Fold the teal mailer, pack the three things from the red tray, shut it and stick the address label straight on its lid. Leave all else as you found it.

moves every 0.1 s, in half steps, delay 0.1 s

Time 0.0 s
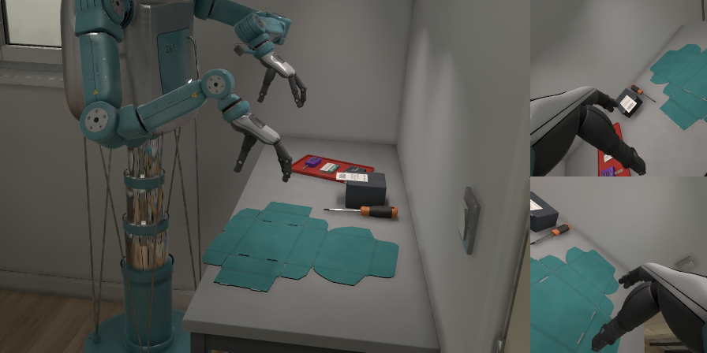C520 R499618577500600500595500469096t515488623i521606624m504606625e408597585 L511600676500600500405500531096t515512623i521394624m504394625e506558754

hold
B500497501
B498490503
B497480505
B495470508
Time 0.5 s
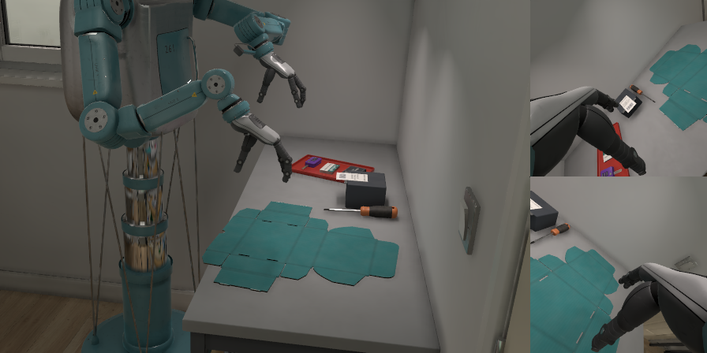C520 R498618574500600500595500470096t515488623i521606624m504606625e407597581 L509600673500600500405500530096t515512623i521394624m504394625e503558751

B494461511
B493453513
B492446514
B491441516
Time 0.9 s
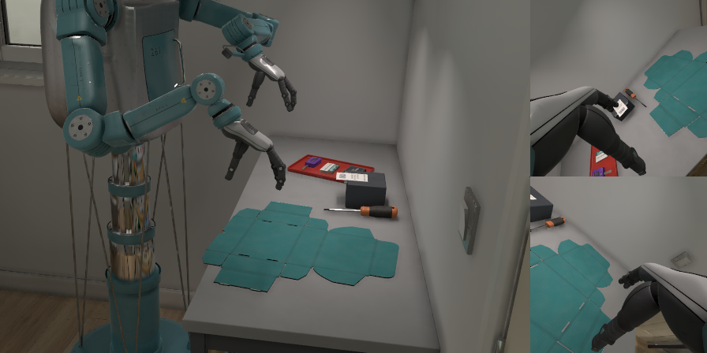C520 R492618557500600500597500474096t515488623i521606624m504606625e403597563 L499600656500600500403500526096t515512623i521394624m504394625e492558736

B490438517
B490435517
B491434518
B491435518
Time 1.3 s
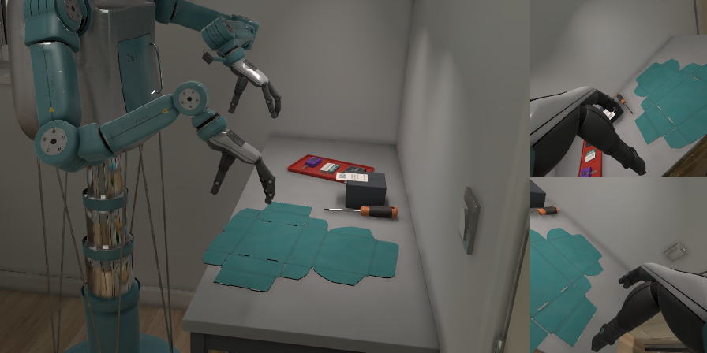C520 R487618538500600500598500479096t515488623i521606624m504606625e397597537 L489600637500600500402500521096t515512623i521394624m504394625e476558715

B491438517
B491442516
B492447514
B493454512
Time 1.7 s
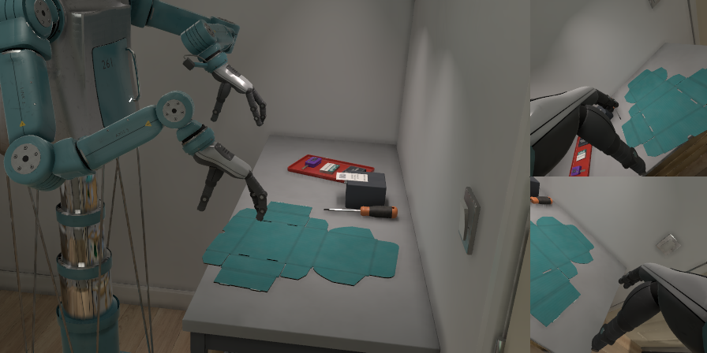C520 R483618518500600500599500484096t515488623i521606624m504606625e393597513 L480600617500600500401500516096t515512623i521394624m504394625e463558694

B494461511
B495470509
B497479506
B498489502
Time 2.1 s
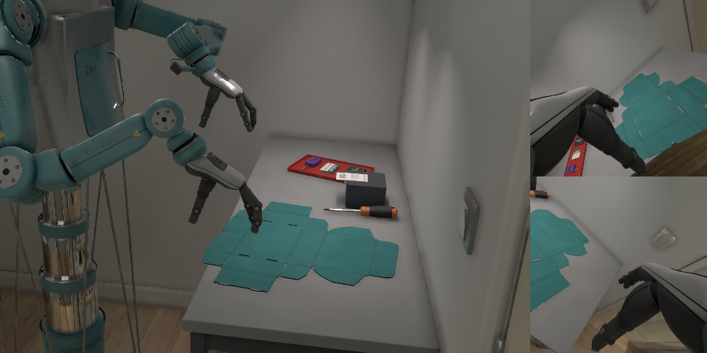C520 R481618507500600500599500487096t515488623i521606624m504606625e391597499 L475600606500600500401500513096t515512623i521394624m504394625e457558683

hold
hold
hold
hold
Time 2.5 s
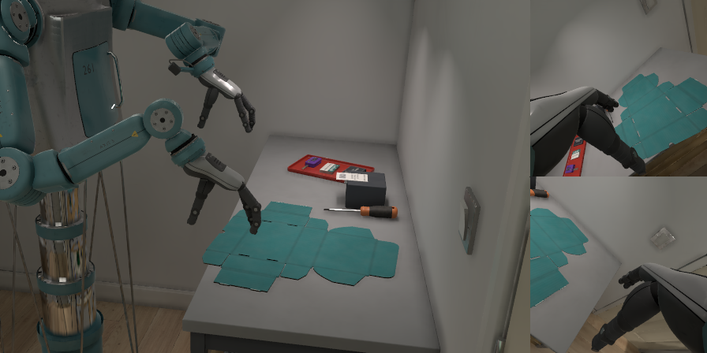C520 R481618507500600500599500487096t515488623i521606624m504606625e391597499 L475600606500600500401500513096t515512623i521394624m504394625e457558682

hold
hold
hold
R505478526500476497500 L524494529498518497500
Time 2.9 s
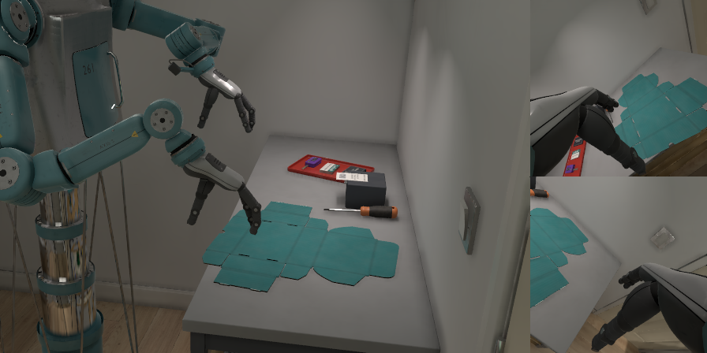C520 R481618507500600500599500489096t515488623i521606624m504606625e391597499 L476600606500600500401500515096t515512623i521394624m504394625e457558682

R508458548502454493500 L548486559496536495500
R511448559504446492500 L559482576495542494500
R512448561502444493500 L559482576495542494500
R513448558502444493500 L558484572495542494500
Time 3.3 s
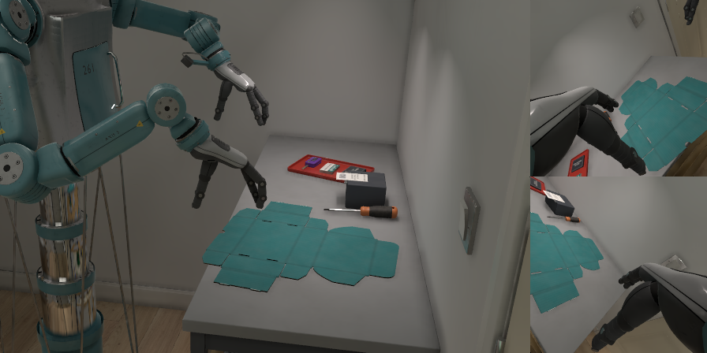C520 R483608518504600502597495524096t515488623i521606624m504606625e396593496 L487597619503600497409504541096t515512623i521394624m504394625e447552703

R511450556505444494500 L559484571497542492500
R511450556505444494500 L558484572497542492500
R511450559504444492500 L559482573495544494500
R513450558504446492500 L561484572495544494500
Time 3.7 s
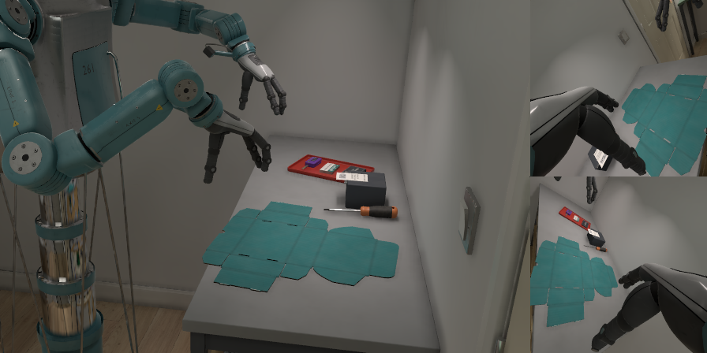C520 R486597531508599507579489561096t515488623i521606624m504606625e405587495 L499593634506600492426510567096t515512623i521394624m504394625e438546714

R512454553504448495500 L556484566495540494500
R508470534502468496500 L534488540498524494500
L511496514500510497500
hold
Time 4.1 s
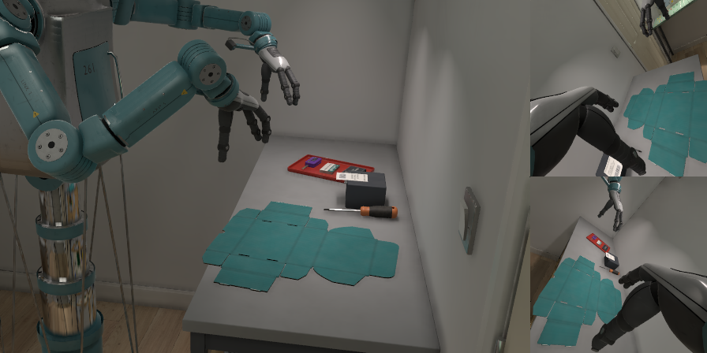C520 R488591538509599511561486578096t515488623i521606624m504606625e413584497 L508591644508599489440514579096t515512623i521394624m504394625e436545716

R499500498500500500500 L498500497500500500500
hold
L500502500
R500506500 L500506500
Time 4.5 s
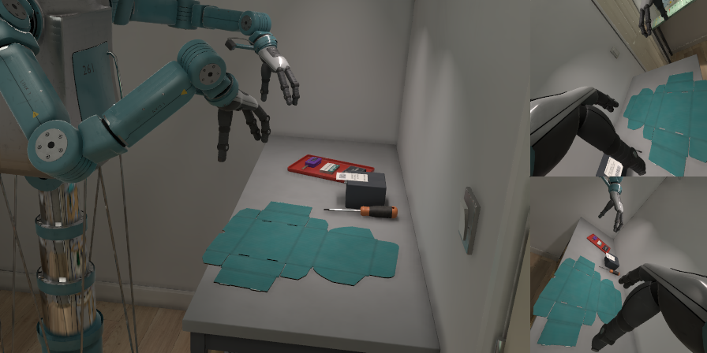C520 R488591538509599511561486578096t515488623i521606624m504606625e413584497 L507591643508599489440514579096t515512623i521394624m504394625e436545716

R499514498e500514497 L500514500e500520500
R500526500e501524494 L500524500e500538500
R502534499e501532492 L500536500e500550500
R502540499e500536490 L502540499e500554500
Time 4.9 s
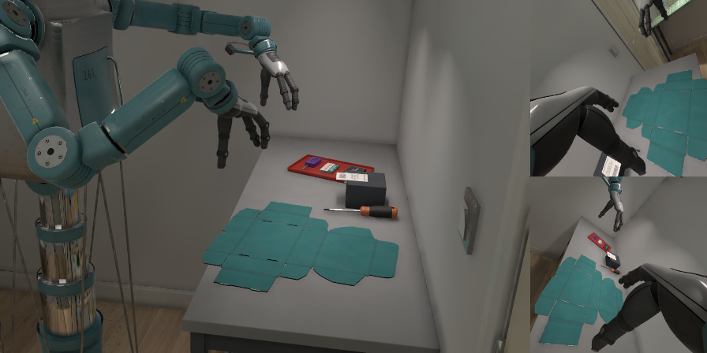C520 R488597538509599511561486578096t515488623i521606624m504606625e413588496 L507597643508599489440514579096t515512623i521394624m504394625e436552716

R500548500e498542491 L499550498e500560500
R500554500e497542492 L499554498e500562500
R500550500501500502500e498540491 L500548500e500554500
R500542500e501540492 L500542500e503550500
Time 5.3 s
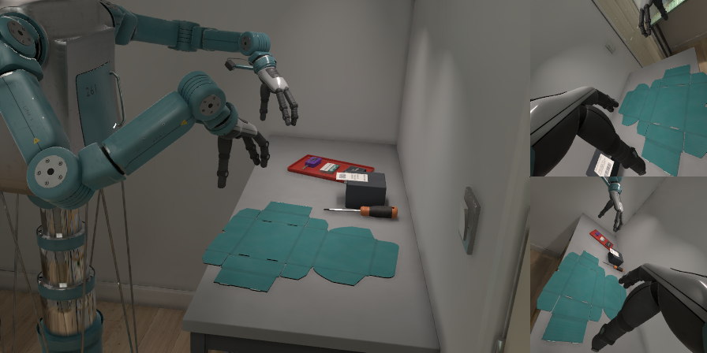C520 R488607538508599511561486578096t515488623i521606624m504606625e412597494 L507607643508599489440514579096t515512623i521394624m504394625e437565716

R500542500e502542493 L501544502e503552500
R500542500e502542493 L501544502e503550500
R500542500e502542493 L500542500e503548500
R500544500e502542493 L500542500e503550500
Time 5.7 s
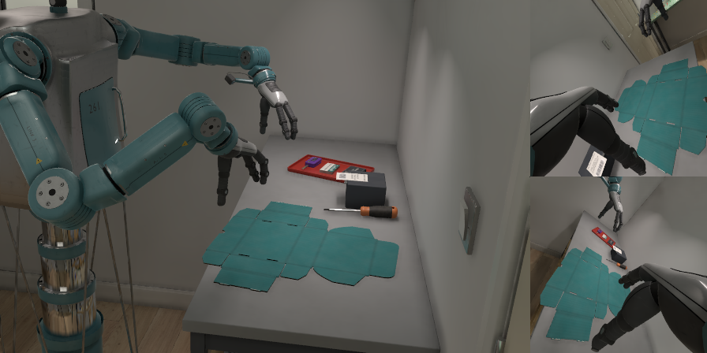C520 R488616538508599511561486578096t515488623i521606624m504606625e413606493 L507616643508599489440514579096t515512623i521394624m504394625e437576716

R500542500e502542493 L500542500e503550500
R500542500e502542493 L500544500e503548500
R500540500e502540493 L500542500e504546502
R500544500e502540493 L500542500e504546502
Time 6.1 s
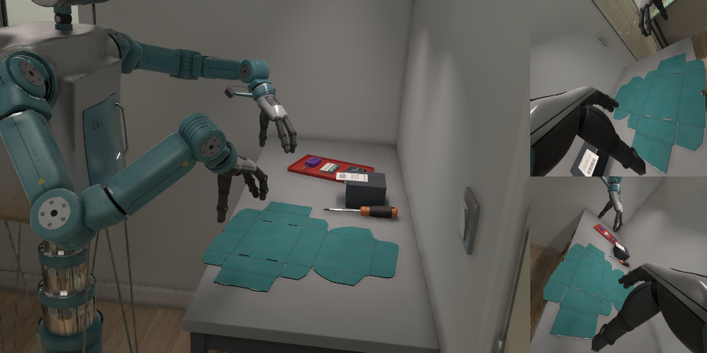C520 R488626538508599511561486578096t515488623i521606624m504606625e413615491 L507626643508599489440514579096t515512623i521394624m504394625e437586716

R502540499e504540492 L500538500e504546502
R500542500e504542492 L500542500e504548502
R500544500e504542492 L500544500e504550502
R500544500e504542492 L500544500e504550502
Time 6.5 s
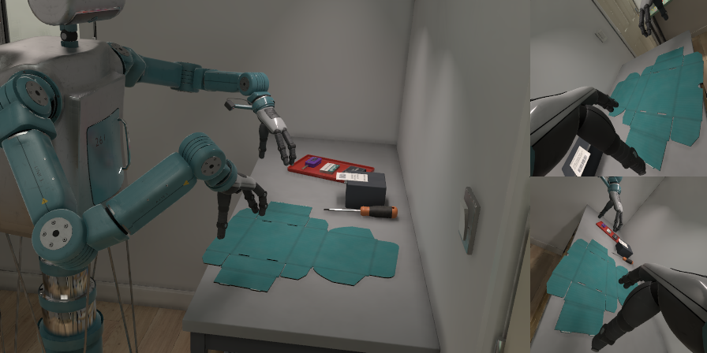C520 R488636538508599511561486578096t515488623i521606624m504606625e414624490 L507636643508599489440514579096t515512623i521394624m504394625e438597717

R500542500e504542492 L500542500e504548502
R500542500e504542492 L500542500e504548502
R500542500e503540490 L500542500e504548502
R500540500e504538489 L500542500e504546502
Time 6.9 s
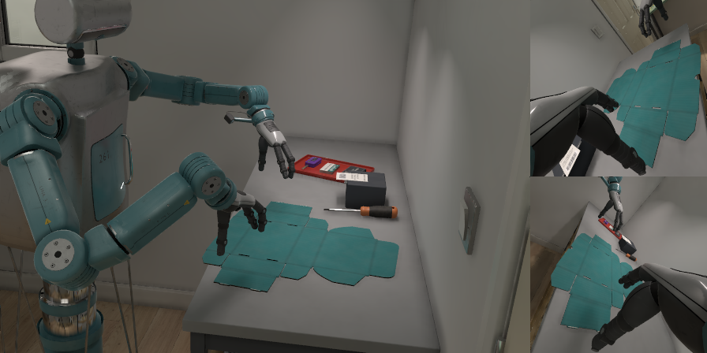C520 R488645538508599511561486578096t515488623i521606624m504606625e414633488 L507645643508599489440514579096t515512623i521394624m504394625e439607717

R500540500e504538489 L500540500e504546502
R500534500e506536488 L500534500e504546502
R498526501e508532487 L500526500e505544504
R500518500e506520488 L500516500e504532502
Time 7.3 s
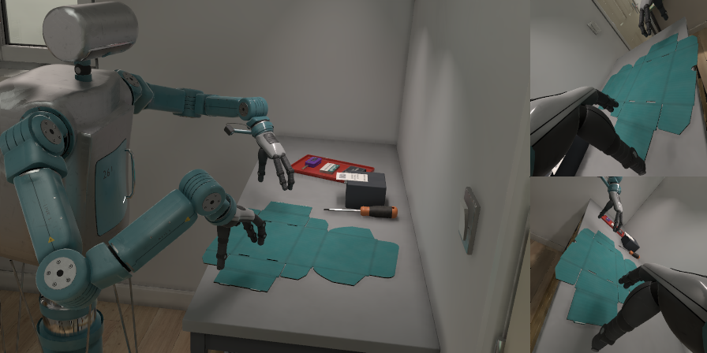C520 R488651538508599511561486578096t515488623i521606624m504606625e415641485 L507651643508599489440514579096t515512623i521394624m504394625e440617718

R500508500e501506492 Le500518500
L497500500
hold
R500502500500500500500
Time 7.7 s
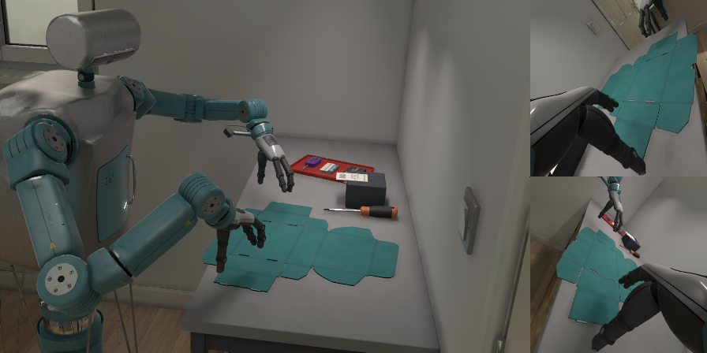C520 R488651538508599511561486578096t515488623i521606624m504606625e416641484 L507651643508599489440514579096t515512623i521394624m504394625e440619718

R500502500
Lt510498501i501494498m500493499
Lt518490501i502491496m500482495
Lt518480502m500481494
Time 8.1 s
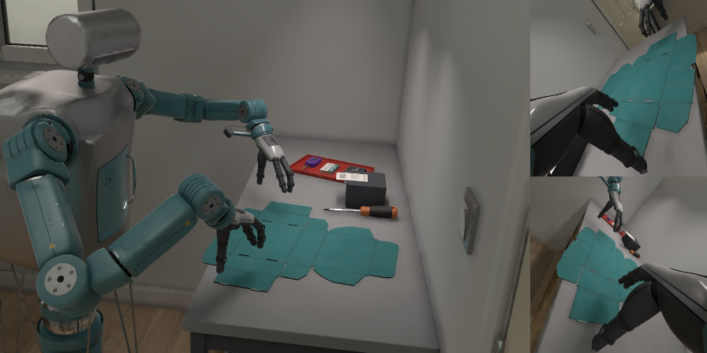C520 R488651538508599511561486578096t515488623i521606624m504606625e416641484 L507652643508599489440514579096t525509624i522391623m504386624e440619718

Lt515466501i502492496m500482492
Lt510464498i502492496m500482490
Lt507463492m500485491
Lt504464488i501493496m500489494
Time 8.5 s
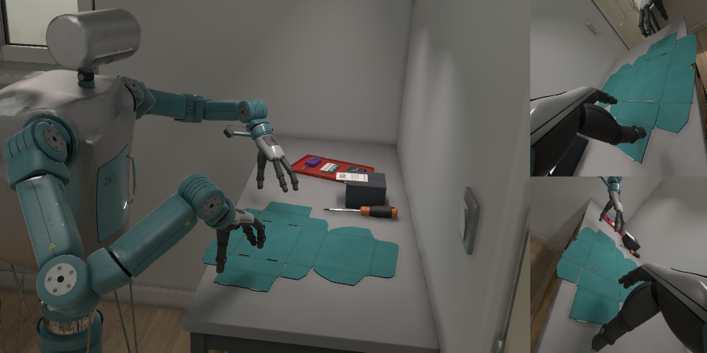C520 R488652538508599511561486578096t515488623i521606624m504606625e416642484 L507652643508599489440514579080t541468623i524384620m504362613e440619718

Lt501467484i501493496m500493496
Lt498470480i500493496m500494496
Lt496473476i500493495m500494495
Lt497481477i500493495m501494495
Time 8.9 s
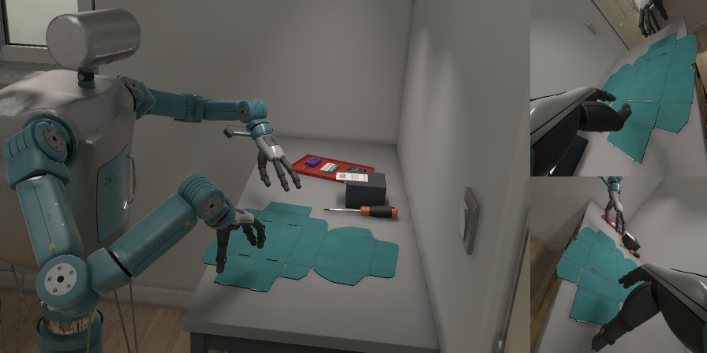C520 R488652538508599511561486578096t515488623i521606624m504606625e416642484 L507652643508599489440514579045t542424596i524377616m504351606e440619718

Lt503488482i501493495m501495496
Lt506494489m500496497
Rt510502501i501506498m500507499 Lt507496492i501493495
Rt518510501i502509496m500518494 Lt507496491i501494494
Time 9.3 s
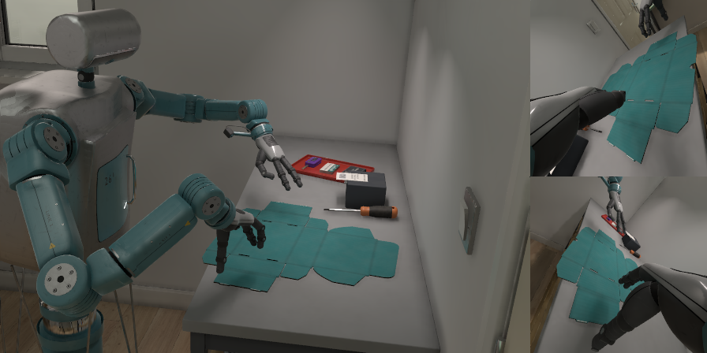C520 R488652538508599511561486578096t517488623i521607624m504608625e416642484 L507652643508599489440514579041t547415581i525371612m504346602e440619718

Rt518520502m500519494 Lt506497492i501494495
Rt515534501i502508496m500518492 Lt504497493i501494494
Rt509536498i502508496m500518490 Lt502498495i500494494
Rt506537492m500514491 Li500494494
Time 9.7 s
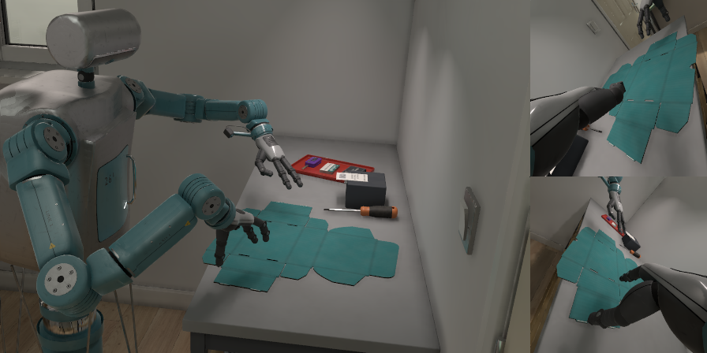C520 R488652538508599511561486578088t538521625i524614621m504633616e416642484 L507652643508599489440514579040t554411572i526366607m504346602e440619718

Rt504536488i501507496m500510494 Lt501499498i500494494
Rt501533484i501507496m501506497 Lt501499497i501494494
Rt498530480i500507496m501505498 Li501494494
Rt496527476i500507495m500505497 Li501494494
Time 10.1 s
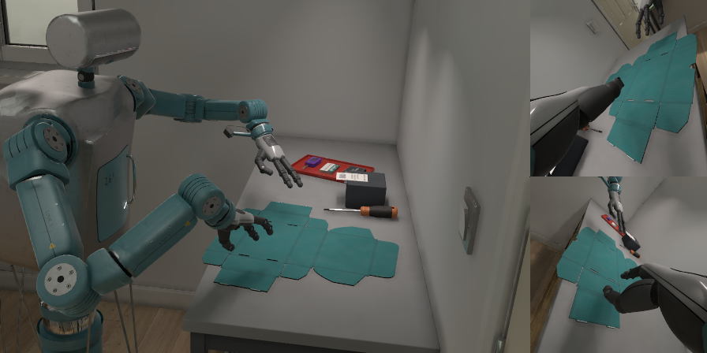C520 R488652538508599511561486578050t542569604i525622616m505645609e416642484 L507652643508599489440514579042t555410568i526359600m504346602e440619718

Rt497519477i500507495m500505496 Li501495494
Rt504512482i501507495m500506495
Rt506506489 Li500497496
R500502500t508504492i501507495m500504497 L500502500
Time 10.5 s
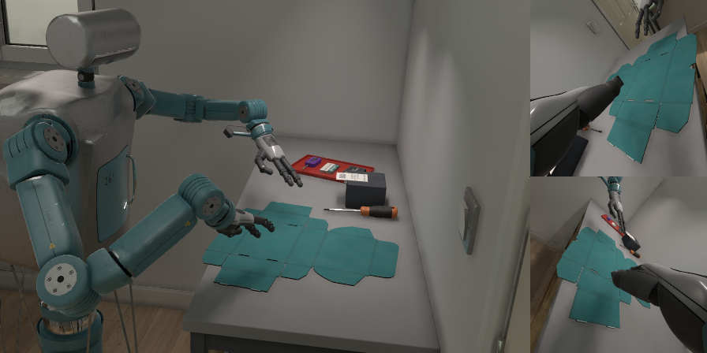C520 R488652538508599511561486578040t545584583i525627613m504652604e416642484 L507652643508599489440514579044t555410568i527356597m504346602e440619718

R500528500t507504492i501507495 L500530500
R500562500t506503492i501506494 L502564499
R500580500t504503493i501506494 L502580499
R500578500499500498500t503502494i500506494 L501576502
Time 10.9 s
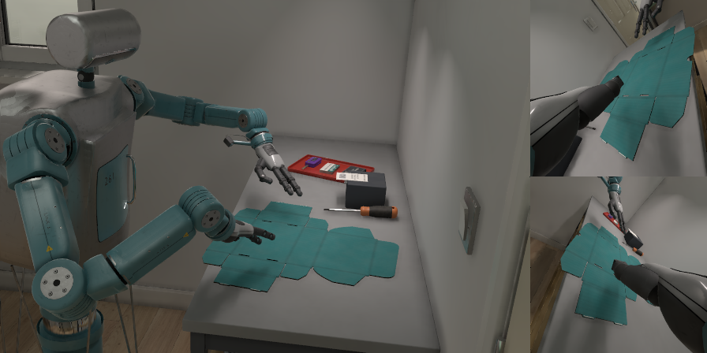C520 R488662538508599511561486578040t553588574i526632609m504654602e411645485 L507663643508599489440514579044t555410568i527356597m504346602e438622717

R500550500i500506494 L498550501
R500520500t501501498i500506494 L500520500
Rt501501498i501506494
Rt500501498i501506494
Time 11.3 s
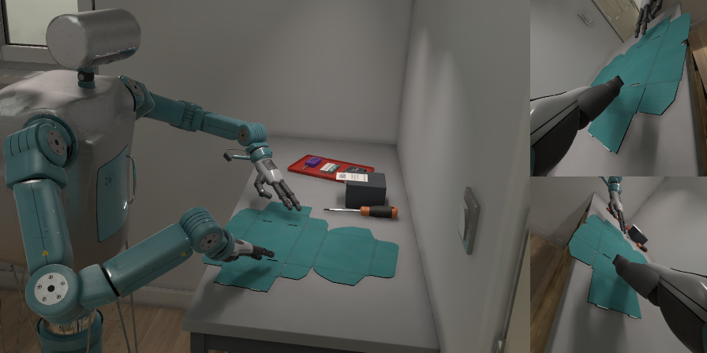C520 R488669538509599511561486578040t555590570i526636605m504654602e409647486 L507669643508599489440514579044t555410568i527356597m504346602e438625717

Rt500501498i501506494 Lt499500500
R499502498i501506494 L499504498
R498508497i501505494 L498508497
R499512496i500504495 L496510498
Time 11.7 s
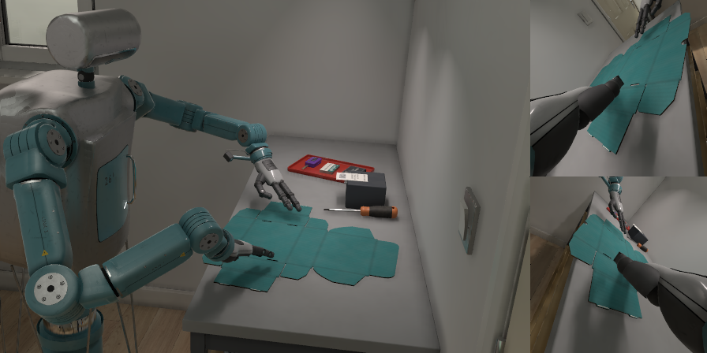C520 R487670538509599511561486578042t555591568i527642599m504654602e408647486 L507670643508599489440514579044t554410568i527356597m504346602e438625717

R499512496 L496510498
R499510498i500503496 L498512497
R499510498 L498512497t499500500
R500510497 L499512498t499500499
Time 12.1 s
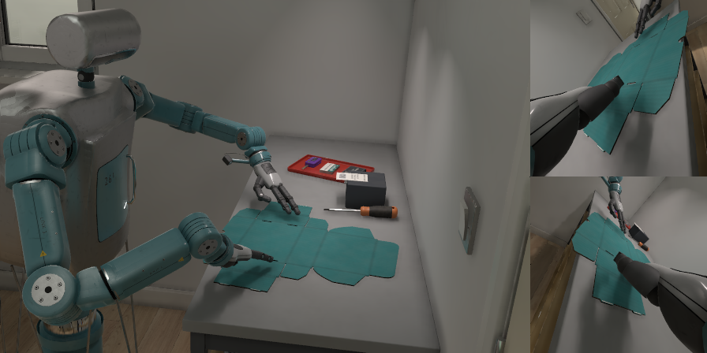C520 R487672537509599511561486578043t555591568i527644597m504654602e407648486 L506673642508599489440514579044t553410568i527356596m504346602e437626717

R499512498 L500510500t499500499
R499512498 L500510500t499500499
R500512500 L500512500
R500512500 L500512500t499501500
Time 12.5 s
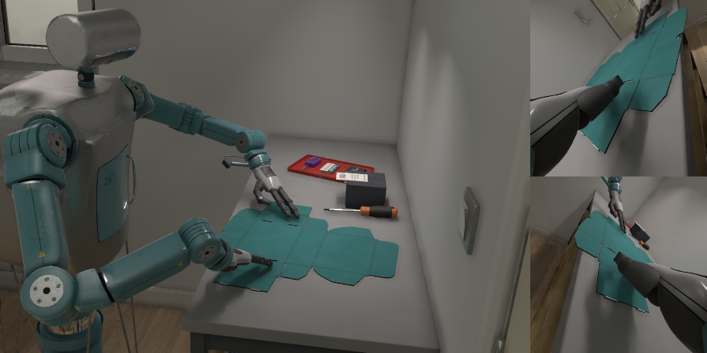C520 R487675537509599511561486578043t555591568i527644596m504654602e407649486 L506675642508599489440514579044t552410567i527356596m504346602e437627716

R500512500t499500500 L500512500t498501500
R500512500 L500512500t501500500m500501500
R500512500m500501498 L500514500t503499501m501500499
R500514500m500502497 L500516500
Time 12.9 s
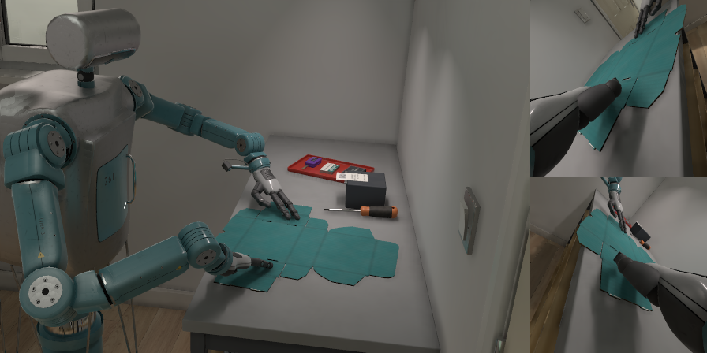C520 R487677537510599511561485578044t554591568i527644596m504656599e406649486 L507677642509599488440515579045t553410567i527355596m504344599e437628716

R500500500500500500500t499500500m500501498 L500500500500500500500i501497496m501505505
R501496502i501505493m500497502 L500496500501500502500i501495493m500508509
Rt499499499m500495505 Lt501500500m500509511
Ri501501498m500497504 Lt502500501i500501501m500506508
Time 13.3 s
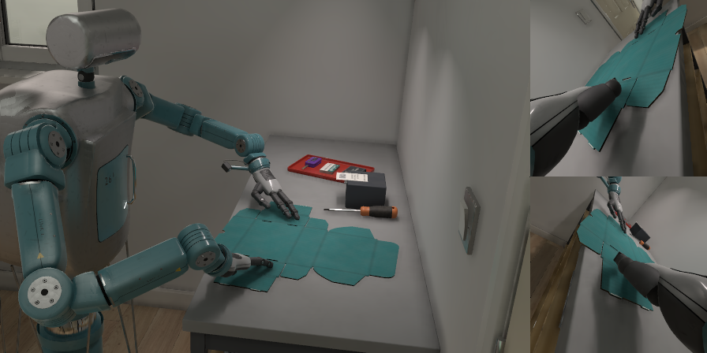C520 R487676537510599511561485578047t553590567i527649590m504654599e406649486 L507676642510599487440516579045t555409568i528351589m505347602e436628716

Rt499499500i500497504m500495507 Lt502500500i499504505m499506507
Rt498499499i499495506m500495507 Lt499500500i499505506m499506507
Rt501500500m500494507 Li500503504
R500508500498500504500t503501500m500494507 L500510503m499505505
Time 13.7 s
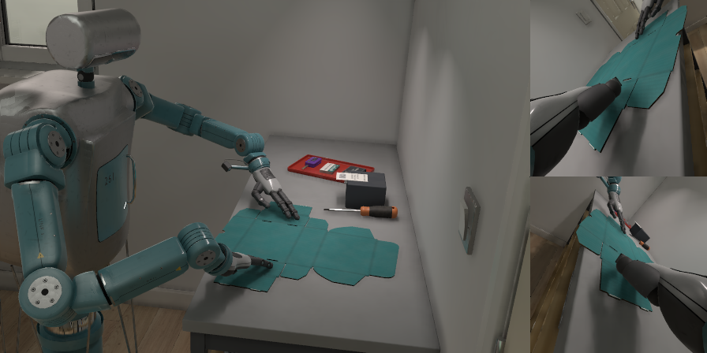C520 R487676537510599512561484578044t552590567i527644596m504653602e406649486 L507676642510599487441516579043t555409568i527356596m504347603e436627716

R500514500t503501501 L500516503504500505500i500501501m499503503
R493516500 L486516505t502500500m499500499
R485514503m500493508 L470512507t503500500
R479510505t501500501m501493508 L460508510t502500500m501503503
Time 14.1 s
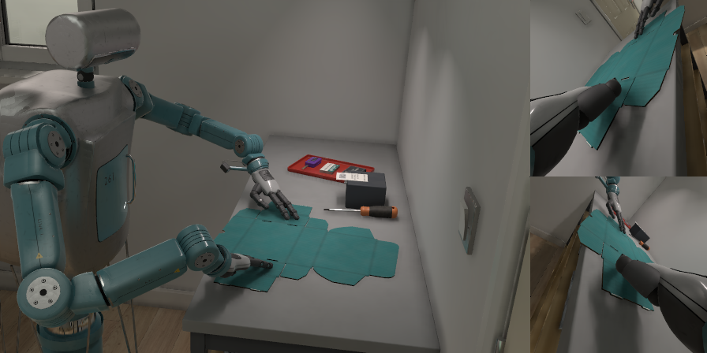C520 R486677537511599513561484578044t554591568i526644596m502655600e404650486 L504677643510599487440516579045t556409568i526355595m502343597e435627718

R476508505t502500501i501499501m504495506 L456506510t499500500i500502504m503508509
R476508505i501499502m506497503 L454506512i501504505m506511513
R476508505t499500500i501498503m508499501 L454506512i501505507m507513514
R478508507m508499500 L454508512i502506506m507513513
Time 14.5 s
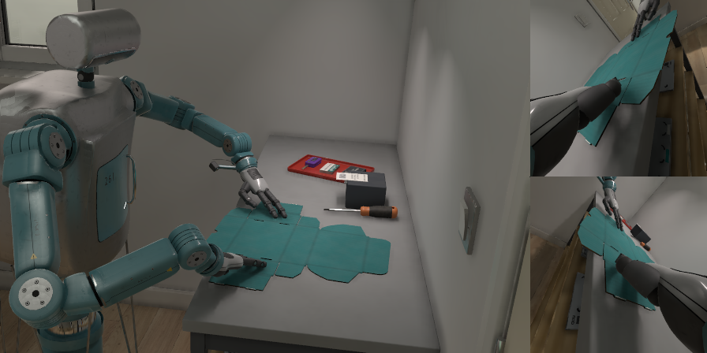C520 R481677539510599512561484577045t555591568i527644596m507657598e401650485 L494676645510599487440517578042t555409568i527357598m505346601e429622723

R478508507i499497503m506497503 L454510512t501500500m506515514
R484506505i499496504m501495505 L466512510t502500500i500501500
R491504502497498502500t501500500i499495505m496491510 L480512507i498500499m504512512
R497490500t503501500i500495505m492488512 L492496503t499500500i496497496m502511511
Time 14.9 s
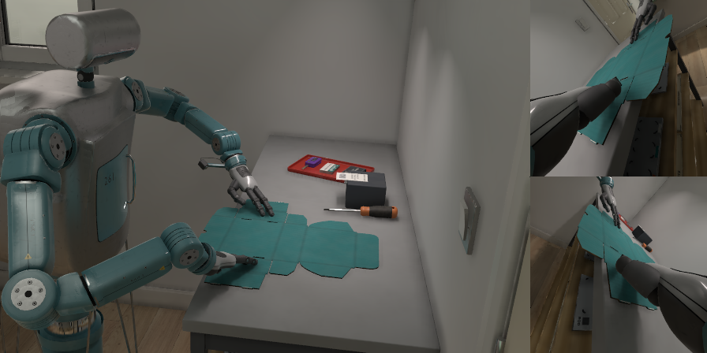C520 R479677540510599513561484578043t555591568i526643597m508655599e399650484 L489676646511598486440517578041t557409568i528359599m507347603e425618725

R497468500t502500500m489488512 L496472501i495495494m500510510
R499442498t499500500i502499502m489490510 L497446502i499497497m496508507
R500426500i501503498m495498503 L498428501i502500501m493499499
R500442500i500503496m504507494 L500444500t501500500m497492492
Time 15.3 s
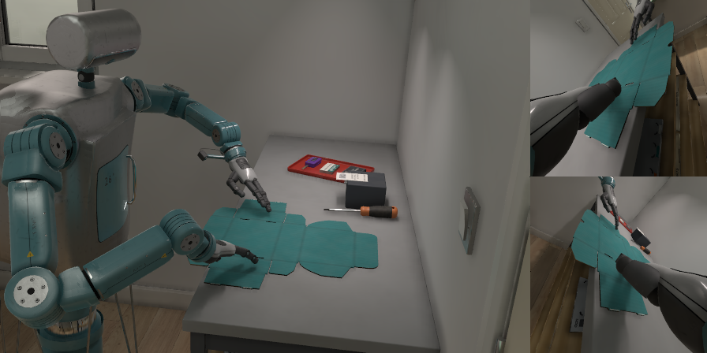C520 R479666540509599511561485578037t555591568i527641600m496644611e402646482 L489666647508599488440514579038t555409568i525355595m504356611e425613727

R500476500m507508492 L500476500t502500501m500492492
Rt501500500i500503496m506506493 L500496500t501500500m502495494
Rt502500500i500505494 Lt499500499
L499500498t501502501i499507507m501508507
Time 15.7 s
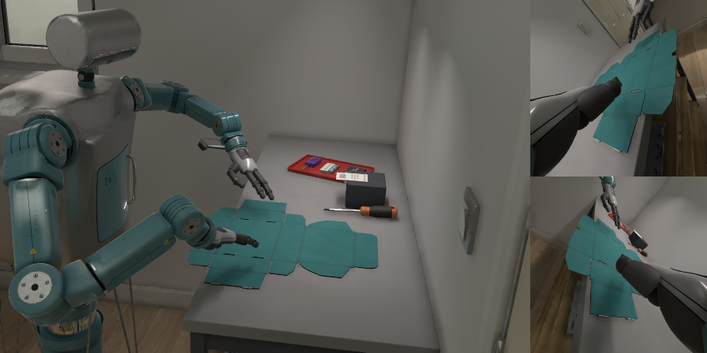C520 R479663540509599511561486578042t556591568i527643598m504652603e404645482 L489663647508599489440514579042t556409568i527356597m504348603e425612727

R529506489502496499500t499500499i500502497m501501499 L491496477503512500500t513517515i495547527m500561523
R567514470503492498500 L476492448506526501500t513538534i495547527m500557521
R592520462506488498500i500498502 L469490431506536501500t493560547i496537516m500536509
R596522459506486498500 L467488428507538502500t452570541m500512500
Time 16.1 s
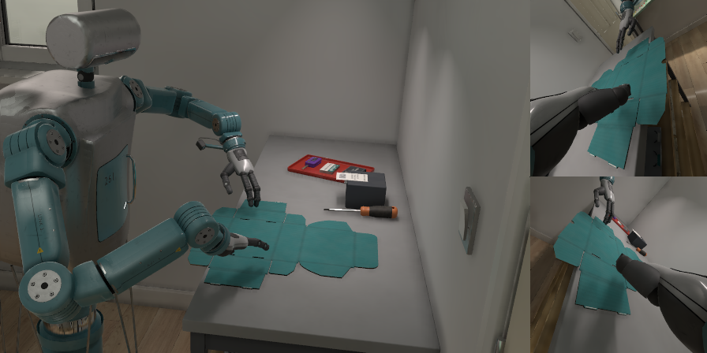C520 R490666534509599514556483581043t555591567i527645595m504653601e411645484 L484661638506599491454511588027t569444601i521402625m504403625e431618723

R595522460505488496500t501500501 L465488426508538501500t448552524
R596522459505488496500t502500501 L465488426508538501500t463530507i500502500
R592522460505488496500 L468488429507536502500t487512500m500501500
R587522463503490498500t499500499 L470488433507534502500
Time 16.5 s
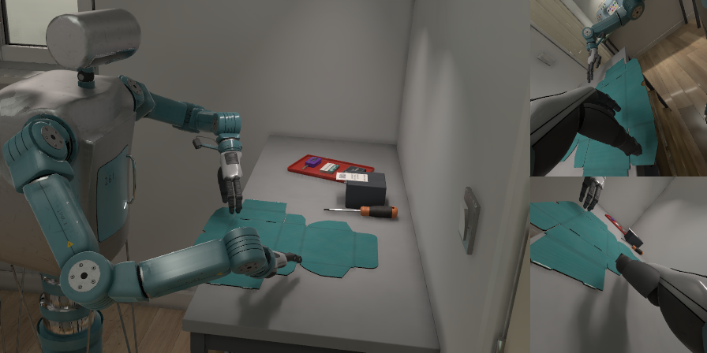C520 R511670526509598520548478585042t556591568i527644596m504653601e428640492 L477659623503600496480505598074t518496626i521408625m504408625e443627712

R568526475502492496500t498500499 L469490434507534502500t495502499
R540534493500496497500 L466488430507536502500t497501499
R517532503 L467488428507538502500
R504518502t501500501 L467490428507538502500
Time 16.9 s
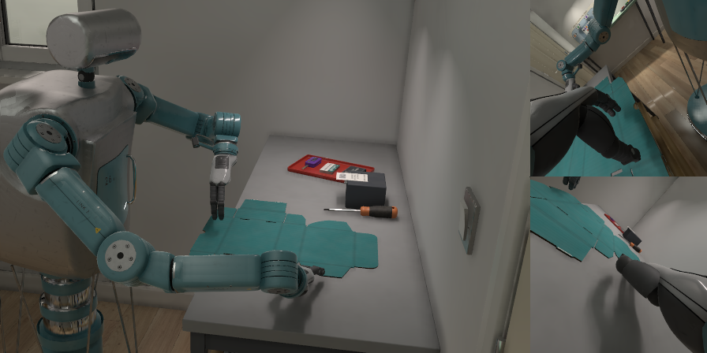C520 R521676524510597521544476587042t554591567i527644597m504653601e439635500 L470656608501600501507499600076t515499624i521408625m504408625e456631696

Rt503500501 L473504440504532502500
Rt502500501 L483530463503520500500
R500500500t499500499 L490542483
Rt498500499 L496526495
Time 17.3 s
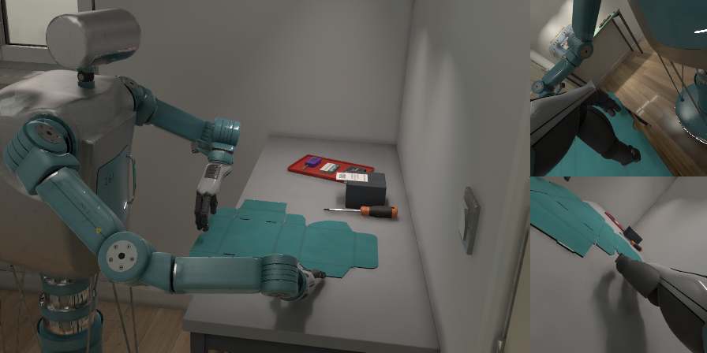C520 R521677524510597521544477587042t556591568i527644597m504653601e438636500 L465662599500600504523496597076t515499624i521408625m504408625e460634686

hold
L500500500
Rt501500501
Rt502500501 L500504500
L500512500
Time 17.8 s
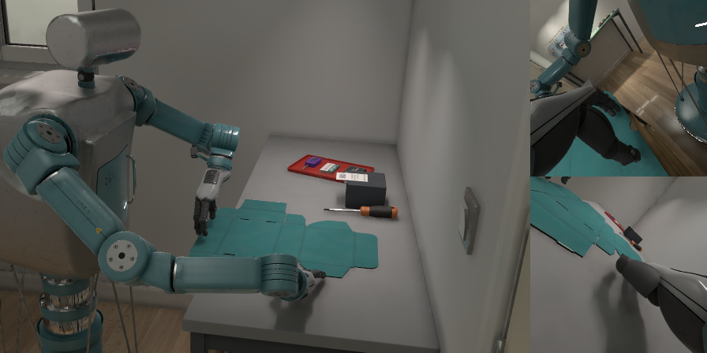C520 R521677524510597521544477587042t556591568i527644597m504653601e438636500 L465662599501600503523497597076t515499624i521408625m504408625e460635687

Rt499500499 L500516500
Rt498500499 L500512500
L500510500
L500510500
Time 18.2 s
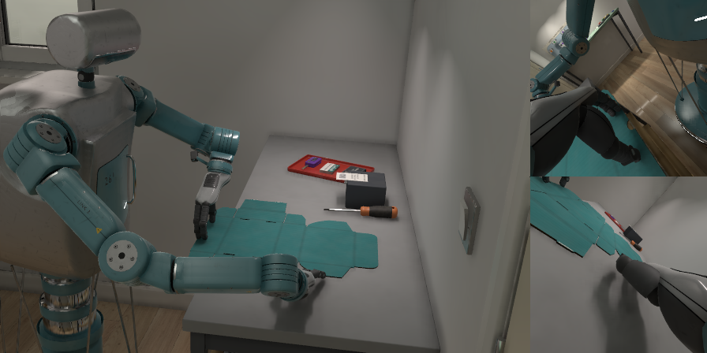C520 R521677524510597521544477587042t555591567i527644597m504653601e438636500 L465665599501600503523497597076t515499624i521408625m504408625e459636687

Rt501500501 L501510502
Rt503500501 L501512502
Rt502500501 L501514502
Rt499500500 L500514500
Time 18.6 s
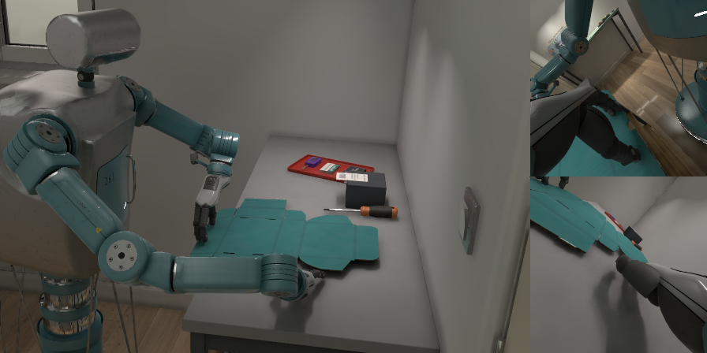C520 R521677524510597521544477587042t557591568i527644597m504653601e438636500 L465667599501600503523497597076t515499624i521408625m504408625e458637687

L500510500
L500506500
hold
Rt501500500 Lm500499501
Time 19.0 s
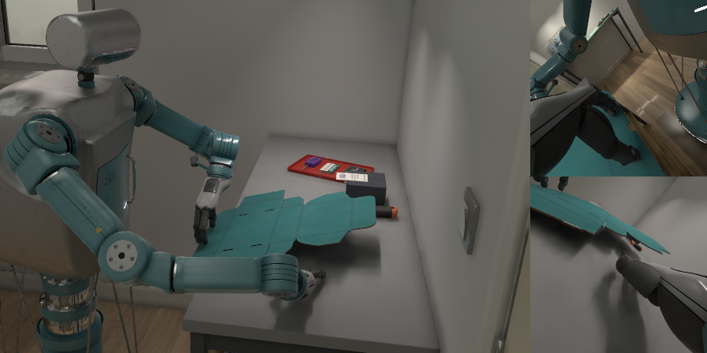C520 R521677524510597521544477587042t555591568i527644597m504653601e438636500 L465668599501600503523497597076t515499624i521408625m504408625e458637687

Rt502500500
R503500508
R508500521t499500499
R512500533t498500499 Lm500499500
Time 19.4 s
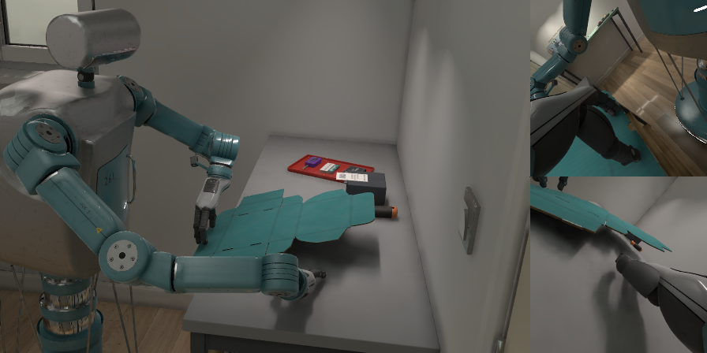C520 R522677527510597521544477587042t556591568i527644597m504653601e439636501 L465668599501600503523497597076t515499624i521408625m504408626e458637687

R513500538t499499500
R514500537
R514500537t501500501
R513502538t502501501
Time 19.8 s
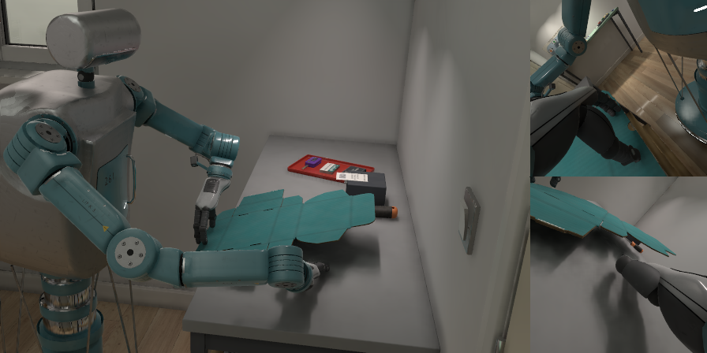C520 R525677535510597521544477587043t556591568i527644597m504653601e442636505 L465668599501600503523497597076t515499624i521408625m504408625e458637687

R513500538
R511500529t499500499 L500500500500500497500
R506500515t498499499 L500492500498500491500
L501486502497500485500
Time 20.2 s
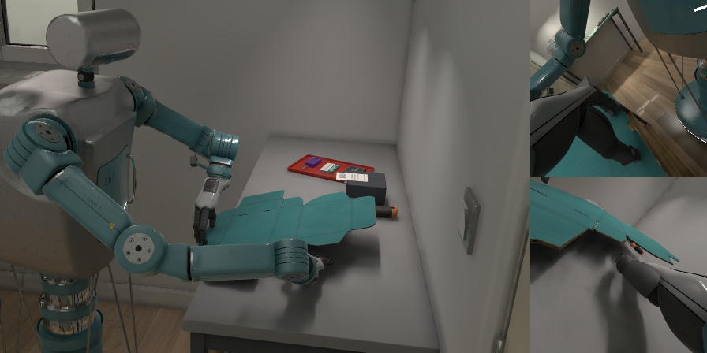C520 R527677540510597521544477587043t555591568i527644597m504653602e444636508 L465667599505600502523497597076t515499624i521408625m504407625e458637688

L507480500497498480500e504486512
Rt501500500 L513478498495496474500
Rt502501501m500500501 L520478497492496469500
Rm500499502 L526478498491496467500m500501500
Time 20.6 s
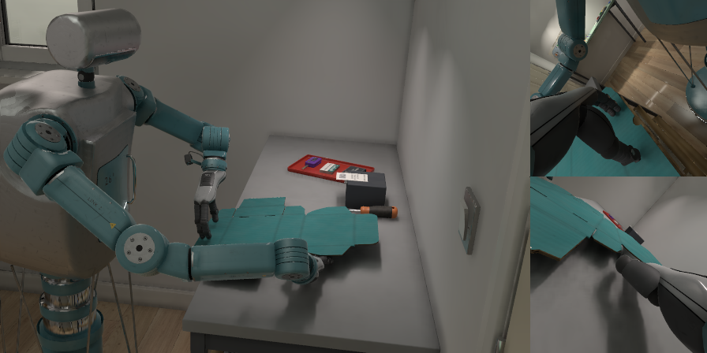C520 R527677540510597521544477587043t556591568i527644597m504654602e444636508 L469663598522598498520497598076t515499624i521408625m504407626e458635690

Rt499500500m500499501 L529478499491496464500
L529482496491498464500
Rm500501499 L529490496491498464500
L531498495491496464500
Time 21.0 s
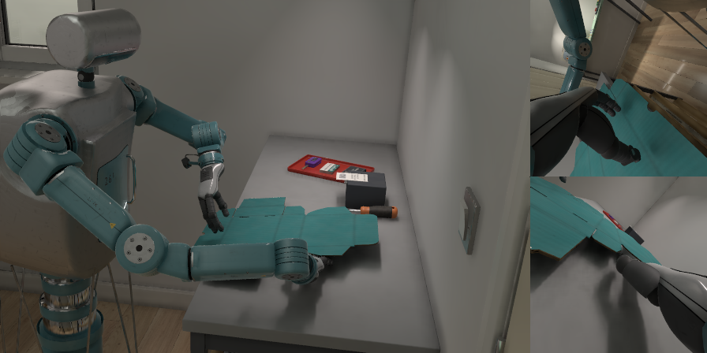C520 R526677539510597521544477587042t555591568i527644597m504653602e444636508 L477658597550586492517500599076t515499624i521408625m504408626e456635693

Rt501500500 L532508496491496464500
Rt502500501i501499501 L532516496491496464500
L534518495493496463500
Rt499500500 L526518495493496470500
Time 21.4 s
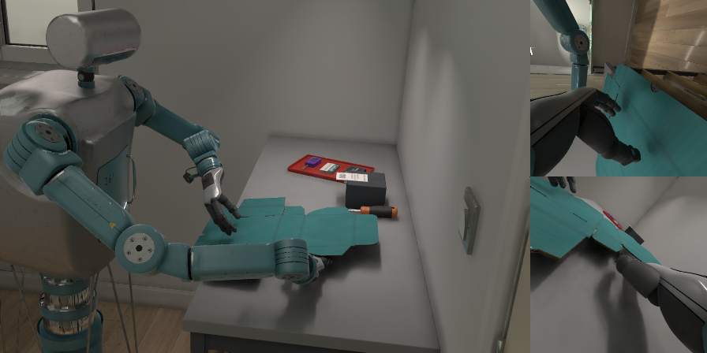C520 R526677540510597521544477587042t557591568i527643597m504654602e444636508 L484661596568572489514501599076t515499624i521408625m504408626e450641694

L513518498497498485500
Ri499501499 L503518500
Ri499502498 L501516502
Rt501500500i498502498 L500518500
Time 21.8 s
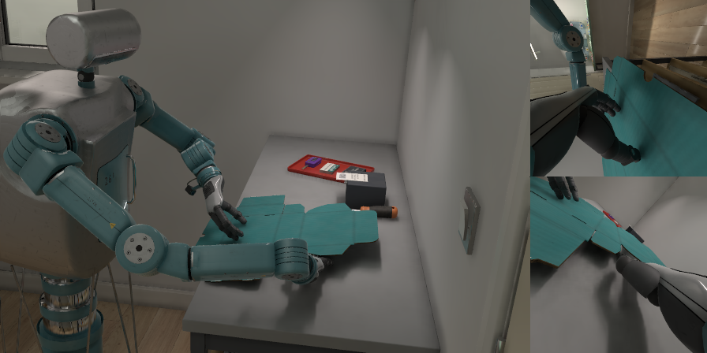C520 R526677539510597521544477587042t555591568i527643597m504654602e444636508 L486664596573567488514503599076t515499624i520408625m504408626e447643695

Rt502500501i498502498 L500520500
L500520500
Rt499500500i500500499 L501524502i503499500
Rt498500499i502504494 L501524502t501500500
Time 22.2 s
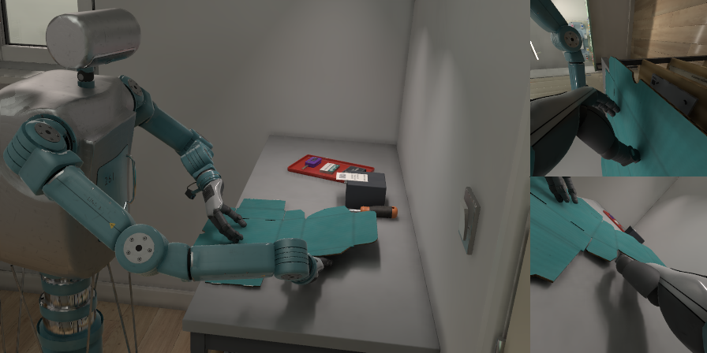C520 R526677539510597520544477587043t556591569i525644597m504654602e444636508 L486666596574567487514504599076t513499624i518409625m504408626e446644695

Ri503504493 L501520502504500502500
Ri504503495 Lt503499501
Rt501500500i503500499 Lt504499501i504498501
Rt503500501i501497504 Li505498501
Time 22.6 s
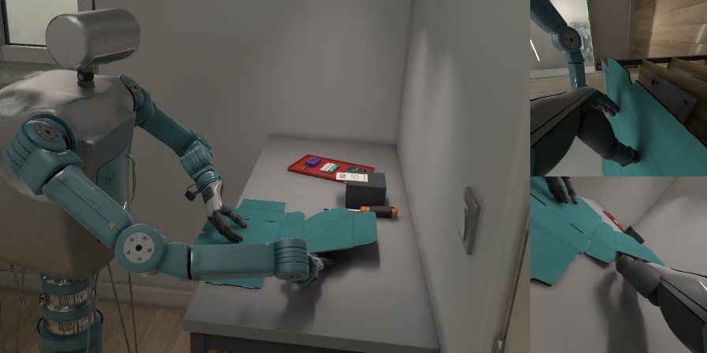C520 R526677540510597521544477587044t555591568i529646593m504654602e444636508 L485666596574566487514504599076t512499625i518409625m504408626e446645696

Rt502500501i498494508 Lt505499500
R500494500t499500500i497495507 Lt505501500i506498500
R500482503500498500500i496495506 Lt503497500i504502500m500501499
R498474504500496500500i496499502 Lt503492501i503505501m500503500
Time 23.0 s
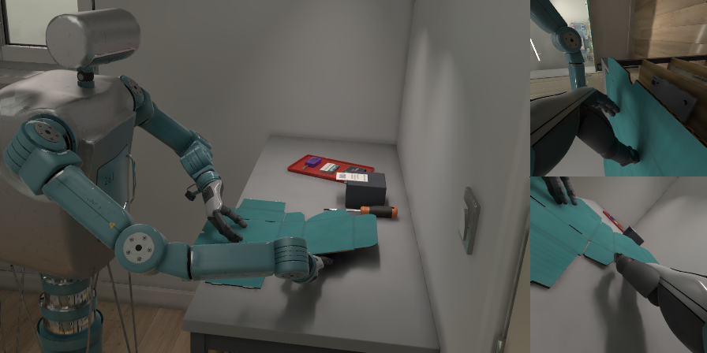C520 R526674540510597521543477587040t555591568i525638603m504654602e444635508 L485666596574566487514504599076t513499624i518409625m504409625e445644696

R501468504500492500500i498504496 Li503504501
R501468502502490499500t501500500i501509489 Lt503494500i503503500m500501500
R500466500502490499500t502500501i504505494m500501498 Lt503498500i504501500m500499500
R496460498501488502500t502500500i506505494m500500499
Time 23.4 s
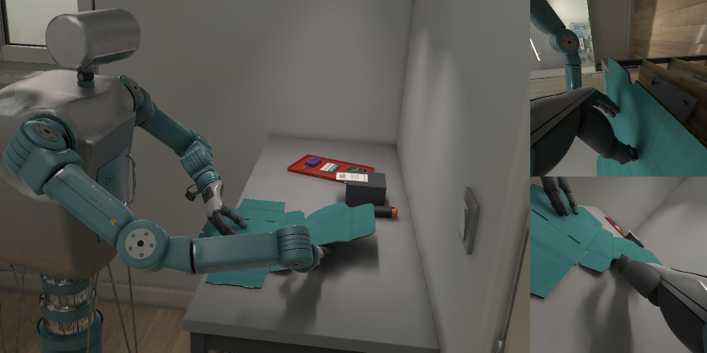C520 R526668540509597521537477590041t556591569i525641600m504653602e445632508 L486666596574566487514504599072t512496624i517409625m504410625e446645696

R490448500501482502500t499500500i508505494 Lt503500501i504500501
R481440501502476499500t498500499i507504493 Lm500499500
R474440502502474499500i505505493 Lt503501500
R465446503501474502500i500505493 Li504499500
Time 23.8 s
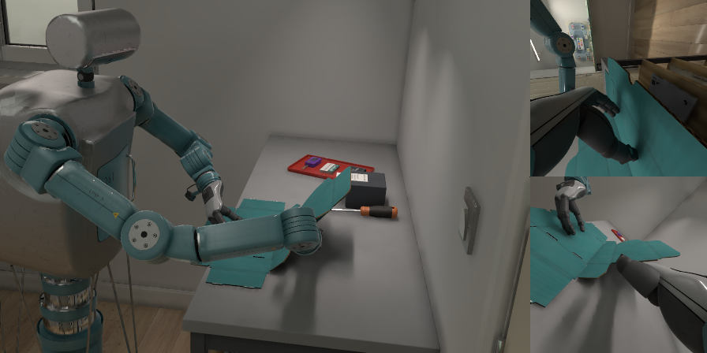C520 R521655540505597522522477595042t555591568i531643598m504653602e448627506 L485666596574566487514504599072t512496625i517410625m504409625e445645696

R456454508501476502500t501500500i496505493 Lm500499500
R449462508500482500500t503500501i493505493
R442476508t502500501i494505493
R437486509t499500500i498505493
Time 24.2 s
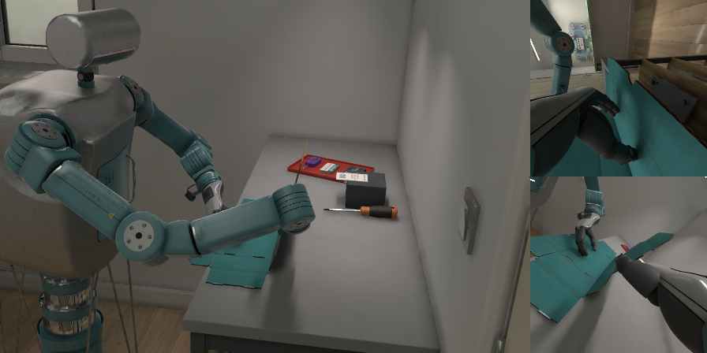C520 R511649542503597522512478597043t557591569i521644596m504653602e444629502 L486666596574566487514504599072t512496624i517409625m504408625e446645696

R434494509i505505493
R436500510i512504493 Lt503502500
R437508509i514504493
R440516509t501500500i514503493e454528472
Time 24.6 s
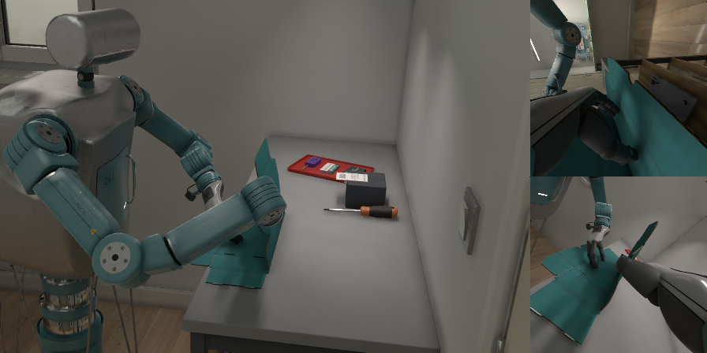C520 R495649544503597522513477597044t555591568i531648591m504653602e434637496 L486666596574566487514504599073t512496624i517409625m504408625e446645696

R444520509t502500500i511503493
R453522507i505504493
R465520506t499500500i495504494
R474518505501498502500i486501499
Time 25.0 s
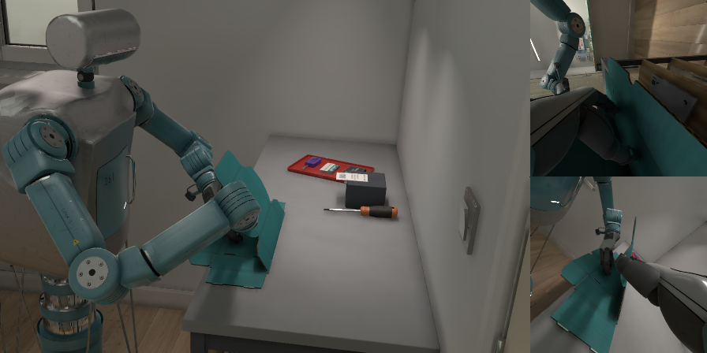C520 R486653546503597523512477597046t556591568i532652584m504653602e426642492 L486666596574566487514504599073t512496624i517409625m504408625e446645696

R478518504i485494509
R482516503i485489514
Rt501500500i492488514
R515496497t502500500i502488513
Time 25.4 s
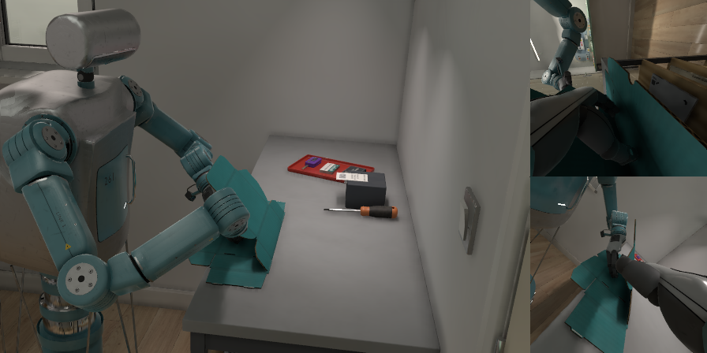C520 R483655546502597523512476596041t555591568i516642597m503653602e422644491 L486666596574566487514504599073t512496624i517409625m504408625e446645696

R553476491i512489512
R581464488t499500499i512494507
R593468488i513499501
R597484486i513506493
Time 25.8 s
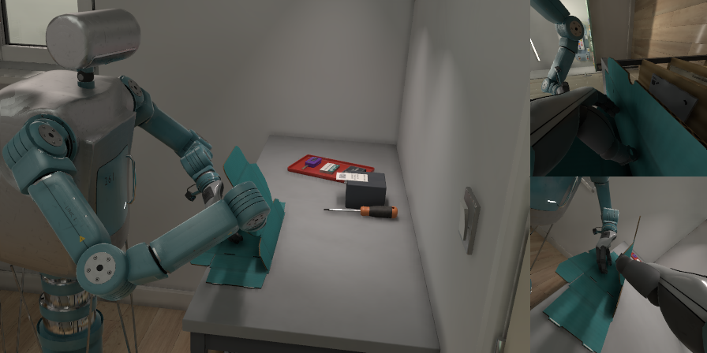C520 R499649544501597524512476596038t555591568i531636605m504653602e434637495 L486666596574566487514504599073t512496624i517409625m504408625e446645696

R598500485i509511486
R595518487499506498500t501500501i499512485
R589538489499516498500t502500501i488512484
R565542470499520498500i487507492
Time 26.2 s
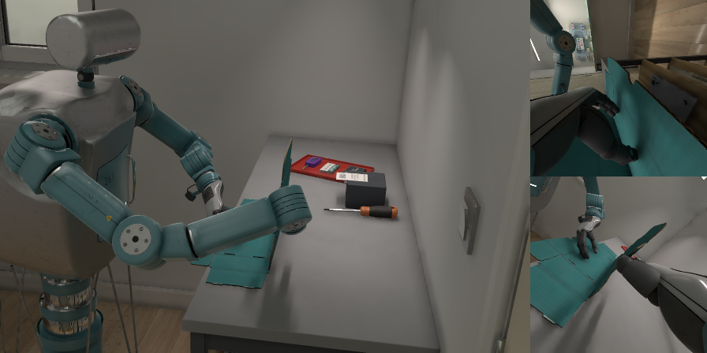C520 R518653541503597524518476595046t556591568i529651586m504653602e447627505 L486666596574566487514504599073t512496624i517409625m504408625e446645696

R526528431498514497500t499500499i488499502
R487514408498510497500t498500499i498493510
R454508414499508498500i503495508
R426508440500506500500i505499501
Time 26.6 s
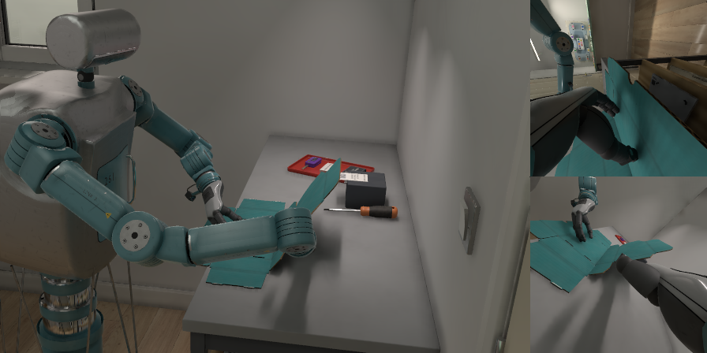C520 R513656524506597522525477594043t555591567i525645596m504653602e442628498 L486666596574566487514504599073t512497624i517409625m504408625e446645696

R406508467500506500500t501500500i503501498
R395506488t502500501i501501499
R392506495501504502500i501502497e394536444
R390506496501504502500t499500500i501502497
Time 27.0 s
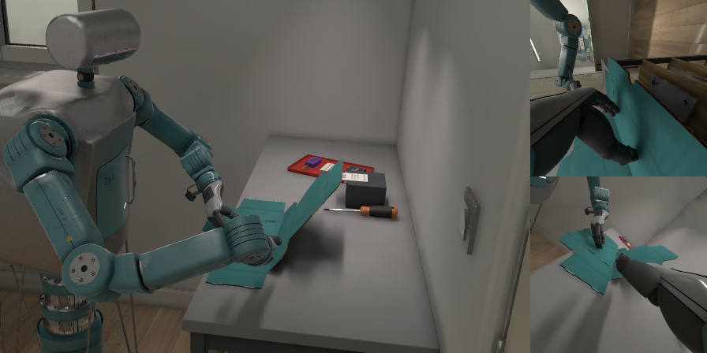C520 R494657521507597522528477593043t556591568i527644596m504653602e421639485 L486666596574566487514504599073t512496624i517409625m504408625e446645696

R391506493501504502500
R393510497501504502500i500502497
R394516501501506502500
R397526509501508502500t501500500
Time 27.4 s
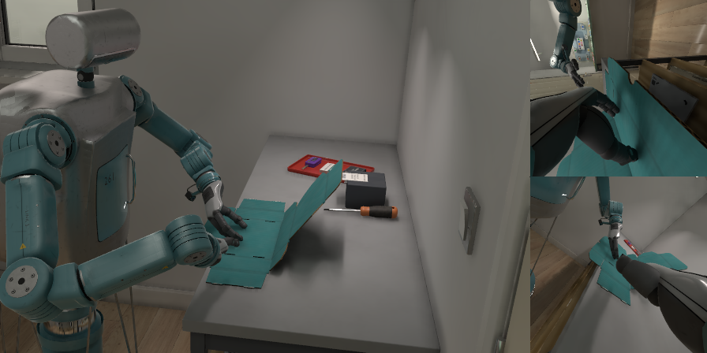C520 R470659520508597521532477592042t555591568i527643597m504653602e396640476 L486666596574566487514504599073t512497624i517409625m504408625e445645696

R401540518501510502500t503500501
R409554525501512502500t502500501
R416564527501512502500t499500500e394518528
R430576529500512503500e408526540
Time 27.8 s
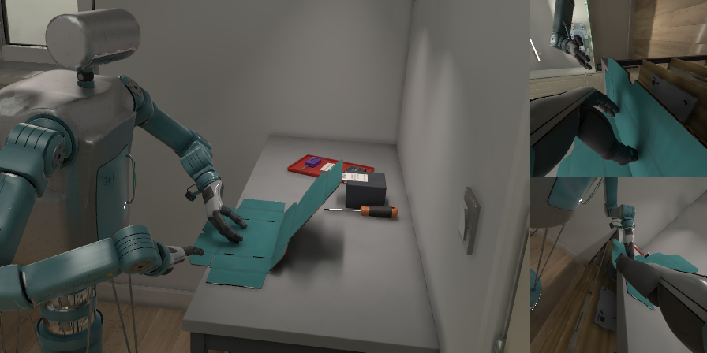C520 R448671526510597521540477588042t556591568i527643597m504653602e371641477 L486666596574566487514504599073t512497624i517409625m504408625e445644696

R450590534496512505500
R467586547495512504500
R479566570497508502500t501500500
R485540591498506501500t502500500
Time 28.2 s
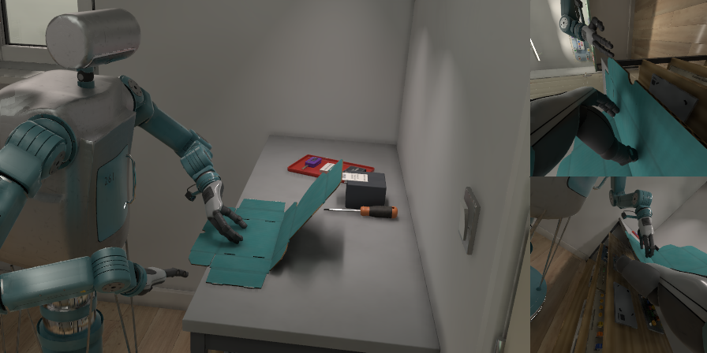C520 R442687538509598518548480586042t555591568i527643597m504653602e361647486 L486666596574566487514504599073t512497624i517409625m504408625e446645696

R489520603e504548552
R490508587500502500500t499500500
R496502545
hold
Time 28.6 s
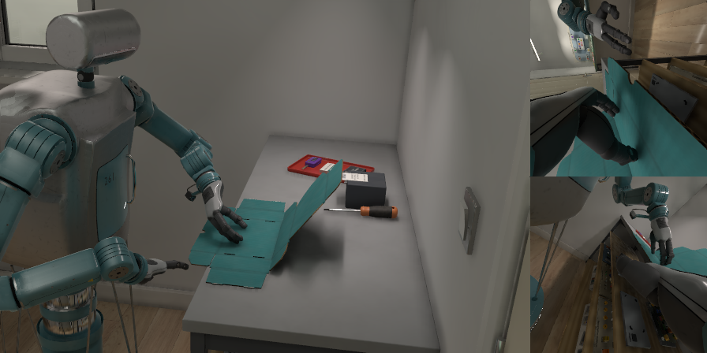C520 R440689553510598517549480585042t555591568i527643597m504653602e361655495 L486666596574566487514504599073t512497624i517409625m504408625e446645696

hold
Rt501500500
Rt502500500
R502502499
R502504499t499500500
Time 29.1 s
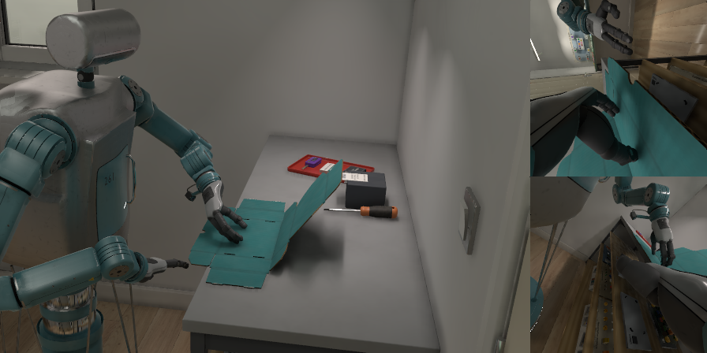C520 R440689553510598517549480585042t557591568i527643597m504653602e361655495 L486666596574566487514504599073t512497624i517409625m504408625e446645696

hold
hold
hold
R517500527t501500500 L504502502509500518500
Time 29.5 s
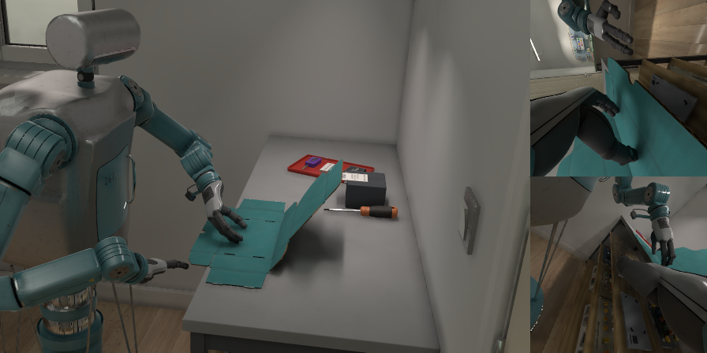C520 R440689553510598517549480585042t555592568i527643597m504653602e361655495 L486666596573567487514504599073t512497624i517409625m504408625e446645696

R531500552t502500500 L507490502510500534500t504502500i504498500m500499500
R534500552 L510482503510500540500t503503500i503498500m500498500
R524498542t499499500 L509478506508500538500t501503500i502498500
R519498536 L514480509507500537500m500498500
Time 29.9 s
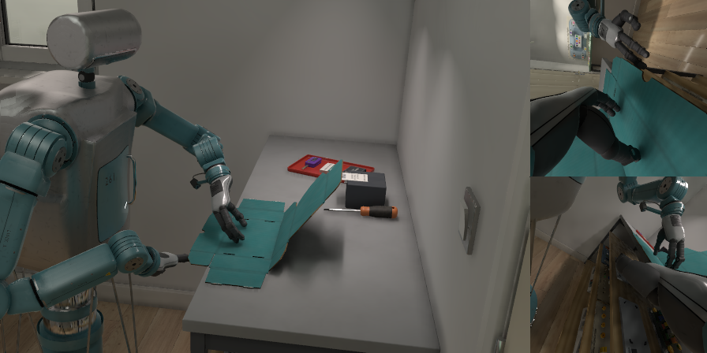C520 R446689563509598517549480585042t556591568i527644597m504653602e370662502 L487664597554583491514501599078t515499624i520407625m504407625e454637693

R519500536 L522488513507500537500
R522502536e526520535 L526494518507500537500
R519500533t501501500 L527494520507500537500
R510500520t502501500 L527496520507500537500
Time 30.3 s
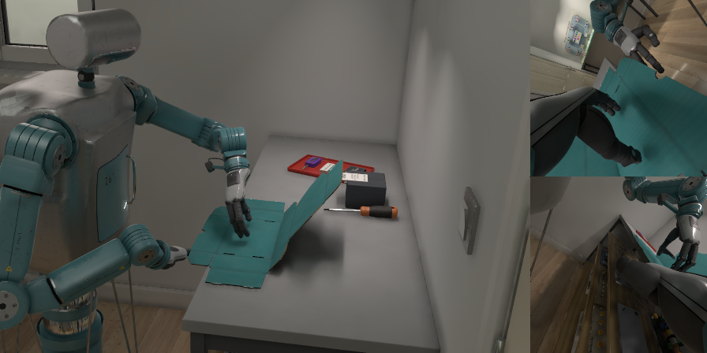C520 R450689570509598517549480585043t555591568i527644597m504653602e376666509 L491662600530595497513499599080t515501624i521406625m504406625e460631691

L526496518506500538500
Rt499500500 L526496518506500538500
R500500500 L525498517506500535500
L514508509504500522500
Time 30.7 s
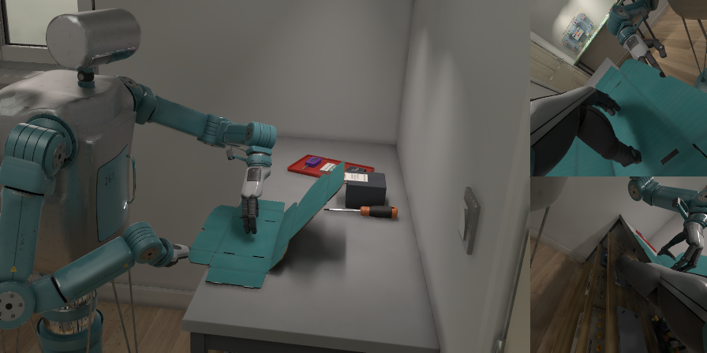C520 R451689571510598517549480585042t555591568i527644597m504653602e376667509 L496662605501600501514499599080t515501624i521406625m504406625e464627686

L505516504
Rt501500500 L500520500
Rt502500501 L500522500
Rt502500500 L500522500
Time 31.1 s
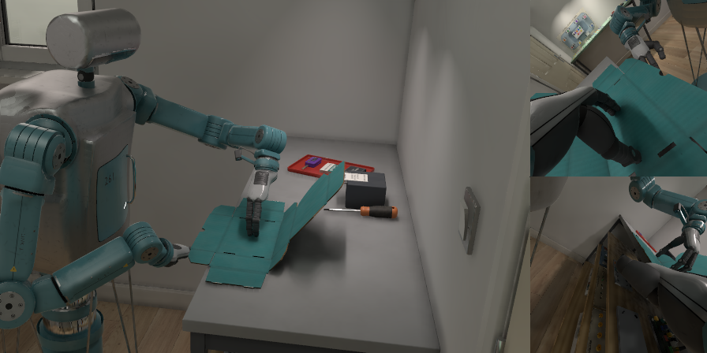C520 R451689571510598517549480585042t556591569i527644597m504653602e376667509 L496665605500600501514499599080t515501624i521406625m504406625e464629685

Rt499500500 L500522500
Rm500500501 L500520503
Rm500498503
Rm500498503
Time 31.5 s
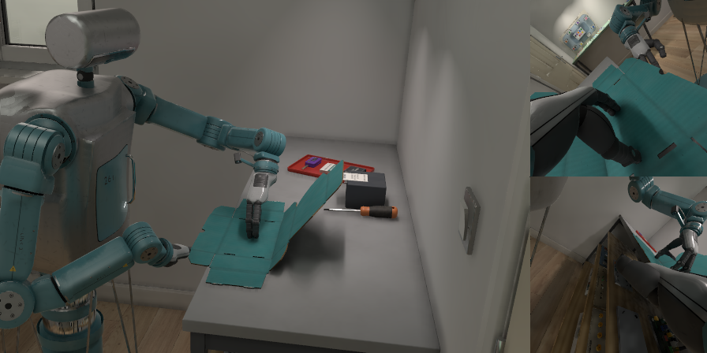C520 R451689571510598517549480585042t555591568i527644597m504652603e376667509 L496665604500600500514500599079t515501624i521406625m504407624e463629686

Rt501500500 Lm500498502
Rt502500500m500501499 L500520503
Rm500502497 Lm500497502
R503500500t499500499m499504494
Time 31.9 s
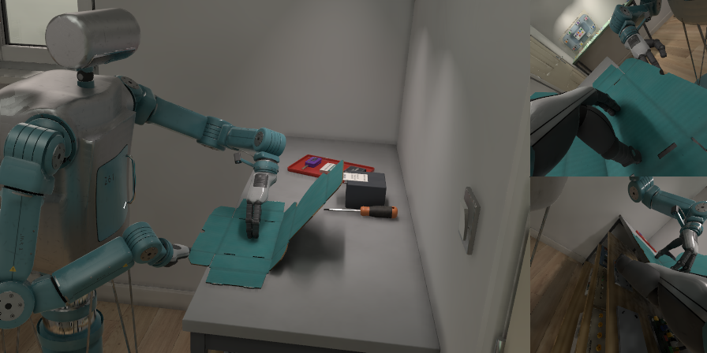C520 R451689571510598517549480585042t557591568i527644597m504652603e376667509 L496665604500600499514501599079t515501624i521406625m505407624e463629686

Rm499505492
R503498500 Lm499496502
Rm500501498
Rt501500501m500498504
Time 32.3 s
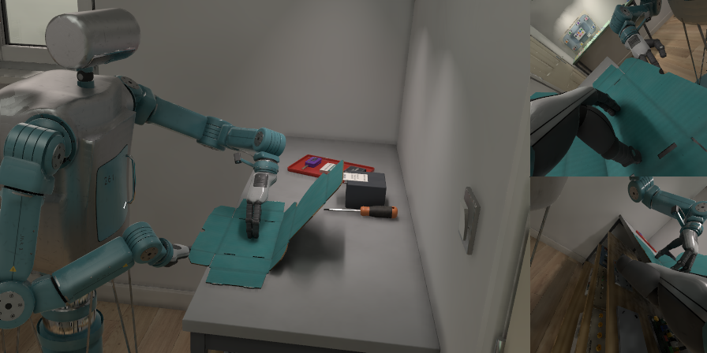C520 R451689571510598517549480585044t555591568i527644597m504656597e376667509 L496665604500600499514501599079t515501624i521406625m504407625e463629686

Rt502500501m501495508 Lm499495502
R502494499m501495508
R502486499t499499500m501493509 Lt500500501
R502478499 L500520503m499494502
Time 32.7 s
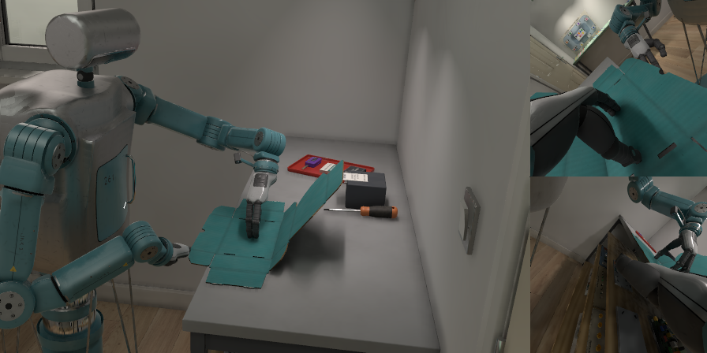C520 R451688571510598517549480585041t556591568i527644597m505651606e377667509 L496665604500600499514501599079t515501624i521406625m504407625e463629686

R499474498m500504495
R499474498m499506493
R497474500t501501500m497506493
R498474501t502501500m496505492 Lt499501499m499493501
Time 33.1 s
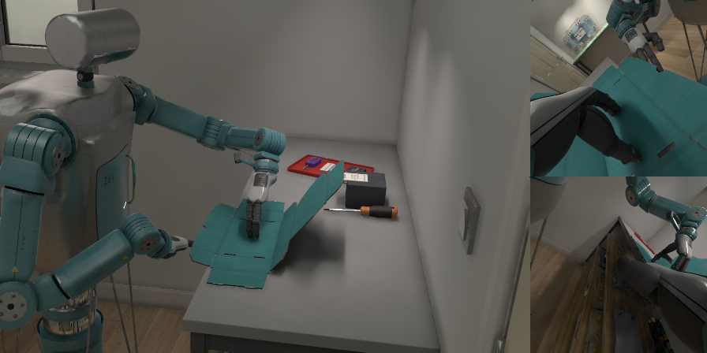C520 R450683571510598517549480585042t555591568i527644597m505652604e378667508 L496665604500600499514501599078t515500625i521406625m504407626e463629686

R500474500m495505492 Lt499502499
R504470499t499500499m496505492 Lm500493501
R510464500t498499500m498504494
R516462498m499502498
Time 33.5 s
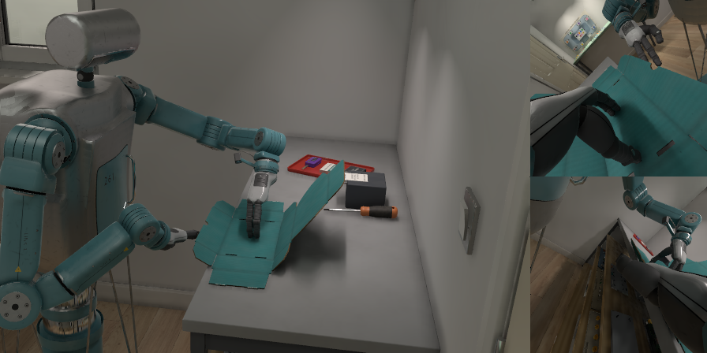C520 R450676571509598517548481585044t555591568i527644597m503655599e382667508 L496665604500600499513501599080t515501624i521406625m503405625e463629686

R522462499m501500501e540504508
R528466497t501500500m502496505e543504511 Lm501494501
R534472495t502501501m502496506
R538478494m499497504
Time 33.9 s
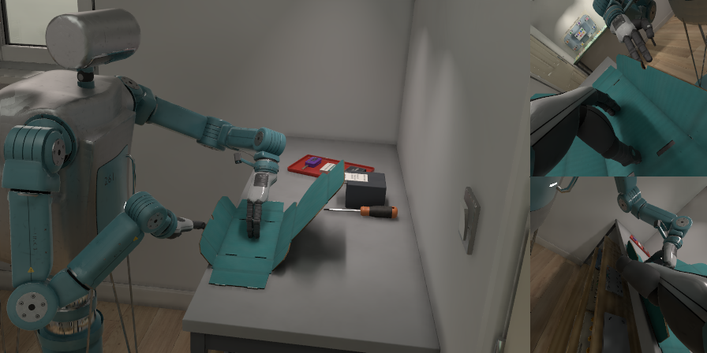C520 R455670570510598517548481586041t556591569i527644596m509650606e391667509 L496665605501600499513501599080t515501624i521406625m503405625e463629686

R541484495t499500499m495501499
R542494494m490505494 Lm501495501
R544502492m485508489
R542510494m485508489 Lm502495501
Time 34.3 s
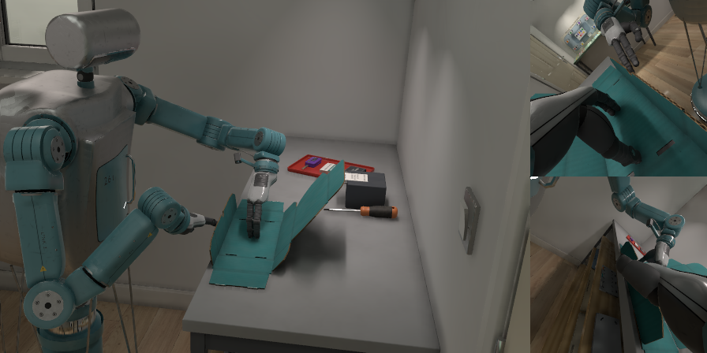C520 R462668569510598517547480586042t555591568i527644596m508651605e399666509 L496665604501600499513501599080t515501624i521406625m503405625e463629686

R540516493t501500501m485507490
R532518493t502501501m486506490
R524518495m490502496
R516514498t499500500m497497504 Lm502496501
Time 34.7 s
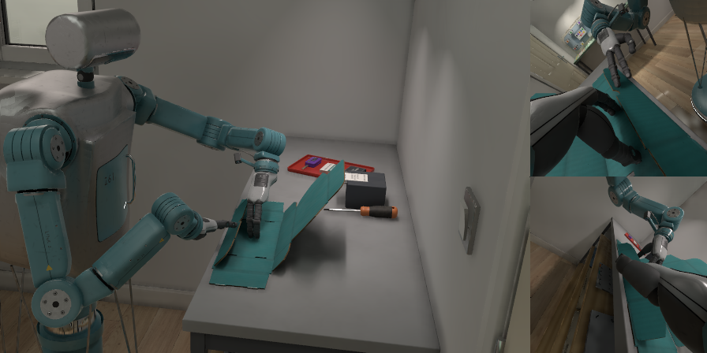C520 R468671568510598518547480586046t557592568i527644596m497660593e401666509 L496665605501600499513501599080t515501624i521406625m504405625e463629686

Rm504491511
R493498498m510488515
R467488499m512486516
R451486491t501500500m511485514e471502491
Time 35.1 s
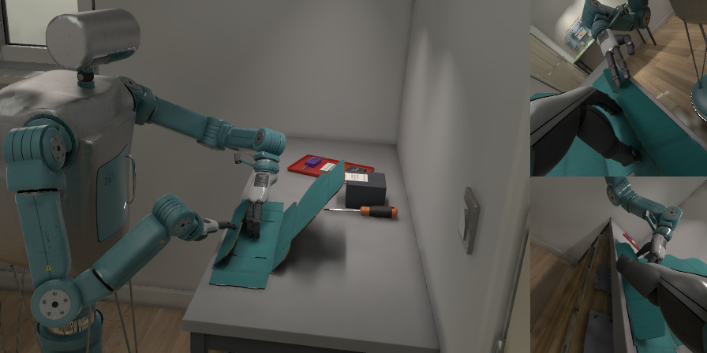C520 R464669568511598518548479585040t555591568i527644596m511648608e399666509 L496665604501600499513501599081t515501624i521406625m504405625e463629686

R448492474t502500500i500501498m504489509e457498482 Lm501496502
R455502459m495500499
R459510451500500503500t499500500m492509492
R464514447m493511490
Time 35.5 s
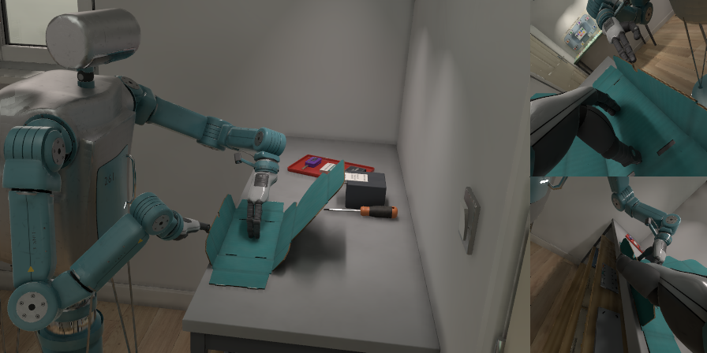C520 R455669561510598518549480585038t556591568i527643598m508645609e388664503 L496665604501600499513501599081t515501624i521406625m504405625e463629686

R468516447 Lm501497501
R476512458m498504496
R489506478t501500500
Rt502500500
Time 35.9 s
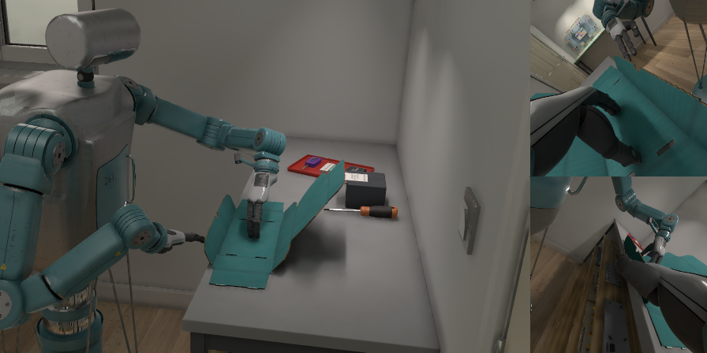C520 R450671553510598518549480585042t555591568i526643598m504653602e378661497 L496665604501600499513501599081t515501624i521406625m504405625e463629686

Lt500499499
Rt499500500
R508504491500492500500 Lt500499500
R521506472500478500500e531490482
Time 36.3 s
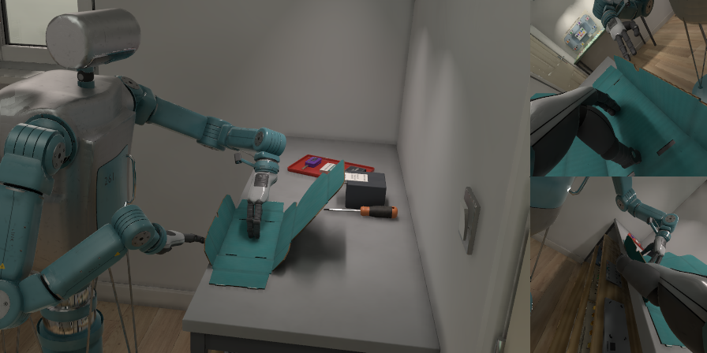C520 R451672551509598518545480587042t555591568i527643598m504654602e379661497 L496665604501600499513501599080t515501624i521406625m504405625e463630686

R534506458500468500500e548484474
R537506456500464500500t501500500e557480473
R534506455498464501500t502500500e559480476
R534506455498464501500
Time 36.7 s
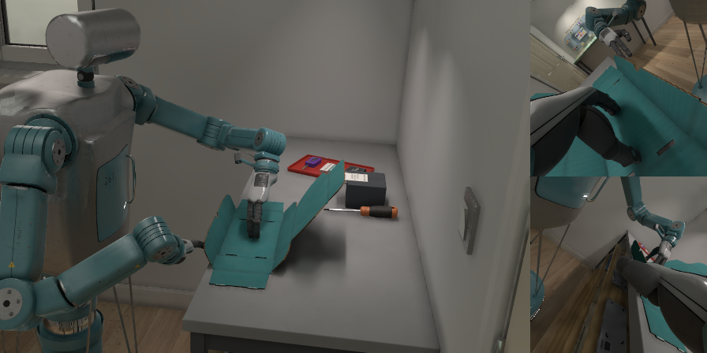C520 R458673542503598519520481596042t556591568i526643598m504654602e390657491 L496665604501600499513501599080t515501624i521406625m504405625e463629686

R537500463500472500500t499500500
R541490475
R544484485500496500500
R544482492
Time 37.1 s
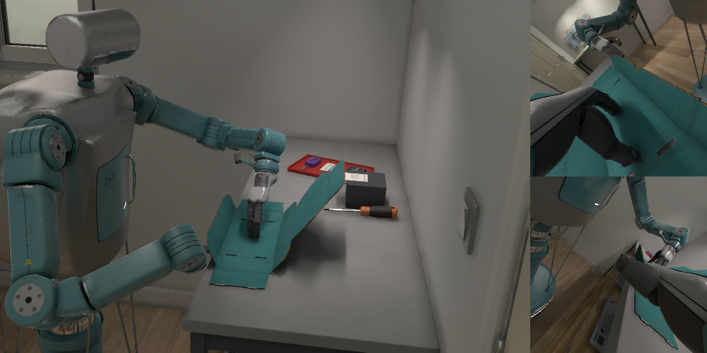C520 R465671537502598520511480597042t555591568i526643598m505653602e401654490 L496665604501600499513501599080t515500624i521406625m504405625e463629686

R544484502t501500500
R546488511t502500501 Lt500500501
R544492520500498500500t502500500m496502498 Lm501498501
R540500528500494500500t499500500m494502497
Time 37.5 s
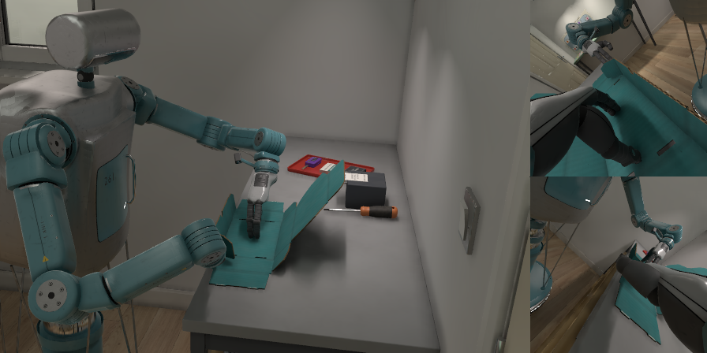C520 R474668539501598520509480598042t557591569i526643598m506653603e411652492 L496665604501600499513501599080t515500625i521406625m504406625e463629686

R537506533500492500500m493503496
R532510536500490500500 Lt501500500
R524512539500486500500m499501498
R515514544500486500500t501500500m504499501
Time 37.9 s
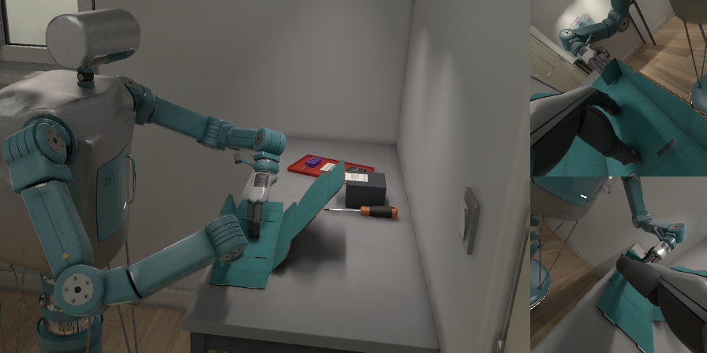C520 R481670546499598520501480598043t555592568i526643598m499655599e420651498 L496665604501600499513501599080t515500625i521406625m504406625e463629686

R508514541500486500500t503500500m509497503 Lm501497502
R503510535500486500500t502500500m512496505
R502506523499488498500t499499499i501505493m503499502 Lt500501499
Ri502505493m497500500
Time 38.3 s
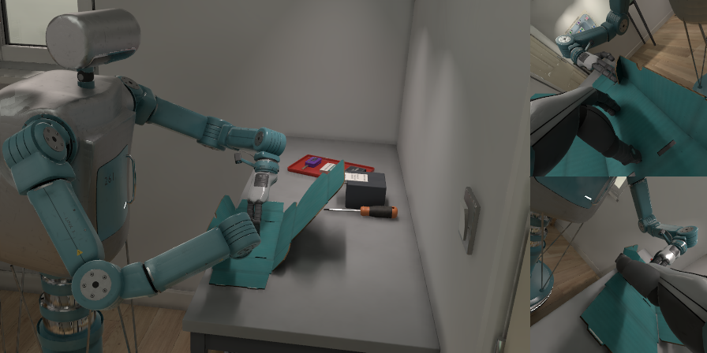C520 R482672553498598520491480598042t557591568i526644597m510652603e425651502 L496665604501600499513501599080t515500625i521406625m504406625e463629686

R496498481500506500500i502505493m495501499
R487488442500522500500i502505493m497501499
R484484417500528500500t501501500i502505493
R485486412500524500500t502501501i501502497
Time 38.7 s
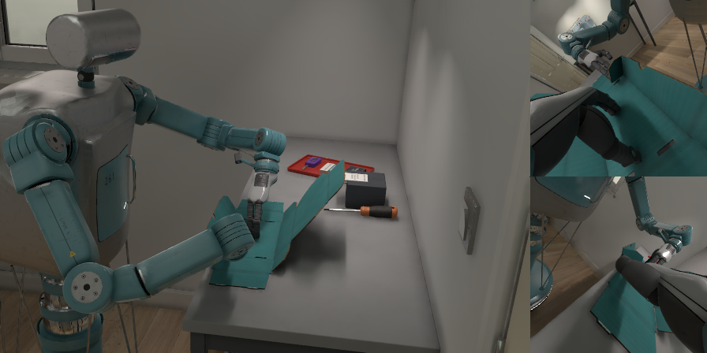C520 R479670541501598520505480598046t556591568i529649589m505654602e418651496 L496665604501600498513501599080t515501624i521406625m504406625e463630686

R507494418500516500500t501501501i499497504
R545502427500508500500t499500500i498496505
R575506437i498496506
R585510447498502501500i499497504
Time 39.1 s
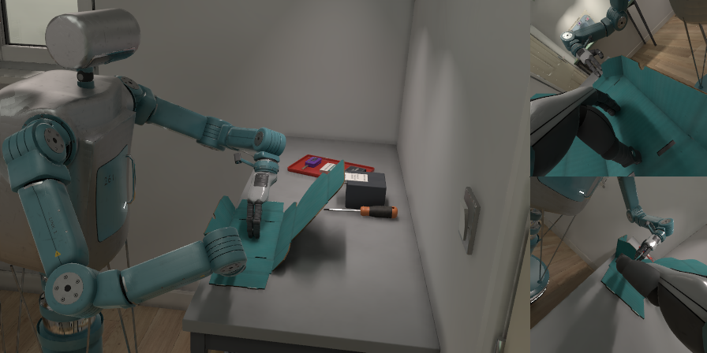C520 R487670527502598520511480597043t555591568i527646594m505654602e420647492 L496665604501600498513502599080t515501624i521406625m504406625e463630686

R592516460 Lt500499501m501497501
R597524476t501500500i500499501
R593526498t502500501
R583524518
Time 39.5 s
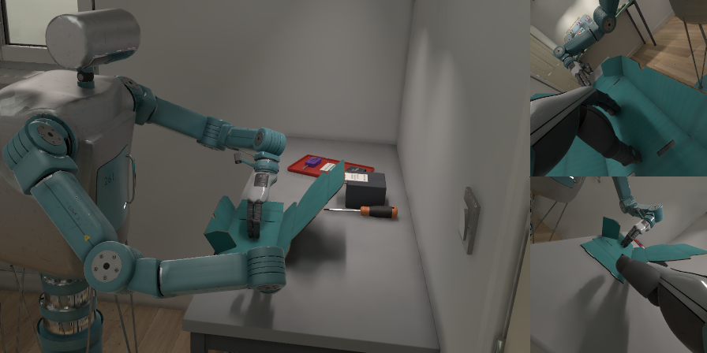C520 R506674522501598520511480597042t556591568i527644597m505654602e438636499 L496665604501600499513501599080t515501625i521406625m504406625e463629686

R560516538499502498500t499500500
R531508556
R501498552
R477484527
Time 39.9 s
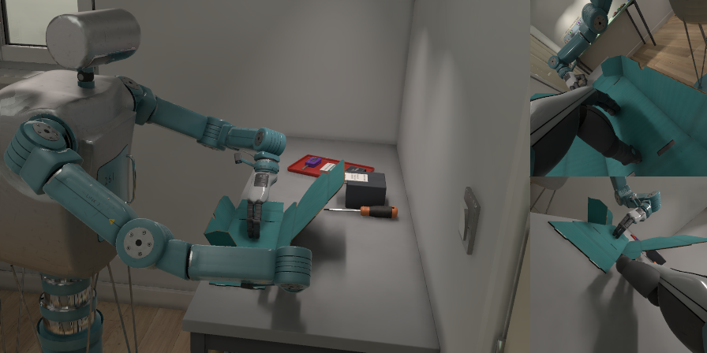C520 R513675532502598520512480597042t555591568i526644597m505654602e444633506 L496665604501600499513501599080t515500625i521406625m504405625e463629686

R465474506500498500500t501500500 Lt500500499
R461472504t502500500 Lm502498501
R461474514i501500500
R461478521t499500500i502500499
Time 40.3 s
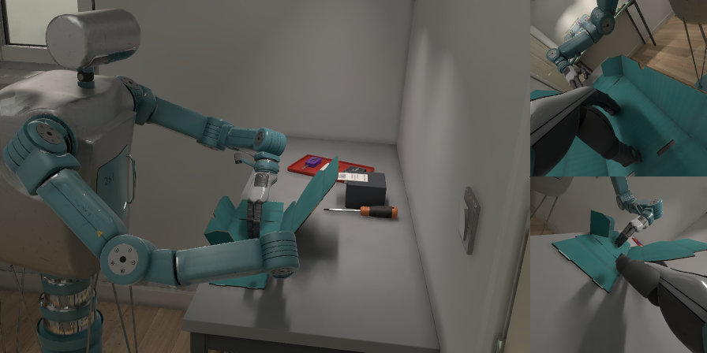C520 R506670533502598519512481597042t557591568i526643598m505654602e437640502 L496665604501600499513501599080t515501624i521406625m504405625e463629686

R463488527501502502500i504502497 Lm501498501
R464498532501508502500i505503495 Lt499499500
R467508537500512500500i502502497
R470512540500514500500t501500500i499500501m502501499
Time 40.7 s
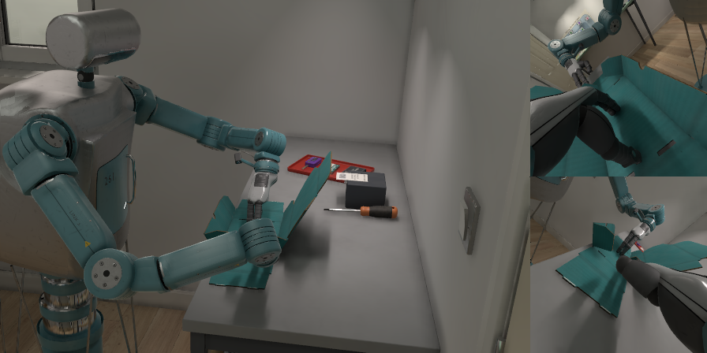C520 R498668540503598519517481597043t555591568i530645594m503653603e429646500 L496665604500600499513501599081t515501624i521406625m504405625e463629686

R479512543502514499500t502500500i497499502m503501498 Lt499499501
R489510546502516499500
R498510541501514502500t499500500m502501498
R503508530501512502500i499499501 Lm501498502
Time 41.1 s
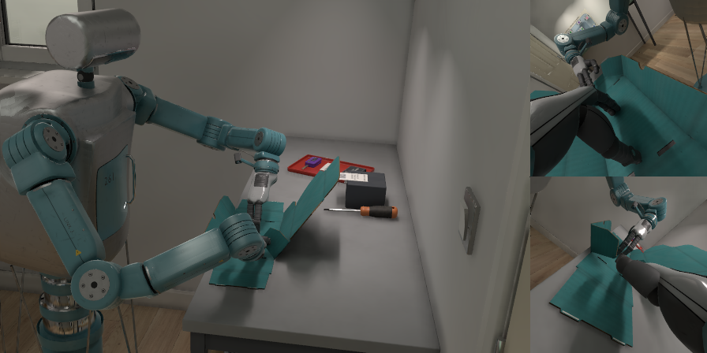C520 R495671550505598519529480594043t556591568i527644596m507654601e424652502 L496665604501600499513501599080t515501625i521406625m504405625e463629686

R506506518m498500500
Rm496500501
R504498485498494501500t501500500m494499503
R503490450498484501500t502500501m494497504
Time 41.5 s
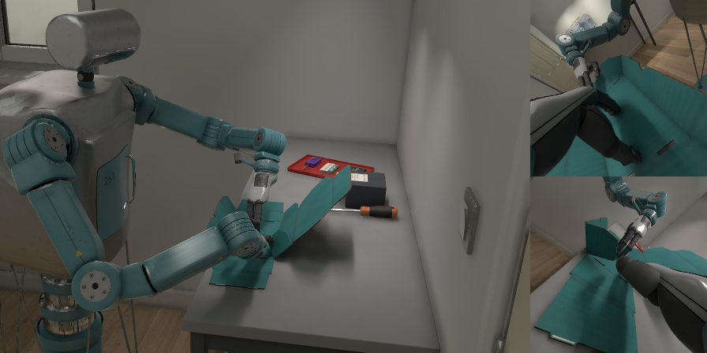C520 R495670549505598519528480594042t556591568i526643597m502654601e424652503 L496665604501600499513501599080t515501625i521406625m504405625e463629686

R510486426500476500500t502500500
R520484423500474500500t499500499m500502497
R509476431500480500500m503506493
R477468442500490500500m504506493
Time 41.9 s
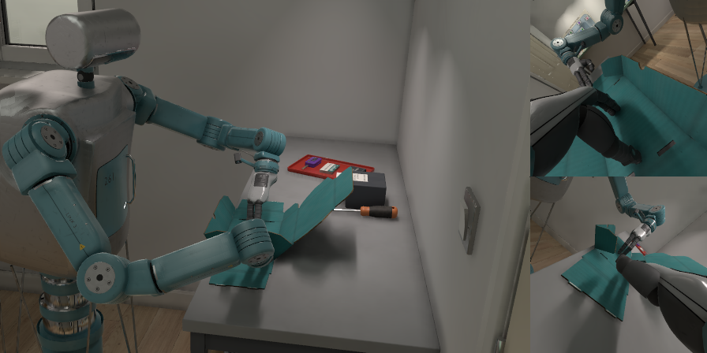C520 R496666534502598520512480597042t555591568i526643597m502654602e429644498 L496665604500600499513501599080t515501625i521406625m504405625e463629686

R452464448498496501500
R443462453t501500501m502500499 Lt499499499
R455470466t502500501 Lm501498501
R478486484m501498502
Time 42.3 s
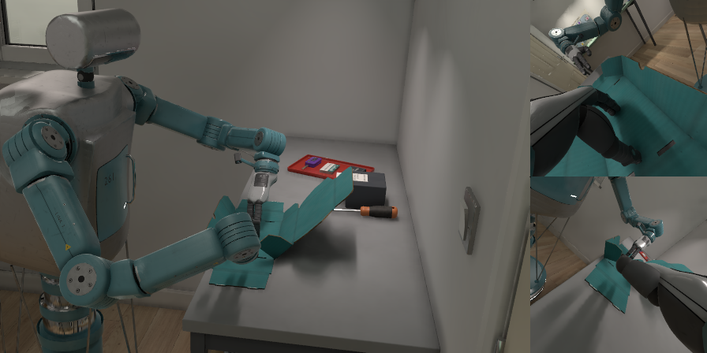C520 R486659525502598520511480597042t557591568i526643597m504654600e422643490 L496665604501600499513501599080t515500624i521406625m504405625e463629686

Rt499499500
Rm500499501
Lt500500501
R493488515510508497500t512487512i496462525m499448525 L493512500t500502501i500498501m502497502
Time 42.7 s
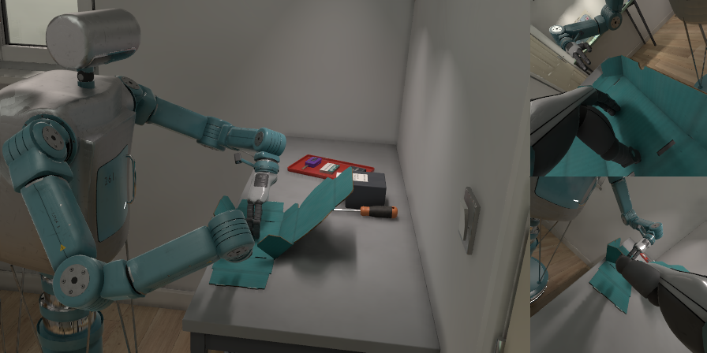C520 R486658525502598520512479597041t556590569i526642599m505651604e421643489 L496665604500600499513501599080t514500624i521406625m504405625e463630686

R478462541530522493500t515467530i495450528m499442523 L489496498t501503500i500498500
R467442559543530488500t499444545i496459520m500456513 L473488490506498501500t501502500m502496501
R461436566548534487500t461429544m500483501 L452490478506494501500m501497500
R468450551538528492500t448444528e443550530 L440496472504492499500m499500499e500498503
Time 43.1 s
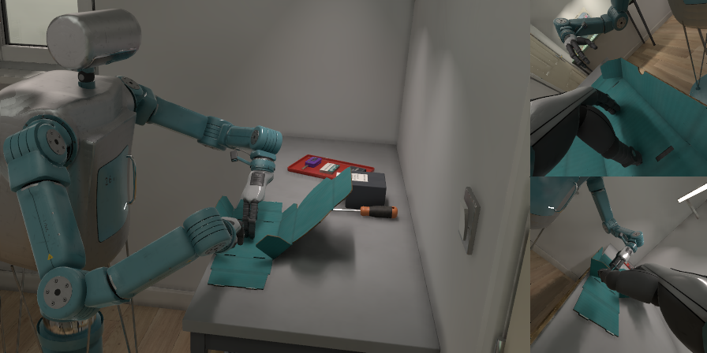C520 R480648537515589543527454585045t558536615i521595625m504597625e410652491 L491664602500600502511498599085t515503624i521404625m506402626e463629686

R483476525520514497500t461464510m500497500 L439500471503490500500m498502499
R498494507507502500500t482483500 L447500479503492500500
Rt493492499 L458500491
Rt494497499 L473500497
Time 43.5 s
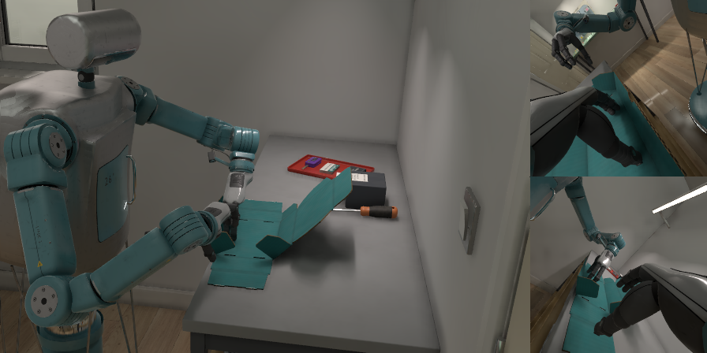C520 R479644540519584550531446578079t518500625i521594625m504594625e406656494 L479663598500600504506496600084t515503624i521404625m504404626e463630687

Rt497499499 L488500501498500501500
hold
hold
hold
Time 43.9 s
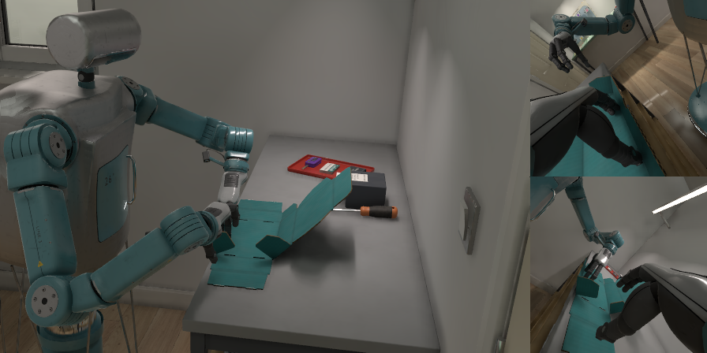C520 R479644540519584550531446578080t515499624i521594625m504594625e406656494 L478663598500600503506497600084t515503624i521404625m504404626e462630687

hold
B499500500
B497500500
B495500500
B493500500
B492500500
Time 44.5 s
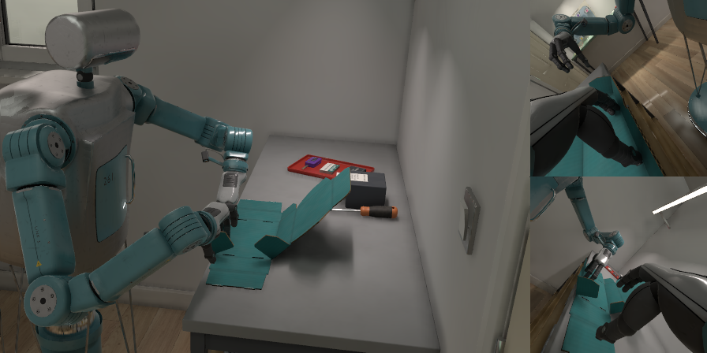C520 R477644541519584550531446579080t515499624i521594625m504594625e404656494 L476663598500600503506497600084t515503624i521404625m504404626e460630688

B492500500
B491500500
B491500500
B490500500
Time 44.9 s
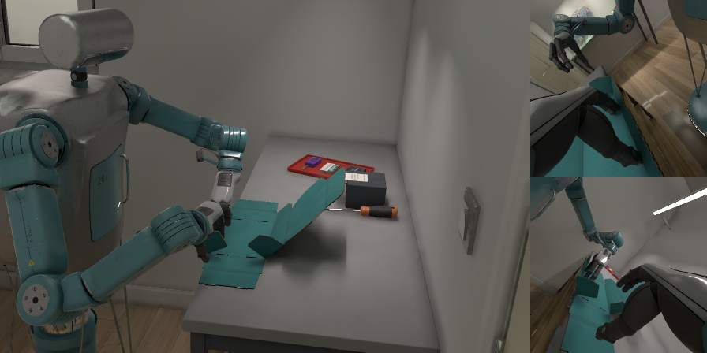C520 R473644541519584550531446579080t515499624i521594625m504594625e401656495 L473663599500600503506497600084t515503624i521404625m504404626e456630688

B490500500
B490500500
B491500500
B492500500
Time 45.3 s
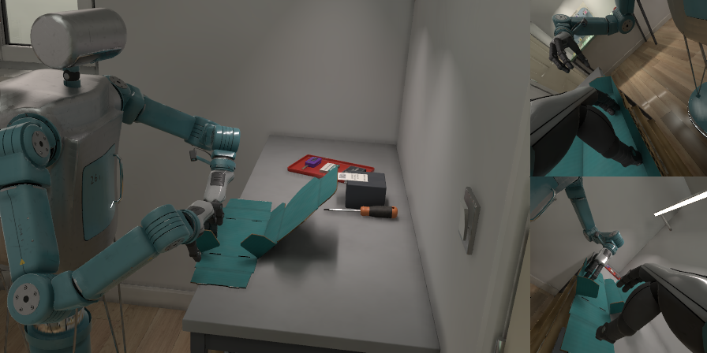C520 R468644542519584550531446579080t515499624i521594625m504594625e396656496 L468663600500600503506497600084t515503624i521404625m504404626e452630689

B493500500
B494500500
B495500500
B496500500
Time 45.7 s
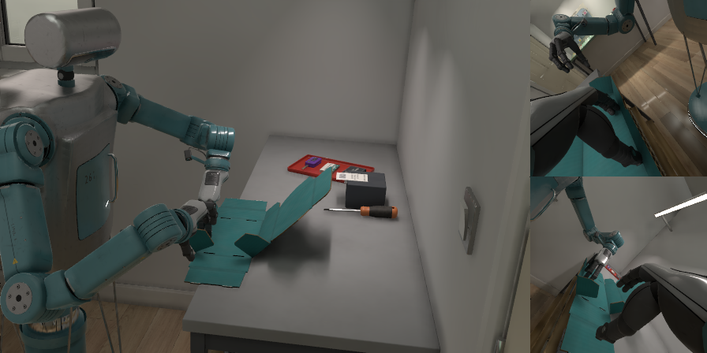C520 R466644542519584550531446579080t515499624i521594625m504594625e393656496 L465663600500600503506497600084t515503624i521404625m504404626e449630689

hold
hold
B499500500
hold
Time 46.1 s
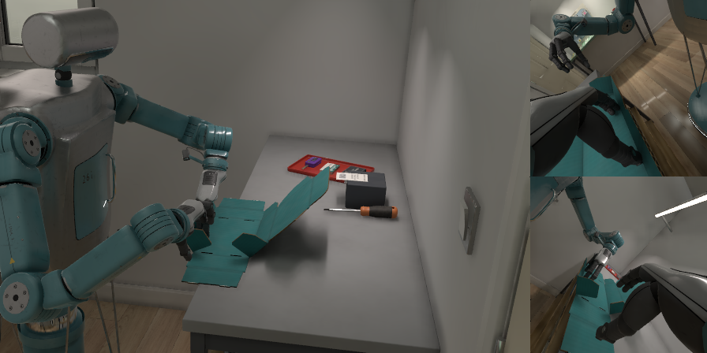C520 R465644542519584550531446578080t515499624i521594625m504594625e393656496 L464664600500600503506497600084t515503624i521404625m504404626e449630689

hold
hold
hold
hold
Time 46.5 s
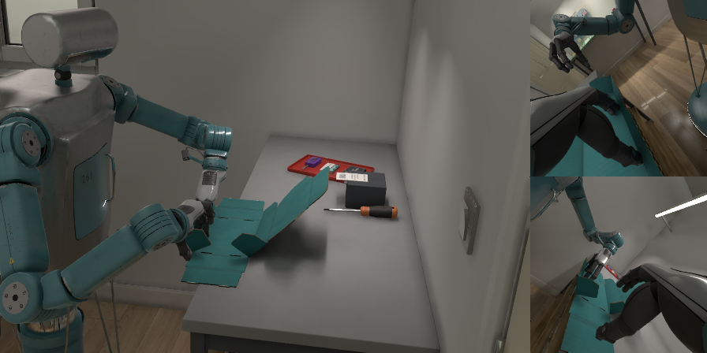C520 R465644542519584550531446579080t515499624i521594625m504594625e393656496 L464663600500600503506497600084t515503624i521404625m504404626e449630689

R496518498502500499500 L519492506497502485500t500498500i500503500m500501500
R495536494503502498500 L541488512494506472500t500495500i500506500m500507500
R491546492506502498500 L551490522492506466500i500506500m500505500
R491544492506502498500 L553498528490506466500t500495500i500506500m500505500
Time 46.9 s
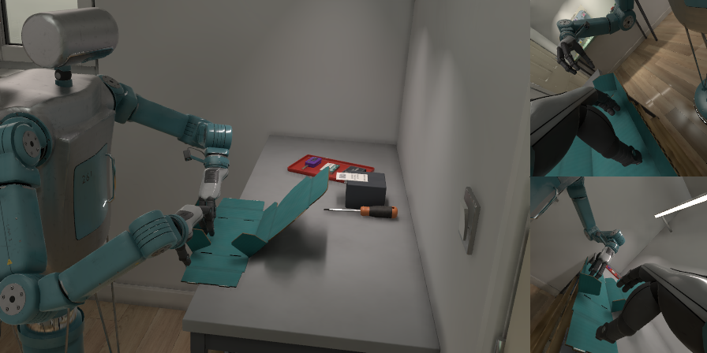C520 R464649542520583551531445577080t515499624i521594625m504594625e388658498 L470662602513599500508499600077t515499624i521408625m504407626e447629693

R492544493505502496500 L551502532491506467500t500495500m500505500
R494542495503502498500 L548504532493506468500t500499500i500502500m500500499
R496526495 L531512519496504478500t500493500i500505500m500502499
L515516507t500498500i500501500m500502500
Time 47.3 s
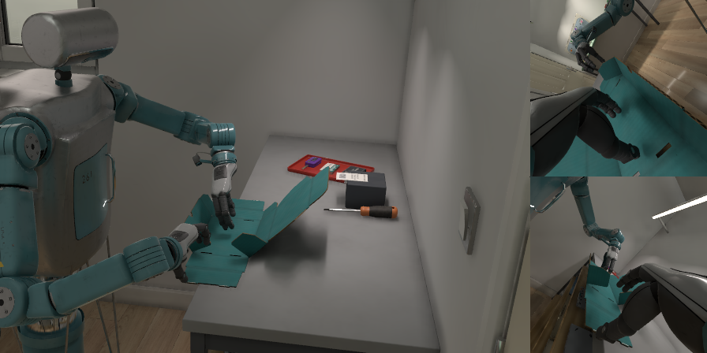C520 R463658540522581554531441575080t515499624i521594625m504594625e383661500 L482663608536593493513503599067t515494625i521414625m504411625e443629699

R500500500500500500500 L506520501t500496500i500503500
R500500500 L503520498t500501500i501498501
L502520499i501498500
L503524500
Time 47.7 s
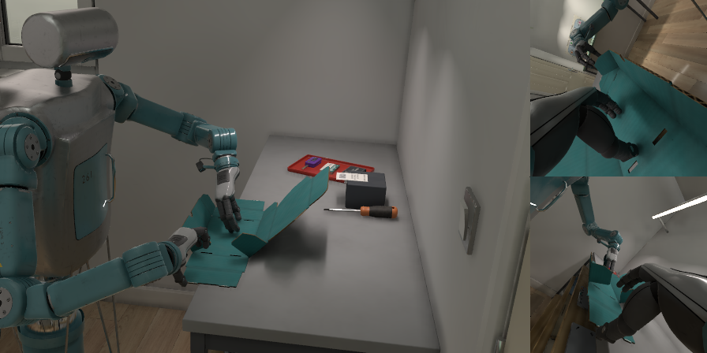C520 R462658540523581554531441575080t515499624i521594625m504594625e383661500 L483665608538592492513503599064t515493624i521416625m504413625e442630699

L504526502
L504526502i501496500
hold
Li501495501
hold
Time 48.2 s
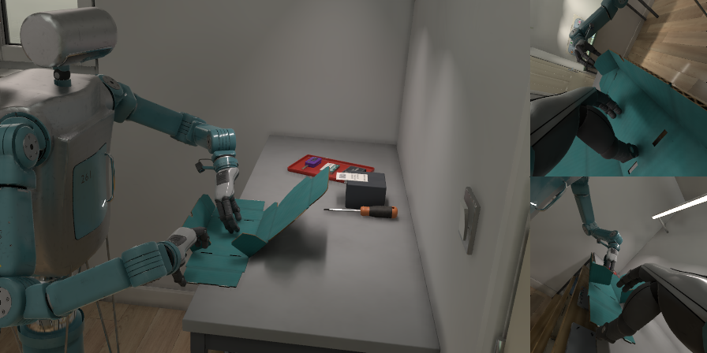C520 R462658540522581554531441575080t515499624i521594625m504594625e383661500 L483665608538592492513503599064t515493624i521416625m504414625e442631699

Li501494500
Li501494500
R504500499 Li501493500
hold
R504502499 Lt502500500i502492500
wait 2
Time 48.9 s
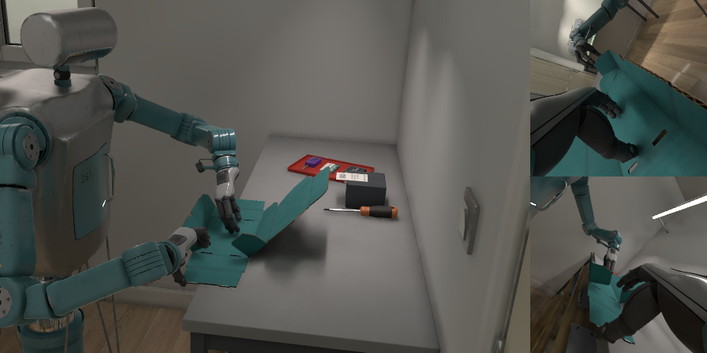C520 R462658540522581554531441575080t515499624i521594625m504594625e383661500 L483665608538592492513503599064t515493624i521415625m504414625e442631699

R505520506 Li502492500
R506538511 Lt502501501
R506534518 Li502491500
R505520521
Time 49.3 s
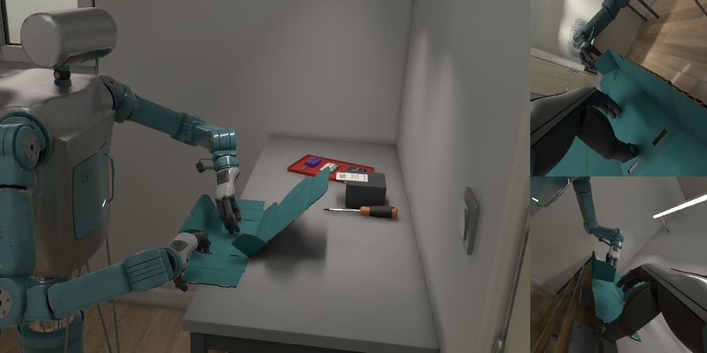C520 R463663542522581554531441575080t515499624i521594625m504594625e382662502 L483665608538592492513503599066t515493624i521412626m504414625e442631699

R505510524
R507504522498500501500 Li502496500
R509500518486504505500 Lt501497500i500499500m500501500
R509498513474506512500 Lt500493500i500503500m500502500
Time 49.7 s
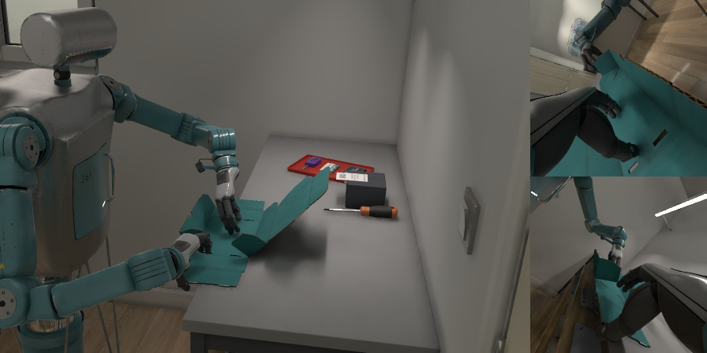C520 R464664547521585548534447578081t515498624i521594625m504594625e383663503 L483665608538592493513503599066t515493624i521410626m504414625e442631699

R509498508466508515500 Lt501490500i500506500m500503500
R510500507466508515500t500501501 Lt501490500
R510502507467508517500t500502501e540484490 Lt501492500i501505500m500501500
R511504504467508517500 Lt502495500m500499500
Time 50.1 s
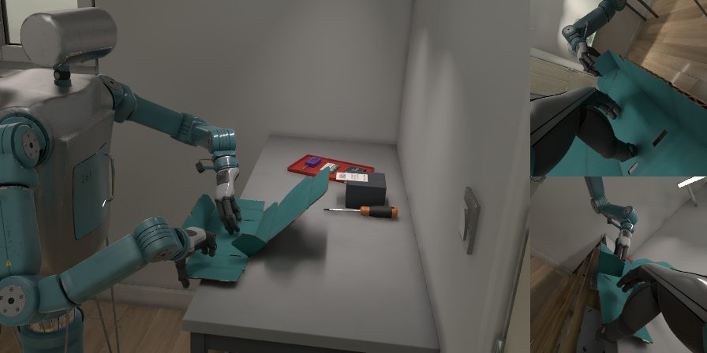C520 R465665547514595527542470585082t515497624i521594625m504594625e390659499 L483665608538592492513503599063t513492624i520411625m504416625e442631699

R512504506467508517500 Lt502497500i501503500
R510502507469508518500t500504500 Lt502498500m500498500
R512498509469510518500 Lt502498500
R513494511469510518500 Lt502499501i501502501
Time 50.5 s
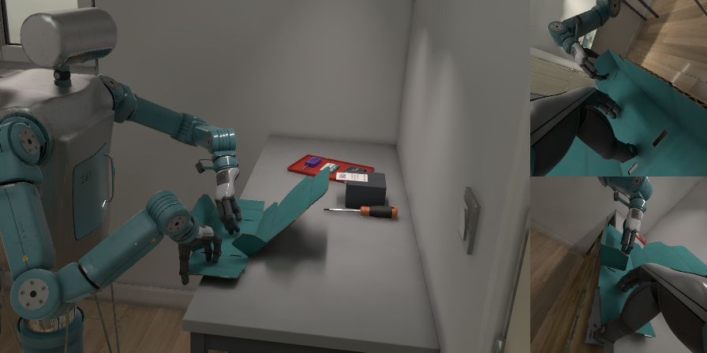C520 R466665548500600500551500586082t515498624i521594625m504594625e401654499 L483665607538592492513503599065t513492624i520411625m504414625e442631699

R511490514470508520500t499504501
R510488517471506519500t499505501e563466515
R511482522483510510500e548466504 Lt502499500i501501500m500499500
R513476528497516502500t500506501e532472496
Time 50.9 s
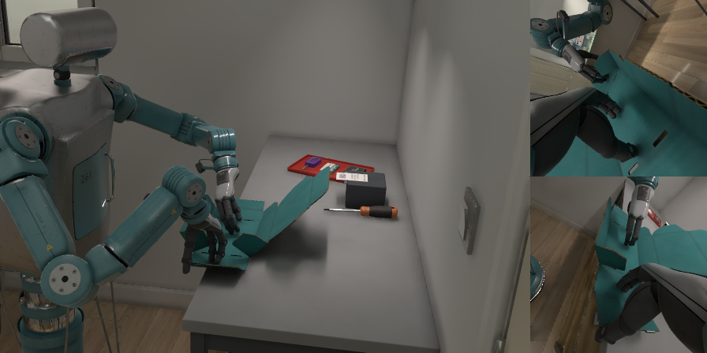C520 R467662550490598484555518581083t514496624i521594625m504594625e413648501 L483665607538592492513503599065t513493624i520412625m504414625e442631699

R514474532504516499500t501507501e523478498 Lt502497500i501502500m500501500
R512478536506512498500t501508501e520486507 Lm500501500
R510484540t501509501 Lt502498500i501501500
R508490541504502499500t501508501 Lm500499500
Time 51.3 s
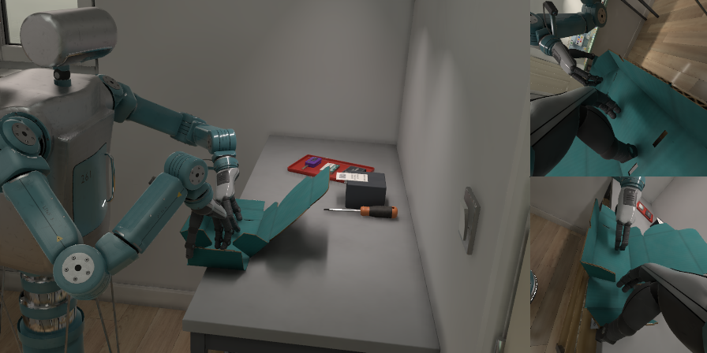C520 R469656558490599488563516576079t515500624i521594625m504594625e418644502 L483665607538592492513503599065t513493624i520411625m504415625e442631699

R508492541508500497500
R507494540510500493500 Lt502499501
R506496538518500487500
R503498535526498481500t501503500
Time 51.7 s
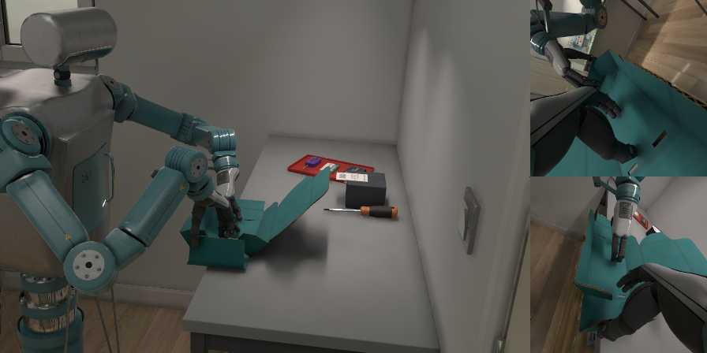C520 R470655565496600495564506577077t515502625i521594625m504594625e419646506 L483665607538592492513503599065t513493624i520411625m504414625e442631699

R503500528528500477500t501502500
R503502520528500477500t501501500
R501504512519500486500
R502502503510500493500t502502501 Lt502500500
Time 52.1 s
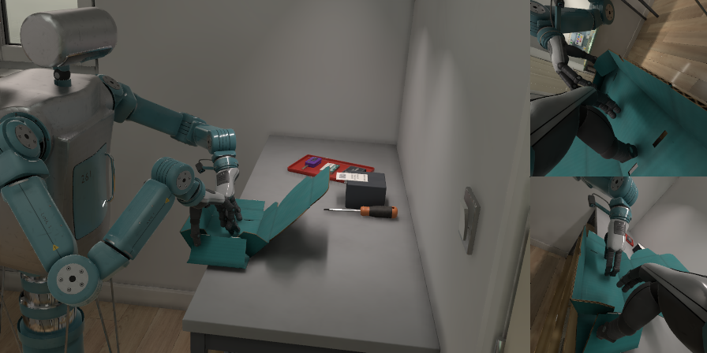C520 R470654570511599513563483576079t514500624i521594625m504594625e410652505 L483665607538592493513503599065t513493624i520412625m504414625e442631699

R500498490513500491500t502502501 Li501501501
R495492476521502482500t502502501
R492490469526502478500
R493490470528502477500t502501500
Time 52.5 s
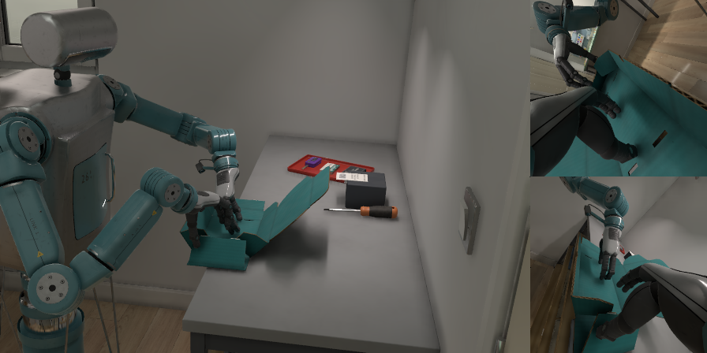C520 R469652567522594526560466572078t515501625i521594625m504594625e399656500 L483665607538592492513503599065t513493624i520412625m504414625e442631699

R493492470529502479500
R495496466526502478500
R496504454517506485500t501499499e434506484
R496514444508508494500e443500483
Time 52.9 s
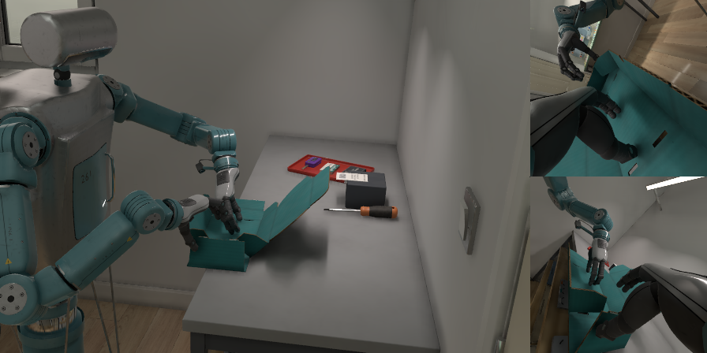C520 R468651560536584541555445563078t516501625i521594625m504594625e383658496 L483665607538592492513504599065t513493624i520412626m504414625e442631699

R497532452505504496500t500498500
R499548468506500495500t499498500
R499536486t499499500
hold
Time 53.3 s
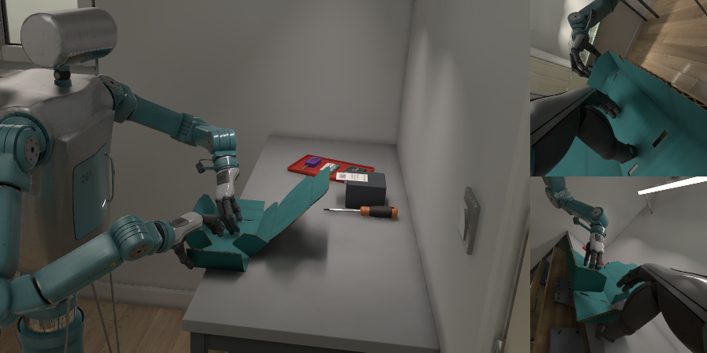C520 R467657552540581544554441560080t516499624i521594625m504594625e374658494 L483665607538592492513504599065t513493624i520412626m504414625e442631699

hold
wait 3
R503504500
hold
hold
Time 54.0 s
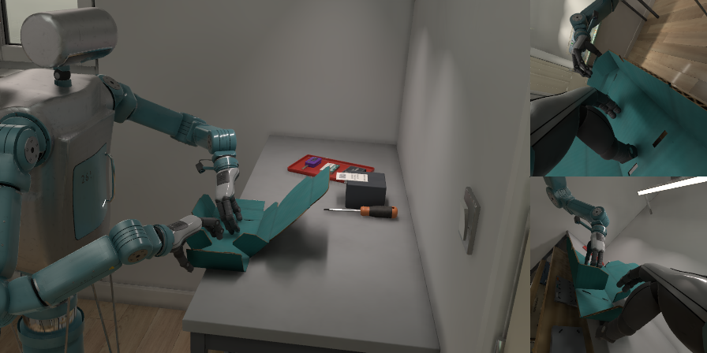C520 R467658553540581544554441560080t516499624i521594625m504594625e374658494 L483665607538592492513504599065t513493624i520412626m504414625e442631699

hold
R503516510506506495500
R505530521512510489500
R506530525510510490500
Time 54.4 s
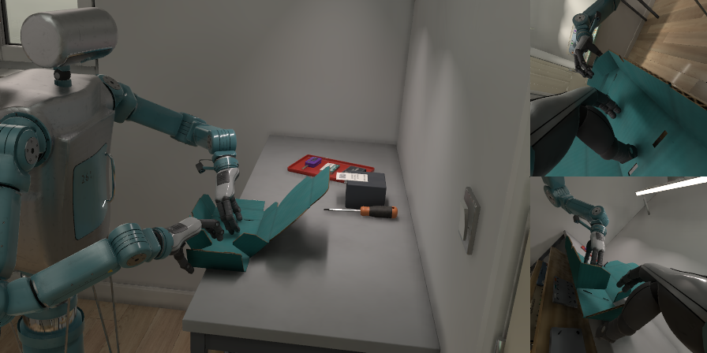C520 R467661556545576546554435554080t516499624i521594625m504594625e370661498 L483665607538592492513504599065t513493624i520412626m504414625e442631699

R506522525507508492500
R506512525
R506508525500500500500
R505500521492492509500
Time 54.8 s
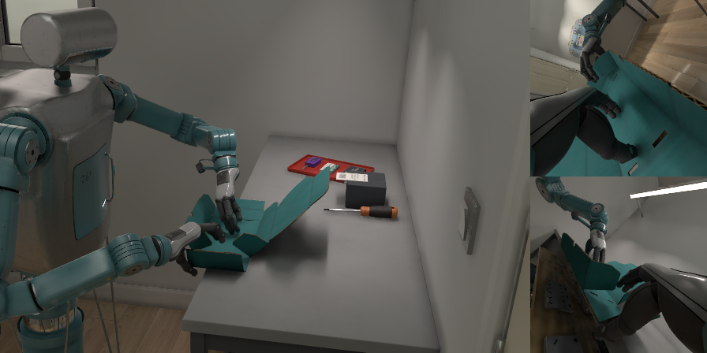C520 R468664561547575546554434553081t514498624i521594625m504594625e369664504 L483665607538592492513504599065t513493624i520412626m504414625e442631699

R507494517481486519500
R509490516477484522500
R508490514477486522500
R509490513475488523500t501504501
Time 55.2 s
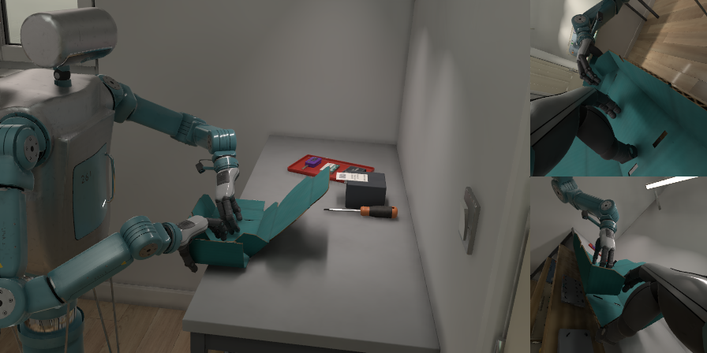C520 R469662563530588537556453568083t514496624i521594625m504594625e382661500 L483665607538592492513504599065t513493624i520412626m504414625e442631699

R511490512475488521500t502504501
R513482511484484512500t502505501
R514474509497478502500t502505501
R517470510508472497500e538488504
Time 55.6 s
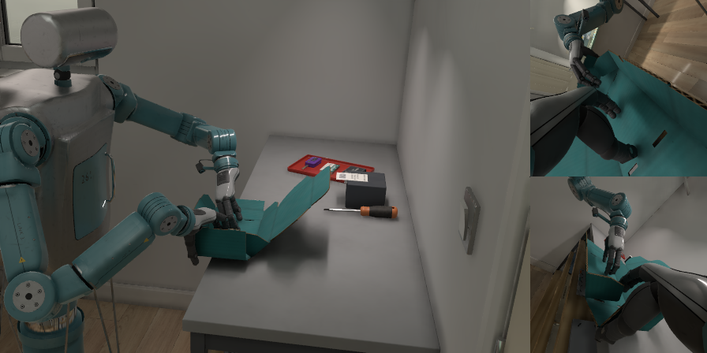C520 R470659565521593531550463578082t516498624i521594625m504594625e396657499 L483665607538592492513503599065t513493624i519412626m504414625e442631699

R517472510514468495500t500505501e533492511
R517476510515470494500
R514480509515472494500
R516482511514474495500
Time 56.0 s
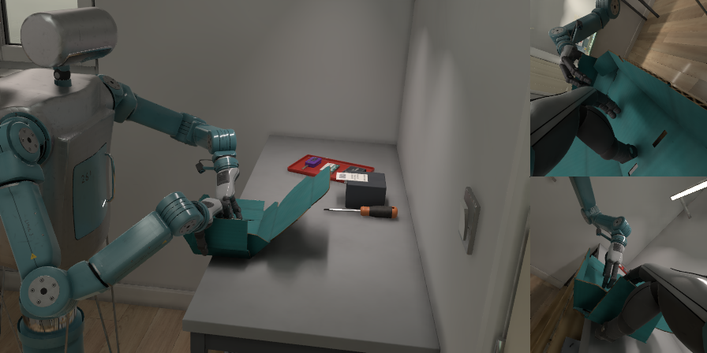C520 R472653567516588545530452582080t516499625i521594625m504594625e402655501 L483665607538592492513503599065t513493624i519412626m504414625e442631699

R517484513512474496500
R517486513512472499500t499503500
R516488515512472499500
R514488522512482499500t498503500
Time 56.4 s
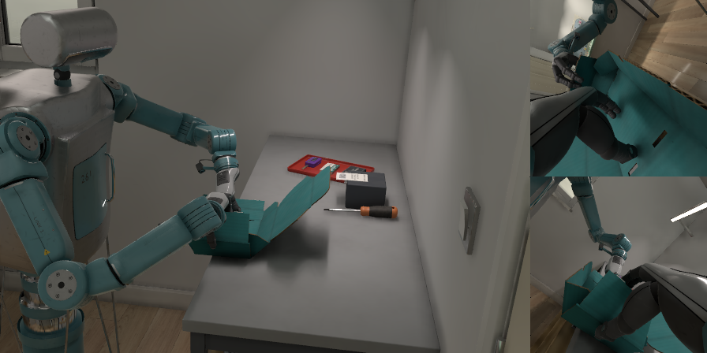C520 R475649571507582556511443582080t516499624i521594625m504594625e410653505 L483665607538592492513503599065t513493624i519412626m504414625e442631699

R510490527509494498500
R507500527486500495500
R508512524461502494500
R507518522450504492500t497504500
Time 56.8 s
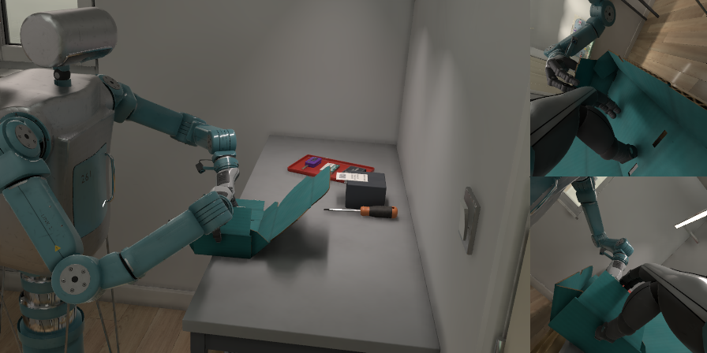C520 R476649575509588547509452588080t516499624i521594625m504594625e415650507 L483665607538592492513503599065t513493624i519412626m504414625e442631699

R507520520447506489500
R505522514449506485500
R504522509451508484500
R504524505452508486500
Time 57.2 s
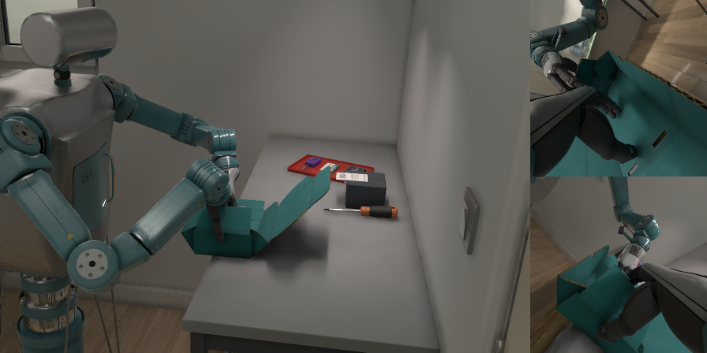C520 R477654577520598510511488599079t514500624i521594625m504594625e422644507 L483665607538592492513503599065t513493624i519412626m504414625e442631699

R505524504450508490500t499503501
R507524500450510497500t500503501
R508524497452512503500
R505526494464510504500t501502500
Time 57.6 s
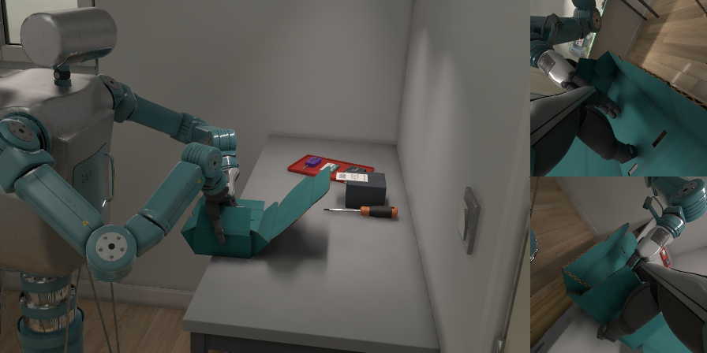C520 R479659575522593469519526594078t514501625i521594625m503593625e430638513 L483665607538592492513503599065t513493624i519412625m505415625e442631699

R502526496476506505500t501501500
R500528497484504505500m501502500
R502526499487502502500m502502500
R502524499490500503500t502501500
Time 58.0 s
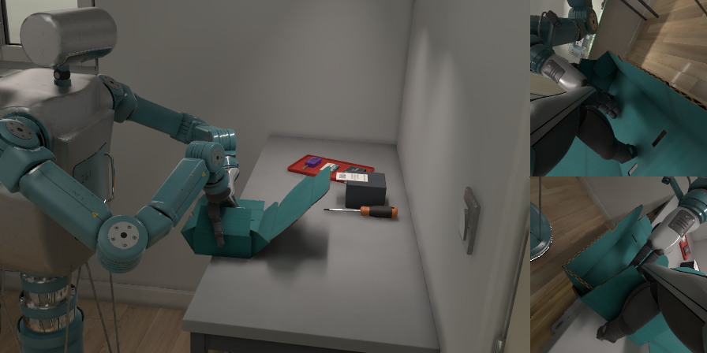C520 R479661574520590460522535591079t514500624i521594625m503594625e432636516 L483665608538592492513503599064t512492624i519411625m505415625e442631699

hold
Ri500501501
Rt502501501i500502501m502503500
L503520500i502501500
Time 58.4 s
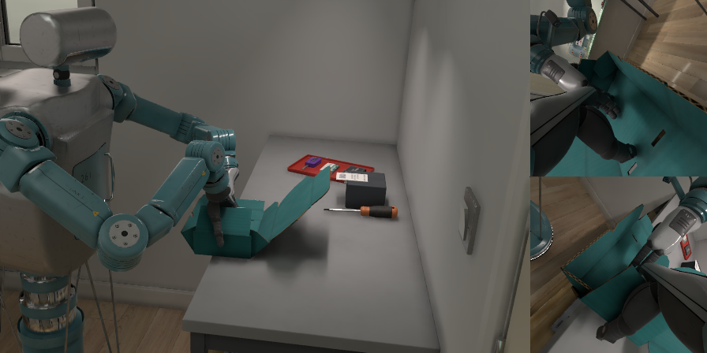C520 R479661574520590460522535591078t515499624i521593626m504593626e432636516 L483665608539592492513503599064t512492624i519411625m505416625e442631699

Ri500503500 L503506500m499497500
Rm501503499 L502484503502500506500t503502501m499496500
Rt501501500i500502500m500502499 L496450511498500511500t503503501i502501500
Rt501505500i500499500m500499499 L490418520495500514500i501500500
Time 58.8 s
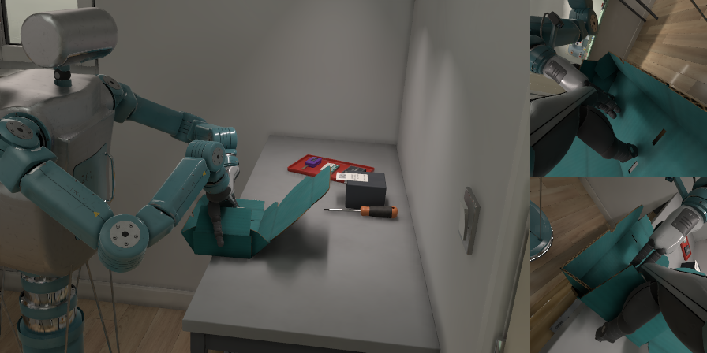C520 R479661574520590461521535591081t515498624i521591626m505595625e432636516 L482658610534594491513505599067t515494625i521412625m504412625e443628700

Rt501509501i500497500m499496500 L487412537496500518500m500498500
L488422554495502521500
Rt501505501i500499500m500499500 L493450575493502520500
Rt500501500i501500500 L502480593493502520500
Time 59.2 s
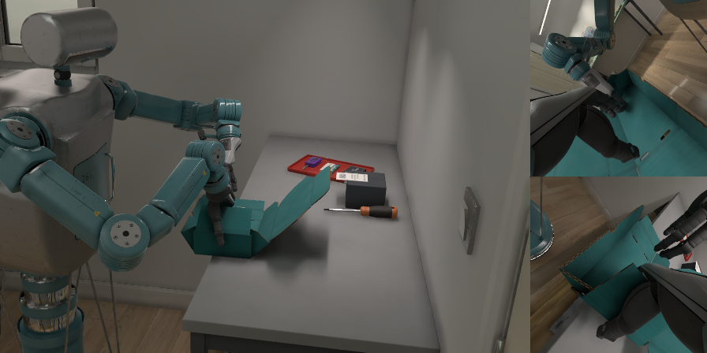C520 R479661575520589460521536591075t515502625i520591625m504592625e432636516 L479644623521597486513511599069t515495625i521412625m504411625e440620708

Ri501501500m500501500 L506496602494502519500
Rt501499500i501502500m500501500 L506500602494502519500
L506500602496502518500
Rt501499500m500501500 L507502604496502518500
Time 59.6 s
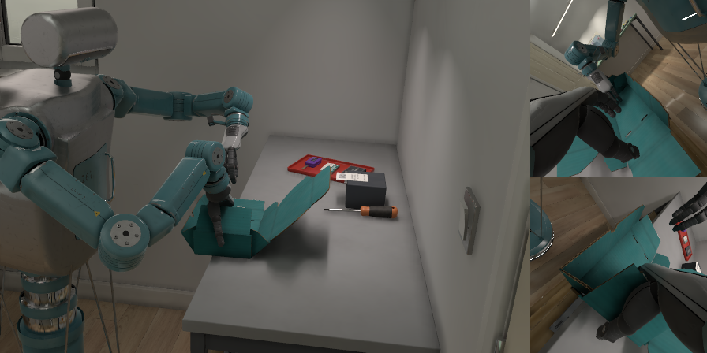C520 R479661574520589460521536591078t515499624i521591625m504593625e432636516 L479644642509598482513516598069t515495625i521412625m504411625e429616718

L507502604496500518500e466478528
Ri501503500m500501500 L506502595496500518500e475478521
L504500559
L503502520501502504500
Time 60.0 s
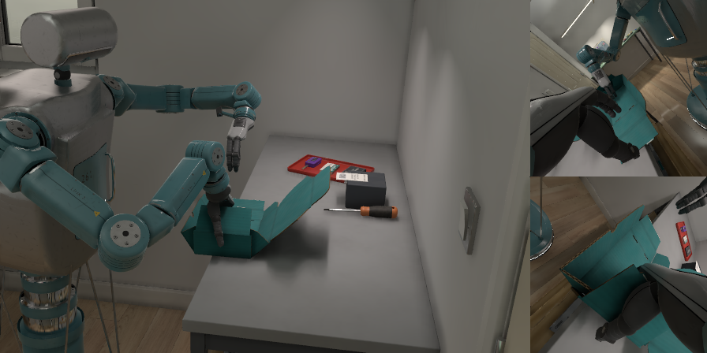C520 R479661574520589460521536591079t515498624i521591625m504594625e432636516 L480643661498598479511521597069t515495625i521412625m504411625e424613723

hold
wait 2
Rt501500500
L504502499
L506504498
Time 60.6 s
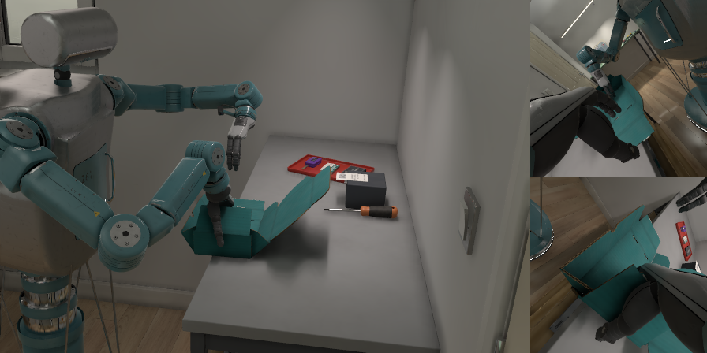C520 R479661574520590460521536591080t515498624i521591625m504594625e432636516 L480644661498598480512521597069t515495625i521412625m504411625e424613723

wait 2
Rt500501500
hold
Lt516488499i500499501m500485500
Lt516475500i501482497m500481499
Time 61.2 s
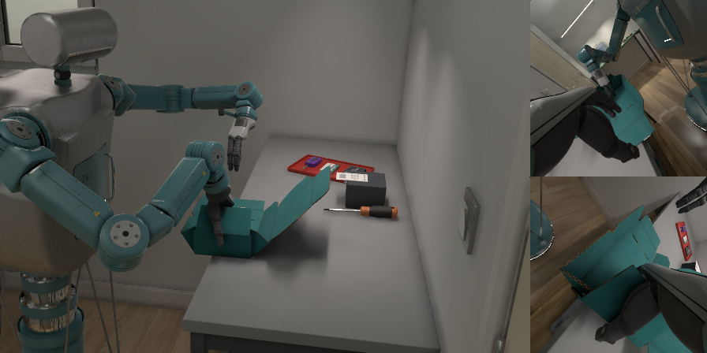C520 R479661574520590460521535591080t515498624i521591625m504594625e432636516 L480644661498598480512520597069t516494625i521411625m504410626e425613723

Lt514472498i502482497m500481498
Lt510467490i503482495m500481495
Lt508466485i503482493m500481494
Lt504469482i502483492m500482493
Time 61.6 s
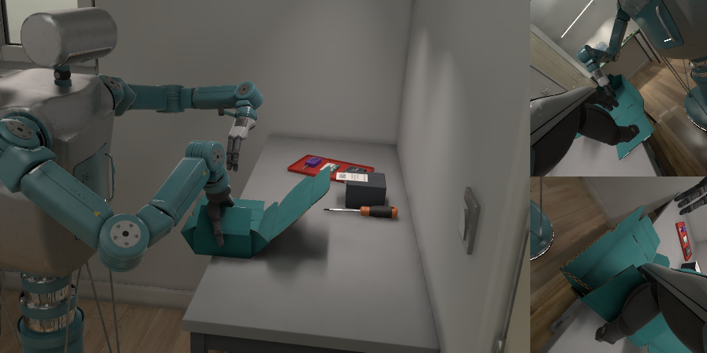C520 R479661574520590460521535591080t515498624i521591625m504594625e432636516 L480644661498598480512520597057t535459620i523391622m504384622e425613723

Lt501473479i501485491m500482491
Lt498477478i501488492m500486492
Lt499482481i501488491m501489494
Lt505489486i501488490m501493496
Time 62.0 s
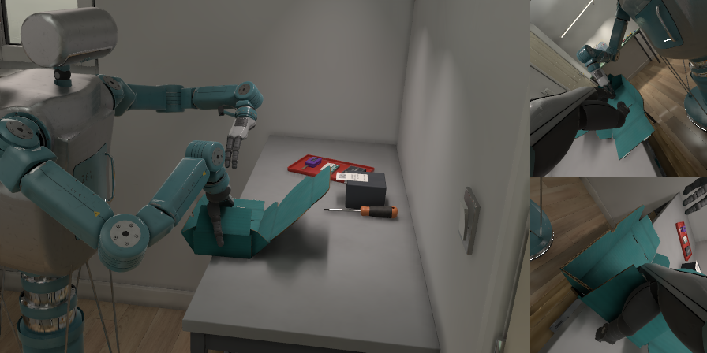C520 R479661574520590460521535591080t515498624i521591625m504594625e432636516 L480644661498598480512520597043t538424594i525371611m504362612e425613723

Lt507494491i501491491m500494497
Lt508497493i501492492m500494497
Lt508497492i501495494m500495497
L490518507t507496492i500497496m500494496
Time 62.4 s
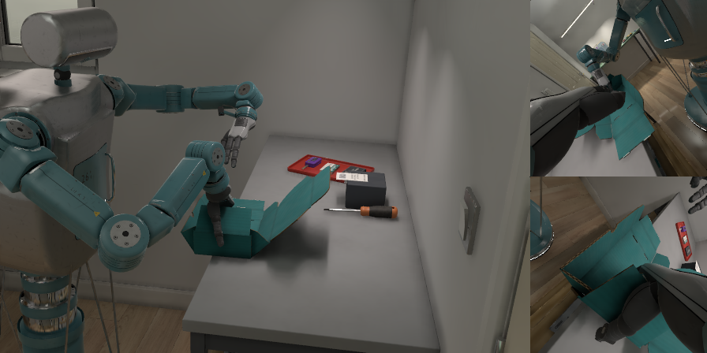C520 R479661574520590460521535591080t515498624i521591625m504594625e432636516 L480644661498598480512520597045t548415580i527357598m504353607e425613723

L470544520t506496492i500498497m500494495
L453564530t503497493i500495494m500496496
L447570532
L447570532t501499497i500497496
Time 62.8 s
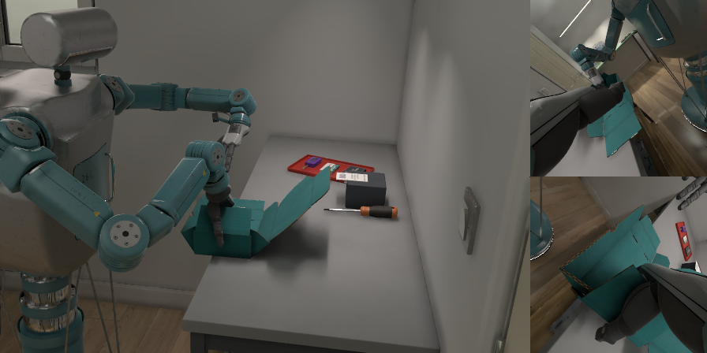C520 R479661574520590460521535591080t515498624i521591625m504594625e432636516 L471655666498598480512520597045t554411571i527355595m504347603e415610728

L448570531t501498497i501500500
L456574518i500502502
L465580496i500502502
L479566485t500500499
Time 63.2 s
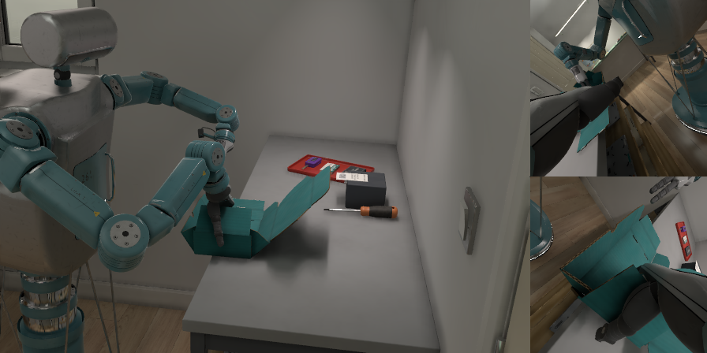C520 R479661574520590460521535591080t515498624i521591625m504594625e432636516 L461671670498598480512521597042t555409568i527356597m504347602e408607731

L493532490
L500508497
hold
hold
hold
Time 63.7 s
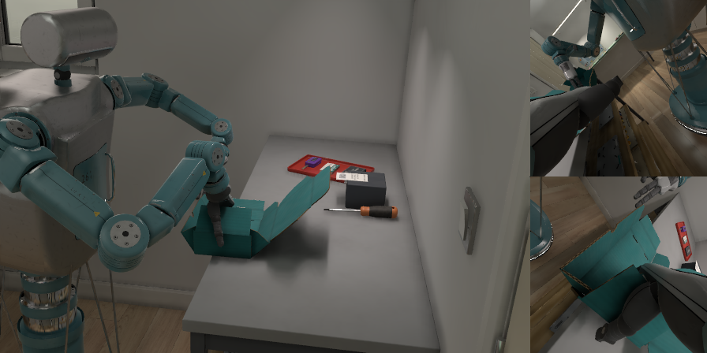C520 R479661574520590460521535591080t515498624i521591625m504594625e432636516 L460675669498598480512520597043t554409568i527357597m504347602e408608730

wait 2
L503498500
hold
L502500499
hold
L502502496
L503502478
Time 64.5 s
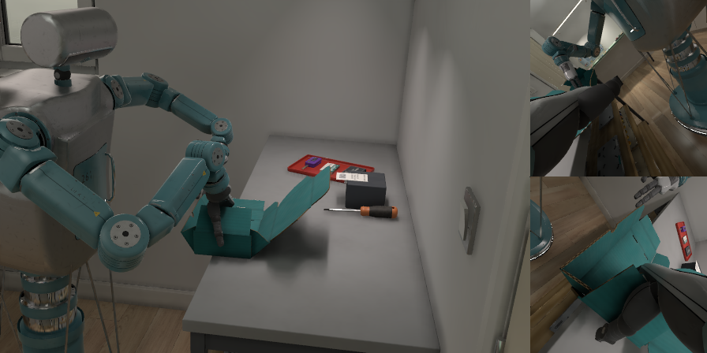C520 R479661574520590460521535591080t515498624i521591625m504594625e432636516 L460675669498598480512520597043t554409568i527357597m504347602e408608730

L504500458
L504498448
L506498451
L520490470
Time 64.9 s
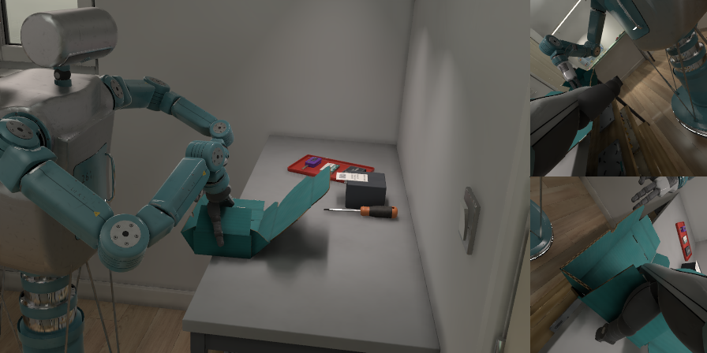C520 R479661574520590460521535591080t515498624i521591625m504594625e432636516 L460675660498598480512520597043t554409568i527357597m504347602e411613729

L536480491
L543476498
L544478495
L544482485m498499499e533514483
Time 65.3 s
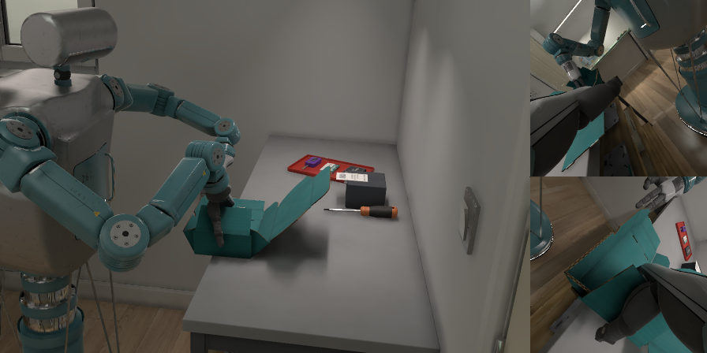C520 R479661574520590460521535591080t515498624i521591625m504594625e432636516 L467671658498598480512520597042t554409568i527357597m505347603e416617726

L541486475498502501500m497498497
L538494467498504501500m495496495
L534500462500508500500m494495493
L526506458500510500500m494495493
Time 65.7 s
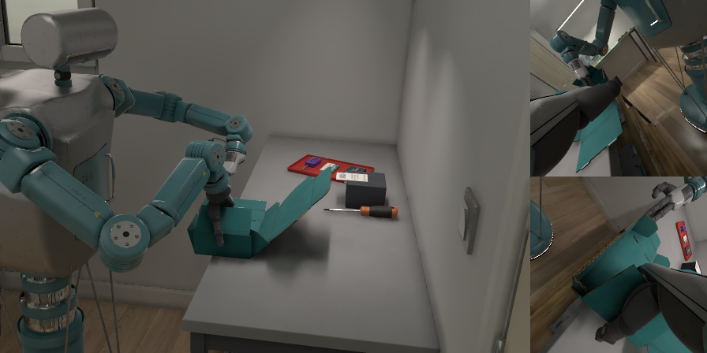C520 R479661574520589460522536591080t515498624i520591625m504594625e432636516 L475668651497598479516521597043t554409568i527357597m502346600e424622720

L520510456500512500500m497497496
L513514453500514500500m502501502
L507516455500514500500m507505508
L500514463500514500500m510506508
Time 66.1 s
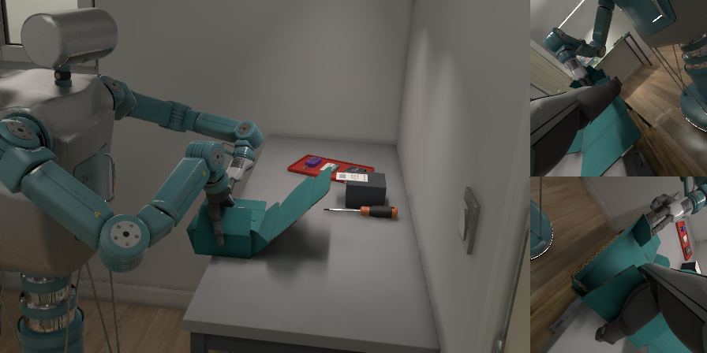C520 R479661574520589460522536591080t515498624i520591625m504594625e432636516 L478671642495598479525521594043t554409568i527357597m503345600e432627712

L496512471502514499500m503503504
L497508482m499500500
L500502500i501500500m497499498
L501492539500486500500i502500500m498499498
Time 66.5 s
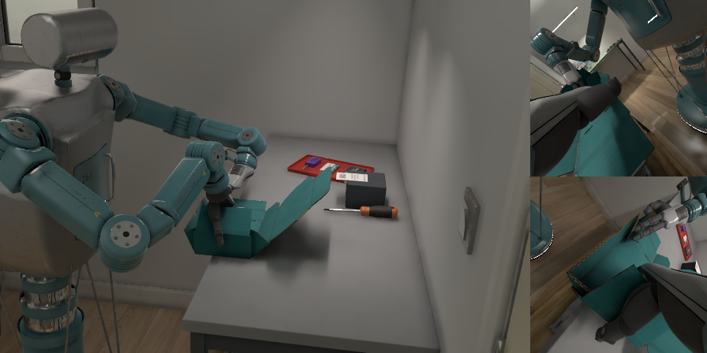C520 R479661574520589460522535591080t515498624i520591625m504594625e432636516 L477672638494598480531521593042t554409568i526356597m506348604e434628710

L500484574500474500500t501500500
L502484590500474500500t502500501
L511490586501478502500e460464540
L543500568t499500500i499500500e498484507
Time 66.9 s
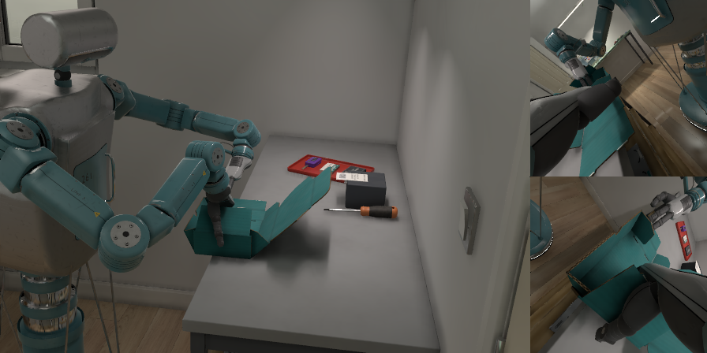C520 R479661574520589460522536591080t515498624i520591625m504594625e432636516 L477669653497598479516521597042t556409568i528356597m505347602e424622720

L577506550500496500500
L596512536500498500500
L597516528
L595524512t501500500
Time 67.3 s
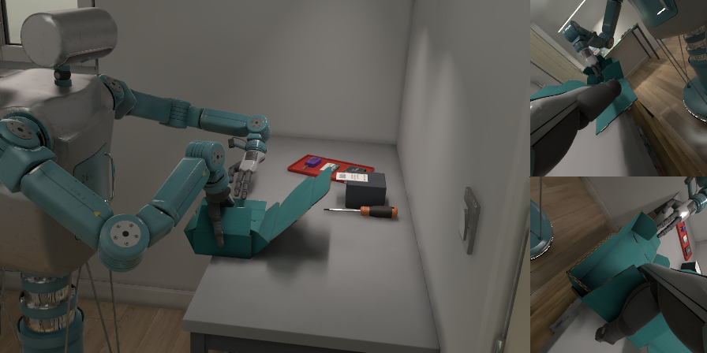C520 R479661574520589460522535591080t515498624i520591625m504594625e432636516 L493670663498598479511521597042t554409568i527356597m505347602e435624711

L592532494t503500500
L583532474502498499500t502500500
L566528459503494500500t499500500
L536518444503490500500
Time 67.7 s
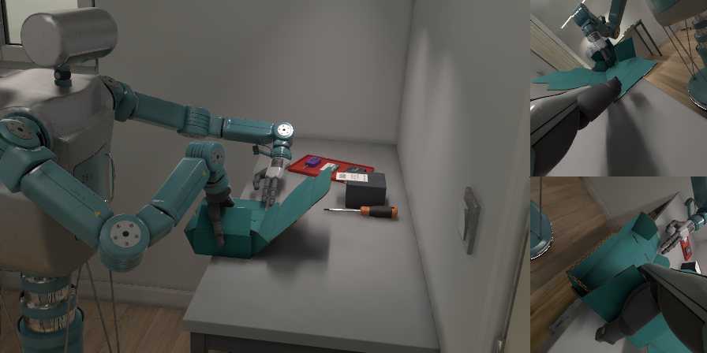C520 R479661574520589460522536591080t515498624i520591625m504594625e432636516 L512676660498598479509521597042t556409568i527356597m505347602e451624691

L507506438502488499500
L486486461502496499500e476510535
L476470488500508500500t501500500e485492533
L470464500500512500500t502500500
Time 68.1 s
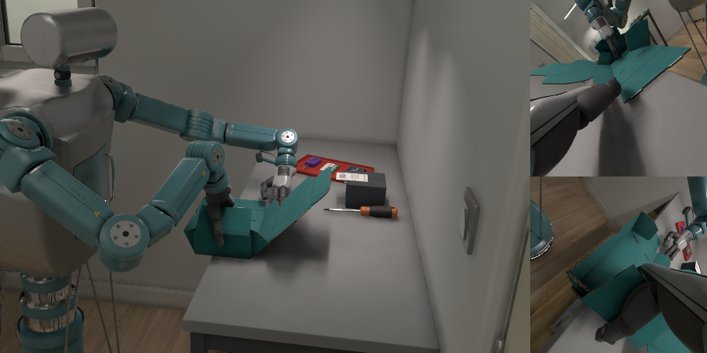C520 R479661574520589460522535591080t515498624i520591625m504594625e432636516 L510674652498598480507520598042t555409568i527357597m505347602e448625695

L466470498500510500500
L463476490t499500500i500499499
L461482484i501499499
L459492481498496501500i502498498
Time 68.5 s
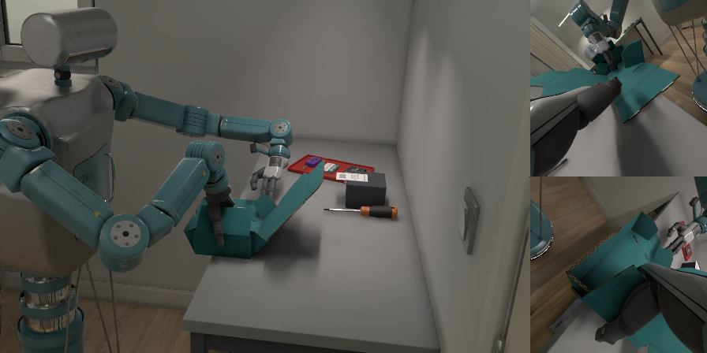C520 R479661574520589460522535591080t515498624i520591625m504594625e432636516 L503669651498598480511520597042t556409568i526357597m505347602e443625703

L459502475498490501500
L462510468498486501500t501500500i501500500m502498499
L467512465500484500500t502500500i499501501m502498498
L474512462499484498500i499501501m503498498
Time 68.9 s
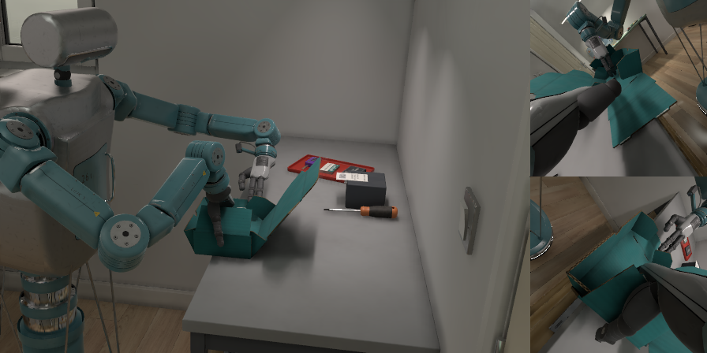C520 R479661574520589460522535591080t515498624i520591625m504594625e432636516 L494669645500598480501520598043t556409568i528356596m504346602e435626710

L483512460500484500500t499500499
L493510463498488501500t498500500
L501506472498490501500m499500500
L504504485m496499497
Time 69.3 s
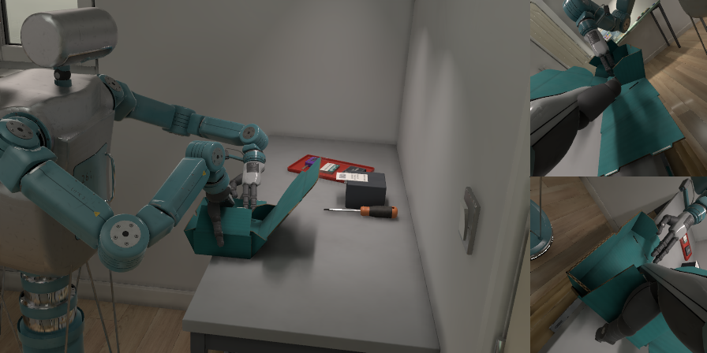C520 R479661574520589460522535591080t515498624i520591625m504594625e432636516 L491671638502598479493521598043t555409568i527356597m507345600e433628711

L503502498500500500500t501500500m494497495
L511498529500510500500t503500500m493498496
L519490560500522500500t502500500m495502501
L531484572500526500500t499500500m499506507
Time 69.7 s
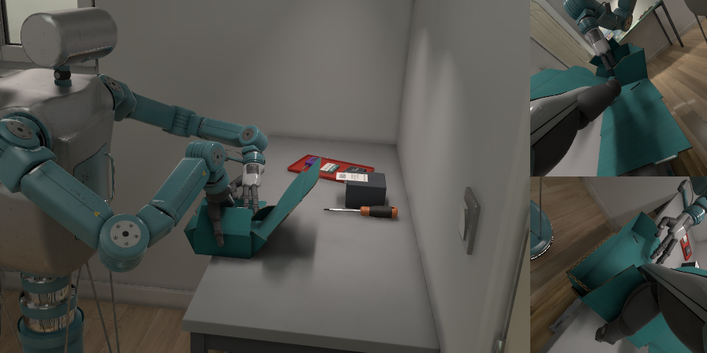C520 R479661574520589460522535591080t515498624i520591625m504594625e432636516 L492670641501598479496521598044t556409568i527356597m501343597e434627710

L535480568501524502500m504507510
L512472563501516502500m505502504e511474504
L478466558m503499500
L458464558502502499500t501500500m501498497
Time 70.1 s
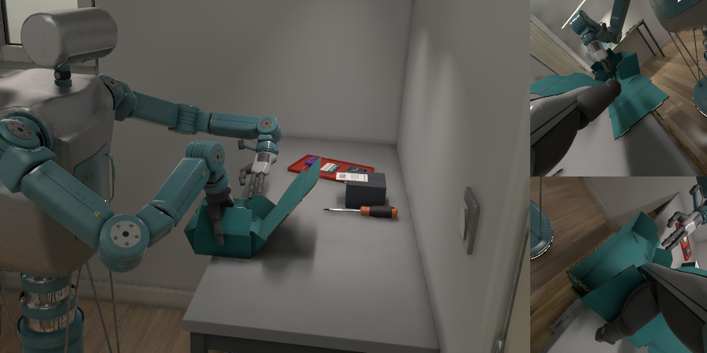C520 R479661574520590460521535591080t515498624i520591625m504594625e432636516 L496665655498598479510521597041t555409568i527356597m504349605e435623712

L456464555t502500500
L472476533501502502500
L491492512t499500500
hold
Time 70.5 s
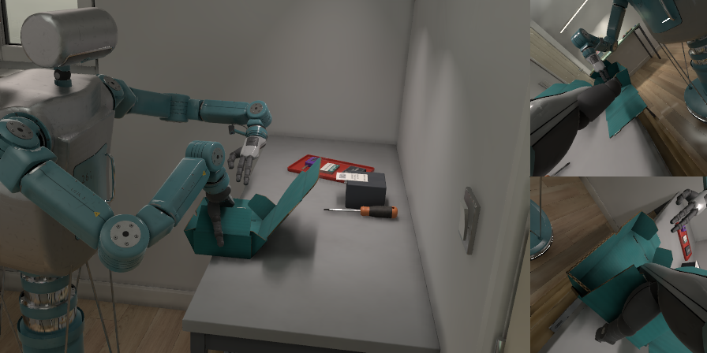C520 R479661574520589460522536591080t515498624i520591625m504594625e432636516 L488658664498598480512520597042t556409568i527356597m504347602e429619718

hold
hold
Lt501500500
Lt517509506i498508509m500513512
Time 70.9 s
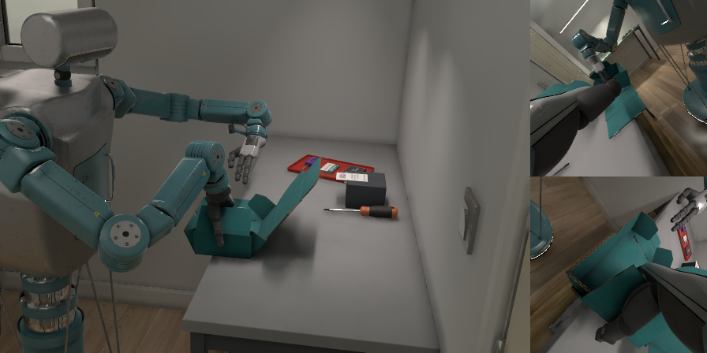C520 R479661574520589460522535591080t515498624i520591625m504594625e432636516 L488659664498598480511520597042t556409568i527357597m504348603e429619718

Lt529518506i497506507m500516514
Lt529519506i497506507m500516513
Lt524522504i498508508m500517511
Lt521526502i499510508m500514507
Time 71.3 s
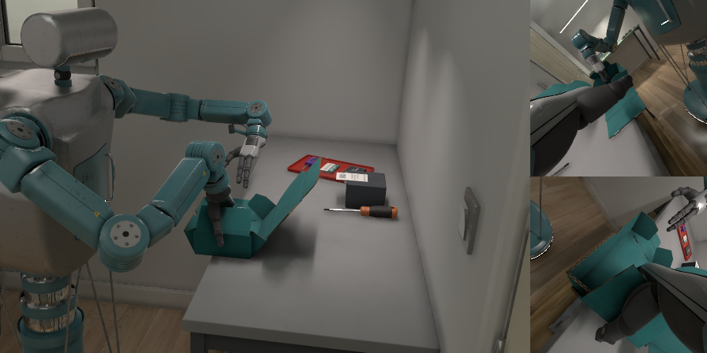C520 R479661574520589460522535591080t515498624i520591625m504594625e432636516 L488659664498598480511520597049t590432576i523367608m504370620e429619718

Lt519533503i499511509m500511505
Lt513538505i499509506m500508502
Lt506541505i499508505m500507501
Lt500542503i499509506m500506501
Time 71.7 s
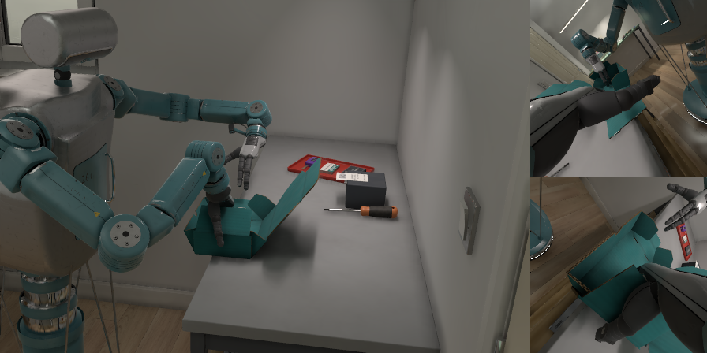C520 R479661574520589460522535591080t515498624i520591625m504594625e432636516 L488659664498598480511520597078t606472581i522378616m504381624e429619718

Lt496538501i500507504m500504500
Lt493530501i500507504
Lt491523500
Lt489517502
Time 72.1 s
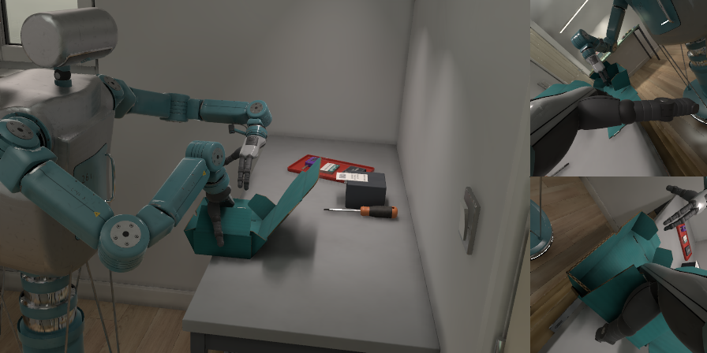C520 R479661574520589460522535591080t515498624i520591625m504594625e432636516 L488659664498598480511520597096t598517583i522387621m504385624e429619718

L504498495494494509500t490511504
L507490480481478529500t489507507
L511482467470468544500t483506512
L511480464467464549500t483505512
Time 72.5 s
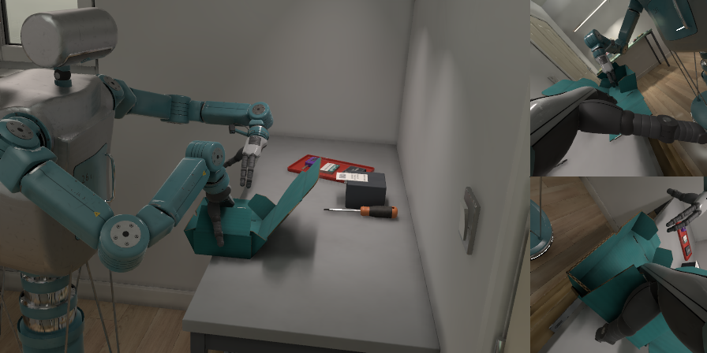C520 R479661574520589460522536591080t515498624i520591625m504594625e432636516 L488656660484593467494532594096t585526592i522387621m504385624e430621716

L510482466468464551500t484504510
L508484464468464551500t485504507
L508484464468462548500t486505505e485514503
L507484465468462548500t485504504e477512509
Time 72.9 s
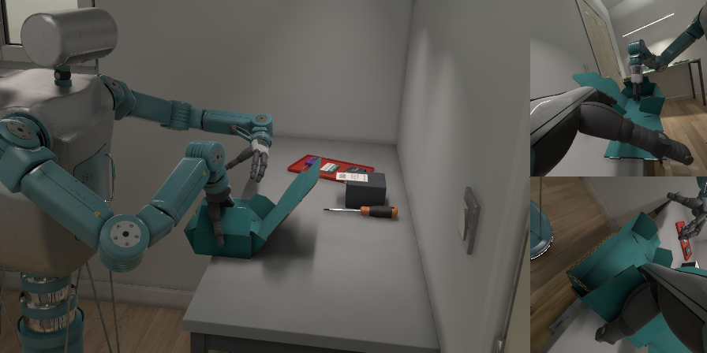C520 R479661574520589460522535591080t515498624i520591625m504594625e432636516 L489651651465572440455543578096t564529605i522387621m504385624e429625715

L505484466468464551500t485503504e470526507
L506486464468464551500t483503504e464542502
L504486462467464549500t479501505e457548499
L503484463467464549500t479500504e452548498
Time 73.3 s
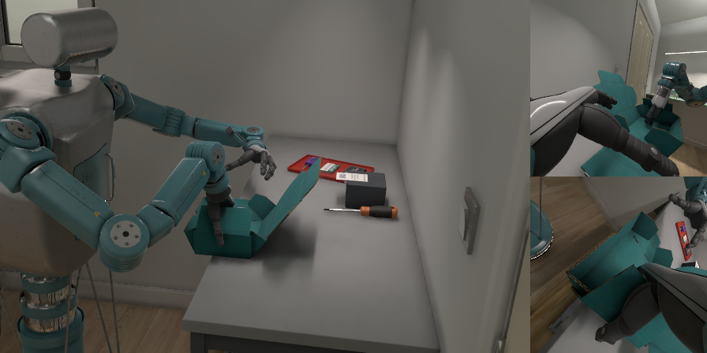C520 R479661574520589460522535591080t515497624i520591625m504594625e432636516 L490646643463541416422535552096t543532611i522387621m504385624e422632716

L500486463467464549500t481500503e448548496
L502486462470462550500t482499501e445546493
L502486462470462550500e447542492
L499488461467464549500e454526499
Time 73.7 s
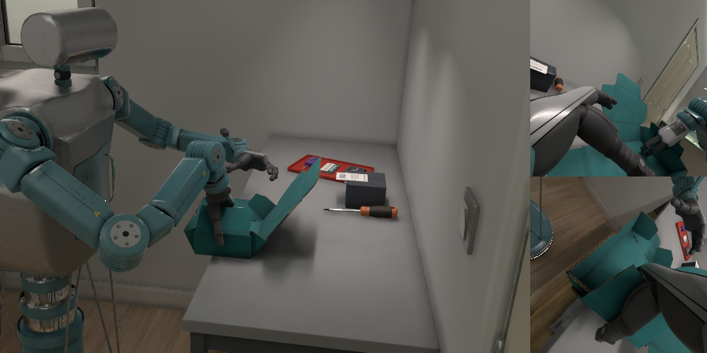C520 R479661574520589460522535591080t515497624i520591625m504594625e432636516 L490642634479509403403511521096t519530614i522387621m504385624e411642715

L496498458471470541500e470518497
L498508454483482525500e489518488
L499518451494492509500
L499524451500498503500
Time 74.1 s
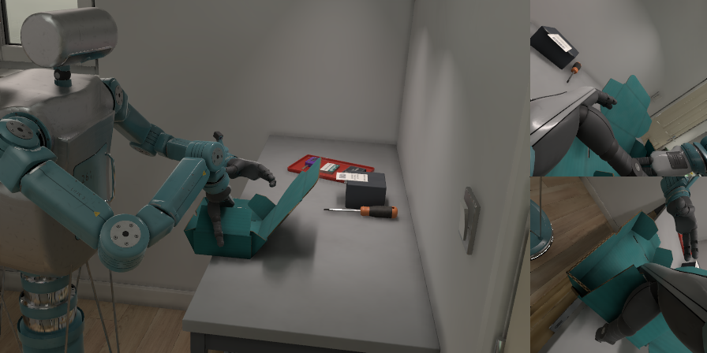C520 R479661574520589460522536591080t515497624i520591625m504594625e432636516 L489642625494492400400493506096t517531614i522387621m504385624e408646713

L498524460
L500514480500500500500
hold
hold
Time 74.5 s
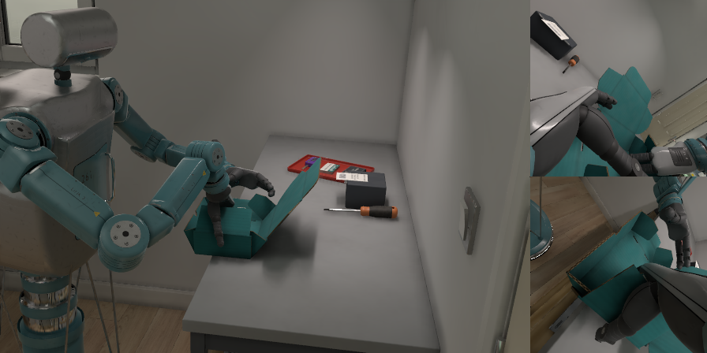C520 R479661574520589460522536591080t515497624i520591625m504594625e432636516 L489645620494492400401492506096t517531614i522387621m504385624e409648710

hold
hold
hold
L503504500
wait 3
L497510500
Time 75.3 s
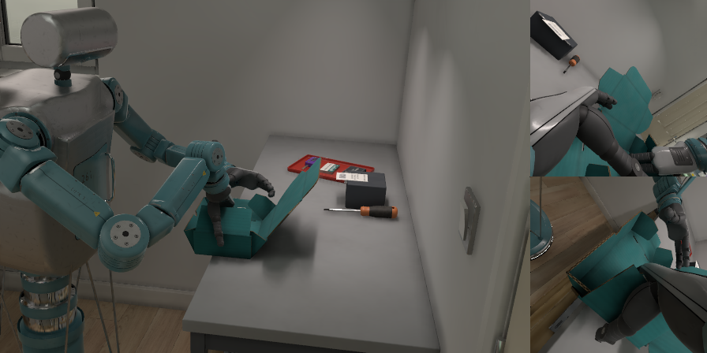C520 R479661574520589460522536591080t515497624i520591625m504594625e432636516 L489645620494492400401492506096t517531614i522387621m504385624e409648710

L491518502
L487520502500500497500
L484518502501500494500
L483514500501500494500m499501501
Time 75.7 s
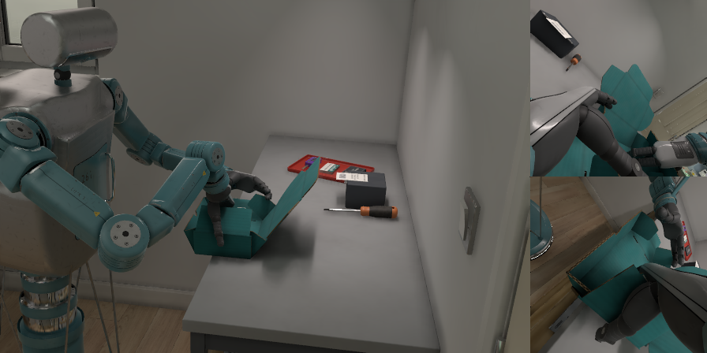C520 R479661574520589460522536591080t515497624i520591625m504594625e432636516 L486648620494493400400495506096t517531614i522387621m506384623e404651709

L480512500501500494500m497502501
L477512499499500496500m495504502
L477514499499500498500m493505502
L478518501m491505502
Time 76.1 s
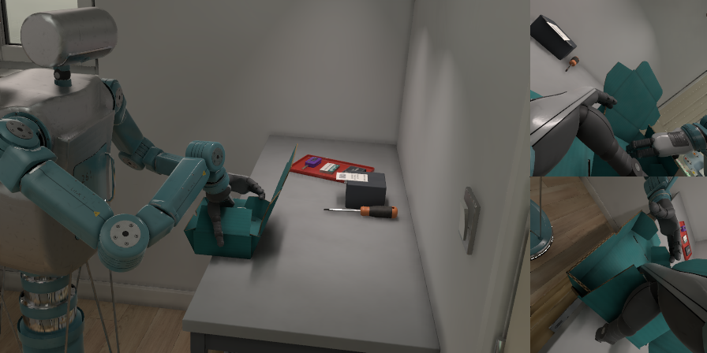C520 R479661574520589460522536591080t515497624i520591625m504594625e432636516 L480650621494493400400500506096t517531614i522387621m505387625e399654707

L480520500m490503500
L483524500501500502500m489499498
L486528501502500499500m489493496
L490530500502500496500m489489494
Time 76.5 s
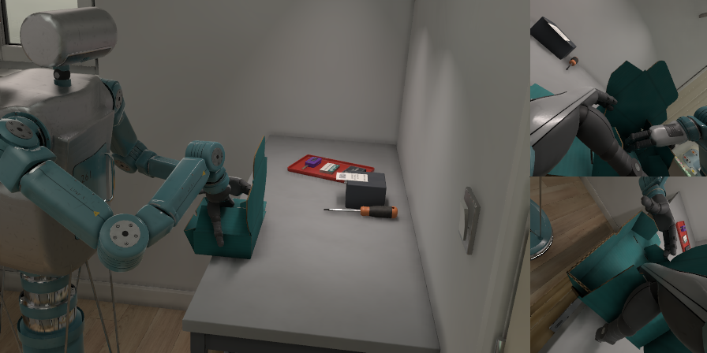C520 R479661574521589460522536591080t515497624i520591625m504594625e432636516 L476652621494493400400505506096t517531614i522387621m505385624e393657705

L497532500501500492500m488489494
L503534500500500490500m488493496
L504532502501500492500m488498500
L506526501502500499500m489505503
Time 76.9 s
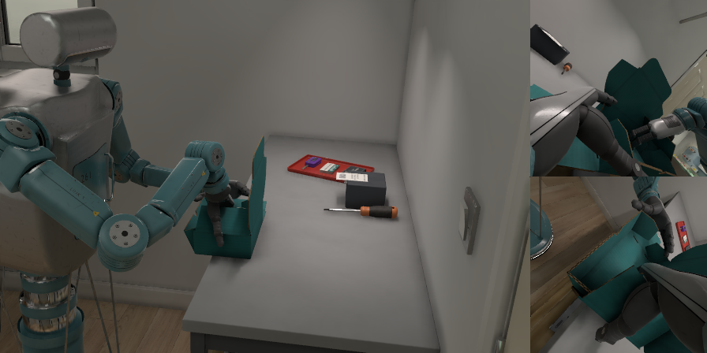C520 R479661574521589460522536591080t515497624i520591625m504594625e432636516 L475655621493494400402518506096t517531614i522387621m506378621e389662697

Lm489510505
L504518499m490514505
Lm490516505
Lm491517503
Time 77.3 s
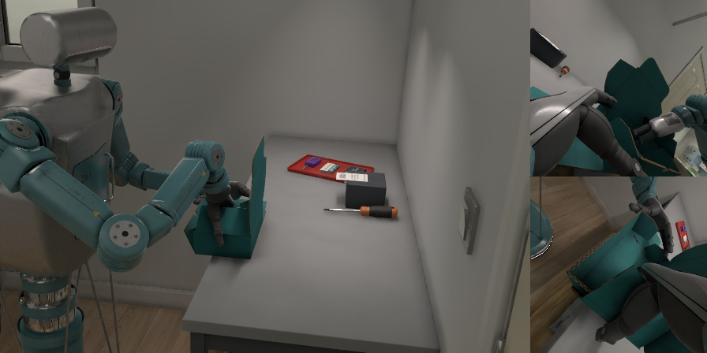C520 R479661574521589460522536591080t515497624i520591625m504594625e432636516 L476655621493495400402520505096t517531614i522387621m506386626e389663696

Lm490513502
Lt499498502m490509500
Lt498491506m490505499
Lt498482509m490502498
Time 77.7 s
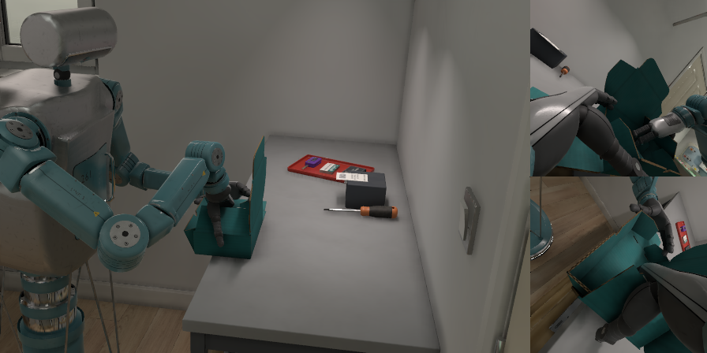C520 R479661574521589460522535591080t515497624i520591625m504594625e432636516 L476655621493494400402520506096t516526617i522387621m506388624e390663696

Lt497480507m489500498
Lt497479505m489499499
Lt494486502m489499500
Lt494494499m489501502
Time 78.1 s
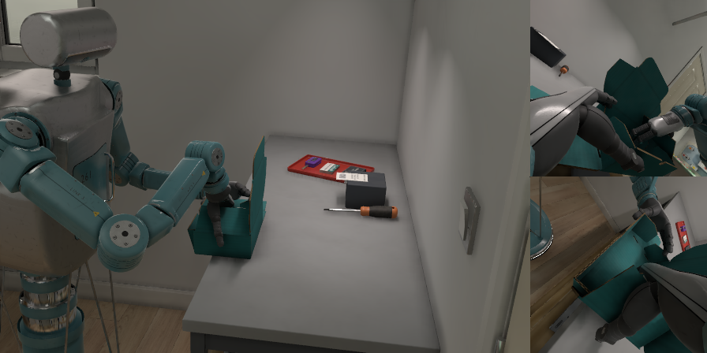C520 R479661574521589460522536591080t515497624i520591625m504594625e432636516 L475655620493494400402520506096t512504624i522387621m506383623e389663696

Lt495497498m489504503
Lt498498499m489507504
Lt501498500m489510504
hold
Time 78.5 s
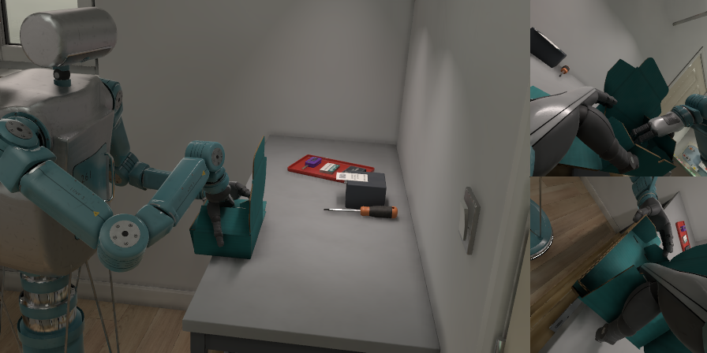C520 R479661574521589460522536591080t515497624i520591625m504594625e432636516 L475655621493494400402520506096t509504622i522387621m506383625e389663696

hold
hold
Lt506492502m498499497
Lt508489503m496495496
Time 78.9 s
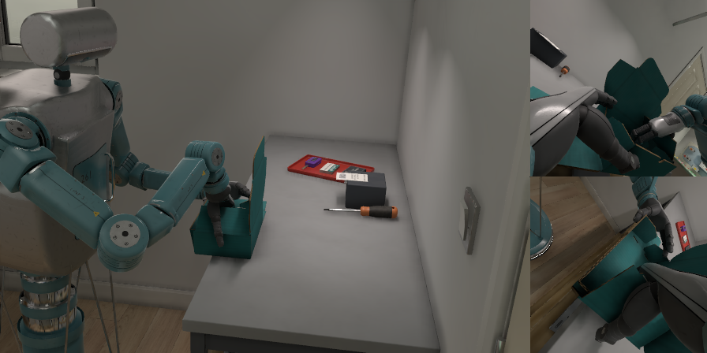C520 R479661574521589460522536591080t515497624i520591625m504594625e432636516 L475655621493495400402520506096t511503623i522387621m507384625e389663696

Lm493494494
Lm489499496
Lt500495500m489505499
Lt497495500m489510504
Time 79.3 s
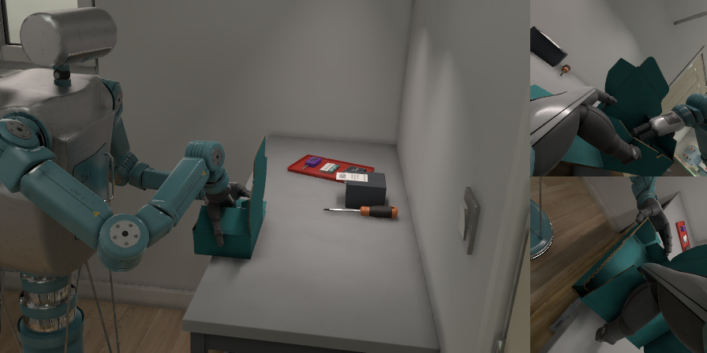C520 R479661574521589460522536591080t515497624i520591625m504594625e432636516 L475655621493495400402519506096t516496625i522387621m509381620e389663696

Lt495496500m489508506
hold
hold
hold
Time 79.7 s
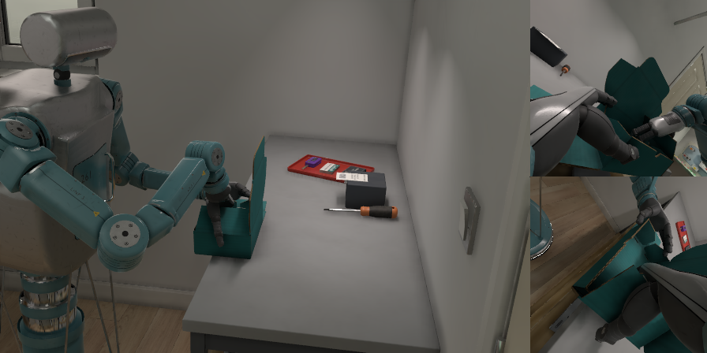C520 R479661574521589460522536591080t515497624i520591625m504594625e432636516 L475655621493494400402519506095t513495625i522387621m508384624e389663696

R502514493495500504500i501503501
R505506494498500504500m500501500
R506500495502500503500t500500501i501504500m500502500
R507492500506498501500
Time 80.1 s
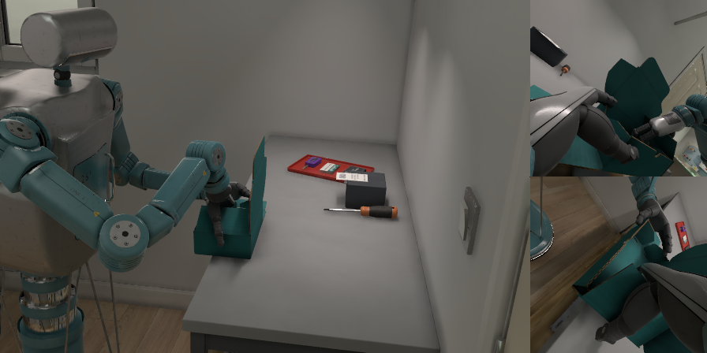C520 R479661574520590461521535591081t515498624i521594626m504595625e432636515 L476655621493494400402519506095t513495625i522387621m508384624e389663696

R504484505522494499500 L503516500
R499478508540488498500
R496478505550488498500
R497478502553488501500
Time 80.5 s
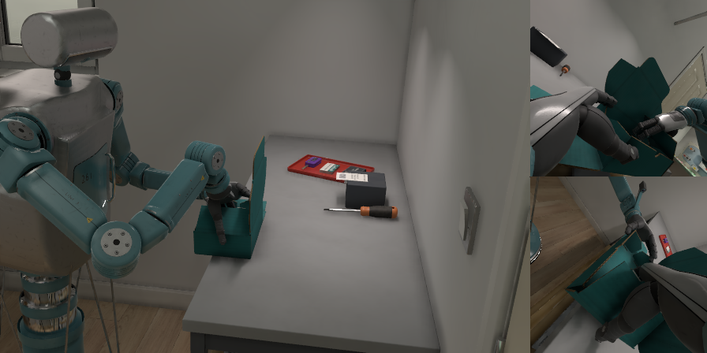C520 R479657576523596486515510598083t515497625i521596625m504596625e427640510 L476655621493494400402519506094t513495625i522387621m508384624e389663696

R499480498552488506500
R500482493552490509500
R498482491552494506500t501500499
R497484490552496504500t501501499
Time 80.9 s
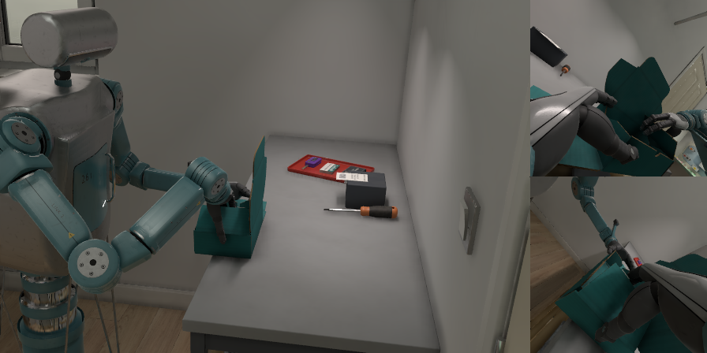C520 R478652576519595526509472596084t515497625i521596625m504596625e419646506 L476655621493494400402519506094t513495625i522387621m508384624e389663696

R497488485552502504500
R496490481551508502500e442550505
R496492481553510501500e438550513
R494492482553510501500e440546519
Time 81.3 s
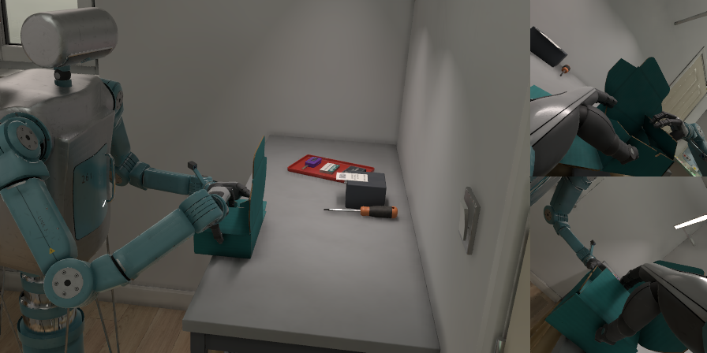C520 R477648574520578559512438577084t515497624i521596625m504596625e407656506 L476655621493494400402519506094t513495625i522387621m508384624e389663696

R494492482553510501500
R494494485547510500500t501502501
R498498491530508500500
Rt501502501
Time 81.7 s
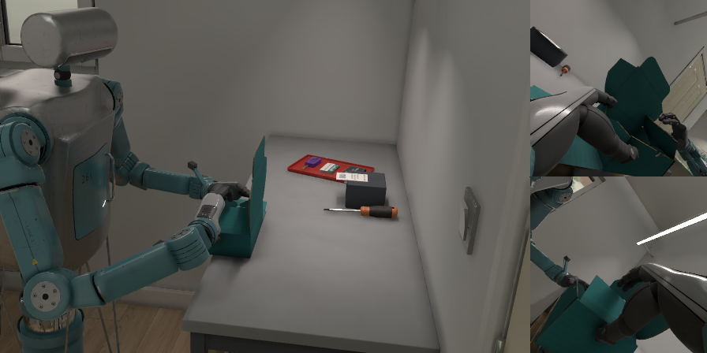C520 R476646571526555579516416552084t515497624i521596625m504596625e397663512 L476655621493494400402519506094t513495625i522387621m508384624e389663696

hold
hold
R501502504i500496500m500497500
R502502506t501501500i500490500m500491500
R501504504i500486500m500488500
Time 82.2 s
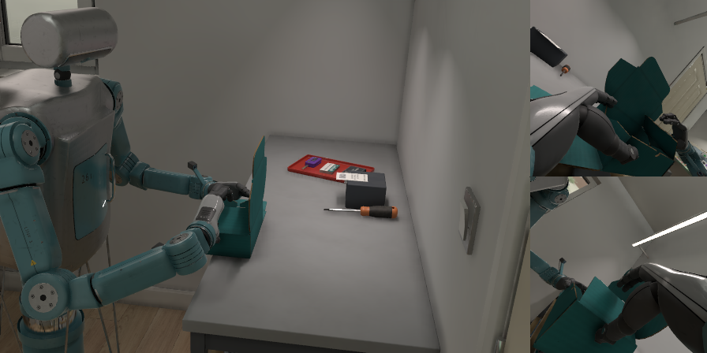C520 R476646571526554580517416552079t514495624i521588625m504590625e397663512 L476655621493494400402519506094t513495625i522387621m508384624e389663696

R501506502i500487500m500488500
R502508499i500487500m500488500
R502510499i500493500m500488500
R503510498i500495500m500495500
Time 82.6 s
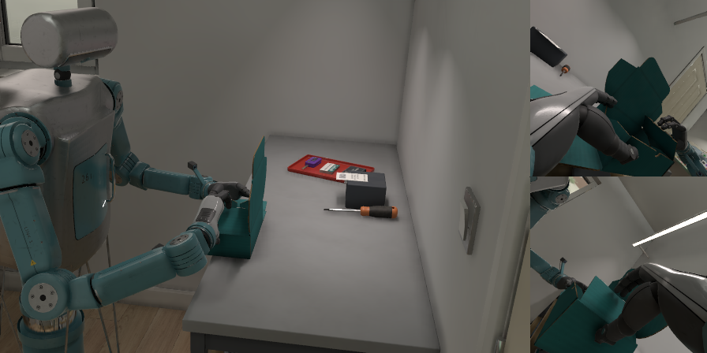C520 R476647571526555580516416552064t515496624i521575625m504576625e396663512 L476655621493494400402519506094t513495625i522387621m508384624e389663696

R503508498i500497500m500496500
R502508496t500510501i500496500m500499500
R502508496t500512501i500496499 L503516500500500510500
R502508496t500511501i500496500m500498500
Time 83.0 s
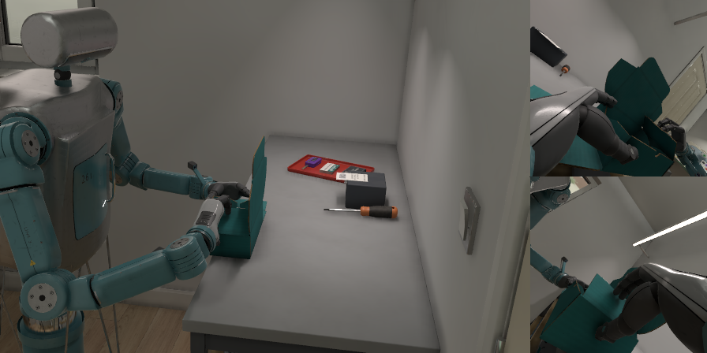C520 R476648570526555580517416552055t515502625i521571625m504573625e396664512 L476655621493494400402519506094t513495625i522387621m508384624e389663696

R503508498t500506500
R503508498t500505500i500497500m500498500
R503508498t500505500i500496500m500497500
R503508498t500506500i500495500m500496500
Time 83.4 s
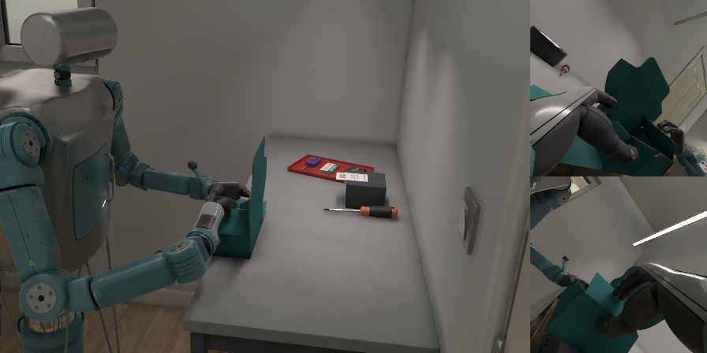C520 R476649569526555580516416552047t515508625i521569625m504571625e396664512 L476655621493494400402519506094t513495625i522387621m508384624e389663696

R503506498i500495499
R502506499t500506499i500495499m500496499
Rt500506499i500494499m500496499
R503502500t500506499i500494499m500496499
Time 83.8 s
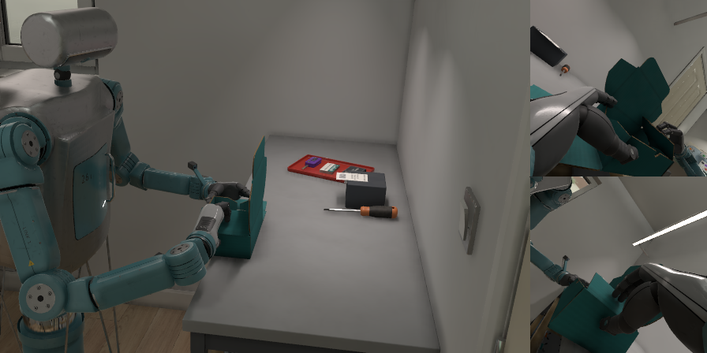C520 R476650569526555580517416552038t515512624i521565625m504566624e395664512 L476655621493494400402519506094t513495625i522387621m508384624e389663696

Rt500506500i500494499m500496500
Rt500506500i500494499m500496500
R502502503498498501500t500506500
R503502508488496504500t500507499i500495499m500497500
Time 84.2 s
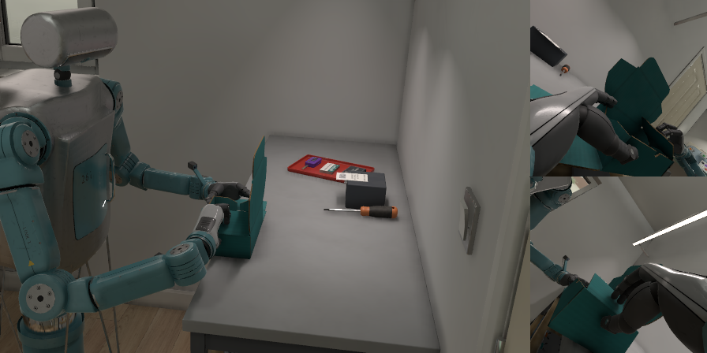C520 R476650569525556579517417553031t515514624i521560625m505561624e396663512 L476655621493494400402519506094t513495625i522387621m508384624e389663696

R506502511475492506500t500508499i500495499m500497500
R507502512469490508500t500506500i500496500
R507502512467490509500t500504500i500498500m500499500
R507504512466490508500t500502500i500500501m500501500
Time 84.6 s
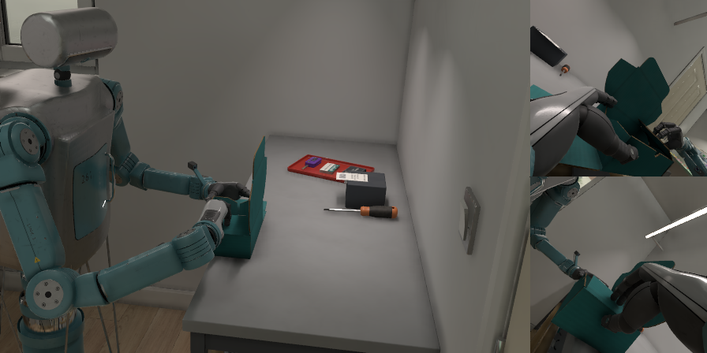C520 R476651570516573566517432571027t516516624i521557625m504558624e403658507 L476655621493494400402519506094t513495625i522387621m508384624e389663696

R507504512468488507500m500501501
R506506511468488507500t500501500i500501500
R506508511468490507500t499500500
R506514511465492506500i500501500
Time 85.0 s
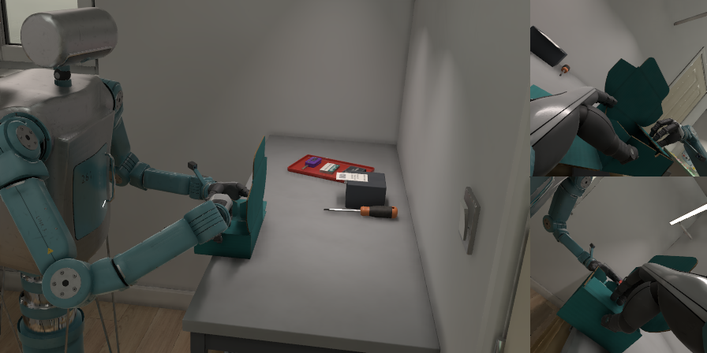C520 R477651571508587548513451586028t515516624i521558625m505558624e412651504 L476655621493494400402519506094t513495625i522387621m508384624e389663696

R506520511465492506500
R506526511463494507500t500502500m500502502
R504532512463498507500i500513501m500514502
R503522510464500504500t500506500i500513500
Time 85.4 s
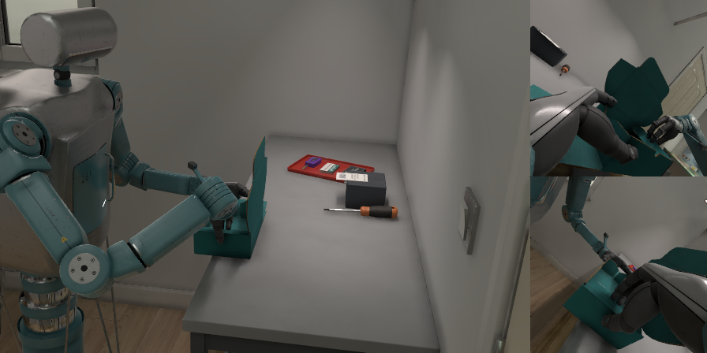C520 R477655573503597525512475596034t515517624i521565625m505566625e420644505 L476655621493494400402519506094t512495625i522387621m508384624e389663696

R502520509464500504500t500506500i500512500m499514500
R504514505478500504500t500507500i500507500m499508500
R501508502491500502500i500505500
R501506502t500506500i500502500
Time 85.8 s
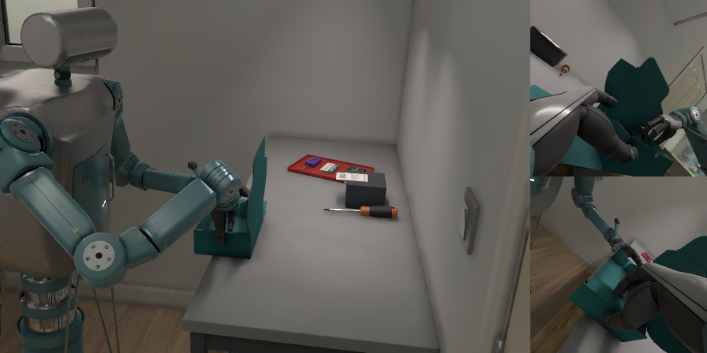C520 R477656572502599511512489599041t515520625i521575625m504577625e424641506 L476655620493494400402519506094t512495625i522387621m508384624e389663696

Rt500506499m500499500
R503502500i500499500m500498500 L503502500500500500500
Rt500506499m500497500
Rt500506499i500498500m501496500
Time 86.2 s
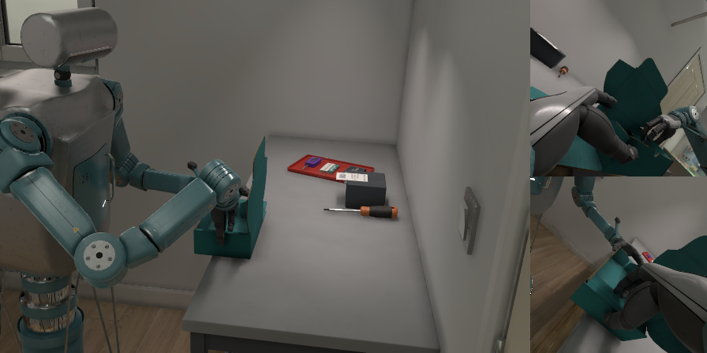C520 R477656572502599511512489599041t515520625i521575625m504577625e424641506 L476654621493494400403522506094t511495625i522387621m504385625e389663695

Ri500497500m501495500 Lt500497500m500501499
Rt500507499m501494500 Lt501497500
Ri500497500m500494499 Lm500501498
Ri500497500m500493499 Lm498501499
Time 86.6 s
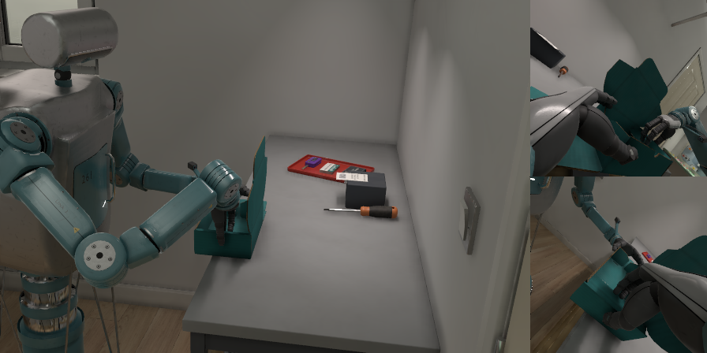C520 R477656572502599511512489599039t515521625i521573625m504575626e424641506 L476655620493494400402521506094t512495625i522387621m506385623e389663695

Lm495502501
Rm500494499 Lm493503503
Rt500508499m500494499
hold
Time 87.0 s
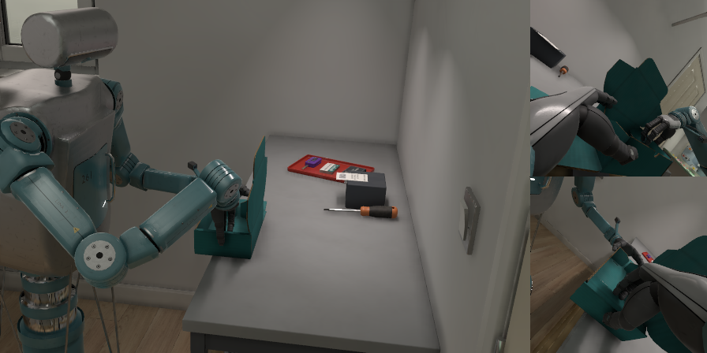C520 R477656572502599511512489599036t515521625i521571625m504572626e424641507 L476655620493494400402521506094t512495624i522387621m505384624e389663695

Rt500508498m500495498 Lm498502500
Lm498502500
R501506502496500501500t500508498i500501500 L501508502m497503499
R502516506484500502500 L501512502m495503500
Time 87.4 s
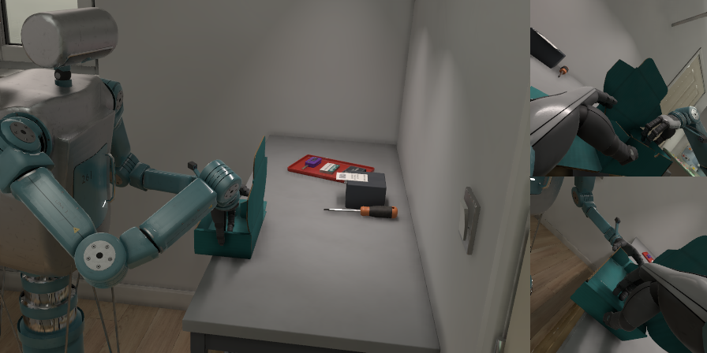C520 R477657572501599510512490599035t515522624i521571625m504571625e424641507 L476655621493494400402521506094t512495624i522387621m506385624e389663695

R503520508478502504500 L503516500m493504500
R503518508484502502500 Lt501497501m491504502
R502508503m500499500
Rt500506500m500500501
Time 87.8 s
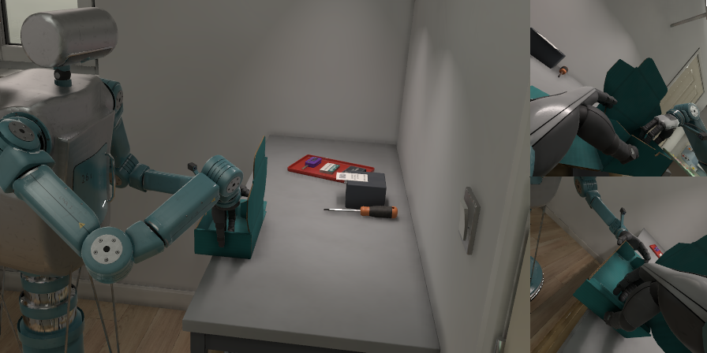C520 R477659573500600499513500599033t515523624i521572625m504569624e427639508 L476655621492494400403522506094t514494625i522387621m506384624e389664694

Rm500501501
Rm500501501
Rt500501500i500495500
R502506503t500499500
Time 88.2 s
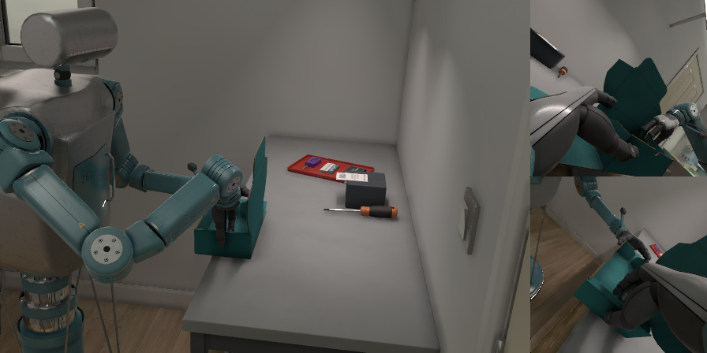C520 R477659573500600499513500599033t515522624i521571626m504570625e427639508 L476655621492494400403523506094t514494625i522387621m506384624e389664694

R501508502i500495500m500501500
R502508496t501513497i500495498m500497499
R502508493t503528492i500488496m500492497
R502510493t504537486i499481493m500489496
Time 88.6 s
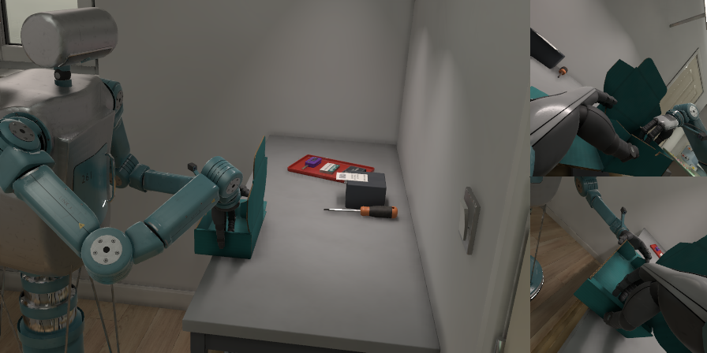C520 R477660572500600499513501599020t515530623i521564624m504565623e426639508 L476655620492494400403523506093t514494625i522387621m506384624e389664694

R500508497t503532488
R502508499t502523492i499485495m500494499
R502510499t502519494i500487496m501495499
R502512499t502516495i500490497m501496499
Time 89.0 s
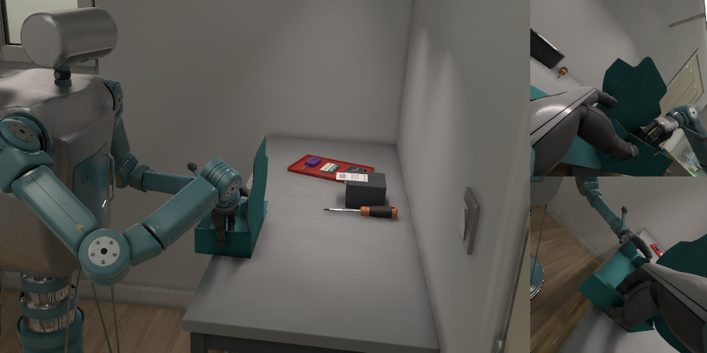C520 R477660571501600500513500599016t515532623i521563624m504564623e426640507 L476655621492494400403523506093t514494625i522387621m506384624e389664694

Rt501511497i500493499m500498500
Rt500506499i500497500m500500501
Rt500502500i500499500m500501501
Rt499500500i501500500
Rt499499500i500501500m500501500
R500508497501500502500t500505499i500496499m500499499
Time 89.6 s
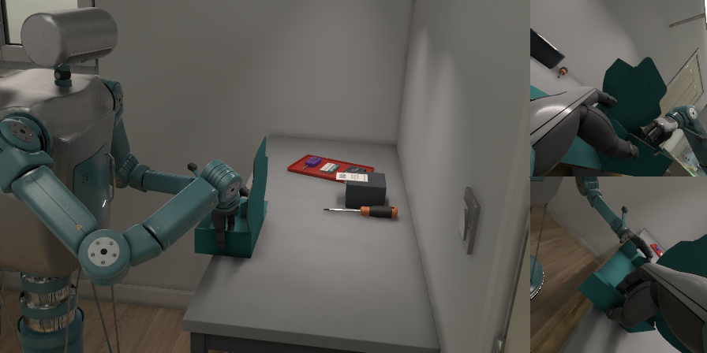C520 R477661572501600500513500599020t515530623i521565625m504565624e425640508 L476655621492494400403523506093t514494625i522387621m506384624e389664694

R502506496506500501500t502517495i499488497m500494498
R502502493507500500500t503528489i499481493m500490496
R501502492509500498500t503528488i499480492
R501502492509500498500t504529488i499478492m500488496
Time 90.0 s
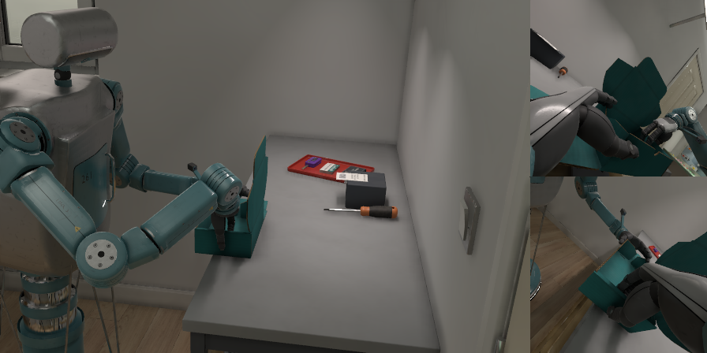C520 R477661571501600505513495599016t515533623i521564625m504565624e424641506 L476655621492494400403523506093t514494625i522387621m506384624e389664694

R500500493510500500500
R501500492510500500500t504527488i499477491m501487495
R501500492510500497500
R501500492510500497500
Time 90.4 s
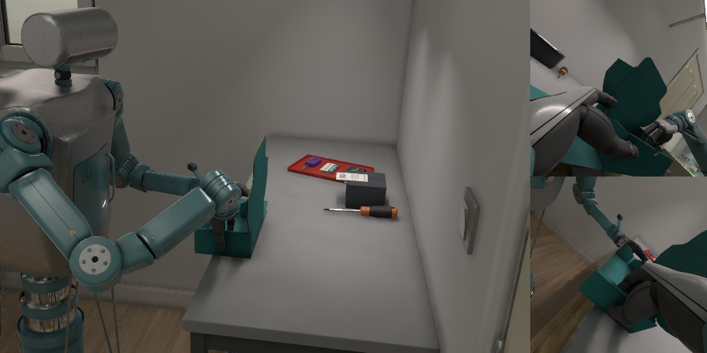C520 R477661571502599513512487598015t515535623i521564625m504565625e421643505 L476655621492494400403523506093t514494625i522387621m506384624e389664694

R501498492510500500500
R501498492510500500500
R501498492512500499500
R502498493509500498500t503523490m500487494
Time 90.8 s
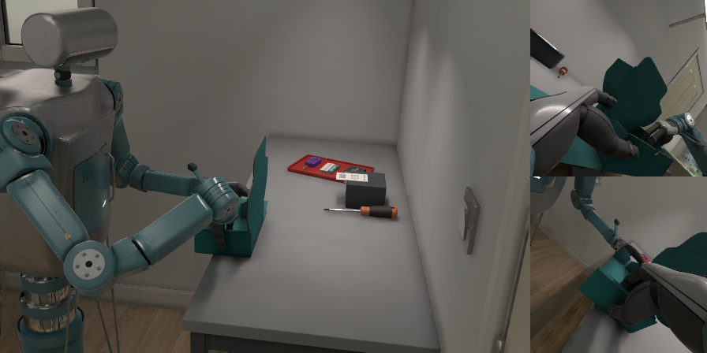C520 R477661570502598521512479597009t515538622i521562624m505562624e419645504 L476655621493494400403523506093t514494625i522387621m506384624e389664694

hold
Rt503523490i499479491m500487494
hold
hold
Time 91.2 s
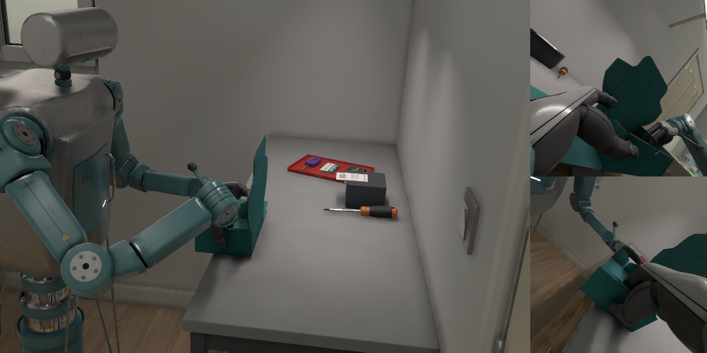C520 R477661569503598522512478597004t513540621i518558623m503558623e418645504 L476655621493494400403523506093t514494625i522387621m506384624e389664694

hold
hold
R502500499
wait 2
R501502502491502502500
R501506502482502503500
R502506503477500502500
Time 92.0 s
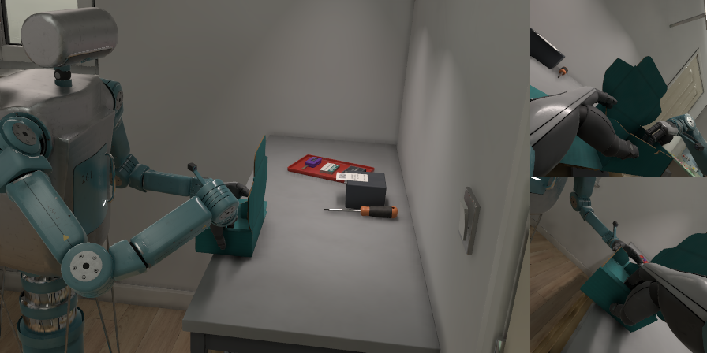C520 R477661569502598517512482598004t513540621i518558623m503558623e420644504 L476655620493494400403523506093t514494625i522387621m506384624e389664694

R502508503477500502500
R502508503477500502500
R502510503477500502500
R502514503476500505500
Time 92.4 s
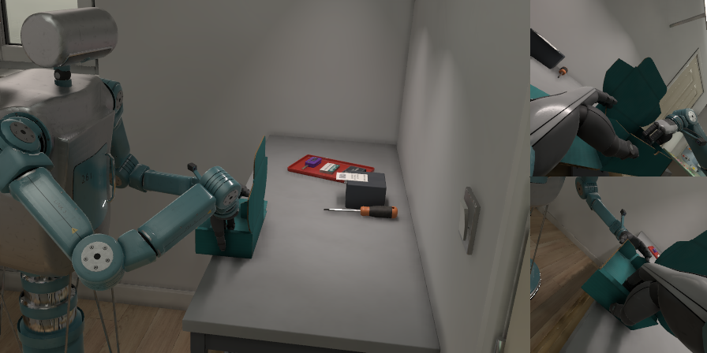C520 R477662570501600498512501599003t514539622i518557623m504557622e425640507 L476655620493494400403523506093t514494625i522387621m506384624e389664694

R501516502476500505500
R501520502475500503500
R501522502477500502500t504525489i502485494
R502522499485500503500
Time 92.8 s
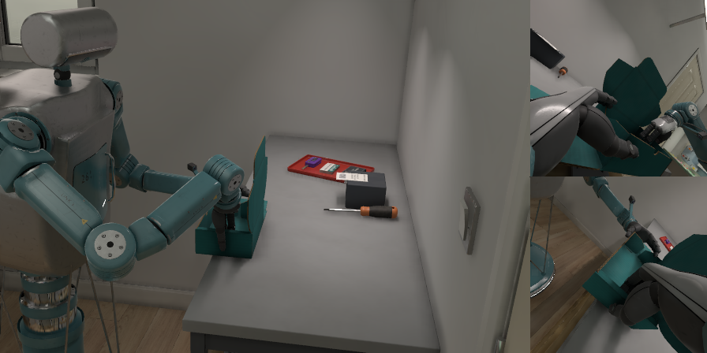C520 R477662570499599484512516598004t514537622i518555622m504556621e430636510 L476655621493494400403523506093t514493625i522387621m506384624e389664694

Rt505529486m501496500
hold
R499520496
Rt504522491i501489496m500497499
R498514497508500501500t501508498i500496499m500499500
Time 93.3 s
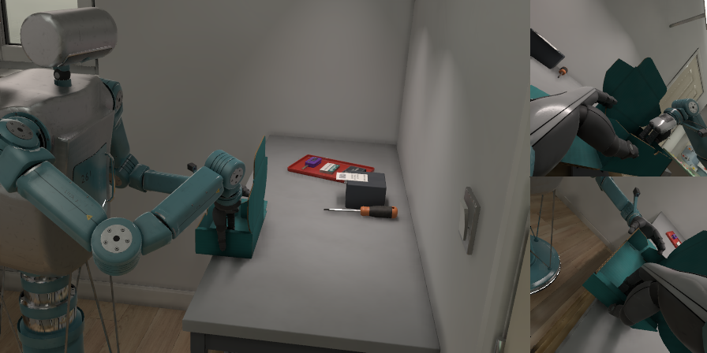C520 R477662570499598480512520597004t514537622i519555622m505556622e430636511 L476655621492494400403523506093t514493625i522387621m506383624e389664694

R498508497520500500500t500499500i499500500m500500499
R496508498516500501500t500499500i499501500m500501500
Rt500499500i500502500m500502500
hold
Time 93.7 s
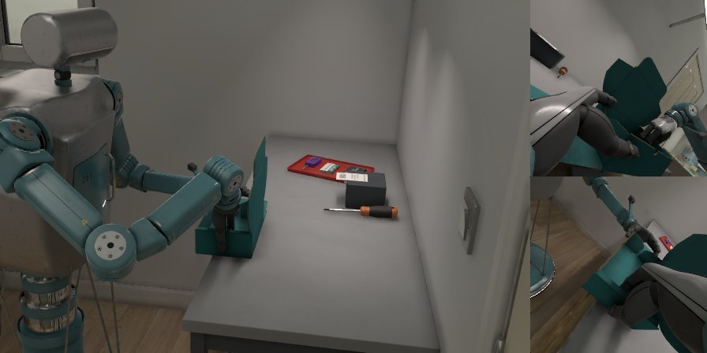C520 R477663570499599489513511599008t514534623i519557623m504557622e428638509 L476655621492494400403523506093t514493625i522387621m506384624e389664694

R500500500
R502486499t500500499
R502470499i500499499
R501462502
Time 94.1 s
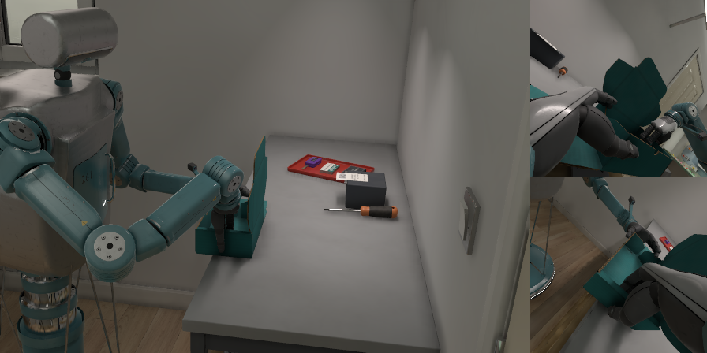C520 R477660570498599489512511599009t514534622i519558623m504559622e428637509 L476655621492494400403523506093t514493625i522387621m506384624e389664694

R501464502i500498499
R500480500t501495502i502508503m500506503
R502494499t502500501i502506503m500505503
Rt502505500i501502502m500502502
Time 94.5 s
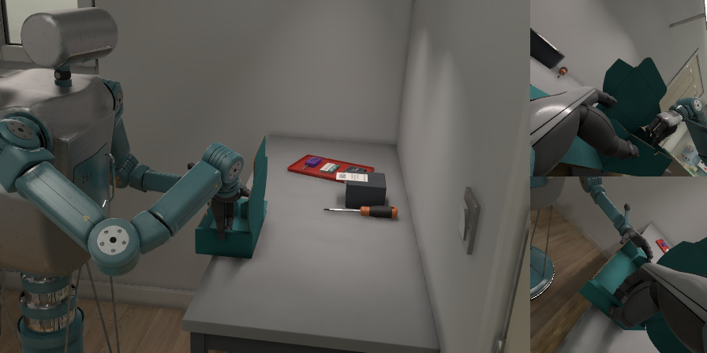C520 R477655570499599489512511599017t515531623i520563625m504563624e430635509 L476655620492494400403523506093t514493625i522387621m506384624e389664694

Rt501499501i501501501m500501501
hold
Rt500495501
hold
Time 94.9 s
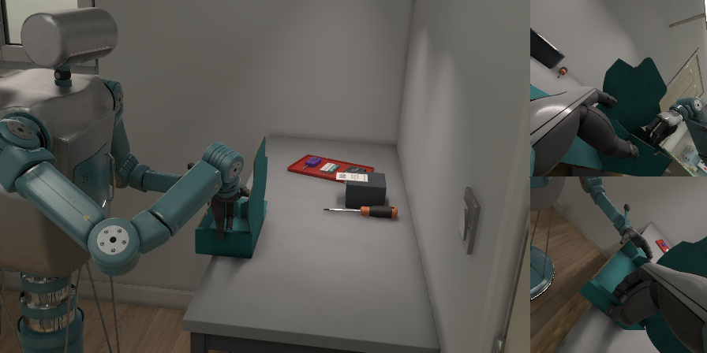C520 R477655570499599489512511599018t515531624i521564626m504563625e430635509 L476655620492494400403523506093t514493625i522387621m506384624e389664694

R501502502t500499500
hold
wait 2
R502468499504500499500t500505500i500494500m500495500
R500440497507500500500
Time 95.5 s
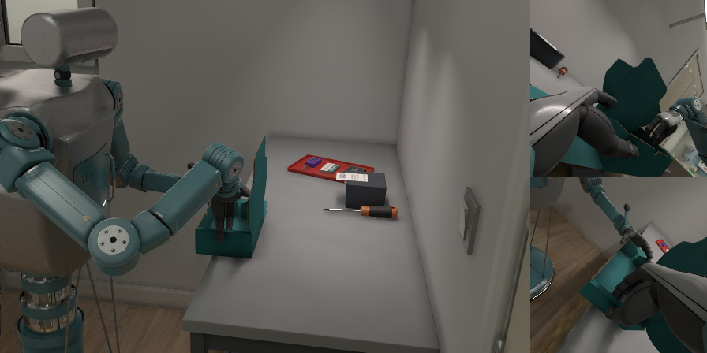C520 R477652570499600490512510599017t515531624i521563626m504563625e430634509 L476655620492494400403523506093t514493625i522387621m506384624e389664694

R500452497t500505500i500494500m500495500
R502484499503500500500t500504500i500494500m500495500
Rt500504500i500494500m500495500
Rt500504500i500493500m500495500
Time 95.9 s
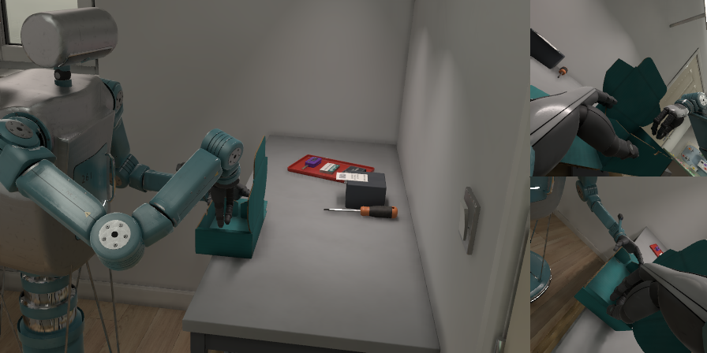C520 R477646570499600493513507599004t516537624i521555626m504556626e432632508 L476655620492494400403523506093t514493625i522387621m506384624e389664694

Rt500504500m500495500
Rt500505500
R503512500t500502500m500499500
R503524500t500510497i499493497m500496498
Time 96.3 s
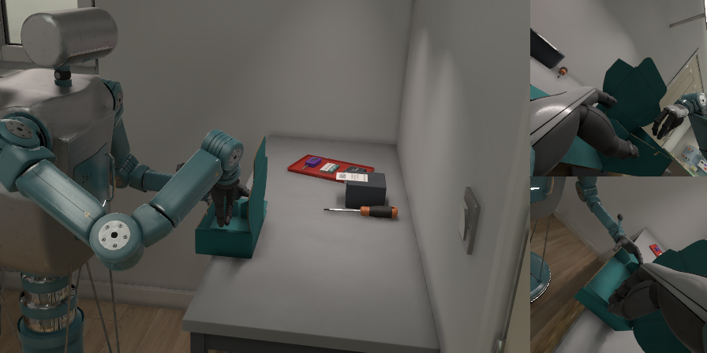C520 R477647570499600493512507599000t515540625i522552626m504551626e431632508 L476655620492494400403523506093t514493625i522387621m506384624e389664694

R500526500t502519492i498486494m500493496
R500522500t503524489i498484492m500492496
R502522499t502516493i498487494m500496498
R503528498t502506497i500493498m500499500
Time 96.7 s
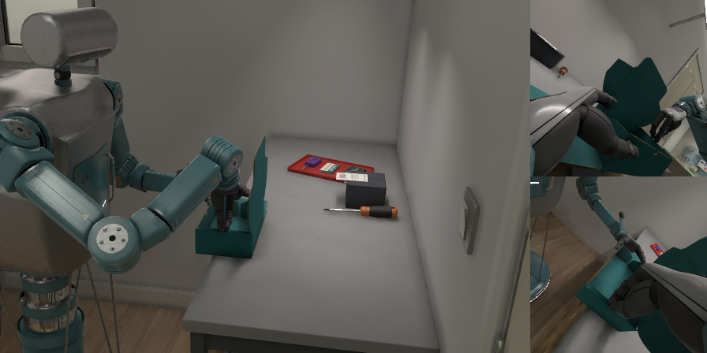C520 R477650570500600494512506599000t513542624i519549625m504547623e430634508 L476655621493494400403523506093t514493625i522387621m506383624e389664694

R502528496t502501499i502500500m500502502
Rt502505498i502495498m500503502
Lt500496500m497503501
Lt500494500m496504501
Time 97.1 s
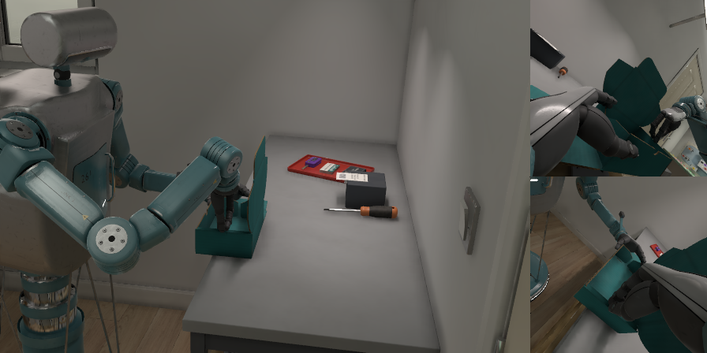C520 R477650571500600494512506599000t514540624i521548625m504545622e430634508 L476655621492494400403523506093t514493625i522387621m506383624e389664694

Rm500503503 Lt500493500m494506501
R501528492t502507499i499496499 Lt499493500m491508502
R501532492 Lt498493500m490510502
R501534492t501508498i499495498 Lt497493500m490511503
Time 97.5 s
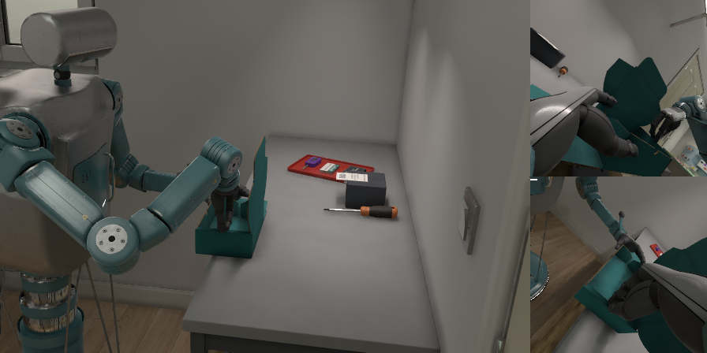C520 R477650571501600494513506599000t514540624i521549625m505545622e430634508 L475655621492494400403523506090t513491625i522387621m506385624e389664694

L504512499
hold
hold
hold
R501536492
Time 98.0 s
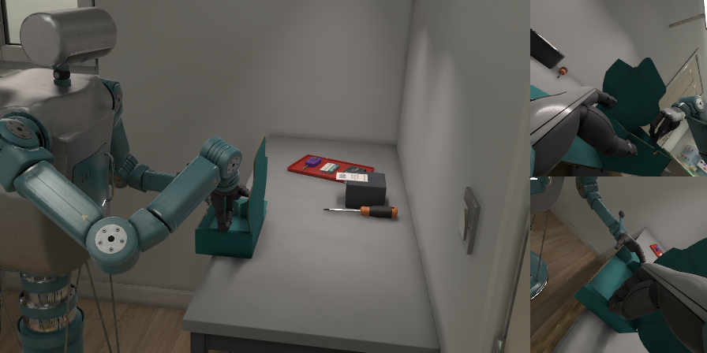C520 R477650571501600494513506599000t514540624i521549625m505545621e430634508 L475655621492494400403523506089t512490626i522387621m505387625e389664694

R501538492
R501540492
R501542492
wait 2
R504512492501500504500t501506498i500496498m500503502
R510488493504502505500t500502500i500499500m500501501
R509484496504502502500t500499500i499500500m500499499
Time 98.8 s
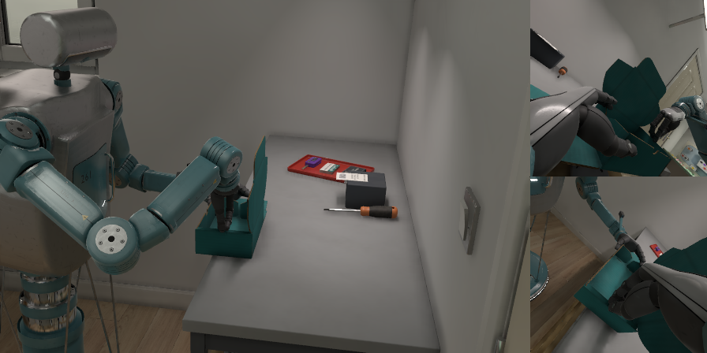C520 R477650570499600495513505599000t515541624i521550625m505547623e430634508 L475655620492494401403523506089t513491626i522387621m505388625e389664694

R504490499503500500500t500495500i500508501m500504500
R501510502t500490500i500511501m500512502
R503528500503500500500i500512500m500513502
R502534499i500507499m500511502
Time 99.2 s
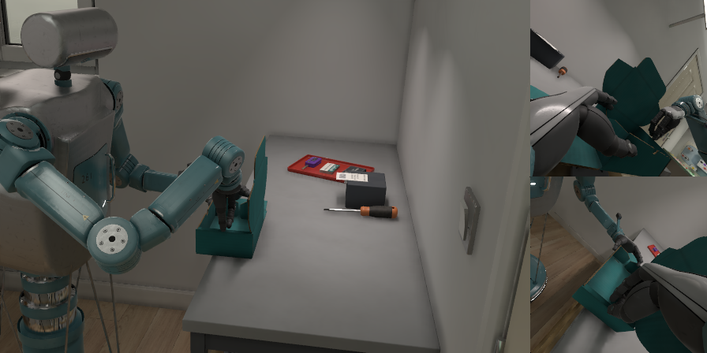C520 R478651570500600497513503599011t514532624i521560626m504557624e430634508 L475655620492494400403523506088t512491626i522387621m505388625e389664694

R502534499503500500500
R503534500
R502536499502500499500t501500500
R502536499502500499500m500501500
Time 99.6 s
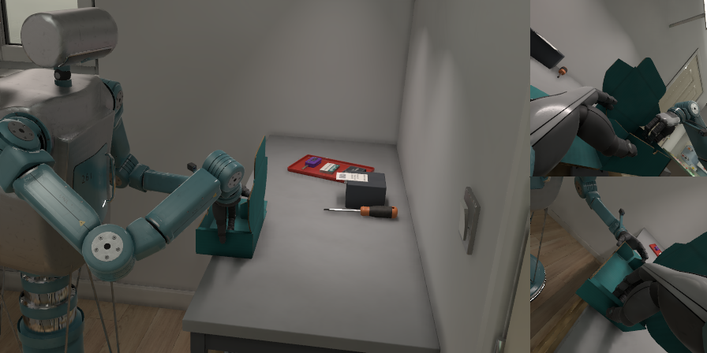C520 R478659570500600499513501599018t515530624i521563625m504562625e427638507 L475655620492494400403523506088t512491626i522387621m505388625e389664694

R502532499503500500500
R503520500
hold
hold
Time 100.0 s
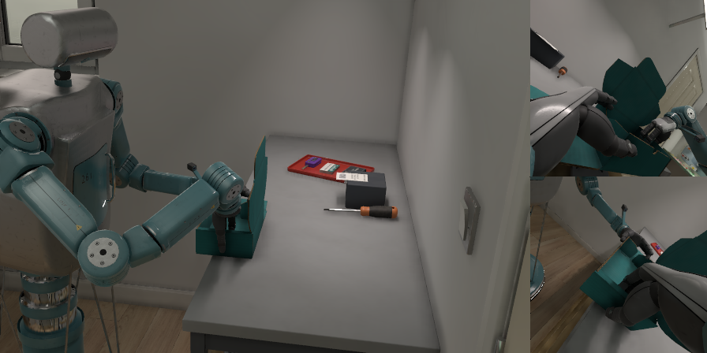C520 R478662570500600500513500599018t515530624i521563625m504563625e425640507 L475655620492494400403523506088t512491626i522387621m505388625e389664694

hold
Rt500505500i500496500m500495500
R500502500
Rt500505500i500495500m500495500
Rt500499500i500495500m500495500
Rt500499500i500495500m500495500
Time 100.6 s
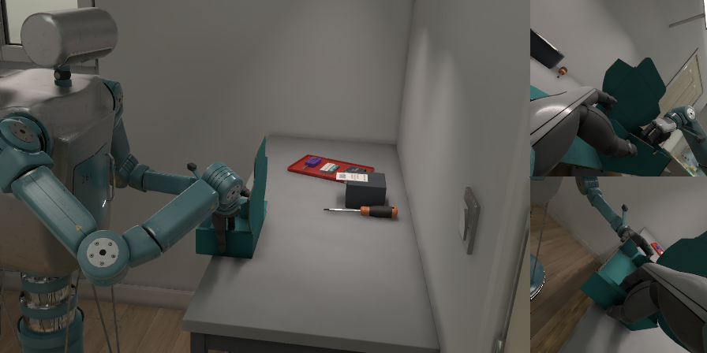C520 R478662570500600500513500599009t515533625i521558625m504557625e425640507 L475655620492494400403523506088t512491626i522387621m505388625e389664694

Ri500495500m500495500
Rm500501500
Rt501507498i500498499m500499499
Rt501512497i500496498m500497498
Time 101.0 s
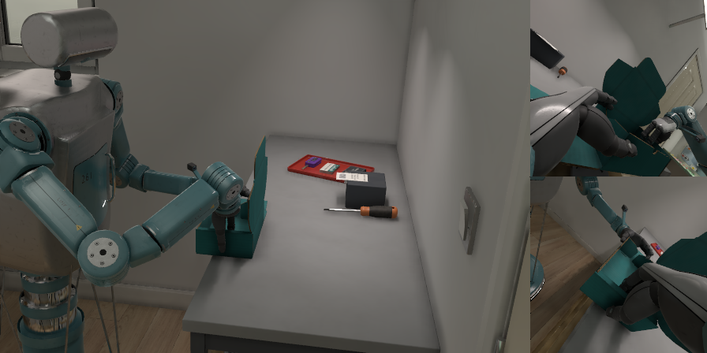C520 R478662570500600500513500599008t515532625i521555626m504556626e425640507 L475655620492494400403523506088t512491626i522387621m505388625e389664694

Rt501514496i500493497m500495498
hold
Ri499492497m500495498
hold
R503502500
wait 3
R503504500
R503506500
R503508500
R503510500
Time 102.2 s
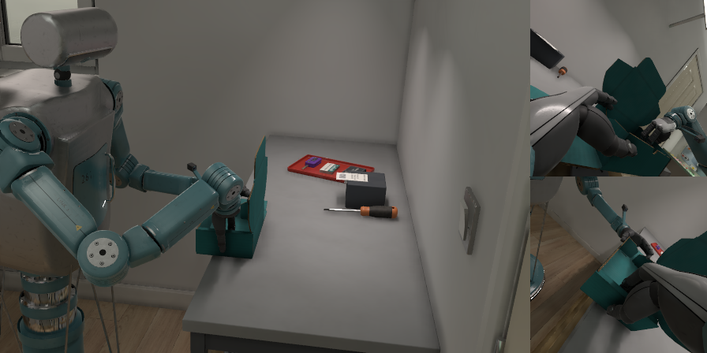C520 R478662570500600500513500599005t515534624i521554625m504554625e425640507 L475655620492494400403523506088t512491626i522387621m505388625e389664694

R503512500
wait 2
R500506497t501506498i500497499m500498499
R499500496t500501500i500501500m500500501
R499500496t500499500m500501500
Rt500498500i500501500m500501500
Rt500497500i500501500m500502499
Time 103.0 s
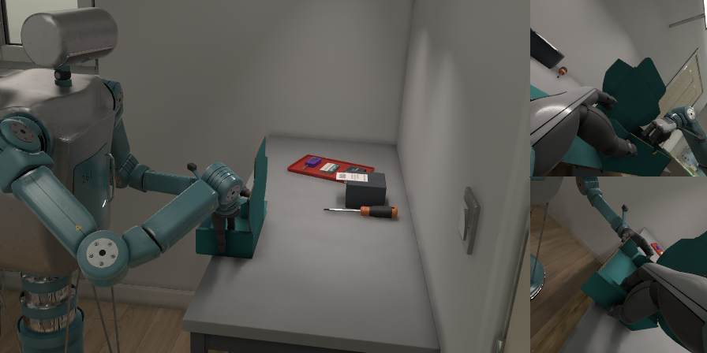C520 R477662570500600500513500599008t515533625i521556626m504556626e425640507 L475655620492494400403523506088t512491626i522387621m505388625e389664694

R500498500t500497500i500502499m500502499
R500476500t500496500i500506499m500506499
R502452499t501499500i500507500m500507500
R502446499504500499500i500505500m500504500
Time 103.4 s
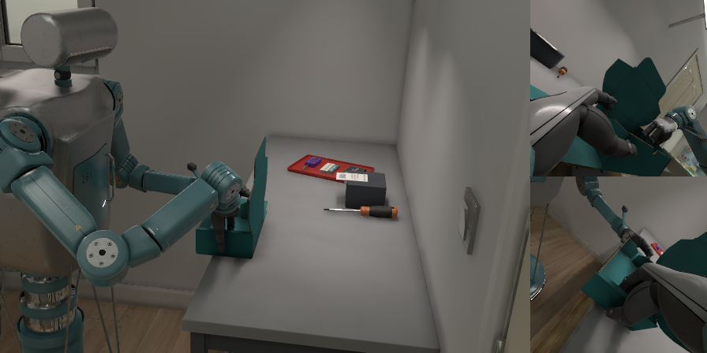C520 R477657570500600500513500599018t515530624i521562625m504563625e426638507 L475655620492494400403523506088t512491626i522387621m505388625e389664694

R502452499509498498500i500501500
R502466496516500498500
R502480496526500498500
R501488494532500496500
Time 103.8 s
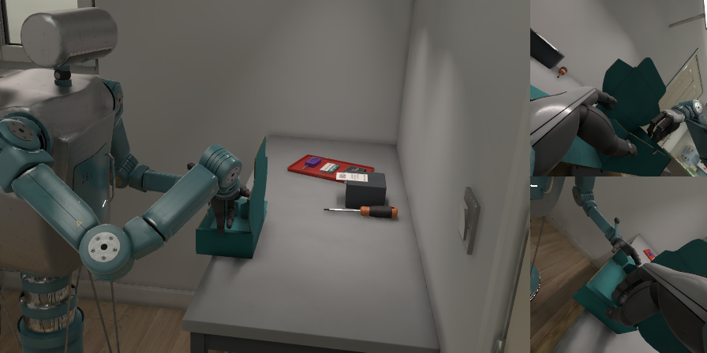C520 R477649569501600509513491599019t515530624i521563625m504564625e426638505 L475655620492494400403523506088t512491626i522387621m505388625e389664694

R502490493532500496500
R502490493530500497500
R501490494528500497500
R500494497519500499500
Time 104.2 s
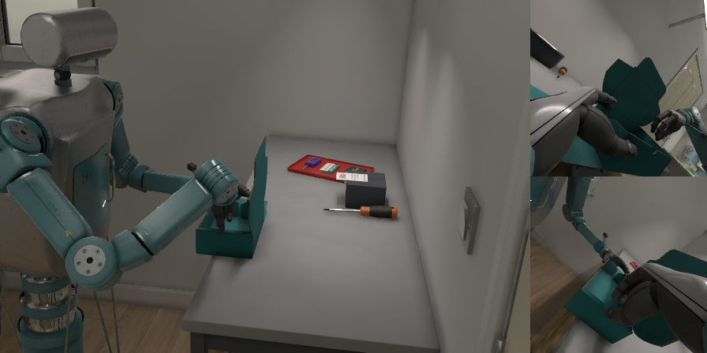C520 R477646569505594534512466593018t515530624i521563625m504564625e420643503 L475655620492494400403523506088t512491626i522387621m505388625e389664694

R502500499
hold
hold
R504502502513504498500t500503500i500499500m500498500
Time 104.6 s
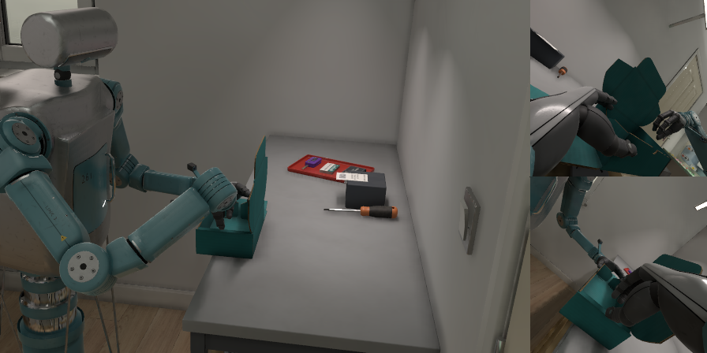C520 R477645569505593537512463592018t515530624i521563625m504564625e419644503 L475655620492494400403523506088t512491626i522387621m505388625e389664694

R506502505524508495500t500505500i500496500m500496500
R506504505528508494500t500505500m500496500
R506502505531508495500t500505500i500496500m500495500
R506502505531510495500t500505500i500496500m500495500
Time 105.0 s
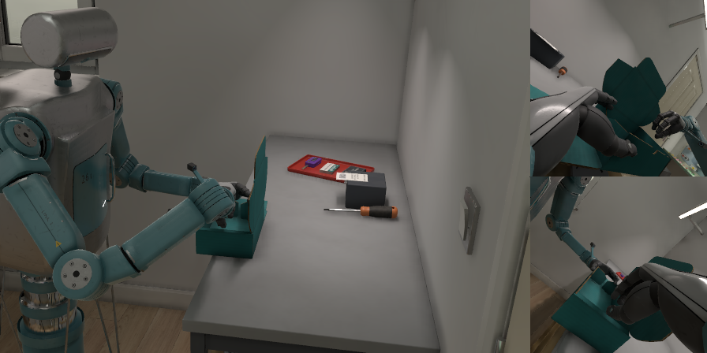C520 R478645570510585552515447584010t515535624i521560625m504560625e413650505 L475655620492494400403523506088t512491626i522387621m505388625e389664694

R506504505531510495500t500505500i500496500m500495500
R506504505531510495500t500505500i500496500m500495500
R505506504528508494500t500505500i500496500m500495500
R504512502516506495500i500496500m500496500
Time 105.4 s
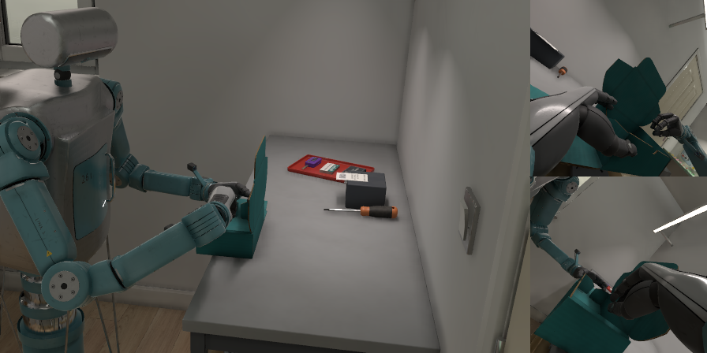C520 R479645572519569570517427567000t516541625i521555625m504553625e406657509 L475655620492494400403523506088t512491626i522387621m505388625e389664694

R504520502t500501499i500498500m501500500
R503524500t500510497i500494498m500497499
R500522500t502522491i499487494m500493497
R500522500t503525489i498484493m500492496
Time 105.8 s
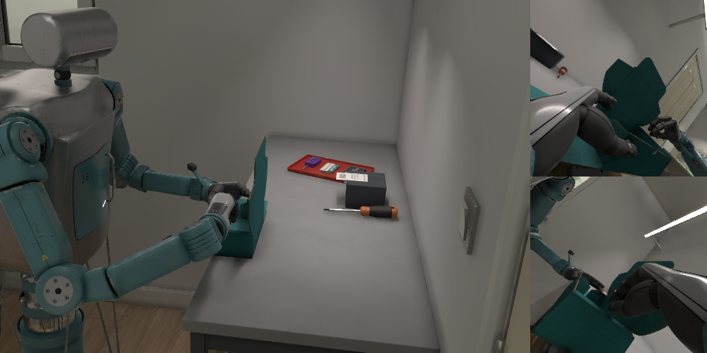C520 R480649572520567572517426565000t515544624i521553625m504551625e404659510 L475655620492494400403523506088t512491626i522387621m505388625e389664694

R503522500t502516493i499490495m501496497
R503522500t502507497i501495498m501499499
R503526500t501499499i503497499m500501500
Rt501502498i500493498m500498499
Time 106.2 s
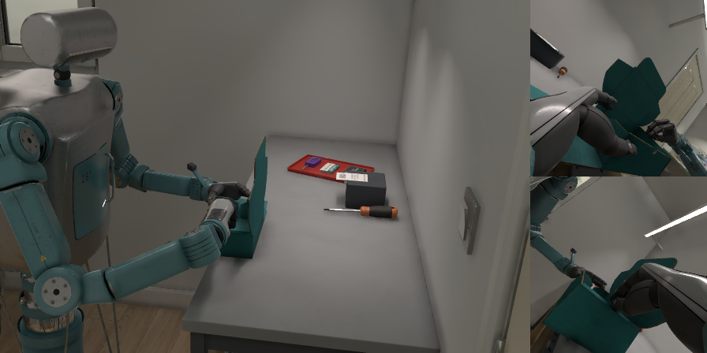C520 R480651572521566572517425564000t515550622i522556626m504552625e403660511 L475655620492494400403523506088t512490626i522387621m505388625e389664694

Rt502513493i499484494m500492497
R502520503t504522486i498476488m501488494
Rt504522486m501488494
R502514503500500503500t504519487
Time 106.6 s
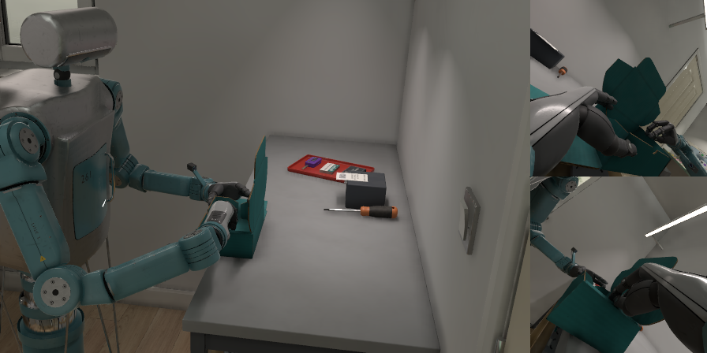C520 R479653572520567572517425564000t513556618i521554625m502549624e403660511 L475655620492494400403523506088t512490626i522387621m505388625e389664694

R504518502t504511492i500484493m502493496
R504524502t503504496i502489497m502496498
R504526505t501494502i500498501m502499500
R502524503t501498501i498498500m501498499
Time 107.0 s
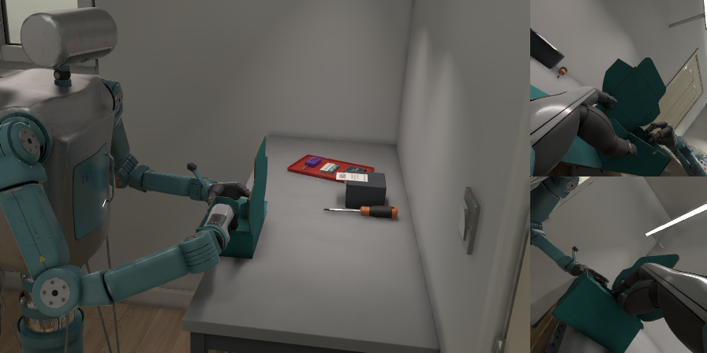C520 R480655572520566572517425564000t515564612i524547624m503547623e402661511 L475655620492494400403523506088t512490626i522387621m505388625e389664694

R502524503t502507496i497487493m501493496
Rt503506497i497485491
Rt504505498i499485491
hold
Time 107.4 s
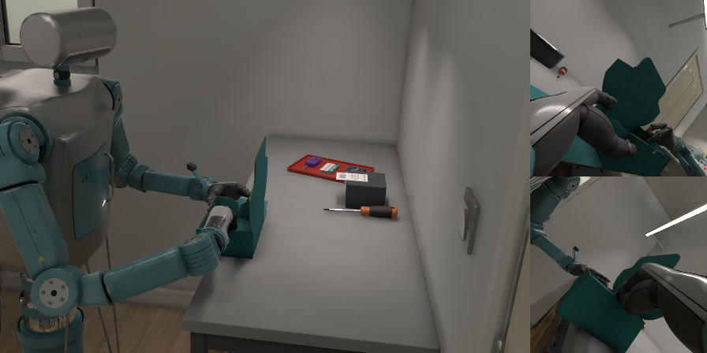C520 R479655572520567572517425564000t511567610i519545622m502548623e402661511 L475655620492494400403523506087t512490626i522387621m505388625e389664694

R508516504t506504500 Lt501496500m499498499
R506496505t503490506i501499499m502501499 Lt500499500m500499500
R506472505t500465513i501523505m501523504 Lt500501500m499501501
R502450503t499447513i501535504m501536503 Lt499502500i500499499m497502501
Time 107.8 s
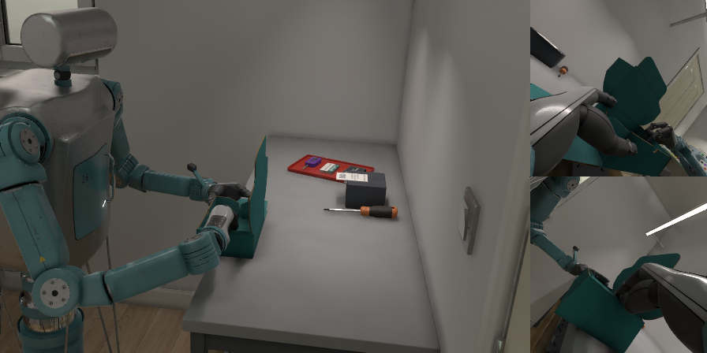C520 R480652573520567571518426565000t513564612i521549622m502556624e403660511 L476656621493494400403522506090t514491626i522387621m510386625e389664694

R498444504496500498500t500448514i502539504m500532503 L501506502t499502500i500498499m497502501
R494462522474500495500i500530501m501520499 L501490502t499502499i500496498
R488482541449500488500t504474500m501509499 L503474508t500504499i500498500m497503501
R484490549437502485500t504480499 L503464535t501508498i499504502m496506500
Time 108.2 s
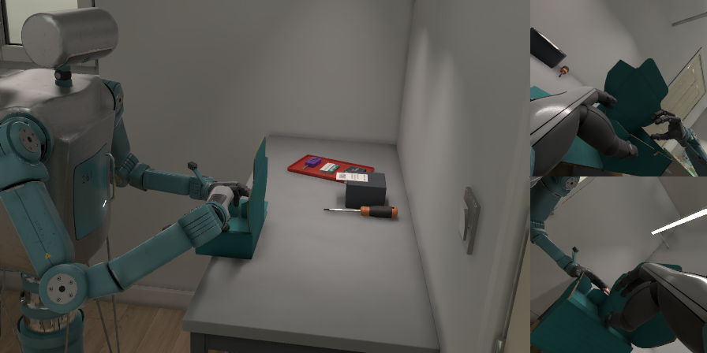C520 R478645578524582552514444581060t514511625i521586625m503585625e409655507 L476652622493494400402520506093t513494625i522384620m507388626e390662697

R482492550437502485500t502490499 L503464562501500502500t502515499i499508504m497505500
R485496551437502485500t500498500i500501500 L508474568508504491500t502518498i499507503
R490504547438502483500t500502500 L517482557516508481500i500505502m499501500
R497516540449502488500t500502500 L522488536527514470500t501505499m500501500e545472531
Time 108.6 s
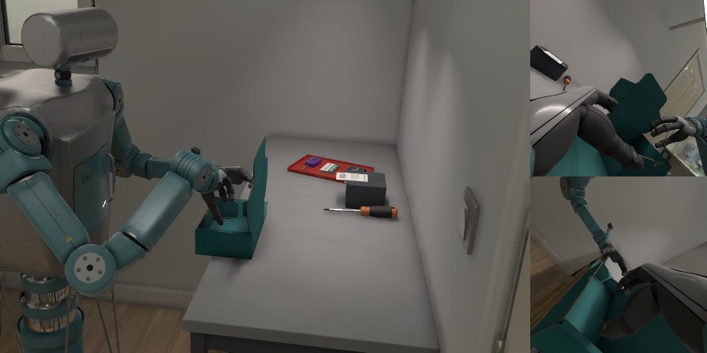C520 R476646586535593510512485598066t515505624i521587625m504587625e423644509 L478647635489504401405528512096t515513623i521393624m504393625e391657704

R503530530464502492500 L520490520539518462500e557468530
R512546516481500494500 L518492511542520456500e559470523
R521558505 L518494507542520456500
R524564499 L521494505542518456500
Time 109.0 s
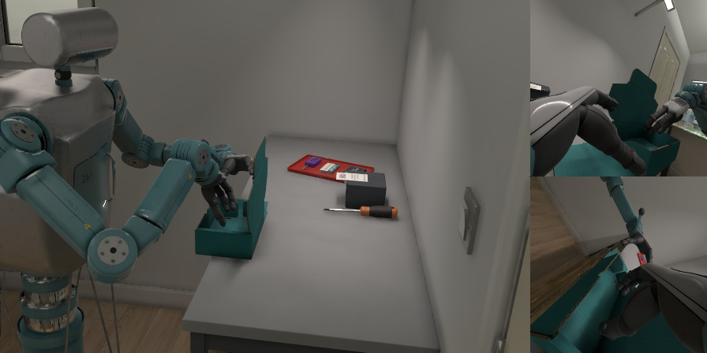C520 R479656589537593498512497599066t515506624i521587625m504587625e426644514 L482647638482538410421549537096t515513623i522394624m504393625e404651709

R522558496500500500500 L521494505541518455500
R513536498 L520496503542520456500
R504514499 L520496503542520456500
L518496504542518456500
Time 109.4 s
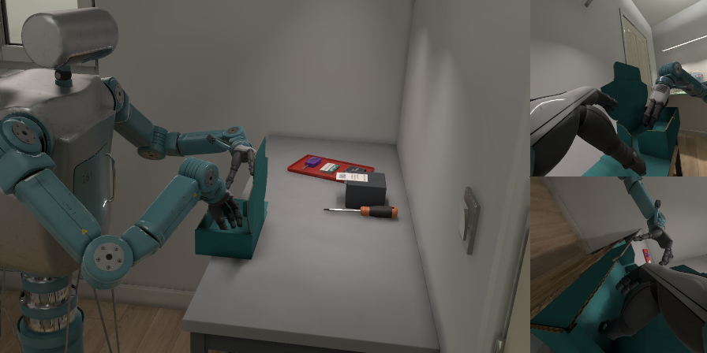C520 R482662589537593498512497599066t515506624i521587625m504587625e424646514 L486647639486566426443556560096t515513623i522394624m504393625e415645711

L517496503542518456500
L516496501541520455500
L516498501541520455500
L516500501541518458500
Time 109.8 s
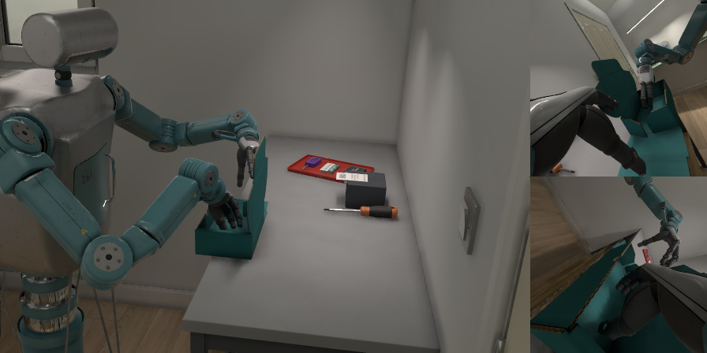C520 R482662589538593498512497599066t515506624i521587625m504587625e424646514 L491647640506589454475546585096t515513623i522394624m504393625e422639711

L516500501541518458500
L517500503542520456500
L514500502539518459500
L508500501524510475500
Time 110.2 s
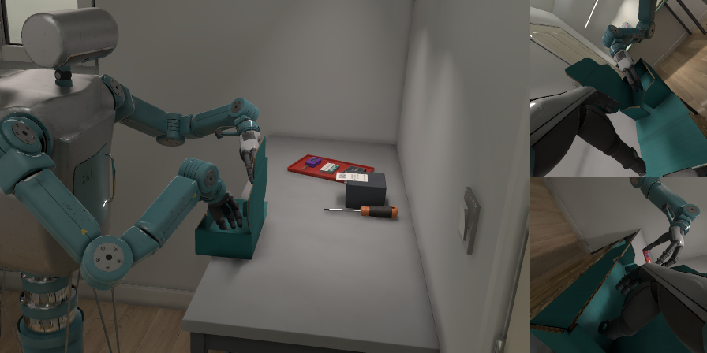C520 R482662588537593498512497599066t515506624i521587625m504587625e424646514 L495648642530593478498524597096t515513623i522394624m504393625e427634711

L501500502508504491500
hold
hold
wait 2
L499500498
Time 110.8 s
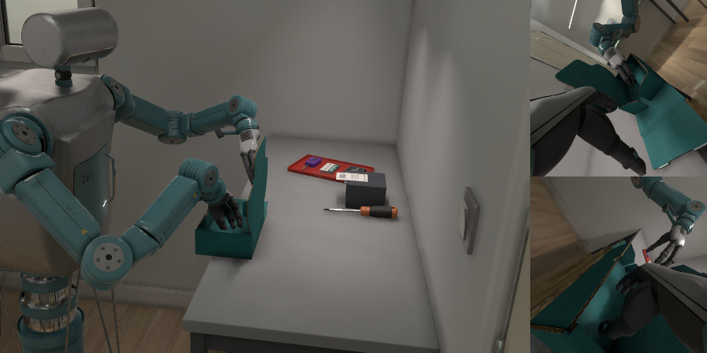C520 R482662589537593498512497599066t515506624i521587625m504587625e424646514 L495647642531593479499522597096t515513623i522394624m504393625e428633712

R500498500
L499500498
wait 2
R500508500 L500514500t500497501i499507502m500503500
R502516499500502500500 L500526500t500492502i499509502m500509500
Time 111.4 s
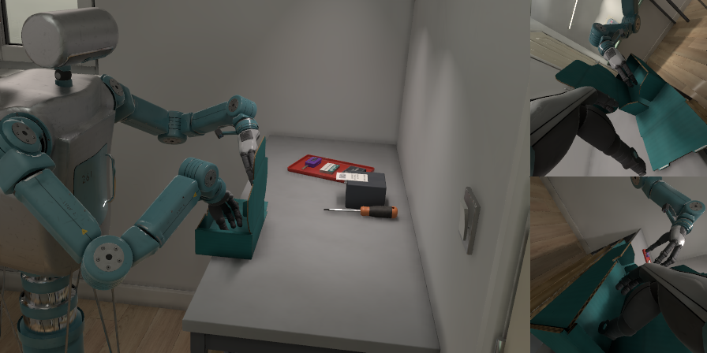C520 R482662589538593498512497599066t515506624i521587625m504587625e423646514 L495648642531593479499522597096t515513623i522394624m504393625e427634711

R503522498 L499532498500502500500t500489501i500508501m500512500
R503520498 L499532498t500494501i500504500m500505500
R502520499500502500500 L500532500t499496500i500503500m500504500
R503522498 L501532502i500501500
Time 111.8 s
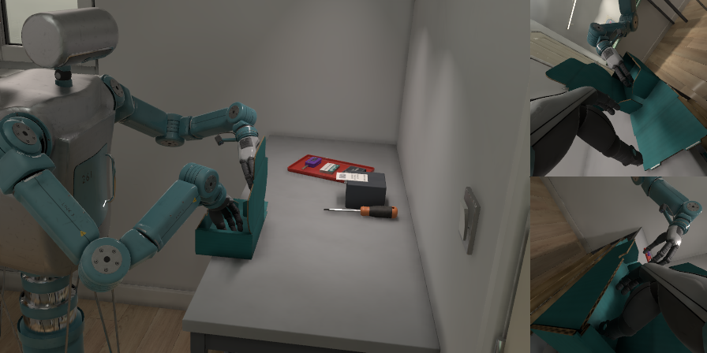C520 R482665588538592498513497599066t514506624i521587625m504587625e422647514 L494655642531593479500523597084t515503625i521404626m504403625e425636711

R503524498t501501501 L503534500500502500500t500490501i500506501m500504500
Rt502502501 L504532499t501500500i500499500m500501500
Ri501501501 L503520498t500493500i500505500m500503500
Rt503503501 Lt500503499i500498499m500499500
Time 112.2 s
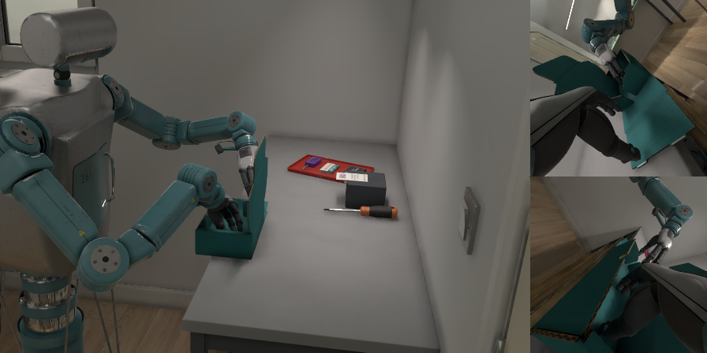C520 R482665589538592498514497599066t513505624i520586625m504587625e422648514 L494661642531593478501523597077t515498625i521406626m504406625e424638710

Lt500498500i500500499m500501500
Rt504503501 Lt500505499i500497499m500499500
Ri502502500 Li500499500m500499500
Rt503503500i501499500m500499500
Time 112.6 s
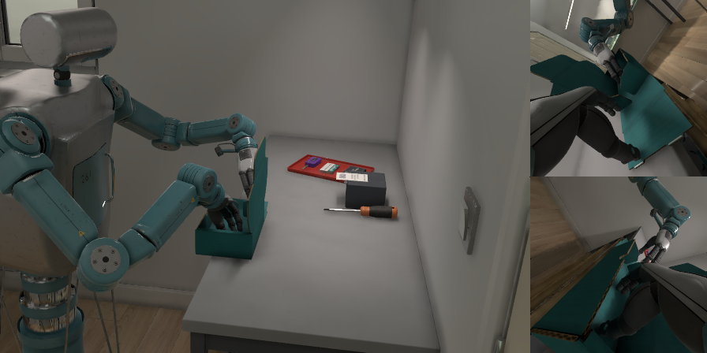C520 R482665589538592498514497599066t514506625i521586626m504587625e422648514 L494661641531593478501523597079t515500624i521406625m504406625e424638710

R505524496t502507500i500496500m500498500 L506502501t500501500
Rt502510500i500494500m500496500 L507502502
Rm500498499
Rt502508500i501496500
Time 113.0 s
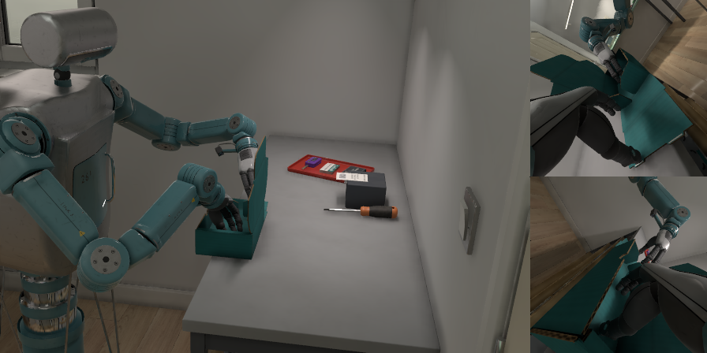C520 R482665589538592498514496599063t513506624i520586625m504584625e422648514 L495661642531593478501523597080t515501624i521406625m504406625e424638710

Rt502506500i501498500m500501500
Rt503504500m500502500
Rt503502500i501499500 L499500488
Rt503500500i501500500 L492500469
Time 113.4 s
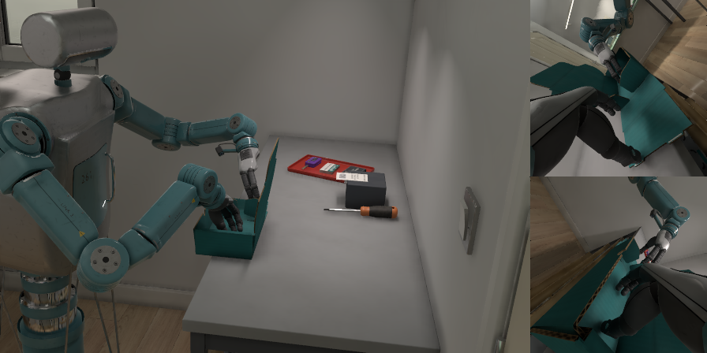C520 R482665589538592499513496599061t512509624i520585625m504585625e422648514 L495661641531593478501523597080t515501624i521406625m504406625e425639710

L488502457
Rt503499501 L487502452
Rm500501501 L493502450
L502500449
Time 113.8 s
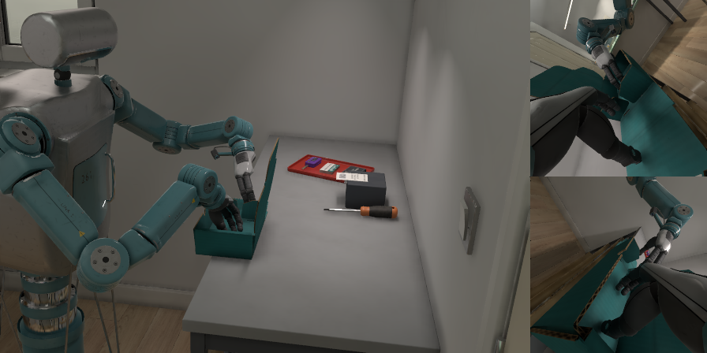C520 R482665589538592498513496599062t512509624i520586625m504586625e422648514 L492661630531593478501522597080t515501624i521406625m504406625e426641707

L508500454
L514502465
L513502478
hold
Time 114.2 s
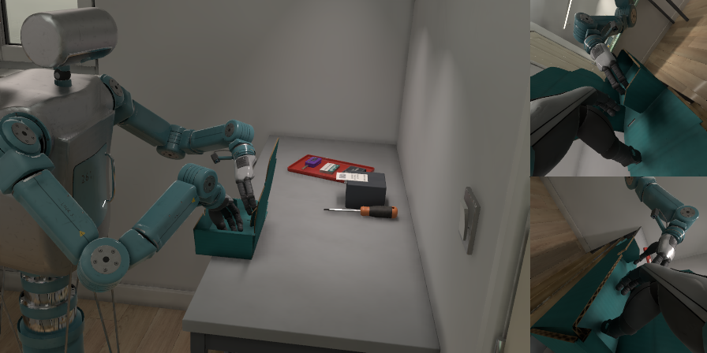C520 R482665589538592498513496599062t512509624i520586625m504587626e422648514 L493661623531593478501523597080t515501624i521406625m504407625e431643701

L499500513m499498500
L491500542
L492496560
L504492566
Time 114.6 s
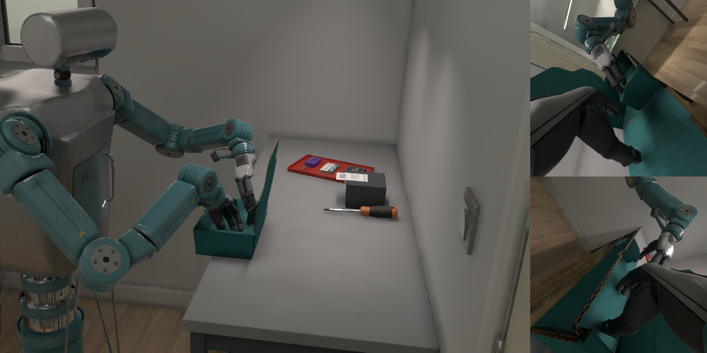C520 R482665589538592498513496599062t512509624i520586625m504587626e422648514 L492660631531592478501523597080t515501624i521406625m504405625e427641706

L504492559494500505500
L490494550482500513500m501501500
L475496543474500519500
L471496541471498519500
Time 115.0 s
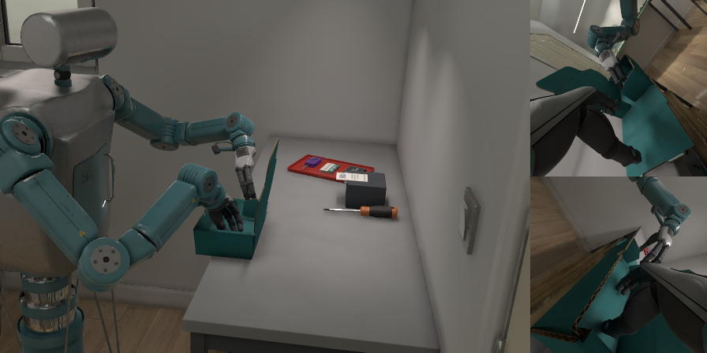C520 R482665589538592498514496599062t512509624i520586625m504587626e422648514 L489658642524592468498534594080t515501624i521406625m504405625e421639712

L472496540471498519500e459496525
L472496540470498520500
L474498539471498519500
L476504535474498519500
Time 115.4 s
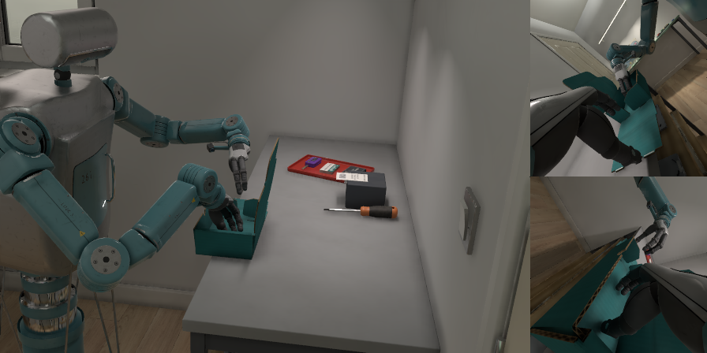C520 R482665589538592498514496599062t512509624i520586625m504587626e422648514 L482657651511584447490554583080t515501624i521406625m504406625e412639717

L482516523481500514500
L491536504
L499542488
L500532480
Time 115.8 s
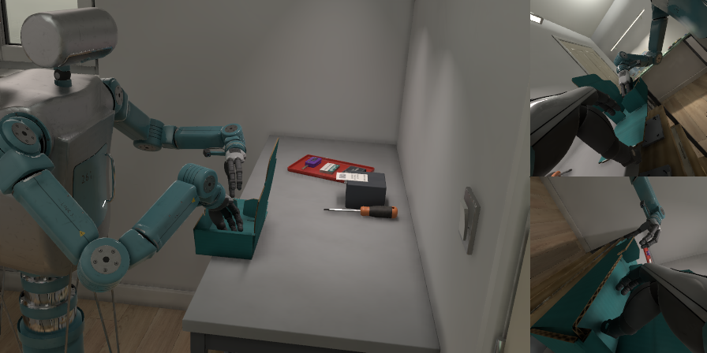C520 R482665589538592498514496599062t512509624i520586625m504587626e422648514 L480662651508581441488559580080t515501624i521406625m504406625e408643715

L499518476
L499508476
L502500479508498501500
L505498484522494503500
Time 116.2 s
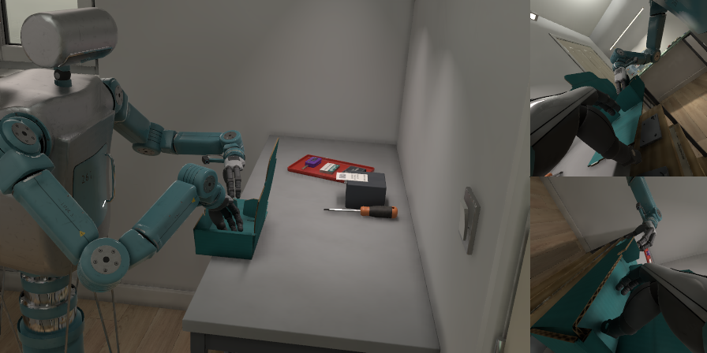C520 R482665589538592498514496599062t512509624i520586625m504587626e422648514 L479665647508582443487557581080t515501624i521406625m504406625e409644714

L506498488532492506500
L507500490536492508500
L507500490538492507500
L508502491538492507500
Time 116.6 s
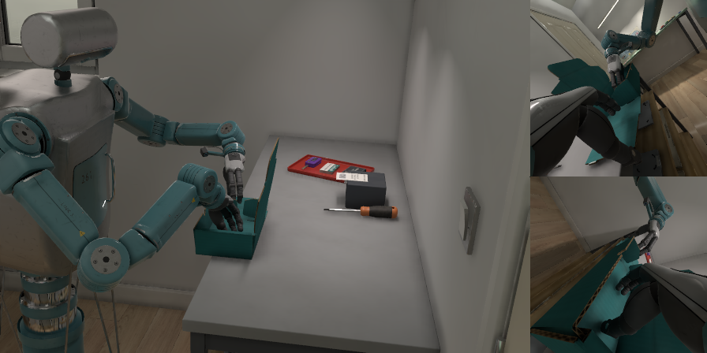C520 R482665589538592498514496599062t512509624i520586625m504587626e422648514 L480665645506594467480534592081t515502624i521406625m505406625e414636718

L507504492536494508500
L507504492534494510500
L508500491534490510500t500498500
L510494490534488510500
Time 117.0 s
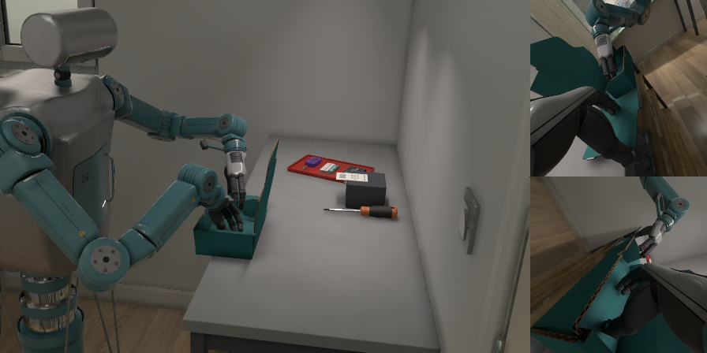C520 R482665589538592498514496599062t512509624i520586625m504587626e422648514 L481665645501600496472504596081t515502624i521406625m505406625e422633715

L508492487534490510500m499500500
L505490484536494511500
L503484480522498506500t499497501
L502476479497500500500
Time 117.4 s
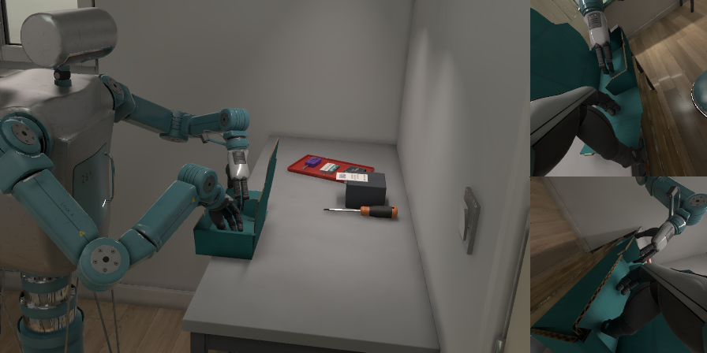C520 R482665589538592498514496599062t512509624i520586625m504587626e422648514 L481662642496599515468485594084t515505624i521406625m504406625e433632709

L498472477478500494500t499495501
L495472474471500491500t500492501
L496474471470500493500t501490502
L495476469470502493500t502490502
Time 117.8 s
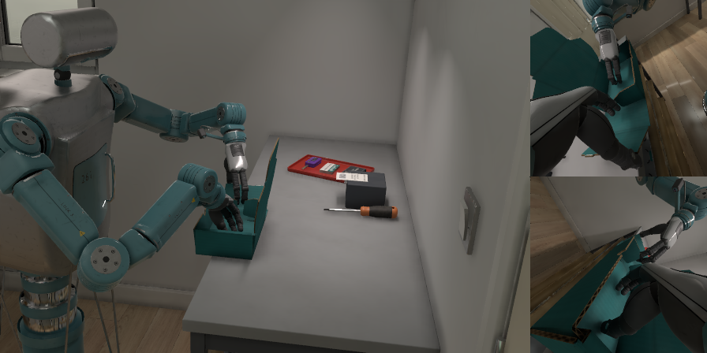C520 R482665589538592498514496599062t512509624i520585625m504587626e422648514 L480656638501600498468502595083t513504624i521406625m504406625e429632711

L496480471468500491500t502490502
L497484472468494491500
L501488477470488490500t502495500
L500492480470482490500
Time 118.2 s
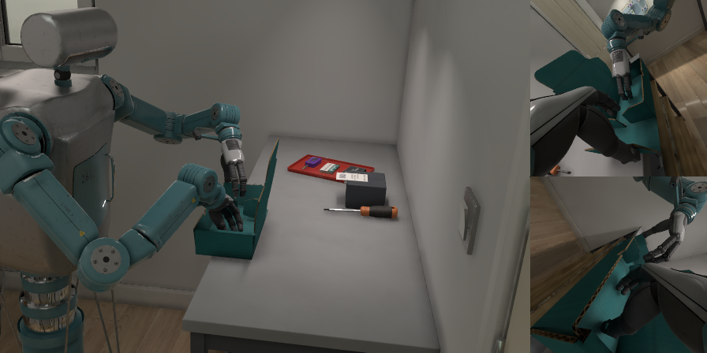C520 R482665589538592498514496599062t512509624i520585625m504587626e422648514 L480652631509597477465525590077t514498625i521406625m504406625e423635713

L499498478469484488500t502497500
L495504474469492488500t502498500
L495510474472498489500
L495514476477500489500t502499500
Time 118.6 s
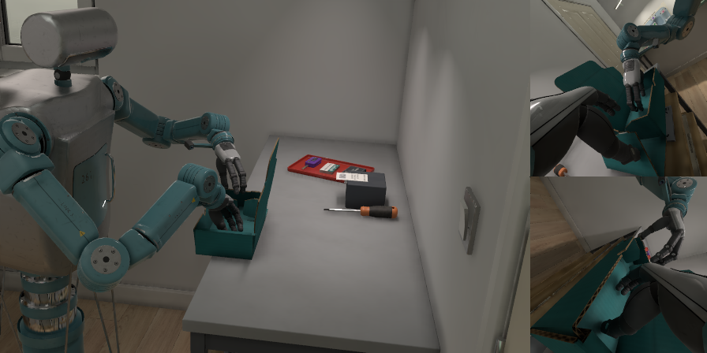C520 R482665589538592498514496599062t512509624i520585625m504587626e422648514 L479651625520588456462548579078t515499624i521406625m504406625e415640715

L497514482484500492500t502499500
Lt502499500
L506500511497498500500t503499500
L508488538497496500500t503500500
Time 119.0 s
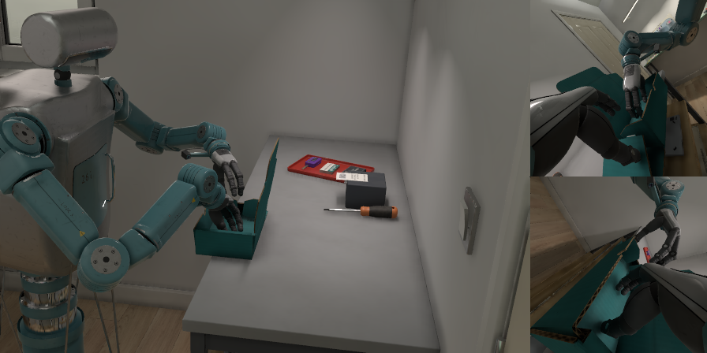C520 R482665589538592498514496599062t512509624i520586625m504587626e422648514 L479652626523584451463554576078t516498624i521406625m504406625e411642714

L510488557494494499500
L511502566496492498500
L510522557496494498500t500501500
L507542540493498498500t499502500
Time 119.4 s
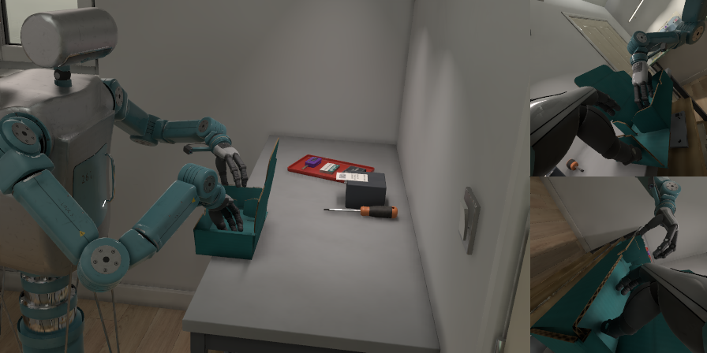C520 R482665589538592498514496599062t512509624i520585625m504587626e422648514 L480652637526583450461556573078t517499624i521406625m504406625e404638720

L504544522493500498500t498502500
hold
L503508500
hold
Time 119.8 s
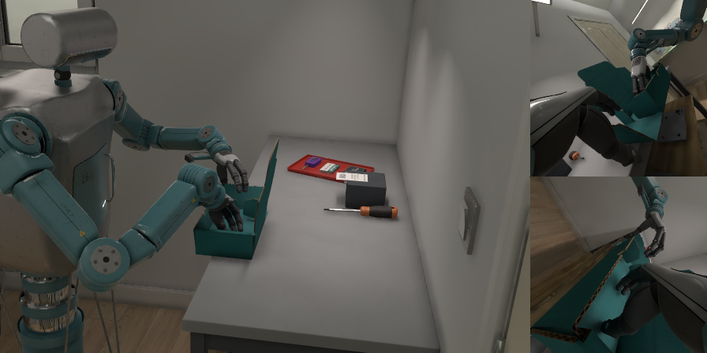C520 R482665589538592498514496599062t512509624i520586625m504587626e422648514 L481658640527581447461559571080t515501624i521406625m504406625e400642718

hold
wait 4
L500516490492496496500
L497530480487492492500
L498530474488490494500
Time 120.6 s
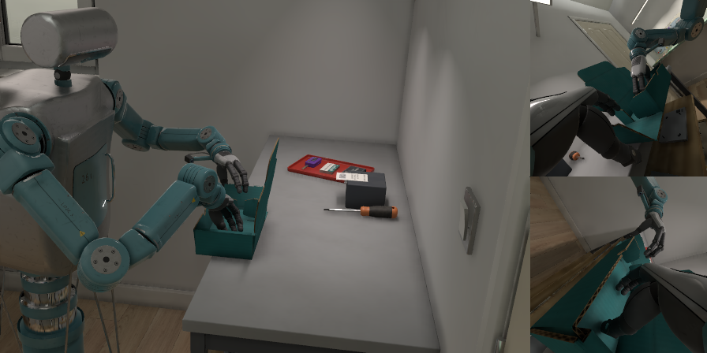C520 R482665589538592498514496599062t512509624i520586625m504587626e422648514 L480660638530577444461564567080t515501624i521406625m504406625e397646715

L498522474492492496500
L498514474
L499506476500502500500
L502498479509508506500
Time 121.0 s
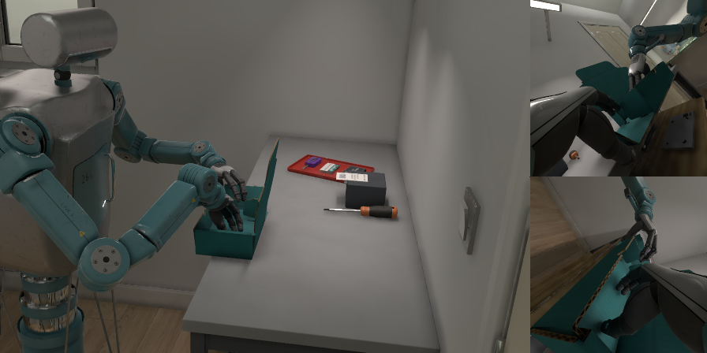C520 R482665589538592498514496599062t512509624i520585625m504587626e422648514 L480663632534575443460567563080t515501624i521406625m504406625e395650712

L504494482521512512500
L505492484528516514500
L504492485529514516500t501497501
L505492486529512516500
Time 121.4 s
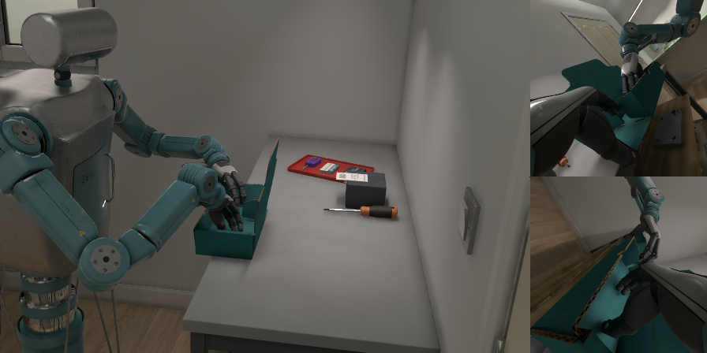C520 R482665589538592498514496599062t512509624i520585625m504587626e422648514 L479662629521587454462550578083t514504624i521406625m504406625e408643715

L508490487529512513500t501495501
L511482487519516509500
L512474486504520502500t501495501
L512470486492528499500t501495501
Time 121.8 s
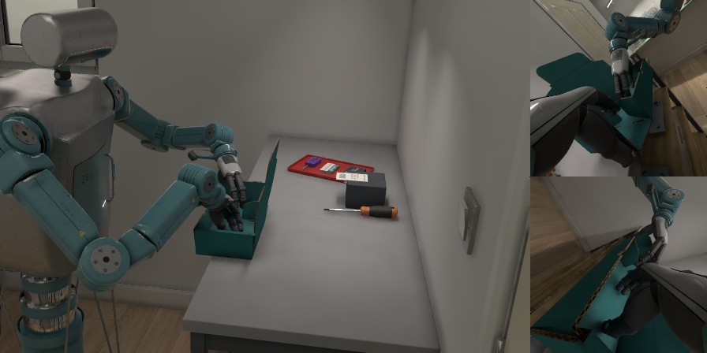C520 R482665589538592498514497599062t512509624i520585625m504587626e422648514 L480660628512593465467537587082t515503624i521406625m504406625e419641712

L512472486483532497500
L516470481478538497500t500495500
L518470477476542498500t500495500
L518470477473540497500t500495500
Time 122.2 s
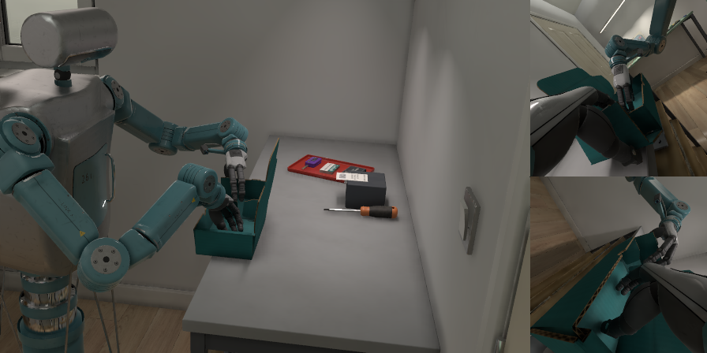C520 R482665589538592498514497599062t512509624i520585625m504587626e422648514 L482653624504588452490548587080t516501624i521406625m504406625e426643705

L515476477470532500500
L507482485463512500500
L499486496456492500500t499497500
L496490501452480503500t498497500
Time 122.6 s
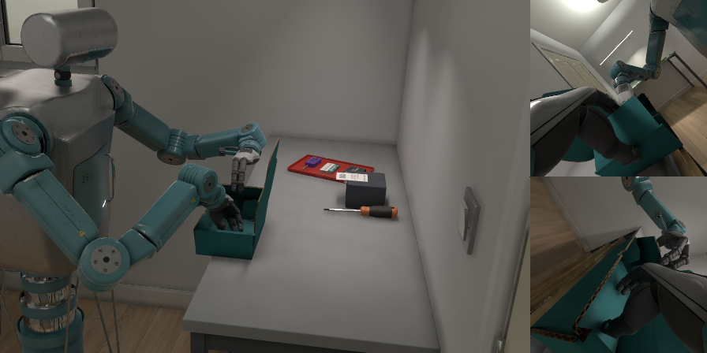C520 R482665589538592498514497599062t512509624i520585625m504587626e422648514 L483647620497571430502570571079t516500624i521406625m504406625e427649698

L494492499454480502500
L497496500471488501500t500497501
L502500499488494501500t501498501
Lt502498501
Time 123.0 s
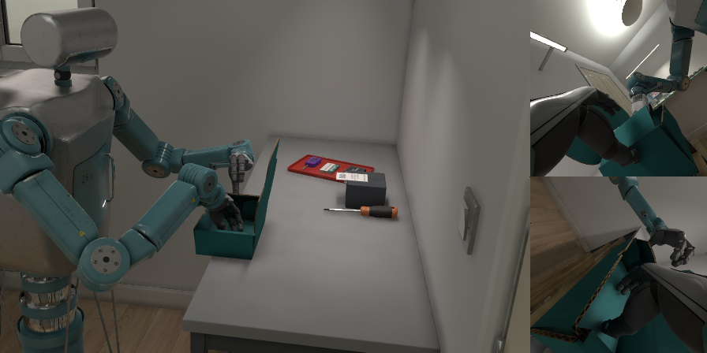C520 R482665589538592498514497599062t512509624i520585625m504587626e422648514 L483645620503555416495584555079t513500624i521406625m504406625e419656695

L502502499
Lt502498500
Lt502500500i500502500m500503500
L502502496t501501500i500508500m500508500
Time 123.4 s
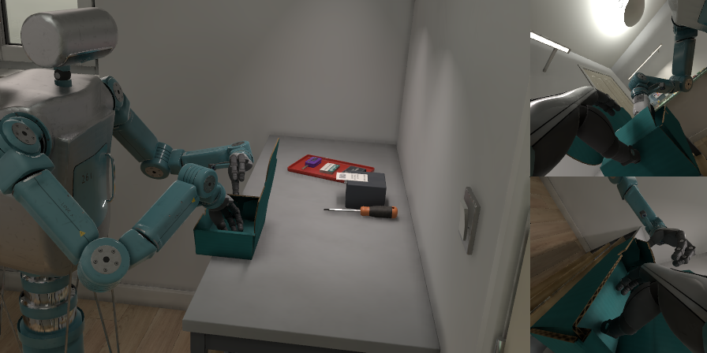C520 R482665589538592498514497599062t512509624i520585625m504587626e422648514 L483645620504554416495584554078t514500624i521407625m504408625e418656695

L504502495t501501500i500511500m500512500
L505506496t501501500i500511500m500512500
L506508501i500511500m500512500
L504508502i500512500m500511500
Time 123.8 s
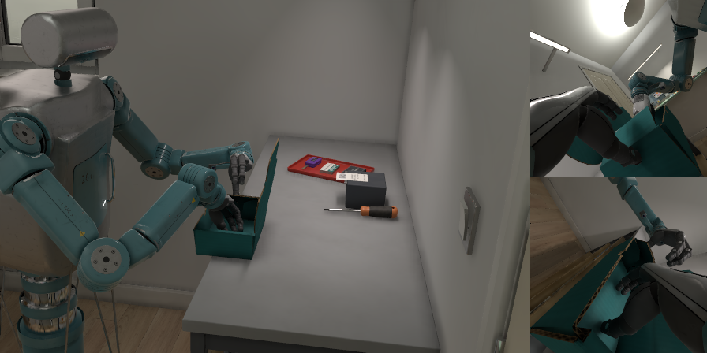C520 R482665589538592498514497599062t512509624i520585625m504587626e422648514 L483646620504554416495584554064t514502624i521422626m504423625e419656695

L502508503t501492501i500501500m500499500
L502510503
L504508502t501489500i500500499m500499499
L504508502
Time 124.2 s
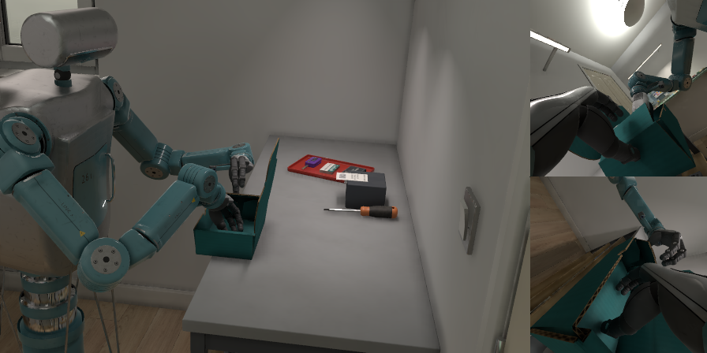C520 R482665589538592498514497599062t512509624i520585625m504587626e422648514 L483648620504554416495584554059t515496625i521422625m504422625e418656695

L504508502
L505506504t500494500i500503500m500503500
L505506504t500494500i500504500m500504500
L504506502t500494500
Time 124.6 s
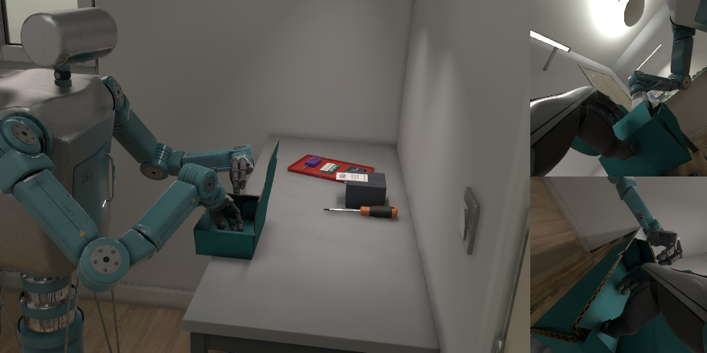C520 R482665589538592498514497599062t512509624i520585625m504587626e422648514 L484649621504554416495584554047t516489625i521428625m504427625e418656695

L504508502t500494500i500504500m500504500
L504508502t500494499i500504500m500504500
Lt500494499i500504500m500504500
L503504500t500494499i500504500m500504500
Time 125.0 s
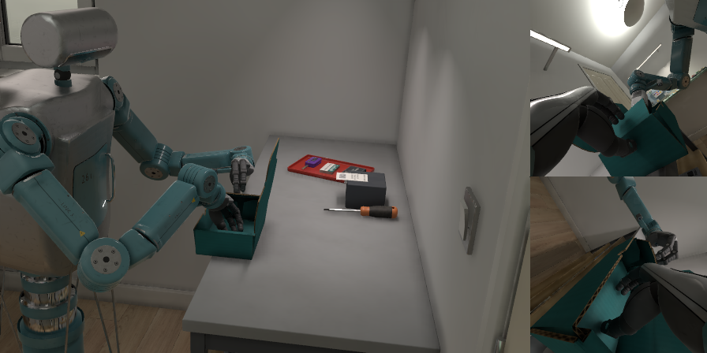C520 R482665589538592498514497599062t512509624i520585625m504587626e422648514 L484650622504554416495584554039t516485624i521432625m504431624e418656695

Lt500494500i500504500m500504500
hold
Lt499495501i500494501m500495501
Lt499494500
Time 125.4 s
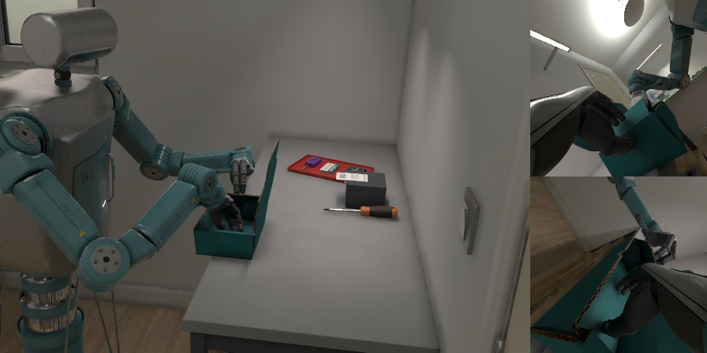C520 R482665589538592498514497599062t512509624i520585625m504587626e422648514 L484650622504554416495584554035t515482625i521432625m504432625e418656695

Lt499494500
Lt499494500
hold
hold
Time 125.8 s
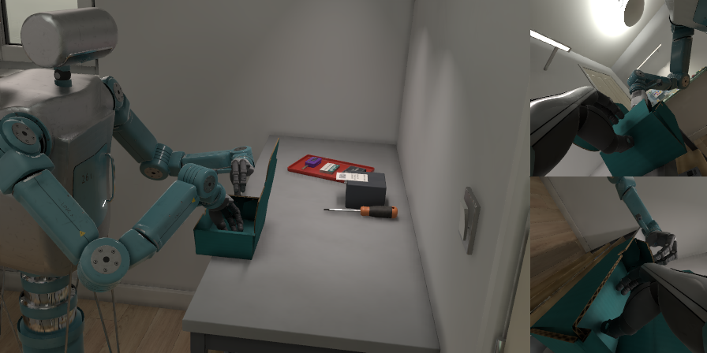C520 R482665589538592498514497599062t512509624i520585625m504587626e422648514 L484650622504554416495584554035t514478625i521429626m504429625e418656695

Lt500496499
Lt501497499
L504500495510504500500
L503500490526508501500
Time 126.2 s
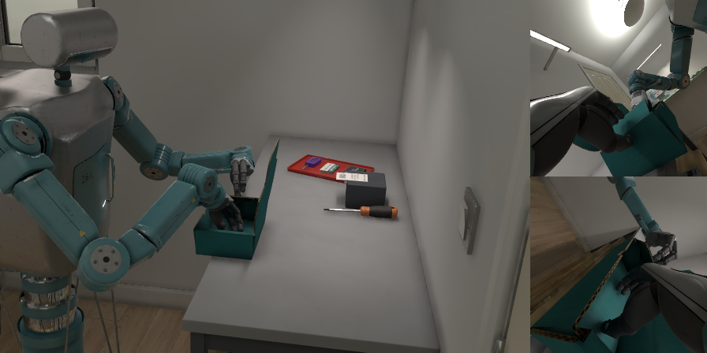C520 R482665589538592498514497599062t512509624i520585625m504587626e422648514 L484650622503556417496583556034t515477624i521429626m504429625e419656695

L503502488533510501500t501498499e535462524
L503502488533510501500
L504504489533510501500t501499500
L504504489533510498500t501500500
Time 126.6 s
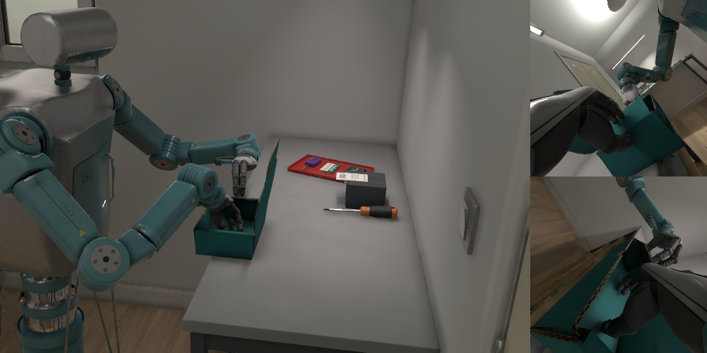C520 R482665589538592498514497599062t512509624i520585625m504587626e422648514 L484651620497577436501564577033t515476624i521429626m504429625e427648699

L503506490533512498500
L503508490533510498500t500501500
L504510489533508498500m500499500
L503512490533508498500
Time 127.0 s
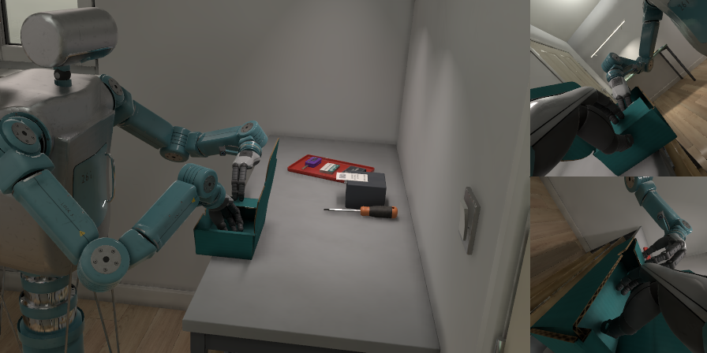C520 R482665589538592498514497599062t512509624i520585625m504587626e422648514 L484653619495589454508546588034t516477624i521429626m504429625e435641698

L502512489533506498500t499501501
L502516489535502497500
L501516492536500496500m501500500
L501516492535500497500
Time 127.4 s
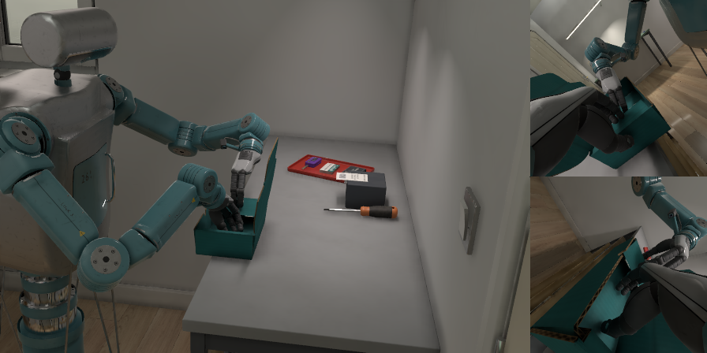C520 R482665589538592498514497599062t512509624i520586625m504586626e422648514 L484655618497598478511522597035t515478625i521429626m504428625e441636695

L501520492532500496500
L502524493531500495500
L503518498522500496500m500500501
hold
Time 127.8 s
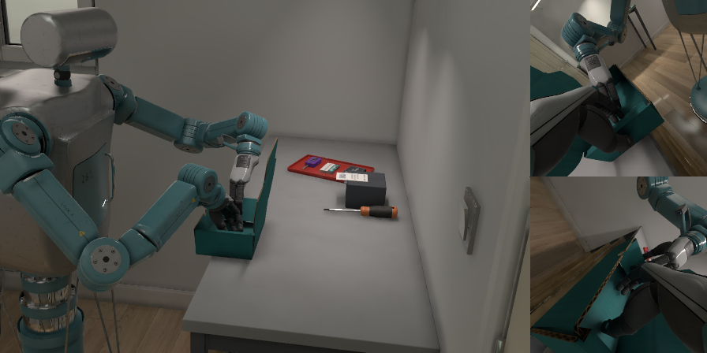C520 R482665589538592498514496599062t512509624i520586625m504586626e422648514 L484659618500600499511501599036t515478625i521428626m505427625e446633691

L503504500i501500499
Lm499501500
Lt500496500
L503504500t500495499i500501500m500502499
L503506500t501492498i499504500m500503499
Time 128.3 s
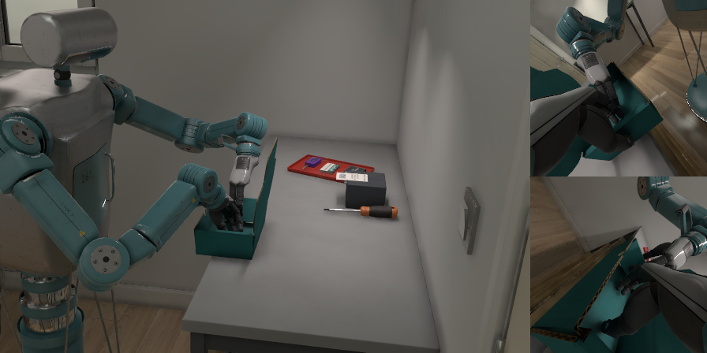C520 R482665589538592498514497599062t512509624i520586625m504586626e422648514 L484659618501600500511500599035t515477625i522428625m504427626e446633691

L501506502m500504499
L502506503t501492498i499504499
L504508505i500504499
L504510505t501492499i500505499m500503499
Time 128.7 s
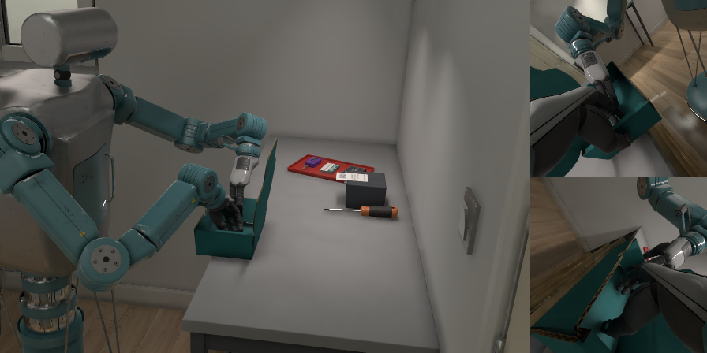C520 R482665589538592498514496599062t512509624i520586625m504586626e422648514 L484660618501600500512500599029t515474624i521430625m504429625e445633692

L504510505t501492499i500505499m500503499
L502510503t500492498i500506499m500504499
L502510503t500492498i500507499m500504499
L503508500t500491498i500507499m500504499
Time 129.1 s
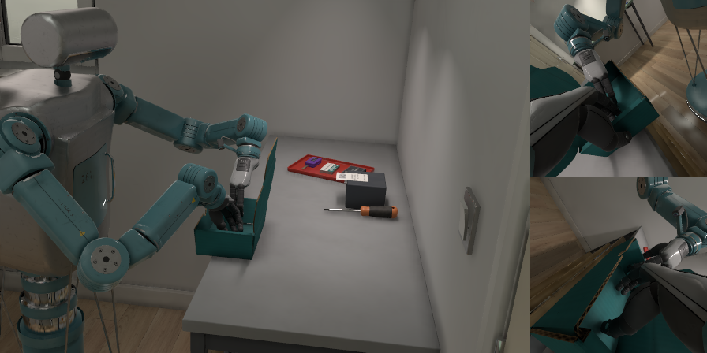C520 R482665589538592498514497599062t512509624i520585625m504586626e422648514 L484661619501600500511500599021t515469623i521434624m504433624e444634693

Lt501491498i500506499
Lt501489497i500507498m500503499
Lt501488497i500508498m500503500
Lt501487497m500504500
Lt501486496i499509497m500504499
L502504499497500502500t501485495
L501504502492500503500t501483494i499511496m500506498
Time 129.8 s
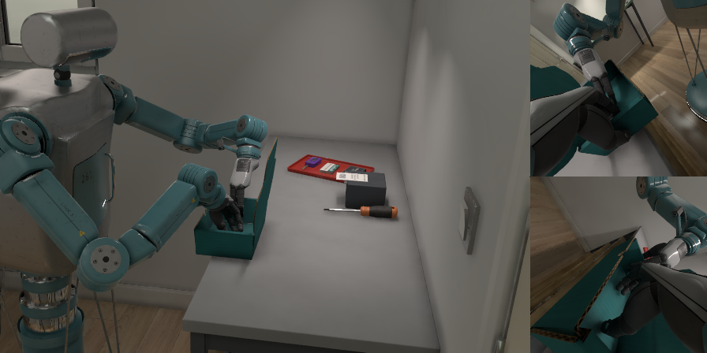C520 R482665589538592498514496599062t512509624i520585625m504586626e422648514 L484661619500600500511500599017t515468623i521436624m504435624e444634693

L502502503490500503500t501482494i500512497
L502502503488500501500t502482494
L502500503490500500500t502481494i500513496m501507498
L502500503491500502500t502480493i499515495m501508497
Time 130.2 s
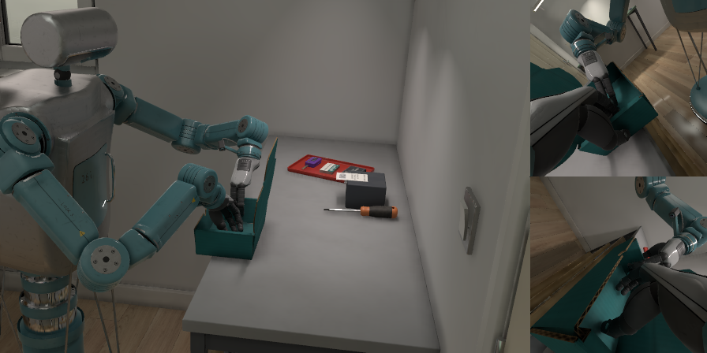C520 R482665589538592498514496599062t512509624i520586625m504586626e422648514 L484661620499600492511509599015t515466623i521436625m504435625e442635695

L502500503490500503500
L504500505490500503500t502479492i499517494m500510496
L504500505490500503500
L504498505490502500500t502478492i499518493m500511496
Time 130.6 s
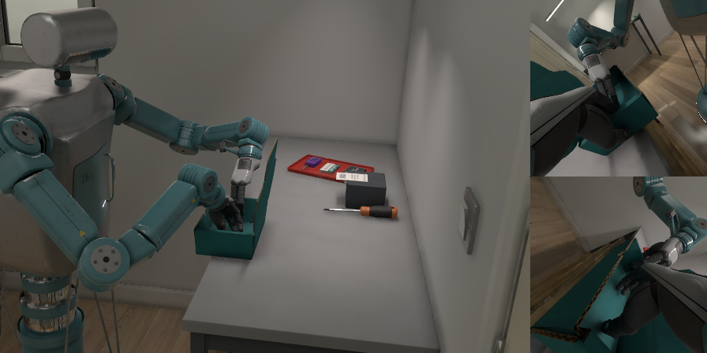C520 R482665589538592498514496599062t512509624i520586625m504586626e422648514 L485661621498599484511516598013t515464623i521437625m504436625e440637696

L504498505490500500500t502477491i499518493
L504496505488500501500t502477491i499519493m500511496
Lt502478491i499518493m500510496
Lt503477490i499517493
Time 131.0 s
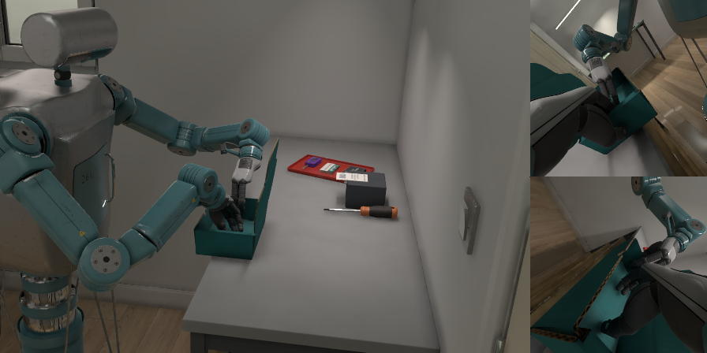C520 R482665589538592498514496599062t512509624i520585625m504586626e422648514 L485661621497597478511522597004t515461622i521442624m504441624e439638697

Lt503475489i499518492m501510496
Lt503473487i499519491m501510495
Li499520491m501511495
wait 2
L500494500
hold
L500494500498500501500
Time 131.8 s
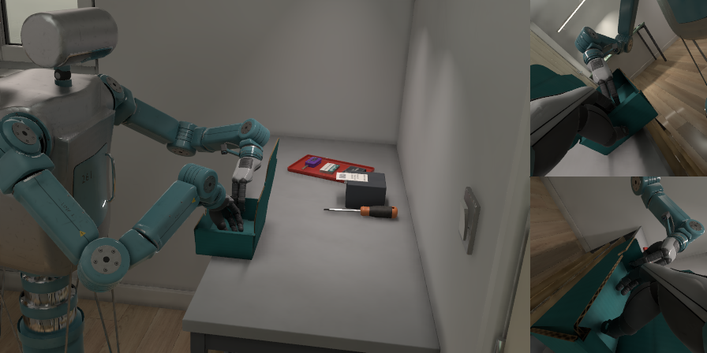C520 R482665589538592498514496599062t512509624i520585625m504586626e422648514 L485661621497598478511522597004t515461623i521443624m505442624e439638697

hold
hold
L500498497509500498500
L500502497519500499500
L502504496523500498500
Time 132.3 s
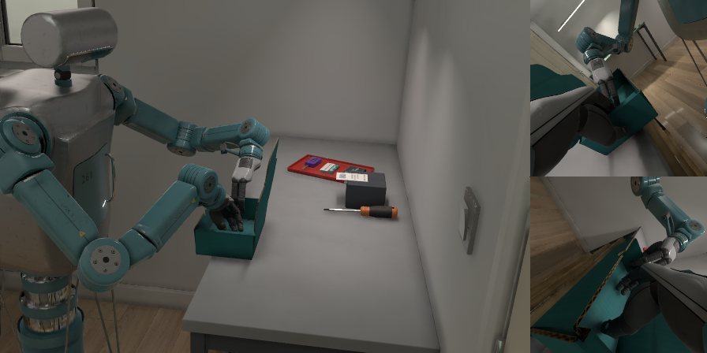C520 R482665589538592498513496599062t511509624i520585625m504586626e422648514 L485661621498598482511518598004t515461623i521443624m505442624e440637696

L501506494523500498500m500511494
L501510494525500497500
L502512496525500497500
L500516497523500498500
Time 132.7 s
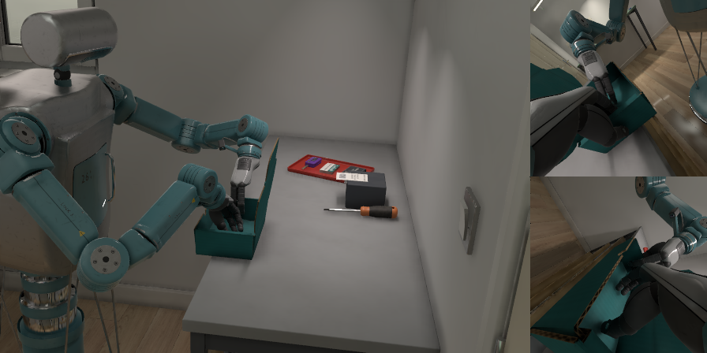C520 R482665589539592498514496599062t511509624i520586625m504586626e422648514 L484661621501600501511499599003t515462623i521444624m504443623e444633693

L500518497523500498500
L500522497525500497500
L502524499523500498500
L503522500516500501500t504470486i499516493m501508497
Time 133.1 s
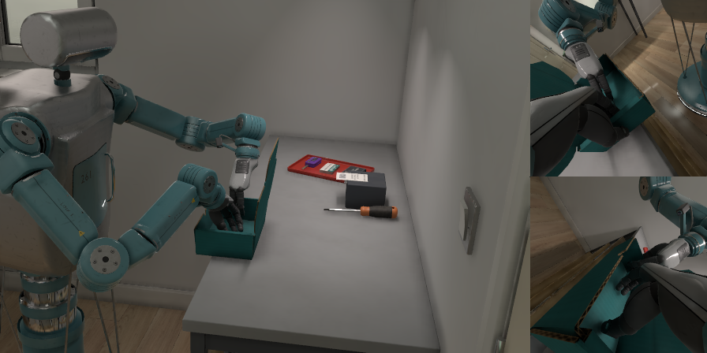C520 R482665589539592498514496599062t511509624i520586625m504586626e422648514 L484662620504598517511483598004t515463623i521445623m504444622e448631689

Lt505467484m501507498
hold
L501522504
Lt502474489i497512495m500505498
L499516506491500504500t501491497i498504498m500502499
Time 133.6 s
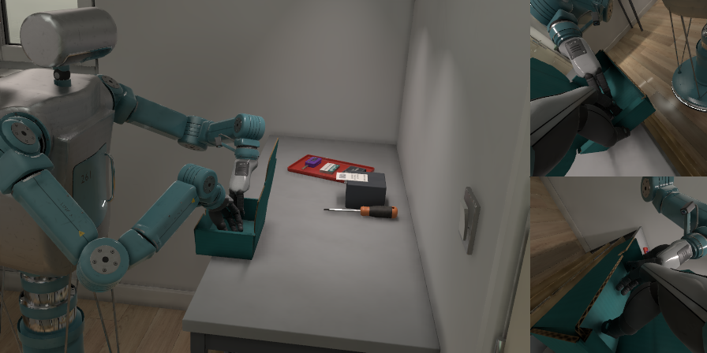C520 R482665589539592498514496599062t511509624i520586625m504586626e422648514 L485662620504598519510480598004t516463624i524446623m505444622e449631688

L496510505482500506500t500501500i500499500m500499500
L498510504485500503500t500501500i501499500
Lt501501500i501498500m500498500
Lt501501500i501498500m500497500
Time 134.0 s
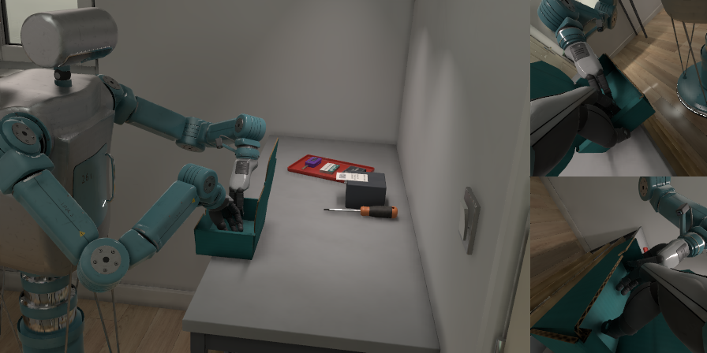C520 R482665589538592498514496599062t511509624i520585625m504586626e422648514 L484662620502599510510490599008t515466624i524444623m505443623e446633691

L501500502t500502499i501497500m500497500
L503486500
L502472499m500501500
L502464499t500503501i499499501m500500501
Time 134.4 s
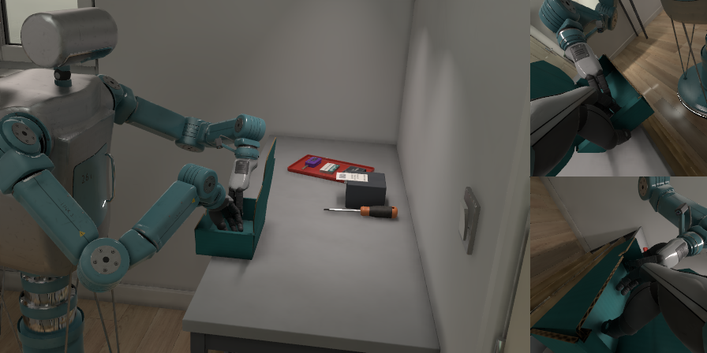C520 R482665589538592498514496599062t511509624i520585625m504586626e422648514 L484659620502599510511490599012t516468623i525441623m505440623e447631691

L503466500i498498502m500498502
L503478500t500502501i498497502m499497502
Li498498500m499497501
Li498498500
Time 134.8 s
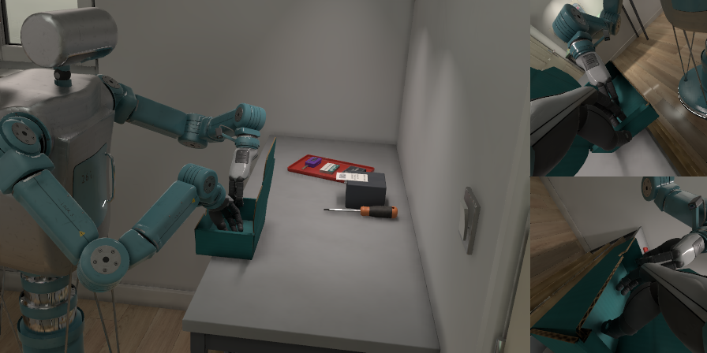C520 R482665589538592498514496599062t511509624i520585625m504586626e422648514 L484654621502599510511490599018t515470624i522438625m504437625e448629691

hold
Lm500499501
hold
L503504500
L504508499
hold
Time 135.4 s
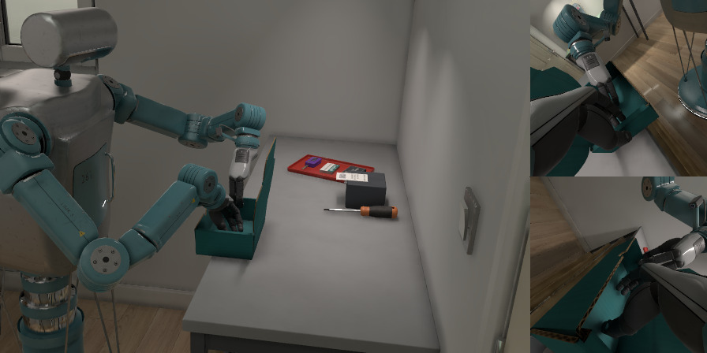C520 R482665589538592498514496599062t511509624i520585625m504586626e422648514 L484655621502599510511490599019t516470624i521437625m504436626e448629691

hold
hold
L503464500t500505500i500494500m500495500e511478502
L506432505497500502500
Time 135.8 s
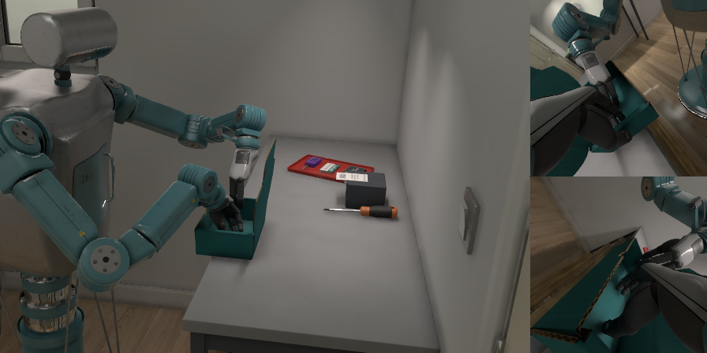C520 R482665589538592498514496599062t511509624i520585625m504586626e422648514 L484650621502599510511490599024t515473624i521433625m504434626e449628691

L527440533478500507500
L548470562458500511500
L558486579448498514500
L560488578445498513500
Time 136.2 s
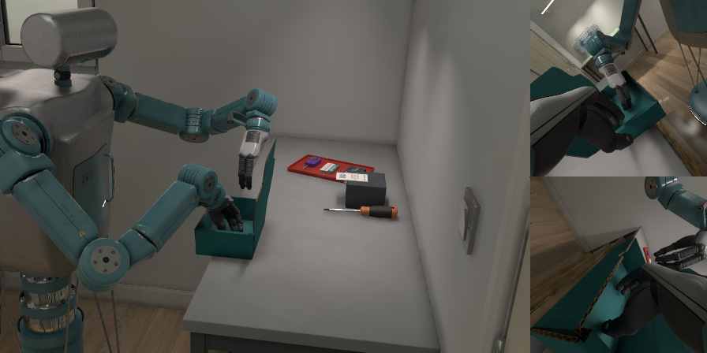C520 R482665589538592498514496599062t511509624i520585625m504586626e422648514 L493642632493598479510521597029t515475624i521431625m504431626e446627696

L562488574447498512500
L564492567451498511500
L568498542469498508500
L568504512488498504500
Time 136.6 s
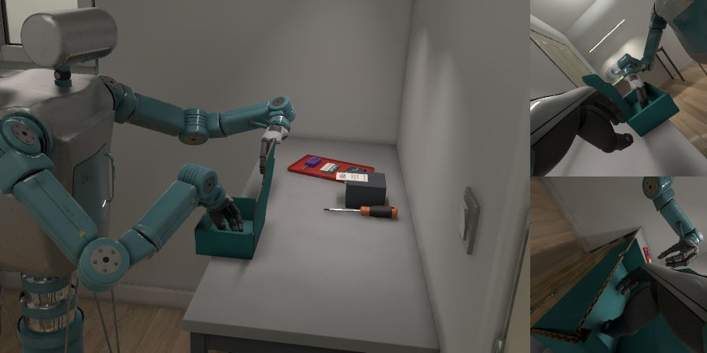C520 R482665589539592498514496599062t511509624i520585625m504586626e422648514 L505640643488587452506549587029t515475624i521431625m504431626e448626693

L555506487498494501500
L537506470502490499500
L518504454503496500500
L501502444503508500500
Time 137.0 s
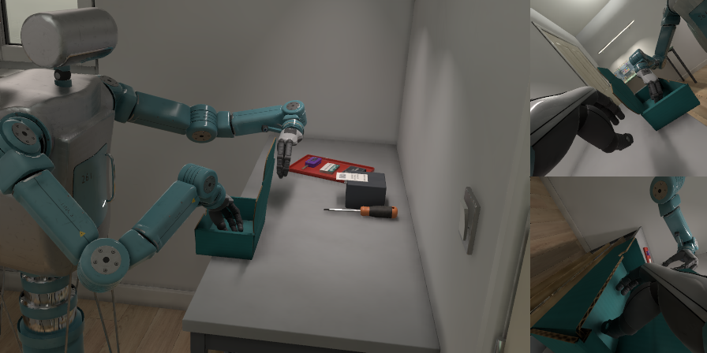C520 R482665589539592498514496599062t511509624i520585625m504586626e422648514 L513641636488586450503550586029t515475624i521431625m504431626e454622685

L481500464
L464498494
L454498509
L454500504499500498500e463528544
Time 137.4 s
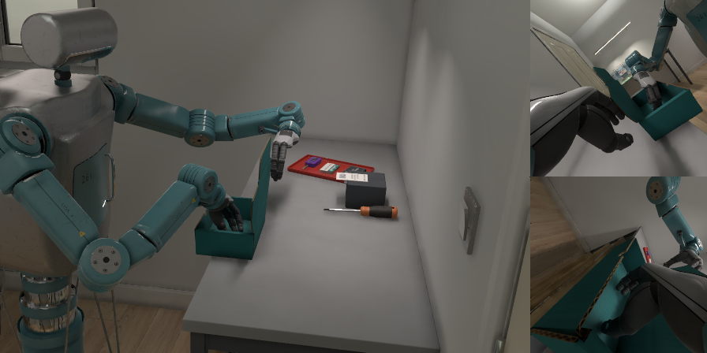C520 R482665589538592498514496599062t511509624i520585625m504586626e422648514 L505640634488587452505549587029t515475624i521431625m504431626e450628689

L455500496498502494500
L456500488497502490500
L461500474497500485500
L468500464496500481500i501498501
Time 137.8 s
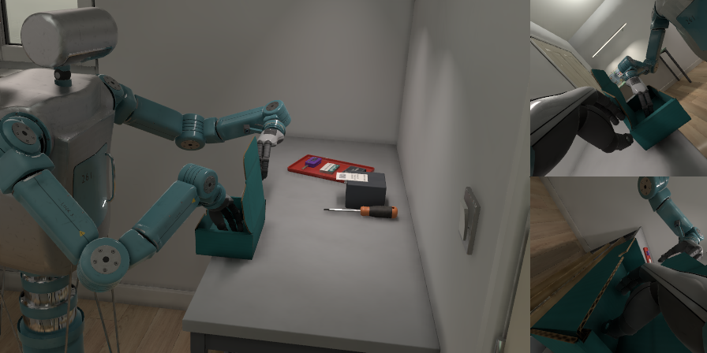C520 R482665589538592498514496599062t511509624i520585625m504586626e422648514 L497640631494587450509550586028t515475624i521434625m504431626e442633696

L481498457496502478500i501496501
L490498453497502475500
L500500450497500472500i500496501m500496500
L508500450497502472500i500499500m500493501
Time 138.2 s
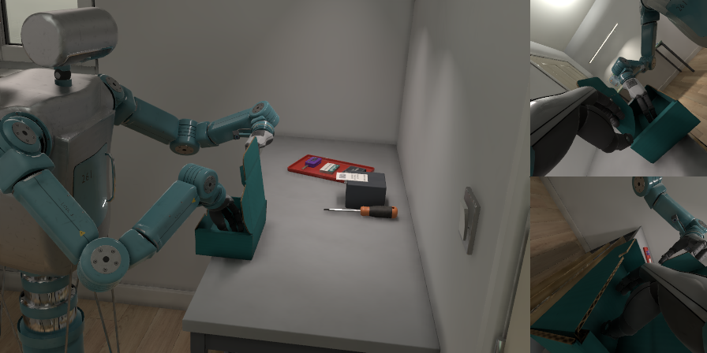C520 R482665589539592498514496599064t512506624i520583625m504586626e422648514 L495639622510585448518550585027t515475624i522430626m504437624e440637696

L518500454497502480500i500501500m500492502
L526502464498500487500m500493502
L527504473500500493500m500494501
L523504481
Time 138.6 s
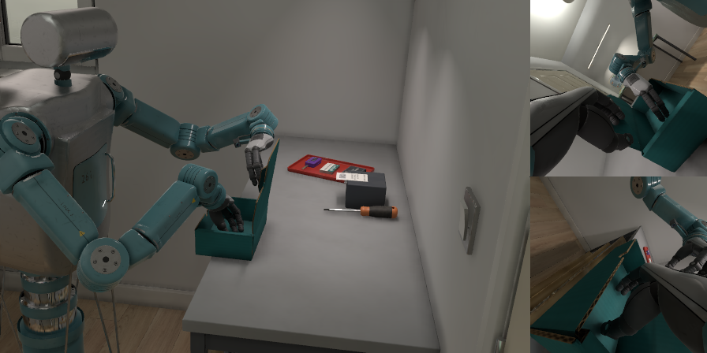C520 R482665588539592498514496599063t511507624i520584625m504586626e422648514 L499639614519582446525549584030t515475624i522430626m504430625e442638691

L514504489m500496501
L506502501
L485500523501498504500m500498501
L469500545501498512500m500499501
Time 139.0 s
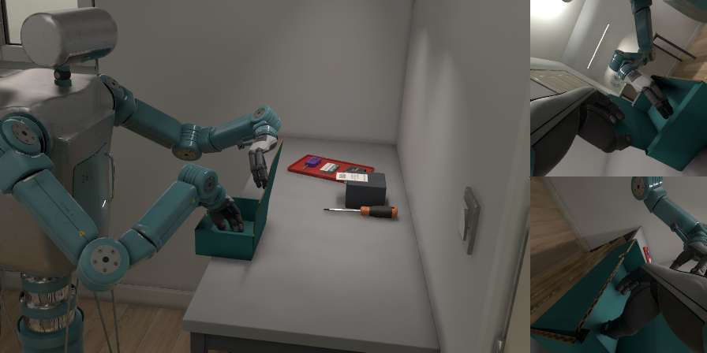C520 R482665588539592498514496599063t511507624i520584625m504586626e422648514 L499639615519583447524549584032t515475624i522430626m504427626e442638691

L471500556503500520500m500501500
L488502554504502529500m500502500
L504502556504500532500m499503499
L514502559504500529500m500503499
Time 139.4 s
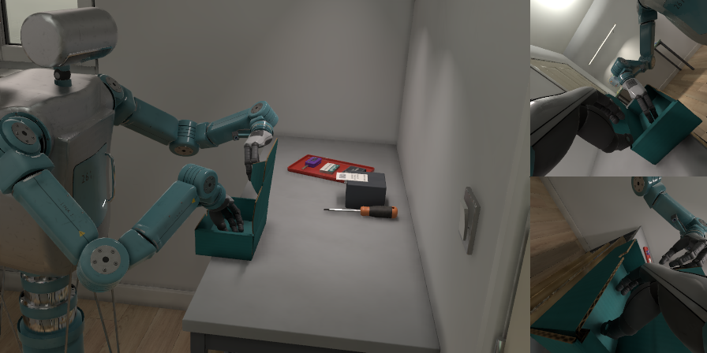C520 R482665588539592498514496599063t511507624i520584625m504586626e422648514 L495639629501586449513550585031t515475624i522430626m504429626e440636697

L512502541503500518500
hold
L503502500
hold
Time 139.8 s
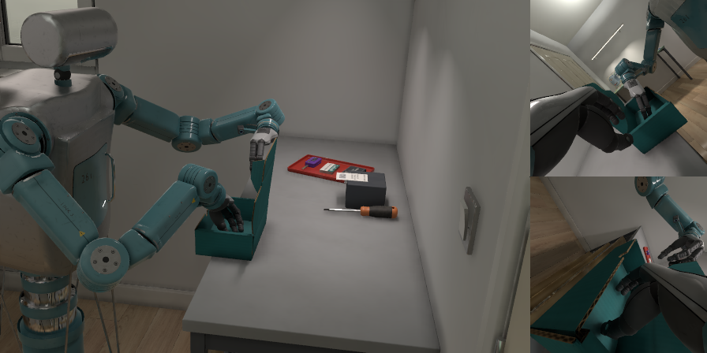C520 R482665588539592498514496599063t511507624i520584625m504586626e422648514 L496639632497586450511550586030t515475624i522431626m504430625e441634697

hold
R498500497500500503500 L459502505510498490500t500503500i500497500m500497500e468500541
R492480496500502503500t504500500i501503500 L418500506521496482500t500509500i500492500m500492500e439498572
R488458497t503498500i501503501m500502500 L403496487527494475500t500514500i500487500m500487500e443490564
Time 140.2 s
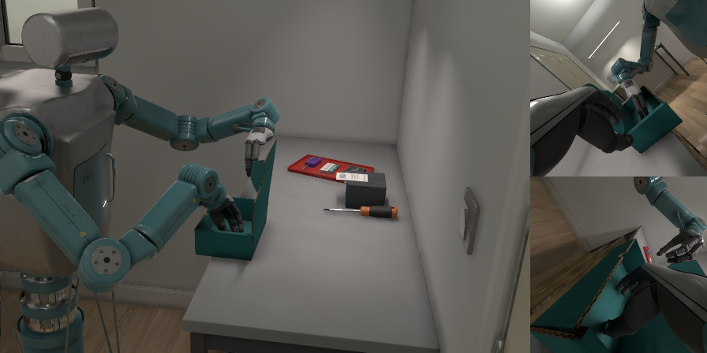C520 R482664588537593497515497599063t514508625i521586625m504586626e423647514 L488640633503590457513543590037t515479624i522427626m504427625e435634705

R483442497500502500500t501497500 L416492457528494474500t500515500i500486500m500486500
R477426499i500502500 L448492426527496475500t500510500
R473414497501502504500 L476492406525496477500
R480428470501500519500e525466497 L487492395525496477500
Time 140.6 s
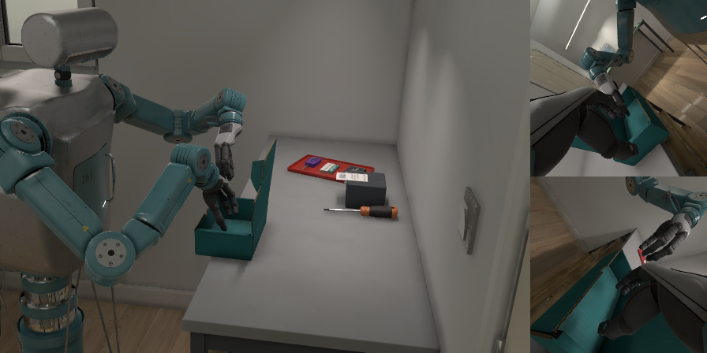C520 R477648588537593497516497599068t515505625i521589625m504588626e427642513 L476638620522595476515521597064t515493624i522414626m504414625e436631705

R494454438502500536500 L491496397523494478500
R510482413504500549500 L501516417517496483500
R517500408504498552500m501503499 L513538441511498487500
R515504439503498535500 L520554470505498494500
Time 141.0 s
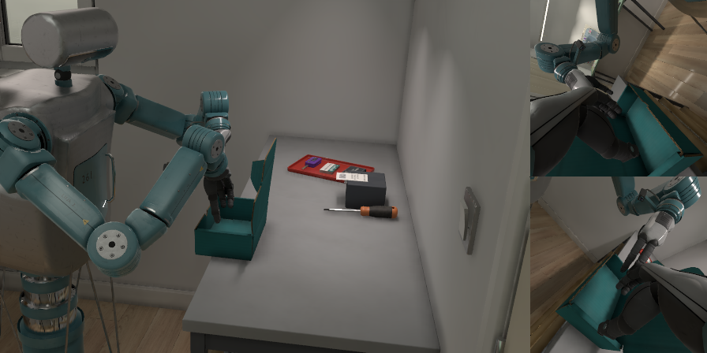C520 R476643571506600500516500599069t515505625i521589625m504588626e430635509 L477641603535593490514505599065t515493624i522413626m504414625e447632690

R506502478m500501500 L523560488
L523562498
R500502500 L523562498
Rm500499500 L525562497
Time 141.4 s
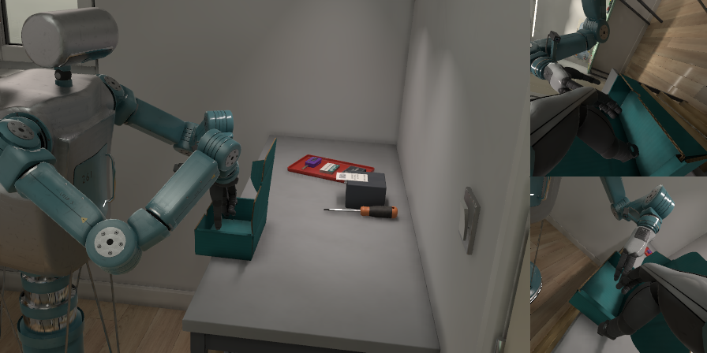C520 R477643568500600500516500599070t515505625i521589625m504589625e430634508 L482656601536593491513505599065t515493624i522413626m504413625e444637689

L522558496
L513536498
L504514499
hold
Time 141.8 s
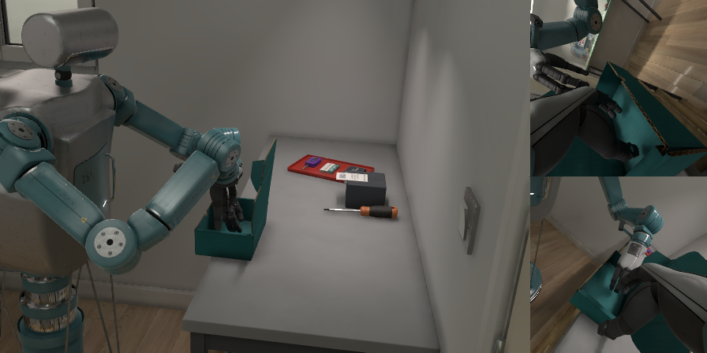C520 R477643568500600500516500599069t515505625i521589625m504589625e430634508 L485662600536593491513505599065t515493624i522413626m504413625e442640689

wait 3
L498498501
L498496501
hold
hold
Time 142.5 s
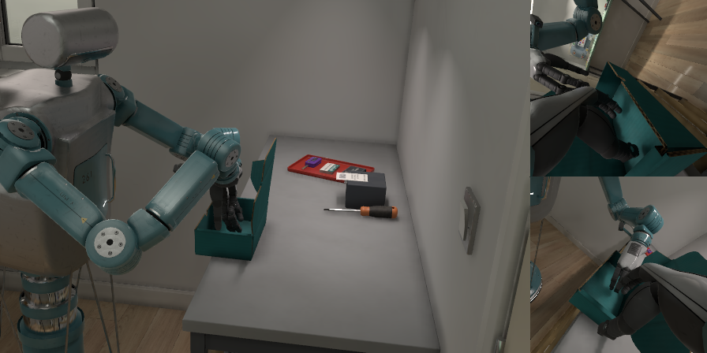C520 R477643569500600500516500599069t515505625i521589625m504589625e430634508 L484662601536593491513505599065t515493624i522413626m504413625e442640689

hold
R500508500t500505500i500494500m500494500 L502508499
R500518500t500510500i500488500m500489500 L503516500
R500522500t500511500i500487500m500488500 L504520499
R500522500t500510500i500488500m500488500 L504520499
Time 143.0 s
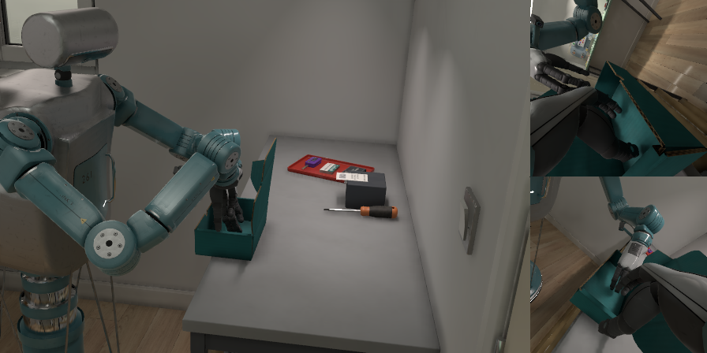C520 R477646568500600500516500599051t515513625i521578625m504579626e429636508 L485664601536593491513505599065t515493624i522413626m504413625e442641689

R500522500t500510500i500488500m500488500 L503520498
R500522500t500510500i500489500m500488500 L504526499
R502522499t500510500i500495500m500494500 L506526501501502502500
R504524499t500500499i500499500m500499500
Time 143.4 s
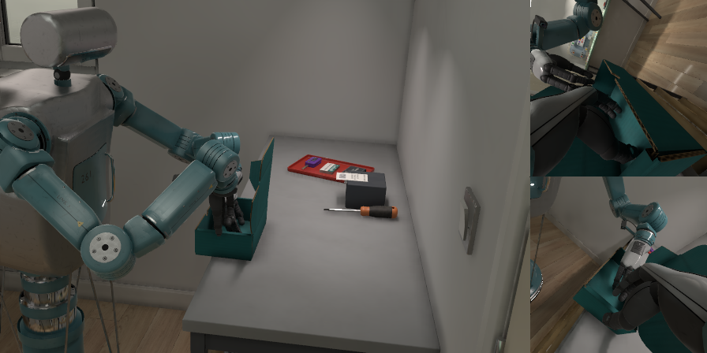C520 R476651569500600500516500599026t515525625i521566625m504565626e427638507 L485665600537592491513504599067t514495624i521414626m504413625e442641688

R504524499t500508498i500493499m500496499 Lt502497501
R503522500t500502500i500498500m500498500
R503522500t500503500 Lt502496501
R504522499t500501500i500499500m500499500
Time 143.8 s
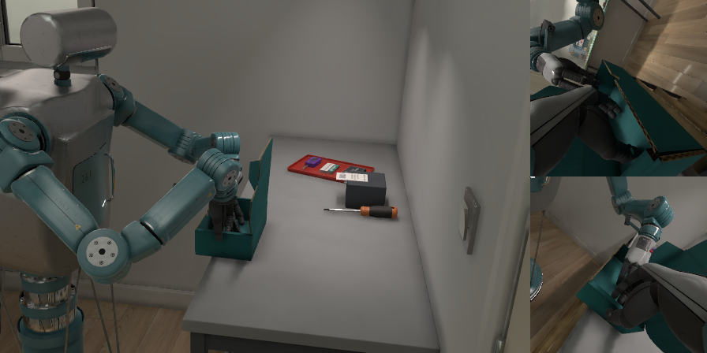C520 R476655569500600500516500599020t515528624i521563625m504564625e425640507 L485665600537593492514504599067t514495624i521413626m504413625e442641688

R504522499t501510497i500493498m500496498 Lt502496500
R504522499t500501500i500499500m500500499 Li500501500m500501500
R503524500i500503501m500502500 Lt501492500i500504500m500502500
R503522500t499496502m500503501 Lt501491500i500505500
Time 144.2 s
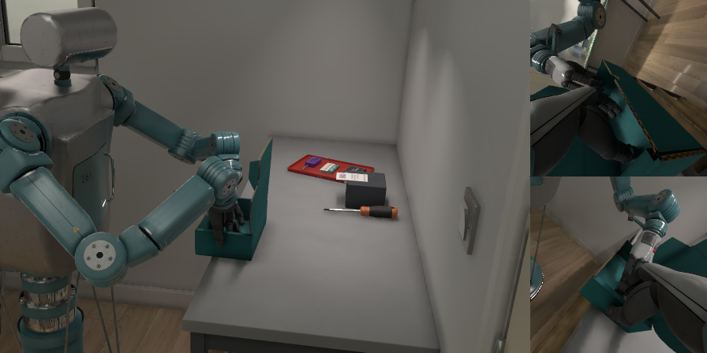C520 R476659568500600500516500599014t516532623i521560625m504562624e424642507 L485665600537593491514504599067t514495624i521413625m504414625e442641688

L507524502498500501500t501492501i500504500
R504506499i500501500 Lt501494501i500503500
L505524504i500502500m500499500
Lt504499500i501500500
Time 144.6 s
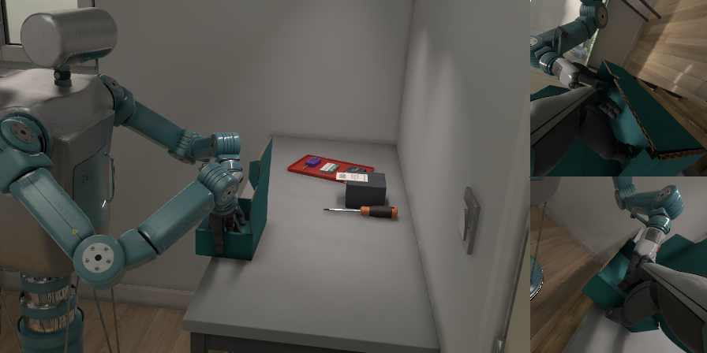C520 R477662568500600500516500599020t515529625i521563626m504564625e423642507 L486665600537592491514505599061t511491624i520415625m504415625e442641688

R502500499
Lt505500500
Li501500500
R504500499
Lt505501501i501499501m500499500
hold
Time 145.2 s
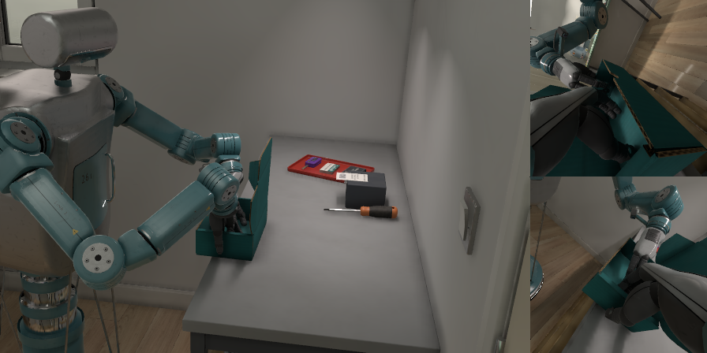C520 R477661568500600500516500599020t515529625i521564625m504564625e423642507 L486665600538592490514505599062t510491624i520415625m504414625e442641688

hold
Li501499500
R502486499t500496500i500505500m500505500
R506458498t500495500i500506500
R508438497506502501500m500504500
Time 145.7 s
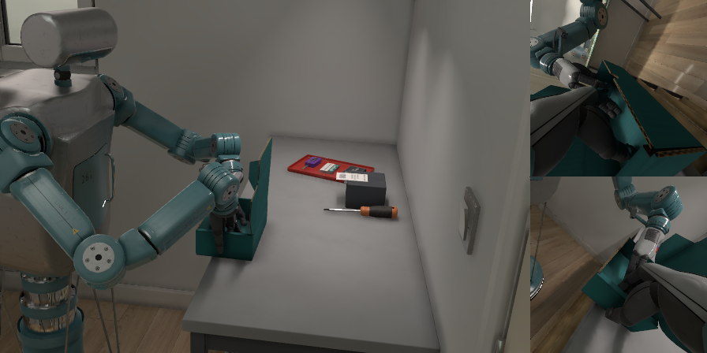C520 R477657568501600500516500599026t515526625i521567625m504568625e425640507 L486665600538592490514505599062t510491624i520415625m504414625e442641688

R505434496512500499500i500502500
R509444478520500497500
R520462446530500500500
R526478421538502502500
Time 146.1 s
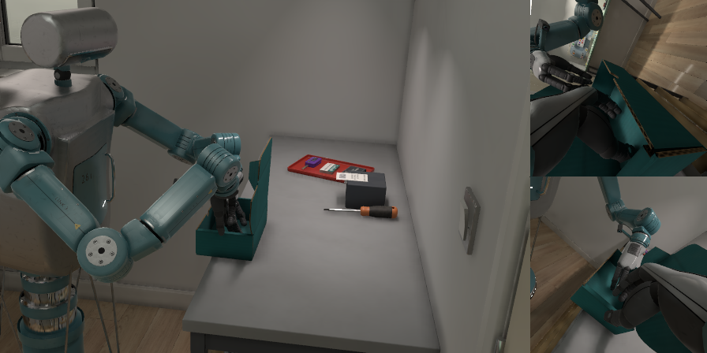C520 R478646565502599511516488598030t515524625i521569625m504569625e425638504 L486665600538592490514505599062t510491624i520415625m504414625e442641688

R529484414540502500500
R532484415540502500500
R533484416540502500500
R541488430530500500500
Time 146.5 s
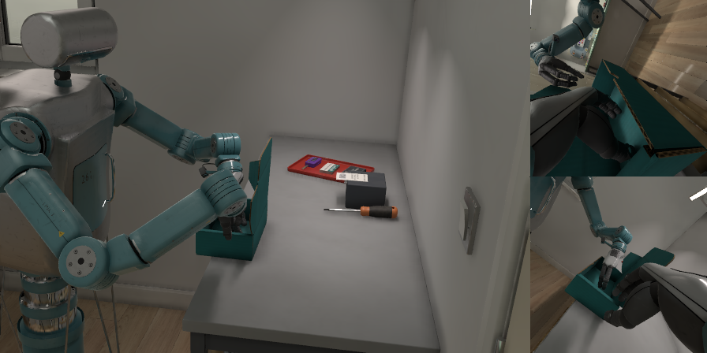C520 R485641546502590544518456588030t515524625i521569625m504569625e420639498 L486665600538592490514505599062t510491624i520415625m504414625e442641688

R555496457514500499500
R562500489504500499500
R555502514
R539502533
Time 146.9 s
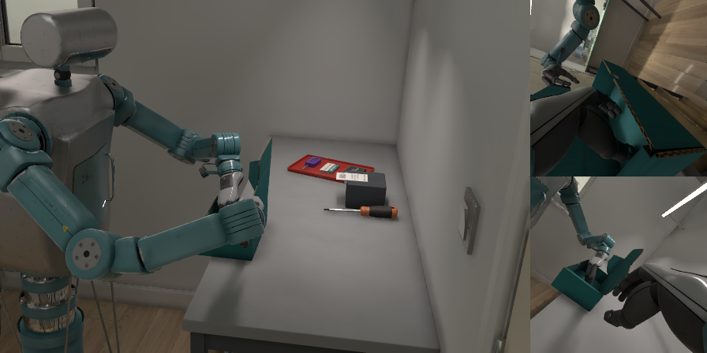C520 R495640541502586551517449585030t515524625i521569625m504569625e428632502 L486665600538592490514505599062t510491624i520415625m504414625e442641688

R523502548
R501502542
R474500522
R457500509
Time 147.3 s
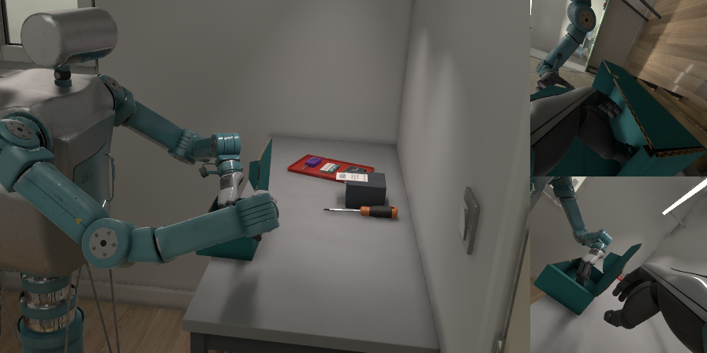C520 R496640549502587550517450585030t515524625i521569625m504569625e428634505 L486665600538592490514505599062t510491624i520415625m504414625e442641688

R455502506
R457504512500500497500
R458504521500500493500
R465502530499500488500
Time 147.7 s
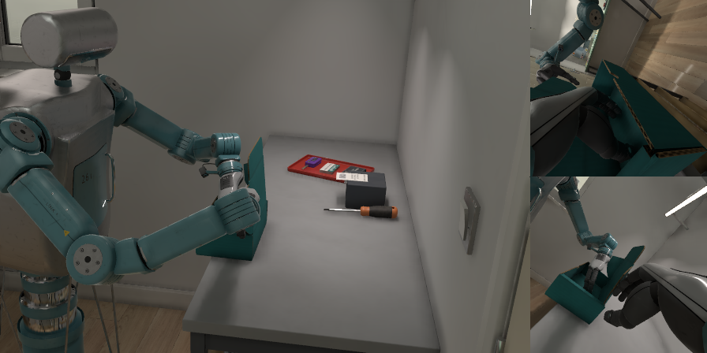C520 R487640552505587550516450585029t515524625i521568625m504569625e421641502 L486665600538592490514505599062t510491624i520415625m504414625e442641688

R474500539498498484500i501501500
R486500545496498478500
R498500548497500475500i501503500
R508500548495500474500
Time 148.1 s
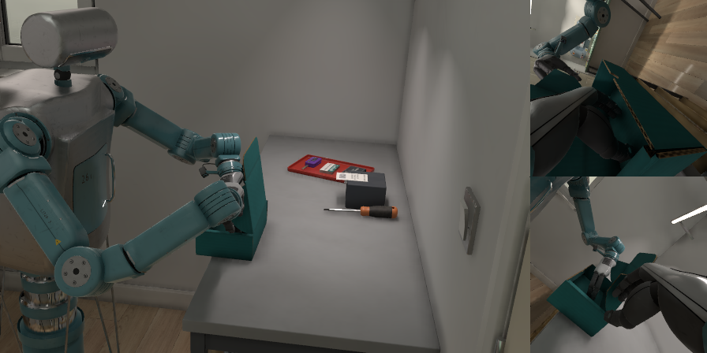C520 R483640559517586548510451586028t515524625i521568625m504566624e417646503 L486665600538592490514505599062t510492624i520415625m504414625e442641688

R518500549495498474500m500505502
R525500541497498475500m500506502
R531500532497500482500i500499501m500506502
R534500522497500490500m500505501
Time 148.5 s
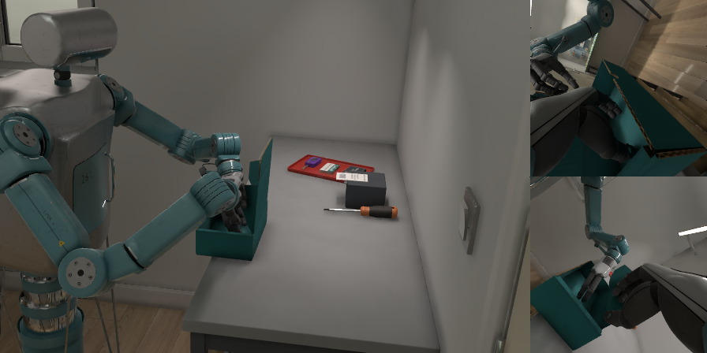C520 R487639568532583546500452588030t515524625i522570625m504568625e419647508 L486665600538592490514505599062t510491624i520415625m504414625e442641688

R532502516
R524502509
Rm500503500
R493502490500500503500
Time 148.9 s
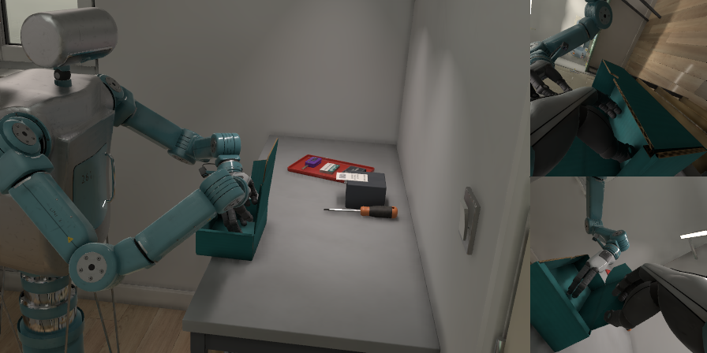C520 R493639571534582545499453588031t515524625i522569626m504571626e422646510 L486665600538592490514505599062t510491624i520415625m504414625e442641688

R465504473502500509500
R455504459503502518500m500499500
R466502453503502525500
R482502449504500529500m500498500
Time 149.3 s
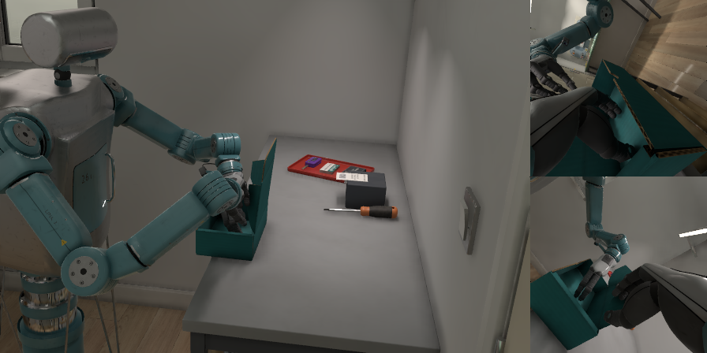C520 R485639565527585546503452587031t515524625i522569626m504572626e417647504 L486665600538592490514505599062t510491624i520415625m504414625e442641688

R495502439505498531500
R501502447505498524500m500498500
R501502472501500512500
hold
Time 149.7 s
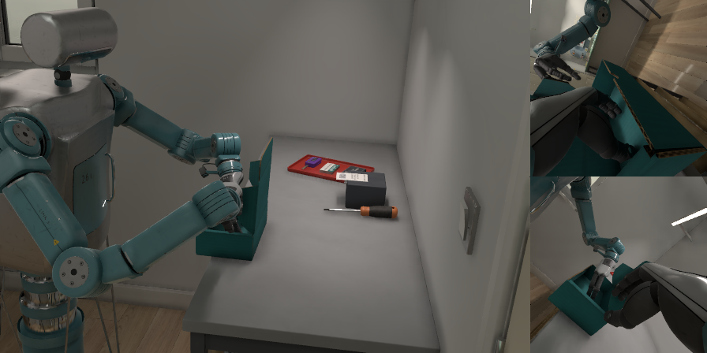C520 R483640554511586549512450586030t515524625i522569626m504570626e417644501 L486665600538592490514505599062t510491624i520415625m504414625e442641688

hold
hold
hold
hold
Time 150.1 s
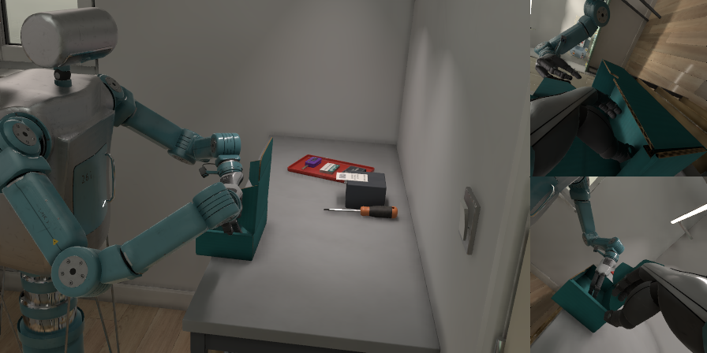C520 R483640554511587548512450586030t515524625i522569626m504569626e417644501 L486665600538592490514505599062t510491624i520415625m504414625e442641688

R504502502
hold
R504504502
hold
hold
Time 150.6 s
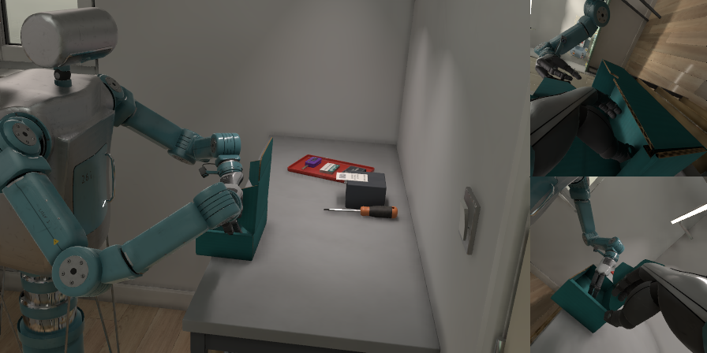C520 R483640555511587549512450586030t515524625i522569626m504569626e417644501 L486665600538592490514505599062t510491624i520415625m504414625e442641688

R492500456499528506500 L503506500501500502500
R483498413496554511500 L506492498500502497500
R473490396493566510500 L514490492497504485500
R468484399493566510500 L521492487493508473500t501502500i500499500
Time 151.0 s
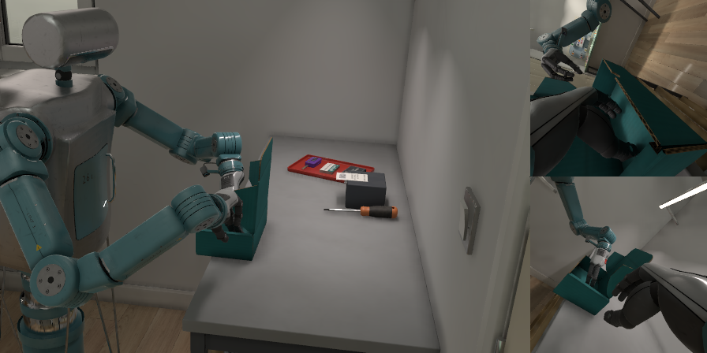C520 R480639540521589541542454579030t515524625i522569626m504569626e404646491 L487664599541590489515505599063t515492625i521414625m504414625e442641688

R466482403494566512500e411492446 L524500485492510466500
R466480403494566512500e418488456 L529504481492510466500
R463480403494566512500e424482461 L534504485495506476500
R464480404494566512500e432478465 L539502489498502487500
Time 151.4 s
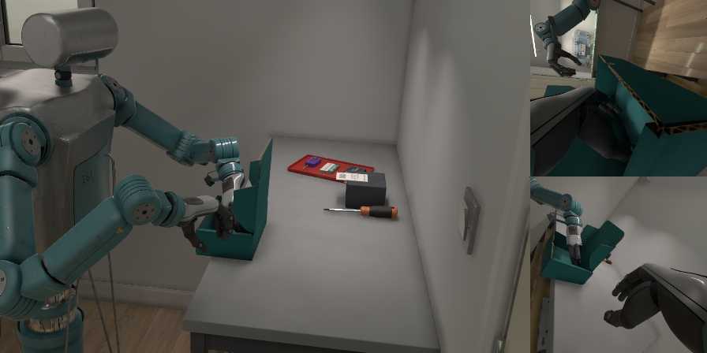C520 R471634515530593521581463546030t515524625i522569626m504569626e386643481 L495664595560578482523505597065t515493625i521413625m504414625e441643688

R466480403494566512500e445476473 L544500490500502493500
R469480404494566512500e459476478 L548500492
R469480404492566513500e470474480 L548500494
R469482411493562510500 L547502493
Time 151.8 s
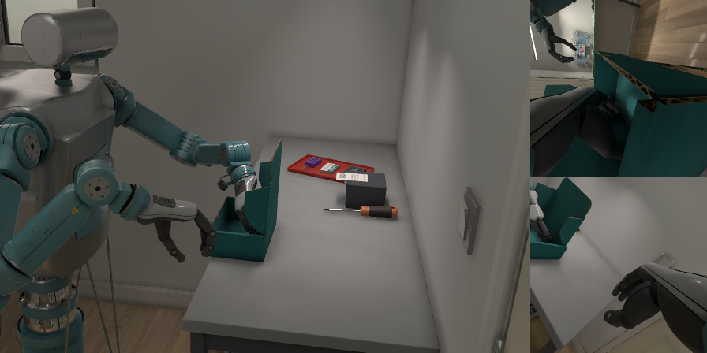C520 R465630497528596505595471508030t515524625i522569626m504569626e376638476 L504664594561577481524505597065t515493625i521413625m504414625e444641683

R480488443495540506500 L547500493
L547500493
L548502494
L548500494
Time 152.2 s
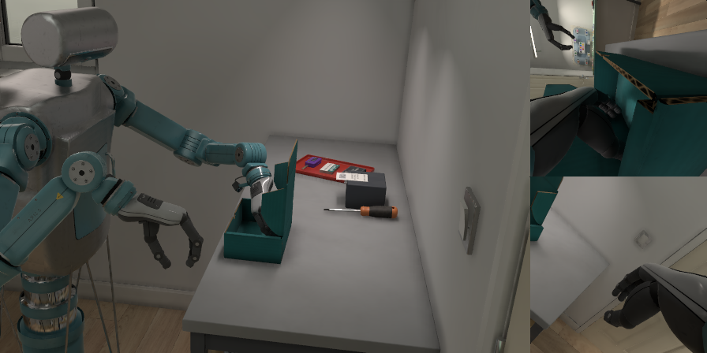C520 R463629489526596498596474492030t515524625i522569626m504569626e375636474 L514664592561577481524505597065t515493625i521413625m504413625e448638678

L548500494
L548500494
L547500493
L540498493
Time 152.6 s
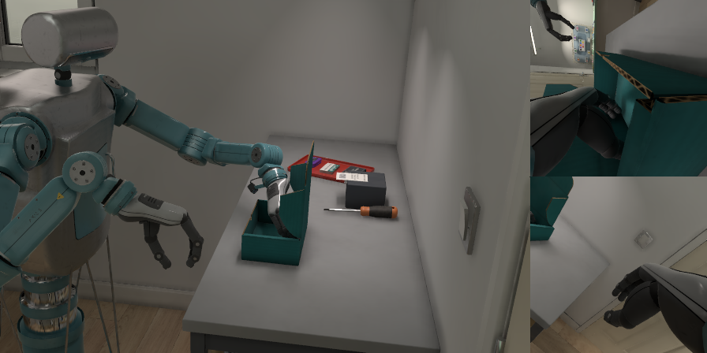C520 R463629489526597498596474492030t515524625i522569626m504569626e375636474 L524664591561577481524505597065t515493625i521413625m504413625e452635671

L503482500
L462462506
L438450511
L430446509
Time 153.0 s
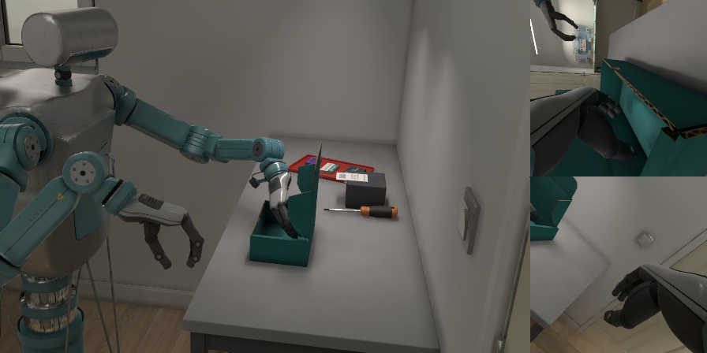C520 R462629489526597498596474492030t515524625i522569626m504569626e375636474 L517655592562576481524505597065t515493625i521413625m504413625e452634675

L427440509
L425436513498498501500
L429436525497494502500
L438444538495488506500
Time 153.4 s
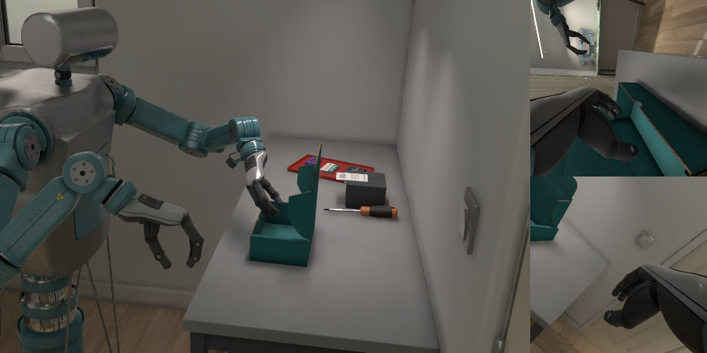C520 R463629489526597498596474492030t515524625i522569626m504569626e375636474 L504643595562576482522506597065t515493625i521413625m504413625e449632684

L456458552488472514500
L473470565481456521500
L486480575476448525500
L490484582476444525500
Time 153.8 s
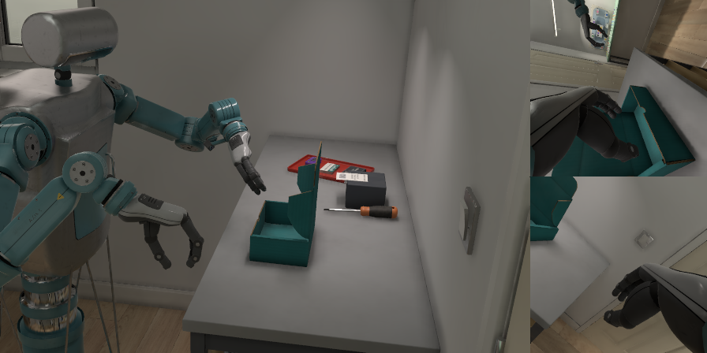C520 R463629489526597498596474492030t515524625i522569626m504569626e375636474 L497636608555582488492519598065t515493625i521413625m504413625e443633695

L492484583476444525500
L492484583476446525500
L493486585476446525500
L493486585478446524500
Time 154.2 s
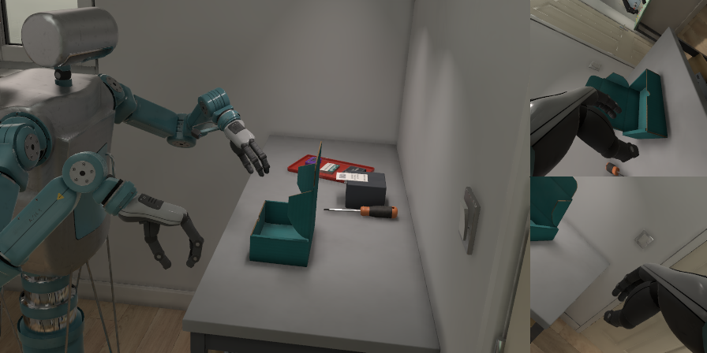C520 R463629489526597498596474492030t515524625i522569626m504569626e375636474 L494633629541591493445531578065t515493625i521413625m504413625e435633706

L493484585478446524500
L493484585476446525500
L491484586476444525500
L491486579479448523500
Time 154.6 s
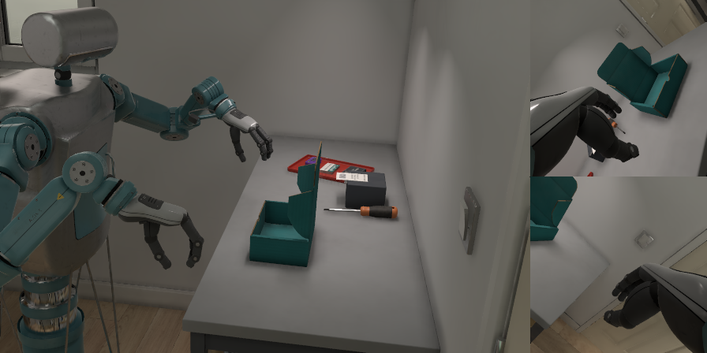C520 R463629489526597498596474492030t515524625i522569626m504569626e375636474 L492630645529595491418529549065t515493625i521413625m504413625e427630714

L494492549488468514500
hold
L501500502
hold
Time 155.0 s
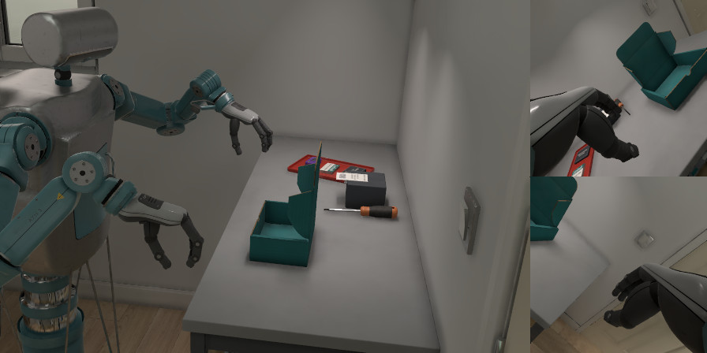C520 R463629489526597498596474492030t515524625i522569626m504569626e375636474 L492629651524596490410526535065t515493625i521413625m504413625e425628717

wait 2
R499500498
hold
R497500500
hold
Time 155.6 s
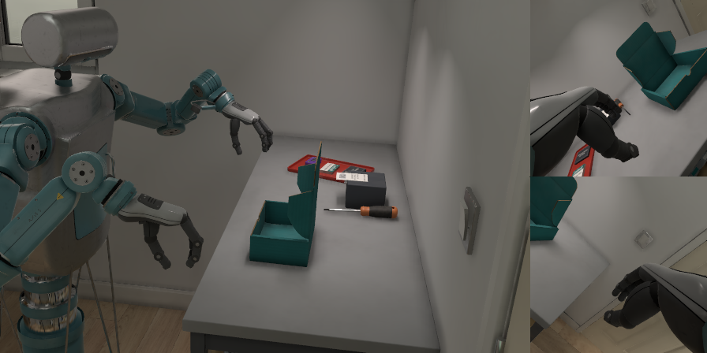C520 R462629489526597498596474492030t515524625i522569626m504569626e374636474 L492629651524596490410526535065t515493625i521413625m504413625e425628717

R500500500
hold
B503503500
B510511499
B521522499
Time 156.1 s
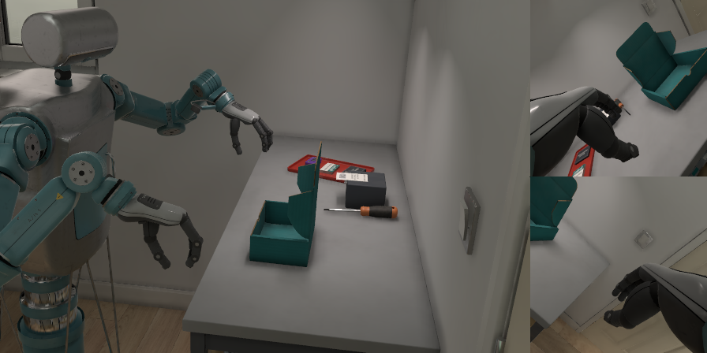C520 R463629489526596498596474492030t515524625i522569626m504569626e376636476 L492628652525596490410526535065t515493625i521413625m504413625e427628718

B530532499
B536538498
B537539498
B534536498
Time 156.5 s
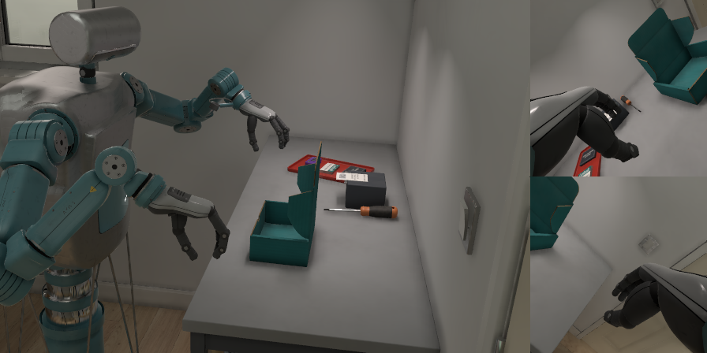C520 R480629504526597498596474492030t515524625i522569626m504569626e392636489 L511629666524596490410526536065t515493625i521413625m504413625e444628731

B528530498
B519520499
B508509500
hold
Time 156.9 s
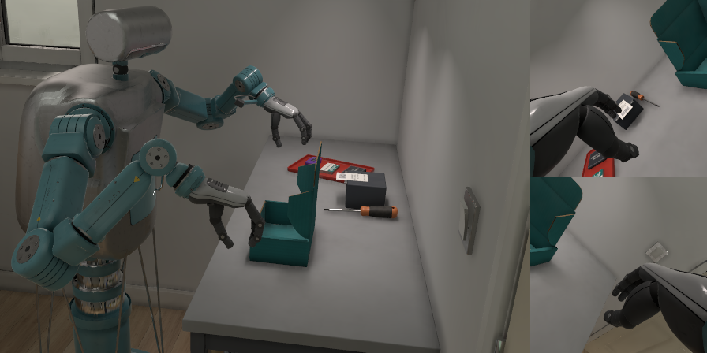C520 R491629512526597497596474491030t515524625i522569626m504569626e402636497 L522629674524597490410526536065t515493625i521413625m504413625e455628739

hold
hold
hold
hold
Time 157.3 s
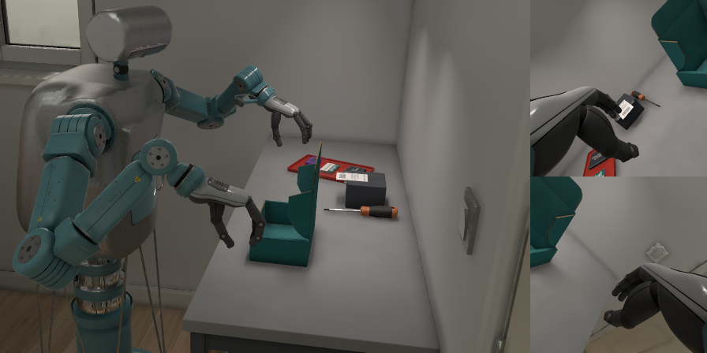C520 R490629511526597497596474491030t515524625i522569626m504569626e402636497 L521629673524596490410526536065t515493625i521413625m504413625e454628739

hold
L508502538499484506500m500499500
L518504579499466513500
L521504596501458514500
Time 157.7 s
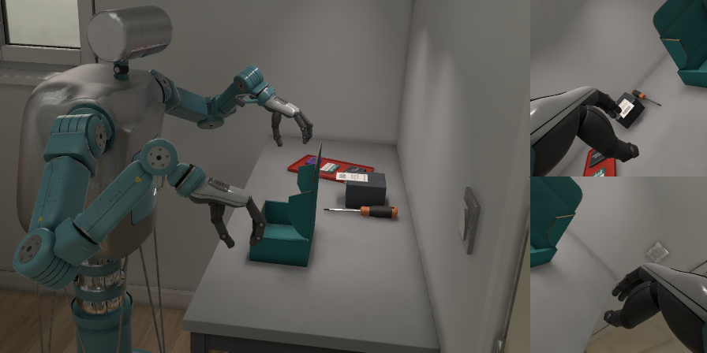C520 R490629511526597497596474491030t515524625i522569626m504569626e402636497 L522629679522597491407524528065t515493625i521413625m504413625e452626741

L523504595501458514500
L523504595501460514500
L523504595501460514500
L522506593501458514500
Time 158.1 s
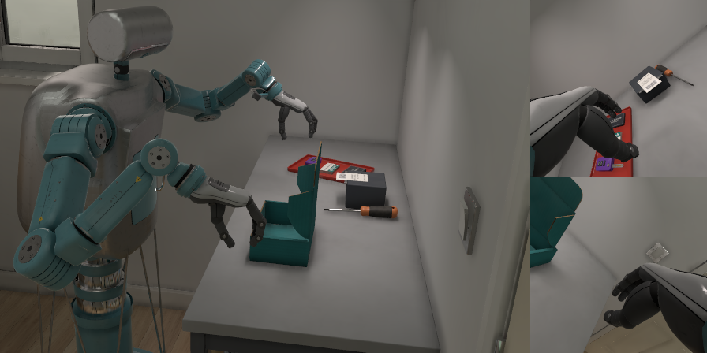C520 R490629511526597497596474491030t515524625i522569626m504569626e402636497 L527630700513599497401513499066t515493625i521413625m504413625e450621745

L522506593501458514500
L522504593502460513500
L519504590502462513500
L511502556502476509500
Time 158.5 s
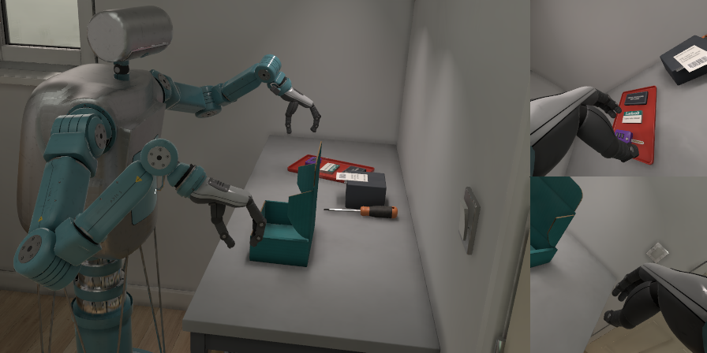C520 R490629511526597497596474491030t515524625i522569626m504569626e402636497 L531631720503600499405502469066t515493625i521413625m504413625e452619745

L504502519
hold
hold
hold
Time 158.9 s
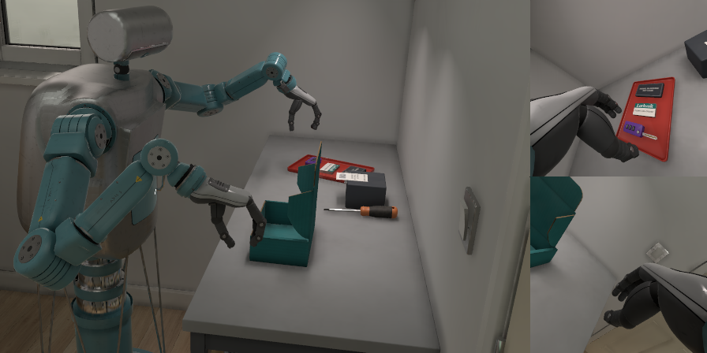C520 R490629511526597497596474491030t515524625i522569626m504569626e402636497 L532631725500600500407500463066t515493625i521413625m504413625e452618745

hold
hold
L500500497
hold
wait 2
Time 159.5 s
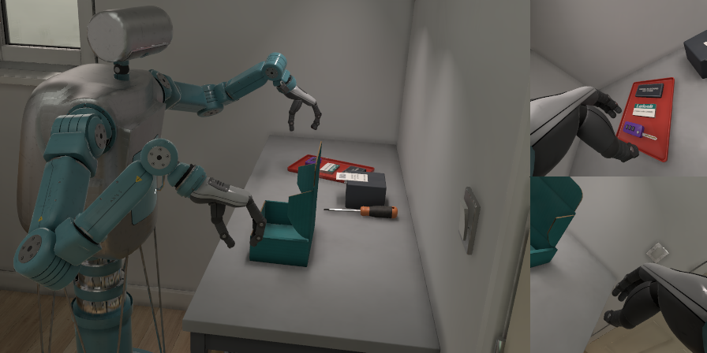C520 R490629511526597497596474491030t515524625i522569626m504569626e402636497 L532631724500600500407500463066t515493625i521413625m504413625e452618745

L527524500500526500500
L554550500500552500500t501493500i500505500m500503500
L566564501500564500500t500499500i500502500m500502500
L566564501500564500500t500496500i500504500m500502500
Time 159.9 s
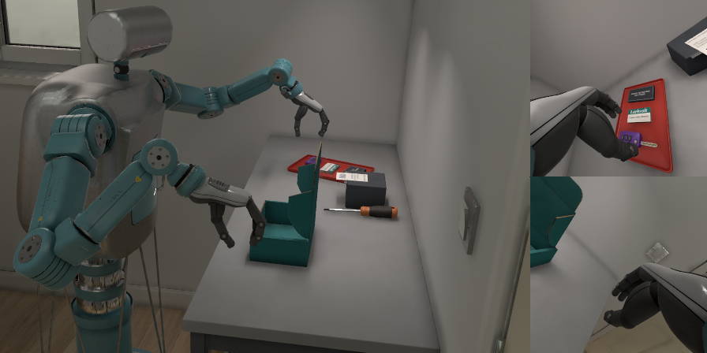C520 R490629511526597497596474491030t515524625i522569626m504569626e402636497 L541640724500600500400500492060t515490625i521416625m504414625e454621743

L567562500499564498500t501485498i500510499m500506499
L564564500499562498500t500498500i500502500m500501500
L553572501500550497500t500504500i500497500m499500500
L537576500500536497500
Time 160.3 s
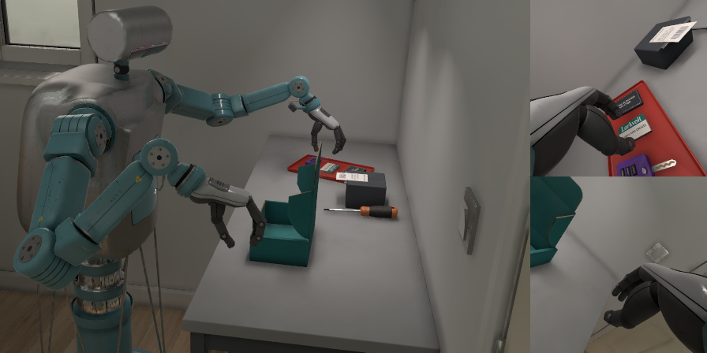C520 R490629511526597497596474491030t515524625i522569626m504569626e402636497 L555656724500600499407500538055t515487625i521418625m504417625e464624734

L517560500502520499500
L506536501
L500524500
L498522501
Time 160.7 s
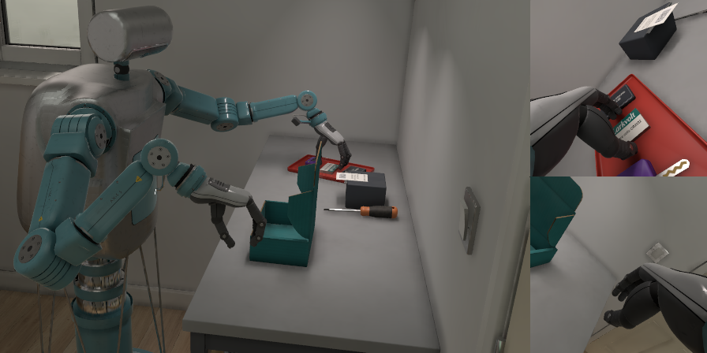C520 R490629511526597497596474491030t515524625i522569626m504569626e402636497 L556664724500600500410500543058t515490624i521417625m504416625e466627731

L500514500m501500500
hold
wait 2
Lt500495500i500505500m500505500
hold
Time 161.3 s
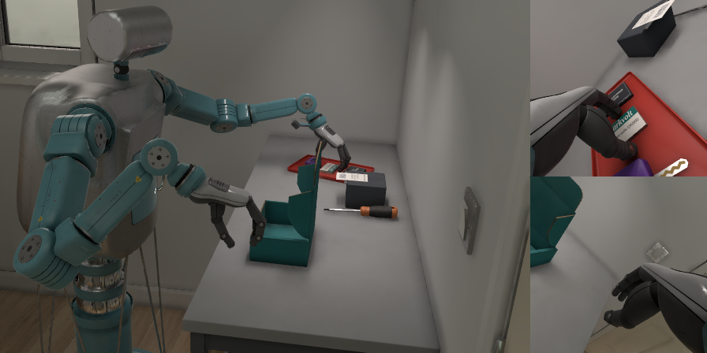C520 R490629511526597497596474491030t515524625i522569626m504569626e402636497 L557665724500600500410500543059t515490624i521417625m504417625e466627730

Li500505500m500505500
Lt500495500i500505500m500505500
Li500505500m500505500
Lt500495500i500505500m500504500
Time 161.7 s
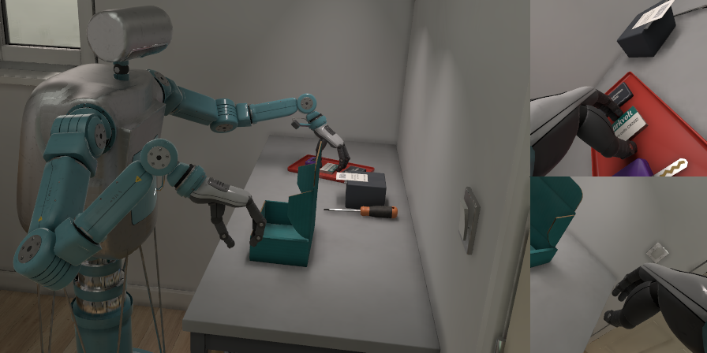C520 R490629511526597497596474491030t515524625i522569626m504569626e402636497 L556665724500600500410500543048t515487624i521424625m505424625e466627730

Lt500495500i500505500m500504500
Lt500495500i500505500m500504500
Lt500495500i500505500m500504500
Lt500498500i500501500m499500500
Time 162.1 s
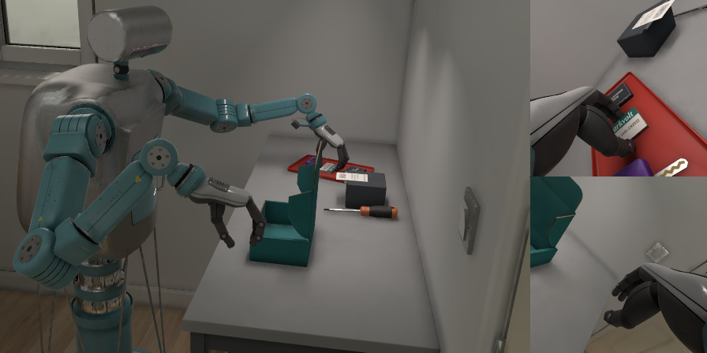C520 R490629511526597497596474491030t515524625i522569626m504569626e402636497 L557665724500600500410500543043t515486625i521428625m504428625e466627730

Lt500494499i500502499
Lt501489499i500504499m500501500
Lt501488498i500506499m500503499
hold
Lt501488499i500508499m500505499
L498504501t500489499
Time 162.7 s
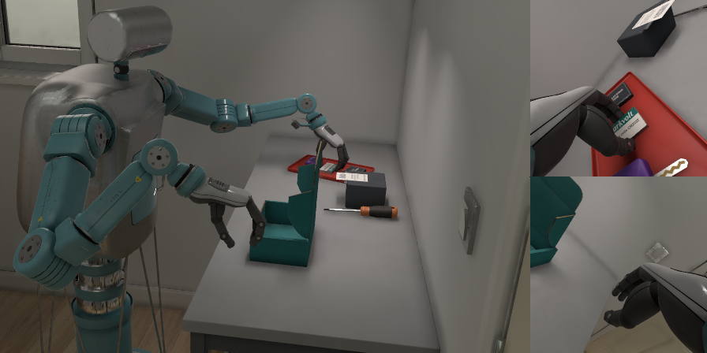C520 R490629511526597497596474491030t515524625i522569626m504569626e402636497 L557665724501600500410501543040t515484624i521429625m504428625e466627730

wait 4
L498490501
L498466501
L500432500
L500404497
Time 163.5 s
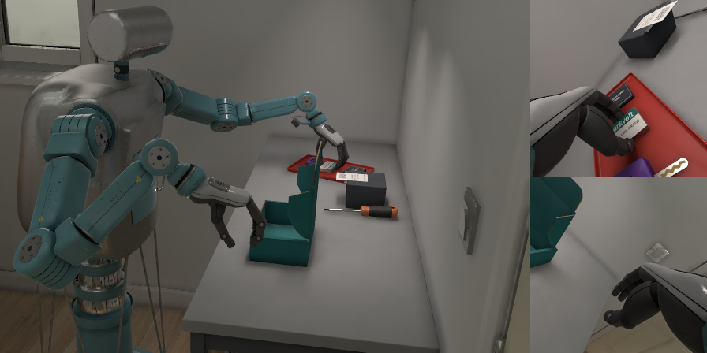C520 R490629511526597497596474491030t515524625i522569626m504569626e402636497 L556658724500600500410500543040t515484624i521429626m504429625e466625731

L490404480
L472428449500498500500
L456460423
L448486409
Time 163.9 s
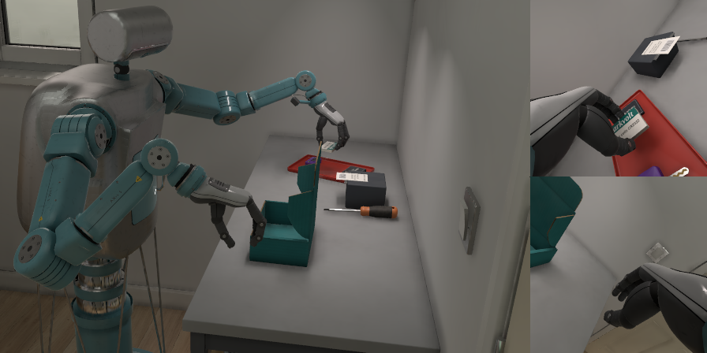C520 R490629511526597497596474491030t515524625i522569626m504569626e402636497 L552643717501600500409501542040t515484624i521429626m504429625e465622734

L446498403498498501500
L446502400
L446502400498498501500
L446502400
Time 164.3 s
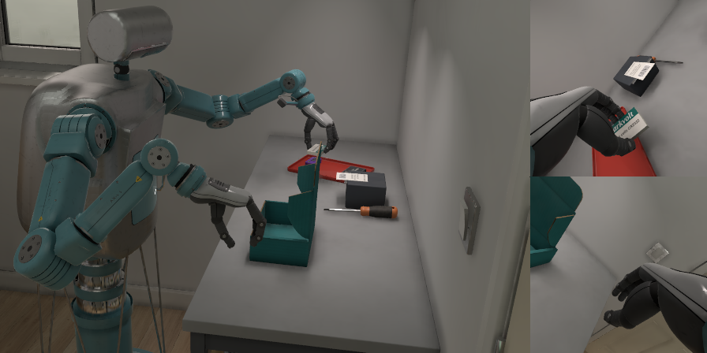C520 R490629511526597497596474491030t515524625i522569626m504569626e402636497 L539642694501600500409501540040t515484624i521429626m504429625e461627735

L446502400498498501500
L446502400
L446500400500498500500
L446500400500498500500
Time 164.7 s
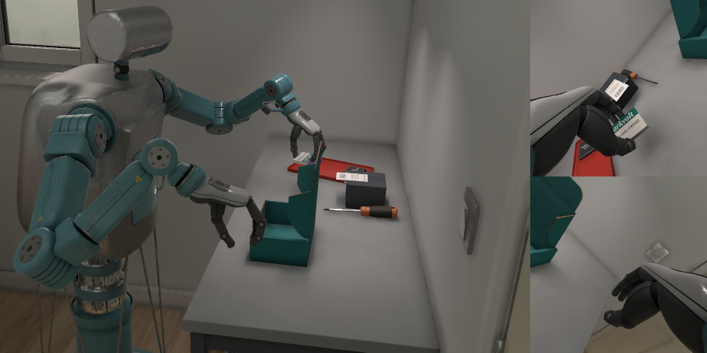C520 R490629511526597497596474491030t515524625i522569626m504569626e402636497 L527642673501600500408501539040t515484624i521429626m504429625e464631729

L445500401498498501500
L445502401498498501500
L446502400500498500500
L446500400500498500500e541502435
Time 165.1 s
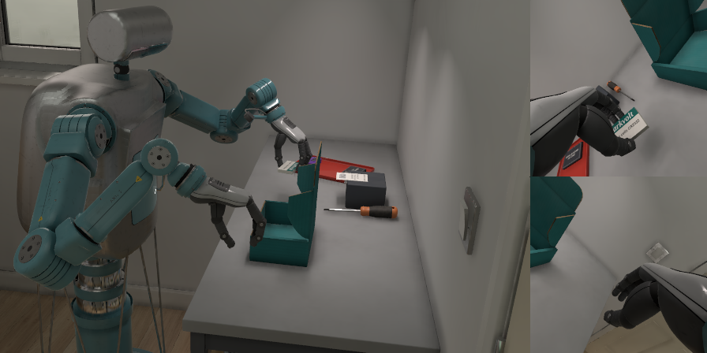C520 R490629511526597497596474491030t515524625i522569626m504569626e402636497 L517642654501600500407501537040t515484624i521429626m504429625e471636717

L448500399498498501500e547478443
L451500400e552462442
L459502396e552454432
L471502393e549448422
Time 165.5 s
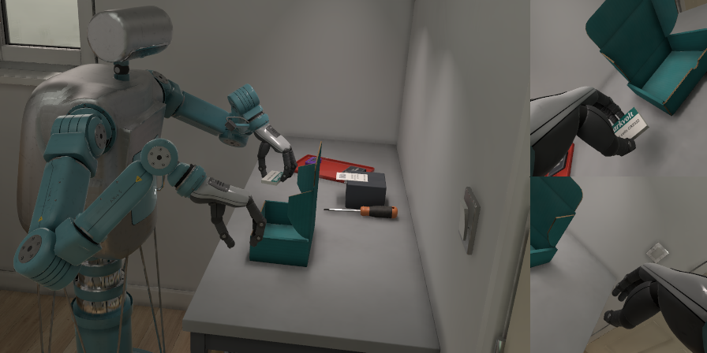C520 R490629511526597497596474491030t515524625i522569626m504569626e402636497 L506643632501600500407501536040t515484624i521429626m504429625e482629703

L478502389e544442415
L481502390e534452408
L495506392e520468406
L519512397e513468413
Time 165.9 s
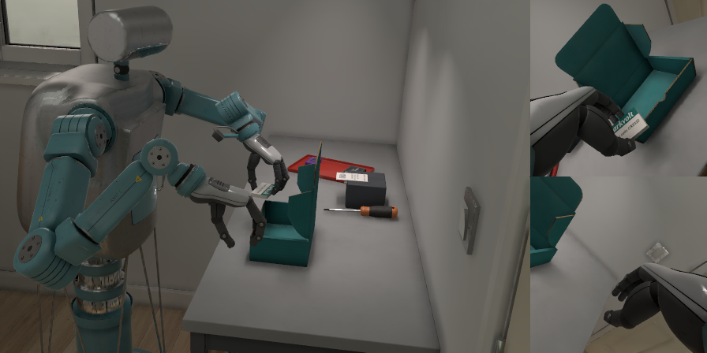C520 R490629511526597497596474491030t515524625i522569626m504569626e402636497 L501643609500600500407500536040t515484624i521429626m504429625e489619684

L547516408e507472428
L570522423e499484438
L565520447
L535510477499500498500
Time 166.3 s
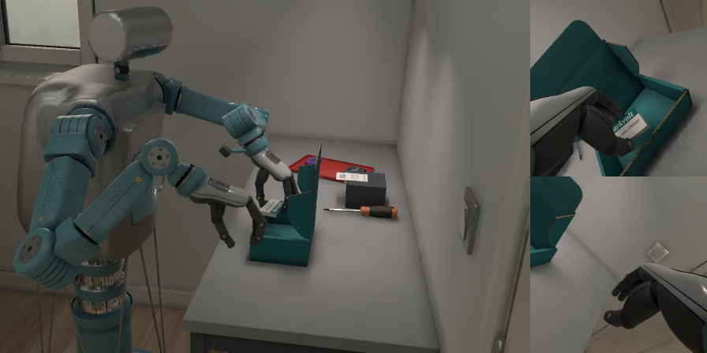C520 R490629511526597497596474491030t515524625i522569626m504569626e402636497 L513647589500600500407500536040t515484624i521429626m504429625e490615670

hold
hold
hold
L502526499
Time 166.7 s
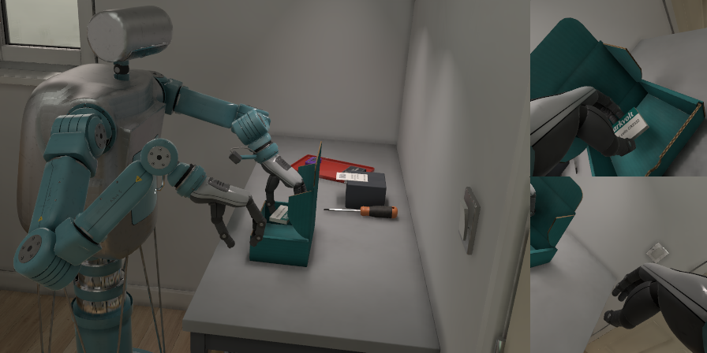C520 R490629511526597497596474491030t515524625i522569626m504569626e402636497 L514648589501600500407501536040t515484624i521429626m504429625e489615670

L502552499
L501564502
L501560502
L501546502
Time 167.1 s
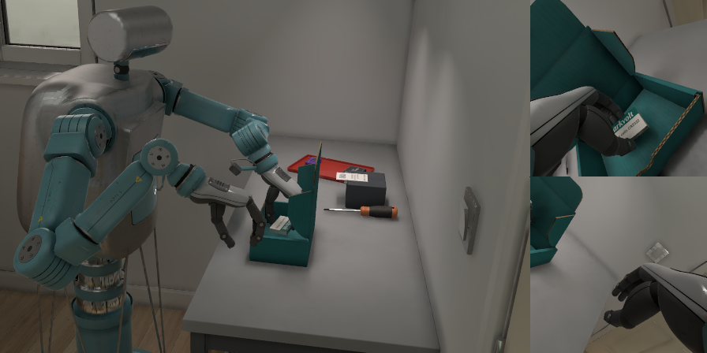C520 R490629511526597497596474491030t515524625i522569626m504569626e402636497 L514660589501600500407500536040t515484624i521429626m504429625e488621671

L500528500
L500520500
L500516500
L500510500
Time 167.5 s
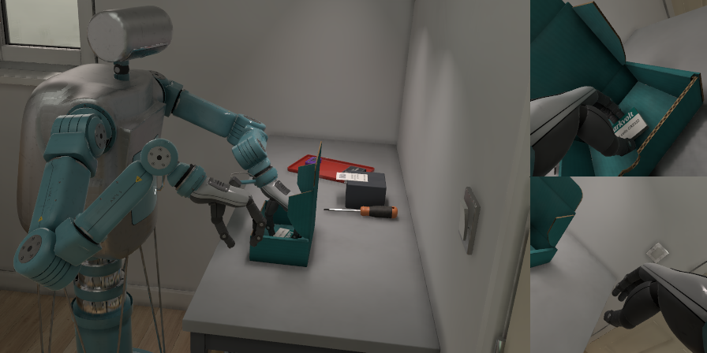C520 R490629511526597497596474491030t515524625i522569626m504569626e402636497 L514664589501600500407501536040t515484624i521429626m504429625e487624671

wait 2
Lt501491499i499506499m501503499
Lt500497500i500502500m500501500
Lt500501500i500499500m500499500
Lt500501500i500499500
Lt500502500i500498500m500498500
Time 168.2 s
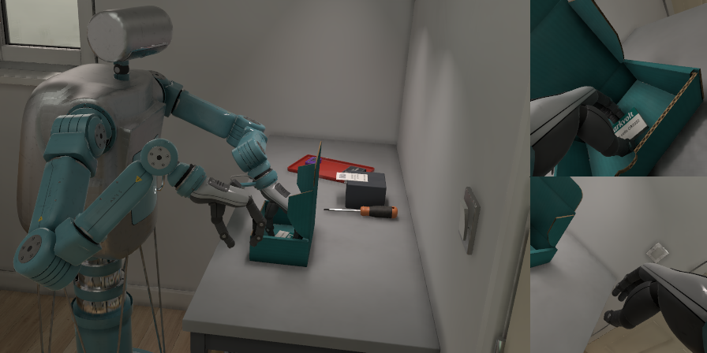C520 R490629511526597497596474491030t515524625i522569626m504569626e402636497 L514665589501600500407501536045t515486625i521427626m504427626e487624671

Lt500502500i500497500m500497500
Lt500505500i500492500m500493500
Lt500511500i500484500m500488500
Lt501513499i500483499m500489500
Lt501508499i500486498m500492499
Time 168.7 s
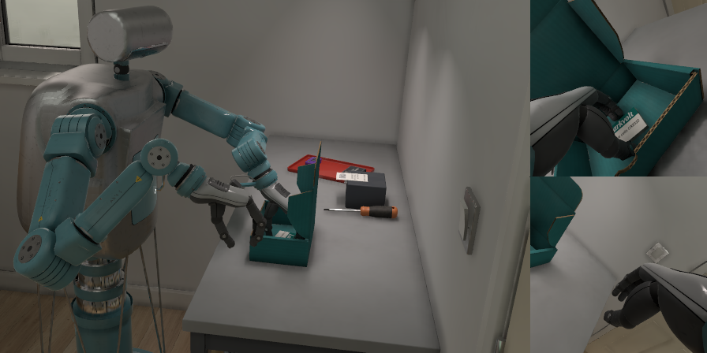C520 R490629511526597497596474491030t515524625i522569626m504569626e402636497 L514665589501600500407501536070t515497624i521410625m504415625e487624671

Lt500499500i500498500m500495500
Li500504501m500496500
Lt500496500m500499500
Li500503500
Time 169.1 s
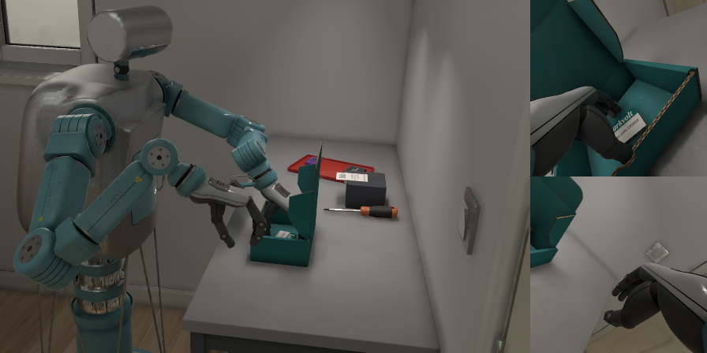C520 R490629511526597497596474491030t515524625i522569626m504569626e402636497 L514665589501600500407501536069t515495624i521412626m504411625e487624671

L500496500t500499500m500501500
L500474500m500501500e507480500
L498446501
L492418506
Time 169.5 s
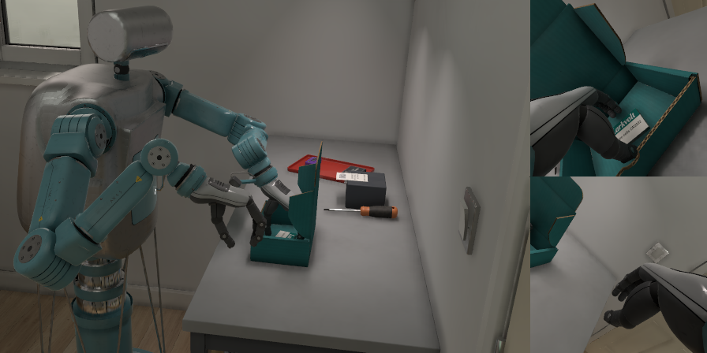C520 R490629511526597497596474491030t515524625i522569626m504569626e402636497 L514660589501600500407501536067t515494624i521413625m504412625e488621671

L481408514
L456428535
L434458559e511474549
L444478583e510472577
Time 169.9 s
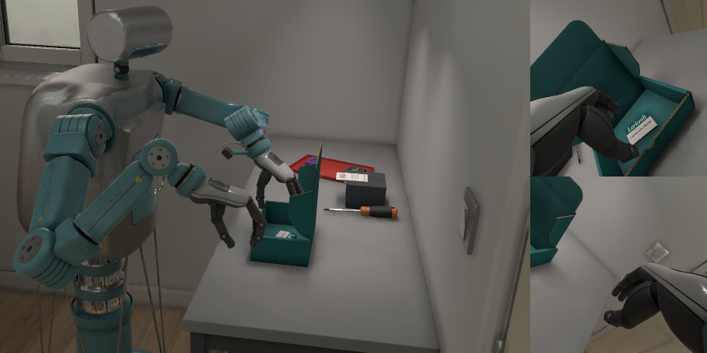C520 R490629511526597498596474491030t515524625i522569626m504569626e402636497 L505645596501600499407501536067t515494624i521413625m504412625e490614676

L467490601e501486596
L492496610e489496607
L510498612e480500614
L520498612e471498616
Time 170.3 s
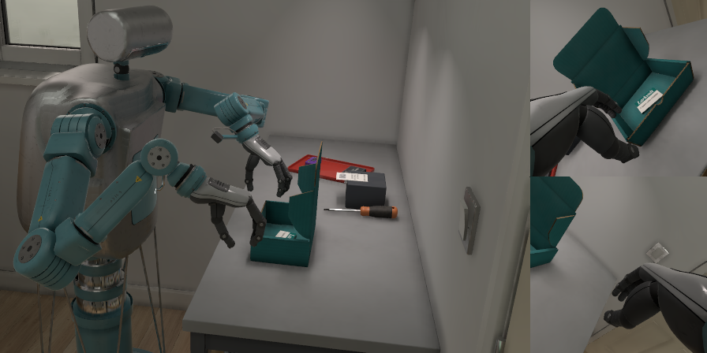C520 R490629511526597498596474491030t515524625i522569626m504569626e402636497 L503643618501600499407501536067t515494624i521413625m504412625e489612698

L525500611e460496614
L534498607e452494607
L544494604e447498596
L552496601e446496585
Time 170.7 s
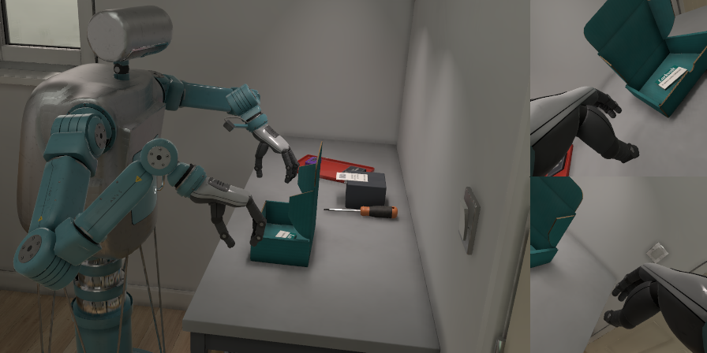C520 R490629511526597498596474491030t515524625i522569626m504569626e402636497 L511642644501600500407501536067t515494624i521413625m504412625e479612722

L554496600e444486576
L554494600500502500500
L552494598
L554494600
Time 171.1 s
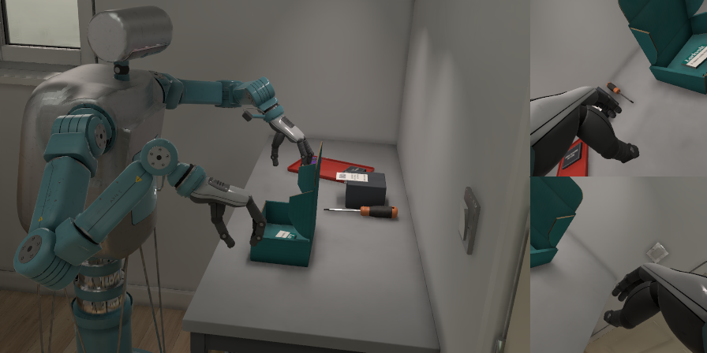C520 R490629511526597497596474491030t515524625i522569626m504569626e402636497 L522641663501600499407501537067t515494624i521413625m504412625e467609736

L554494600
L552494598
L552494598
L554496600501502502500
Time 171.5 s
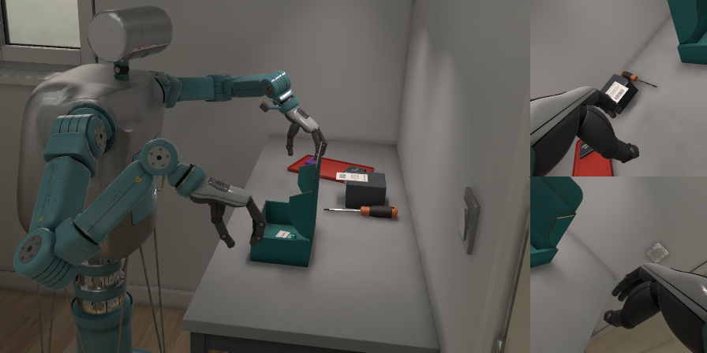C520 R490629511526597497596474491030t515524625i522569626m504569626e402636497 L535639687500600499407500537067t515494624i521413625m504412625e460606743

L554496600
L554494600
L552494598
L554494597502502499500e510492493
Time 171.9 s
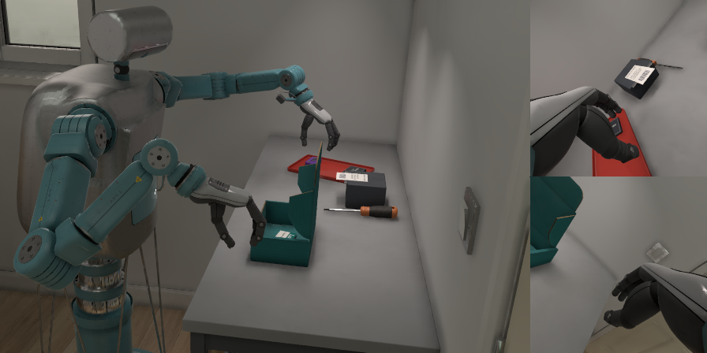C520 R490629511526597497596474491030t515524625i522569626m504569626e402636497 L546638708499600499408500538067t515494624i521413625m504412625e459605744

L549496590
L531496559
hold
hold
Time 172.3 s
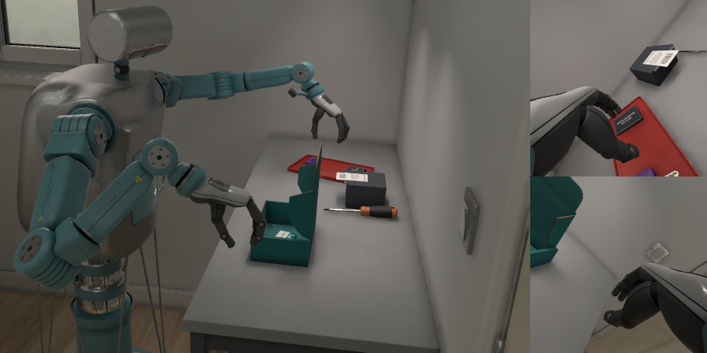C520 R490629511526597497596474491030t515524625i522569626m504569626e402636497 L552638718500600500408500539067t515494624i521413625m504412625e462604742

hold
L529526499502506503500
L558552495503512508500
L569562489506516511500
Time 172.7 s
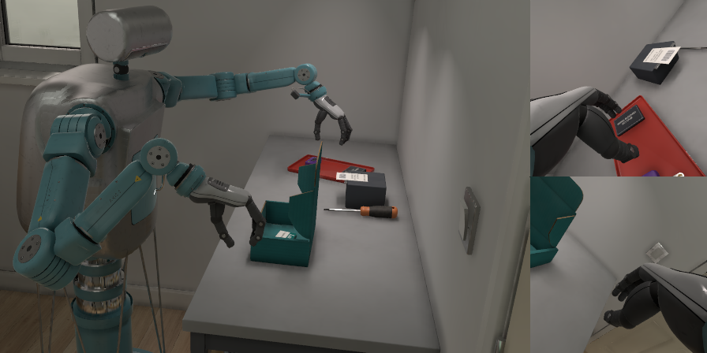C520 R490629511526597497596474491030t515524625i522569626m504569626e402636497 L559644717496600501410496544067t515494624i521413625m504412625e468606736

L563560491506516508500
L542564494504510505500
L520570497504504502500
L507556500
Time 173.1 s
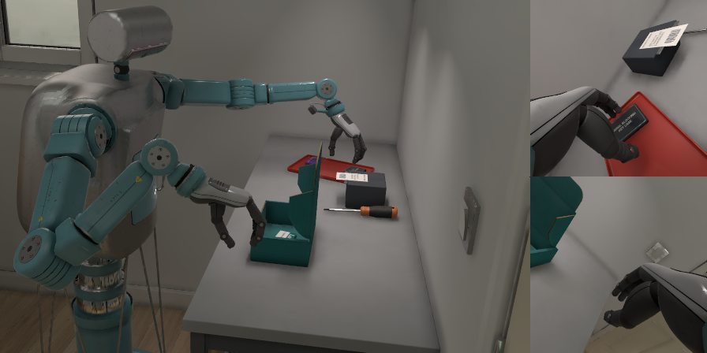C520 R490629511526597497596474491030t515524625i522569626m504569626e402636497 L567658716492600504414491550067t515494624i521413625m504412625e480608721

L503536500
L502518499
L499512498
L492508503
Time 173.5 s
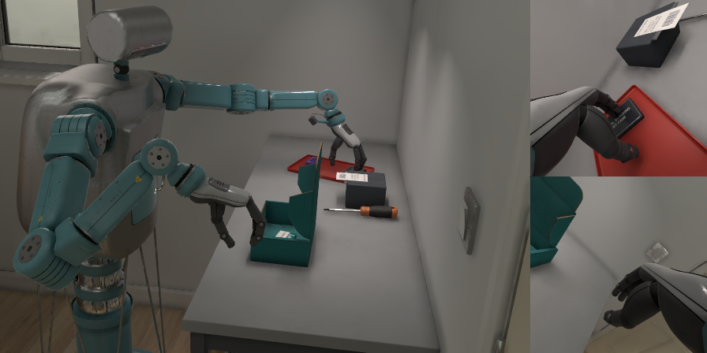C520 R490629511526597497596474491030t515524625i522569626m504569626e402636497 L567661716493600505413492550066t515494624i521413625m504413625e480610720

L484508509i500499500
L478508514
L476508515
L481502511i500502500
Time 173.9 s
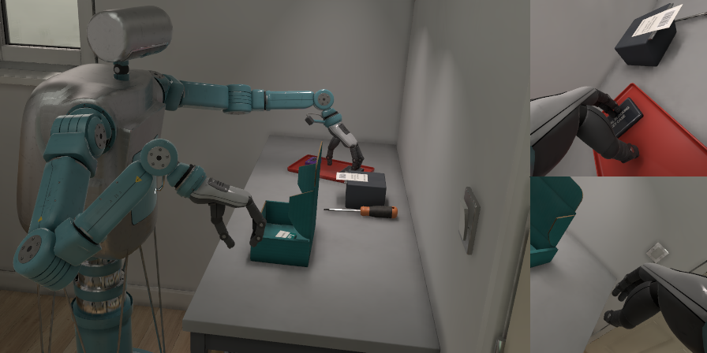C520 R490629511526597497596474491030t515524625i522569626m504569626e402636497 L564661718494600504413493550068t515494624i521411625m504412625e476612726

L490496507
L506486498497500500500m500501501
L520478490495500494500
L528476484494500489500
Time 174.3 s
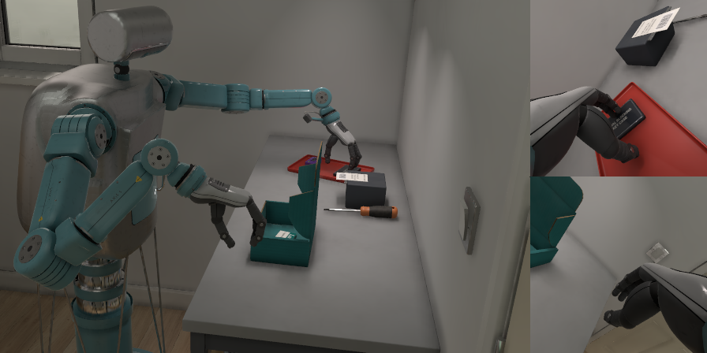C520 R490629511526597497596474491030t515524625i522569626m504569626e402636497 L565658717496600502413496550067t515494624i521413625m504413626e476611726

L531476485494500489500
L521482492495500494500m500500499
hold
hold
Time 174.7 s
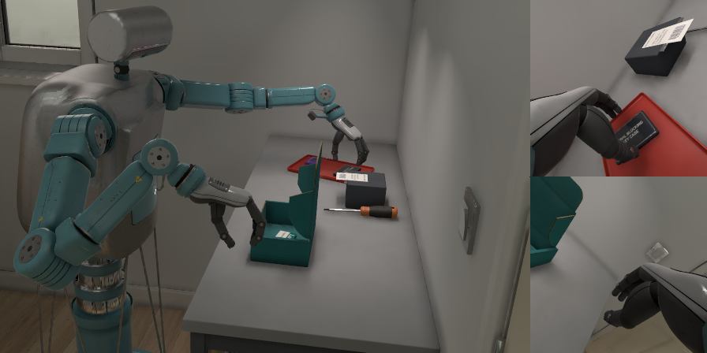C520 R490629511526597497596474491030t515524625i522569626m504569626e402636497 L569655716500600499413501550066t515494624i521413625m504413625e479610723

L500500500
L500502500
L500516500
L498534501
L498538501
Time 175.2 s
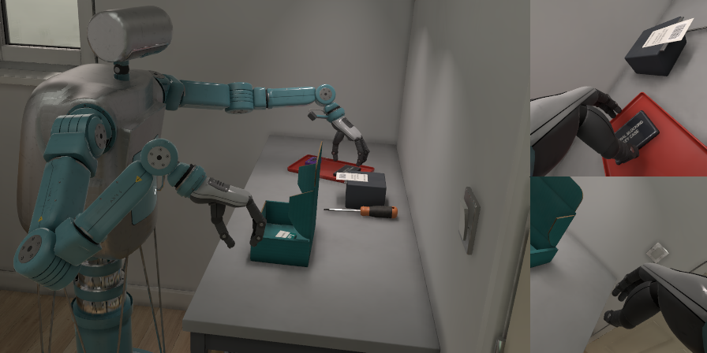C520 R490629511526597497596474491030t515524625i522569626m504569626e402636497 L569659716500600500413501550066t515494624i521413625m504413625e479611722

L500530500
L500524500
L500522500
L500516500
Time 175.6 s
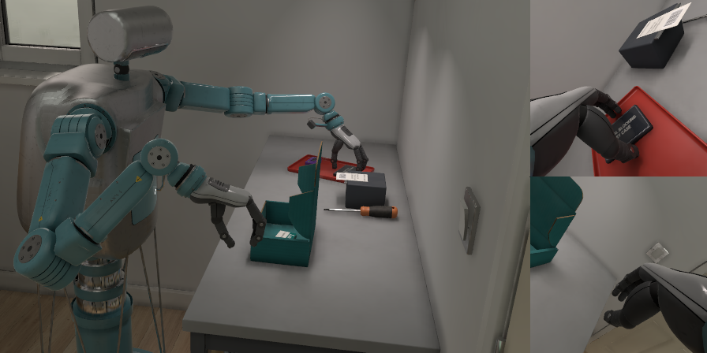C520 R490629511526597497596474491030t515524625i522569626m504569626e402636497 L569665716500600500413501550066t515494624i521413625m504413625e479614721

hold
hold
Lt500495500i500505500m500504500
Li500506500m500505500
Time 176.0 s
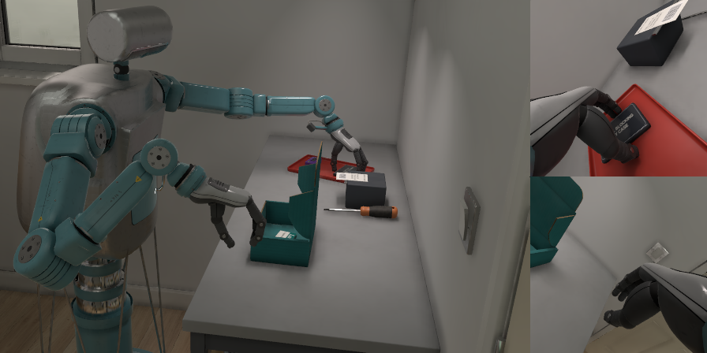C520 R490629511526597497596474491030t515524625i522569626m504569626e402636497 L569665716500600500413501550066t515494624i521414625m504413625e479614721

Li500506500
Lt500495500i500505500m500505500
Lt500495500i500505500m500505500
Lt500495500i500505500
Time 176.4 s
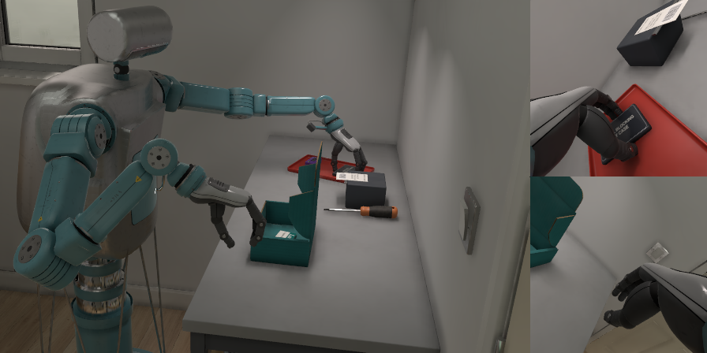C520 R490629511526597497596474491030t515524625i522569626m504569626e402636497 L569665716501600500413501550056t515491624i521421625m504420625e479614721

Lt500498500i500501500m500499500
Lt501494500i500502500m501500500
Lt501490500i500505500m500502500
Lt501488500i500506500m500503500
hold
Lt500488499i500508499m500504499
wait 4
L500494500
L500470500
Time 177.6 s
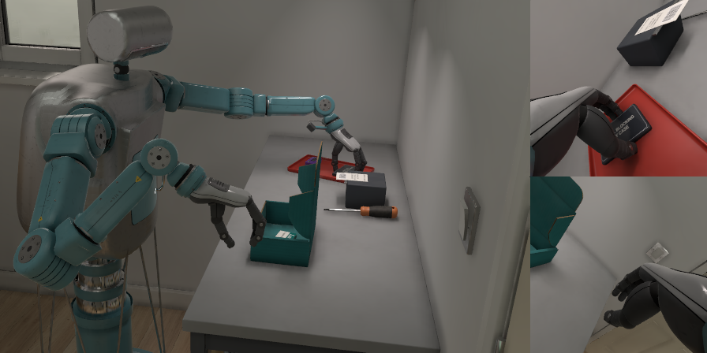C520 R490629511526597497596474491030t515524625i522569626m504569626e402636497 L569664716500600500413500550054t515489624i521421625m504420625e479614721

L500438500e495470516
L500408500e495456516
L492402489
L472424461500498500500
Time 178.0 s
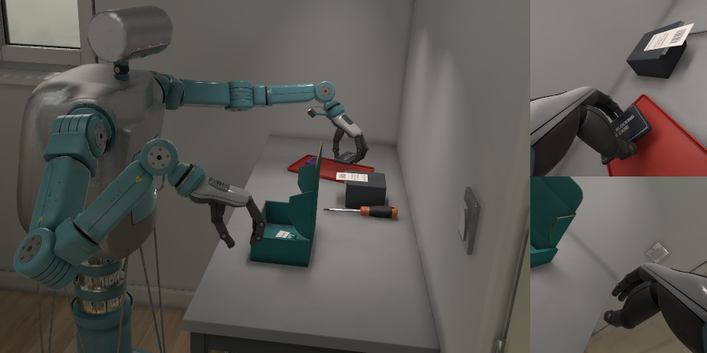C520 R490629511526597497596474491030t515524625i522569626m504569626e402636497 L568648715501600500413501550054t515489624i521421625m504420625e478607725

L451454437500496500500
L439480421500496500500
L433496413500496500500
L432502408498496501500
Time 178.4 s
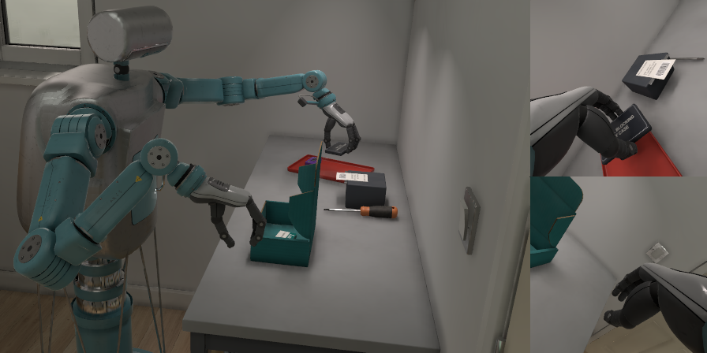C520 R490629511526597497596474491030t515524625i522569626m504569626e402636497 L554642697501600501412501547054t515489624i521421625m504420625e469608735

L431502407498496501500
L431502407498496501500e487496512
L431502409498496501500
L431500409498496501500
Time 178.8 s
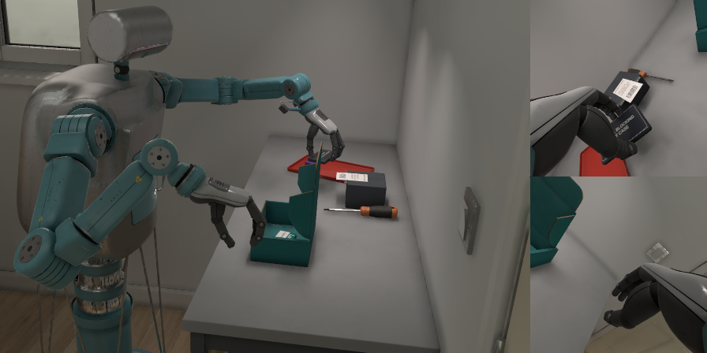C520 R490629511526597497596474491030t515524625i522569626m504569626e402636497 L539642677501600500410501544054t515489624i521421625m504420625e466608738

L432500408498496501500
L434500407498494501500
L432500408498494501500
L431502409500496500500t502488499m500504500
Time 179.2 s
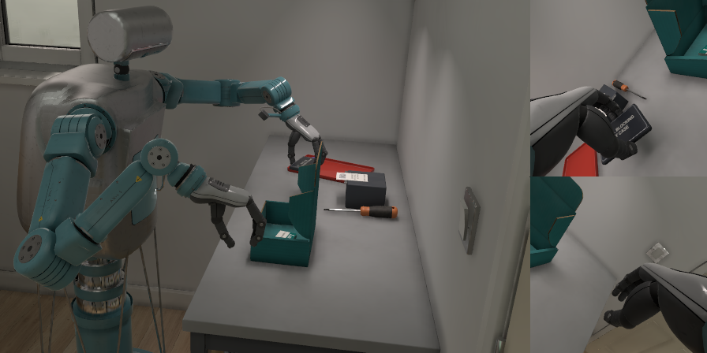C520 R490629511526597497596474491030t515524625i522569626m504569626e402636497 L524642658501600500408501540054t515489624i521421625m504420625e470610733

L434502410500496500500
L434500410498496501500e545508440
L435500409500496503500e548506430
L438500406501496502500e552508415
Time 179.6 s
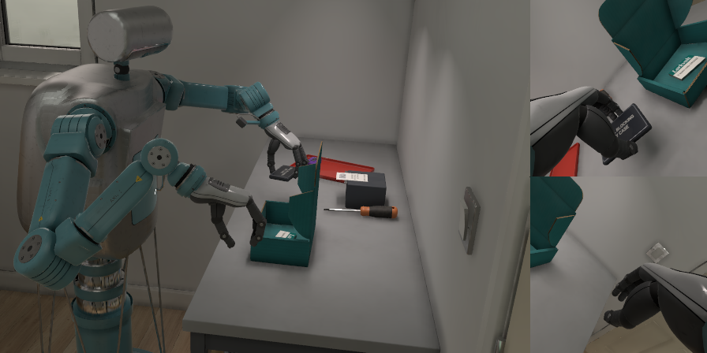C520 R490629511526597497596474491030t515524625i522569626m504569626e402636497 L512642641501600500407501538054t516489624i521421625m504420625e479612721

L445502401500496500500e549510402
L460502395e545508392
L475502392e537504386
L483504389e526500384
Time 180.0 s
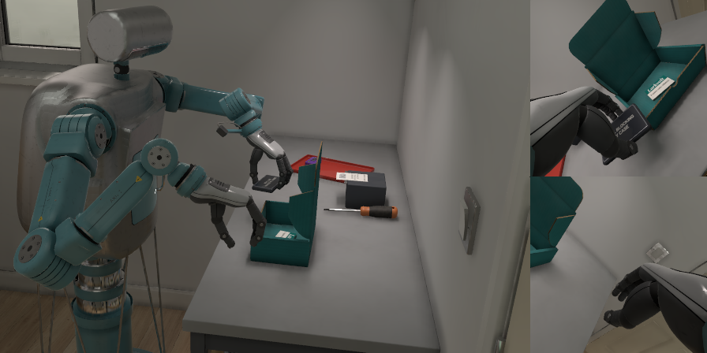C520 R490629511526597497596474491030t515524625i522569626m504569626e402636497 L502643616501600500407501536054t516489624i521421625m504420625e489614698

L491504390
L512508395
L536516401
L562522412t500488499
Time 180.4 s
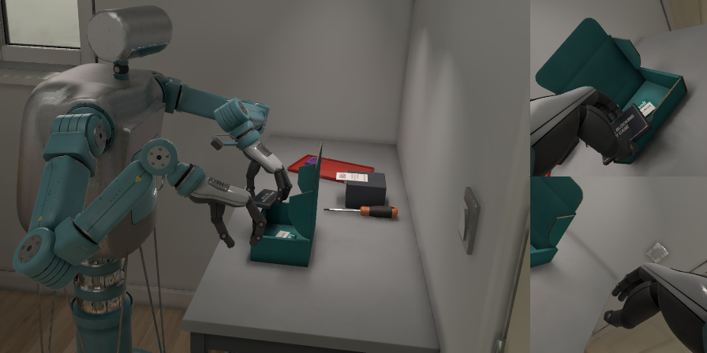C520 R490629511526597497596474491030t515524625i522569626m504569626e402636497 L505645596500600500407500536054t516489624i521421625m504420625e490614676

L566522431
L541512465
L516502491
hold
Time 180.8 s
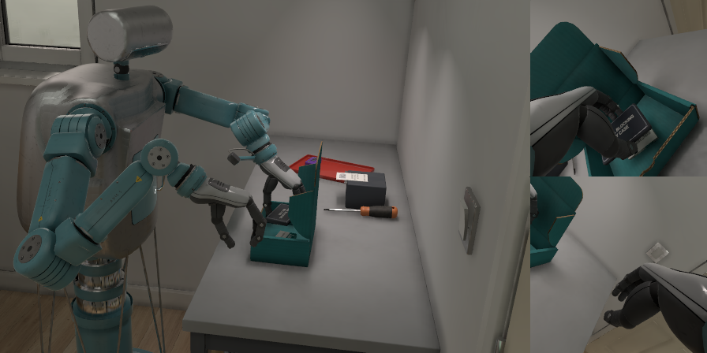C520 R490629511526597497596474491030t515524625i522569626m504569626e402636497 L513648586500600500407500536054t515489624i521421625m504420625e489613668

hold
hold
L502522499
L502544499e498516504
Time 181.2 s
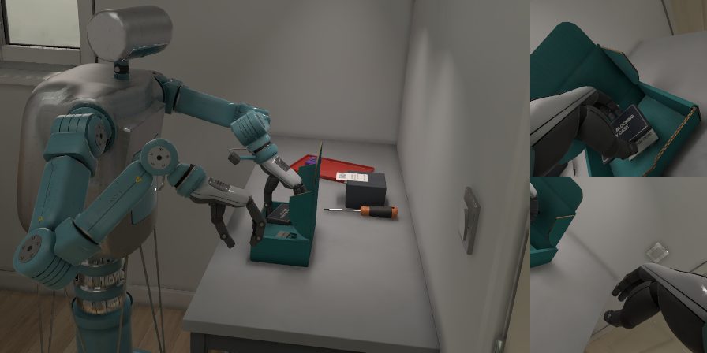C520 R490629511526597497596474491030t515524625i522569626m504569626e402636497 L514649587501600500407501536054t515489624i521421625m504420625e489614668

L503552500
L503548500
L500538500
L499526498
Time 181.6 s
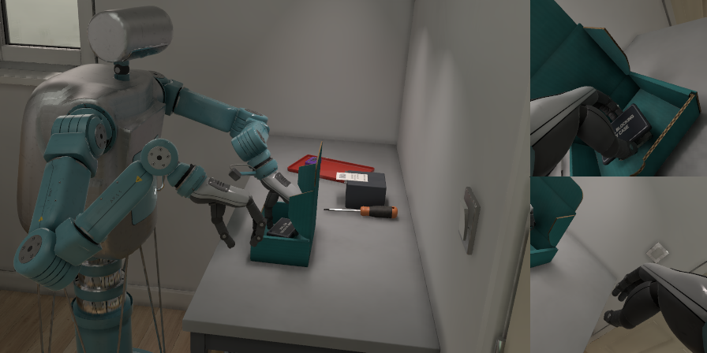C520 R490629511526597497596474491030t515524625i522569626m504569626e402636497 L514659587501600500407501536054t515489624i521421625m504420625e488619669

L500518500
L500518500
Lt499488499
L500504500
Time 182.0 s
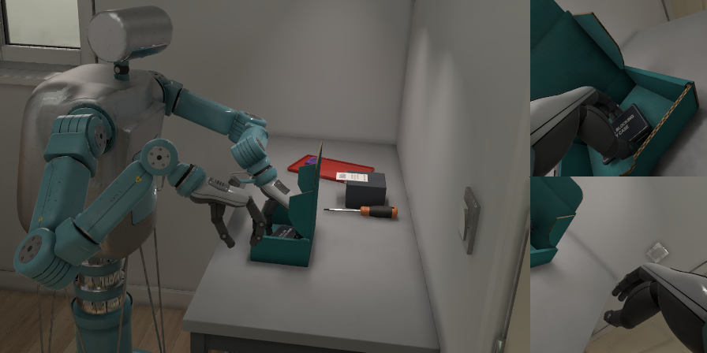C520 R490629511526597497596474491030t515524625i522569626m504569626e402636497 L514663586501600500407501536054t515489624i521421625m504420625e488621669

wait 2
Lt500494500i500504500m500502500
Lt501500500i500501500m500501500
Lt500501500i500499500m500499500
Lt500501500i500498500m500498500
Lt500502500i500498500m500497500
Lt500502500i500497500m500497500
Lt500503500i500494500m500495500
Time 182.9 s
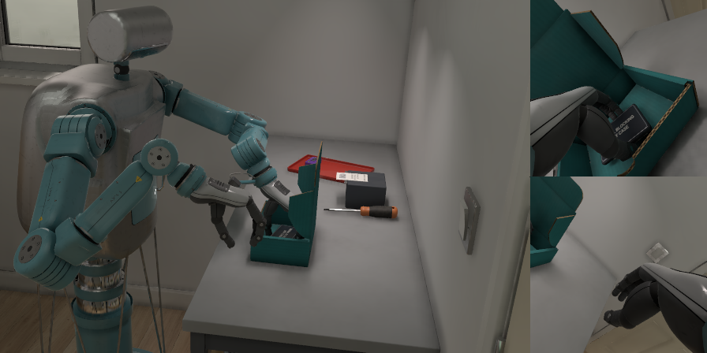C520 R490629511526597497596474491030t515524625i522569626m504569626e402636497 L514663586501600500407501536059t515492624i521419626m504418626e488621669

Lt500501500i500495500
hold
hold
hold
hold
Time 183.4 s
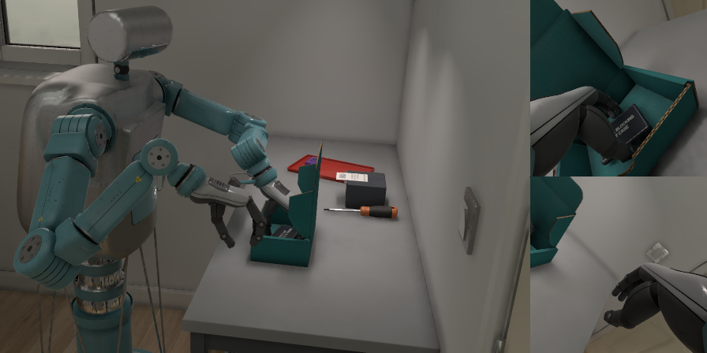C520 R490629511526597497596474491030t515524625i522569626m504569626e402636497 L514663586501600500407501536065t515494624i521414626m504413626e488621669

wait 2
L500486500
L500460500
L494436505
L482418513e513458508
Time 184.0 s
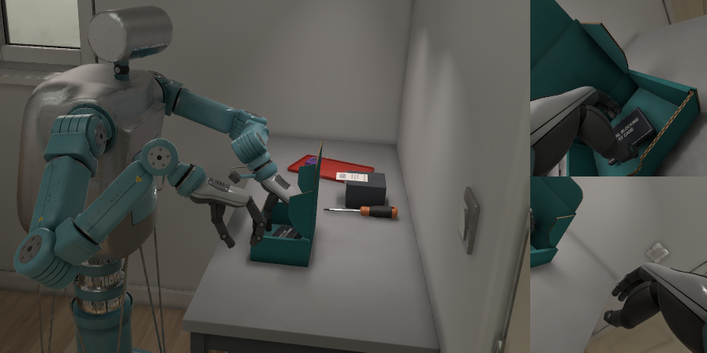C520 R490629511526597497596474491030t515524625i522569626m504569626e402636497 L513655587501600500407501536065t515494624i521414626m504413626e489617669

L463426534e512464526
L442452560e509484546
L443476581e507486570
L464490596e505480591
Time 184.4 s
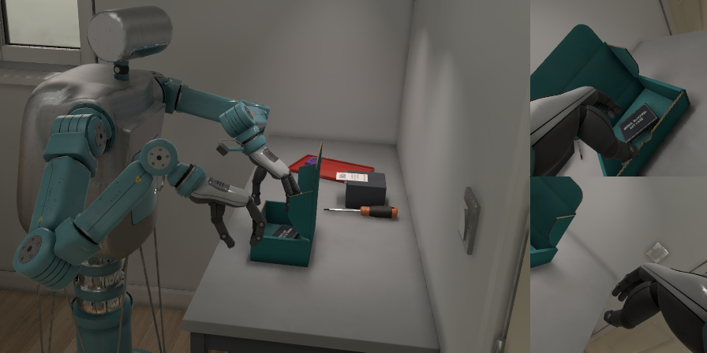C520 R490629511526597498596474491030t515524625i522569626m504569626e402636497 L504644598502600499407502536065t515494624i521414626m504413626e491612679

L487496607e495484605
L505498611e486494612
L515498611
L517498611
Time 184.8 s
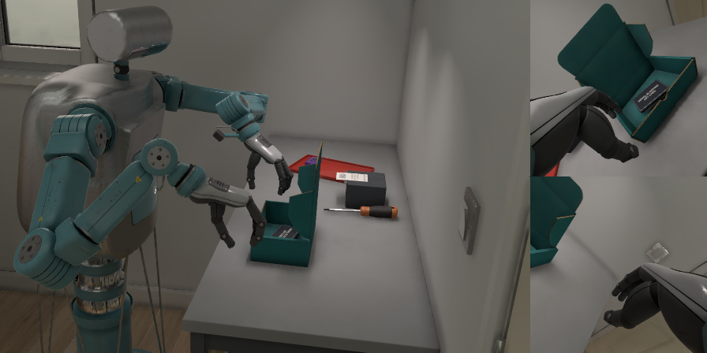C520 R490629511526597498596474491030t515524625i522569626m504569626e402636497 L504643621501600499407501536065t515494624i521414626m504413626e488610702

L517498611501498502500
L519498610501496502500
L521496609501494502500
L521494609501494502500
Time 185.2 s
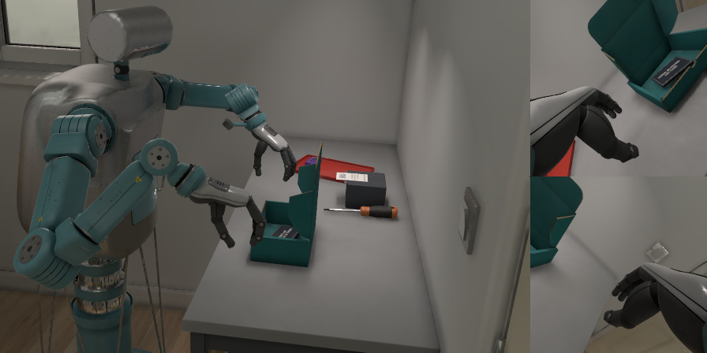C520 R490629511526597498596474491030t515524625i522569626m504569626e402636497 L508642645501600499406501534065t515494624i521414626m504413626e477609725

L521496609500494500500
L521496609500494500500
L521496609
L522494608503496500500
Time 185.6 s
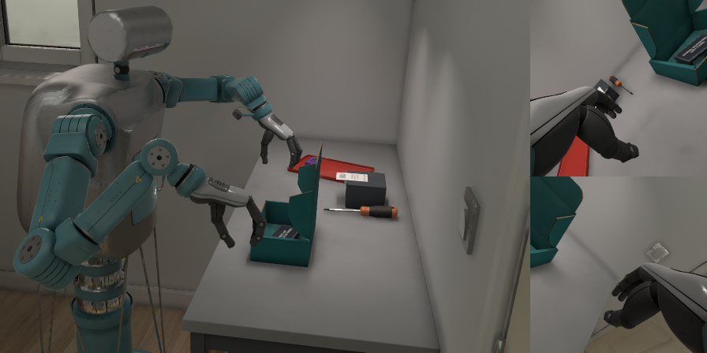C520 R490629511526597498596474491030t515524625i522569626m504569626e402636497 L513641671500600500405500530065t515494624i521414626m504413626e460605743

L522494608502494499500
L521494609500494500500
L521496609500494500500
L521496609500494500500
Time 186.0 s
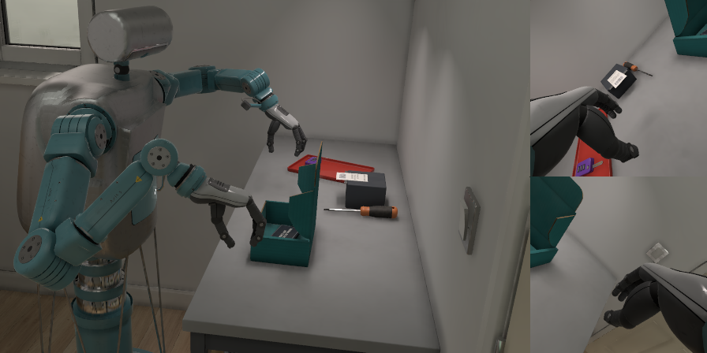C520 R490629511526597498596474491030t515524625i522569626m504569626e402636497 L518640695501600500403501526065t515494624i521414626m504413626e444600752

L521496609501494502500
L522494611
L522494608500496500500
L521496609500494500500
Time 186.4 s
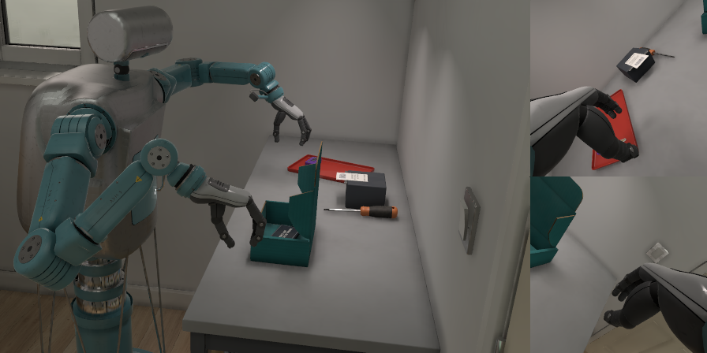C520 R490629511526597497596474491030t515524625i522569626m504569626e402636497 L523638718500600500403500523065t515494624i521414626m504413626e435596755

L521496609502494499500
L521496609502494499500
L516496583
L507498540
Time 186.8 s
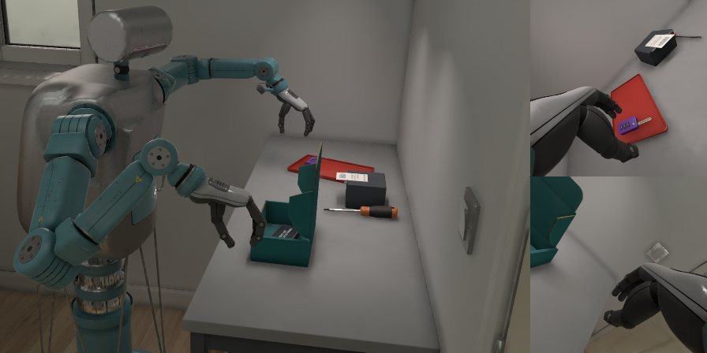C520 R490629511526597497596474491030t515524625i522569626m504569626e402636497 L526638738500600500402500519065t515494624i521414626m504413626e432595755

L502500509
hold
hold
L528526497500514500500t500495500i500504500m500505500
L556552496500528500500
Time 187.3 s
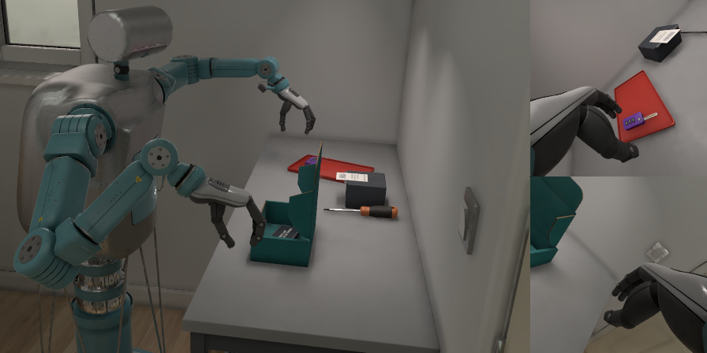C520 R490629511526597497596474491030t515524625i522569626m504569626e402636497 L527638738500600500402500520065t515493624i521414626m504414626e435596755

L569566496500532500500t500495500i500504500m500505500
L565568497500532500500t501500500i499500500m500501500e575534470
L549572499502526499500t501493499i500505499m500503499
L534572500500518497500t500499500i500502500m500502500
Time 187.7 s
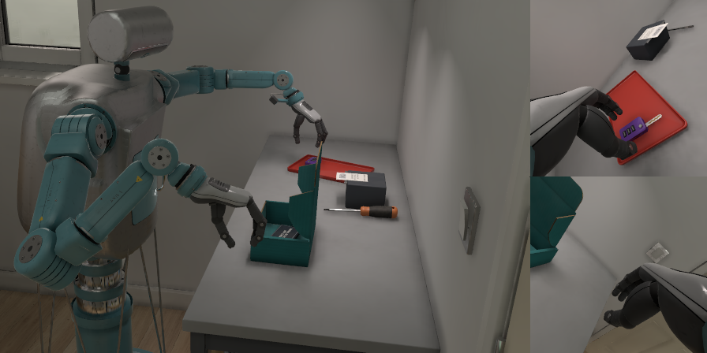C520 R490629511526597497596474491030t515524625i522569626m504569626e402636497 L541652737500600499410500543056t515489624i521417626m504419626e450604749

L514560499t500495500i500503500m500503500
L504536499t500501500i500500501m499500500
L500522500m500499500
L500520500m500499500
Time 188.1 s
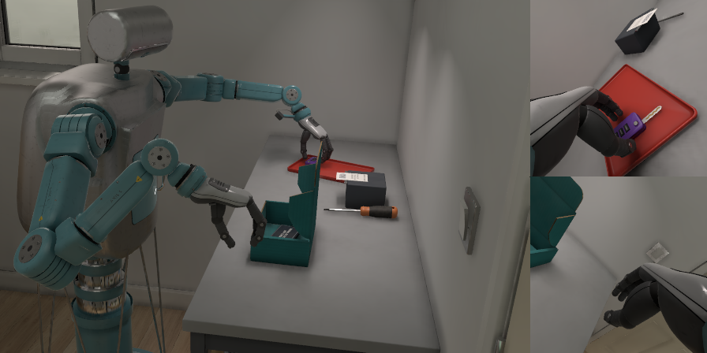C520 R490629511526597497596474491030t515524625i522569626m504569626e402636497 L544663737501600499412501547051t515486624i521420626m504420625e453608747

L500514500i500500499
hold
L498504501
hold
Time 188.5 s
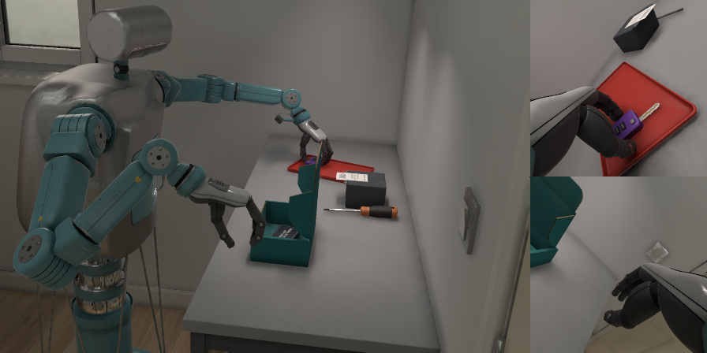C520 R490629511526597497596474491030t515524625i522569626m504569626e402636497 L544665737501600499412501547051t515486624i521421625m504420625e453608747

Lt500497500i500502500m500503500
Lt500495500i500505500m500505500
Lm500505500
Li500504500m500505500
Lt500496500i500504500m500505500
Lt500496500i500504500m500505500
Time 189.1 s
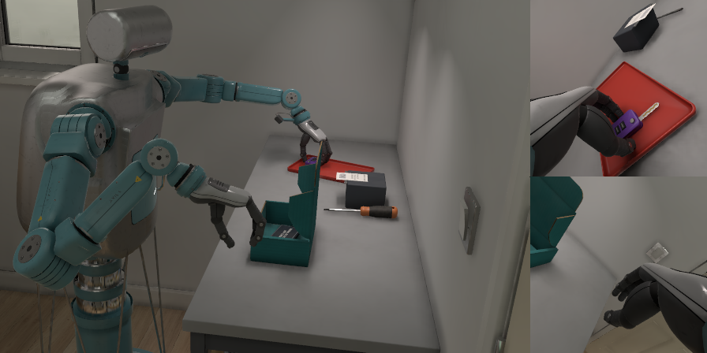C520 R490629511526597497596474491030t515524625i522569626m504569626e402636497 L544665737501600500412501547043t515484624i521426625m504426625e453608747

Lt500496500i500504500m500505500
Lt500496500i500504500m500505500
Lt500496500i500504500m500505500
Lt500495500i500504500m500505500
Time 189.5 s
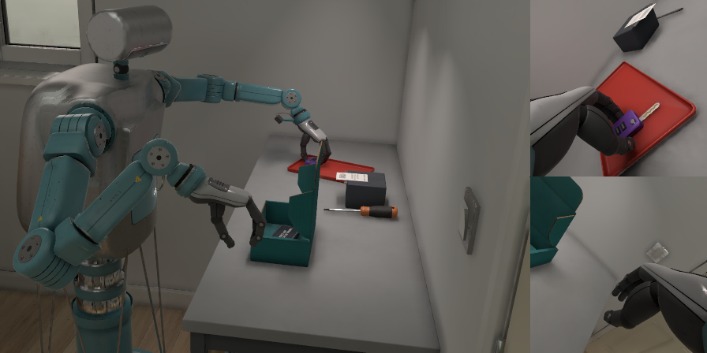C520 R490629511526597497596474491030t515524625i522569626m504569626e402636497 L544665737501600500412501547035t515481624i521431625m504433625e453608747

Lt499500500i500504500m500499500
Lt500498500i500499500m500501500
Lt500494499i500501499m500502499
Lt500490499i500504499m500504499
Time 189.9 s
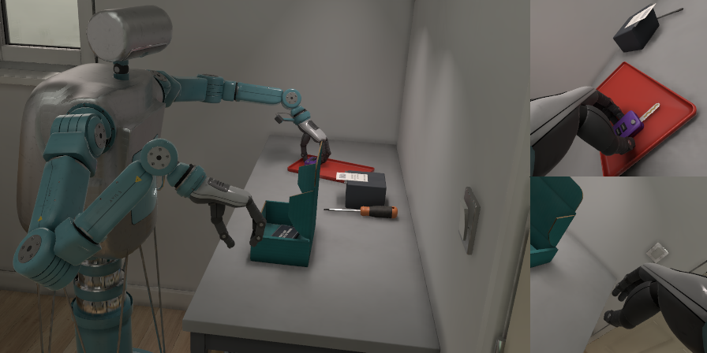C520 R490629511526597497596474491030t515524625i522569626m504569626e402636497 L544665737501600500412501547034t515482624i521432625m504433626e453608747

Lt501488498i500506499m500505498
hold
Lt501488498i500506499
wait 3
L502500499
L502480499
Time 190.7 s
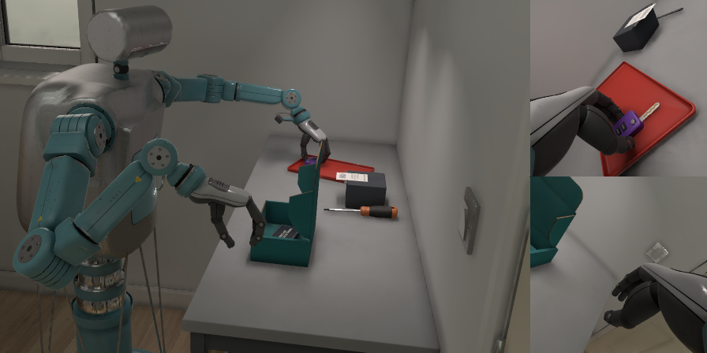C520 R490629511526597497596474491030t515524625i522569626m504569626e402636497 L544665737500600500412500547032t516480624i521433625m504434625e453608747

L502452499
L500418500
L496402495
L488414467
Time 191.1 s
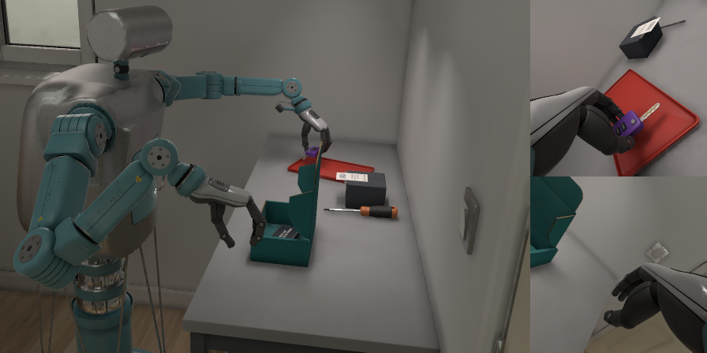C520 R490629511526597497596474491030t515524625i522569626m504569626e402636497 L544650737501600500412501547032t516480624i521433625m504434625e452604748

L477440435500498500500
L469468414500496500500
L465490402
L464502397500496500500
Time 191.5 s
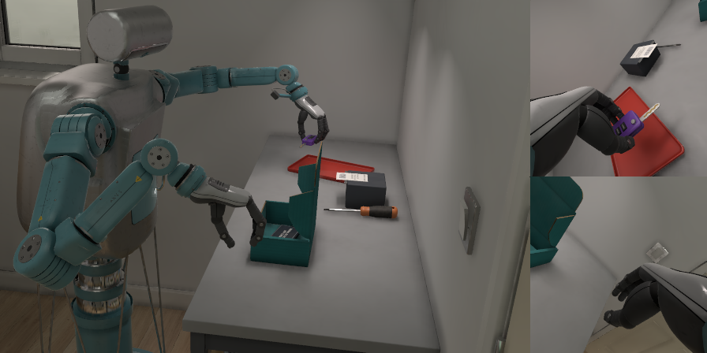C520 R490629511526597497596474491030t515524625i522569626m504569626e402636497 L536642717501600500411501545032t516480624i521433625m504434625e448601750

L463502396
L463500396498496501500e506496498
L463500396
L464500397498496501500
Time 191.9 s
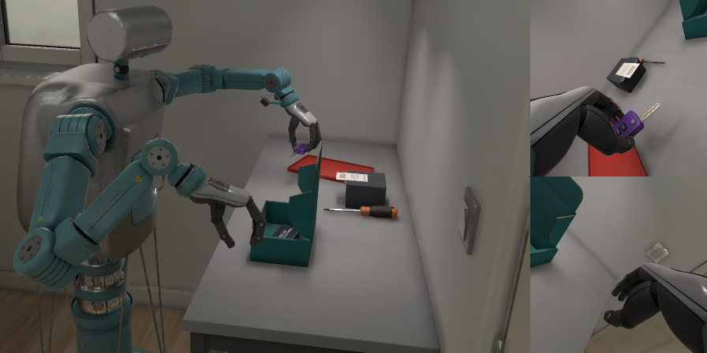C520 R490629511526597497596474491030t515524625i522569626m504569626e402636497 L529642698501600500410501543032t516480624i521433625m504434625e448601750

L464502397
L463502396498496501500
L463500396
L464500397500496500500
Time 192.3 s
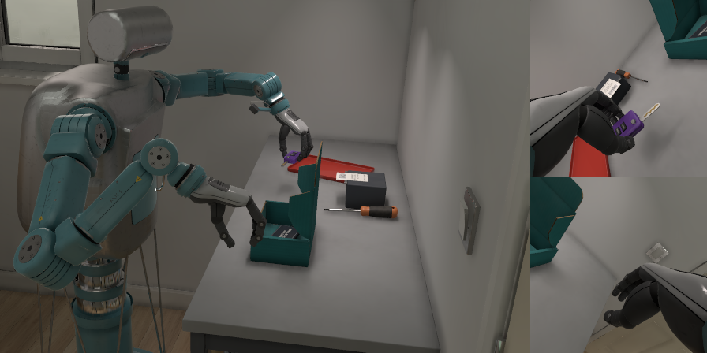C520 R490629511526597497596474491030t515524625i522569626m504569626e402636497 L520642673501600500409501541032t516480624i521433625m504434625e457604745

L464500397e563512454
L463502396498496501500e567510443
L463500396498496501500e570512433
L463502396e571514421
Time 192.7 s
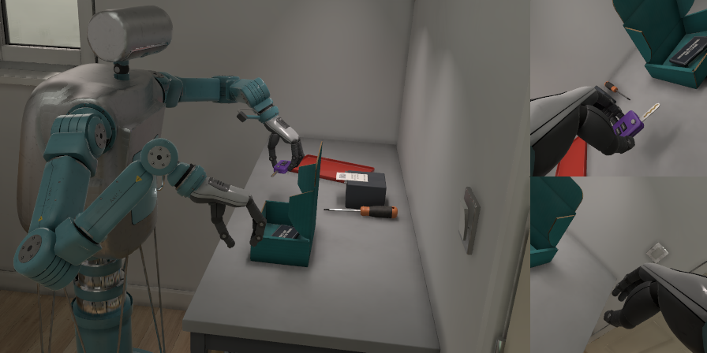C520 R490629511526597497596474491030t515524625i522569626m504569626e402636497 L512642651500600500407500538032t516480624i521433625m504434625e471607733

L466502396500496500500
L466502396
L469500397500498500500
L475500395
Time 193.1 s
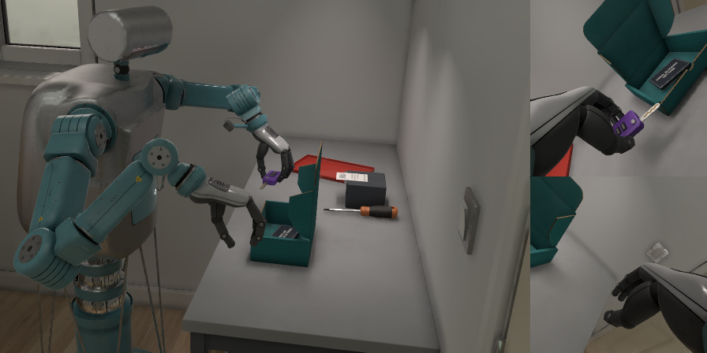C520 R490629511526597497596474491030t515524625i522569626m504569626e402636497 L505643631500600500407500536032t516480624i521433625m504434625e485610712

L481502393e539500387
L484504390e529496387
L488504392e518498390
L507508398e509500401
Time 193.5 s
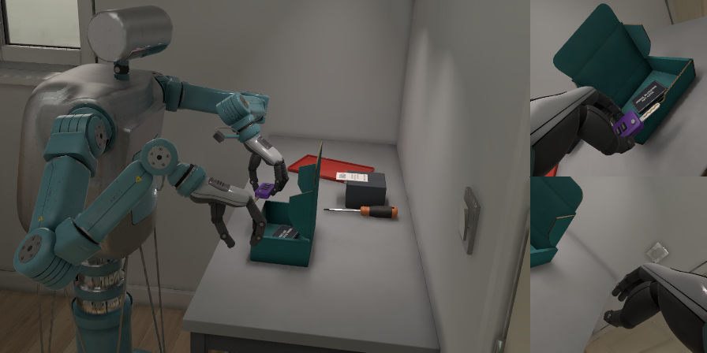C520 R490629511526597497596474491030t515524625i522569626m504569626e402636497 L502643608500600500407500536032t516480624i521433625m504434625e491610688

L533514406e502500414
L560520419e498500430
L571520435e495500446
L550514463
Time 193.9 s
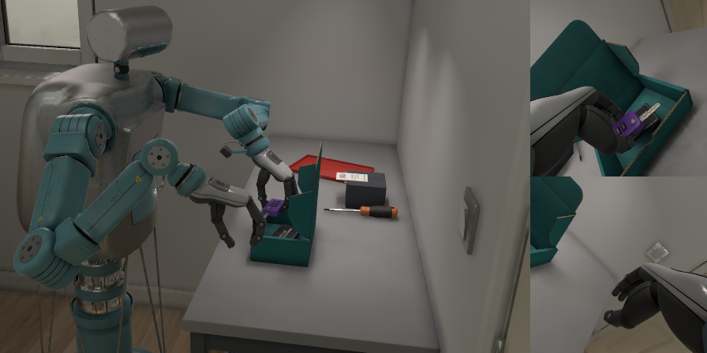C520 R490629511526597497596474491030t515524625i522569626m504569626e402636497 L513647589500600501407500536032t516480624i521433625m504434625e491610671

L522506489
hold
hold
L501500502499500498500
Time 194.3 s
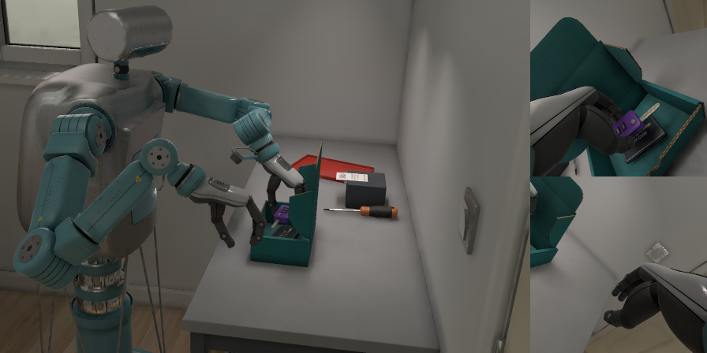C520 R490629511526597497596474491030t515524625i522569626m504569626e402636497 L515648588500600500407500536032t516480624i521433625m504434625e490610670

hold
L500516500
L499546498
L500556500
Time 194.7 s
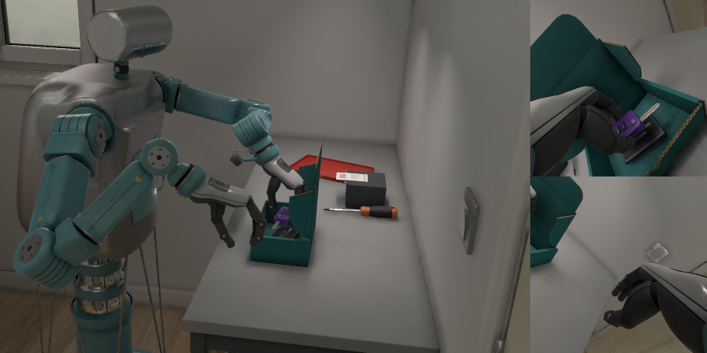C520 R490629511526597497596474491030t515524625i522569626m504569626e402636497 L515654588501600500407501536032t516480624i521433625m504434625e490612671

L500540500
L500522500
L498518501
L500514500
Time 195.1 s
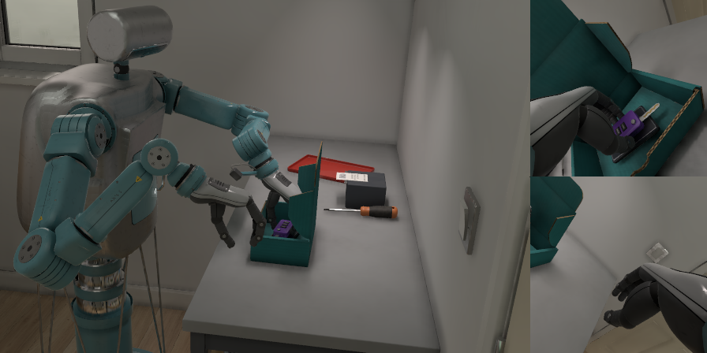C520 R490629511526597497596474491030t515524625i522569626m504569626e402636497 L514659588501600500407501536032t516480624i521433625m504434625e489616671

L500508500
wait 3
Lt500494499i500503499m500502500
Lt500501500i500501500m500501500
Li500499500m500499500
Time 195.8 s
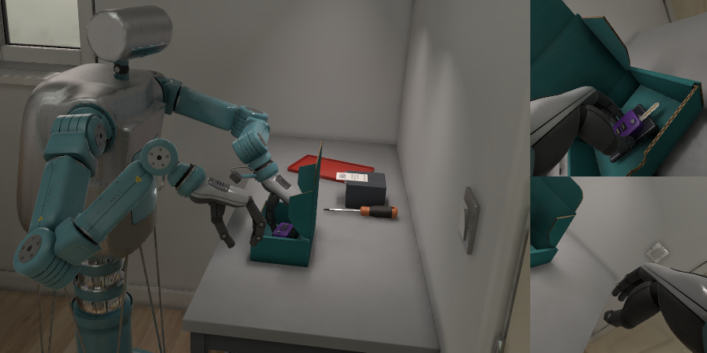C520 R490629511526597497596474491030t515524625i522569626m504569626e402636497 L514660588501600500407501536035t515482624i521432625m504433625e489617671

Lt500501500i500498500m500498500
Lt500501500i500497500m500497500
Lt500503500i500497500m500497500
Lt500505500i500491500m500490500
Lt500503500i500490500m500489500
Lt500499500i500491500m500490500
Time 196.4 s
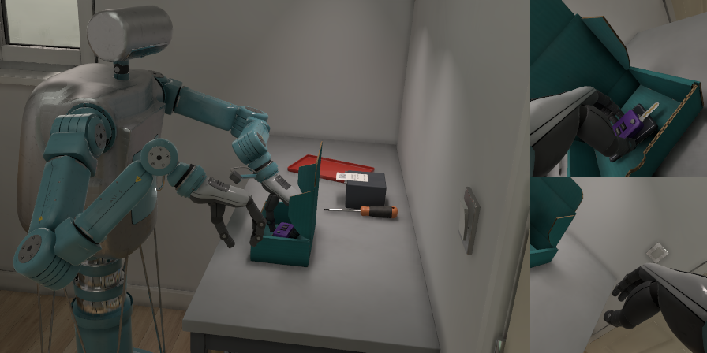C520 R490629511526597497596474491030t515524625i522569626m504569626e402636497 L514660588501600500407501536044t515485624i521426625m504426625e489617671

Li500497500m500494500
Li500501500m501500500
Lm500503500
Li500502500m500504500
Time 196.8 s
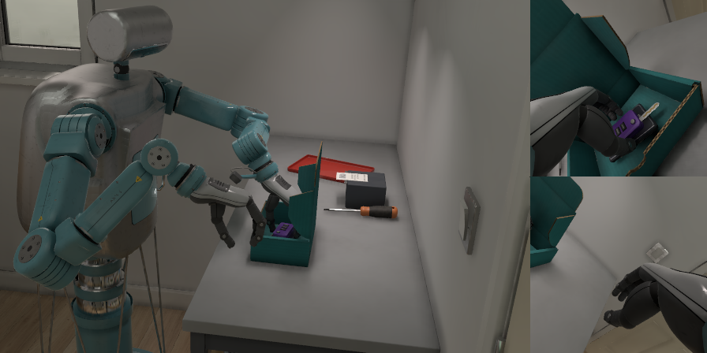C520 R490629511526597497596474491030t515524625i522569626m504569626e402636497 L515660588501600500407501536047t515484624i521422625m504421625e489617671

hold
L500486500
L500464500
L494442505e508466501
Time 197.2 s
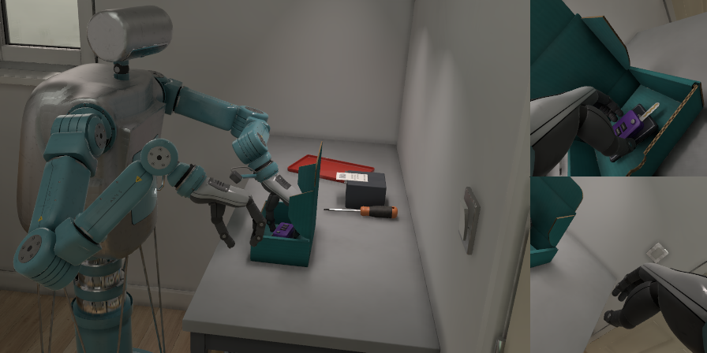C520 R490629511526597497596474491030t515524625i522569626m504569626e402636497 L515656588501600500407501536046t515484624i521423625m504423625e489615671

L481426514e512458509
L461434531e509468523
L441462551e505488541
L441484571
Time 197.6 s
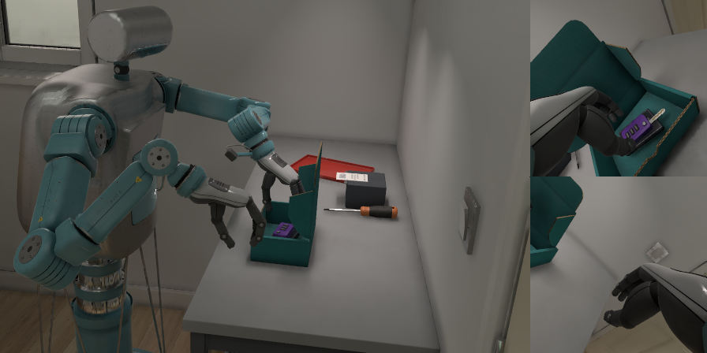C520 R490629511526597497596474491030t515524625i522569626m504569626e402636497 L509644593501600499407501536046t515484624i521423625m504423625e491609676

L461494588
L486498599
L505500605
L515498605e478496608
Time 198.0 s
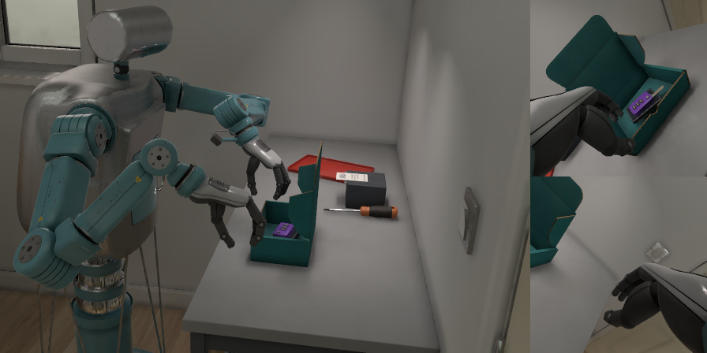C520 R490629511526597498596474491030t515524625i522569626m504569626e402636497 L503643615501600499407502536046t515484624i521423625m504423625e490611695

L521496603e469490607
L525494588496510495500
L527492567487530482500
L530490550480546473500
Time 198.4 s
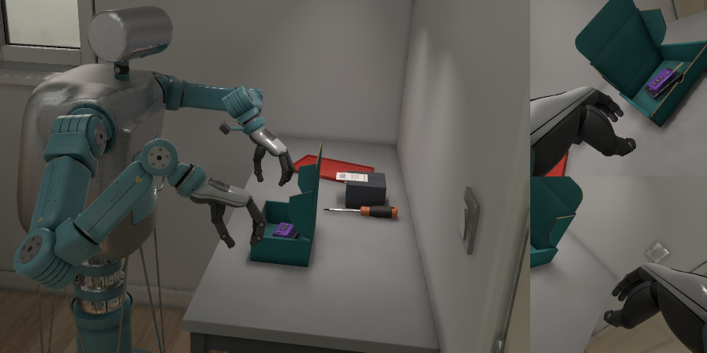C520 R490629511526597498596474491030t515524625i522569626m504569626e402636497 L508641633507600494411508545046t515484624i521423625m504423625e481610719

L535488544477550469500
L536488543476552471500
L538488542476552471500
L532488533480538473500
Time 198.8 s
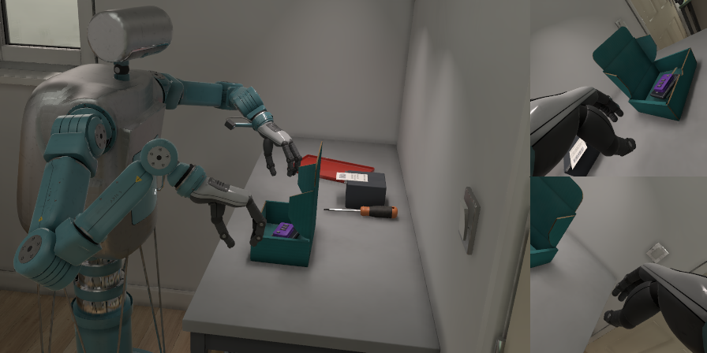C520 R490629511526597498596474491030t515524625i522569626m504569626e402636497 L516639642521594472438535571046t515484624i521423625m504423625e464610739

L517492517489518486500
hold
hold
hold
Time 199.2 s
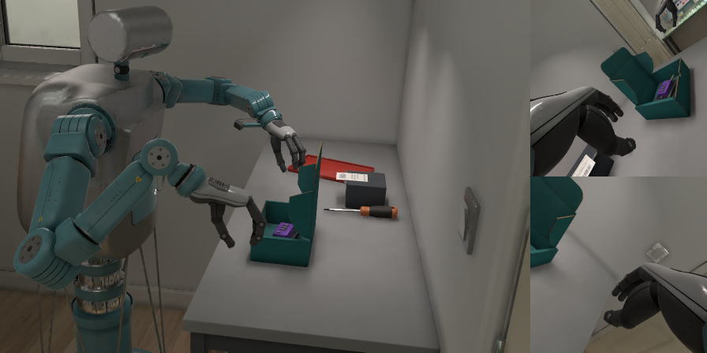C520 R490629511526597497596474491030t515524625i522569626m504569626e402636497 L518638644525591466447542573046t515484624i521423625m504423625e460609742

R508486541t500496500i500505500m500504500 L518504487491492524500t500503500i500497500m500496500
R518472581500498500500t500490500i500510500m500510500 L536510471481482551500e544502465
R521466596t500485500i500515500m500515500 L545512467478480561500m500497500
R520466597500498497500t500486500i500514500m500514500e585474504 L543514468478480561500
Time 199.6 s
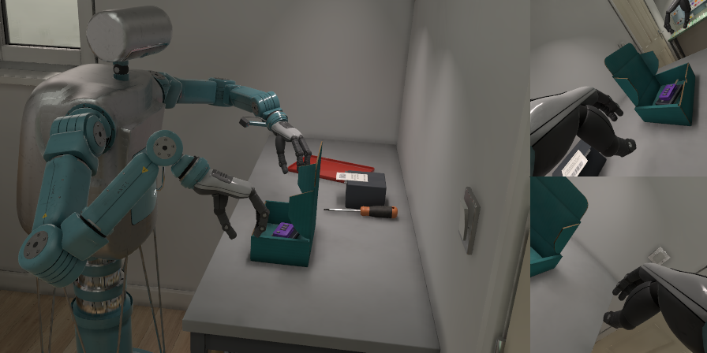C520 R493624525526597497596474492048t515515625i522579626m504579626e411629495 L524639639501591458429531563051t515486624i521420625m504420625e468610736

R518464599i500509499e604486523 L540514470478478561500
R519464600e612486534 L542514469478478561500
R521464599502498499500e607464533 L542514469478478558500
R521464599502496499500e596446529 L539516469478478558500
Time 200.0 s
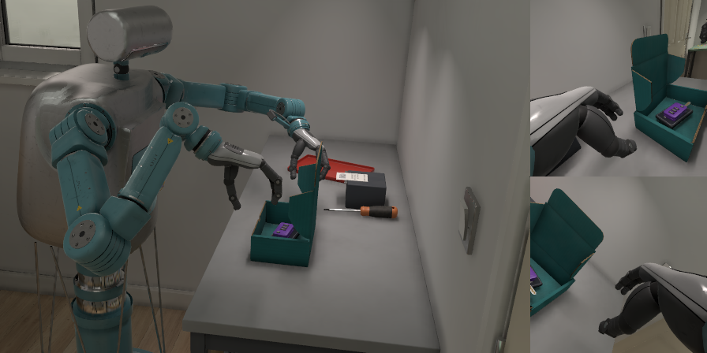C520 R497617546527596497596473493066t515507625i522587625m504587626e433625501 L531642631470576442412502548051t515486624i521420625m504420625e476613725

R520466597e588434532 L536518471478478561500
R520466597e583428538 L531520467478480558500
R520466597502498499500e576424546 L516524461485486543500
R518464599500496497500e567420550 L500526453492490526500
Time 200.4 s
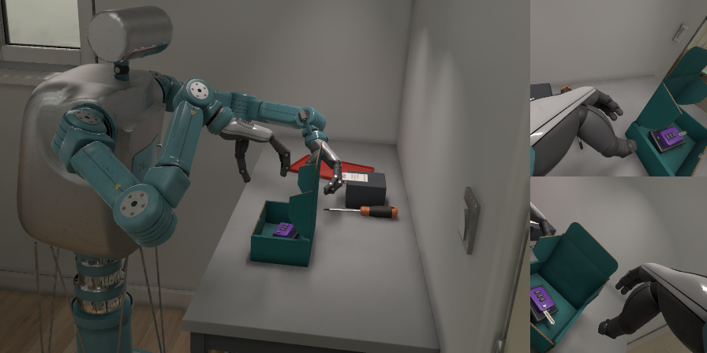C520 R502609567528596498596472494066t515506625i522588625m504587626e452609509 L537645623453550427412472538052t515486624i521420625m504420625e482618714

R518464599e559414556 L482528446496494511500
R520466597e551410562 L474528447
R520466597502498499500e541412562 L481520467500500500500
R521466596e530410565
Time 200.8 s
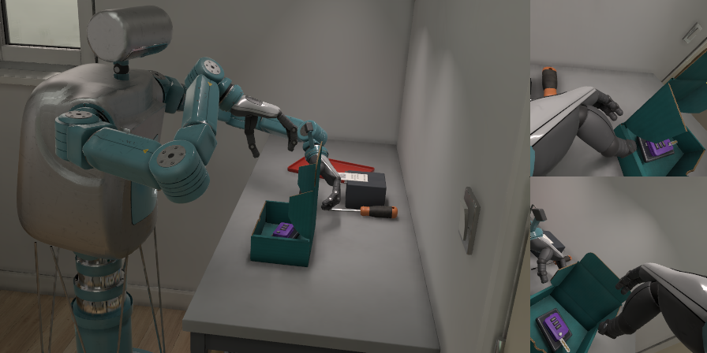C520 R506602588529596498596471495066t515506625i522588625m504587626e463590522 L533650613452546425413468536052t515486624i521420625m504420625e483621710

R534468590502496499500e520418565
R551474576500496497500e517444564
R575486544e515482544 L500500500
R594498513e512510523
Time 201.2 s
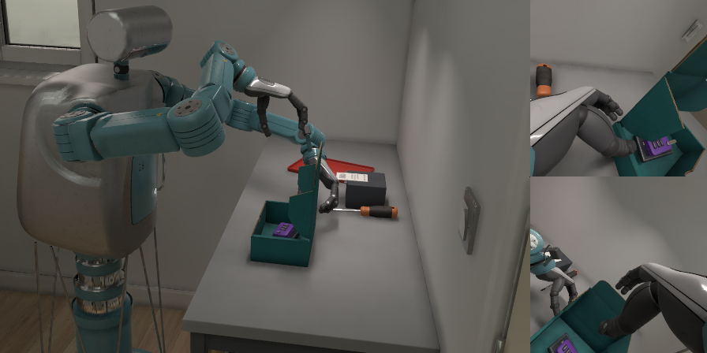C520 R515597603530596498595470497066t515506625i522588625m504587626e468578535 L532650613452546425412468536052t515486624i521420625m504420625e483621710

R604504493502498499500
R606506489500496497500
R607508486
R599510486500498497500
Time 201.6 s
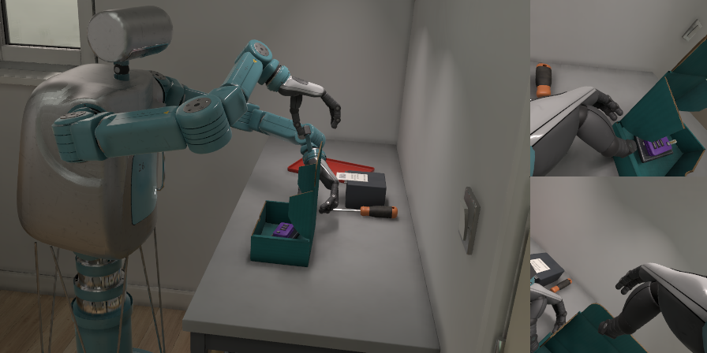C520 R536597602530595499595470498066t515506625i522588625m504587626e470581540 L532650613452546425412468536052t515486624i521420625m504420625e483621710

R563508488
R524504492
hold
hold
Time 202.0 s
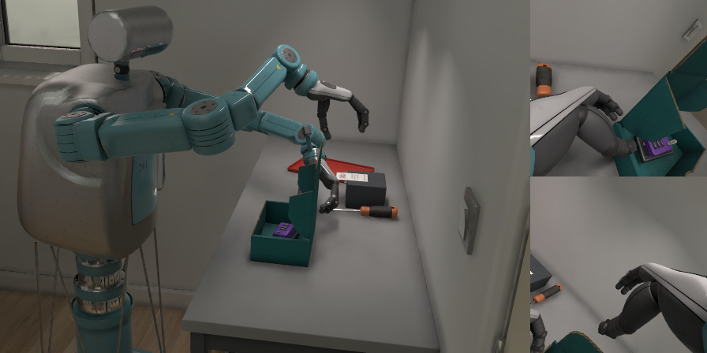C520 R547598600531595499595469498066t515506625i522588625m504588626e471583542 L532650613452546425412468536052t515486624i521420625m504420625e483621710

R500520500 L496506498
R498536501 L490512497
R500544500 L490514497
R494540502 L494516499
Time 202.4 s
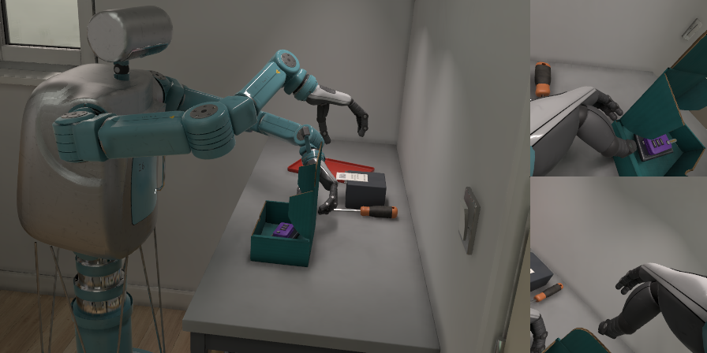C520 R547603600531595499595469498066t515506625i522588625m504588626e471586541 L531652613452546425412468536052t515486624i521420625m504420625e482621710

R465528506 L494518499
R433516510500500503500 L496516501
R418512510501500504500t501500499 L496512501t498500500
R418518510500500507500e494500482 Lt495499500
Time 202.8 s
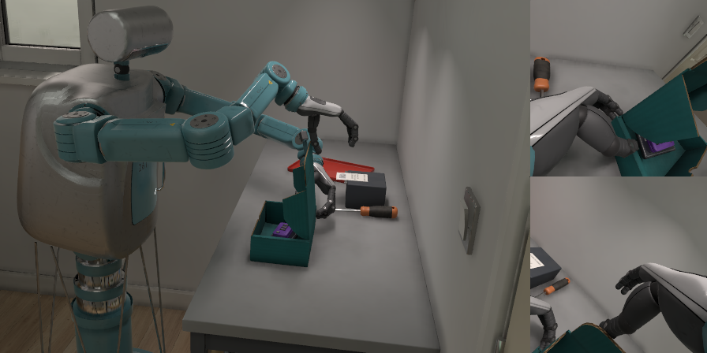C520 R538608602530595499595470498066t515507625i522588625m504588626e471589537 L530654613452546425413468536053t519487624i521420625m504419625e482623711

R422528512500500507500e495502486 Lt494499500
R425534513499500506500t500497500 Lt493498500
R429544512499500506500t500497500 Lt492498500
R434552511500500507500t500496500 Lt491497499
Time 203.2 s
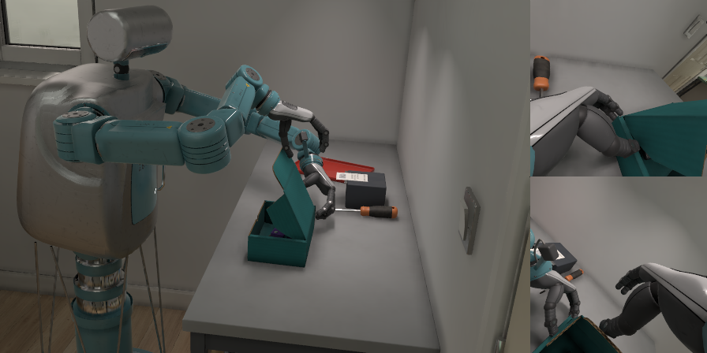C520 R519616605526596500596474498064t515508624i522588625m504588626e470591535 L530654613452546425413468536054t519489625i521420625m504419625e482623710

R442562508500500507500 Lt491496499
R448566506500500507500 Lt490496499
R455572506499500508500t500496500e501532502 Lt490495499
R463576507t500496500e501532502 L500508500t489495499
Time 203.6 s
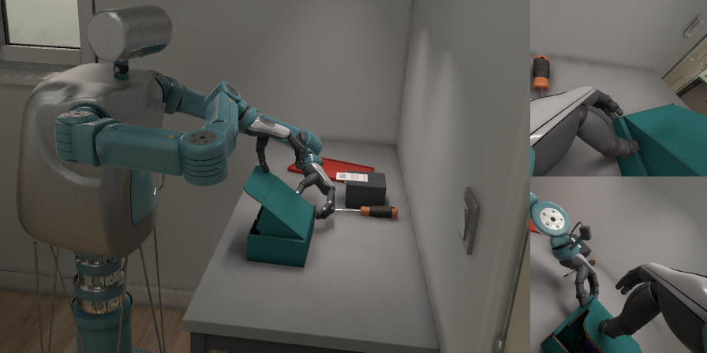C520 R507630607522598500598478498065t515507624i522588625m504588626e470599534 L530654613452546425413467536054t518489624i521420625m504419625e482623710

R474572505499500506500t500496500
R481566504 Lt489494499
R485562503501500504500t500497500 Lt489494499
R487558502 Lt488493499
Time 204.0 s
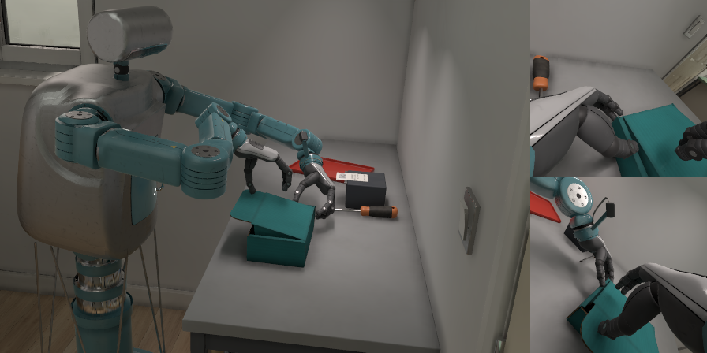C520 R503643608519598500598481498067t515505624i522588625m504588626e470607535 L530654613452546425413467536054t517489624i521420625m504419625e482623710

R490542500499500488500
R493526500500500473500t500499500 Lt488493499
R493522500498500467500t500499500e499514506 Lt488492498
R492522499500500466500t500499500e500516510
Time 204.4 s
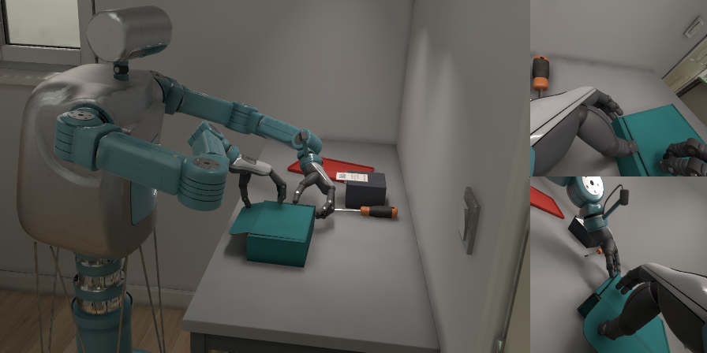C520 R500650608533594499594467498067t515506624i522588625m504588626e469611535 L530654612452546425413467536053t516488625i521420625m504419625e482623710

R493520500500500466500e501520512 Lt488492498
R493518500500500466500e501524514
R494516499500500463500t501499500e500522517 Lt488492498
R496516498500500463500e500522520
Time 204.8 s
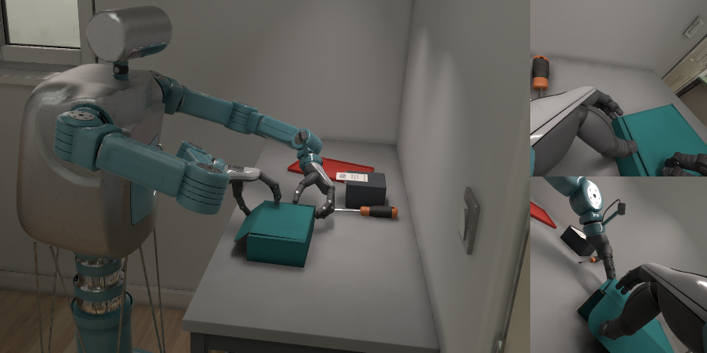C520 R499653608555583499583445498068t514505624i522588625m504588626e469615538 L530654612452545425413467536053t516488624i521420625m504419625e482623710

R498516497498500464500 Lt487492498
R500518497498500464500e496532518
R503520498500502463500t502500501e491542514
R503516498500502463500e482554506 Lt487492498
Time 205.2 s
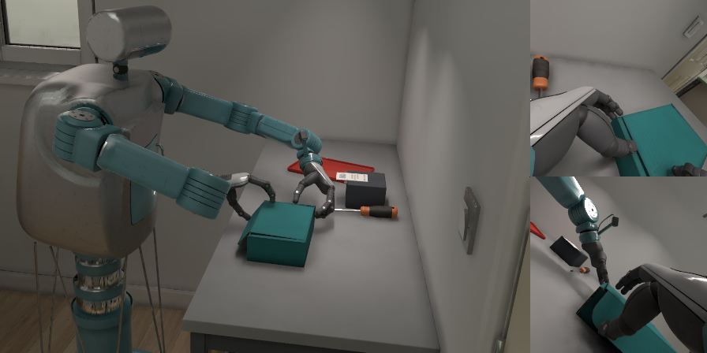C520 R498654608574567499567426499066t515507624i522588625m504588626e468622542 L530653612452545425413467536052t516487624i521420625m504419625e482623710

R508514497499500471500e483544500
R514512495499500481500t502497500e490522497
R525500497498502501500
R534486495498502521500t502495500
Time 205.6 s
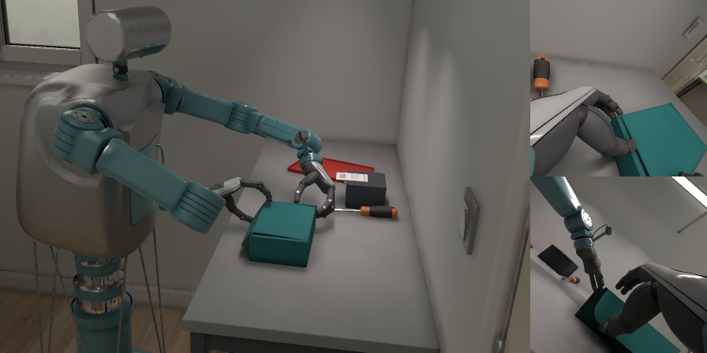C520 R497654608582558499558418499064t514509624i522588625m504588626e466627541 L530653613452545425413467536050t515485624i521420625m504418625e482623710

R536476496500502530500 Lt487495499m500502500
R535472497499500533500t502500500 Lt487496499
R532468496499500533500t501505501e506460478
R530466497501500532500t501508501e507458482 Lt487496498
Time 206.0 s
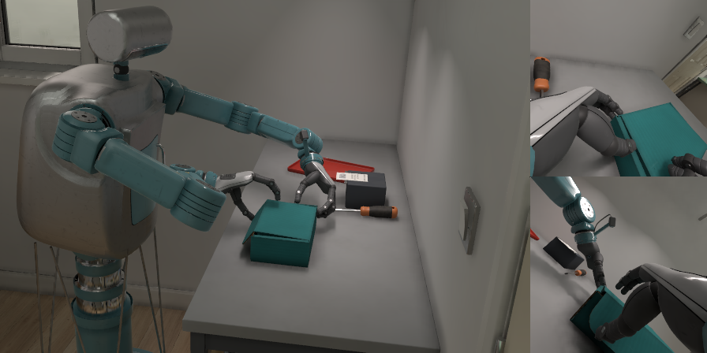C520 R502651607565576499576435499074t516498624i522588625m504588626e467620536 L531653613452545425413467536051t515485625i521420625m504418625e482623710

R532466496501502532500t500510501 Lm500503500
R535470497499502533500t500512501
R536476496500500534500t499511500 Lt487497498
R541482495500500534500t499512500
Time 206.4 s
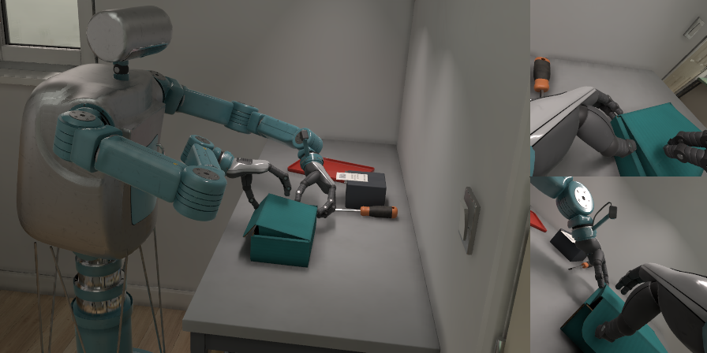C520 R508644607541591499591459499071t517502624i522588625m504588626e468614534 L531653613452545425413467536051t515486624i521420625m504418626e482622710

R544492492499500533500t499512500e504472495 Lm500504499
R544498495501500532500t499509500
R541504495502500533500t499504500
R536506496502500533500t499500500
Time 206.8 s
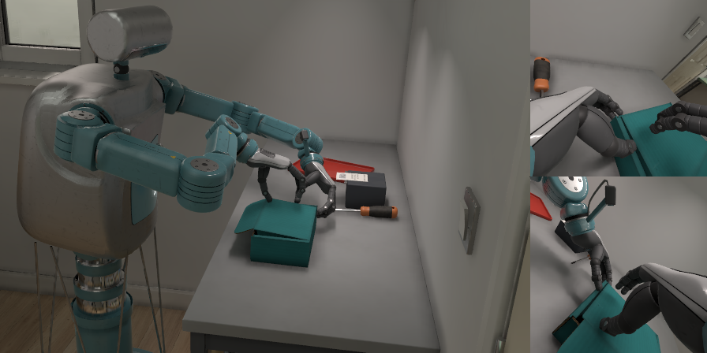C520 R515644606517599499599483498060t515513624i522588625m504588626e469609534 L531653613452545425413467536051t515486624i521420625m504420625e482622710

R523502498500500520500t499498500 Lt487497499
R507500500501500504500t499497500
R490496500499500486500t500496500 Lt487497499
R478492501499500471500t500495500 Lm501502500
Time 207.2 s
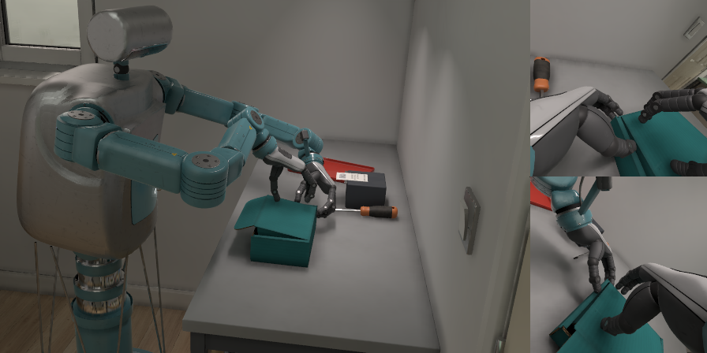C520 R517644605512599500599488498061t515512624i522588625m504588626e469609535 L531653613452545425413467536051t515486625i521420625m504420625e482622710

R472490503500500466500t500495500 Lt487498498
R472492503501500464500t500495500e496506491
R474492502501500464500t500495500 Lt488498498m500502500
R472490503500500466500
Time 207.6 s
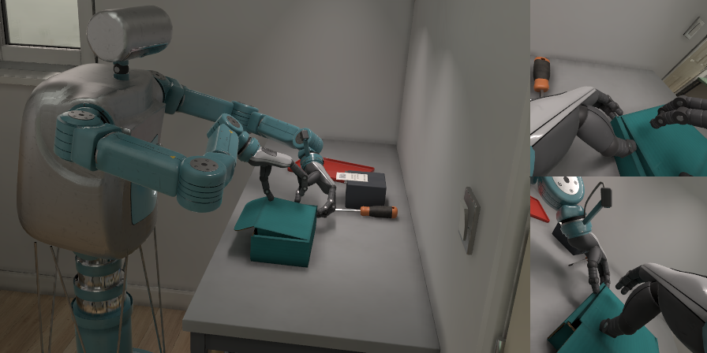C520 R513642606534594500594466498064t514508624i522588625m504588626e468610533 L531653613452545425413467536051t515486624i521420625m505420625e482623710

R466486505500500470500t501496500 Lt488499499
R460482507498500474500
R456478505499500478500 Lm499501500
R459472505501500487500e509490518
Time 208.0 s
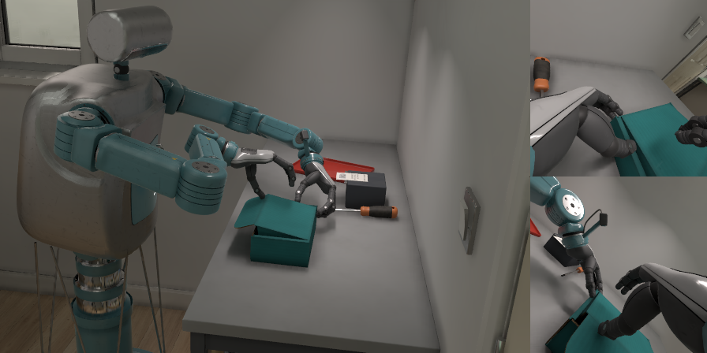C520 R506638607554584499584446499068t515505624i522588625m504588626e469612535 L531653613452545425413467536051t515486624i521420625m505420625e482623710

R475462503500500507500 Lt489499499
R492454503499500523500t501500500
R500468503500500520500t500501500
R501488502499500508500t500502500
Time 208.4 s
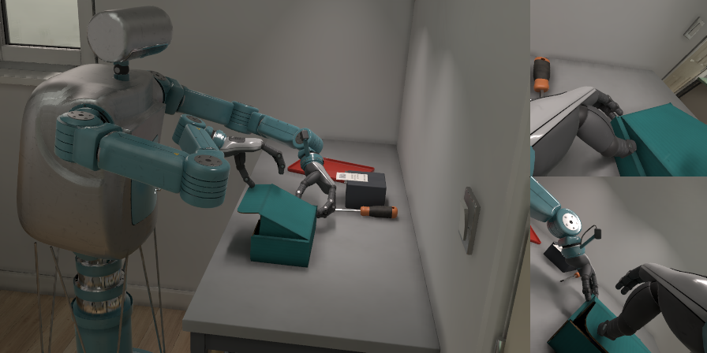C520 R501629608547588500588453498068t516504624i522588625m504588626e470608537 L531653613452545425413467536051t515486624i521420625m504420625e482623710

Lt489500499
hold
R500502500501500502500 Lt490500499
R500504500499500513500 Lm501500500
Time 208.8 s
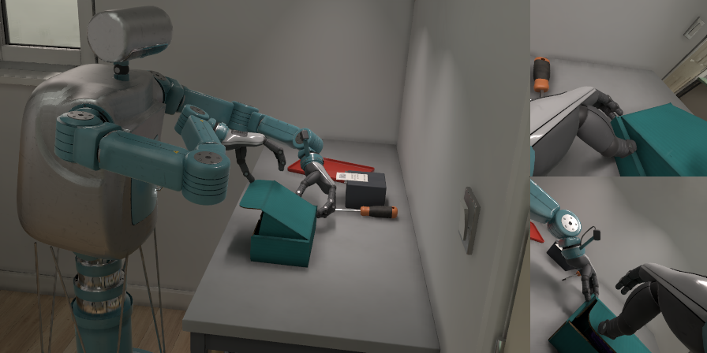C520 R501629608546589499589454499067t516506624i522588625m504588626e470608537 L531653613452545425413467536051t515486624i521420625m504420625e482623710

R500508500499500526500
R500512500501500532500e500486497
R500512500501500532500e501472494
R502516499500500530500e501470494 Lm499500500
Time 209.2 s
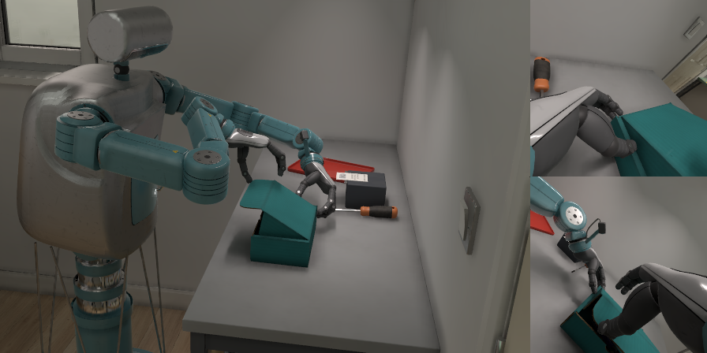C520 R500632608527596499596473498066t516506624i522588625m504588626e470605536 L531653613452545425413467536051t516486624i521420625m505420625e482623710

R504524499500500527500e500478493 Lt490501499
R503528500501500512500e498492494
R498528501500500497500 Lt490501500
R493528500499500488500
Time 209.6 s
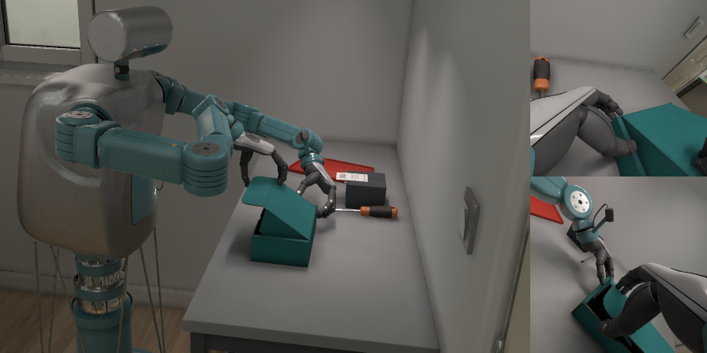C520 R500637608517598500598483498067t516506624i522588625m504588626e470603535 L531653613452546425413467536052t516487624i521420625m504420625e482622710

R493528500500500483500
R493526500501500474500i499499501
R494526499501500467500 Lt496499499i500501500
R497526500500500466500 Lt500493500i500504500m500502500
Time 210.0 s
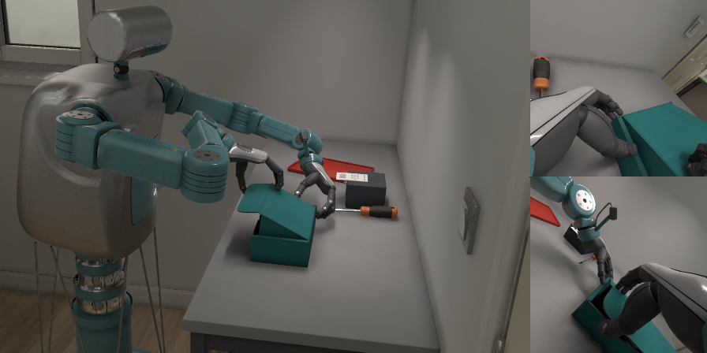C520 R499642608535594499594465498067t516506624i521588626m504588626e470607536 L531654613452546425413467536055t514490625i521420625m504420625e482623710

R499526498500500466500i500499500e501516512 Lt501487498i499508499m500504499
R503522498498500464500e501516512 Lt500484498i499509499m500505499
R508518497500500466500e498526507 Lt500487498i500505499m500504499
R506512498500500480500e495524504 Lt499490500i500504500
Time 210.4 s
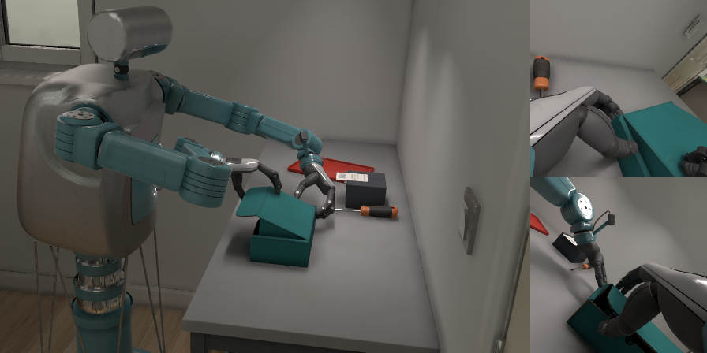C520 R500646607558581499581442499066t516506624i521587626m504588626e470612538 L530654613452546425413468537051t517488624i521424625m504421625e482623710

R502506499500500493500e498510501 Lt499493500i500502500
Ri500499499 Lt498494500i500501500m500503500
Lt498496500m500502500
R500496500 Lt498497500i500499500
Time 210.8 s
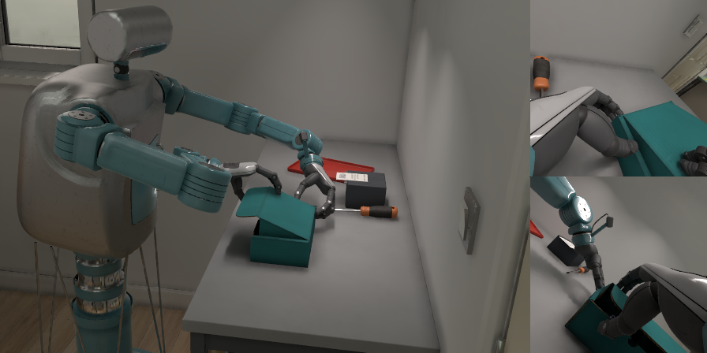C520 R501647607561579499579439499066t516506624i521587625m504588626e469613538 L531654613452546425413468537051t517488625i521424625m504421625e482623710

R484478499 Lm500501500
R470456500501498504500 Lt498497500
R471442501500498517500 Lt498498500
R483438500499500528500i500500501e507466500
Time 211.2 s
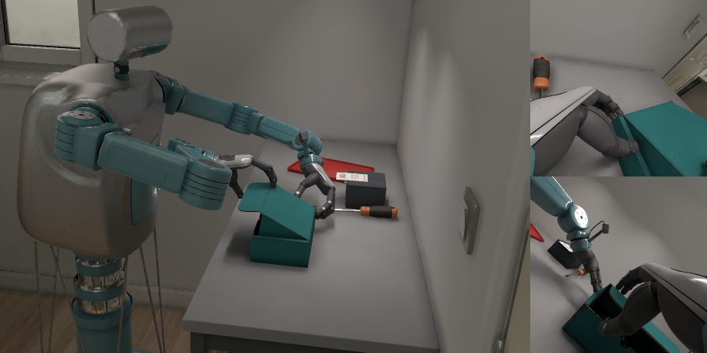C520 R496639607557582500582443499066t516506624i521587625m504588626e470611538 L530654613452546425413468536051t518489625i521424625m504421625e482623710

R500446500500500534500e504464495 Li500499500
R517456500500500537500e502458489
R535476497500500537500e497456482
R544492495499500533500e496470481
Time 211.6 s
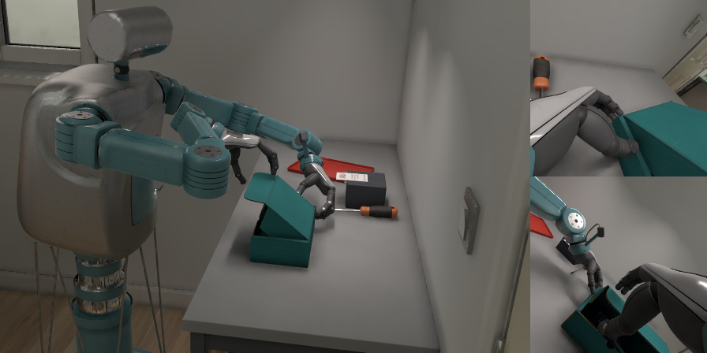C520 R499630607530595499595470499066t516506624i521587626m504588626e471602536 L530654613452546425413468536052t518489625i521423625m504421625e482623710

R531500495500500520500
hold
hold
hold
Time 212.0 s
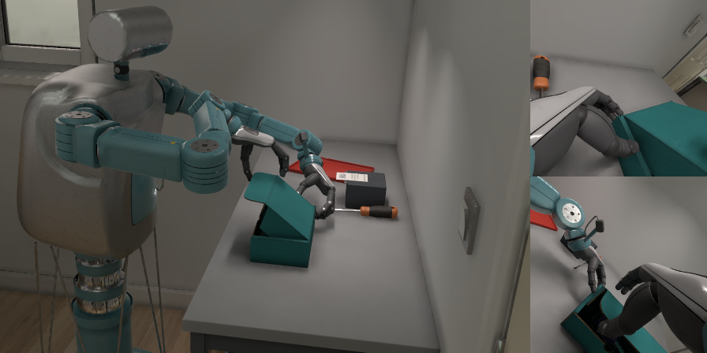C520 R501630607524597499597476499066t516506624i521587626m504588626e470600535 L530655613452546425413468536052t518489625i521423625m504421625e482623710

R497486500501500504500e499476496 L499494498
R499472498502500509500e498456494 L499488496502498499500
R513474498502500509500e498464497 L498488494
R528488497500500510500 L496496495500498500500i500497500m500498500
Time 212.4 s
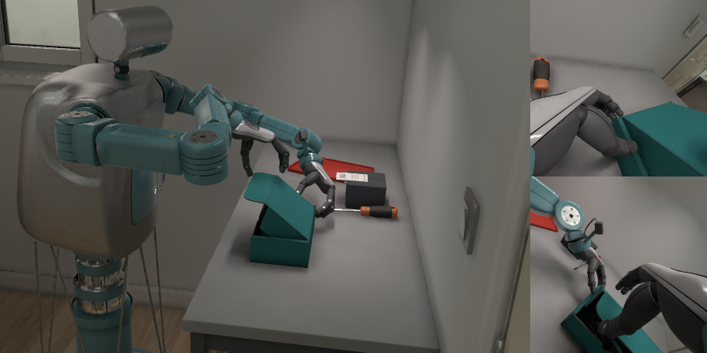C520 R502626607520598500598480499066t516506624i521587626m504588626e470594534 L530653612453547425412468535050t516487625i521423625m504422625e482622711

R520508497500500510500 L496508498
R506518501500500507500 L497514500m500498500
hold
R500504500 Lt497499499
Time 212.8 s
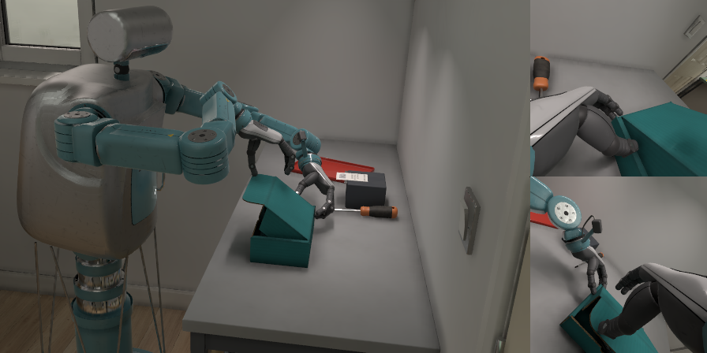C520 R504628606515599500599485499066t516506624i521587626m504588626e470595534 L530654612453546425412468535053t518487625i521420625m504420625e482622711

Rt499500500 Lt496499499
R500500500 L500500500t495499499
Lt494498500
hold
Lt495498500
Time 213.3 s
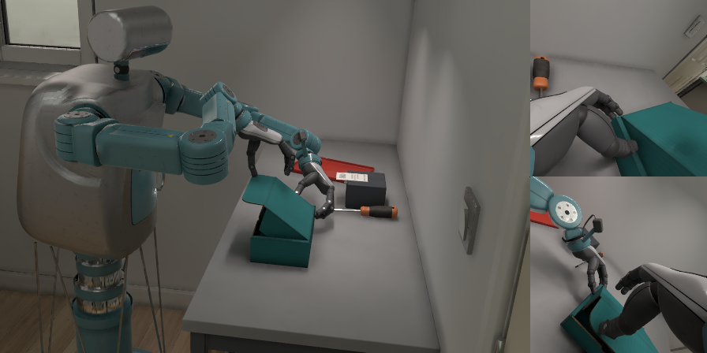C520 R504628606515599500599485499066t515506624i521587626m504588626e470595534 L530654612453546425412467535053t517487624i521420625m504419625e482622711

hold
R500504500 L500504500t495498500
R493520500500500503500 L500510500
R486534501 L499512498t494498500
R486536501t501500500 L497512500
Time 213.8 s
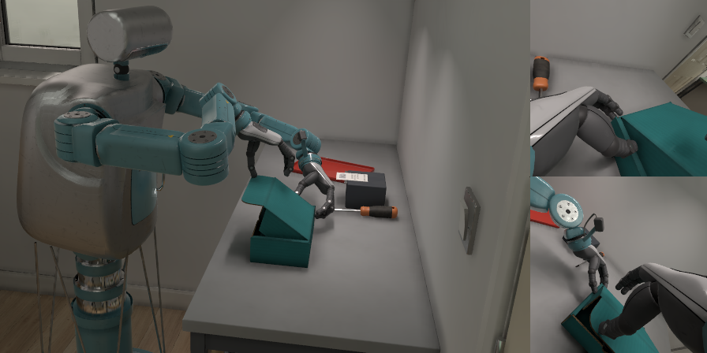C520 R503631607514599500599486499066t515506624i521587626m504588626e470597534 L530654612453546425412467535053t517488625i521420625m504419625e482622711

R488532501 Lt493497499
R490532500 L497510500t492497499
R491534502499500496500
R493532500499500481500 L499510498500500497500t491497499
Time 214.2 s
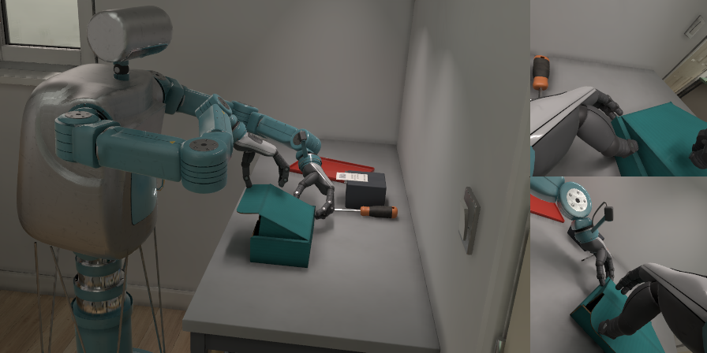C520 R501638607514599500599486499066t515506624i521587626m504588626e470602534 L530654612453546425412467535053t518488624i521420625m504419625e482623711

R493532500500500470500 Lt491496499
R494530499501500464500 L497510500t490496499
R499526498500500463500t500501500e500518503 Lt490495499
R505524496500500463500e500516507
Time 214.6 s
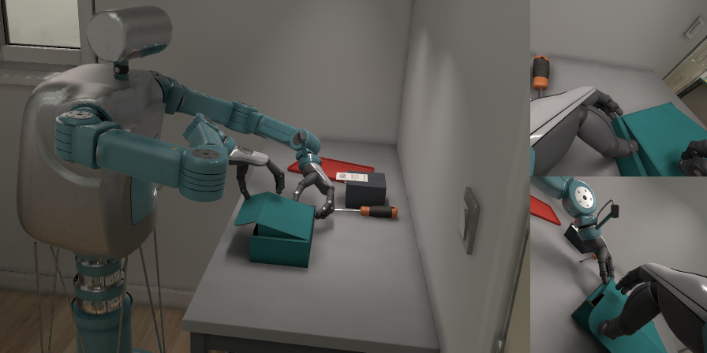C520 R500644607535594499594465499067t516506624i521587626m504588626e469607535 L530654612453546424412468535053t517488624i521420625m504419625e482623711

R508520497501498467500t499501500e499516506 Lt489495499
R506512498500498480500
hold
Lt489495499
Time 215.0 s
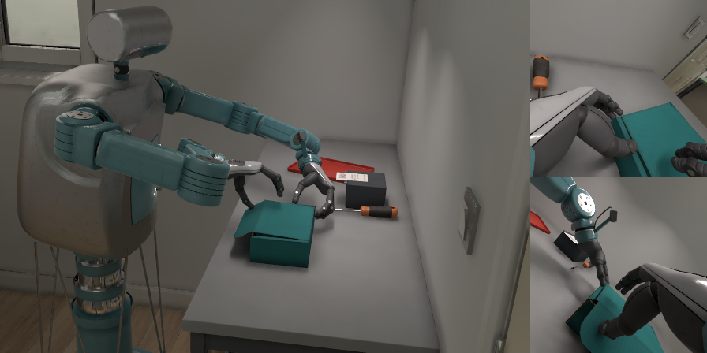C520 R501647606553585500585447500067t515506624i521587626m504588626e469609535 L530654612453546424412468535053t517487624i521420625m504419625e482623711

Lt488495499
hold
Rt500502501
R503502500
Rt500502500 Lt488494499
hold
Lt487494498
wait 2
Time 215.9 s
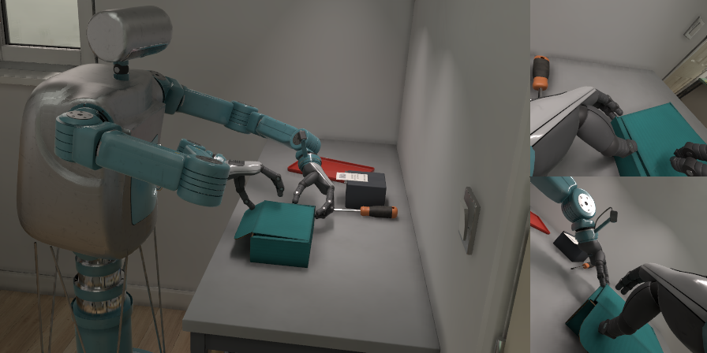C520 R501647606552585500585448500066t515507624i521587626m504588626e469609535 L530653612453546424412467535052t516487624i521420625m504419625e482623711

R499504498500500497500
R490510497501496492500
R486514495501494487500
R485514493501492484500
R486514495500492483500t500499500 Lt487494498
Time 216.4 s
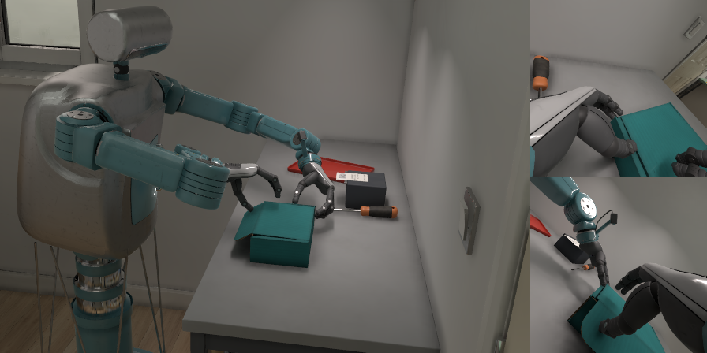C520 R499648606558581502581442502064t515508624i521587626m504588626e469611534 L530653612453546424412467535052t516487624i521420625m504419625e482623711

R489516496500492480500
R492516496502494479500t500498500
R492516496502496479500t500497500e489536496
R495516496502498476500e484548495
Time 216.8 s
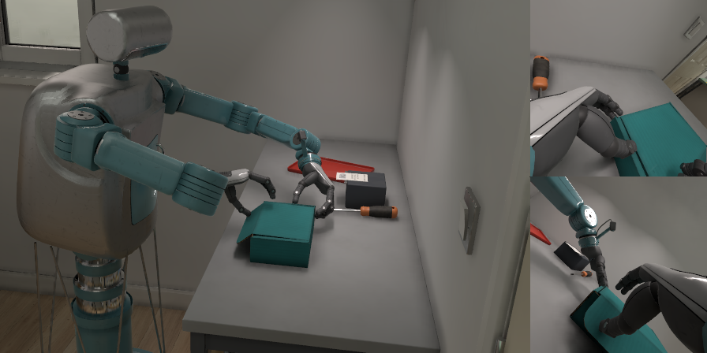C520 R497651605571571506570429506064t515508624i521587626m504588626e467616533 L530653612453546424412467535052t515487624i521420625m504419625e482623711

R496518495502500476500t500496500e480552497
R500522497502500476500e479552495 Lt487494499
R503524498501500477500e476552495
R508522497500500483500t500495500e482536496
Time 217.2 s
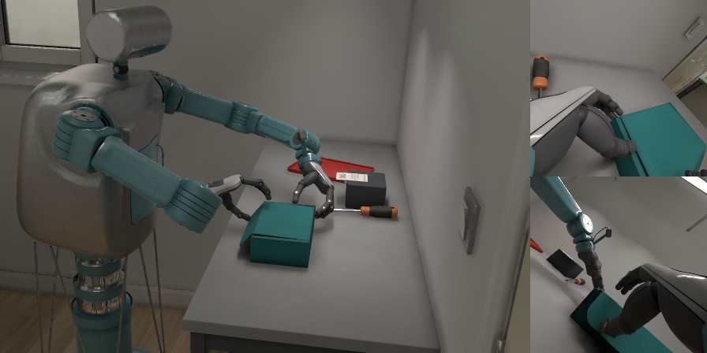C520 R495652605580559508559419505064t515508624i521587626m504588626e463626533 L530653612453546424412468535052t515486624i521420625m504419625e482622711

hold
Rt499494500
Rt500493500 Lm500501500
hold
R512512496t500492500 Lt488496498
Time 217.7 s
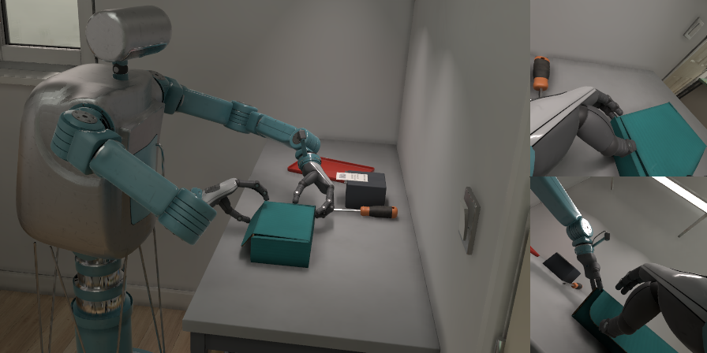C520 R495653605583556508555417505064t515509624i521587626m504588626e462628532 L530653612453546424412468535051t515486625i521420625m504419625e482622711

R509512496e491512494
R509510496t499491500e486518491 Lt488496498
R506510495e487518492 Lt488496498
Rt499496499e492510496
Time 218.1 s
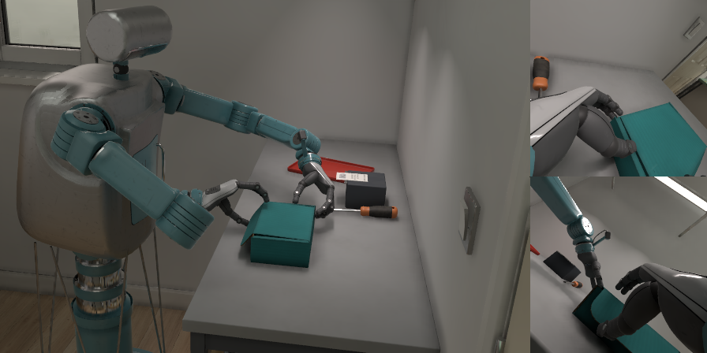C520 R496654605583555507555417505072t515501624i521587626m504588626e460631531 L530653612453545424412467535053t515487624i521420625m504420625e482623711

Rt500503500
Rt500505500 Lt489495498
Rt500505500
Rt501500500i500503499m500503499 Lt489495499
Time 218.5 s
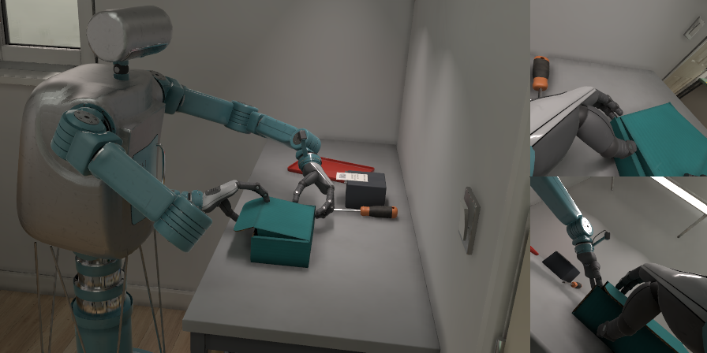C520 R495654605584554507554416505068t515505624i521588626m504588626e459631531 L530653612453546424412467535053t515487624i521420625m504420625e482622711

R503488500498496511500t500493500i500510499m500509500e494494482
R507470500497490527500t500487500i501517499m500513500e493480463 Lt490495499
R510450497496490538500t500485499i501519497m500515500e503456463
R512438499495492544500i500509498m500511499e515438477
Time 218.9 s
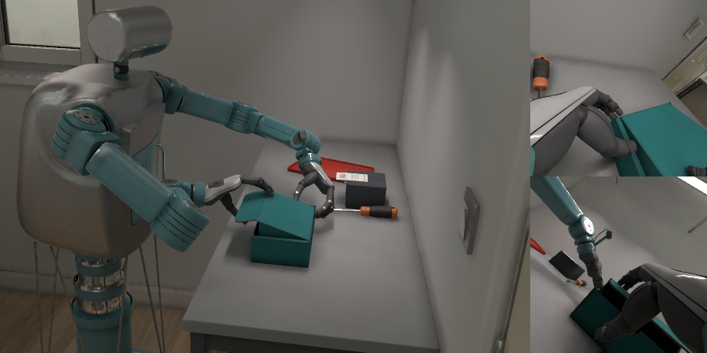C520 R496649604573568510567427509096t515492624i522606624m504601626e459627526 L530653612453546424412467535052t515487624i521420625m504420625e482623711

R511432502493496545500i499500500m500505500e524430492
R511432502492502546500e529422506
R517434500491506549500e529418516 Lt490495499
R522436496494512552500e525424521
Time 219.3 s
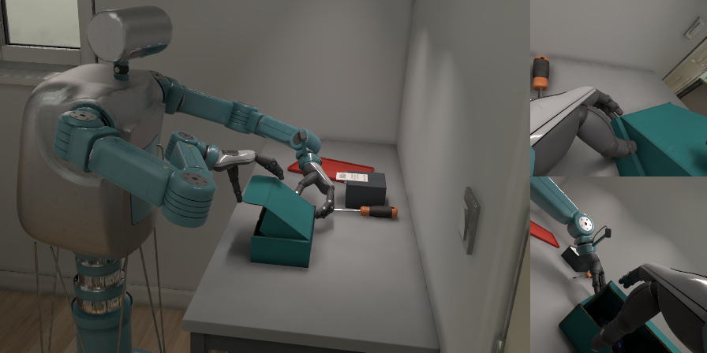C520 R498635604546589506588454512096t515488623i521606624m504607625e465610526 L530653612453546424412467535052t515487624i521420625m504420625e482622711

R531444495495516554500e523438525
R543454491496516555500
R551476488497516557500
R555498487499514553500 Lt490495499
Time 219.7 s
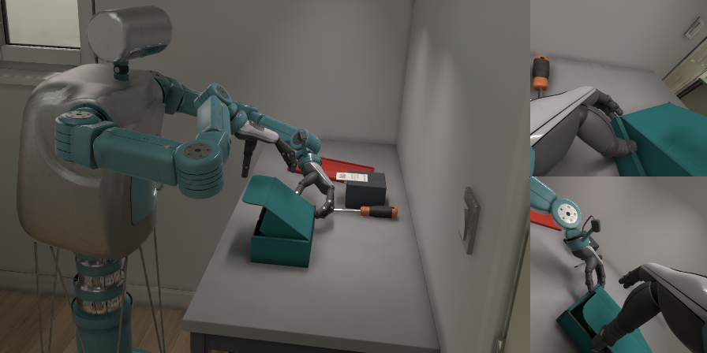C520 R506625602502600500600498500096t515488623i521606624m504606625e469600531 L530653612453546424412467535052t516487624i521420625m504420625e482623711

R550520490500510550500
R542534494500504547500
R526528495501502532500 Lt491495499
R510514497501500512500
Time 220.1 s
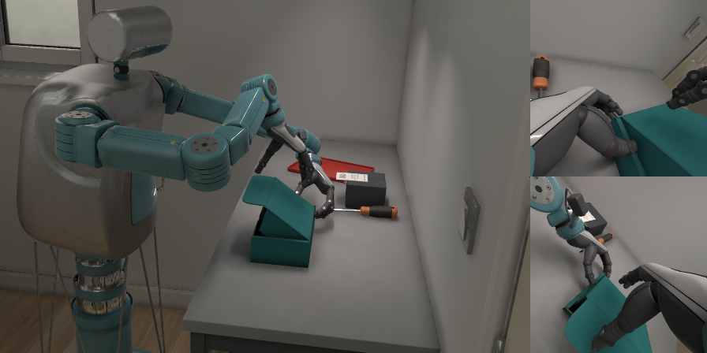C520 R512630601474597501597526497096t515488623i521606624m504606625e471600538 L530653612453546424412467535052t516487624i521420625m504420625e482623711

R502504499500500503500
hold
hold
Ri501504498m500505499
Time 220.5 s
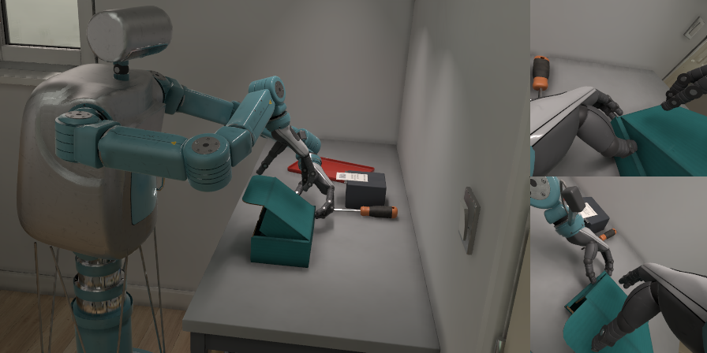C520 R512630601473596501596527497096t515488623i521606624m504607625e471600538 L530653612453546424412467535052t516487624i521420625m504420625e482623711

Rt501490496i501507497m500508499
Rt502483492
Rt502483491m500504499
Rt501490494
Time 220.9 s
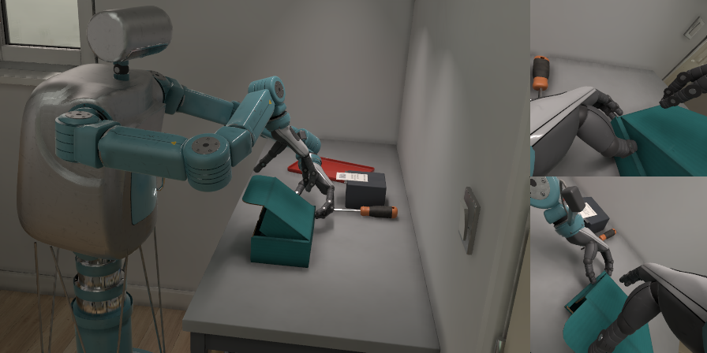C520 R512630601474596501596526497096t517471615i521610622m504614624e471600538 L530653612453546424412467535052t516487624i521420625m504420625e482623711

Lt490494499
hold
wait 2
R503514500
R504526499
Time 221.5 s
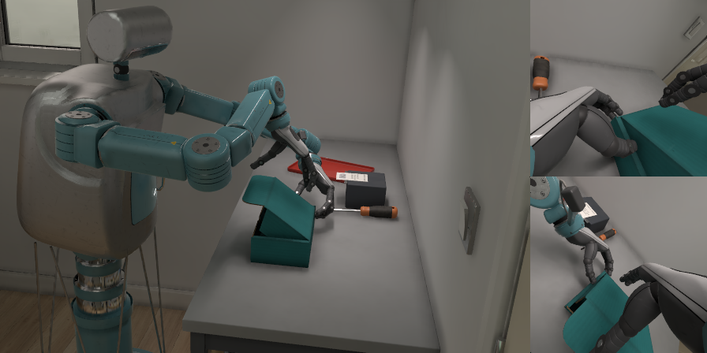C520 R512631601474596501596526497096t517469614i521611622m504615624e471601538 L530653612453546424412467535052t516487624i521420625m504420625e482623711

R504532499
R503532500
R498532504501498494500 Lt491495499
R494532505499496488500
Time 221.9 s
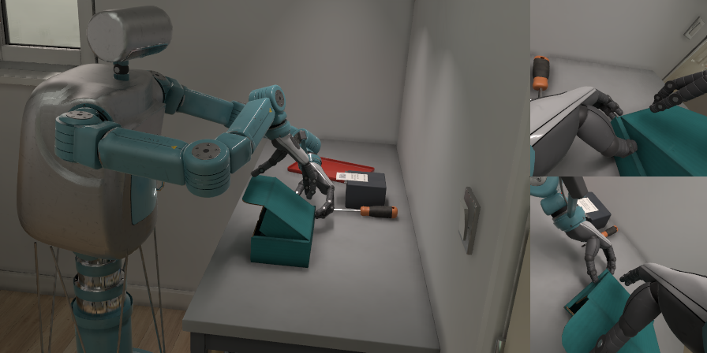C520 R513637601474597501597526497096t517469614i521611622m504615624e471605537 L530653612453546424412467535052t516487625i521420625m504420625e482623711

R490532503500496480500
R490530503501496474500t504499500
R491524504501496467500e487516475
R494518505500494463500t504500500e487512475
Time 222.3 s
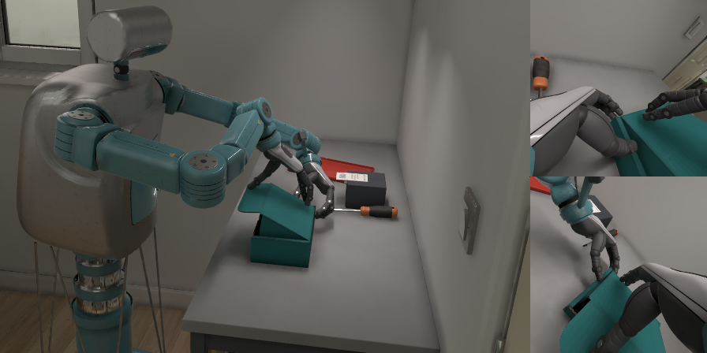C520 R511644602494600500600506501096t520468613i522611622m504615624e468609533 L530653612453546424412467535052t516487625i521420625m504420625e482622711

R495510504502494462500t504501500
R500506503503494463500
R501500502502496462500t504501500
R501496502503496460500t504502501
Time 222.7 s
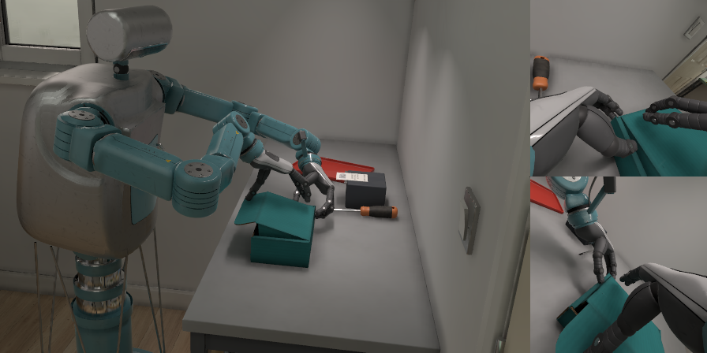C520 R511645603522598501597478505096t524469613i522611622m504615624e465612528 L530653612453546424412468535052t516487624i521420625m504420625e482622711

R502492499503496460500t504502502
R502490499503496463500t504503502
R503494500502498479500t503504502
Rt495503502
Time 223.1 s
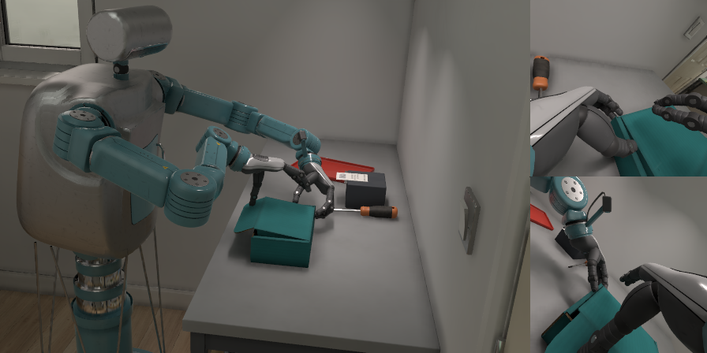C520 R512643603544590504589455507096t530471615i522611622m504615624e463616526 L530653612453546424412468535052t516487624i521420625m504420625e482622711

Rt495503502
R502502499t495503502
R502500499t495502501
R502484493499504513500t496500500e508476501
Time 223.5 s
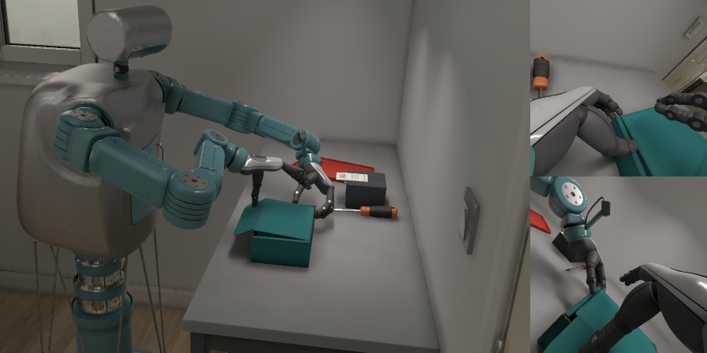C520 R512643603544590504589456507096t526474617i522611622m504615624e463616526 L530653612453546424412468535052t516487624i521420625m504420625e482622711

R502464489497506527500t496499499
R500448490497508532500t497498499
R494444495498508534500t499498499 Lt490495499
R483454500499506536500t503497498
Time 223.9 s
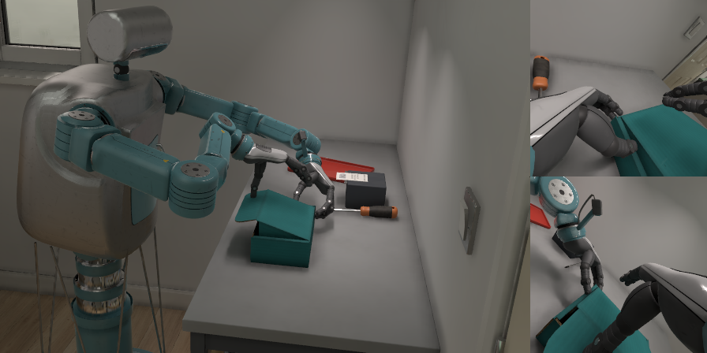C520 R511635601527596501596473502096t521473616i522611622m504615624e467607528 L530653612453546424412467535052t516487625i521420625m504420625e482623711

R476474501499504533500t507496498
R478504501500502520500t507496497
R488526501t504497498
R496524501t502497498
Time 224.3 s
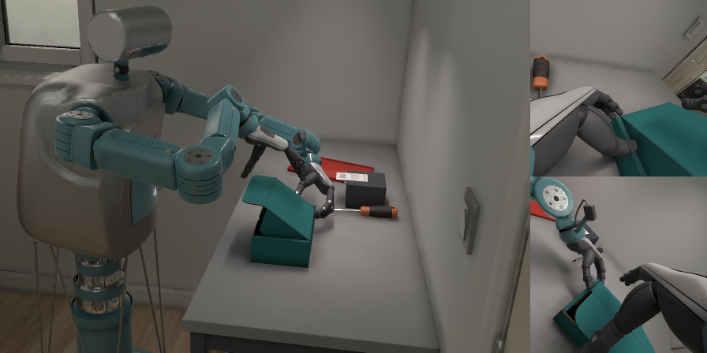C520 R506632601509600500600491500096t528469614i522611622m504615624e468605530 L530653612453546424412468535052t516487625i521420625m504420625e482623711

hold
hold
hold
R507506500
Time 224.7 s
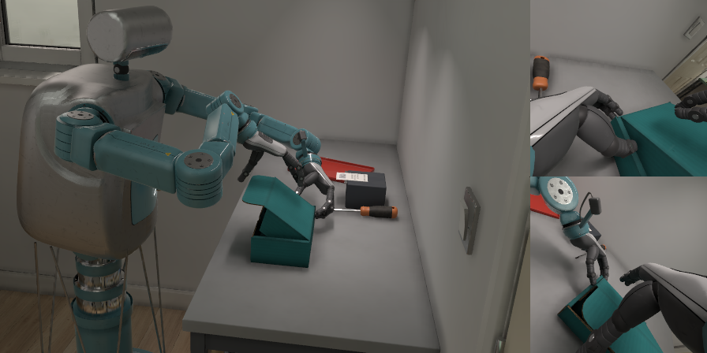C520 R506634601509600500600491500096t529468614i522611622m504615624e468606530 L530653612453546424412467535052t516487625i521420625m504420625e482623711

R515510497e498498494
R516512495500500497500
R515510494499500496500
R509516496501500487500
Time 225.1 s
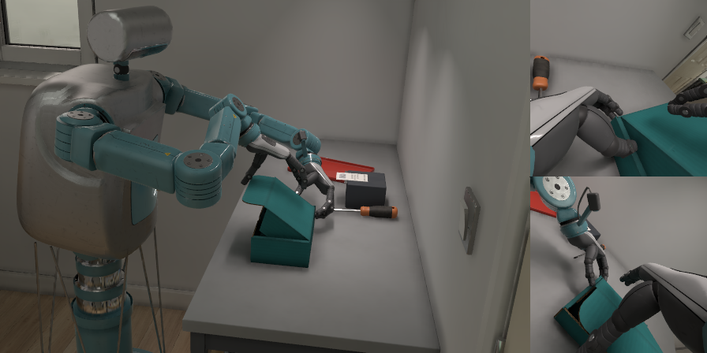C520 R509636600511599500599489500096t530468613i522611622m504615624e467606529 L530653612453546424412468535052t516487625i521420625m504420625e482623711

R506520498500500480500
R509524498499500478500
R513522498500500480500
R515518497501500484500
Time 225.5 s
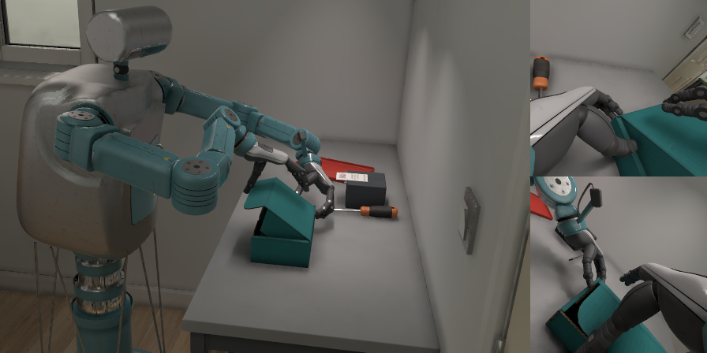C520 R511640600526597500597474500096t530467613i522611622m504615624e466610528 L530653612453546424412468535052t516487625i521420625m504419625e482623711

R518514497501500487500t500501500 Lt490495498
R522512496501500487500
R524512495501500487500t499501501
R516508495t495502501
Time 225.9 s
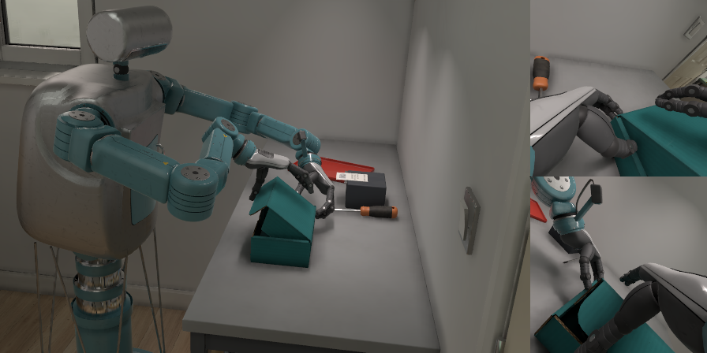C520 R514642599534594500594466501096t531468613i522611622m504615624e465613526 L530653612453546424412468535053t516487624i521420625m504419625e482623711

Rt494502502
Rt493503502 Lt490494499
Rt498503502 Lm501502500
Rt498504503
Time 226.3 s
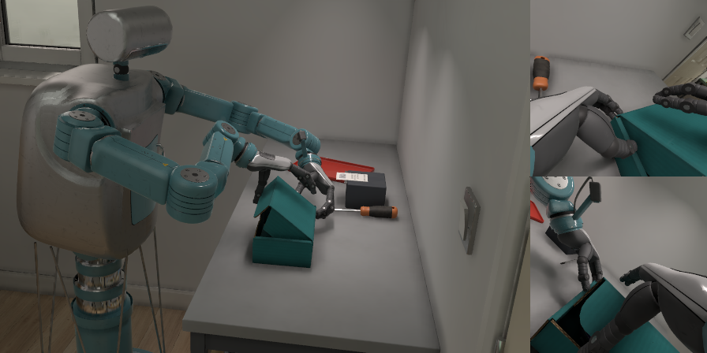C520 R515642599534594500594466500096t528470614i522611622m504615624e464613526 L530653612453546424412468535053t516487624i521420625m504419625e482623711

Rt499505503
R506502498t496505503
R513504501499498496500t494503501 Lm500503499
R522506499499496488500t495502501 Lt490494500m500503500
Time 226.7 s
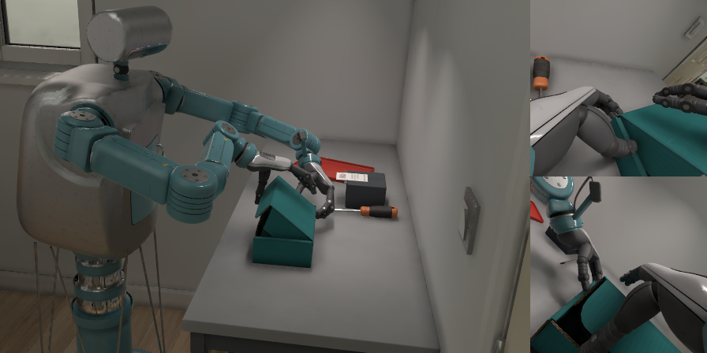C520 R516642600536593501593464501096t526474616i522611622m504615624e464613526 L530653612453546424412468535053t516487624i521420625m505419625e482623711

R522504496500496480500
R518496494501498472500e492508489 Lm499503500
R514492495501500467500t497502501
R512488496501500464500
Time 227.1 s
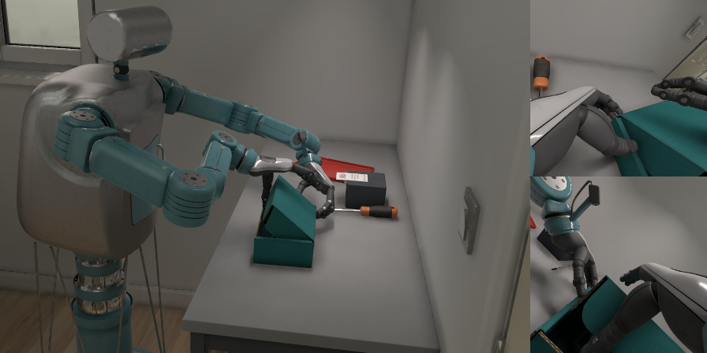C520 R519641599552585501585448502096t524474617i522611622m504615624e463615525 L530653612453546424412468535053t516487625i521420625m504419625e482623711

R509488496502500462500t497502501
R508488494502500462500t497502501 Lt490494498m500503499
R507488492501500464500e490516497
R506488495500500466500e493512498
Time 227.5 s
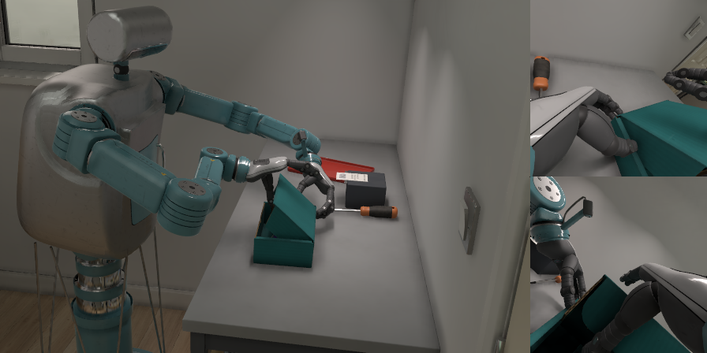C520 R521637598575567502567425502096t523475617i522611622m504615624e461619524 L530653612453546424412468535053t516487625i521420625m504419625e482623711

R506494495501500477500e496508501 Lm500504500
R503500498500500493500
R502504499499500513500t498500500
R497506502499500526500
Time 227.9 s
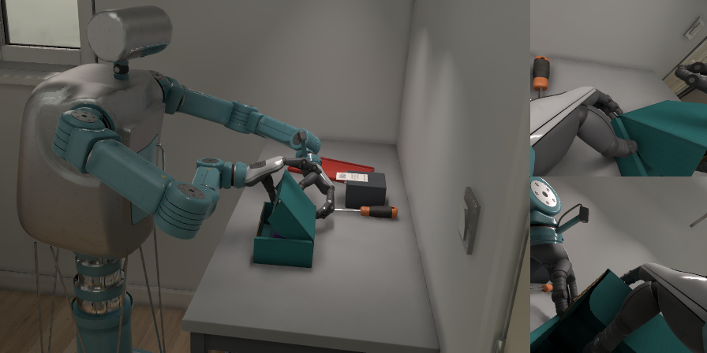C520 R522637598576565502565424502096t522475617i522611622m504615624e461620524 L530653612453546424412468535053t516487624i521420625m504420625e482623711

R492506503499500533500t499499499
R491506504498500534500t499498499
R486502505498500534500t501498499e512474506 Lm501503499
R481496504499500533500t503499500e512472506 Lt490493498
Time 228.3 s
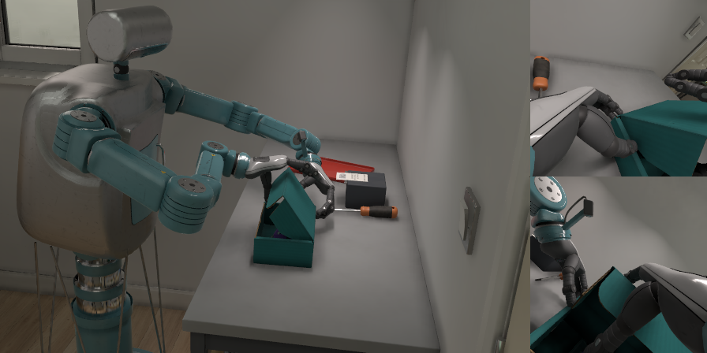C520 R518638599558581501581442502096t521474616i522611622m504615624e462616524 L530653612453546424412468535053t516487624i521420625m504420625e482623711

R475486503499500526500t501500500
R474480505500500517500t498500500 Lt490493499m500503500
R474474505t496500500
R477474502t501498499
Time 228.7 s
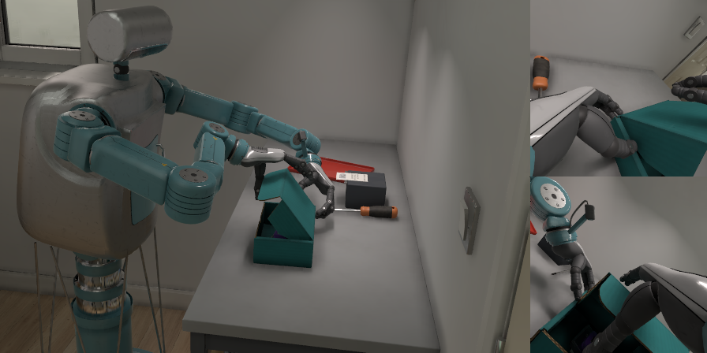C520 R512634600547588502588453502096t520473616i522611622m504615624e464612525 L530654612453546424412468535052t516487624i521420625m504420625e482623711

R486484501t506496498
Rt507496498 Lt490493499
Rt505497498
R503500500 Lm500502500
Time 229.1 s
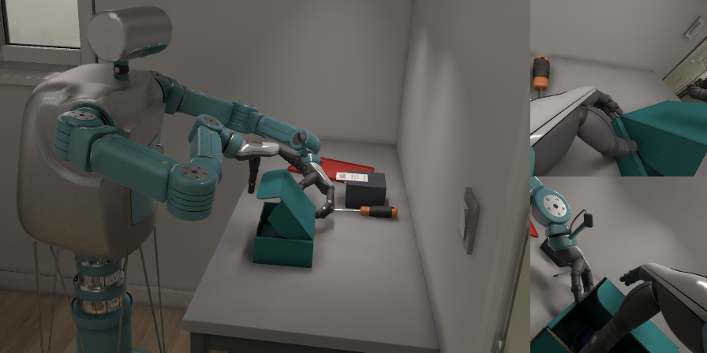C520 R510632600547588501588453502096t528469614i522611622m504615624e464611526 L530653612453546424412468535052t516487625i521420625m504420625e482623711

hold
hold
R504480499498500511500t487524511i500489504m500486502
R504460499499500523500t487530511i500484504m500480502
R504452499500500527500t490526508i500486502m500483501e512456509 Lt490492498
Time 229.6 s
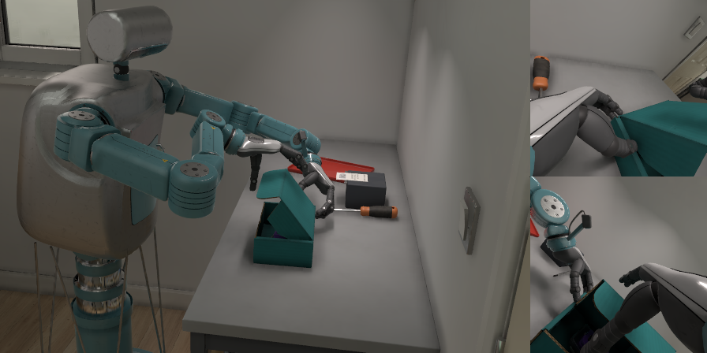C520 R511628600540592501592460502096t518486623i521600626m504603626e466608527 L530653612453546424412468535052t516487625i521420625m504420625e482623711

R505456504499498528500t497514502i500492500m500489500e512456513
R507468517499498528500t500499500i500496498m500490499e516464528
R507482530499500528500i500494499m500496500
R504496522i500498500m500496500
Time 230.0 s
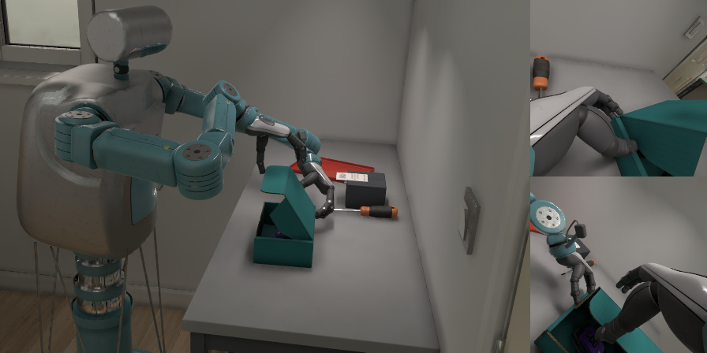C520 R511621604518598501598482503080t515494624i521589626m504589625e469600532 L530653612453546424412468535052t516487624i521420625m504420625e482622711

R503504508499500506500t500501500i500501500m500499500
R502510499t500512501i500496500m500496499 Lm499502499
R500512500t500502500i500499500m500499500 Lt489492499
R500512500t500504500i500498500
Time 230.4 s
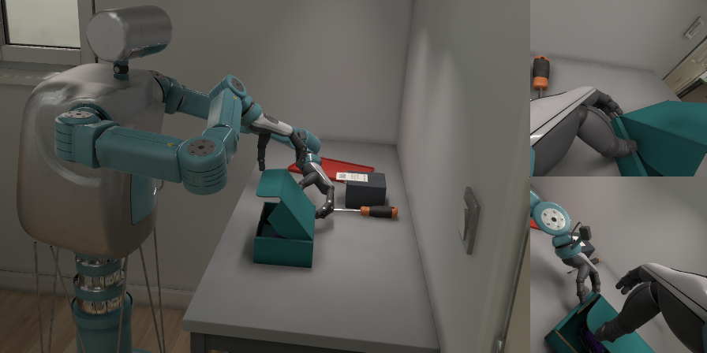C520 R511623604517599500598483503071t515501625i521587626m504587625e469601533 L530653612453546424412468535052t516487624i521420625m504420625e482622711

R502510499t500502499 Lm500501500
hold
Rt500503500
Rt500506501i500496500m500498500 Lm501502500
Rt500518500i500489499m500494499
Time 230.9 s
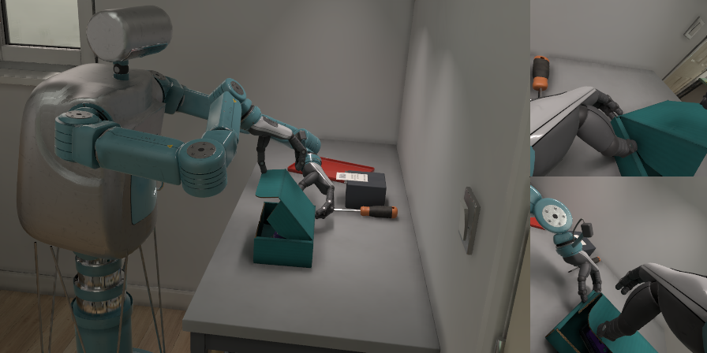C520 R511624604517599500598483503069t515504624i521587626m504587625e469601533 L530653612453546424412468535052t516487625i521420625m504420625e482622711

Rt500502500i500499500m500499500
Ri500505500m500502500
Lt490493498
Rm500502500
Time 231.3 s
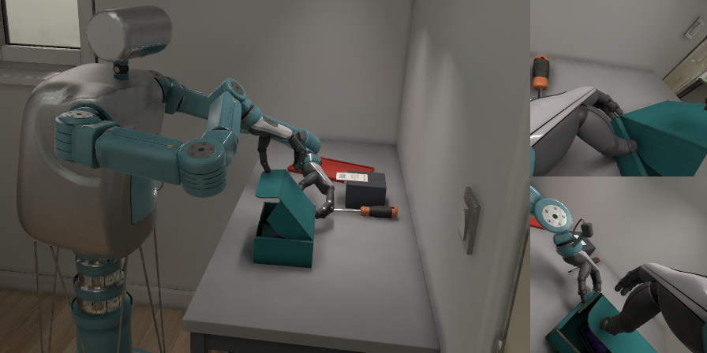C520 R511624604517599500598483503064t515508625i521586626m504586625e469601533 L530653612453546424412467535052t516487625i521420625m504420625e482622711

hold
hold
R496518501501500504500
R488534501502500509500
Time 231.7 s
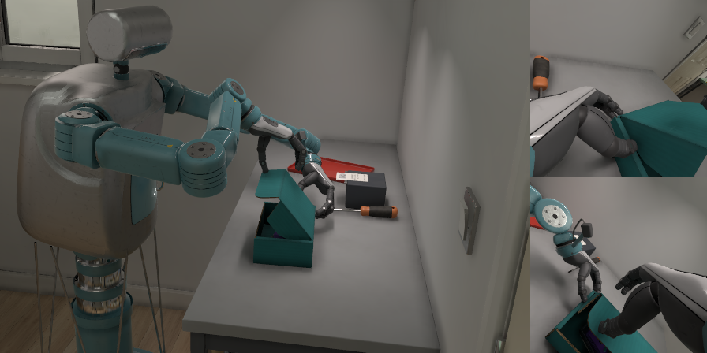C520 R510625604516599501599484503065t515507625i521587625m504587625e469602533 L530653612453546424412468535052t516487624i521420625m504420625e482622711

R484542502500500510500
R484542502499500508500 Lt489493499
R484542502498500501500
R484542502500500493500 Lm499501500
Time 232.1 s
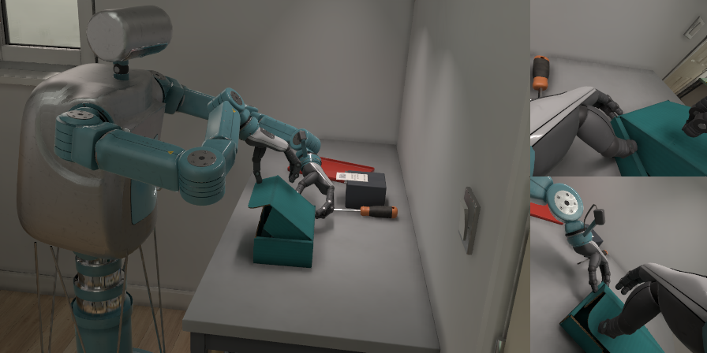C520 R506635605512599500599488503066t515507625i521587625m504587625e469607533 L530653612453546424412467535052t516487624i521420625m504420625e482622711

R483542500501500484500
R486540501501500482500t499499499
R494534499502500479500 Lm500501500
R506524498502500479500e493514490
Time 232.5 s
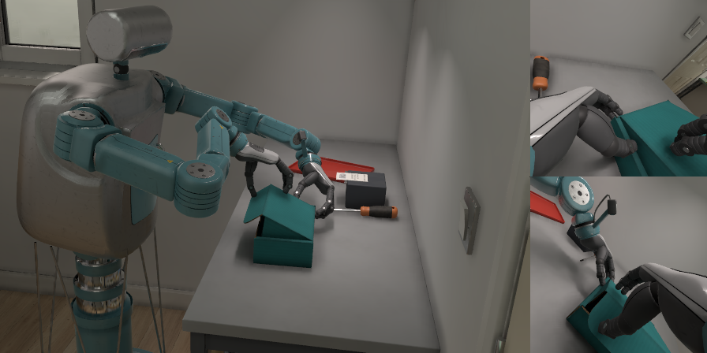C520 R504642605524597501597476503066t515506624i521587625m504587625e467613531 L530653612453546424412468535052t516487625i521420625m504420625e482622711

R512520499502500479500
R515516497500500483500
R518502497499500498500t500502501
R523486498499500516500 Lm501501500
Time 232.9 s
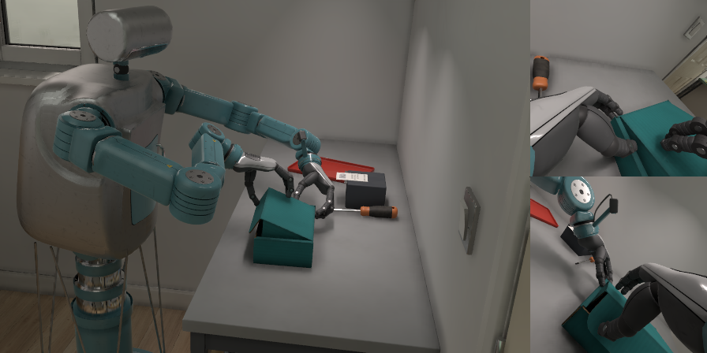C520 R507644605532595501595468503069t515503624i521587625m504587625e466615530 L530653612453546424412468535052t516487625i521420625m504420625e482623711

R529484499499500523500t499503501
R529492499499500523500t499505500
R526506498499500523500
R523516498500500520500t500506500
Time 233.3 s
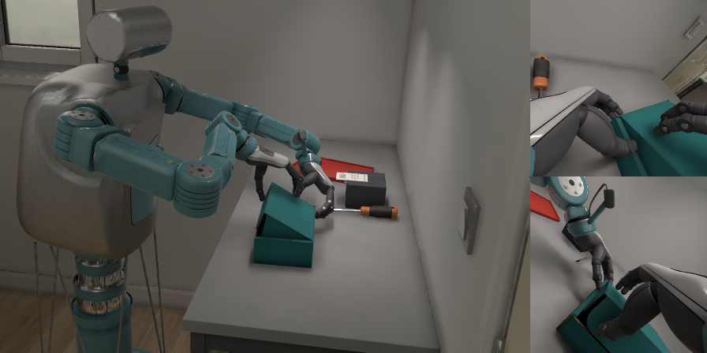C520 R512643604515599500599485503069t515504624i521587625m504587625e467612531 L530653612453546424412468535052t516487625i521420625m505419625e482623711

R516514498501498512500t500506500
Rt500507500
R503502500500500500500
R503502500
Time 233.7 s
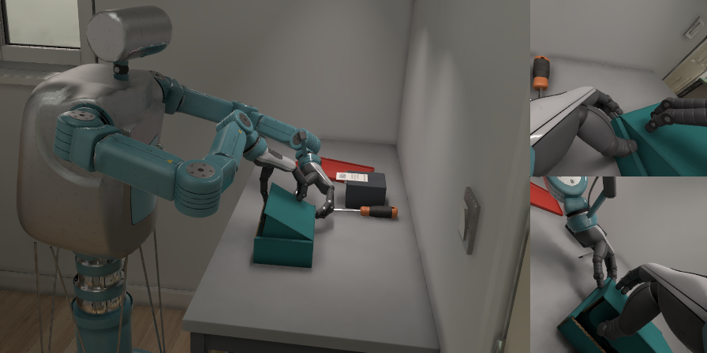C520 R513644604511599501599489504067t515505624i521587625m504587625e467612532 L530653612453546424412468535052t516487625i521420625m505419625e482623711

R502504499t499506501
R499510498t500506501 Lm499502499
R494516499498500501500t500506501 Lt490494498
R486514501e499500498
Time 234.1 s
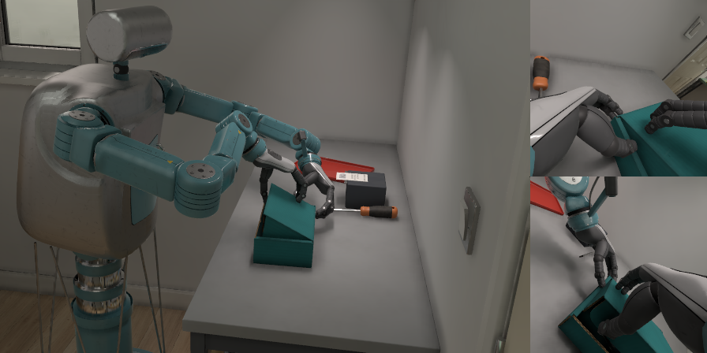C520 R512646604511599500599489504067t515506625i521588625m504588625e467612532 L530653612453546424412468535052t516487624i521420625m504419625e482623711

R478510501500500503500t499506500 Lm500502500
R475510503499500513500t500503500i500497500m500497500
R475512503499500523500t500506500i500493500m500494500
R478518504500500530500t500505500i500493500
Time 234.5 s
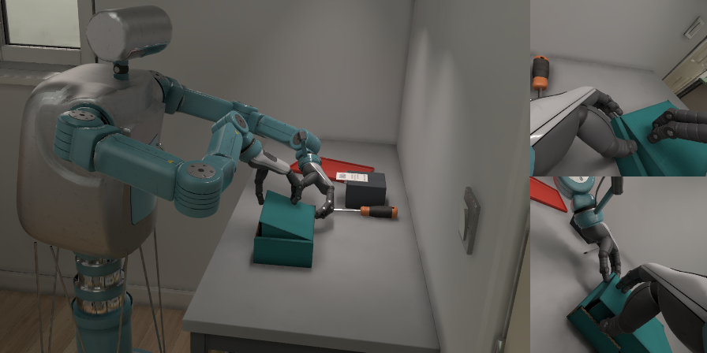C520 R507647605504600500600496503063t515510625i521587625m504589625e467612532 L530654612453546424412468535052t516487624i521420625m504420625e482623711

R482518503498500531500t500496499i500501500m500498500
R490518503
R496510501500500507500
R499488498t500498500i500502500 Lt490493499
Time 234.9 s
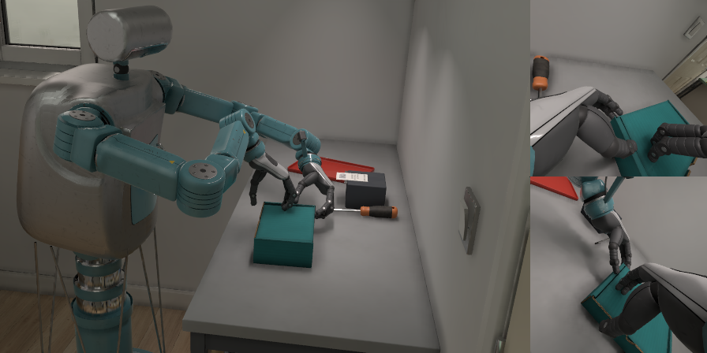C520 R504649605490600500599510503065t515507624i521587625m504587625e468613534 L530653612453546424412468535052t516487624i521420625m504420625e482622711

R502464499i500502500 Lm501501500
R503444500i500501500
R503444500i500499500m500501500
R502466499i500499500 Lt489493499
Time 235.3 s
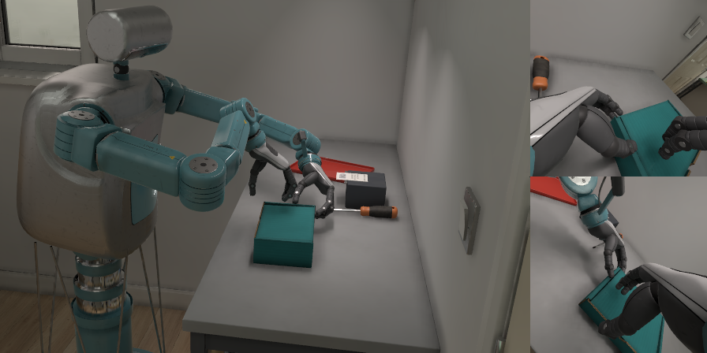C520 R504639605489599500599511503066t515506624i521588625m504587625e469608535 L530653612453546424412468535052t516487624i521420625m505420625e482622711

Lm500500501
R500500500
hold
R503498498500494500500t500503500i500497500m500497500e500490493 L501510502t494493500i500503501m499501500
R511484484500470497500t500509500i500491500m500492500 L506494508500498497500t498490500i500508500
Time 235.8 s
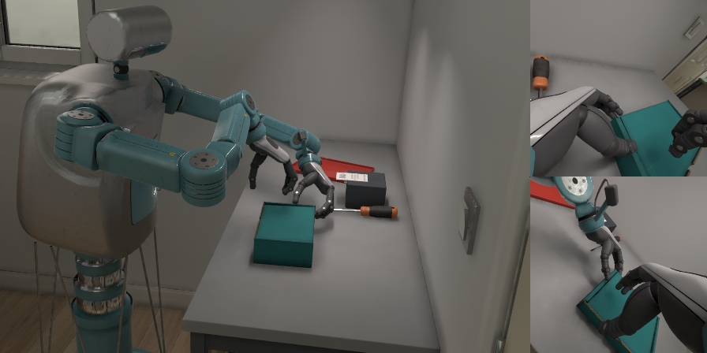C520 R504638605489599500599511504066t515506624i521587625m504587625e469607534 L530653612453546424412467535052t516487625i521420625m505420626e482623711

R518472467502446496500t500512500i500488500m500488500 L516474518502494496500t498495500i500505500m500502499
R528482447506434495500t500512500i500488500m500488500 L524454529509488486500t500485497i499508498m500508498
R535502430506432495500t500510500i500488500m500488500 L528444541517486473500t503474493i499516496m500514497
R539512422505432494500t500509500i500495500m500490500 L529442553528486460500t501500500i500501500m500501500
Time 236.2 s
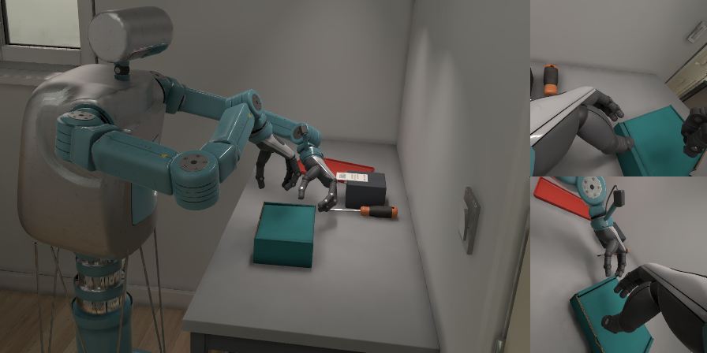C520 R510635594493600499588507547037t515520624i521572625m504573625e462607520 L535646618464555425407475526024t516469622i521432624m504428624e481616716

R541514420504432495500t500502500i500495500m500495500 L530444565534484452500t500505502i501499502m500502501
R542516422504430495500t500503500i500497500m500497500 L525454574536484448500t499505502i500498501m500500501
R542516422504430492500t500501500i500498500m500499500 L515466581538484447500t501486497i500510498m500506499
R542514422504430492500t501510498i500494499m500497499 L508474586538484447500t500502500i500501500m500503500e466474548
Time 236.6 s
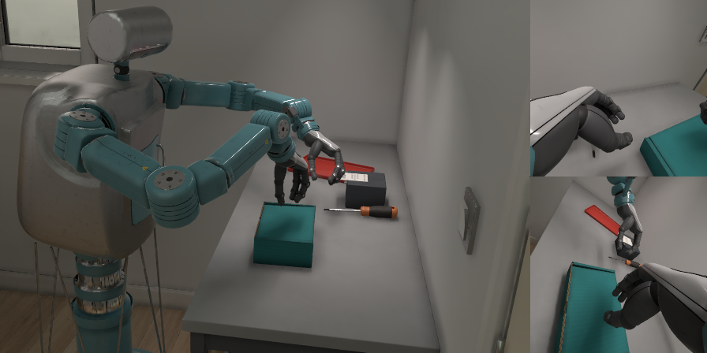C520 R517638580496600500559502581028t515524624i521567625m504567625e456611513 L541637631493578438401502514026t515472624i521433625m504429625e477606726

R537512426502436493500t500501500i500499500m500500501 L505478588538482447500i500497501
R522508456502458496500t500506499i500495499m500498500 L506480590538482447500t499509502
R509504486t500498501i500502501m500501501 L506484590538484447500
Rm500501500 L505482588538484447500
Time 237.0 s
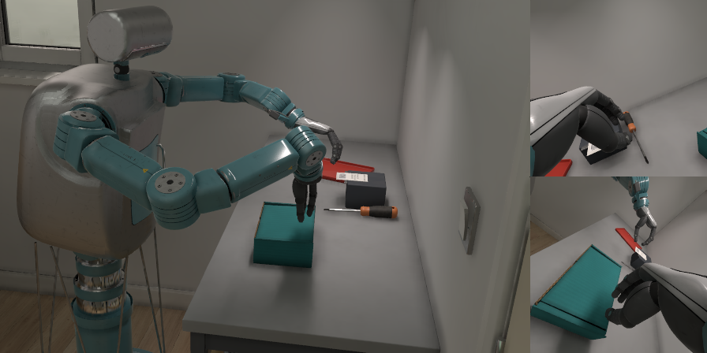C520 R524640568500600502525498597020t515530624i521563625m504565625e458611516 L544632654538586466409542506027t515474624i521432625m504432625e468605736

L505482581536484448500
Rt500499500i500501500 L512474543528486454500
L518468504519490461500e513508488
L514476489511494477500
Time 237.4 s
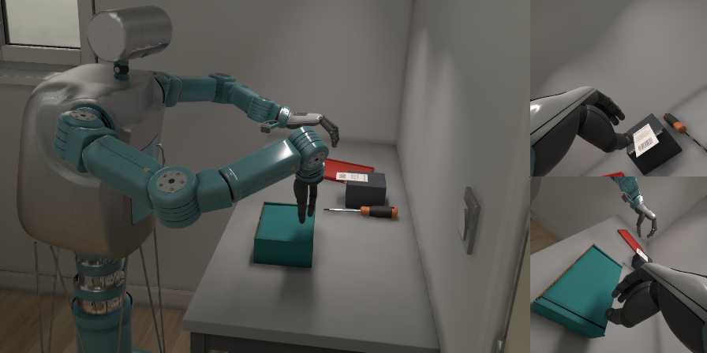C520 R524640568500600502525498597024t515528624i521566626m504566625e458611516 L547627665565575487426566509028t515475624i521432625m504432625e465607739

hold
R498500501
hold
hold
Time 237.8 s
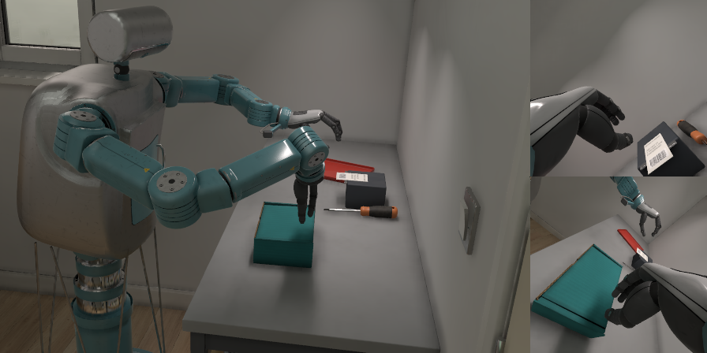C520 R524640568500600501525499597024t515528624i521566626m504567625e458611516 L548625664570571490430571510028t515475624i521432625m504432625e466607738

hold
R499500498 L501502502
hold
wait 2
L498528501500500497500
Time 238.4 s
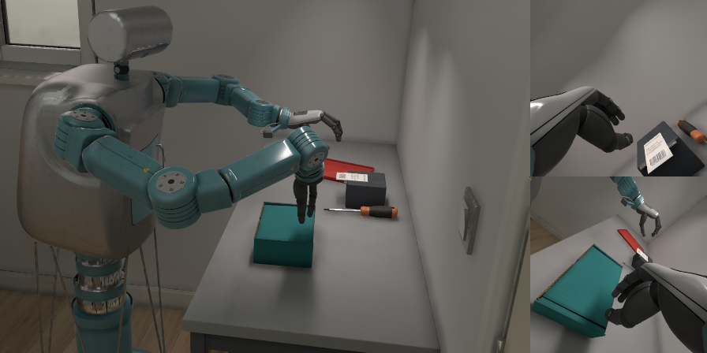C520 R523640567500600501525499597024t515528624i521566626m504567625e458611516 L548625664570571490430571510028t515475624i521432625m504432625e466607738

L496558501499500496500
L493570500498500494500
L493568500498500494500
R498500501 L500566497500500493500
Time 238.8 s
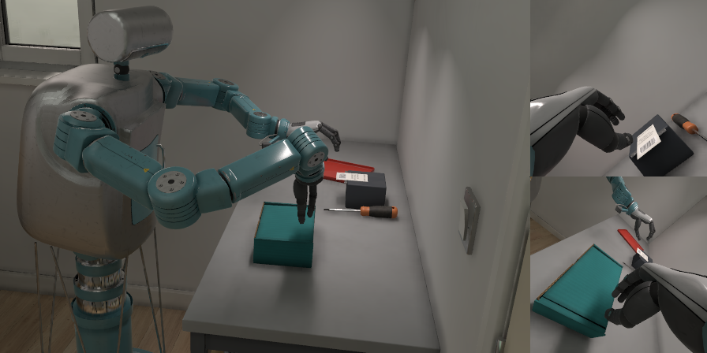C520 R523640567500600501525499597024t515528624i521566626m504567625e458611516 L547637665572568490432573509028t515475624i521432625m504432625e464614738

L512562496500500493500e505530486
L525546497500500493500
L534528495499500496500
L536514496
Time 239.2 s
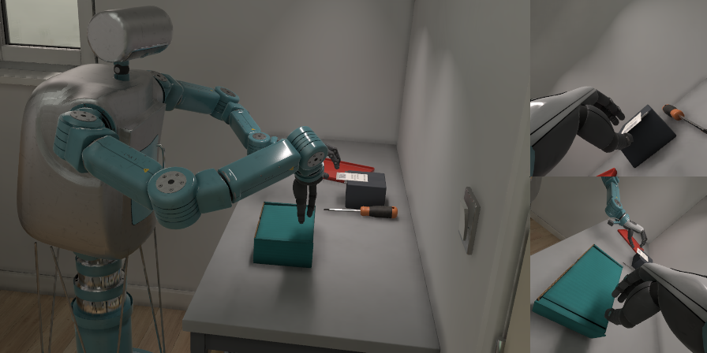C520 R523640568500600501525499597024t515528624i521566626m504567625e458611516 L551648664576565490436576509028t515475624i521432625m504432625e466620734

L532506496
L519500499
hold
L500500500
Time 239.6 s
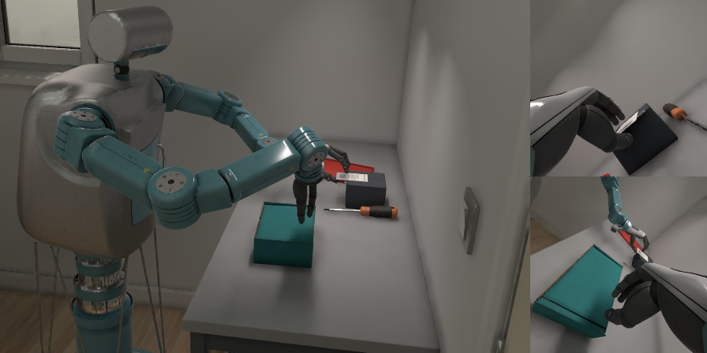C520 R523640567500600501525499597024t515528624i521566626m504567625e458611516 L556649663576564490436576509028t515475624i521432625m504432625e468620732

hold
Lt500497500i500502500m500502500
Lt500494500i500504500m500504500
L498500501i500505500m500504500
Lt500495500i500505500m500504500
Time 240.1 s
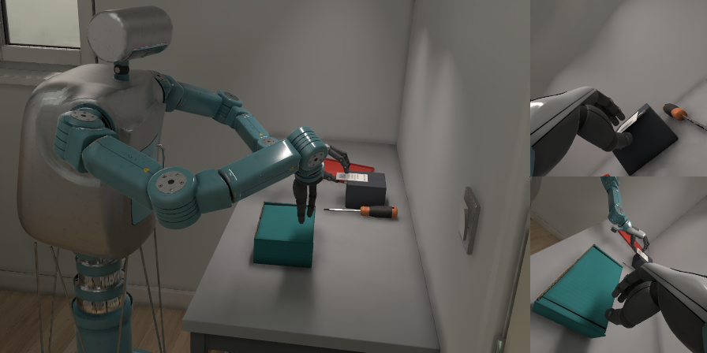C520 R523640568500600501525499597024t515528624i521566626m504567625e458611516 L556649663576564490436576509020t515470624i521435625m504435625e468620732

Lt500496500i500505500m500504500
Lt500496500i500505500m500504500
Lt500496500i500505500m500505500
Lt500496500i500505500m500505500
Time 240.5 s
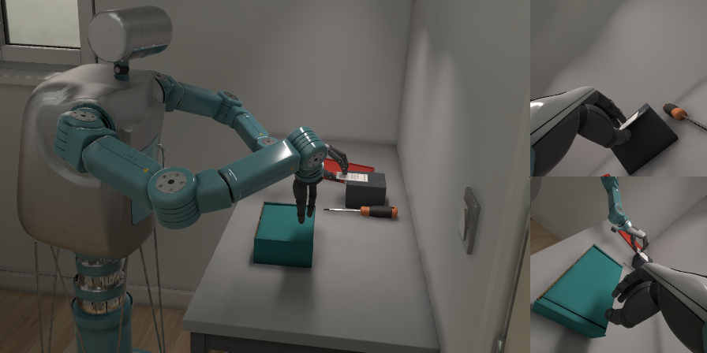C520 R523640568500600501525499597024t515528624i521566626m504567625e458611516 L556649663576564490436576509011t515466624i521441625m504439625e468620732

Lt500495500i500505500m500505500
Lt500495500i500505500m500505500
Lt500495500i500503500m500505500
Lt500499499m500501500
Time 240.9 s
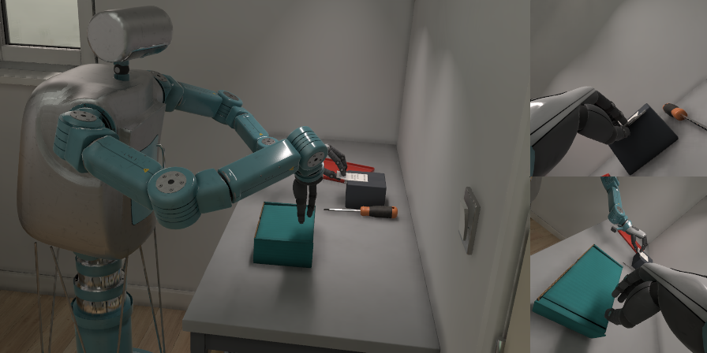C520 R523640568500600501525499597024t515528624i521566626m504567625e458611516 L556649663576564490436577509002t515461625i521445626m504445626e468620732

Lt500495498i500505498m500501499
L500502500500500500500t501492497i500507497m500502498
Lt501490497i499508497m500503498
L500504500i499508497
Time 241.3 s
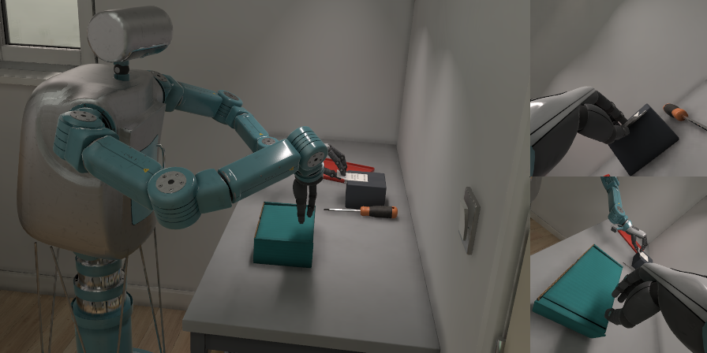C520 R523640568500600501525499597024t515528624i521566626m504567625e458611516 L556649663576564490437577509000t516459624i521446626m504445625e468620732

hold
Lm501504498
hold
hold
hold
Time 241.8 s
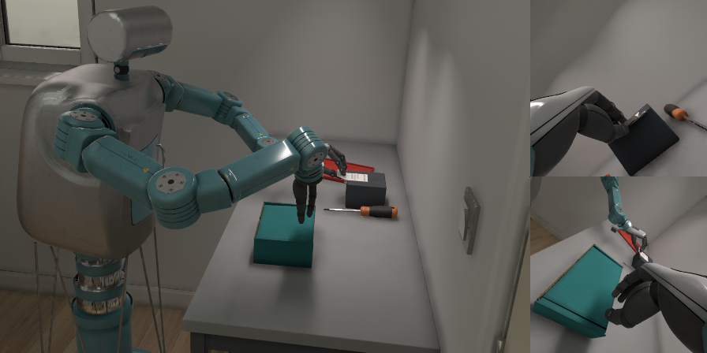C520 R523640568500600501525499597024t515528624i521566626m504567625e458611516 L556649663576564489437577509000t516458624i521446626m505445625e468621732

L502504499
L502500499
L503490498
L506478498
L507466500
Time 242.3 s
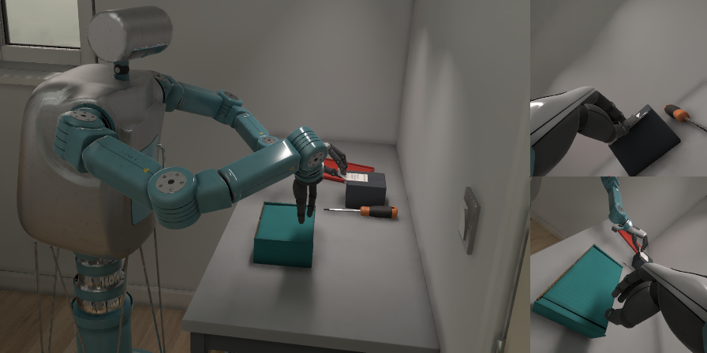C520 R523640568500600501525499597024t515528624i521566626m504567625e458611516 L557647663576564490436577509000t515458624i521447625m505446624e468620732

L509458498e507476502
L510452497
L512448499
L512448499
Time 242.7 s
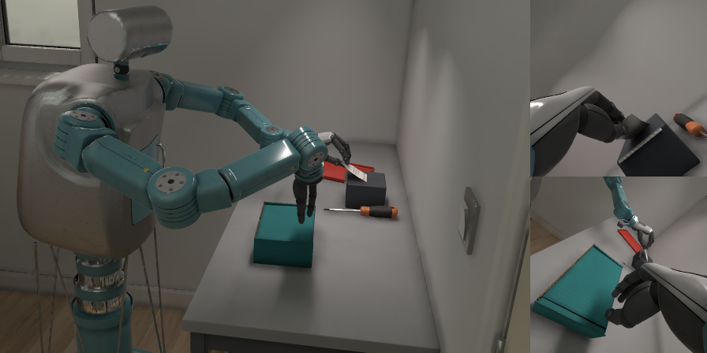C520 R523640567500600501525499597024t515528624i521566626m504567625e458611516 L559636663576564490436577509000t516458624i521447625m505446624e469615733

L506450501
L469466518501500512500
L431482531503500520500e460460547
L415490503503500518500
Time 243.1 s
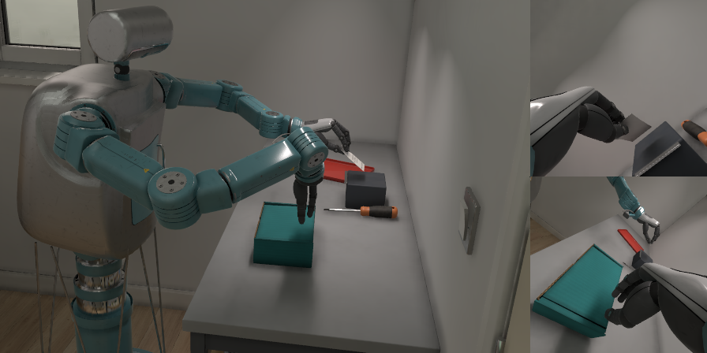C520 R523640568500600502525499597024t515528624i521566626m504567625e458611516 L553630666571570490431572510000t516458624i521447625m505446624e466609738

L422496458501500512500
L439500421501500504500
L453502403500498500500e560522436
L457502398500498497500e568524417
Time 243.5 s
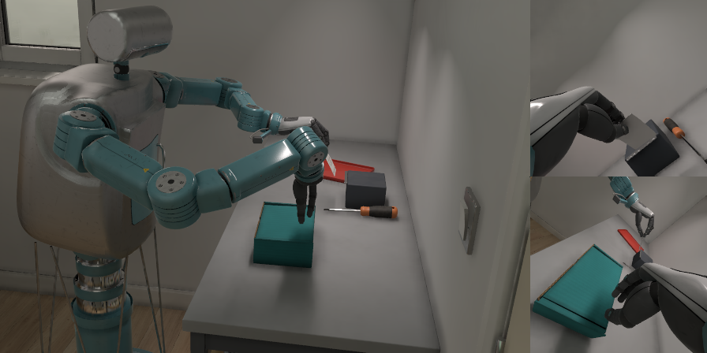C520 R523640568500600501525499597024t515528624i521566626m504567625e458611516 L538629650568573491428569509000t516458624i521447625m505446624e472610731

L459500396499498496500e564524408
L459502396499498496500e558526400
L459500396e551524393
L459502396500500497500e542524385
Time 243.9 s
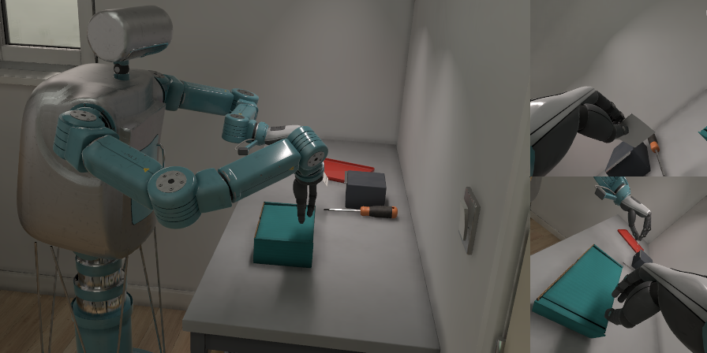C520 R523640568500600501525499597024t515528624i521566626m504567625e458611516 L528629628570571491430571508000t516458624i521447625m505446624e484616710

L459502396500498497500e533520383
L460500398499498496500e522516382
L458500399499500496500e512512382
L457500398499500496500e502510382
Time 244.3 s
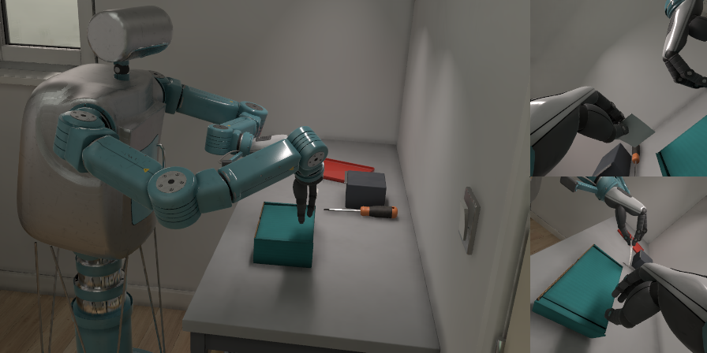C520 R523640568500600501525499597024t515528624i521566626m504567625e458611516 L519630606572569492432573508000t516458624i521447625m505446624e489619685

L460502398499498496500e492508384
L464514407e483512399
L469526424500500497500e476524421
L482522456e482524456
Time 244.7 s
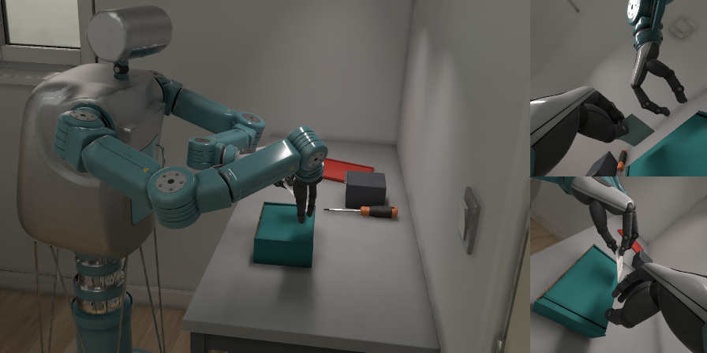C520 R523640567500600501525499597024t515528624i521566626m504567625e458611516 L512633588574567493434574507000t516458624i521447625m505446624e486623663

hold
hold
hold
hold
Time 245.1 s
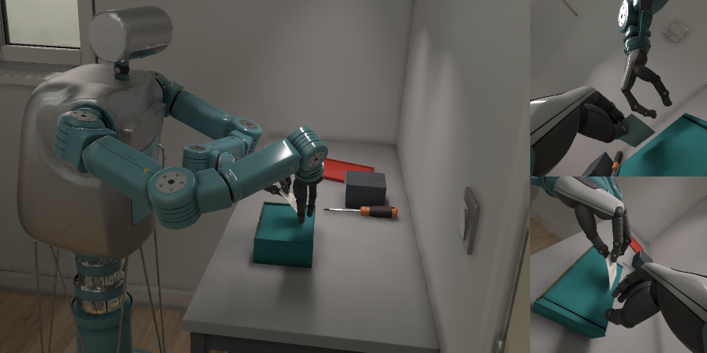C520 R523640568500600501525499597024t515528624i521566626m504567625e458611516 L512633587574567493434574507000t516458624i521447625m505446624e485624661

hold
R502500523 L513510498497498500500e493518500
R503500548 L523520498496494501500e486532501
R504500559 L516524501e487528499
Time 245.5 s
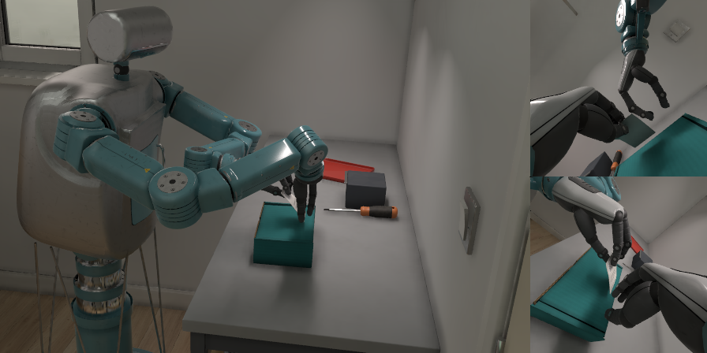C520 R524640574500600502526499597024t515527624i521566626m504567625e459611518 L515636587574567494433574504000t516458624i521447625m505446624e483627661

R505500558 L500522500
R505500558500502500500 L488520501500498500500i499508497m500502499
R503500555 L482520503e486524498
R490508534 L481522501e483530500
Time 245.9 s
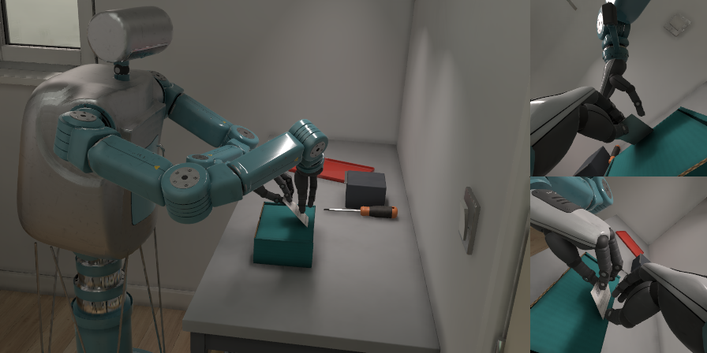C520 R525640585500600501526499596024t515527624i521566626m504567625e464611524 L513640587574567494433574503000t515458624i521447625m505446624e481632661

R481518514 L484522502e484528502
R477524502 L487524499e485526503
R476524501 L490526500e485526503
R477522502 L493528500e484526505
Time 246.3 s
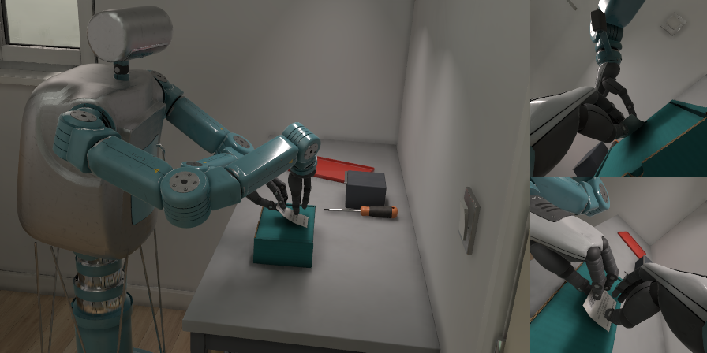C520 R520644587500600501526499596024t515527624i521566626m504567625e461614522 L510645588574567494433574503000t515458624i521448625m505446624e478637661

R477522502 L494526502e485524506
R486524501 L497516502
R493526500
R497528500
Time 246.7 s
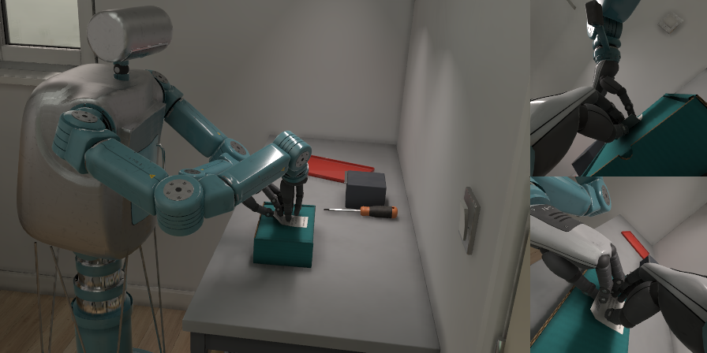C520 R517649587500600501526499596024t516528624i521566626m504567625e459617520 L509649588574567494433574503000t515458624i521448625m505446624e476641662

R497526500
R497524500
Rt499500500 L499496498
hold
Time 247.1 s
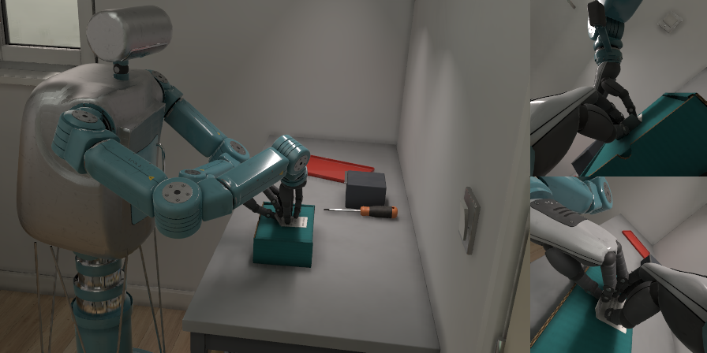C520 R517650587501600501526498596024t516527624i521566626m504566625e459618520 L509649588574567494433574503000t515460624i520449625m505446624e476641662

R499522498
Rt499500501 Lt501493498i500504499m500501500
Rt498500501 Lt500498499i500501499
L500494497t500501500i500499500m500499500e493508500
L502494499t500501500m500498500e493510500
L502494499t501501499i500497500m500497500
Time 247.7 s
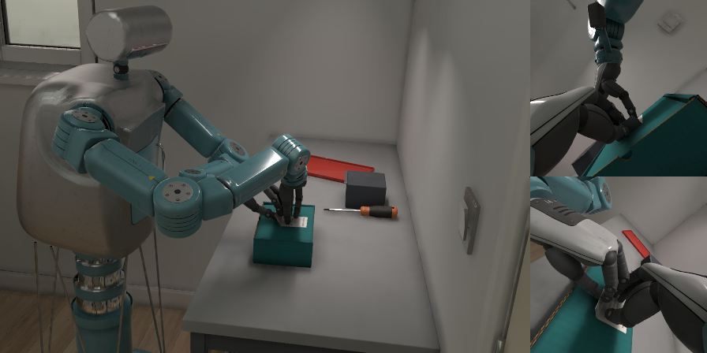C520 R517650587501600501526499596023t515528624i521566626m504566625e459617520 L509648588574567494433574503001t515463625i520448625m505446624e475642662

L504496499500500503500t501501499i500497500m500497500
L503496500502500509500t501504499i500493500m500494500
Rt498499501 L494498499501500519500t501505499i500492500m500494500
L486500501501500529500m500496501
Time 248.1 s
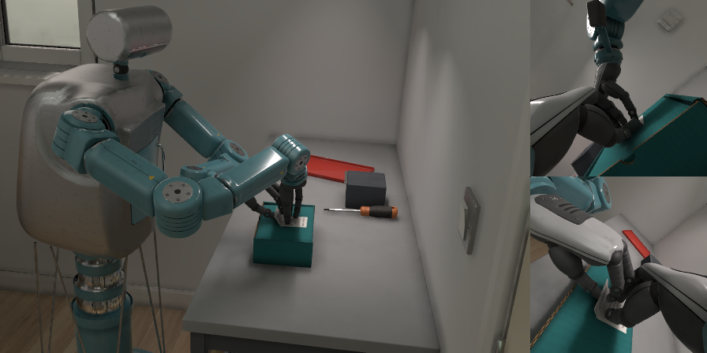C520 R517650587500600501526499596023t516528625i521566626m504566625e459617520 L509648588567574495426568503014t515468624i521440625m504439624e475642662

Rt498498500 L477500499501502532500t500502500e497498490
Rt496498500 L470498500501502529500t500503500e503490488
Rt494498500 L469496498502502523500e505488486
Rt493498500 L472498499503500518500i501499501m500499500e505490486
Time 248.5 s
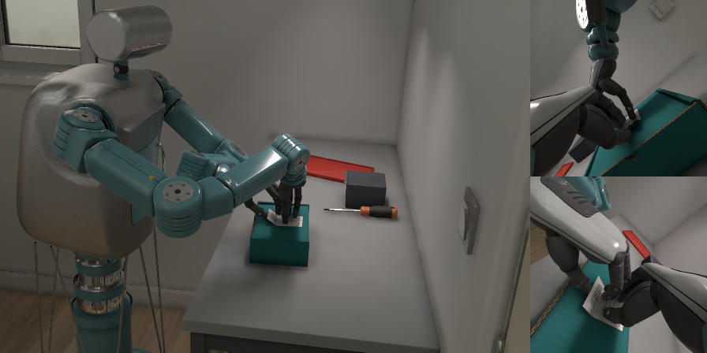C520 R516650587500600501526499596023t519528624i521566626m504566625e459618520 L504649588554584495416554505014t516467624i521438625m504438625e475641660

Rt492498500 L480498500t499504501e503492490
Rt492498500 L493500500501500504500t499501501
Rt491498500m500501501 Lt499499500
Lt500498500
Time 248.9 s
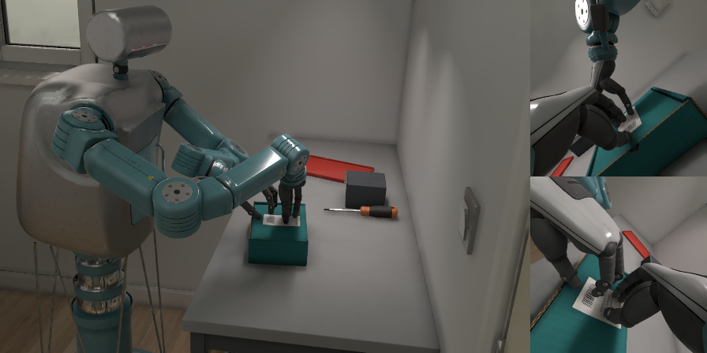C520 R516650587500600502527498596023t518528624i521566626m504566625e459618520 L501648588550586496414550505018t515470625i521437626m504437625e475640659

Rt491497500
Rt492497500
L504502499
L507502500
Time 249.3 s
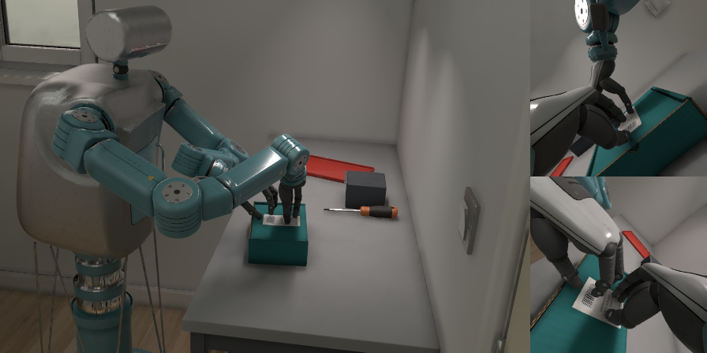C520 R516650587500600502526498596024t513527624i521566626m504566625e459618520 L501648588550587496414550505017t515469624i522437626m504437625e475640659

hold
Ri500501500m500502501
Rt498498501
Rt499498501i500501499
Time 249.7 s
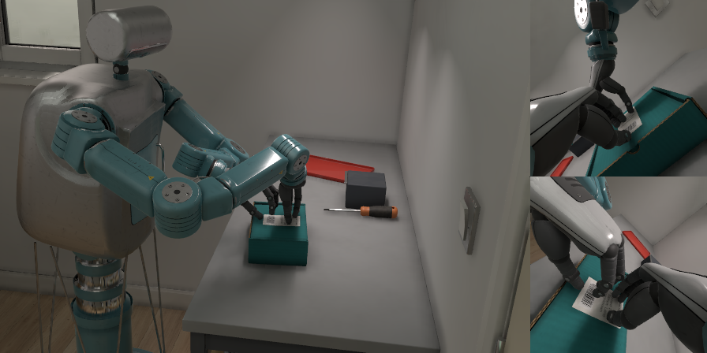C520 R516650587501600501526498596024t511527624i521567625m504566625e459618520 L502648588550587496414550505017t515469624i522437626m504437625e475640659

R503502500500500500500t500498501
Rt501498501
Rt502498501i500500501
Rt502500501
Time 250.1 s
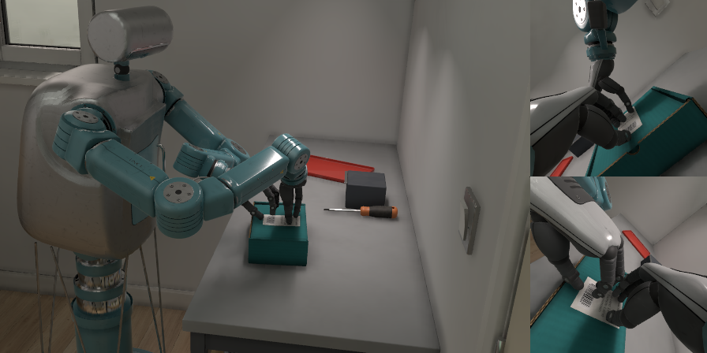C520 R517650588501600501526499596026t512526625i521567625m504567626e459618520 L502648588550587496414550505017t515469624i522437626m504437625e475640659

Rt503500500
R500500500t504500500i500499500m499500500
Rm500499500
Rm500499499
Rt500501500
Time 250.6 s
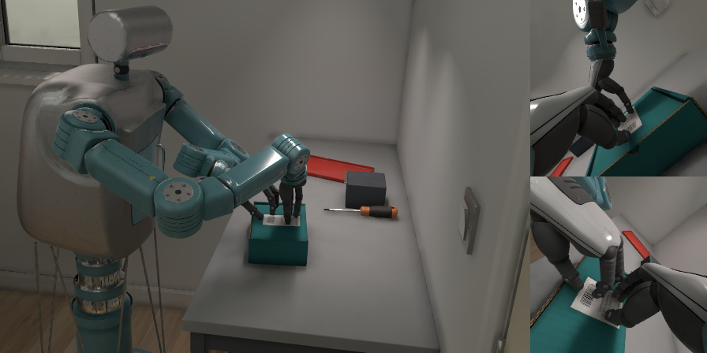C520 R517650588501600501526499596025t515526625i521566626m504567625e459618520 L502648588550587496414550505017t515469624i522437626m504437625e475640659

Rt500500499i500501500m500501500 L500500503
Rt500498499i500502500m500502500 L499490523499498496500e496512515
Rm500502500 L500478547500498490500e485532531
L503482562501498487500e484536546
Ri500501500 L507492567501496487500e491526556
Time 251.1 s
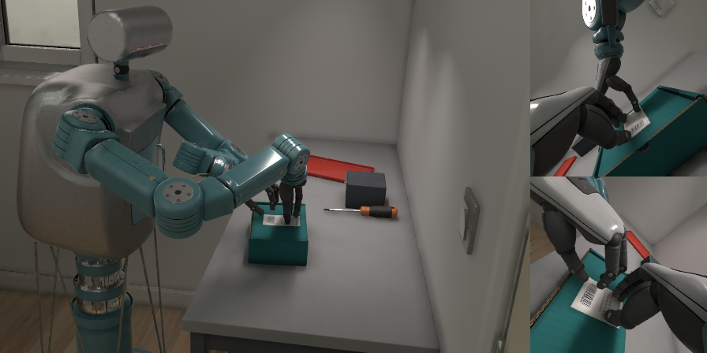C520 R517650587501600501526498596029t515525624i521568626m504568625e459618520 L502645595554584496416554504017t515469624i522437626m504437625e473645666

L508498568501496487500e493522562
L509502566502498489500
L506512542501498492500
L502522516
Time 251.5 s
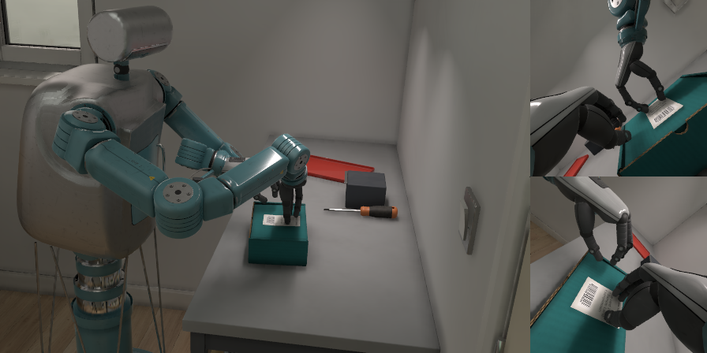C520 R517650588501600501526498596029t515525624i521569626m504569625e459618520 L504645609561579497421561503017t515469624i522437626m504437625e473648678

R500506497 L500526500
R504510495 L499526498
R512510496 L500516500
R519510496
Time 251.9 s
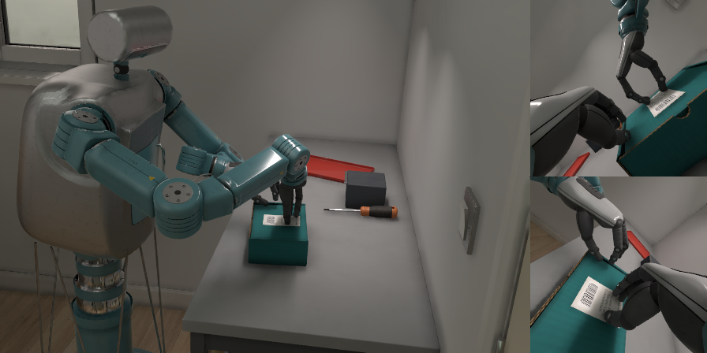C520 R517650587501600502526498596029t516525624i521569626m504569625e459618520 L504649610562578497422562503013t516465623i522437626m504437625e471650679

R503510498t498500501 Lt499505501
R477510499 Lt499506502
R460512500 Lt499508502
R456512500500500503500t501498501 Lt499509502
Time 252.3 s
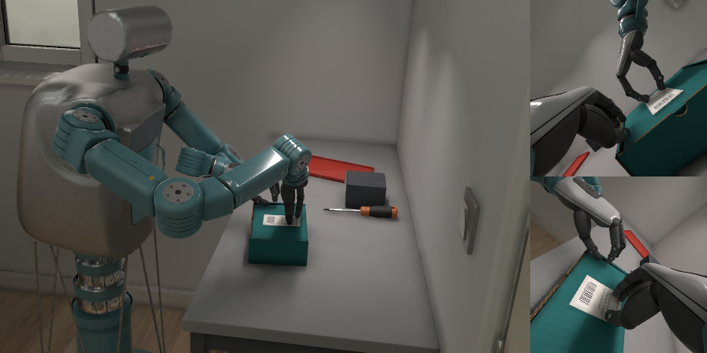C520 R515650587501600501526498596027t512527624i521569626m504569625e457618518 L504649610562578497422562503012t515464623i522437626m504437625e471650679

R454512502t503497501 Lt499510502
R453512500 Lt499511502
R453512500t505496501
R456510500t506496501 L503506500t499512503
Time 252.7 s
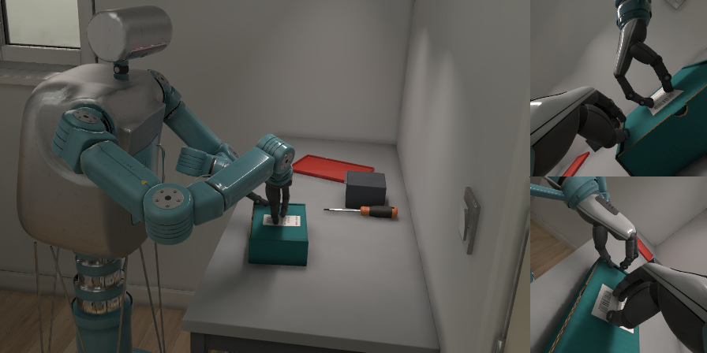C520 R505650587501600501526499596027t512526624i521569626m504569625e453619513 L504649610562578497422562503013t515465623i522437626m504437625e471650679

R470492500t506496501 L503488500t499513503
R486470495t505496501 L504466502
R496452471t501500500 L506448518502504506500t499510501e521476505
R497450442t498501499 L509442543501508512500t500498499e524472529
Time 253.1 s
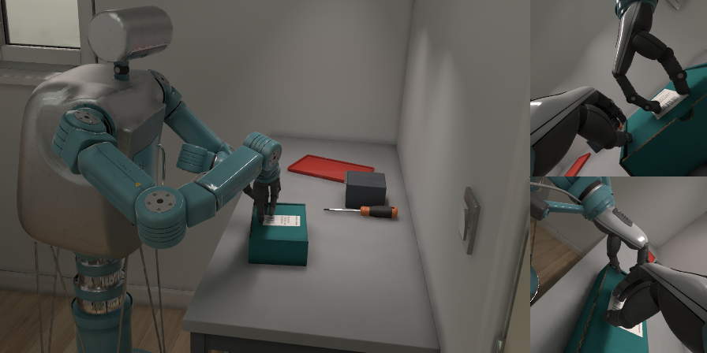C520 R501646586500600501526499596031t518523625i521569626m504569625e451617510 L505644610561579498421561503024t514476626i522437626m504437625e473647679

R498456420t498502499 L517446570503512520500t501493499e519474560
R498462407 L525450591503516528500t501492499e513476582
R498464402 L526450600504518529500e506472592
R498464402 L522454598503518528500e501472586
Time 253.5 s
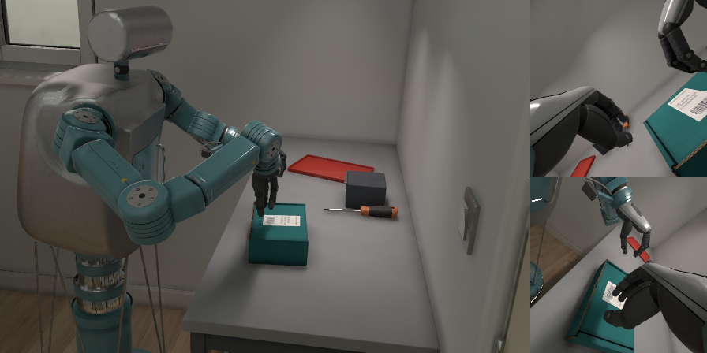C520 R500637569500600502526498596029t516525624i521569626m504569625e443612502 L508633626547588494413547513018t515470625i522437626m504437625e476642695

R498462402 L515470564501512519500
R500466406 L505490524
R500478436e478480484
hold
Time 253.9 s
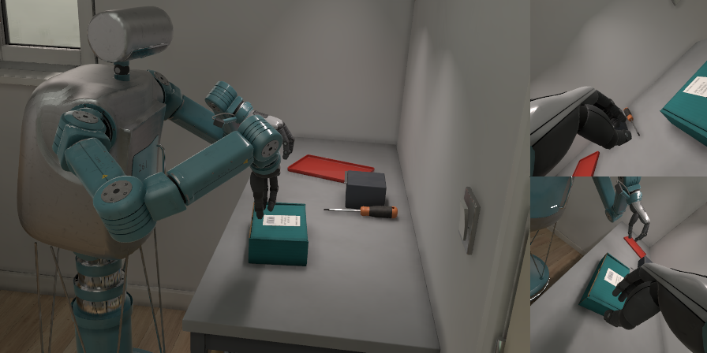C520 R500629548500600502526498596029t516525624i521569626m504569625e436608497 L510628637537593492409537520017t515469625i522437626m504437625e476639702

hold
hold
hold
L500500500
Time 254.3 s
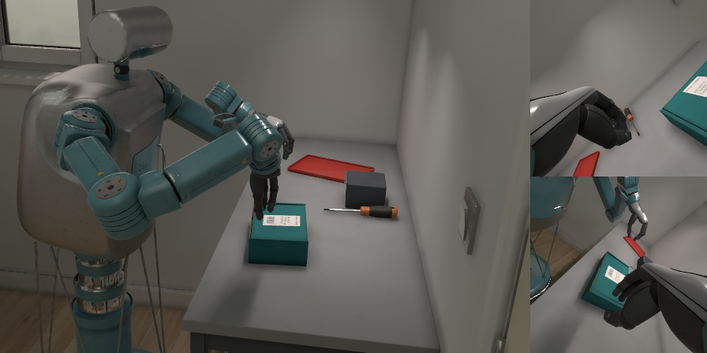C520 R500629547500600501526499596029t516525624i521569626m504569625e436608497 L510628637537593492409537519017t515469625i522437626m504437625e476639702

L498498501
hold
L497498500
hold
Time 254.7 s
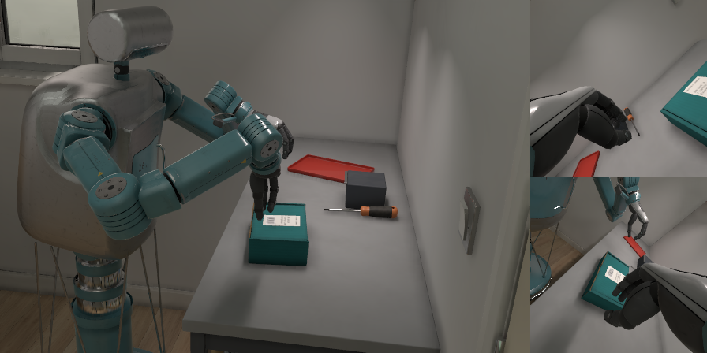C520 R500629548500600501526499596029t516525624i521569626m504569625e436608497 L510628637537593492409538519017t515469625i522437626m504437625e476639701

L500500500
hold
hold
hold
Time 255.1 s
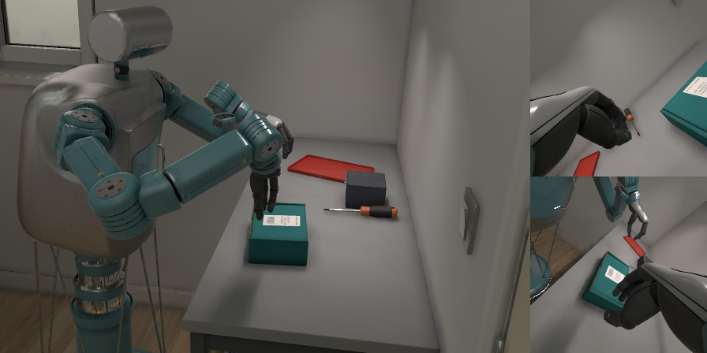C520 R500629548500600501526499596029t516525624i521569626m504569625e436608497 L510628637537593492409538519017t515469625i522437626m504437625e477639701

hold
hold
hold
hold
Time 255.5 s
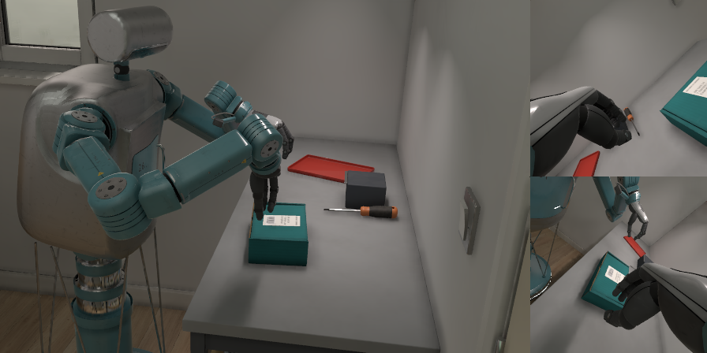C520 R500629548500600501526499596029t516525624i521569626m504569625e436608497 L510628637537593492409537519017t515469625i522437626m504437625e477639701

done
